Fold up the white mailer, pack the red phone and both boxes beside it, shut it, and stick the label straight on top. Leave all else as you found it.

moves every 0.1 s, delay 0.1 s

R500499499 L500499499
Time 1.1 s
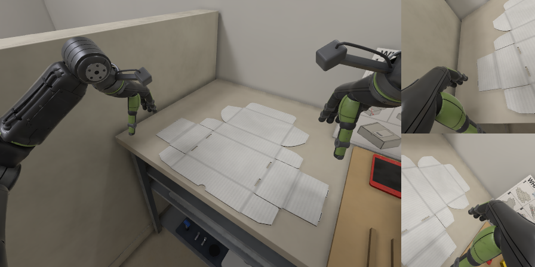C539 R566559328500600501528500596096t515488623i521606624m504606625r487607622l472604602e619539262 L460578366500600500472500404096t515512623i521394624m504394625r487393622l472396602e398571309 E516539

E490508
E469525
E446544
E436551
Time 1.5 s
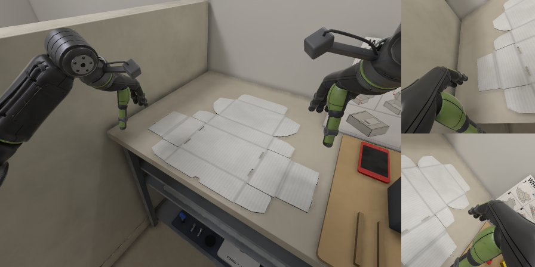C542 R559558333500600500521500598096t515488623i521606624m504606625r487607622l472604602e617538271 L451577363500600499478499402096t515512623i521394624m504394625r487393622l472396602e393570302 E512542

E449541
hold
R501499499
hold
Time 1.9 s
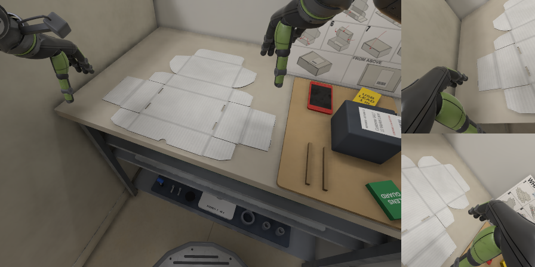C552 R537555344500600500501500600096t515488623i521606624m504606625r487607622l472604602e606534296 L425574352500600499499499400096t515512623i521394624m504394625r487393622l472396602e381567281 E500551

hold
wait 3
R501498499 L501497499
R501494499e500495500 L501493499e500495500
R500488499e500489500 L501488499e500489500
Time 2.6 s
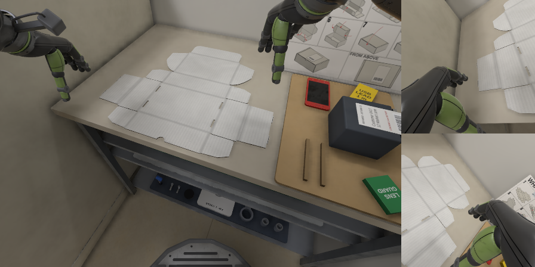C552 R536555345500600500500500600096t515488623i521606624m504606625r487607622l472604602e605534297 L424574352500600499499499400096t515512623i521394624m504394625r487393622l472396602e380567280 E500552

R500484499e500485500 L500484499e500485500
R500481499e500483500 L500481499e500483500
R501477499e499480500 L501476499e501480502
R501477499e499480500 L501476499e501480502
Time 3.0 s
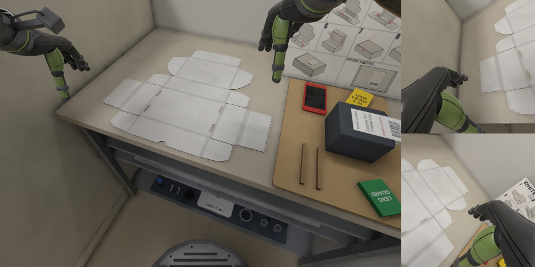C552 R536554345500600500500500600096t515488623i521606624m504606625r487607622l472604602e605534297 L424573352500600500500500400096t515512623i521394624m504394625r487393622l472396602e380566280 E500552

R501480499e500482500 L501480499e501482501
R500481499e500482500 L500481499e500482500
R500481499e500482500 L500481499e500482500
R501482499e500483500 L500482499e500483500
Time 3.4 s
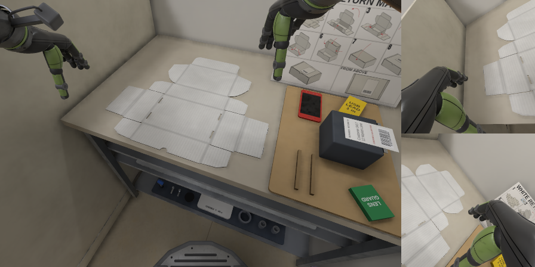C552 R536553345500600500500500600096t515488623i521606624m504606625r487607622l472604602e605533297 L424572352500600500499500400096t515512623i521394624m504394625r487393622l472396602e381566281 E500552

R501482499e500483500 L501482499e500483500
R501482499e500484500 L501482499e500483500
R500483499e500484500 L501483499e500484500
R500483498e500484500 L500482499e501484500
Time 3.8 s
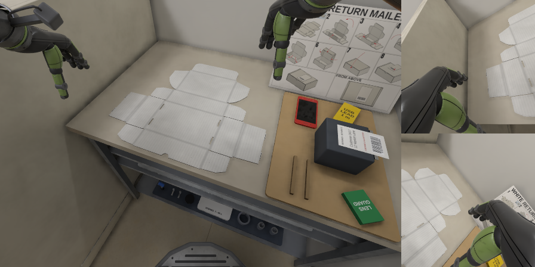C552 R536553345500600500500500600096t515488623i521606624m504606625r487607622l472604602e605533297 L424572352500600500499500400096t515512623i521394624m504394625r487393622l472396602e381565281 E500552

R501481498e500482500 L500481499e501482500
R501479499e500480500 L501479499e500480500
R501479499e500481500 L501479499e500480500
R501481499e500482500 L501480499e500482500
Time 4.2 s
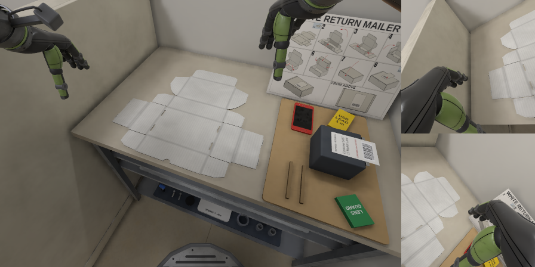C552 R536553345500600500500500600096t515488623i521606624m504606625r487607622l472604602e605533297 L424572352500600500499500400096t515512623i521394624m504394625r487393622l472396602e381566281 E500552

R500481499e500482500 L501480499e500482500
R500481499e500482500 L501480499e500482500
R501481499e500482500 L500481498e500483500
R501482499e500483500 L500482498e500483500
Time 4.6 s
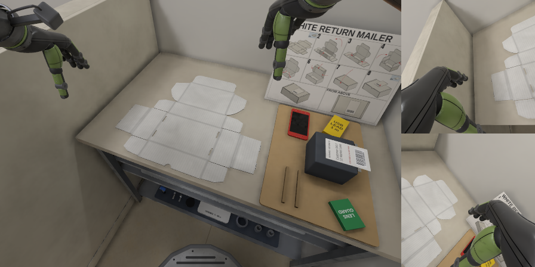C552 R536553345500600500500500600096t515488623i521606624m504606625r487607622l472604602e605533297 L424572352500600500499500400096t515512623i521394624m504394625r487393622l472396602e381565281 E500552

R501482499e500484501 L501482499e501483500
R501480498e500481501 L501479499e501481501
R501478498e500479500 L501478499e500479500
R501480499e500480500 L501480499e500480500
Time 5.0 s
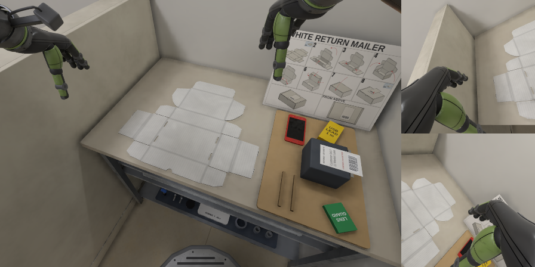C552 R536553345500600500500500600096t515488623i521606624m504606625r487607622l472604602e605534297 L424572351500600500499500400096t515512623i521394624m504394625r487393622l472396602e381566280 E500552

R500480499e500480500 L500479499e500481500
R500480499e500481500 L501479499e500481500
R501481498e500483501 L501481498e500482500
R501483498e501483500 L501484498e500482498
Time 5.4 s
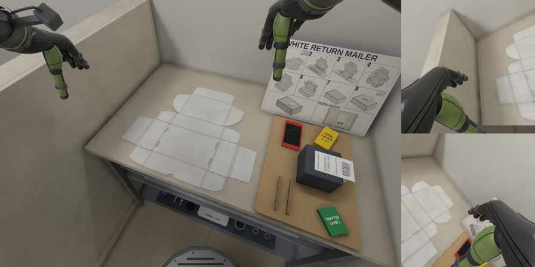C552 R536553345500600500500500600096t515488623i521606624m504606625r487607622l472604602e605533297 L424572351500600500499500400096t515512623i521394624m504394625r487393622l472396602e381566280 E500552

R501488499e501486500 L501488499e499486498
R501494499e500493500 L500493499
hold
hold
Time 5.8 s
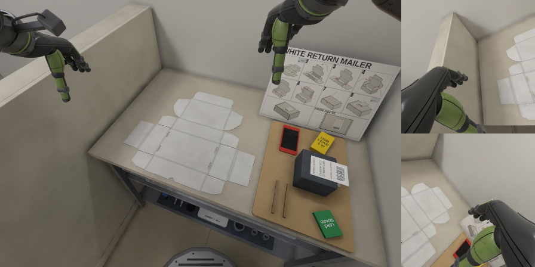C552 R536555344500600500500500600096t515488623i521606624m504606625r487607622l472604602e606534296 L424574351500600499499499400096t515512623i521394624m504394625r487393622l472396602e380566279 E500552

hold
L501498499
hold
E504500
E515500
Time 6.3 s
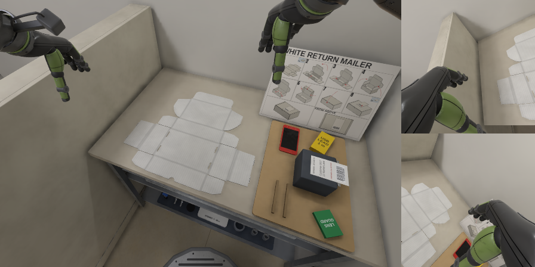C552 R536555344500600500500500600096t515488623i521606624m504606625r487607622l472604602e606534296 L424574351500600499499499400096t515512623i521394624m504394625r487393622l472396602e380566279 E500552

E525500
E523500
hold
hold
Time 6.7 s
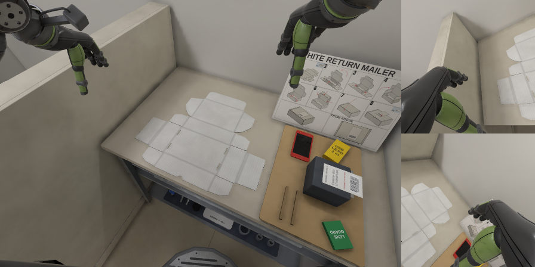C552 R546555341500600500509500600096t515488623i521606624m504606625r487607622l472604602e611534287 L434574357500600499491499400096t515512623i521394624m504394625r487393622l472396602e385566289 E505552

hold
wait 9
R500500499
R498503500500498500500
R495506501500496500500
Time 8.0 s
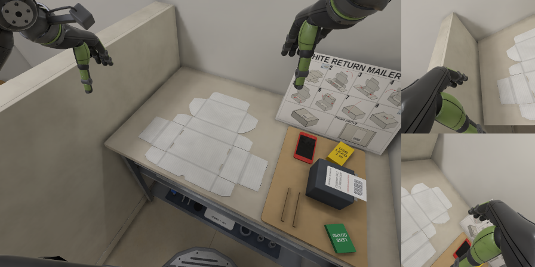C552 R547555340500600500510500600096t515488623i521606624m504606625r487607622l472604602e611534286 L436574358500600499490500401096t515512623i521394624m504394625r487393622l472396602e385566291 E506552

R492509502501495500500e496512507
R490512503501494500500e495517509
R487516503501492500500e495519509
R485518503501491500500e495523509
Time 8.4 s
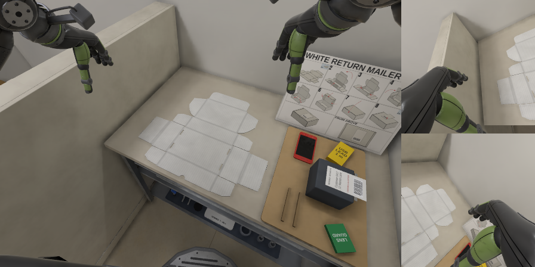C552 R544559342500600501502499600096t515488623i521606624m504606625r487607622l472604602e610539288 L436574358500600499490500401096t515512623i521394624m504394625r487393622l472396602e385566291 E506552

R483521503502490500500e492526510
R481523503502488501500e492529509
R479524502502488502500e492532507
R478526500503488502500e490537506
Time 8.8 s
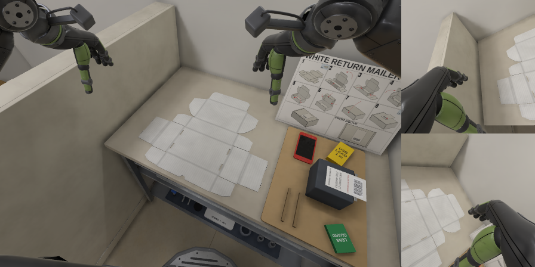C552 R536569344499600503487497599096t515488623i521606624m504606625r487607622l472604602e607550292 L436574358500600499490500401096t515512623i521394624m504394625r487393622l472396602e385566291 E506552

R477527499504487503500e490541503
R476528498504488504500e488543501
R477527497504489504500e486545498
R478526496505489505500e485546494
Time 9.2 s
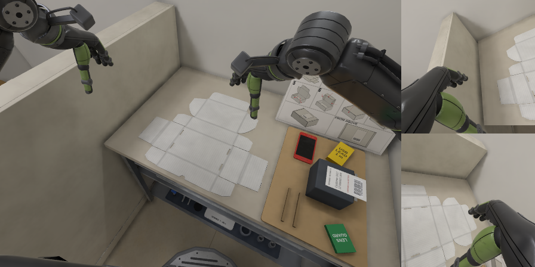C552 R525581344494600507469491595096t515488623i521606624m504606625r487607622l472604602e603567293 L436574358500600499490499401096t515512623i521394624m504394625r487393622l472396602e385566291 E506552

R479526495505490506500e485548489
R481525493505492506500e484548485
R484523493506493506500e483547481
R487523493506495506500e483546476
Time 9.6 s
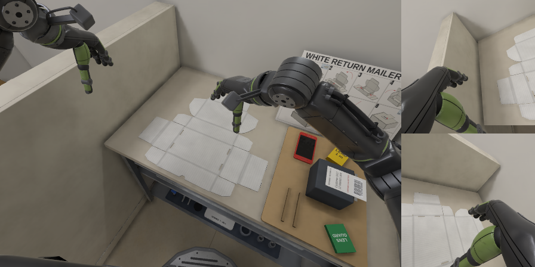C552 R516593343485598513457482588096t515488623i521606624m504606625r487607622l472604602e596588289 L436574358500600499490499401096t515512623i521394624m504394625r487393622l472396602e386566291 E506552

R490523493506497506500e482544472
R494521493506499505500e482541469
R498521493506500504500e482538466
R501521492506502503500e482534463
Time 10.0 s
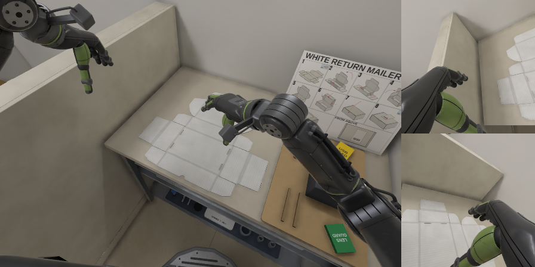C552 R511603341476595520454470584096t515488623i521606624m504606625r487607622l472604602e588607277 L436574358500600499490500401096t515512623i521394624m504394625r487393622l472396602e386566291 E506552

R505521492505503502500e482530462
R508521492504504501500e483526462
R510522492504505500500e483522462
R512520491503505498500e484517463
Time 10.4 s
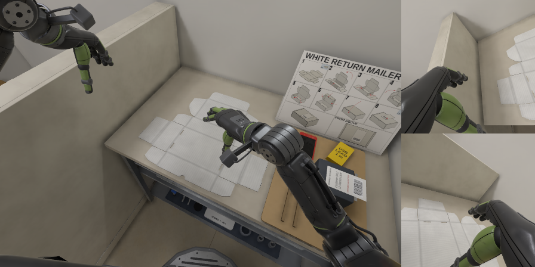C552 R513612338474592528459463583096t515488623i521606624m504606625r487607622l472604602e581621261 L436574358500600499490499401096t515512623i521394624m504394625r487393622l472396602e386566291 E506552

R514520490502505498500e485514465
R514518491502505498500e486511468
R514517490501505497500e487508471
R513515490501505497500e489505474
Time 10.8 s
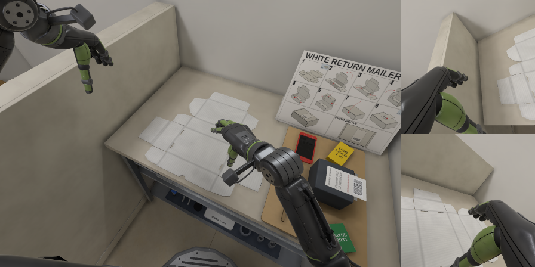C552 R519622335479592533465461585096t515488623i521606624m504606625r487607622l472604602e574627245 L436574358500600499490499401096t515512623i521394624m504394625r487393622l472396602e386566291 E506552

R512513491501504497500e491504477
R511511492500503497500e492503482
R508508493500503497500e493502487
R506506495e495501490
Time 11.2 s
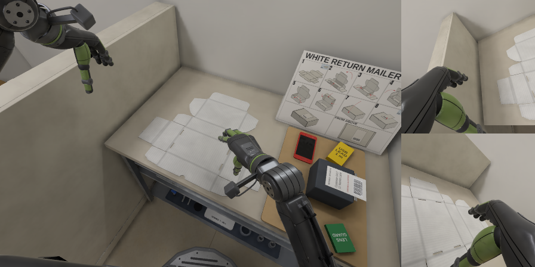C552 R524628332485592535468462587096t515488623i521606624m504606625r487607622l472604602e570629235 L436574359500600499490499401096t515512623i521394624m504394625r487393622l472396602e386567291 E506552

R504503497500501499500
hold
hold
hold
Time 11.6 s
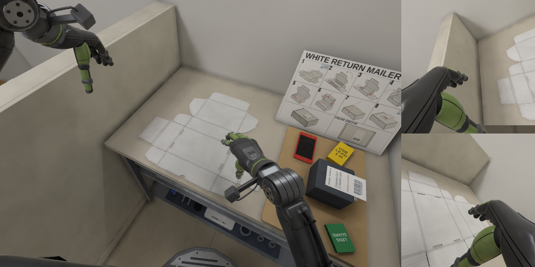C552 R526630330488593535469463588096t515488623i521606624m504606625r487607622l472604602e569629232 L436574359500600499490500401096t515512623i521394624m504394625r487393622l472396602e386566291 E506552

hold
hold
R501498498
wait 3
Lt505497501i500497499m500499500
Lt534476502i501487494m500492499r500497499
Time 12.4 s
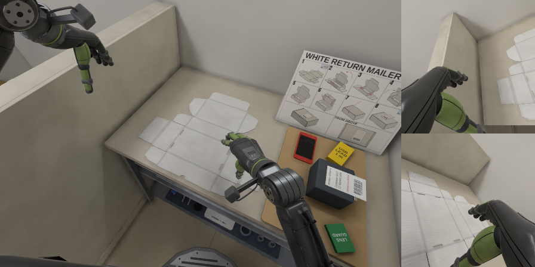C552 R526630330488593535469463588096t515488623i521606624m504606625r487607622l472604602e569629232 L436574359500600499490500401096t515512623i521394624m504394625r487393622l472396602e386566291 E506552

R501498499 Lt557446489i503478488m500478495r499488496l498496497
Lt553420469i505468477m500465486r497475488l494493495
Lt516411453i505474479m500468484r496472484l491487489
Lt486432460i503484485m500479486r497480486l490484486
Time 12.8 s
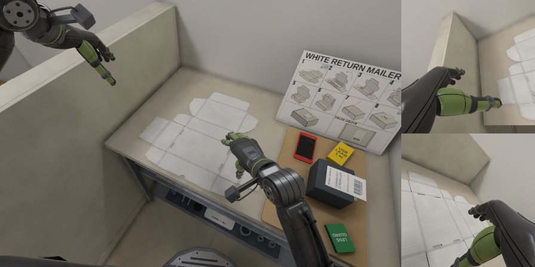C552 R526630330488593535469463588096t515488623i521606624m504606625r487607622l472604602e569629232 L436574359500600499490499401077t571465615i524374613m504372620r486381617l470394601e386566291 E506552

Li501495494m500490491r498490491l493489489
Lt487487492i500497496m501493493r499494493l496494493
Lt493496499r499494493l499497496
Rt505503501i500503499 Ll500498498
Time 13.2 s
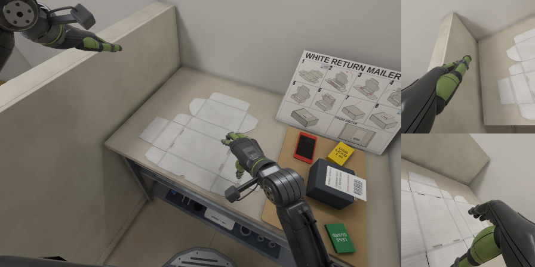C552 R526630330488593535469463588096t515488623i521606624m504606625r487607622l472604602e569629232 L436574359500600499490500401028t559398575i526360602m504350605r483360602l461382591e386566291 E506552

Rt534524502i501513494m500508499r500503499 Lm500499499l499495494
Rt557554489i503522488m500522495r499512496l498504497 Lt499499500l499496495
Rt554580469i505532477m500535486r497525488l494507495 Lt501500499
Rt516589453i505526479m500532484r496528484l491513489 Lt499499499
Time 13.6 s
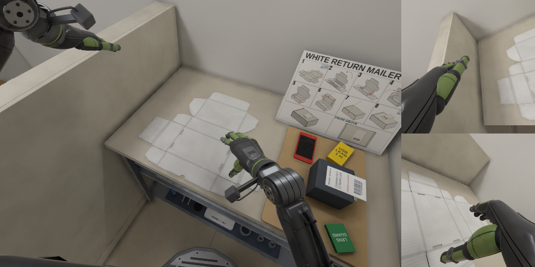C552 R526630330488593535469463588092t548509624i522617619m504615624r487611620l472605602e569629232 L436574359500600499490500401028t556397575i526360601m505347602r483355597l461379588e386566291 E506552

Rt486568461i503516485m501521486r497520486l490516486 Lt497499500
Ri501505494m501510491r498511491l493511489 Lt501500500
Rt489511493i499498502m500503496r499504496 Lt501500500
Rt495494506i493478517m499481512r500493506l499501499 Lt501500500
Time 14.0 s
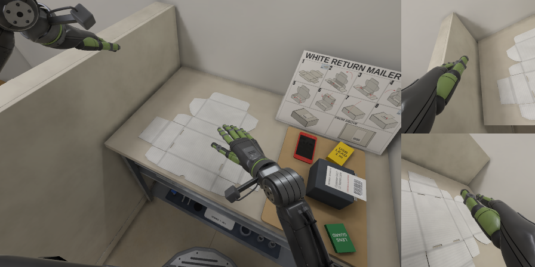C552 R526630330488593535469463588030t563599576i526640601m505648607r483639604l462618591e569629232 L436574359500600499490500401027t555396574i526360601m505347602r483355597l461379588e386566291 E506552

Rt493479512i490446526m499433517r502456519l502480511
Rt483466512i493423520m501402486r505413501l510440508
Rt472457502i498434505m502419459r506413463l516424480 Lt498500500
Rt471462494i500462497m502460456r505445449l512445460 Lt501500500
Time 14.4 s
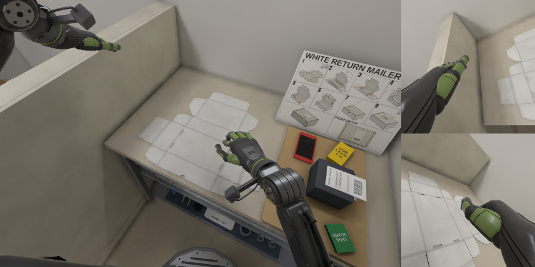C552 R526630330488593535469463588000t551583587i517587628m504583622r485594621l465594603e569629232 L436574359500600499490500401028t556396574i526360601m505347602r483355597l461379588e386566291 E506552

Rm501491478l509479461 Lt501500500
Rt490491495i500498499m501498493 Lt501500500
Rt496497497m500500495r500500494l501500494 Lt499500500
Rt498498499i500500501m500500496r500501495 L502499499t501501500
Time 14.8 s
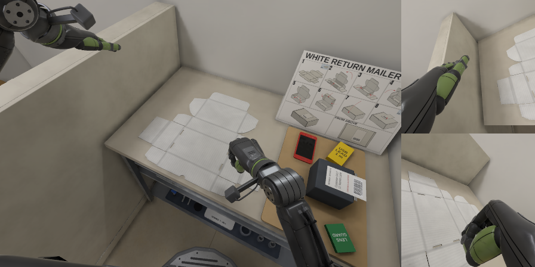C552 R526630330488593535469463588000t523546582i517549625m506543578r490540571l477539562e569629232 L436574359500600499490500401028t557396574i526360601m505347602r483355597l461379588e386566291 E506552

Rt498497499i500498500 L504501499500501500500t501500500
Ri500499500 L508505499501504500500t500500501e504507502
L514509499501506500500t499499500e506512503
L518514499502508500500e508516503
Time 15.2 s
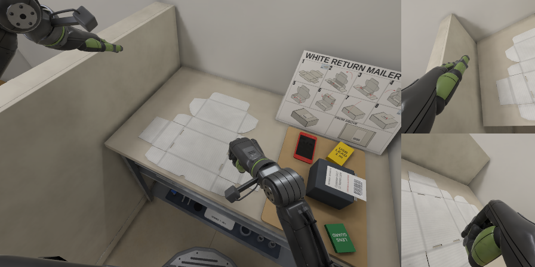C552 R526630330488593535469463588000t521544581i517548624m506543574r490541566l478539560e569629232 L438575359501600500487500401028t557397574i526360601m505347602r483355597l461379588e387568292 E506552

L523518498502510500500t501500500e509521502
L526521497503512499500e512526501
L529524495503513498500e514530499
L530526493504513498500t499500500e515534496
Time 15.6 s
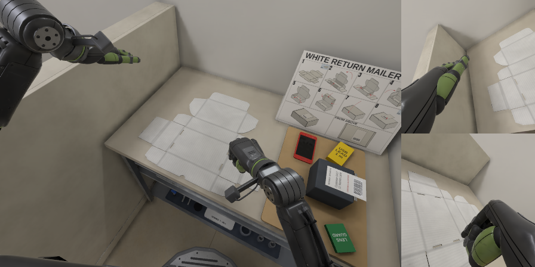C552 R526630330488593535469463588000t521544581i517548625m506543574r490541566l478539560e569629232 L447583358502600503472503404029t557397574i526360601m505347602r483355597l461379588e391577293 E506552

L531527491505513497500t498499500e517537492
L531528488505512496500e518540487
L529528486505511495500t499500500e520542482
L526528484506510494500e521543476
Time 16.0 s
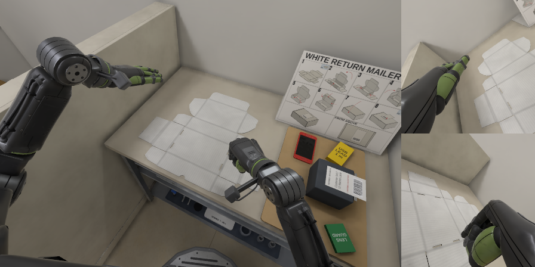C552 R526630330488593535469463588000t521544581i517548625m506543574r490541566l478539560e569629232 L460595355508599509455511412028t557396574i526360601m505347602r483355597l461379588e398593289 E506552

L521526483506508494500t499500500e521541470
L516525482506506494500e522538466
L511523482506503495500e522535462
L507523482506501495500e522532459
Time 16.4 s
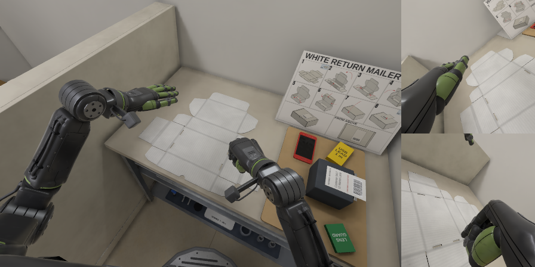C552 R526630330488593535469463588000t521544581i517548625m506543574r490541566l478539560e569629232 L470607348518597516446524419028t556396574i526360601m505347602r483355597l461379588e407611277 E506552

L501521482506499496500e521526457
L497520482505497498500e520521456
L493518483505496500500e519516458
L490516484504495500500e517512460
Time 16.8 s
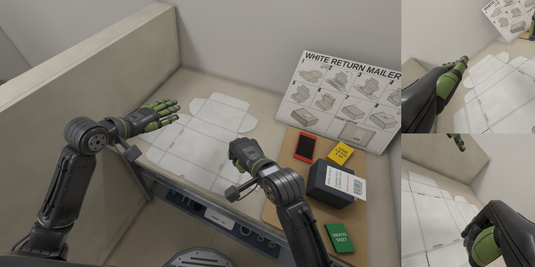C552 R526630330488593535469463588000t521544581i517548625m506543574r490541566l478539560e569629232 L471616341524594525449534421028t555396574i526360601m505347602r483355597l461379588e416623258 E506552

L489514485502495501500e515508464
L489512486502495502500e514504469
L490511488501496502500l500501500e511503474
L492508490501497502500e508502480
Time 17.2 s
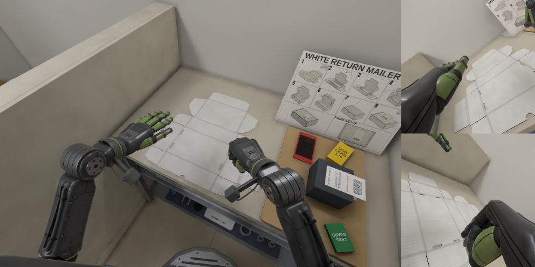C552 R526630330488593535469463588000t521544581i517548625m506543574r490541566l478539560e569629232 L466623335521593531455537419028t555396574i526359601m505347602r483355597l461379587e423627241 E506552

L494505493501498502500e506501486
L497502496l499496495
L499501499500499500500
L500500500l499496495
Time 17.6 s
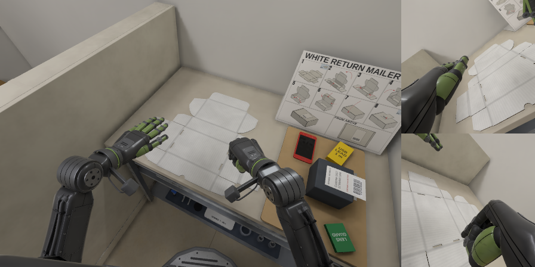C552 R526630330488593535469463588000t521544581i517548625m506543574r490541566l478539560e569629232 L462626332518593533456538418028t555396574i526359601m505347602r483355597l461381590e426627235 E506552

hold
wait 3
L501498499
hold
hold
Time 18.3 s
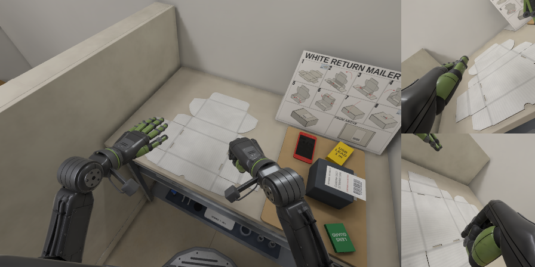C552 R526630330488593535469463588000t521544581i517548625m506543574r490541566l478539560e569629232 L462626332518593533457538418028t555396574i526359601m505347602r483355597l461380588e426627235 E506552

hold
B500504495
B499513482
B497525465
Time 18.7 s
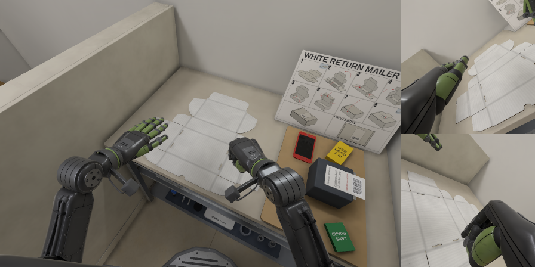C552 R525630330488593535469462588000t521544581i517548625m506543574r490541566l478539560e568629233 L462626332517593533457537418028t555396574i526359600m505347602r483355597l461380588e425627234 E506552

B497537451
B497545441
B497549435
B497549434
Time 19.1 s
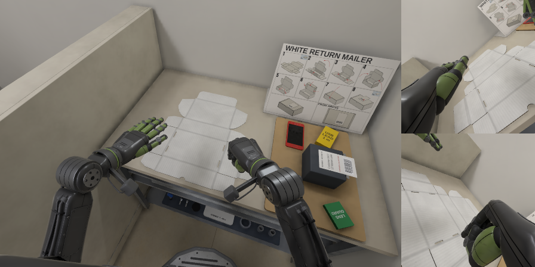C552 R525629331488593536469462587000t521544581i517548625m506543574r490541566l478539560e570629235 L462626332518593533457538418028t555396574i526359600m505347602r483355597l461380588e428627233 E506552

B497545439
B497536450
B498526463
B499514480
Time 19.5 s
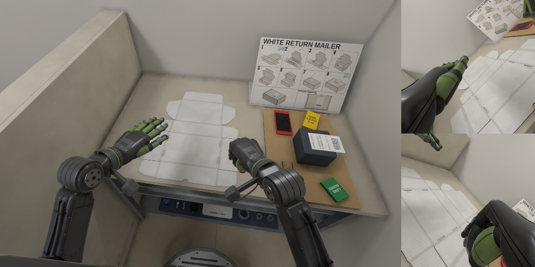C552 R526629330488593535469463588000t521544581i517548625m506543574r490541566l478539560e572629233 L463626332518593533457538418028t555396574i526359600m505347602r483355597l461379588e429627234 E506552

hold
hold
hold
hold
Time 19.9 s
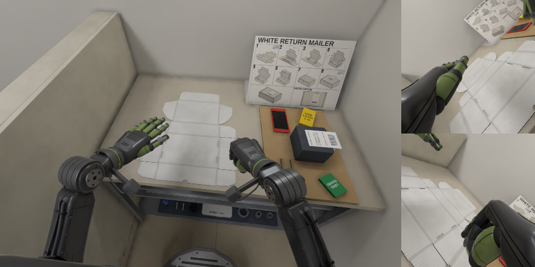C552 R526630330488593535469463588000t521544581i517548625m506543574r490541566l478539560e569629232 L463626332518593533457538418028t555396574i526359600m505347602r483355597l461379588e426627235 E506552

hold
hold
Li501497496
hold
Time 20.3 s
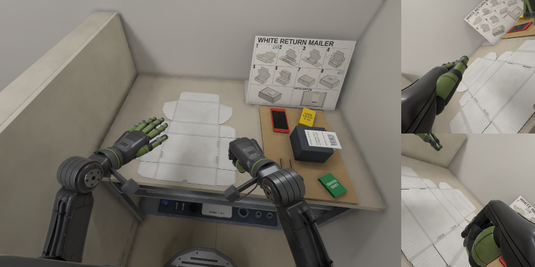C552 R526630330488593535469463588000t521544581i517548625m506543574r490541566l478539560e569629232 L463626332518593533457538418028t555396574i526359600m505347602r483355597l461379588e426627235 E506552

hold
R508505514495504502500e508498519 L502503501500501500500
R515510529490508503500e511496535 L503506502500502500500
R518513536489509504500e513493540 L504508503500502500500
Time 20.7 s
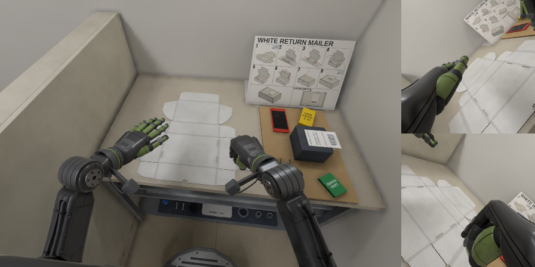C552 R528631335488594531474467590000t521544581i517548625m506543574r490541566l478539560e570629236 L463627333518593533456538418028t555396574i527359600m505347602r483355597l461379588e426627235 E506552

R518513536489509504500e509492538 L503508503500502501500
R519512534489510504500e500492536 L503507502499502501500
R518511533489510504500e502490535 L503507502500502500500
R517511533489510504500e506486536 L503507501500502500500
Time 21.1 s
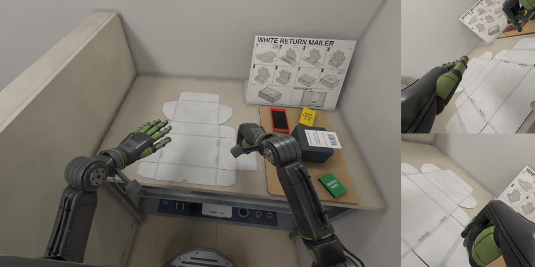C552 R535637349485597516489482598000t521544581i517548625m506543574r490541566l478539560e573626252 L464630334518593532453537419028t555396574i527359600m505347602r483355597l461379588e425627235 E506552

R518511533489510503500 L504507501500503500500
R518512533489509503500e499484535 L504507502500503500500l500501500
R518512534489509504500e504480536 L503507502500502500500
R519512534489510504500e505476537 L503507502500502500500
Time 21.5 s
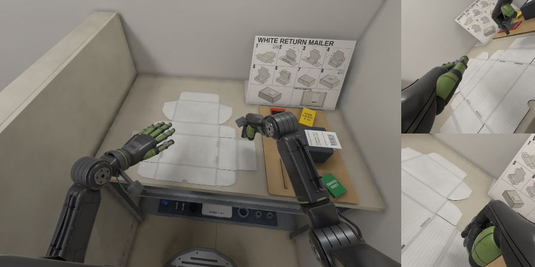C552 R542643364480598501503500600000t521544581i517548625m506543574r490541566l478539560e574619267 L466634335519593531450536421028t555396574i527359600m505347602r483355597l461380589e425627235 E506552

R518511531490509503500e504475534 L503507501500502500500l499496495
R511506519494506502500e503483521 L503507501500502501500
L503507501500502501500
L503507501500502500500
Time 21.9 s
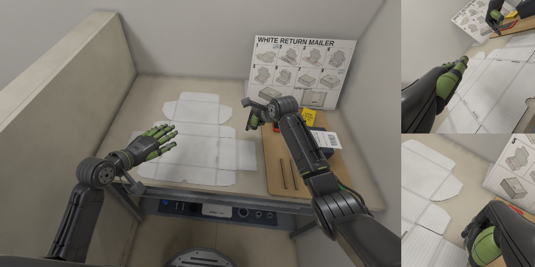C552 R548647374475596491513513598000t521544581i517548625m506543574r490541566l478539560e576610281 L467638335520593530448536423028t555396574i527359600m505347602r483355597l461380589e424627236 E506552

L503507501499502500500
L504507502499502500500
L504507502500502500500
L503507502500502500500
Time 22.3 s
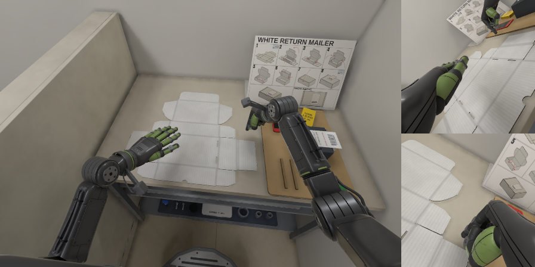C552 R548647374476597491513512598000t521544581i517548625m506543574r490541566l478539560e576610281 L469641337521594528445535424028t555396574i527359600m505347602r483355597l461379588e424627237 E506552

L503507502500502500500
L503507502500503500500
L503507502
L503507502500502500500
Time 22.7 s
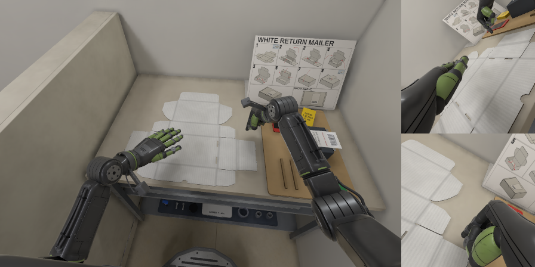C552 R548647374476597491513512598000t521544581i517548625m506543574r490541566l478539560e576610281 L470645338521594527442535426028t555396574i527359600m505347602r483355597l461379588e423627239 E506552

L504507501500502500500
L503507501500502501500
L503507502500502501500
L503507502500502500500
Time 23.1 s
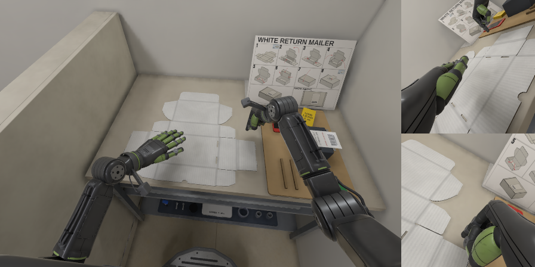C552 R548647374476597491513512598000t521544581i517548625m506543574r490541566l478539560e576610281 L471649339521594526440534428028t555396574i527359600m505347602r483355597l460379588e423627240 E506552

L503507502500502500500
L503507502500502500500
L504507502500503500500
L504507501500503500500
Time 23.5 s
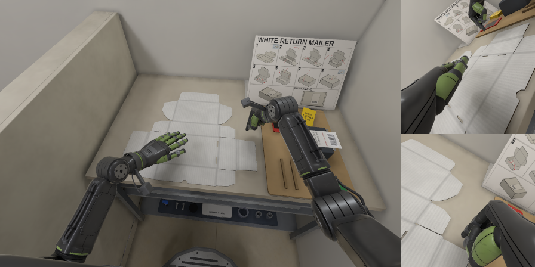C552 R548647374476597491513512598000t521544581i517548625m506543574r490541566l478539560e576610281 L473652340522594526438534430028t555396574i527359600m505347602r483355597l460379588e422627242 E506552

L503507501499502500500
L503507502500502500500l500501500
L503507502500502500500
L503507502500502501500
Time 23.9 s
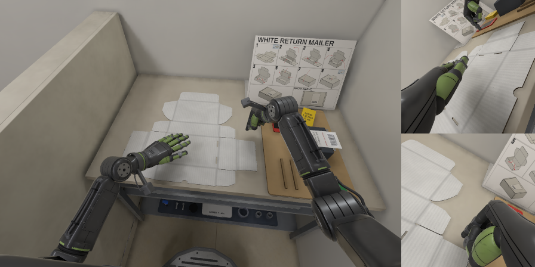C552 R548647374476597491513512598000t521544581i517548625m506543574r490541566l478539560e576610281 L474656341523594524435534432028t555396574i527359600m505347602r483355597l461380589e422626244 E506552

L504507502500502501500l499496495
L504507502500502500500
L503506501500502500500
L501503500
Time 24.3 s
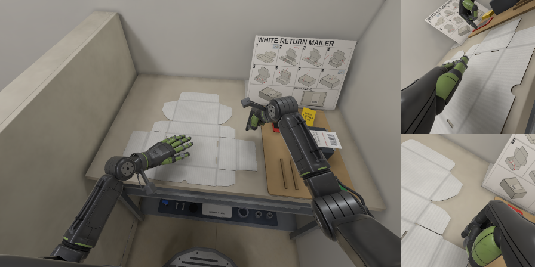C552 R548647374476597491513512598000t521544581i517548625m506543574r490541566l478539560e576610281 L476660342523594523433533434028t555396574i527359600m505347602r483355597l461380589e422626246 E506552

L500500500500501500500
hold
hold
R501517497 L503514496e507502497
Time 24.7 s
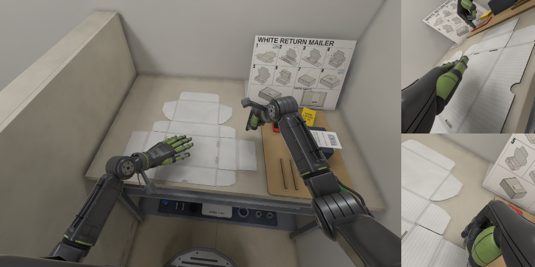C552 R548647374476597491513512598000t521544581i517548625m506543574r490541566l478539560e576610281 L476660343523595523432533435028t555396574i527359600m505347602r483355597l460379588e422626247 E506552

R501534495 L505528494
R501534496 L504526495499500500500
R501524498 L501516498498500500500
R500512499 L501511499498500499500
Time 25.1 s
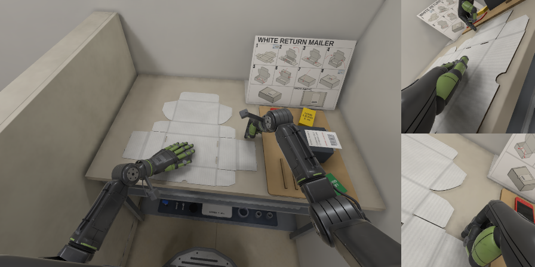C552 R548660373476597491513512598000t521544581i517548625m506543574r490541566l478539560e575612279 L477670341523595522432532434028t555396574i527359600m505347602r483355597l460379588e424627246 E506552

L501510498498500499500
L500506499i500497496
Ri499503501 Li500498498
Li500499498
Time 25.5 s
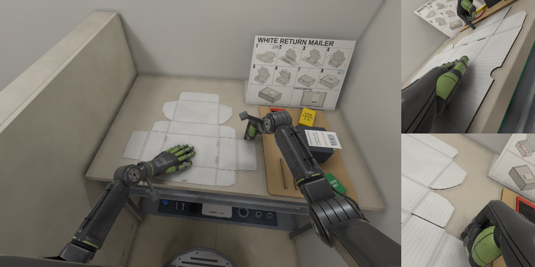C552 R548661374476597492513511598000t521544581i518546624m506543574r490541566l478539560e574612279 L478673341525595520432531434029t555396574i527358599m505346601r483355597l460379588e424627247 E506552

Ri499504501 Li500499498
Li500499498
Li500499497e510503498
Li500498496e519505495
Rt500501500 Li499498496m499501501e520505496
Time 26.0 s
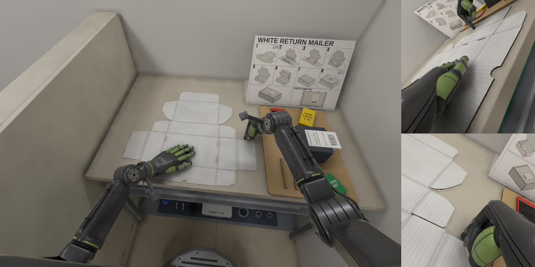C552 R548661374476597492513511598000t521543581i518545624m506543574r490541566l478539560e574612279 L478673341525595520432531434029t555396574i527358599m505346601r483355597l460379588e426627247 E506552

Li499498496
Ri499505502 Li499499495
Ri499506502 Li500498494m500502501
Li500499496m500502502
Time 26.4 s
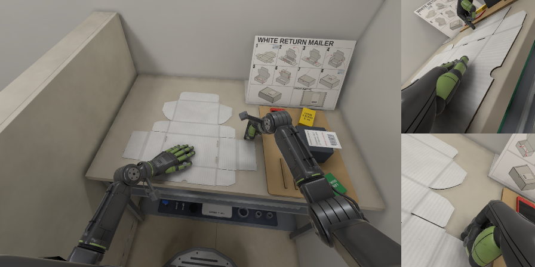C552 R548661374476597492513511598000t521544580i518545624m506543574r490541566l478539560e574612279 L478673341525595520432531434030t555396574i526356597m504346601r483355597l460379588e430629246 E506552

Ri499507502 Li501499500
L500500499i501498500m499502503l500501500
R498502489500501500500 L498504494500501500500i501500502
R497500479500502500500i499505502 L495508489500502500500i500502503
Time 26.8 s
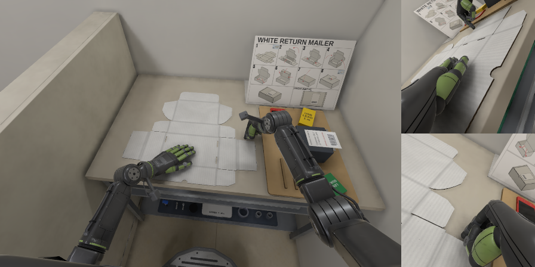C552 R548661374476597492513511598000t521544580i517547624m506543574r490541566l478539560e574612279 L478674341524595520432531434031t555396574i527355594m504346601r483355597l460379588e431629246 E506552

R495501470499503500500i499504501 L493508483499504500500r500501502l500497496
R495502465499504500500i499503501 L492506477498505501500m501504505r500501502l500497496
R494502461499505500500i499504501 L491505474498506501500l500497496
R494502458498505500500i500501500 L490504474498506501500m502505506l500498496
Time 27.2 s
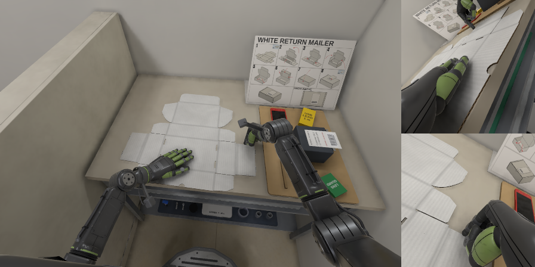C552 R546660363475597494518510598000t521544580i516553626m506543574r490541566l478539560e576618269 L475675336526594520429533437032t555396574i527355595m503344599r482353595l460378587e426628241 E506552

R494503458498505500500 L489504474498506501500i500502503l500498496
R494503458499505500500i500498499 L490504474498506501500m502507507l500498496
R494502460499505500500i500497499 L491504475498506502500m502506507l499499496e490495487
R494501462499505500500i500497499 L491504476498506502500i501501501m503507508r501503503l500500498
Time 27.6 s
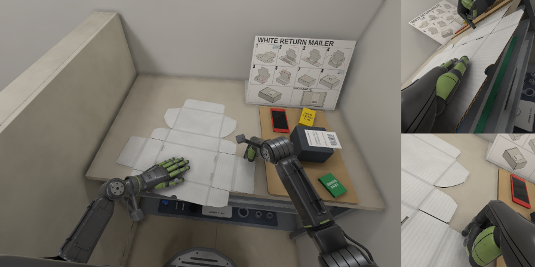C552 R544660347475597496526511596000t521544580i517551625m506543574r490541566l478539560e578624254 L471675326528594518425533443032t555396574i526355595m503344599r482353595l461378586e420625235 E506552

R495501467499504500500 L492504479498506502500i501502502l500500499
R496500472499503500500i500501500 L494504482498505502500m503508509r501504504l500500501
R497500483499502500500 L496504488m503508509r501504505l500501502
Li501503503m503509509r501504505l500500501
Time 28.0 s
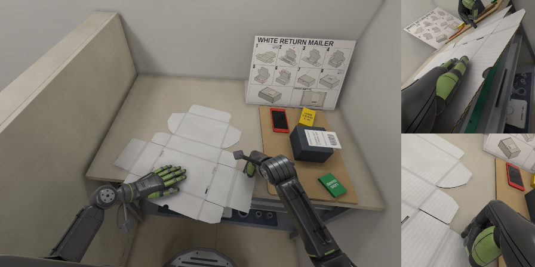C552 R542660333475597497532511594000t521544580i517547624m506543574r490541566l478539560e578627242 L468675318529594516421533448031t555396574i527355595m504345599r482354596l460377584e416623230 E506552

R500500499 L500504497i501504503m503509509r501505505
Lm503509509r501505505
R500499500 Li500503503m503509509
R500488500500500501500i499503501 Li500501502m502509509r501505505l500500499
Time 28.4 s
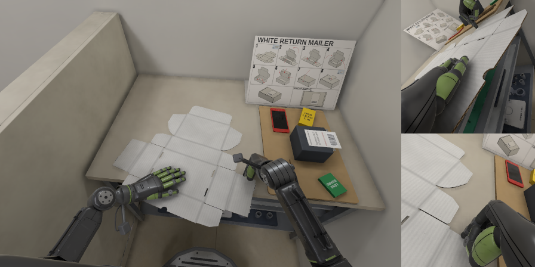C552 R542661331475597497532512594000t521544580i518546624m506543574r490541566l478539560e577627241 L467674317530594516421534449029t555396574i527357596m504346601r483355597l460377585e415623229 E506552

R500476501501500502500i499504501
R502478506504499506500i499502501 Li500502503m502509510r500505506l500501500
R504489511506499512500i500501500 Lr500504505
R505497515507499516500 Ll500500501
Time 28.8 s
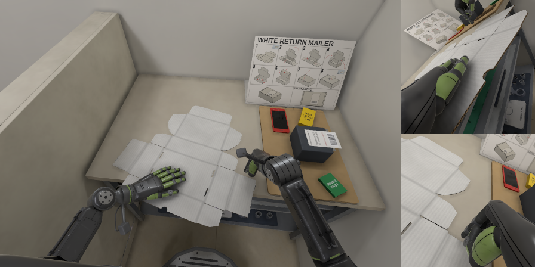C552 R542653333471596499531510594000t521544580i517547624m506543574r490541566l478539560e578626242 L468674317530594516421534449030t555396574i527357597m504346601r483356597l460377584e415623229 E506552

R504501519508498517500
R505501522509498517500
R505500523509499517500
R505499524509499517500 Li499502502l500500499
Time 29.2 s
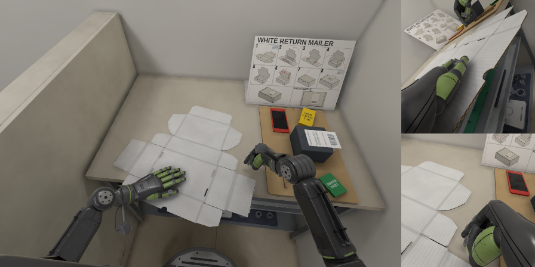C552 R543653341448585509527507596000t521544580i517548624m506543574r490541566l478539560e582625241 L467674317530594517421534449029t555396574i527357598m504346602r483356598l460377585e415623229 E506552

R506498524508499516500 Ll500500499
R508497522508499516500 L500507501502504499500i499501501r500503504
R508496521509499516500 L501509506507506494500i500501501
R508497519509499517500 L501507507512505495500
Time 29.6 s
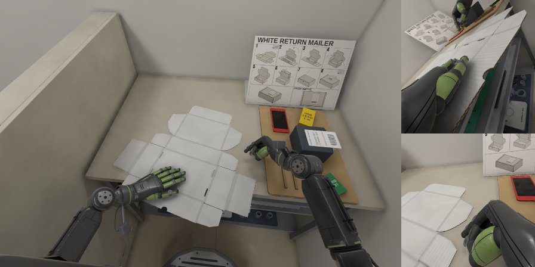C552 R545652352429568517524500597000t521544580i517548624m506543574r490541566l478539560e585624245 L468675318532593518421537451029t555396574i526357598m504347603r482356599l460377585e415623229 E506552

R506499516508499516500 L502503506516502498500m503508507l500500501
R501505512506499512500 L501502505517501499500i500499499m503507506r500499498
R494511508504499506500 L501501505518501499500t499500500r500498497
R493509504502500502500 L501501506519500499500m501504503r500497496
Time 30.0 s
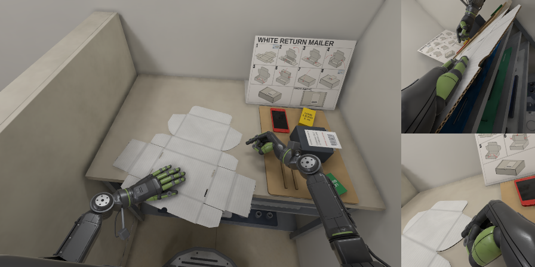C552 R547652359415548523523494597000t521544580i517548624m506543574r490541566l478539560e584623250 L468676321539584536422552464025t555396574i527358598m506354609r483358602l460377585e420624228 E506552

R496503501 L501500506519500499500t499500500m500503502l500499499
L501500506519500499500t501500500m499501500e513503501
L501500506519500499500m499497497e508502504
L501500504514499499500l500499499e505502504
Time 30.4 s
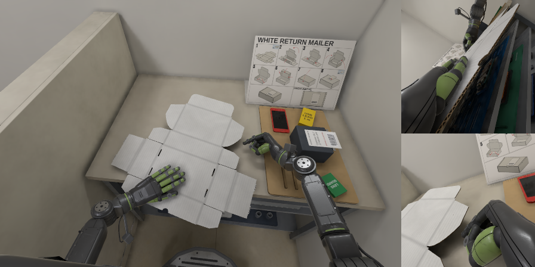C552 R545654361414546523523493597000t521544580i517548624m506543574r490541566l478539560e581624251 L469675325541570558424561480024t553396574i527357597m506356611r483356598l460376584e427626228 E506552

Lm499495495e502501502
L500499501t501500500m499495495
hold
Lt502501501m499497498
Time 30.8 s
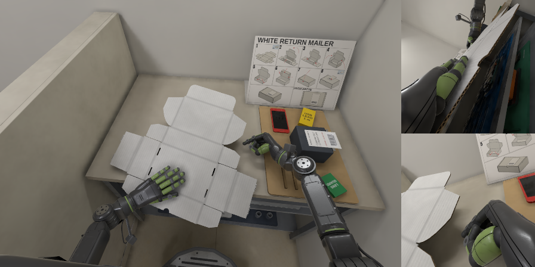C552 R545654361414546523523493597000t521544580i517548624m506543574r490541566l478539560e581624251 L469675326542563566424564487027t555396574i527357597m505351605r483356598l460376584e428627228 E506552

Lm500498499e507502501
Lt502501501m500498499e515504500
L500500500500500500500t502501501m500499499e517504501
Le510502501
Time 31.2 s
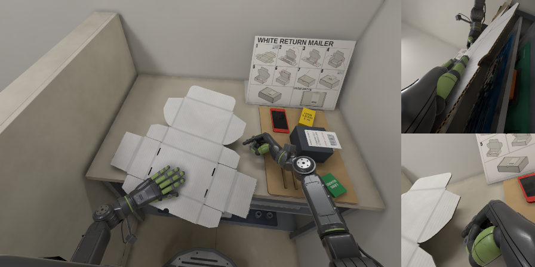C552 R545654361414546523523493597000t521544580i517548624m506543574r490541566l478539560e581624251 L469675326542563566424564487029t557396574i527357597m504347603r483356598l460376584e431627228 E506552

Lm500500499
Lt500501501
Lt499500501
hold
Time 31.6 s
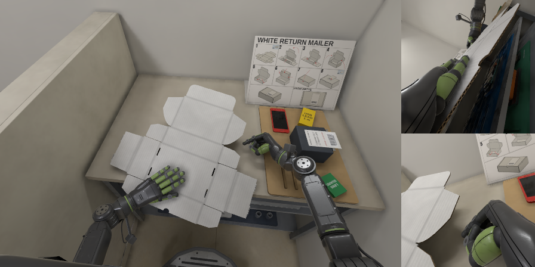C552 R545654360414546523523493597000t521544580i517548624m506543574r490541566l478539560e581624251 L469675326542563566424564487030t557397574i527357597m504347602r483356598l460376584e433628228 E506552

R499499500
R490500504 L500500500m500500501
R477500508 Lt501500500
R470499511
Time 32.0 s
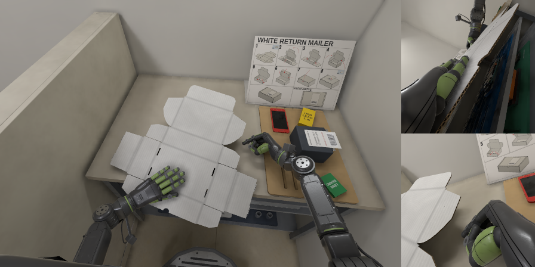C552 R543655361414546523523493597000t521544580i517548624m506543574r490541566l478539560e580624252 L469675326542563566424564487030t556396575i527357597m504346601r483356598l460376584e433628228 E506552

R469499512
R470499512e488499513 Lt498500501m500500499
R471499511e491498513 Lt496499501
R481499506i499503501 L500500498495500501500t497499501m500500499e490498499
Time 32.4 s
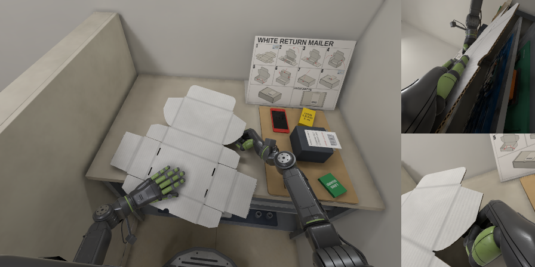C552 R530654366414546523523493597000t521544580i517548624m506543574r490541566l478539560e574624258 L469675326542563566424564487029t557396574i527357597m504347602r483356598l460376584e434628228 E506552

R492499502 L500500496488500502500t500500501e477495498
L499500494484500502500e473494499
Ri500502501 L499500493483500501500t498500500
R499495496500497500500 L500499493483500502500t501500499
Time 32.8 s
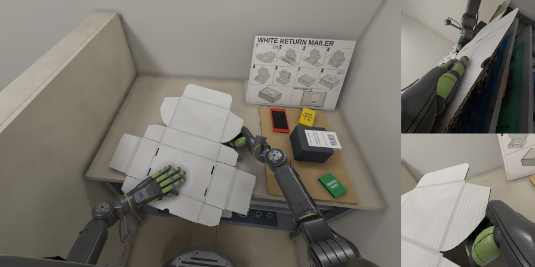C552 R525655368414546523523493597000t521544580i517551625m506543574r490541566l478539560e572623260 L469676324540573555423560477029t555396575i527357597m504347601r483355598l460376584e426626227 E506552

R498492492500494500500 L499499494483500503500m500500501
R497490491501493500500i500497499 L499500494484500503500m500501502
R496490490501492500500i500495499 L499500494483500503500
R495490490501492500500i500495499 L499500494483500504500m500502502
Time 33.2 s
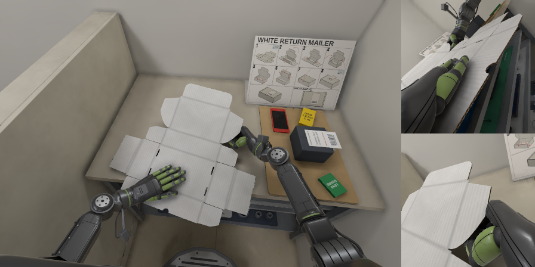C552 R524652366413546517516493598000t521544580i517552626m506543574r490541566l478539560e574623260 L468676321538585536421550464031t556396574i527356596m504345600r483354596l460376584e417623229 E506552

R495491491501493500500i501496499 L499502494483500506500r499503504l500501501
R495492491500493500500i500499500 L498503495483500509500i500501501m500503504r499504505
R496492491500493500500t501499500 L497504495484500511500m500505506
R497494494501495500500 L498505496488500510500r499505506
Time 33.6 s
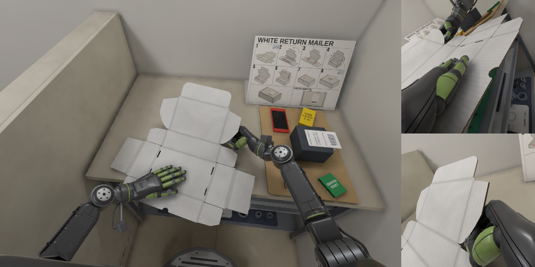C552 R522649362411546508505492600000t520545581i517548625m506543574r490541566l478539560e577622260 L467675319533593516419536454032t556396574i527355595m505343597r483351593l460375583e410621234 E506552

L499506497i500503504r499506507l499502502
R500498500500499500500 Li500503504m499507508r499507508
Li500504505m499508509r499507509l500502502
R500498500 Li500504505m499508509r499508509l500502502
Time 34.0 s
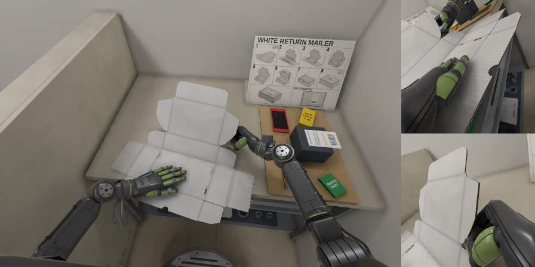C552 R521648360411546504500491600000t521544581i517548625m506543574r490541566l478539560e577622260 L467674318528596510417529452033t556396574i527354594m505343597r483352594l460377584e408620236 E506552

R495497499500494499500t501501499 Li500504505
R489494497500487497500 Li500504505m499508509r499509509
R486493493500483496500 Lm500508509
R486495488501482496500 Li501505505m501508509r500509509l501501501
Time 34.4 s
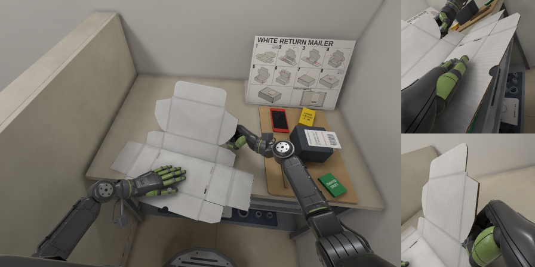C552 R519646359412547496490491599000t521543581i517548625m506543574r490541566l478539560e577621264 L466674318528595510418529452031t556396574i526355596m504344598r482353595l460378586e407620236 E506552

R487496485502482495500 Lm501508510r500509509
R489497484503483492500i500498499 Li501504504m501509510
R491498486504484491500t501501499 Lm501510511r500509509
R492500486505484491500 Lr501509510l500499500
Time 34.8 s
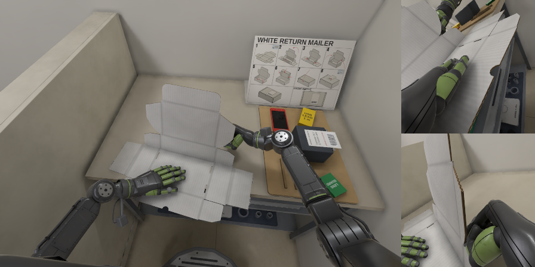C552 R515644353420554476465489593000t521544580i517547624m506543574r490541566l478539560e578617270 L466674319528595510418530451030t556396574i526357597m504345600r482355596l460379586e407620236 E506552

R492502487506484491500 Lm501510511l500499499
R493503489507486491500 Lm501511511l500499499
R493502490509486492500t499500500i500502501
R493503490510486492500
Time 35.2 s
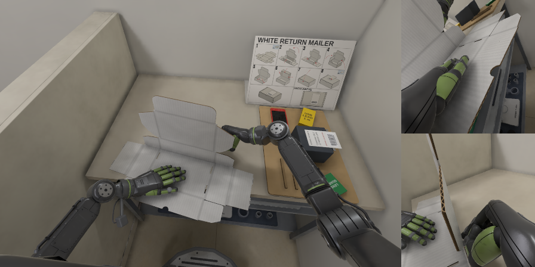C552 R513645349434567465444487582000t522544580i518546624m506543574r490541566l478539560e579614275 L467674319529595511418530451030t556396574i527357597m504345600r483355597l460378586e408620236 E506552

R493503490510487493500 L500511495496501504500m500511511
R492503490511487493500i500502500 L500511495497500503500
R492503491512487493500 L501510494497499503500m500511511r500509509
R492504491512487494500i499502501 L501510494497499503500
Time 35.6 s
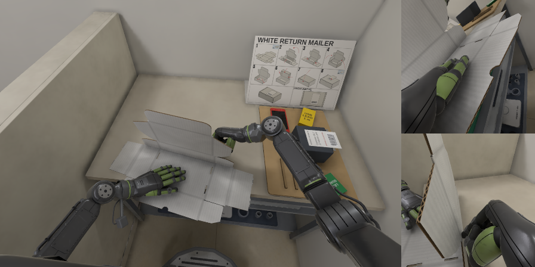C552 R510645345449579466427482566000t521544580i518547624m506543574r490541566l478539560e578612277 L467674318530595512419532451030t556396574i527357597m505346601r483355597l460377585e408620235 E506552

R492504490511487495500 L501509495498499503500i500502502m500511511
R491504490511487494500 L501509495498499503500
R490504489511488493500i499503501 L501509495498499502500r500508508
R489505487511489493500i499502500 L501509495498499502500
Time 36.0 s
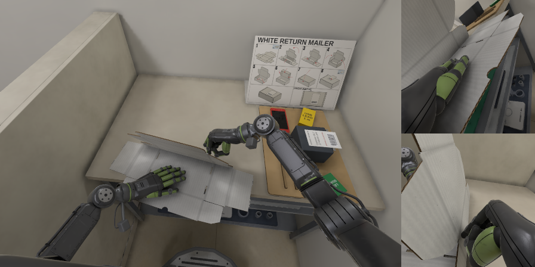C552 R507647342462588472415479547000t521544580i517547624m506543574r490541566l478539560e578612278 L468674318531594515421534449029t556396574i527358598m504347602r482356598l460377585e409620232 E506552

R489508485513494494500
R489511484515500495500 Lr500507507
R490513484515505496500 Li501501501
R491514484514507498500i499504502 Lm501509509r501506506
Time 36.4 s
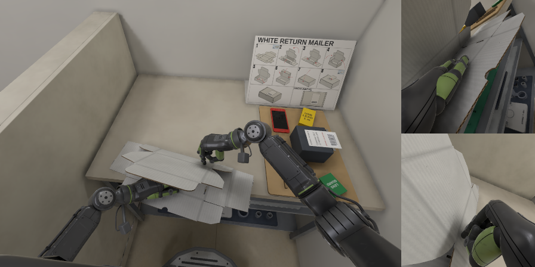C552 R503650338473596488409479536000t521544580i518546623m506543574r490541566l478539560e579614274 L468675318532593517422536449028t556396574i527358598m504347603r482356599l460377585e410620231 E506552

R494514486509505499500e506510478 Li500500501
R496512490503502499500e503505489
Ri499506503e500503495 Li500499500m500508508r501505505
Ri498507503 Li500501502
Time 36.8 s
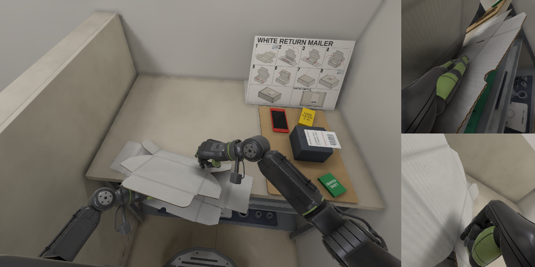C552 R502651336475597506412475539000t521544580i518542622m506543574r490541566l478539560e581617268 L468675318532593517422536449029t556396574i527357598m505348603r482357599l460377585e410620232 E506552

Ri498509503 Li499503503m500507508r501504505
Ri498510503 Lr500504504
Ri498510504 Li499502501
Ri498511504 Li500500499m499507507
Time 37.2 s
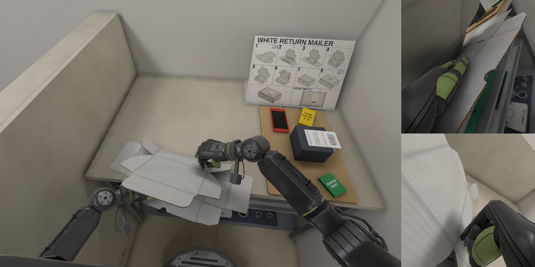C552 R502651336475597506412475539000t521544580i518542622m506543574r490541566l478539560e582617267 L468675318532593517422536449029t556396574i527358599m505347603r482356599l460377585e410620231 E506552

Li500499498r501504504
Ri498512504 Lr501503504
Li500499499r501503504
Ri497513504
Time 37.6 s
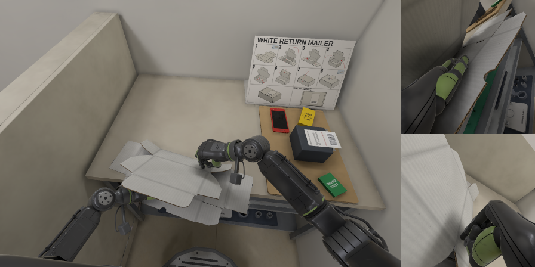C552 R502651336475597506412475539000t521544580i518543622m506543574r490541566l478539560e582617267 L468675318532593517422536449029t556396574i527357597m504347602r482356598l460377585e410620231 E506552

Ri497513504 Lr501503503
Ri497514504 Li500500501m499507507
hold
Ri497515505 L500506499497501503500r501504504
Ri497515505 Lm499508508r501504504
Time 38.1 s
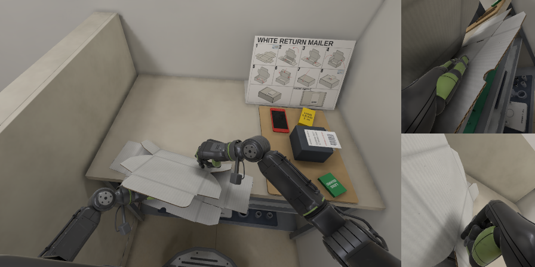C552 R502651336475597506412475539000t521544580i518544622m506543574r490541566l478539560e582617267 L468675318532593517422536448030t556396574i527356596m504346601r482355597l460377585e410620231 E506552

Ri498511504 Li500499499
Ri498509503
Ri499507502
hold
Ri499506502 Li500500499
Ri499505502
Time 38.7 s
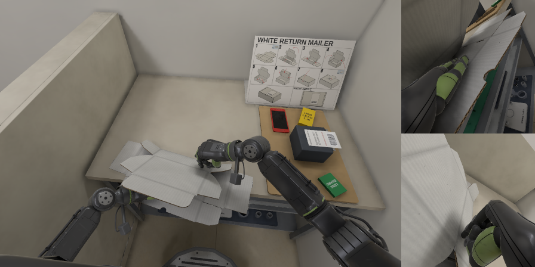C552 R502651336475597506412474539000t521544580i517547623m506543574r490541566l478539560e582617267 L468675318532593517422536449030t556396574i527355596m504347602r482355598l460377585e410620231 E506552

R497510493
Ri499503501 Li500500499
Ri500502501 Li500501500r501503503
Ri500501501 Li500499499
Ri500500501 Li500499498
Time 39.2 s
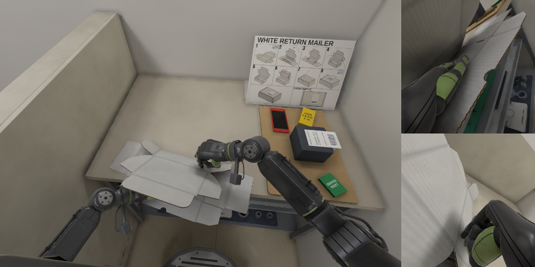C552 R501651336475597506412474539000t521544580i518546623m506543574r490541566l478539560e582617267 L468675318532593517422536449029t556396574i527357598m504347602r482356598l460377585e410620231 E506552

Ri500499500 Lr501503504
Ri500501500 Li500499498
Ri500502500 Li500499498
Li500499497m499507508r501503503
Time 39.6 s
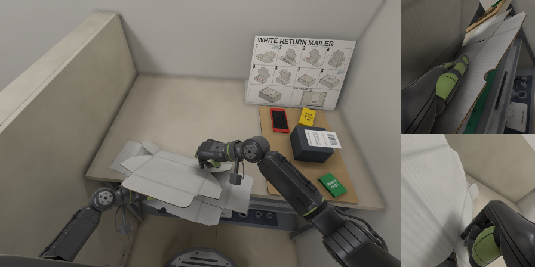C552 R501651336475597506412474539000t521544580i518544623m506543574r490541566l478539560e582617267 L468675318532593517422536449029t556396574i527357598m505347602r482355598l460377585e410620231 E506552

Ri500502500 Li500499497
Ri500501500 Li500499496
Ri500502500 Li500498495
Li500497494m499507507r501502503
Ri499503501 Li500500501m499507507
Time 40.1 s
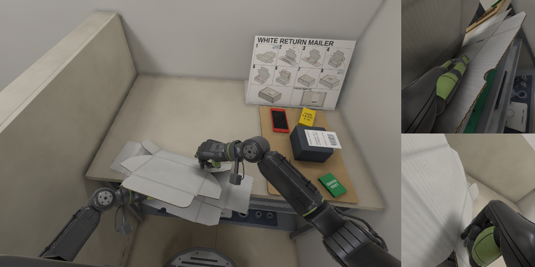C552 R501651336475597506412474539000t521543580i518544623m506543574r490541566l478539560e582617267 L468675317532593517422536449030t556396574i527356595m505346602r483355597l460377585e410620231 E506552

Li500500502
Ri499504501 Li500502504m499507508
Ri499506502 Li500502502r500504504
hold
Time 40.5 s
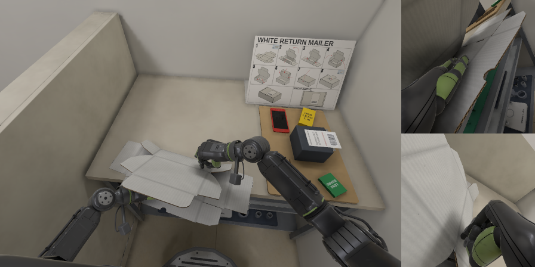C552 R501651336475597506412474539000t521543580i518544623m506543574r490541566l478539560e582617267 L468675317532593517422536449031t556396574i527355595m505346601r483355597l460377585e410620231 E506552

Ri499507502 Li500501501m499508508r500503503
Ri499507502
Ri499507502
Ri499508502
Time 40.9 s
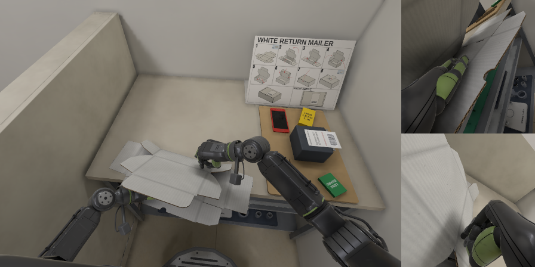C552 R501651336475597506412474539000t521543580i518545623m506543574r490541566l478539560e582617267 L468675318532593517422536449030t556396574i527356596m505346602r482355597l460377585e410620231 E506552

Lm499508508
hold
Ri498509503
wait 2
Ri498510503
Ri498510503 Lm499508508
Ri498511503
hold
R499506499492496500500i498511503 Li500501501m499508509
R502501505486492501500 Lr501503503
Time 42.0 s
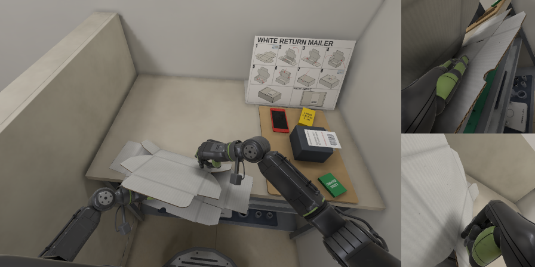C552 R502651336475597506412474539000t521544580i517546624m506543574r490541566l478539560e582617267 L468675318532593517422536449030t556396574i527356596m504347602r482355597l460377585e410620231 E506552

R506496511483493503500
R510492515482496504500i499507501 L500506499
R512491515484502506500
R512493512487508507500i500502500
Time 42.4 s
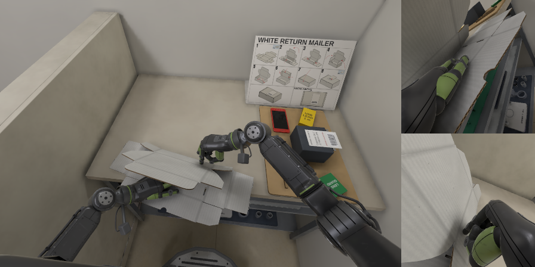C552 R504649339471594481409480536000t521544580i516557627m506543574r490541566l478539560e579612277 L468675317532593517422536449030t556396574i527356596m505346601r483355597l460377585e410620231 E506552

R512496509489512507500
R511497508489514506500i500501500
R510497507488514505500i500499500
R509498507487513505500i500499500 Lm498508508
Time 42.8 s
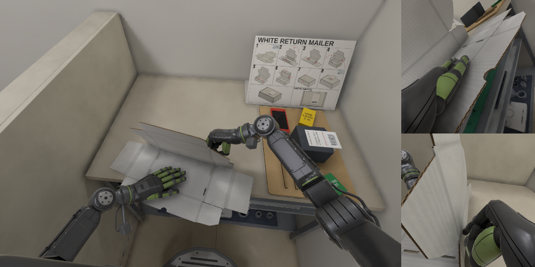C552 R508647343458585470418479554000t521544580i516555626m506543574r490541566l478539560e579611278 L468675317532593517422536449030t556396574i527356596m504346602r483355597l460377585e410620231 E506552

R508498507488513506500i500497499
R507498508489513507500 Li500501502r500503504
R507499508489513507500 Lm498509509
R507498507490514508500i501497499
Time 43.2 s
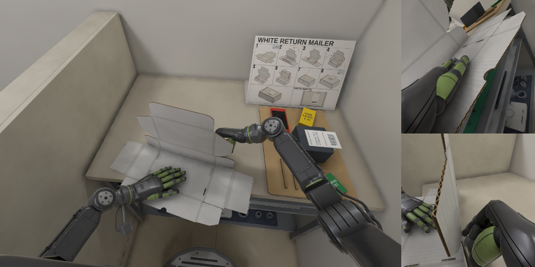C552 R511646346444575464433484572000t521544580i517551625m506543574r490541566l478539560e579612276 L468675317532593517422536449030t556396574i527356597m504346601r482355597l460377585e410620231 E506552

R507498508491514508500i500498500 Li500502502
R507499509492514508500i500497499 Li500503503r500503503
R507500511493515509500i500499500
R508501510494515508500 Li499500500
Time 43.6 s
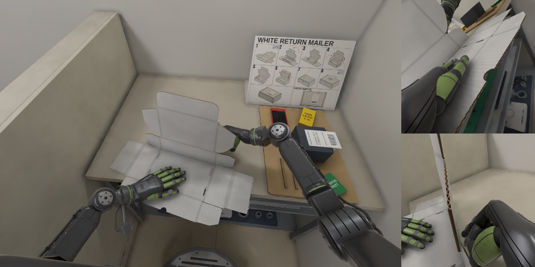C552 R514645350428562468452489587000t521544580i517548625m506543574r490541566l478539560e580615273 L468675317532593517422536449029t556396574i527357597m504347602r482355598l460377585e410620231 E506552

R514499504495512504500 L500497498i500501500m499508509
R524497497496508499500i500501500 L500485498496499504500i500501500r501503503
R529496493494507495500 L502479500494495504500i500500499m500507507r501501501
R529496491492509492500 L504478502493489504500i500499499m500503502r500498498
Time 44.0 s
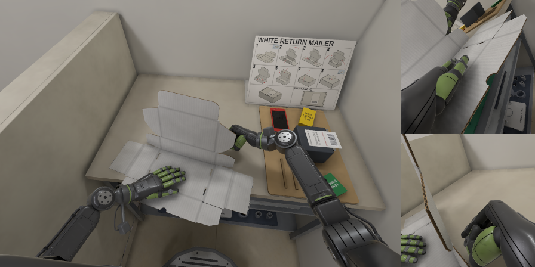C552 R520644352419555477469494595000t521544580i517547624m506543574r490541566l478539560e583617267 L468672317530594515422534448026t556396574i526358598m503351607r482358600l460377585e409620231 E506552

R521495489493510489500i500502501 L505479503493486504500m501496496r500497497
R513495488495510486500i500502501 L506480504493485504500i500499500m501492492
R507494488497509484500 L506481505493485504500m501493493r500499499
R504495486497508484500 L507481505492485504500
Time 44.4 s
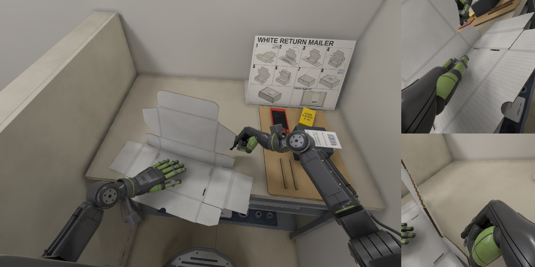C552 R530643349426565483483507598000t521544580i518547624m506543574r490541566l478539560e593615261 L470663318523597511431523431028t556396574i527357597m504350606r483355598l460377585e413622229 E506552

R501494483497507484500 L506481505492485504500e532512505
R499493480497507483500 L506480505493485504500
R495493474499505482500 L506480505494486504500e523508513
R492494467501503481500 L506480505494486504500e513505518
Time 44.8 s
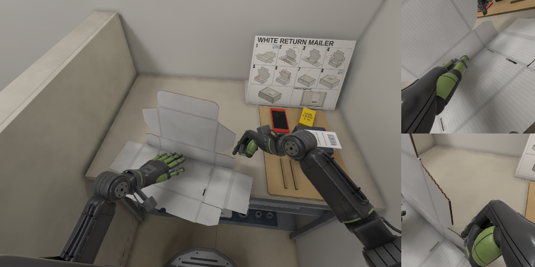C552 R531641342443581487497514599000t521544580i518548624m506543574r490541566l478539560e597613258 L472655321515599503448511415029t556396574i527356597m504347603r483355597l460377585e426627231 E506552

R489496463503500483500 L503487503495490503500e506503514
R486497461506497486500
R485499461510494489500
R485500463512491491500
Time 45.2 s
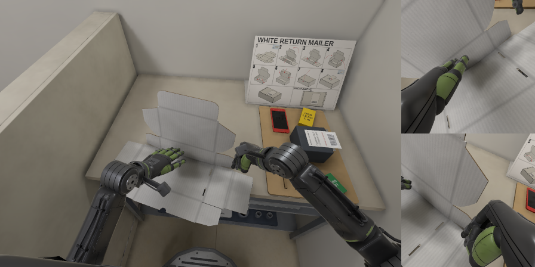C552 R528640327465593492502509600000t521544580i518548624m506543574r490541566l478539560e597615254 L473650322511599499460503408029t556396574i527356597m504347602r483355597l460377585e430628236 E506552

R485501465513490494500
R485502467514490496500 L500499499
R484502467515489497500
R485503468516490498500e506499468
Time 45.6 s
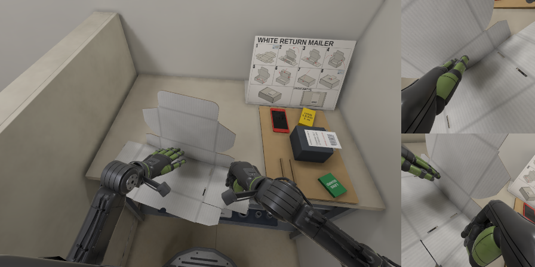C552 R522641312475597508488489599000t521544580i518548625m506543574r490541566l478539560e599617242 L474650322511599499460503408029t556396574i527356597m504347602r483355597l460377585e430628236 E506552

R485504468516491497500e504498465
R485503469516492496500e499499463
R487504470516495494500e494500461
R489506471515498493500e490502462
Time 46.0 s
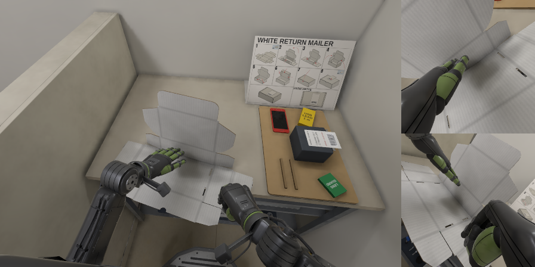C552 R515642299478593528474467591000t521544580i518548625m506543574r490541566l478539560e600617227 L474650322511599499460503408029t556396574i527356597m504347602r483355597l460377585e430628236 E506552

R493504481510499494500
R498502493504500497500
hold
hold
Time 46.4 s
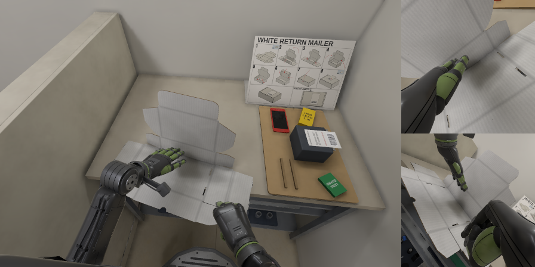C552 R512644291485590541469456584000t521544580i518548625m506543574r490541566l478539560e597617216 L474650322511599499460503408029t556396574i527356597m504347602r483355597l460377585e430628237 E506552

hold
hold
hold
R500500501 L499500500
hold
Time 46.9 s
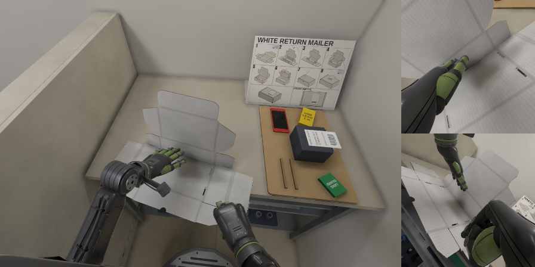C552 R512644291485590541469456584000t521544580i518548625m506543574r490541566l478539560e597617216 L474650322511599499460503408029t556396574i527356597m504347602r483355597l460377585e430628237 E506552

R499499501
hold
hold
Lt500500501i499502502
Lt499505505i495518517m499515513r500505505
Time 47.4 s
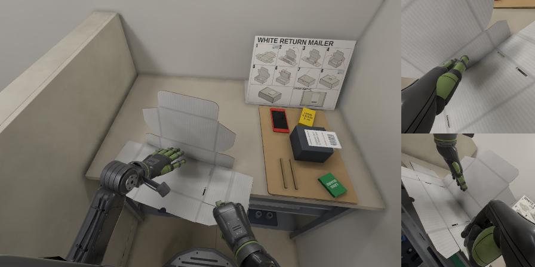C552 R512644292485590541469456584000t521544580i518548625m506543574r490541566l478539560e596617216 L473650322511599499460503408029t556396574i527356597m504347602r483355597l460377585e430628237 E506552

Lt498518511i490549530m499560523r501535521l501515512
Lt489532513i492579526m501598498r505584512l507553518
Lt474541506i496577511m502589462r507596472l515579492
Lt466540494i500549499m502550453r506567451l515566463
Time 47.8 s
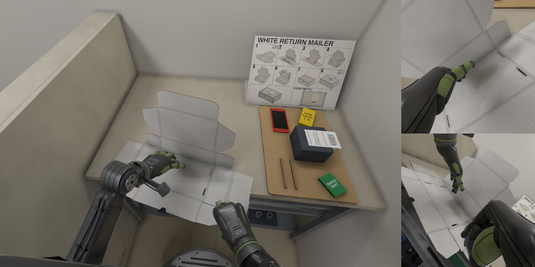C552 R512644292485590541469456584000t521544580i518548625m506543574r490541566l478539560e596617216 L473650322511599499460503408000t557413588i517402626m504407625r484393619l462396599e430628237 E506552

Lt471541492m501514472l513531461
Lt473541491i500511497l506505480
Lt474540491i500509498m500501498r500501494l502501494
Rt500500501i499502501 Lt474540491i499508498m500501498r500500496l500500495
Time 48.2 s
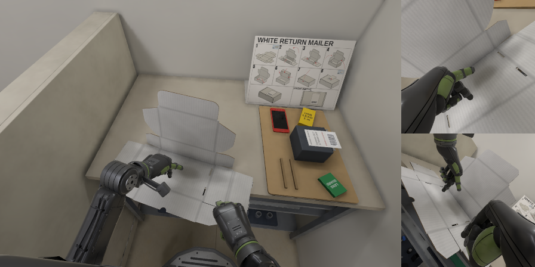C552 R512644292485590541469456584000t521544580i518548625m506543574r490541566l478539560e596617216 L473650322511599499460503408000t552413591i515441627m506456579r490460571l477461564e430628237 E506552

Rt500500513i498514504m500500508r500499503 Lt474542490i498508498m500501498
Rt498486535i499531505m499506527r500497519l501497510 Lt485543484i498506498m500501498r500499498
Rt495459542i502543502m498532545r498518546l500505534 Lt490536494i498503499m500499497
Rt495447529i503540498m498554541r497552552l495535547 Lt494513500
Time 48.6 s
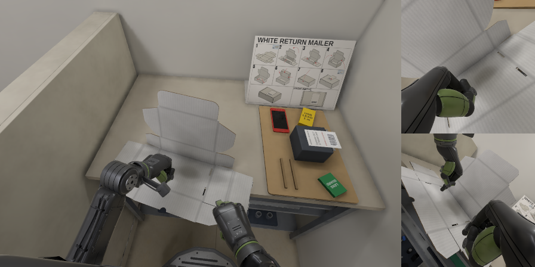C552 R512644292485590541469456584000t520543595i516560628m506543584r490538571l478538562e596617216 L473650322511599499460503408000t531444582i517450625m506457577r490460567l477461559e430628237 E506552

Rt497460511i504529496m499550523r498567534l493565531 Lt496504499i498502499
Rt499479499i503517496m500530505l496556510 Lt497502499i499502499
Rt500491498m500516500l498531496
Rm500509500r500507499l500509496 Lt498501500
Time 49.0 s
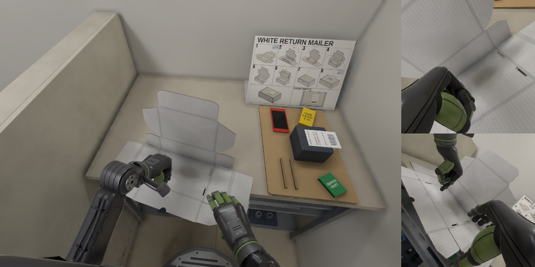C552 R512644292485590541469456584093t515492624i520603625m504597625r488600623l472592607e596617216 L473650322511599499460503408000t524456581i517451625m506456574r490460566l477461559e430628237 E506552

Rl500505498 Lt498500500i499502500
Rl499504498 Li500502500
Li500501500
R493500501499501499500t500509501i500486501m500490500r500491500l500494503 L500502508498499499500e497500511
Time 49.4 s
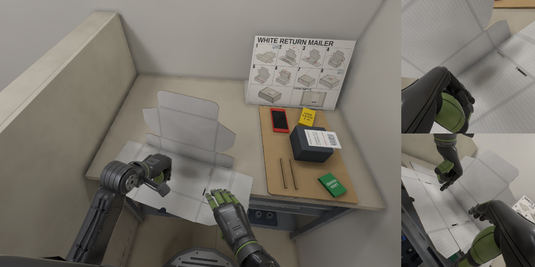C552 R512644292485590541469456584096t515487623i521606624m504606625r488607622l472603603e596617216 L473650322511599499460503408000t522456580i517452625m506456574r490460566l477461559e430628237 E506552

R475500504496502494500t500512501i500484501m500488500r500488500l501491504 L499508528493495498500t499500500e494500535
R462500507493503490500t499515501m500488500r500489500l501492504 L497512544490493496500e501499550
R461499508491503488500t499506500i500495500m500495500r500496500l500495503 L496510547490493496500
R467499507490503487500t500505500m500495500r500496500l500495502 L497508537492494497500
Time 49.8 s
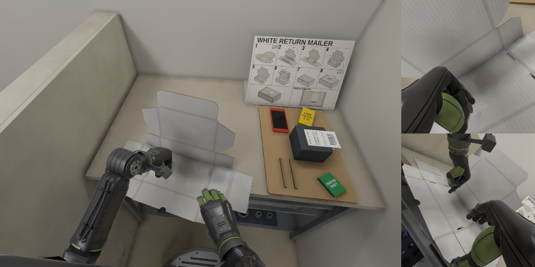C552 R503644293493593536468464588079t515499624i521591625m504595625r488596622l472596606e582625220 L473653333514599491465496406000t521456580i517452625m506456574r490460566l477461559e429628250 E506552

R471500506490503487500t500506501i500497501m500499500r500495500 L500512521495496498500
R471504504490503488500t500502500i501500500m500498500r500498500 L501516509497498499500e498498509
R471514504492503489500t500501500i500501500m500498500r500498500e453501519 L500516502e495499502
R477524504496502494500e479500521 L500512500
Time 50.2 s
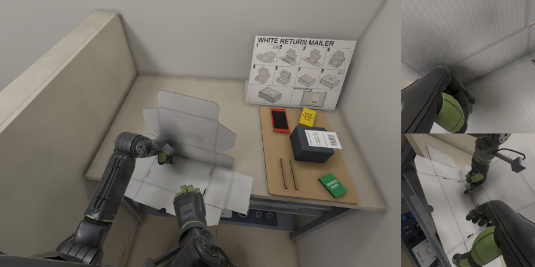C552 R490646295513597521468484593069t515505625i521588626m504592625r488591622l472591608e555630227 L473659343518597482471488405000t521456580i517452625m506456574r490460566l477461559e432627260 E506552

R492531502503500503500e515501511 L500510497
R505532500509498510500e537501497
R510521500512497513500
R510512502512496513500 Li499494502
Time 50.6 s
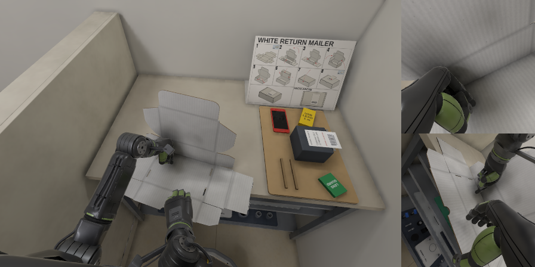C552 R485658296512596523468481593070t515505624i521590626m504590625r488590622l472591608e557630232 L473660345519597483471489405000t521456580i518457623m506456574r490460566l477461559e432627261 E506552

R508508504511496513500e530495487 L499509495i499493502
R507506508511496513500
R508504514511497513500 Li498490503
R508502515508497510500 Li498489504
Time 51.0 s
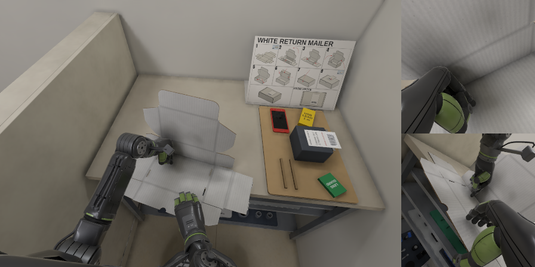C552 R488662299492591541469459586070t515505624i521590626m504590625r488590622l472591608e571629228 L473660345519597483471489405000t521457581i518457623m506456574r490460566l477461559e431627261 E506552

R505500509504498505500
hold
Li498491503
hold
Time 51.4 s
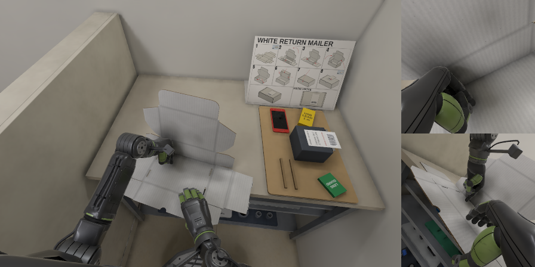C552 R489662303482586547471450581072t517502624i521590626m504590625r488590622l472591608e575628228 L473660345519597484471489405000t521456580i518456623m506456574r490460566l477461559e431627261 E506552

R500495503t497503500 Li498491503
R500483505498500499500 Li498489503
R500473507497500498500t498504501r500494500l500495501 Li498488504
R501469510496500498500t499504501i500499500r500499500l500498501 Li498486504
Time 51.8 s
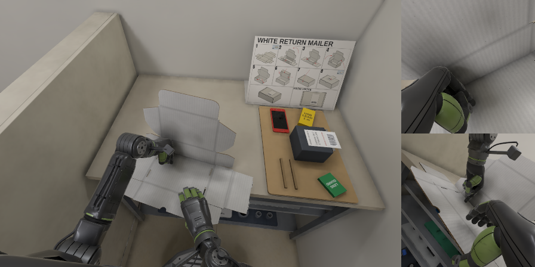C552 R489660303483587546471451582073t516502624i521590626m504590625r488590622l472591608e575628229 L473660345519597484471489405000t521456580i518456623m506456574r490460566l477461559e431627261 E506552

R502469515495500498500r500495500l500496501e498501522 Li498487504
R504473521493500497500t500515500i500495500m500497500
R506478525492500497500t500526499i500490500m500494499r500497500
R507484528492500496500t501537496i500485499m500491499 Li498486504
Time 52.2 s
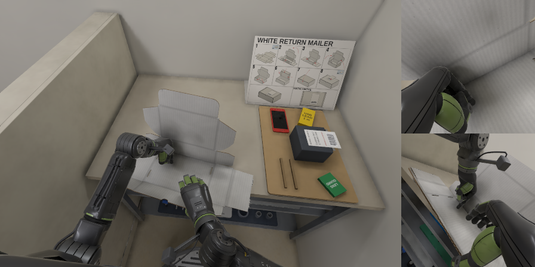C552 R491648309485591540470458585073t516501624i521588626m504589625r488585622l472587609e575628237 L473660345519597484471490405000t521456580i518454624m506456574r490460566l477461559e431627261 E506552

R508491529491501496500t501529496i500489499m500494499 Li497485504
R508497528491502497500t499496500i500504500m500499501r500499500
R508502525491503497500t498488501i500506501m500499501r500497500l500498500 Li498487503
R508508523491504496500t496484501
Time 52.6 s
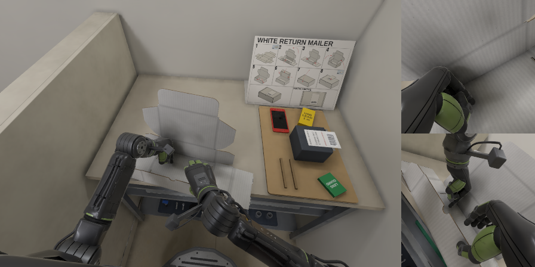C552 R494645319490595528470470591039t518525623i521576625m504581625r488584622l472586609e572627249 L473660345519597484471490405000t521456580i517453624m506456574r490460566l477461559e431627261 E506552

R508514521490504496500t495494500i500498500m500497500r500496500l500498500e493496520 Li498486503
R508520520490504496500l500497500 Li497485503
R508520517491504496500t494502500
R505513509t494503500m500499500 Li497484504
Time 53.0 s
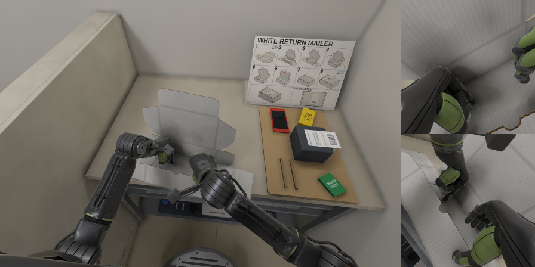C552 R497650328495599515475485595056t518509625i521579626m504580625r488580622l472583610e569625257 L473660345519597484471490405000t521456580i517454624m506456574r490460566l477461559e431627261 E506552

Rt493507500
Rt493510500
Rt492512499
Rt492513499 Li498487503
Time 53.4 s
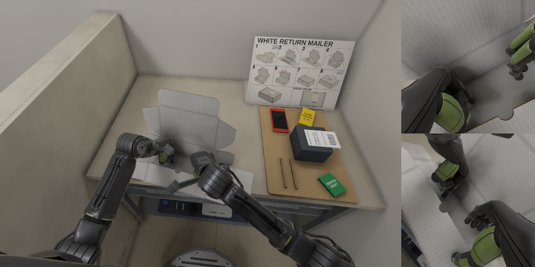C552 R498651329496599510477490597058t518506624i521579625m504579625r488580622l472581610e567625260 L473660345519597484471490405000t521456580i517452625m506456574r490460566l477461559e431627262 E506552

Rt491514499
Rt491516499
R504507503501499499500t491517499 Li498487503
Rt492517498
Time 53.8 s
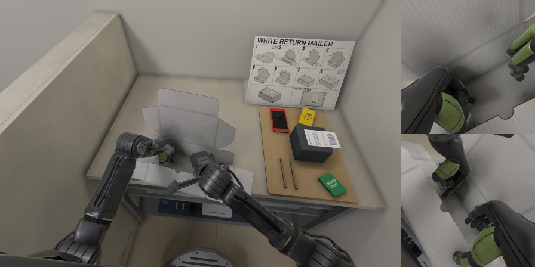C552 R498652329496600509477490597054t515510624i521579625m504579625r488580622l472581610e567625259 L473660345519597484471490405000t521456580i517451624m506456574r490460566l477461559e431627262 E506552

Rt494517498 Li497487503
Li498489503
Rt497514498 Li498490503
Li498492502
Rt498514499 Li499493502
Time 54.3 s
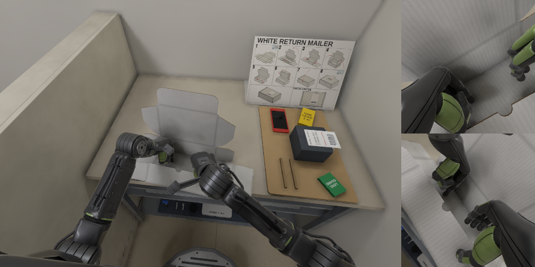C552 R498652329497599509476490597050t512514624i521579625m504579625r488580622l472581610e567625259 L473659345519597484471490405000t521456580i517449625m506456574r490460566l477461559e431627262 E506552

Li499494502
Rt499514499 Li499496502
Li499497501
Rt500514498 Li499498501
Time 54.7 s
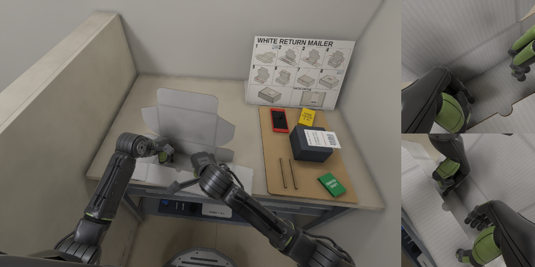C552 R498652329497599509476490597050t513514624i521579625m504579625r488580622l472581610e567625259 L473660345519597484471490405000t521456580i517451625m506456574r490460566l477461559e431627262 E506552

Li500498500
Li499500500
Rt500515498 Li500499500
Rt501515498 Li500501500
Li500502499
hold
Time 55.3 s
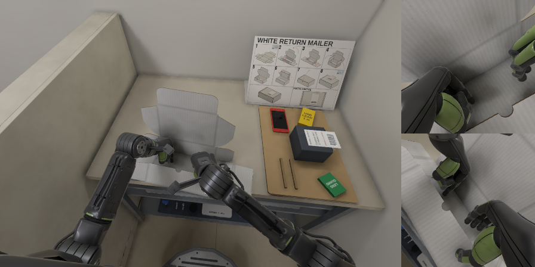C552 R498652329497600509476490597050t513514624i521579625m504579625r488580622l472581610e567625259 L473660345519597484471490405000t521456580i517452624m506456574r490460566l477461559e431627262 E506552

Li500502499
Rt501515498 Li500502500
hold
Rt502515498 Li500503499
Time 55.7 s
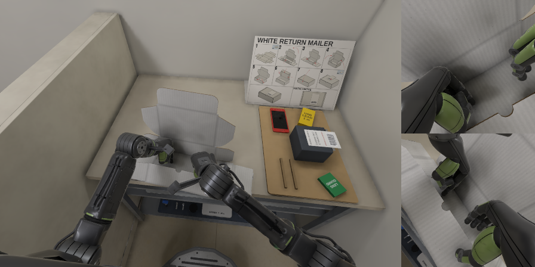C552 R498652329497600509476490597050t514514624i521579625m504579625r488580622l472581610e568625259 L473660345519597484471490405000t521456580i518455623m506456574r490460566l477461559e431627261 E506552

R500502500503499500500t502513499i500502500m500502500r500502500l500502500 Li500502499
R497492492507497501500 Li500501499
R493484484511495503500t502508500i500505500m500505500r500504500l500504500 Li500500499
R491483479512495504500t501503500 Li500499500
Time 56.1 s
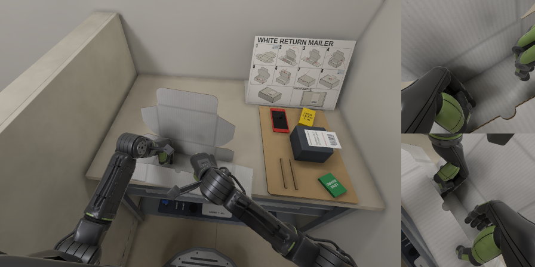C552 R497649326496599515474484595044t515521624i521580625m504580625r488581622l472583610e569625256 L473660345519597483471489405000t521456580i518459621m506456574r490460566l477461559e431627261 E506552

R491487475511495503500t500496500i500505500m500505500r500505500l500505500 L499499493
R490492474510495503500t500493500 L499476491i499497502
R491496472509496503500t500490500i500504500m500504500r500504500l500503499e509502478 L497455491
R494499469508498503500t500488500r500503500l500502499 L494446488i499497502
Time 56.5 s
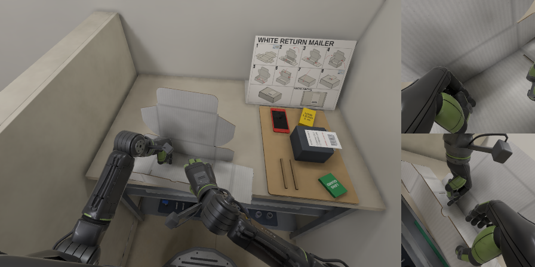C552 R493644317489595531469467589054t516517624i521586626m504586625r488586622l472589609e573627247 L473654342518597482471488405000t521456580i518458622m506456574r490460566l477461559e431627260 E506552

R499497469506499503500t499490500 L491448483
R507489471504500502500l500503499 L489449481i499496502
R511485477 L490457484i499497501
R507491488t500499500 L495477491
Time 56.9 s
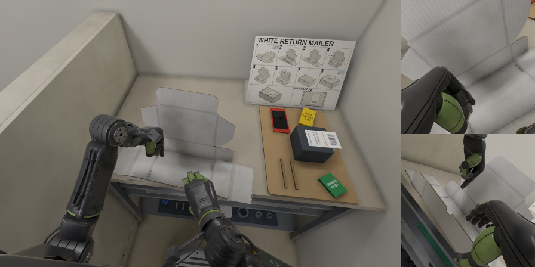C552 R494641305486591538469459586067t515506624i521588626m504588625r488589622l473588610e577627236 L468632336518597483471489405000t521456580i517454624m506456574r490460566l477461559e427625264 E506552

L499493497
hold
Li500499500
Lt500499501i500498501
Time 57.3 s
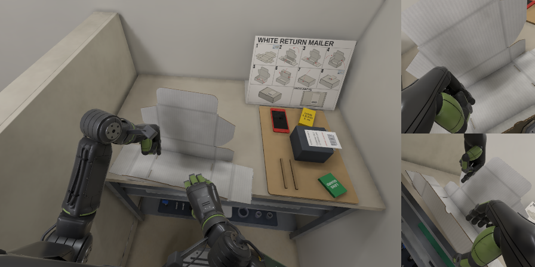C552 R495640303486591538469459586067t515506624i521588626m504588625r488589622l473589609e578627233 L467629334518597482471488405000t521456580i517453624m506456574r490460566l477461559e426624266 E506552

Lt500499510i499486504m500500507r500501503l500500501
Lt498512533i498466505m499495526r500501519l501502511
Lt495539543i501453502m498462547r498480547l500494534
Lt495555531i503457497m498440542r497445552l496464547
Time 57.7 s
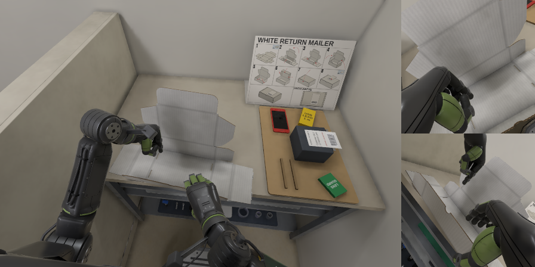C552 R495640303486591538469459586067t515506624i521588626m504588625r488589622l473589609e578627234 L467629335518597482471488405001t520459602i516431629m505455592r490462578l478463566e426624266 E506552

Lt497541513i503476497m499445523r497439536l493436532
Lt499524498i503486496m500469504r500452510l496446511
Lm500489499r500480499l498471496
Lr500491498l500490496
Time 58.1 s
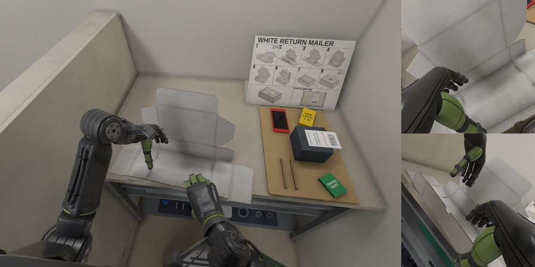C552 R495640303486591538469459586067t515506624i521588626m504588625r488589622l473589609e578627234 L467629335518597482471488405096t516509624i520398625m504396626r487399623l472405607e426624266 E506552

Ll500494497
Ll499495497
hold
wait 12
R513496508494504501500t500497500i500503500m500503500r500503500l499505498 L505515487502498501500
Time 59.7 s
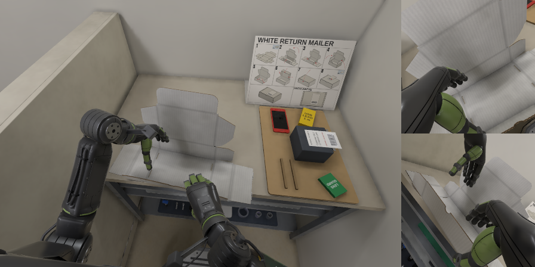C552 R495640303486591538469459586067t515506624i521588626m504588625r488589622l473589609e578627234 L467629335518597482471488405096t515512623i521395624m504393625r487393622l472398604e426624266 E506552

R526493518488509502500t500485500i500515500m500515500r500512500l499513495 L510532474503497503500
R534495521486511503500t500483499m500518500r500517500l500513495e508496518 L511536470503497503500
R537498522486511503500t500487498i500510499 L510532475503497502500
R539502523486510502500i500505499r500507499l499507496 L506530485
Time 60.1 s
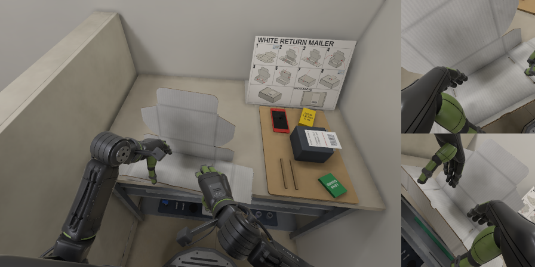C552 R505639309487596526480472594093t515493625i521601626m504600626r488600622l473597606e580626238 L470640326516598486475490404096t515512623i521395624m504393625r487393622l472398604e426627251 E506552

R539504524486510502500 L502530494500499501500
R538506526486510502500 L500529499
R537507528487511502500 L500527499
R535507529487511502500 L500520498
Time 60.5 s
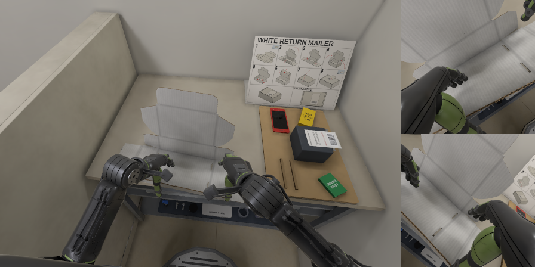C552 R521641319485599507496492600096t515488623i521604625m504606625r488606621l472604602e585623245 L472653323515598487477491403096t515512623i521395624m504393625r487393622l472398604e426628241 E506552

R533508529486511503500 L499512496
R527509525486511503500 L499511494
R519511521487510502500 L498514494m500500501
R509519512492506501500 Lm500501502
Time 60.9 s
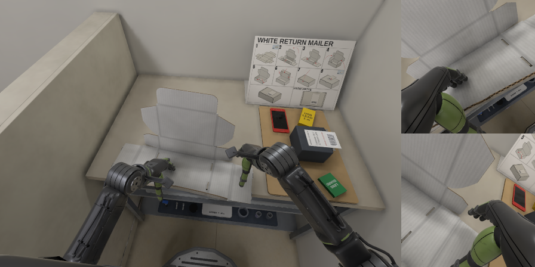C552 R535645331480597489512514598096t515488623i521604625m504606625r488607621l472604602e586621255 L471658322515598490477494403096t515512623i521395624m504392624r487393622l472398603e426627238 E506552

R503526505496503500500 L499512496
R500527501 Lm499503503
R500522501
R500512501 Lm499503504r500501500
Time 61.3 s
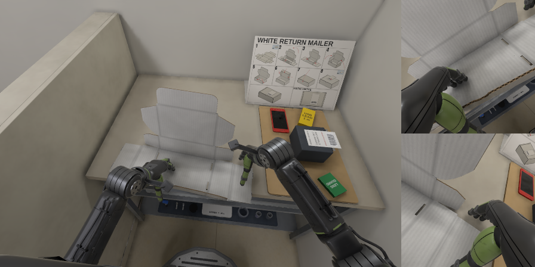C552 R538655333478596481518523596096t515488623i521604625m504606625r488607621l472604602e584621256 L471659322516599493477497403096t515512623i521395624m505392623r487393622l472398603e426627236 E506552

R499506499 Lm498504504
hold
Rm500503500 Lm498505503
Rm500503501 L499512498493501501500r500499500
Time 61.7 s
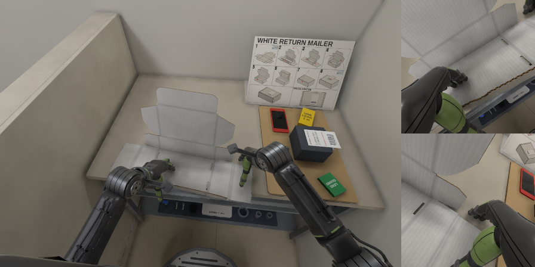C552 R538657334479596484518520596096t515488623i521604625m504605625r488607621l472604602e584622255 L471658323516599494477498403096t515512623i521395624m504391625r487394622l472398603e426627237 E506552

R499505499 Lm499506503
R498504491m500504501e504500495
R495503481e505502488
R494503475497503501500e502504482
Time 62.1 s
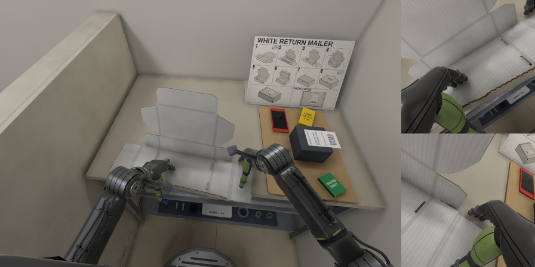C552 R537656332479596484518520596096t515488623i521604625m504611625r488607621l472604602e585622254 L471658323516599494477498403096t515512623i521395624m504393625r487393622l472397603e425627236 E506552

R494503474498507501500m500496501 Lm499506502
R496503483498506501500m500494501
Rm499492502 Lm498505502
Rm499491502r500498501
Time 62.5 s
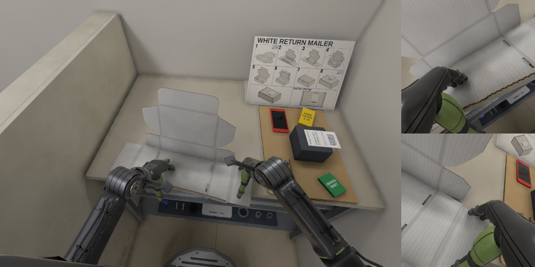C552 R536657324477596486525520595096t515488623i521604625m505613624r488609621l472604602e585623247 L471658323516599494477498403096t515512623i521395624m505394625r487393622l472397603e425627236 E506552

R499503498497500500500m499490502
Rm499489502r500497501
Rm499489502r500497501
Rm499488502r500496501
hold
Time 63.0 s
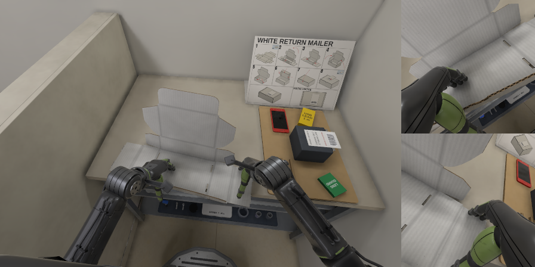C552 R536656324477596486525520595096t515488623i521604625m505611624r488608621l472604602e584623247 L471658322516599494476498403096t515512623i521395624m504394625r487393622l472397603e425627236 E506552

Rm499488502r500497501 Lm498503502
R499503498m499488502
hold
Rm498487502r500499501
Lm497502502
R499502497m498487502
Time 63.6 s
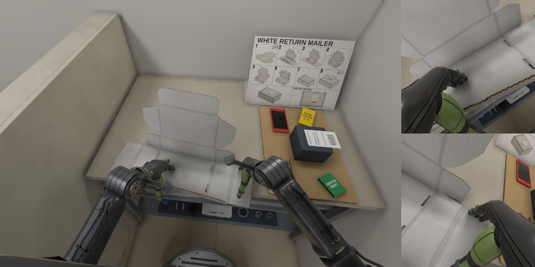C552 R536656324477596486525520595096t515488623i521604625m504608625r487605622l472604602e584623247 L471658322516599494476498403096t515512623i521395624m504395625r487393622l472397603e425627236 E506552

R499494497r500501500
R499485497t500508502i500496501m500493502r500497499l501497502
R498485496500500501500t500517502i500488501m501501500r500490499l501491505
R497493492501500501500t500516501m501505499 Lm498501502
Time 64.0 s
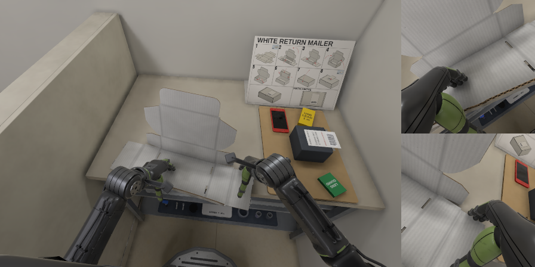C552 R535652323477596485525521595093t515492624i521600626m503600627r487603622l472603603e584623248 L471658322516599494476498403096t515512623i521395624m504395625r487393622l472397603e425627236 E506552

R497498490502500501500t500512500i500493499r500490499l500492504 Lm498500502
R497499490503500502500t500510500i500493499r500489500l500490503
R497500490503500502500t500513500i500491500r500488500l500489502
R498500490502500502500i500489500r500488500l500488501
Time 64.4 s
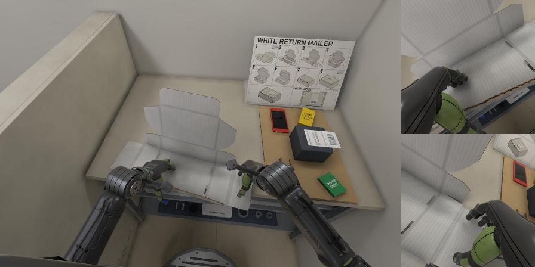C552 R534651318475596488524518595073t515509625i521588626m503606625r488588622l472590609e586624244 L471658322516599494476498403096t515512623i521395624m504395625r487393622l472397603e425627236 E506552

R498500491502500502500t500504500i500489500r500490500l500494500 Lm498499502
R497500491503501501500t500502500i500496500r500495500l500494500
R497500490503500501500i500496500r500496500
R497500490503500502500
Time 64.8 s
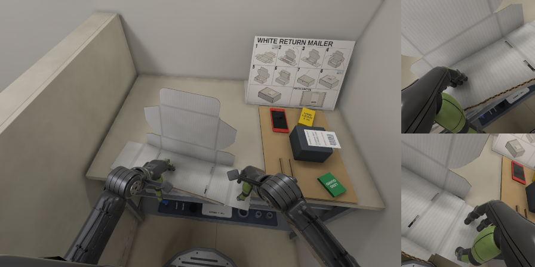C552 R533651314473596493525514596060t515517625i521578626m503606625r488578622l472580609e587624237 L471658322515599494476498403096t515512623i521395624m504395625r487393622l472397603e425627236 E506552

R497500491502500502500t500505499i500495499m501498500r500508500l500509500 Lm498499502
R498500491502500501500t500501500i500499500m501497500r500499500l500502500
R497500491503500501500m500488500r500498500l500497500
R497500490503501502500i500501500m500488500r500495500l500496500 Lm498498502
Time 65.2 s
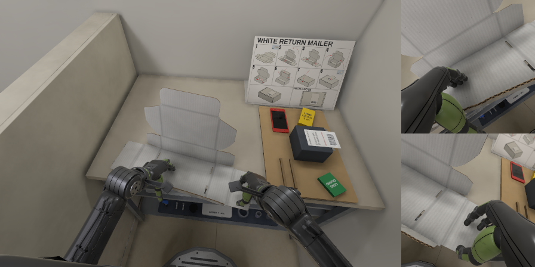C552 R532651309470595497524511596055t515519624i521575625m504603625r488579622l472583609e588623231 L471658322515599494476498403096t515512623i521395624m504394625r487393622l472397603e425627237 E506552

R497499490502501502500m500488500l500497500
R497500491502500501500m500488500
R497500491503500502500m500488500
R498500490503500502500m500488500e506495486
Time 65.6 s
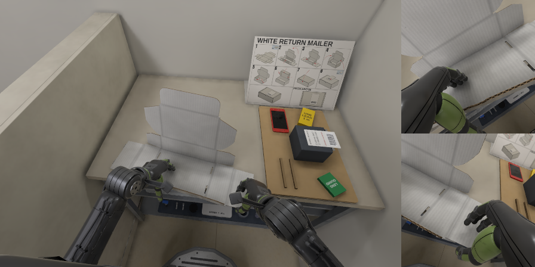C552 R531651304468595501525507597048t515518625i521575625m504587625r488576622l472578609e589622224 L471658323515599494476498403096t515512623i521395624m504394626r487393622l472397603e425627237 E506552

R498500491502500501500t501507499i500497500m500499500e506495487
R497500491502500502500t502520495i500490498m500498499e503496486 Lm499497501
R497500491503500502500t500502500i500499500m500499500e502495484
R497500490503500501500t499493501i500504500m500494500e502495484
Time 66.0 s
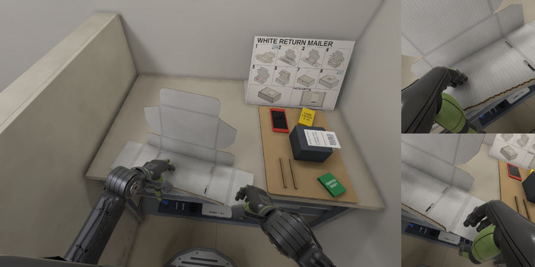C552 R530651300465594505525504597031t516530623i521569624m504581625r488576622l472578609e591620218 L471658323515599494476498403096t515512623i521395624m504395626r487393622l472397603e425627237 E506552

R496499490502500501500
R496500491502500502500 L499513498
R488501491 Lm498497500
R478502489
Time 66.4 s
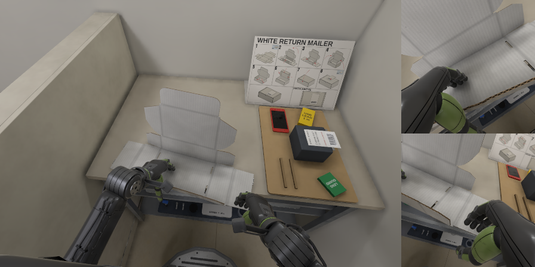C552 R529651295464593509525500597042t515519625i521575625m504576625r488576622l472578609e592618212 L471658323515599494477498403096t515512623i521395624m504394626r487393622l472397603e425627237 E506552

R472503491
R471503495 Lm498497501
R471503503500500500500
R473503509
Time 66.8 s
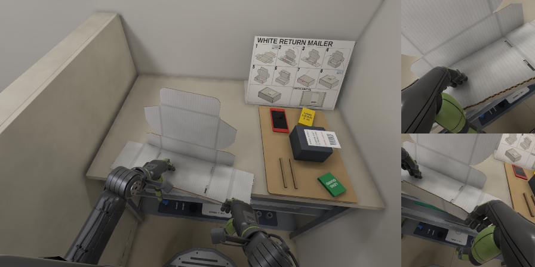C552 R517652291464593509525500597042t515518625i521576625m504576625r488576622l472578609e582622208 L471658323515599494476498403096t515512623i521395624m504393625r487393622l472397603e425627237 E506552

R482502509
R493501504500500500500 Lm498497502
R500500502e503500502 Lm498497502
hold
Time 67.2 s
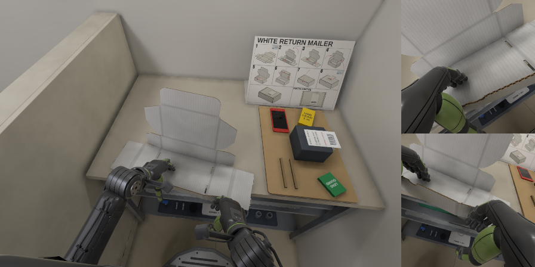C552 R510653294464593510525500597042t515518625i521576625m504575625r488576622l472578609e573625210 L472658323516599494476498403096t515512623i521395624m504394625r487393622l472397603e426627237 E506552

hold
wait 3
R500501503
hold
hold
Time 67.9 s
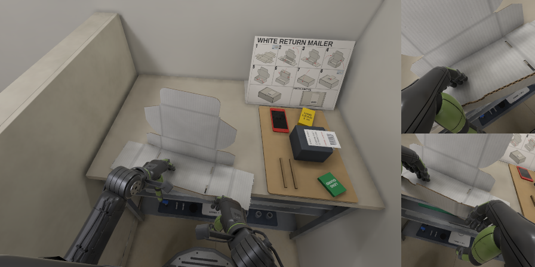C552 R511653294464593510525500597042t515518625i521576625m504575625r488576622l472578609e574625211 L472658323515599494476498403096t515512623i521395624m504394625r487393622l472397603e425627237 E506552

hold
hold
hold
hold
hold
Rm500501501
hold
Rm500501500
Lm498496501
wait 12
Rm499500500
hold
hold
hold
Rm501500500
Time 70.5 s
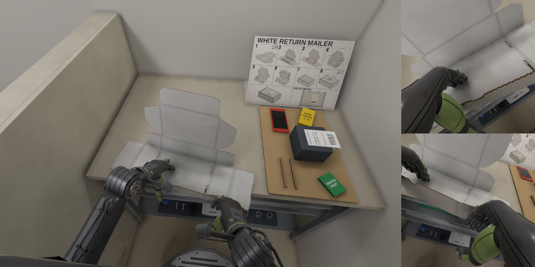C552 R511653294464593510525500597042t515518625i521576625m504575625r488576622l472578609e574625211 L471658323515599494476498403096t515512623i521395624m504394625r487393622l472397603e425627237 E506552

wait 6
R507497510500502500500
R513493520500503500500
R510493528
R503495533499499500500
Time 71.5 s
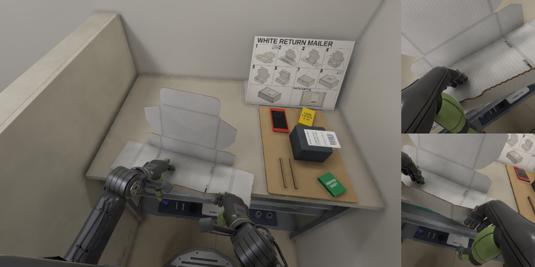C552 R514651298464593511528500596042t515518625i521576625m504575625r488576622l472578609e575625214 L472658323516599494476498403096t515512623i521395624m504393625r487393622l472397603e426627237 E506552

R492498533499497500500i500500501
R484499529500497500500t501501500i500501501r500498500l500498500
R480501521t501506499i500498500m500498500e486504523
R481503514500499500500t501513498i500496499m500496499r500496500l500496500e492502520
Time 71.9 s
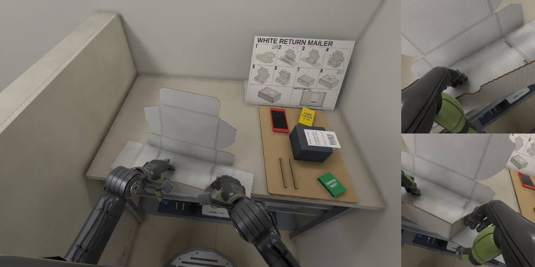C552 R511650310463593509525500597041t515518625i520573625m504575625r488575622l472578609e570629226 L471658323515599494477498403096t515512623i521395624m504394625r487393622l472397603e425627237 E506552

R486503509t501518496i500493498m500494499e498501515
R492502505t501514497i500494499m500495499r500495500l500495500e501500511
R494500503t502513497i500493499m500496499r500495500l500495500e502500509
R493500503t503511497e501500509
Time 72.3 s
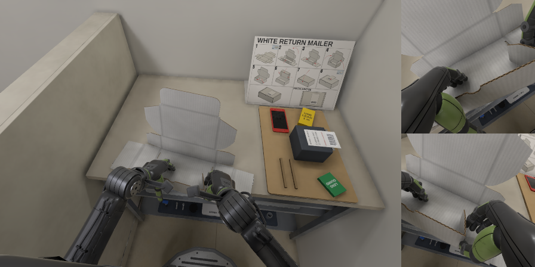C552 R505651314463593509524500597024t513530622i520569624m504570624r488571622l472573609e569629233 L471658322515599494477498403096t515512623i521395624m503392625r487393622l472397603e425627237 E506552

R491500503500500500500t504513497i500493499m500496500r500496500l500496500e500500509
R490500503t504511497i500493499m500496500r500497500l500496500e499499508 Lm500502501
R490500502m500496500r500497500e497500505 Lm501505502
R491500501t505510498i500493499m500496500r500496500l500496500e495501502 Lm502508503
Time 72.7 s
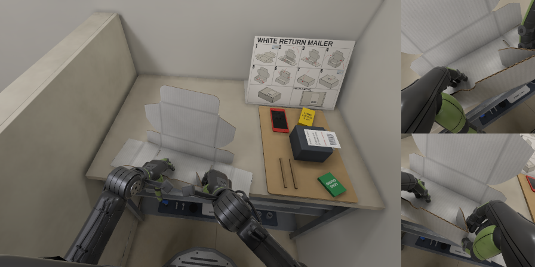C552 R502651314464593509524500597013t511537621i520564624m504566624r488566622l472568609e569629237 L471659323515599494477498403096t515512623i521395624m501385623r487393622l472397603e425627236 E506552

Rt507510498 Lm503511504
Ri500493498m500497499r500497500l500497500 Lm503513504
R499500502t504509497i500493498m500497499r500497500l500497500 Lm504515504r500501500
Rt501506499i500495499m500498500r500497500 Lm504516504
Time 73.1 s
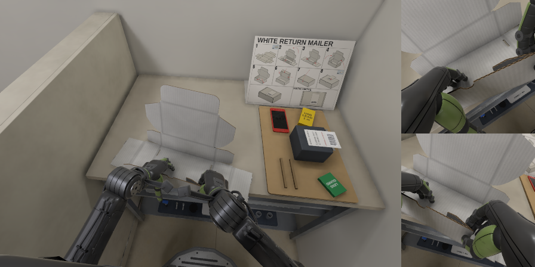C552 R500651314463593509524500597006t514540621i520561624m504562624r488562622l472564609e568629237 L471659323515599494477498403096t515512623i521395624m501384623r488393622l472397603e426627236 E506552

Rt501502500i501498500m500500501l500498500 Lm504518505
Rt500499501i501500500r500498500l500498500 Lm504519505
Rt500498501r500498500l500498500 Lm504521505
Rt500497501i500501501m500500501 Lm504522504
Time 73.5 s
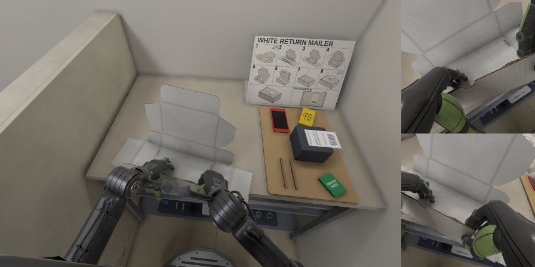C552 R500651314463593509524500597005t514540622i521560624m504560624r488559622l472561609e568629237 L471659323515599494478498403096t515512623i521395624m503386623r488393622l472397603e426627236 E506552

Rt500497501i500501501 Lm503523504
Ri500501501m500500501l501499500 Lm503524504
Rr500499500 Lm502524504
R501500501l500499500
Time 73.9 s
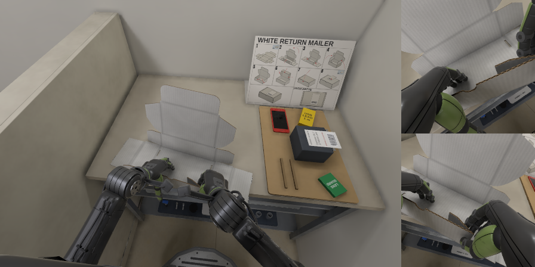C552 R500651314463593509524500597011t514535623i521562625m504560625r488557622l472560609e568629237 L471658323515599494478498403096t515512623i521395624m505390624r488393622l472397603e426627236 E506552

R501498502r500500499l499500500 Lm501521503
R501495503t500499500i500501500m500501500r500502500l499502500 Lm501519503
R501493504t500498500i500503500m500504500r500505500l500505500 Lm500516503
R501490504t500501500i500501500m500501500r500502501l500502500 Lm500514503
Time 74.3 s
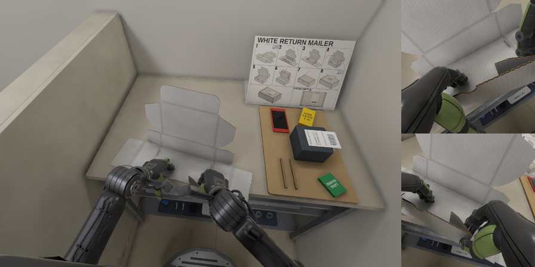C552 R500650314463593509524500597013t514533624i521562625m504561625r488557621l472559609e568629238 L471658323515599494477498403096t515512623i521395624m506398625r488393622l472397603e426627236 E506552

R500484503t500500499i500502500m500502500r500502500l500503500e499499509 Lm500513503
R500480503t500495499i500507500m500507500r500510500l500509500e501498515 Lm500512503
R501479504t501490499i500511499m500510500r500509499l500510500e500498515 Lm499511502
R503480505i500507500m500507500r500510500l501510500e501498513 Lm499510502
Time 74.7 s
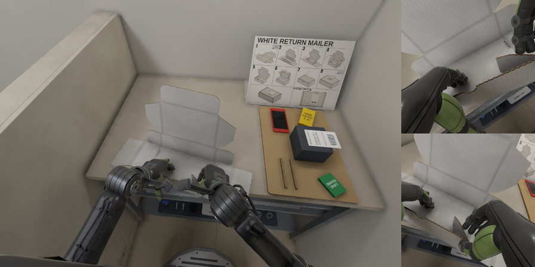C552 R500644315463593509524500597021t514529624i521566626m504564625r488562622l472565609e568629242 L471658323515599494477498403096t515512623i521395624m505398626r488393622l472397603e426627236 E506552

R509481507500498503500t501485501i500513500m500514500r500512500l501513500e512496514
R518484511500496506500i500509500m500511500r500512500e524494510 Lm499509502
R531495519500495508500r500511500l501508500e537491502 Lm499508503
R541503526500495509500l500505500 Lm499507503
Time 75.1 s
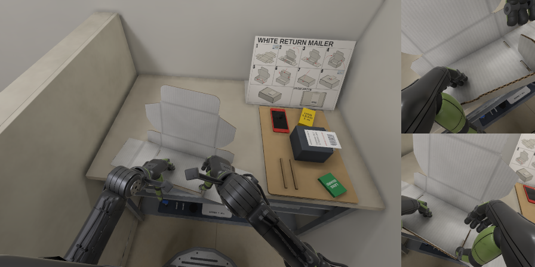C552 R504636318459591508521501598051t515515624i521580625m504579625r488577622l473580610e573627247 L471658323516599494477498403096t515512623i521395624m505398626r488393622l472397603e426627236 E506552

R546507529500495508500 Lm499506503
R545507530501496508500
R543508532501496508500 Lm499505502
R540508535500495508500
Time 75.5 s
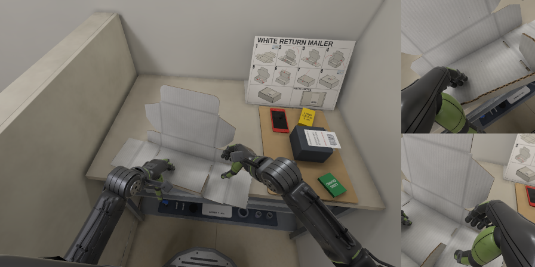C552 R523638330447585505513502599056t515511625i521582625m504582625r488583622l473585610e591620247 L471658323515599494477498403096t515512623i521395624m504397626r488393622l472397603e425627236 E506552

R536510539500495509500 Lm500504502
R529512543501495510500
R517517546501495511500
R505521546501495510500 Lm500503502
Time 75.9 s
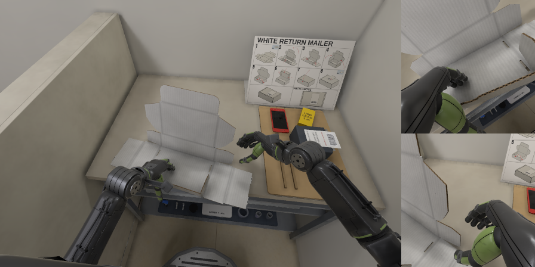C552 R538642346436577501505502600056t515511625i521582625m504582625r488583622l473585610e601613253 L471658323515599494477498403096t515512623i521395624m504396625r488393622l472397603e425627236 E506552

R491524542501494510500
R482524537501494509500 Lm500502502
R477519528500495508500 Lm500501502
R476512518500496506500
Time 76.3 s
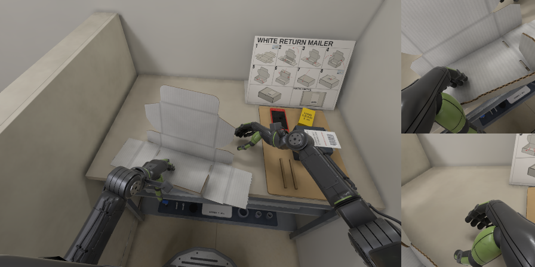C552 R536651365425566496496500600056t515511625i521582625m504582625r488583622l473585610e590612269 L471658322515599494477498403096t515512623i521395624m504396625r488393622l472397603e425627236 E506552

R476506511 Lm500500502
R478501507 Lm500499502
R488500504500500500500
R496500501 Lm500498502
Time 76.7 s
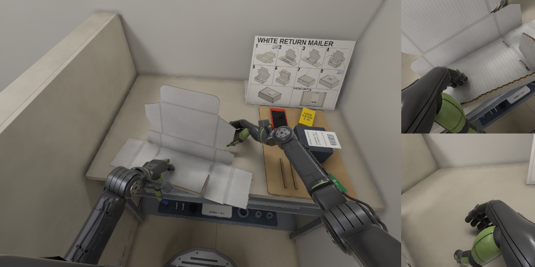C552 R526654370421562493492500600056t515511625i521582625m504582625r488583622l473585610e581612277 L471658322515599494477498403096t515512623i521395624m504396625r488393622l472397603e425627236 E506552

hold
Lm499498502
Lm499497502
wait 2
R500501500 Lm500497502
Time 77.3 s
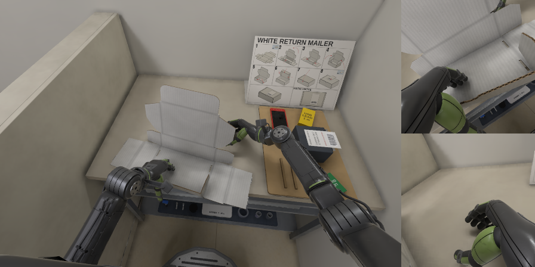C552 R525654371421561494492500600056t515511625i521582625m504582625r488583622l473585610e580612277 L471658322515599494477498403096t515512623i521395624m504395626r488393622l472397603e425627236 E506552

Lm500496501
hold
hold
Lm500496501
Lm500495501
hold
hold
hold
hold
hold
Lm499494500
hold
hold
hold
hold
Lm500494501
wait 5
Lm500493501
hold
hold
hold
hold
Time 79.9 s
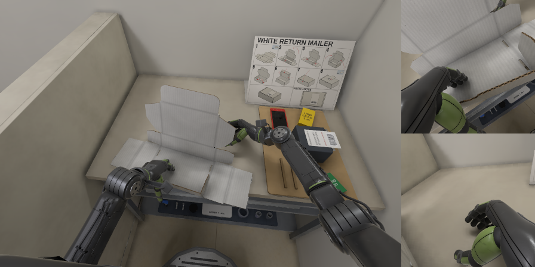C552 R525654370421561494492500600056t515511625i521582625m504582625r488583622l473585610e580612277 L471658322515599494477498403096t515512623i521395624m504394625r488393622l472397603e425627236 E506552

hold
hold
hold
hold
hold
Lm499492500
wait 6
Lm500492500
hold
hold
hold
hold
R507499488500504500500
R513498473500508500500
R512497466500510501500
R506494466500510503500
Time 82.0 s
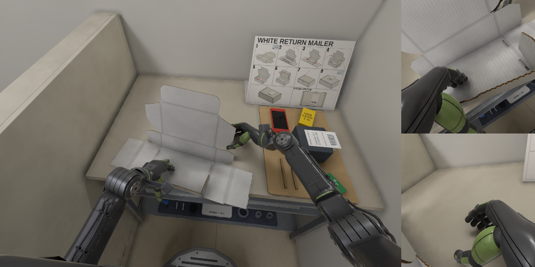C552 R529654365421562499498500600056t515511625i521582625m504582625r488583622l473585610e586615269 L471658322515599494477498403096t515512623i521395624m504394625r488393622l472397603e426627236 E506552

R497493466500507503500
R488494469500503503500
R480497473499502503500
R475499477499502503500t501497500i500501500m500501500r500501500l500501500
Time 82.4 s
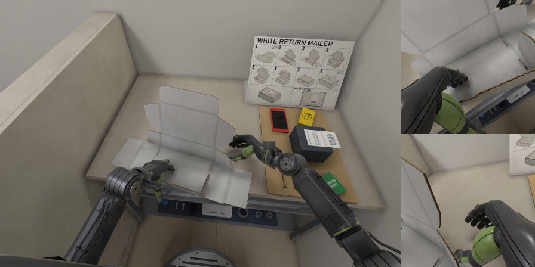C552 R528651350420559508509499600055t514513625i521582625m504582625r488583622l473585610e592619252 L471658322515599494477498403096t515512623i521395624m504393625r488393622l472397603e425627236 E506552

R470500487500501505500
R469502496500500506500t501499500i500498500m500499500r500498500l500499500
R474503503500500505500t501500500m500498500l500499500 Lm500493500
R480503506500500505500t501503500i500495500m500496500r500495500l500496500
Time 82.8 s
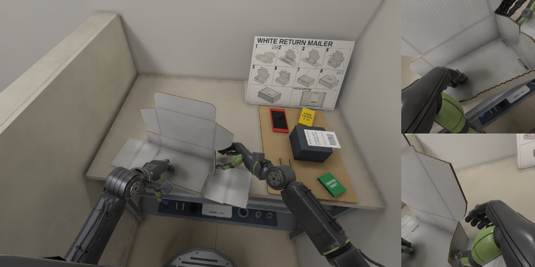C552 R516650344416554510511500599057t514511624i521583625m504583625r488583622l472586610e586623246 L471658322515599494477498403096t515512623i521395624m504393625r488393622l472397603e425627236 E506552

R488503505t501506500i500498500m500499500r500497500l500496500
R493502504500501502500t501512499i500495500m500498499r500495500l500494500
R496501504500502501500t501518497i500492499m500496499
R497501503i500492499m500495499r500495500l500495500 Lm500493500
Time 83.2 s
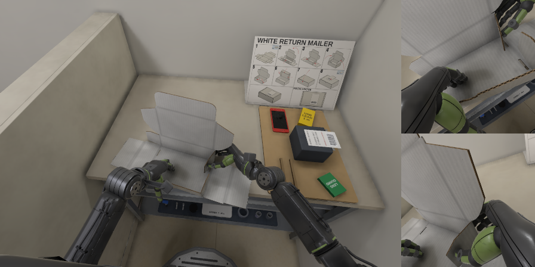C552 R510651345414549510512500599048t515516624i521579625m504580625r488579622l473581610e582625248 L471658322515599494477498403096t515512623i521395624m504393625r488393622l472397603e425627236 E506552

R497501503500501500500t500508499i500492499m500495500r500496500l500496500
R497501503500502501500t500504500i500491499m500495500r500494500l500494500
R497501503500502501500t501505500i500491499m500495500r500495500
R498501502500502500500t501509498i500492499m500495499r500495500l500495500
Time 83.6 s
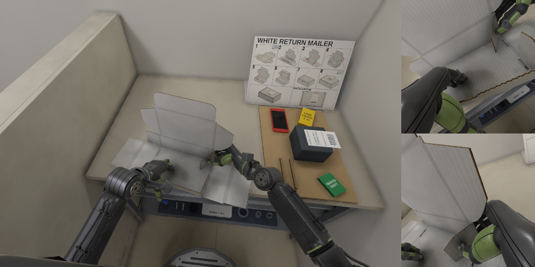C552 R509651346413548513514500599030t515528623i521572624m504574625r488573622l472575610e579625247 L471658322515599494477498403096t515512623i521395624m504393625r488393622l472397603e425627236 E506552

R498501503500503500500t501511497i500493499m500495499r500496500l500496500
R498501503500503500500t501511497i500493499m500495499r500496500l500496500
R498501503500503500500t501509498i500492499m500496500r500497500l500497500 Lm500494501
R498501502500503500500i500492499m500497500r500497500l500497500
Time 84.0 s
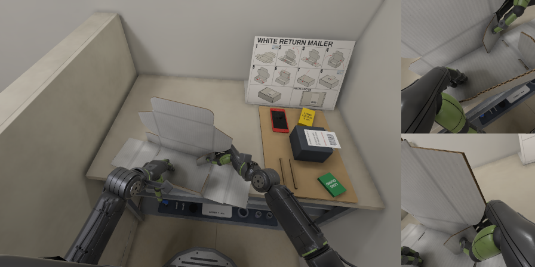C552 R509651346414548516518500598016t516535621i521565624m504568624r488567622l472569610e576627245 L471658322515599494477498403096t515512623i521395624m504393625r488393622l472397603e425627236 E506552

R499500503500503500500t500506498i499492498m500497500r500497500l500497500
R499500504t500506499m500497500r500497500l500496500
R499501503500501500500t500501501i500497500r500497500
Rt500495502i500500501m500500501r500497500l500497500
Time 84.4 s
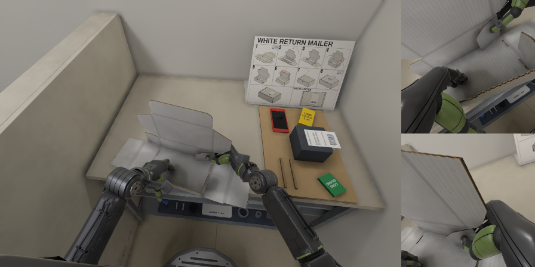C552 R508651347414548520522500597008t516539621i520560623m504564624r488563622l472565610e573628244 L471658322515599494477498403096t515512623i521395624m504393625r488393622l472397603e426627236 E506552

Rt500496502i501500501m500500501r500497500
Ri500499500l500498500
Rt500502500m500499500r500498500
Rt500504499l500498500
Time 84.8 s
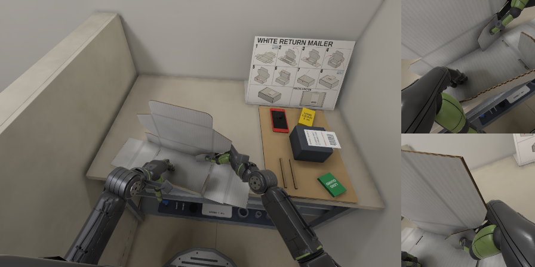C552 R508651347415548520523499597012t515535623i521560624m504563625r488560622l472562610e573628244 L471658322515599494477498403096t515512623i521395624m504393625r488393622l472397603e425627236 E506552

Ri500498500m500498500
Rt500502499r500498499
Rt500500501m500499500
Rt500499500i500499500l500499500
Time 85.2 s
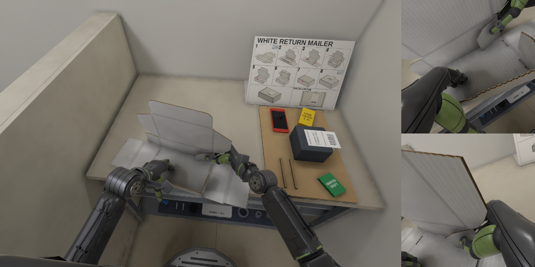C552 R508651347415548520523499597010t515536623i521560624m504562625r488560622l472560610e573628244 L471658322515599494477498403096t515512623i521395624m504393625r488393622l472397603e425627236 E506552

Rr500499500 Lm499494500
Rl500498500
hold
Rt500500501i500500501 Lm499494501
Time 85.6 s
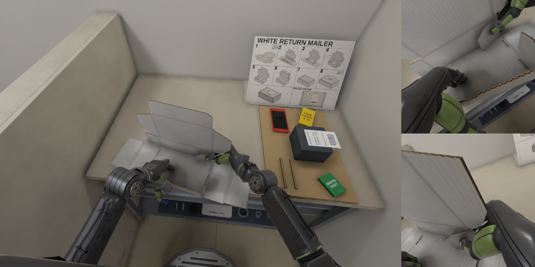C552 R508651347415548520523499597011t515534623i521560625m504561625r487560622l472559610e573628244 L471658322515599494477498403096t515512623i521395624m504393625r488393622l472397603e425627236 E506552

Rt500499501
R501500503i500500499
R502500504t500502499i500498499m500499500r500499500
R503500505499499500500t500500499i500501499m500501500r500502500l500502500
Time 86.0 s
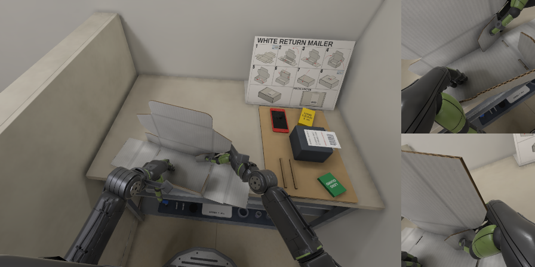C552 R508651347415548520523499597013t515533624i521561625m504561625r487560622l472558610e573628244 L471658322515599494477498403096t515512623i521395624m504393625r488393622l472397603e425627236 E506552

R504500505499498500500t500502499i500499500m500499500r500499500l500501500 Lm500494501
R504499504500497500500t500499500i500501500m500502500r500502500l500502500
R503500502500497500500t500499500i500501500m500503500r500502500l500502500
R504500501500496500500t500488500i500511500m500512500r500515500l500516500
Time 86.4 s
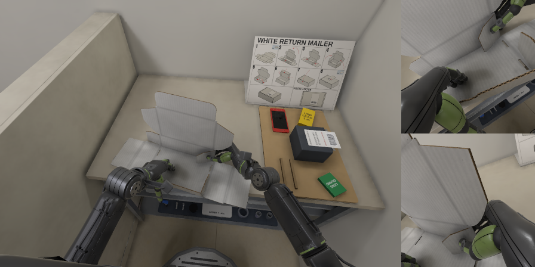C552 R510651348414548517520500598014t515533624i521562625m504561625r487560622l472560610e576627246 L471658322515599494477498403096t515512623i521395624m504394625r488393622l472397603e426627236 E506552

R504500501500496500500t500492500i500507500m500505501r500508500l501507500
R511500498499496497500t500484500i500512500m500510501r500512500l501514499
R519499494499496495500t500488500i500506500
R528498490499497495500t500495500i500504500
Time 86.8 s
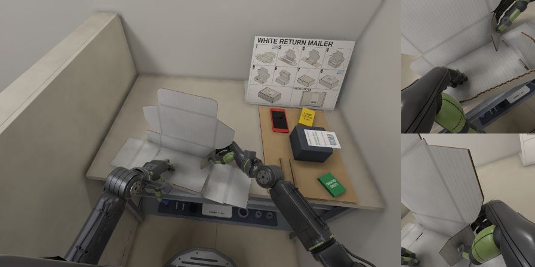C552 R512651347414550512514500599034t515522624i521572625m504570625r487571622l472570610e582624248 L471658322515599494477498403096t515512623i521395624m504394626r488393622l472397603e425627236 E506552

R535500485499498497500t500501500l500503500
R527500489
R512500496
hold
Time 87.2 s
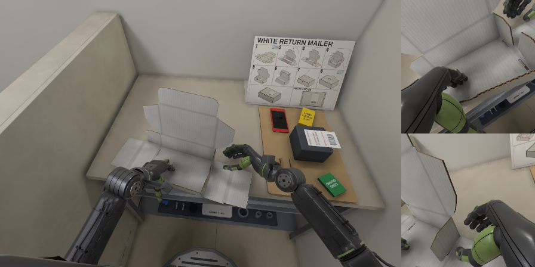C552 R525650342416554509511500599043t515517624i521576625m504575626r487576622l473578609e593620244 L471658322515599494477498403096t515512623i521395624m504394626r488393622l472397603e425627236 E506552

Lm500494500
hold
hold
R500501502
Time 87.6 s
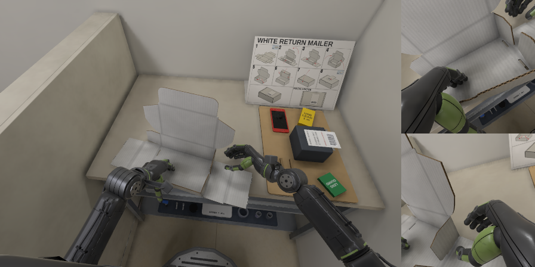C552 R525650341416554509511500599043t515518624i521576625m504575626r487576622l473578609e594620244 L471658322515599494477498403096t515512623i521395624m504393625r488393622l472397603e425627236 E506552

R500501503
hold
Lm500494500
hold
hold
hold
hold
Lm500494501
hold
hold
hold
Lm500494501
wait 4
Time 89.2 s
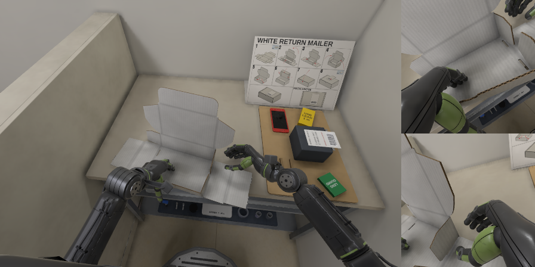C552 R525650342416554509511500599043t515518624i521576625m504575626r487576622l473578609e594620244 L471658322515599494477498403096t515512623i521395624m504393625r488393622l472397603e425627236 E506552

hold
R504496493507499498500t500491500i500509500m500510500r500510499l500509500
R507491484514497498500t500483500i500517500m500517500r500515500l501513499
R506493482514496501500i500515500r500515500e521489484
R504498485512496503500t500491500e510495485
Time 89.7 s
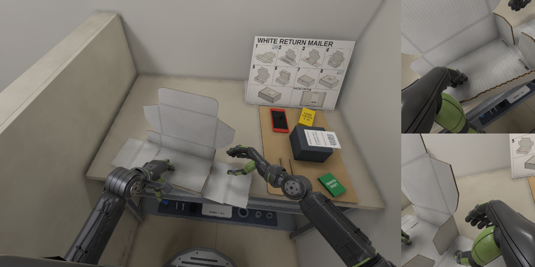C552 R528648337417554514508486599066t515507624i521588626m504587626r487587622l473589609e598618240 L471658322515599494477498403096t515512623i521395624m504393625r488393622l472397603e425627236 E506552

R502500486511497505500l500502500
R501500484513496506500l499502500
R500500481515496508500l499502499
R500502478516497509500l499502499
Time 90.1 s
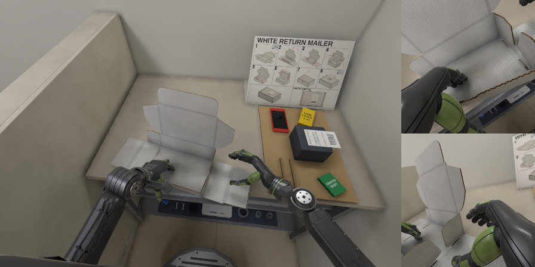C552 R529647330412544519505469595076t515501624i521592625m504592626r487593622l473593608e594620230 L471658322515599494477498403096t515512623i521395624m504394625r488393622l472397603e425627236 E506552

R500504476516497508500
R500506474517498507500
R501508470517500506500e469504479
R501510467515502503500e480499478 Lm500495500
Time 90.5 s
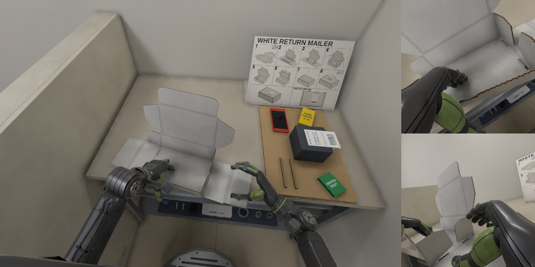C552 R529649318407528526507447584076t515501624i521592625m504592626r487593622l473591609e575626218 L471658322515599494477498403096t515512623i521395624m504393625r488393622l472397603e425627236 E506552

R501513465514504499500e485496476
R502514467512505494500
R502515469509506490500 Lm500495501
R503514472507507487500
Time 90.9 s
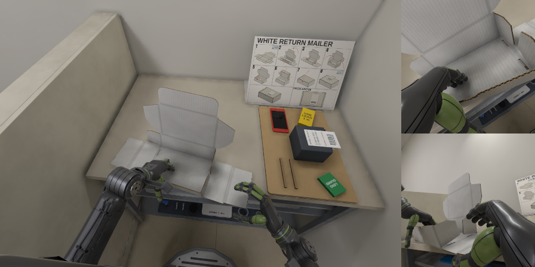C552 R530654302411526537510430571076t515501624i521592625m504592626r487593622l473591609e567625208 L471659322515599494477497403096t515512623i521395624m504393625r488393622l472397603e425627237 E506552

R504513476505507485500
R504513481503507485500e493489476
R505514484502506484500e497489479
R505514486502506484500e497489481
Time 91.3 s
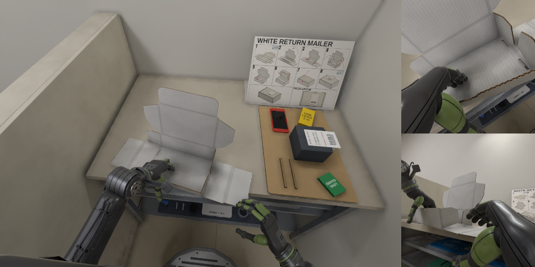C552 R532661292423542549501425566076t515501624i521592625m504592626r487593622l473591609e562621196 L471658323515599494477498403096t515512623i521395624m504393625r488393622l472397603e426627237 E506552

R505515488502506484500e498490483
R505515492503506483500e499492487
R504516496504505483500e495495491
R503516499504504484500e490498496 Lm499496501
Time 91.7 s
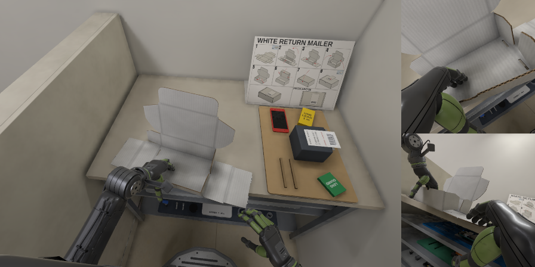C552 R535668287441557557487423563076t515501624i521592625m504592626r487593622l473591609e562617189 L471658323515599494477498403096t515512623i521395624m504393625r488393622l472397603e426627237 E506552

R502517504504504484500e493501500 Lm499496501
R499518513507503484500e495506509 Lm499496502
R497516518507502486500
R498509513504501492500
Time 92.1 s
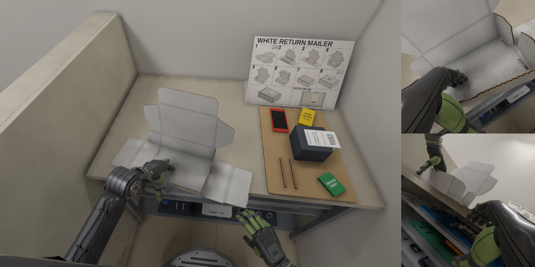C552 R536676291459564565471423557076t515501624i521592625m504592626r487593622l473591609e559617190 L471658323515599494477498403096t515512623i521395624m504393625r488393622l472397603e426627237 E506552

hold
hold
hold
hold
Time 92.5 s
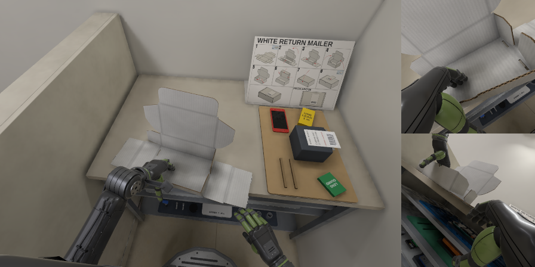C552 R536677292462564567468423556076t515501624i521592625m504592626r487593622l473591609e557619193 L471658323515599494477498403096t515512623i521395624m504394626r488393622l472397603e426627237 E506552

Lm500495500
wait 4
Lm500495501
R499500506 L500512499t500498501i500502501m500498501r500502500l500501500
R496500517 L500512501m500499501
R495491523498498501500t500504500i500499500r500498500l500502500 L501513502t500495501i500504501m500503501r500505500l500502501
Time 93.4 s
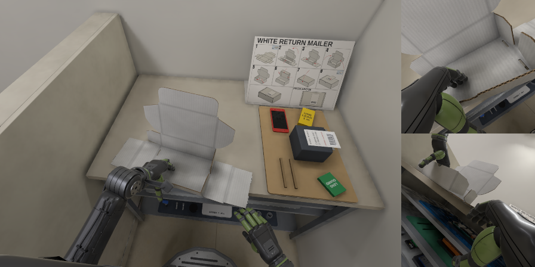C552 R536677294462564567468423556076t515501624i521592625m504592626r487593622l473591609e557619193 L471658323515599494477498403096t515511623i521395624m504394625r488395622l472398604e426627237 E506552

R499474519495494504500t500510501i500496501m500498500e533499502 L501512502t500496501m499503502
R503462515494491505500t501515500i500492500m500496499r500495500l500499500e552494501 L501512501t500495501i500505501m499506501r500504500l499501501
R504459516493489505500t501520499i500489500m499494499l500498501 L501512500t500495501i500502501m499503501r500503500
R502460519494487503500t501514499m499495500r500495500l500496501 L500512500t500487502i500506501m499505501r500505500l500502501
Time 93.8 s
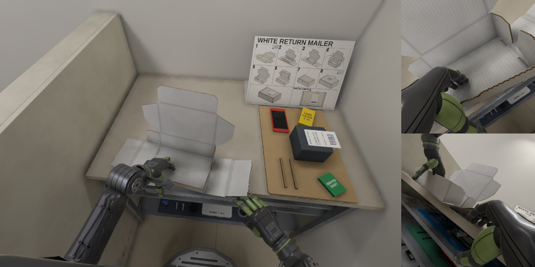C552 R535665301452566558466425557060t515513625i521586626m505588625r487589622l473591608e569619195 L472658324515599494477497403093t515506624i521400625m505395624r488399622l472402605e426628238 E506552

R498460521495486501500t499493500i500501500m499498501 L499512500t500474502i500513502m499509502
R492462523496485499500t499490501i500501500m500497501r500496500l499498500 L499511500t500475500i500513501m499510502r500504500
R487465524498484497500t499490500m500498500l499499500 L499511500t501469496i500516500m499513502r500504500l500502501
R483468525500484495500t500499500i500498500m500496500r500496500l500496500e538489554 L499512500t501484497i500509499r500505500l500503501
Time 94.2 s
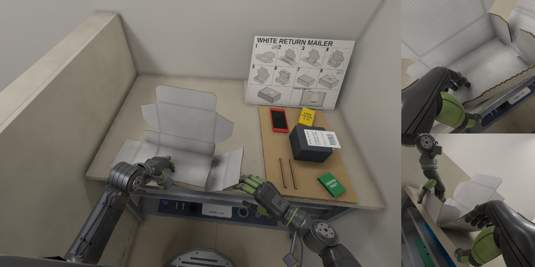C552 R533648310441569542454429553055t515513625i521582626m504583626r487585622l472587609e594616208 L472659326515599493476497403060t516481626i520413627m505399623r488404621l472403606e426628240 E506552

R478472525502484495500m500498500l500497500e524493555 L499512499t499520499i501495498m499512502r500506500l500504502
R473477526504484496500t500502500i500499500m500499500r500496500l500496500e506500553 L499512499t499527500i501493499m499515502r500509500l500506502
R469483527506485497500t500509499i500496499m500498499e493506551 L499511499t499524499m499517502r500509500
R472488522505488497500t501515498i500493499m500496499e489506541 L499512498t500504499i500502500m499519502r500511500l500505501
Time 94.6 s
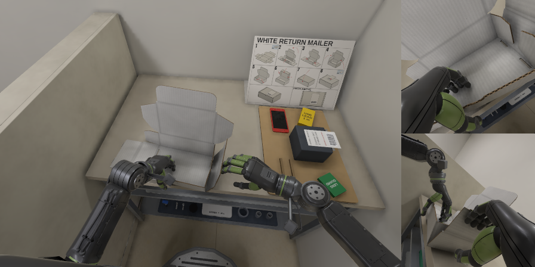C552 R522637320437572530438431536052t515513625i521579626m504581626r487581622l472583609e604613231 L472659327515599493476497403068t515492625i521413626m505405623r488411621l472409609e426628241 E506552

R486494510503494499500t500499500i500501500m500499500e493504520 L499512498t500497500i500501500m499509502r500505500
R496497502501498500500t500494501e498501504 L498512496t500489501i500503500m499503502r500500501
Rm500503501 L498512496t500492501m499500502
Rt500497500i500504500m500501500 Lt500492500i500504500m499502502r500499500l500503500
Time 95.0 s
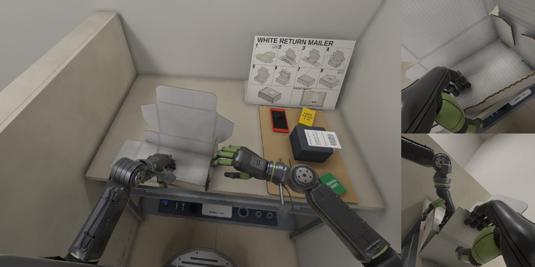C552 R517635324436572527434431528047t515516624i521577625m504579625r487580622l472582609e602615242 L473659328515599493476497403063t515490624i521415626m505410624r488418621l472413609e427628242 E506552

Ri500504500 L498512497t500494500i500504500m499503502r500501500l500504500
Li500504499m499504501r500502500l500504500
Lt500495500i500504500m499505502r500503500l500503500
Li500504500m499506502r500504500l500503500
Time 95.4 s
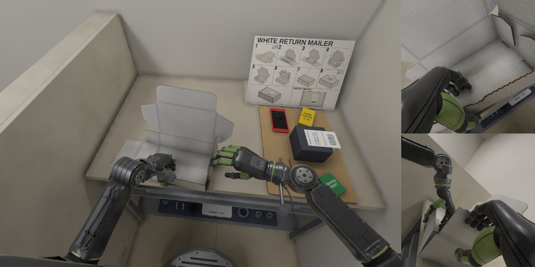C552 R517635324436572527434430528050t515514624i521579625m504579625r487580622l472582609e601615242 L473659329515599493476496403053t515484625i521420625m505411623r488419621l472417609e427628243 E506552

R499500501 Lt500494499i500504500m499507502l500503500
Ri500502501 Lt500493499i500505500m499508502r500505500l500503500
R498500501 Lt500492498i500504499l500503500
Lt500494499m499508502r499504500
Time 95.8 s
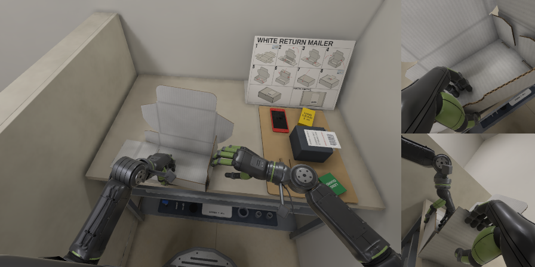C552 R517635324436572527434430528050t515514624i521580626m504579625r487580622l472582609e601615242 L473659329515599493476496403047t515481624i521425625m505412623r488422621l472421609e427628243 E506552

R498500500 Lt500496500l500502500
Lt500498500i500498501
Lt500499500m499507502
R499500502i501500499r500501499 Lt500501500i500497501
R497501512500495500500
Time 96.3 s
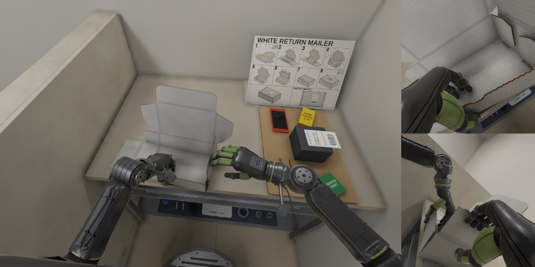C552 R517635324436572527434430528051t515515624i521581626m504579625r487580622l472582609e601615242 L473659329515599493476496403048t515481624i521425626m505412623r487425621l472423609e427628243 E506552

R495502522500490501500t500499500i500501499m500501500l500501500
R492504525501489503500r500501500
R490507522501491504500t500498500i500503500m500502500 Lt500501500
R488510514501495503500m500501500
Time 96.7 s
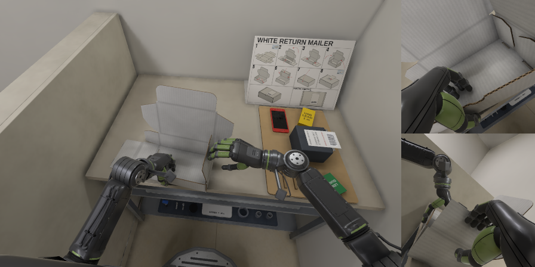C552 R514636332430569519433428518051t515514624i521580625m504580625r487581621l472583609e595616252 L473659329515599493476496403050t515483624i521424626m505412623r487425621l472423609e427628243 E506552

R485513507501498502500t500501500i500501501m500499500r500499500l501498500
R486513503499500496500t500506500i499496501m500498500
R489511502497500490500t501513499i499492500m500496500
R494506502498500491500t501519497i499489499m500494499r500499500
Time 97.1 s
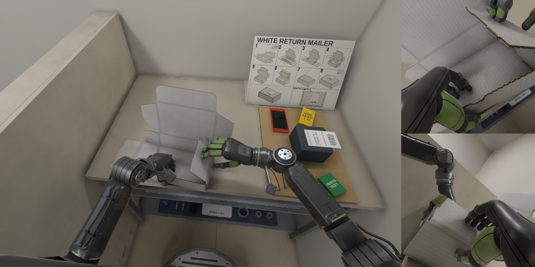C552 R509641335431570516432429516049t515516624i521580626m504581625r487580621l473582609e588618258 L473659329515599493476496403050t515483624i521424626m505412623r487425621l472423609e427628243 E506552

R497503501t500496500i500500499m500497500
Ri500503500
Rt499486501 Li500499500
Rt500495501m500501501
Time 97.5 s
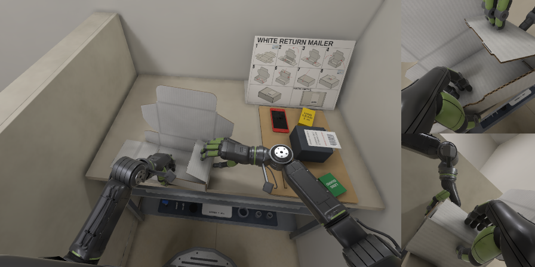C552 R508643335435574515428433517046t515517624i521578625m504578625r487580621l473581609e589617260 L473659329515599493476496403050t515483624i521424626m505412623r487425621l472423609e427628243 E506552

R498501500500500497500t500503500i500499500r500498500l500498500
R497503500500500490500t501510499i500496500m500499500
R496505500501500484500t501517497i500492499m500496499r500497500l500497500e514487512
R495506499503500482500t502524495i500487498m500493499
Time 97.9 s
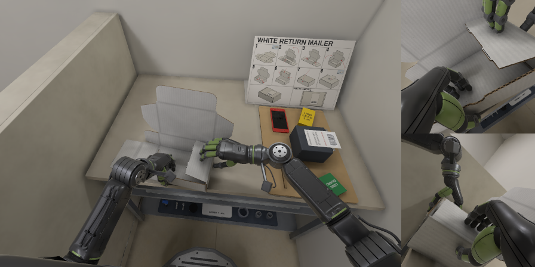C552 R508644335442580516422440517043t516520624i521577625m504579625r487578621l473580609e591616261 L473659329515599493476496403051t515483624i521423626m505412623r487425621l472423609e427628243 E506552

R496507499504501482500t501517496i500488498m500493499r500498500
R497508499506501483500t499489502i500499500m500499501
R496508499507501483500t499484503l500499500
R496509500507501483500t499482503
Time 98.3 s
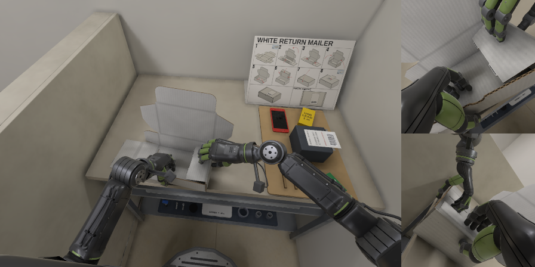C552 R507646335465591523409461514032t516527623i521575625m504574625r487576621l473578609e595610267 L473659329515599493476496403051t515483624i521423626m505412623r487425621l472423609e427628243 E506552

R496509500508501483500t500494501i501500501m501501501
R497508500509502484500t500501500m500501500
R498509500510503485500r500501500l500501500
R498510500510503485500
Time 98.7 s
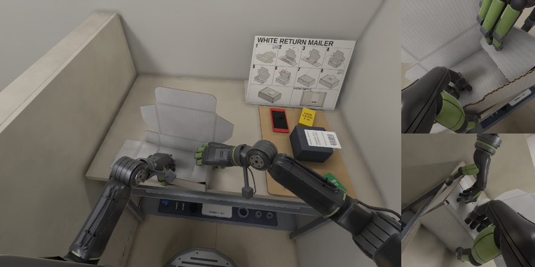C552 R507649336487593536403482513045t515517625i521578626m504575626r487576621l473577609e594610269 L473659329515599493476496403051t515483624i521423626m505412623r487425621l472423609e427628243 E506552

R498511501510503485500i500496500r500500501 L498512494m499506502
R500513501509505484500i500495500r500499500 L498512493t500503500i500498500m499505502r500497501l500497500
R502513501507505486500t500504499i500497499m500499499r500494500l500495500 L497512491t500508500i500492500m499502502r500490501l501493501
R504511501504503491500t500509498i500494499m500497499 L497512491t500510500i500491500m499501502r500488500l501491501
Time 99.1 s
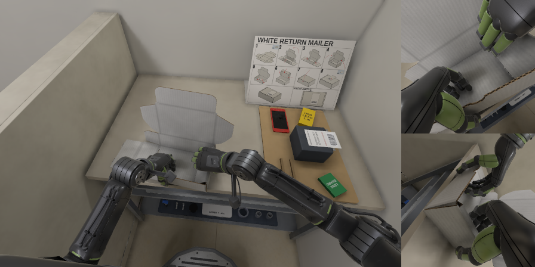C552 R507652337509587549402500518044t515518625i521579626m504576625r487576622l473578609e589613268 L473659329515599493476497403053t515485624i521422626m505411624r487424621l472422609e427628243 E506552

R506510500i500494499 L497512491t500510500i500490500m499500502r501489501l500488499
R507511500t500505499l500498500 L498512492m498503502r500487500
R508511501499501498500 L498512492t500506500i500494500m498502503r500486499l500493498
R509511500499500499500 L498512492r500485499
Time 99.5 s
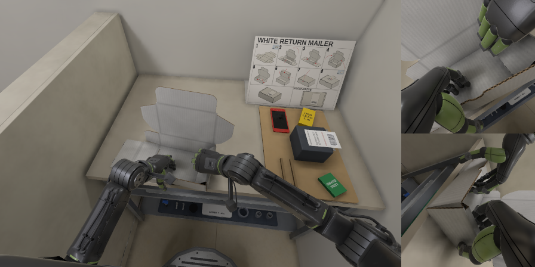C552 R507653337512585552402502519036t515526623i520579625m503574625r487571622l473573609e588615268 L473658327515599493476497403073t515495624i521411626m506405624r488413622l472410609e427628242 E506552

R509511500499499500500 L498512493t500506500i500495500m497503503r500486499l500495498
R510512500499499501500 L498512493r500498500
R510512500499498501500m501498500 L498512492t500506500i500495500m497502503r500500501l500496498
R510511500499498501500 L498512492m497503503r500503501
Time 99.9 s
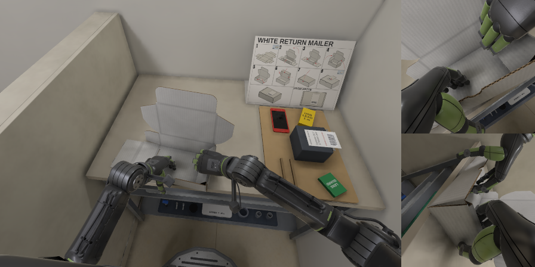C552 R508654337507584554401497517037t515526623i520580625m503575625r487571622l473573609e590615266 L473658326516599493476497403084t515502624i521405626m505400625r488400621l472404607e427628240 E506552

R509511499498498502500 L498512492t500505500i500495500m497502503r500498501l500496498
R509511499498497502500 L498513493r500498500
R509511499498498501500t500501500 L498513493t500504499i500495499m497502502r500495500l499493497
Rt500502500i501490500 L498513493
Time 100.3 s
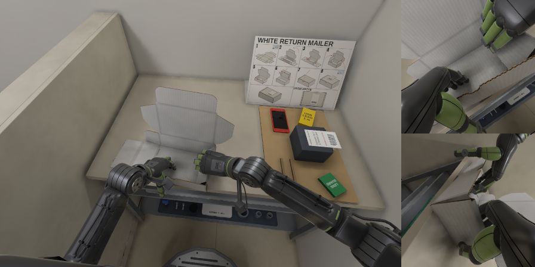C552 R509654337499584555401491512039t515526623i519582625m503577625r487571622l473573609e594613265 L472658324516599494476498403095t515507624i521400626m504395625r488399622l473402605e426628238 E506552

R508510500498499499500t500503500 L498512493t500505498i500495498m496501502r500495500l499495497
R509509501497496502500t500504499i501489499m501495499r500498500 L497512493t500504499l500497498
R510509502497494504500t500504499i502488499m501494499 L498512494l500498499
R510508503497493505500t501504499i502487499 Lm496506503
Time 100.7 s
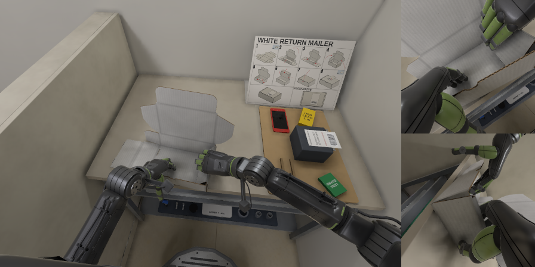C552 R509655337492584554401485508035t515530623i519582625m504577625r487571622l473573609e596611266 L472658323516599494476498403096t515512623i522395624m504389624r487393622l472396602e426627237 E506552

R511507504497495504500t501504499r500499500 Lm496508503
R510506503498498501500t501504499i501486499m500494499 Lm497509503
Rt500504499m500493499 Lm497510503
Rt500505499i500485499 Lm496512503
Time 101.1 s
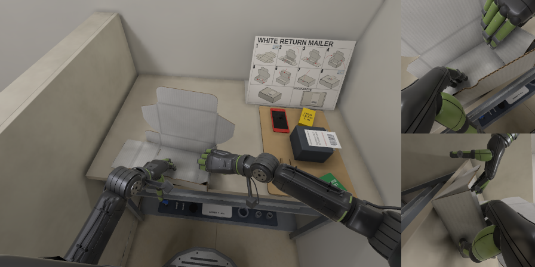C552 R510655338483584552402479501032t516533622i520582625m504577625r487570622l473573609e600606269 L472658322516599494476498403096t515512623i522394624m504388624r487393622l472395602e426627236 E506552

Rt500505499 Lm496513503
Rt501506498i500484498m500493498
Rt501507498i501483498 Lm496514503
Rt501508497m500492498 Lm496515503
Rt501509497i501483497r500498499 Lm496516503
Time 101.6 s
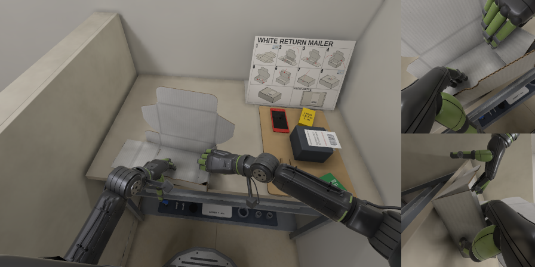C552 R510655338483584552402479501030t516534622i520581626m504576625r487570622l473573609e600606269 L472658323516599494476498403096t515512623i522394624m504389624r487393622l472395602e426627236 E506552

R505507500501501497500t501510497i500482498
R505508500503502495500i500481497m500492498 Lm496517503
R505509499504503495500t501511496
R504510500503504495500t501512495i500481497m500492498 Lm496518503
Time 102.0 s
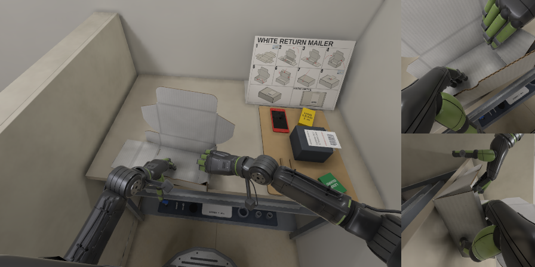C552 R510655338486582556402482502029t516534622i520581625m504575625r487569621l473573609e600607268 L472658323516599494476498403096t515512623i522394624m504390624r487393622l472395602e425627237 E506552

R504510500503504494500t502514495i500480497m501492498r501498500 Lm497519504
R505511500503503494500t502515494
R505512501503503494500t503516494i501480497m501492499r500499500 Lm497520503
R505513501503504493500t503517493r500501500 L497512495m497521503
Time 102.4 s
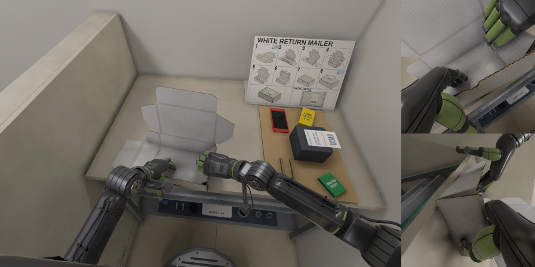C552 R510655338492578562401486505028t515534622i519580625m504575625r488569621l473573609e597611264 L472658323516599494476498403096t515512623i522394624m504390625r487393622l472395602e425627237 E506552

R504514501503504493500t503518493i501479497m500491498
R504515501503504493500t503519492 Lm497522503
R505516501503504493500r500499500 Lm497523503
R505516501503504493500t502513495i501486498m500495499 Lm497524503
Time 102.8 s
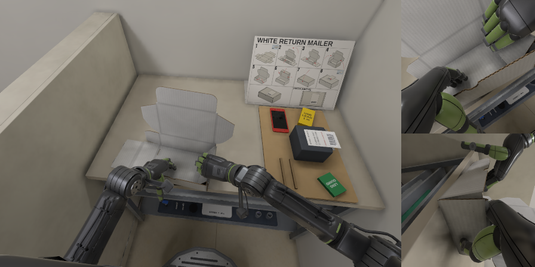C552 R509656338498574568401490509027t515534622i519579625m504573624r488570621l473573609e593616259 L472658323516599494476498403096t515512623i522394624m504390625r487393622l472395602e425627237 E506552

R505517501502504492500t501503499i500497500m500499500r500499500 Lm498524503
R505518501502504492500t500499500i500502500m500502500r500502500l500502500
R505519501503504492500t500499500i500502500m500502500r500503500 Lm498522502
R504520501504504492500l500502500
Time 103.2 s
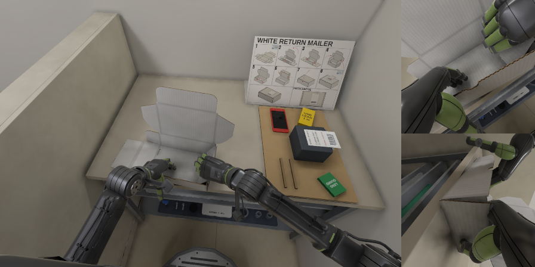C552 R509656338505570571401494512032t514532622i519582625m503576624r488570621l473573609e590619256 L472658323516599494476498403096t515512623i522394624m503393625r487393622l472395602e425627237 E506552

R504521500505504492500t500498500i500501500m501502500r500504500l500503500 Lm499522502
R505521500506504492500t500487501i501504500m501506500r500509500l500507500
R505523499508504491500t501483502i502504501m501507501l500507500
R505524499509504491500t501482502i503506501m501508501r500509500l500508500
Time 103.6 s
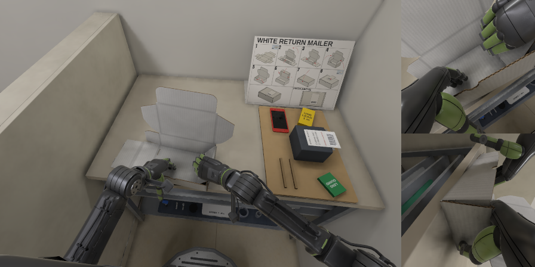C552 R509656339511568573401499516044t514525623i519587625m504580625r488577621l472579609e586621254 L472658323516599494476498403096t515512623i522394624m504394625r487393622l472395602e425627237 E506552

R505525499509504492500t500490501m500502501r500505500
R506525499510503492500i502503500m500499500
Rt500499500i500498500
R500501502499500501500t500498500i499496500m500499500r500502500l500502500 L500500502500500500500
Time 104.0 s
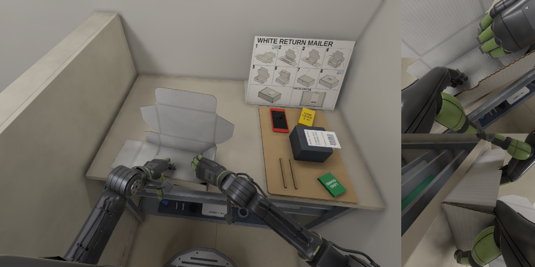C552 R509656339517564575402504519062t515512624i522592626m504584626r488583621l472585609e582624252 L472658323516599494476498403096t515512623i522394624m504394625r487393622l472395602e425627237 E506552

Ri499493500 Lm498520503
Lm500509501
Ri500496500 Lm500499501
Rt500499500 Lm500493500
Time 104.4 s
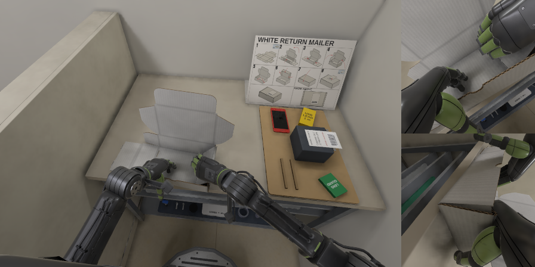C552 R509656338516568572402502519060t515510624i521586626m504584625r488585621l472587609e582623252 L472658323516599496476500403094t515512623i522394624m503412627r487393622l472395602e425627235 E506552

R501500499 Lm501490500
Lm501490500
Lm501487499
Rm499500499 L500502500m500485499
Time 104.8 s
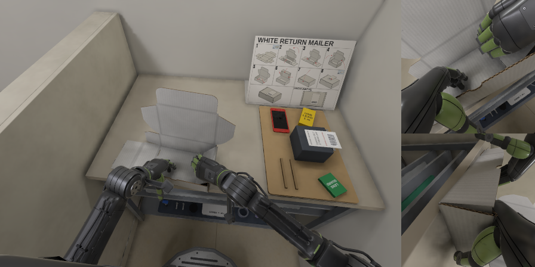C552 R509656338516566573402502519060t515509624i521585626m504584626r488585621l472587609e582623251 L472658323516599495476499403096t515512623i522394624m504406627r487393622l472395602e425627236 E506552

R501501499t500511501i500501500m500499500r500489500l500490500 L499505499497500500500m500486498
R501502499501500499500t500512500r500488500l500488500 L498510496493499500500m500488498
R502503499502500499500t500512500m501500500r500488500l500490500 L497513495492499500500m500489498
R502504498t500502500r500492500l500495500 Lm499490499
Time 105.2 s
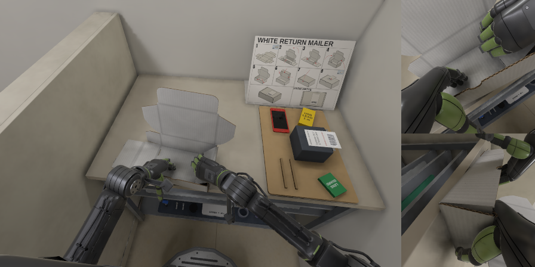C552 R509656339517565574402503520052t515519625i521586626m504584626r488575621l472577609e582624251 L472658323516598493477497403096t515512623i522394624m505395624r487393622l472395602e425627237 E506552

R502506498501499499500t501507499i500493500m500495499r500506500l500505500 L498512497494500501500m498492500
R503507498t502519495i499485499m500490499 Lm497493501
R503508498502499499500t503531489i499480497m500487497
R504508498503500498500t503527490m500490498 Lm496494502
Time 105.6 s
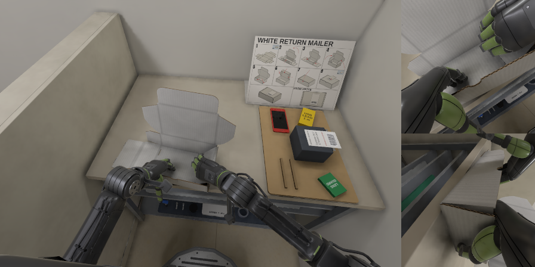C552 R509656338517565574402503519040t515525624i521581626m504580625r488578622l472580610e582624251 L471659322517598493477497403096t515512623i522394624m506393624r488392621l472395602e425627236 E506552

R504508497t503531488i499479496m500488498r500495500l500495500
R504509497505498500500t504531488m500490499r500493500l500494500 Lm495494502
R503510497506497500500t504531488i498480496m500490499r500493500l500494500
R504510497t505529489i498483496 Lm494494501
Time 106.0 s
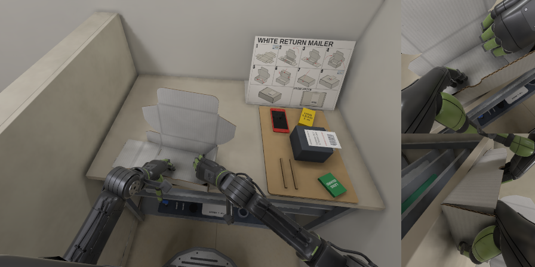C552 R509657338519566573402505521032t514528623i523576625m504573624r488574622l472576609e581624251 L472658322517598493477498403096t515512623i522394624m506393625r488393622l472395602e425627236 E506552

R504511497507497500500t503517495i498491498m500497499r500499500l500499500
R504512496508496500500t501501500i499500500m500501500r500503500l500502500
R505513496509496500500t501499500i500502500m500502500r500504500l500503500 Lm494494500
R506515496t500497500i500503500m500504500r500506500l500505500
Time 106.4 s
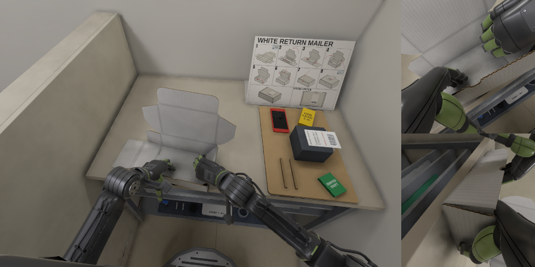C552 R509657338519566573402506521034t514526624i523578626m503573625r488573622l472575610e581624252 L472658322517598493476498403096t515512623i522394624m505393625r488393622l472395602e425627236 E506552

R507516495t500501500i500499500m500501500r500502500l500502500 Lm493494500
R507517494508497499500t500499500i500501500m500502500r500503500l500503500
R508518494509497498500t500489500i499506500m501508500r500506500l501505500 Lm493495501
R508520494t501486500i498507499m501510500r500505500l500505500
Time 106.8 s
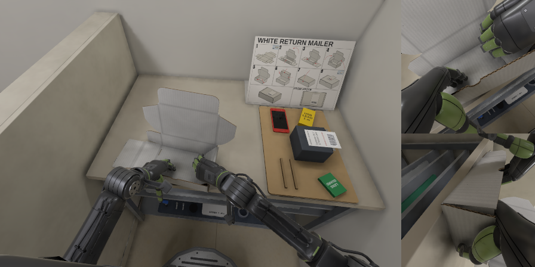C552 R509657338518565574402505519040t514523624i523580626m503576625r488578622l472579610e582624251 L472658322517598493476498403096t515512623i522394624m505392625r488393622l472395602e425627236 E506552

R501501502500500500500t501492500i498500499m501503500r500498500l500498500 L501500501500500500500m493496501
R501500502i499493500l500496500
Rt500502500i500491500m500495500 Lm498502500
Rt500503500m500495500 Lm501503500
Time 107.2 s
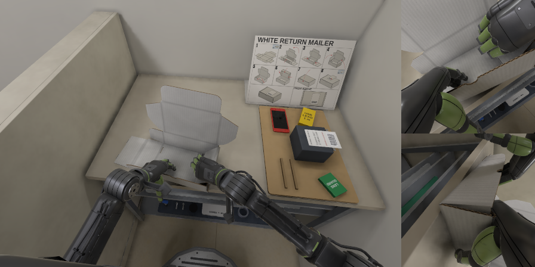C552 R509657337518568571402505520053t515513624i521580625m504583625r488578622l472579610e582623252 L472658322518598495476500403096t515512623i522394624m499388626r487393622l472395602e425627234 E506552

Rt500503500m500495500 Lm501504500
Rt501502500m500499500r500498500l500498500 Lm502506500
R502502499t501516498i499491499m500497500 Lm502507500
R503503499t502529494i499484498m500493499 Lm503507500
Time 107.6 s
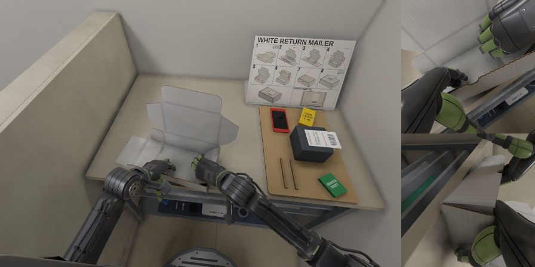C552 R509656338517566573402504519048t515516624i522578625m504580625r488576622l472578610e582624251 L472658322517598494476498403096t515512623i522394624m501390625r487393622l472395602e425627235 E506552

R504504498502501499500t503533490i499481496m500490498 Lm503506500
R503504498503501499500t503529491i499482496 Lm503504501
R503505499504500500500t506530489i498478494m500488497r500494500l500494500 Lm503502501
R503506500504500500500t507530490r500493500 L501502500
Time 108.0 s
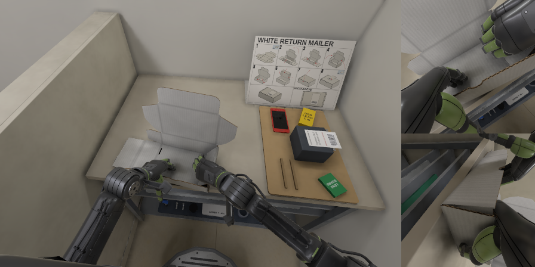C552 R509657337519566573402506521033t512526623i523573625m504575624r488575622l472577610e581624250 L472658322517598494476499403096t515512623i522394624m504396625r487393622l472395602e425627235 E506552

R504507499t508530489i498478494l500494500 Lm501500501
R505508499504500499500i498481495
R505509499505500499500
R505510498t506529489m501493498 Lm499499501
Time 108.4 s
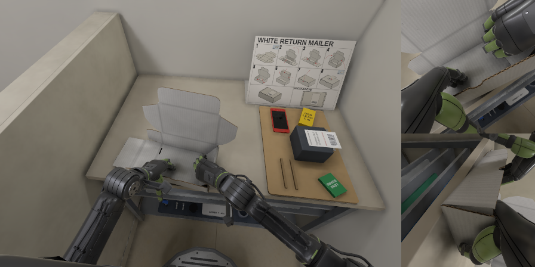C552 R510657337521565573403506522031t512527623i523572625m504572624r488568622l472570610e581624250 L472658322518598495476499403096t515512623i522394624m506396625r487393622l472395602e425627235 E506552

R506511498505500499500t505521493i498486497m501495499
R506512498506500499500t504514497i498490499m500497500 Lm499498501
R507513498506500499500t502506499i499496500m500499500
R507514497506500498500t500499500i500501500m500501500r500501500l500501500 Lm498498501
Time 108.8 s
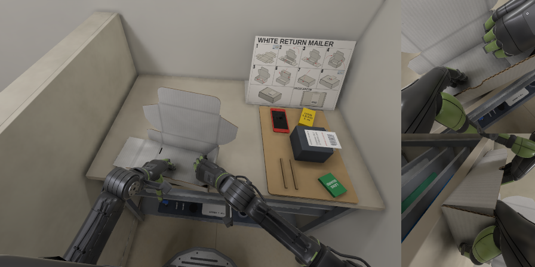C552 R510657337521565573403505523031t511526623i523572625m504573625r488568622l472570610e581625249 L472658322518598495476499403096t515512623i522394624m505395625r487393622l472395602e425627235 E506552

R508515497t501498500i501503500m500503500r500503500l500503500
R508516497507500498500t501500500i500501500m500500499r500501500l500501500 Lm498498500
R509517497t501499500i500502500m500501500r500502500l500503500 Lm498498500
R509518496507500498500t500495500i500505500m500504500r500505500l500506500 Lm497497500
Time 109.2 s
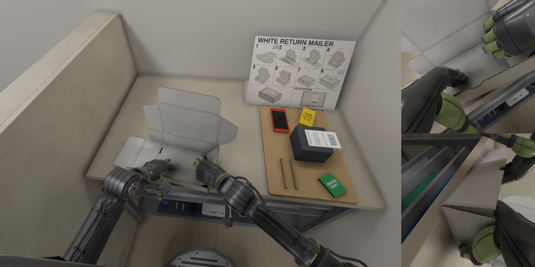C552 R510657337522564574403505524035t512524623i523574625m503575624r488570622l472572610e580625248 L472657322518598495476500403096t515512623i522394624m505395626r487393622l472395602e425627235 E506552

R510520496507500497500t502486500i500511500m501510500r500512500l501510500
R510521496507500497500t503489501i499509501m501508501r500507500l500507500
R501500501500500500500t503494501i500506501m501503501r500501500l500501499 L501500501500500500500
R501500502m500497501
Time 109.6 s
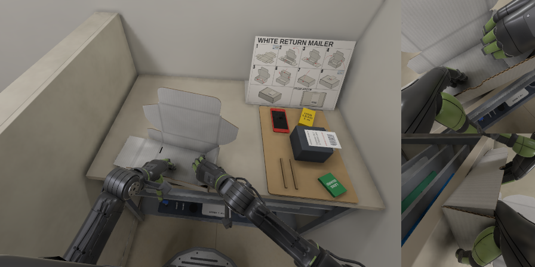C552 R510657336523565572404506526054t514513624i520579625m504584625r488579622l473581610e580625247 L472657322518598496476500403096t515512623i522394624m504394626r487393622l472395602e425627235 E506552

Rt501504500m500495500l500498500
Rt500505500i500496500m500495500 Lm501501499
Rt500505500i500494500m500495500
Rt501507500i499497500m500497500r500502500l500502500 Lm502501500
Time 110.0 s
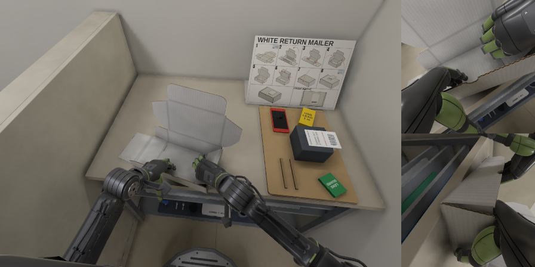C552 R510656336522565572403505525050t515516624i522580625m504581626r488577622l472578609e579625247 L472657322518598495476500403096t515512623i522394624m503393625r487393622l472395602e425627234 E506552

Rt502519497i499492499m500495499r500499500l500500499 L501500500499500500500
R502503499t503532491i499486497m500492497r500499500 L501502500498500501500
R503504499503500499500t503533489i499483496m500490497r500499500l500499500 L500503500
R503504499503501499500t504533488i499479495m500487497r500497500l500497500
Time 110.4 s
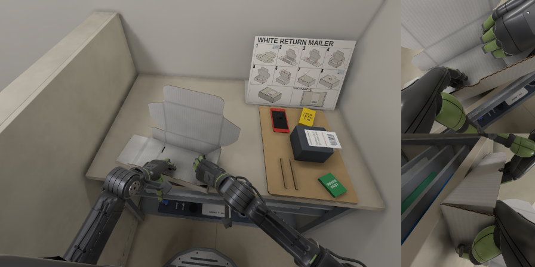C552 R510656336523565573403505526037t514524623i522576625m504577624r488576622l472578609e579625247 L472658322517598494476498403096t515512623i522394624m504394625r487393622l472395602e425627235 E506552

R503505499t506531489r500494500l500494500
R503506500504499500500t508531489i498481496m501488498r500494500l500494500 Lm499499500
R503506500504499500500t509531489l500496500
R504507499505500500500t507532488i498483496m501491498r500498500 Lm499498500
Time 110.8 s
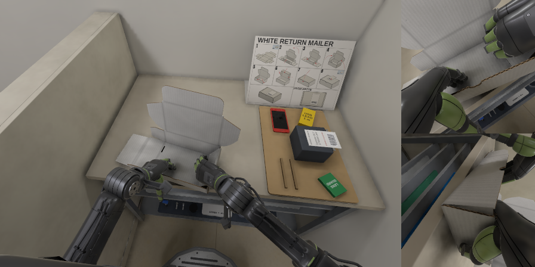C552 R511657336525565572404506528031t511526623i522572625m504573625r488571622l472573609e578626247 L472657322518598495476499403096t515512623i522394624m505395625r487393622l472395602e425627235 E506552

R504509499
R504510499t507530489i499484496 Lm498498500
R505511499505500499500t504516496i499492499m500496499
R506512498t501500500i501500500m500499500
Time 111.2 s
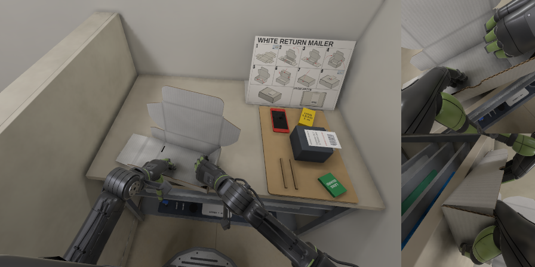C552 R511657336526564572404505529031t510527623i522572625m504573625r488569622l472572609e578626246 L472657322518598495476500403096t515512623i522394624m505394625r487393622l472395602e425627235 E506552

R506513498t501498500i500502500m500502500r500503500l500502500
R506514498506500498500t501498500i500502500m500502500l500503500
R507515497l500502500 L500503501498500501500
R508516497506500497500t500498500i500503500m500502500r500503500l500503500
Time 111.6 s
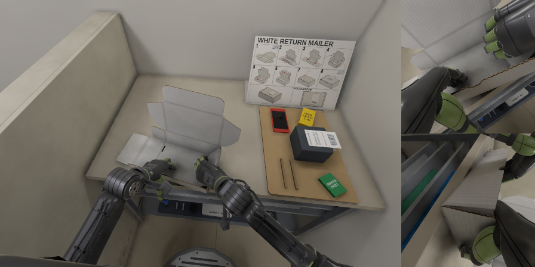C552 R511657336526564572405505530036t511524623i522574625m504576625r488572622l472574609e577627245 L472657322518598495475500403096t515512623i522394624m505394625r487393622l472395602e425627235 E506552

R508517497t502490500i500508500m500506500r500508500l500507500
R508518497506500497500t504488501i500509501m500507500r500507500 Lm498499501
R509519496507501497500t505486501i500512501m501509500r500507500l500508500
R509520496t504490501i501512501m501507500r500504500l500504500
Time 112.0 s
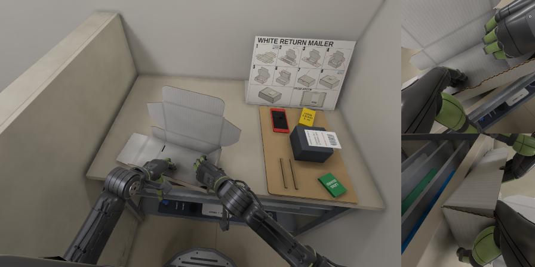C552 R511657335527564572405504531050t513514624i520577625m504582625r488579622l472580609e577627244 L472657323517598495475500403096t515512623i522394624m504394625r487393622l472395602e425627236 E506552

R509521497507500496500t503490500i501516500m500504500r500505500l501503500 Lm497498501
R510522497507500495500t500498500i502517500m500499500l501502500
Rt499502500i503516499l500502500
R501501502500500500500t499503500i503516499m500498500r500503500l500502501 L501500502500500500500
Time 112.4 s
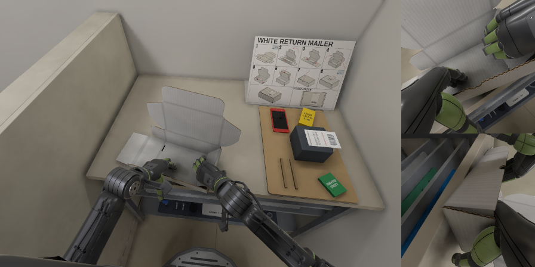C552 R511657335528564572406505533066t516505624i518584625m504587625r488584622l473585609e576627243 L473657323518598496475500403096t515512623i522394624m504394626r487393622l472395602e425627236 E506552

hold
Ri503506499l500502500 Lm501500499
Rt499500500i500490501m500498500 Lm502501499
R502500499i500488501
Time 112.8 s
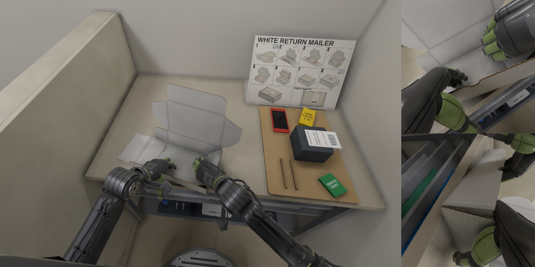C552 R511657335528566570406505533070t516508624i522598624m504587625r487586622l473587610e575627243 L472657322518598496475500403096t515512623i522394624m502393626r487393622l472395602e425627235 E506552

Ri499491501m500499500r500494500l500496500 L500500499
R502500500501499500500i500487500r500488500l500489500 L500503500
R502499500498499501500i500488500m500501500r500488500l500489500 L500506500
R501497501497499502500i500488500r500488500l500490499 L501508500
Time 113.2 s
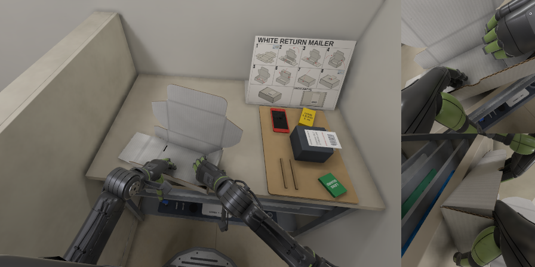C552 R511657334528566570406504533062t515507624i521583625m504586625r487578622l473580610e576627243 L472658322518598496475500403096t515512623i522394624m504393625r487393622l472395602e425627235 E506552

R500496501498499503500t501505500i499500500m500499500r500502500l500503500 L501508499
R500495500498499503500t501515500i499498500m500496500
R500494500497499502500t501522498i499493499m500493499
R500495501496499502500t501520497i500487498m500493499 Lm500500501
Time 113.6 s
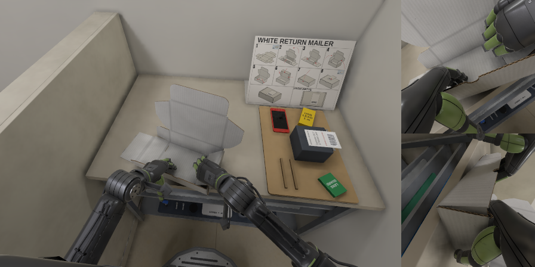C552 R511656334524571567405502532052t515516624i521581626m504585625r487577622l473580610e577626245 L472659323518598498475503403096t515512623i522394624m504394624r487393622l472395602e425627234 E506552

R500495501496499503500t500517496i500480497m500488498r500499500l500498500
R499494500496499503500i499481497m500488499r500494500l500493500 Lm499500502
R499494500496499503500t501516497
R499494499496499504500t503517496i498485497m501495499 L500507498
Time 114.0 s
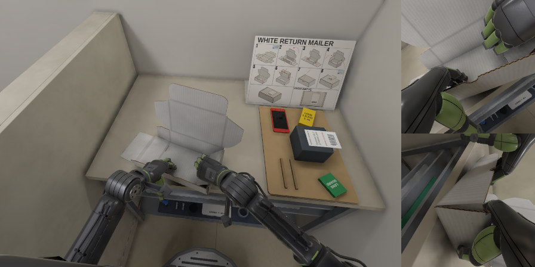C552 R511655334522575562405502531040t513521624i522575625m504577625r487575622l473577610e579625248 L472659323518598499475503403096t515512623i522394624m505394625r487393622l472395602e425627234 E506552

R499494499496499504500i498488497
R499494499496499504500t504516497i498488498 Lm498499501
R499494499496499505500t503512498i499491498m500498499 Lm498498501
R498494499496499505500t501504499i500496499m499500500
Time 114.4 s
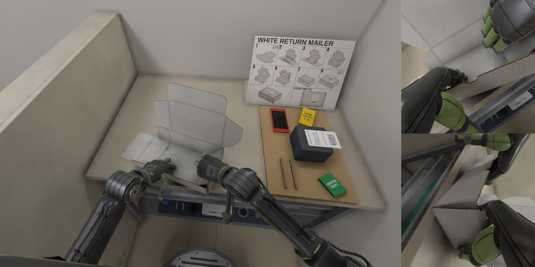C552 R510654334519580557405500530041t514521624i522577626m504576624r487572622l473574610e579624250 L472659323518598499475504403096t515512623i522394624m505395625r487393622l472395602e425627233 E506552

R498494499496499504500t499499500i500499500m500502501r500501500l500501500
R499494499496499503500t499498500i500501500m500504501r500504500l500504500
R499495499496499503500t498501500i500498500m500502501r500502500l500502500 Lm498497501
R500496499496499503500t498501500i500498500m500503500r500504500l500504500
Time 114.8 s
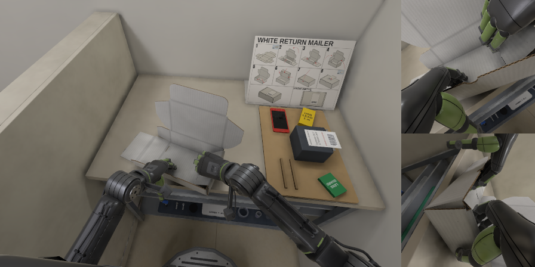C552 R510653334514584553404497530052t515514624i523584626m504579625r487574622l472576610e581624253 L473659323518598499475504403096t515512623i522394624m504395625r487393622l472395602e425627233 E506552

R500496499496499503500t498497500i499501500m500507500r500511500l500510500 Lm498497501
R500496500496499503500t499496500m500509500 Lm498496501
R500497500496499502500t500498500i498497499m500506500r500505500l500505499
R502501500497500499500t501502500i499502499m500501500r500498499l500498499
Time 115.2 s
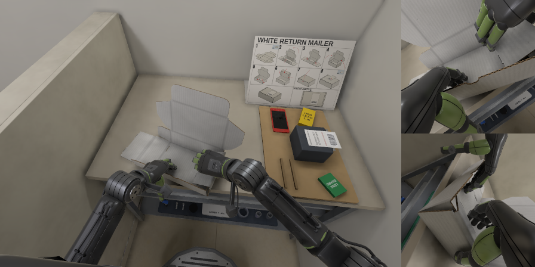C552 R509651334509587548404494529062t514509624i522587626m504586625r487585622l472586610e582623255 L473659323518598499475504403096t515512623i522394624m504395626r487393622l472395602e425627234 E506552

R503504500499501497500t501511500i500498500m500496500
R503504500501502496500t502519498i500493500m500493499 Lm498496500
R503505500502502495500t502525496i500487500m500491499r500499500
R502505500502502495500t502521496i500487500m500491499
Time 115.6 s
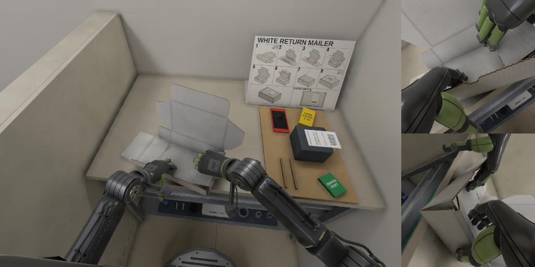C552 R510652334514587548405499531055t514517624i521588625m504585625r487582621l472583609e581623255 L473659323518598499475504403096t515512623i522394624m504394626r487393622l472395602e425627234 E506552

R502505500502501496500t503520496i499484499m501491499r500497500l500498500 Lm498496500
R502504501501501496500i499483498m501491499r500496500l500496500
R503504501501501497500
R503503501 Lm498495500
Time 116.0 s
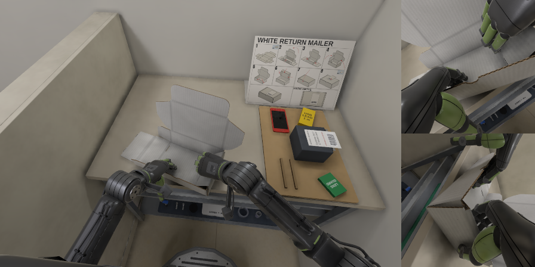C552 R511654333521584549406505533044t513523623i522584625m504580625r487578621l472581609e579624255 L473659323518598499475503403096t515512623i522394624m504394626r487393622l472395602e425627234 E506552

R503503500
R503502500
R503502500t504514497i498484498m500491499r500496500l500496500 Lm498495499
Rt504513497i498484498m500491499
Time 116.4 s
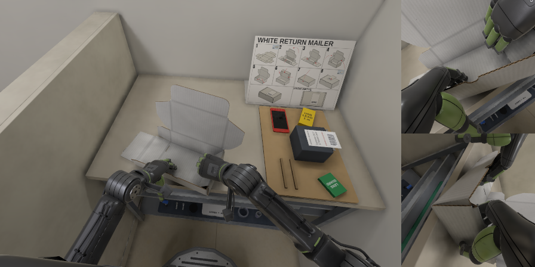C552 R513656333522584550406506533033t514529622i522579625m505576624r488577621l472579609e580624253 L473659323518598499475503403096t515512623i522394624m504394626r487393622l472395602e425627234 E506552

Rt503513497r500494500l500494500
Rt503514497i500491499m500496500r500495500l500495500
Rr500496500l500496500 Lm498497500
Rt503514496i500491499m500497500r500496500l500497500
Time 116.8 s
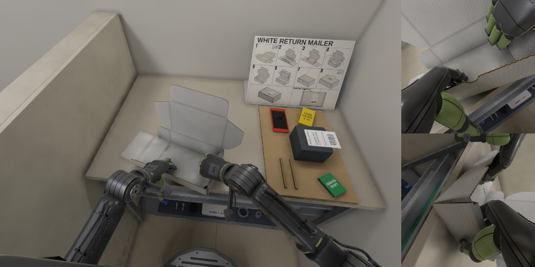C552 R513656333522584550406505533022t515533622i520571624m505568624r488571621l472573609e580624253 L472659323518598498475503403096t515512623i522394624m503392624r487393622l472395602e425627234 E506552

Rt503515495i500490498m500496499r500497500l500497500 Lm499499501
Rt503516495i500489497m500496499r500497500l500497500
Lm500500501
Rm500497499r500498500l500498500 Lm500501501l501501500
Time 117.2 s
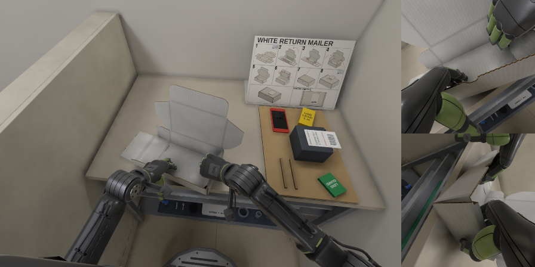C552 R513656333522584550406505533019t515533623i521569624m505566624r488567621l472569609e580624253 L472659323517598498475503403096t515512623i522394624m503391625r487393622l472395602e425627234 E506552

Rt503516495
Rm500497499 Lm500502501
Lm500502502l500499499
R499501499500499502500t503520493i499488497m500496499 Lm501503502l499498499
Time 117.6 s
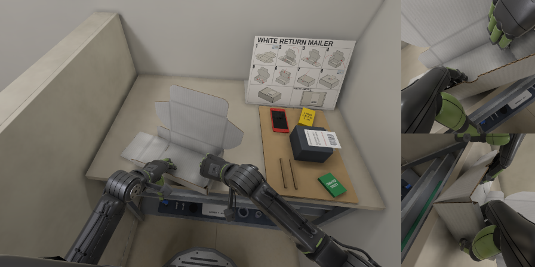C552 R513656333522584550406505533018t515534623i521569624m505565624r488565621l472568609e580624253 L472659323518598499475503403096t515512623i522394624m503391625r487393622l473396602e425627234 E506552

R502503497502497507500t504527489i499484496m500494498 L500509498l499497499
R506504494504496512500t504528488m500493498 L500512498m501504502l500500501
R505503495502497509500t505527488i500483495m500492497r500498500l501498500 Ll499500500
Rt506523490i500481494m500489496 Ll500502502
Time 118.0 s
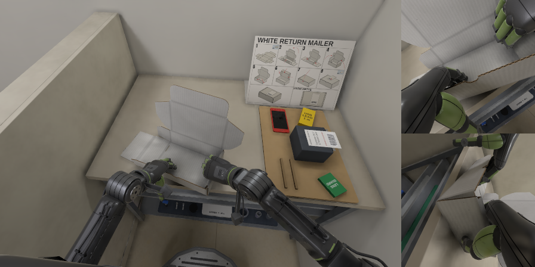C552 R515656332511583554405493530012t513540621i520568625m504566625r488565621l472568609e586622249 L472659324518598500476505403096t515512623i522394624m504393625r487393622l472394601e425627234 E506552

Ri500480493m500487495r500498500l500497500 Lm500503502l500503502
Ri500479493r500498500 Ll500502501
Ri500480493 Ll500502501
R500502499500499501500
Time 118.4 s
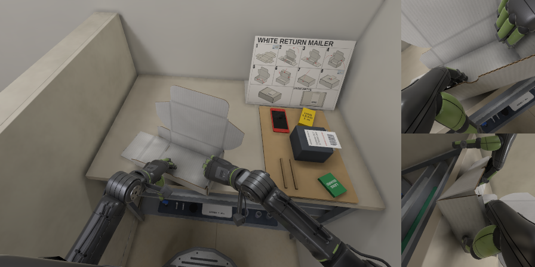C552 R515656332510584554405492529011t513540621i521567625m504565624r488563621l472565609e587622249 L472659324518598501475505403096t515512623i522394624m504394625r487393622l472397603e425627233 E506552

R501501500500497504500t507522490m501488495r500495499
R503501501499494506500
R504500502499493508500 Ll500498499
R505500503500494508500
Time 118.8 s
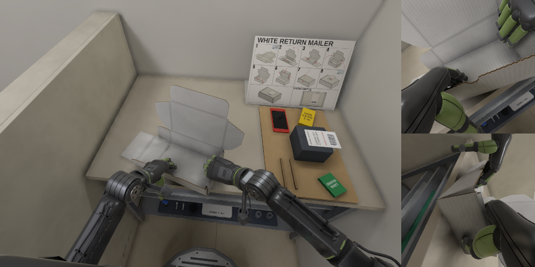C552 R515656332501584554404486523010t514541621i521567625m504564624r487562622l472564609e591620250 L472659324518598500475505403096t515512623i522394624m504394625r487393622l472399604e425627234 E506552

R504500503500496505500t506521491 Lm499502501l499497498
Ll499497498
hold
Ll499497498
Rt505520492 Lm499503502l499496498
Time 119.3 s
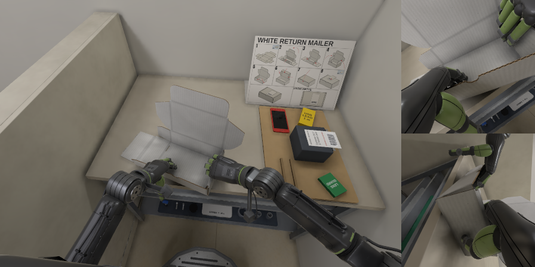C552 R515656333494584554404481519010t515541621i521567625m504564625r487562622l472564609e596617252 L473659324518598500475505403096t515512623i522394624m504393625r487393622l472397603e425627234 E506552

L499511497
R502500501500499502500
R502499501500497506500i499480493m500487494 Ll499498499
R503499501499495510500
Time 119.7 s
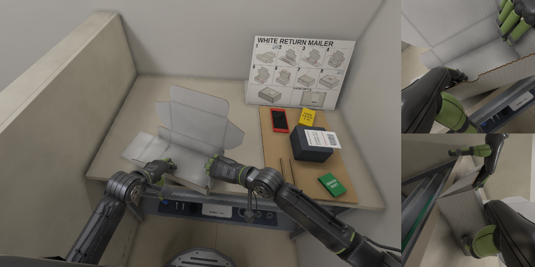C552 R515656333493584554404480519010t515540622i521567625m504564625r487562622l472564609e596617252 L473659324518598500475505403096t515512623i522394624m504393625r487393622l472394601e425627234 E506552

R503498501499494512500
R504498501499494512500t504522490i499482493r501498499 Ll500501500
R504499501 Lm498504502l500501501
R503499500500498505500
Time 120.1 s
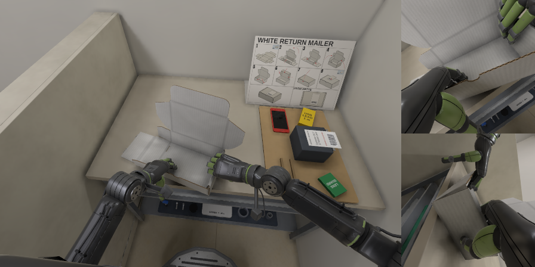C552 R516655333479583552406468514011t515538623i521565624m504562624r488561621l472564609e602611256 L473659323518598500475505403096t515512623i522394624m506393625r487393622l472394601e425627233 E506552

Ll500502502
Ri499484495m501490495r500497499 Lm495504503l500502501
R500499499501497503500 Ll500502501
Lm495504502
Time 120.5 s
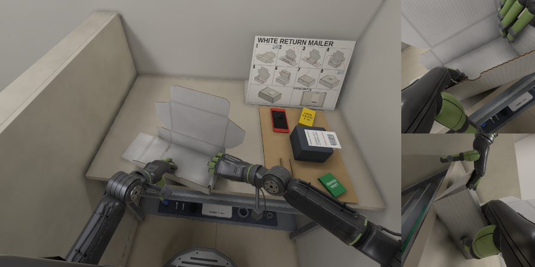C552 R516655333479583551407467514011t515538623i520565624m504563624r488562622l472564609e603610256 L473659323518598500474505403096t515512623i522394624m506393625r487393622l472397603e425627234 E506552

Lm495504502
Rt503518493i500488496m500492496r500498499 Lm494504502
Rt501506498i500496499m500497499r500499500
Rt500499500i500501500m500501500r500501500l500501500 Ll499497498
Lm494504501
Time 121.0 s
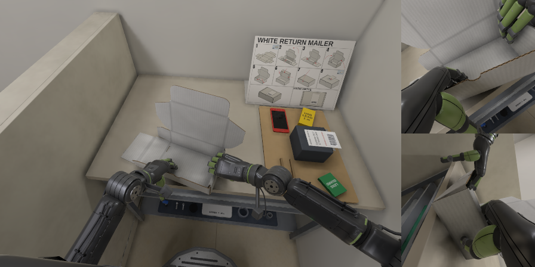C552 R516655334478583552407467514013t515537623i520567624m504564625r488562622l472564609e603610257 L473659324519598500474505404096t515512623i522394624m505394626r487393622l472398604e425627234 E506552

R499500498500498502500 Ll499496498
R498501499496500496500 Lm494504501
R498502501493503490500 Lm494504502l499495497
R498503502491505487500
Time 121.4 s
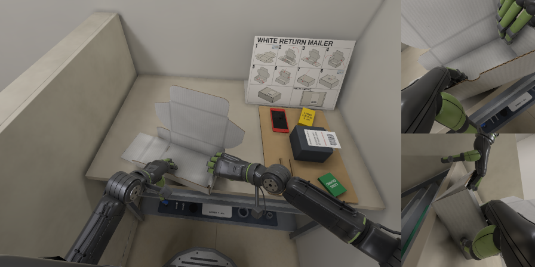C552 R515655333482586549405471515016t514536623i520568624m504565625r488563622l472565609e602610257 L473659323519598500474505404096t515512623i522394624m504393625r487393622l471395602e424627234 E506552

R499503504491505486500i500497500m500498499
R499503505491506485500 Lm494505502
R500503505492506486500i500497499m500497499 Ll501501501
R500502504495504492500i500497499
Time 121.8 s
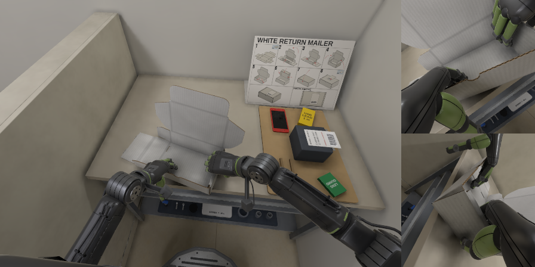C552 R516657334504593537404494526015t515536623i520567625m504565624r488563622l472565609e595614262 L473659323519598500474505404096t515512623i522394624m504393625r487393622l471393600e424627234 E506552

R500501502498501497500 Ll501502501
Lm494506502
R501501501t500499502i501503501m500501501r500495500l500495500 Ll500502501
Ri501504501m500502501 Ll500502501
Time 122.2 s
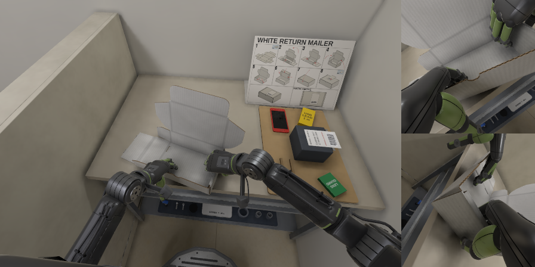C552 R516657334510594534404500528014t515537623i520567624m504564624r488563622l472565609e592614264 L473659323519598500474505404096t515512623i522394624m504393625r487393622l472395602e424627234 E506552

Rt500500501r500498500
Rt501504500r500500499l501495500
Ri500501500l501495500
Rt500504500
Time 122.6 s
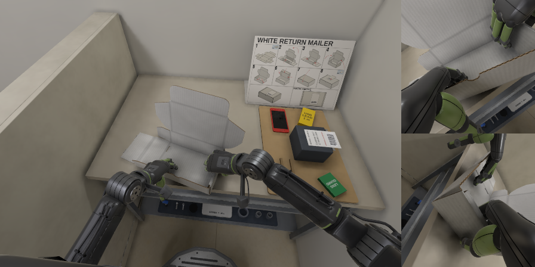C552 R516657334510594534404500528016t515537624i521570625m504566625r487562622l472559609e592614264 L473659323519598500474505404096t515512623i522394624m504393625r487393622l472397602e424627234 E506552

Rt500499500r500501500l500505500
Rt501512495i500494499m500496499l500508500
Rt503525488i499487497m500493497r500499499 Lm494507502
Rt505532482i499482495m501490496r501496499
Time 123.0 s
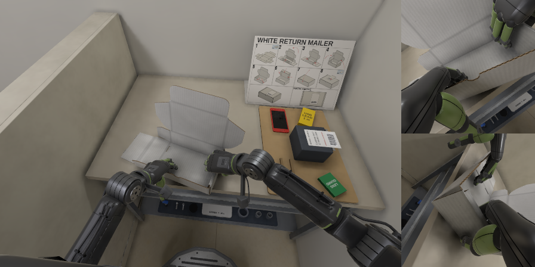C552 R516657334510594534404500528011t515541623i521568625m504566625r487564622l472564609e592614264 L473659323519598500474505404096t515512623i522394624m504393625r487393622l472397602e424627234 E506552

Rt504528485i499486496m501491497
Rt504525487i500487496m501491497r501496499l500498500 Lm496507503l500501501
Rt504524487m500491497r500497499
Rt504525487i500486496r500496499 Ll500499500
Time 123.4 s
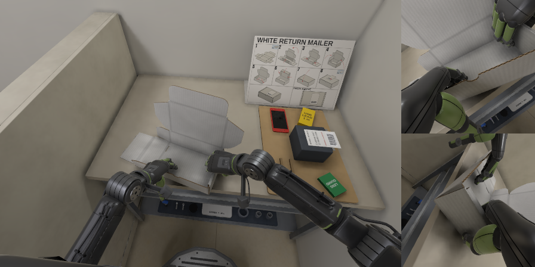C552 R517658334510594534404500528004t515545622i521565624m505563624r488562621l472565609e592614264 L473659323518598501474506404096t515512623i522394624m503393625r487393622l472397603e424627233 E506552

R497498501501500501500t504526486m500491497l500498500 Lm497506502
R498497500504498505500l500499500 Ll500498499
R499496499507495510500
R500495499508494513500 Lm497506502
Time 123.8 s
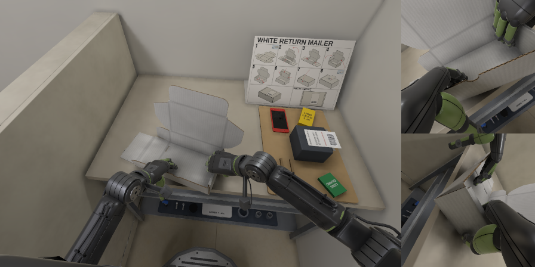C552 R517658334504593537403494525003t515545622i522564625m504563625r488562622l472563609e593614263 L473659323518598501474506404096t515512623i522394624m503394625r487393622l472396602e424627233 E506552

R500494500508495512500
R500494500505497508500
Ri499488496m500493497r500499499l500501500 Lm497505502
Ll500501500
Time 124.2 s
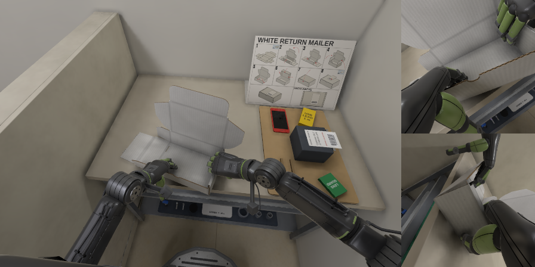C552 R517657334493590544404482520004t517543623i521563624m504561624r488560621l472563609e598612258 L473659323519598501474506404096t515512623i522394624m504394625r487393622l472395602e425627233 E506552

hold
Rr500496499
hold
R499495499503498503500t501526486i500490497m500494497r500497499
R498496498507499499500t500523488i500492497m500495497r500499499
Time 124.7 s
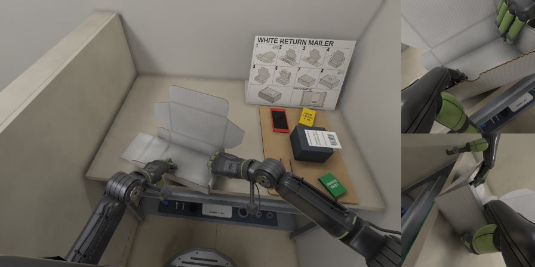C552 R517657334493590544404483521004t517543623i521563624m504561625r487560621l472564609e598613258 L473659323519598501474506403096t515512623i522394624m504394625r487393622l472396602e425627233 E506552

R497497497511500496500t499520490i500493498
R496498497513501494500t499518492i499494499m500496498 Lm496504502
R495500497513502492500t498517492i499495499r501498499
R495501497513503492500
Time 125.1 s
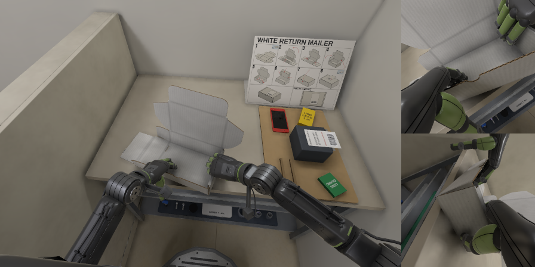C552 R516657334501584554403488522004t517543623i521563624m504562624r487561621l472564609e595616254 L473659323518598501475506403096t515512623i522394624m504394625r487393622l472396602e424627233 E506552

R495501497513503491500t497517492m500497498 Lm497504502
R494503498513503490500t497516493i500496499
R494507498513503489500r500499500
R496511498510502492500t496517492i500498499m500498499
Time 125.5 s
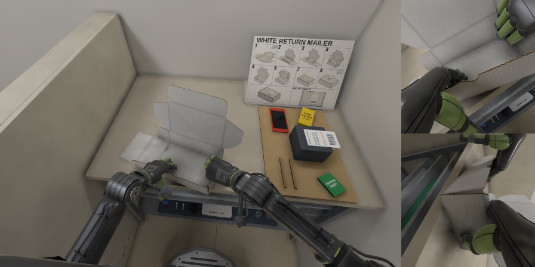C552 R516656334514574565404495526005t517542623i521562624m504561624r488561620l472564609e587622248 L472659324518598501475506403096t515512623i522394624m503393625r487393622l472396602e424627233 E506552

R497516498t500519492i500497499 Lm498505501
R497520498505500495500 Ll499497499
R497523498506499494500t500519492 Lm499506502l500500501
Ll499499500
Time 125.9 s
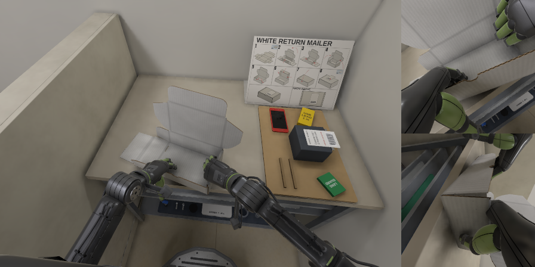C552 R515656335517571569404496528005t518541624i521561624m504561623r488560621l472564609e585623246 L472660324518598501475505403096t515512623i522394624m503393625r487393622l472395601e424627234 E506552

R498501502500500500500 L498501502500500500500m500506502l500502501
Lm500506502l500502501
Ri500495499m501497500r500499500l500498500 Ll501501501
Rm501495499 Lm501501501
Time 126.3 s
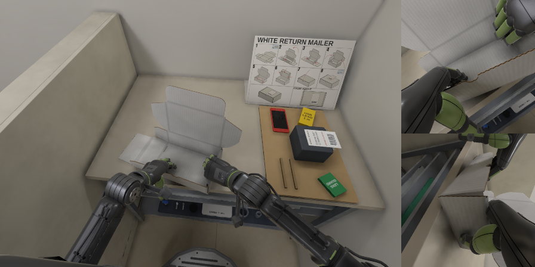C552 R515655335515574566404495528005t517542624i521562624m504562624r488561621l472564609e587622247 L472659324518598503475507403096t515512623i522394624m502397626r487393622l472396602e424626232 E506552

Lm501500501
R500501499502500498500r500497499
R500505500t499515494i499496499m500496499 L501505498496500500500m502500500
R500512500t499513495i500497499m500497499r500498499 L500509496494500501500
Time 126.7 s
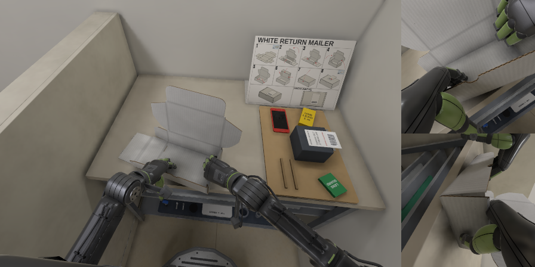C552 R515655335516572568404495528005t518542624i521562624m505561624r488561621l472562609e586623246 L472659324518598502475507403096t515512623i522394624m502396626r487393622l473397603e425627233 E506552

R501514499t499512495i500498499 L500511495493501502500m503500500
R502514499t499512496i500500499m500499500r500499500 L501511496494501501500l499498499
Rt500511496r499500500 L501511497
Lm503503502l499498499
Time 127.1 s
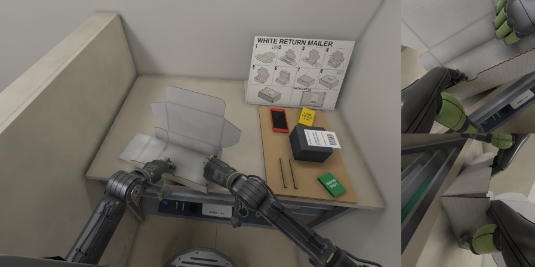C552 R515656336515572568404494528005t516541624i521562624m504561624r488561621l472562609e586623247 L472659324516599500476504403096t515512623i522394624m503392624r487393622l473397603e425627235 E506552

Ri500500501r500499500 Lm503504502
Rt500510497
Lm503504503
Lm503505503
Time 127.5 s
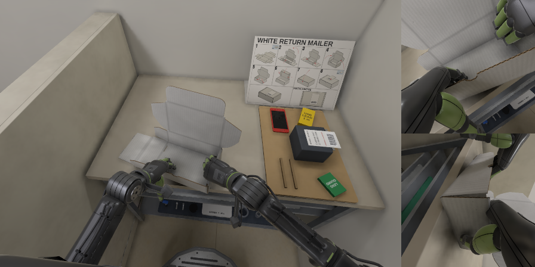C552 R515656336515573567404494528006t516541624i521563625m504561625r487561621l472562609e586623247 L472660324516599500476504403096t515512623i522394624m503392624r487393622l472394602e425627234 E506552

Rm500499500 Ll500501501
hold
Lm503505503
R502513500t500505499m500499500
R502514500t500499500m500500499r500499500 Lm503506503
R502515500t500498500i500502500m500502500r500502500l500502500
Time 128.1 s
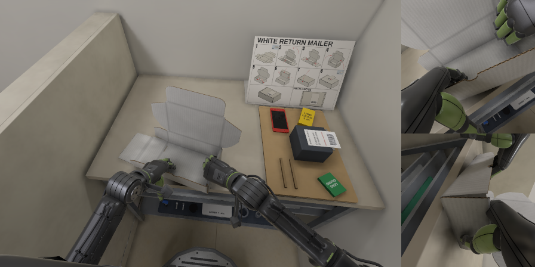C552 R515656336515573567404494528007t515540625i521562625m504561625r487561622l472562609e586623247 L472659324516599501476505403096t515512623i522394624m504393625r487393622l472395602e425627234 E506552

Rt500498499i500502500m500503500r500503500l500503500
Ri500498500m500501500r500502500
Ri500495500m500498500 Lm504506502
Rr500499500
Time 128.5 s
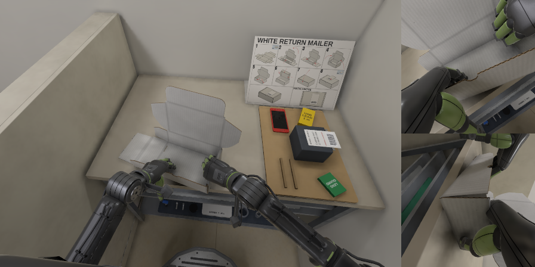C552 R514656336514573567404493527011t515537624i521563625m504563625r487563622l472565609e586623247 L472659324516599501476505403096t515512623i522394624m504393625r487393622l472395602e425627234 E506552

hold
Rt501502500 Lm503506502
hold
hold
R502509499502500494500t500498500i500502500m500496500r500495500l500494500 L502509497
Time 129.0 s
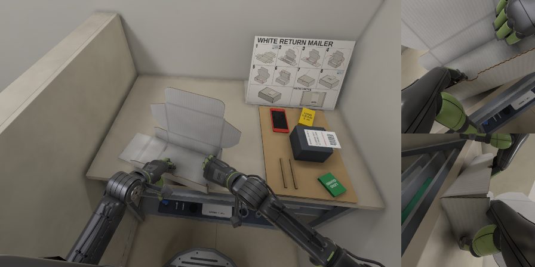C552 R514656336513573567404493527008t515537624i521560625m504561625r487562622l472565609e587623247 L472659324516599501476505403096t515512623i522394624m504393625r487393622l472395602e425627234 E506552

R499505498502500492500m500496501 L502507497
R497501498502499492500r500495500l500494500 L502505497m503507502
R497497498501499494500t500505499i500499500m500501500 L503504496
R504497500501498496500t501513496i500494499m500500498 L509504494495499500500
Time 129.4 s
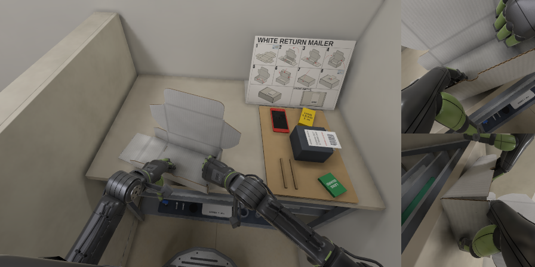C552 R514656334517573567403498526010t515535624i521562625m504558626r487558622l472559609e585623248 L472659323516599500476504403096t515512623i522394624m505393626r487393622l472395602e425627233 E506552

R512498500501496498500t502521493i500491498m500498498 L516505491496497500500m501506501l500501500
R518498500501495499500t501520492i500492497m500497498 L522505488497496500500e514502495
R521498500501493500500t501518493i499491497r500497499 L525506487497494500500m500505501l501501501e510501497
R522499500501492500500m500496498 L526505487497493500500l500499500e508502500
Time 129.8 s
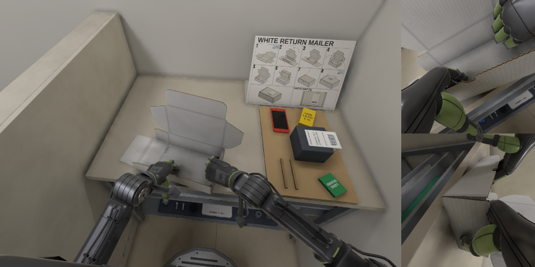C552 R518655334516572568402502521005t516539624i521560625m504559624r487557622l472558609e591620249 L477659321516599499480503402096t515512623i522394624m506395626r487393622l472397602e430628232 E506552

R523499500500492500500 L527505486497493500500m499503501l500498499e508502503
R524499500500491500500r501497499 L529505486497492500500l500499500e509502505
R526499500500491501500m500496499 L531505486497491500500m498502501e511502507
R526498500500491501500 L531506486497491500500e512503509
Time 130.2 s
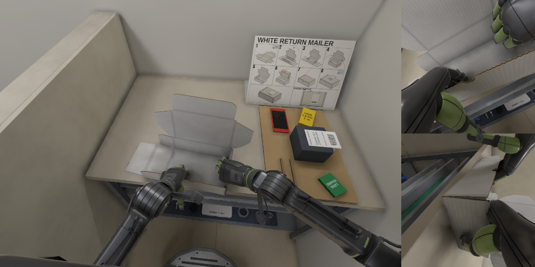C552 R527655334508571569400502509005t516539624i520559625m504558624r487556622l472558609e604611251 L489659316517599501492503400096t515512623i522394624m506396625r487393622l472396602e433628232 E506552

R525498500500491500500 L531506486497491500500m498501501e513503510
R524499500501492500500 L530505486497491500500l500501501e514503512
R523499500500492501500 L528506487497492500500e514503514
R521499500500492501500 L526506488497492499500e514502513
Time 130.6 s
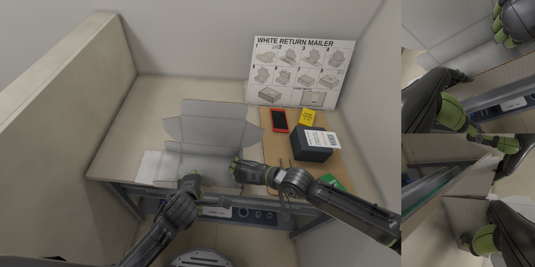C552 R537655334498571570400502496004t516539624i520559625m504558625r488556622l472558609e616597255 L502659311516599503505503400096t515512623i522394624m505395625r487393622l472395602e438630236 E506552

R520499501500493500500 L524506489497493499500m499501501e516501511
R517500501500494499500 L521506490497494500500e518501505
R513500501500496500500t499516494i500490497l500499500 L516506492497495500500
R507500500500498500500 L509506494
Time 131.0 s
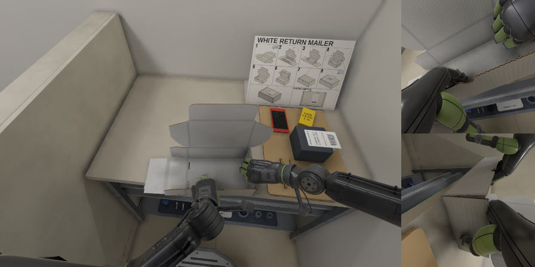C552 R545655335490571570401502485004t516540624i520560625m504558625r488556622l472558609e622583261 L512659308516599505515503401096t515512623i522394624m505394625r487393622l472396603e445630240 E506552

Rt499511496i500493498m500497499r500498499 L503505495497498499500
Rt500504499i500497499m500499500r500499500 L499501496m498502501l500499500
R498501500t500499500i499501500m500501500r500501500l500502500 L499498497
Rt500497500i499503500m500503500r500503500l500504500 L499498499m498502501
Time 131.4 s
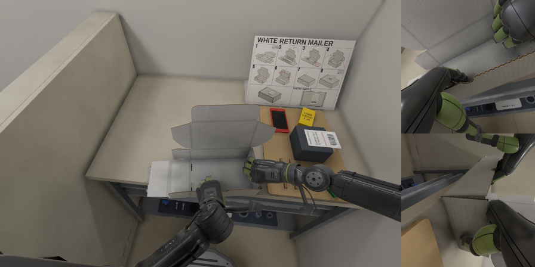C552 R547655335489571570401502483005t516539624i521560625m504559625r488557622l472557609e622582260 L515658306516599505518502402096t515512623i522394624m505393625r487393622l472396603e448630240 E506552

Rt500500499i499500500m500500499r500500499l500501500
R497500499t500499500i500501500m500501500r500501500l500502500 Ll500501501
R497499498t500493500i500505500m500505500r500507500l500508500
R497494499t499489500i501508499m500507500r500509500l500508500
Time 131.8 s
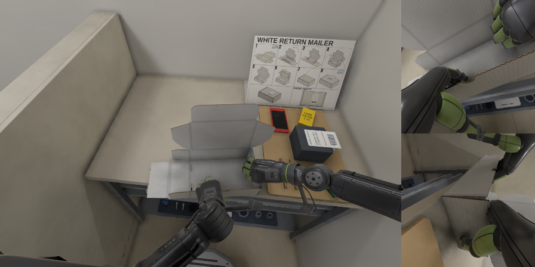C552 R547655335489571569401502483009t516538624i520562626m504561625r488559622l472559609e622582261 L515658306516599503518500402096t515512623i522394624m503395626r487393622l472396602e448630240 E506552

R498488499500501500500t499491500i501505500m500505500r500507500l500507500e503490503 Lm500499500l499500500
R499482499t499492500i501504500m500505500r500506500l500507500 Lm501499499l499499499
R499477499t500493500i500504500m500506500r500506500l500508500 Lm501498499
R498471499
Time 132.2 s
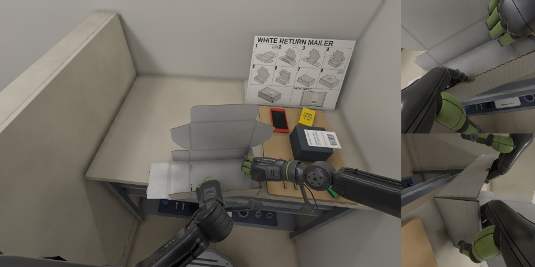C552 R546651335490571569401501484026t515527624i521569625m504567625r488568622l472569610e623579261 L515658306516599503518500402096t515512623i522394624m503395626r487393622l472397603e448630240 E506552

R498467499i500502500 L499499499
R499477499
hold
Ll500496498
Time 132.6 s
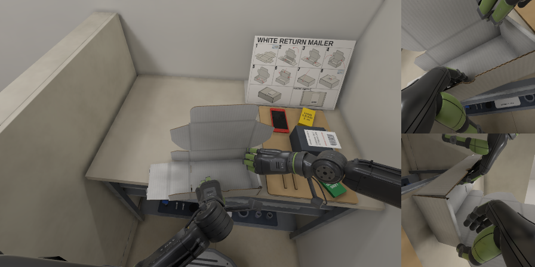C552 R547639335490571569401502484035t515522624i521572625m504572625r488572622l472575610e626574259 L515658306516599503519500402096t515512623i522394624m504394625r487393622l472398604e448630240 E506552

hold
Ll500496498
Ll500499499
hold
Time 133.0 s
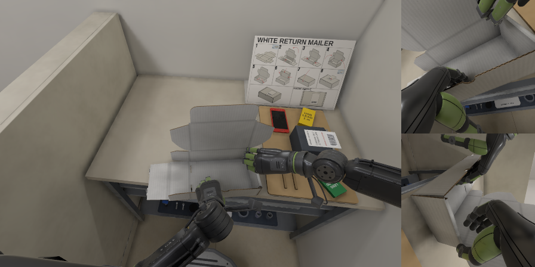C552 R546639335490571569401502484035t515522624i521572625m504572625r488573622l472575610e626574259 L515658306517599503519500402096t515512623i522394624m504394625r487393622l472395602e448630239 E506552

R499498498
hold
R499498498
hold
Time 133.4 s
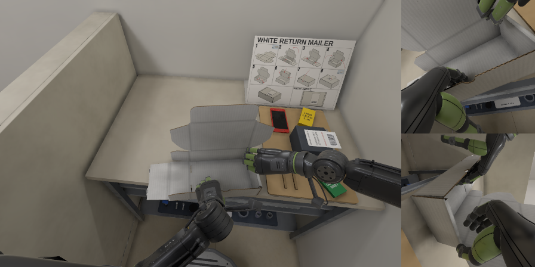C552 R547639334490571569401502484035t515522624i521572625m504572625r488573622l472575609e626574259 L515658306517599503519500402096t515512623i522394624m504394625r487393622l472395602e448630239 E506552

hold
R491497494496506502500t500489500i500510500m500510500r500511500l500510500e499508496 L499489498500502500500t500491502i499515502m500509500r500509500l500507504
R484495490493512505500t500477500i500522500m500522500r500522500l500521497e497517492 L499479497500504500500t500488502i499518502m500512500r500512500l500509505
R484494490492515506500t500471500i500530499m500532500r500530501l499527493e495521491 L499476496500507499500t500488501m500512500r500511500
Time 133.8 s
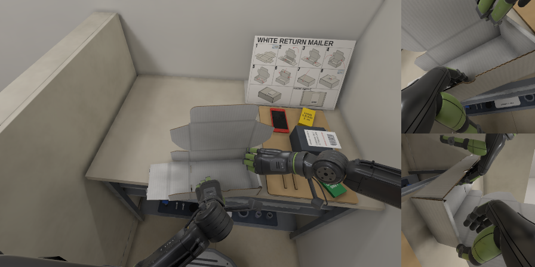C552 R545639333491573568401500487039t515520624i521574625m504574625r488574622l472577610e626575258 L515656306517599503517500402096t515511623i521397624m504395625r488395622l472396602e448630240 E506552

R487495491492516505500t500478500i500523499m500524500r500523500l500519493 L500476496500511499500t500489500i500511500m500512500r500511500l500505502
R490496493492516505500t500486499r500513499 L500476497500513499500t500491500i500511500m500512500r500512500l500509503
R493497495491515506500t500494499i500504499m500504500r500505499 L499475497500514498500t500490500i500511500m500512500r500511500l500518503
R494498496491515506500 L497475496499515497500t500490500i500505500m500512500r500512500l500511502
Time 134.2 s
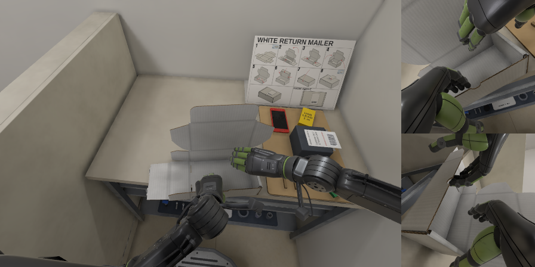C552 R540637329500581559401491511096t515490624i521605625m504605625r487605622l472603603e623584255 L515646304518598500503500400066t515496625i521417626m504412625r488411622l472407607e447630243 E506552

R495498496492515506500 L495476493499515496500t500491500i500504500m500505500r500505500l500506500e484499514
R495497496492515506500 L488484484499514494500t500492500m500505500r500505500l500503500e468498507
R496497496491515505500 L480494476498513492500t500500499i500504500m500501500r500503500e455495492
R496497495491515505500 L476506475498509491500t501493499i500506499m500505499e450492478
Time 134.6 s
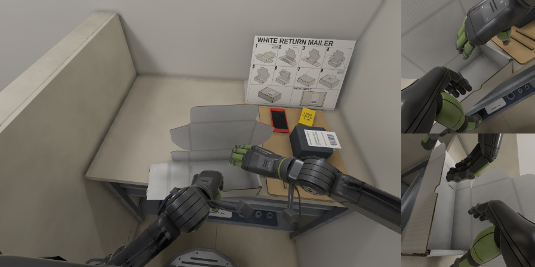C552 R539637327504588547408485535096t515488623i521606624m504606625r487607622l472604602e620590253 L513637300523597495480499402047t515485625i521424626m504422625r488421622l472419609e438630247 E506552

R496498495492515505500 L476515478498505492500t500498500i500502500m500501500e449487472
R496498495492515505500 L476523484498502492500t500490499i500504499m500503499e451482472
R496498495492515505500 L475524492498498492500t500501500i500497500m500499500e456480475
R495500495492515505500 L471517498499492496500t500502500e467482477
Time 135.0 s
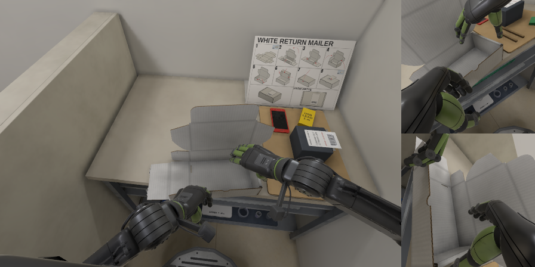C552 R538637325506594534420484557096t515488623i521606624m504606626r487607622l472604602e618596252 L503643291535593489471500404038t515480624i521428625m504425625r488424622l472422609e417624237 E506552

R494500494491515506500 L468506502500488500500e479485478
R493501493491515506500 L471497503501486501500
R494502493492515505500 L476493501501486501500
R493503492492515505500 L482497501500487502500
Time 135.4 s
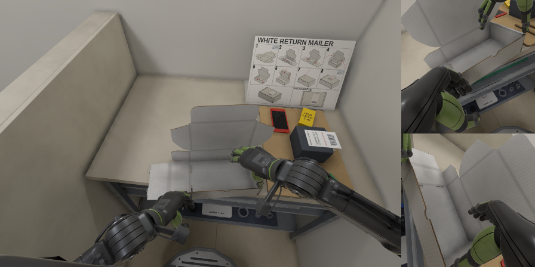C552 R536637322503598520437487576096t515488623i521606624m504606626r487607622l472604602e613602252 L491646291539592494486500401042t515481624i521425625m504424625r488424622l472422609e406618227 E506552

R492504491492515505500 L489504502500488502500
R492505491491515505500 L495510504500491501500
R492506492491515505500 L498513504500495501500
R493508493492515506500 L499509503
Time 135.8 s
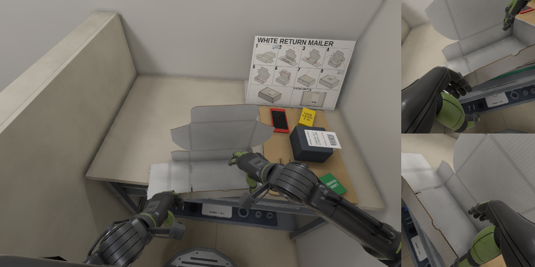C552 R532639318498600507457493590096t515488623i521606624m504606626r487607622l472604602e607608252 L485648293538593501504500400042t515482624i521425625m504424625r488424622l472422609e409617220 E506552

R494509494492515505500 L500503501500499500500
R495510495491515505500
R496512496492514505500
R498517497494511504500
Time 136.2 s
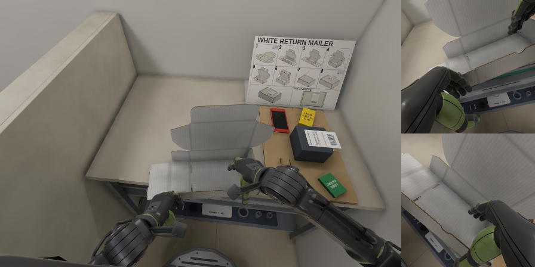C552 R529643315489599495480503598096t515488623i521606624m504606626r487607622l472604602e601614250 L485650294537593502506500400042t515482624i521425625m504424625r488424622l472422609e410617219 E506552

R499521499496507503500
R500526500
R500527500
R500521498
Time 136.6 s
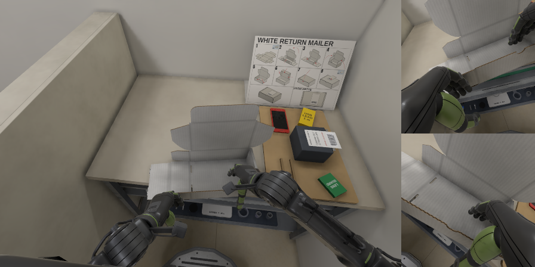C552 R529653314484598490491509599096t515488623i521606624m504606626r487607622l472604602e597617246 L485650294537593502506500400042t515482624i521425625m504424625r488424622l472422609e410617219 E506552

R500512497
R501512495
R501514494
R501513495
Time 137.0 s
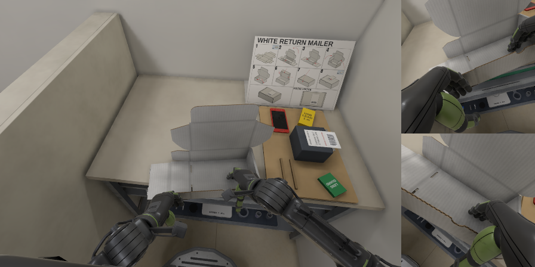C552 R529658314484598493491506599096t515488623i521606624m504607624r487607622l472604602e597618244 L485650294537593502506500400042t515482624i521425625m504424625r488424622l472422609e410617220 E506552

hold
Rm500497503
hold
Rm500496503
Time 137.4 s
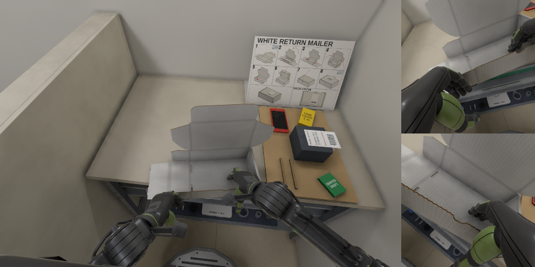C552 R529659314484599495491503600096t515488623i521606624m505608624r487607622l472604602e597618242 L485650294537593502506500400042t515482624i521425625m504424625r488424622l472422609e410617220 E506552

Rm499496503
R500512497 L500500502
Rm499495503 L500500503
hold
Rm499495504
hold
Rm499495504
hold
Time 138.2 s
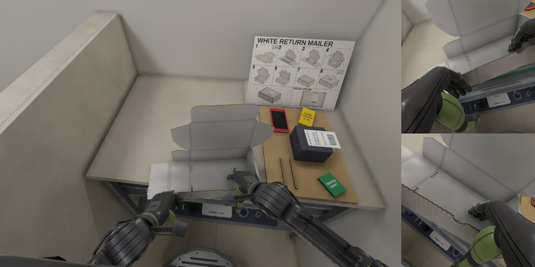C552 R529658314484599496491502600096t515488623i521606624m504607625r487607622l472604602e597618242 L485650295537593502506500400042t515482624i521425625m504424625r488424622l472422609e410618220 E506552

Rm500495503
hold
Rm500494502
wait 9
Rm499494502
hold
Rm499493503
Rm499493503
hold
hold
hold
hold
Rm499492503
hold
hold
Rm500492503
R501512496
hold
hold
L492499514
L485498527
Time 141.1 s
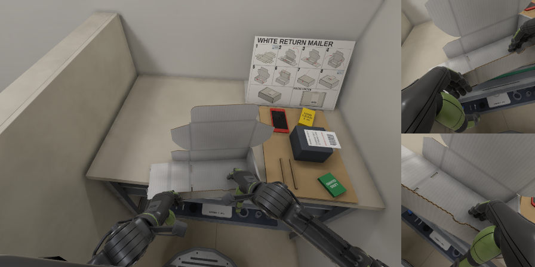C552 R529658314484599496491503600096t515488623i521606624m504607625r487607622l472604602e597618242 L485650294537593502506500400042t515482624i521425625m504424625r488424622l472422609e410618220 E506552

Rm499491503 L491497534500501500500
L502498535500502500500t500499500r500501500l500501500e501509535
L516498530500503500500t500499500m500500501
L525499523500503500500r500503500l500503500
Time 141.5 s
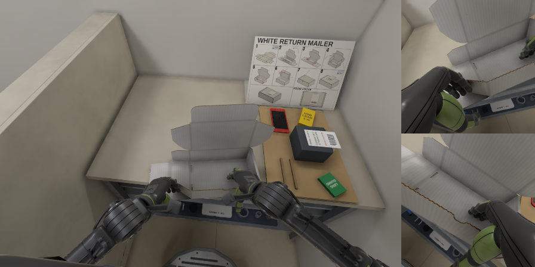C552 R529658314484599496491503600096t515488623i521606624m504607625r487607622l472604602e598618242 L482650307538593502504500400041t515482624i520426625m504424625r488424622l472422609e409620232 E506552

Rm500491503 L526499512500502500500t500495500i501502500m500501500
L521499505t501489498i500506499m500503499r500504500l500504500
L514500502t501483497i500509499m500505499r500503500l500503500
L509500500i500508499m500505499r500505500l500505500
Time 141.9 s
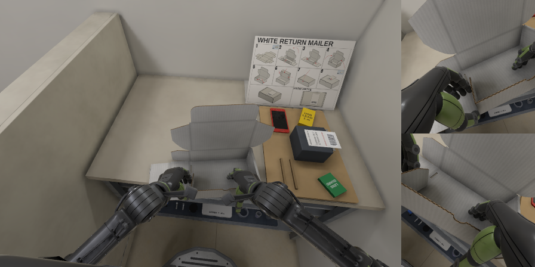C552 R529658314484599496491502600096t515488623i521606624m504606625r487607622l472604602e597618242 L492649313537593500501500400035t515477624i521428625m504425625r488427622l472425609e417625240 E506552

L508500500t502486497i500507499m500504499
L509500501t504487496i500506498
L510500502t504488497i500505499
L509500501t504486497i500507499m500504500r500504500l500504500
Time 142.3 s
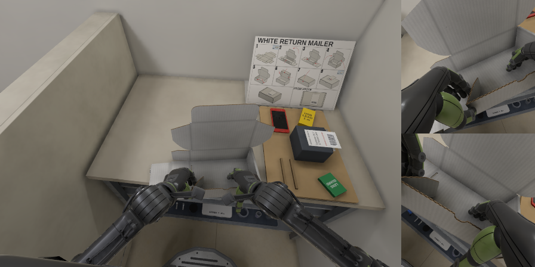C552 R529658314484599496491502600096t515488623i521606624m504607625r487607622l472604602e598618242 L496649312537593500501500400022t513469623i520435624m504431624r488432622l472430609e421626241 E506552

L508500501
L506500501t503488497m500504500r500504500l500504500
L504499501t503487496i500504499m500504499r500504500l500504500
L504500501i500504499l500504500
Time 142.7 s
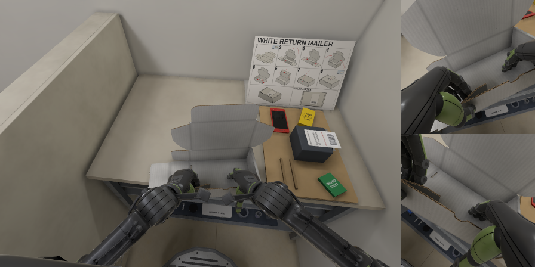C552 R529658314484599496491502600096t515488623i521606624m504607625r487607622l472604602e598618242 L498650312537593500501500400013t513465622i520440623m504435624r488435622l472433610e424627240 E506552

Rm499490503 Lt504488496i500504499m500503499r500503500
L503499502t504488496m500502500r500502500l500502500
Li500503500r500502500
L503499502m500501501l500501500
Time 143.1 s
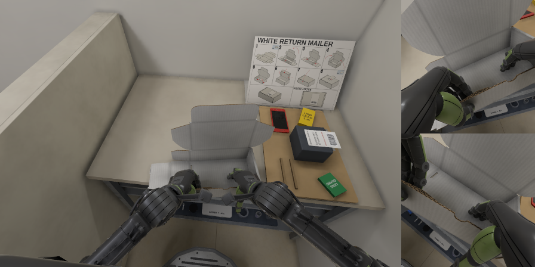C552 R529658314484599496491502600096t515488623i521606624m504607625r487607622l472604602e598618242 L499650311537593500501500400007t512462621i520443623m504438623r488439622l472437610e424627240 E506552

Lt504488496m500502500r500502500l500502500
Li500504499
Rm500489503 Li500505499m500502500r500502500l500502500
Lt504488497m500502500
Lt504487496l500501500
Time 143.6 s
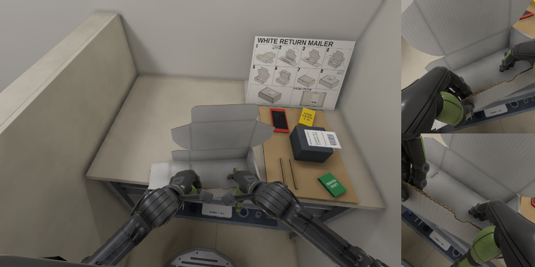C552 R529658314484599496491502600096t515488623i521606624m504607625r487607622l472604602e598618242 L500650311537593500501500400004t512462622i520443624m504441624r488442622l472440610e425627240 E506552

Li500506498m500502500r500502500l500502500
Lt504486495i500507498m500502500
L502499504l500502500
L502498505t504487496i500506498r500501500
L501498505t504490497i500504498m500499500
L502497505t503493498i500502499
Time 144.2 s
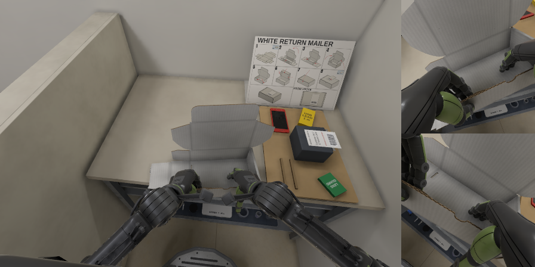C552 R529658314484599496491502600096t515488623i521606624m504607625r487607622l472604602e598618242 L500649311537593500501500400003t512462622i520444624m504444623r488444622l472442610e425627240 E506552

L502496506t501497499i500501500m500499500
L501496506t500500499i500499500r500498500l500498500
L501496505t501501499i500496500m500497500r500496500l500496500
L500495505t501497499i500499500m500499500r500498500l500499500
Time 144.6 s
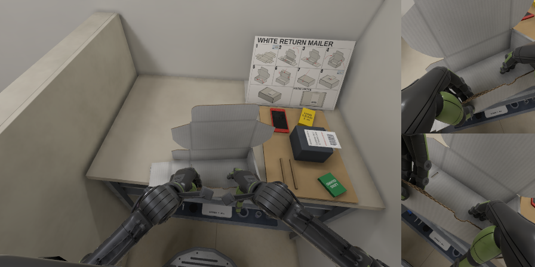C552 R529658314484599496491502600096t515488623i521606624m504607625r487607622l472604602e597618242 L500648312537593500501500400008t510466623i520444624m504442623r488444622l472442610e425627241 E506552

Rm500488502 L500489504t502498499i500498500m500498500r500497500l500498500
L499481505t502503500i500493501m500494501r500490500l500490500
L499476505t504507500i500488500m500490501r500491499l500488500
L498475505t504505500i500491500m500492501r500491500
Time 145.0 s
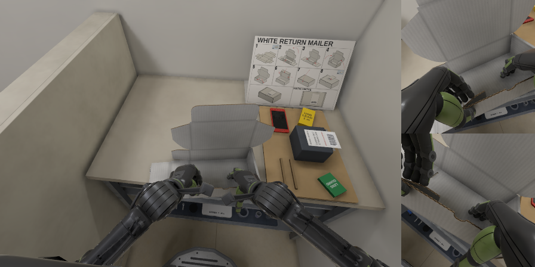C552 R529658314484599496491502600096t515488623i521606624m504607625r487607622l472604602e597618242 L500644313537593501501500400016t511471624i520439625m504439624r488439622l472438610e426628243 E506552

L493478506497500498500t503516501i500484501m500484501r500486500l500485500e499499517
Rm499488503 L486483509495500496500t501514501i501487501m500485501l501488500
L474493517492499495500r500488500l501490499
Rm499488504 L465504524490497495500l500495499
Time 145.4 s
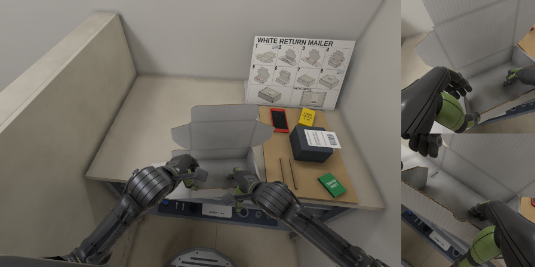C552 R529658314484599496491503600096t515488623i521606624m505606625r487607622l472604602e597618242 L497634316540592497501497400047t515484624i521422626m504423625r488423622l472420610e426628250 E506552

L462508529489496496500
L463508532488495496500
L467507535489495496500
L470505539491496495500
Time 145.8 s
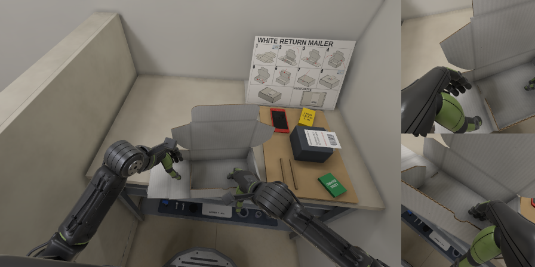C552 R529658314484599496491502600096t515488623i521606624m504606625r487607622l472604602e598618242 L482637327547587485506480402055t515488624i521418626m504418625r488417622l473415609e419624256 E506552

L477504542495498493500
L483503544498500492500
Rm500489503 L491505545502504490500
L499507544505506488500
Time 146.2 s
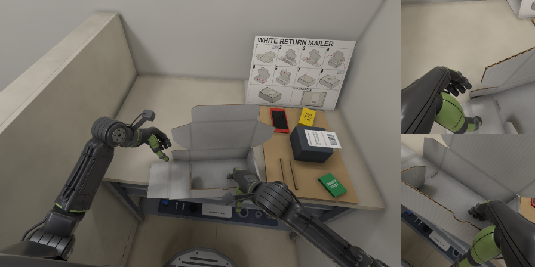C552 R529658314484599496491502600096t515488623i521606624m504606626r487607622l472604602e598618242 L471639345555580478506470405055t515488624i521418626m504418625r488417622l473415609e417621267 E506552

L506511538507508488500
L510514533508509488500
L513516527509510488500
L516517521510511489500
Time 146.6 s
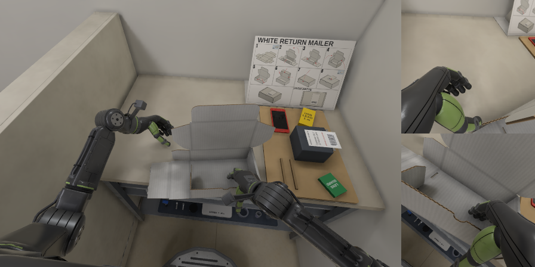C552 R529658314484599496491502600096t515488623i521606624m504606626r487607622l472604602e598618241 L473643362567571477489479403056t515488624i521418626m504418625r488417622l473415609e421618277 E506552

Rm499490502 L517515515509511490500
L519512510508510491500
L521507505507507494500
L521502502506504497500
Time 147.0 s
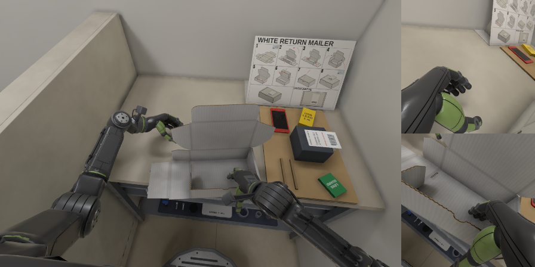C552 R529658314484599496491502600096t515488623i521606624m504606625r487607622l472604602e598618241 L480649369574562474471494405056t515488624i521418626m504418625r488417622l473415609e429616285 E506552

L513499500
Rm500491503
hold
hold
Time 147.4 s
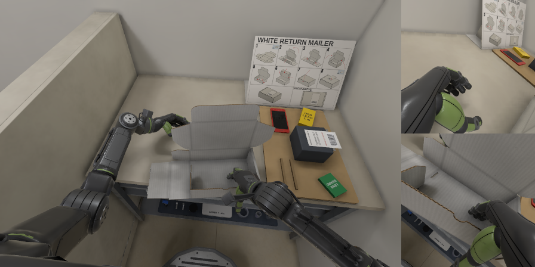C552 R529658314484599496491502600096t515488623i521606624m504606625r487607622l472604602e597618241 L486650370574562474467500406056t515488624i521418626m504418625r488417622l473415609e432616286 E506552

L500500500
hold
L494500494500498500500
Rm499491503 L483500483500494500500
L477500473500491499500
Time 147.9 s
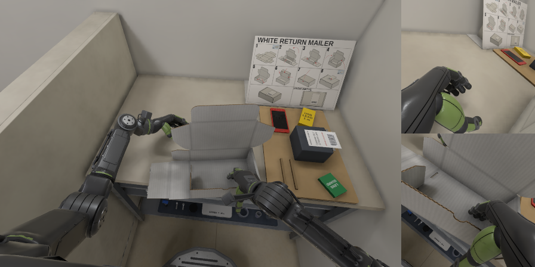C552 R529658314484599496491503600096t515488623i521606624m504606625r487607622l472604602e597618241 L484650368575562476470500405056t515488624i521418626m504418625r488417622l473415609e431617284 E506552

L482499467499491498500
Rm499492504 L492499464499492498500
L504499464499495497500
L515499468499498496500
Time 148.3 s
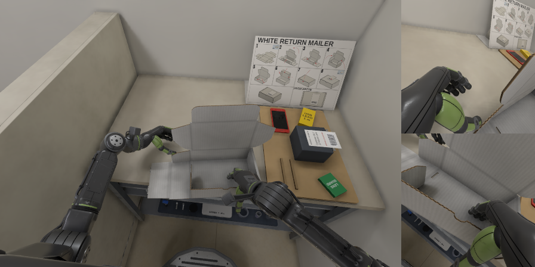C552 R529658314484599496491502600096t515488623i521606624m503607625r487607622l472604602e598618242 L478650354579560486483500402055t514488624i521418626m504418625r488417622l473415609e425624266 E506552

Rm500491503 L524500475499499495500t501502500
L529501484499499494500l500501500
L529501494499500494500
Rm500491502 L523501500499500495500t501497500i500501500m500501500r500503500l500503500e509502502
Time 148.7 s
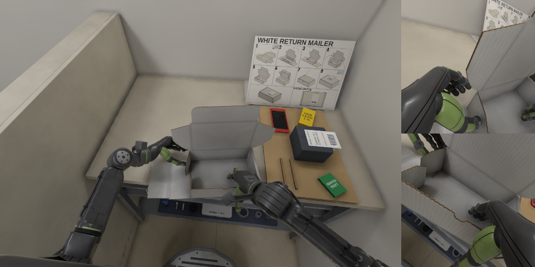C552 R529658314484599496491502600096t515488623i521606624m504607626r487607622l472604602e598618242 L489649345584553487485500401055t514488624i521418626m504418625r488417622l473416609e429628254 E506552

L514501502t501489499i500505499m500503499
L507500502500499499500t502484498i499508499m500504499r500505500l500505500
L505500502500498499500t502479497i499510499m500505499e499500500
L504500502500498499500t501491499i500504500m500503500r500504500l500504500e497499500
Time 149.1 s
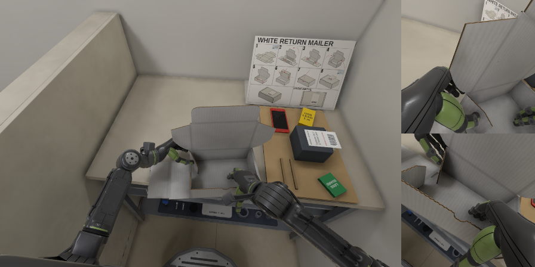C552 R529658314484599496491502600096t515488623i521606624m504607625r487607622l472604602e597618242 L494649345586550488485500401041t515478623i521424625m504421625r488421622l473420609e432628254 E506552

L503500502500498499500t500498500m500503500r500506500l500506500
L503500502500498499500t500501500i500501500m500504500r500507500l500507500
L502501502499498500500r500506500e498500500
L502501502500498500500t500499500i500502500e496500499
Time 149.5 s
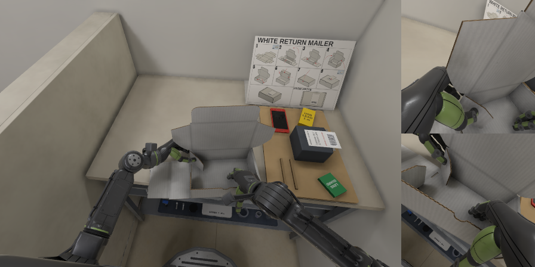C552 R529658314484599496491502600096t515488623i521606624m504607625r487607622l472604602e598618242 L496649346587548490488500401032t515473623i521428625m504425624r488428622l473427609e431628254 E506552

L502500502500497500500t500498500m500501500r500502500l500501500e500500498
L502500501500497500500i500501500l500501500
Rm500490502 L502500501500497500500i500501500m500501500r500501500
L501501502500497500500t501498500i500501500m500502500r500501500l500502500
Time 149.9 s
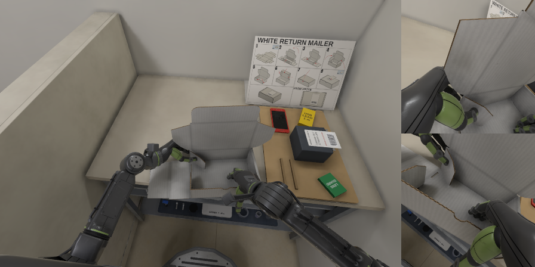C552 R529658314484599496491502600096t515488623i521606624m504607625r487607622l472604602e598618242 L496650346587549493492500400029t515473623i521429625m504427624r488431622l473429609e431628253 E506552

Rm500490503 L502501503500497500500t501498500i500501500r500501500e499500499
L502500503500497500500i500501500r500501500e498500500
L501500503500497500500t500497500i500502500r500501500l500501500e500500499
Lt500496500m500501500r500501500e502501499
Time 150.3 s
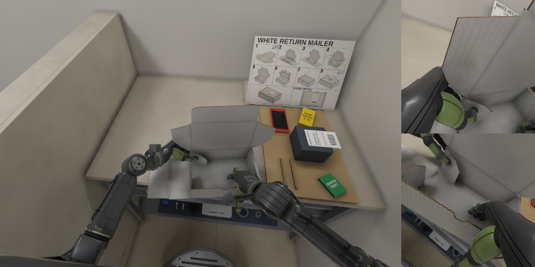C552 R529658314484599496491503600096t515488623i521606624m504607625r487607622l472604602e597618242 L497650347587549497497500400027t516472623i521431625m504429624r488432622l473430609e431628252 E506552

L501500502500499500500t500495499i500502500m500502500r500501500l500501500
L500500502500499500500t500494499i500503500m500503500r500502500l500502500
L500500502500499500500t500493498i500504499m500503500e496499501
Rm499489503 L500500502500499500500t500492498i500504499m500503500r500502500l500502500e495498502
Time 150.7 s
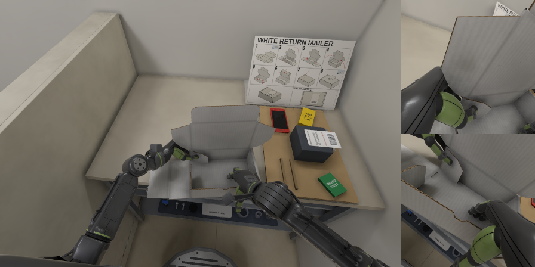C552 R529658314484599496491502600096t515488623i521606624m504607625r487607622l472604602e597618242 L497650348588548499499500400021t516469623i521434625m504431624r488434622l473432609e432629252 E506552

Lt500492498i500504499m500503500r500502500l500502500e497499501
Lt501492498i500503500r500502500l500502500
Lt501491498i500504500m500503500r500502500l500502500
Lt501490497i500504499r500502500l500502500
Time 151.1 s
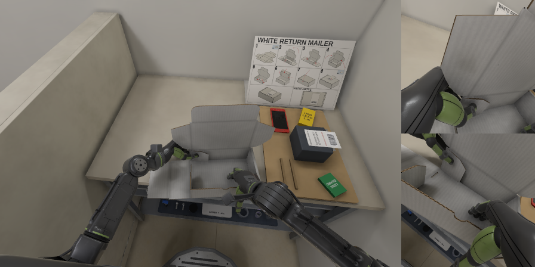C552 R529658314484599496491502600096t515488623i521606624m504607625r487607622l472604602e597618242 L497650348588548500499500400013t516464622i521438624m504434624r488436622l473434609e430628252 E506552

Lt501489497i500505499m500503499r500502500l500502500
Lt501489496i500504499m500504499r500503500l500503500
Lt501489496i500503499
Lt501489496i500504499m500503500r500502500l500502500
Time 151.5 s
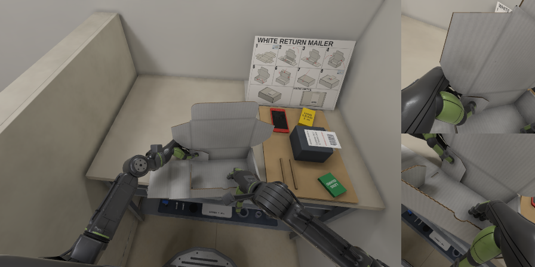C552 R529658314484599496491502600096t515488623i521606624m504607625r487607622l472604602e597618242 L497650348588548499499500400005t516461622i521442623m504438624r488439622l473437609e430628252 E506552

Lr500502500l500502500
Lt501489496
Rm499488503 L499499503t501488496i500505499m500501500r500502500
L498499503500501500500m500502500l500501500
Rm499488504 Lt500494498i500503499m500501500
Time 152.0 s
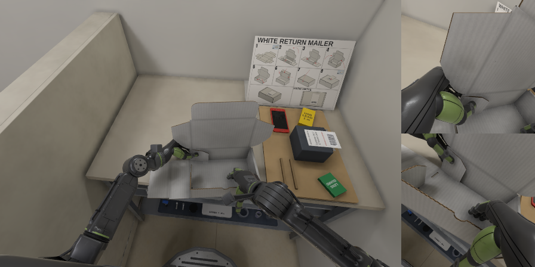C552 R529658314484599496491502600096t515488623i521606624m504607625r487607622l472604602e597618242 L497650348588548499499500400004t516460622i521442624m504441624r488442622l473439609e430628253 E506552

L498500503500501500500t500500499i500500499m500499500r500499500l500499500
Lt500501500i500499500m500497500r500498500l500498500
L498500502500501500500t500502499i500497500m500496500r500496500l500496500
L498500501500502500500t500499499i500498500m500499500r500498500l500499500
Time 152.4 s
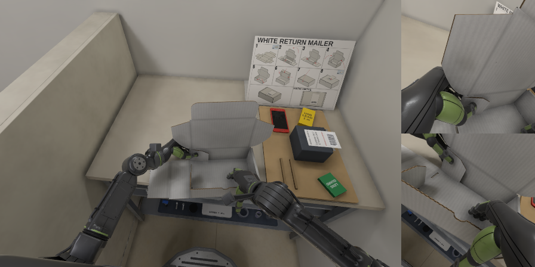C552 R529658314484599496491502600096t515488623i521606624m504606626r487607622l472604602e597618242 L496650348588548498498500400007t516463623i521442623m504440624r488441622l473438609e429628253 E506552

Rm500488502 L497500500500503500500t500501499i500497500m500498500r500497500l500497500
L497500499500504500500t499509501i500493501m500493501r500490500l500490500
L497499500500504500500t499513501i500491501m500492501
L497499500500504500500t499517501i500490501m500490501r500490500l500490500
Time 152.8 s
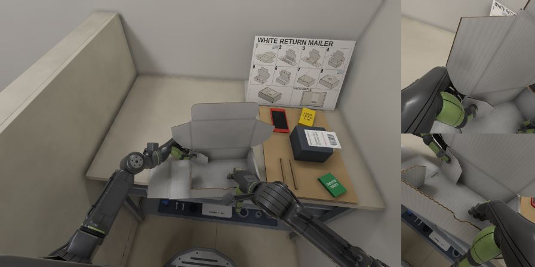C552 R529658314484599496491502600096t515488623i521606624m504606625r487607622l472604602e597618242 L495650347587548494493501400019t516469623i521436624m504435624r488434622l473431609e428627255 E506552

L496499500500504500500t499514501i500492501r500494500
Rm499489503 L492499499500504502500t499513501i500494501m500494501r500495500l500495500
L483499498500504505500t500503501i500496501
L472498496500504506500t500497500
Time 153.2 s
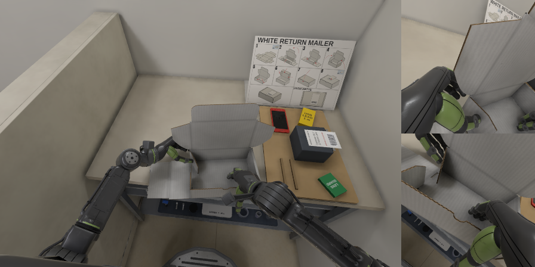C552 R529658314484599496491502600096t515488623i521606624m504606625r487607622l472604602e597618242 L492650347586550489487500401045t514486624i521426625m504426625r488425622l473423609e425626257 E506552

Rm499490503 L463499494
L467500494500500501500
L484500497
L498499500
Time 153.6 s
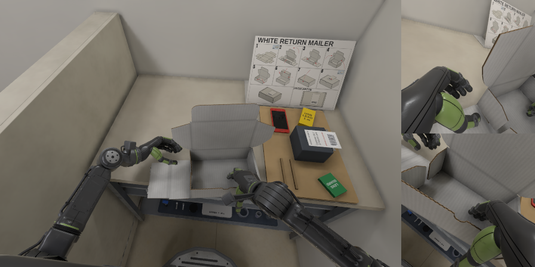C552 R529658314484599496491502600096t515488623i521606624m503606625r487607622l472604602e598618242 L479650345583554487485500401042t515482624i521425626m504425626r488424622l473422609e416623255 E506552

hold
Rm500489502
hold
hold
L500500499
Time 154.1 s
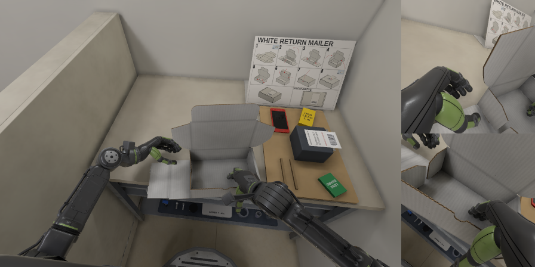C552 R529658314484599496491502600096t515488623i521606624m504606625r487607622l472604602e598618242 L479649345583554487484500401042t515482624i521425626m504425626r488424622l473422609e415623255 E506552

hold
Rm500490503
L501500500
hold
L499501498501500500500t500505501i500494500m500494500r500494500l500494500
Rm500490504 L490502486507500500500t500517501i500483500m500483500r500485500l500486499
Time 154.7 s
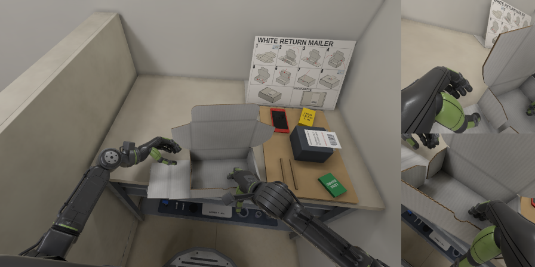C552 R529658314484599496491503600096t515488623i521606624m504606625r487607622l472604602e598618242 L479650344583554487484500401042t515482624i521425626m504425626r488424622l473422609e415623254 E506552

L482503473513500498500t500516500r500485500
L483502468515499493500r500489500
L487501469514498489500
L489501472513496487500l500498499
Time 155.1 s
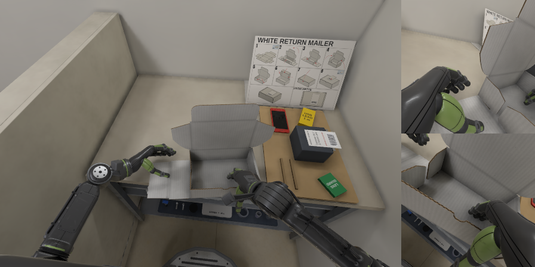C552 R529658314484599496491502600096t515488623i521606624m504607626r487607622l472604602e598618242 L473651335586552496486516402074t514498625i521409626m504409626r488409622l473408608e415624241 E506552

L489501474513495486500
L489502473513494487500
Rm499489502 L488503473513494489500e519499474
L486505472514493493500e507495476
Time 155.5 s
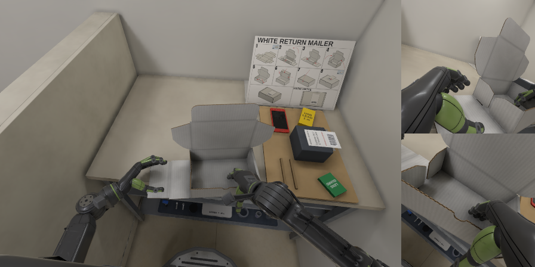C552 R529658314484599496491502600096t515488623i521606624m504607626r487607622l472604602e598618242 L467650323593534512498537407076t515499624i521408626m504408626r488407622l473406607e426625225 E506552

L483507471514493498500e506494478
L484509472513494504500e509495481
L485511474512496509500
L487511478511497513500e501494485
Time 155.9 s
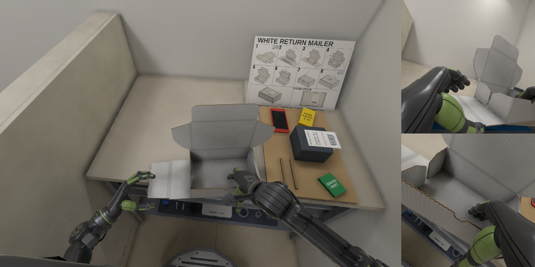C552 R529658314484599496491502600096t515488623i521606624m504607625r487607622l472604602e598618242 L460653311593526527509555417076t515499624i521408626m504408626r488407622l473406607e430623215 E506552

L489511481510498515500e493492486
Rm500488503 L492512484509499516500e492493488
L494513486508500517500e491492489
L495513487508500517500e489492490
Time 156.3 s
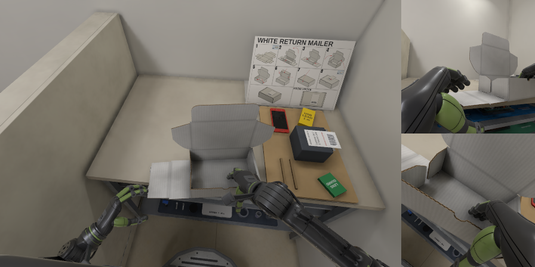C552 R529658314484599496491502600096t515488623i521606624m504607625r487607622l472604602e598618242 L455659302584540536498569427076t515499624i521408626m504408626r488407622l473406607e429620209 E506552

L495514487508500517500e492492491
L497515490508501517500e493494493
L499515493509502517500e494496496
L502516496509502516500e500499499
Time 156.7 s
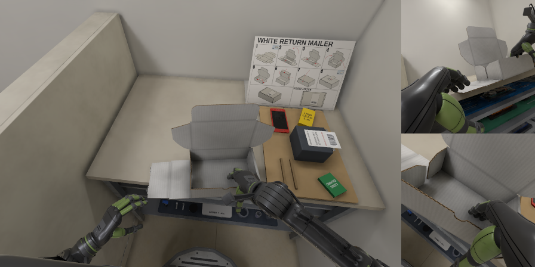C552 R529658314484599496491502600096t515488623i521606624m504607625r487607622l472604602e598618242 L452665297572556542479574437076t515499624i521408626m504408626r488407622l473406607e425617205 E506552

L504517500510501516500e501501501
Rm500487503 L508518508511501515500e500505509
L510518514511502512500e504510515
L507511511507502507500
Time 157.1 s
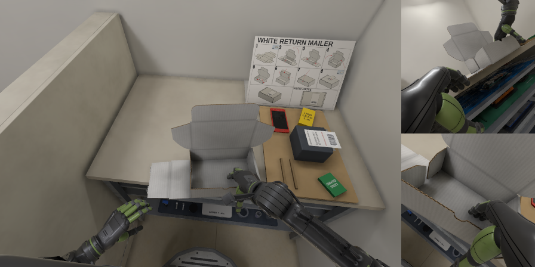C552 R529658314484599496491502600096t515488623i521606624m504607625r487607622l472604602e598618242 L453673297558564550460576449076t515499624i521408626m504408626r488407622l473406607e425617206 E506552

L503504505
L500500501500500501500
hold
Rm499487503
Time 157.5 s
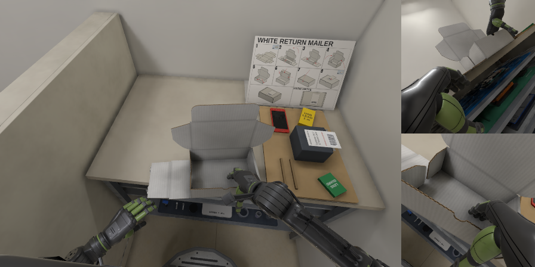C552 R529658314484599496491502600096t515488623i521606624m504607625r487607622l472604602e598618242 L455676299555564553454576455076t515499624i521408626m504408626r488407622l473406607e426619209 E506552

Le514504501
Le528508502
Le533509504
L501500501500500500500e533508507
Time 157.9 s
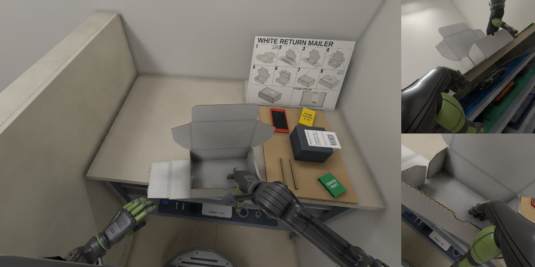C552 R529658314484599496491502600096t515488623i521606624m504607625r487607622l472604602e598618242 L455676299555564554454576455076t515499624i521408626m504408626r488407622l473406607e432621209 E506552

Le532508510
Le531507513
Le531506515
L501500501e524504513
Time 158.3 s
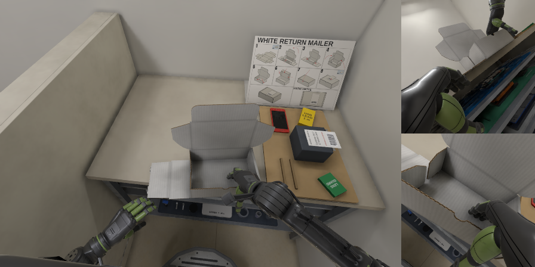C552 R529658314484599496491502600096t515488623i521606624m504607625r487607622l472604602e597618242 L455676299554564554454577455076t515499624i521408626m504408626r488407622l473406607e446624213 E506552

Le511502507
hold
hold
L507500511e498501502
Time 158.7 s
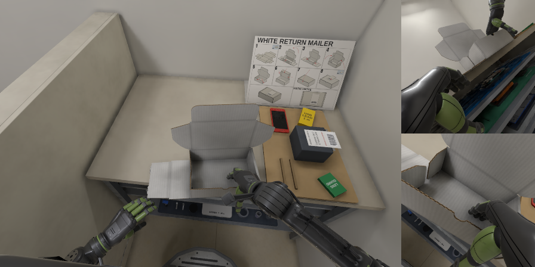C552 R529658314484599496491502600096t515488623i521606624m504607625r487607622l472604602e597618242 L455676299554564554454576455076t515499624i521408626m504408626r488407622l473406607e452625217 E506552

L512497520499500499500t500499500i500499500r500502500l500501501e494501502
Rm500486504 L508481520496503498500t501493501i500502500m500501500e479499495
L502465516493508497500t501487500i499505500m500503499r500504500l500504502e461496489
L500458517492511497500t501481499i499509500m500505499e447494494
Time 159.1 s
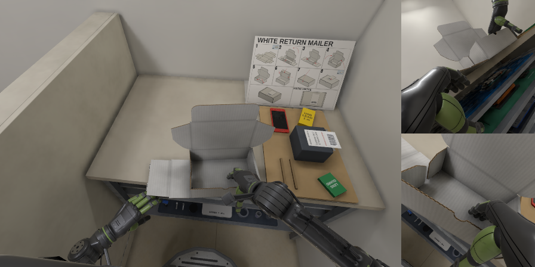C552 R529658314484599496491502600096t515488623i521606624m504607625r487607622l472604602e597618242 L458673305556565551454576454074t515497624i521408626m505408626r488409622l473406608e448625216 E506552

Rm499485503 L501458520493512498500i500508500m499505499r500505500l500505501e442494505
L506459521495513500500t500485498i500511499m499507500e451495516
Rm499483503 L511461521496514501500t499508501i500502500m499503501r500504500l500504500
L517463521498516503500i500499500m500502501r500503500l499502500
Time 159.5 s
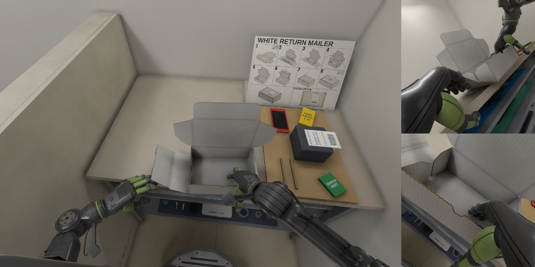C552 R529658314484599496491502600096t515488623i521606624m504609626r487607622l472604602e598618242 L460655312565568533447573456046t516478623i521419626m504416625r488414622l473413609e426623218 E506552

Rm499483502 L521466521500516505500t500510501i500498500m500502500r500504500l500503500
Rm499483502 L527470520503516504500t500503500m500502500l500502500
Rm499482502 L532474518505516503500i501500500m500501500r500504500l500503500
L536480517507516502500t500494500i500503500m500501500
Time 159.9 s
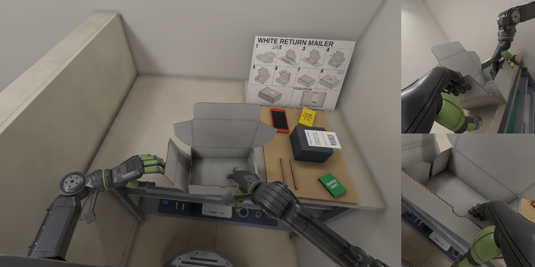C552 R529658314484599496491502600096t515488623i521606624m505608625r487607622l472604602e598618242 L469641320568572517434569470053t515487625i521420625m504419625r488418622l473416609e416624234 E506552

L536485516507514501500t501488498i500506499m500503499
Rm498483503 L523492510504508501500t501484498i500507499m500505499
L508497503501503500500t500503500i500496500m500501500
Rm498483503 Li500494501m500498501
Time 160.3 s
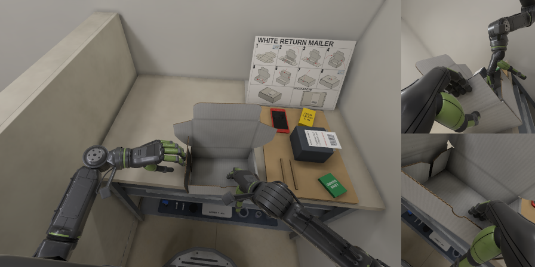C552 R529658314484599496491502600096t515488623i521606624m505607625r487607622l472604602e598618241 L482634325568572510428569490038t516477623i521426624m504423625r488420622l472418609e418625250 E506552

Lm500497501
Li500495500
Li500496500
Rm498482503 L502499500
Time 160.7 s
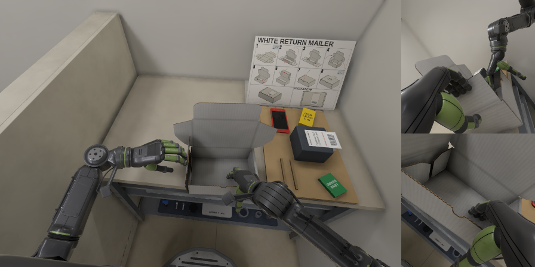C552 R529658314484599496491502600096t515488623i521606624m504607625r487607622l472604602e598618242 L482634325569572509429569490049t515485624i521421625m504421625r488420622l472418609e418625250 E506552

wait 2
L501499500
Rm498481503
Li500499501
L505500506500504500500t500501500i500498501r500499500
L512502519500512499500
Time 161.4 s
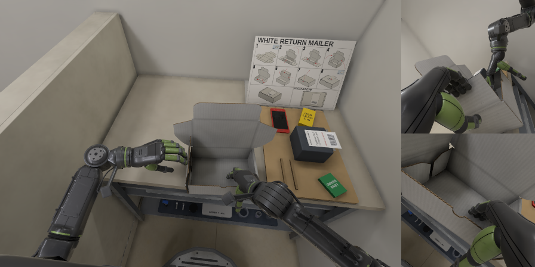C552 R529658314484599496490502600096t515488623i521606624m504607625r487607622l472604602e598618242 L482634325569572509429569490050t515485624i521420625m504420626r488420622l472418609e418625250 E506552

L517507522500513496500t500503500i500497500m500498500r500498500l500498500
L520514514500508492500t500502500
L520517505500503496500t500496500i500501500m500502500r500501500l500501500
Rm499481502 L516513500501501508500t500490499i500506499m500504499
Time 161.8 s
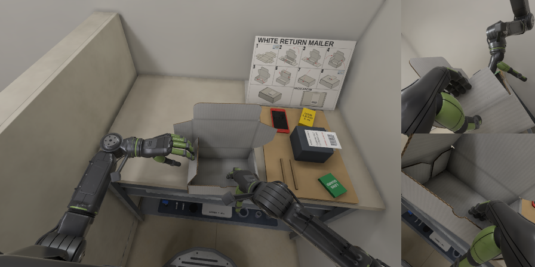C552 R529658314484599496490502600096t515488623i521606624m504606625r487607622l472604602e598618241 L489637332574567498433574501054t515487624i521418626m504419625r488419622l472416609e424624264 E506552

L510508499501500513500t501483498i500510499m500506499
Lt500502500i500502500m500501500
L501501500
Lt500510501i500498500
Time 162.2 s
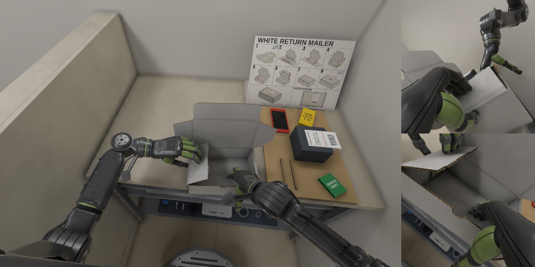C552 R529658314484599496490502600096t515488623i521606624m504606625r487607622l472604602e598618242 L493641332567574498426567502039t515477624i521423625m504423625r488420622l472418609e425624266 E506552

Lt500504501
L503501500501500504500t500499500i500501500m500501501r500502500l500502500
L504504499504500511500
Rm499482503 L504505499506500516500t500495499i500502500m500501500r500503500l500503500
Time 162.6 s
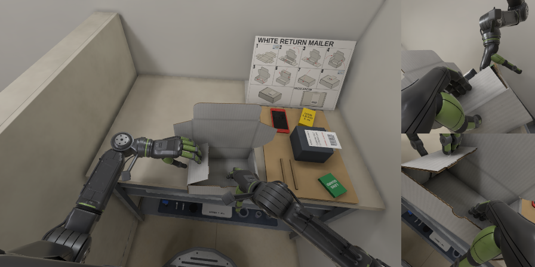C552 R529658314484599496490502600096t515488623i521606624m504606625r487607622l472604602e598618242 L493642332565576499424565503049t515486625i521421625m504422625r488420622l472419609e425624266 E506552

L504506499507499517500t501486498i500507499m500505499
L503506499508499516500t501480496i500511498m500507498r500502500l500502500
L503506499510499515500t501479495i499514498m500507499
Rm498481503 L503506499511499514500t500491498i500507499m500503499r500506500l500506500
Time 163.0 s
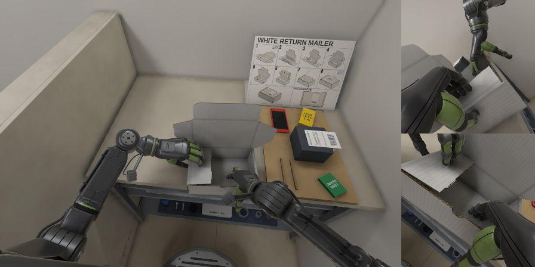C552 R529658314484599496490502600096t515488623i521606624m504607625r487607622l472604602e598618242 L494645332546589508411545508034t516475623i521425625m504426625r488423622l473422609e422623267 E506552

L504506498512499514500t499500500i500502500m500501500r500508500l500508500
L505507499513499513500t500502501r500503500l500503500
L505509500513498512500i500499500m500499500r500495500l500495500
L504510500513497512500t500501500i500497500m500497500r500492500l500492500
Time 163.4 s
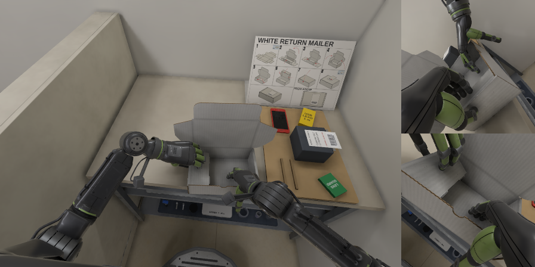C552 R529658315484599496491502600096t515488623i521606624m504607625r487607622l472604602e598618242 L494647332527593526404524513028t516472623i521429625m504429624r488430622l472428609e420622266 E506552

L503510500513497512500t500501500r500495500l500495500
L502511500513496512500t500500499m500499500r500499500l500499500
L501513501513495512500
L500511501509496509500t500501501i500500501m500499501r500507499l500506500
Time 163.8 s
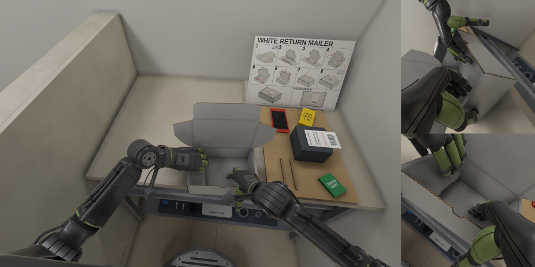C552 R529658314484599496490502600096t515488623i521606624m504607625r487607622l472604602e598618242 L495651333509589545401504510034t516474623i521425625m504426624r488423622l473421609e421624261 E506552

L498508500505498505500t500497501i500503501m500500501
L497506500i500503500
Rm499480502 L497505501l500502500e501501496
L497504501t500497500i500504500m500502500r500502500l500502500
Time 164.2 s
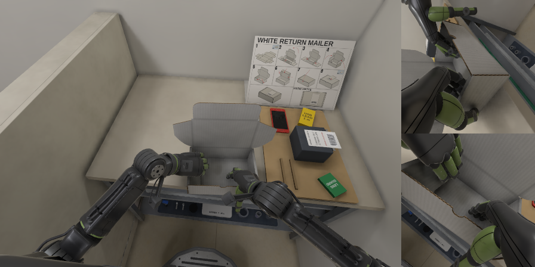C552 R528658314483599496490502599096t515488623i521606624m504607625r487607622l472604602e597618242 L494654334500584554400495506032t516472623i521426625m504426625r488429621l473427609e422625258 E506552

L497503500500501499500i500504500l500502500
L497502500500502497500t500496500i500505500m500502500r500502500l500502500
Rm498480503 L497502500499502496500t500495499i500505499m500503500r500502500l500503500
L497502500499503496500t500494498i500506499m500503499r500502500
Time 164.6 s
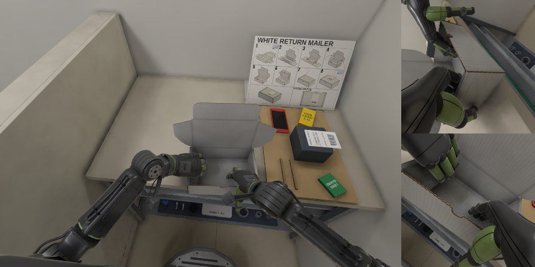C552 R529658314483599496490502600096t515488623i521606624m505606625r487607622l472604602e597618242 L493655334502585553400498508026t516469623i520427625m504428625r488431621l473429609e421625257 E506552

L496502500500503496500t500494498i500508499m500504499r500502500l500503500
L496501500500503496500t500494498
L496501500499503495500t500494498i501510498
Rm497480503 L496502500499503496500t500494498i501511498m500504499
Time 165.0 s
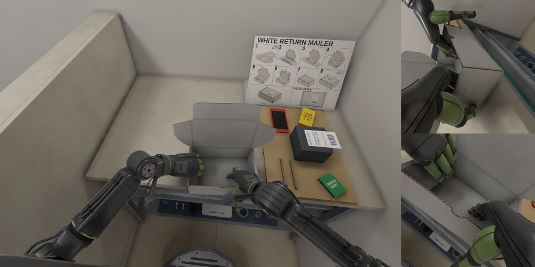C552 R528658314483599496490502600096t515488623i521606624m505607625r487607622l472604602e597618242 L492656334510584553401505512021t516465622i520427626m504430625r488434621l473432609e417624257 E506552

Lt501493498i500512497r500501500
Lt501493498m501504499
Lt501492498i500513497m501505499
Lt501491497
Lt501490497i500514497
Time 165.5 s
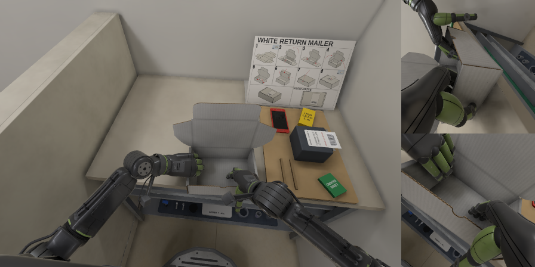C552 R528658314483599496490502599096t515488623i521606624m504607625r487607622l472604602e597618242 L492656334515584552401509514019t516463622i520428625m504431625r488434621l473432609e416623257 E506552

Rm498480502 L498501500499502499500t501489496m500506498
L497500502498504496500t501488496i500515497
L496499504497506494500t501487495
L496498505497507493500t501486495i500517496m500507498r500502500l500501500
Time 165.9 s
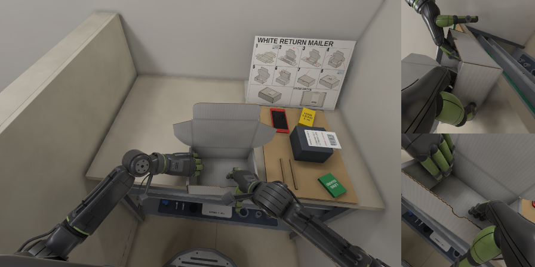C552 R528658314483599496490502599096t515488623i521606624m504606625r487607622l472604602e597618242 L492656334520585549403513518018t516462622i520428626m504431625r488434621l473433609e415622258 E506552

L497498505498506495500t501486495i500519495m500508498r500503499
Lt501486495
L499498503500500499500t500485494i500520494m500510497r500504499l500501500
L499498503t500484494i500520494
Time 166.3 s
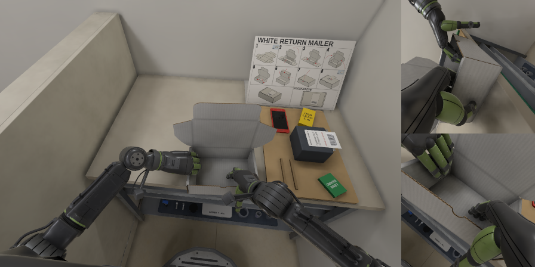C552 R528658314483599496490502599096t515488623i521606624m504606625r487607622l472604602e597618242 L491656335528585545405519524014t518460621i521430626m504432625r488435621l473433609e413621261 E506552

Lt500483493i499519494l500502500
Lt500482492m501507497r500503499
Lt500481492i499517495m501507498l500502500
hold
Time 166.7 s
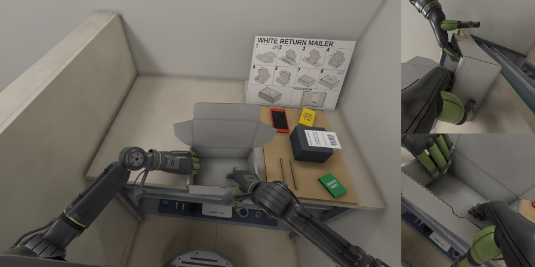C552 R529658315484599496490502599096t515488623i521606624m504606625r487607622l472604602e598618242 L491656335528585545405519524008t517458621i521435625m504436624r488437620l473435609e413621261 E506552

Lt500480491i500517495m500507498r500503500l500501500
Lt500478490i499517494m500508498l500502500
hold
Lr501504499l500502500
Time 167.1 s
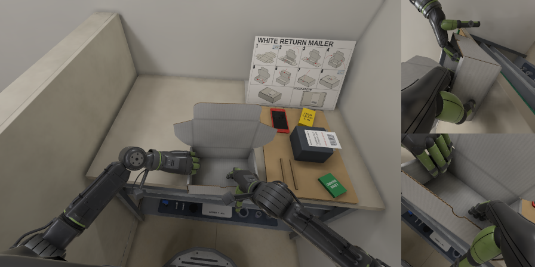C552 R529658315484599496490502599096t515488623i521606624m504606625r487607622l472604602e598618242 L491656335528585545405519523004t517457621i521438624m505439624r488439621l473437609e413621261 E506552

Lt500490496i500507498m500503499r500502499l500501500
Lt500501500i501499501m500499500r500499500l500499500
Lt500503500i501497501m500497500r500497500l500497500
Rm498481503 Lt500502500i500498500l500497500
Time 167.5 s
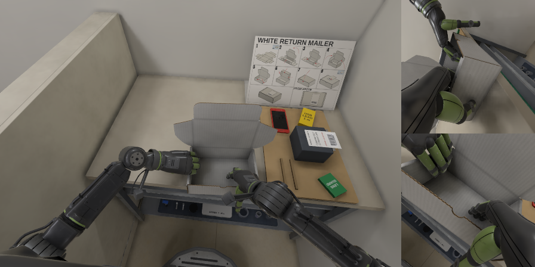C552 R529658314484599496490502599096t515488623i521606624m504606625r487607622l472604602e598618242 L491656335528585545405519523006t517459622i521437625m505438624r488438621l472437609e413621261 E506552

hold
Lm500501500
hold
Rm499482503
L502500500497499504500i500499500
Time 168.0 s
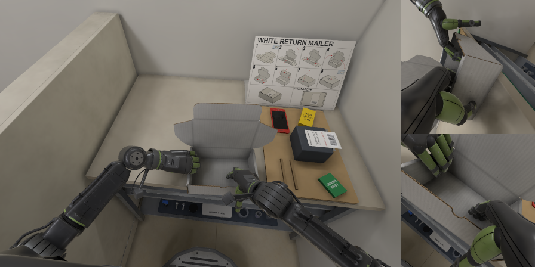C552 R529658314484599496490502599096t515488623i521606624m504606625r487607622l472604602e598618242 L491656335528584546405519524009t517460622i521435625m505437624r488436621l472434610e413621261 E506552

L503501501494496510500t500499499
L503501502491494514500i500501500
Rm499482503 L504501501490494515500i500503500
L503500501493495511500
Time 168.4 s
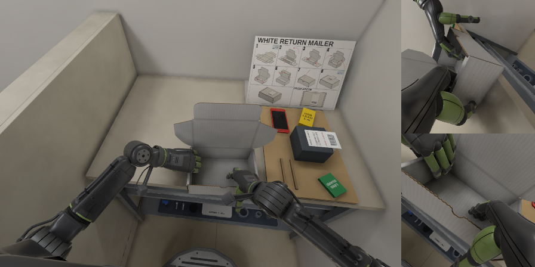C552 R529658314484599496490502600096t515488623i521606624m504606625r487607622l472604602e598618242 L491656336515591539402509518009t517460621i521435625m505437624r488436621l472434610e416620266 E506552

hold
Rm498483502
Lt499502501i500498500m499499501r500499501l500502500
Lt498510503m499503501r500503501l500506500
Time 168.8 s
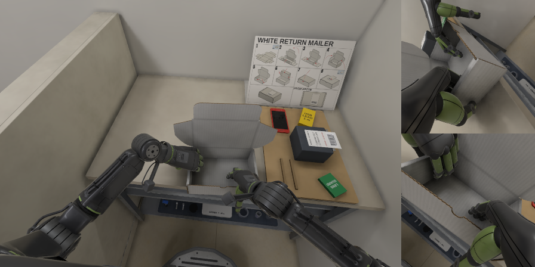C552 R529658314484599496490502600096t515488623i521606624m504606625r487607622l472604602e598618242 L491657336504594534401500513009t517461621i521437625m504437624r488436621l472434610e418620270 E506552

Li500498501
Rm498484503 Li500498500m500504500r500505500l500506500
Lt500496499i500502499m501501499l500500499
Lt502480494i499509497m501505498
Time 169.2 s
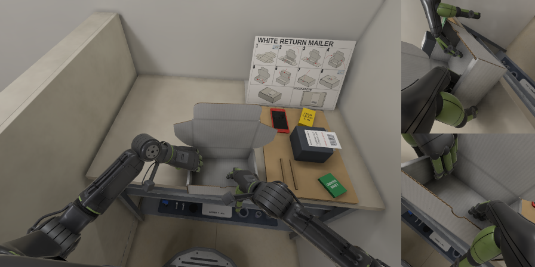C552 R529658314484599496490502600096t515488623i521606624m504606625r487607622l472604602e598618242 L492657336505594534401500513018t515470624i521434625m504439626r488440622l472441610e418620270 E506552

Lt503469487i499516495m501508496l500498500
Lt503472486i499515495m500509496
Lt503476488i500514495m500510496r500502500l500501500
Li500515495r500505498
Rm499484502 Lm501511496r500506498l500502500
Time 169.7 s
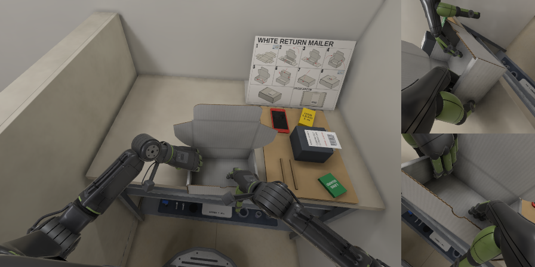C552 R529658314484599496490502600096t515488623i521606624m504606625r487607622l472604602e598618242 L491657336505594534401500513004t516458621i521439624m504440625r488440622l473440609e418620270 E506552

Lt503475488i499516495
Lt503474487i499516494m501511495l500502500
Rm498485503 L500499499501502497500
L498498499502504491500
L498497499502505486500
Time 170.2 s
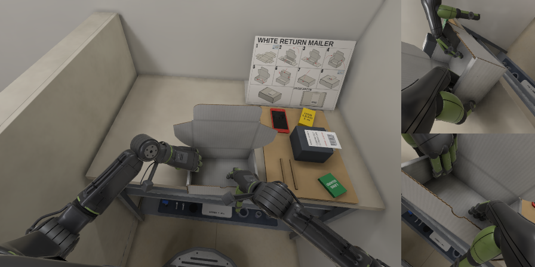C552 R529658314484599496490502600096t515488623i521606624m504606625r487607622l472604602e597618241 L491657335509593535401504516003t517459622i521440624m505441625r487442622l473442609e418620269 E506552

L498496500503505485500
L499495500503504489500
L500495501t502475487i499517493r501505498l501503499
hold
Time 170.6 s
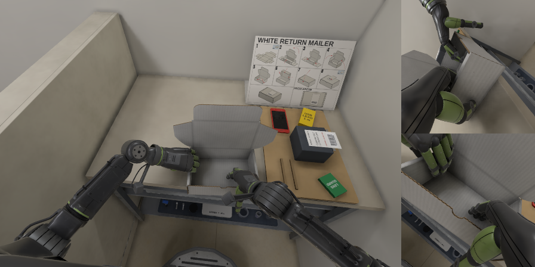C552 R529658314484599496490502600096t515488623i521606624m504606625r487607622l472604602e598618241 L491656335527589536405520522003t517458622i521440625m505441625r487442622l472440609e414620266 E506552

Rm498486503
hold
hold
L501497499506498500500t500478489i499515494m499510495
L501498498512496502500t499482492i499512495m499509496r500504498
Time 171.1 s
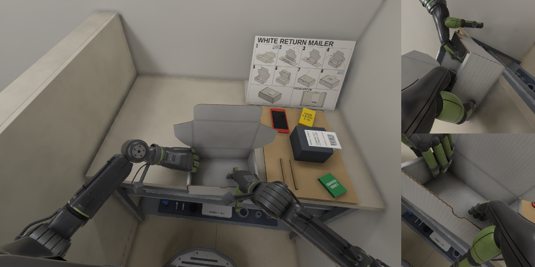C552 R529658314484599496490502600096t515488623i521606624m504606625r487607622l472604602e598618241 L491656335526590536404519522003t517458622i521440625m505441625r488442622l472441609e414620266 E506552

L501499497515495503500t498486494i499510496m500508496r500504499l502503499e500506478
Rm499487503 L501499497515495503500t498488495i499509497m501507497r500503499
L501500497514495504500t498490496i500508497m501506497l502502499
L501501497514495504500t497491497i500507498l501501500
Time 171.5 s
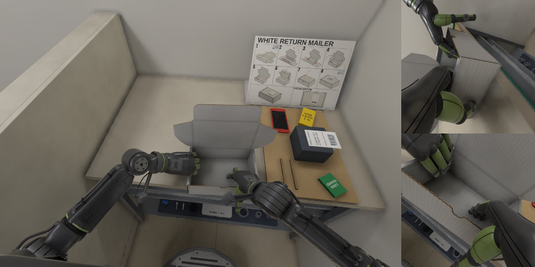C552 R529658314484599496490502600096t515488623i521606624m504606625r487607622l472604602e598618242 L491656335519582554402510520004t517459622i521440624m504441625r487441622l473441609e414622258 E506552

Rm498486503 L501501498515496504500t497491497i500506498
L501502498514496504500t497491497m500505498l500499500
L500505498508497502500m500506498l499500500
L500509499504499501500
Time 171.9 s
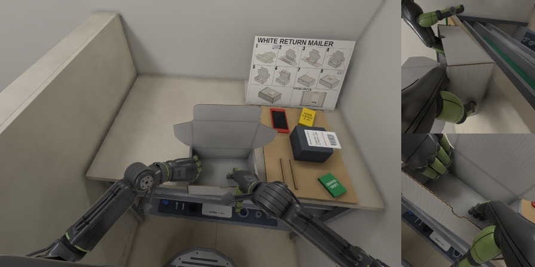C552 R529658314484599496490502600096t515488623i521606624m504607625r487607622l472604602e598618242 L492656335511570571401501514005t517461623i521440624m504441625r487442622l474441609e416624250 E506552

L499512499m500505498
L499514499503501501500
Lt500490496i500505499l500501500
hold
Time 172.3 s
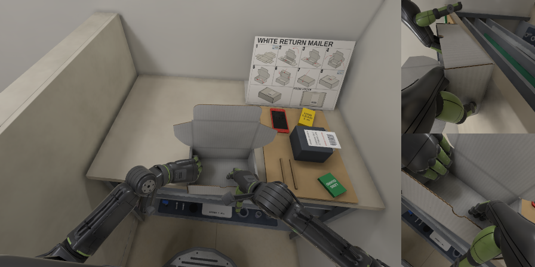C552 R529658314484599496490502600096t515488623i521606624m504607625r487607622l472604602e598618242 L492656336510569572401501513005t516461623i521441624m504442625r487442622l472441609e417624249 E506552

hold
L498514499t500491497i499504499
Rm498484502 Lt500492498i499503499
Lm500504499
Lt500494498i500502499m500503499r500501500
Lt500498499i500501500m500501500
Lt500501500i500499500m500499500r500499500l500499500
Lt500502500i500498500m500498500r500498500l500498500
Rm498483503 L498514499t500501500
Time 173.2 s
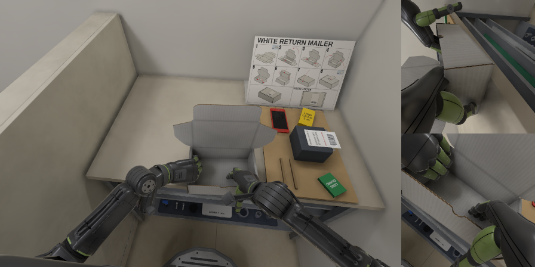C552 R528658315484599496490502600096t515488623i521606624m504607625r487607622l472604602e597618242 L492656336510569572401502513007t516463623i521440625m504441626r487442622l472442609e417624249 E506552

hold
Li500502500
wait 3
Le506503489
Rm498482503 Lt500499499e516507482
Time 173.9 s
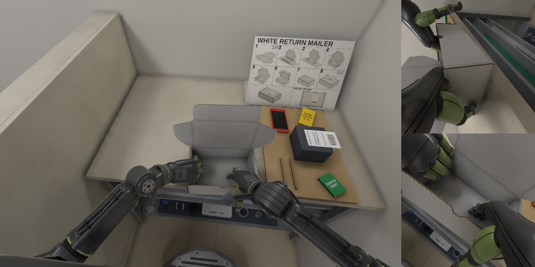C552 R529658315484599496490502600096t515488623i521606624m504607625r487607622l472604602e597618242 L492656336510569572401502513009t516464623i521440625m504440626r487440622l472440609e416624249 E506552

L499514498e522509479
Le525508478
Le526506479
Lt500499500e519504483
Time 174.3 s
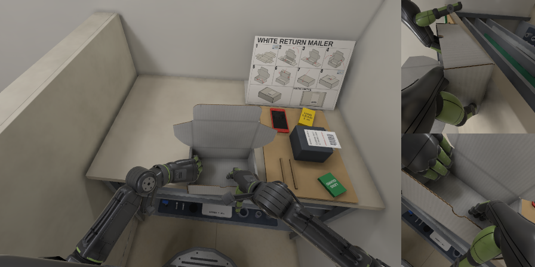C552 R528658315484599496490502599096t515488623i521606624m504607625r487607622l472604602e597618242 L492656336510569572401502512009t516464623i521440625m504440626r487440622l472440609e426628244 E506552

Li500501500
hold
Rm498481503
hold
Lt499504501i501499500m500503499r500503500l500502500
R502511495 L499510498502501501500m500506500r500506500l500505500
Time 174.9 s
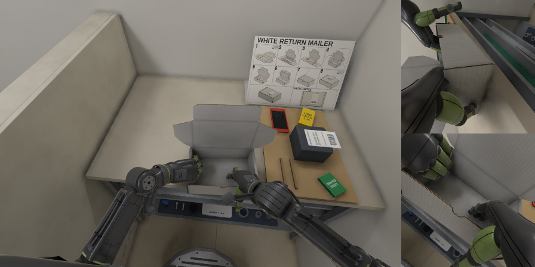C552 R528658315483599496490502599096t515488623i521606624m504607625r487607622l472604602e597618242 L492656336510569572401501512009t516464623i521441625m504440626r487440622l472440609e432629241 E506552

R502508495 L499505499500501502500i500498501
R501506495 L500500500499501502500t500500501i499500500m500500499r500502499l500501500e492498506
R501505495m498481502 L499495501498501501500t501491498i499504499m500501498r501503499e489497509
R494505500494501499500 L493494506499502500500t501484495i499508497m500503497e487497512
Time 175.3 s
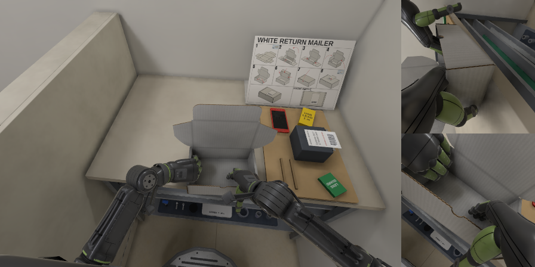C552 R528658314484598495490504599096t515488623i521606624m504604626r487607622l472604602e597618242 L492656335509571570401500513012t515467624i521439625m504443626r487444622l472444609e430629242 E506552

R485505506495503499500m499488501 L485497513t502483494i500509497m500505498r501504498l501500500
R477506511496504500500m499493501 L477499520500503500500t501486495i500510497m500507498r500505498l501501500
R472506515496504500500m499498501 L472499525500504500500
R473506516496504499500m499502501 L472499525500504500500m501507497l500502499
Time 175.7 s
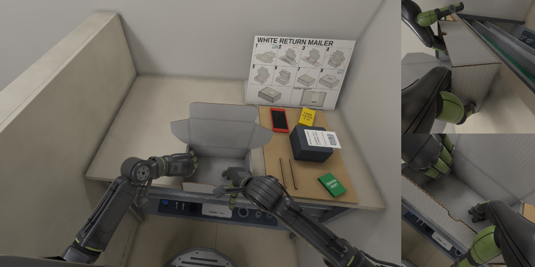C552 R522657317483598494493505600096t515488623i521606624m503593626r487607622l472604602e590621247 L487655340511572569401500516005t516461623i521441625m504442625r488443622l473443609e424627249 E506552

R477506514497504499500m499505501 L475499522500503499500t501485495m501507497
R486506508m499508501 L483498514t501485494i499509497
R495506501m499510500 L492498506t501486495i499508497r501505498l500501500
R501503498m499510500 L498499501t500494498i500504499m500503499r500502499l500500501
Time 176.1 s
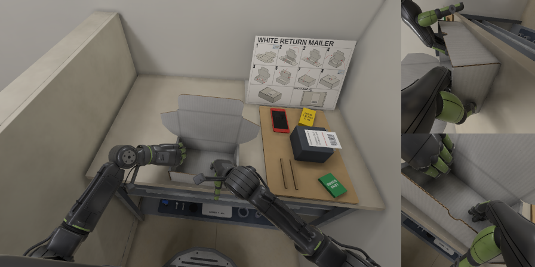C552 R513657323483598494498506600096t515488623i521606624m504595626r487607622l472604602e580624253 L478655348515572568402500521004t516462623i521442625m504443625r487444622l472444609e418624256 E506552

R503499498m498511500 Lt500500499i501500500m500499500r500499500l500499500
R502498499m498511500e502497505 Lt500502500i500498500m500498500r500497500l500498500
R501498500m498507499 L501499499t500502500i500497500m500497500r500497500l500497499
Rm500504499
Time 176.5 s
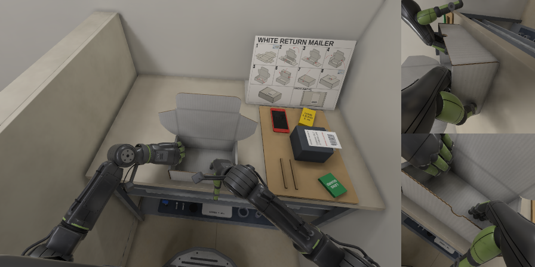C552 R512657323483598492498508600096t515488623i521606624m503606626r487607622l472604602e580623254 L477655349514572568402500521008t516464623i521441625m504441626r487443622l472443609e418624256 E506552

R501499499 Lt500501500m500498500r500498500l500498500
Rm501500499 Lt500503500i500498500m500497500r500497500l500497500
Rm501497500 L501500498
Lm500497500r500495500l500494500
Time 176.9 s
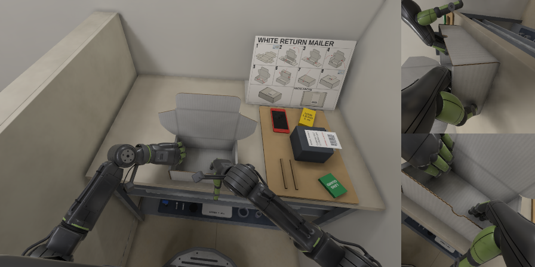C552 R512657323483598491498509600096t515488623i521606624m503610625r487607622l472604602e580623254 L478655349515572568402500521012t516466623i521438625m504439626r487439622l472440609e418624256 E506552

Rm501497500 Lt499503501i500498500m500497500r500495500l500494500
L500495499t499505501i500496500m500496500r500494499l500493500
L500489499i500497501m500498500r500498499l500496500
L500483499t500506500i500495500m500495500r500496500l500495500e501500503
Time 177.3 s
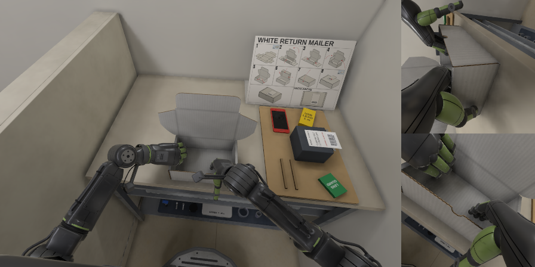C552 R513657323483598491498509600096t515488623i521606624m504606625r487607622l472604602e580623254 L478654348515572568402500521019t515470624i521436625m504435626r487434622l472433609e418624256 E506552

L501480499t500502500i500499500m500499500r501499500l500499500
L501473500t500506500i500495500m500495500r501495500l500495500
L500466500r500496500
L500473499i500496500
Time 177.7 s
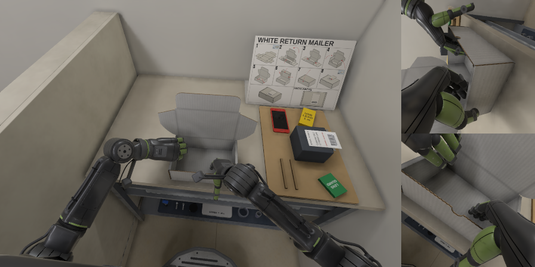C552 R513657323483598491498509600096t515488623i521606624m504606625r487607622l472604602e580623254 L478645349515572568402500521028t515474624i521432625m504431626r488431622l472429609e417623258 E506552

L500488499
L501497499
hold
hold
hold
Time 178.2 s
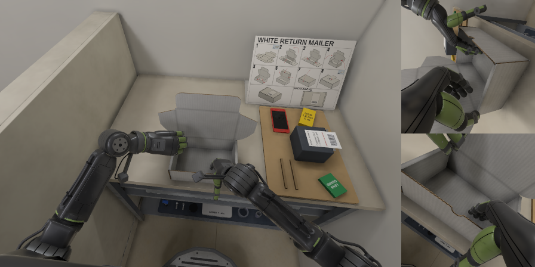C552 R513657323483598491498509600096t515488623i521606624m504606625r487607622l472604602e580623254 L478639348515572568402500521035t515478624i521428625m504428626r487427622l472426609e416622260 E506552

L500499499
R502499499
hold
L500499498
hold
L500499499
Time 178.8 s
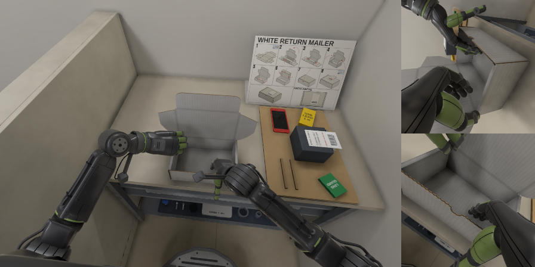C552 R513657323483598491498509600096t515488623i521606624m504606625r487607622l472604602e580623254 L478639348515572568402500521035t515478624i521428625m504428626r487427622l472426609e416622260 E506552

hold
R499499498 L499499498 B501499500
R498499496 L498499496 B503498499
R497499494 L497499494 B506497499
R496500493 L496499493 B508496500
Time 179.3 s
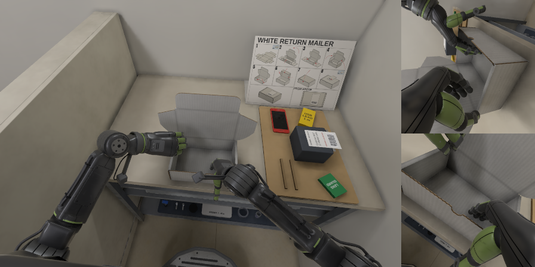C552 R513657322483598491498509600096t515488623i521606624m504606625r487607622l472604602e580623254 L477639348515572568402500521035t515478624i521428625m504428626r487427622l472426609e415622259 E506552

R494500491 L495499491 B509495500
R494499490 L494499489e496500489 B510494500
R493499488 L493499487 B511493500
R492499486 L493499487 B512493500
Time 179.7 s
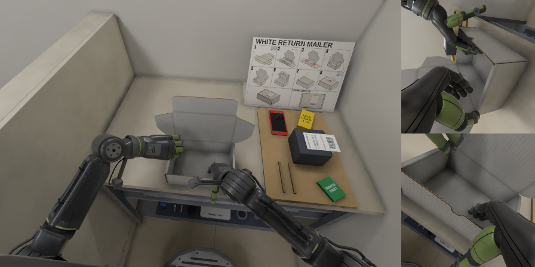C552 R510657319484598491498509600096t515488623i521606624m504606625r487607622l472604602e579624252 L474639344515572568402500521035t515478624i521428625m504428626r487427622l472426609e413622255 E506552

R492499486 L492499487 B513493499
R491499487 L492499487 B514493499
R491500487 L491499487 B514492500
R492500487 L492500487 B513493500
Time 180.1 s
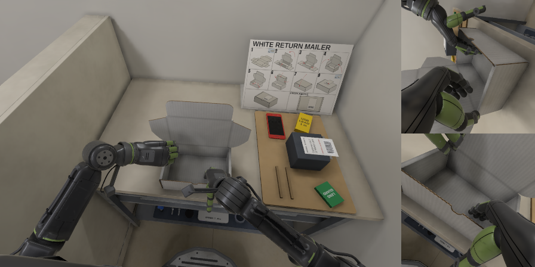C552 R506657313483598491498508600096t515488623i521606624m504606625r487607622l472604602e576626250 L471638339515572568402500521035t515478624i521428625m504428626r487427622l472426609e409621250 E506552

R493499487 L493499487 B512493500
R493499488 L493499487 B511494500
R494499489 L494499489 B510494500
R494499490 L494499491 B509495499
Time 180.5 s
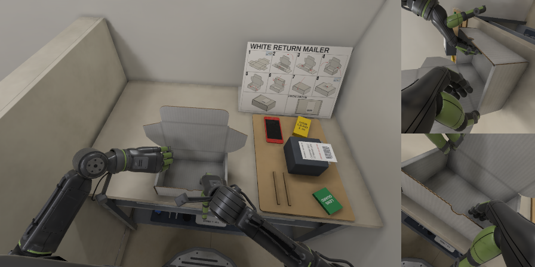C552 R503657308483598491498509600096t515488623i521606624m504606625r487607622l472604602e574627247 L467639333515572568402500521035t515478624i521428625m504428626r487427622l472426609e406619243 E506552

R496499493 L496499493e499499492 B508496499
R497499495 L498499494 B506497500
R498499496 L498499496
B501499500
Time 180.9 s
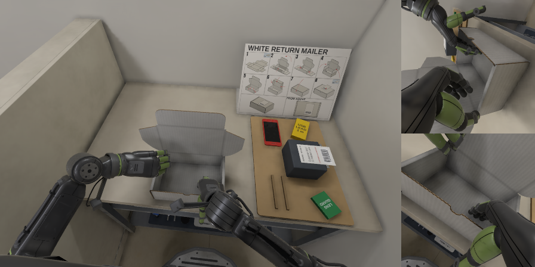C552 R500657305483598491498509600096t515488623i521606624m504606625r487607622l472604602e573627245 L465639330515572568402500521035t515478624i521428625m504428626r487427622l472426609e405618240 E506552

hold
hold
hold
hold
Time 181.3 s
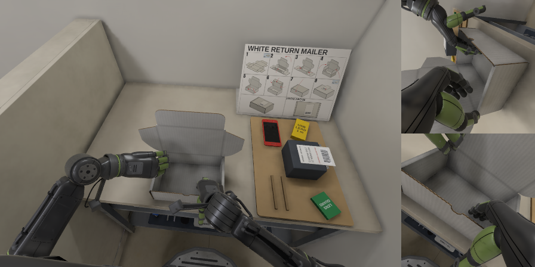C552 R500657305484598491498509600096t515488623i521606624m504606625r487607622l472604602e573627245 L465639330515572568402500521035t515478624i521428625m504428626r487427622l472426609e404618240 E506552

B500500501
R502499499500501500500 L502499500500501500500 B500499503
L503499501 B500499505
R503499499500501500500 L504499501500501500500 B500498507
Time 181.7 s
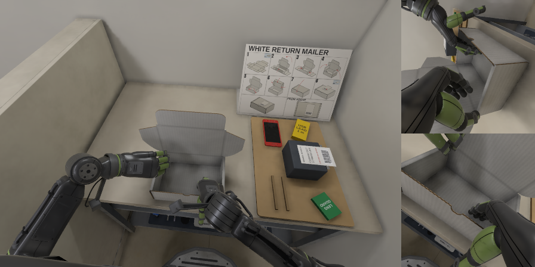C552 R501657305484598491499509600096t515488623i521606624m504606625r487607622l472604602e573627245 L465639330515572568402501521035t515478624i521428625m504428626r487427622l472426609e404618240 E506552

R503500500500502500500 L505499502500502500500 B500498508
R504500500500502500500 L506499503500502500500 B500497510
R504499500500502500500 L506499503500502500500 B500497512
R505499500500503500500 L507499503500503500500 B500496515
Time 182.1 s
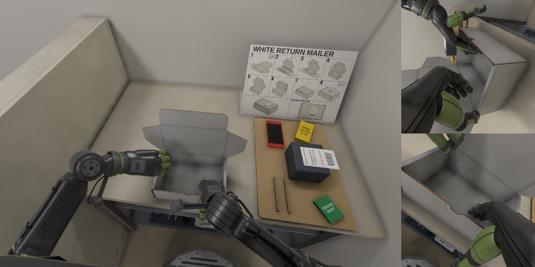C552 R502657305484598492502509600096t515488623i521606624m504606625r487607622l472604602e573628244 L467639331517572567403501524035t515478624i521428625m504428626r487427622l472426609e405618243 E506552

R505499500500504500500 L508499503500504500500 B500496516
R505499499500504500500 L508499503500504500500 B500495517
R505499499500503501500 L509499504500503500500 B500495518
R506499499500503501500 L510499505500503500500 B500495520
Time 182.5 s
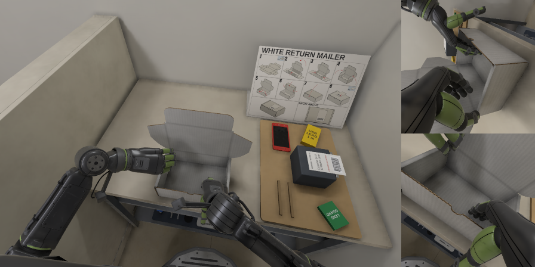C552 R503657305483598492507509599096t515488623i521606624m504606625r487607622l472604602e573628243 L470639333521572566404501529035t515478624i521428625m504428626r487427622l472426609e405619247 E506552

R507499499500504500500 L510498504500504500500 B500495521
R507499500500505500500 L510499504500505500500 B500494522
R506499500501505500500 L511499505500505500500 B500494522
R507500499500504500500 L512499504500505500500 B500494523
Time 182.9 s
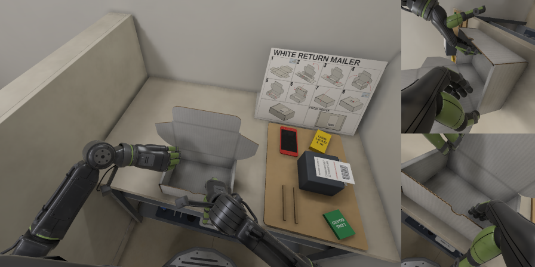C552 R506657305482598494513509599096t515488623i521606624m504606625r487607622l472604602e573628241 L474639335525572565406501535035t515478624i521428625m504428626r487427622l472426609e407619252 E506552

R507500498500504500500 L511499504501504500500 B500494524
R507499499500505500500 L512499504501504500500 B500493523
R507499499500505500500 L512499503500505500500 B500493523
R507499499500504500500 L512498503500505500500 B500494524
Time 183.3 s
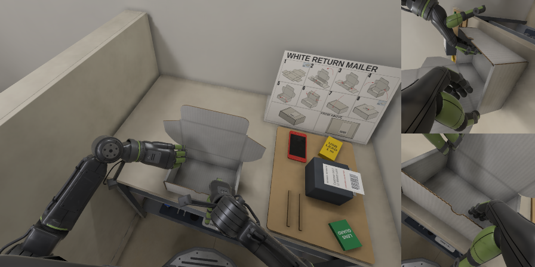C552 R509657305482598495520509597096t515488623i521606624m504606625r487607622l472604602e573628239 L480639337529572563409501542035t515478624i521428625m504428626r487427622l472426609e409620257 E506552

R507499498500504500500 L511498504500504500500 B500494523
R505499498500505500500 L511499503500504500500 B500494523
R506499498500505500500 L511499502500505500500 B500494522
R506499498500504500500 L511499502500505500500 B500495521
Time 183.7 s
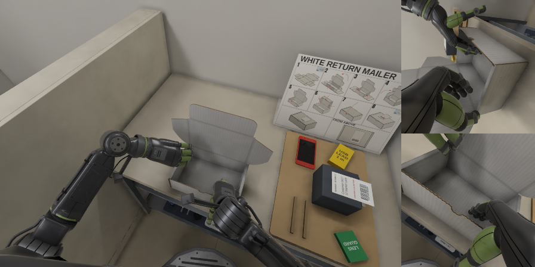C552 R511657304481598496527509596096t515488623i521606624m504606625r487607622l472604602e573628237 L485639339534572561412501548035t515478624i521428625m504428626r487427622l472426609e412620262 E506552

R506500498500504500500 L510499503500504500500e509502509 B500495520
R505500498500504500500 L509499502500503500500 B500495519
R505499498500503499500 L509499501500503500500 B500495518
R504499498501503500500 L508499501500503500500 B500495517
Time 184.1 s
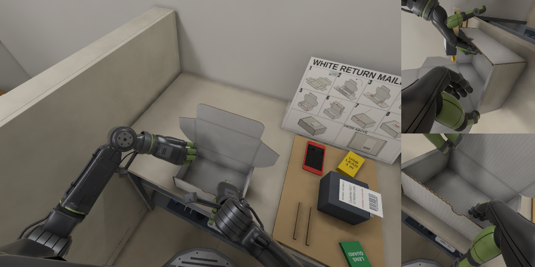C552 R514657304481598497533509594096t515488623i521606624m504606625r487607622l472604602e573628235 L489638340537572559415501553035t515478624i521428625m504428626r487427622l472426609e415620266 E506552

R504499499501503500500 L508499501500503500500 B500496515
R504499499500503500500 L507499500500503500500 B500497513
R503499499 L506499500500502500500 B500497511
R502499498500502500500 L504499500500502500500 B500497510
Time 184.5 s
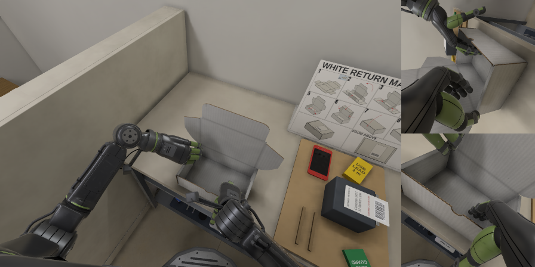C552 R515657304481598498537509593096t515488623i521606624m504606625r487607622l472604602e573628234 L492639340540572557418501557035t515478624i521428625m504428626r487427622l472426609e417620269 E506552

R502499498 L504499500 B500498508
R501499499500501500500 L503499500500501500500 B500499506
R501499499
L500499499 B500499501
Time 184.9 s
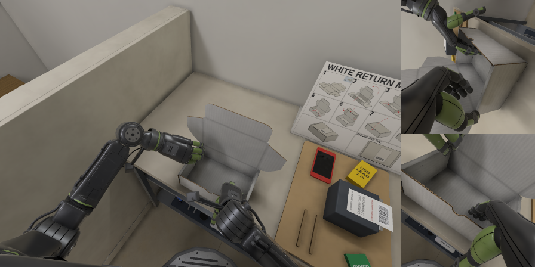C552 R516657303481598498539509592096t515488623i521606624m504606625r487607622l472604602e573628234 L493639341541572556419501558035t515478624i521428625m504428626r487427622l472426609e418620270 E506552

hold
L501499499
hold
hold
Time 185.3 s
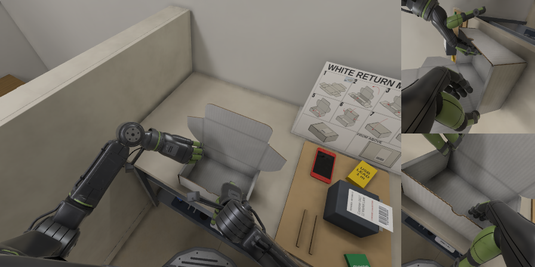C552 R516657303481598498539509592096t515488623i521606624m504606625r487607622l472604602e573628234 L493639341541572556419501558035t515478624i521428625m504428626r487427622l472426609e418620270 E506552

R500485499 L500481500496500500500t500503500i500497500m500497500r500497500l500497500
R500471499 L498464503492501499500t500509500i500491500m500491500r500491500l501493500
R500465500499499500500 L489460512488502499500
R501466500498499500500 L480468519485502499500l500495500
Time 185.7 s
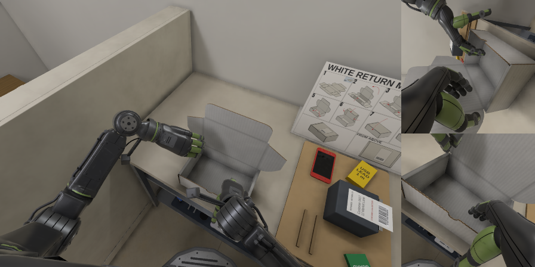C552 R516649303481598498539509592096t515488623i521606624m504606625r487607622l472604602e572629235 L493629342542576550419506559046t515483624i521423625m504423626r487422622l473421609e418618275 E506552

R504465500498499500500e492500519 L472483519483501499500l499497500
R510467500498499501500e496498519 L470501513483501499500
R527479499498499500500e513497507 L483518504484502499500
R544492498497499500500e531494493 L501527501484502499500l500499500
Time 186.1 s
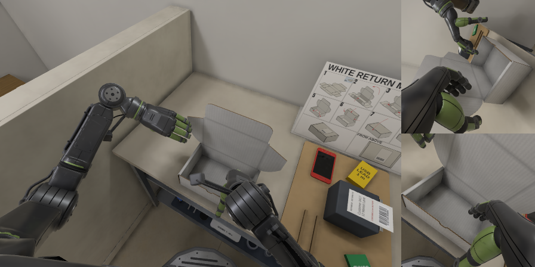C552 R519635303480598495537512592096t515488623i521606624m504606625r487607622l472604602e569628242 L481626348544585528421522557053t515487624i521419625m504419626r487418622l472417609e416610286 E506552

R554501498497499501500 L518523514487502500500
R551506498498499501500 L526512529492501500500
R531505499 L518504522496500500500
hold
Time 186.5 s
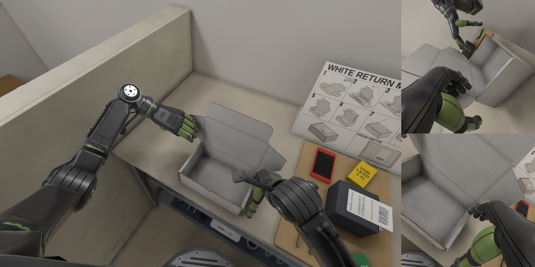C552 R540636303480598491536516592096t515488623i521606624m504606625r487607622l472604602e584625236 L488634355546588512423533555053t515487624i521419625m504419626r487418622l472416609e425607295 E506552

hold
hold
R499499499
R501499500499500500500
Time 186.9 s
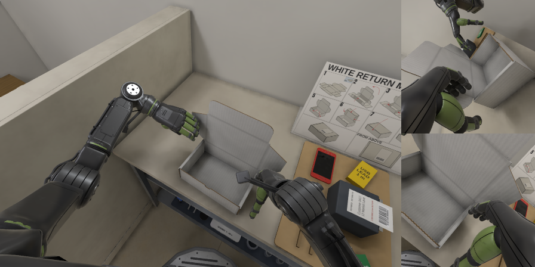C552 R541636302480598491536516592096t515488623i521606624m504606625r487607622l472604602e586624234 L488635356545588512423533554053t515487624i521419625m504419626r487418622l472416609e428606297 E506552

Re494503500
Re483507492
Re473510488
R499499499501500500500e469510487
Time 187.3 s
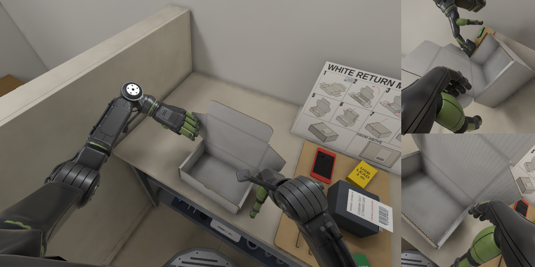C552 R541636302480597490535517592096t515488623i521606624m504606625r487607622l472604602e582626233 L488635356545588512422533554053t515487624i521419625m504419626r487418622l472416609e427606297 E506552

Re473507489
hold
hold
hold
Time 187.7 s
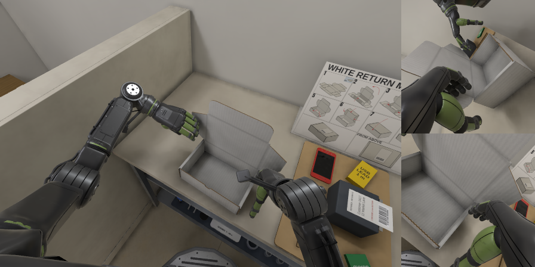C552 R541636303480597491535516592096t515488623i521606624m504606625r487607622l472604602e572628229 L488635356545588512422533554053t515487624i521419625m504419626r487418622l472416609e428606297 E506552

hold
hold
R522505499499497500500
R543511499499492500500
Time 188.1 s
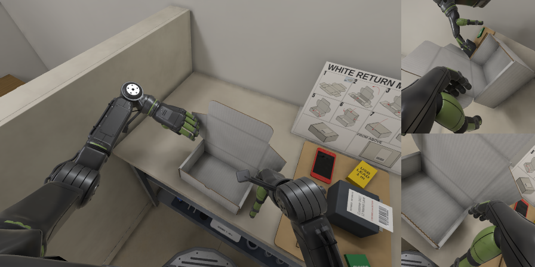C552 R542636303480597490535516592096t515488623i521606624m504606625r487607622l472604602e572628229 L488635356545588512422533554053t515487624i521419625m504419626r487418622l472416609e428606297 E506552

R552515500499488501500
R551516501500485501500
R547516502501483500500
R542515504502482500500e532480486
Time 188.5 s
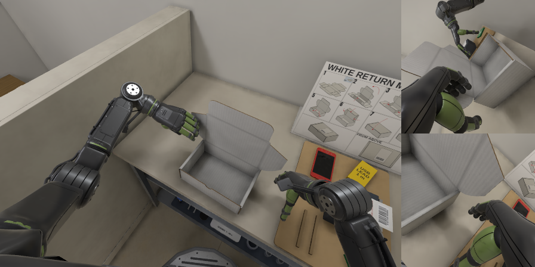C552 R564643303482597485516518597096t515488623i521606624m504606625r487607622l472604602e589622220 L488635356545588512422533554053t515487624i521419625m504419626r487418622l472416609e427606297 E506552

R536514507503482500500
R531512510503482500500
R524509514504482500500
R519506517504482500500
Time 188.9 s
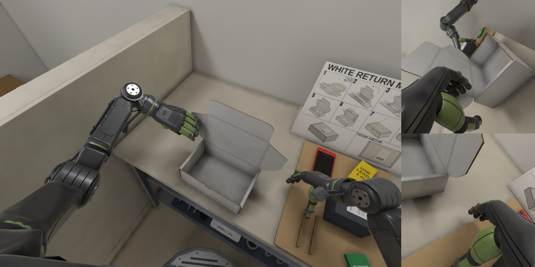C552 R579650307486598485488514598096t515488623i521606624m504606625r487607622l472604602e602613217 L488635356545588512422533554053t515487624i521419625m504419626r487418622l472416609e427606297 E506552

R514503519504482499500
R510499522505483499500
R509495525505483499500
R509493528505483499500
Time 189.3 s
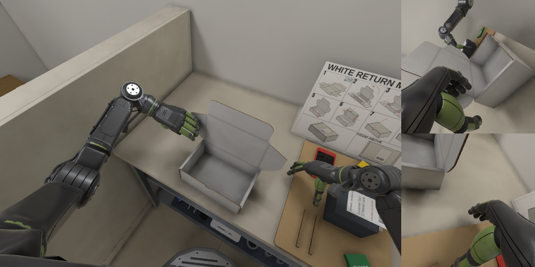C552 R585651317490599488462508592096t515488623i521606624m504606625r487607622l472604602e608609225 L488634356545588512422532554053t515487624i521419625m504419626r487418622l472416609e427606297 E506552

R510490529505483499500
R514488530505483498500
R520487531505483498500
R525487529504483498500
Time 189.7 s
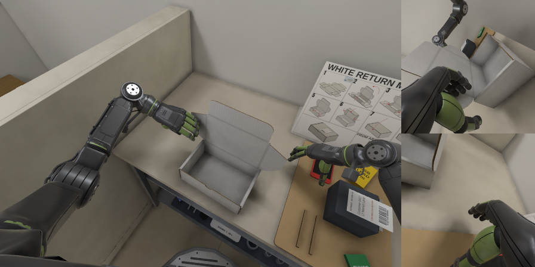C552 R591647330495600493439502579096t515488623i521606624m504606625r487607622l472604602e611606240 L488635356545588512422532554053t515487624i521419625m504419626r487418622l472416609e427606297 E506552

R532488524504483498500
R539490519504483498500
R545494512503483498500
R546497505503485498500
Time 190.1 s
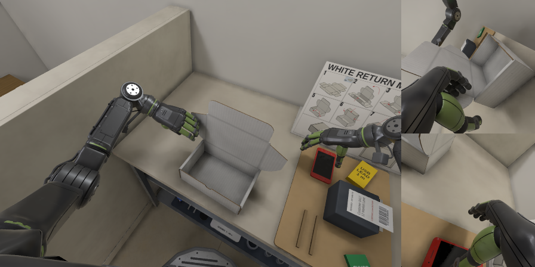C552 R607643341498600497421500561096t515488623i521606624m504606625r487607622l472604602e613600255 L488635356545588512422532554053t515487624i521419625m504419626r487418622l472416609e427606297 E506552

R529499501502491498500
R509499499
hold
hold
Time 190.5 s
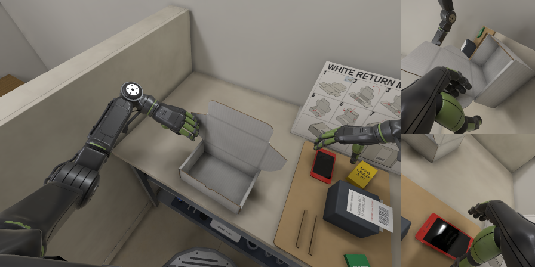C552 R617643341500600499414500551096t515488623i521606624m504606625r487607622l472604602e613594263 L488635356545588512422532554053t515487624i521419625m504419626r487418622l472416609e427606296 E506552

hold
R500499499
L499499499
L498499499
hold
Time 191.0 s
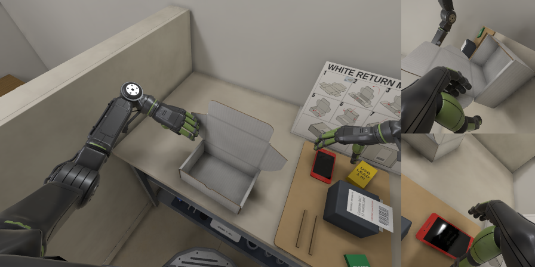C552 R617643341500600499414500552096t515488623i521606624m504606625r487607622l472604602e614594263 L488635356545588512422532554053t515487624i521419625m504419626r487418622l472416609e427606297 E506552

L498499499
hold
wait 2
Ri501500500r500491501l500499501
Ri502500500m501500500r500461496l501480507
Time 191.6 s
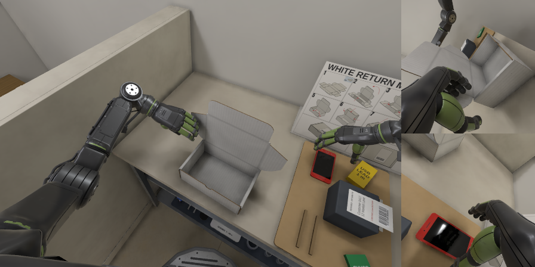C552 R617643341500600499414500552096t515488623i521606624m504606625r487607622l472604602e614594263 L487635356545588512422532554053t515487624i521419625m504419626r487418622l472416609e426606296 E506552

Rm502500500r502437470l505449498
Rr502446450l507437472
Ri501500500r502473454l505458453
Rr501495475l502485461
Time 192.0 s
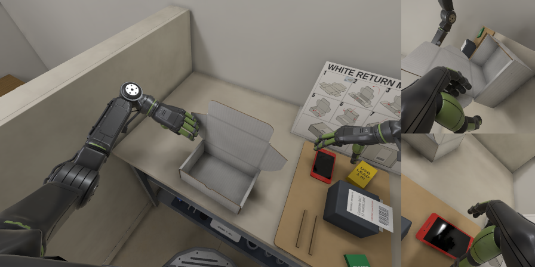C552 R617643341500600499414500552096t515488623i523606624m506606625r489541584l478543591e614594263 L487635356545588512422532554053t515487624i521419625m504419626r487418622l472416609e426606297 E506552

Rl500501482
Rl500500495
R498502499t500503501i500497502m500498501r500500496l501500497
R498508498t500507502i500494502m500496501
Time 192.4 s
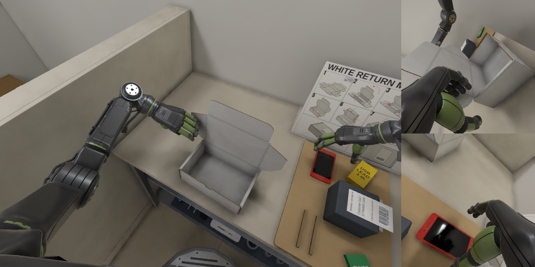C552 R617643341500600499414500552096t515488623i524606624m506606625r490540570l478539562e614594263 L488635356545588512422532554053t515487624i521419625m504419626r487418622l472416609e427606296 E506552

R499512497t500501500i500496501m500499500
R499513497t500506501i500494501m500497500r500500498l500500499
R499514497t500503500i500502499m500497500r500500499
R499514496i500503498m500496499
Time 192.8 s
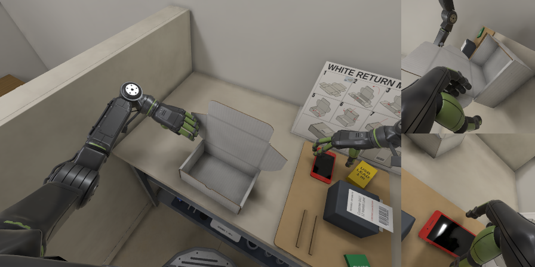C552 R617649341500600499414500552091t515494624i523595627m506603626r490540566l479539559e613596263 L488635356545588512422532554053t515487624i521419625m504419626r487418622l472416609e427606296 E506552

R499513497i500505498m500496500
R499512498
R498512499t499501500i501504498m500498500
R499512499i501504498
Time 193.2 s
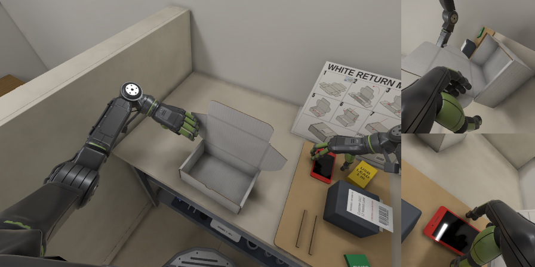C552 R617655340500600499414500552086t516496624i523595627m506598625r490540566l479539559e611597263 L488635356545588512422532554053t515487624i521419625m504419626r487418622l472416609e427606297 E506552

R499508499t500504501i501507498m500499500
R499503499t500510501i500503499m500495500r500501498l500501499
R499501499t501518501i500499500m500492500r500500497l501500497
Rt501519500i499496500m500490500r500500497l501500497
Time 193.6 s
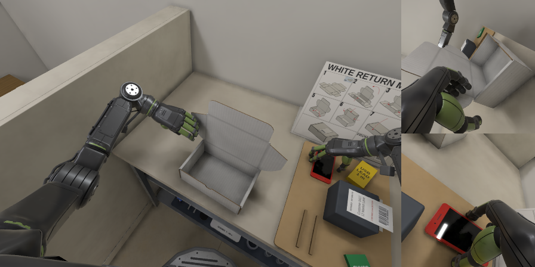C552 R617658340500600500414500551079t515502625i523595627m506597625r490540565l478539559e610598264 L488635356545588512422532554053t515487624i521419625m504419626r487418622l472416609e427606297 E506552

Rt500491499i500499499m500502501r500500501l500500501
Rt499485498i500505496m500507500r500500502l500500502
R500499498t499483498i501507496m500508500
Rt500502500i500509498m500498500
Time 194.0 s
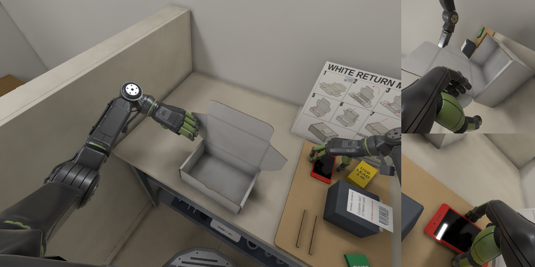C552 R617658340500600500414500551081t515498625i523595627m506593625r490540565l479539558e610598264 L488635356545588512422533554053t515487624i521419625m504419626r487418622l472416609e427606297 E506552

Rt501513501i500504501m500492500r500501498l500500499
R498499499t501517501i500499502m500490500r500500497l501500497
Rr500500497
Rt500506500i500497501m500494500r500500497l501501497
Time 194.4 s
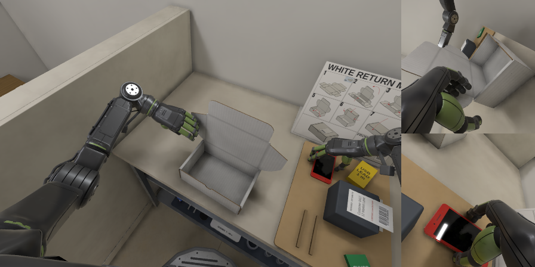C552 R617658340500600499414500551072t516508625i524600626m506590625r490540563l479539557e610598264 L488635356545588512422533554053t515487624i521419625m504419626r487418622l472416609e427606297 E506552

Rt500505500m500493500r500500497
Ri500499500l500500498
Rr500500497l500500498
Rl500500498
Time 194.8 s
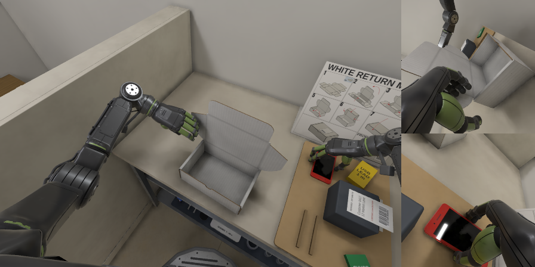C552 R617658340500600499414500552070t516509625i524597627m506590625r490540560l479540554e610598264 L488635356545588512422533554053t515487624i521419625m504419626r487418622l472416609e427606297 E506552

Rt499506499i500499500r500501497l500501498
hold
Rm500493499l500501499
Rt500507500i500498500m500491500r500501499l500501499
Rm500491499
Ri500498500r499501499
Rr499501499
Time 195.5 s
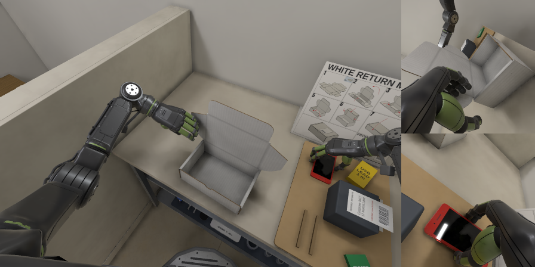C552 R617658340500600499414500552068t516509625i524595627m506589625r490542557l478541551e610598264 L488635356545588512422533554053t515487624i521419625m504419626r487418622l472416609e427606297 E506552

hold
R499499500500502500500r500501499
R497499500500505500500
R495499501500507500500
R494499502500507500500
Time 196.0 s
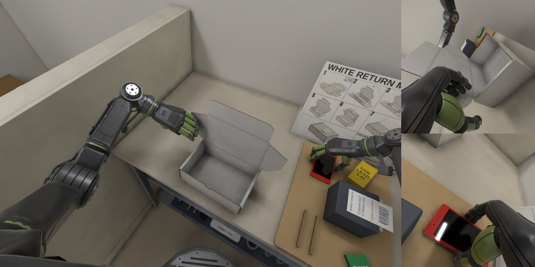C552 R616658340500600499417500556068t515508625i524594627m506588625r490543556l478542551e610599263 L488635356545588512422532554053t515487624i521419625m504419626r487418622l472416609e427606297 E506552

R493499502500508500500t501510500m500494500
R492499502501510500500
R492499502501510500500
R493499502500510500500
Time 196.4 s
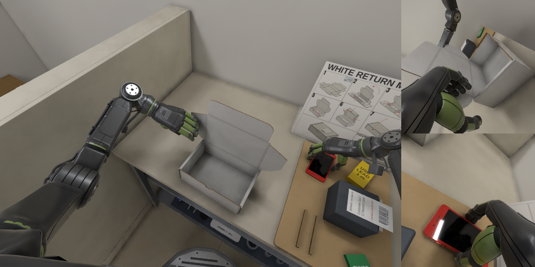C552 R614658342500600499425500566068t515508625i524594627m506588625r490543556l478542551e610601259 L488635356545588512422533554053t515487624i521419625m504419626r487418622l472416609e427606297 E506552

R492499502500511500500
R492499502500512500500
R492500502500513500500
R491500503501513500500
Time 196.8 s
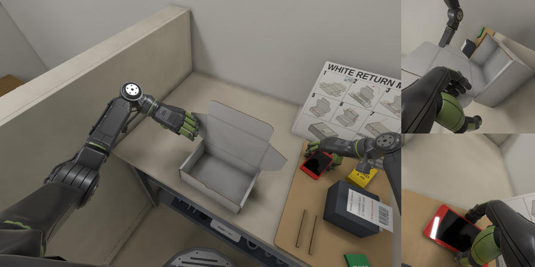C552 R611658343500600499437501578068t514509625i524594627m507589625r490543556l478542551e610603255 L488635356545588512422532554053t515487624i521419625m504419626r487418622l472416609e427606297 E506552

R491499503501513500500t503509499m499493499
R491499503500513500500
R491500503500513500500
R491500503500514500500
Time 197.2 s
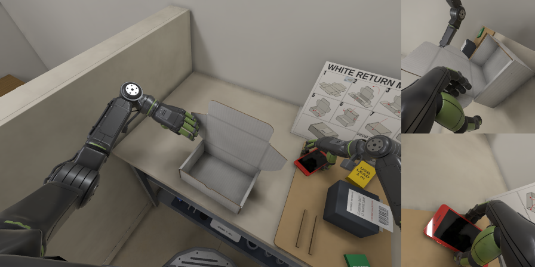C552 R608658345500600499454500589067t516509624i524594627m506589625r490543556l478542551e609606251 L488635356545588512422532554053t515487624i521419625m504419626r487418622l472416609e427606297 E506552

R491499503500514500500
R490499503500514500500
R490499503500514500500
R491499503501515500500
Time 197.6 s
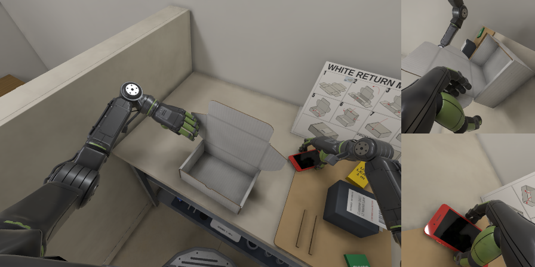C552 R604658346499600499474501597068t516508624i524594627m506588625r490543556l478542551e606609249 L488635356545588512422532554053t515487624i521419625m504419626r487418622l472416609e427606297 E506552

R491499503501515500500t501510500i500499500m500492500
R491499503500514500500
R491499503500514500500
R491499503500514500500
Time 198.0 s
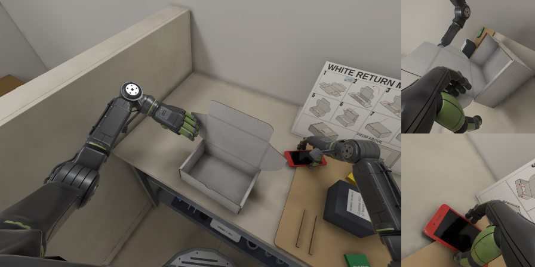C552 R601658348499600500496500600067t516509624i524593627m506588625r490543556l478542551e603612248 L488635356545588512422532554053t515487624i521419625m504419626r487418622l472416609e427606297 E506552

R491499503500513500500
R491499503500513500500
R492499503500513500500
R492499503500513500500
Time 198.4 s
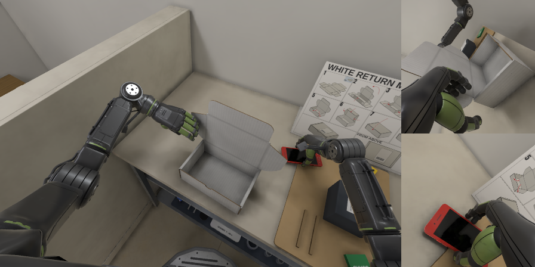C552 R598658349499600500516500599067t516509624i524593627m505588626r490543556l478542551e597616249 L488635356545588512422532554053t515487624i521419625m504419626r487418622l472416609e427606297 E506552

R492499503500512500500
R492500502500511500500
R493499502500510499500t499509500m501491499
R494499502500510499500
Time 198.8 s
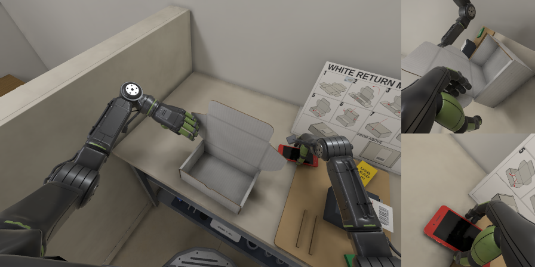C552 R595658351499600500534501594066t516509624i524593627m505589626r490543556l478542551e591619251 L488635356545588512422533554053t515487624i521419625m504419626r487418622l472416609e427606297 E506552

R494499502500510500500t499507500m501492499
R495499502500509500500t500506500i500502499m500493499r500500501l500500501
R495499502500508500500
R495499501501507500500t501506500r500499502l501499502
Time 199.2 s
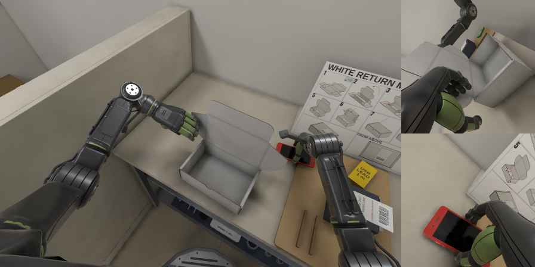C552 R593658352499600500547501588067t515509625i524593626m506588625r490543556l478542551e585621254 L488635356545588512422533554053t515487624i521419625m504419626r487418622l472416609e427606297 E506552

R497499500500505500500
R499499499500502500500
hold
R500499499
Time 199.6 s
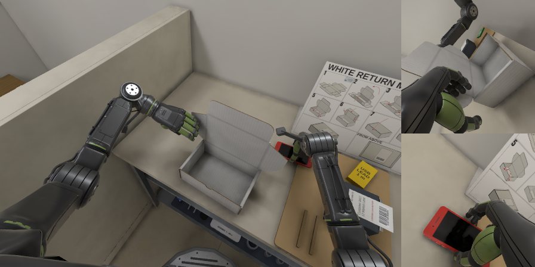C552 R592658352499600500552500586067t515509625i524595626m506588625r490542558l479541553e583622255 L488635356545588512422533554053t515487624i521419625m504419626r487418622l472416609e427606297 E506552

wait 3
R499500499
hold
hold
Rt501507500i500499500r500500501l500500501
Rm500494499r500500502l500500502
Rt501505500m500495500l500500501
R499499499t500501500i500501500m500498500r500500499
Rt500499500i500502500m500501500l500500499
Rt500497500i500502500m500502500
Ri500499500
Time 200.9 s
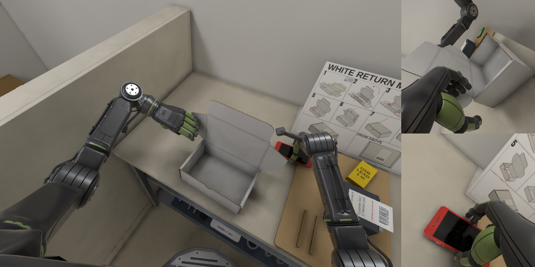C552 R592658352499600500552500586068t515509625i524595626m506588625r490542559l478541554e583622255 L488635356545588512422533554053t515487624i521419625m504419626r487418622l472416609e427606297 E506552

Ri500495500
R500498499t500497500i500496500m500503500
Rm500503500
hold
Rt500495500i500501500m500503500r500500502l501499502
Ri500502500m500502500r500500504l501498503
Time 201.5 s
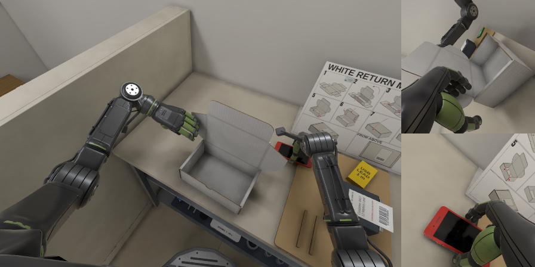C552 R591658352499600500552500586072t515505625i524591626m506592625r490541558l478540553e583622255 L488635356545588512422533554053t515487624i521419625m504419626r487418622l472416609e427606297 E506552

hold
Rt500496500i500504500m500503500r500500504l501499503
Rr500500502l500500502
R500500499r500500502
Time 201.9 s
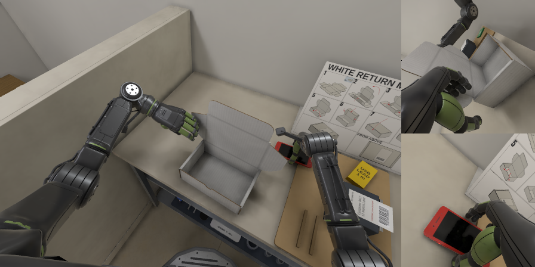C552 R591658352499600500552500586079t515500625i524594626m506594625r490541562l479538557e583622255 L488635356545588512422533554053t515487624i521419625m504419626r487418622l472416609e427606297 E506552

R500502499r500500502l500500501
R500504499l500500501
R499504499r500499501l500500501
R499504499r500499501
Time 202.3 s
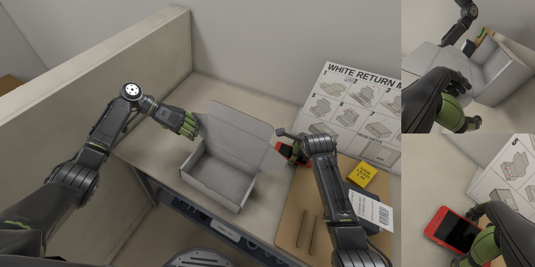C552 R592659352499600500552500586084t515498625i524596626m506597625r490541565l479538558e583622255 L488635356545588512422533554053t515487624i521419625m504419626r487418622l472416609e427606297 E506552

hold
hold
Rt500504499i500496499m500494500
Rt500510499i500490499m500488500
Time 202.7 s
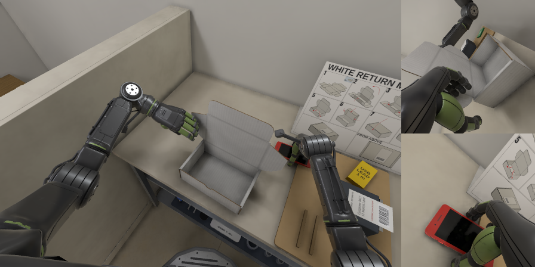C552 R592660352499600500552500586084t515498625i524596626m506597625r490540566l478539559e582622255 L488635356545588512422533554053t515487624i521419625m504419626r487418622l472416609e427606297 E506552

Rt500510500i500490500m500488500
Rt500502500i500499500m500499500
R500499499t500505501i500499501m500499500r500500499
Rt501514500i500495500m500496499r500500497l501501498
Rt501521499i499491500m500491499l501501497
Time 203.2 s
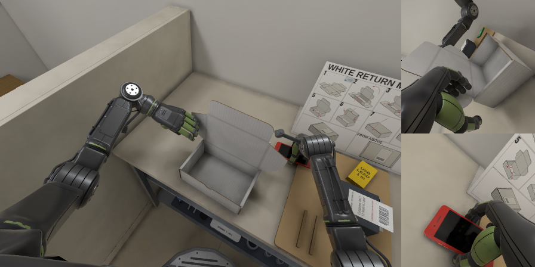C552 R591660352499600500552500586069t515505624i524589626m506589625r490540566l478539559e582622255 L488635356545588512422533554053t515487624i521419625m504419626r487418622l472416609e427606297 E506552

Rt501519499i499491500r500500497
Rt501520498i499489500m500489499r500500497l501500498
Rm500489499r500500497l500500498
Rr500500497l500500498
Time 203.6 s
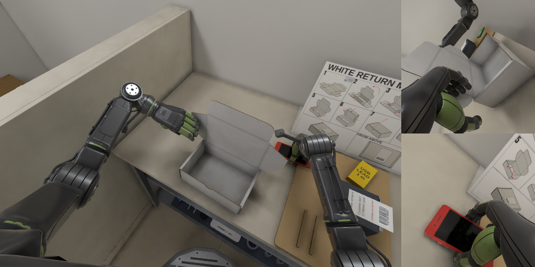C552 R592660352499600500552501586065t515508625i523588626m506588625r490540561l479539556e582622255 L488635356545588512422533554053t515487624i521419625m504419626r487418622l472416609e427606297 E506552

Rr500500497l500500498
hold
Rr500501498l500501498
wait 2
R500494499t500520498r499501499l500501499
R500489499
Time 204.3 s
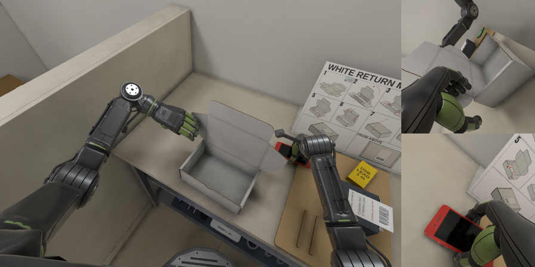C552 R592660352499600500552500586065t515508625i523587626m506587625r491541558l479540552e582622255 L488635356545588512422533554053t515487624i521419625m504419626r487418622l472416609e427606297 E506552

R500486500
R499487499r500501499l500501499
R499491499
hold
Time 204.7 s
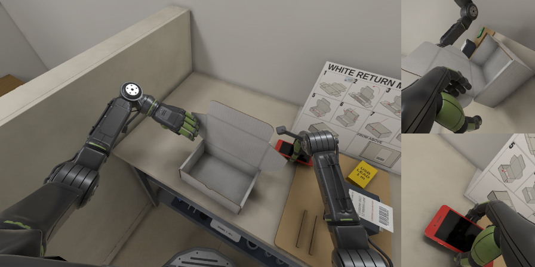C552 R591656352499600500552500586065t515508624i523587626m506587625r490542557l478541551e583621255 L488635356545588512422533554053t515487624i521419625m504419626r487418622l472416609e427606296 E506552

hold
hold
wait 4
R502480488
R503463476
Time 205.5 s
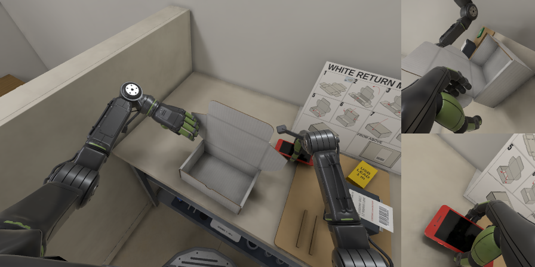C552 R591656352499600500552500586065t515508624i523587626m506587625r490542556l478542551e583621255 L488635356545588512422533554053t515487624i521419625m504419626r487418622l472416609e427606296 E506552

R501462467
R497469461
R492478457
R488486455
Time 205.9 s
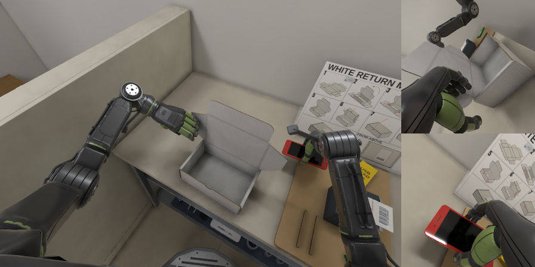C552 R592641339499600501552500585065t515508624i523587626m506587625r490542556l478542551e587622247 L488635356545588512422533554053t515487624i521419625m504419626r487418622l472416609e427606297 E506552

R483493453
R480499453
R477502455
R473503457
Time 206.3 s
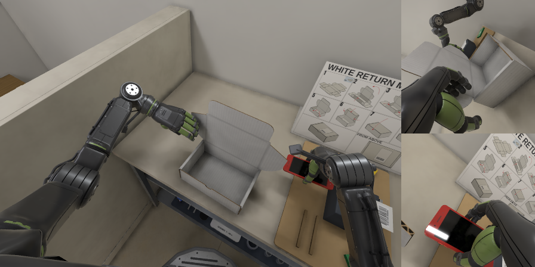C552 R586638320499600501552500585065t515508624i523587626m506587625r490542556l478542551e586624231 L488635356545588512422533554053t515487624i521419625m504419626r487418622l472416609e427606297 E506552

R467503463
R462501471499501500500
R457498483
R454496495
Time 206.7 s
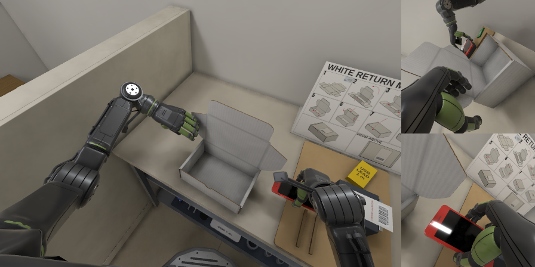C552 R572639304500600501553500585065t515508624i523587626m506587625r490542556l478542551e578625218 L488634356545588512422533554053t515487624i521419625m504419626r487418622l472416609e427606297 E506552

R454494507
R455493515e470509532
R456493520500501501500e470506536
R459494523
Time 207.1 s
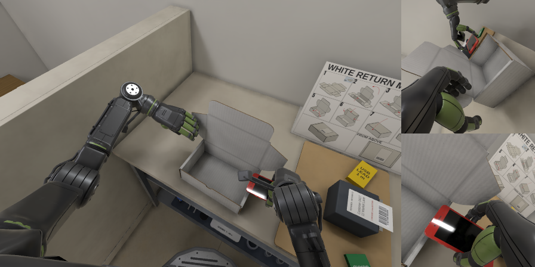C552 R552637306500600500553500585065t515508624i523587626m506587625r490542556l478542551e566629226 L488635356545588512422533554053t515487624i521419625m504419626r487418622l472416609e427606297 E506552

R460496525
R460497527e477497538
R461498528e491494544
R463500528e500491547
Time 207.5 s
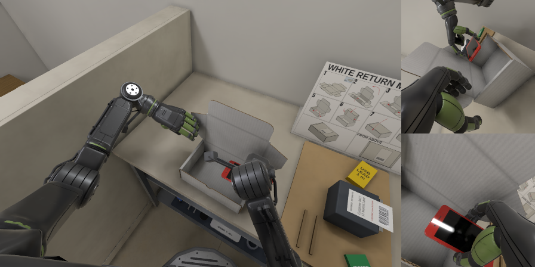C552 R534636318499600500554501584065t515508624i523587626m506587625r490542556l478542551e553630242 L488635356545588512422533554053t515487624i521419625m504419626r487418622l472416609e427606297 E506552

R469506525e502490540
R476512519500501500500e503491529
R487521510e504496510
R497529502500500501500e506502494
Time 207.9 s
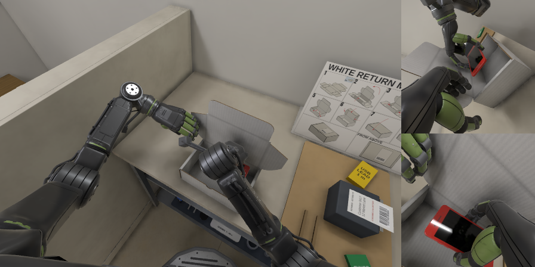C552 R519639329500600500554500584065t515508624i523587626m506587625r490542556l478542551e554626258 L488635356545588512422533554053t515487624i521419625m504419626r487418622l472416609e427606296 E506552

R501533498
R502531498
R502523499
R501515499
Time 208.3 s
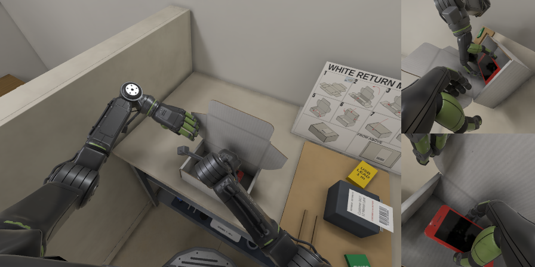C552 R518653330499600500554501584065t515508624i523587626m506587625r490542556l478542551e556627255 L488635356545588512422533554053t515487624i521419625m504419626r487418622l472416609e427606297 E506552

R500510499
R501509499
R501505499
hold
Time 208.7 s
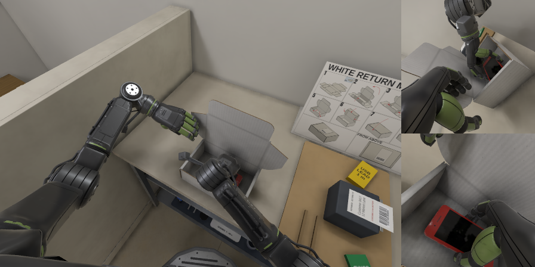C552 R518659330499600500554501584065t515508624i523587626m506587625r490542556l478542551e556627253 L488635356545588512422533554053t515487624i521419625m504419626r487418622l472416609e427606297 E506552

hold
R500499499t501510500i500495500m500495500
R500498499t499500500i500499500m500499500
Rt500498500i500502500m500502500
R501498499t500496500i500504500m500504500
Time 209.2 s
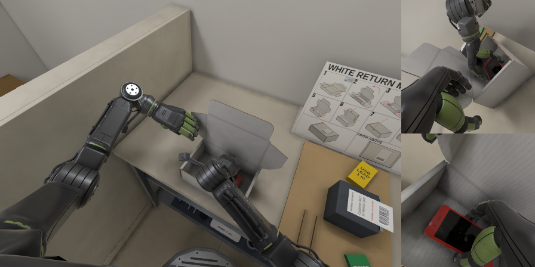C552 R518659330499600500554500584066t515506625i524588626m506588625r490542556l478542551e556627253 L488635356545588512422533554053t515487624i521419625m504419626r487418622l472416609e427606297 E506552

Rt500492500i500509500m500508500r500499502l500499501
R501496499i500506500m500508500r500497503l501497503
R501482499t500496500m500508500r500499506l500499504
R501467499r500499504l501498504
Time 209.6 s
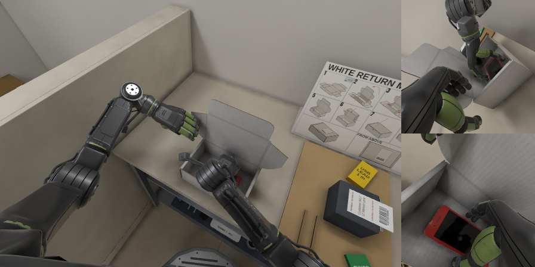C552 R518658330499600500554501584081t514499624i524595626m506594625r490541558l478541552e556627253 L488635356545588512422533554053t515487624i521419625m504419626r487418622l472416609e427606297 E506552

R504461496500499503500r500500503l501499506e503497510
R509462491499497506500r500500502l501499504
R516470484498494511500m500498500r500500502
R521479479497492515500t500503500i500497500m500495500r500500504l500500502
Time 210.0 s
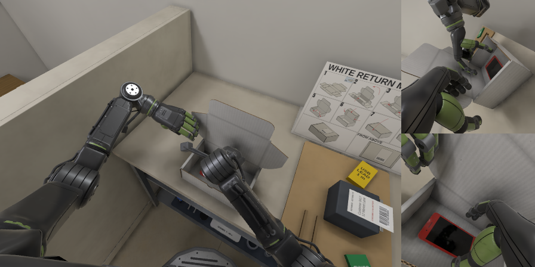C552 R520643328495600500553503585084t515498625i524595626m506599625r490540562l479539558e558627255 L488635356545588512422533554053t515487624i521419625m504419626r487418622l472416609e428606297 E506552

R523486477497492516500r500500503l500500501e534501482
R523490476496492517500t500501500i500500499m500500499e538499480
R523493477496492517500t500505500i500498500m500498500e533498474
R521494477497492517500t501500500i500501500m500499500
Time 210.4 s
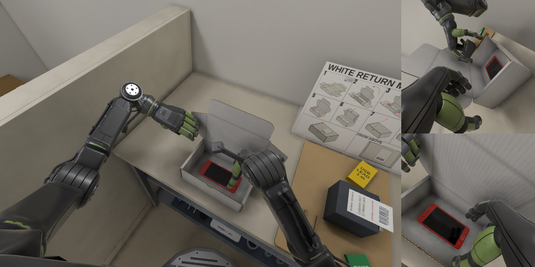C552 R528636318471596493539518590078t515501625i524593626m506595625r490540566l479539560e571627247 L488635356545588512422533554053t515487624i521419625m504419626r487418622l472416609e427606297 E506552

R521495477497492517500t501508501i500496501m500495501r500500499l500500499
R519496479497492516500t500499500i500499500m500498500r499500500l501500500
R512497486498495510500r500500501
R504498495i500501500r500500501l500500501
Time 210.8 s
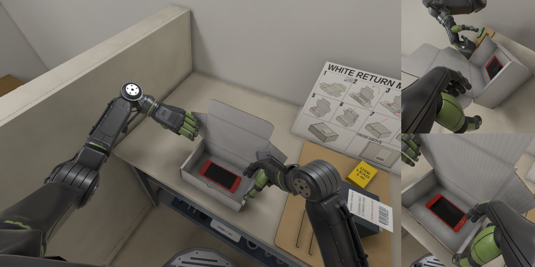C552 R537634309450585485522530593071t516505625i524591626m506592626r490540565l479539559e581626233 L488635356545588512422533554053t515487624i521419625m504419626r487418622l472416609e427606297 E506552

Ri500501500
R499499500500500500500t500499500
hold
hold
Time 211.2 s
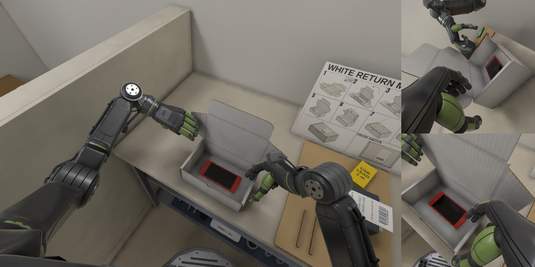C552 R538634308447583483520531593075t515502625i524592626m506592625r490540566l479539560e583626232 L488635356545588512422533554053t515487624i521419625m504419626r487418622l472416609e427606297 E506552

Re492503500
Re486505499
hold
hold
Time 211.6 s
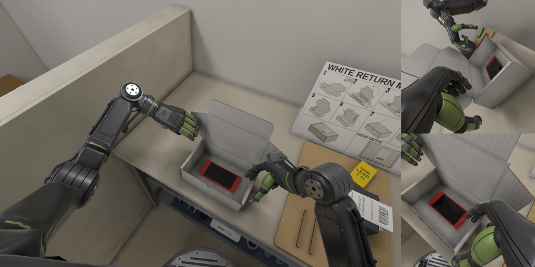C552 R537634308447583483520531593075t515502625i524592626m506592625r490540566l478539560e579627231 L488635356545588512422533554053t515487624i521419625m504419626r487418622l472416609e427606297 E506552

hold
R510498490499496507500
R520497481497492514500
R528496479497490516500e517493478
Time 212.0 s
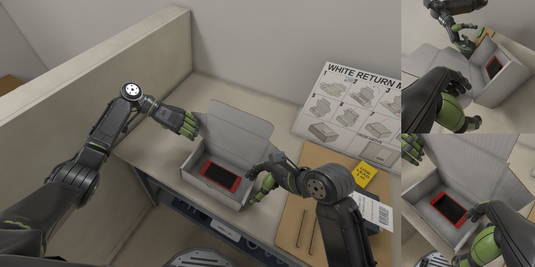C552 R539633306445581482516532593075t515502625i524592626m506592625r490540566l478539560e581626229 L488635356545588512422533554053t515487624i521419625m504419626r487418622l472416609e427606297 E506552

R532496483497489515500
R539497491498487511500
R545498501500485505500
R547499513501485497500
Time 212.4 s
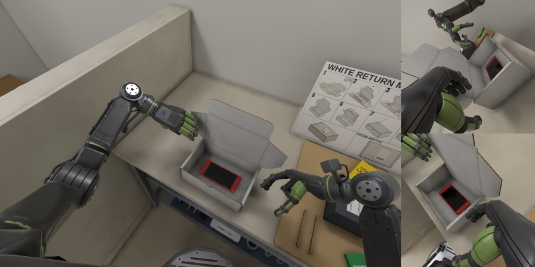C552 R553632299433567468493537593075t515502625i524592626m506592625r490540566l478539560e589622223 L488634356545588512422533554053t515487624i521419625m504419626r487418622l472416609e427606297 E506552

R545500522503487491500
R544500527504487488500e531478533
R543501528505488486500e532473531
R542501527505488486500
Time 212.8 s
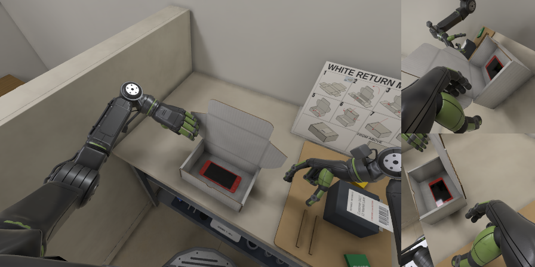C552 R573632307448574458476535591075t515502625i524592626m506592625r490540566l478539560e603614235 L488635356545588512422533554053t515487624i521419625m504419626r487418622l472416609e427606297 E506552

R542501526505488486500
R543502526507488486500
R545503524508488487500
R546504519509489489500
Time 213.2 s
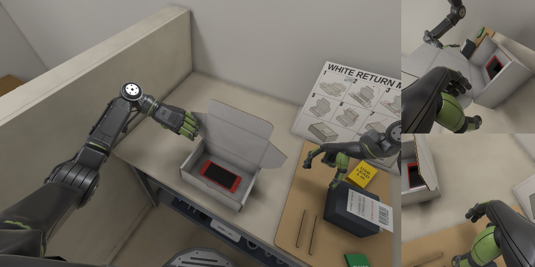C552 R593634319473586457467534588075t515502625i524592626m506592625r490540566l478539560e612604247 L488635356545588512422532554053t515487624i521419625m504419626r487418622l472416609e427606297 E506552

R547505515511489491500
R548506510514489494500
R550508506515489495500
R550508502516489496500
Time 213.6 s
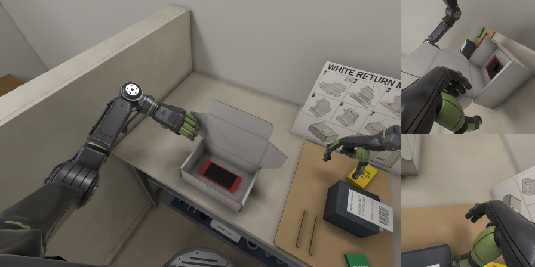C552 R615637327491594468456525586076t515502625i524592626m506592625r490540566l478539560e616598251 L488635356545588512422532554053t515487624i521419625m504419626r487418622l472416609e427606296 E506552

R551508501517489497500
R551509500516490498500
R547508500515491498500
R528505500510494498500
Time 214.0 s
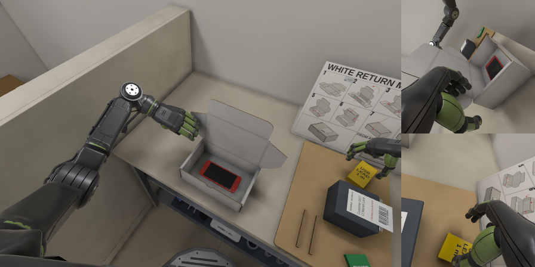C552 R638642329498600491443506582076t515502625i524592626m506592625r490540566l478539560e618594251 L487634356545588512422532554053t515487624i521419625m504419626r487418622l472416609e426606297 E506552

R508501500
hold
hold
hold
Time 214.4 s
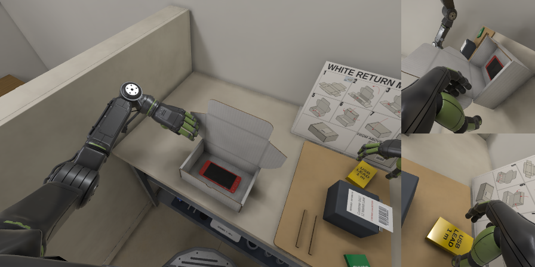C552 R646644330499600500439500579076t515502625i524592626m506592625r490540566l478539560e619593254 L487634356545588512422533554053t515487624i521419625m504419626r487418622l472416609e426606297 E506552

hold
hold
R498498498
hold
hold
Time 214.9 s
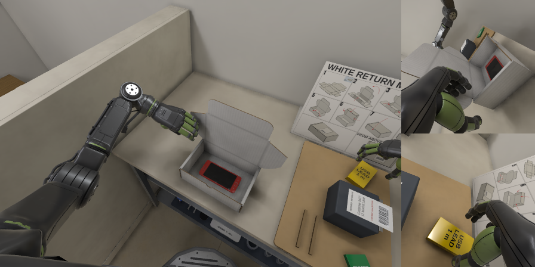C552 R646644329500600499439500579076t515502625i524592626m506592625r490540566l478539560e619593253 L487635356545588512422532554053t515487624i521419625m504419626r487418622l472416609e426606297 E506552

hold
R498514500i500501500
R498528500t500504500i500499500m500497500r500500499l500500499
R498525500t500502500i500498500m500499500
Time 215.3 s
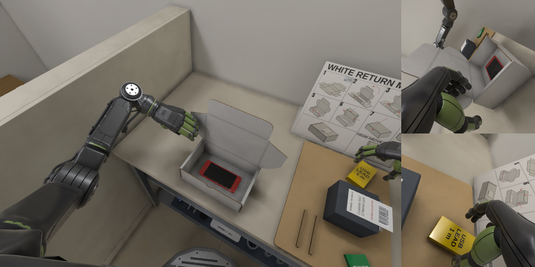C552 R645649329499600499439500579076t515502625i524592626m506592625r490540566l478539560e618593254 L487634356545588512422532554053t515487624i521419625m504419626r487418622l472416609e426606297 E506552

R499516500t500503500i500499500m500498500
R499512499t500500499i500498500
R499510499t500503500i500499500m500497500
R499506499t500499500i500501500m500499500r500500501
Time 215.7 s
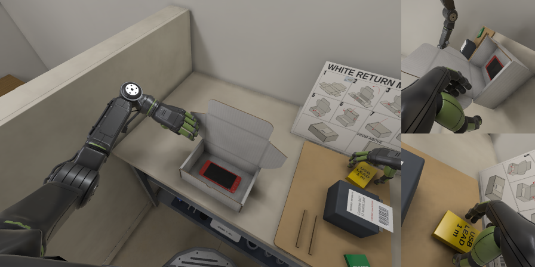C552 R645657329499600499439500579071t515504624i524590626m506590625r490540566l478539559e616595257 L487634356545588512422532554053t515487624i521419625m504419626r487418622l472416609e426606297 E506552

Rt500499500i500499500m500501500
Ri500499500m500501500
Rt500506500i500495500m500494500
Rt500512500i500489500m500488500
Rt500512500i500489500m500488500
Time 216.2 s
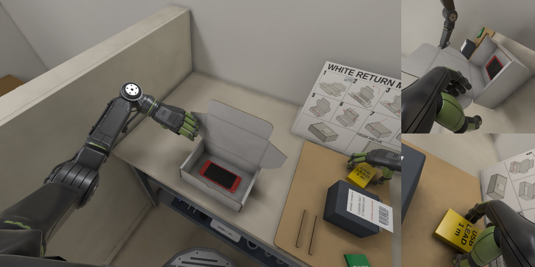C552 R645658330499600499439500579069t515505624i524589626m506588625r490540566l478539559e615595258 L487635356545588512422532554053t515487624i521419625m504419626r487418622l472416609e426606297 E506552

Rt500509500i500490500m500495500
Rt500499500i500500499m500499500
Rt500504500i500499500m500498500r500500499
Rt501509499i500497499m500496499r500500497l501501498
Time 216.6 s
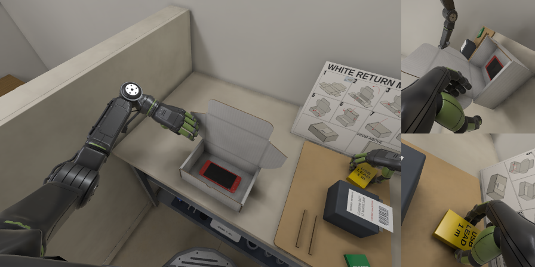C552 R645658330499600499439500579052t515512625i524580626m506580625r490540566l478539559e615595258 L487635356545588512422532554053t515487624i521419625m504419626r487418622l472416609e426606297 E506552

Rt501513499i499495500m500494499
Rr500500497l501501497
Rt500513498i499493499m500492498r500500497
Rr500500497l500500498
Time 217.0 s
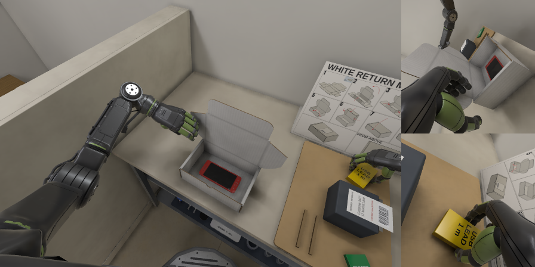C552 R645658330499600499439500579051t515514625i523580625m506579625r490540563l479540557e615595258 L487635356545588512422532554053t515487624i521419625m504419626r487418622l472416609e426606297 E506552

Rr500500497l500500498
Rm500493499r500500497l500500498
hold
Ri500494500r500501497l500501498
hold
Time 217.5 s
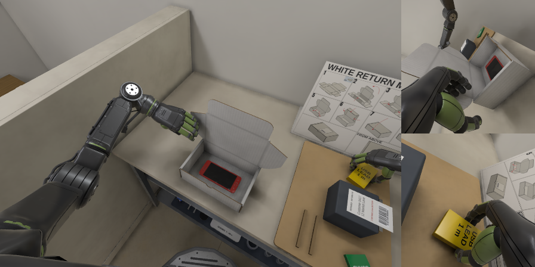C552 R645658330499600499439500579050t515514624i523579625m506578625r490540559l479540554e615595258 L487634356545588512422532554053t515487624i521419625m504419626r487418622l472416609e426606297 E506552

hold
R498492499t501513499r500501499l500501498
R498485499
R499482499
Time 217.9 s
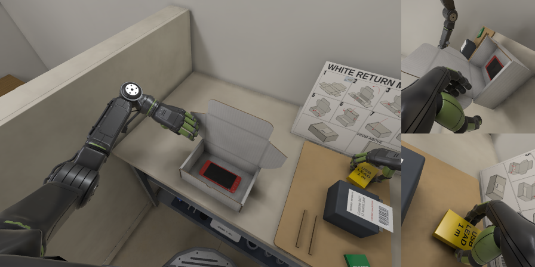C552 R645656330500600499439500579050t515514624i524579626m506579625r490541557l478542551e616595257 L487635356545588512422532554053t515487624i521419625m504419626r487418622l472416609e426606297 E506552

R499483499r499501499
R499489498
R499495499
hold
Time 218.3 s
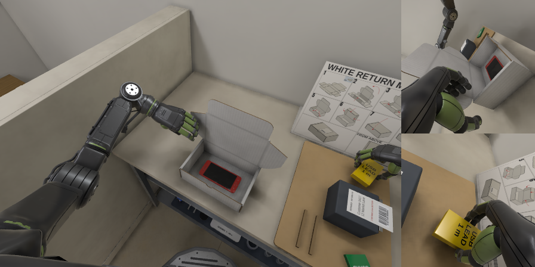C552 R645651329500600499439500579050t515514624i524579626m506579625r490542556l478542551e617594255 L487635356545588512422532554053t515487624i521419625m504419626r487418622l472416609e426606297 E506552

hold
R482492503501504499500
R466485506502508498500
R458482507503510497500
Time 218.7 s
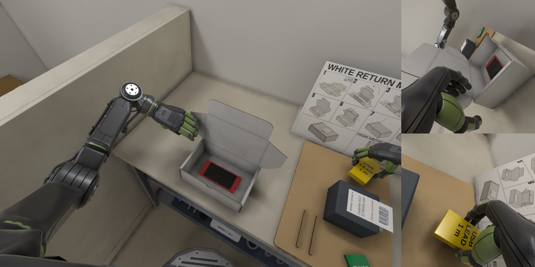C552 R641649331501600500442500582050t515514624i524579626m506579625r490542556l478542551e616596252 L487635356545588512422532554053t515487624i521419625m504419626r487418622l472416609e426606296 E506552

R454480509504512497500
R451478510504512498500
R451478509504513498500
R452481504503513498500
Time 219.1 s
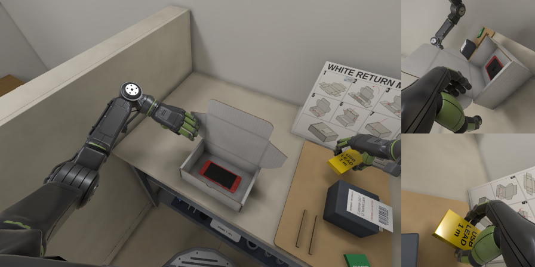C552 R622640335506600505458498591050t515514624i524579626m506579625r490542556l478542551e614603241 L487634356545588512422533554053t515487624i521419625m504419626r487418622l472416609e427606297 E506552

R451484497502514499500e485516492
R451488487500515501500
R455493478498515502500
R458497472496515502500
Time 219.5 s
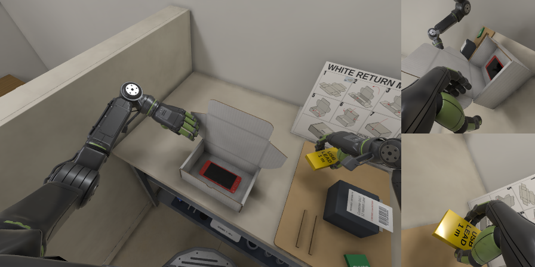C552 R602635332508600504479497598050t515514624i524579626m506579625r490542556l478542551e608609236 L488635356545588512422533554053t515487624i521419625m504419626r487418622l472416609e427606297 E506552

R460500469495515503500
R460500467495515504500
R460500467495515503500
R461500468495515503500e473517491
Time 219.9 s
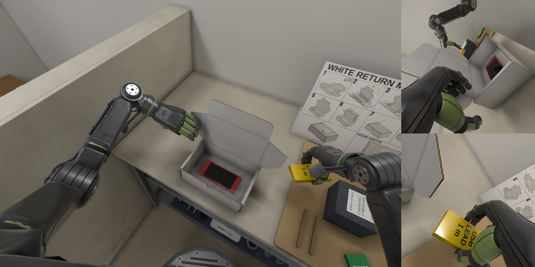C552 R584635318504600496502503600050t515514624i524579626m506579625r490542556l478542551e601616230 L488635356545588512422533554053t515487624i521419625m504419626r487418622l472416609e427606297 E506552

R462500468495515503500
R460500470496514503500
R457501476497514503500
R454500488498514502500
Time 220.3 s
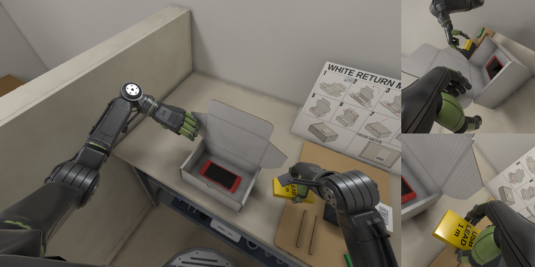C552 R567635305498600490524510596050t515514624i524579626m506579625r490542556l478542551e589623226 L488635356545588512422533554053t515487624i521419625m504419626r487418622l472416609e427606297 E506552

R454499504500512500500
R455499517502509499500
R457499525503507498500
R459499527504507498500
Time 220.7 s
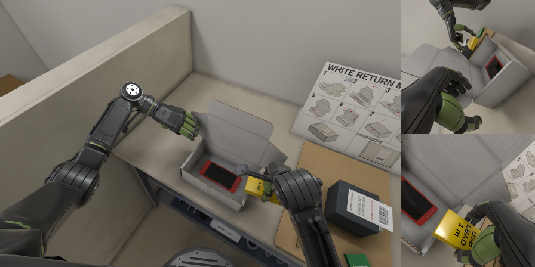C552 R547635309496600492540509591050t515514624i524579626m506579625r490542556l478542551e572629234 L488635356545588512422533554053t515487624i521419625m504419626r487418622l472416609e427606297 E506552

R460499527504507498500
R462503525504506499500t502513498r500501500
R468510523504505499500e477498517
R477518517503504499500e487499508
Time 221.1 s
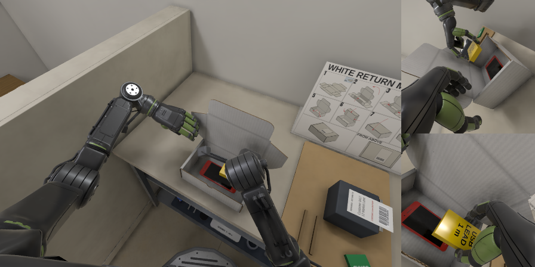C552 R529637321498600498549503587050t516514624i524579626m506579625r490543556l478542551e556629246 L488635356545588512422533554053t515487624i521419625m504419626r487418622l472416609e427606297 E506552

R489525511e496500499
R498530505501501501500e503501492
R502531502
R502525501
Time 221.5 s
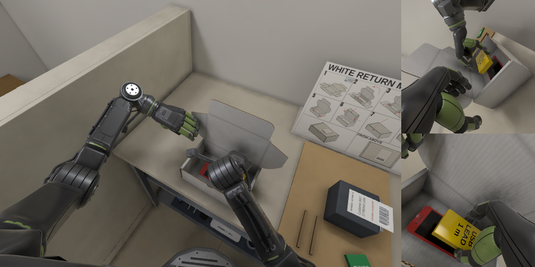C552 R525648326499600500552501585050t516514624i524579626m506578625r490543556l478542551e554629247 L488635356545588512422533554053t515487624i521419625m504419626r487418622l472416609e427606297 E506552

R501516499
R501510499
R501509499
R501506499
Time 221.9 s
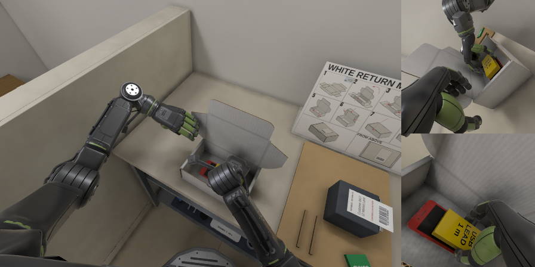C552 R525656326499600500552501585050t516514624i524579626m506578625r490543556l478542551e555629244 L488635356545588512422533554053t515487624i521419625m504419626r487418622l472416609e427606297 E506552

R501502499
hold
Rt500513498
hold
Rt500506500i500497500m500497500
R501498499t500500501i500500501m500499500
R501497499t500498500i500502500m500502500
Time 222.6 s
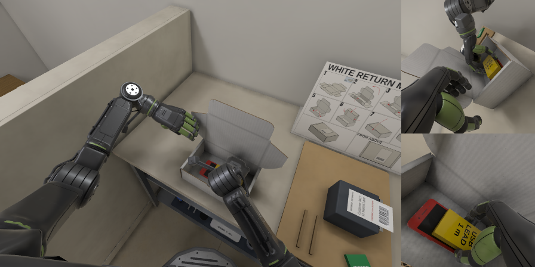C552 R525657326499600500552500585051t516513624i524579626m506579626r490543556l478542551e555629243 L488635356545588512422533554053t515487624i521419625m504419626r487418622l472416609e427606297 E506552

Rt500496500i500504500m500504500
Rt500492499i500509499m500510499r500499502l500499501
Rr500500504l501497503
R500490499t499496500i500505500m500505500r500499504l500499504
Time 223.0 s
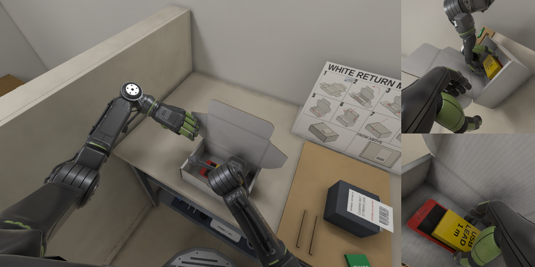C552 R525656326499600500552501585064t516507624i524586626m506585625r490542557l478541551e555629243 L488635356545588512422533554053t515487624i521419625m504419626r487418622l472416609e427606297 E506552

R500474499i500501500r500497504l500499503
R500463499r500498504l501499506
R501460499500500499500t500501500r500498504
R501470499r500500502l501500504e496497516
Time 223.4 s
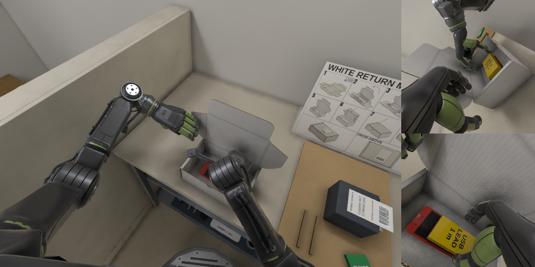C552 R525645326499600500552501585069t515505624i524588625m506588625r490540563l479539557e553629246 L488635356545588512422533554053t515487624i521419625m504419626r487418622l472416609e427606297 E506552

R500485499r500500502
hold
R501499499r500500502
hold
hold
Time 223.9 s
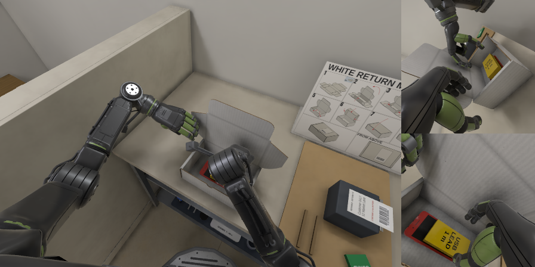C552 R525639326500600500552500585068t515506624i524588625m506588625r490540566l479539560e552628250 L488634356545588512422533554053t515487624i521419625m504419626r487418622l472416609e427606297 E506552

hold
R502500500
hold
hold
R501499499
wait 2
R500499499 L500499499 B500500499
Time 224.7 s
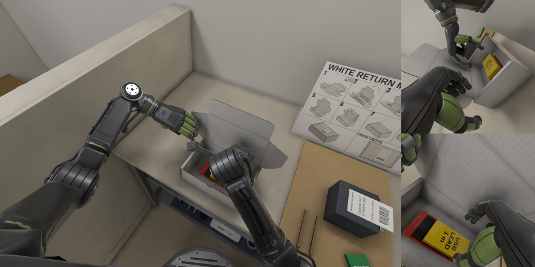C552 R525639326500600500552500585068t515506624i524588625m506588625r490540566l479539560e552628250 L488634356545588512422533554053t515487624i521419625m504419626r487418622l472416609e427606297 E506552

R499499499 L499499499 B500501497
R498499500500499500500 L497499498500499500500 B500501495
R497499500 L496499497 B500501494
R497499500500498501500 L495498497500498501500 B501502492
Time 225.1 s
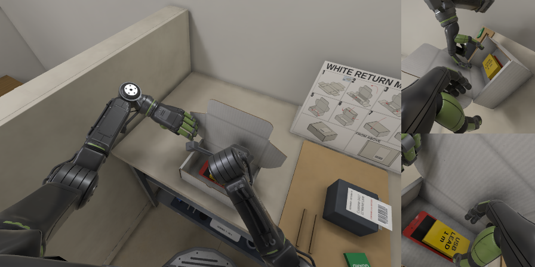C552 R525639326500600500552500586068t515506624i524588625m506588625r490540566l479539560e552628251 L487635356545588512422533553053t515487624i521419625m504419626r487418622l472416609e427606296 E506552

R496499500500498501500 L494498497500498501500 B501502489
R495499500500498500500 L493499498500498500500 B500502488
R495499500501497500500 L492499497500497500500 B500503486
R494499500501497500500 L491499495500497500500 B501504485
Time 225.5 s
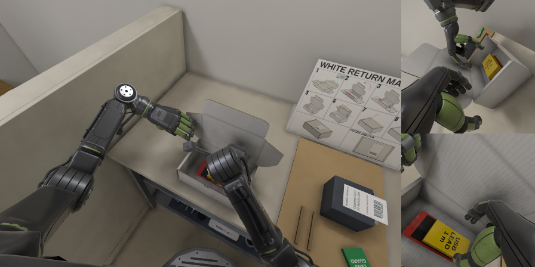C552 R522639327499600500549501587068t515506624i524588625m506588625r490540566l479539560e551628251 L484634355544589513420532551053t515487624i521419625m504419626r487418622l472416609e424607294 E506552

R493499500500497500500 L490499495500497500500 B501504483
R492499501500496500500 L489499496500497500500 B501504482
R492500500500496500500 L489499496501496500500 B501504481
R492499500500497500500 L489499495500496500500 B501504480
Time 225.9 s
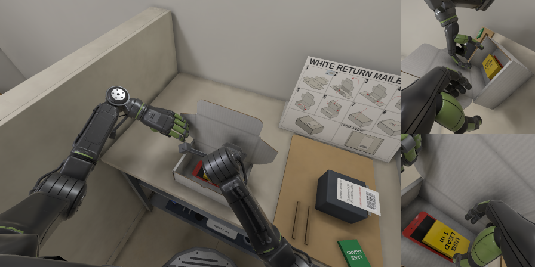C552 R519639327499600500544500590068t515506624i524588625m506588625r490540566l479539560e551628252 L479634354544588516418532547053t515487624i521419625m504419626r487418622l472416609e420608290 E506552

R492499500500496500500 L488499494500496500500 B501504479
R491499500500496500500 L487499493500496500500 B501504478
R490499500500496500500 L487499493500496500500 B501505477
R490499500500495500500 L487499493500496500500 B501505477
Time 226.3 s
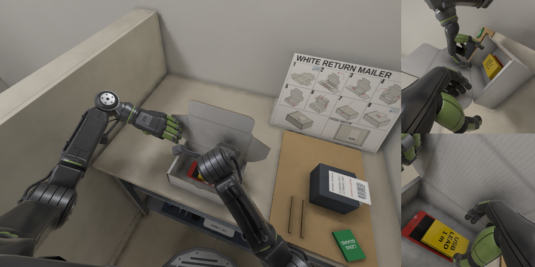C552 R515639328500600500539500592067t515506624i524588625m507588625r490540566l479539560e549627253 L473635351543589518415532541053t515487624i521419625m504419626r487418622l472416609e416610286 E506552

R490499500500495501500 L486498493500495500500 B501505476
R490499500500496501500 L487499493500495500500 B501505476
R491499499500496500500 L488499492500496500500 B501505476
R491499499500495500500 L487499492500496500500 B501505477
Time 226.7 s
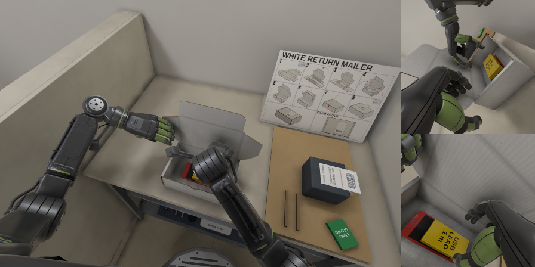C552 R510639328499600500532500595067t515506624i524588625m507588625r490540566l479539560e548627254 L467634349542588521412533535053t515487624i521419625m504419626r487418622l472416609e411611280 E506552

R491499499500495500500 L487499492500496500500 B501505477
R490500498500496500500 L488499491500496501500 B501505476
R490499498500496500500 L488499492500496501500 B501504477
R491499499500496501500e500498504 L489499492500496500500 B501504478
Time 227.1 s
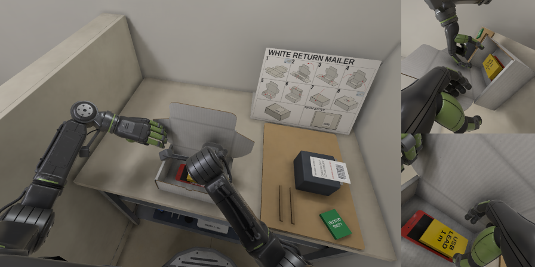C552 R505640328500600500526500597067t515506624i524588625m507588625r490540566l479539560e547627255 L461635346540589524410532530053t515487624i521419625m504419626r487418622l472416609e407611274 E506552

R492499499500496501500 L490498492500496500500 B501504480
R493499498500496500500 L490499492500496500500 B501504480
R492499498500497500500 L490499492500496500500 B501504481
R493499498500497500500 L492499493500497500500 B500504482
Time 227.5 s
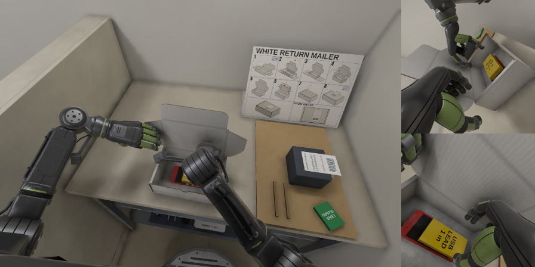C552 R501640328499600500520501598067t515506624i524588625m507588625r490540566l479539560e546626256 L456635343538589526408532524053t515487624i521419625m504419626r487418622l472416609e403612268 E506552

R494499498500497500500 L493499493501497500500 B500504484
R495499498500497500500 L493499493501497500500 B501503486
R495499498 L494498494500498500500 B501503488
R496499499500498501500 L496499496499498500500 B500502489
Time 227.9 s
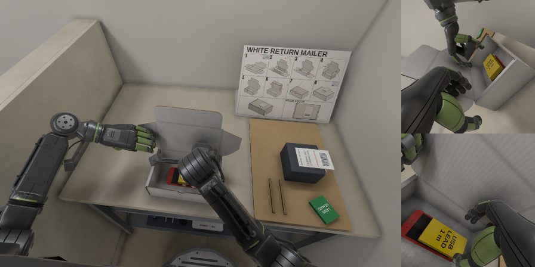C552 R499640328500600499515501599068t515506624i524588625m507588625r490540566l479539560e546626256 L452635340537588529408532520053t515487624i521419625m504419626r487418622l472416609e401612264 E506552

R497499498 L496499496500498500500 B500502490
R498499498500498500500 L497499495 B501501492
R498499498 L498499496 B501501494
L499499498500499500500 B500501496
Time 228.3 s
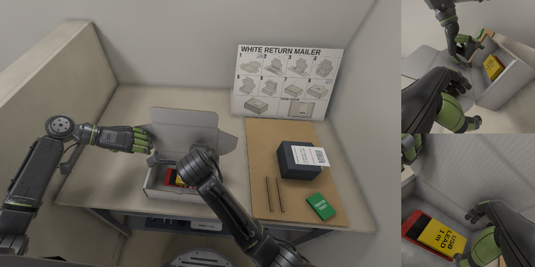C552 R497640327499600499513501599067t515506624i524588625m507588625r490540566l479539560e545626256 L451635339537588529407533518053t515487624i521419625m504419626r487418622l472416609e400612261 E506552

hold
R500499499
hold
hold
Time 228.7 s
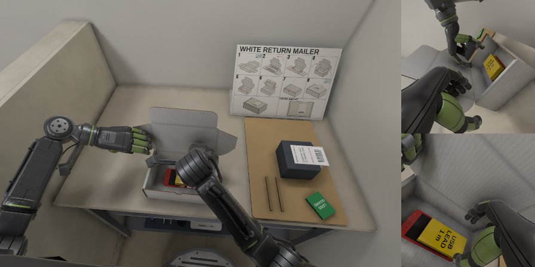C552 R496640327499600499513501599068t515506624i524588625m507588625r490540566l479539560e545626256 L450635339537588529407533517053t515487624i521419625m504419626r487418622l472416609e399612261 E506552

R503498498t500499500i500501500m500501500 L500496498
R511492490498498501500t500487500i500513500m500514500e515500505 L498480491503497499500
R522486482496496502500t500486500i500511501m500514500e531500510 L495463486507494497500
R535488481493494504500i500508500e542500507 L492456489508491494500
R545494484489491506500i500503500e549498503 L491458498508489491500
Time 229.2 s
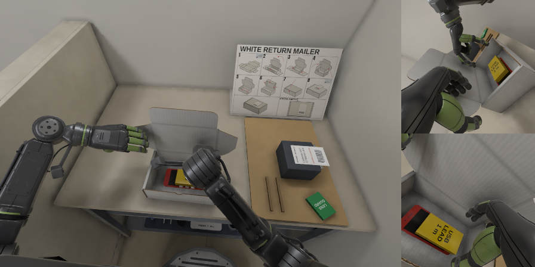C552 R501637323498600497510504599088t515495625i524599626m507599626r490540566l479539560e552626258 L449626336537586535407534515053t515487624i521419625m504419626r487418622l472416609e397611255 E506552

R550498486487490507500e559492503 L492462514507489488500
R551501488486491508500e559489499 L495469528505491487500
R550502489487491508500e549491489 L501479538500496489500
R549503488489491508500e541492482 L507490542495501491500
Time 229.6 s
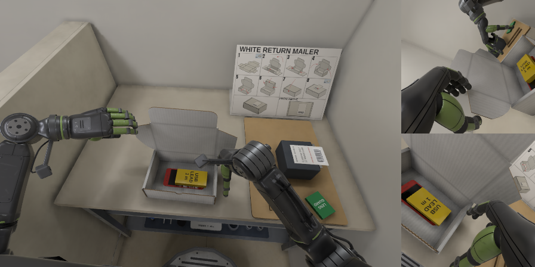C552 R521636317489597479495521598095t515491624i524602626m507602625r490540566l479539560e575623259 L445610342543575550412548504053t515487624i521419625m504419626r487418622l472416609e397612255 E506552

R549504487492492507500e538492477 L512498536490505494500
R549504487495492505500 L515504528487507496500
R549504487500492503500 L516508521486509497500
R548504488505493501500 L516511516486510498500
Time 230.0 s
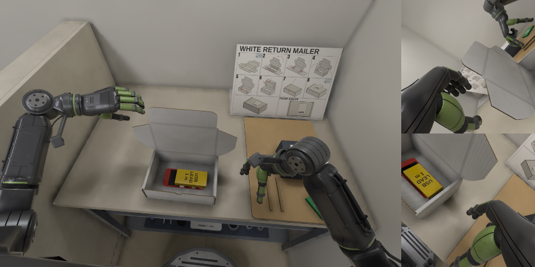C552 R542637311484592465480531593095t515491624i524602626m507602625r490540566l479539560e593619248 L450609357554576536418557502053t515487624i521419625m504419626r487418622l472416609e402608274 E506552

R548504489509493499500 L514513507485510499500
R547503491512493497500 L511516498484509499500
R547503491514493496500e522480456 L509519495484509499500
R547503492514493495500e516480456 L506522494485509499500
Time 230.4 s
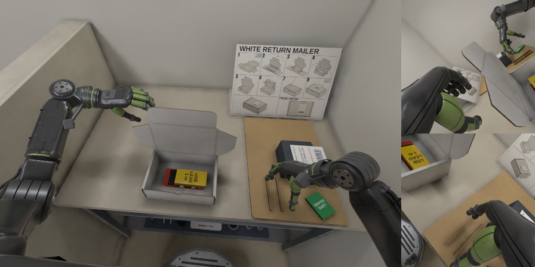C552 R563639307488596476470520593095t515491624i524602626m507602625r490540566l479539560e607611231 L456616360559580508420560500053t515487624i521419625m504419626r487418622l472416609e407604287 E506552

R547503493514494494500e512479460 L500528491485508499500
R548504493512494495500e510479464 L494533490485507498500
R547505492509493496500e508481472 L494522493490505499500
R544505493506494497500e506484480
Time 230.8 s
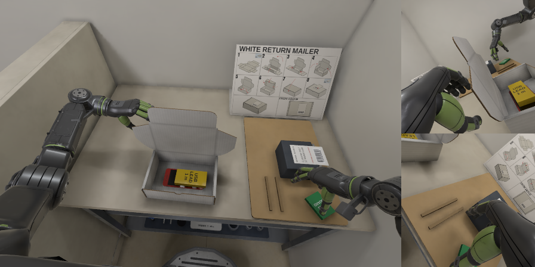C552 R585641305497600495462503592095t515491624i524602626m507602625r490540566l479539560e613602213 L456628356561577482421561496053t515487624i521419625m504419626r487418622l472416609e413601295 E506552

R527503495503496498500
R509501498 L500499499
R500500499
hold
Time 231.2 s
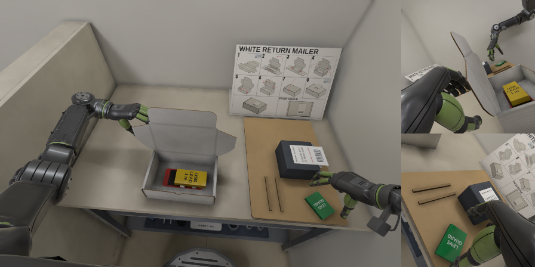C552 R597643303500600501456499590095t515491624i524602626m507602625r490540566l479539560e614598207 L455630356560577478421561496053t515487624i521419625m504419626r487418622l472416609e414600296 E506552

hold
hold
hold
R498499498
hold
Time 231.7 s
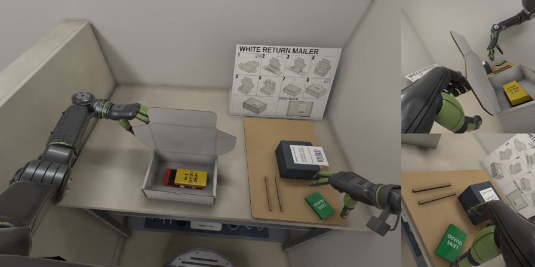C552 R597643303501600501456500590095t515491624i524602626m507602625r490540566l479539560e615598207 L455630356560577479421561496053t515487624i521419625m504419626r487418622l472416609e414600296 E506552

hold
hold
Re494508501
R500498500e483521502
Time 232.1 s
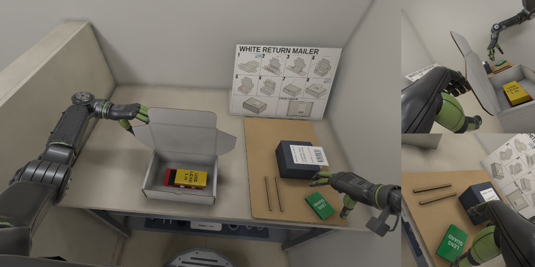C552 R597643303501600501456500590095t515491624i524602626m507602625r490540566l479539560e614598207 L455630356560577479421561496053t515487624i521419625m504419626r487418622l472416609e414600296 E506552

Re474529504
Re471531507
R500499500e470529509
Re470527512
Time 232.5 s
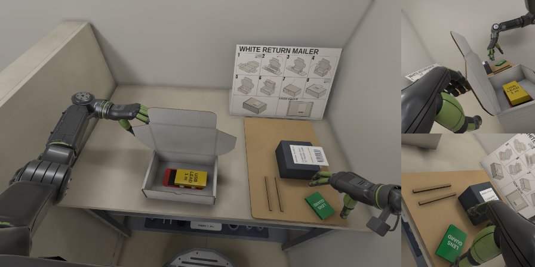C552 R597643303500600501456500590095t515491624i524602626m507602625r490540566l479539560e605609209 L455630356560577479421561496053t515487624i521419625m504419626r487418622l472416609e414600296 E506552

R500498500e469525514
Re469523516
Re475517515
hold
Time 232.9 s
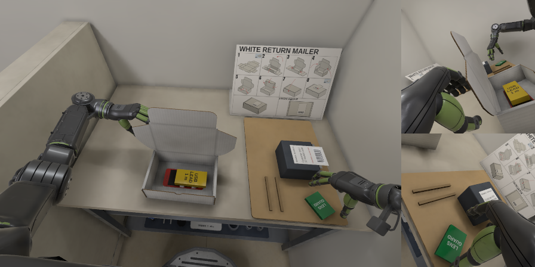C552 R597643303500600500456500590095t515491624i524602626m507602625r490540566l479539560e591620215 L455630356560577479421561496053t515487624i521419625m504419626r487418622l472416609e414600296 E506552

hold
hold
R500499499501500500500
hold
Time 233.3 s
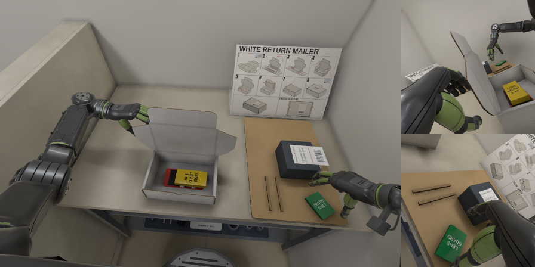C552 R597643303500600500456500590095t515491624i524602626m507602625r490540566l479539560e588622217 L456630356560577479421561496053t515487624i521419625m504419626r487418622l472416609e414600296 E506552

R501506498500501500500t500503501m500499500
R503521496500502500500t500507502i499498501m500497500r500501498l500500499
R504528495500502500500t500501500i499500500m499500500r500501500l500499500
R502522496t500504501i500499500m500498500r500500499l500500499e489504495
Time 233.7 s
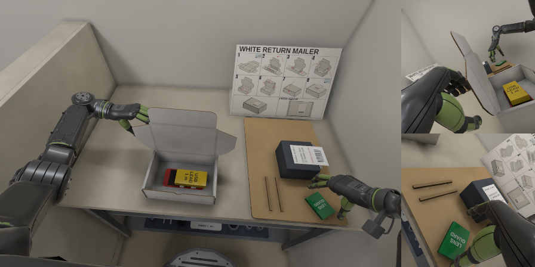C552 R598649302500600501458500591090t515495625i524601626m507600625r490540565l479539559e586622215 L456630356560577479421561496053t515487624i521419625m504419626r487418622l472416609e414600296 E506552

R500515498t500497499m500499500r500500501l500500501
R500512500t500502501m500497500r500500499l500500499
R500510500t500506501i500501500m500495500r500500497l500501498
R500505499t500498500i500504499m500500499r500500501l501500500
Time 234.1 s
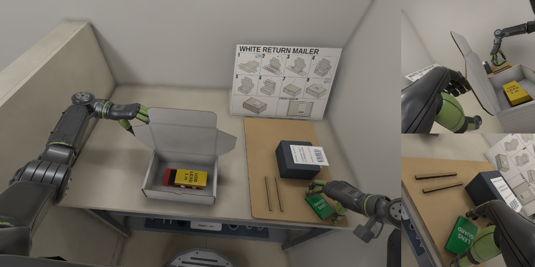C552 R598657301500600500458500591087t515495625i524597627m506599625r490540565l478539559e583623214 L456630356560577479421561496053t515487624i521419625m504419626r487418622l472416609e414600296 E506552

Rt500502500i500505499m500499500r500500501
Rt500505501i500501500m500497500r500501499l500500499
Rt500505499i500495499m500489500r500500501l500500501
Rt500505498i500491499m500488500
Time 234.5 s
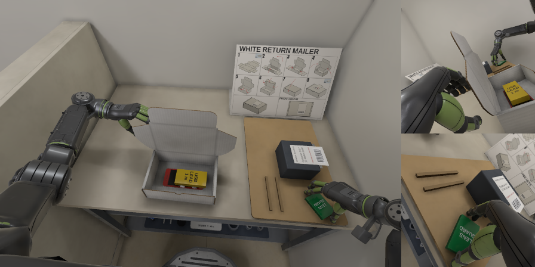C552 R598657301500600501458500591082t515500626i524600626m506595625r490541564l479539558e583623214 L456630356560577479421561496053t515487624i521419625m504419626r487418622l472416609e414600296 E506552

Rt500502498i500493499m500495500
Rt500492499i500491499m500501500
Rt500502501i500501500m500498500
Rt500509501i500499501m500493500r500500498l500500498
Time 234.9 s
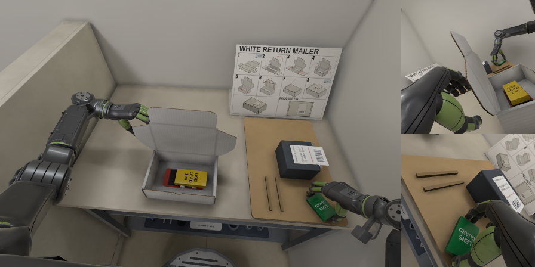C552 R598657301500600501458500591076t515498625i523588625m506589625r490540566l479539560e583623214 L455630356560577479421561496053t515487624i521419625m504419626r487418622l472416609e414600296 E506552

Rt500517500i500499500m500491499r500500497
Ri500496500l501500497
Rt499511500m500491499r500500497l501501497
Rr500500497
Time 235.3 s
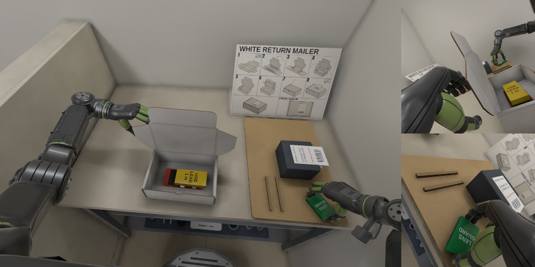C552 R598657301500600501458500591070t516503625i523589626m506588625r490540563l479539557e583623214 L456630356560577479421561496053t515487624i521419625m504419626r487418622l472416609e414600296 E506552

Rr500500497l500500498
Rr500500497l500500498
hold
Rr500501497l500501498
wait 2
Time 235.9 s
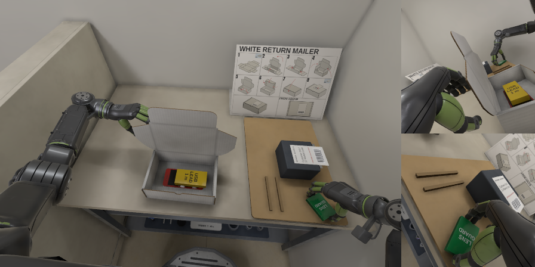C552 R598657301500600501458500591070t515503625i524589626m506588625r490541558l479540553e583623214 L456630356560577479421561496053t515487624i521419625m504419626r487418622l472416609e414600296 E506552

Rt500511500r500501498l500501498
hold
R501499500
Rr499501499
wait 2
R500492499
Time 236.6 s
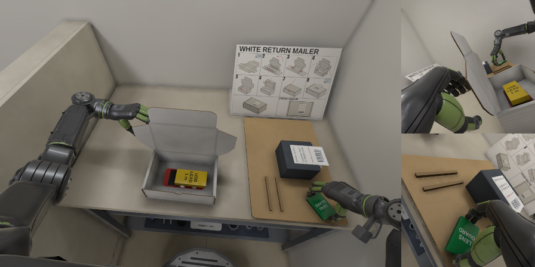C552 R598657301500600500458500591070t515503625i524589626m506588625r490542556l478542551e583623214 L456630356560577479421561496053t515487624i521419625m504419626r487418622l472416609e414600296 E506552

R500485499
R500483499
R500484499
R500490499
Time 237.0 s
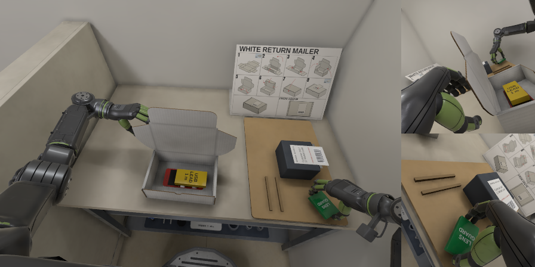C552 R598653301500600501458500591070t515503625i524589626m506588625r490542556l478542551e584623214 L456630356560577479421561496053t515487624i521419625m504419626r487418622l472416609e414600296 E506552

hold
hold
R489488502500503500500
R477478506500506500500
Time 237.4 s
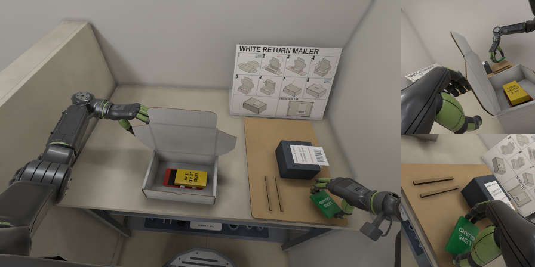C552 R598650301500600501458500591070t515503625i524589626m506588625r490542556l478542551e585622214 L456630356560577479421561496053t515487624i521419625m504419626r487418622l472416609e414600296 E506552

R465480509500507500500e483509511
R457485511500507500500e476511513
R452488513500506500500e474510514
R452490512500505500500e477508513
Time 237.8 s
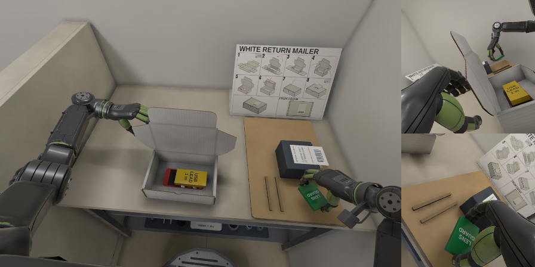C552 R584642306500600500468500595070t515503625i524589626m506588625r490542556l478542551e578626218 L456630356560577479421561496053t515487624i521419625m504419626r487418622l472416609e414600296 E506552

R451491511501505500500e487505511
R451492510501505500500e497503511
R452493510500505501500e497502515
R452494509500504501500e498501519
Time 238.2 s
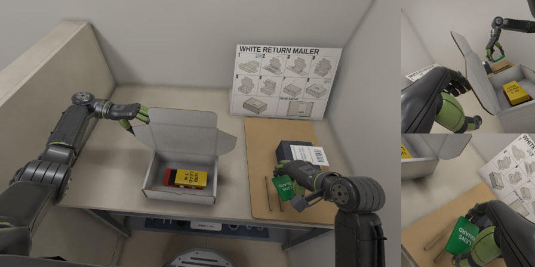C552 R563639311501600501475500597070t515503625i524589626m506588625r490542556l478542551e573628224 L456630356560577479421561496053t515487624i521419625m504419626r487418622l472416609e414600296 E506552

R452495509500504500500e500501522
R452496508500505500500e496502526
R451496508500505501500e495500530
R450497507500504501500e496498534
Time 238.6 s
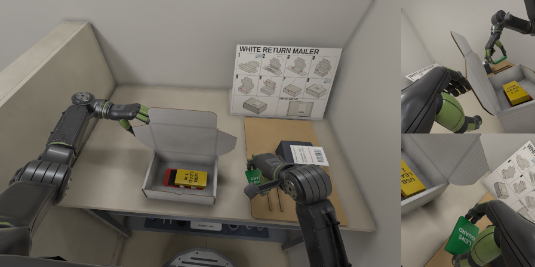C552 R542637316501600501482500598070t515503625i524589626m506588625r490542556l478542551e571629233 L456630356560577479421561496053t515487624i521419625m504419626r487418622l472416609e414600296 E506552

R452497507500504501500e495496537
R451498507500504501500e491495540
R451499507500504500500e481495536
R452500507500505500500e468496526
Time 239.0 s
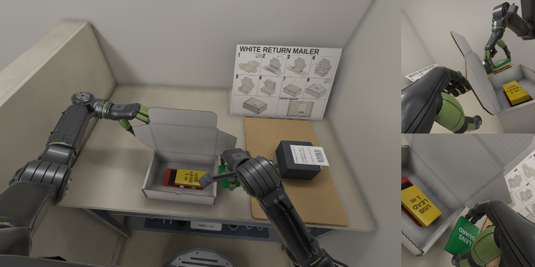C552 R519635320501600500489500599070t515503625i524589626m506588625r490542556l478542551e568627249 L456630355560577479421561496053t515487624i521419625m504419626r487418622l472416609e414600296 E506552

R450499507500505501500
R451500506500504501500e463493520
R451501507501504501500e472488529
R453502508501505500500e477483535
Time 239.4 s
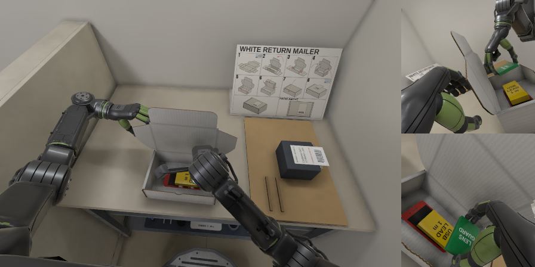C552 R497636323501600500496500600070t515503625i524589626m506588625r490542556l478542551e553625260 L456630355560577479421561496053t515487624i521419625m504419626r487418622l472416609e414600296 E506552

R453504507500506500500e475478536
R455506507500507501500e474477532
R469515505500506501500e483482522
R482526502500505501500e493489514
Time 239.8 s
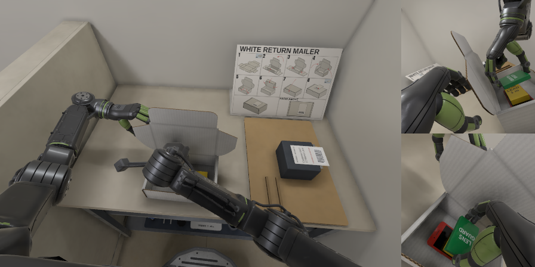C552 R476638327501600500505500600070t515503625i524589626m506588625r490542556l478542551e542616274 L456630355560577479421561496053t515487624i521419625m504419626r487418622l472416609e414600295 E506552

R494534500500503501500e503493510
R500535499e508495509
R502525499e506496507
R502514499e503498505
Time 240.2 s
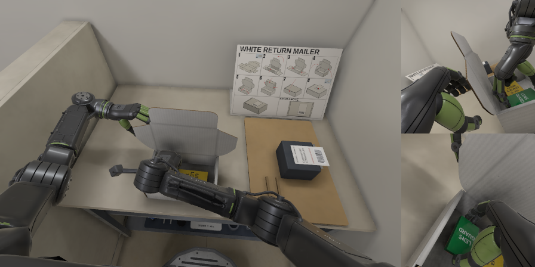C552 R471652328501600500509499600070t515503625i524589626m506588625r490542556l478542551e542613280 L456630355560577479421561496053t515487624i521419625m504419626r487418622l472416609e415600295 E506552

R502510499t500512500i500497500m500490499r500501500e502498503
R501509499e501498503
Re500498502
R502504498
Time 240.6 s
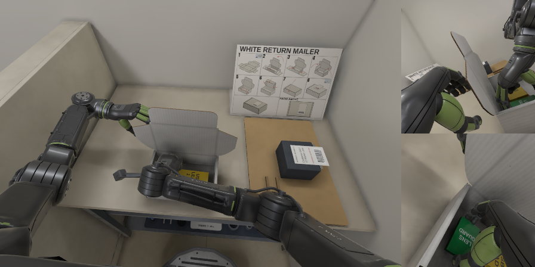C552 R471656328501600501509499600070t515503624i524588625m506587625r490543556l478542551e544611282 L456630355560577479421561496053t515487624i521419625m504419626r487418622l472416609e414600296 E506552

hold
hold
R501501498t500510500i500497500m500493499
R501499498t500503500i500499500m500498500e500497504
Rt500499500i500501500m500501500e500496505
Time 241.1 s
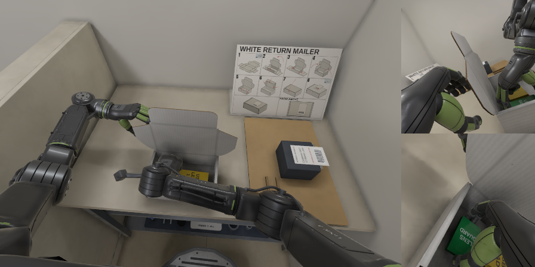C552 R471657328501600501509499600070t515502624i524588625m506587625r490543556l478542551e544611282 L456630355560577479421561496053t515487624i521419625m504419626r487418622l472416609e414600296 E506552

R501499499t500497500i500503500m500503500
Rt500495500i500505500m500505500
R501496499t500495500i500507500m500509500r500498504l500499504
R501481499t500498500i500505500m500507500r500499504l500499503e501490512
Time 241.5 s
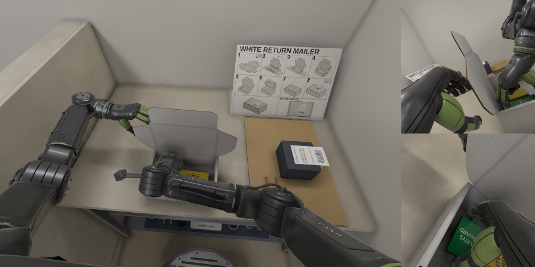C552 R471657328501600500509500600077t515499624i524591625m506590625r490543556l478542551e544610283 L456630355560577479421561496053t515487624i521419625m504419626r487418622l472416609e414600295 E506552

R501465499t500501500r500498507l501498506e502478523
R501459498500501500500l500499503e502473526
R500460494498501501500r500500503l500500503e501472524
R497469482495500504500r500500502l500500502e502477519
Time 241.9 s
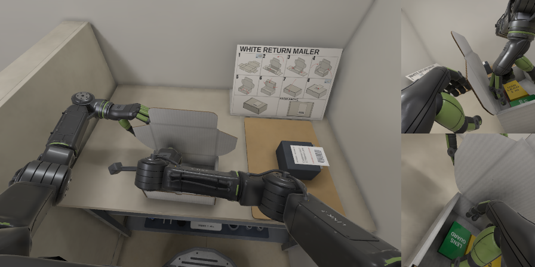C552 R471645328500600501510499600084t515497624i524596625m506596625r490541563l478539557e546603291 L456630355560577479421561496053t515487624i521419625m504419626r487418622l472416609e414600295 E506552

R494478471493499506500r500500502l501499502e503483513
R494487464492499507500l501499502e503489509
R493491462491499508500r500500502e503490507
R493493461490499509500e502494504
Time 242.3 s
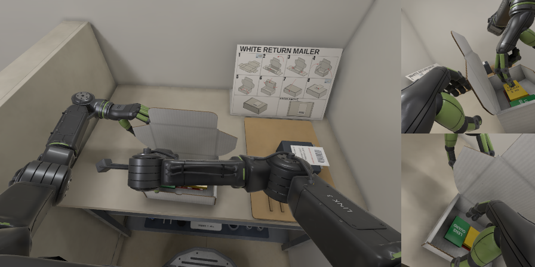C552 R468635316492599492508509599084t515498624i524596625m506597625r490541565l479539559e547595297 L456630355560577479421561496053t515487624i521419625m504419626r487418622l472416609e414600295 E506552

R493494464491500508500e501503498
R496496477494500505500e499505497
hold
R500499499
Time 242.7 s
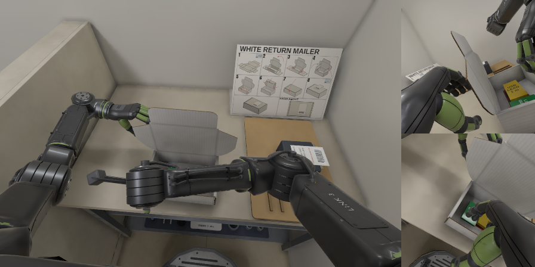C552 R465632302482596480506521598084t515498624i524596625m506597625r490541566l479539560e548595297 L456630355560577479421561496053t515487624i521419625m504419626r487418622l472416609e414600295 E506552

hold
hold
Rt500499500i500502500r500499501
Rt500496500i499505500m499503501r500498512l501499504
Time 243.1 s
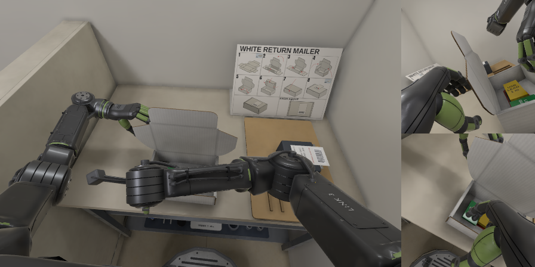C552 R465632302482596480506522597084t515498624i524596625m506597625r490541566l479539560e548595297 L456630355560577479421561496053t515487624i521419625m504419626r487418622l472416609e414600295 E506552

Rt500492500i498508500m498506501r498509538l501501526
Rt500492499i497507499m498508500r496541553l497524546
Rt500494499i498504499m499507500r496564542l492558540
Rr498557518l492560518
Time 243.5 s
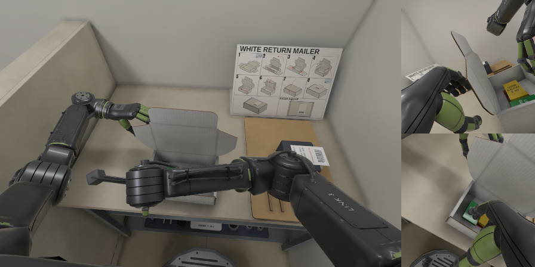C552 R465632302482596480506522597096t515490624i521605625m504603625r487560615l478547598e548595297 L456630355560577479421561496053t515487624i521419625m504419626r487418622l472416609e414600295 E506552

Rr502527502l496542497
Rr502511498l500515495
R501501499l501505498
R501513499l500503498
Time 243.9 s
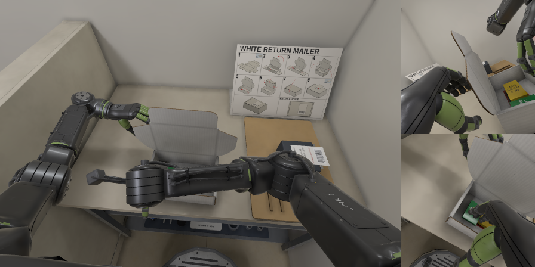C552 R465632302482596480506522597096t515488623i521605624m504606626r488604623l472602604e548595297 L456630355560577479421561496053t515487624i521419625m504419626r487418622l472416609e414600295 E506552

R501526499
R501532499
R500533500
R500532500e502517486
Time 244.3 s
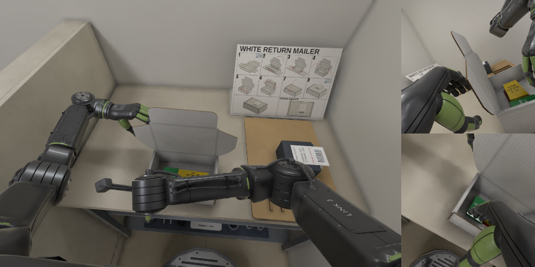C552 R464644302482596480506522597096t515488623i521605624m504606626r488606622l472601604e549599295 L456630355560577479421561496053t515487624i521419625m504419626r487418622l472416609e414600295 E506552

R500530499e501519484
R501523497e501515486
R501514496e500511489
R501511495e500510490
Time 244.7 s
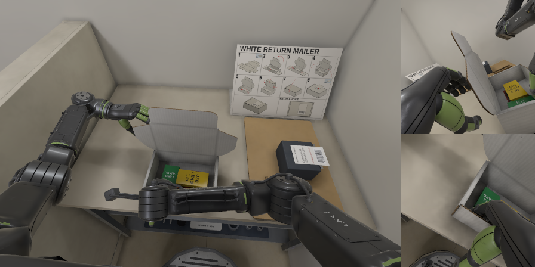C552 R464655302482596480506521598096t515488623i521605624m504606625r488606622l472601604e550606289 L456630355560577479421561496053t515487624i521419625m504419626r487418622l472416609e414601295 E506552

R501515494e500511490
R501514494m499500501e500508492
R501513495m499500502
Rr499500500
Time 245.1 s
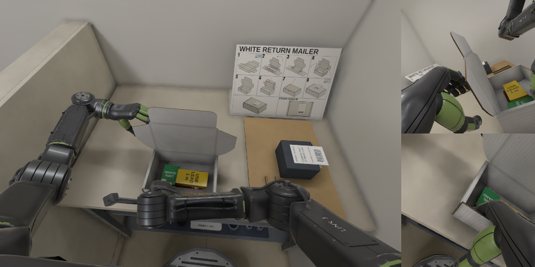C552 R463656303482597485507517598096t515488623i521605624m504607623r488607622l472601604e548609287 L456630356560577479421561496053t515487624i521419625m504419626r487418622l472416609e414600297 E506552

Rm499499503
hold
Rm500500504
L501500499
L509503497
L518508495500499500500t500501500i500499500m500498500r500499500l500499500
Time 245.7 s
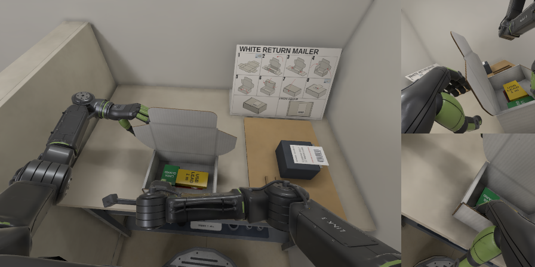C552 R463656303482597486507516599096t515487623i521605624m503606624r487607622l472601604e548609286 L456630356560577479421561496053t515487624i521419625m504419626r487418622l472416609e414600297 E506552

L515507495497497501500
Rm501500503 L505502496494495503500t500503500i500497500m500497500r500498500l500498500
L499499497492494504500
L498499497491494504500t500503500r500498500
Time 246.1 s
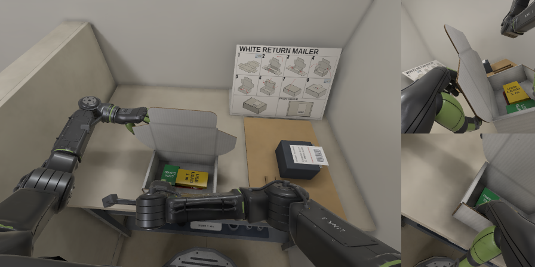C552 R463656303482597486507515599096t515487623i521605624m504606625r487607622l472601604e548609287 L461633354559577478420559490056t515488624i521418625m504417626r487417622l472415609e415604293 E506552

L499499497492494503500l500499500
L500498498495495502500t500502500i500498500m500498500r500498500l501500501
L500498497496495502500
L499498497497494502500t501502500i500498500m500498500r500498500l501500501
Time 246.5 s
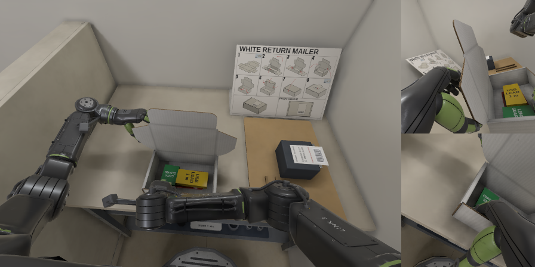C552 R463656303482597486507515599096t515487623i521605624m504606625r487607622l472601604e548609287 L460632353558577474418553477060t514491624i521416625m504416626r487415622l472413609e412606289 E506552

L499499496497495501500l500498500
Rm501501502 L500498497496495501500t502503500i500498500m500498500r500498500l499497499
L501498497495495501500
L501498496495495501500t504503500
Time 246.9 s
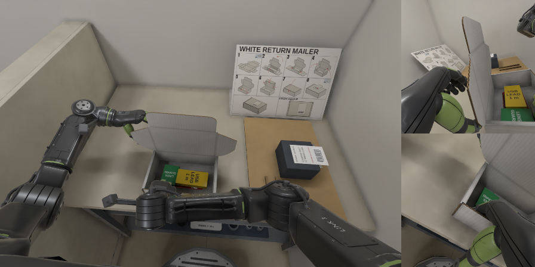C552 R463656303482597486507515599096t515487623i521605624m504606625r487607622l472601604e548609287 L460632351558577475420550467064t513492624i521414625m504414626r487413622l473412609e410608285 E506552

L500499496495495500500
L500499496495495499500t506503500m500499500r500499500l499496499
L501499496495495499500t507503500
L502498496495495499500t507502501m500501500l500497499
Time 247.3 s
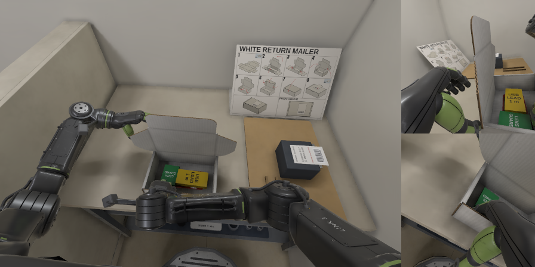C552 R463656303482597486507515599096t515487623i521605624m504606625r487607622l472601604e548609286 L460631350560576474422547458067t512494624i521413625m504412626r487412622l473413610e408609282 E506552

Rm501502502 L503497494491493499500t508501501m500501500
L504495492487490499500t506498501i500502500m500502500r500502500l500502500
L505495492485489497500t504492500i499503500l500501500
L505495492486489495500t503483499i499508500m500503499r500504500l500503500
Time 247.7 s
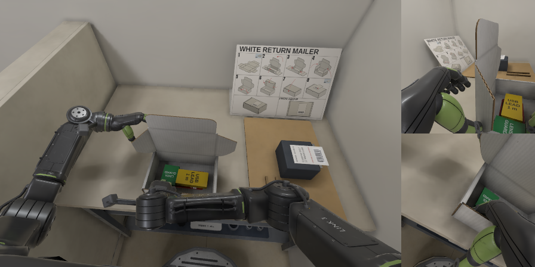C552 R463656303482597486507515599096t515487623i521605624m504606625r487607622l472601604e548609286 L461630348564571471428542444068t513496625i521413625m504413626r487412622l473411609e407611277 E506552

L506496493487489494500t503475498i499511500m500505499l500502500
L506496495488490493500t504473496i500514499m500508499r500505500l500505500
Rl500502499 L507497496490491492500i500511499m500509500
L508498496492492492500t502507501i501498500m500504501r500505500l500505500
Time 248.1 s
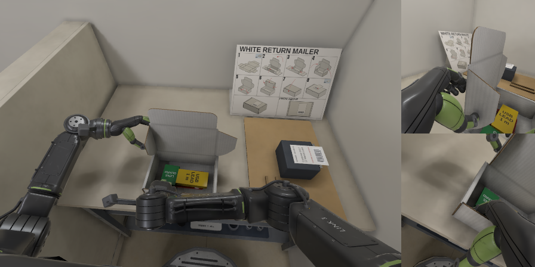C552 R464656303482597486507515599096t515487623i521605624m504607625r487607622l472601604e548609287 L463628345574560469442534426041t513478623i520424625m504418625r487416622l473415609e406613271 E506552

Rm502501501l499504498 L507497496494493492500t501514502i501494500
L507497497495494492500t502513502i501496500m500502500r500505500l500505500
L506499498496494493500t502507501i500501500
L506499498496494493500t502503501m500504500r500503500
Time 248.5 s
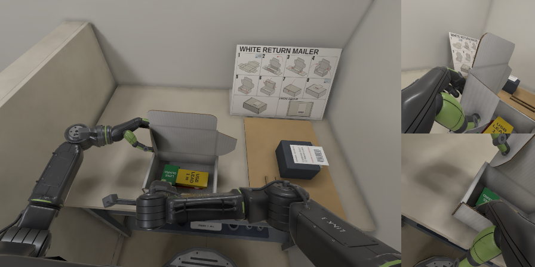C552 R464656303482597486507515599096t515487623i521605624m504607625r487607622l472604602e548609287 L465626344583548472454532417047t514485624i521423625m504423625r487422622l473420609e407617265 E506552

L505500499496494493500t501500500i500504500m500503500r500504500l500503500
Rm501501503 L505500501497493493500t501493499i500501500m500501500r500505500l500505500
L505500501498493494500t502489499i500502500
L504500501498494494500t502490499i500502500m500501500r500504500
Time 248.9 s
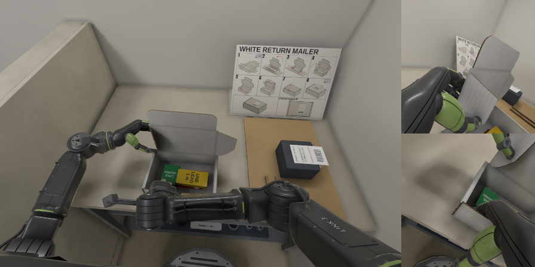C552 R464656303482597486507515599096t515487623i521605624m504607624r487607622l471605602e548609287 L467626344590538478465532412045t514487624i521426625m504427625r487427622l473425609e410620260 E506552

Rm501500503 L503501501498494493500t502492500i500503500l499502500
L504500502498494494500i500504500m500502500r500503500l499503500
L504500502498494495500t501494500i500504500m500502500r500503500
L503500502499494494500i500504499m500503499r500503500l500503500
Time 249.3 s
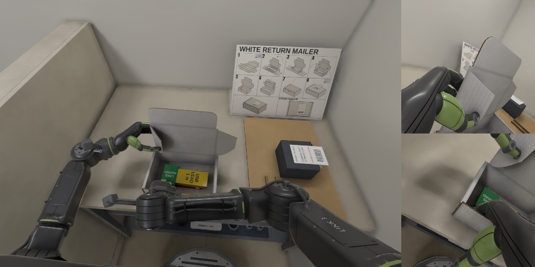C552 R463656303482597486507515599096t515488623i521605624m504607625r487607622l471605602e548609287 L469626344595529486477532408037t514480624i521428625m504428625r487431622l472428609e414622256 E506552

L503500501499494494500t501494499i500504499m500503499r500503500l500503500
L503500502499495495500m500503499r500503500l500503500
L502500502500497497500m500502500
Rm500500502 L501500501500498499500t500495499i500503500m500502500
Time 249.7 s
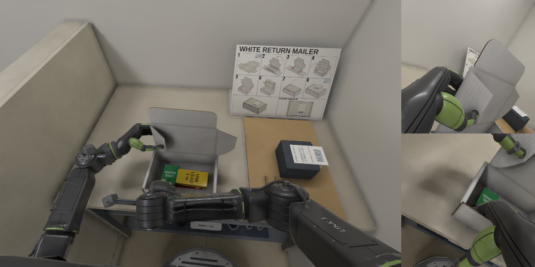C552 R463656303482597486507515599096t515488623i521605624m504607625r487607622l471605602e548609287 L470625345598521494487532406030t514476624i521432624m504431624r487434622l472432609e418624252 E506552

Lt500494499i500503500l500501500
Lt500493499i500504500m500502500r500501500
Lt501492499i500505499m500502500l500502500
Lt501491499i500506499m500503500r500502500
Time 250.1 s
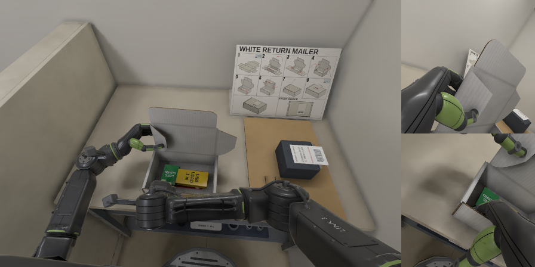C552 R463656303482597486507515599096t515488623i521605624m504607625r487607622l471605602e548609287 L470625345598520496489532406026t514474623i521433625m504433624r487436622l472433609e418625251 E506552

Rm501499502 Lt501490498i500507498m500503500r500502500l500502500
Lt500490498i500508499m500503500r500502500l500502500
Lt500490497i500509498m500504499r500503500l500503500
Lt500491497i499509498m500504499l500503500
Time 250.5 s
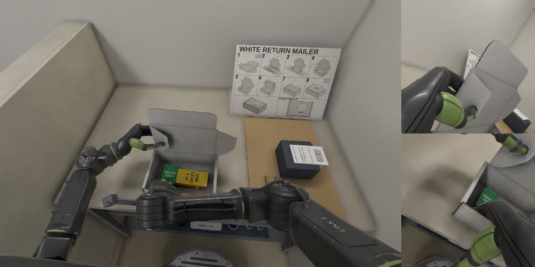C552 R463656303482597486507515599096t515488623i521605624m504607625r487607622l471605602e548609287 L470625345598520495489532406016t515468623i521436624m504437624r487438622l472436609e418625251 E506552

Lt500490497i499509497m500504499r500503500l500503500
Lt500491498i499509498m500503500
Lt500491498i500509498m500503500r500502500l500502500
Lt501490497i500509497m500503500r500502500l500502500
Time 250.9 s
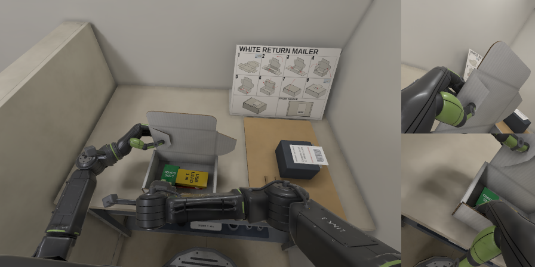C552 R463656303482597486507515599096t515488623i521605624m504607625r487607622l471605602e548609287 L470625345598520495489532406006t514462622i521441624m504441623r487441622l472439609e418625251 E506552

Lt501488496i500511496m500504499r500503500l500503500
Lt501486495i499513495r500503500l500503500
L500501502m500503499
L501501502t501484494i499514495m500504499
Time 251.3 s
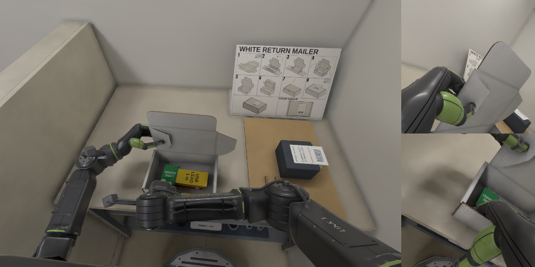C552 R463656303482597486507515599096t515488623i521605624m504607625r487607622l471605602e548609287 L470625345598520495489532406004t515462622i521441624m504445623r487444622l472442609e418625251 E506552

Rm500498503 Lt500482493i500515494r500501500l500501500
Lt500481493i500516494m500504499r500501500l500501500
Lt500481492i499517494m500505498r500502500l500502500
L501501501
Lt500482493
L501502501t499484493i499516493m501504498
Lt499490497i500510497m501502499
L500502500t500498500i500502500m500501500
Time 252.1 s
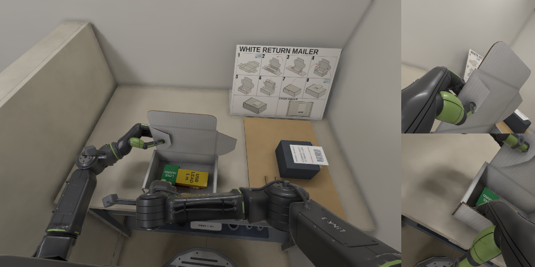C552 R463656303482597486507515599096t515488623i521605624m504607625r487607622l471605602e548609287 L470625346598519495489532406003t515462623i521442625m504446624r487447622l472445609e418625252 E506552

Rm501498502 Lt500501500i500498500m499498500r500498500l500498500
L500502500t500503500i499497500m499497500r500496500l500496500
L499502500t499500499i500500499m500500499r500499500l500499500
L496501499t499501500i500499500m500499500r500498500l500498500
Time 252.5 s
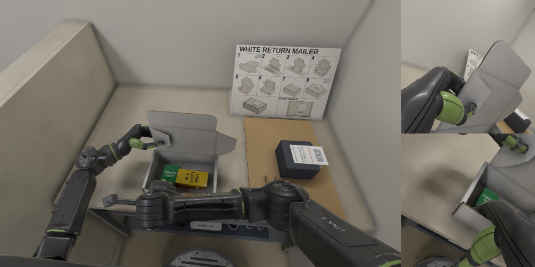C552 R463656303482597486507515599096t515488623i521605624m504607625r487607622l471605602e548609287 L469626345598520495489532406009t516464623i521438626m503443624r487445622l472443609e418625251 E506552

L494501499t499507500i500494499m500491500r500488500l500490500
L492501499t499510501i500493500m500488501r500488500l500490500
L492501499t499513500i500491499m501487501r500487500l501490500
L492501498t499511500m501494501l500492500
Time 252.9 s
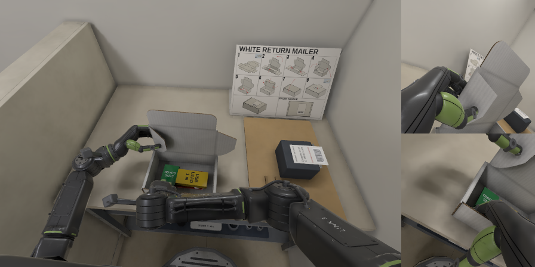C552 R463656303482597486507515599096t515488623i521605624m504607625r487607622l471605602e548609287 L466627344598520495489532406025t515473624i521432625m503434624r487434622l472434609e417625251 E506552

Rm500498503 L492501498t499511500i500496500m500495500r500494500l500491500
L491500499t499508500m500498500e493497499
L490500499t500508500i500497500m500495500r500495500l500494500
L490501499t501501500i500498500
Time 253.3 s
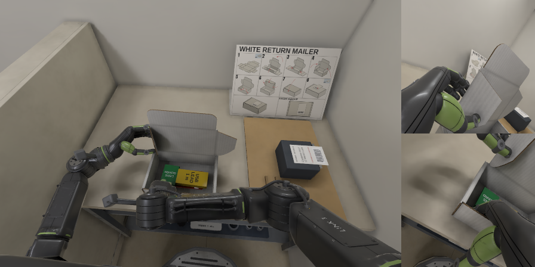C552 R463656303482597486507515599096t515488623i521605624m504607625r487607622l471605602e548609287 L462627343598520495489532406043t514485624i521426625m504427625r487427622l473425609e415624250 E506552

L490501499t501500500i500495500m500495500r500495500l500495500
L488501499
L489501499i500497500
L494500500t500499501i500499500
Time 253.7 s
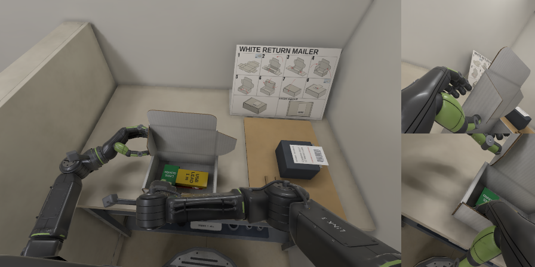C552 R463656303482597486507515599096t515488623i521605624m504607625r487607622l471605602e548609287 L457628343598520496489532406049t515486624i521421625m504422625r487422622l473419609e414623249 E506552

hold
Li500501500
hold
R502508496
R502496496492498499500
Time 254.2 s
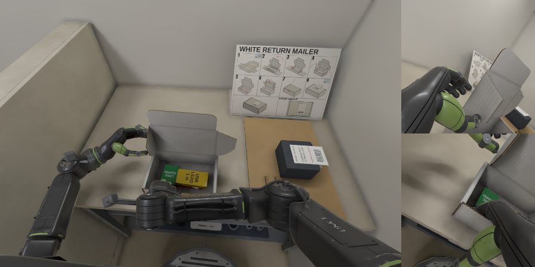C552 R463656303482597486507515599096t515488623i521605624m504607625r487607622l471605602e548609287 L456628343598520495489532406048t515485625i521421625m504422625r487422622l473419609e413623249 E506552

R501483498492497498500m501497502
R499471499493497497500
R500466499494496495500m500500498 L498498497500500501500t500509500i500491500m500490500r500490500l500492500
R500466500495494493500m499501498e486475519 L489497494499500505500t500521500i500479500m500479500r501483500l500485497
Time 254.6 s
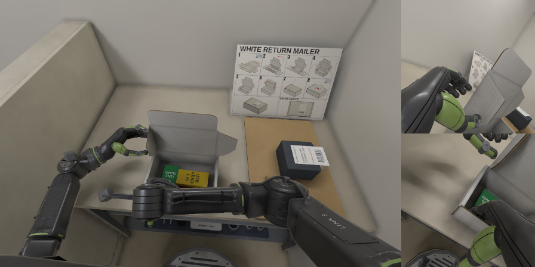C552 R464649301487597479505522597096t515488623i521605624m505605628r487607622l471605602e547606288 L457628342598520495489532406048t515485625i521422625m504422625r487422622l473419609e413623248 E506552

R500469500496492492500t500509501i500491501m499492498r501490500l501493504e486466525 L483497486498500509500t500526498i500474499m500475501r500474500l500482494
R501474501496488492500t500512501i500488501m499490499r501488500l501491505e491466523 L485497472497500512500m500481500r500480500l500485493
R506479501497485494500t500515501i500487501m500489500r500489500l501491505e500470520 L491497459496500515500
R512483501497483496500t500513500i500489500m500488500r500489500l500490504e510472518 L497497453496500516500
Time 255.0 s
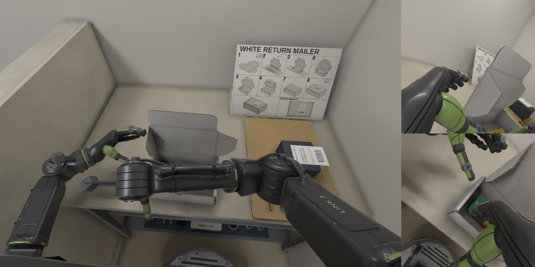C552 R465636301501596471495529596088t515495624i521597626m504598625r488599622l472600605e542594297 L451628336595531495486527405096t515509624i521395625m504397626r487396622l473402606e406619241 E506552

R518487501497483498500t500513500i500489500m500488500r500489500l500489503e517476515 L503499453496500516500
R522488503497483499500t500506500i500490500m500489500r500489500l500493502e523483511 L509501457495499517500
R525488504496482500500t500505500i500496500m500495500r500496500l500498500e528488508 L516503462495500517500
R529487504496482501500i500500499m500499500r500496500l499499499 L524504471495500517500
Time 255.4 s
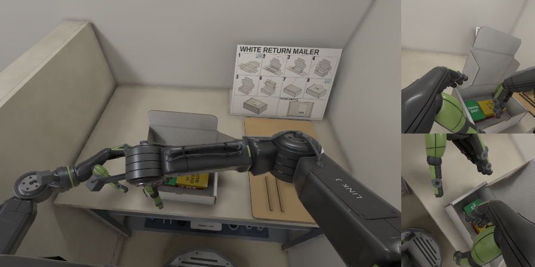C552 R472630303513594470472533590059t515510624i521583626m504584625r488585622l473584611e550584304 L451628316584554493481516403096t515512623i521394624m504394625r487393622l472395602e396608223 E506552

R533486504496482502500t500508500i500498500m500499500l499501498 L531505480496500517500
R536484505496483503500t499500500i500499500 L538505489496500517500e498503513
R539482506496484504500t500504500i500496500m500497500 L542505495496500517500e512521524
R542481507497486506500t500498500i500499500m500499500e549498489 L544505499496499517500e525534531
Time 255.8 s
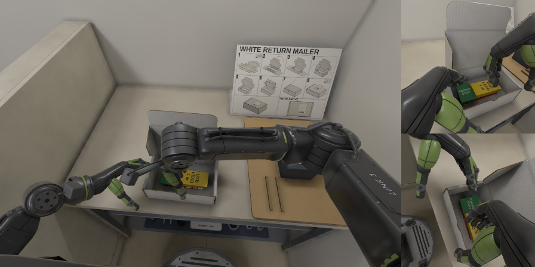C552 R486624305519593469448536577052t515515624i521581625m504582625r488582622l473582610e567580305 L463631307568573488478505403096t515512623i521394624m504394625r487393622l472395602e392603221 E506552

R543480509498488508500 L545505501496499517500e536538537
R542480511498489511500i500501500 L546503500496499516500e544537541
R535482510499491510500i500501500 L540501498497499514500
R519491504500495505500 L521500498
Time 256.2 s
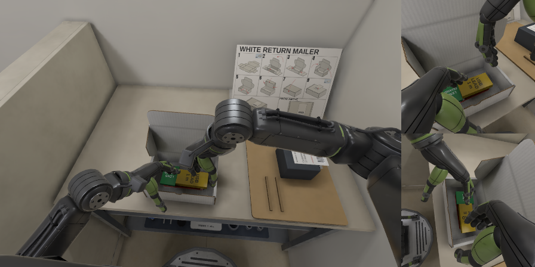C552 R503616309513594469429531564052t515513624i521580625m504581626r488582622l472584609e590578299 L482634306548586484479493402096t515512623i521394624m504394625r487393622l472395602e407619236 E506552

L505500498
R498499499500500500500 L498500498500500500500
R497499499
hold
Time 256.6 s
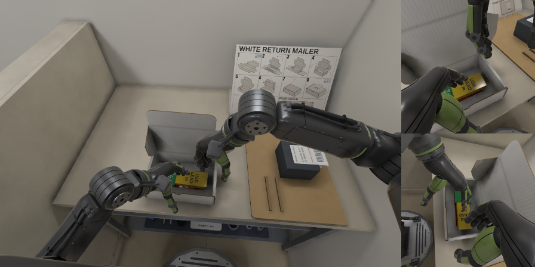C552 R508613311510595470425527561053t515513624i521581625m504581626r488582622l472584609e595577296 L487634305543589483481491402096t515512623i521394624m504394625r487393622l472395602e412623241 E506552

hold
hold
R501500499
R501500499 L500499498
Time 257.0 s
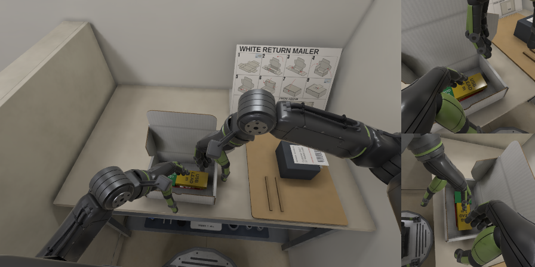C552 R508614311510595470425527561053t515513624i521581625m504581626r488582622l472584609e595577296 L487634306543589483481491402096t515512623i521394624m504394625r487393622l472395602e412623241 E506552

hold
hold
hold
hold
Re497509498
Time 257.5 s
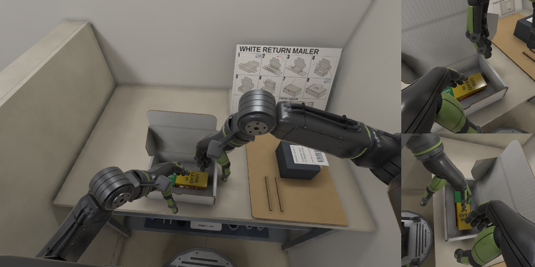C552 R508614311510595470425527561053t515513624i521581625m504581626r488582622l472584609e595577295 L487634305543589483481491402096t515512623i521394624m504394625r487393622l472395602e413623241 E506552

Re492523494
Re488530492
R500499499500499500500e486529492 L500499499
Re484529491
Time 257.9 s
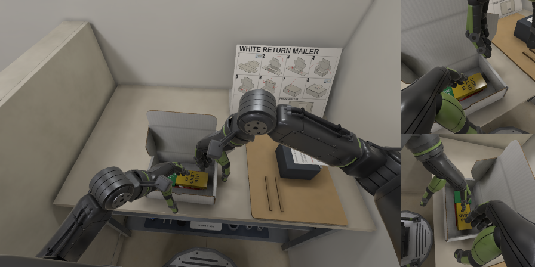C552 R508614311510595470425527561053t515513624i521581625m504581626r488582622l472584609e593585293 L487634305543589483481491402096t515512623i521394624m504394625r487393622l472395602e413623241 E506552

Re484526491
hold
hold
hold
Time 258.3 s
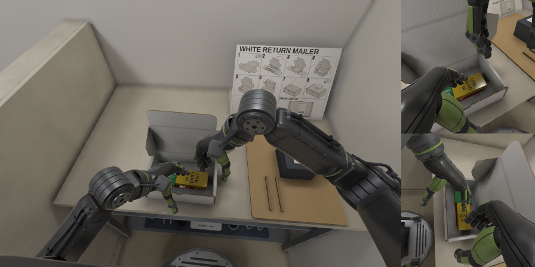C552 R508614311510595470425527560053t515513624i521581625m504581626r488582622l472584609e587595290 L487634305543589483481491402096t515512623i521394624m504394625r487393622l472395602e413623241 E506552

hold
R516492506501497507500 L518501494498500507500
R532485514502493514500 L534503489496500515500
R539484519503493517500e536501473 L538503487495499518500
R536488520504494517500 L530506486496499517500
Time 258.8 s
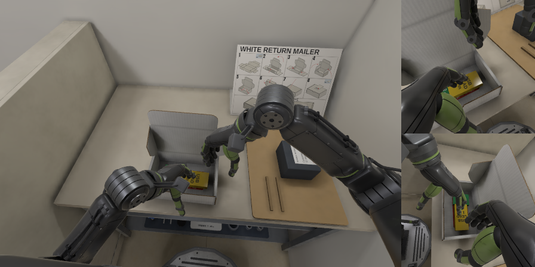C552 R515611314502596471420519557053t515513624i521581625m504581626r488582622l472584609e596594286 L494635303533592480482486403096t515512623i521394624m504394625r487393622l472395602e423626247 E506552

R530491522505495517500 L516512490497500512500
R524494524506495516500 L505519495498500507500
R520499526506495516500 L499525498499500503500
R517502527507495516500 L498529499
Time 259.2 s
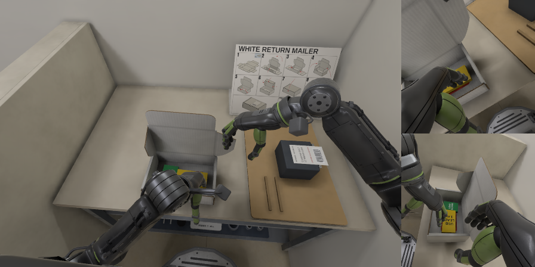C552 R527607325479595478414493550053t515513624i521581625m504581626r488582622l472584609e604596275 L500641299515596476486478403096t515512623i521394624m504394625r487393622l472395602e433629253 E506552

R514507528508495516500 L499530499
R510511528508495515500 L500528499
R504516526508494515500 L499520498
R498519525509493514500 L499511496
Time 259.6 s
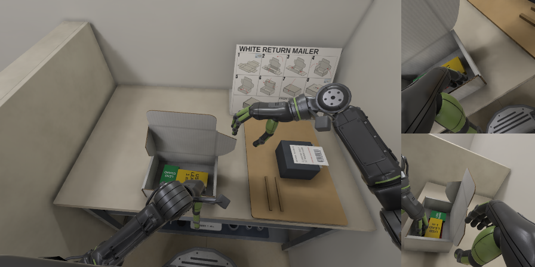C552 R533610337458590485415467541053t515513624i521581625m504581626r488582622l472584609e603600272 L501654299514596475486477404096t515512623i521394624m504394625r487393622l472395602e430628248 E506552

R488526523509493513500 L498510494
R479532519509492512500 L498513494
R472534511509491510500 L498512494m500499501
R469532505507492507500 Lm500499502
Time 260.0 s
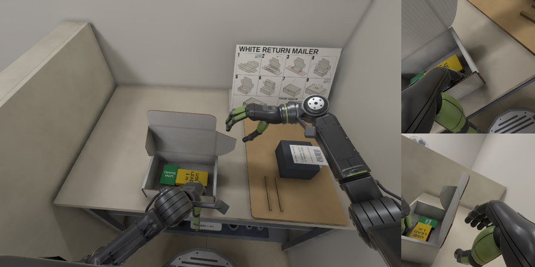C552 R528621348441580490421445526053t515513624i521581625m504581626r488582622l472584609e591606277 L501656299515597480487482403096t515512623i521394624m504394624r487393622l472395602e428628246 E506552

R479520502504496503500
Lr500501500
R500500500501500500500 L499511495m499499502
Lm499499503r499500499
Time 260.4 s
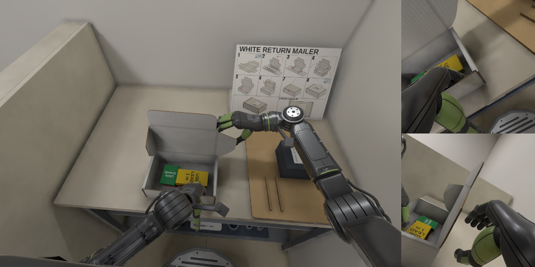C552 R519630349436577491423438517053t515513624i521581625m504581626r488582622l472584609e582608280 L501656299515597481487483402096t515512623i521394624m505394624r488393622l472395602e428628245 E506552

hold
Lm499499503
hold
L499511496493501501500m498498502r500500501
R499499501
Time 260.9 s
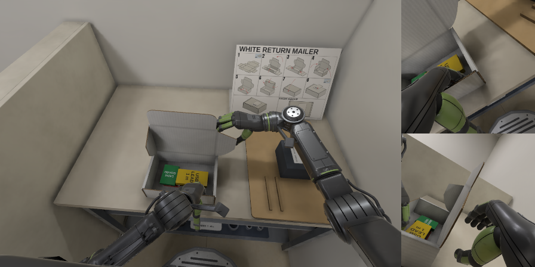C552 R519630349436576492423438516053t515513624i521581625m504581626r488582622l472584609e582609280 L501656299515597482487484402096t515512623i521394624m504394625r487393621l472395602e428628245 E506552

hold
hold
hold
hold
R500500501 Lm499497502
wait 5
Lm499496501
hold
L498512496
hold
hold
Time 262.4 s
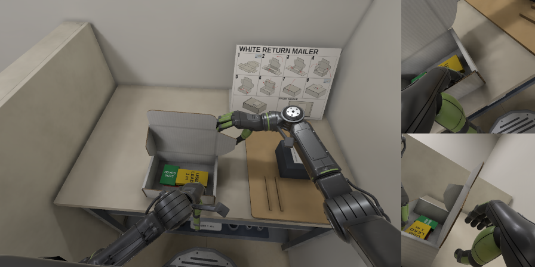C552 R519630350436577492423438516053t515513624i521581625m504581626r488582622l472584609e582608281 L501656299515597482486484402096t515512623i521394624m504394626r487393622l472395602e428628245 E506552

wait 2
R498500500 Lm499496500
R490505500500499500500
R483509499499499500500t500498500i500502500m500501500r500501500l500501500
R487507499496501499500
R496503498492504498500t500497500i500503500m500502500r500502500l500502500
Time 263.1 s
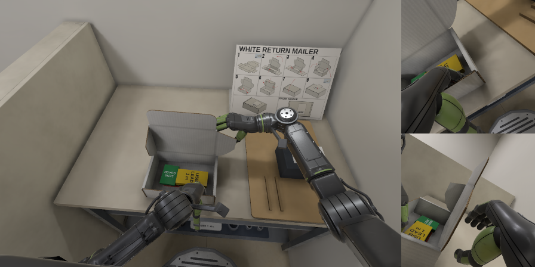C552 R515632349436576490423438517054t515512624i521582625m504581626r488582622l472584609e579609281 L501656299515597481486483402096t515512623i521394624m504394625r487393622l472395602e428628245 E506552

R501500497491507498500m500502500r500502500
R502499497491507498500t500498500i500502500m500503500r500503500l500502500 Lm499496502
R501499497493506498500m500502500r500502500
R499499497495505499500t500498500i500502500m500502500r500502500
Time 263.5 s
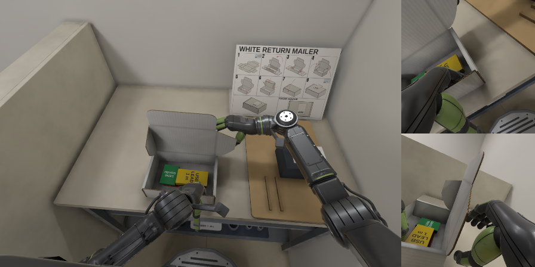C552 R515632348438577486423444531059t515510624i521584625m504584625r488585622l472586609e581610279 L501656299515597481486483402096t515512623i521394624m504394625r487393622l472395602e428628245 E506552

R499499497496505499500i500501500
R500499498497506499500t500498500i500502500m500502500r500502500l501500501
R500499498496506500500i500501500r500501500 L499512496
R499499498496505500500t500498500i500502500m500502500r500502500l500502500
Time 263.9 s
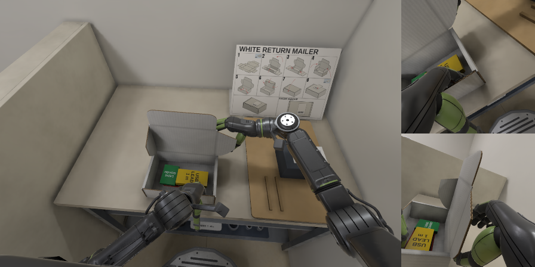C552 R515632346438577486426447541063t515508624i521586625m504586625r488586622l472588609e583612275 L501656299515597482486484402096t515512623i521394624m504394625r487393622l472395602e428628245 E506552

R499499497496505500500i500501500m500501500
R499499497496505501500t501498500i500501500m500501500l500502499
R499499497495505501500t502498500
R498499497495505501500t503498500i500501500m500501500r500501500l500501500 Lm499495501
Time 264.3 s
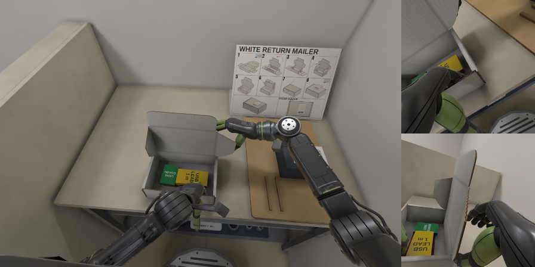C552 R514632345436576486430449550066t512506624i521587625m504587625r488588622l473589609e585614272 L501656299515597482486484402096t515512623i521394624m504394625r487393622l472395602e428628245 E506552

R498499497495505502500t505498500
R498498496495505503500t506500501i500500499m500499500r500499500
R496497495492508503500i500499500m500499500r500499500
R494495493488510503500t506502501r500495500l500496500 Lm499495501
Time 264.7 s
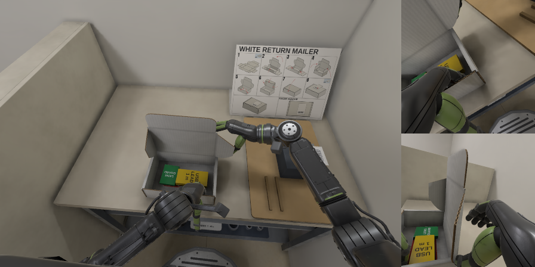C552 R514631344433573486435452559068t511504624i521587625m504587625r488588622l472590609e586615268 L501656299515597482486484402096t515512623i521394624m504394625r487393622l472395602e428628245 E506552

R493494492487511505500t505510501i500496501m500498500r500494500l500494500
R493494494488511507500t505520499i500492500m500496499
R493495495489510508500t505528497i500488499m500494499r500498500
R492495496490509508500t506525497 Lm499495501
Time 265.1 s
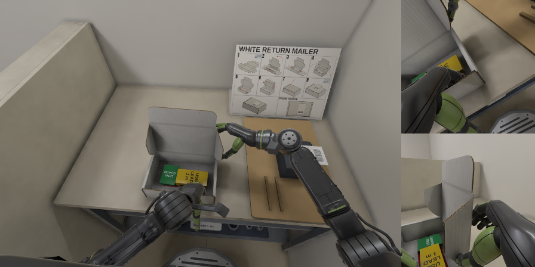C552 R512629341425564485450459576057t511511624i521581626m504584625r488582622l472584609e587617263 L501656299515597482487484402096t515512623i521394624m504393625r487393622l472395602e428628245 E506552

R492497497492507508500t504518497i500490499m500492500r500493500l500493500e499505490
R493497498494506508500t503506500m500493500r500490500l500490500
R493497499496506507500t502498501i500498500r500490500l500490500
R493496499497506507500t501498501m500499500r500496500l500497500
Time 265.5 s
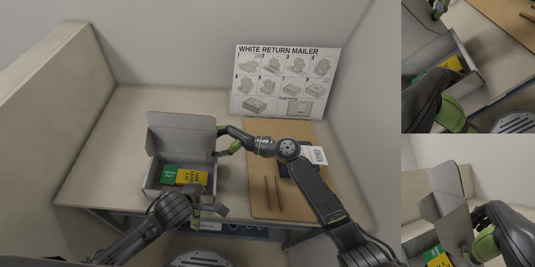C552 R509628340417554487463463585034t513525623i521572625m504576625r488575622l472576609e586620258 L501656299515597482487484402096t515512623i521394624m504393625r487393622l472395602e428628245 E506552

R493498499497505507500t501501500m500502500r500503500l500503500
R493498500497504507500t502498501i500502501m500501501r500500499l500501500 Lm500496501
R493499500498505507500t503505499i500498500m500499500r500497500l500497500
R494499500498505507500i500497500
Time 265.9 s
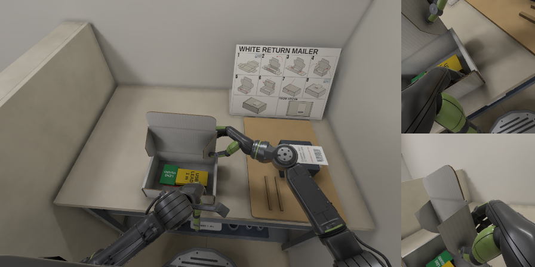C552 R507626340411545492473464589039t512521624i521574625m504576625r488573621l472576609e584622254 L501656299515597482486484402096t515512623i521394624m504393625r487393622l472395602e428628245 E506552

R495500501498506507500t502507499m500498500r500497500l500496500
R495500502499506507500t502505500i500496500
R495500502499506507500m500499500r500499500
R496500503499506506500t501504500i500497500m500498500r500498500l500499500
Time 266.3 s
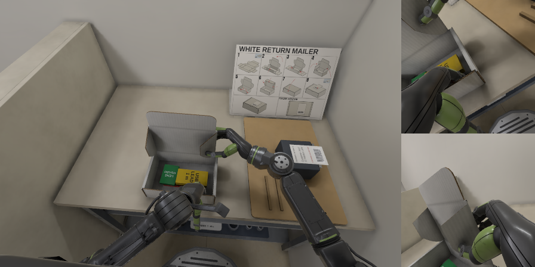C552 R506626340406535499485464592033t514525624i520571625m504574625r488570621l472571609e580625249 L501656299515597482487484402096t515512623i521394624m504393625r487393622l472395602e428628245 E506552

R496500503500505506500t501505500i500497500m500497500l500498500
R497500503500505506500t501506499i500496499m500497500r500498500 Lm500497501
R497500503501506506500t501507499i500495499m500497500r500498500l500497500
R497500503501506505500t501508498i500495499m500497499r500497500
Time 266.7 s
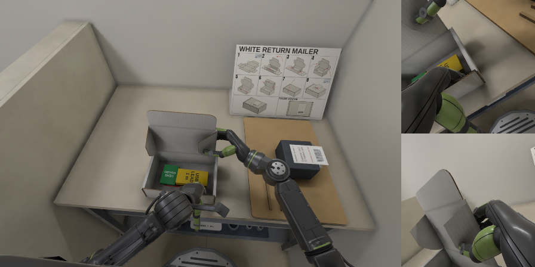C552 R505626341404527506496463593027t514528624i520568625m504571625r488568622l472569609e575627245 L501656299515597482487484402096t515512623i521394624m504393625r487393622l472395602e428628245 E506552

R497500502501505505500t501509498i500495499m500497499
R498500502501505505500t501509498i500495499m500497499r500498500l500498500e492502494
Rt501508498i500495499m500497500
R499500502500501501500t501508498i500494499m500497500r500498500l501498500 Lm499498502
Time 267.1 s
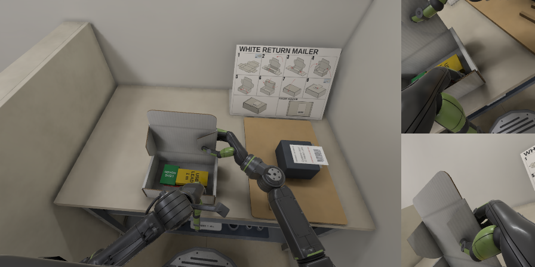C552 R504626342403520514506462592017t514534623i520564624m504568624r488565622l472567609e570629241 L501656299515597482487484402096t515512623i521394624m504393625r487393622l472395602e428628245 E506552

Rt501508498i500494499
Rt500507498m500498500r500498500l500498500
Rt499503499r500498500l500498500
Rr500498500l500498500
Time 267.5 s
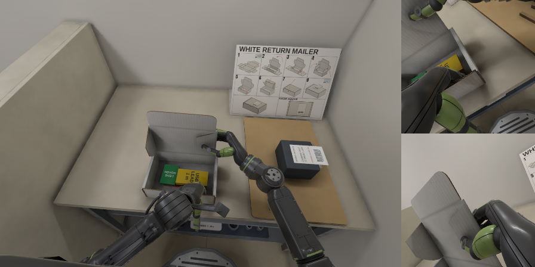C552 R504626342403519515507462592010t514538622i520561624m504565624r488562622l472564609e570629241 L501656299515597482486484402096t515512623i521394624m504393625r487393622l472395602e428628245 E506552

Rm500499500l500498500
Rt500504499r500499500 Lm499498501
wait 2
Rt499504499i501496499m500499500r500499500
Rl500499500
hold
Rt499507498i500494499m500499500
Rt500510497i499493498m500498499
Rt500512496i499492498
Rt500515494i499490496m500497499 Lm499498502
Rt500516493i500488496
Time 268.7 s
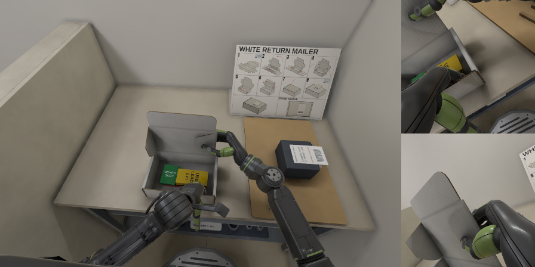C552 R504626342403519515506462592007t514539622i521561624m504561623r488560621l472562609e570629241 L501656299515597482486484402096t515512623i521394624m504393625r487393622l472395602e428628246 E506552

R499500502t501517493 Lm499499502
Rt501518493i500486495m500497500r500498500l500499500
Ri499485495l500498500
Rt500518493r500498500
Ri499484494m500498499r500498500l500498500 Lm499499502
R499500501t500519492i500483494m500498499
R499501501t500518493i500485495e504499501
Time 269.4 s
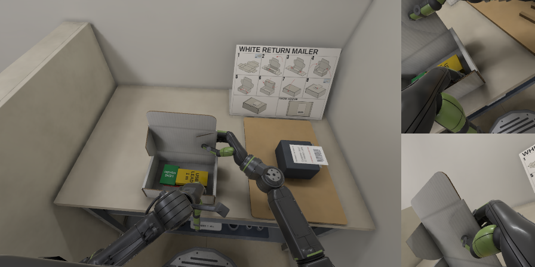C552 R504626342403519515507462592004t514540622i520561625m504557623r488557622l472559609e570629241 L501656299515597482486484402096t515512623i521394624m504393625r487393622l472395602e428628246 E506552

R500501501t499514495i500488496m500499500
R500501501t499510496i499490497
Rt499504498i500496499m500499500
R500501500t500500499i500499500m500500499
R502502499t500498500i500502500m500502500r500503500l500503500
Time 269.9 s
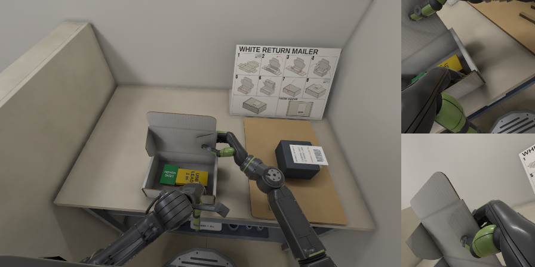C552 R504626342403519515507462592005t514539623i521561625m504557623r488557622l472559609e571628241 L501656299515597482486484402096t515512623i521394624m504393625r487393622l472395602e428628246 E506552

R505502498t500501500i500500499m500501500r500501500l500501500
R507501498t499499500i500501499m500502500r500503500l500503500
R508501498t499498500i500502500m500503500r500503500l500503500
R508501498t500488501i500508500m500511501r500509500l499512500
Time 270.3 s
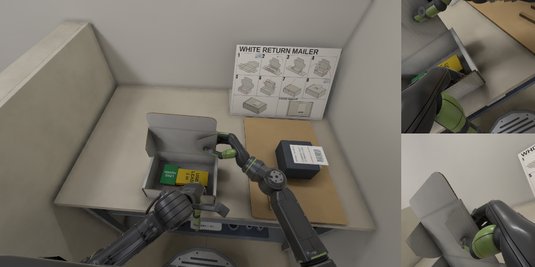C552 R506627340403519515506462592011t515536623i521565625m504559623r488558621l472560609e572628240 L501656299515597482486484402096t515512623i521394624m504393625r487393622l472395602e428628245 E506552

R508501498t500490501i500504500m500509502l500508500
R509501498t500483500i499510499m500512501r500510500l500511500
R510502497t500488500i499504500m500503501r500506500l501504500
R510501497t500485499i499507500m500506500r500509500l501507500 Lm499499501
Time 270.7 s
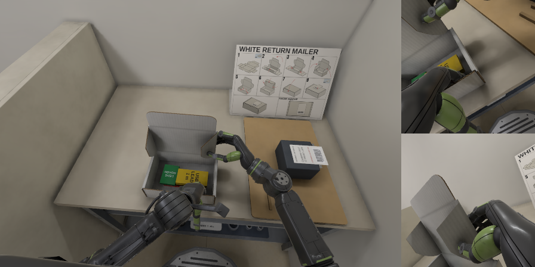C552 R510627339403519515506462592032t515524624i521572625m504570625r488568622l472571609e573628238 L501656299515597482486484402096t515512623i521394624m504393625r487393622l472395602e428628246 E506552

R509501498t500495500i500502500m500504500r500507500l501506500
R511501498i500502500m500506500r500507500l500507500
R512501498t500502501l500504500
R509501499
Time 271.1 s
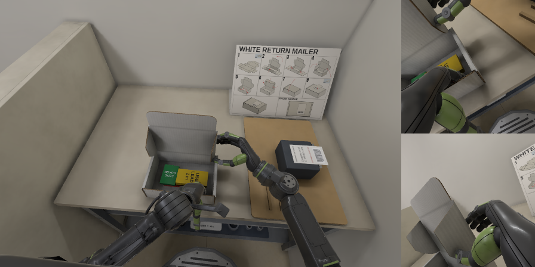C552 R514628337403519515506462592049t515513624i521578625m504576625r488577622l473579609e575628236 L501656299515597482486484402096t515512623i521394624m504393625r487393622l472395602e428628245 E506552

hold
R500500501
hold
hold
Lm499500502
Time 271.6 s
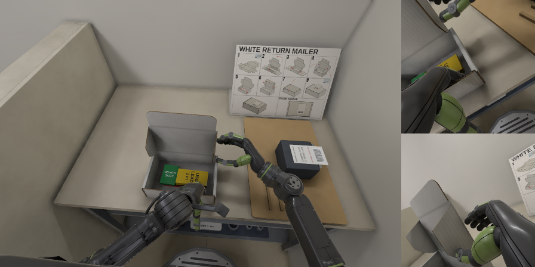C552 R517628337403519515506462592049t515515624i521578625m504578625r488579622l472581609e576628235 L501656299515597482486484402096t515512623i521394624m504394625r487393622l472395602e428628246 E506552

hold
hold
hold
hold
hold
Lm499500503
hold
hold
hold
hold
hold
Lm499499501
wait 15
Lm500500501
hold
hold
hold
hold
hold
hold
Lm499500502
hold
hold
Lm499500503
hold
hold
hold
hold
Lm498499502
hold
hold
hold
hold
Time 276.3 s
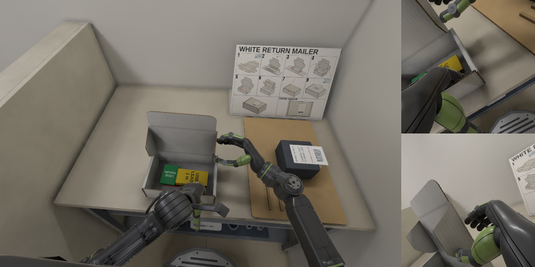C552 R517628337403519515506462592049t515515624i521578625m504578625r488579622l472581609e576628235 L501656299515597482486484402096t515512623i521394624m504393625r487393622l472395602e428628246 E506552

Lm499499501
hold
hold
hold
hold
hold
hold
Lm500500502
hold
hold
hold
hold
hold
hold
hold
hold
hold
Lm499500502
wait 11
L499497496m498500502
L499482496
L500469500e511501517
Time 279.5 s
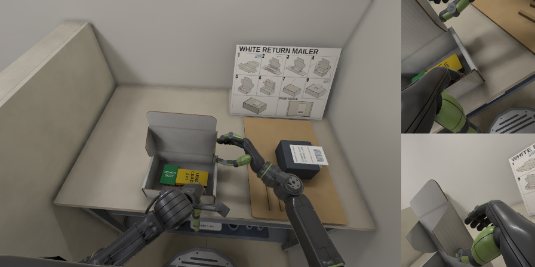C552 R517628336403519515506462592049t515515624i521578625m504578625r488579622l472581609e576628234 L501654298514597479486480403096t515512623i521394624m503392627r487393622l472395602e428628245 E506552

L499463500m501501499
L497464498
L493465497
L486467496m501499499
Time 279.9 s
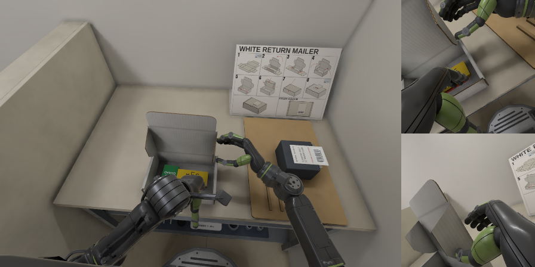C552 R517628336403519515506462592049t515515624i521578625m504578625r488579622l472581609e576628234 L499639297514596476486478403096t515512623i521394624m503394626r487393622l472395602e433629252 E506552

L482472496
L488484497
hold
L499499499
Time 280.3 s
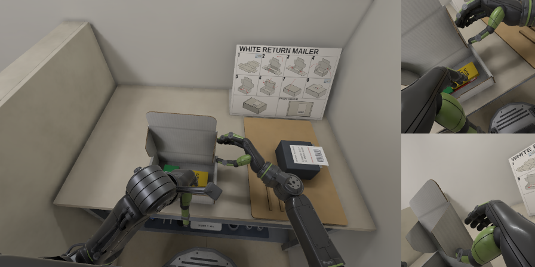C552 R517628336403519515506462592049t515515624i521578625m504578625r488579622l472581609e576628234 L494630296514596476486478404096t515512623i521394624m504393625r487393622l472395602e434628255 E506552

hold
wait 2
L499498504504499501500t500498501i500502501m500503500r500502500l500502501
L499496509508499502500t500496501i500504501m500505500r500505500l500503502
L499496510509499502500t500491503i500502501m500501501
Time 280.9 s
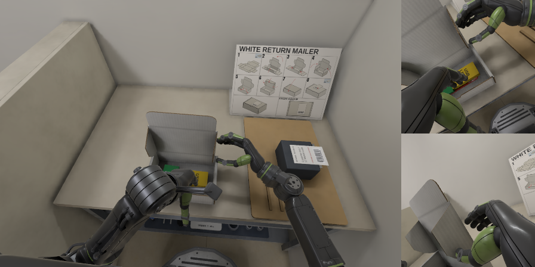C552 R517628336403519515506462592049t515515624i521578625m504578625r488579622l472581609e576628234 L494630297514597478487480403096t515512623i521395624m504394625r487394622l472396602e434628256 E506552

L498496510509499502500t500495501i500504501m500504500
L498496510509499503500t500493502i500504501m500502500r500503500l500503502
L498496510509499503500t500486502i500509502m500505500r500505500l500504502
L498496510509500502500t500499500i500504500m500505500r500504500
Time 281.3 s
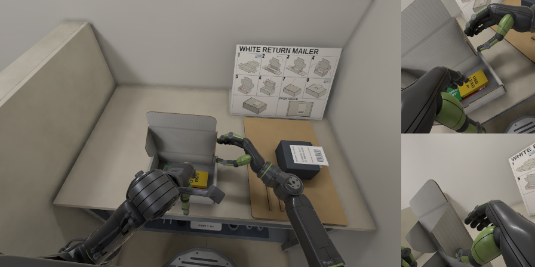C552 R517628336403519515506462592049t515515624i521578625m504578625r488579622l472581609e576628234 L493628302510599491489493401090t515504625i521400626m504398625r487399622l472399604e432628258 E506552

L498496510509499502500i500499500m500501500r500504500l500503501
L498496510510499502500t500496500i500502500m500502500r500503500l500502501
L498496510510499502500t500501499i500501499m500504500r500504500l500501500
L498496510509499502500i500501499r500504500l500503502
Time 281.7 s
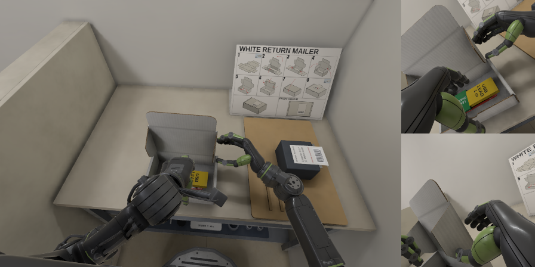C552 R517628336403519515506462592049t515515624i521578625m504578625r488579622l472581609e576628234 L492627308507600506490506401084t515501626i521402626m504401626r487404622l472403606e429627260 E506552

L498496510509499503500t500503499i500500499m500504500r500504500l500505502
L498496510509499503500t500499499i500503500m500505500r500504500
L499496510508499502500i500504500e493497505
L499498506505500501500t500497500i500504500m500504500e495498504
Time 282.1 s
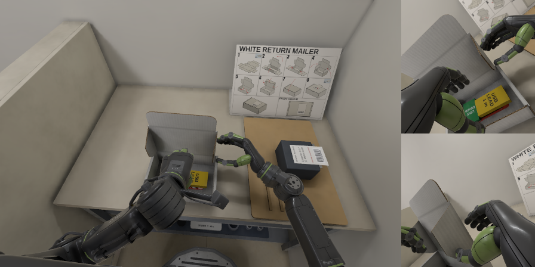C552 R517628336403519515506462592049t515515624i521578625m504578625r488579622l472581609e576628234 L491625313503598519491520402079t515500625i521406626m504407626r487409622l472408608e427626261 E506552

Lt500498500i500501500m500501500e497499501
Lt500489500i500505500m500503499
Lt500498500i500502500m499500500
Lt500492500i500505500m500503500
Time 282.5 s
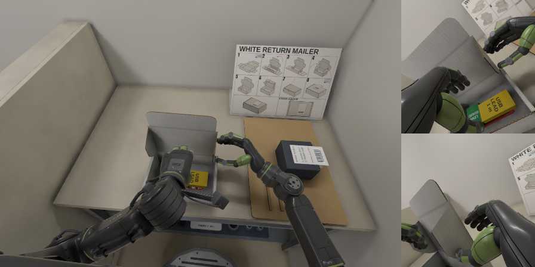C552 R517628336403519515506462592049t515515624i521578625m504578625r488579622l472581609e576628234 L491625315502597524491524403070t515495625i521410626m504411625r487410622l473408608e426625262 E506552

L500499499t500504500i500499500m500499500
hold
L499499499
hold
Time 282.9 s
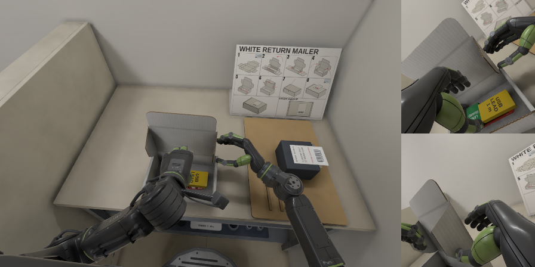C552 R517628336403519515506462592049t515515624i521578625m504578625r488579622l472581609e576628234 L491625315502597524491524403068t515494625i521411626m504411625r487410622l473408608e426625262 E506552

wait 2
L500499499
R501499500 L501499500 B499501500
R504499502 L504499502 B497503501
R506499504 L506499504 B495504501
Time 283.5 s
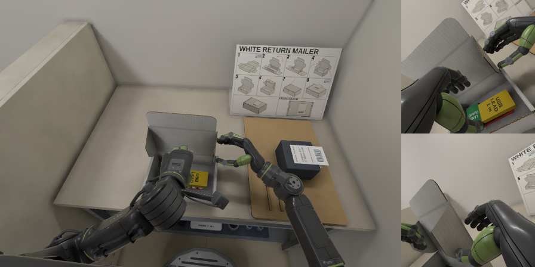C552 R517628336403519515506462592049t515515624i521578625m504578625r488579622l472581609e576628234 L491625315502597523491524403070t515495625i521411626m504411625r487410622l473408608e426625262 E506552

R507499504 L506499505 B493506502
R509499505500501500500 L508499506 B492507502
R511499507 L510499507 B491509503
R511499508 L511499508501501500500 B490509503
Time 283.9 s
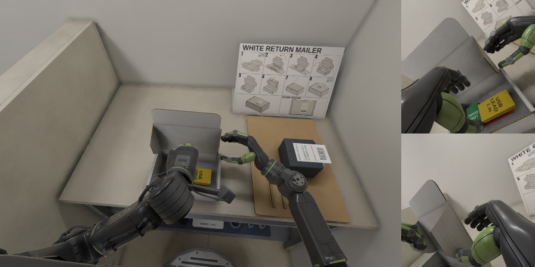C552 R521628339403519515507462592049t515515624i521578625m504578625r488579622l472581609e577627236 L495625318502597523491524403070t515495625i521411626m504411625r487410622l473408608e430626265 E506552

R512499509 L512499509 B489510503
R513499509500501500500 L512499509 B489510503
R512499508 L512499508500501499500 B489510503
R511499507 L511499508 B490509502
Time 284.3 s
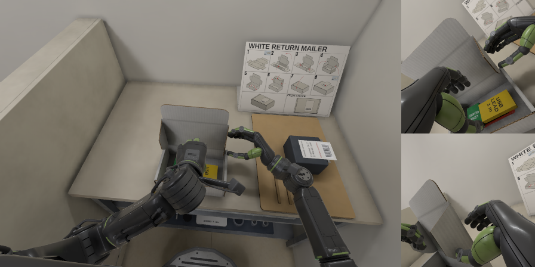C552 R526628343403519516508462592049t515515624i521578625m504578625r488579622l472581609e579627240 L501625322502597524490524403070t515495625i521411626m504411625r487410622l473408608e435626268 E506552

R511499507 L509498508 B491508502
R509498506500501500500 L508499507 B492506502
R507499504 L507499504 B494505502
R505499502 L505499502 B496504501
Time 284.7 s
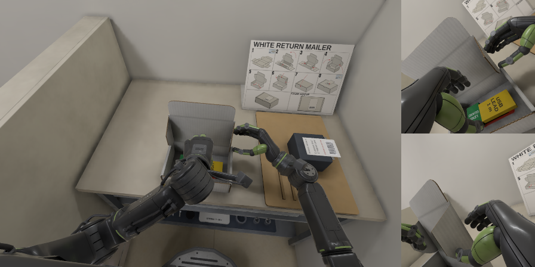C552 R531628346403519517509462592049t515515624i521578625m504578625r488579622l472581609e580626242 L505625325503597524489524403070t515495625i521411626m504411625r487410622l473408608e440625270 E506552

R502499501 L502499501
hold
R500499500
hold
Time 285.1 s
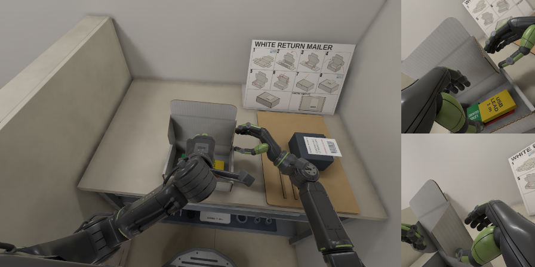C552 R532628347403519517509462592049t515515624i521578625m504578625r488579622l472581609e580626243 L506625326503597524489524404070t515495625i521411626m504411625r487410622l473408608e440625271 E506552

hold
hold
hold
hold
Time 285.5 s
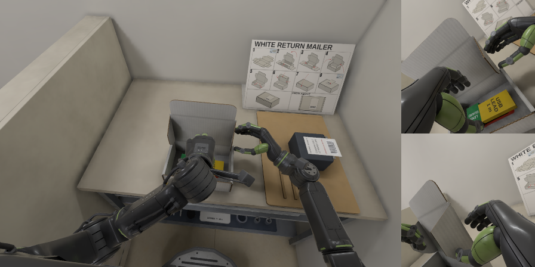C552 R532628347403519517509462592049t515515624i521578625m504578625r488579622l472581609e580626243 L506625326503597524489524404070t515495625i521411626m504411625r487410622l473408608e440625271 E506552

hold
R507507506498495495500t500492500i500509500m500509500r500508500l500508500 L498481505505500500500t500491500i500504500m500505500r500504500l500508501
R513515512496491490500 L496462511510500499500
R512516513494489487500m500507500 L495456513512500499500t500497500i500504500m500505500r500504500l500507501
R507514509494489487500 L493457512513500499500t500497500i500504500m500505500r500505500
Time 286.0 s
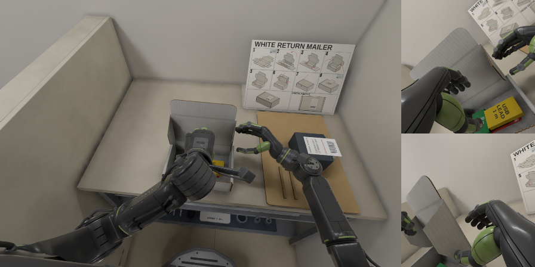C552 R535632350404526510500465594060t515509625i521585625m504585625r488585622l472588609e584623249 L505617329503595531490531406060t515489625i521414626m504414625r487413622l473415609e441624274 E506552

R503512507495489487500r500501500 L491457513513500499500i500504500r500505500l500501500e496490520
R500512506495489487500 L490458515512501499500t500502500i500499500m499500500e495488523
R499513507495489488500 L491464517510501499500t500494499i500503500m500502500e497488520
R499516507494489488500 L494469519509500499500t500501500i500500499m500500501e499490517
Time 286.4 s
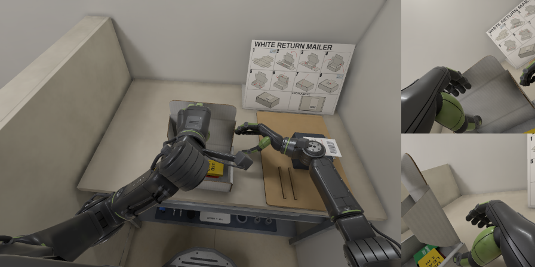C552 R536639352411544490478475594065t515507624i521587625m504587625r488587622l472589609e589616261 L502599336505588548490548413055t515488625i521417626m504418625r487418622l473417609e441620282 E506552

R498517505494489487500 L497479520507500499500t501490499i500506500m500503500e498491513
R497518502495489487500 L499488519505500499500t500501500i500501500m500501500
R494515499495489488500 L500494519503500500500
R490510495495490489500 L500497518i500499500
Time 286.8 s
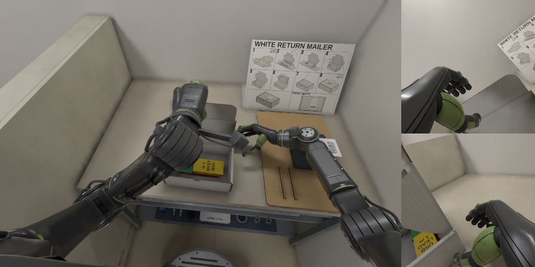C552 R536647354423558471458489590065t515507624i521587625m504587625r488587622l472589609e588610273 L501589345506582557490557419047t515482624i521421625m504420625r487419622l473417609e440616288 E506552

R485504490497494492500 L500499511
R484500487500497497500i500499500r500498500l500498500 Lt500501500
R489499489501497499500t501507500i500496500m500498500
R496499494501496500500t500502500i500498500
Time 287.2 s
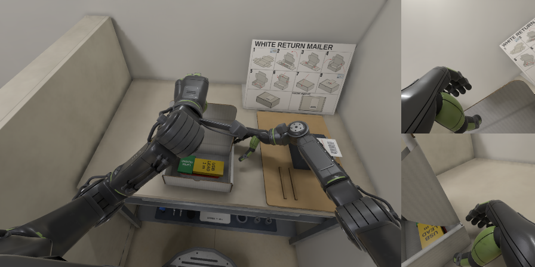C552 R531651350434564461448498585065t515507624i521587625m504587625r488587622l472588609e587608275 L501589350506582558490558419051t515486624i521420625m504420625r487419622l473417609e440614290 E506552

R499498498500496500500t501510500i500495500m500497500
Rt500499500i501500500m500499500
Rt500498500i500501500
R499499499i500502500
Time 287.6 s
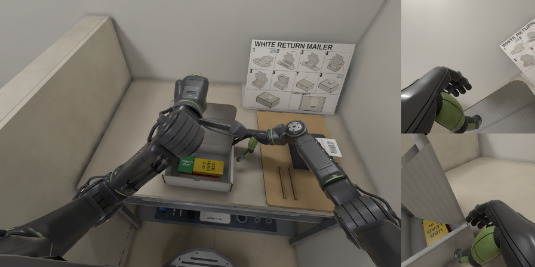C552 R530651349436564458444498583055t515513625i521583625m504584625r488585622l472587609e587608277 L501589350506581558490558419051t515486624i521420625m504420625r487419622l473417609e440614290 E506552

hold
hold
R499498498
hold
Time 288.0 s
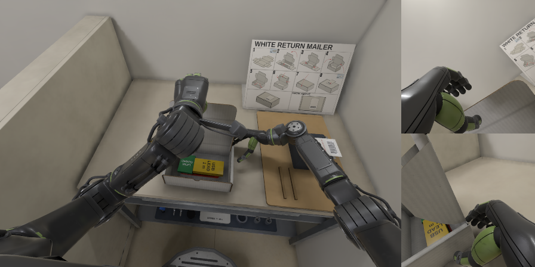C552 R530651349436564458444498583060t515509625i521584625m504584625r488585622l472587609e587608277 L501588350506581558490558419051t515486624i521420625m504420625r487419622l473417609e440615290 E506552

R499499498
hold
hold
L500505501496500500500t500498500i500502500m500502500r500502500l500502500
L502511503491500501500t500495500i500503500r500504500l500504500
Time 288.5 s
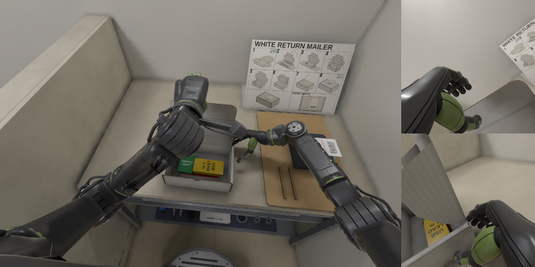C552 R530651348436564458444498583060t515509625i521584625m504584625r488585622l472587609e587608276 L501589350506581558490558419051t515486624i521420625m504420625r487419622l473417609e440614290 E506552

L502513504490500501500t500497500i500504500m500503500
L502513504490500501500t500492499i500504499r500505500l500504500
L502513503489500501500t500498500i500503500m500504500
L502512502490500501500t500493500i500504500m500502500r500505500l500505500
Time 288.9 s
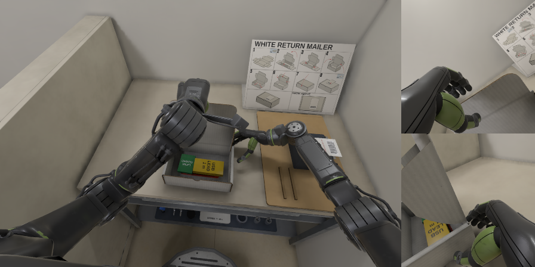C552 R530651348436564458444498583060t515509625i521584625m504584625r488585622l472587609e587608276 L502595352504589545489546412044t515482624i521424625m504423625r487423622l473421609e443614291 E506552

L501508501t500498501i500504501m500504500
Lt500495500i500503500m500502500r500505500l500505500
L498499498t501486497i500507499m500506499
L498499497t500496500i500506500m500505500r500505500l500505500
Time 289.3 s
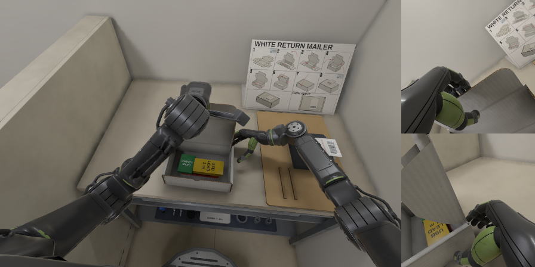C552 R530651348436564458444498583060t515509625i521584625m504584625r488585622l472587609e587608276 L503599352503593537488537408035t515477625i521428626m504427625r487428622l473426609e445614291 E506552

L499499498501500500500i500504500m500505500
L499499498t499501501i500504500m500504500r500505500l500505500
L499499498501500500500i500503500m500505500
Lt500495499m500501500r500505500l500505500
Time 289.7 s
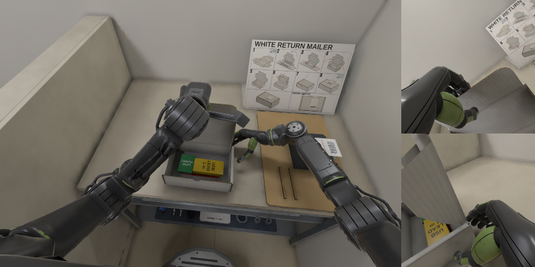C552 R530651348436564458444498583060t515509625i521584625m504584625r488585622l472587609e587608276 L503599352503592538488538408024t515472624i521434625m504432625r487433622l473431609e445614291 E506552

L499499498501500500500t501487496i500507498m500503499
Lt500497500i500505500m500505500r500505500l500505500
L499499498501500500500t500500501m500504500
L499499498t500503502i500501501m500504501r500506500l500505500
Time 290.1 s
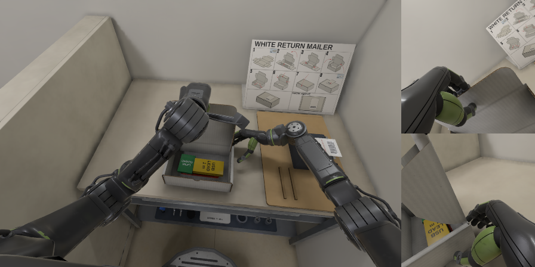C552 R530651348436564458444498583060t515509625i521584625m504584625r488585622l472587609e587608276 L503599351503592539488539409009t515463622i521440624m504437625r487439622l473436609e444614290 E506552

Lt500499501i500504500m500504500r500506500l500505500
Lt500497500i500505500m500505500r500506500l500505500
Lt500496500i500505500m500505500r500506499l500499500
Lt500496500i500505500m500505500l500498500
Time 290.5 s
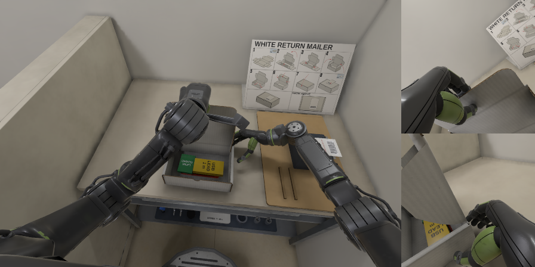C552 R530651348436564458444498583060t515509625i521584625m504584625r488585622l472587609e587608276 L503599351503592540488540409007t515465624i521444625m504442625r487445622l472442609e444615290 E506552

Lt500501500i500505500m500505500r500501499
Lt500497499i500502499m500501499r501502499l500501500
Lt501486495i499506497m500502498r501503499
Lt503475490i499510495m500504497r501503499
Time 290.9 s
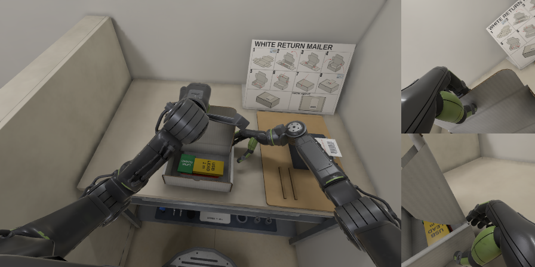C552 R530651348436564458444498583060t515509625i521584625m504584625r488585622l472587609e587608276 L503599351503592540488540409002t515465625i521448626m504447625r487447622l472440609e444615290 E506552

L500499498t503472488i499513494m500506497r501504498l500502499
L499499498502500499500t503474488r501506497
L499500497509500498500i499514494m501507497e488504494
L499501497516499498500r500505498e477505491
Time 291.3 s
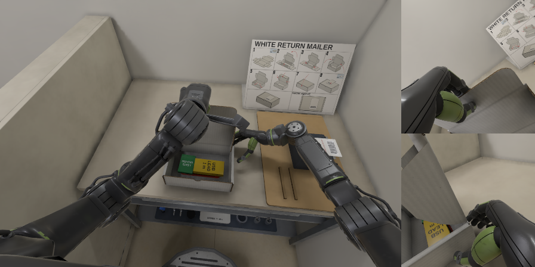C552 R530651348436564458444498583060t515509625i521585625m504584625r488585622l472587609e587608276 L503599351504591540488541409000t515461624i521448625m503447624r488447622l472442609e444615289 E506552

L498503495519499498500t503475489
L498504495519500498500i497514493
L498506494519500498500e478508479
L498508494520500497500e479507479
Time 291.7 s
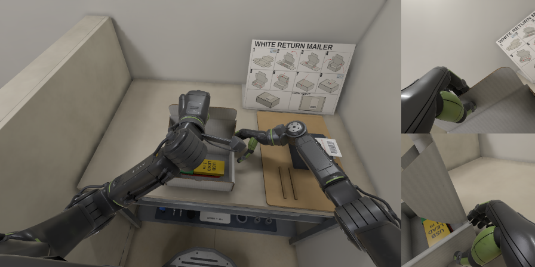C552 R530650348436564458444498583061t515509625i521585625m504584625r488585622l472587609e587608276 L503599350506578562490562423000t515461624i522448625m504447624r487447622l473441609e434618284 E506552

L498509495520499497500e482507479
Ri501498500 L497509495519499497500
Ri501497500 L497510496519500497500
L497511496519500498500
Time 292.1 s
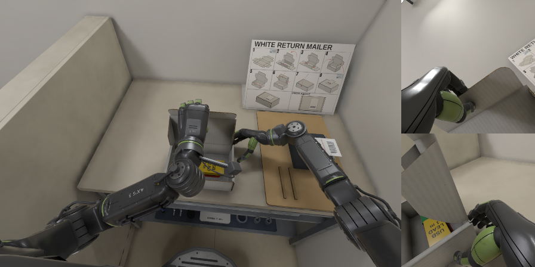C552 R530651349436564458444498583061t515509625i521586625m504584625r488585622l472587609e587608277 L503601348509557582493582444000t514460623i519448625m504447625r487446622l472441609e427621275 E506552

L497513496519499498500
Ri500497500 L497515497520499497500e495501495
L498516498519500497500e497499501
Ri500497501 L498518500519500497500t504478490i501516493m500508496r501507497l501501500
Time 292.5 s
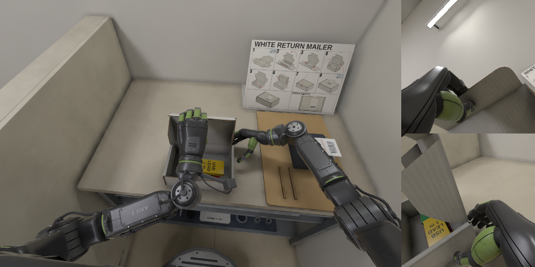C552 R530651349436564458444498583061t515509625i521585625m504584625r488585622l472587609e587608277 L502604347510530595496595470000t515459623i518447625m504447625r487446622l472441609e423622271 E506552

Ri500496501 L498524504518500497500
L499529508516500497500
Ri500497500 L499520506510500498500
L498509502t503477489r501504499
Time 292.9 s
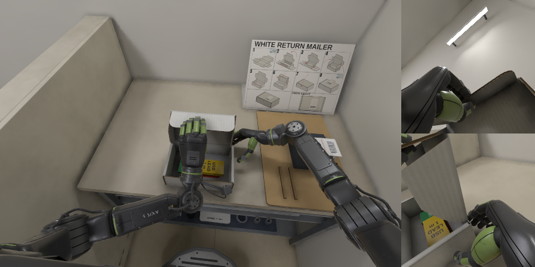C552 R530650349436564458444498583060t515509625i521584626m504584625r488585622l472587609e587608277 L503611348511503599499600497000t515460624i517447625m503447624r487448621l473442609e426622273 E506552

hold
Ri500498499
L498503500497499500500
L497495496491499500500
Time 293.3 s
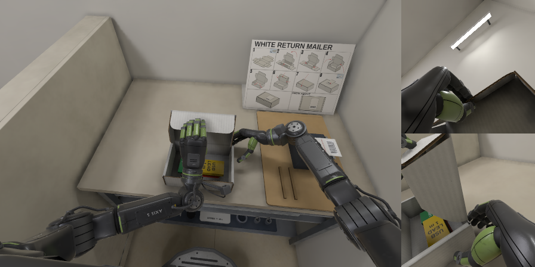C552 R530650349436564458444498583060t515509625i521584626m504584625r488585622l472587609e587608277 L503612348511499599500600501000t515460624i517447625m503447624r487448622l473442609e427622274 E506552

L497486491485500501500t502482492i502513494m501506497r501503499
L497485490485500501500t501494498i501504499m500502499r500501500
L497488493488500501500t500501500i500498501m500498501r500498500l500499500
L498490496489500501500t500502500i499495501m500495501r500496500l500496500
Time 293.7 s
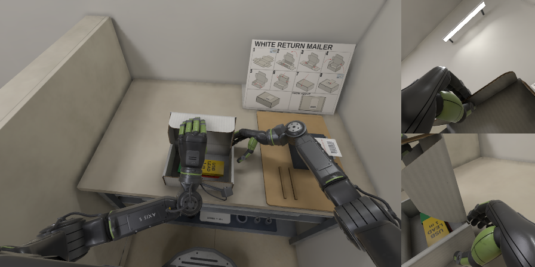C552 R530650349436564458444498583060t515509625i521584625m504584625r488585622l472587609e587608277 L502608345511515598498599485000t514462624i518448624m504448624r487448622l473442609e423622269 E506552

L498491497489500501500t500500499i499499500m500498500r500499500l500499500
Ri500500501 L499492497490500501500t500502500i499498500m500498500r500498500l500497500
Ri500501501 L499493496493499501500t500505500i499494499m500495500r500492500l500495500
L499495496495500500500t500509501i500486500m500490501r500486499l500492500
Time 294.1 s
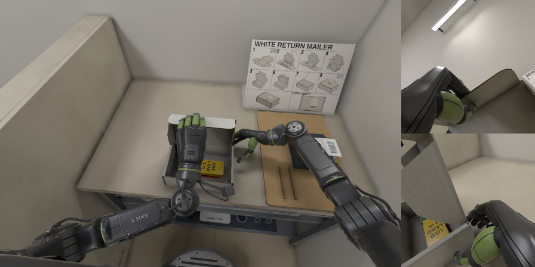C552 R530651348436564458444498583060t515509625i521583625m504584625r488585622l472587609e587608277 L502605344511531594496595469003t515463623i517445625m503444624r487445622l473440609e423623267 E506552

Ri500501500 L499496496495500500500t500505501i502494500m500494501r500492500l499496500
L499496496495500501500t500508500i504492500m500492500r500492500l499494500
L499496496495500501500i503496500
L499496497495500500500t501507500i502493500m501493500r500494500l500493500
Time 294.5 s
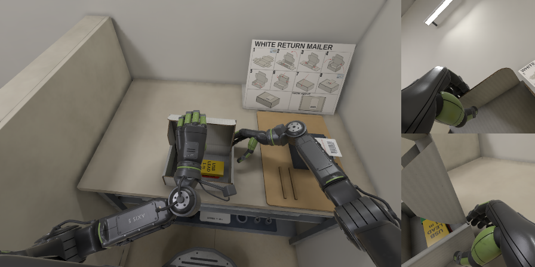C552 R530650349436564458444498583060t515509625i521584626m504584625r488585622l472587609e587608277 L502604343510539592495592462020t514470624i518435625m503436625r487434622l473433609e423623266 E506552

L500496497496500500500
Li501498500
L499499498499500500500
Lt500501500
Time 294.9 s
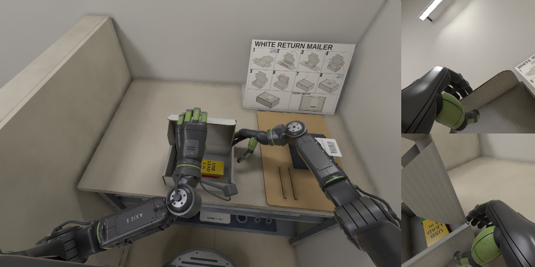C552 R530650349436564458444498583060t515509625i521584626m504584625r488585622l472587609e587608277 L502603342510544589495590456033t515477624i520429625m504429625r487428622l473426609e424624266 E506552

L499499499
hold
hold
R500498500500499500500 L498491489t500508500i500492500m500492500r501492500l500493500e499500500
R500498500500498500500 L498482481498499500500e502501498
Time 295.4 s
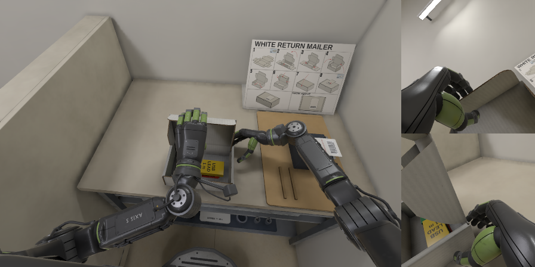C552 R530650349436564458444498583060t515509625i521584626m504584625r488585622l472587609e587608277 L502603341510545589495590456034t515478624i521429625m504429625r487428622l473426609e424624265 E506552

R499498500 L501475487492499501500m500493500l500494500e515502505
L505471499486499502500r500498500l500497500e530502516
L508472509483500502500e539499526
L510478515482500502500e541494530
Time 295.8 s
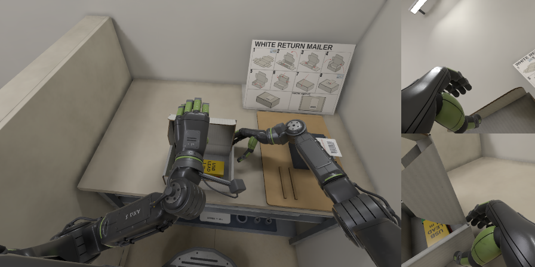C552 R530650349437564457443498582060t515509625i521584626m504584625r488585622l472587609e586608278 L503593338508557582494582443049t515485624i521421625m504421625r488420622l473418609e430624268 E506552

L508487521482500502500e536489531
L506495525483500502500e524484534
L504501527484500501500e514480535
L503504527484499501500e512481529
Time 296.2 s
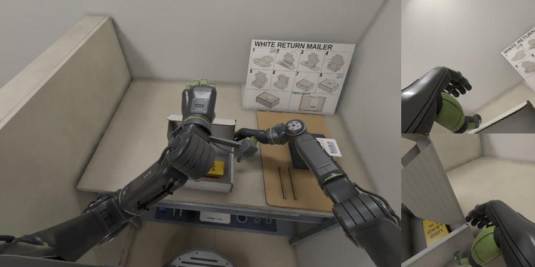C552 R530650349436564457443498582060t515509625i521584626m504584625r488585622l472587609e586608278 L506589347506577563491564423050t515485624i521421625m504421625r488420622l473418609e444620282 E506552

L501511518488499501500e504487519
L501516506492500501500t500499500i500501500m500501500r500501500l500501500e494493510
L501517492495500501500e493500500
L503516481497500500500i500500501r500502500l500502500
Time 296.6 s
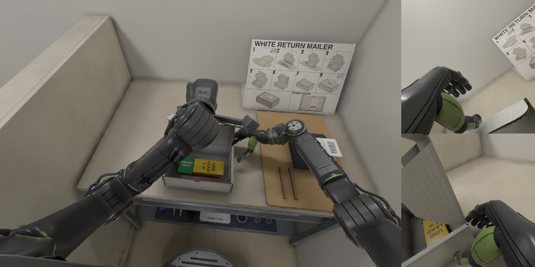C552 R530650349436564457443498582060t515509625i521584626m504584625r488585622l472587609e586608277 L507596353504587549491550414049t515485624i521421625m504421625r488421622l473418609e446614291 E506552

L505518476498500500500t500494500i500502500m500501500
L505517477498500500500t501491499i500505500m500502500
L503518477497500500500t501502500i500502500l500501500
L500519478496500500500r500501500l500501500
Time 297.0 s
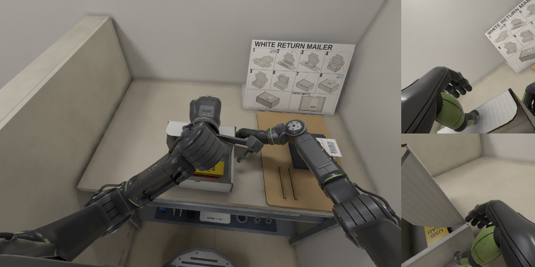C552 R530650349437564457443498582060t515509625i521584626m504584625r488585622l472587609e586608278 L509603343504589546490546412036t514475623i521424625m504423625r488422622l473420609e446618286 E506552

L498520478495500501500t501510502i500499500
L497522479495500501500t501509502r500501500l500501500
L497524482t501508501e489507485
L497526485t502505500
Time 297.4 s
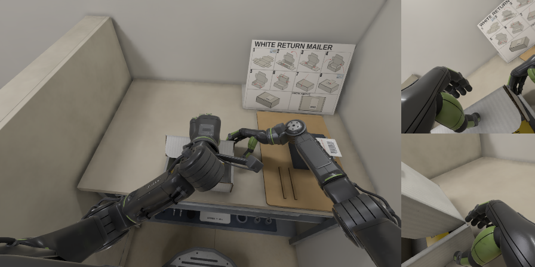C552 R530650349436564457443498582060t515509625i521584626m504584625r488585622l472587609e586608278 L509612334503592540490540409044t514483625i521424625m504423625r488423622l473421609e444622279 E506552

L498528488501500500500t502503500
L498529492503500500500t501500500r500501500l500501500
L498530495505500500500t501490499i500504499m500502499
R499500498500499500500 L498529498506500499500t501488499r500506500l500506500
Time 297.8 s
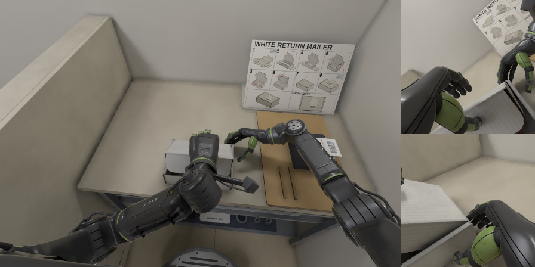C552 R530650349436564457443498582061t515509625i520587626m504584625r488585622l472587609e586608278 L508624329503591542490542410051t514490624i521424625m504424625r488423622l473422609e438625271 E506552

Ri501496500 L499518500505500499500i500503500m500502500e488501493
hold
Ri502494500 L500501503
Ri502494500
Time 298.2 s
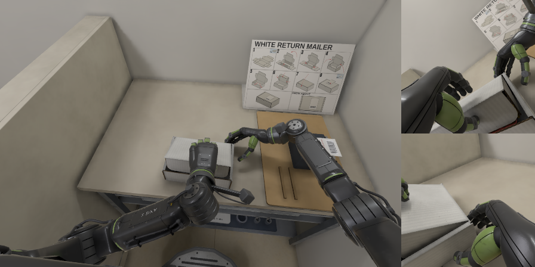C552 R531650350436564458443498582062t515509625i520587625m504584625r488585622l472587609e586607278 L508630329504589546490546412044t512486624i521427625m504426625r488429622l473427609e434625267 E506552

Ri502493500 Lt504496501i500497500m500499500r500495500l500495500
Ri502493500 Lt505495501
Ri502492500 L498504501502501500500t504494500i500502500m500501500r500503500l500503500
Ri502492500 L496512497504504499500t504490500i500505500m500502500
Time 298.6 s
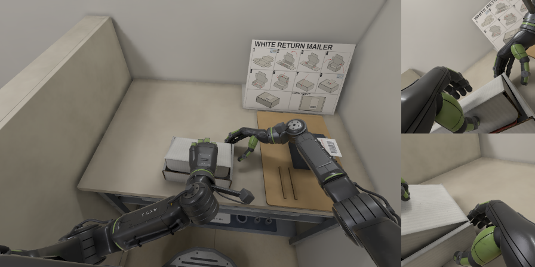C552 R531650350436564458443498582062t515509625i520587625m504584625r488585622l472587609e586607278 L508630329504589546490546412048t512488624i521425625m504425625r488425622l473423609e434625267 E506552

Ri502492500 L495518493506505499500t503489499
Ri502491500 L496520492506503499500
L496515494503501499500
L493506494498500500500t502496500i500498500m500499500r500497500l499497500
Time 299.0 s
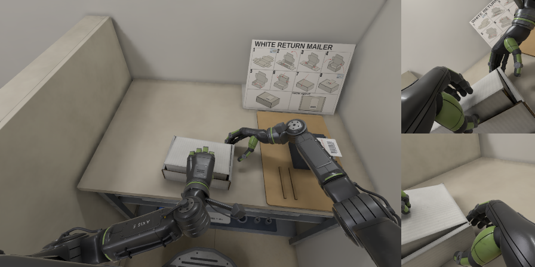C552 R531650350436564457443498582060t515509625i521584625m504584625r488585622l472587609e586607278 L507637325507586550486551415039t513483624i521430625m504427625r488431622l473429609e427625263 E506552

L491501494495499501500t502501500i500493500m500496500r500491500l500492500
L492501494494500501500t501503500i500492500m500495500r500490500l500491500
Ri500499500 L494505494496500501500t501506500i500492500m500494500r500491500l500492500
Ri499502501 L496509494l500495500e495499498
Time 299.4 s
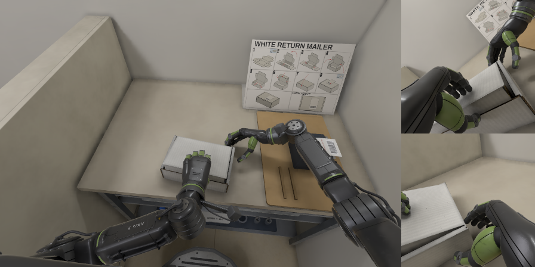C552 R530650349437564457442498582057t515509625i523578625m504584625r488585622l472587609e586608278 L504639322506590544486544411045t515484624i521423625m504423625r488422622l473421609e424625261 E506552

Ri499503501 L498513495500500500500
Ri499503500 L498517496t500501500i500499500
Ri499503500 L499514497
Ri500503500 L499506499m499501500
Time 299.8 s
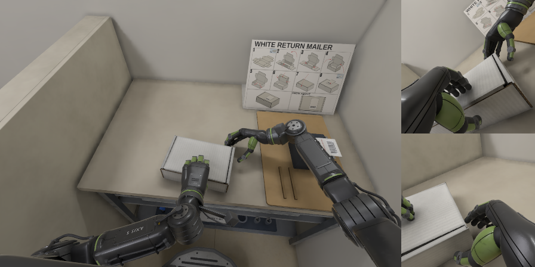C552 R530650349437564457442498582059t515509625i521581626m504584625r488585622l472587609e586608278 L503645321505590543486544411053t515487624i521420625m504419625r488419622l473417609e422625259 E506552

hold
hold
hold
R507480502 L499482501
R514462503 L496464504
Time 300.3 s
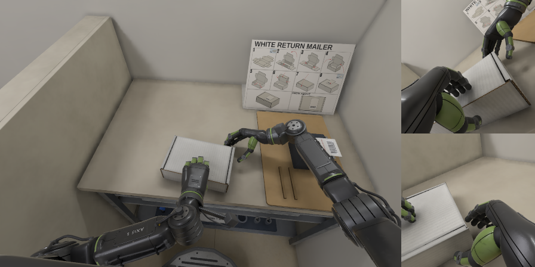C552 R530650349437564456442498582060t515509625i521584626m504584625r488585622l472587609e586608278 L503646321505590543486543411053t515487624i521420625m504419625r488419622l473417609e422625258 E506552

R511453496 L491461513e499495519
R503453486 L485470522e493491523
R499453482e524491489 L481476528e488489522
R498457484 L480481528m501500500
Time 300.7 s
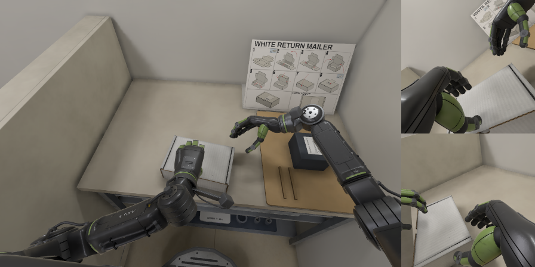C552 R534630346437565457442498582060t515509625i521584626m504584625r488585622l472587609e595604275 L498631328505590543486543411053t515487624i521420625m503420625r488419622l473417609e421623265 E506552

R498473490 L487488518
R499490496 L495495506
hold
hold
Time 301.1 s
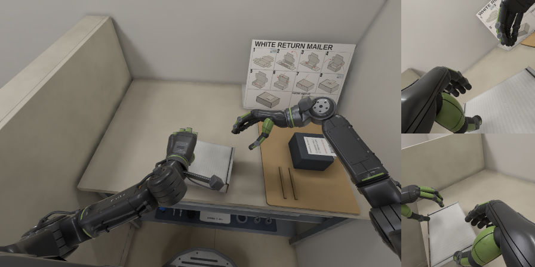C552 R534620343437565457442498582060t515509625i521584626m504584625r488585622l472587609e601601273 L494627335506590543486543411053t515487624i521420625m504420625r488419622l473417609e418620270 E506552

hold
hold
Le507506490
Le514512479
Le517514475
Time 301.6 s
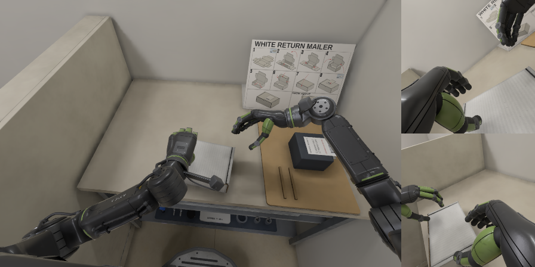C552 R534621343437564457442498582060t515509625i521584626m504584625r488585622l472587609e600602273 L494627335505590543486544411053t515487624i521420625m504420625r488419622l473417609e419621268 E506552

L500500499500500500500e518512476
Le513508484
L499499499
hold
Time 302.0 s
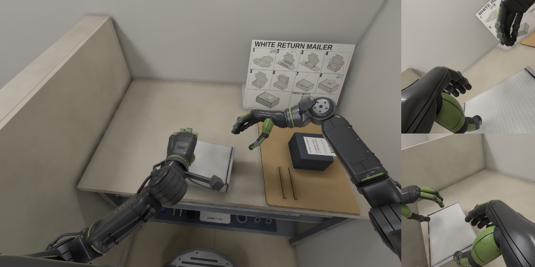C552 R534621343437564457442498582060t515509625i521584626m504584625r488585622l472587609e600602273 L494627335506590543486543411053t515487624i521420625m504420625r488419622l473417609e426626259 E506552

hold
hold
Le497498504
Le491494513
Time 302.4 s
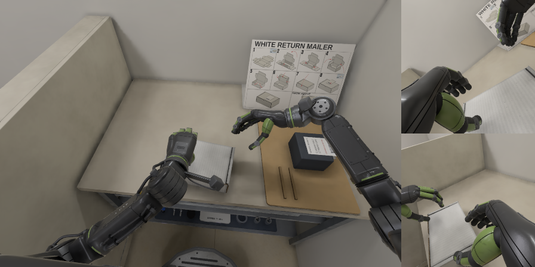C552 R534621343437564457442498582060t515509625i521584626m504584625r488585622l472587609e600602273 L494627335505590543486544411053t515487624i521420625m504420625r488419622l473417609e426626259 E506552

Le485490521
Le485488523
hold
Le496496507
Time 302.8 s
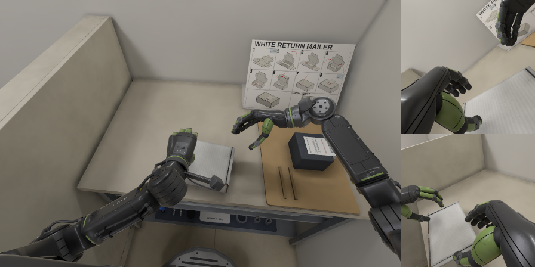C552 R534621343437564457442498582060t515509625i521584626m504584625r488585622l472587609e600602273 L494627335505590543486544411053t515487624i521420625m504420625r488419622l473417609e421622266 E506552

hold
hold
hold
R512499499496506498500t500502500i500499500m500498500r500498500l500498500 L497499501496506502500t500497500i500502500m500502500r500503500l500502500
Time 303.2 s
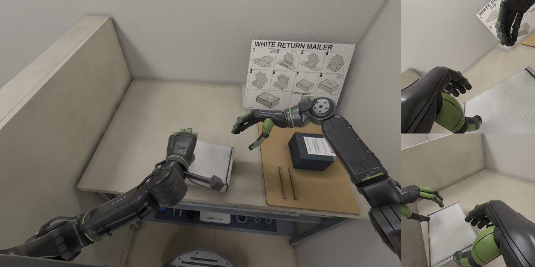C552 R534621343437564457442498582060t515509625i521584626m504584625r488585622l472587609e600602273 L494627335505590543486543411053t515487624i521420625m504420625r488419622l473417609e419621267 E506552

R525499500491513496500t500512500i500489500m500488500r500488500l500488500 L495498503491511505500t500488500i500512500m500512500r500512500l500512500
R530500501490515496500 L496497503488511507500t500497500i500501500m499500500r500506500l500505500
R530501501489515496500t500502500i500499500m500499500r500494500l500495500 L497498502486508508500t500489499i500505500m500502500r500505500l500505500
R529502501489515495500t501511498i499495499m500497499r500497500l500498500 L497498503485506507500t500497500i500505500m500505500r500504500l500504500
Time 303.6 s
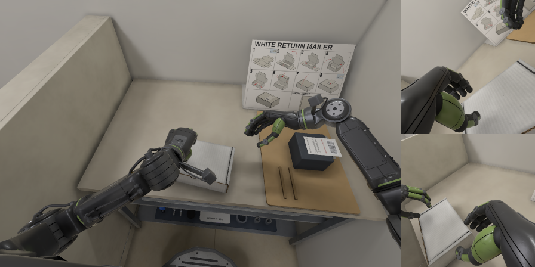C552 R544621344432562461458511590040t515519625i521574626m504574625r488575622l472576609e606600269 L492627336503596529470529409041t515481624i521425625m504425625r488427622l473425609e416618273 E506552

R528503501489514495500t500501499m500499500 L497498503484505507500t500497500i500505500m500505500
R526503501488514495500t501513498i500489498m500494499r500498500 L497498502483504507500t500499501i500505500m500505500
R527503501488514495500t500498501i500499500m500498501 L498498502483504506500t500495499i500503499
R527502502489514495500t500507500i500497500m500499500 L498498502483504505500t501484497i500509498m500504499
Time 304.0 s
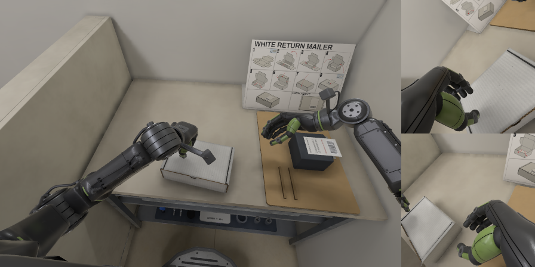C552 R557623345429561465480531593030t516525623i521569625m504572625r488573622l472575609e612596265 L491627336493600505462502408031t515477624i521431625m504429625r488431622l473429609e420614284 E506552

R527503502489514494500t499495501i500504501 L497499502483503505500t500496500i500503500m500502500
R526503501489514494500 L496499503483503505500t501490498i500506499m500504499
R524502501489514495500 L497499503483503504500t499508502i500495501m500500501e510487519
R524501501489514494500 L496499503482504503500e504482521
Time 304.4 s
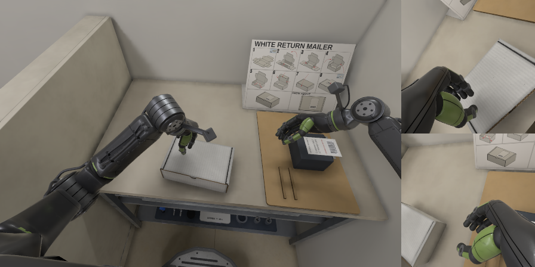C552 R569624346426561470503547588034t515523624i521572625m504572625r488573622l472575609e615592263 L489627337485597480458475413016t516466623i521437624m504433625r488431622l473429609e426610292 E506552

R524501500490514494500 L496500503482505501500e498478521
R524501500490515494500 L495500503484506499500m500499500e494479518
R524501499490515494500 L494499503487509496500e492483513
R524501499491515494500 L494499502491511493500e490487507
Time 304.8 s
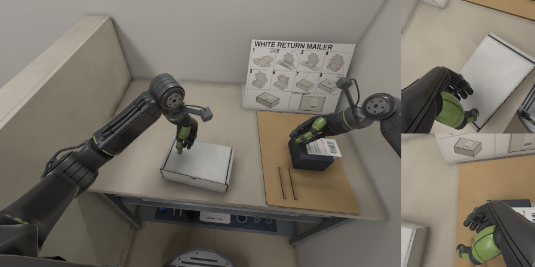C552 R580626347426563477526559576035t515522624i521572625m504572625r488573622l472575609e618587262 L488627337481588458451454426027t515474624i521432625m504432626r488431622l473429609e426601300 E506552

R525500499492515494500 L494499501494513491500e489493501
R525500499492515494500 L494499500498514490500
R526500498492515494500 L495499500502514489500
R527500498492516494500 L495499499504515489500
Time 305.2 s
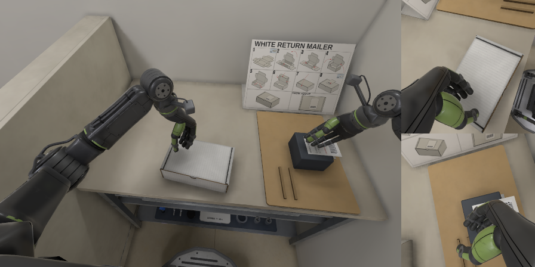C552 R591627347427567485547565559035t515522624i521572625m504572625r488573622l472575609e621584262 L486627338483588455432457441028t515474625i521432625m504432625r488431622l473429609e421598302 E506552

R528501498492517494500 L495499499505515490500
R529501498492516495500 L495498499506514491500
R529501498492516495500 L496498499507514491500
R528501498493516495500 L496499499507514491500
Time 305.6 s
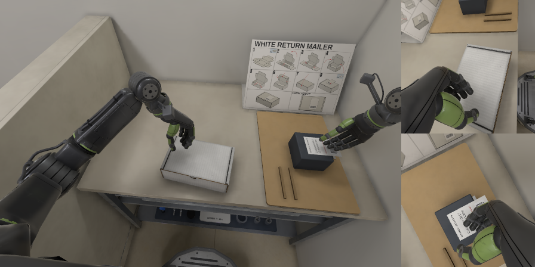C552 R605628347430571495565567537035t515522624i521572625m504572625r488573622l472575609e622581262 L484627339488593466415473456028t515474625i521432625m504432625r488431622l473429609e416599298 E506552

R528501499493516495500 L495499499507515491500
R528502500492516495500 L495499498507515492500
R529503501491516495500 L496499498508515493500
R529505502491516495500 L496499499508515494500
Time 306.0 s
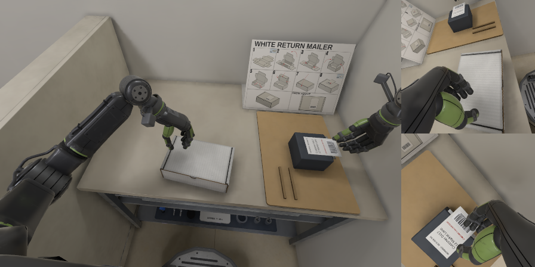C552 R618629347435576503575565511035t515522624i521572625m504572625r488573622l472575609e621579265 L483627339494597478404488475028t515474625i521432625m504432625r488431622l473429609e412600295 E506552

R527506502492515495500 L495499500507516494500
R516503501495509497500 L495499499506516494500
L495499499506516495500
L495499499504517498500
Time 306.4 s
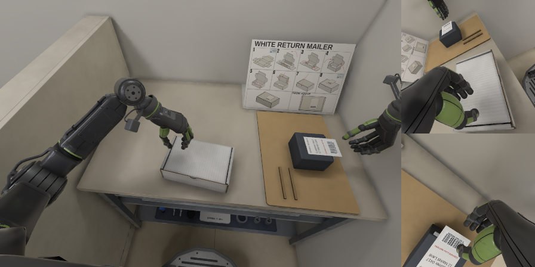C552 R627632348439579506579561491036t515522624i521572625m504572625r488573622l472575609e618578272 L482627339499599490400499498028t515474625i521432625m504432625r488431622l473429609e410600293 E506552

L495499500502517500500
L497499500501511500500
hold
R499499499
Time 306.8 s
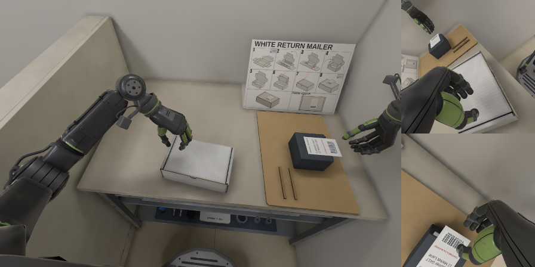C552 R627632348439579506579561492036t515522624i521572625m504572625r488573622l472575609e618578272 L480627340498600493402499517028t515474625i521432625m504432625r488431622l473429609e411599296 E506552

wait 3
R499498499
R498497499 L498499499
hold
hold
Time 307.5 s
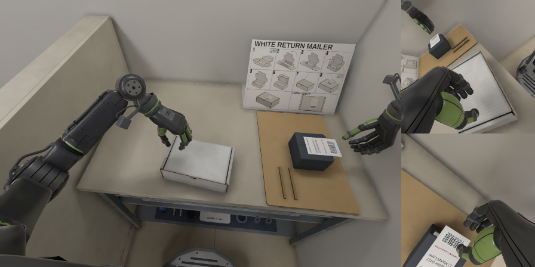C552 R627632348439579506579561492036t515522624i521572625m504572625r488573622l472575609e618578272 L480627340498600493401499517028t515474625i521432625m504432625r488431622l473429609e411599296 E506552

hold
R492507499
R486516500
R482519500e497507501
R484517500
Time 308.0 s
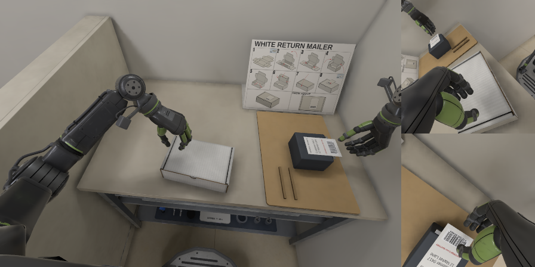C552 R624635349439579506579561492036t515522624i521572625m504572625r488573622l472575609e617580271 L480627340498600493401499517028t515474625i521432625m504432625r488431622l473429609e411599296 E506552

R491509500
R496502499
hold
R499498499t500501500r500497500l500497500
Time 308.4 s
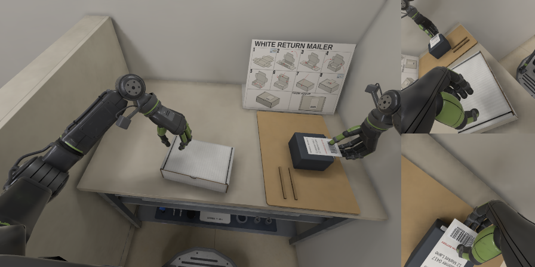C552 R620640349439579506579561492036t515522624i521572625m504572625r488573622l472575609e617581271 L480627340498600493401499517028t515474625i521432625m504432625r488431622l473429609e411598296 E506552

Rt501505499i500497499m500499500
Rt500502500i500498500m500498500r500498500
Rt500504500i500498500m500499500
Rt500507499i500497500m500499500
Rt500501500i500499500
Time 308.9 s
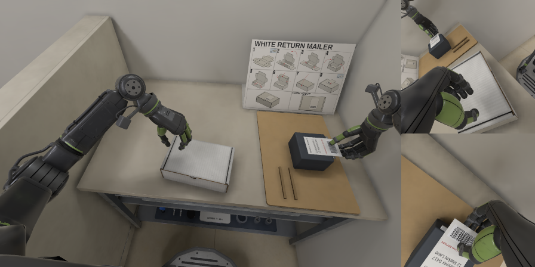C552 R620640349439579506579561492031t515525624i521570625m504571625r488570622l472572609e617581271 L480627340498600493401499517028t515474625i521432625m504432625r488431622l473429609e411598296 E506552

Rt500500501i500498500m500497500r500497500l500497500
Rt500501500m500499500
R499498499t500499500m500497500r500498500
hold
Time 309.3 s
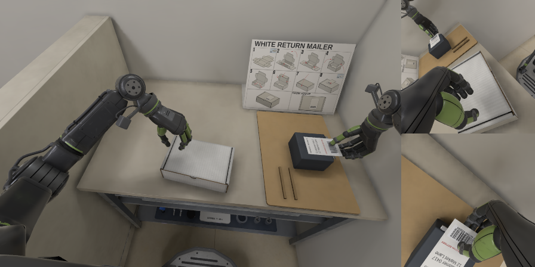C552 R620640349439579506579561492026t515527624i521568625m504569625r488568622l472570609e617581271 L480627340498600493401499517028t515474625i521432625m504432625r488431622l473429609e411598296 E506552

Rt500501500i500497500m500496500r500497500l500497500
Rt500504500i500498500m500501500
R499498499t500502500i500498500m500498500r500498500
Rt500503500i500498500
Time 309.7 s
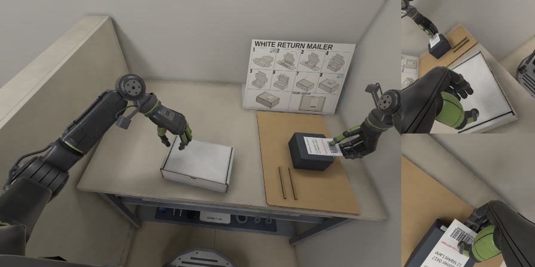C552 R620640349439579506579561492023t515528624i521566625m504566625r488566622l472568610e617581271 L480627340498600493401499517028t515474625i521432625m504432625r488431622l473429609e411599296 E506552

Ri500497500m500496500r500497500l500498500
Rt500501500i500499500m500501500
R499498499t500506499i500497499m500499500r500498500
Rt500501500i500499500
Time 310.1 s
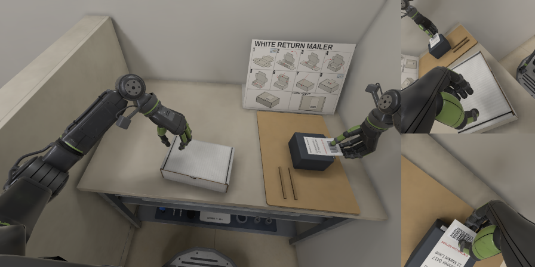C552 R620640349439579506579561492018t515531624i521563625m504564625r488563622l472566610e617581271 L480627340498600493401499517028t515474625i521432625m504432625r488431622l473429609e411599296 E506552

Rt500504499i500497500m500498500
Rt500498501i500500501m500498501
Rt500502500i500499500m500499500r500497500l500497500
Rt500500501i500498500m500496500
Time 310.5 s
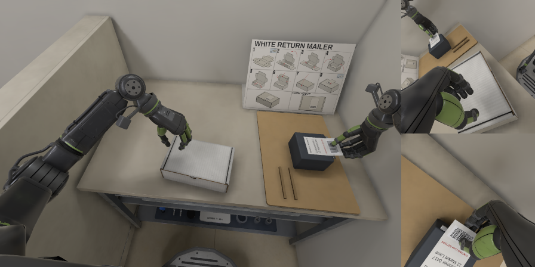C552 R620640349439579506579561492013t515534624i521561625m504563625r488563622l472565610e617581271 L480627340498600493401499517028t515474625i521432625m504432625r488431622l473429609e411598296 E506552

Rt500502499m500499499r500498500
R499498499t500500501m500497500
Rt500503499i500498499m500499499r500497500l501497500
Rt500502500i500497500m500496500
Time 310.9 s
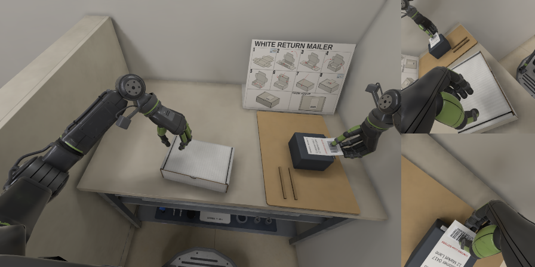C552 R620640349439579506579561492010t515535624i521559625m504561625r488560622l472562609e617581271 L480627340498600493401499517028t515474625i521432625m504432625r488431622l473429609e411598296 E506552

Rt500503499i500498500m500499500r500498500
Rt500501501m500498501
Rt500502500m500501500
Rt500498500
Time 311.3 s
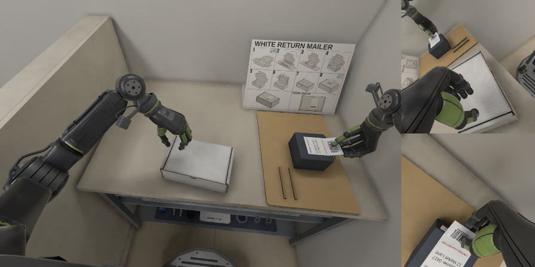C552 R620640349439579506579561492006t515537624i521557625m504558625r488557622l473559609e617581271 L480627340498600493401499517028t515474625i521432625m504432625r488431622l473429609e411598296 E506552

Rt500503499i500497500m500498500r500494500l500494500
R499498499t500503500i500496500m500496500r500495500l500495500
Ri500496500r500495500l500494500
Rt500498501i500495500m500495500r500497500
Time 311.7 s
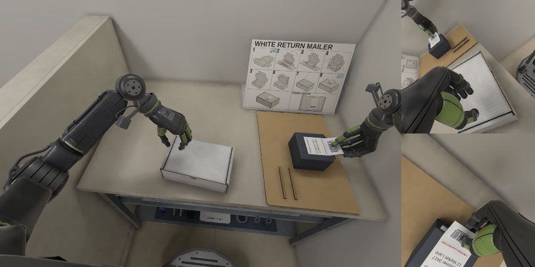C552 R620640349439579506579561492002t515539624i521555625m504557625r488554622l473555610e617581271 L480627340498600493401499517028t515474625i521432625m504432625r488431622l473429609e411598296 E506552

Ri501500500m500495500
Rt500502499i500499499m500501500r500497500l500498500
Rt500509497i500498499m500501499
Rt501512496i499495498m500500499
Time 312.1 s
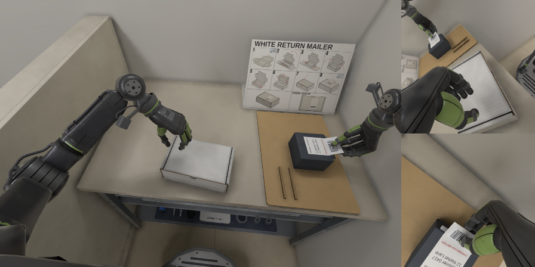C552 R620640349439579506579561492001t515537625i521553625m504553625r488551622l473552610e617581271 L480627340498600493401499517028t515474625i521432625m504432625r488431622l473429609e411598296 E506552

Rt501511497i499494498
R499498498m500498499
Ri500494498
hold
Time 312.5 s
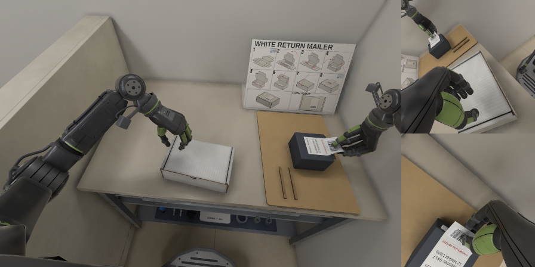C552 R620639349439579506579561492000t515540624i521553625m504554625r488549622l472551610e617581271 L480627340498600493401499517028t515474625i521432625m504432625r488431622l473429609e411598296 E506552

hold
R497485499
R494470499
R494463499i499493497m501497499r500499500l500499500 L499499499
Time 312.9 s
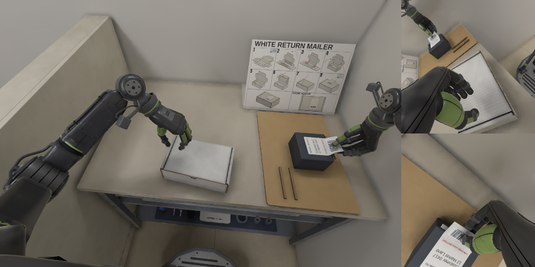C552 R620637349439579506579561492000t516541624i521553625m504554625r488549622l472551610e617580271 L480627340498600493401499517028t515474625i521432625m504432625r488431622l473429609e411598296 E506552

R496463499
R496463500
R497465500
R497479500
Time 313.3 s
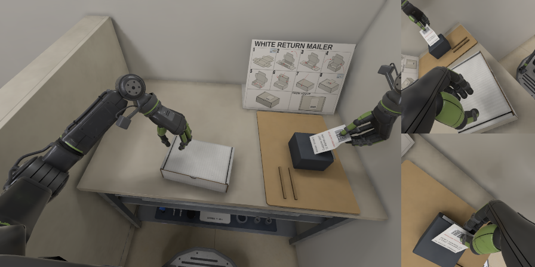C552 R618622349439579506579561492000t515541624i521552625m504554625r488548622l472550610e619575271 L480627340498600493401499517028t515474625i521432625m504432625r488431622l473429609e411599296 E506552

R498492499
hold
hold
R492498499500492499500 L498500507
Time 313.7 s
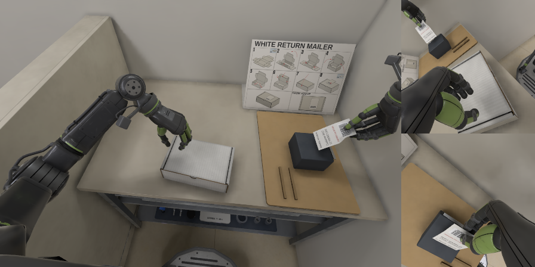C552 R618617349439579506579561492000t515541624i521552625m505554625r488548622l472550610e620574271 L480627340498600493401499517028t515474625i521432625m504432625r488431622l473429609e411598296 E506552

R484497499500484498500 L497502514
R479497500500481497500 L496503517
R478497499500482497500 L496503518
R477496499500482497500 L496502517
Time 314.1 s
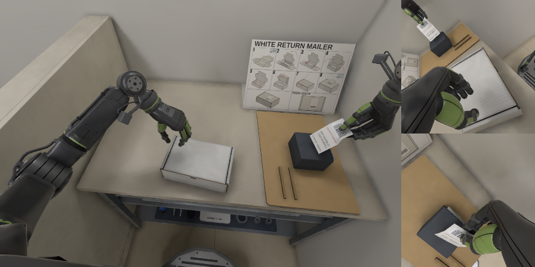C552 R612616349441581494581559507000t515541624i521552625m505554625r488548622l472550610e619574273 L479628345498600493401499517028t515474625i521432625m504432625r488431622l473429609e413597298 E506552

R475496498500481498500 L496502516500500500500
R474496498501481498500 L496502517
R473496498501482498500 L497502517
R472496498501481498500e496498506 L497502517
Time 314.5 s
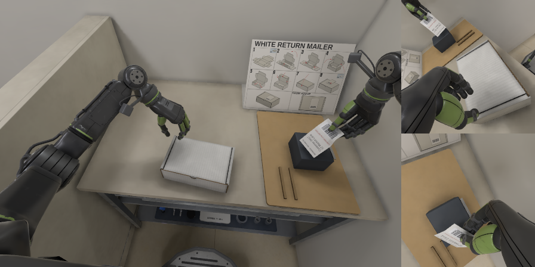C552 R603615348448583479578556530000t515541624i521552625m505554625r488548622l472550610e618575274 L478630353498600493401499517028t515474625i521432625m504432625r488431622l473429609e417595302 E506552

R471496498501481499500 L497502515
R470496497501482499500 L498501509
R470497497501482499500
R470497497501481499500
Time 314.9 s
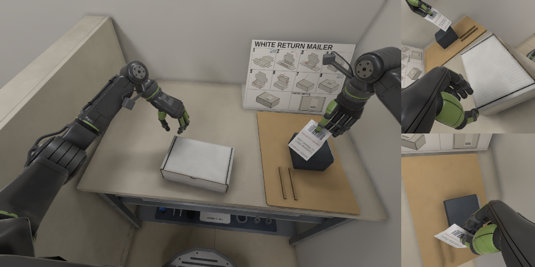C552 R590614347458585467567553552000t515541624i521552625m505554625r488548622l472550610e616575276 L477631359498600493401499517028t515474625i521432625m504432625r488431622l473429609e421593305 E506552

R469497496501481499500
R469498496502482499500 L499499499
R468498497502482499500
R468499496501481500500
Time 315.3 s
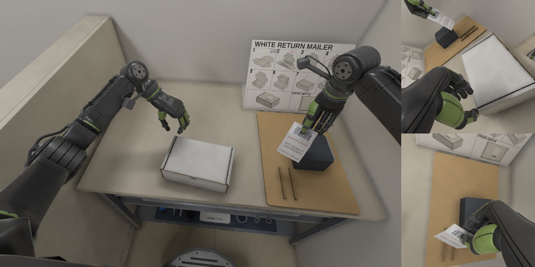C552 R578614345471586459551550570000t515541624i521552625m505554625r488548622l472550610e613576280 L478631360498600493401499517028t515474625i521432625m504432625r488431622l473429609e421593305 E506552

R469498496501481500500
R470498496501482500500
R469499496501481500500
R470500495501481500500
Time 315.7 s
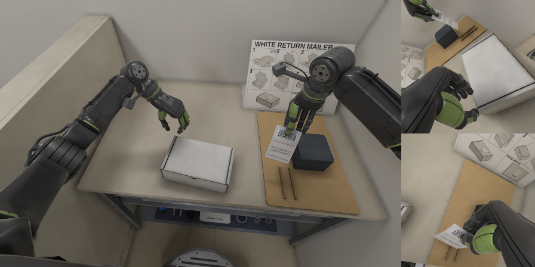C552 R565613344484587454529549582000t515541624i521552625m505554625r488548622l472550610e609577284 L478631360498600493401499517028t515474625i521432625m504432625r488431622l473429609e421593305 E506552

R470500495501482500500
R470500495500482500500e487499512
R471500495500481500500
R472500495500481500500
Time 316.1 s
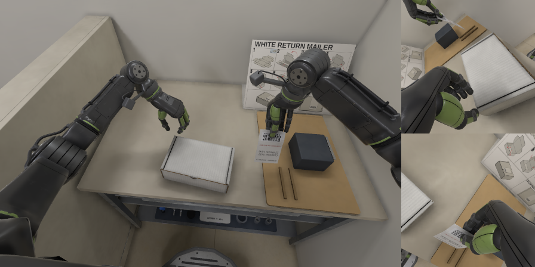C552 R552614342498588452505548588000t515541624i521552625m505554625r488548622l472550610e603578289 L478631360498600493401499517028t515474625i521432625m504432625r488431622l473429609e421593305 E506552

R472501495500481500500
R474501495500482500500
R475501495500482500500
R475501495500482500500
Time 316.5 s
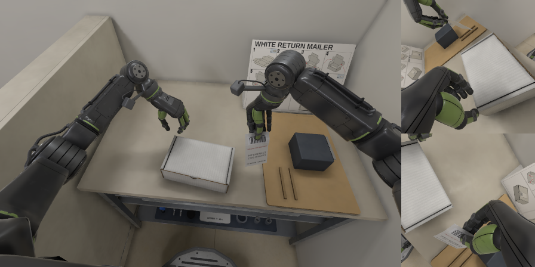C552 R541614340512588454479548585000t515541624i521552625m505554625r488548622l472550610e597578293 L478631360498600493401499517028t515474625i521432625m504432625r488431622l473429609e421593305 E506552

R476501495500481501500
R477502495500481500500
R478502495499481500500
R479501495499482500500
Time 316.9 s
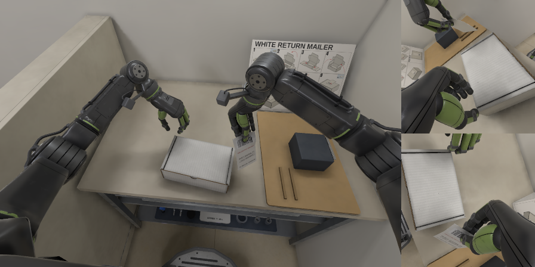C552 R530616339525588459456548576000t515541624i521552625m505554625r488548622l472550610e590579297 L478631360498600493401499517028t515474625i521432625m504432625r488431622l473429609e421593305 E506552

R480501495499482500500
R481502495499481499500
R482502495499481499500
R484502495499482499500
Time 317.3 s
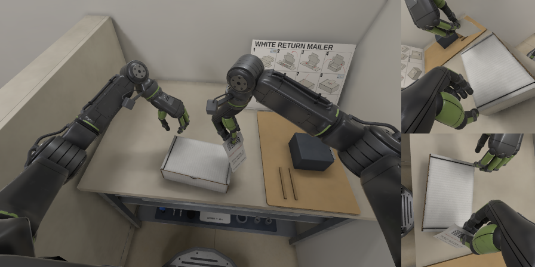C552 R522617337537587466437550559000t515541624i521552625m505554625r488548622l472550610e583578301 L478631360498600493401499517028t515474625i521432625m504432625r488431622l473429609e421593305 E506552

R484501495499482499500
R485501495499482499500
R486502495499482498500
R487502496500481498500
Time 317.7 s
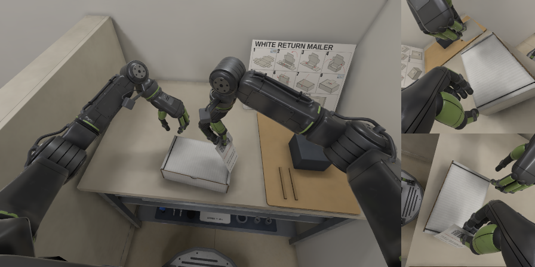C552 R515618336547585476424552539000t515541624i521552625m505554625r488548622l472550610e576578303 L478631359498600493401499517028t515474625i521432625m504432625r488431622l473429609e422593305 E506552

R488502496500481498500e486493506
R489502495499482498500t502509497i500495498m500497498e487494505
R490502495499482498500
R491502496500481497500
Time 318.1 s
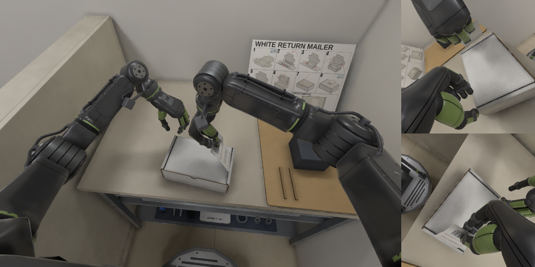C552 R509619335555583490418555515000t515541624i521552625m505553625r488548622l472550610e570575305 L478631359498600493401499517028t515474625i521432625m504432625r488431622l473429609e422593305 E506552

R492501496500482497500
R492501496500482497500
R493502496500482497500
R494502496501482497500
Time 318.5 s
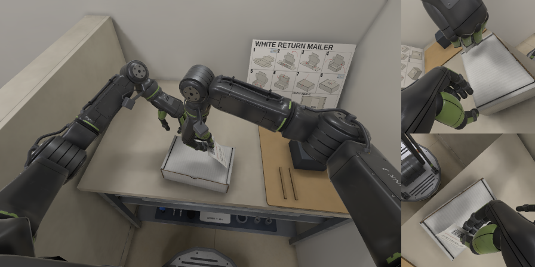C552 R505620334559581507420559492000t516541624i522552625m504553624r488548622l472550610e565574307 L478631359498600493401499517028t515474625i521432625m504432625r488431622l473429609e422593305 E506552

R495502495501482497500
R495502495501481497500
R496502496501481497500
R497502497502482497500
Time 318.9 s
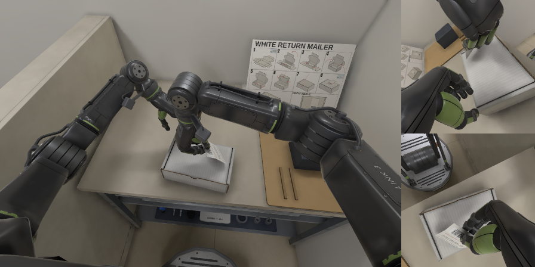C552 R503621334558577524428563471000t516541624i522552625m504553624r488548622l472550610e561574307 L478631360498600493401499517028t515474625i521432625m504432625r488431622l473429609e422593305 E506552

R498502497502482497500
R498502496502482497500
R498502496502482497500
R499502496503482497500
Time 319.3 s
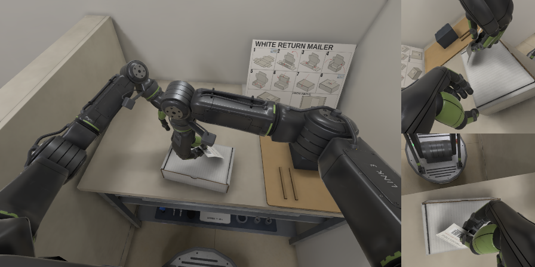C552 R501622333553574542442568455000t516541624i522552625m504553624r488548622l472550610e560573307 L478631360498600493401499517028t515474625i521432625m504432625r488431622l473429609e422593305 E506552

R500502497503482497500
R500502497503482498500
R501502497503483498500
R501501498502489499500
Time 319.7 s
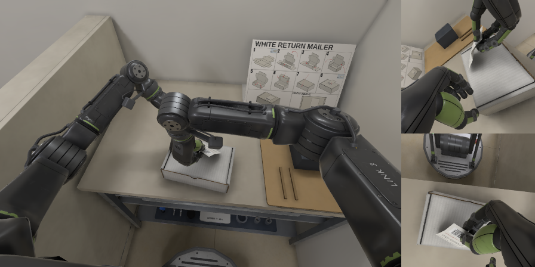C552 R499624333542569559459572444000t516541624i522552625m504553624r488548622l472550610e560572308 L478631360498600493401499517028t515474625i521432625m504432625r488431622l473429609e422593305 E506552

hold
R501499499500500500500
hold
hold
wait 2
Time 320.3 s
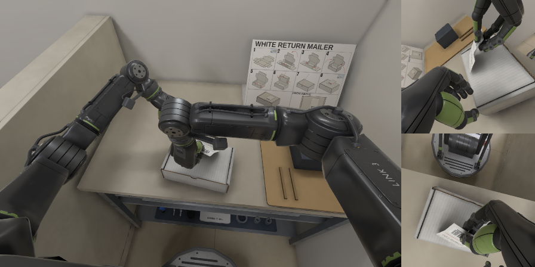C552 R499624333537568564466574442000t516541624i522552625m504553624r488548622l472550610e561572308 L478631360498600493401499517028t515474625i521432625m504432625r488431622l473429609e422593305 E506552

R502499498 L502498499
hold
R502499499
L501499498
hold
R500499499501497500500 L509500493
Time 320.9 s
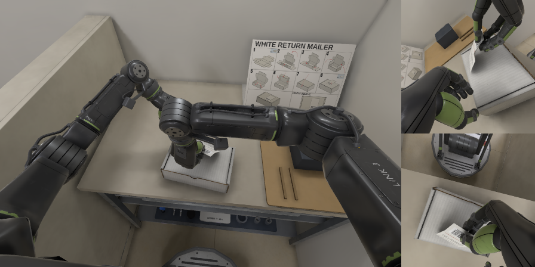C552 R500624333537568564466574442000t516541624i522552625m504553624r488548622l472550610e561572308 L478631360498600493401499517028t515474625i521432625m504432625r488431622l473429609e422593305 E506552

R500500499503489499500 L525503483
R500500499504484498500 L537506474
R500500499504482498500 L540507471
R499503499503485499500 L538507473
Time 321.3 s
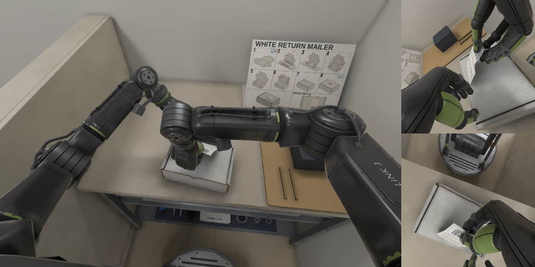C552 R499624333528565571475576440000t516541624i522552625m504553624r488548622l472550610e562571308 L487633353498600493401499517028t515474625i521432625m504432625r488431622l473429609e424596303 E506552

R500511500e501500500 L532505477
R500517499i499494498m500498500e499504499 L522506483
R500517496500500500500e500510497 L511513491
R499517492e499511497 L505517495
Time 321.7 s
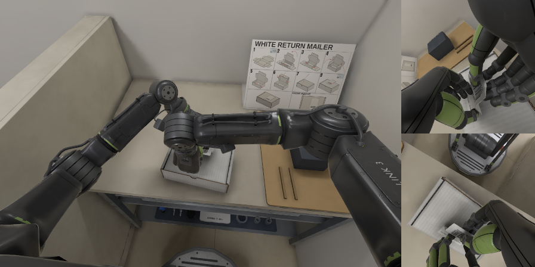C552 R498629334519562576484578440000t516541624i522552625m504553624r488548622l472550610e563571308 L501636344498600493401499517028t515474625i521432625m504432625r488431622l473429609e428601301 E506552

R498516490 L502513498
R498516490 L500507498
R500517492 L499503498
R501516496
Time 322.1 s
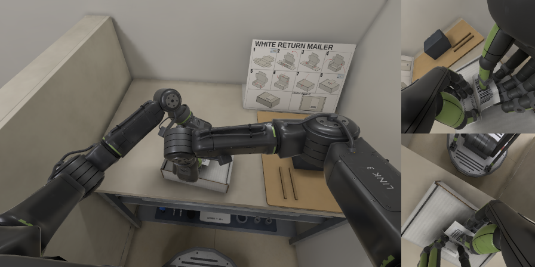C552 R497636330519562576484578440000t516541624i522553625m504554625r488548622l472550610e562576307 L502641343499600493401500517028t514474624i521432625m504432625r488431622l473429609e429603300 E506552

R502509501 L500502499t501500500
Rt501509497 Lt502500500
Lt501500500
hold
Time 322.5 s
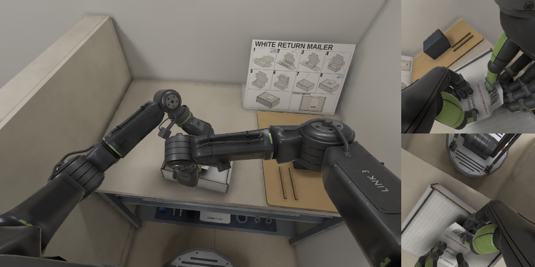C552 R497640329519562576484578440000t516542624i522553626m504553625r488548622l472550610e562578306 L502642343499600493401500517028t515474624i521431625m504432625r488431622l473429609e429603300 E506552

Rt500505498i499496498m500499499
R501498500t500501500i500499500m500499500
Rt500498500i500502500m500502500r500502500l500502500
R501497499t500496500i500504500m500504500r500505500l500504500
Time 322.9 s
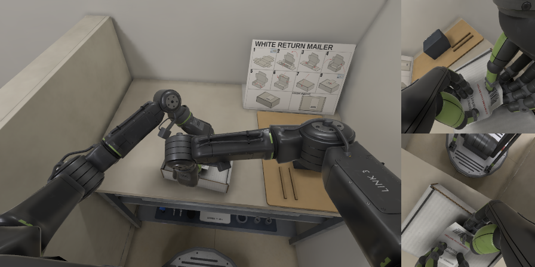C552 R497640329519562576484578440000t516542624i521554626m504554625r488548622l472550610e562578306 L502642343499600493401500517028t515474624i521431625m504432625r488431622l473429609e429603300 E506552

R501496499t500499500i500502500m500501500r500502500l500502500
R501496498t500497500i500503500m500503500r500503500l500503500 Lm499498501
R500496497t500492501i500509500m500508500r500512500l499513500
R500496496t500491500i500510499m500509499r500511500l500515500
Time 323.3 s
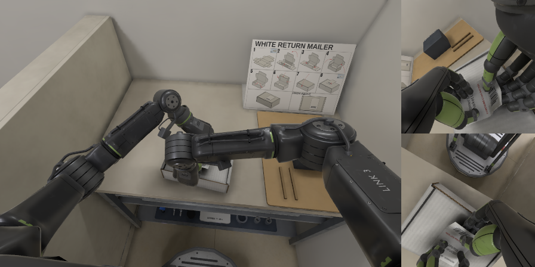C552 R497639329519562576484578440003t516539624i521557626m504557626r488551622l472553610e562578306 L502642342499600493401500517028t515474624i521431625m504432625r488431622l473429609e429603299 E506552

R499497492t500491500i500510498m500510499r500509499l500511500
R497498487i500504499m500508499r500506500l501505499 Lm500498501
R496498483t500495500i500501500m500508499r500506500l500503500
R496498482m500508500l500503500
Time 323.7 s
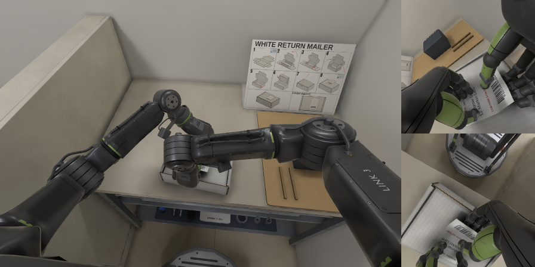C552 R497638327519562576484578440022t516529624i522568624m504565624r488563621l472567609e561578306 L502642342499600493401500517028t515474624i521431625m504432625r488431622l473429609e429604299 E506552

R498492481500501500500t499488501i500510501m500518500r500511500l500512500
R503481480499505500500t500487501i500512501m499521500r500511500l500512500
R509474482498509501500t500489500i500512500m500514500r500511500l500510500
R516478485498513501500i499508500m500500501 Lm500497501
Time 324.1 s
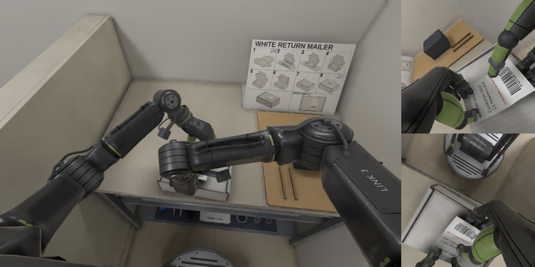C552 R496634320522563575482578440044t515519625i521575626m504581624r488574622l472578610e561577306 L502642342499600493401500517028t515474624i521431625m504432625r488431622l473429609e429603299 E506552

R522485489498516501500i500504499m500494501 Lm500499500
R523489493497517501500i500499500m500494501 Lt499501500m500501499
R523490495497517501500
R524491497498517502500
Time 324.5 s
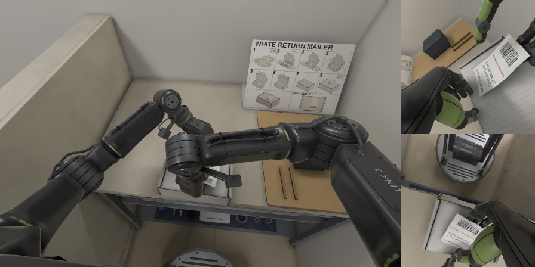C552 R505627315536566566467575443052t515514624i521582625m504581625r488580622l472582610e567576306 L502642343498600493401499517029t516474624i521431625m504430626r488431622l473429609e429603300 E506552

R525492498498517502500i500499500m500499500e523490498 Lm500501500
R526494499498517502500i500499500e524486498
R526494501498517502500e525492495 Lt499501500
R526495502498517502500 Lt498501500
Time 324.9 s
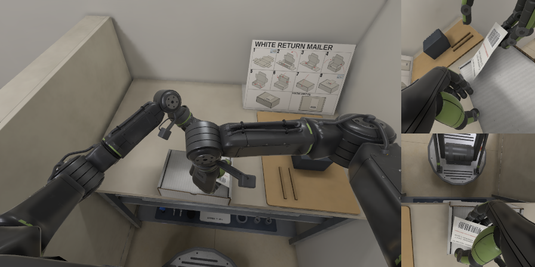C552 R516624314549569552451572451051t515514624i521579625m504580625r488580622l472582610e577574305 L502642343498600493401499517028t516475624i521432625m504432625r488431622l473429609e429604299 E506552

R527495503499516502500
R527495503498516502500
R527495503498517502500
R527495503498517502500
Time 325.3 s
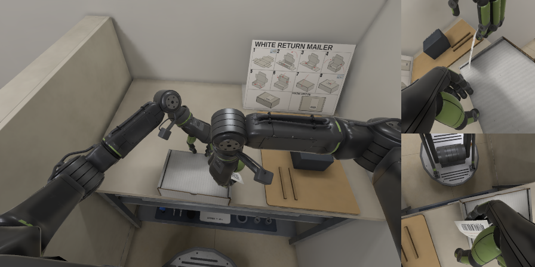C552 R528623315558573537438569463050t515514624i521579625m504579625r488580622l472582610e588573301 L502642343498600493401499517028t515475624i521432625m504432625r488431622l473429609e429604299 E506552

R522496502499513502500
R511498500500507501500
R502499499500502500500
hold
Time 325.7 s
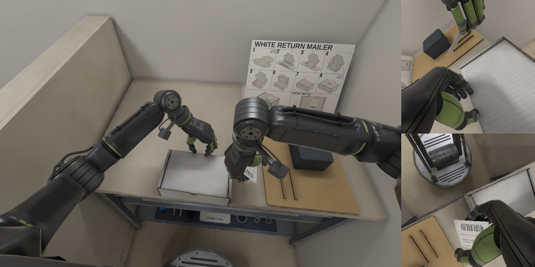C552 R537621316562575524429566474050t515514624i521579625m504579625r488580622l472582610e596572296 L502642343498600493401499517029t515475624i521432625m504432625r488431622l473429609e429604299 E506552

Lt498500500
hold
Ri500501500 Lt499500500
R499499500
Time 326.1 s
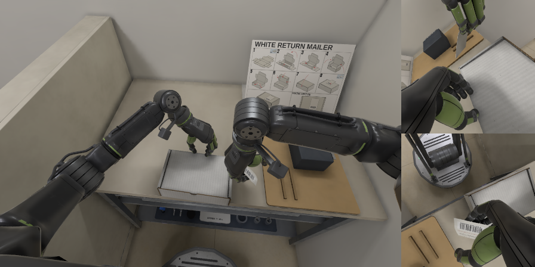C552 R537621316562575524430566474050t515514624i521579625m504579625r488580622l472582610e596572296 L502642343498600493401499517028t515475624i521431625m504432625r488431622l473429609e429604299 E506552

hold
hold
Lt499499500
hold
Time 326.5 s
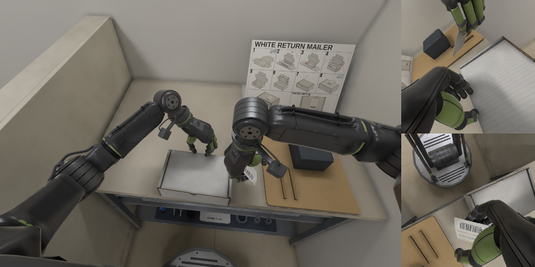C552 R537621316562575524430566474051t515514624i521580625m504579625r488580622l472582610e596572296 L502642343498600493401499517028t515475624i521431625m504432625r488431622l473429609e429604299 E506552

Rt500505500i500495500m500495500r500495500l500497500 L499498499
R499495499501495498500 L495489500500502500500
R497490498501491495500i500495500m500495500r500495500l500497500 L490478500500505500500t500500501
R491490498501490495500t500504500i500495500m500495500r500495500l500497500e486486512 L480479499500508500500t501500500
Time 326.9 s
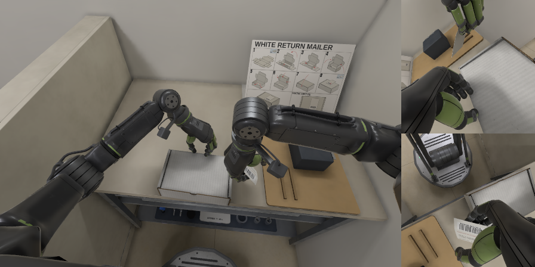C552 R537621316562574526431567472044t515517624i521576625m504576625r488577622l472579610e595572297 L501641343498600493402499518028t514474624i521432625m504432625r488431622l473429609e428603300 E506552

R485493499502490495500t500504500i500495500m500495500r500495500l500497500e481481515 L471487499500512500500
R481497499502491495500i500495500m500495500r500495500l500497500e478488514 L466492500500514500500
R480499499501493496500t500504500i500495500m500495500r500495500l500496500e477497511 L467492501500514500500
R480500499501494497500t500504500i500495500m500495500r500495500e477492511 L468492500500513500500t500501500
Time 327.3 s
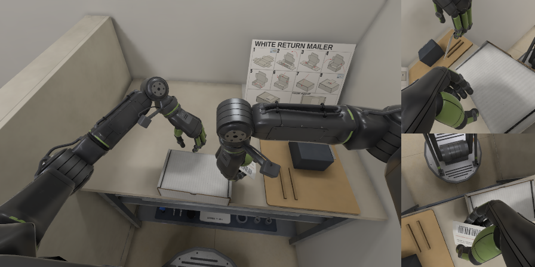C552 R531618316563568537442573464034t515521624i521570625m504570625r488571622l472576610e588566303 L489634343497600494406499534027t515474624i521432625m504432625r488431622l473429609e423599301 E506552

R481501499501493497500i500495500m500495500r500495500l501496500e476486511 L469492500499513500500
R481501499501494497500t500504500i500495500m500495500r500495500l501495500e477491509 L480495500499508500500
R481501500501494498500t499504500i500495500m500495500r500495500 L494497499500503500500
R481502500501494498500t499504500i500494500m500495500r500495500l500495500
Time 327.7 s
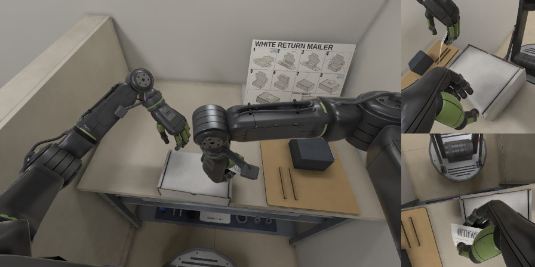C552 R522618316562565544449576460024t516525624i521564626m504564625r488565622l473571610e577562307 L477632344496600494413500550028t515475624i521432625m504432625r488431622l473429609e418595302 E506552

R481502499501495498500t500504500i500494500m500495500r500495500l500495500
R481502499500495498500t500504500i500494500m500495500r500495500l500495500 L501499499
R482502499500495498500t500504500i500494500m500495500r500495500l500494500
R482503499501496498500t500505500i500494500m500495500r500495500l500494500
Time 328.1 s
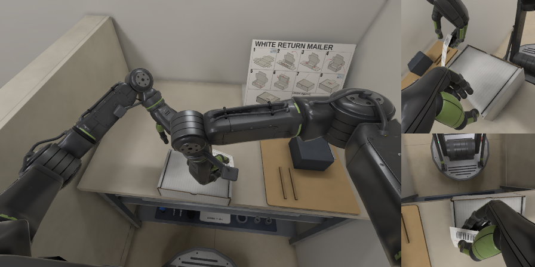C552 R513619317561562549455578457013t515530624i521557626m504558626r488559622l473565610e567563309 L477632344496600494414500550028t515475624i521432625m504432625r488431622l473429609e418595302 E506552

R481504499501496498500t500505500i500495500m500495500r500495500l500494500
R481504499501496498500t500505500m500495500r500495500l500494499
R482503500501496498500t500505500l500494499
R482503500501495498500t500505500l500495500e479508498
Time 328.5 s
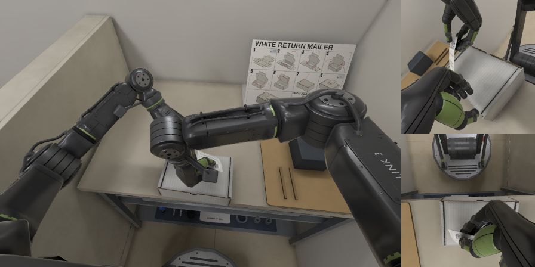C552 R505621317560559554461580455001t515536624i521552626m504552626r488552622l472558610e557564310 L477632344496600494414500550028t515475624i521432625m504432625r488431622l473429609e419595302 E506552

R482503499500496499500t500502500i500498499r500498500l500496500e481507498
R489502499500498500500t500504498i500494498m500498499r500496500l500495500
R497500499t501508497i499492497m500497498
Rt501511496i499492497m500496498
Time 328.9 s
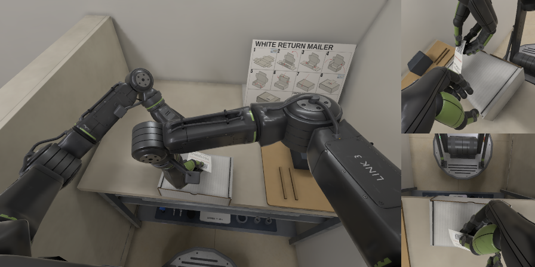C552 R498622317558558557465581453000t515538625i521551626m504551626r488549622l472552609e550566309 L477632344496600494414500550028t515475624i521432625m504432625r488431622l473429609e419595302 E506552

hold
Rt501512496
hold
R501499499
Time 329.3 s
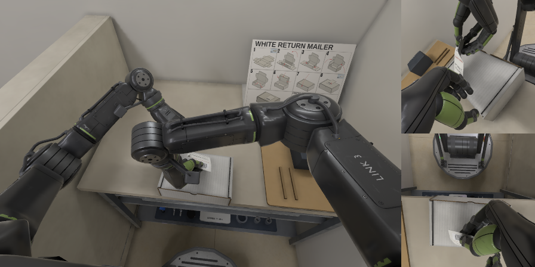C552 R498622317558558557465581453000t515538624i521549625m504550625r488547622l472549609e549565309 L477631344496600494414500550028t515475624i521432625m504432625r488431622l473429609e419595302 E506552

R502499499t501511496
hold
hold
hold
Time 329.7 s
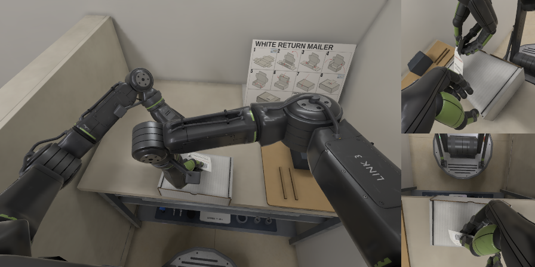C552 R498622317558558557465581453000t515538624i521549625m504550625r488547622l472549609e550565309 L477632344496600494414500550028t515475624i521432625m504432625r488431622l473429609e419595302 E506552

R502505501e501510498
R503512502e503519496 L503499497
R502515499e501517496 L516501490
R500515495e497513496 L531504481
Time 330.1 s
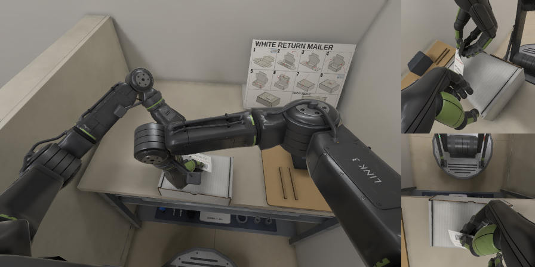C552 R498625318558558557465581453000t515538624i521549625m504550625r488547622l472549609e551570308 L478632343496600494413500550028t515475624i521432625m504432625r488431622l473429609e419595302 E506552

R498514493e495516495 L537506479
R496514492e495520493 L536506481
R496514492500499500500e495517494 L532505484
R496514493e495512495 L526504488
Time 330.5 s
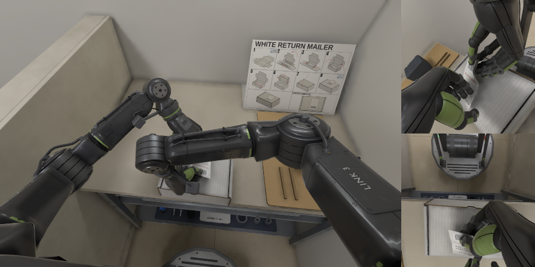C552 R497632316558558557465581453000t515538624i521549625m504550625r488547622l472549609e549577306 L492634335496600494414500550028t515475624i521432625m504432625r488431622l473429609e424600301 E506552

R497515494e496514494 L516510492
R498514496e498518492 L507514496
R499508497e499514494 L502510498
hold
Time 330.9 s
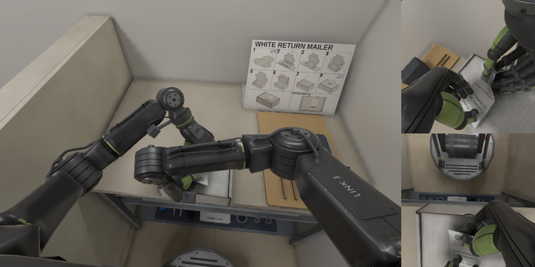C552 R495639314558558557465581453000t515538624i521549625m504550625r488547622l472549609e547584303 L499639332496600494414500550028t515475624i521432625m504432625r488431622l473429609e429602300 E506552

hold
hold
L501502499
L501506499
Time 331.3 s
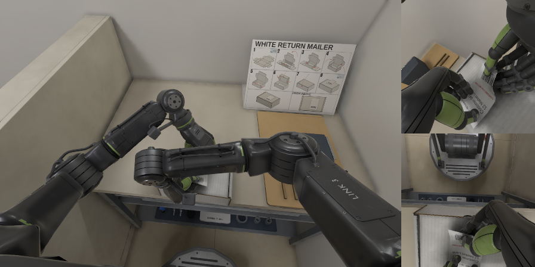C552 R495639314558558557465581453000t515538624i521549625m504550625r488547622l472549609e547585303 L499640332496600494414500550028t515475624i521432625m504432625r488431622l473429609e429602300 E506552

L501508499
L501507499
Rm501495498
L500504498500500501500
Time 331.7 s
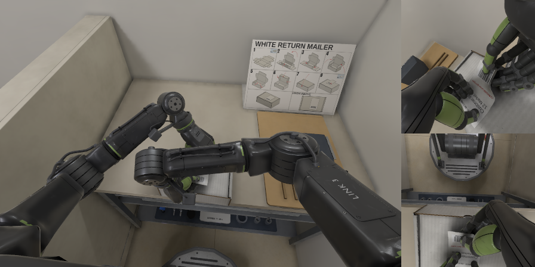C552 R495639314558558557465581453000t515539624i521549625m504551626r488547622l472549609e548585303 L499642332497600494414500550028t515475624i521432625m504432625r488431622l473429609e429603300 E506552

hold
hold
Rt501505498i500497499m500497498
R501497499t500501500i500501500m499500500 Lt500499500i500500501
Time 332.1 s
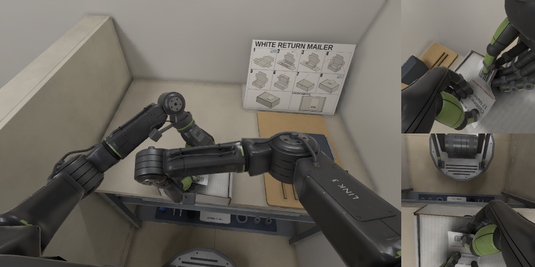C552 R495639314558558557465581453000t515539624i521549625m504551626r488547622l472549609e548585303 L500642332496600494414500550028t515475624i521432625m504432625r488431622l473429609e429603300 E506552

Rt500498500i500502500m500502500r500502500l500502500 Lm501499501
R501497498t500499500i500501500m500501500r500501500l500501500
R501496497t500497500i500503500m501502499r500503500l500504500
R500496497t500499500i500501500m500500499r500501500l500501500 Lt499499500i500499500
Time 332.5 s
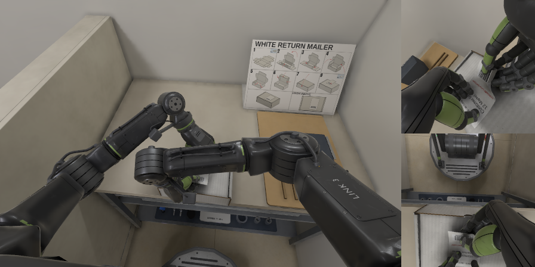C552 R495639314558558557465581453000t515537624i521551625m504554627r487548622l472550609e548585303 L500642332496600494414500550028t515475624i521432626m504432625r488431622l473429609e429603300 E506552

R500496496t500492500i500513500m500511499r500515500l500513500
R499495494t500496500i500514500r500511500l500510500
R499495490t501495500i500515498m500512498r501510499l500509500 Li500498500m499499500
R498495486i500510498m500504499r500506499l500507500 Lm499498501
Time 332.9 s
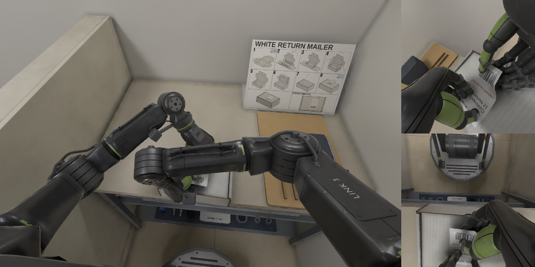C552 R496638313558558557465581453015t514532624i521561626m504562626r487559622l472560609e548584303 L500642332496600494414500550027t515474624i521432625m505433625r488431622l473429609e429603300 E506552

R498496484500500500500i500502499 Li499500500
R498497485t500499500i500497501 Li500501500m499497502
R498498491 Lt500501500
Ri500497501m500499500 Lm499497502
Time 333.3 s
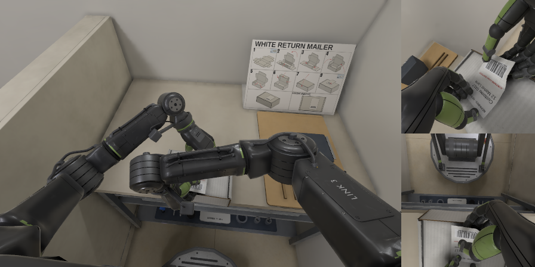C552 R495636308558558557465581453022t515530624i521568624m504566625r487565621l472566609e546585303 L499642332496600494414500550026t515474624i521431625m504433624r488431622l473429609e429603300 E506552

R501499499m500498500 Lt500502500m500496502
Ri500499500
hold
L500500499m500496503
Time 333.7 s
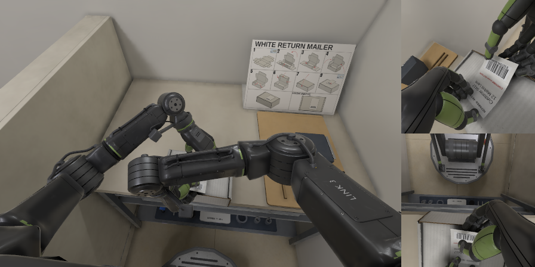C552 R494636307558558557465581453020t515530624i521565625m504565625r487565621l472567609e546585303 L500642332497600494414500550027t515475624i521432625m504433624r488431622l473429609e429603300 E506552

L500496499t500501501m500495503
L500493499
R501499500 L501492499t500499500
R502499502 L501493499m500502499
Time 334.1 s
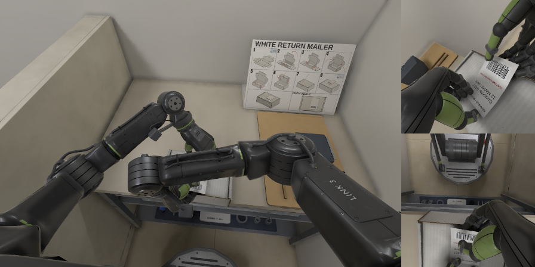C552 R494636307558558557465581453020t515530624i521565625m504564625r487565621l472567609e546585302 L499641332496600494414500550031t515476625i521432625m504429627r488431622l473429609e429603300 E506552

R502499505 Lm500503498
R502499506 Lm500503498
R502499507
R502500507
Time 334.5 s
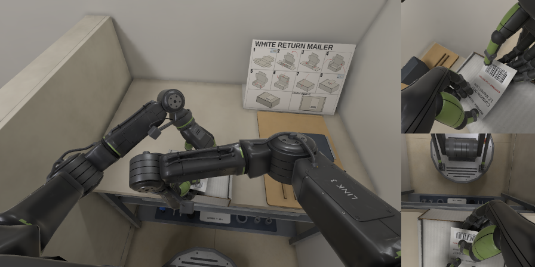C552 R495636309558558557466581453020t515530624i521565625m504564625r487565621l472567609e547585303 L499639332496600494414500550028t515474624i521432625m504431626r488431622l473429609e429602300 E506552

R502500506
R502499503
hold
hold
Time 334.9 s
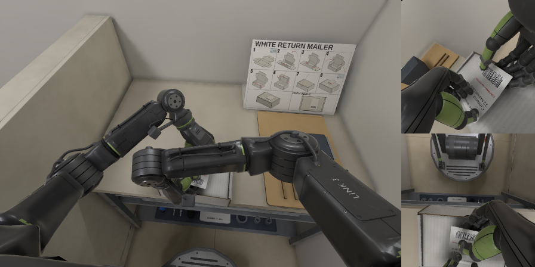C552 R495636312558558557466581453020t515530624i521565625m504564625r487565621l472567609e547584303 L499639332496600494414500550028t515474624i521432625m504431625r488431622l473429609e429602300 E506552

hold
R503499497
R505499496
R506499496
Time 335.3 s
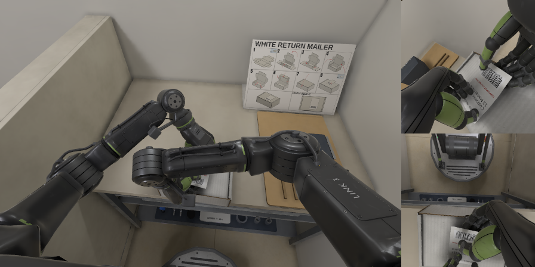C552 R496636312558558557465581453020t515530624i521565625m504564625r487565621l472567609e548584303 L499639332496600494414500550028t515474624i521432625m504431625r488431622l473429609e429602300 E506552

R506499497
R504500498
hold
R501499499
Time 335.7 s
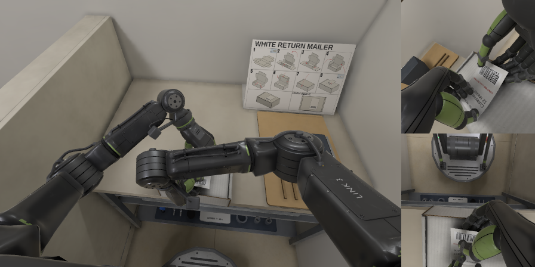C552 R498636311558558557465581453020t515530624i521565625m504564625r487565621l472567609e550584303 L499639332496600494414500550028t515474624i521432625m504431625r488431622l473429609e429602300 E506552

hold
L501499498
L503500495
L504500491
L505500489
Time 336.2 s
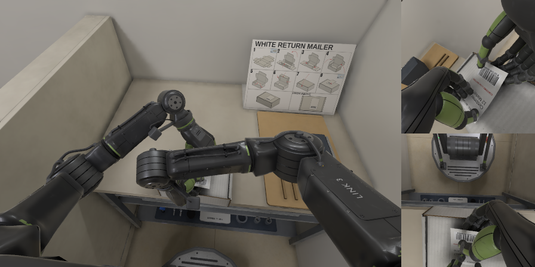C552 R498636311558558557465581453020t515530624i521565625m504564625r487565621l472567609e550584303 L500640331496600494414500550028t515474624i521432625m504431625r488431622l473429609e429603300 E506552

L505501490
L504503494
L502505497
L501507499
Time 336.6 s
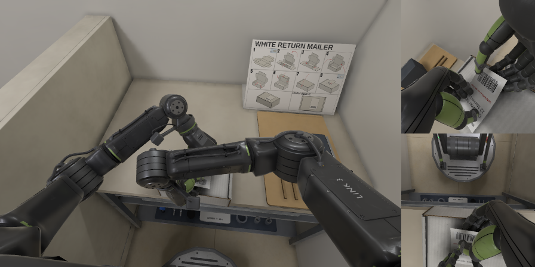C552 R498636311558558557465581453020t515530624i521565625m504564625r487565621l472567609e550584303 L501641328496600494414500550028t515474624i521432625m504431625r488431622l473429609e429604299 E506552

L500507499
L500505499
R501499497
R499499488
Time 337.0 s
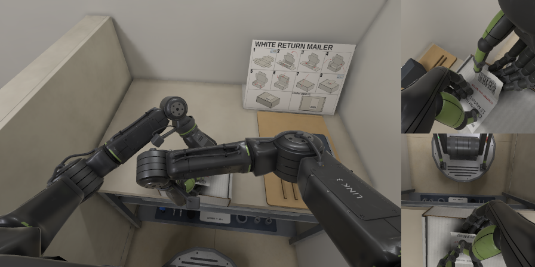C552 R498636311558558557465581453020t515530624i521565625m504564625r487565621l472567609e550584304 L502642328497600494414500550028t515475624i521432625m504432625r488431622l473429609e429605299 E506552

R498499480 Lm500499501
R499498484
hold
hold
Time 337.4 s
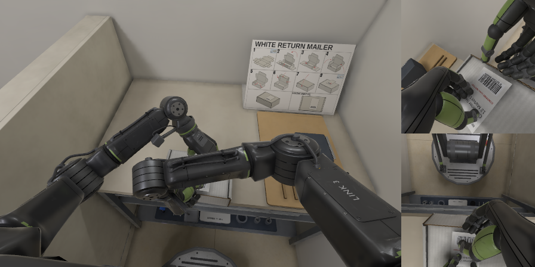C552 R497636305558558557465581453020t515530624i521565625m504564625r487565621l472567609e549586303 L502642328497600494414500550028t515475624i521432625m504432625r488431622l473429609e429605299 E506552

Lt500499500
Rt500497500i500502500m500502500r500502500l501503500 L500504499i499499500m500499502
R501499497 L500500499
R501498494t500495500i500504500m500505500r500504500l500505500 L500496499
R502498492l500503500 L499492499m499498501
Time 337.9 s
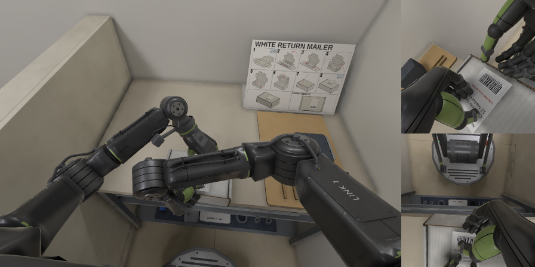C552 R497636305558558557465581453023t515528624i521566625m504566625r487566621l473569609e549586303 L502642328496600494414500550027t515474624i521431625m504433625r488431622l473429609e429605299 E506552

R502498491t500495500i500505500m500505500r500505500l500504500 L500489499i501500500
R503500492l500503500 Lt500501500m500500499
R503503494t500495500i500505500m500504500r500505500l500505500
R504506496
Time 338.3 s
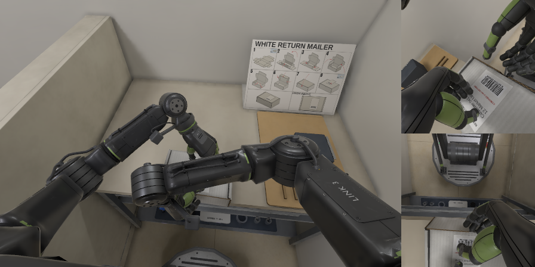C552 R498636302558558557465581453033t515523624i521571625m504571625r487571621l473573609e549587302 L501639328496600494414500550028t515474624i521431625m503431626r488431622l473429609e429604299 E506552

R504508497t500495500i500504500m500505500r500504500l500505500 L501499499
R504511499l500503500e504510495
R504513501e505515492
R503509506e505509495 L502498504
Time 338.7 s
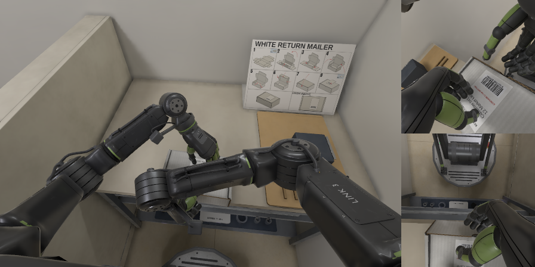C552 R499640301558558557465581453043t515518624i521575625m504576625r487576621l472578609e550590301 L501639328496600494414500550029t515475624i521431625m504431625r488431622l473429609e429604299 E506552

R503502511e504500500 L502498509
R503499514 L502499511
R503499515 L502499511
R503499514 L503499512
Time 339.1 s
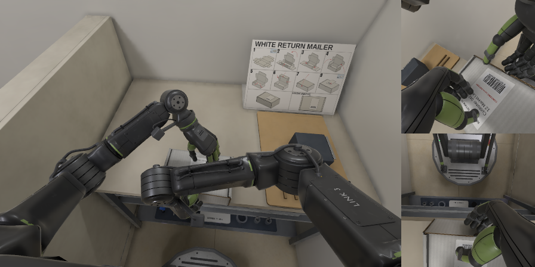C552 R500642305558558557465581453044t515517624i521576625m504577625r487577621l472579609e552591300 L502639331496600494414500550029t515475624i521431625m504431625r488431622l473429609e431603301 E506552

R503499514 L503499511
R503499514r500500501 L502499511
R503497511t500494500i500507500m500506500r500507501l500506500 L502499510
R505487495500502501500t500492500i500508500m500508500r500510500l501505500 L502499506
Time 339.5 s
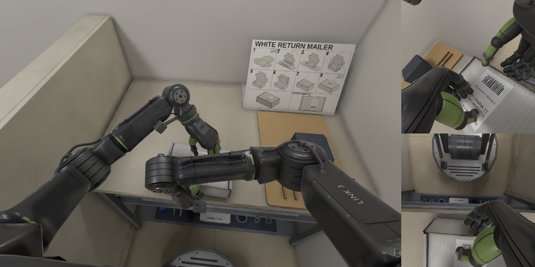C552 R501642312558558557466581453044t515517624i521576625m504577625r488577621l472579609e553589301 L502639337496600494414500550029t515475624i521431625m504431625r488431622l473429609e434600303 E506552

R507475480500504502500i500507500r500510500
R513466481500506503500r500504500l500503500e514481509
R519462490499508504500r500499500l499503500e521464516
R527466500498511505500e532458515
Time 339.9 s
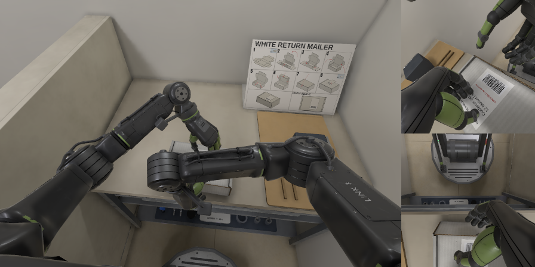C552 R504633307559560554461580455059t515510624i521584625m504584625r487587622l473584609e557586303 L503639339496600494414499550029t515475624i521431625m504431625r488431622l473429609e435600304 E506552

R533474506498512506500l500501500e540460509
R538482513498513506500e546468501
R540490516498513506500
R541494518498513506500
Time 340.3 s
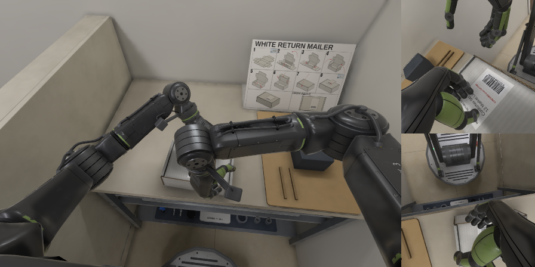C552 R518622309562566542447575460060t515509624i521584625m504585625r487585622l472587609e573569307 L503639339496600494414499550029t515475624i521431625m504431625r488431622l473429609e435600304 E506552

R541495518498512506500
R541495519499512506500
R537495517499511505500
R523497510499507503500
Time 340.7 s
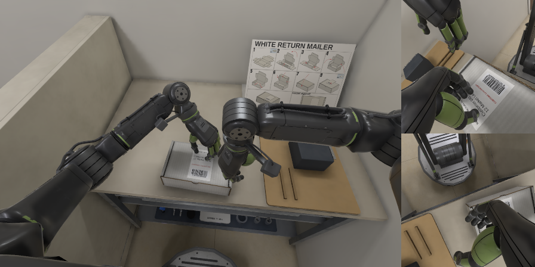C552 R535620318562573529433568470060t515509624i521584625m504585625r488585622l472587609e594567299 L503639339496600494414499550029t515475624i521431625m504431625r488431622l473429609e434600304 E506552

R507499503
hold
hold
hold
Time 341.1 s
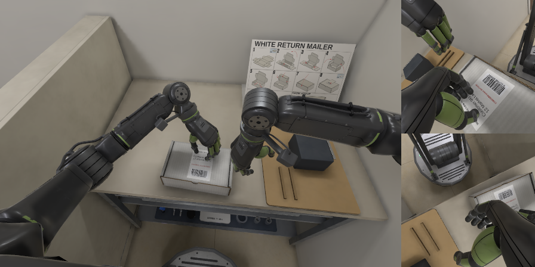C552 R541620320561575524429566473060t515509624i521584625m504585625r487585622l472587609e599566296 L503639339496600494414499550029t515475624i521431625m504431625r488431622l473429609e434600304 E506552

hold
hold
R499499499 L499499499
hold
hold
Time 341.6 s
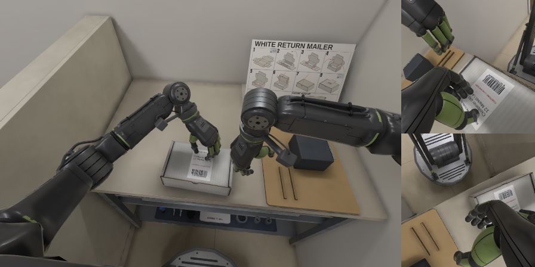C552 R541620320561575524430566473060t515509624i521584625m504585625r487585622l472587609e599566296 L503639339496600494414499550029t515475624i521431625m504431625r488431622l473429609e434600304 E506552

hold
L501501504500501500500
L502503507500502500500
L502505505
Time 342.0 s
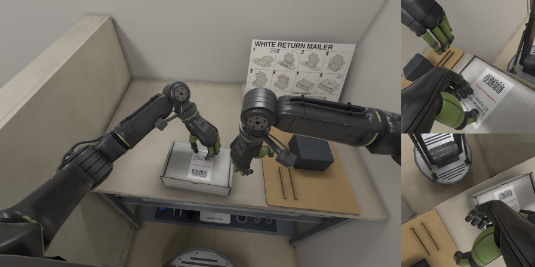C552 R541620320561575524430566473060t515509624i521584625m504585625r487585622l472587609e599566296 L503639339496600494414499551029t515475624i521431625m504431625r488431622l473429609e435599304 E506552

L501506501
L500506499
L499505499
L499504499
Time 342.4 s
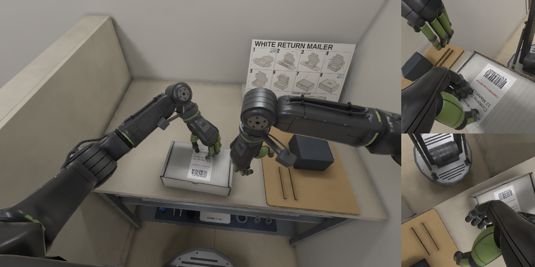C552 R541620320561575524430566473060t515509624i521584625m504585625r487585622l472587609e599566296 L503642341496600494414500552029t515475624i521431625m504432625r488431622l473429609e437599305 E506552

L498503498
L494497496
L488492493t500499500
L482492490
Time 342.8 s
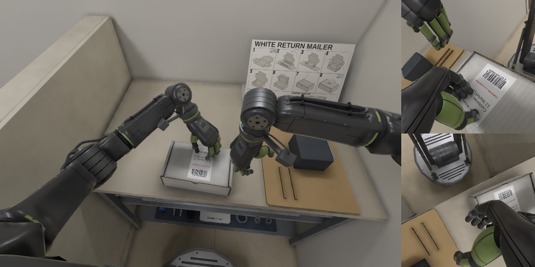C552 R541620321561575524430566473060t515509624i521584625m504585625r487585622l472587609e599566296 L502642341496600494414499552029t515475624i521431625m504432625r488431622l473429609e436599305 E506552

R499498498 L479497488
L486501491
L495505496
L500506499
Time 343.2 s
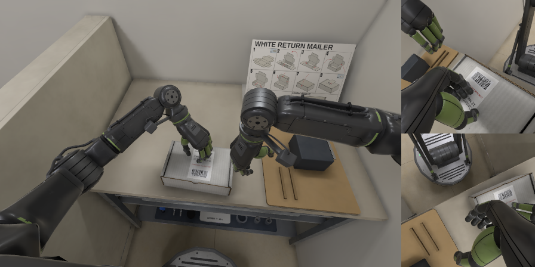C552 R541619320561575524430566473060t515509624i521584625m504585625r487585622l472587609e599566296 L496641337496600494414499552028t515474624i521431625m504431625r488431622l473429609e429601302 E506552

L501506500
L500504499
L499502498
L497497493
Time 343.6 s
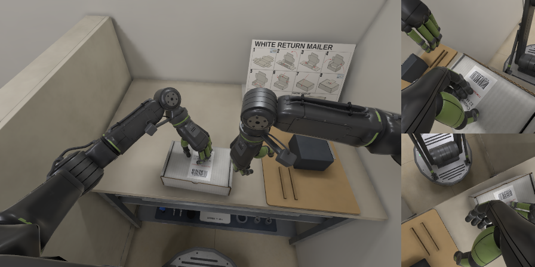C552 R541619321561575524430566473060t515509624i521584625m504585625r487585622l472587609e599566296 L496642337496600494415500552027t515475624i521431625m504433624r488431622l473429609e429602301 E506552

L494491486
L492491479
L490496475
L493502482
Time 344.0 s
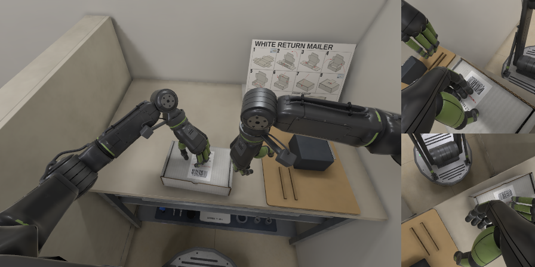C552 R541620320561575524430566473060t515509624i521584625m504585625r487585622l472587609e599566296 L493640331496600494414499552028t515474624i521431625m504432625r488431622l473429609e424603298 E506552

L498506494
L501507500
L501507500
L500504499
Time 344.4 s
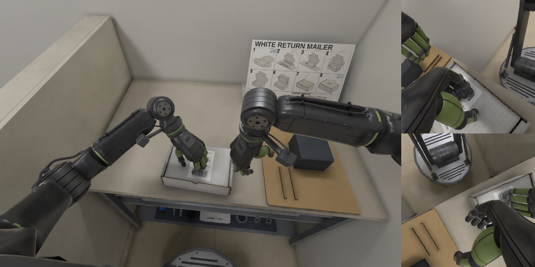C552 R541619321561575524430566473060t515509624i521584625m504585625r487585622l472587609e599566296 L492642327496600494414500552028t515474624i521431625m504432625r488431622l473429609e422605296 E506552

L499502499
L504496499
L510490498
L519491496
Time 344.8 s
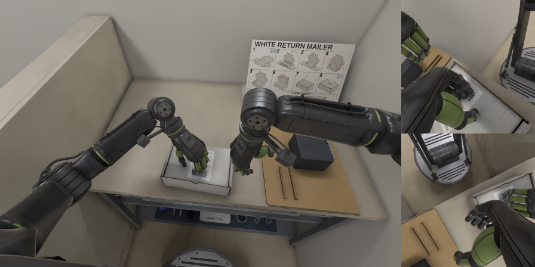C552 R541619321561575524430566473060t515509624i521584625m504585625r488585622l472587609e599566296 L493642327496600494414500552028t515475624i521431625m504432625r488431622l473429609e422605296 E506552

L524496495
L516502496
L505505497
L500507499
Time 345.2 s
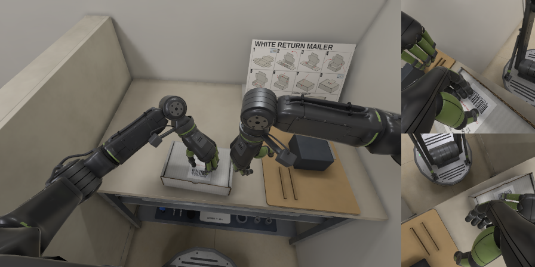C552 R541619320561575524430566473060t515509624i521584625m504585625r487585622l472587609e599566296 L501641326495600494414499552028t515475624i521431625m504431625r488431622l473429609e428605298 E506552

L499507499
L499504499
L498500500t500507500i500494500m500493501r500494500l500494500
L495484503t501519500i500484500m500482501r500488500l500484500
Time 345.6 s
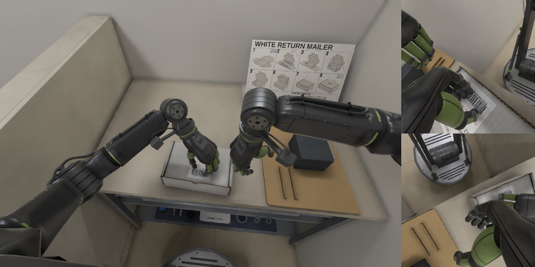C552 R541619321561575524430566473060t515509624i521584625m504585625r487585622l472587609e599566296 L501643326496600494415500552028t515475624i521431625m504432625r488431622l473429609e428606297 E506552

L491465508m500480500r500488500
L483460516t500510500m500488500r500489500
L475467523m500498500
L471470527
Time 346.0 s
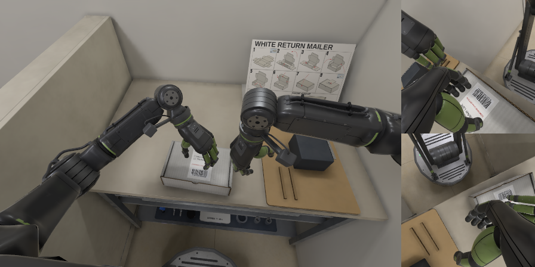C552 R541620320561575524430566473060t515509624i521584625m504585625r487585622l472587609e599566296 L497631330496600494414499552062t515492624i521416625m504414625r488419622l473414609e426601301 E506552

L471470528e491474515
L472471528e488468516
L474473526e491471514
L484483515e496484508
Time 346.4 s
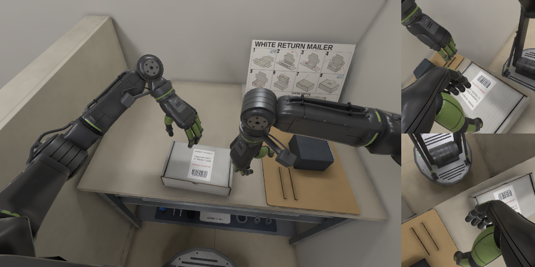C552 R541620320561575524430566473060t515509624i521584625m504585625r487585622l472587609e599566296 L484619343496600494414500552061t515491625i521415625m504415625r488415622l473414609e421590307 E506552

L495494504
hold
hold
hold
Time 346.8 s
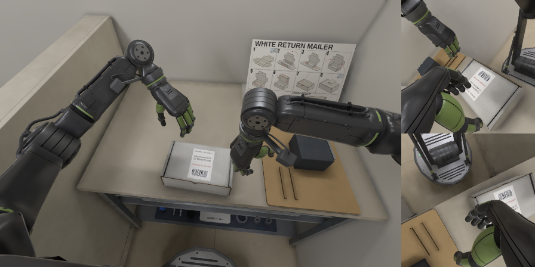C552 R541619320561575524430566473060t515509624i521584625m504585625r488585622l472587609e599566296 L480615347496600494414499552061t515491625i521415625m504415626r488415622l473414609e420585309 E506552

hold
hold
hold
hold
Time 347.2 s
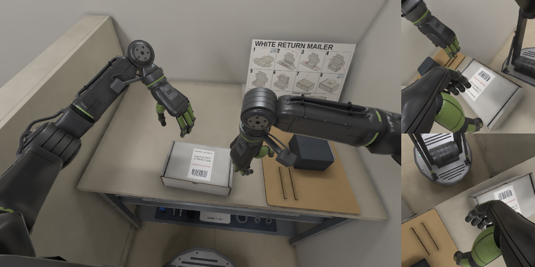C552 R541619320561575524430566473060t515509624i521584625m504585625r487585622l472587609e599566296 L480615347495600494414499552061t515491625i521415625m504415626r488415622l473414609e420585309 E506552

hold
hold
hold
hold
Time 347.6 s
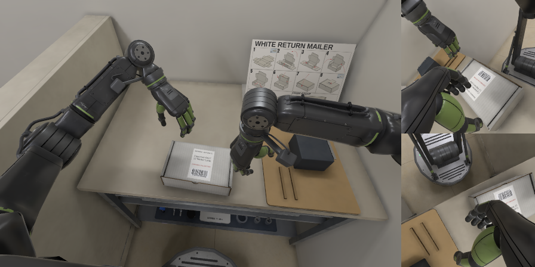C552 R541619320561575524430566473060t515509624i521584625m504585625r487585622l472587609e599566296 L480615347495600494414499552061t515491625i521415625m504415626r488415622l473414609e420585309 E506552

done
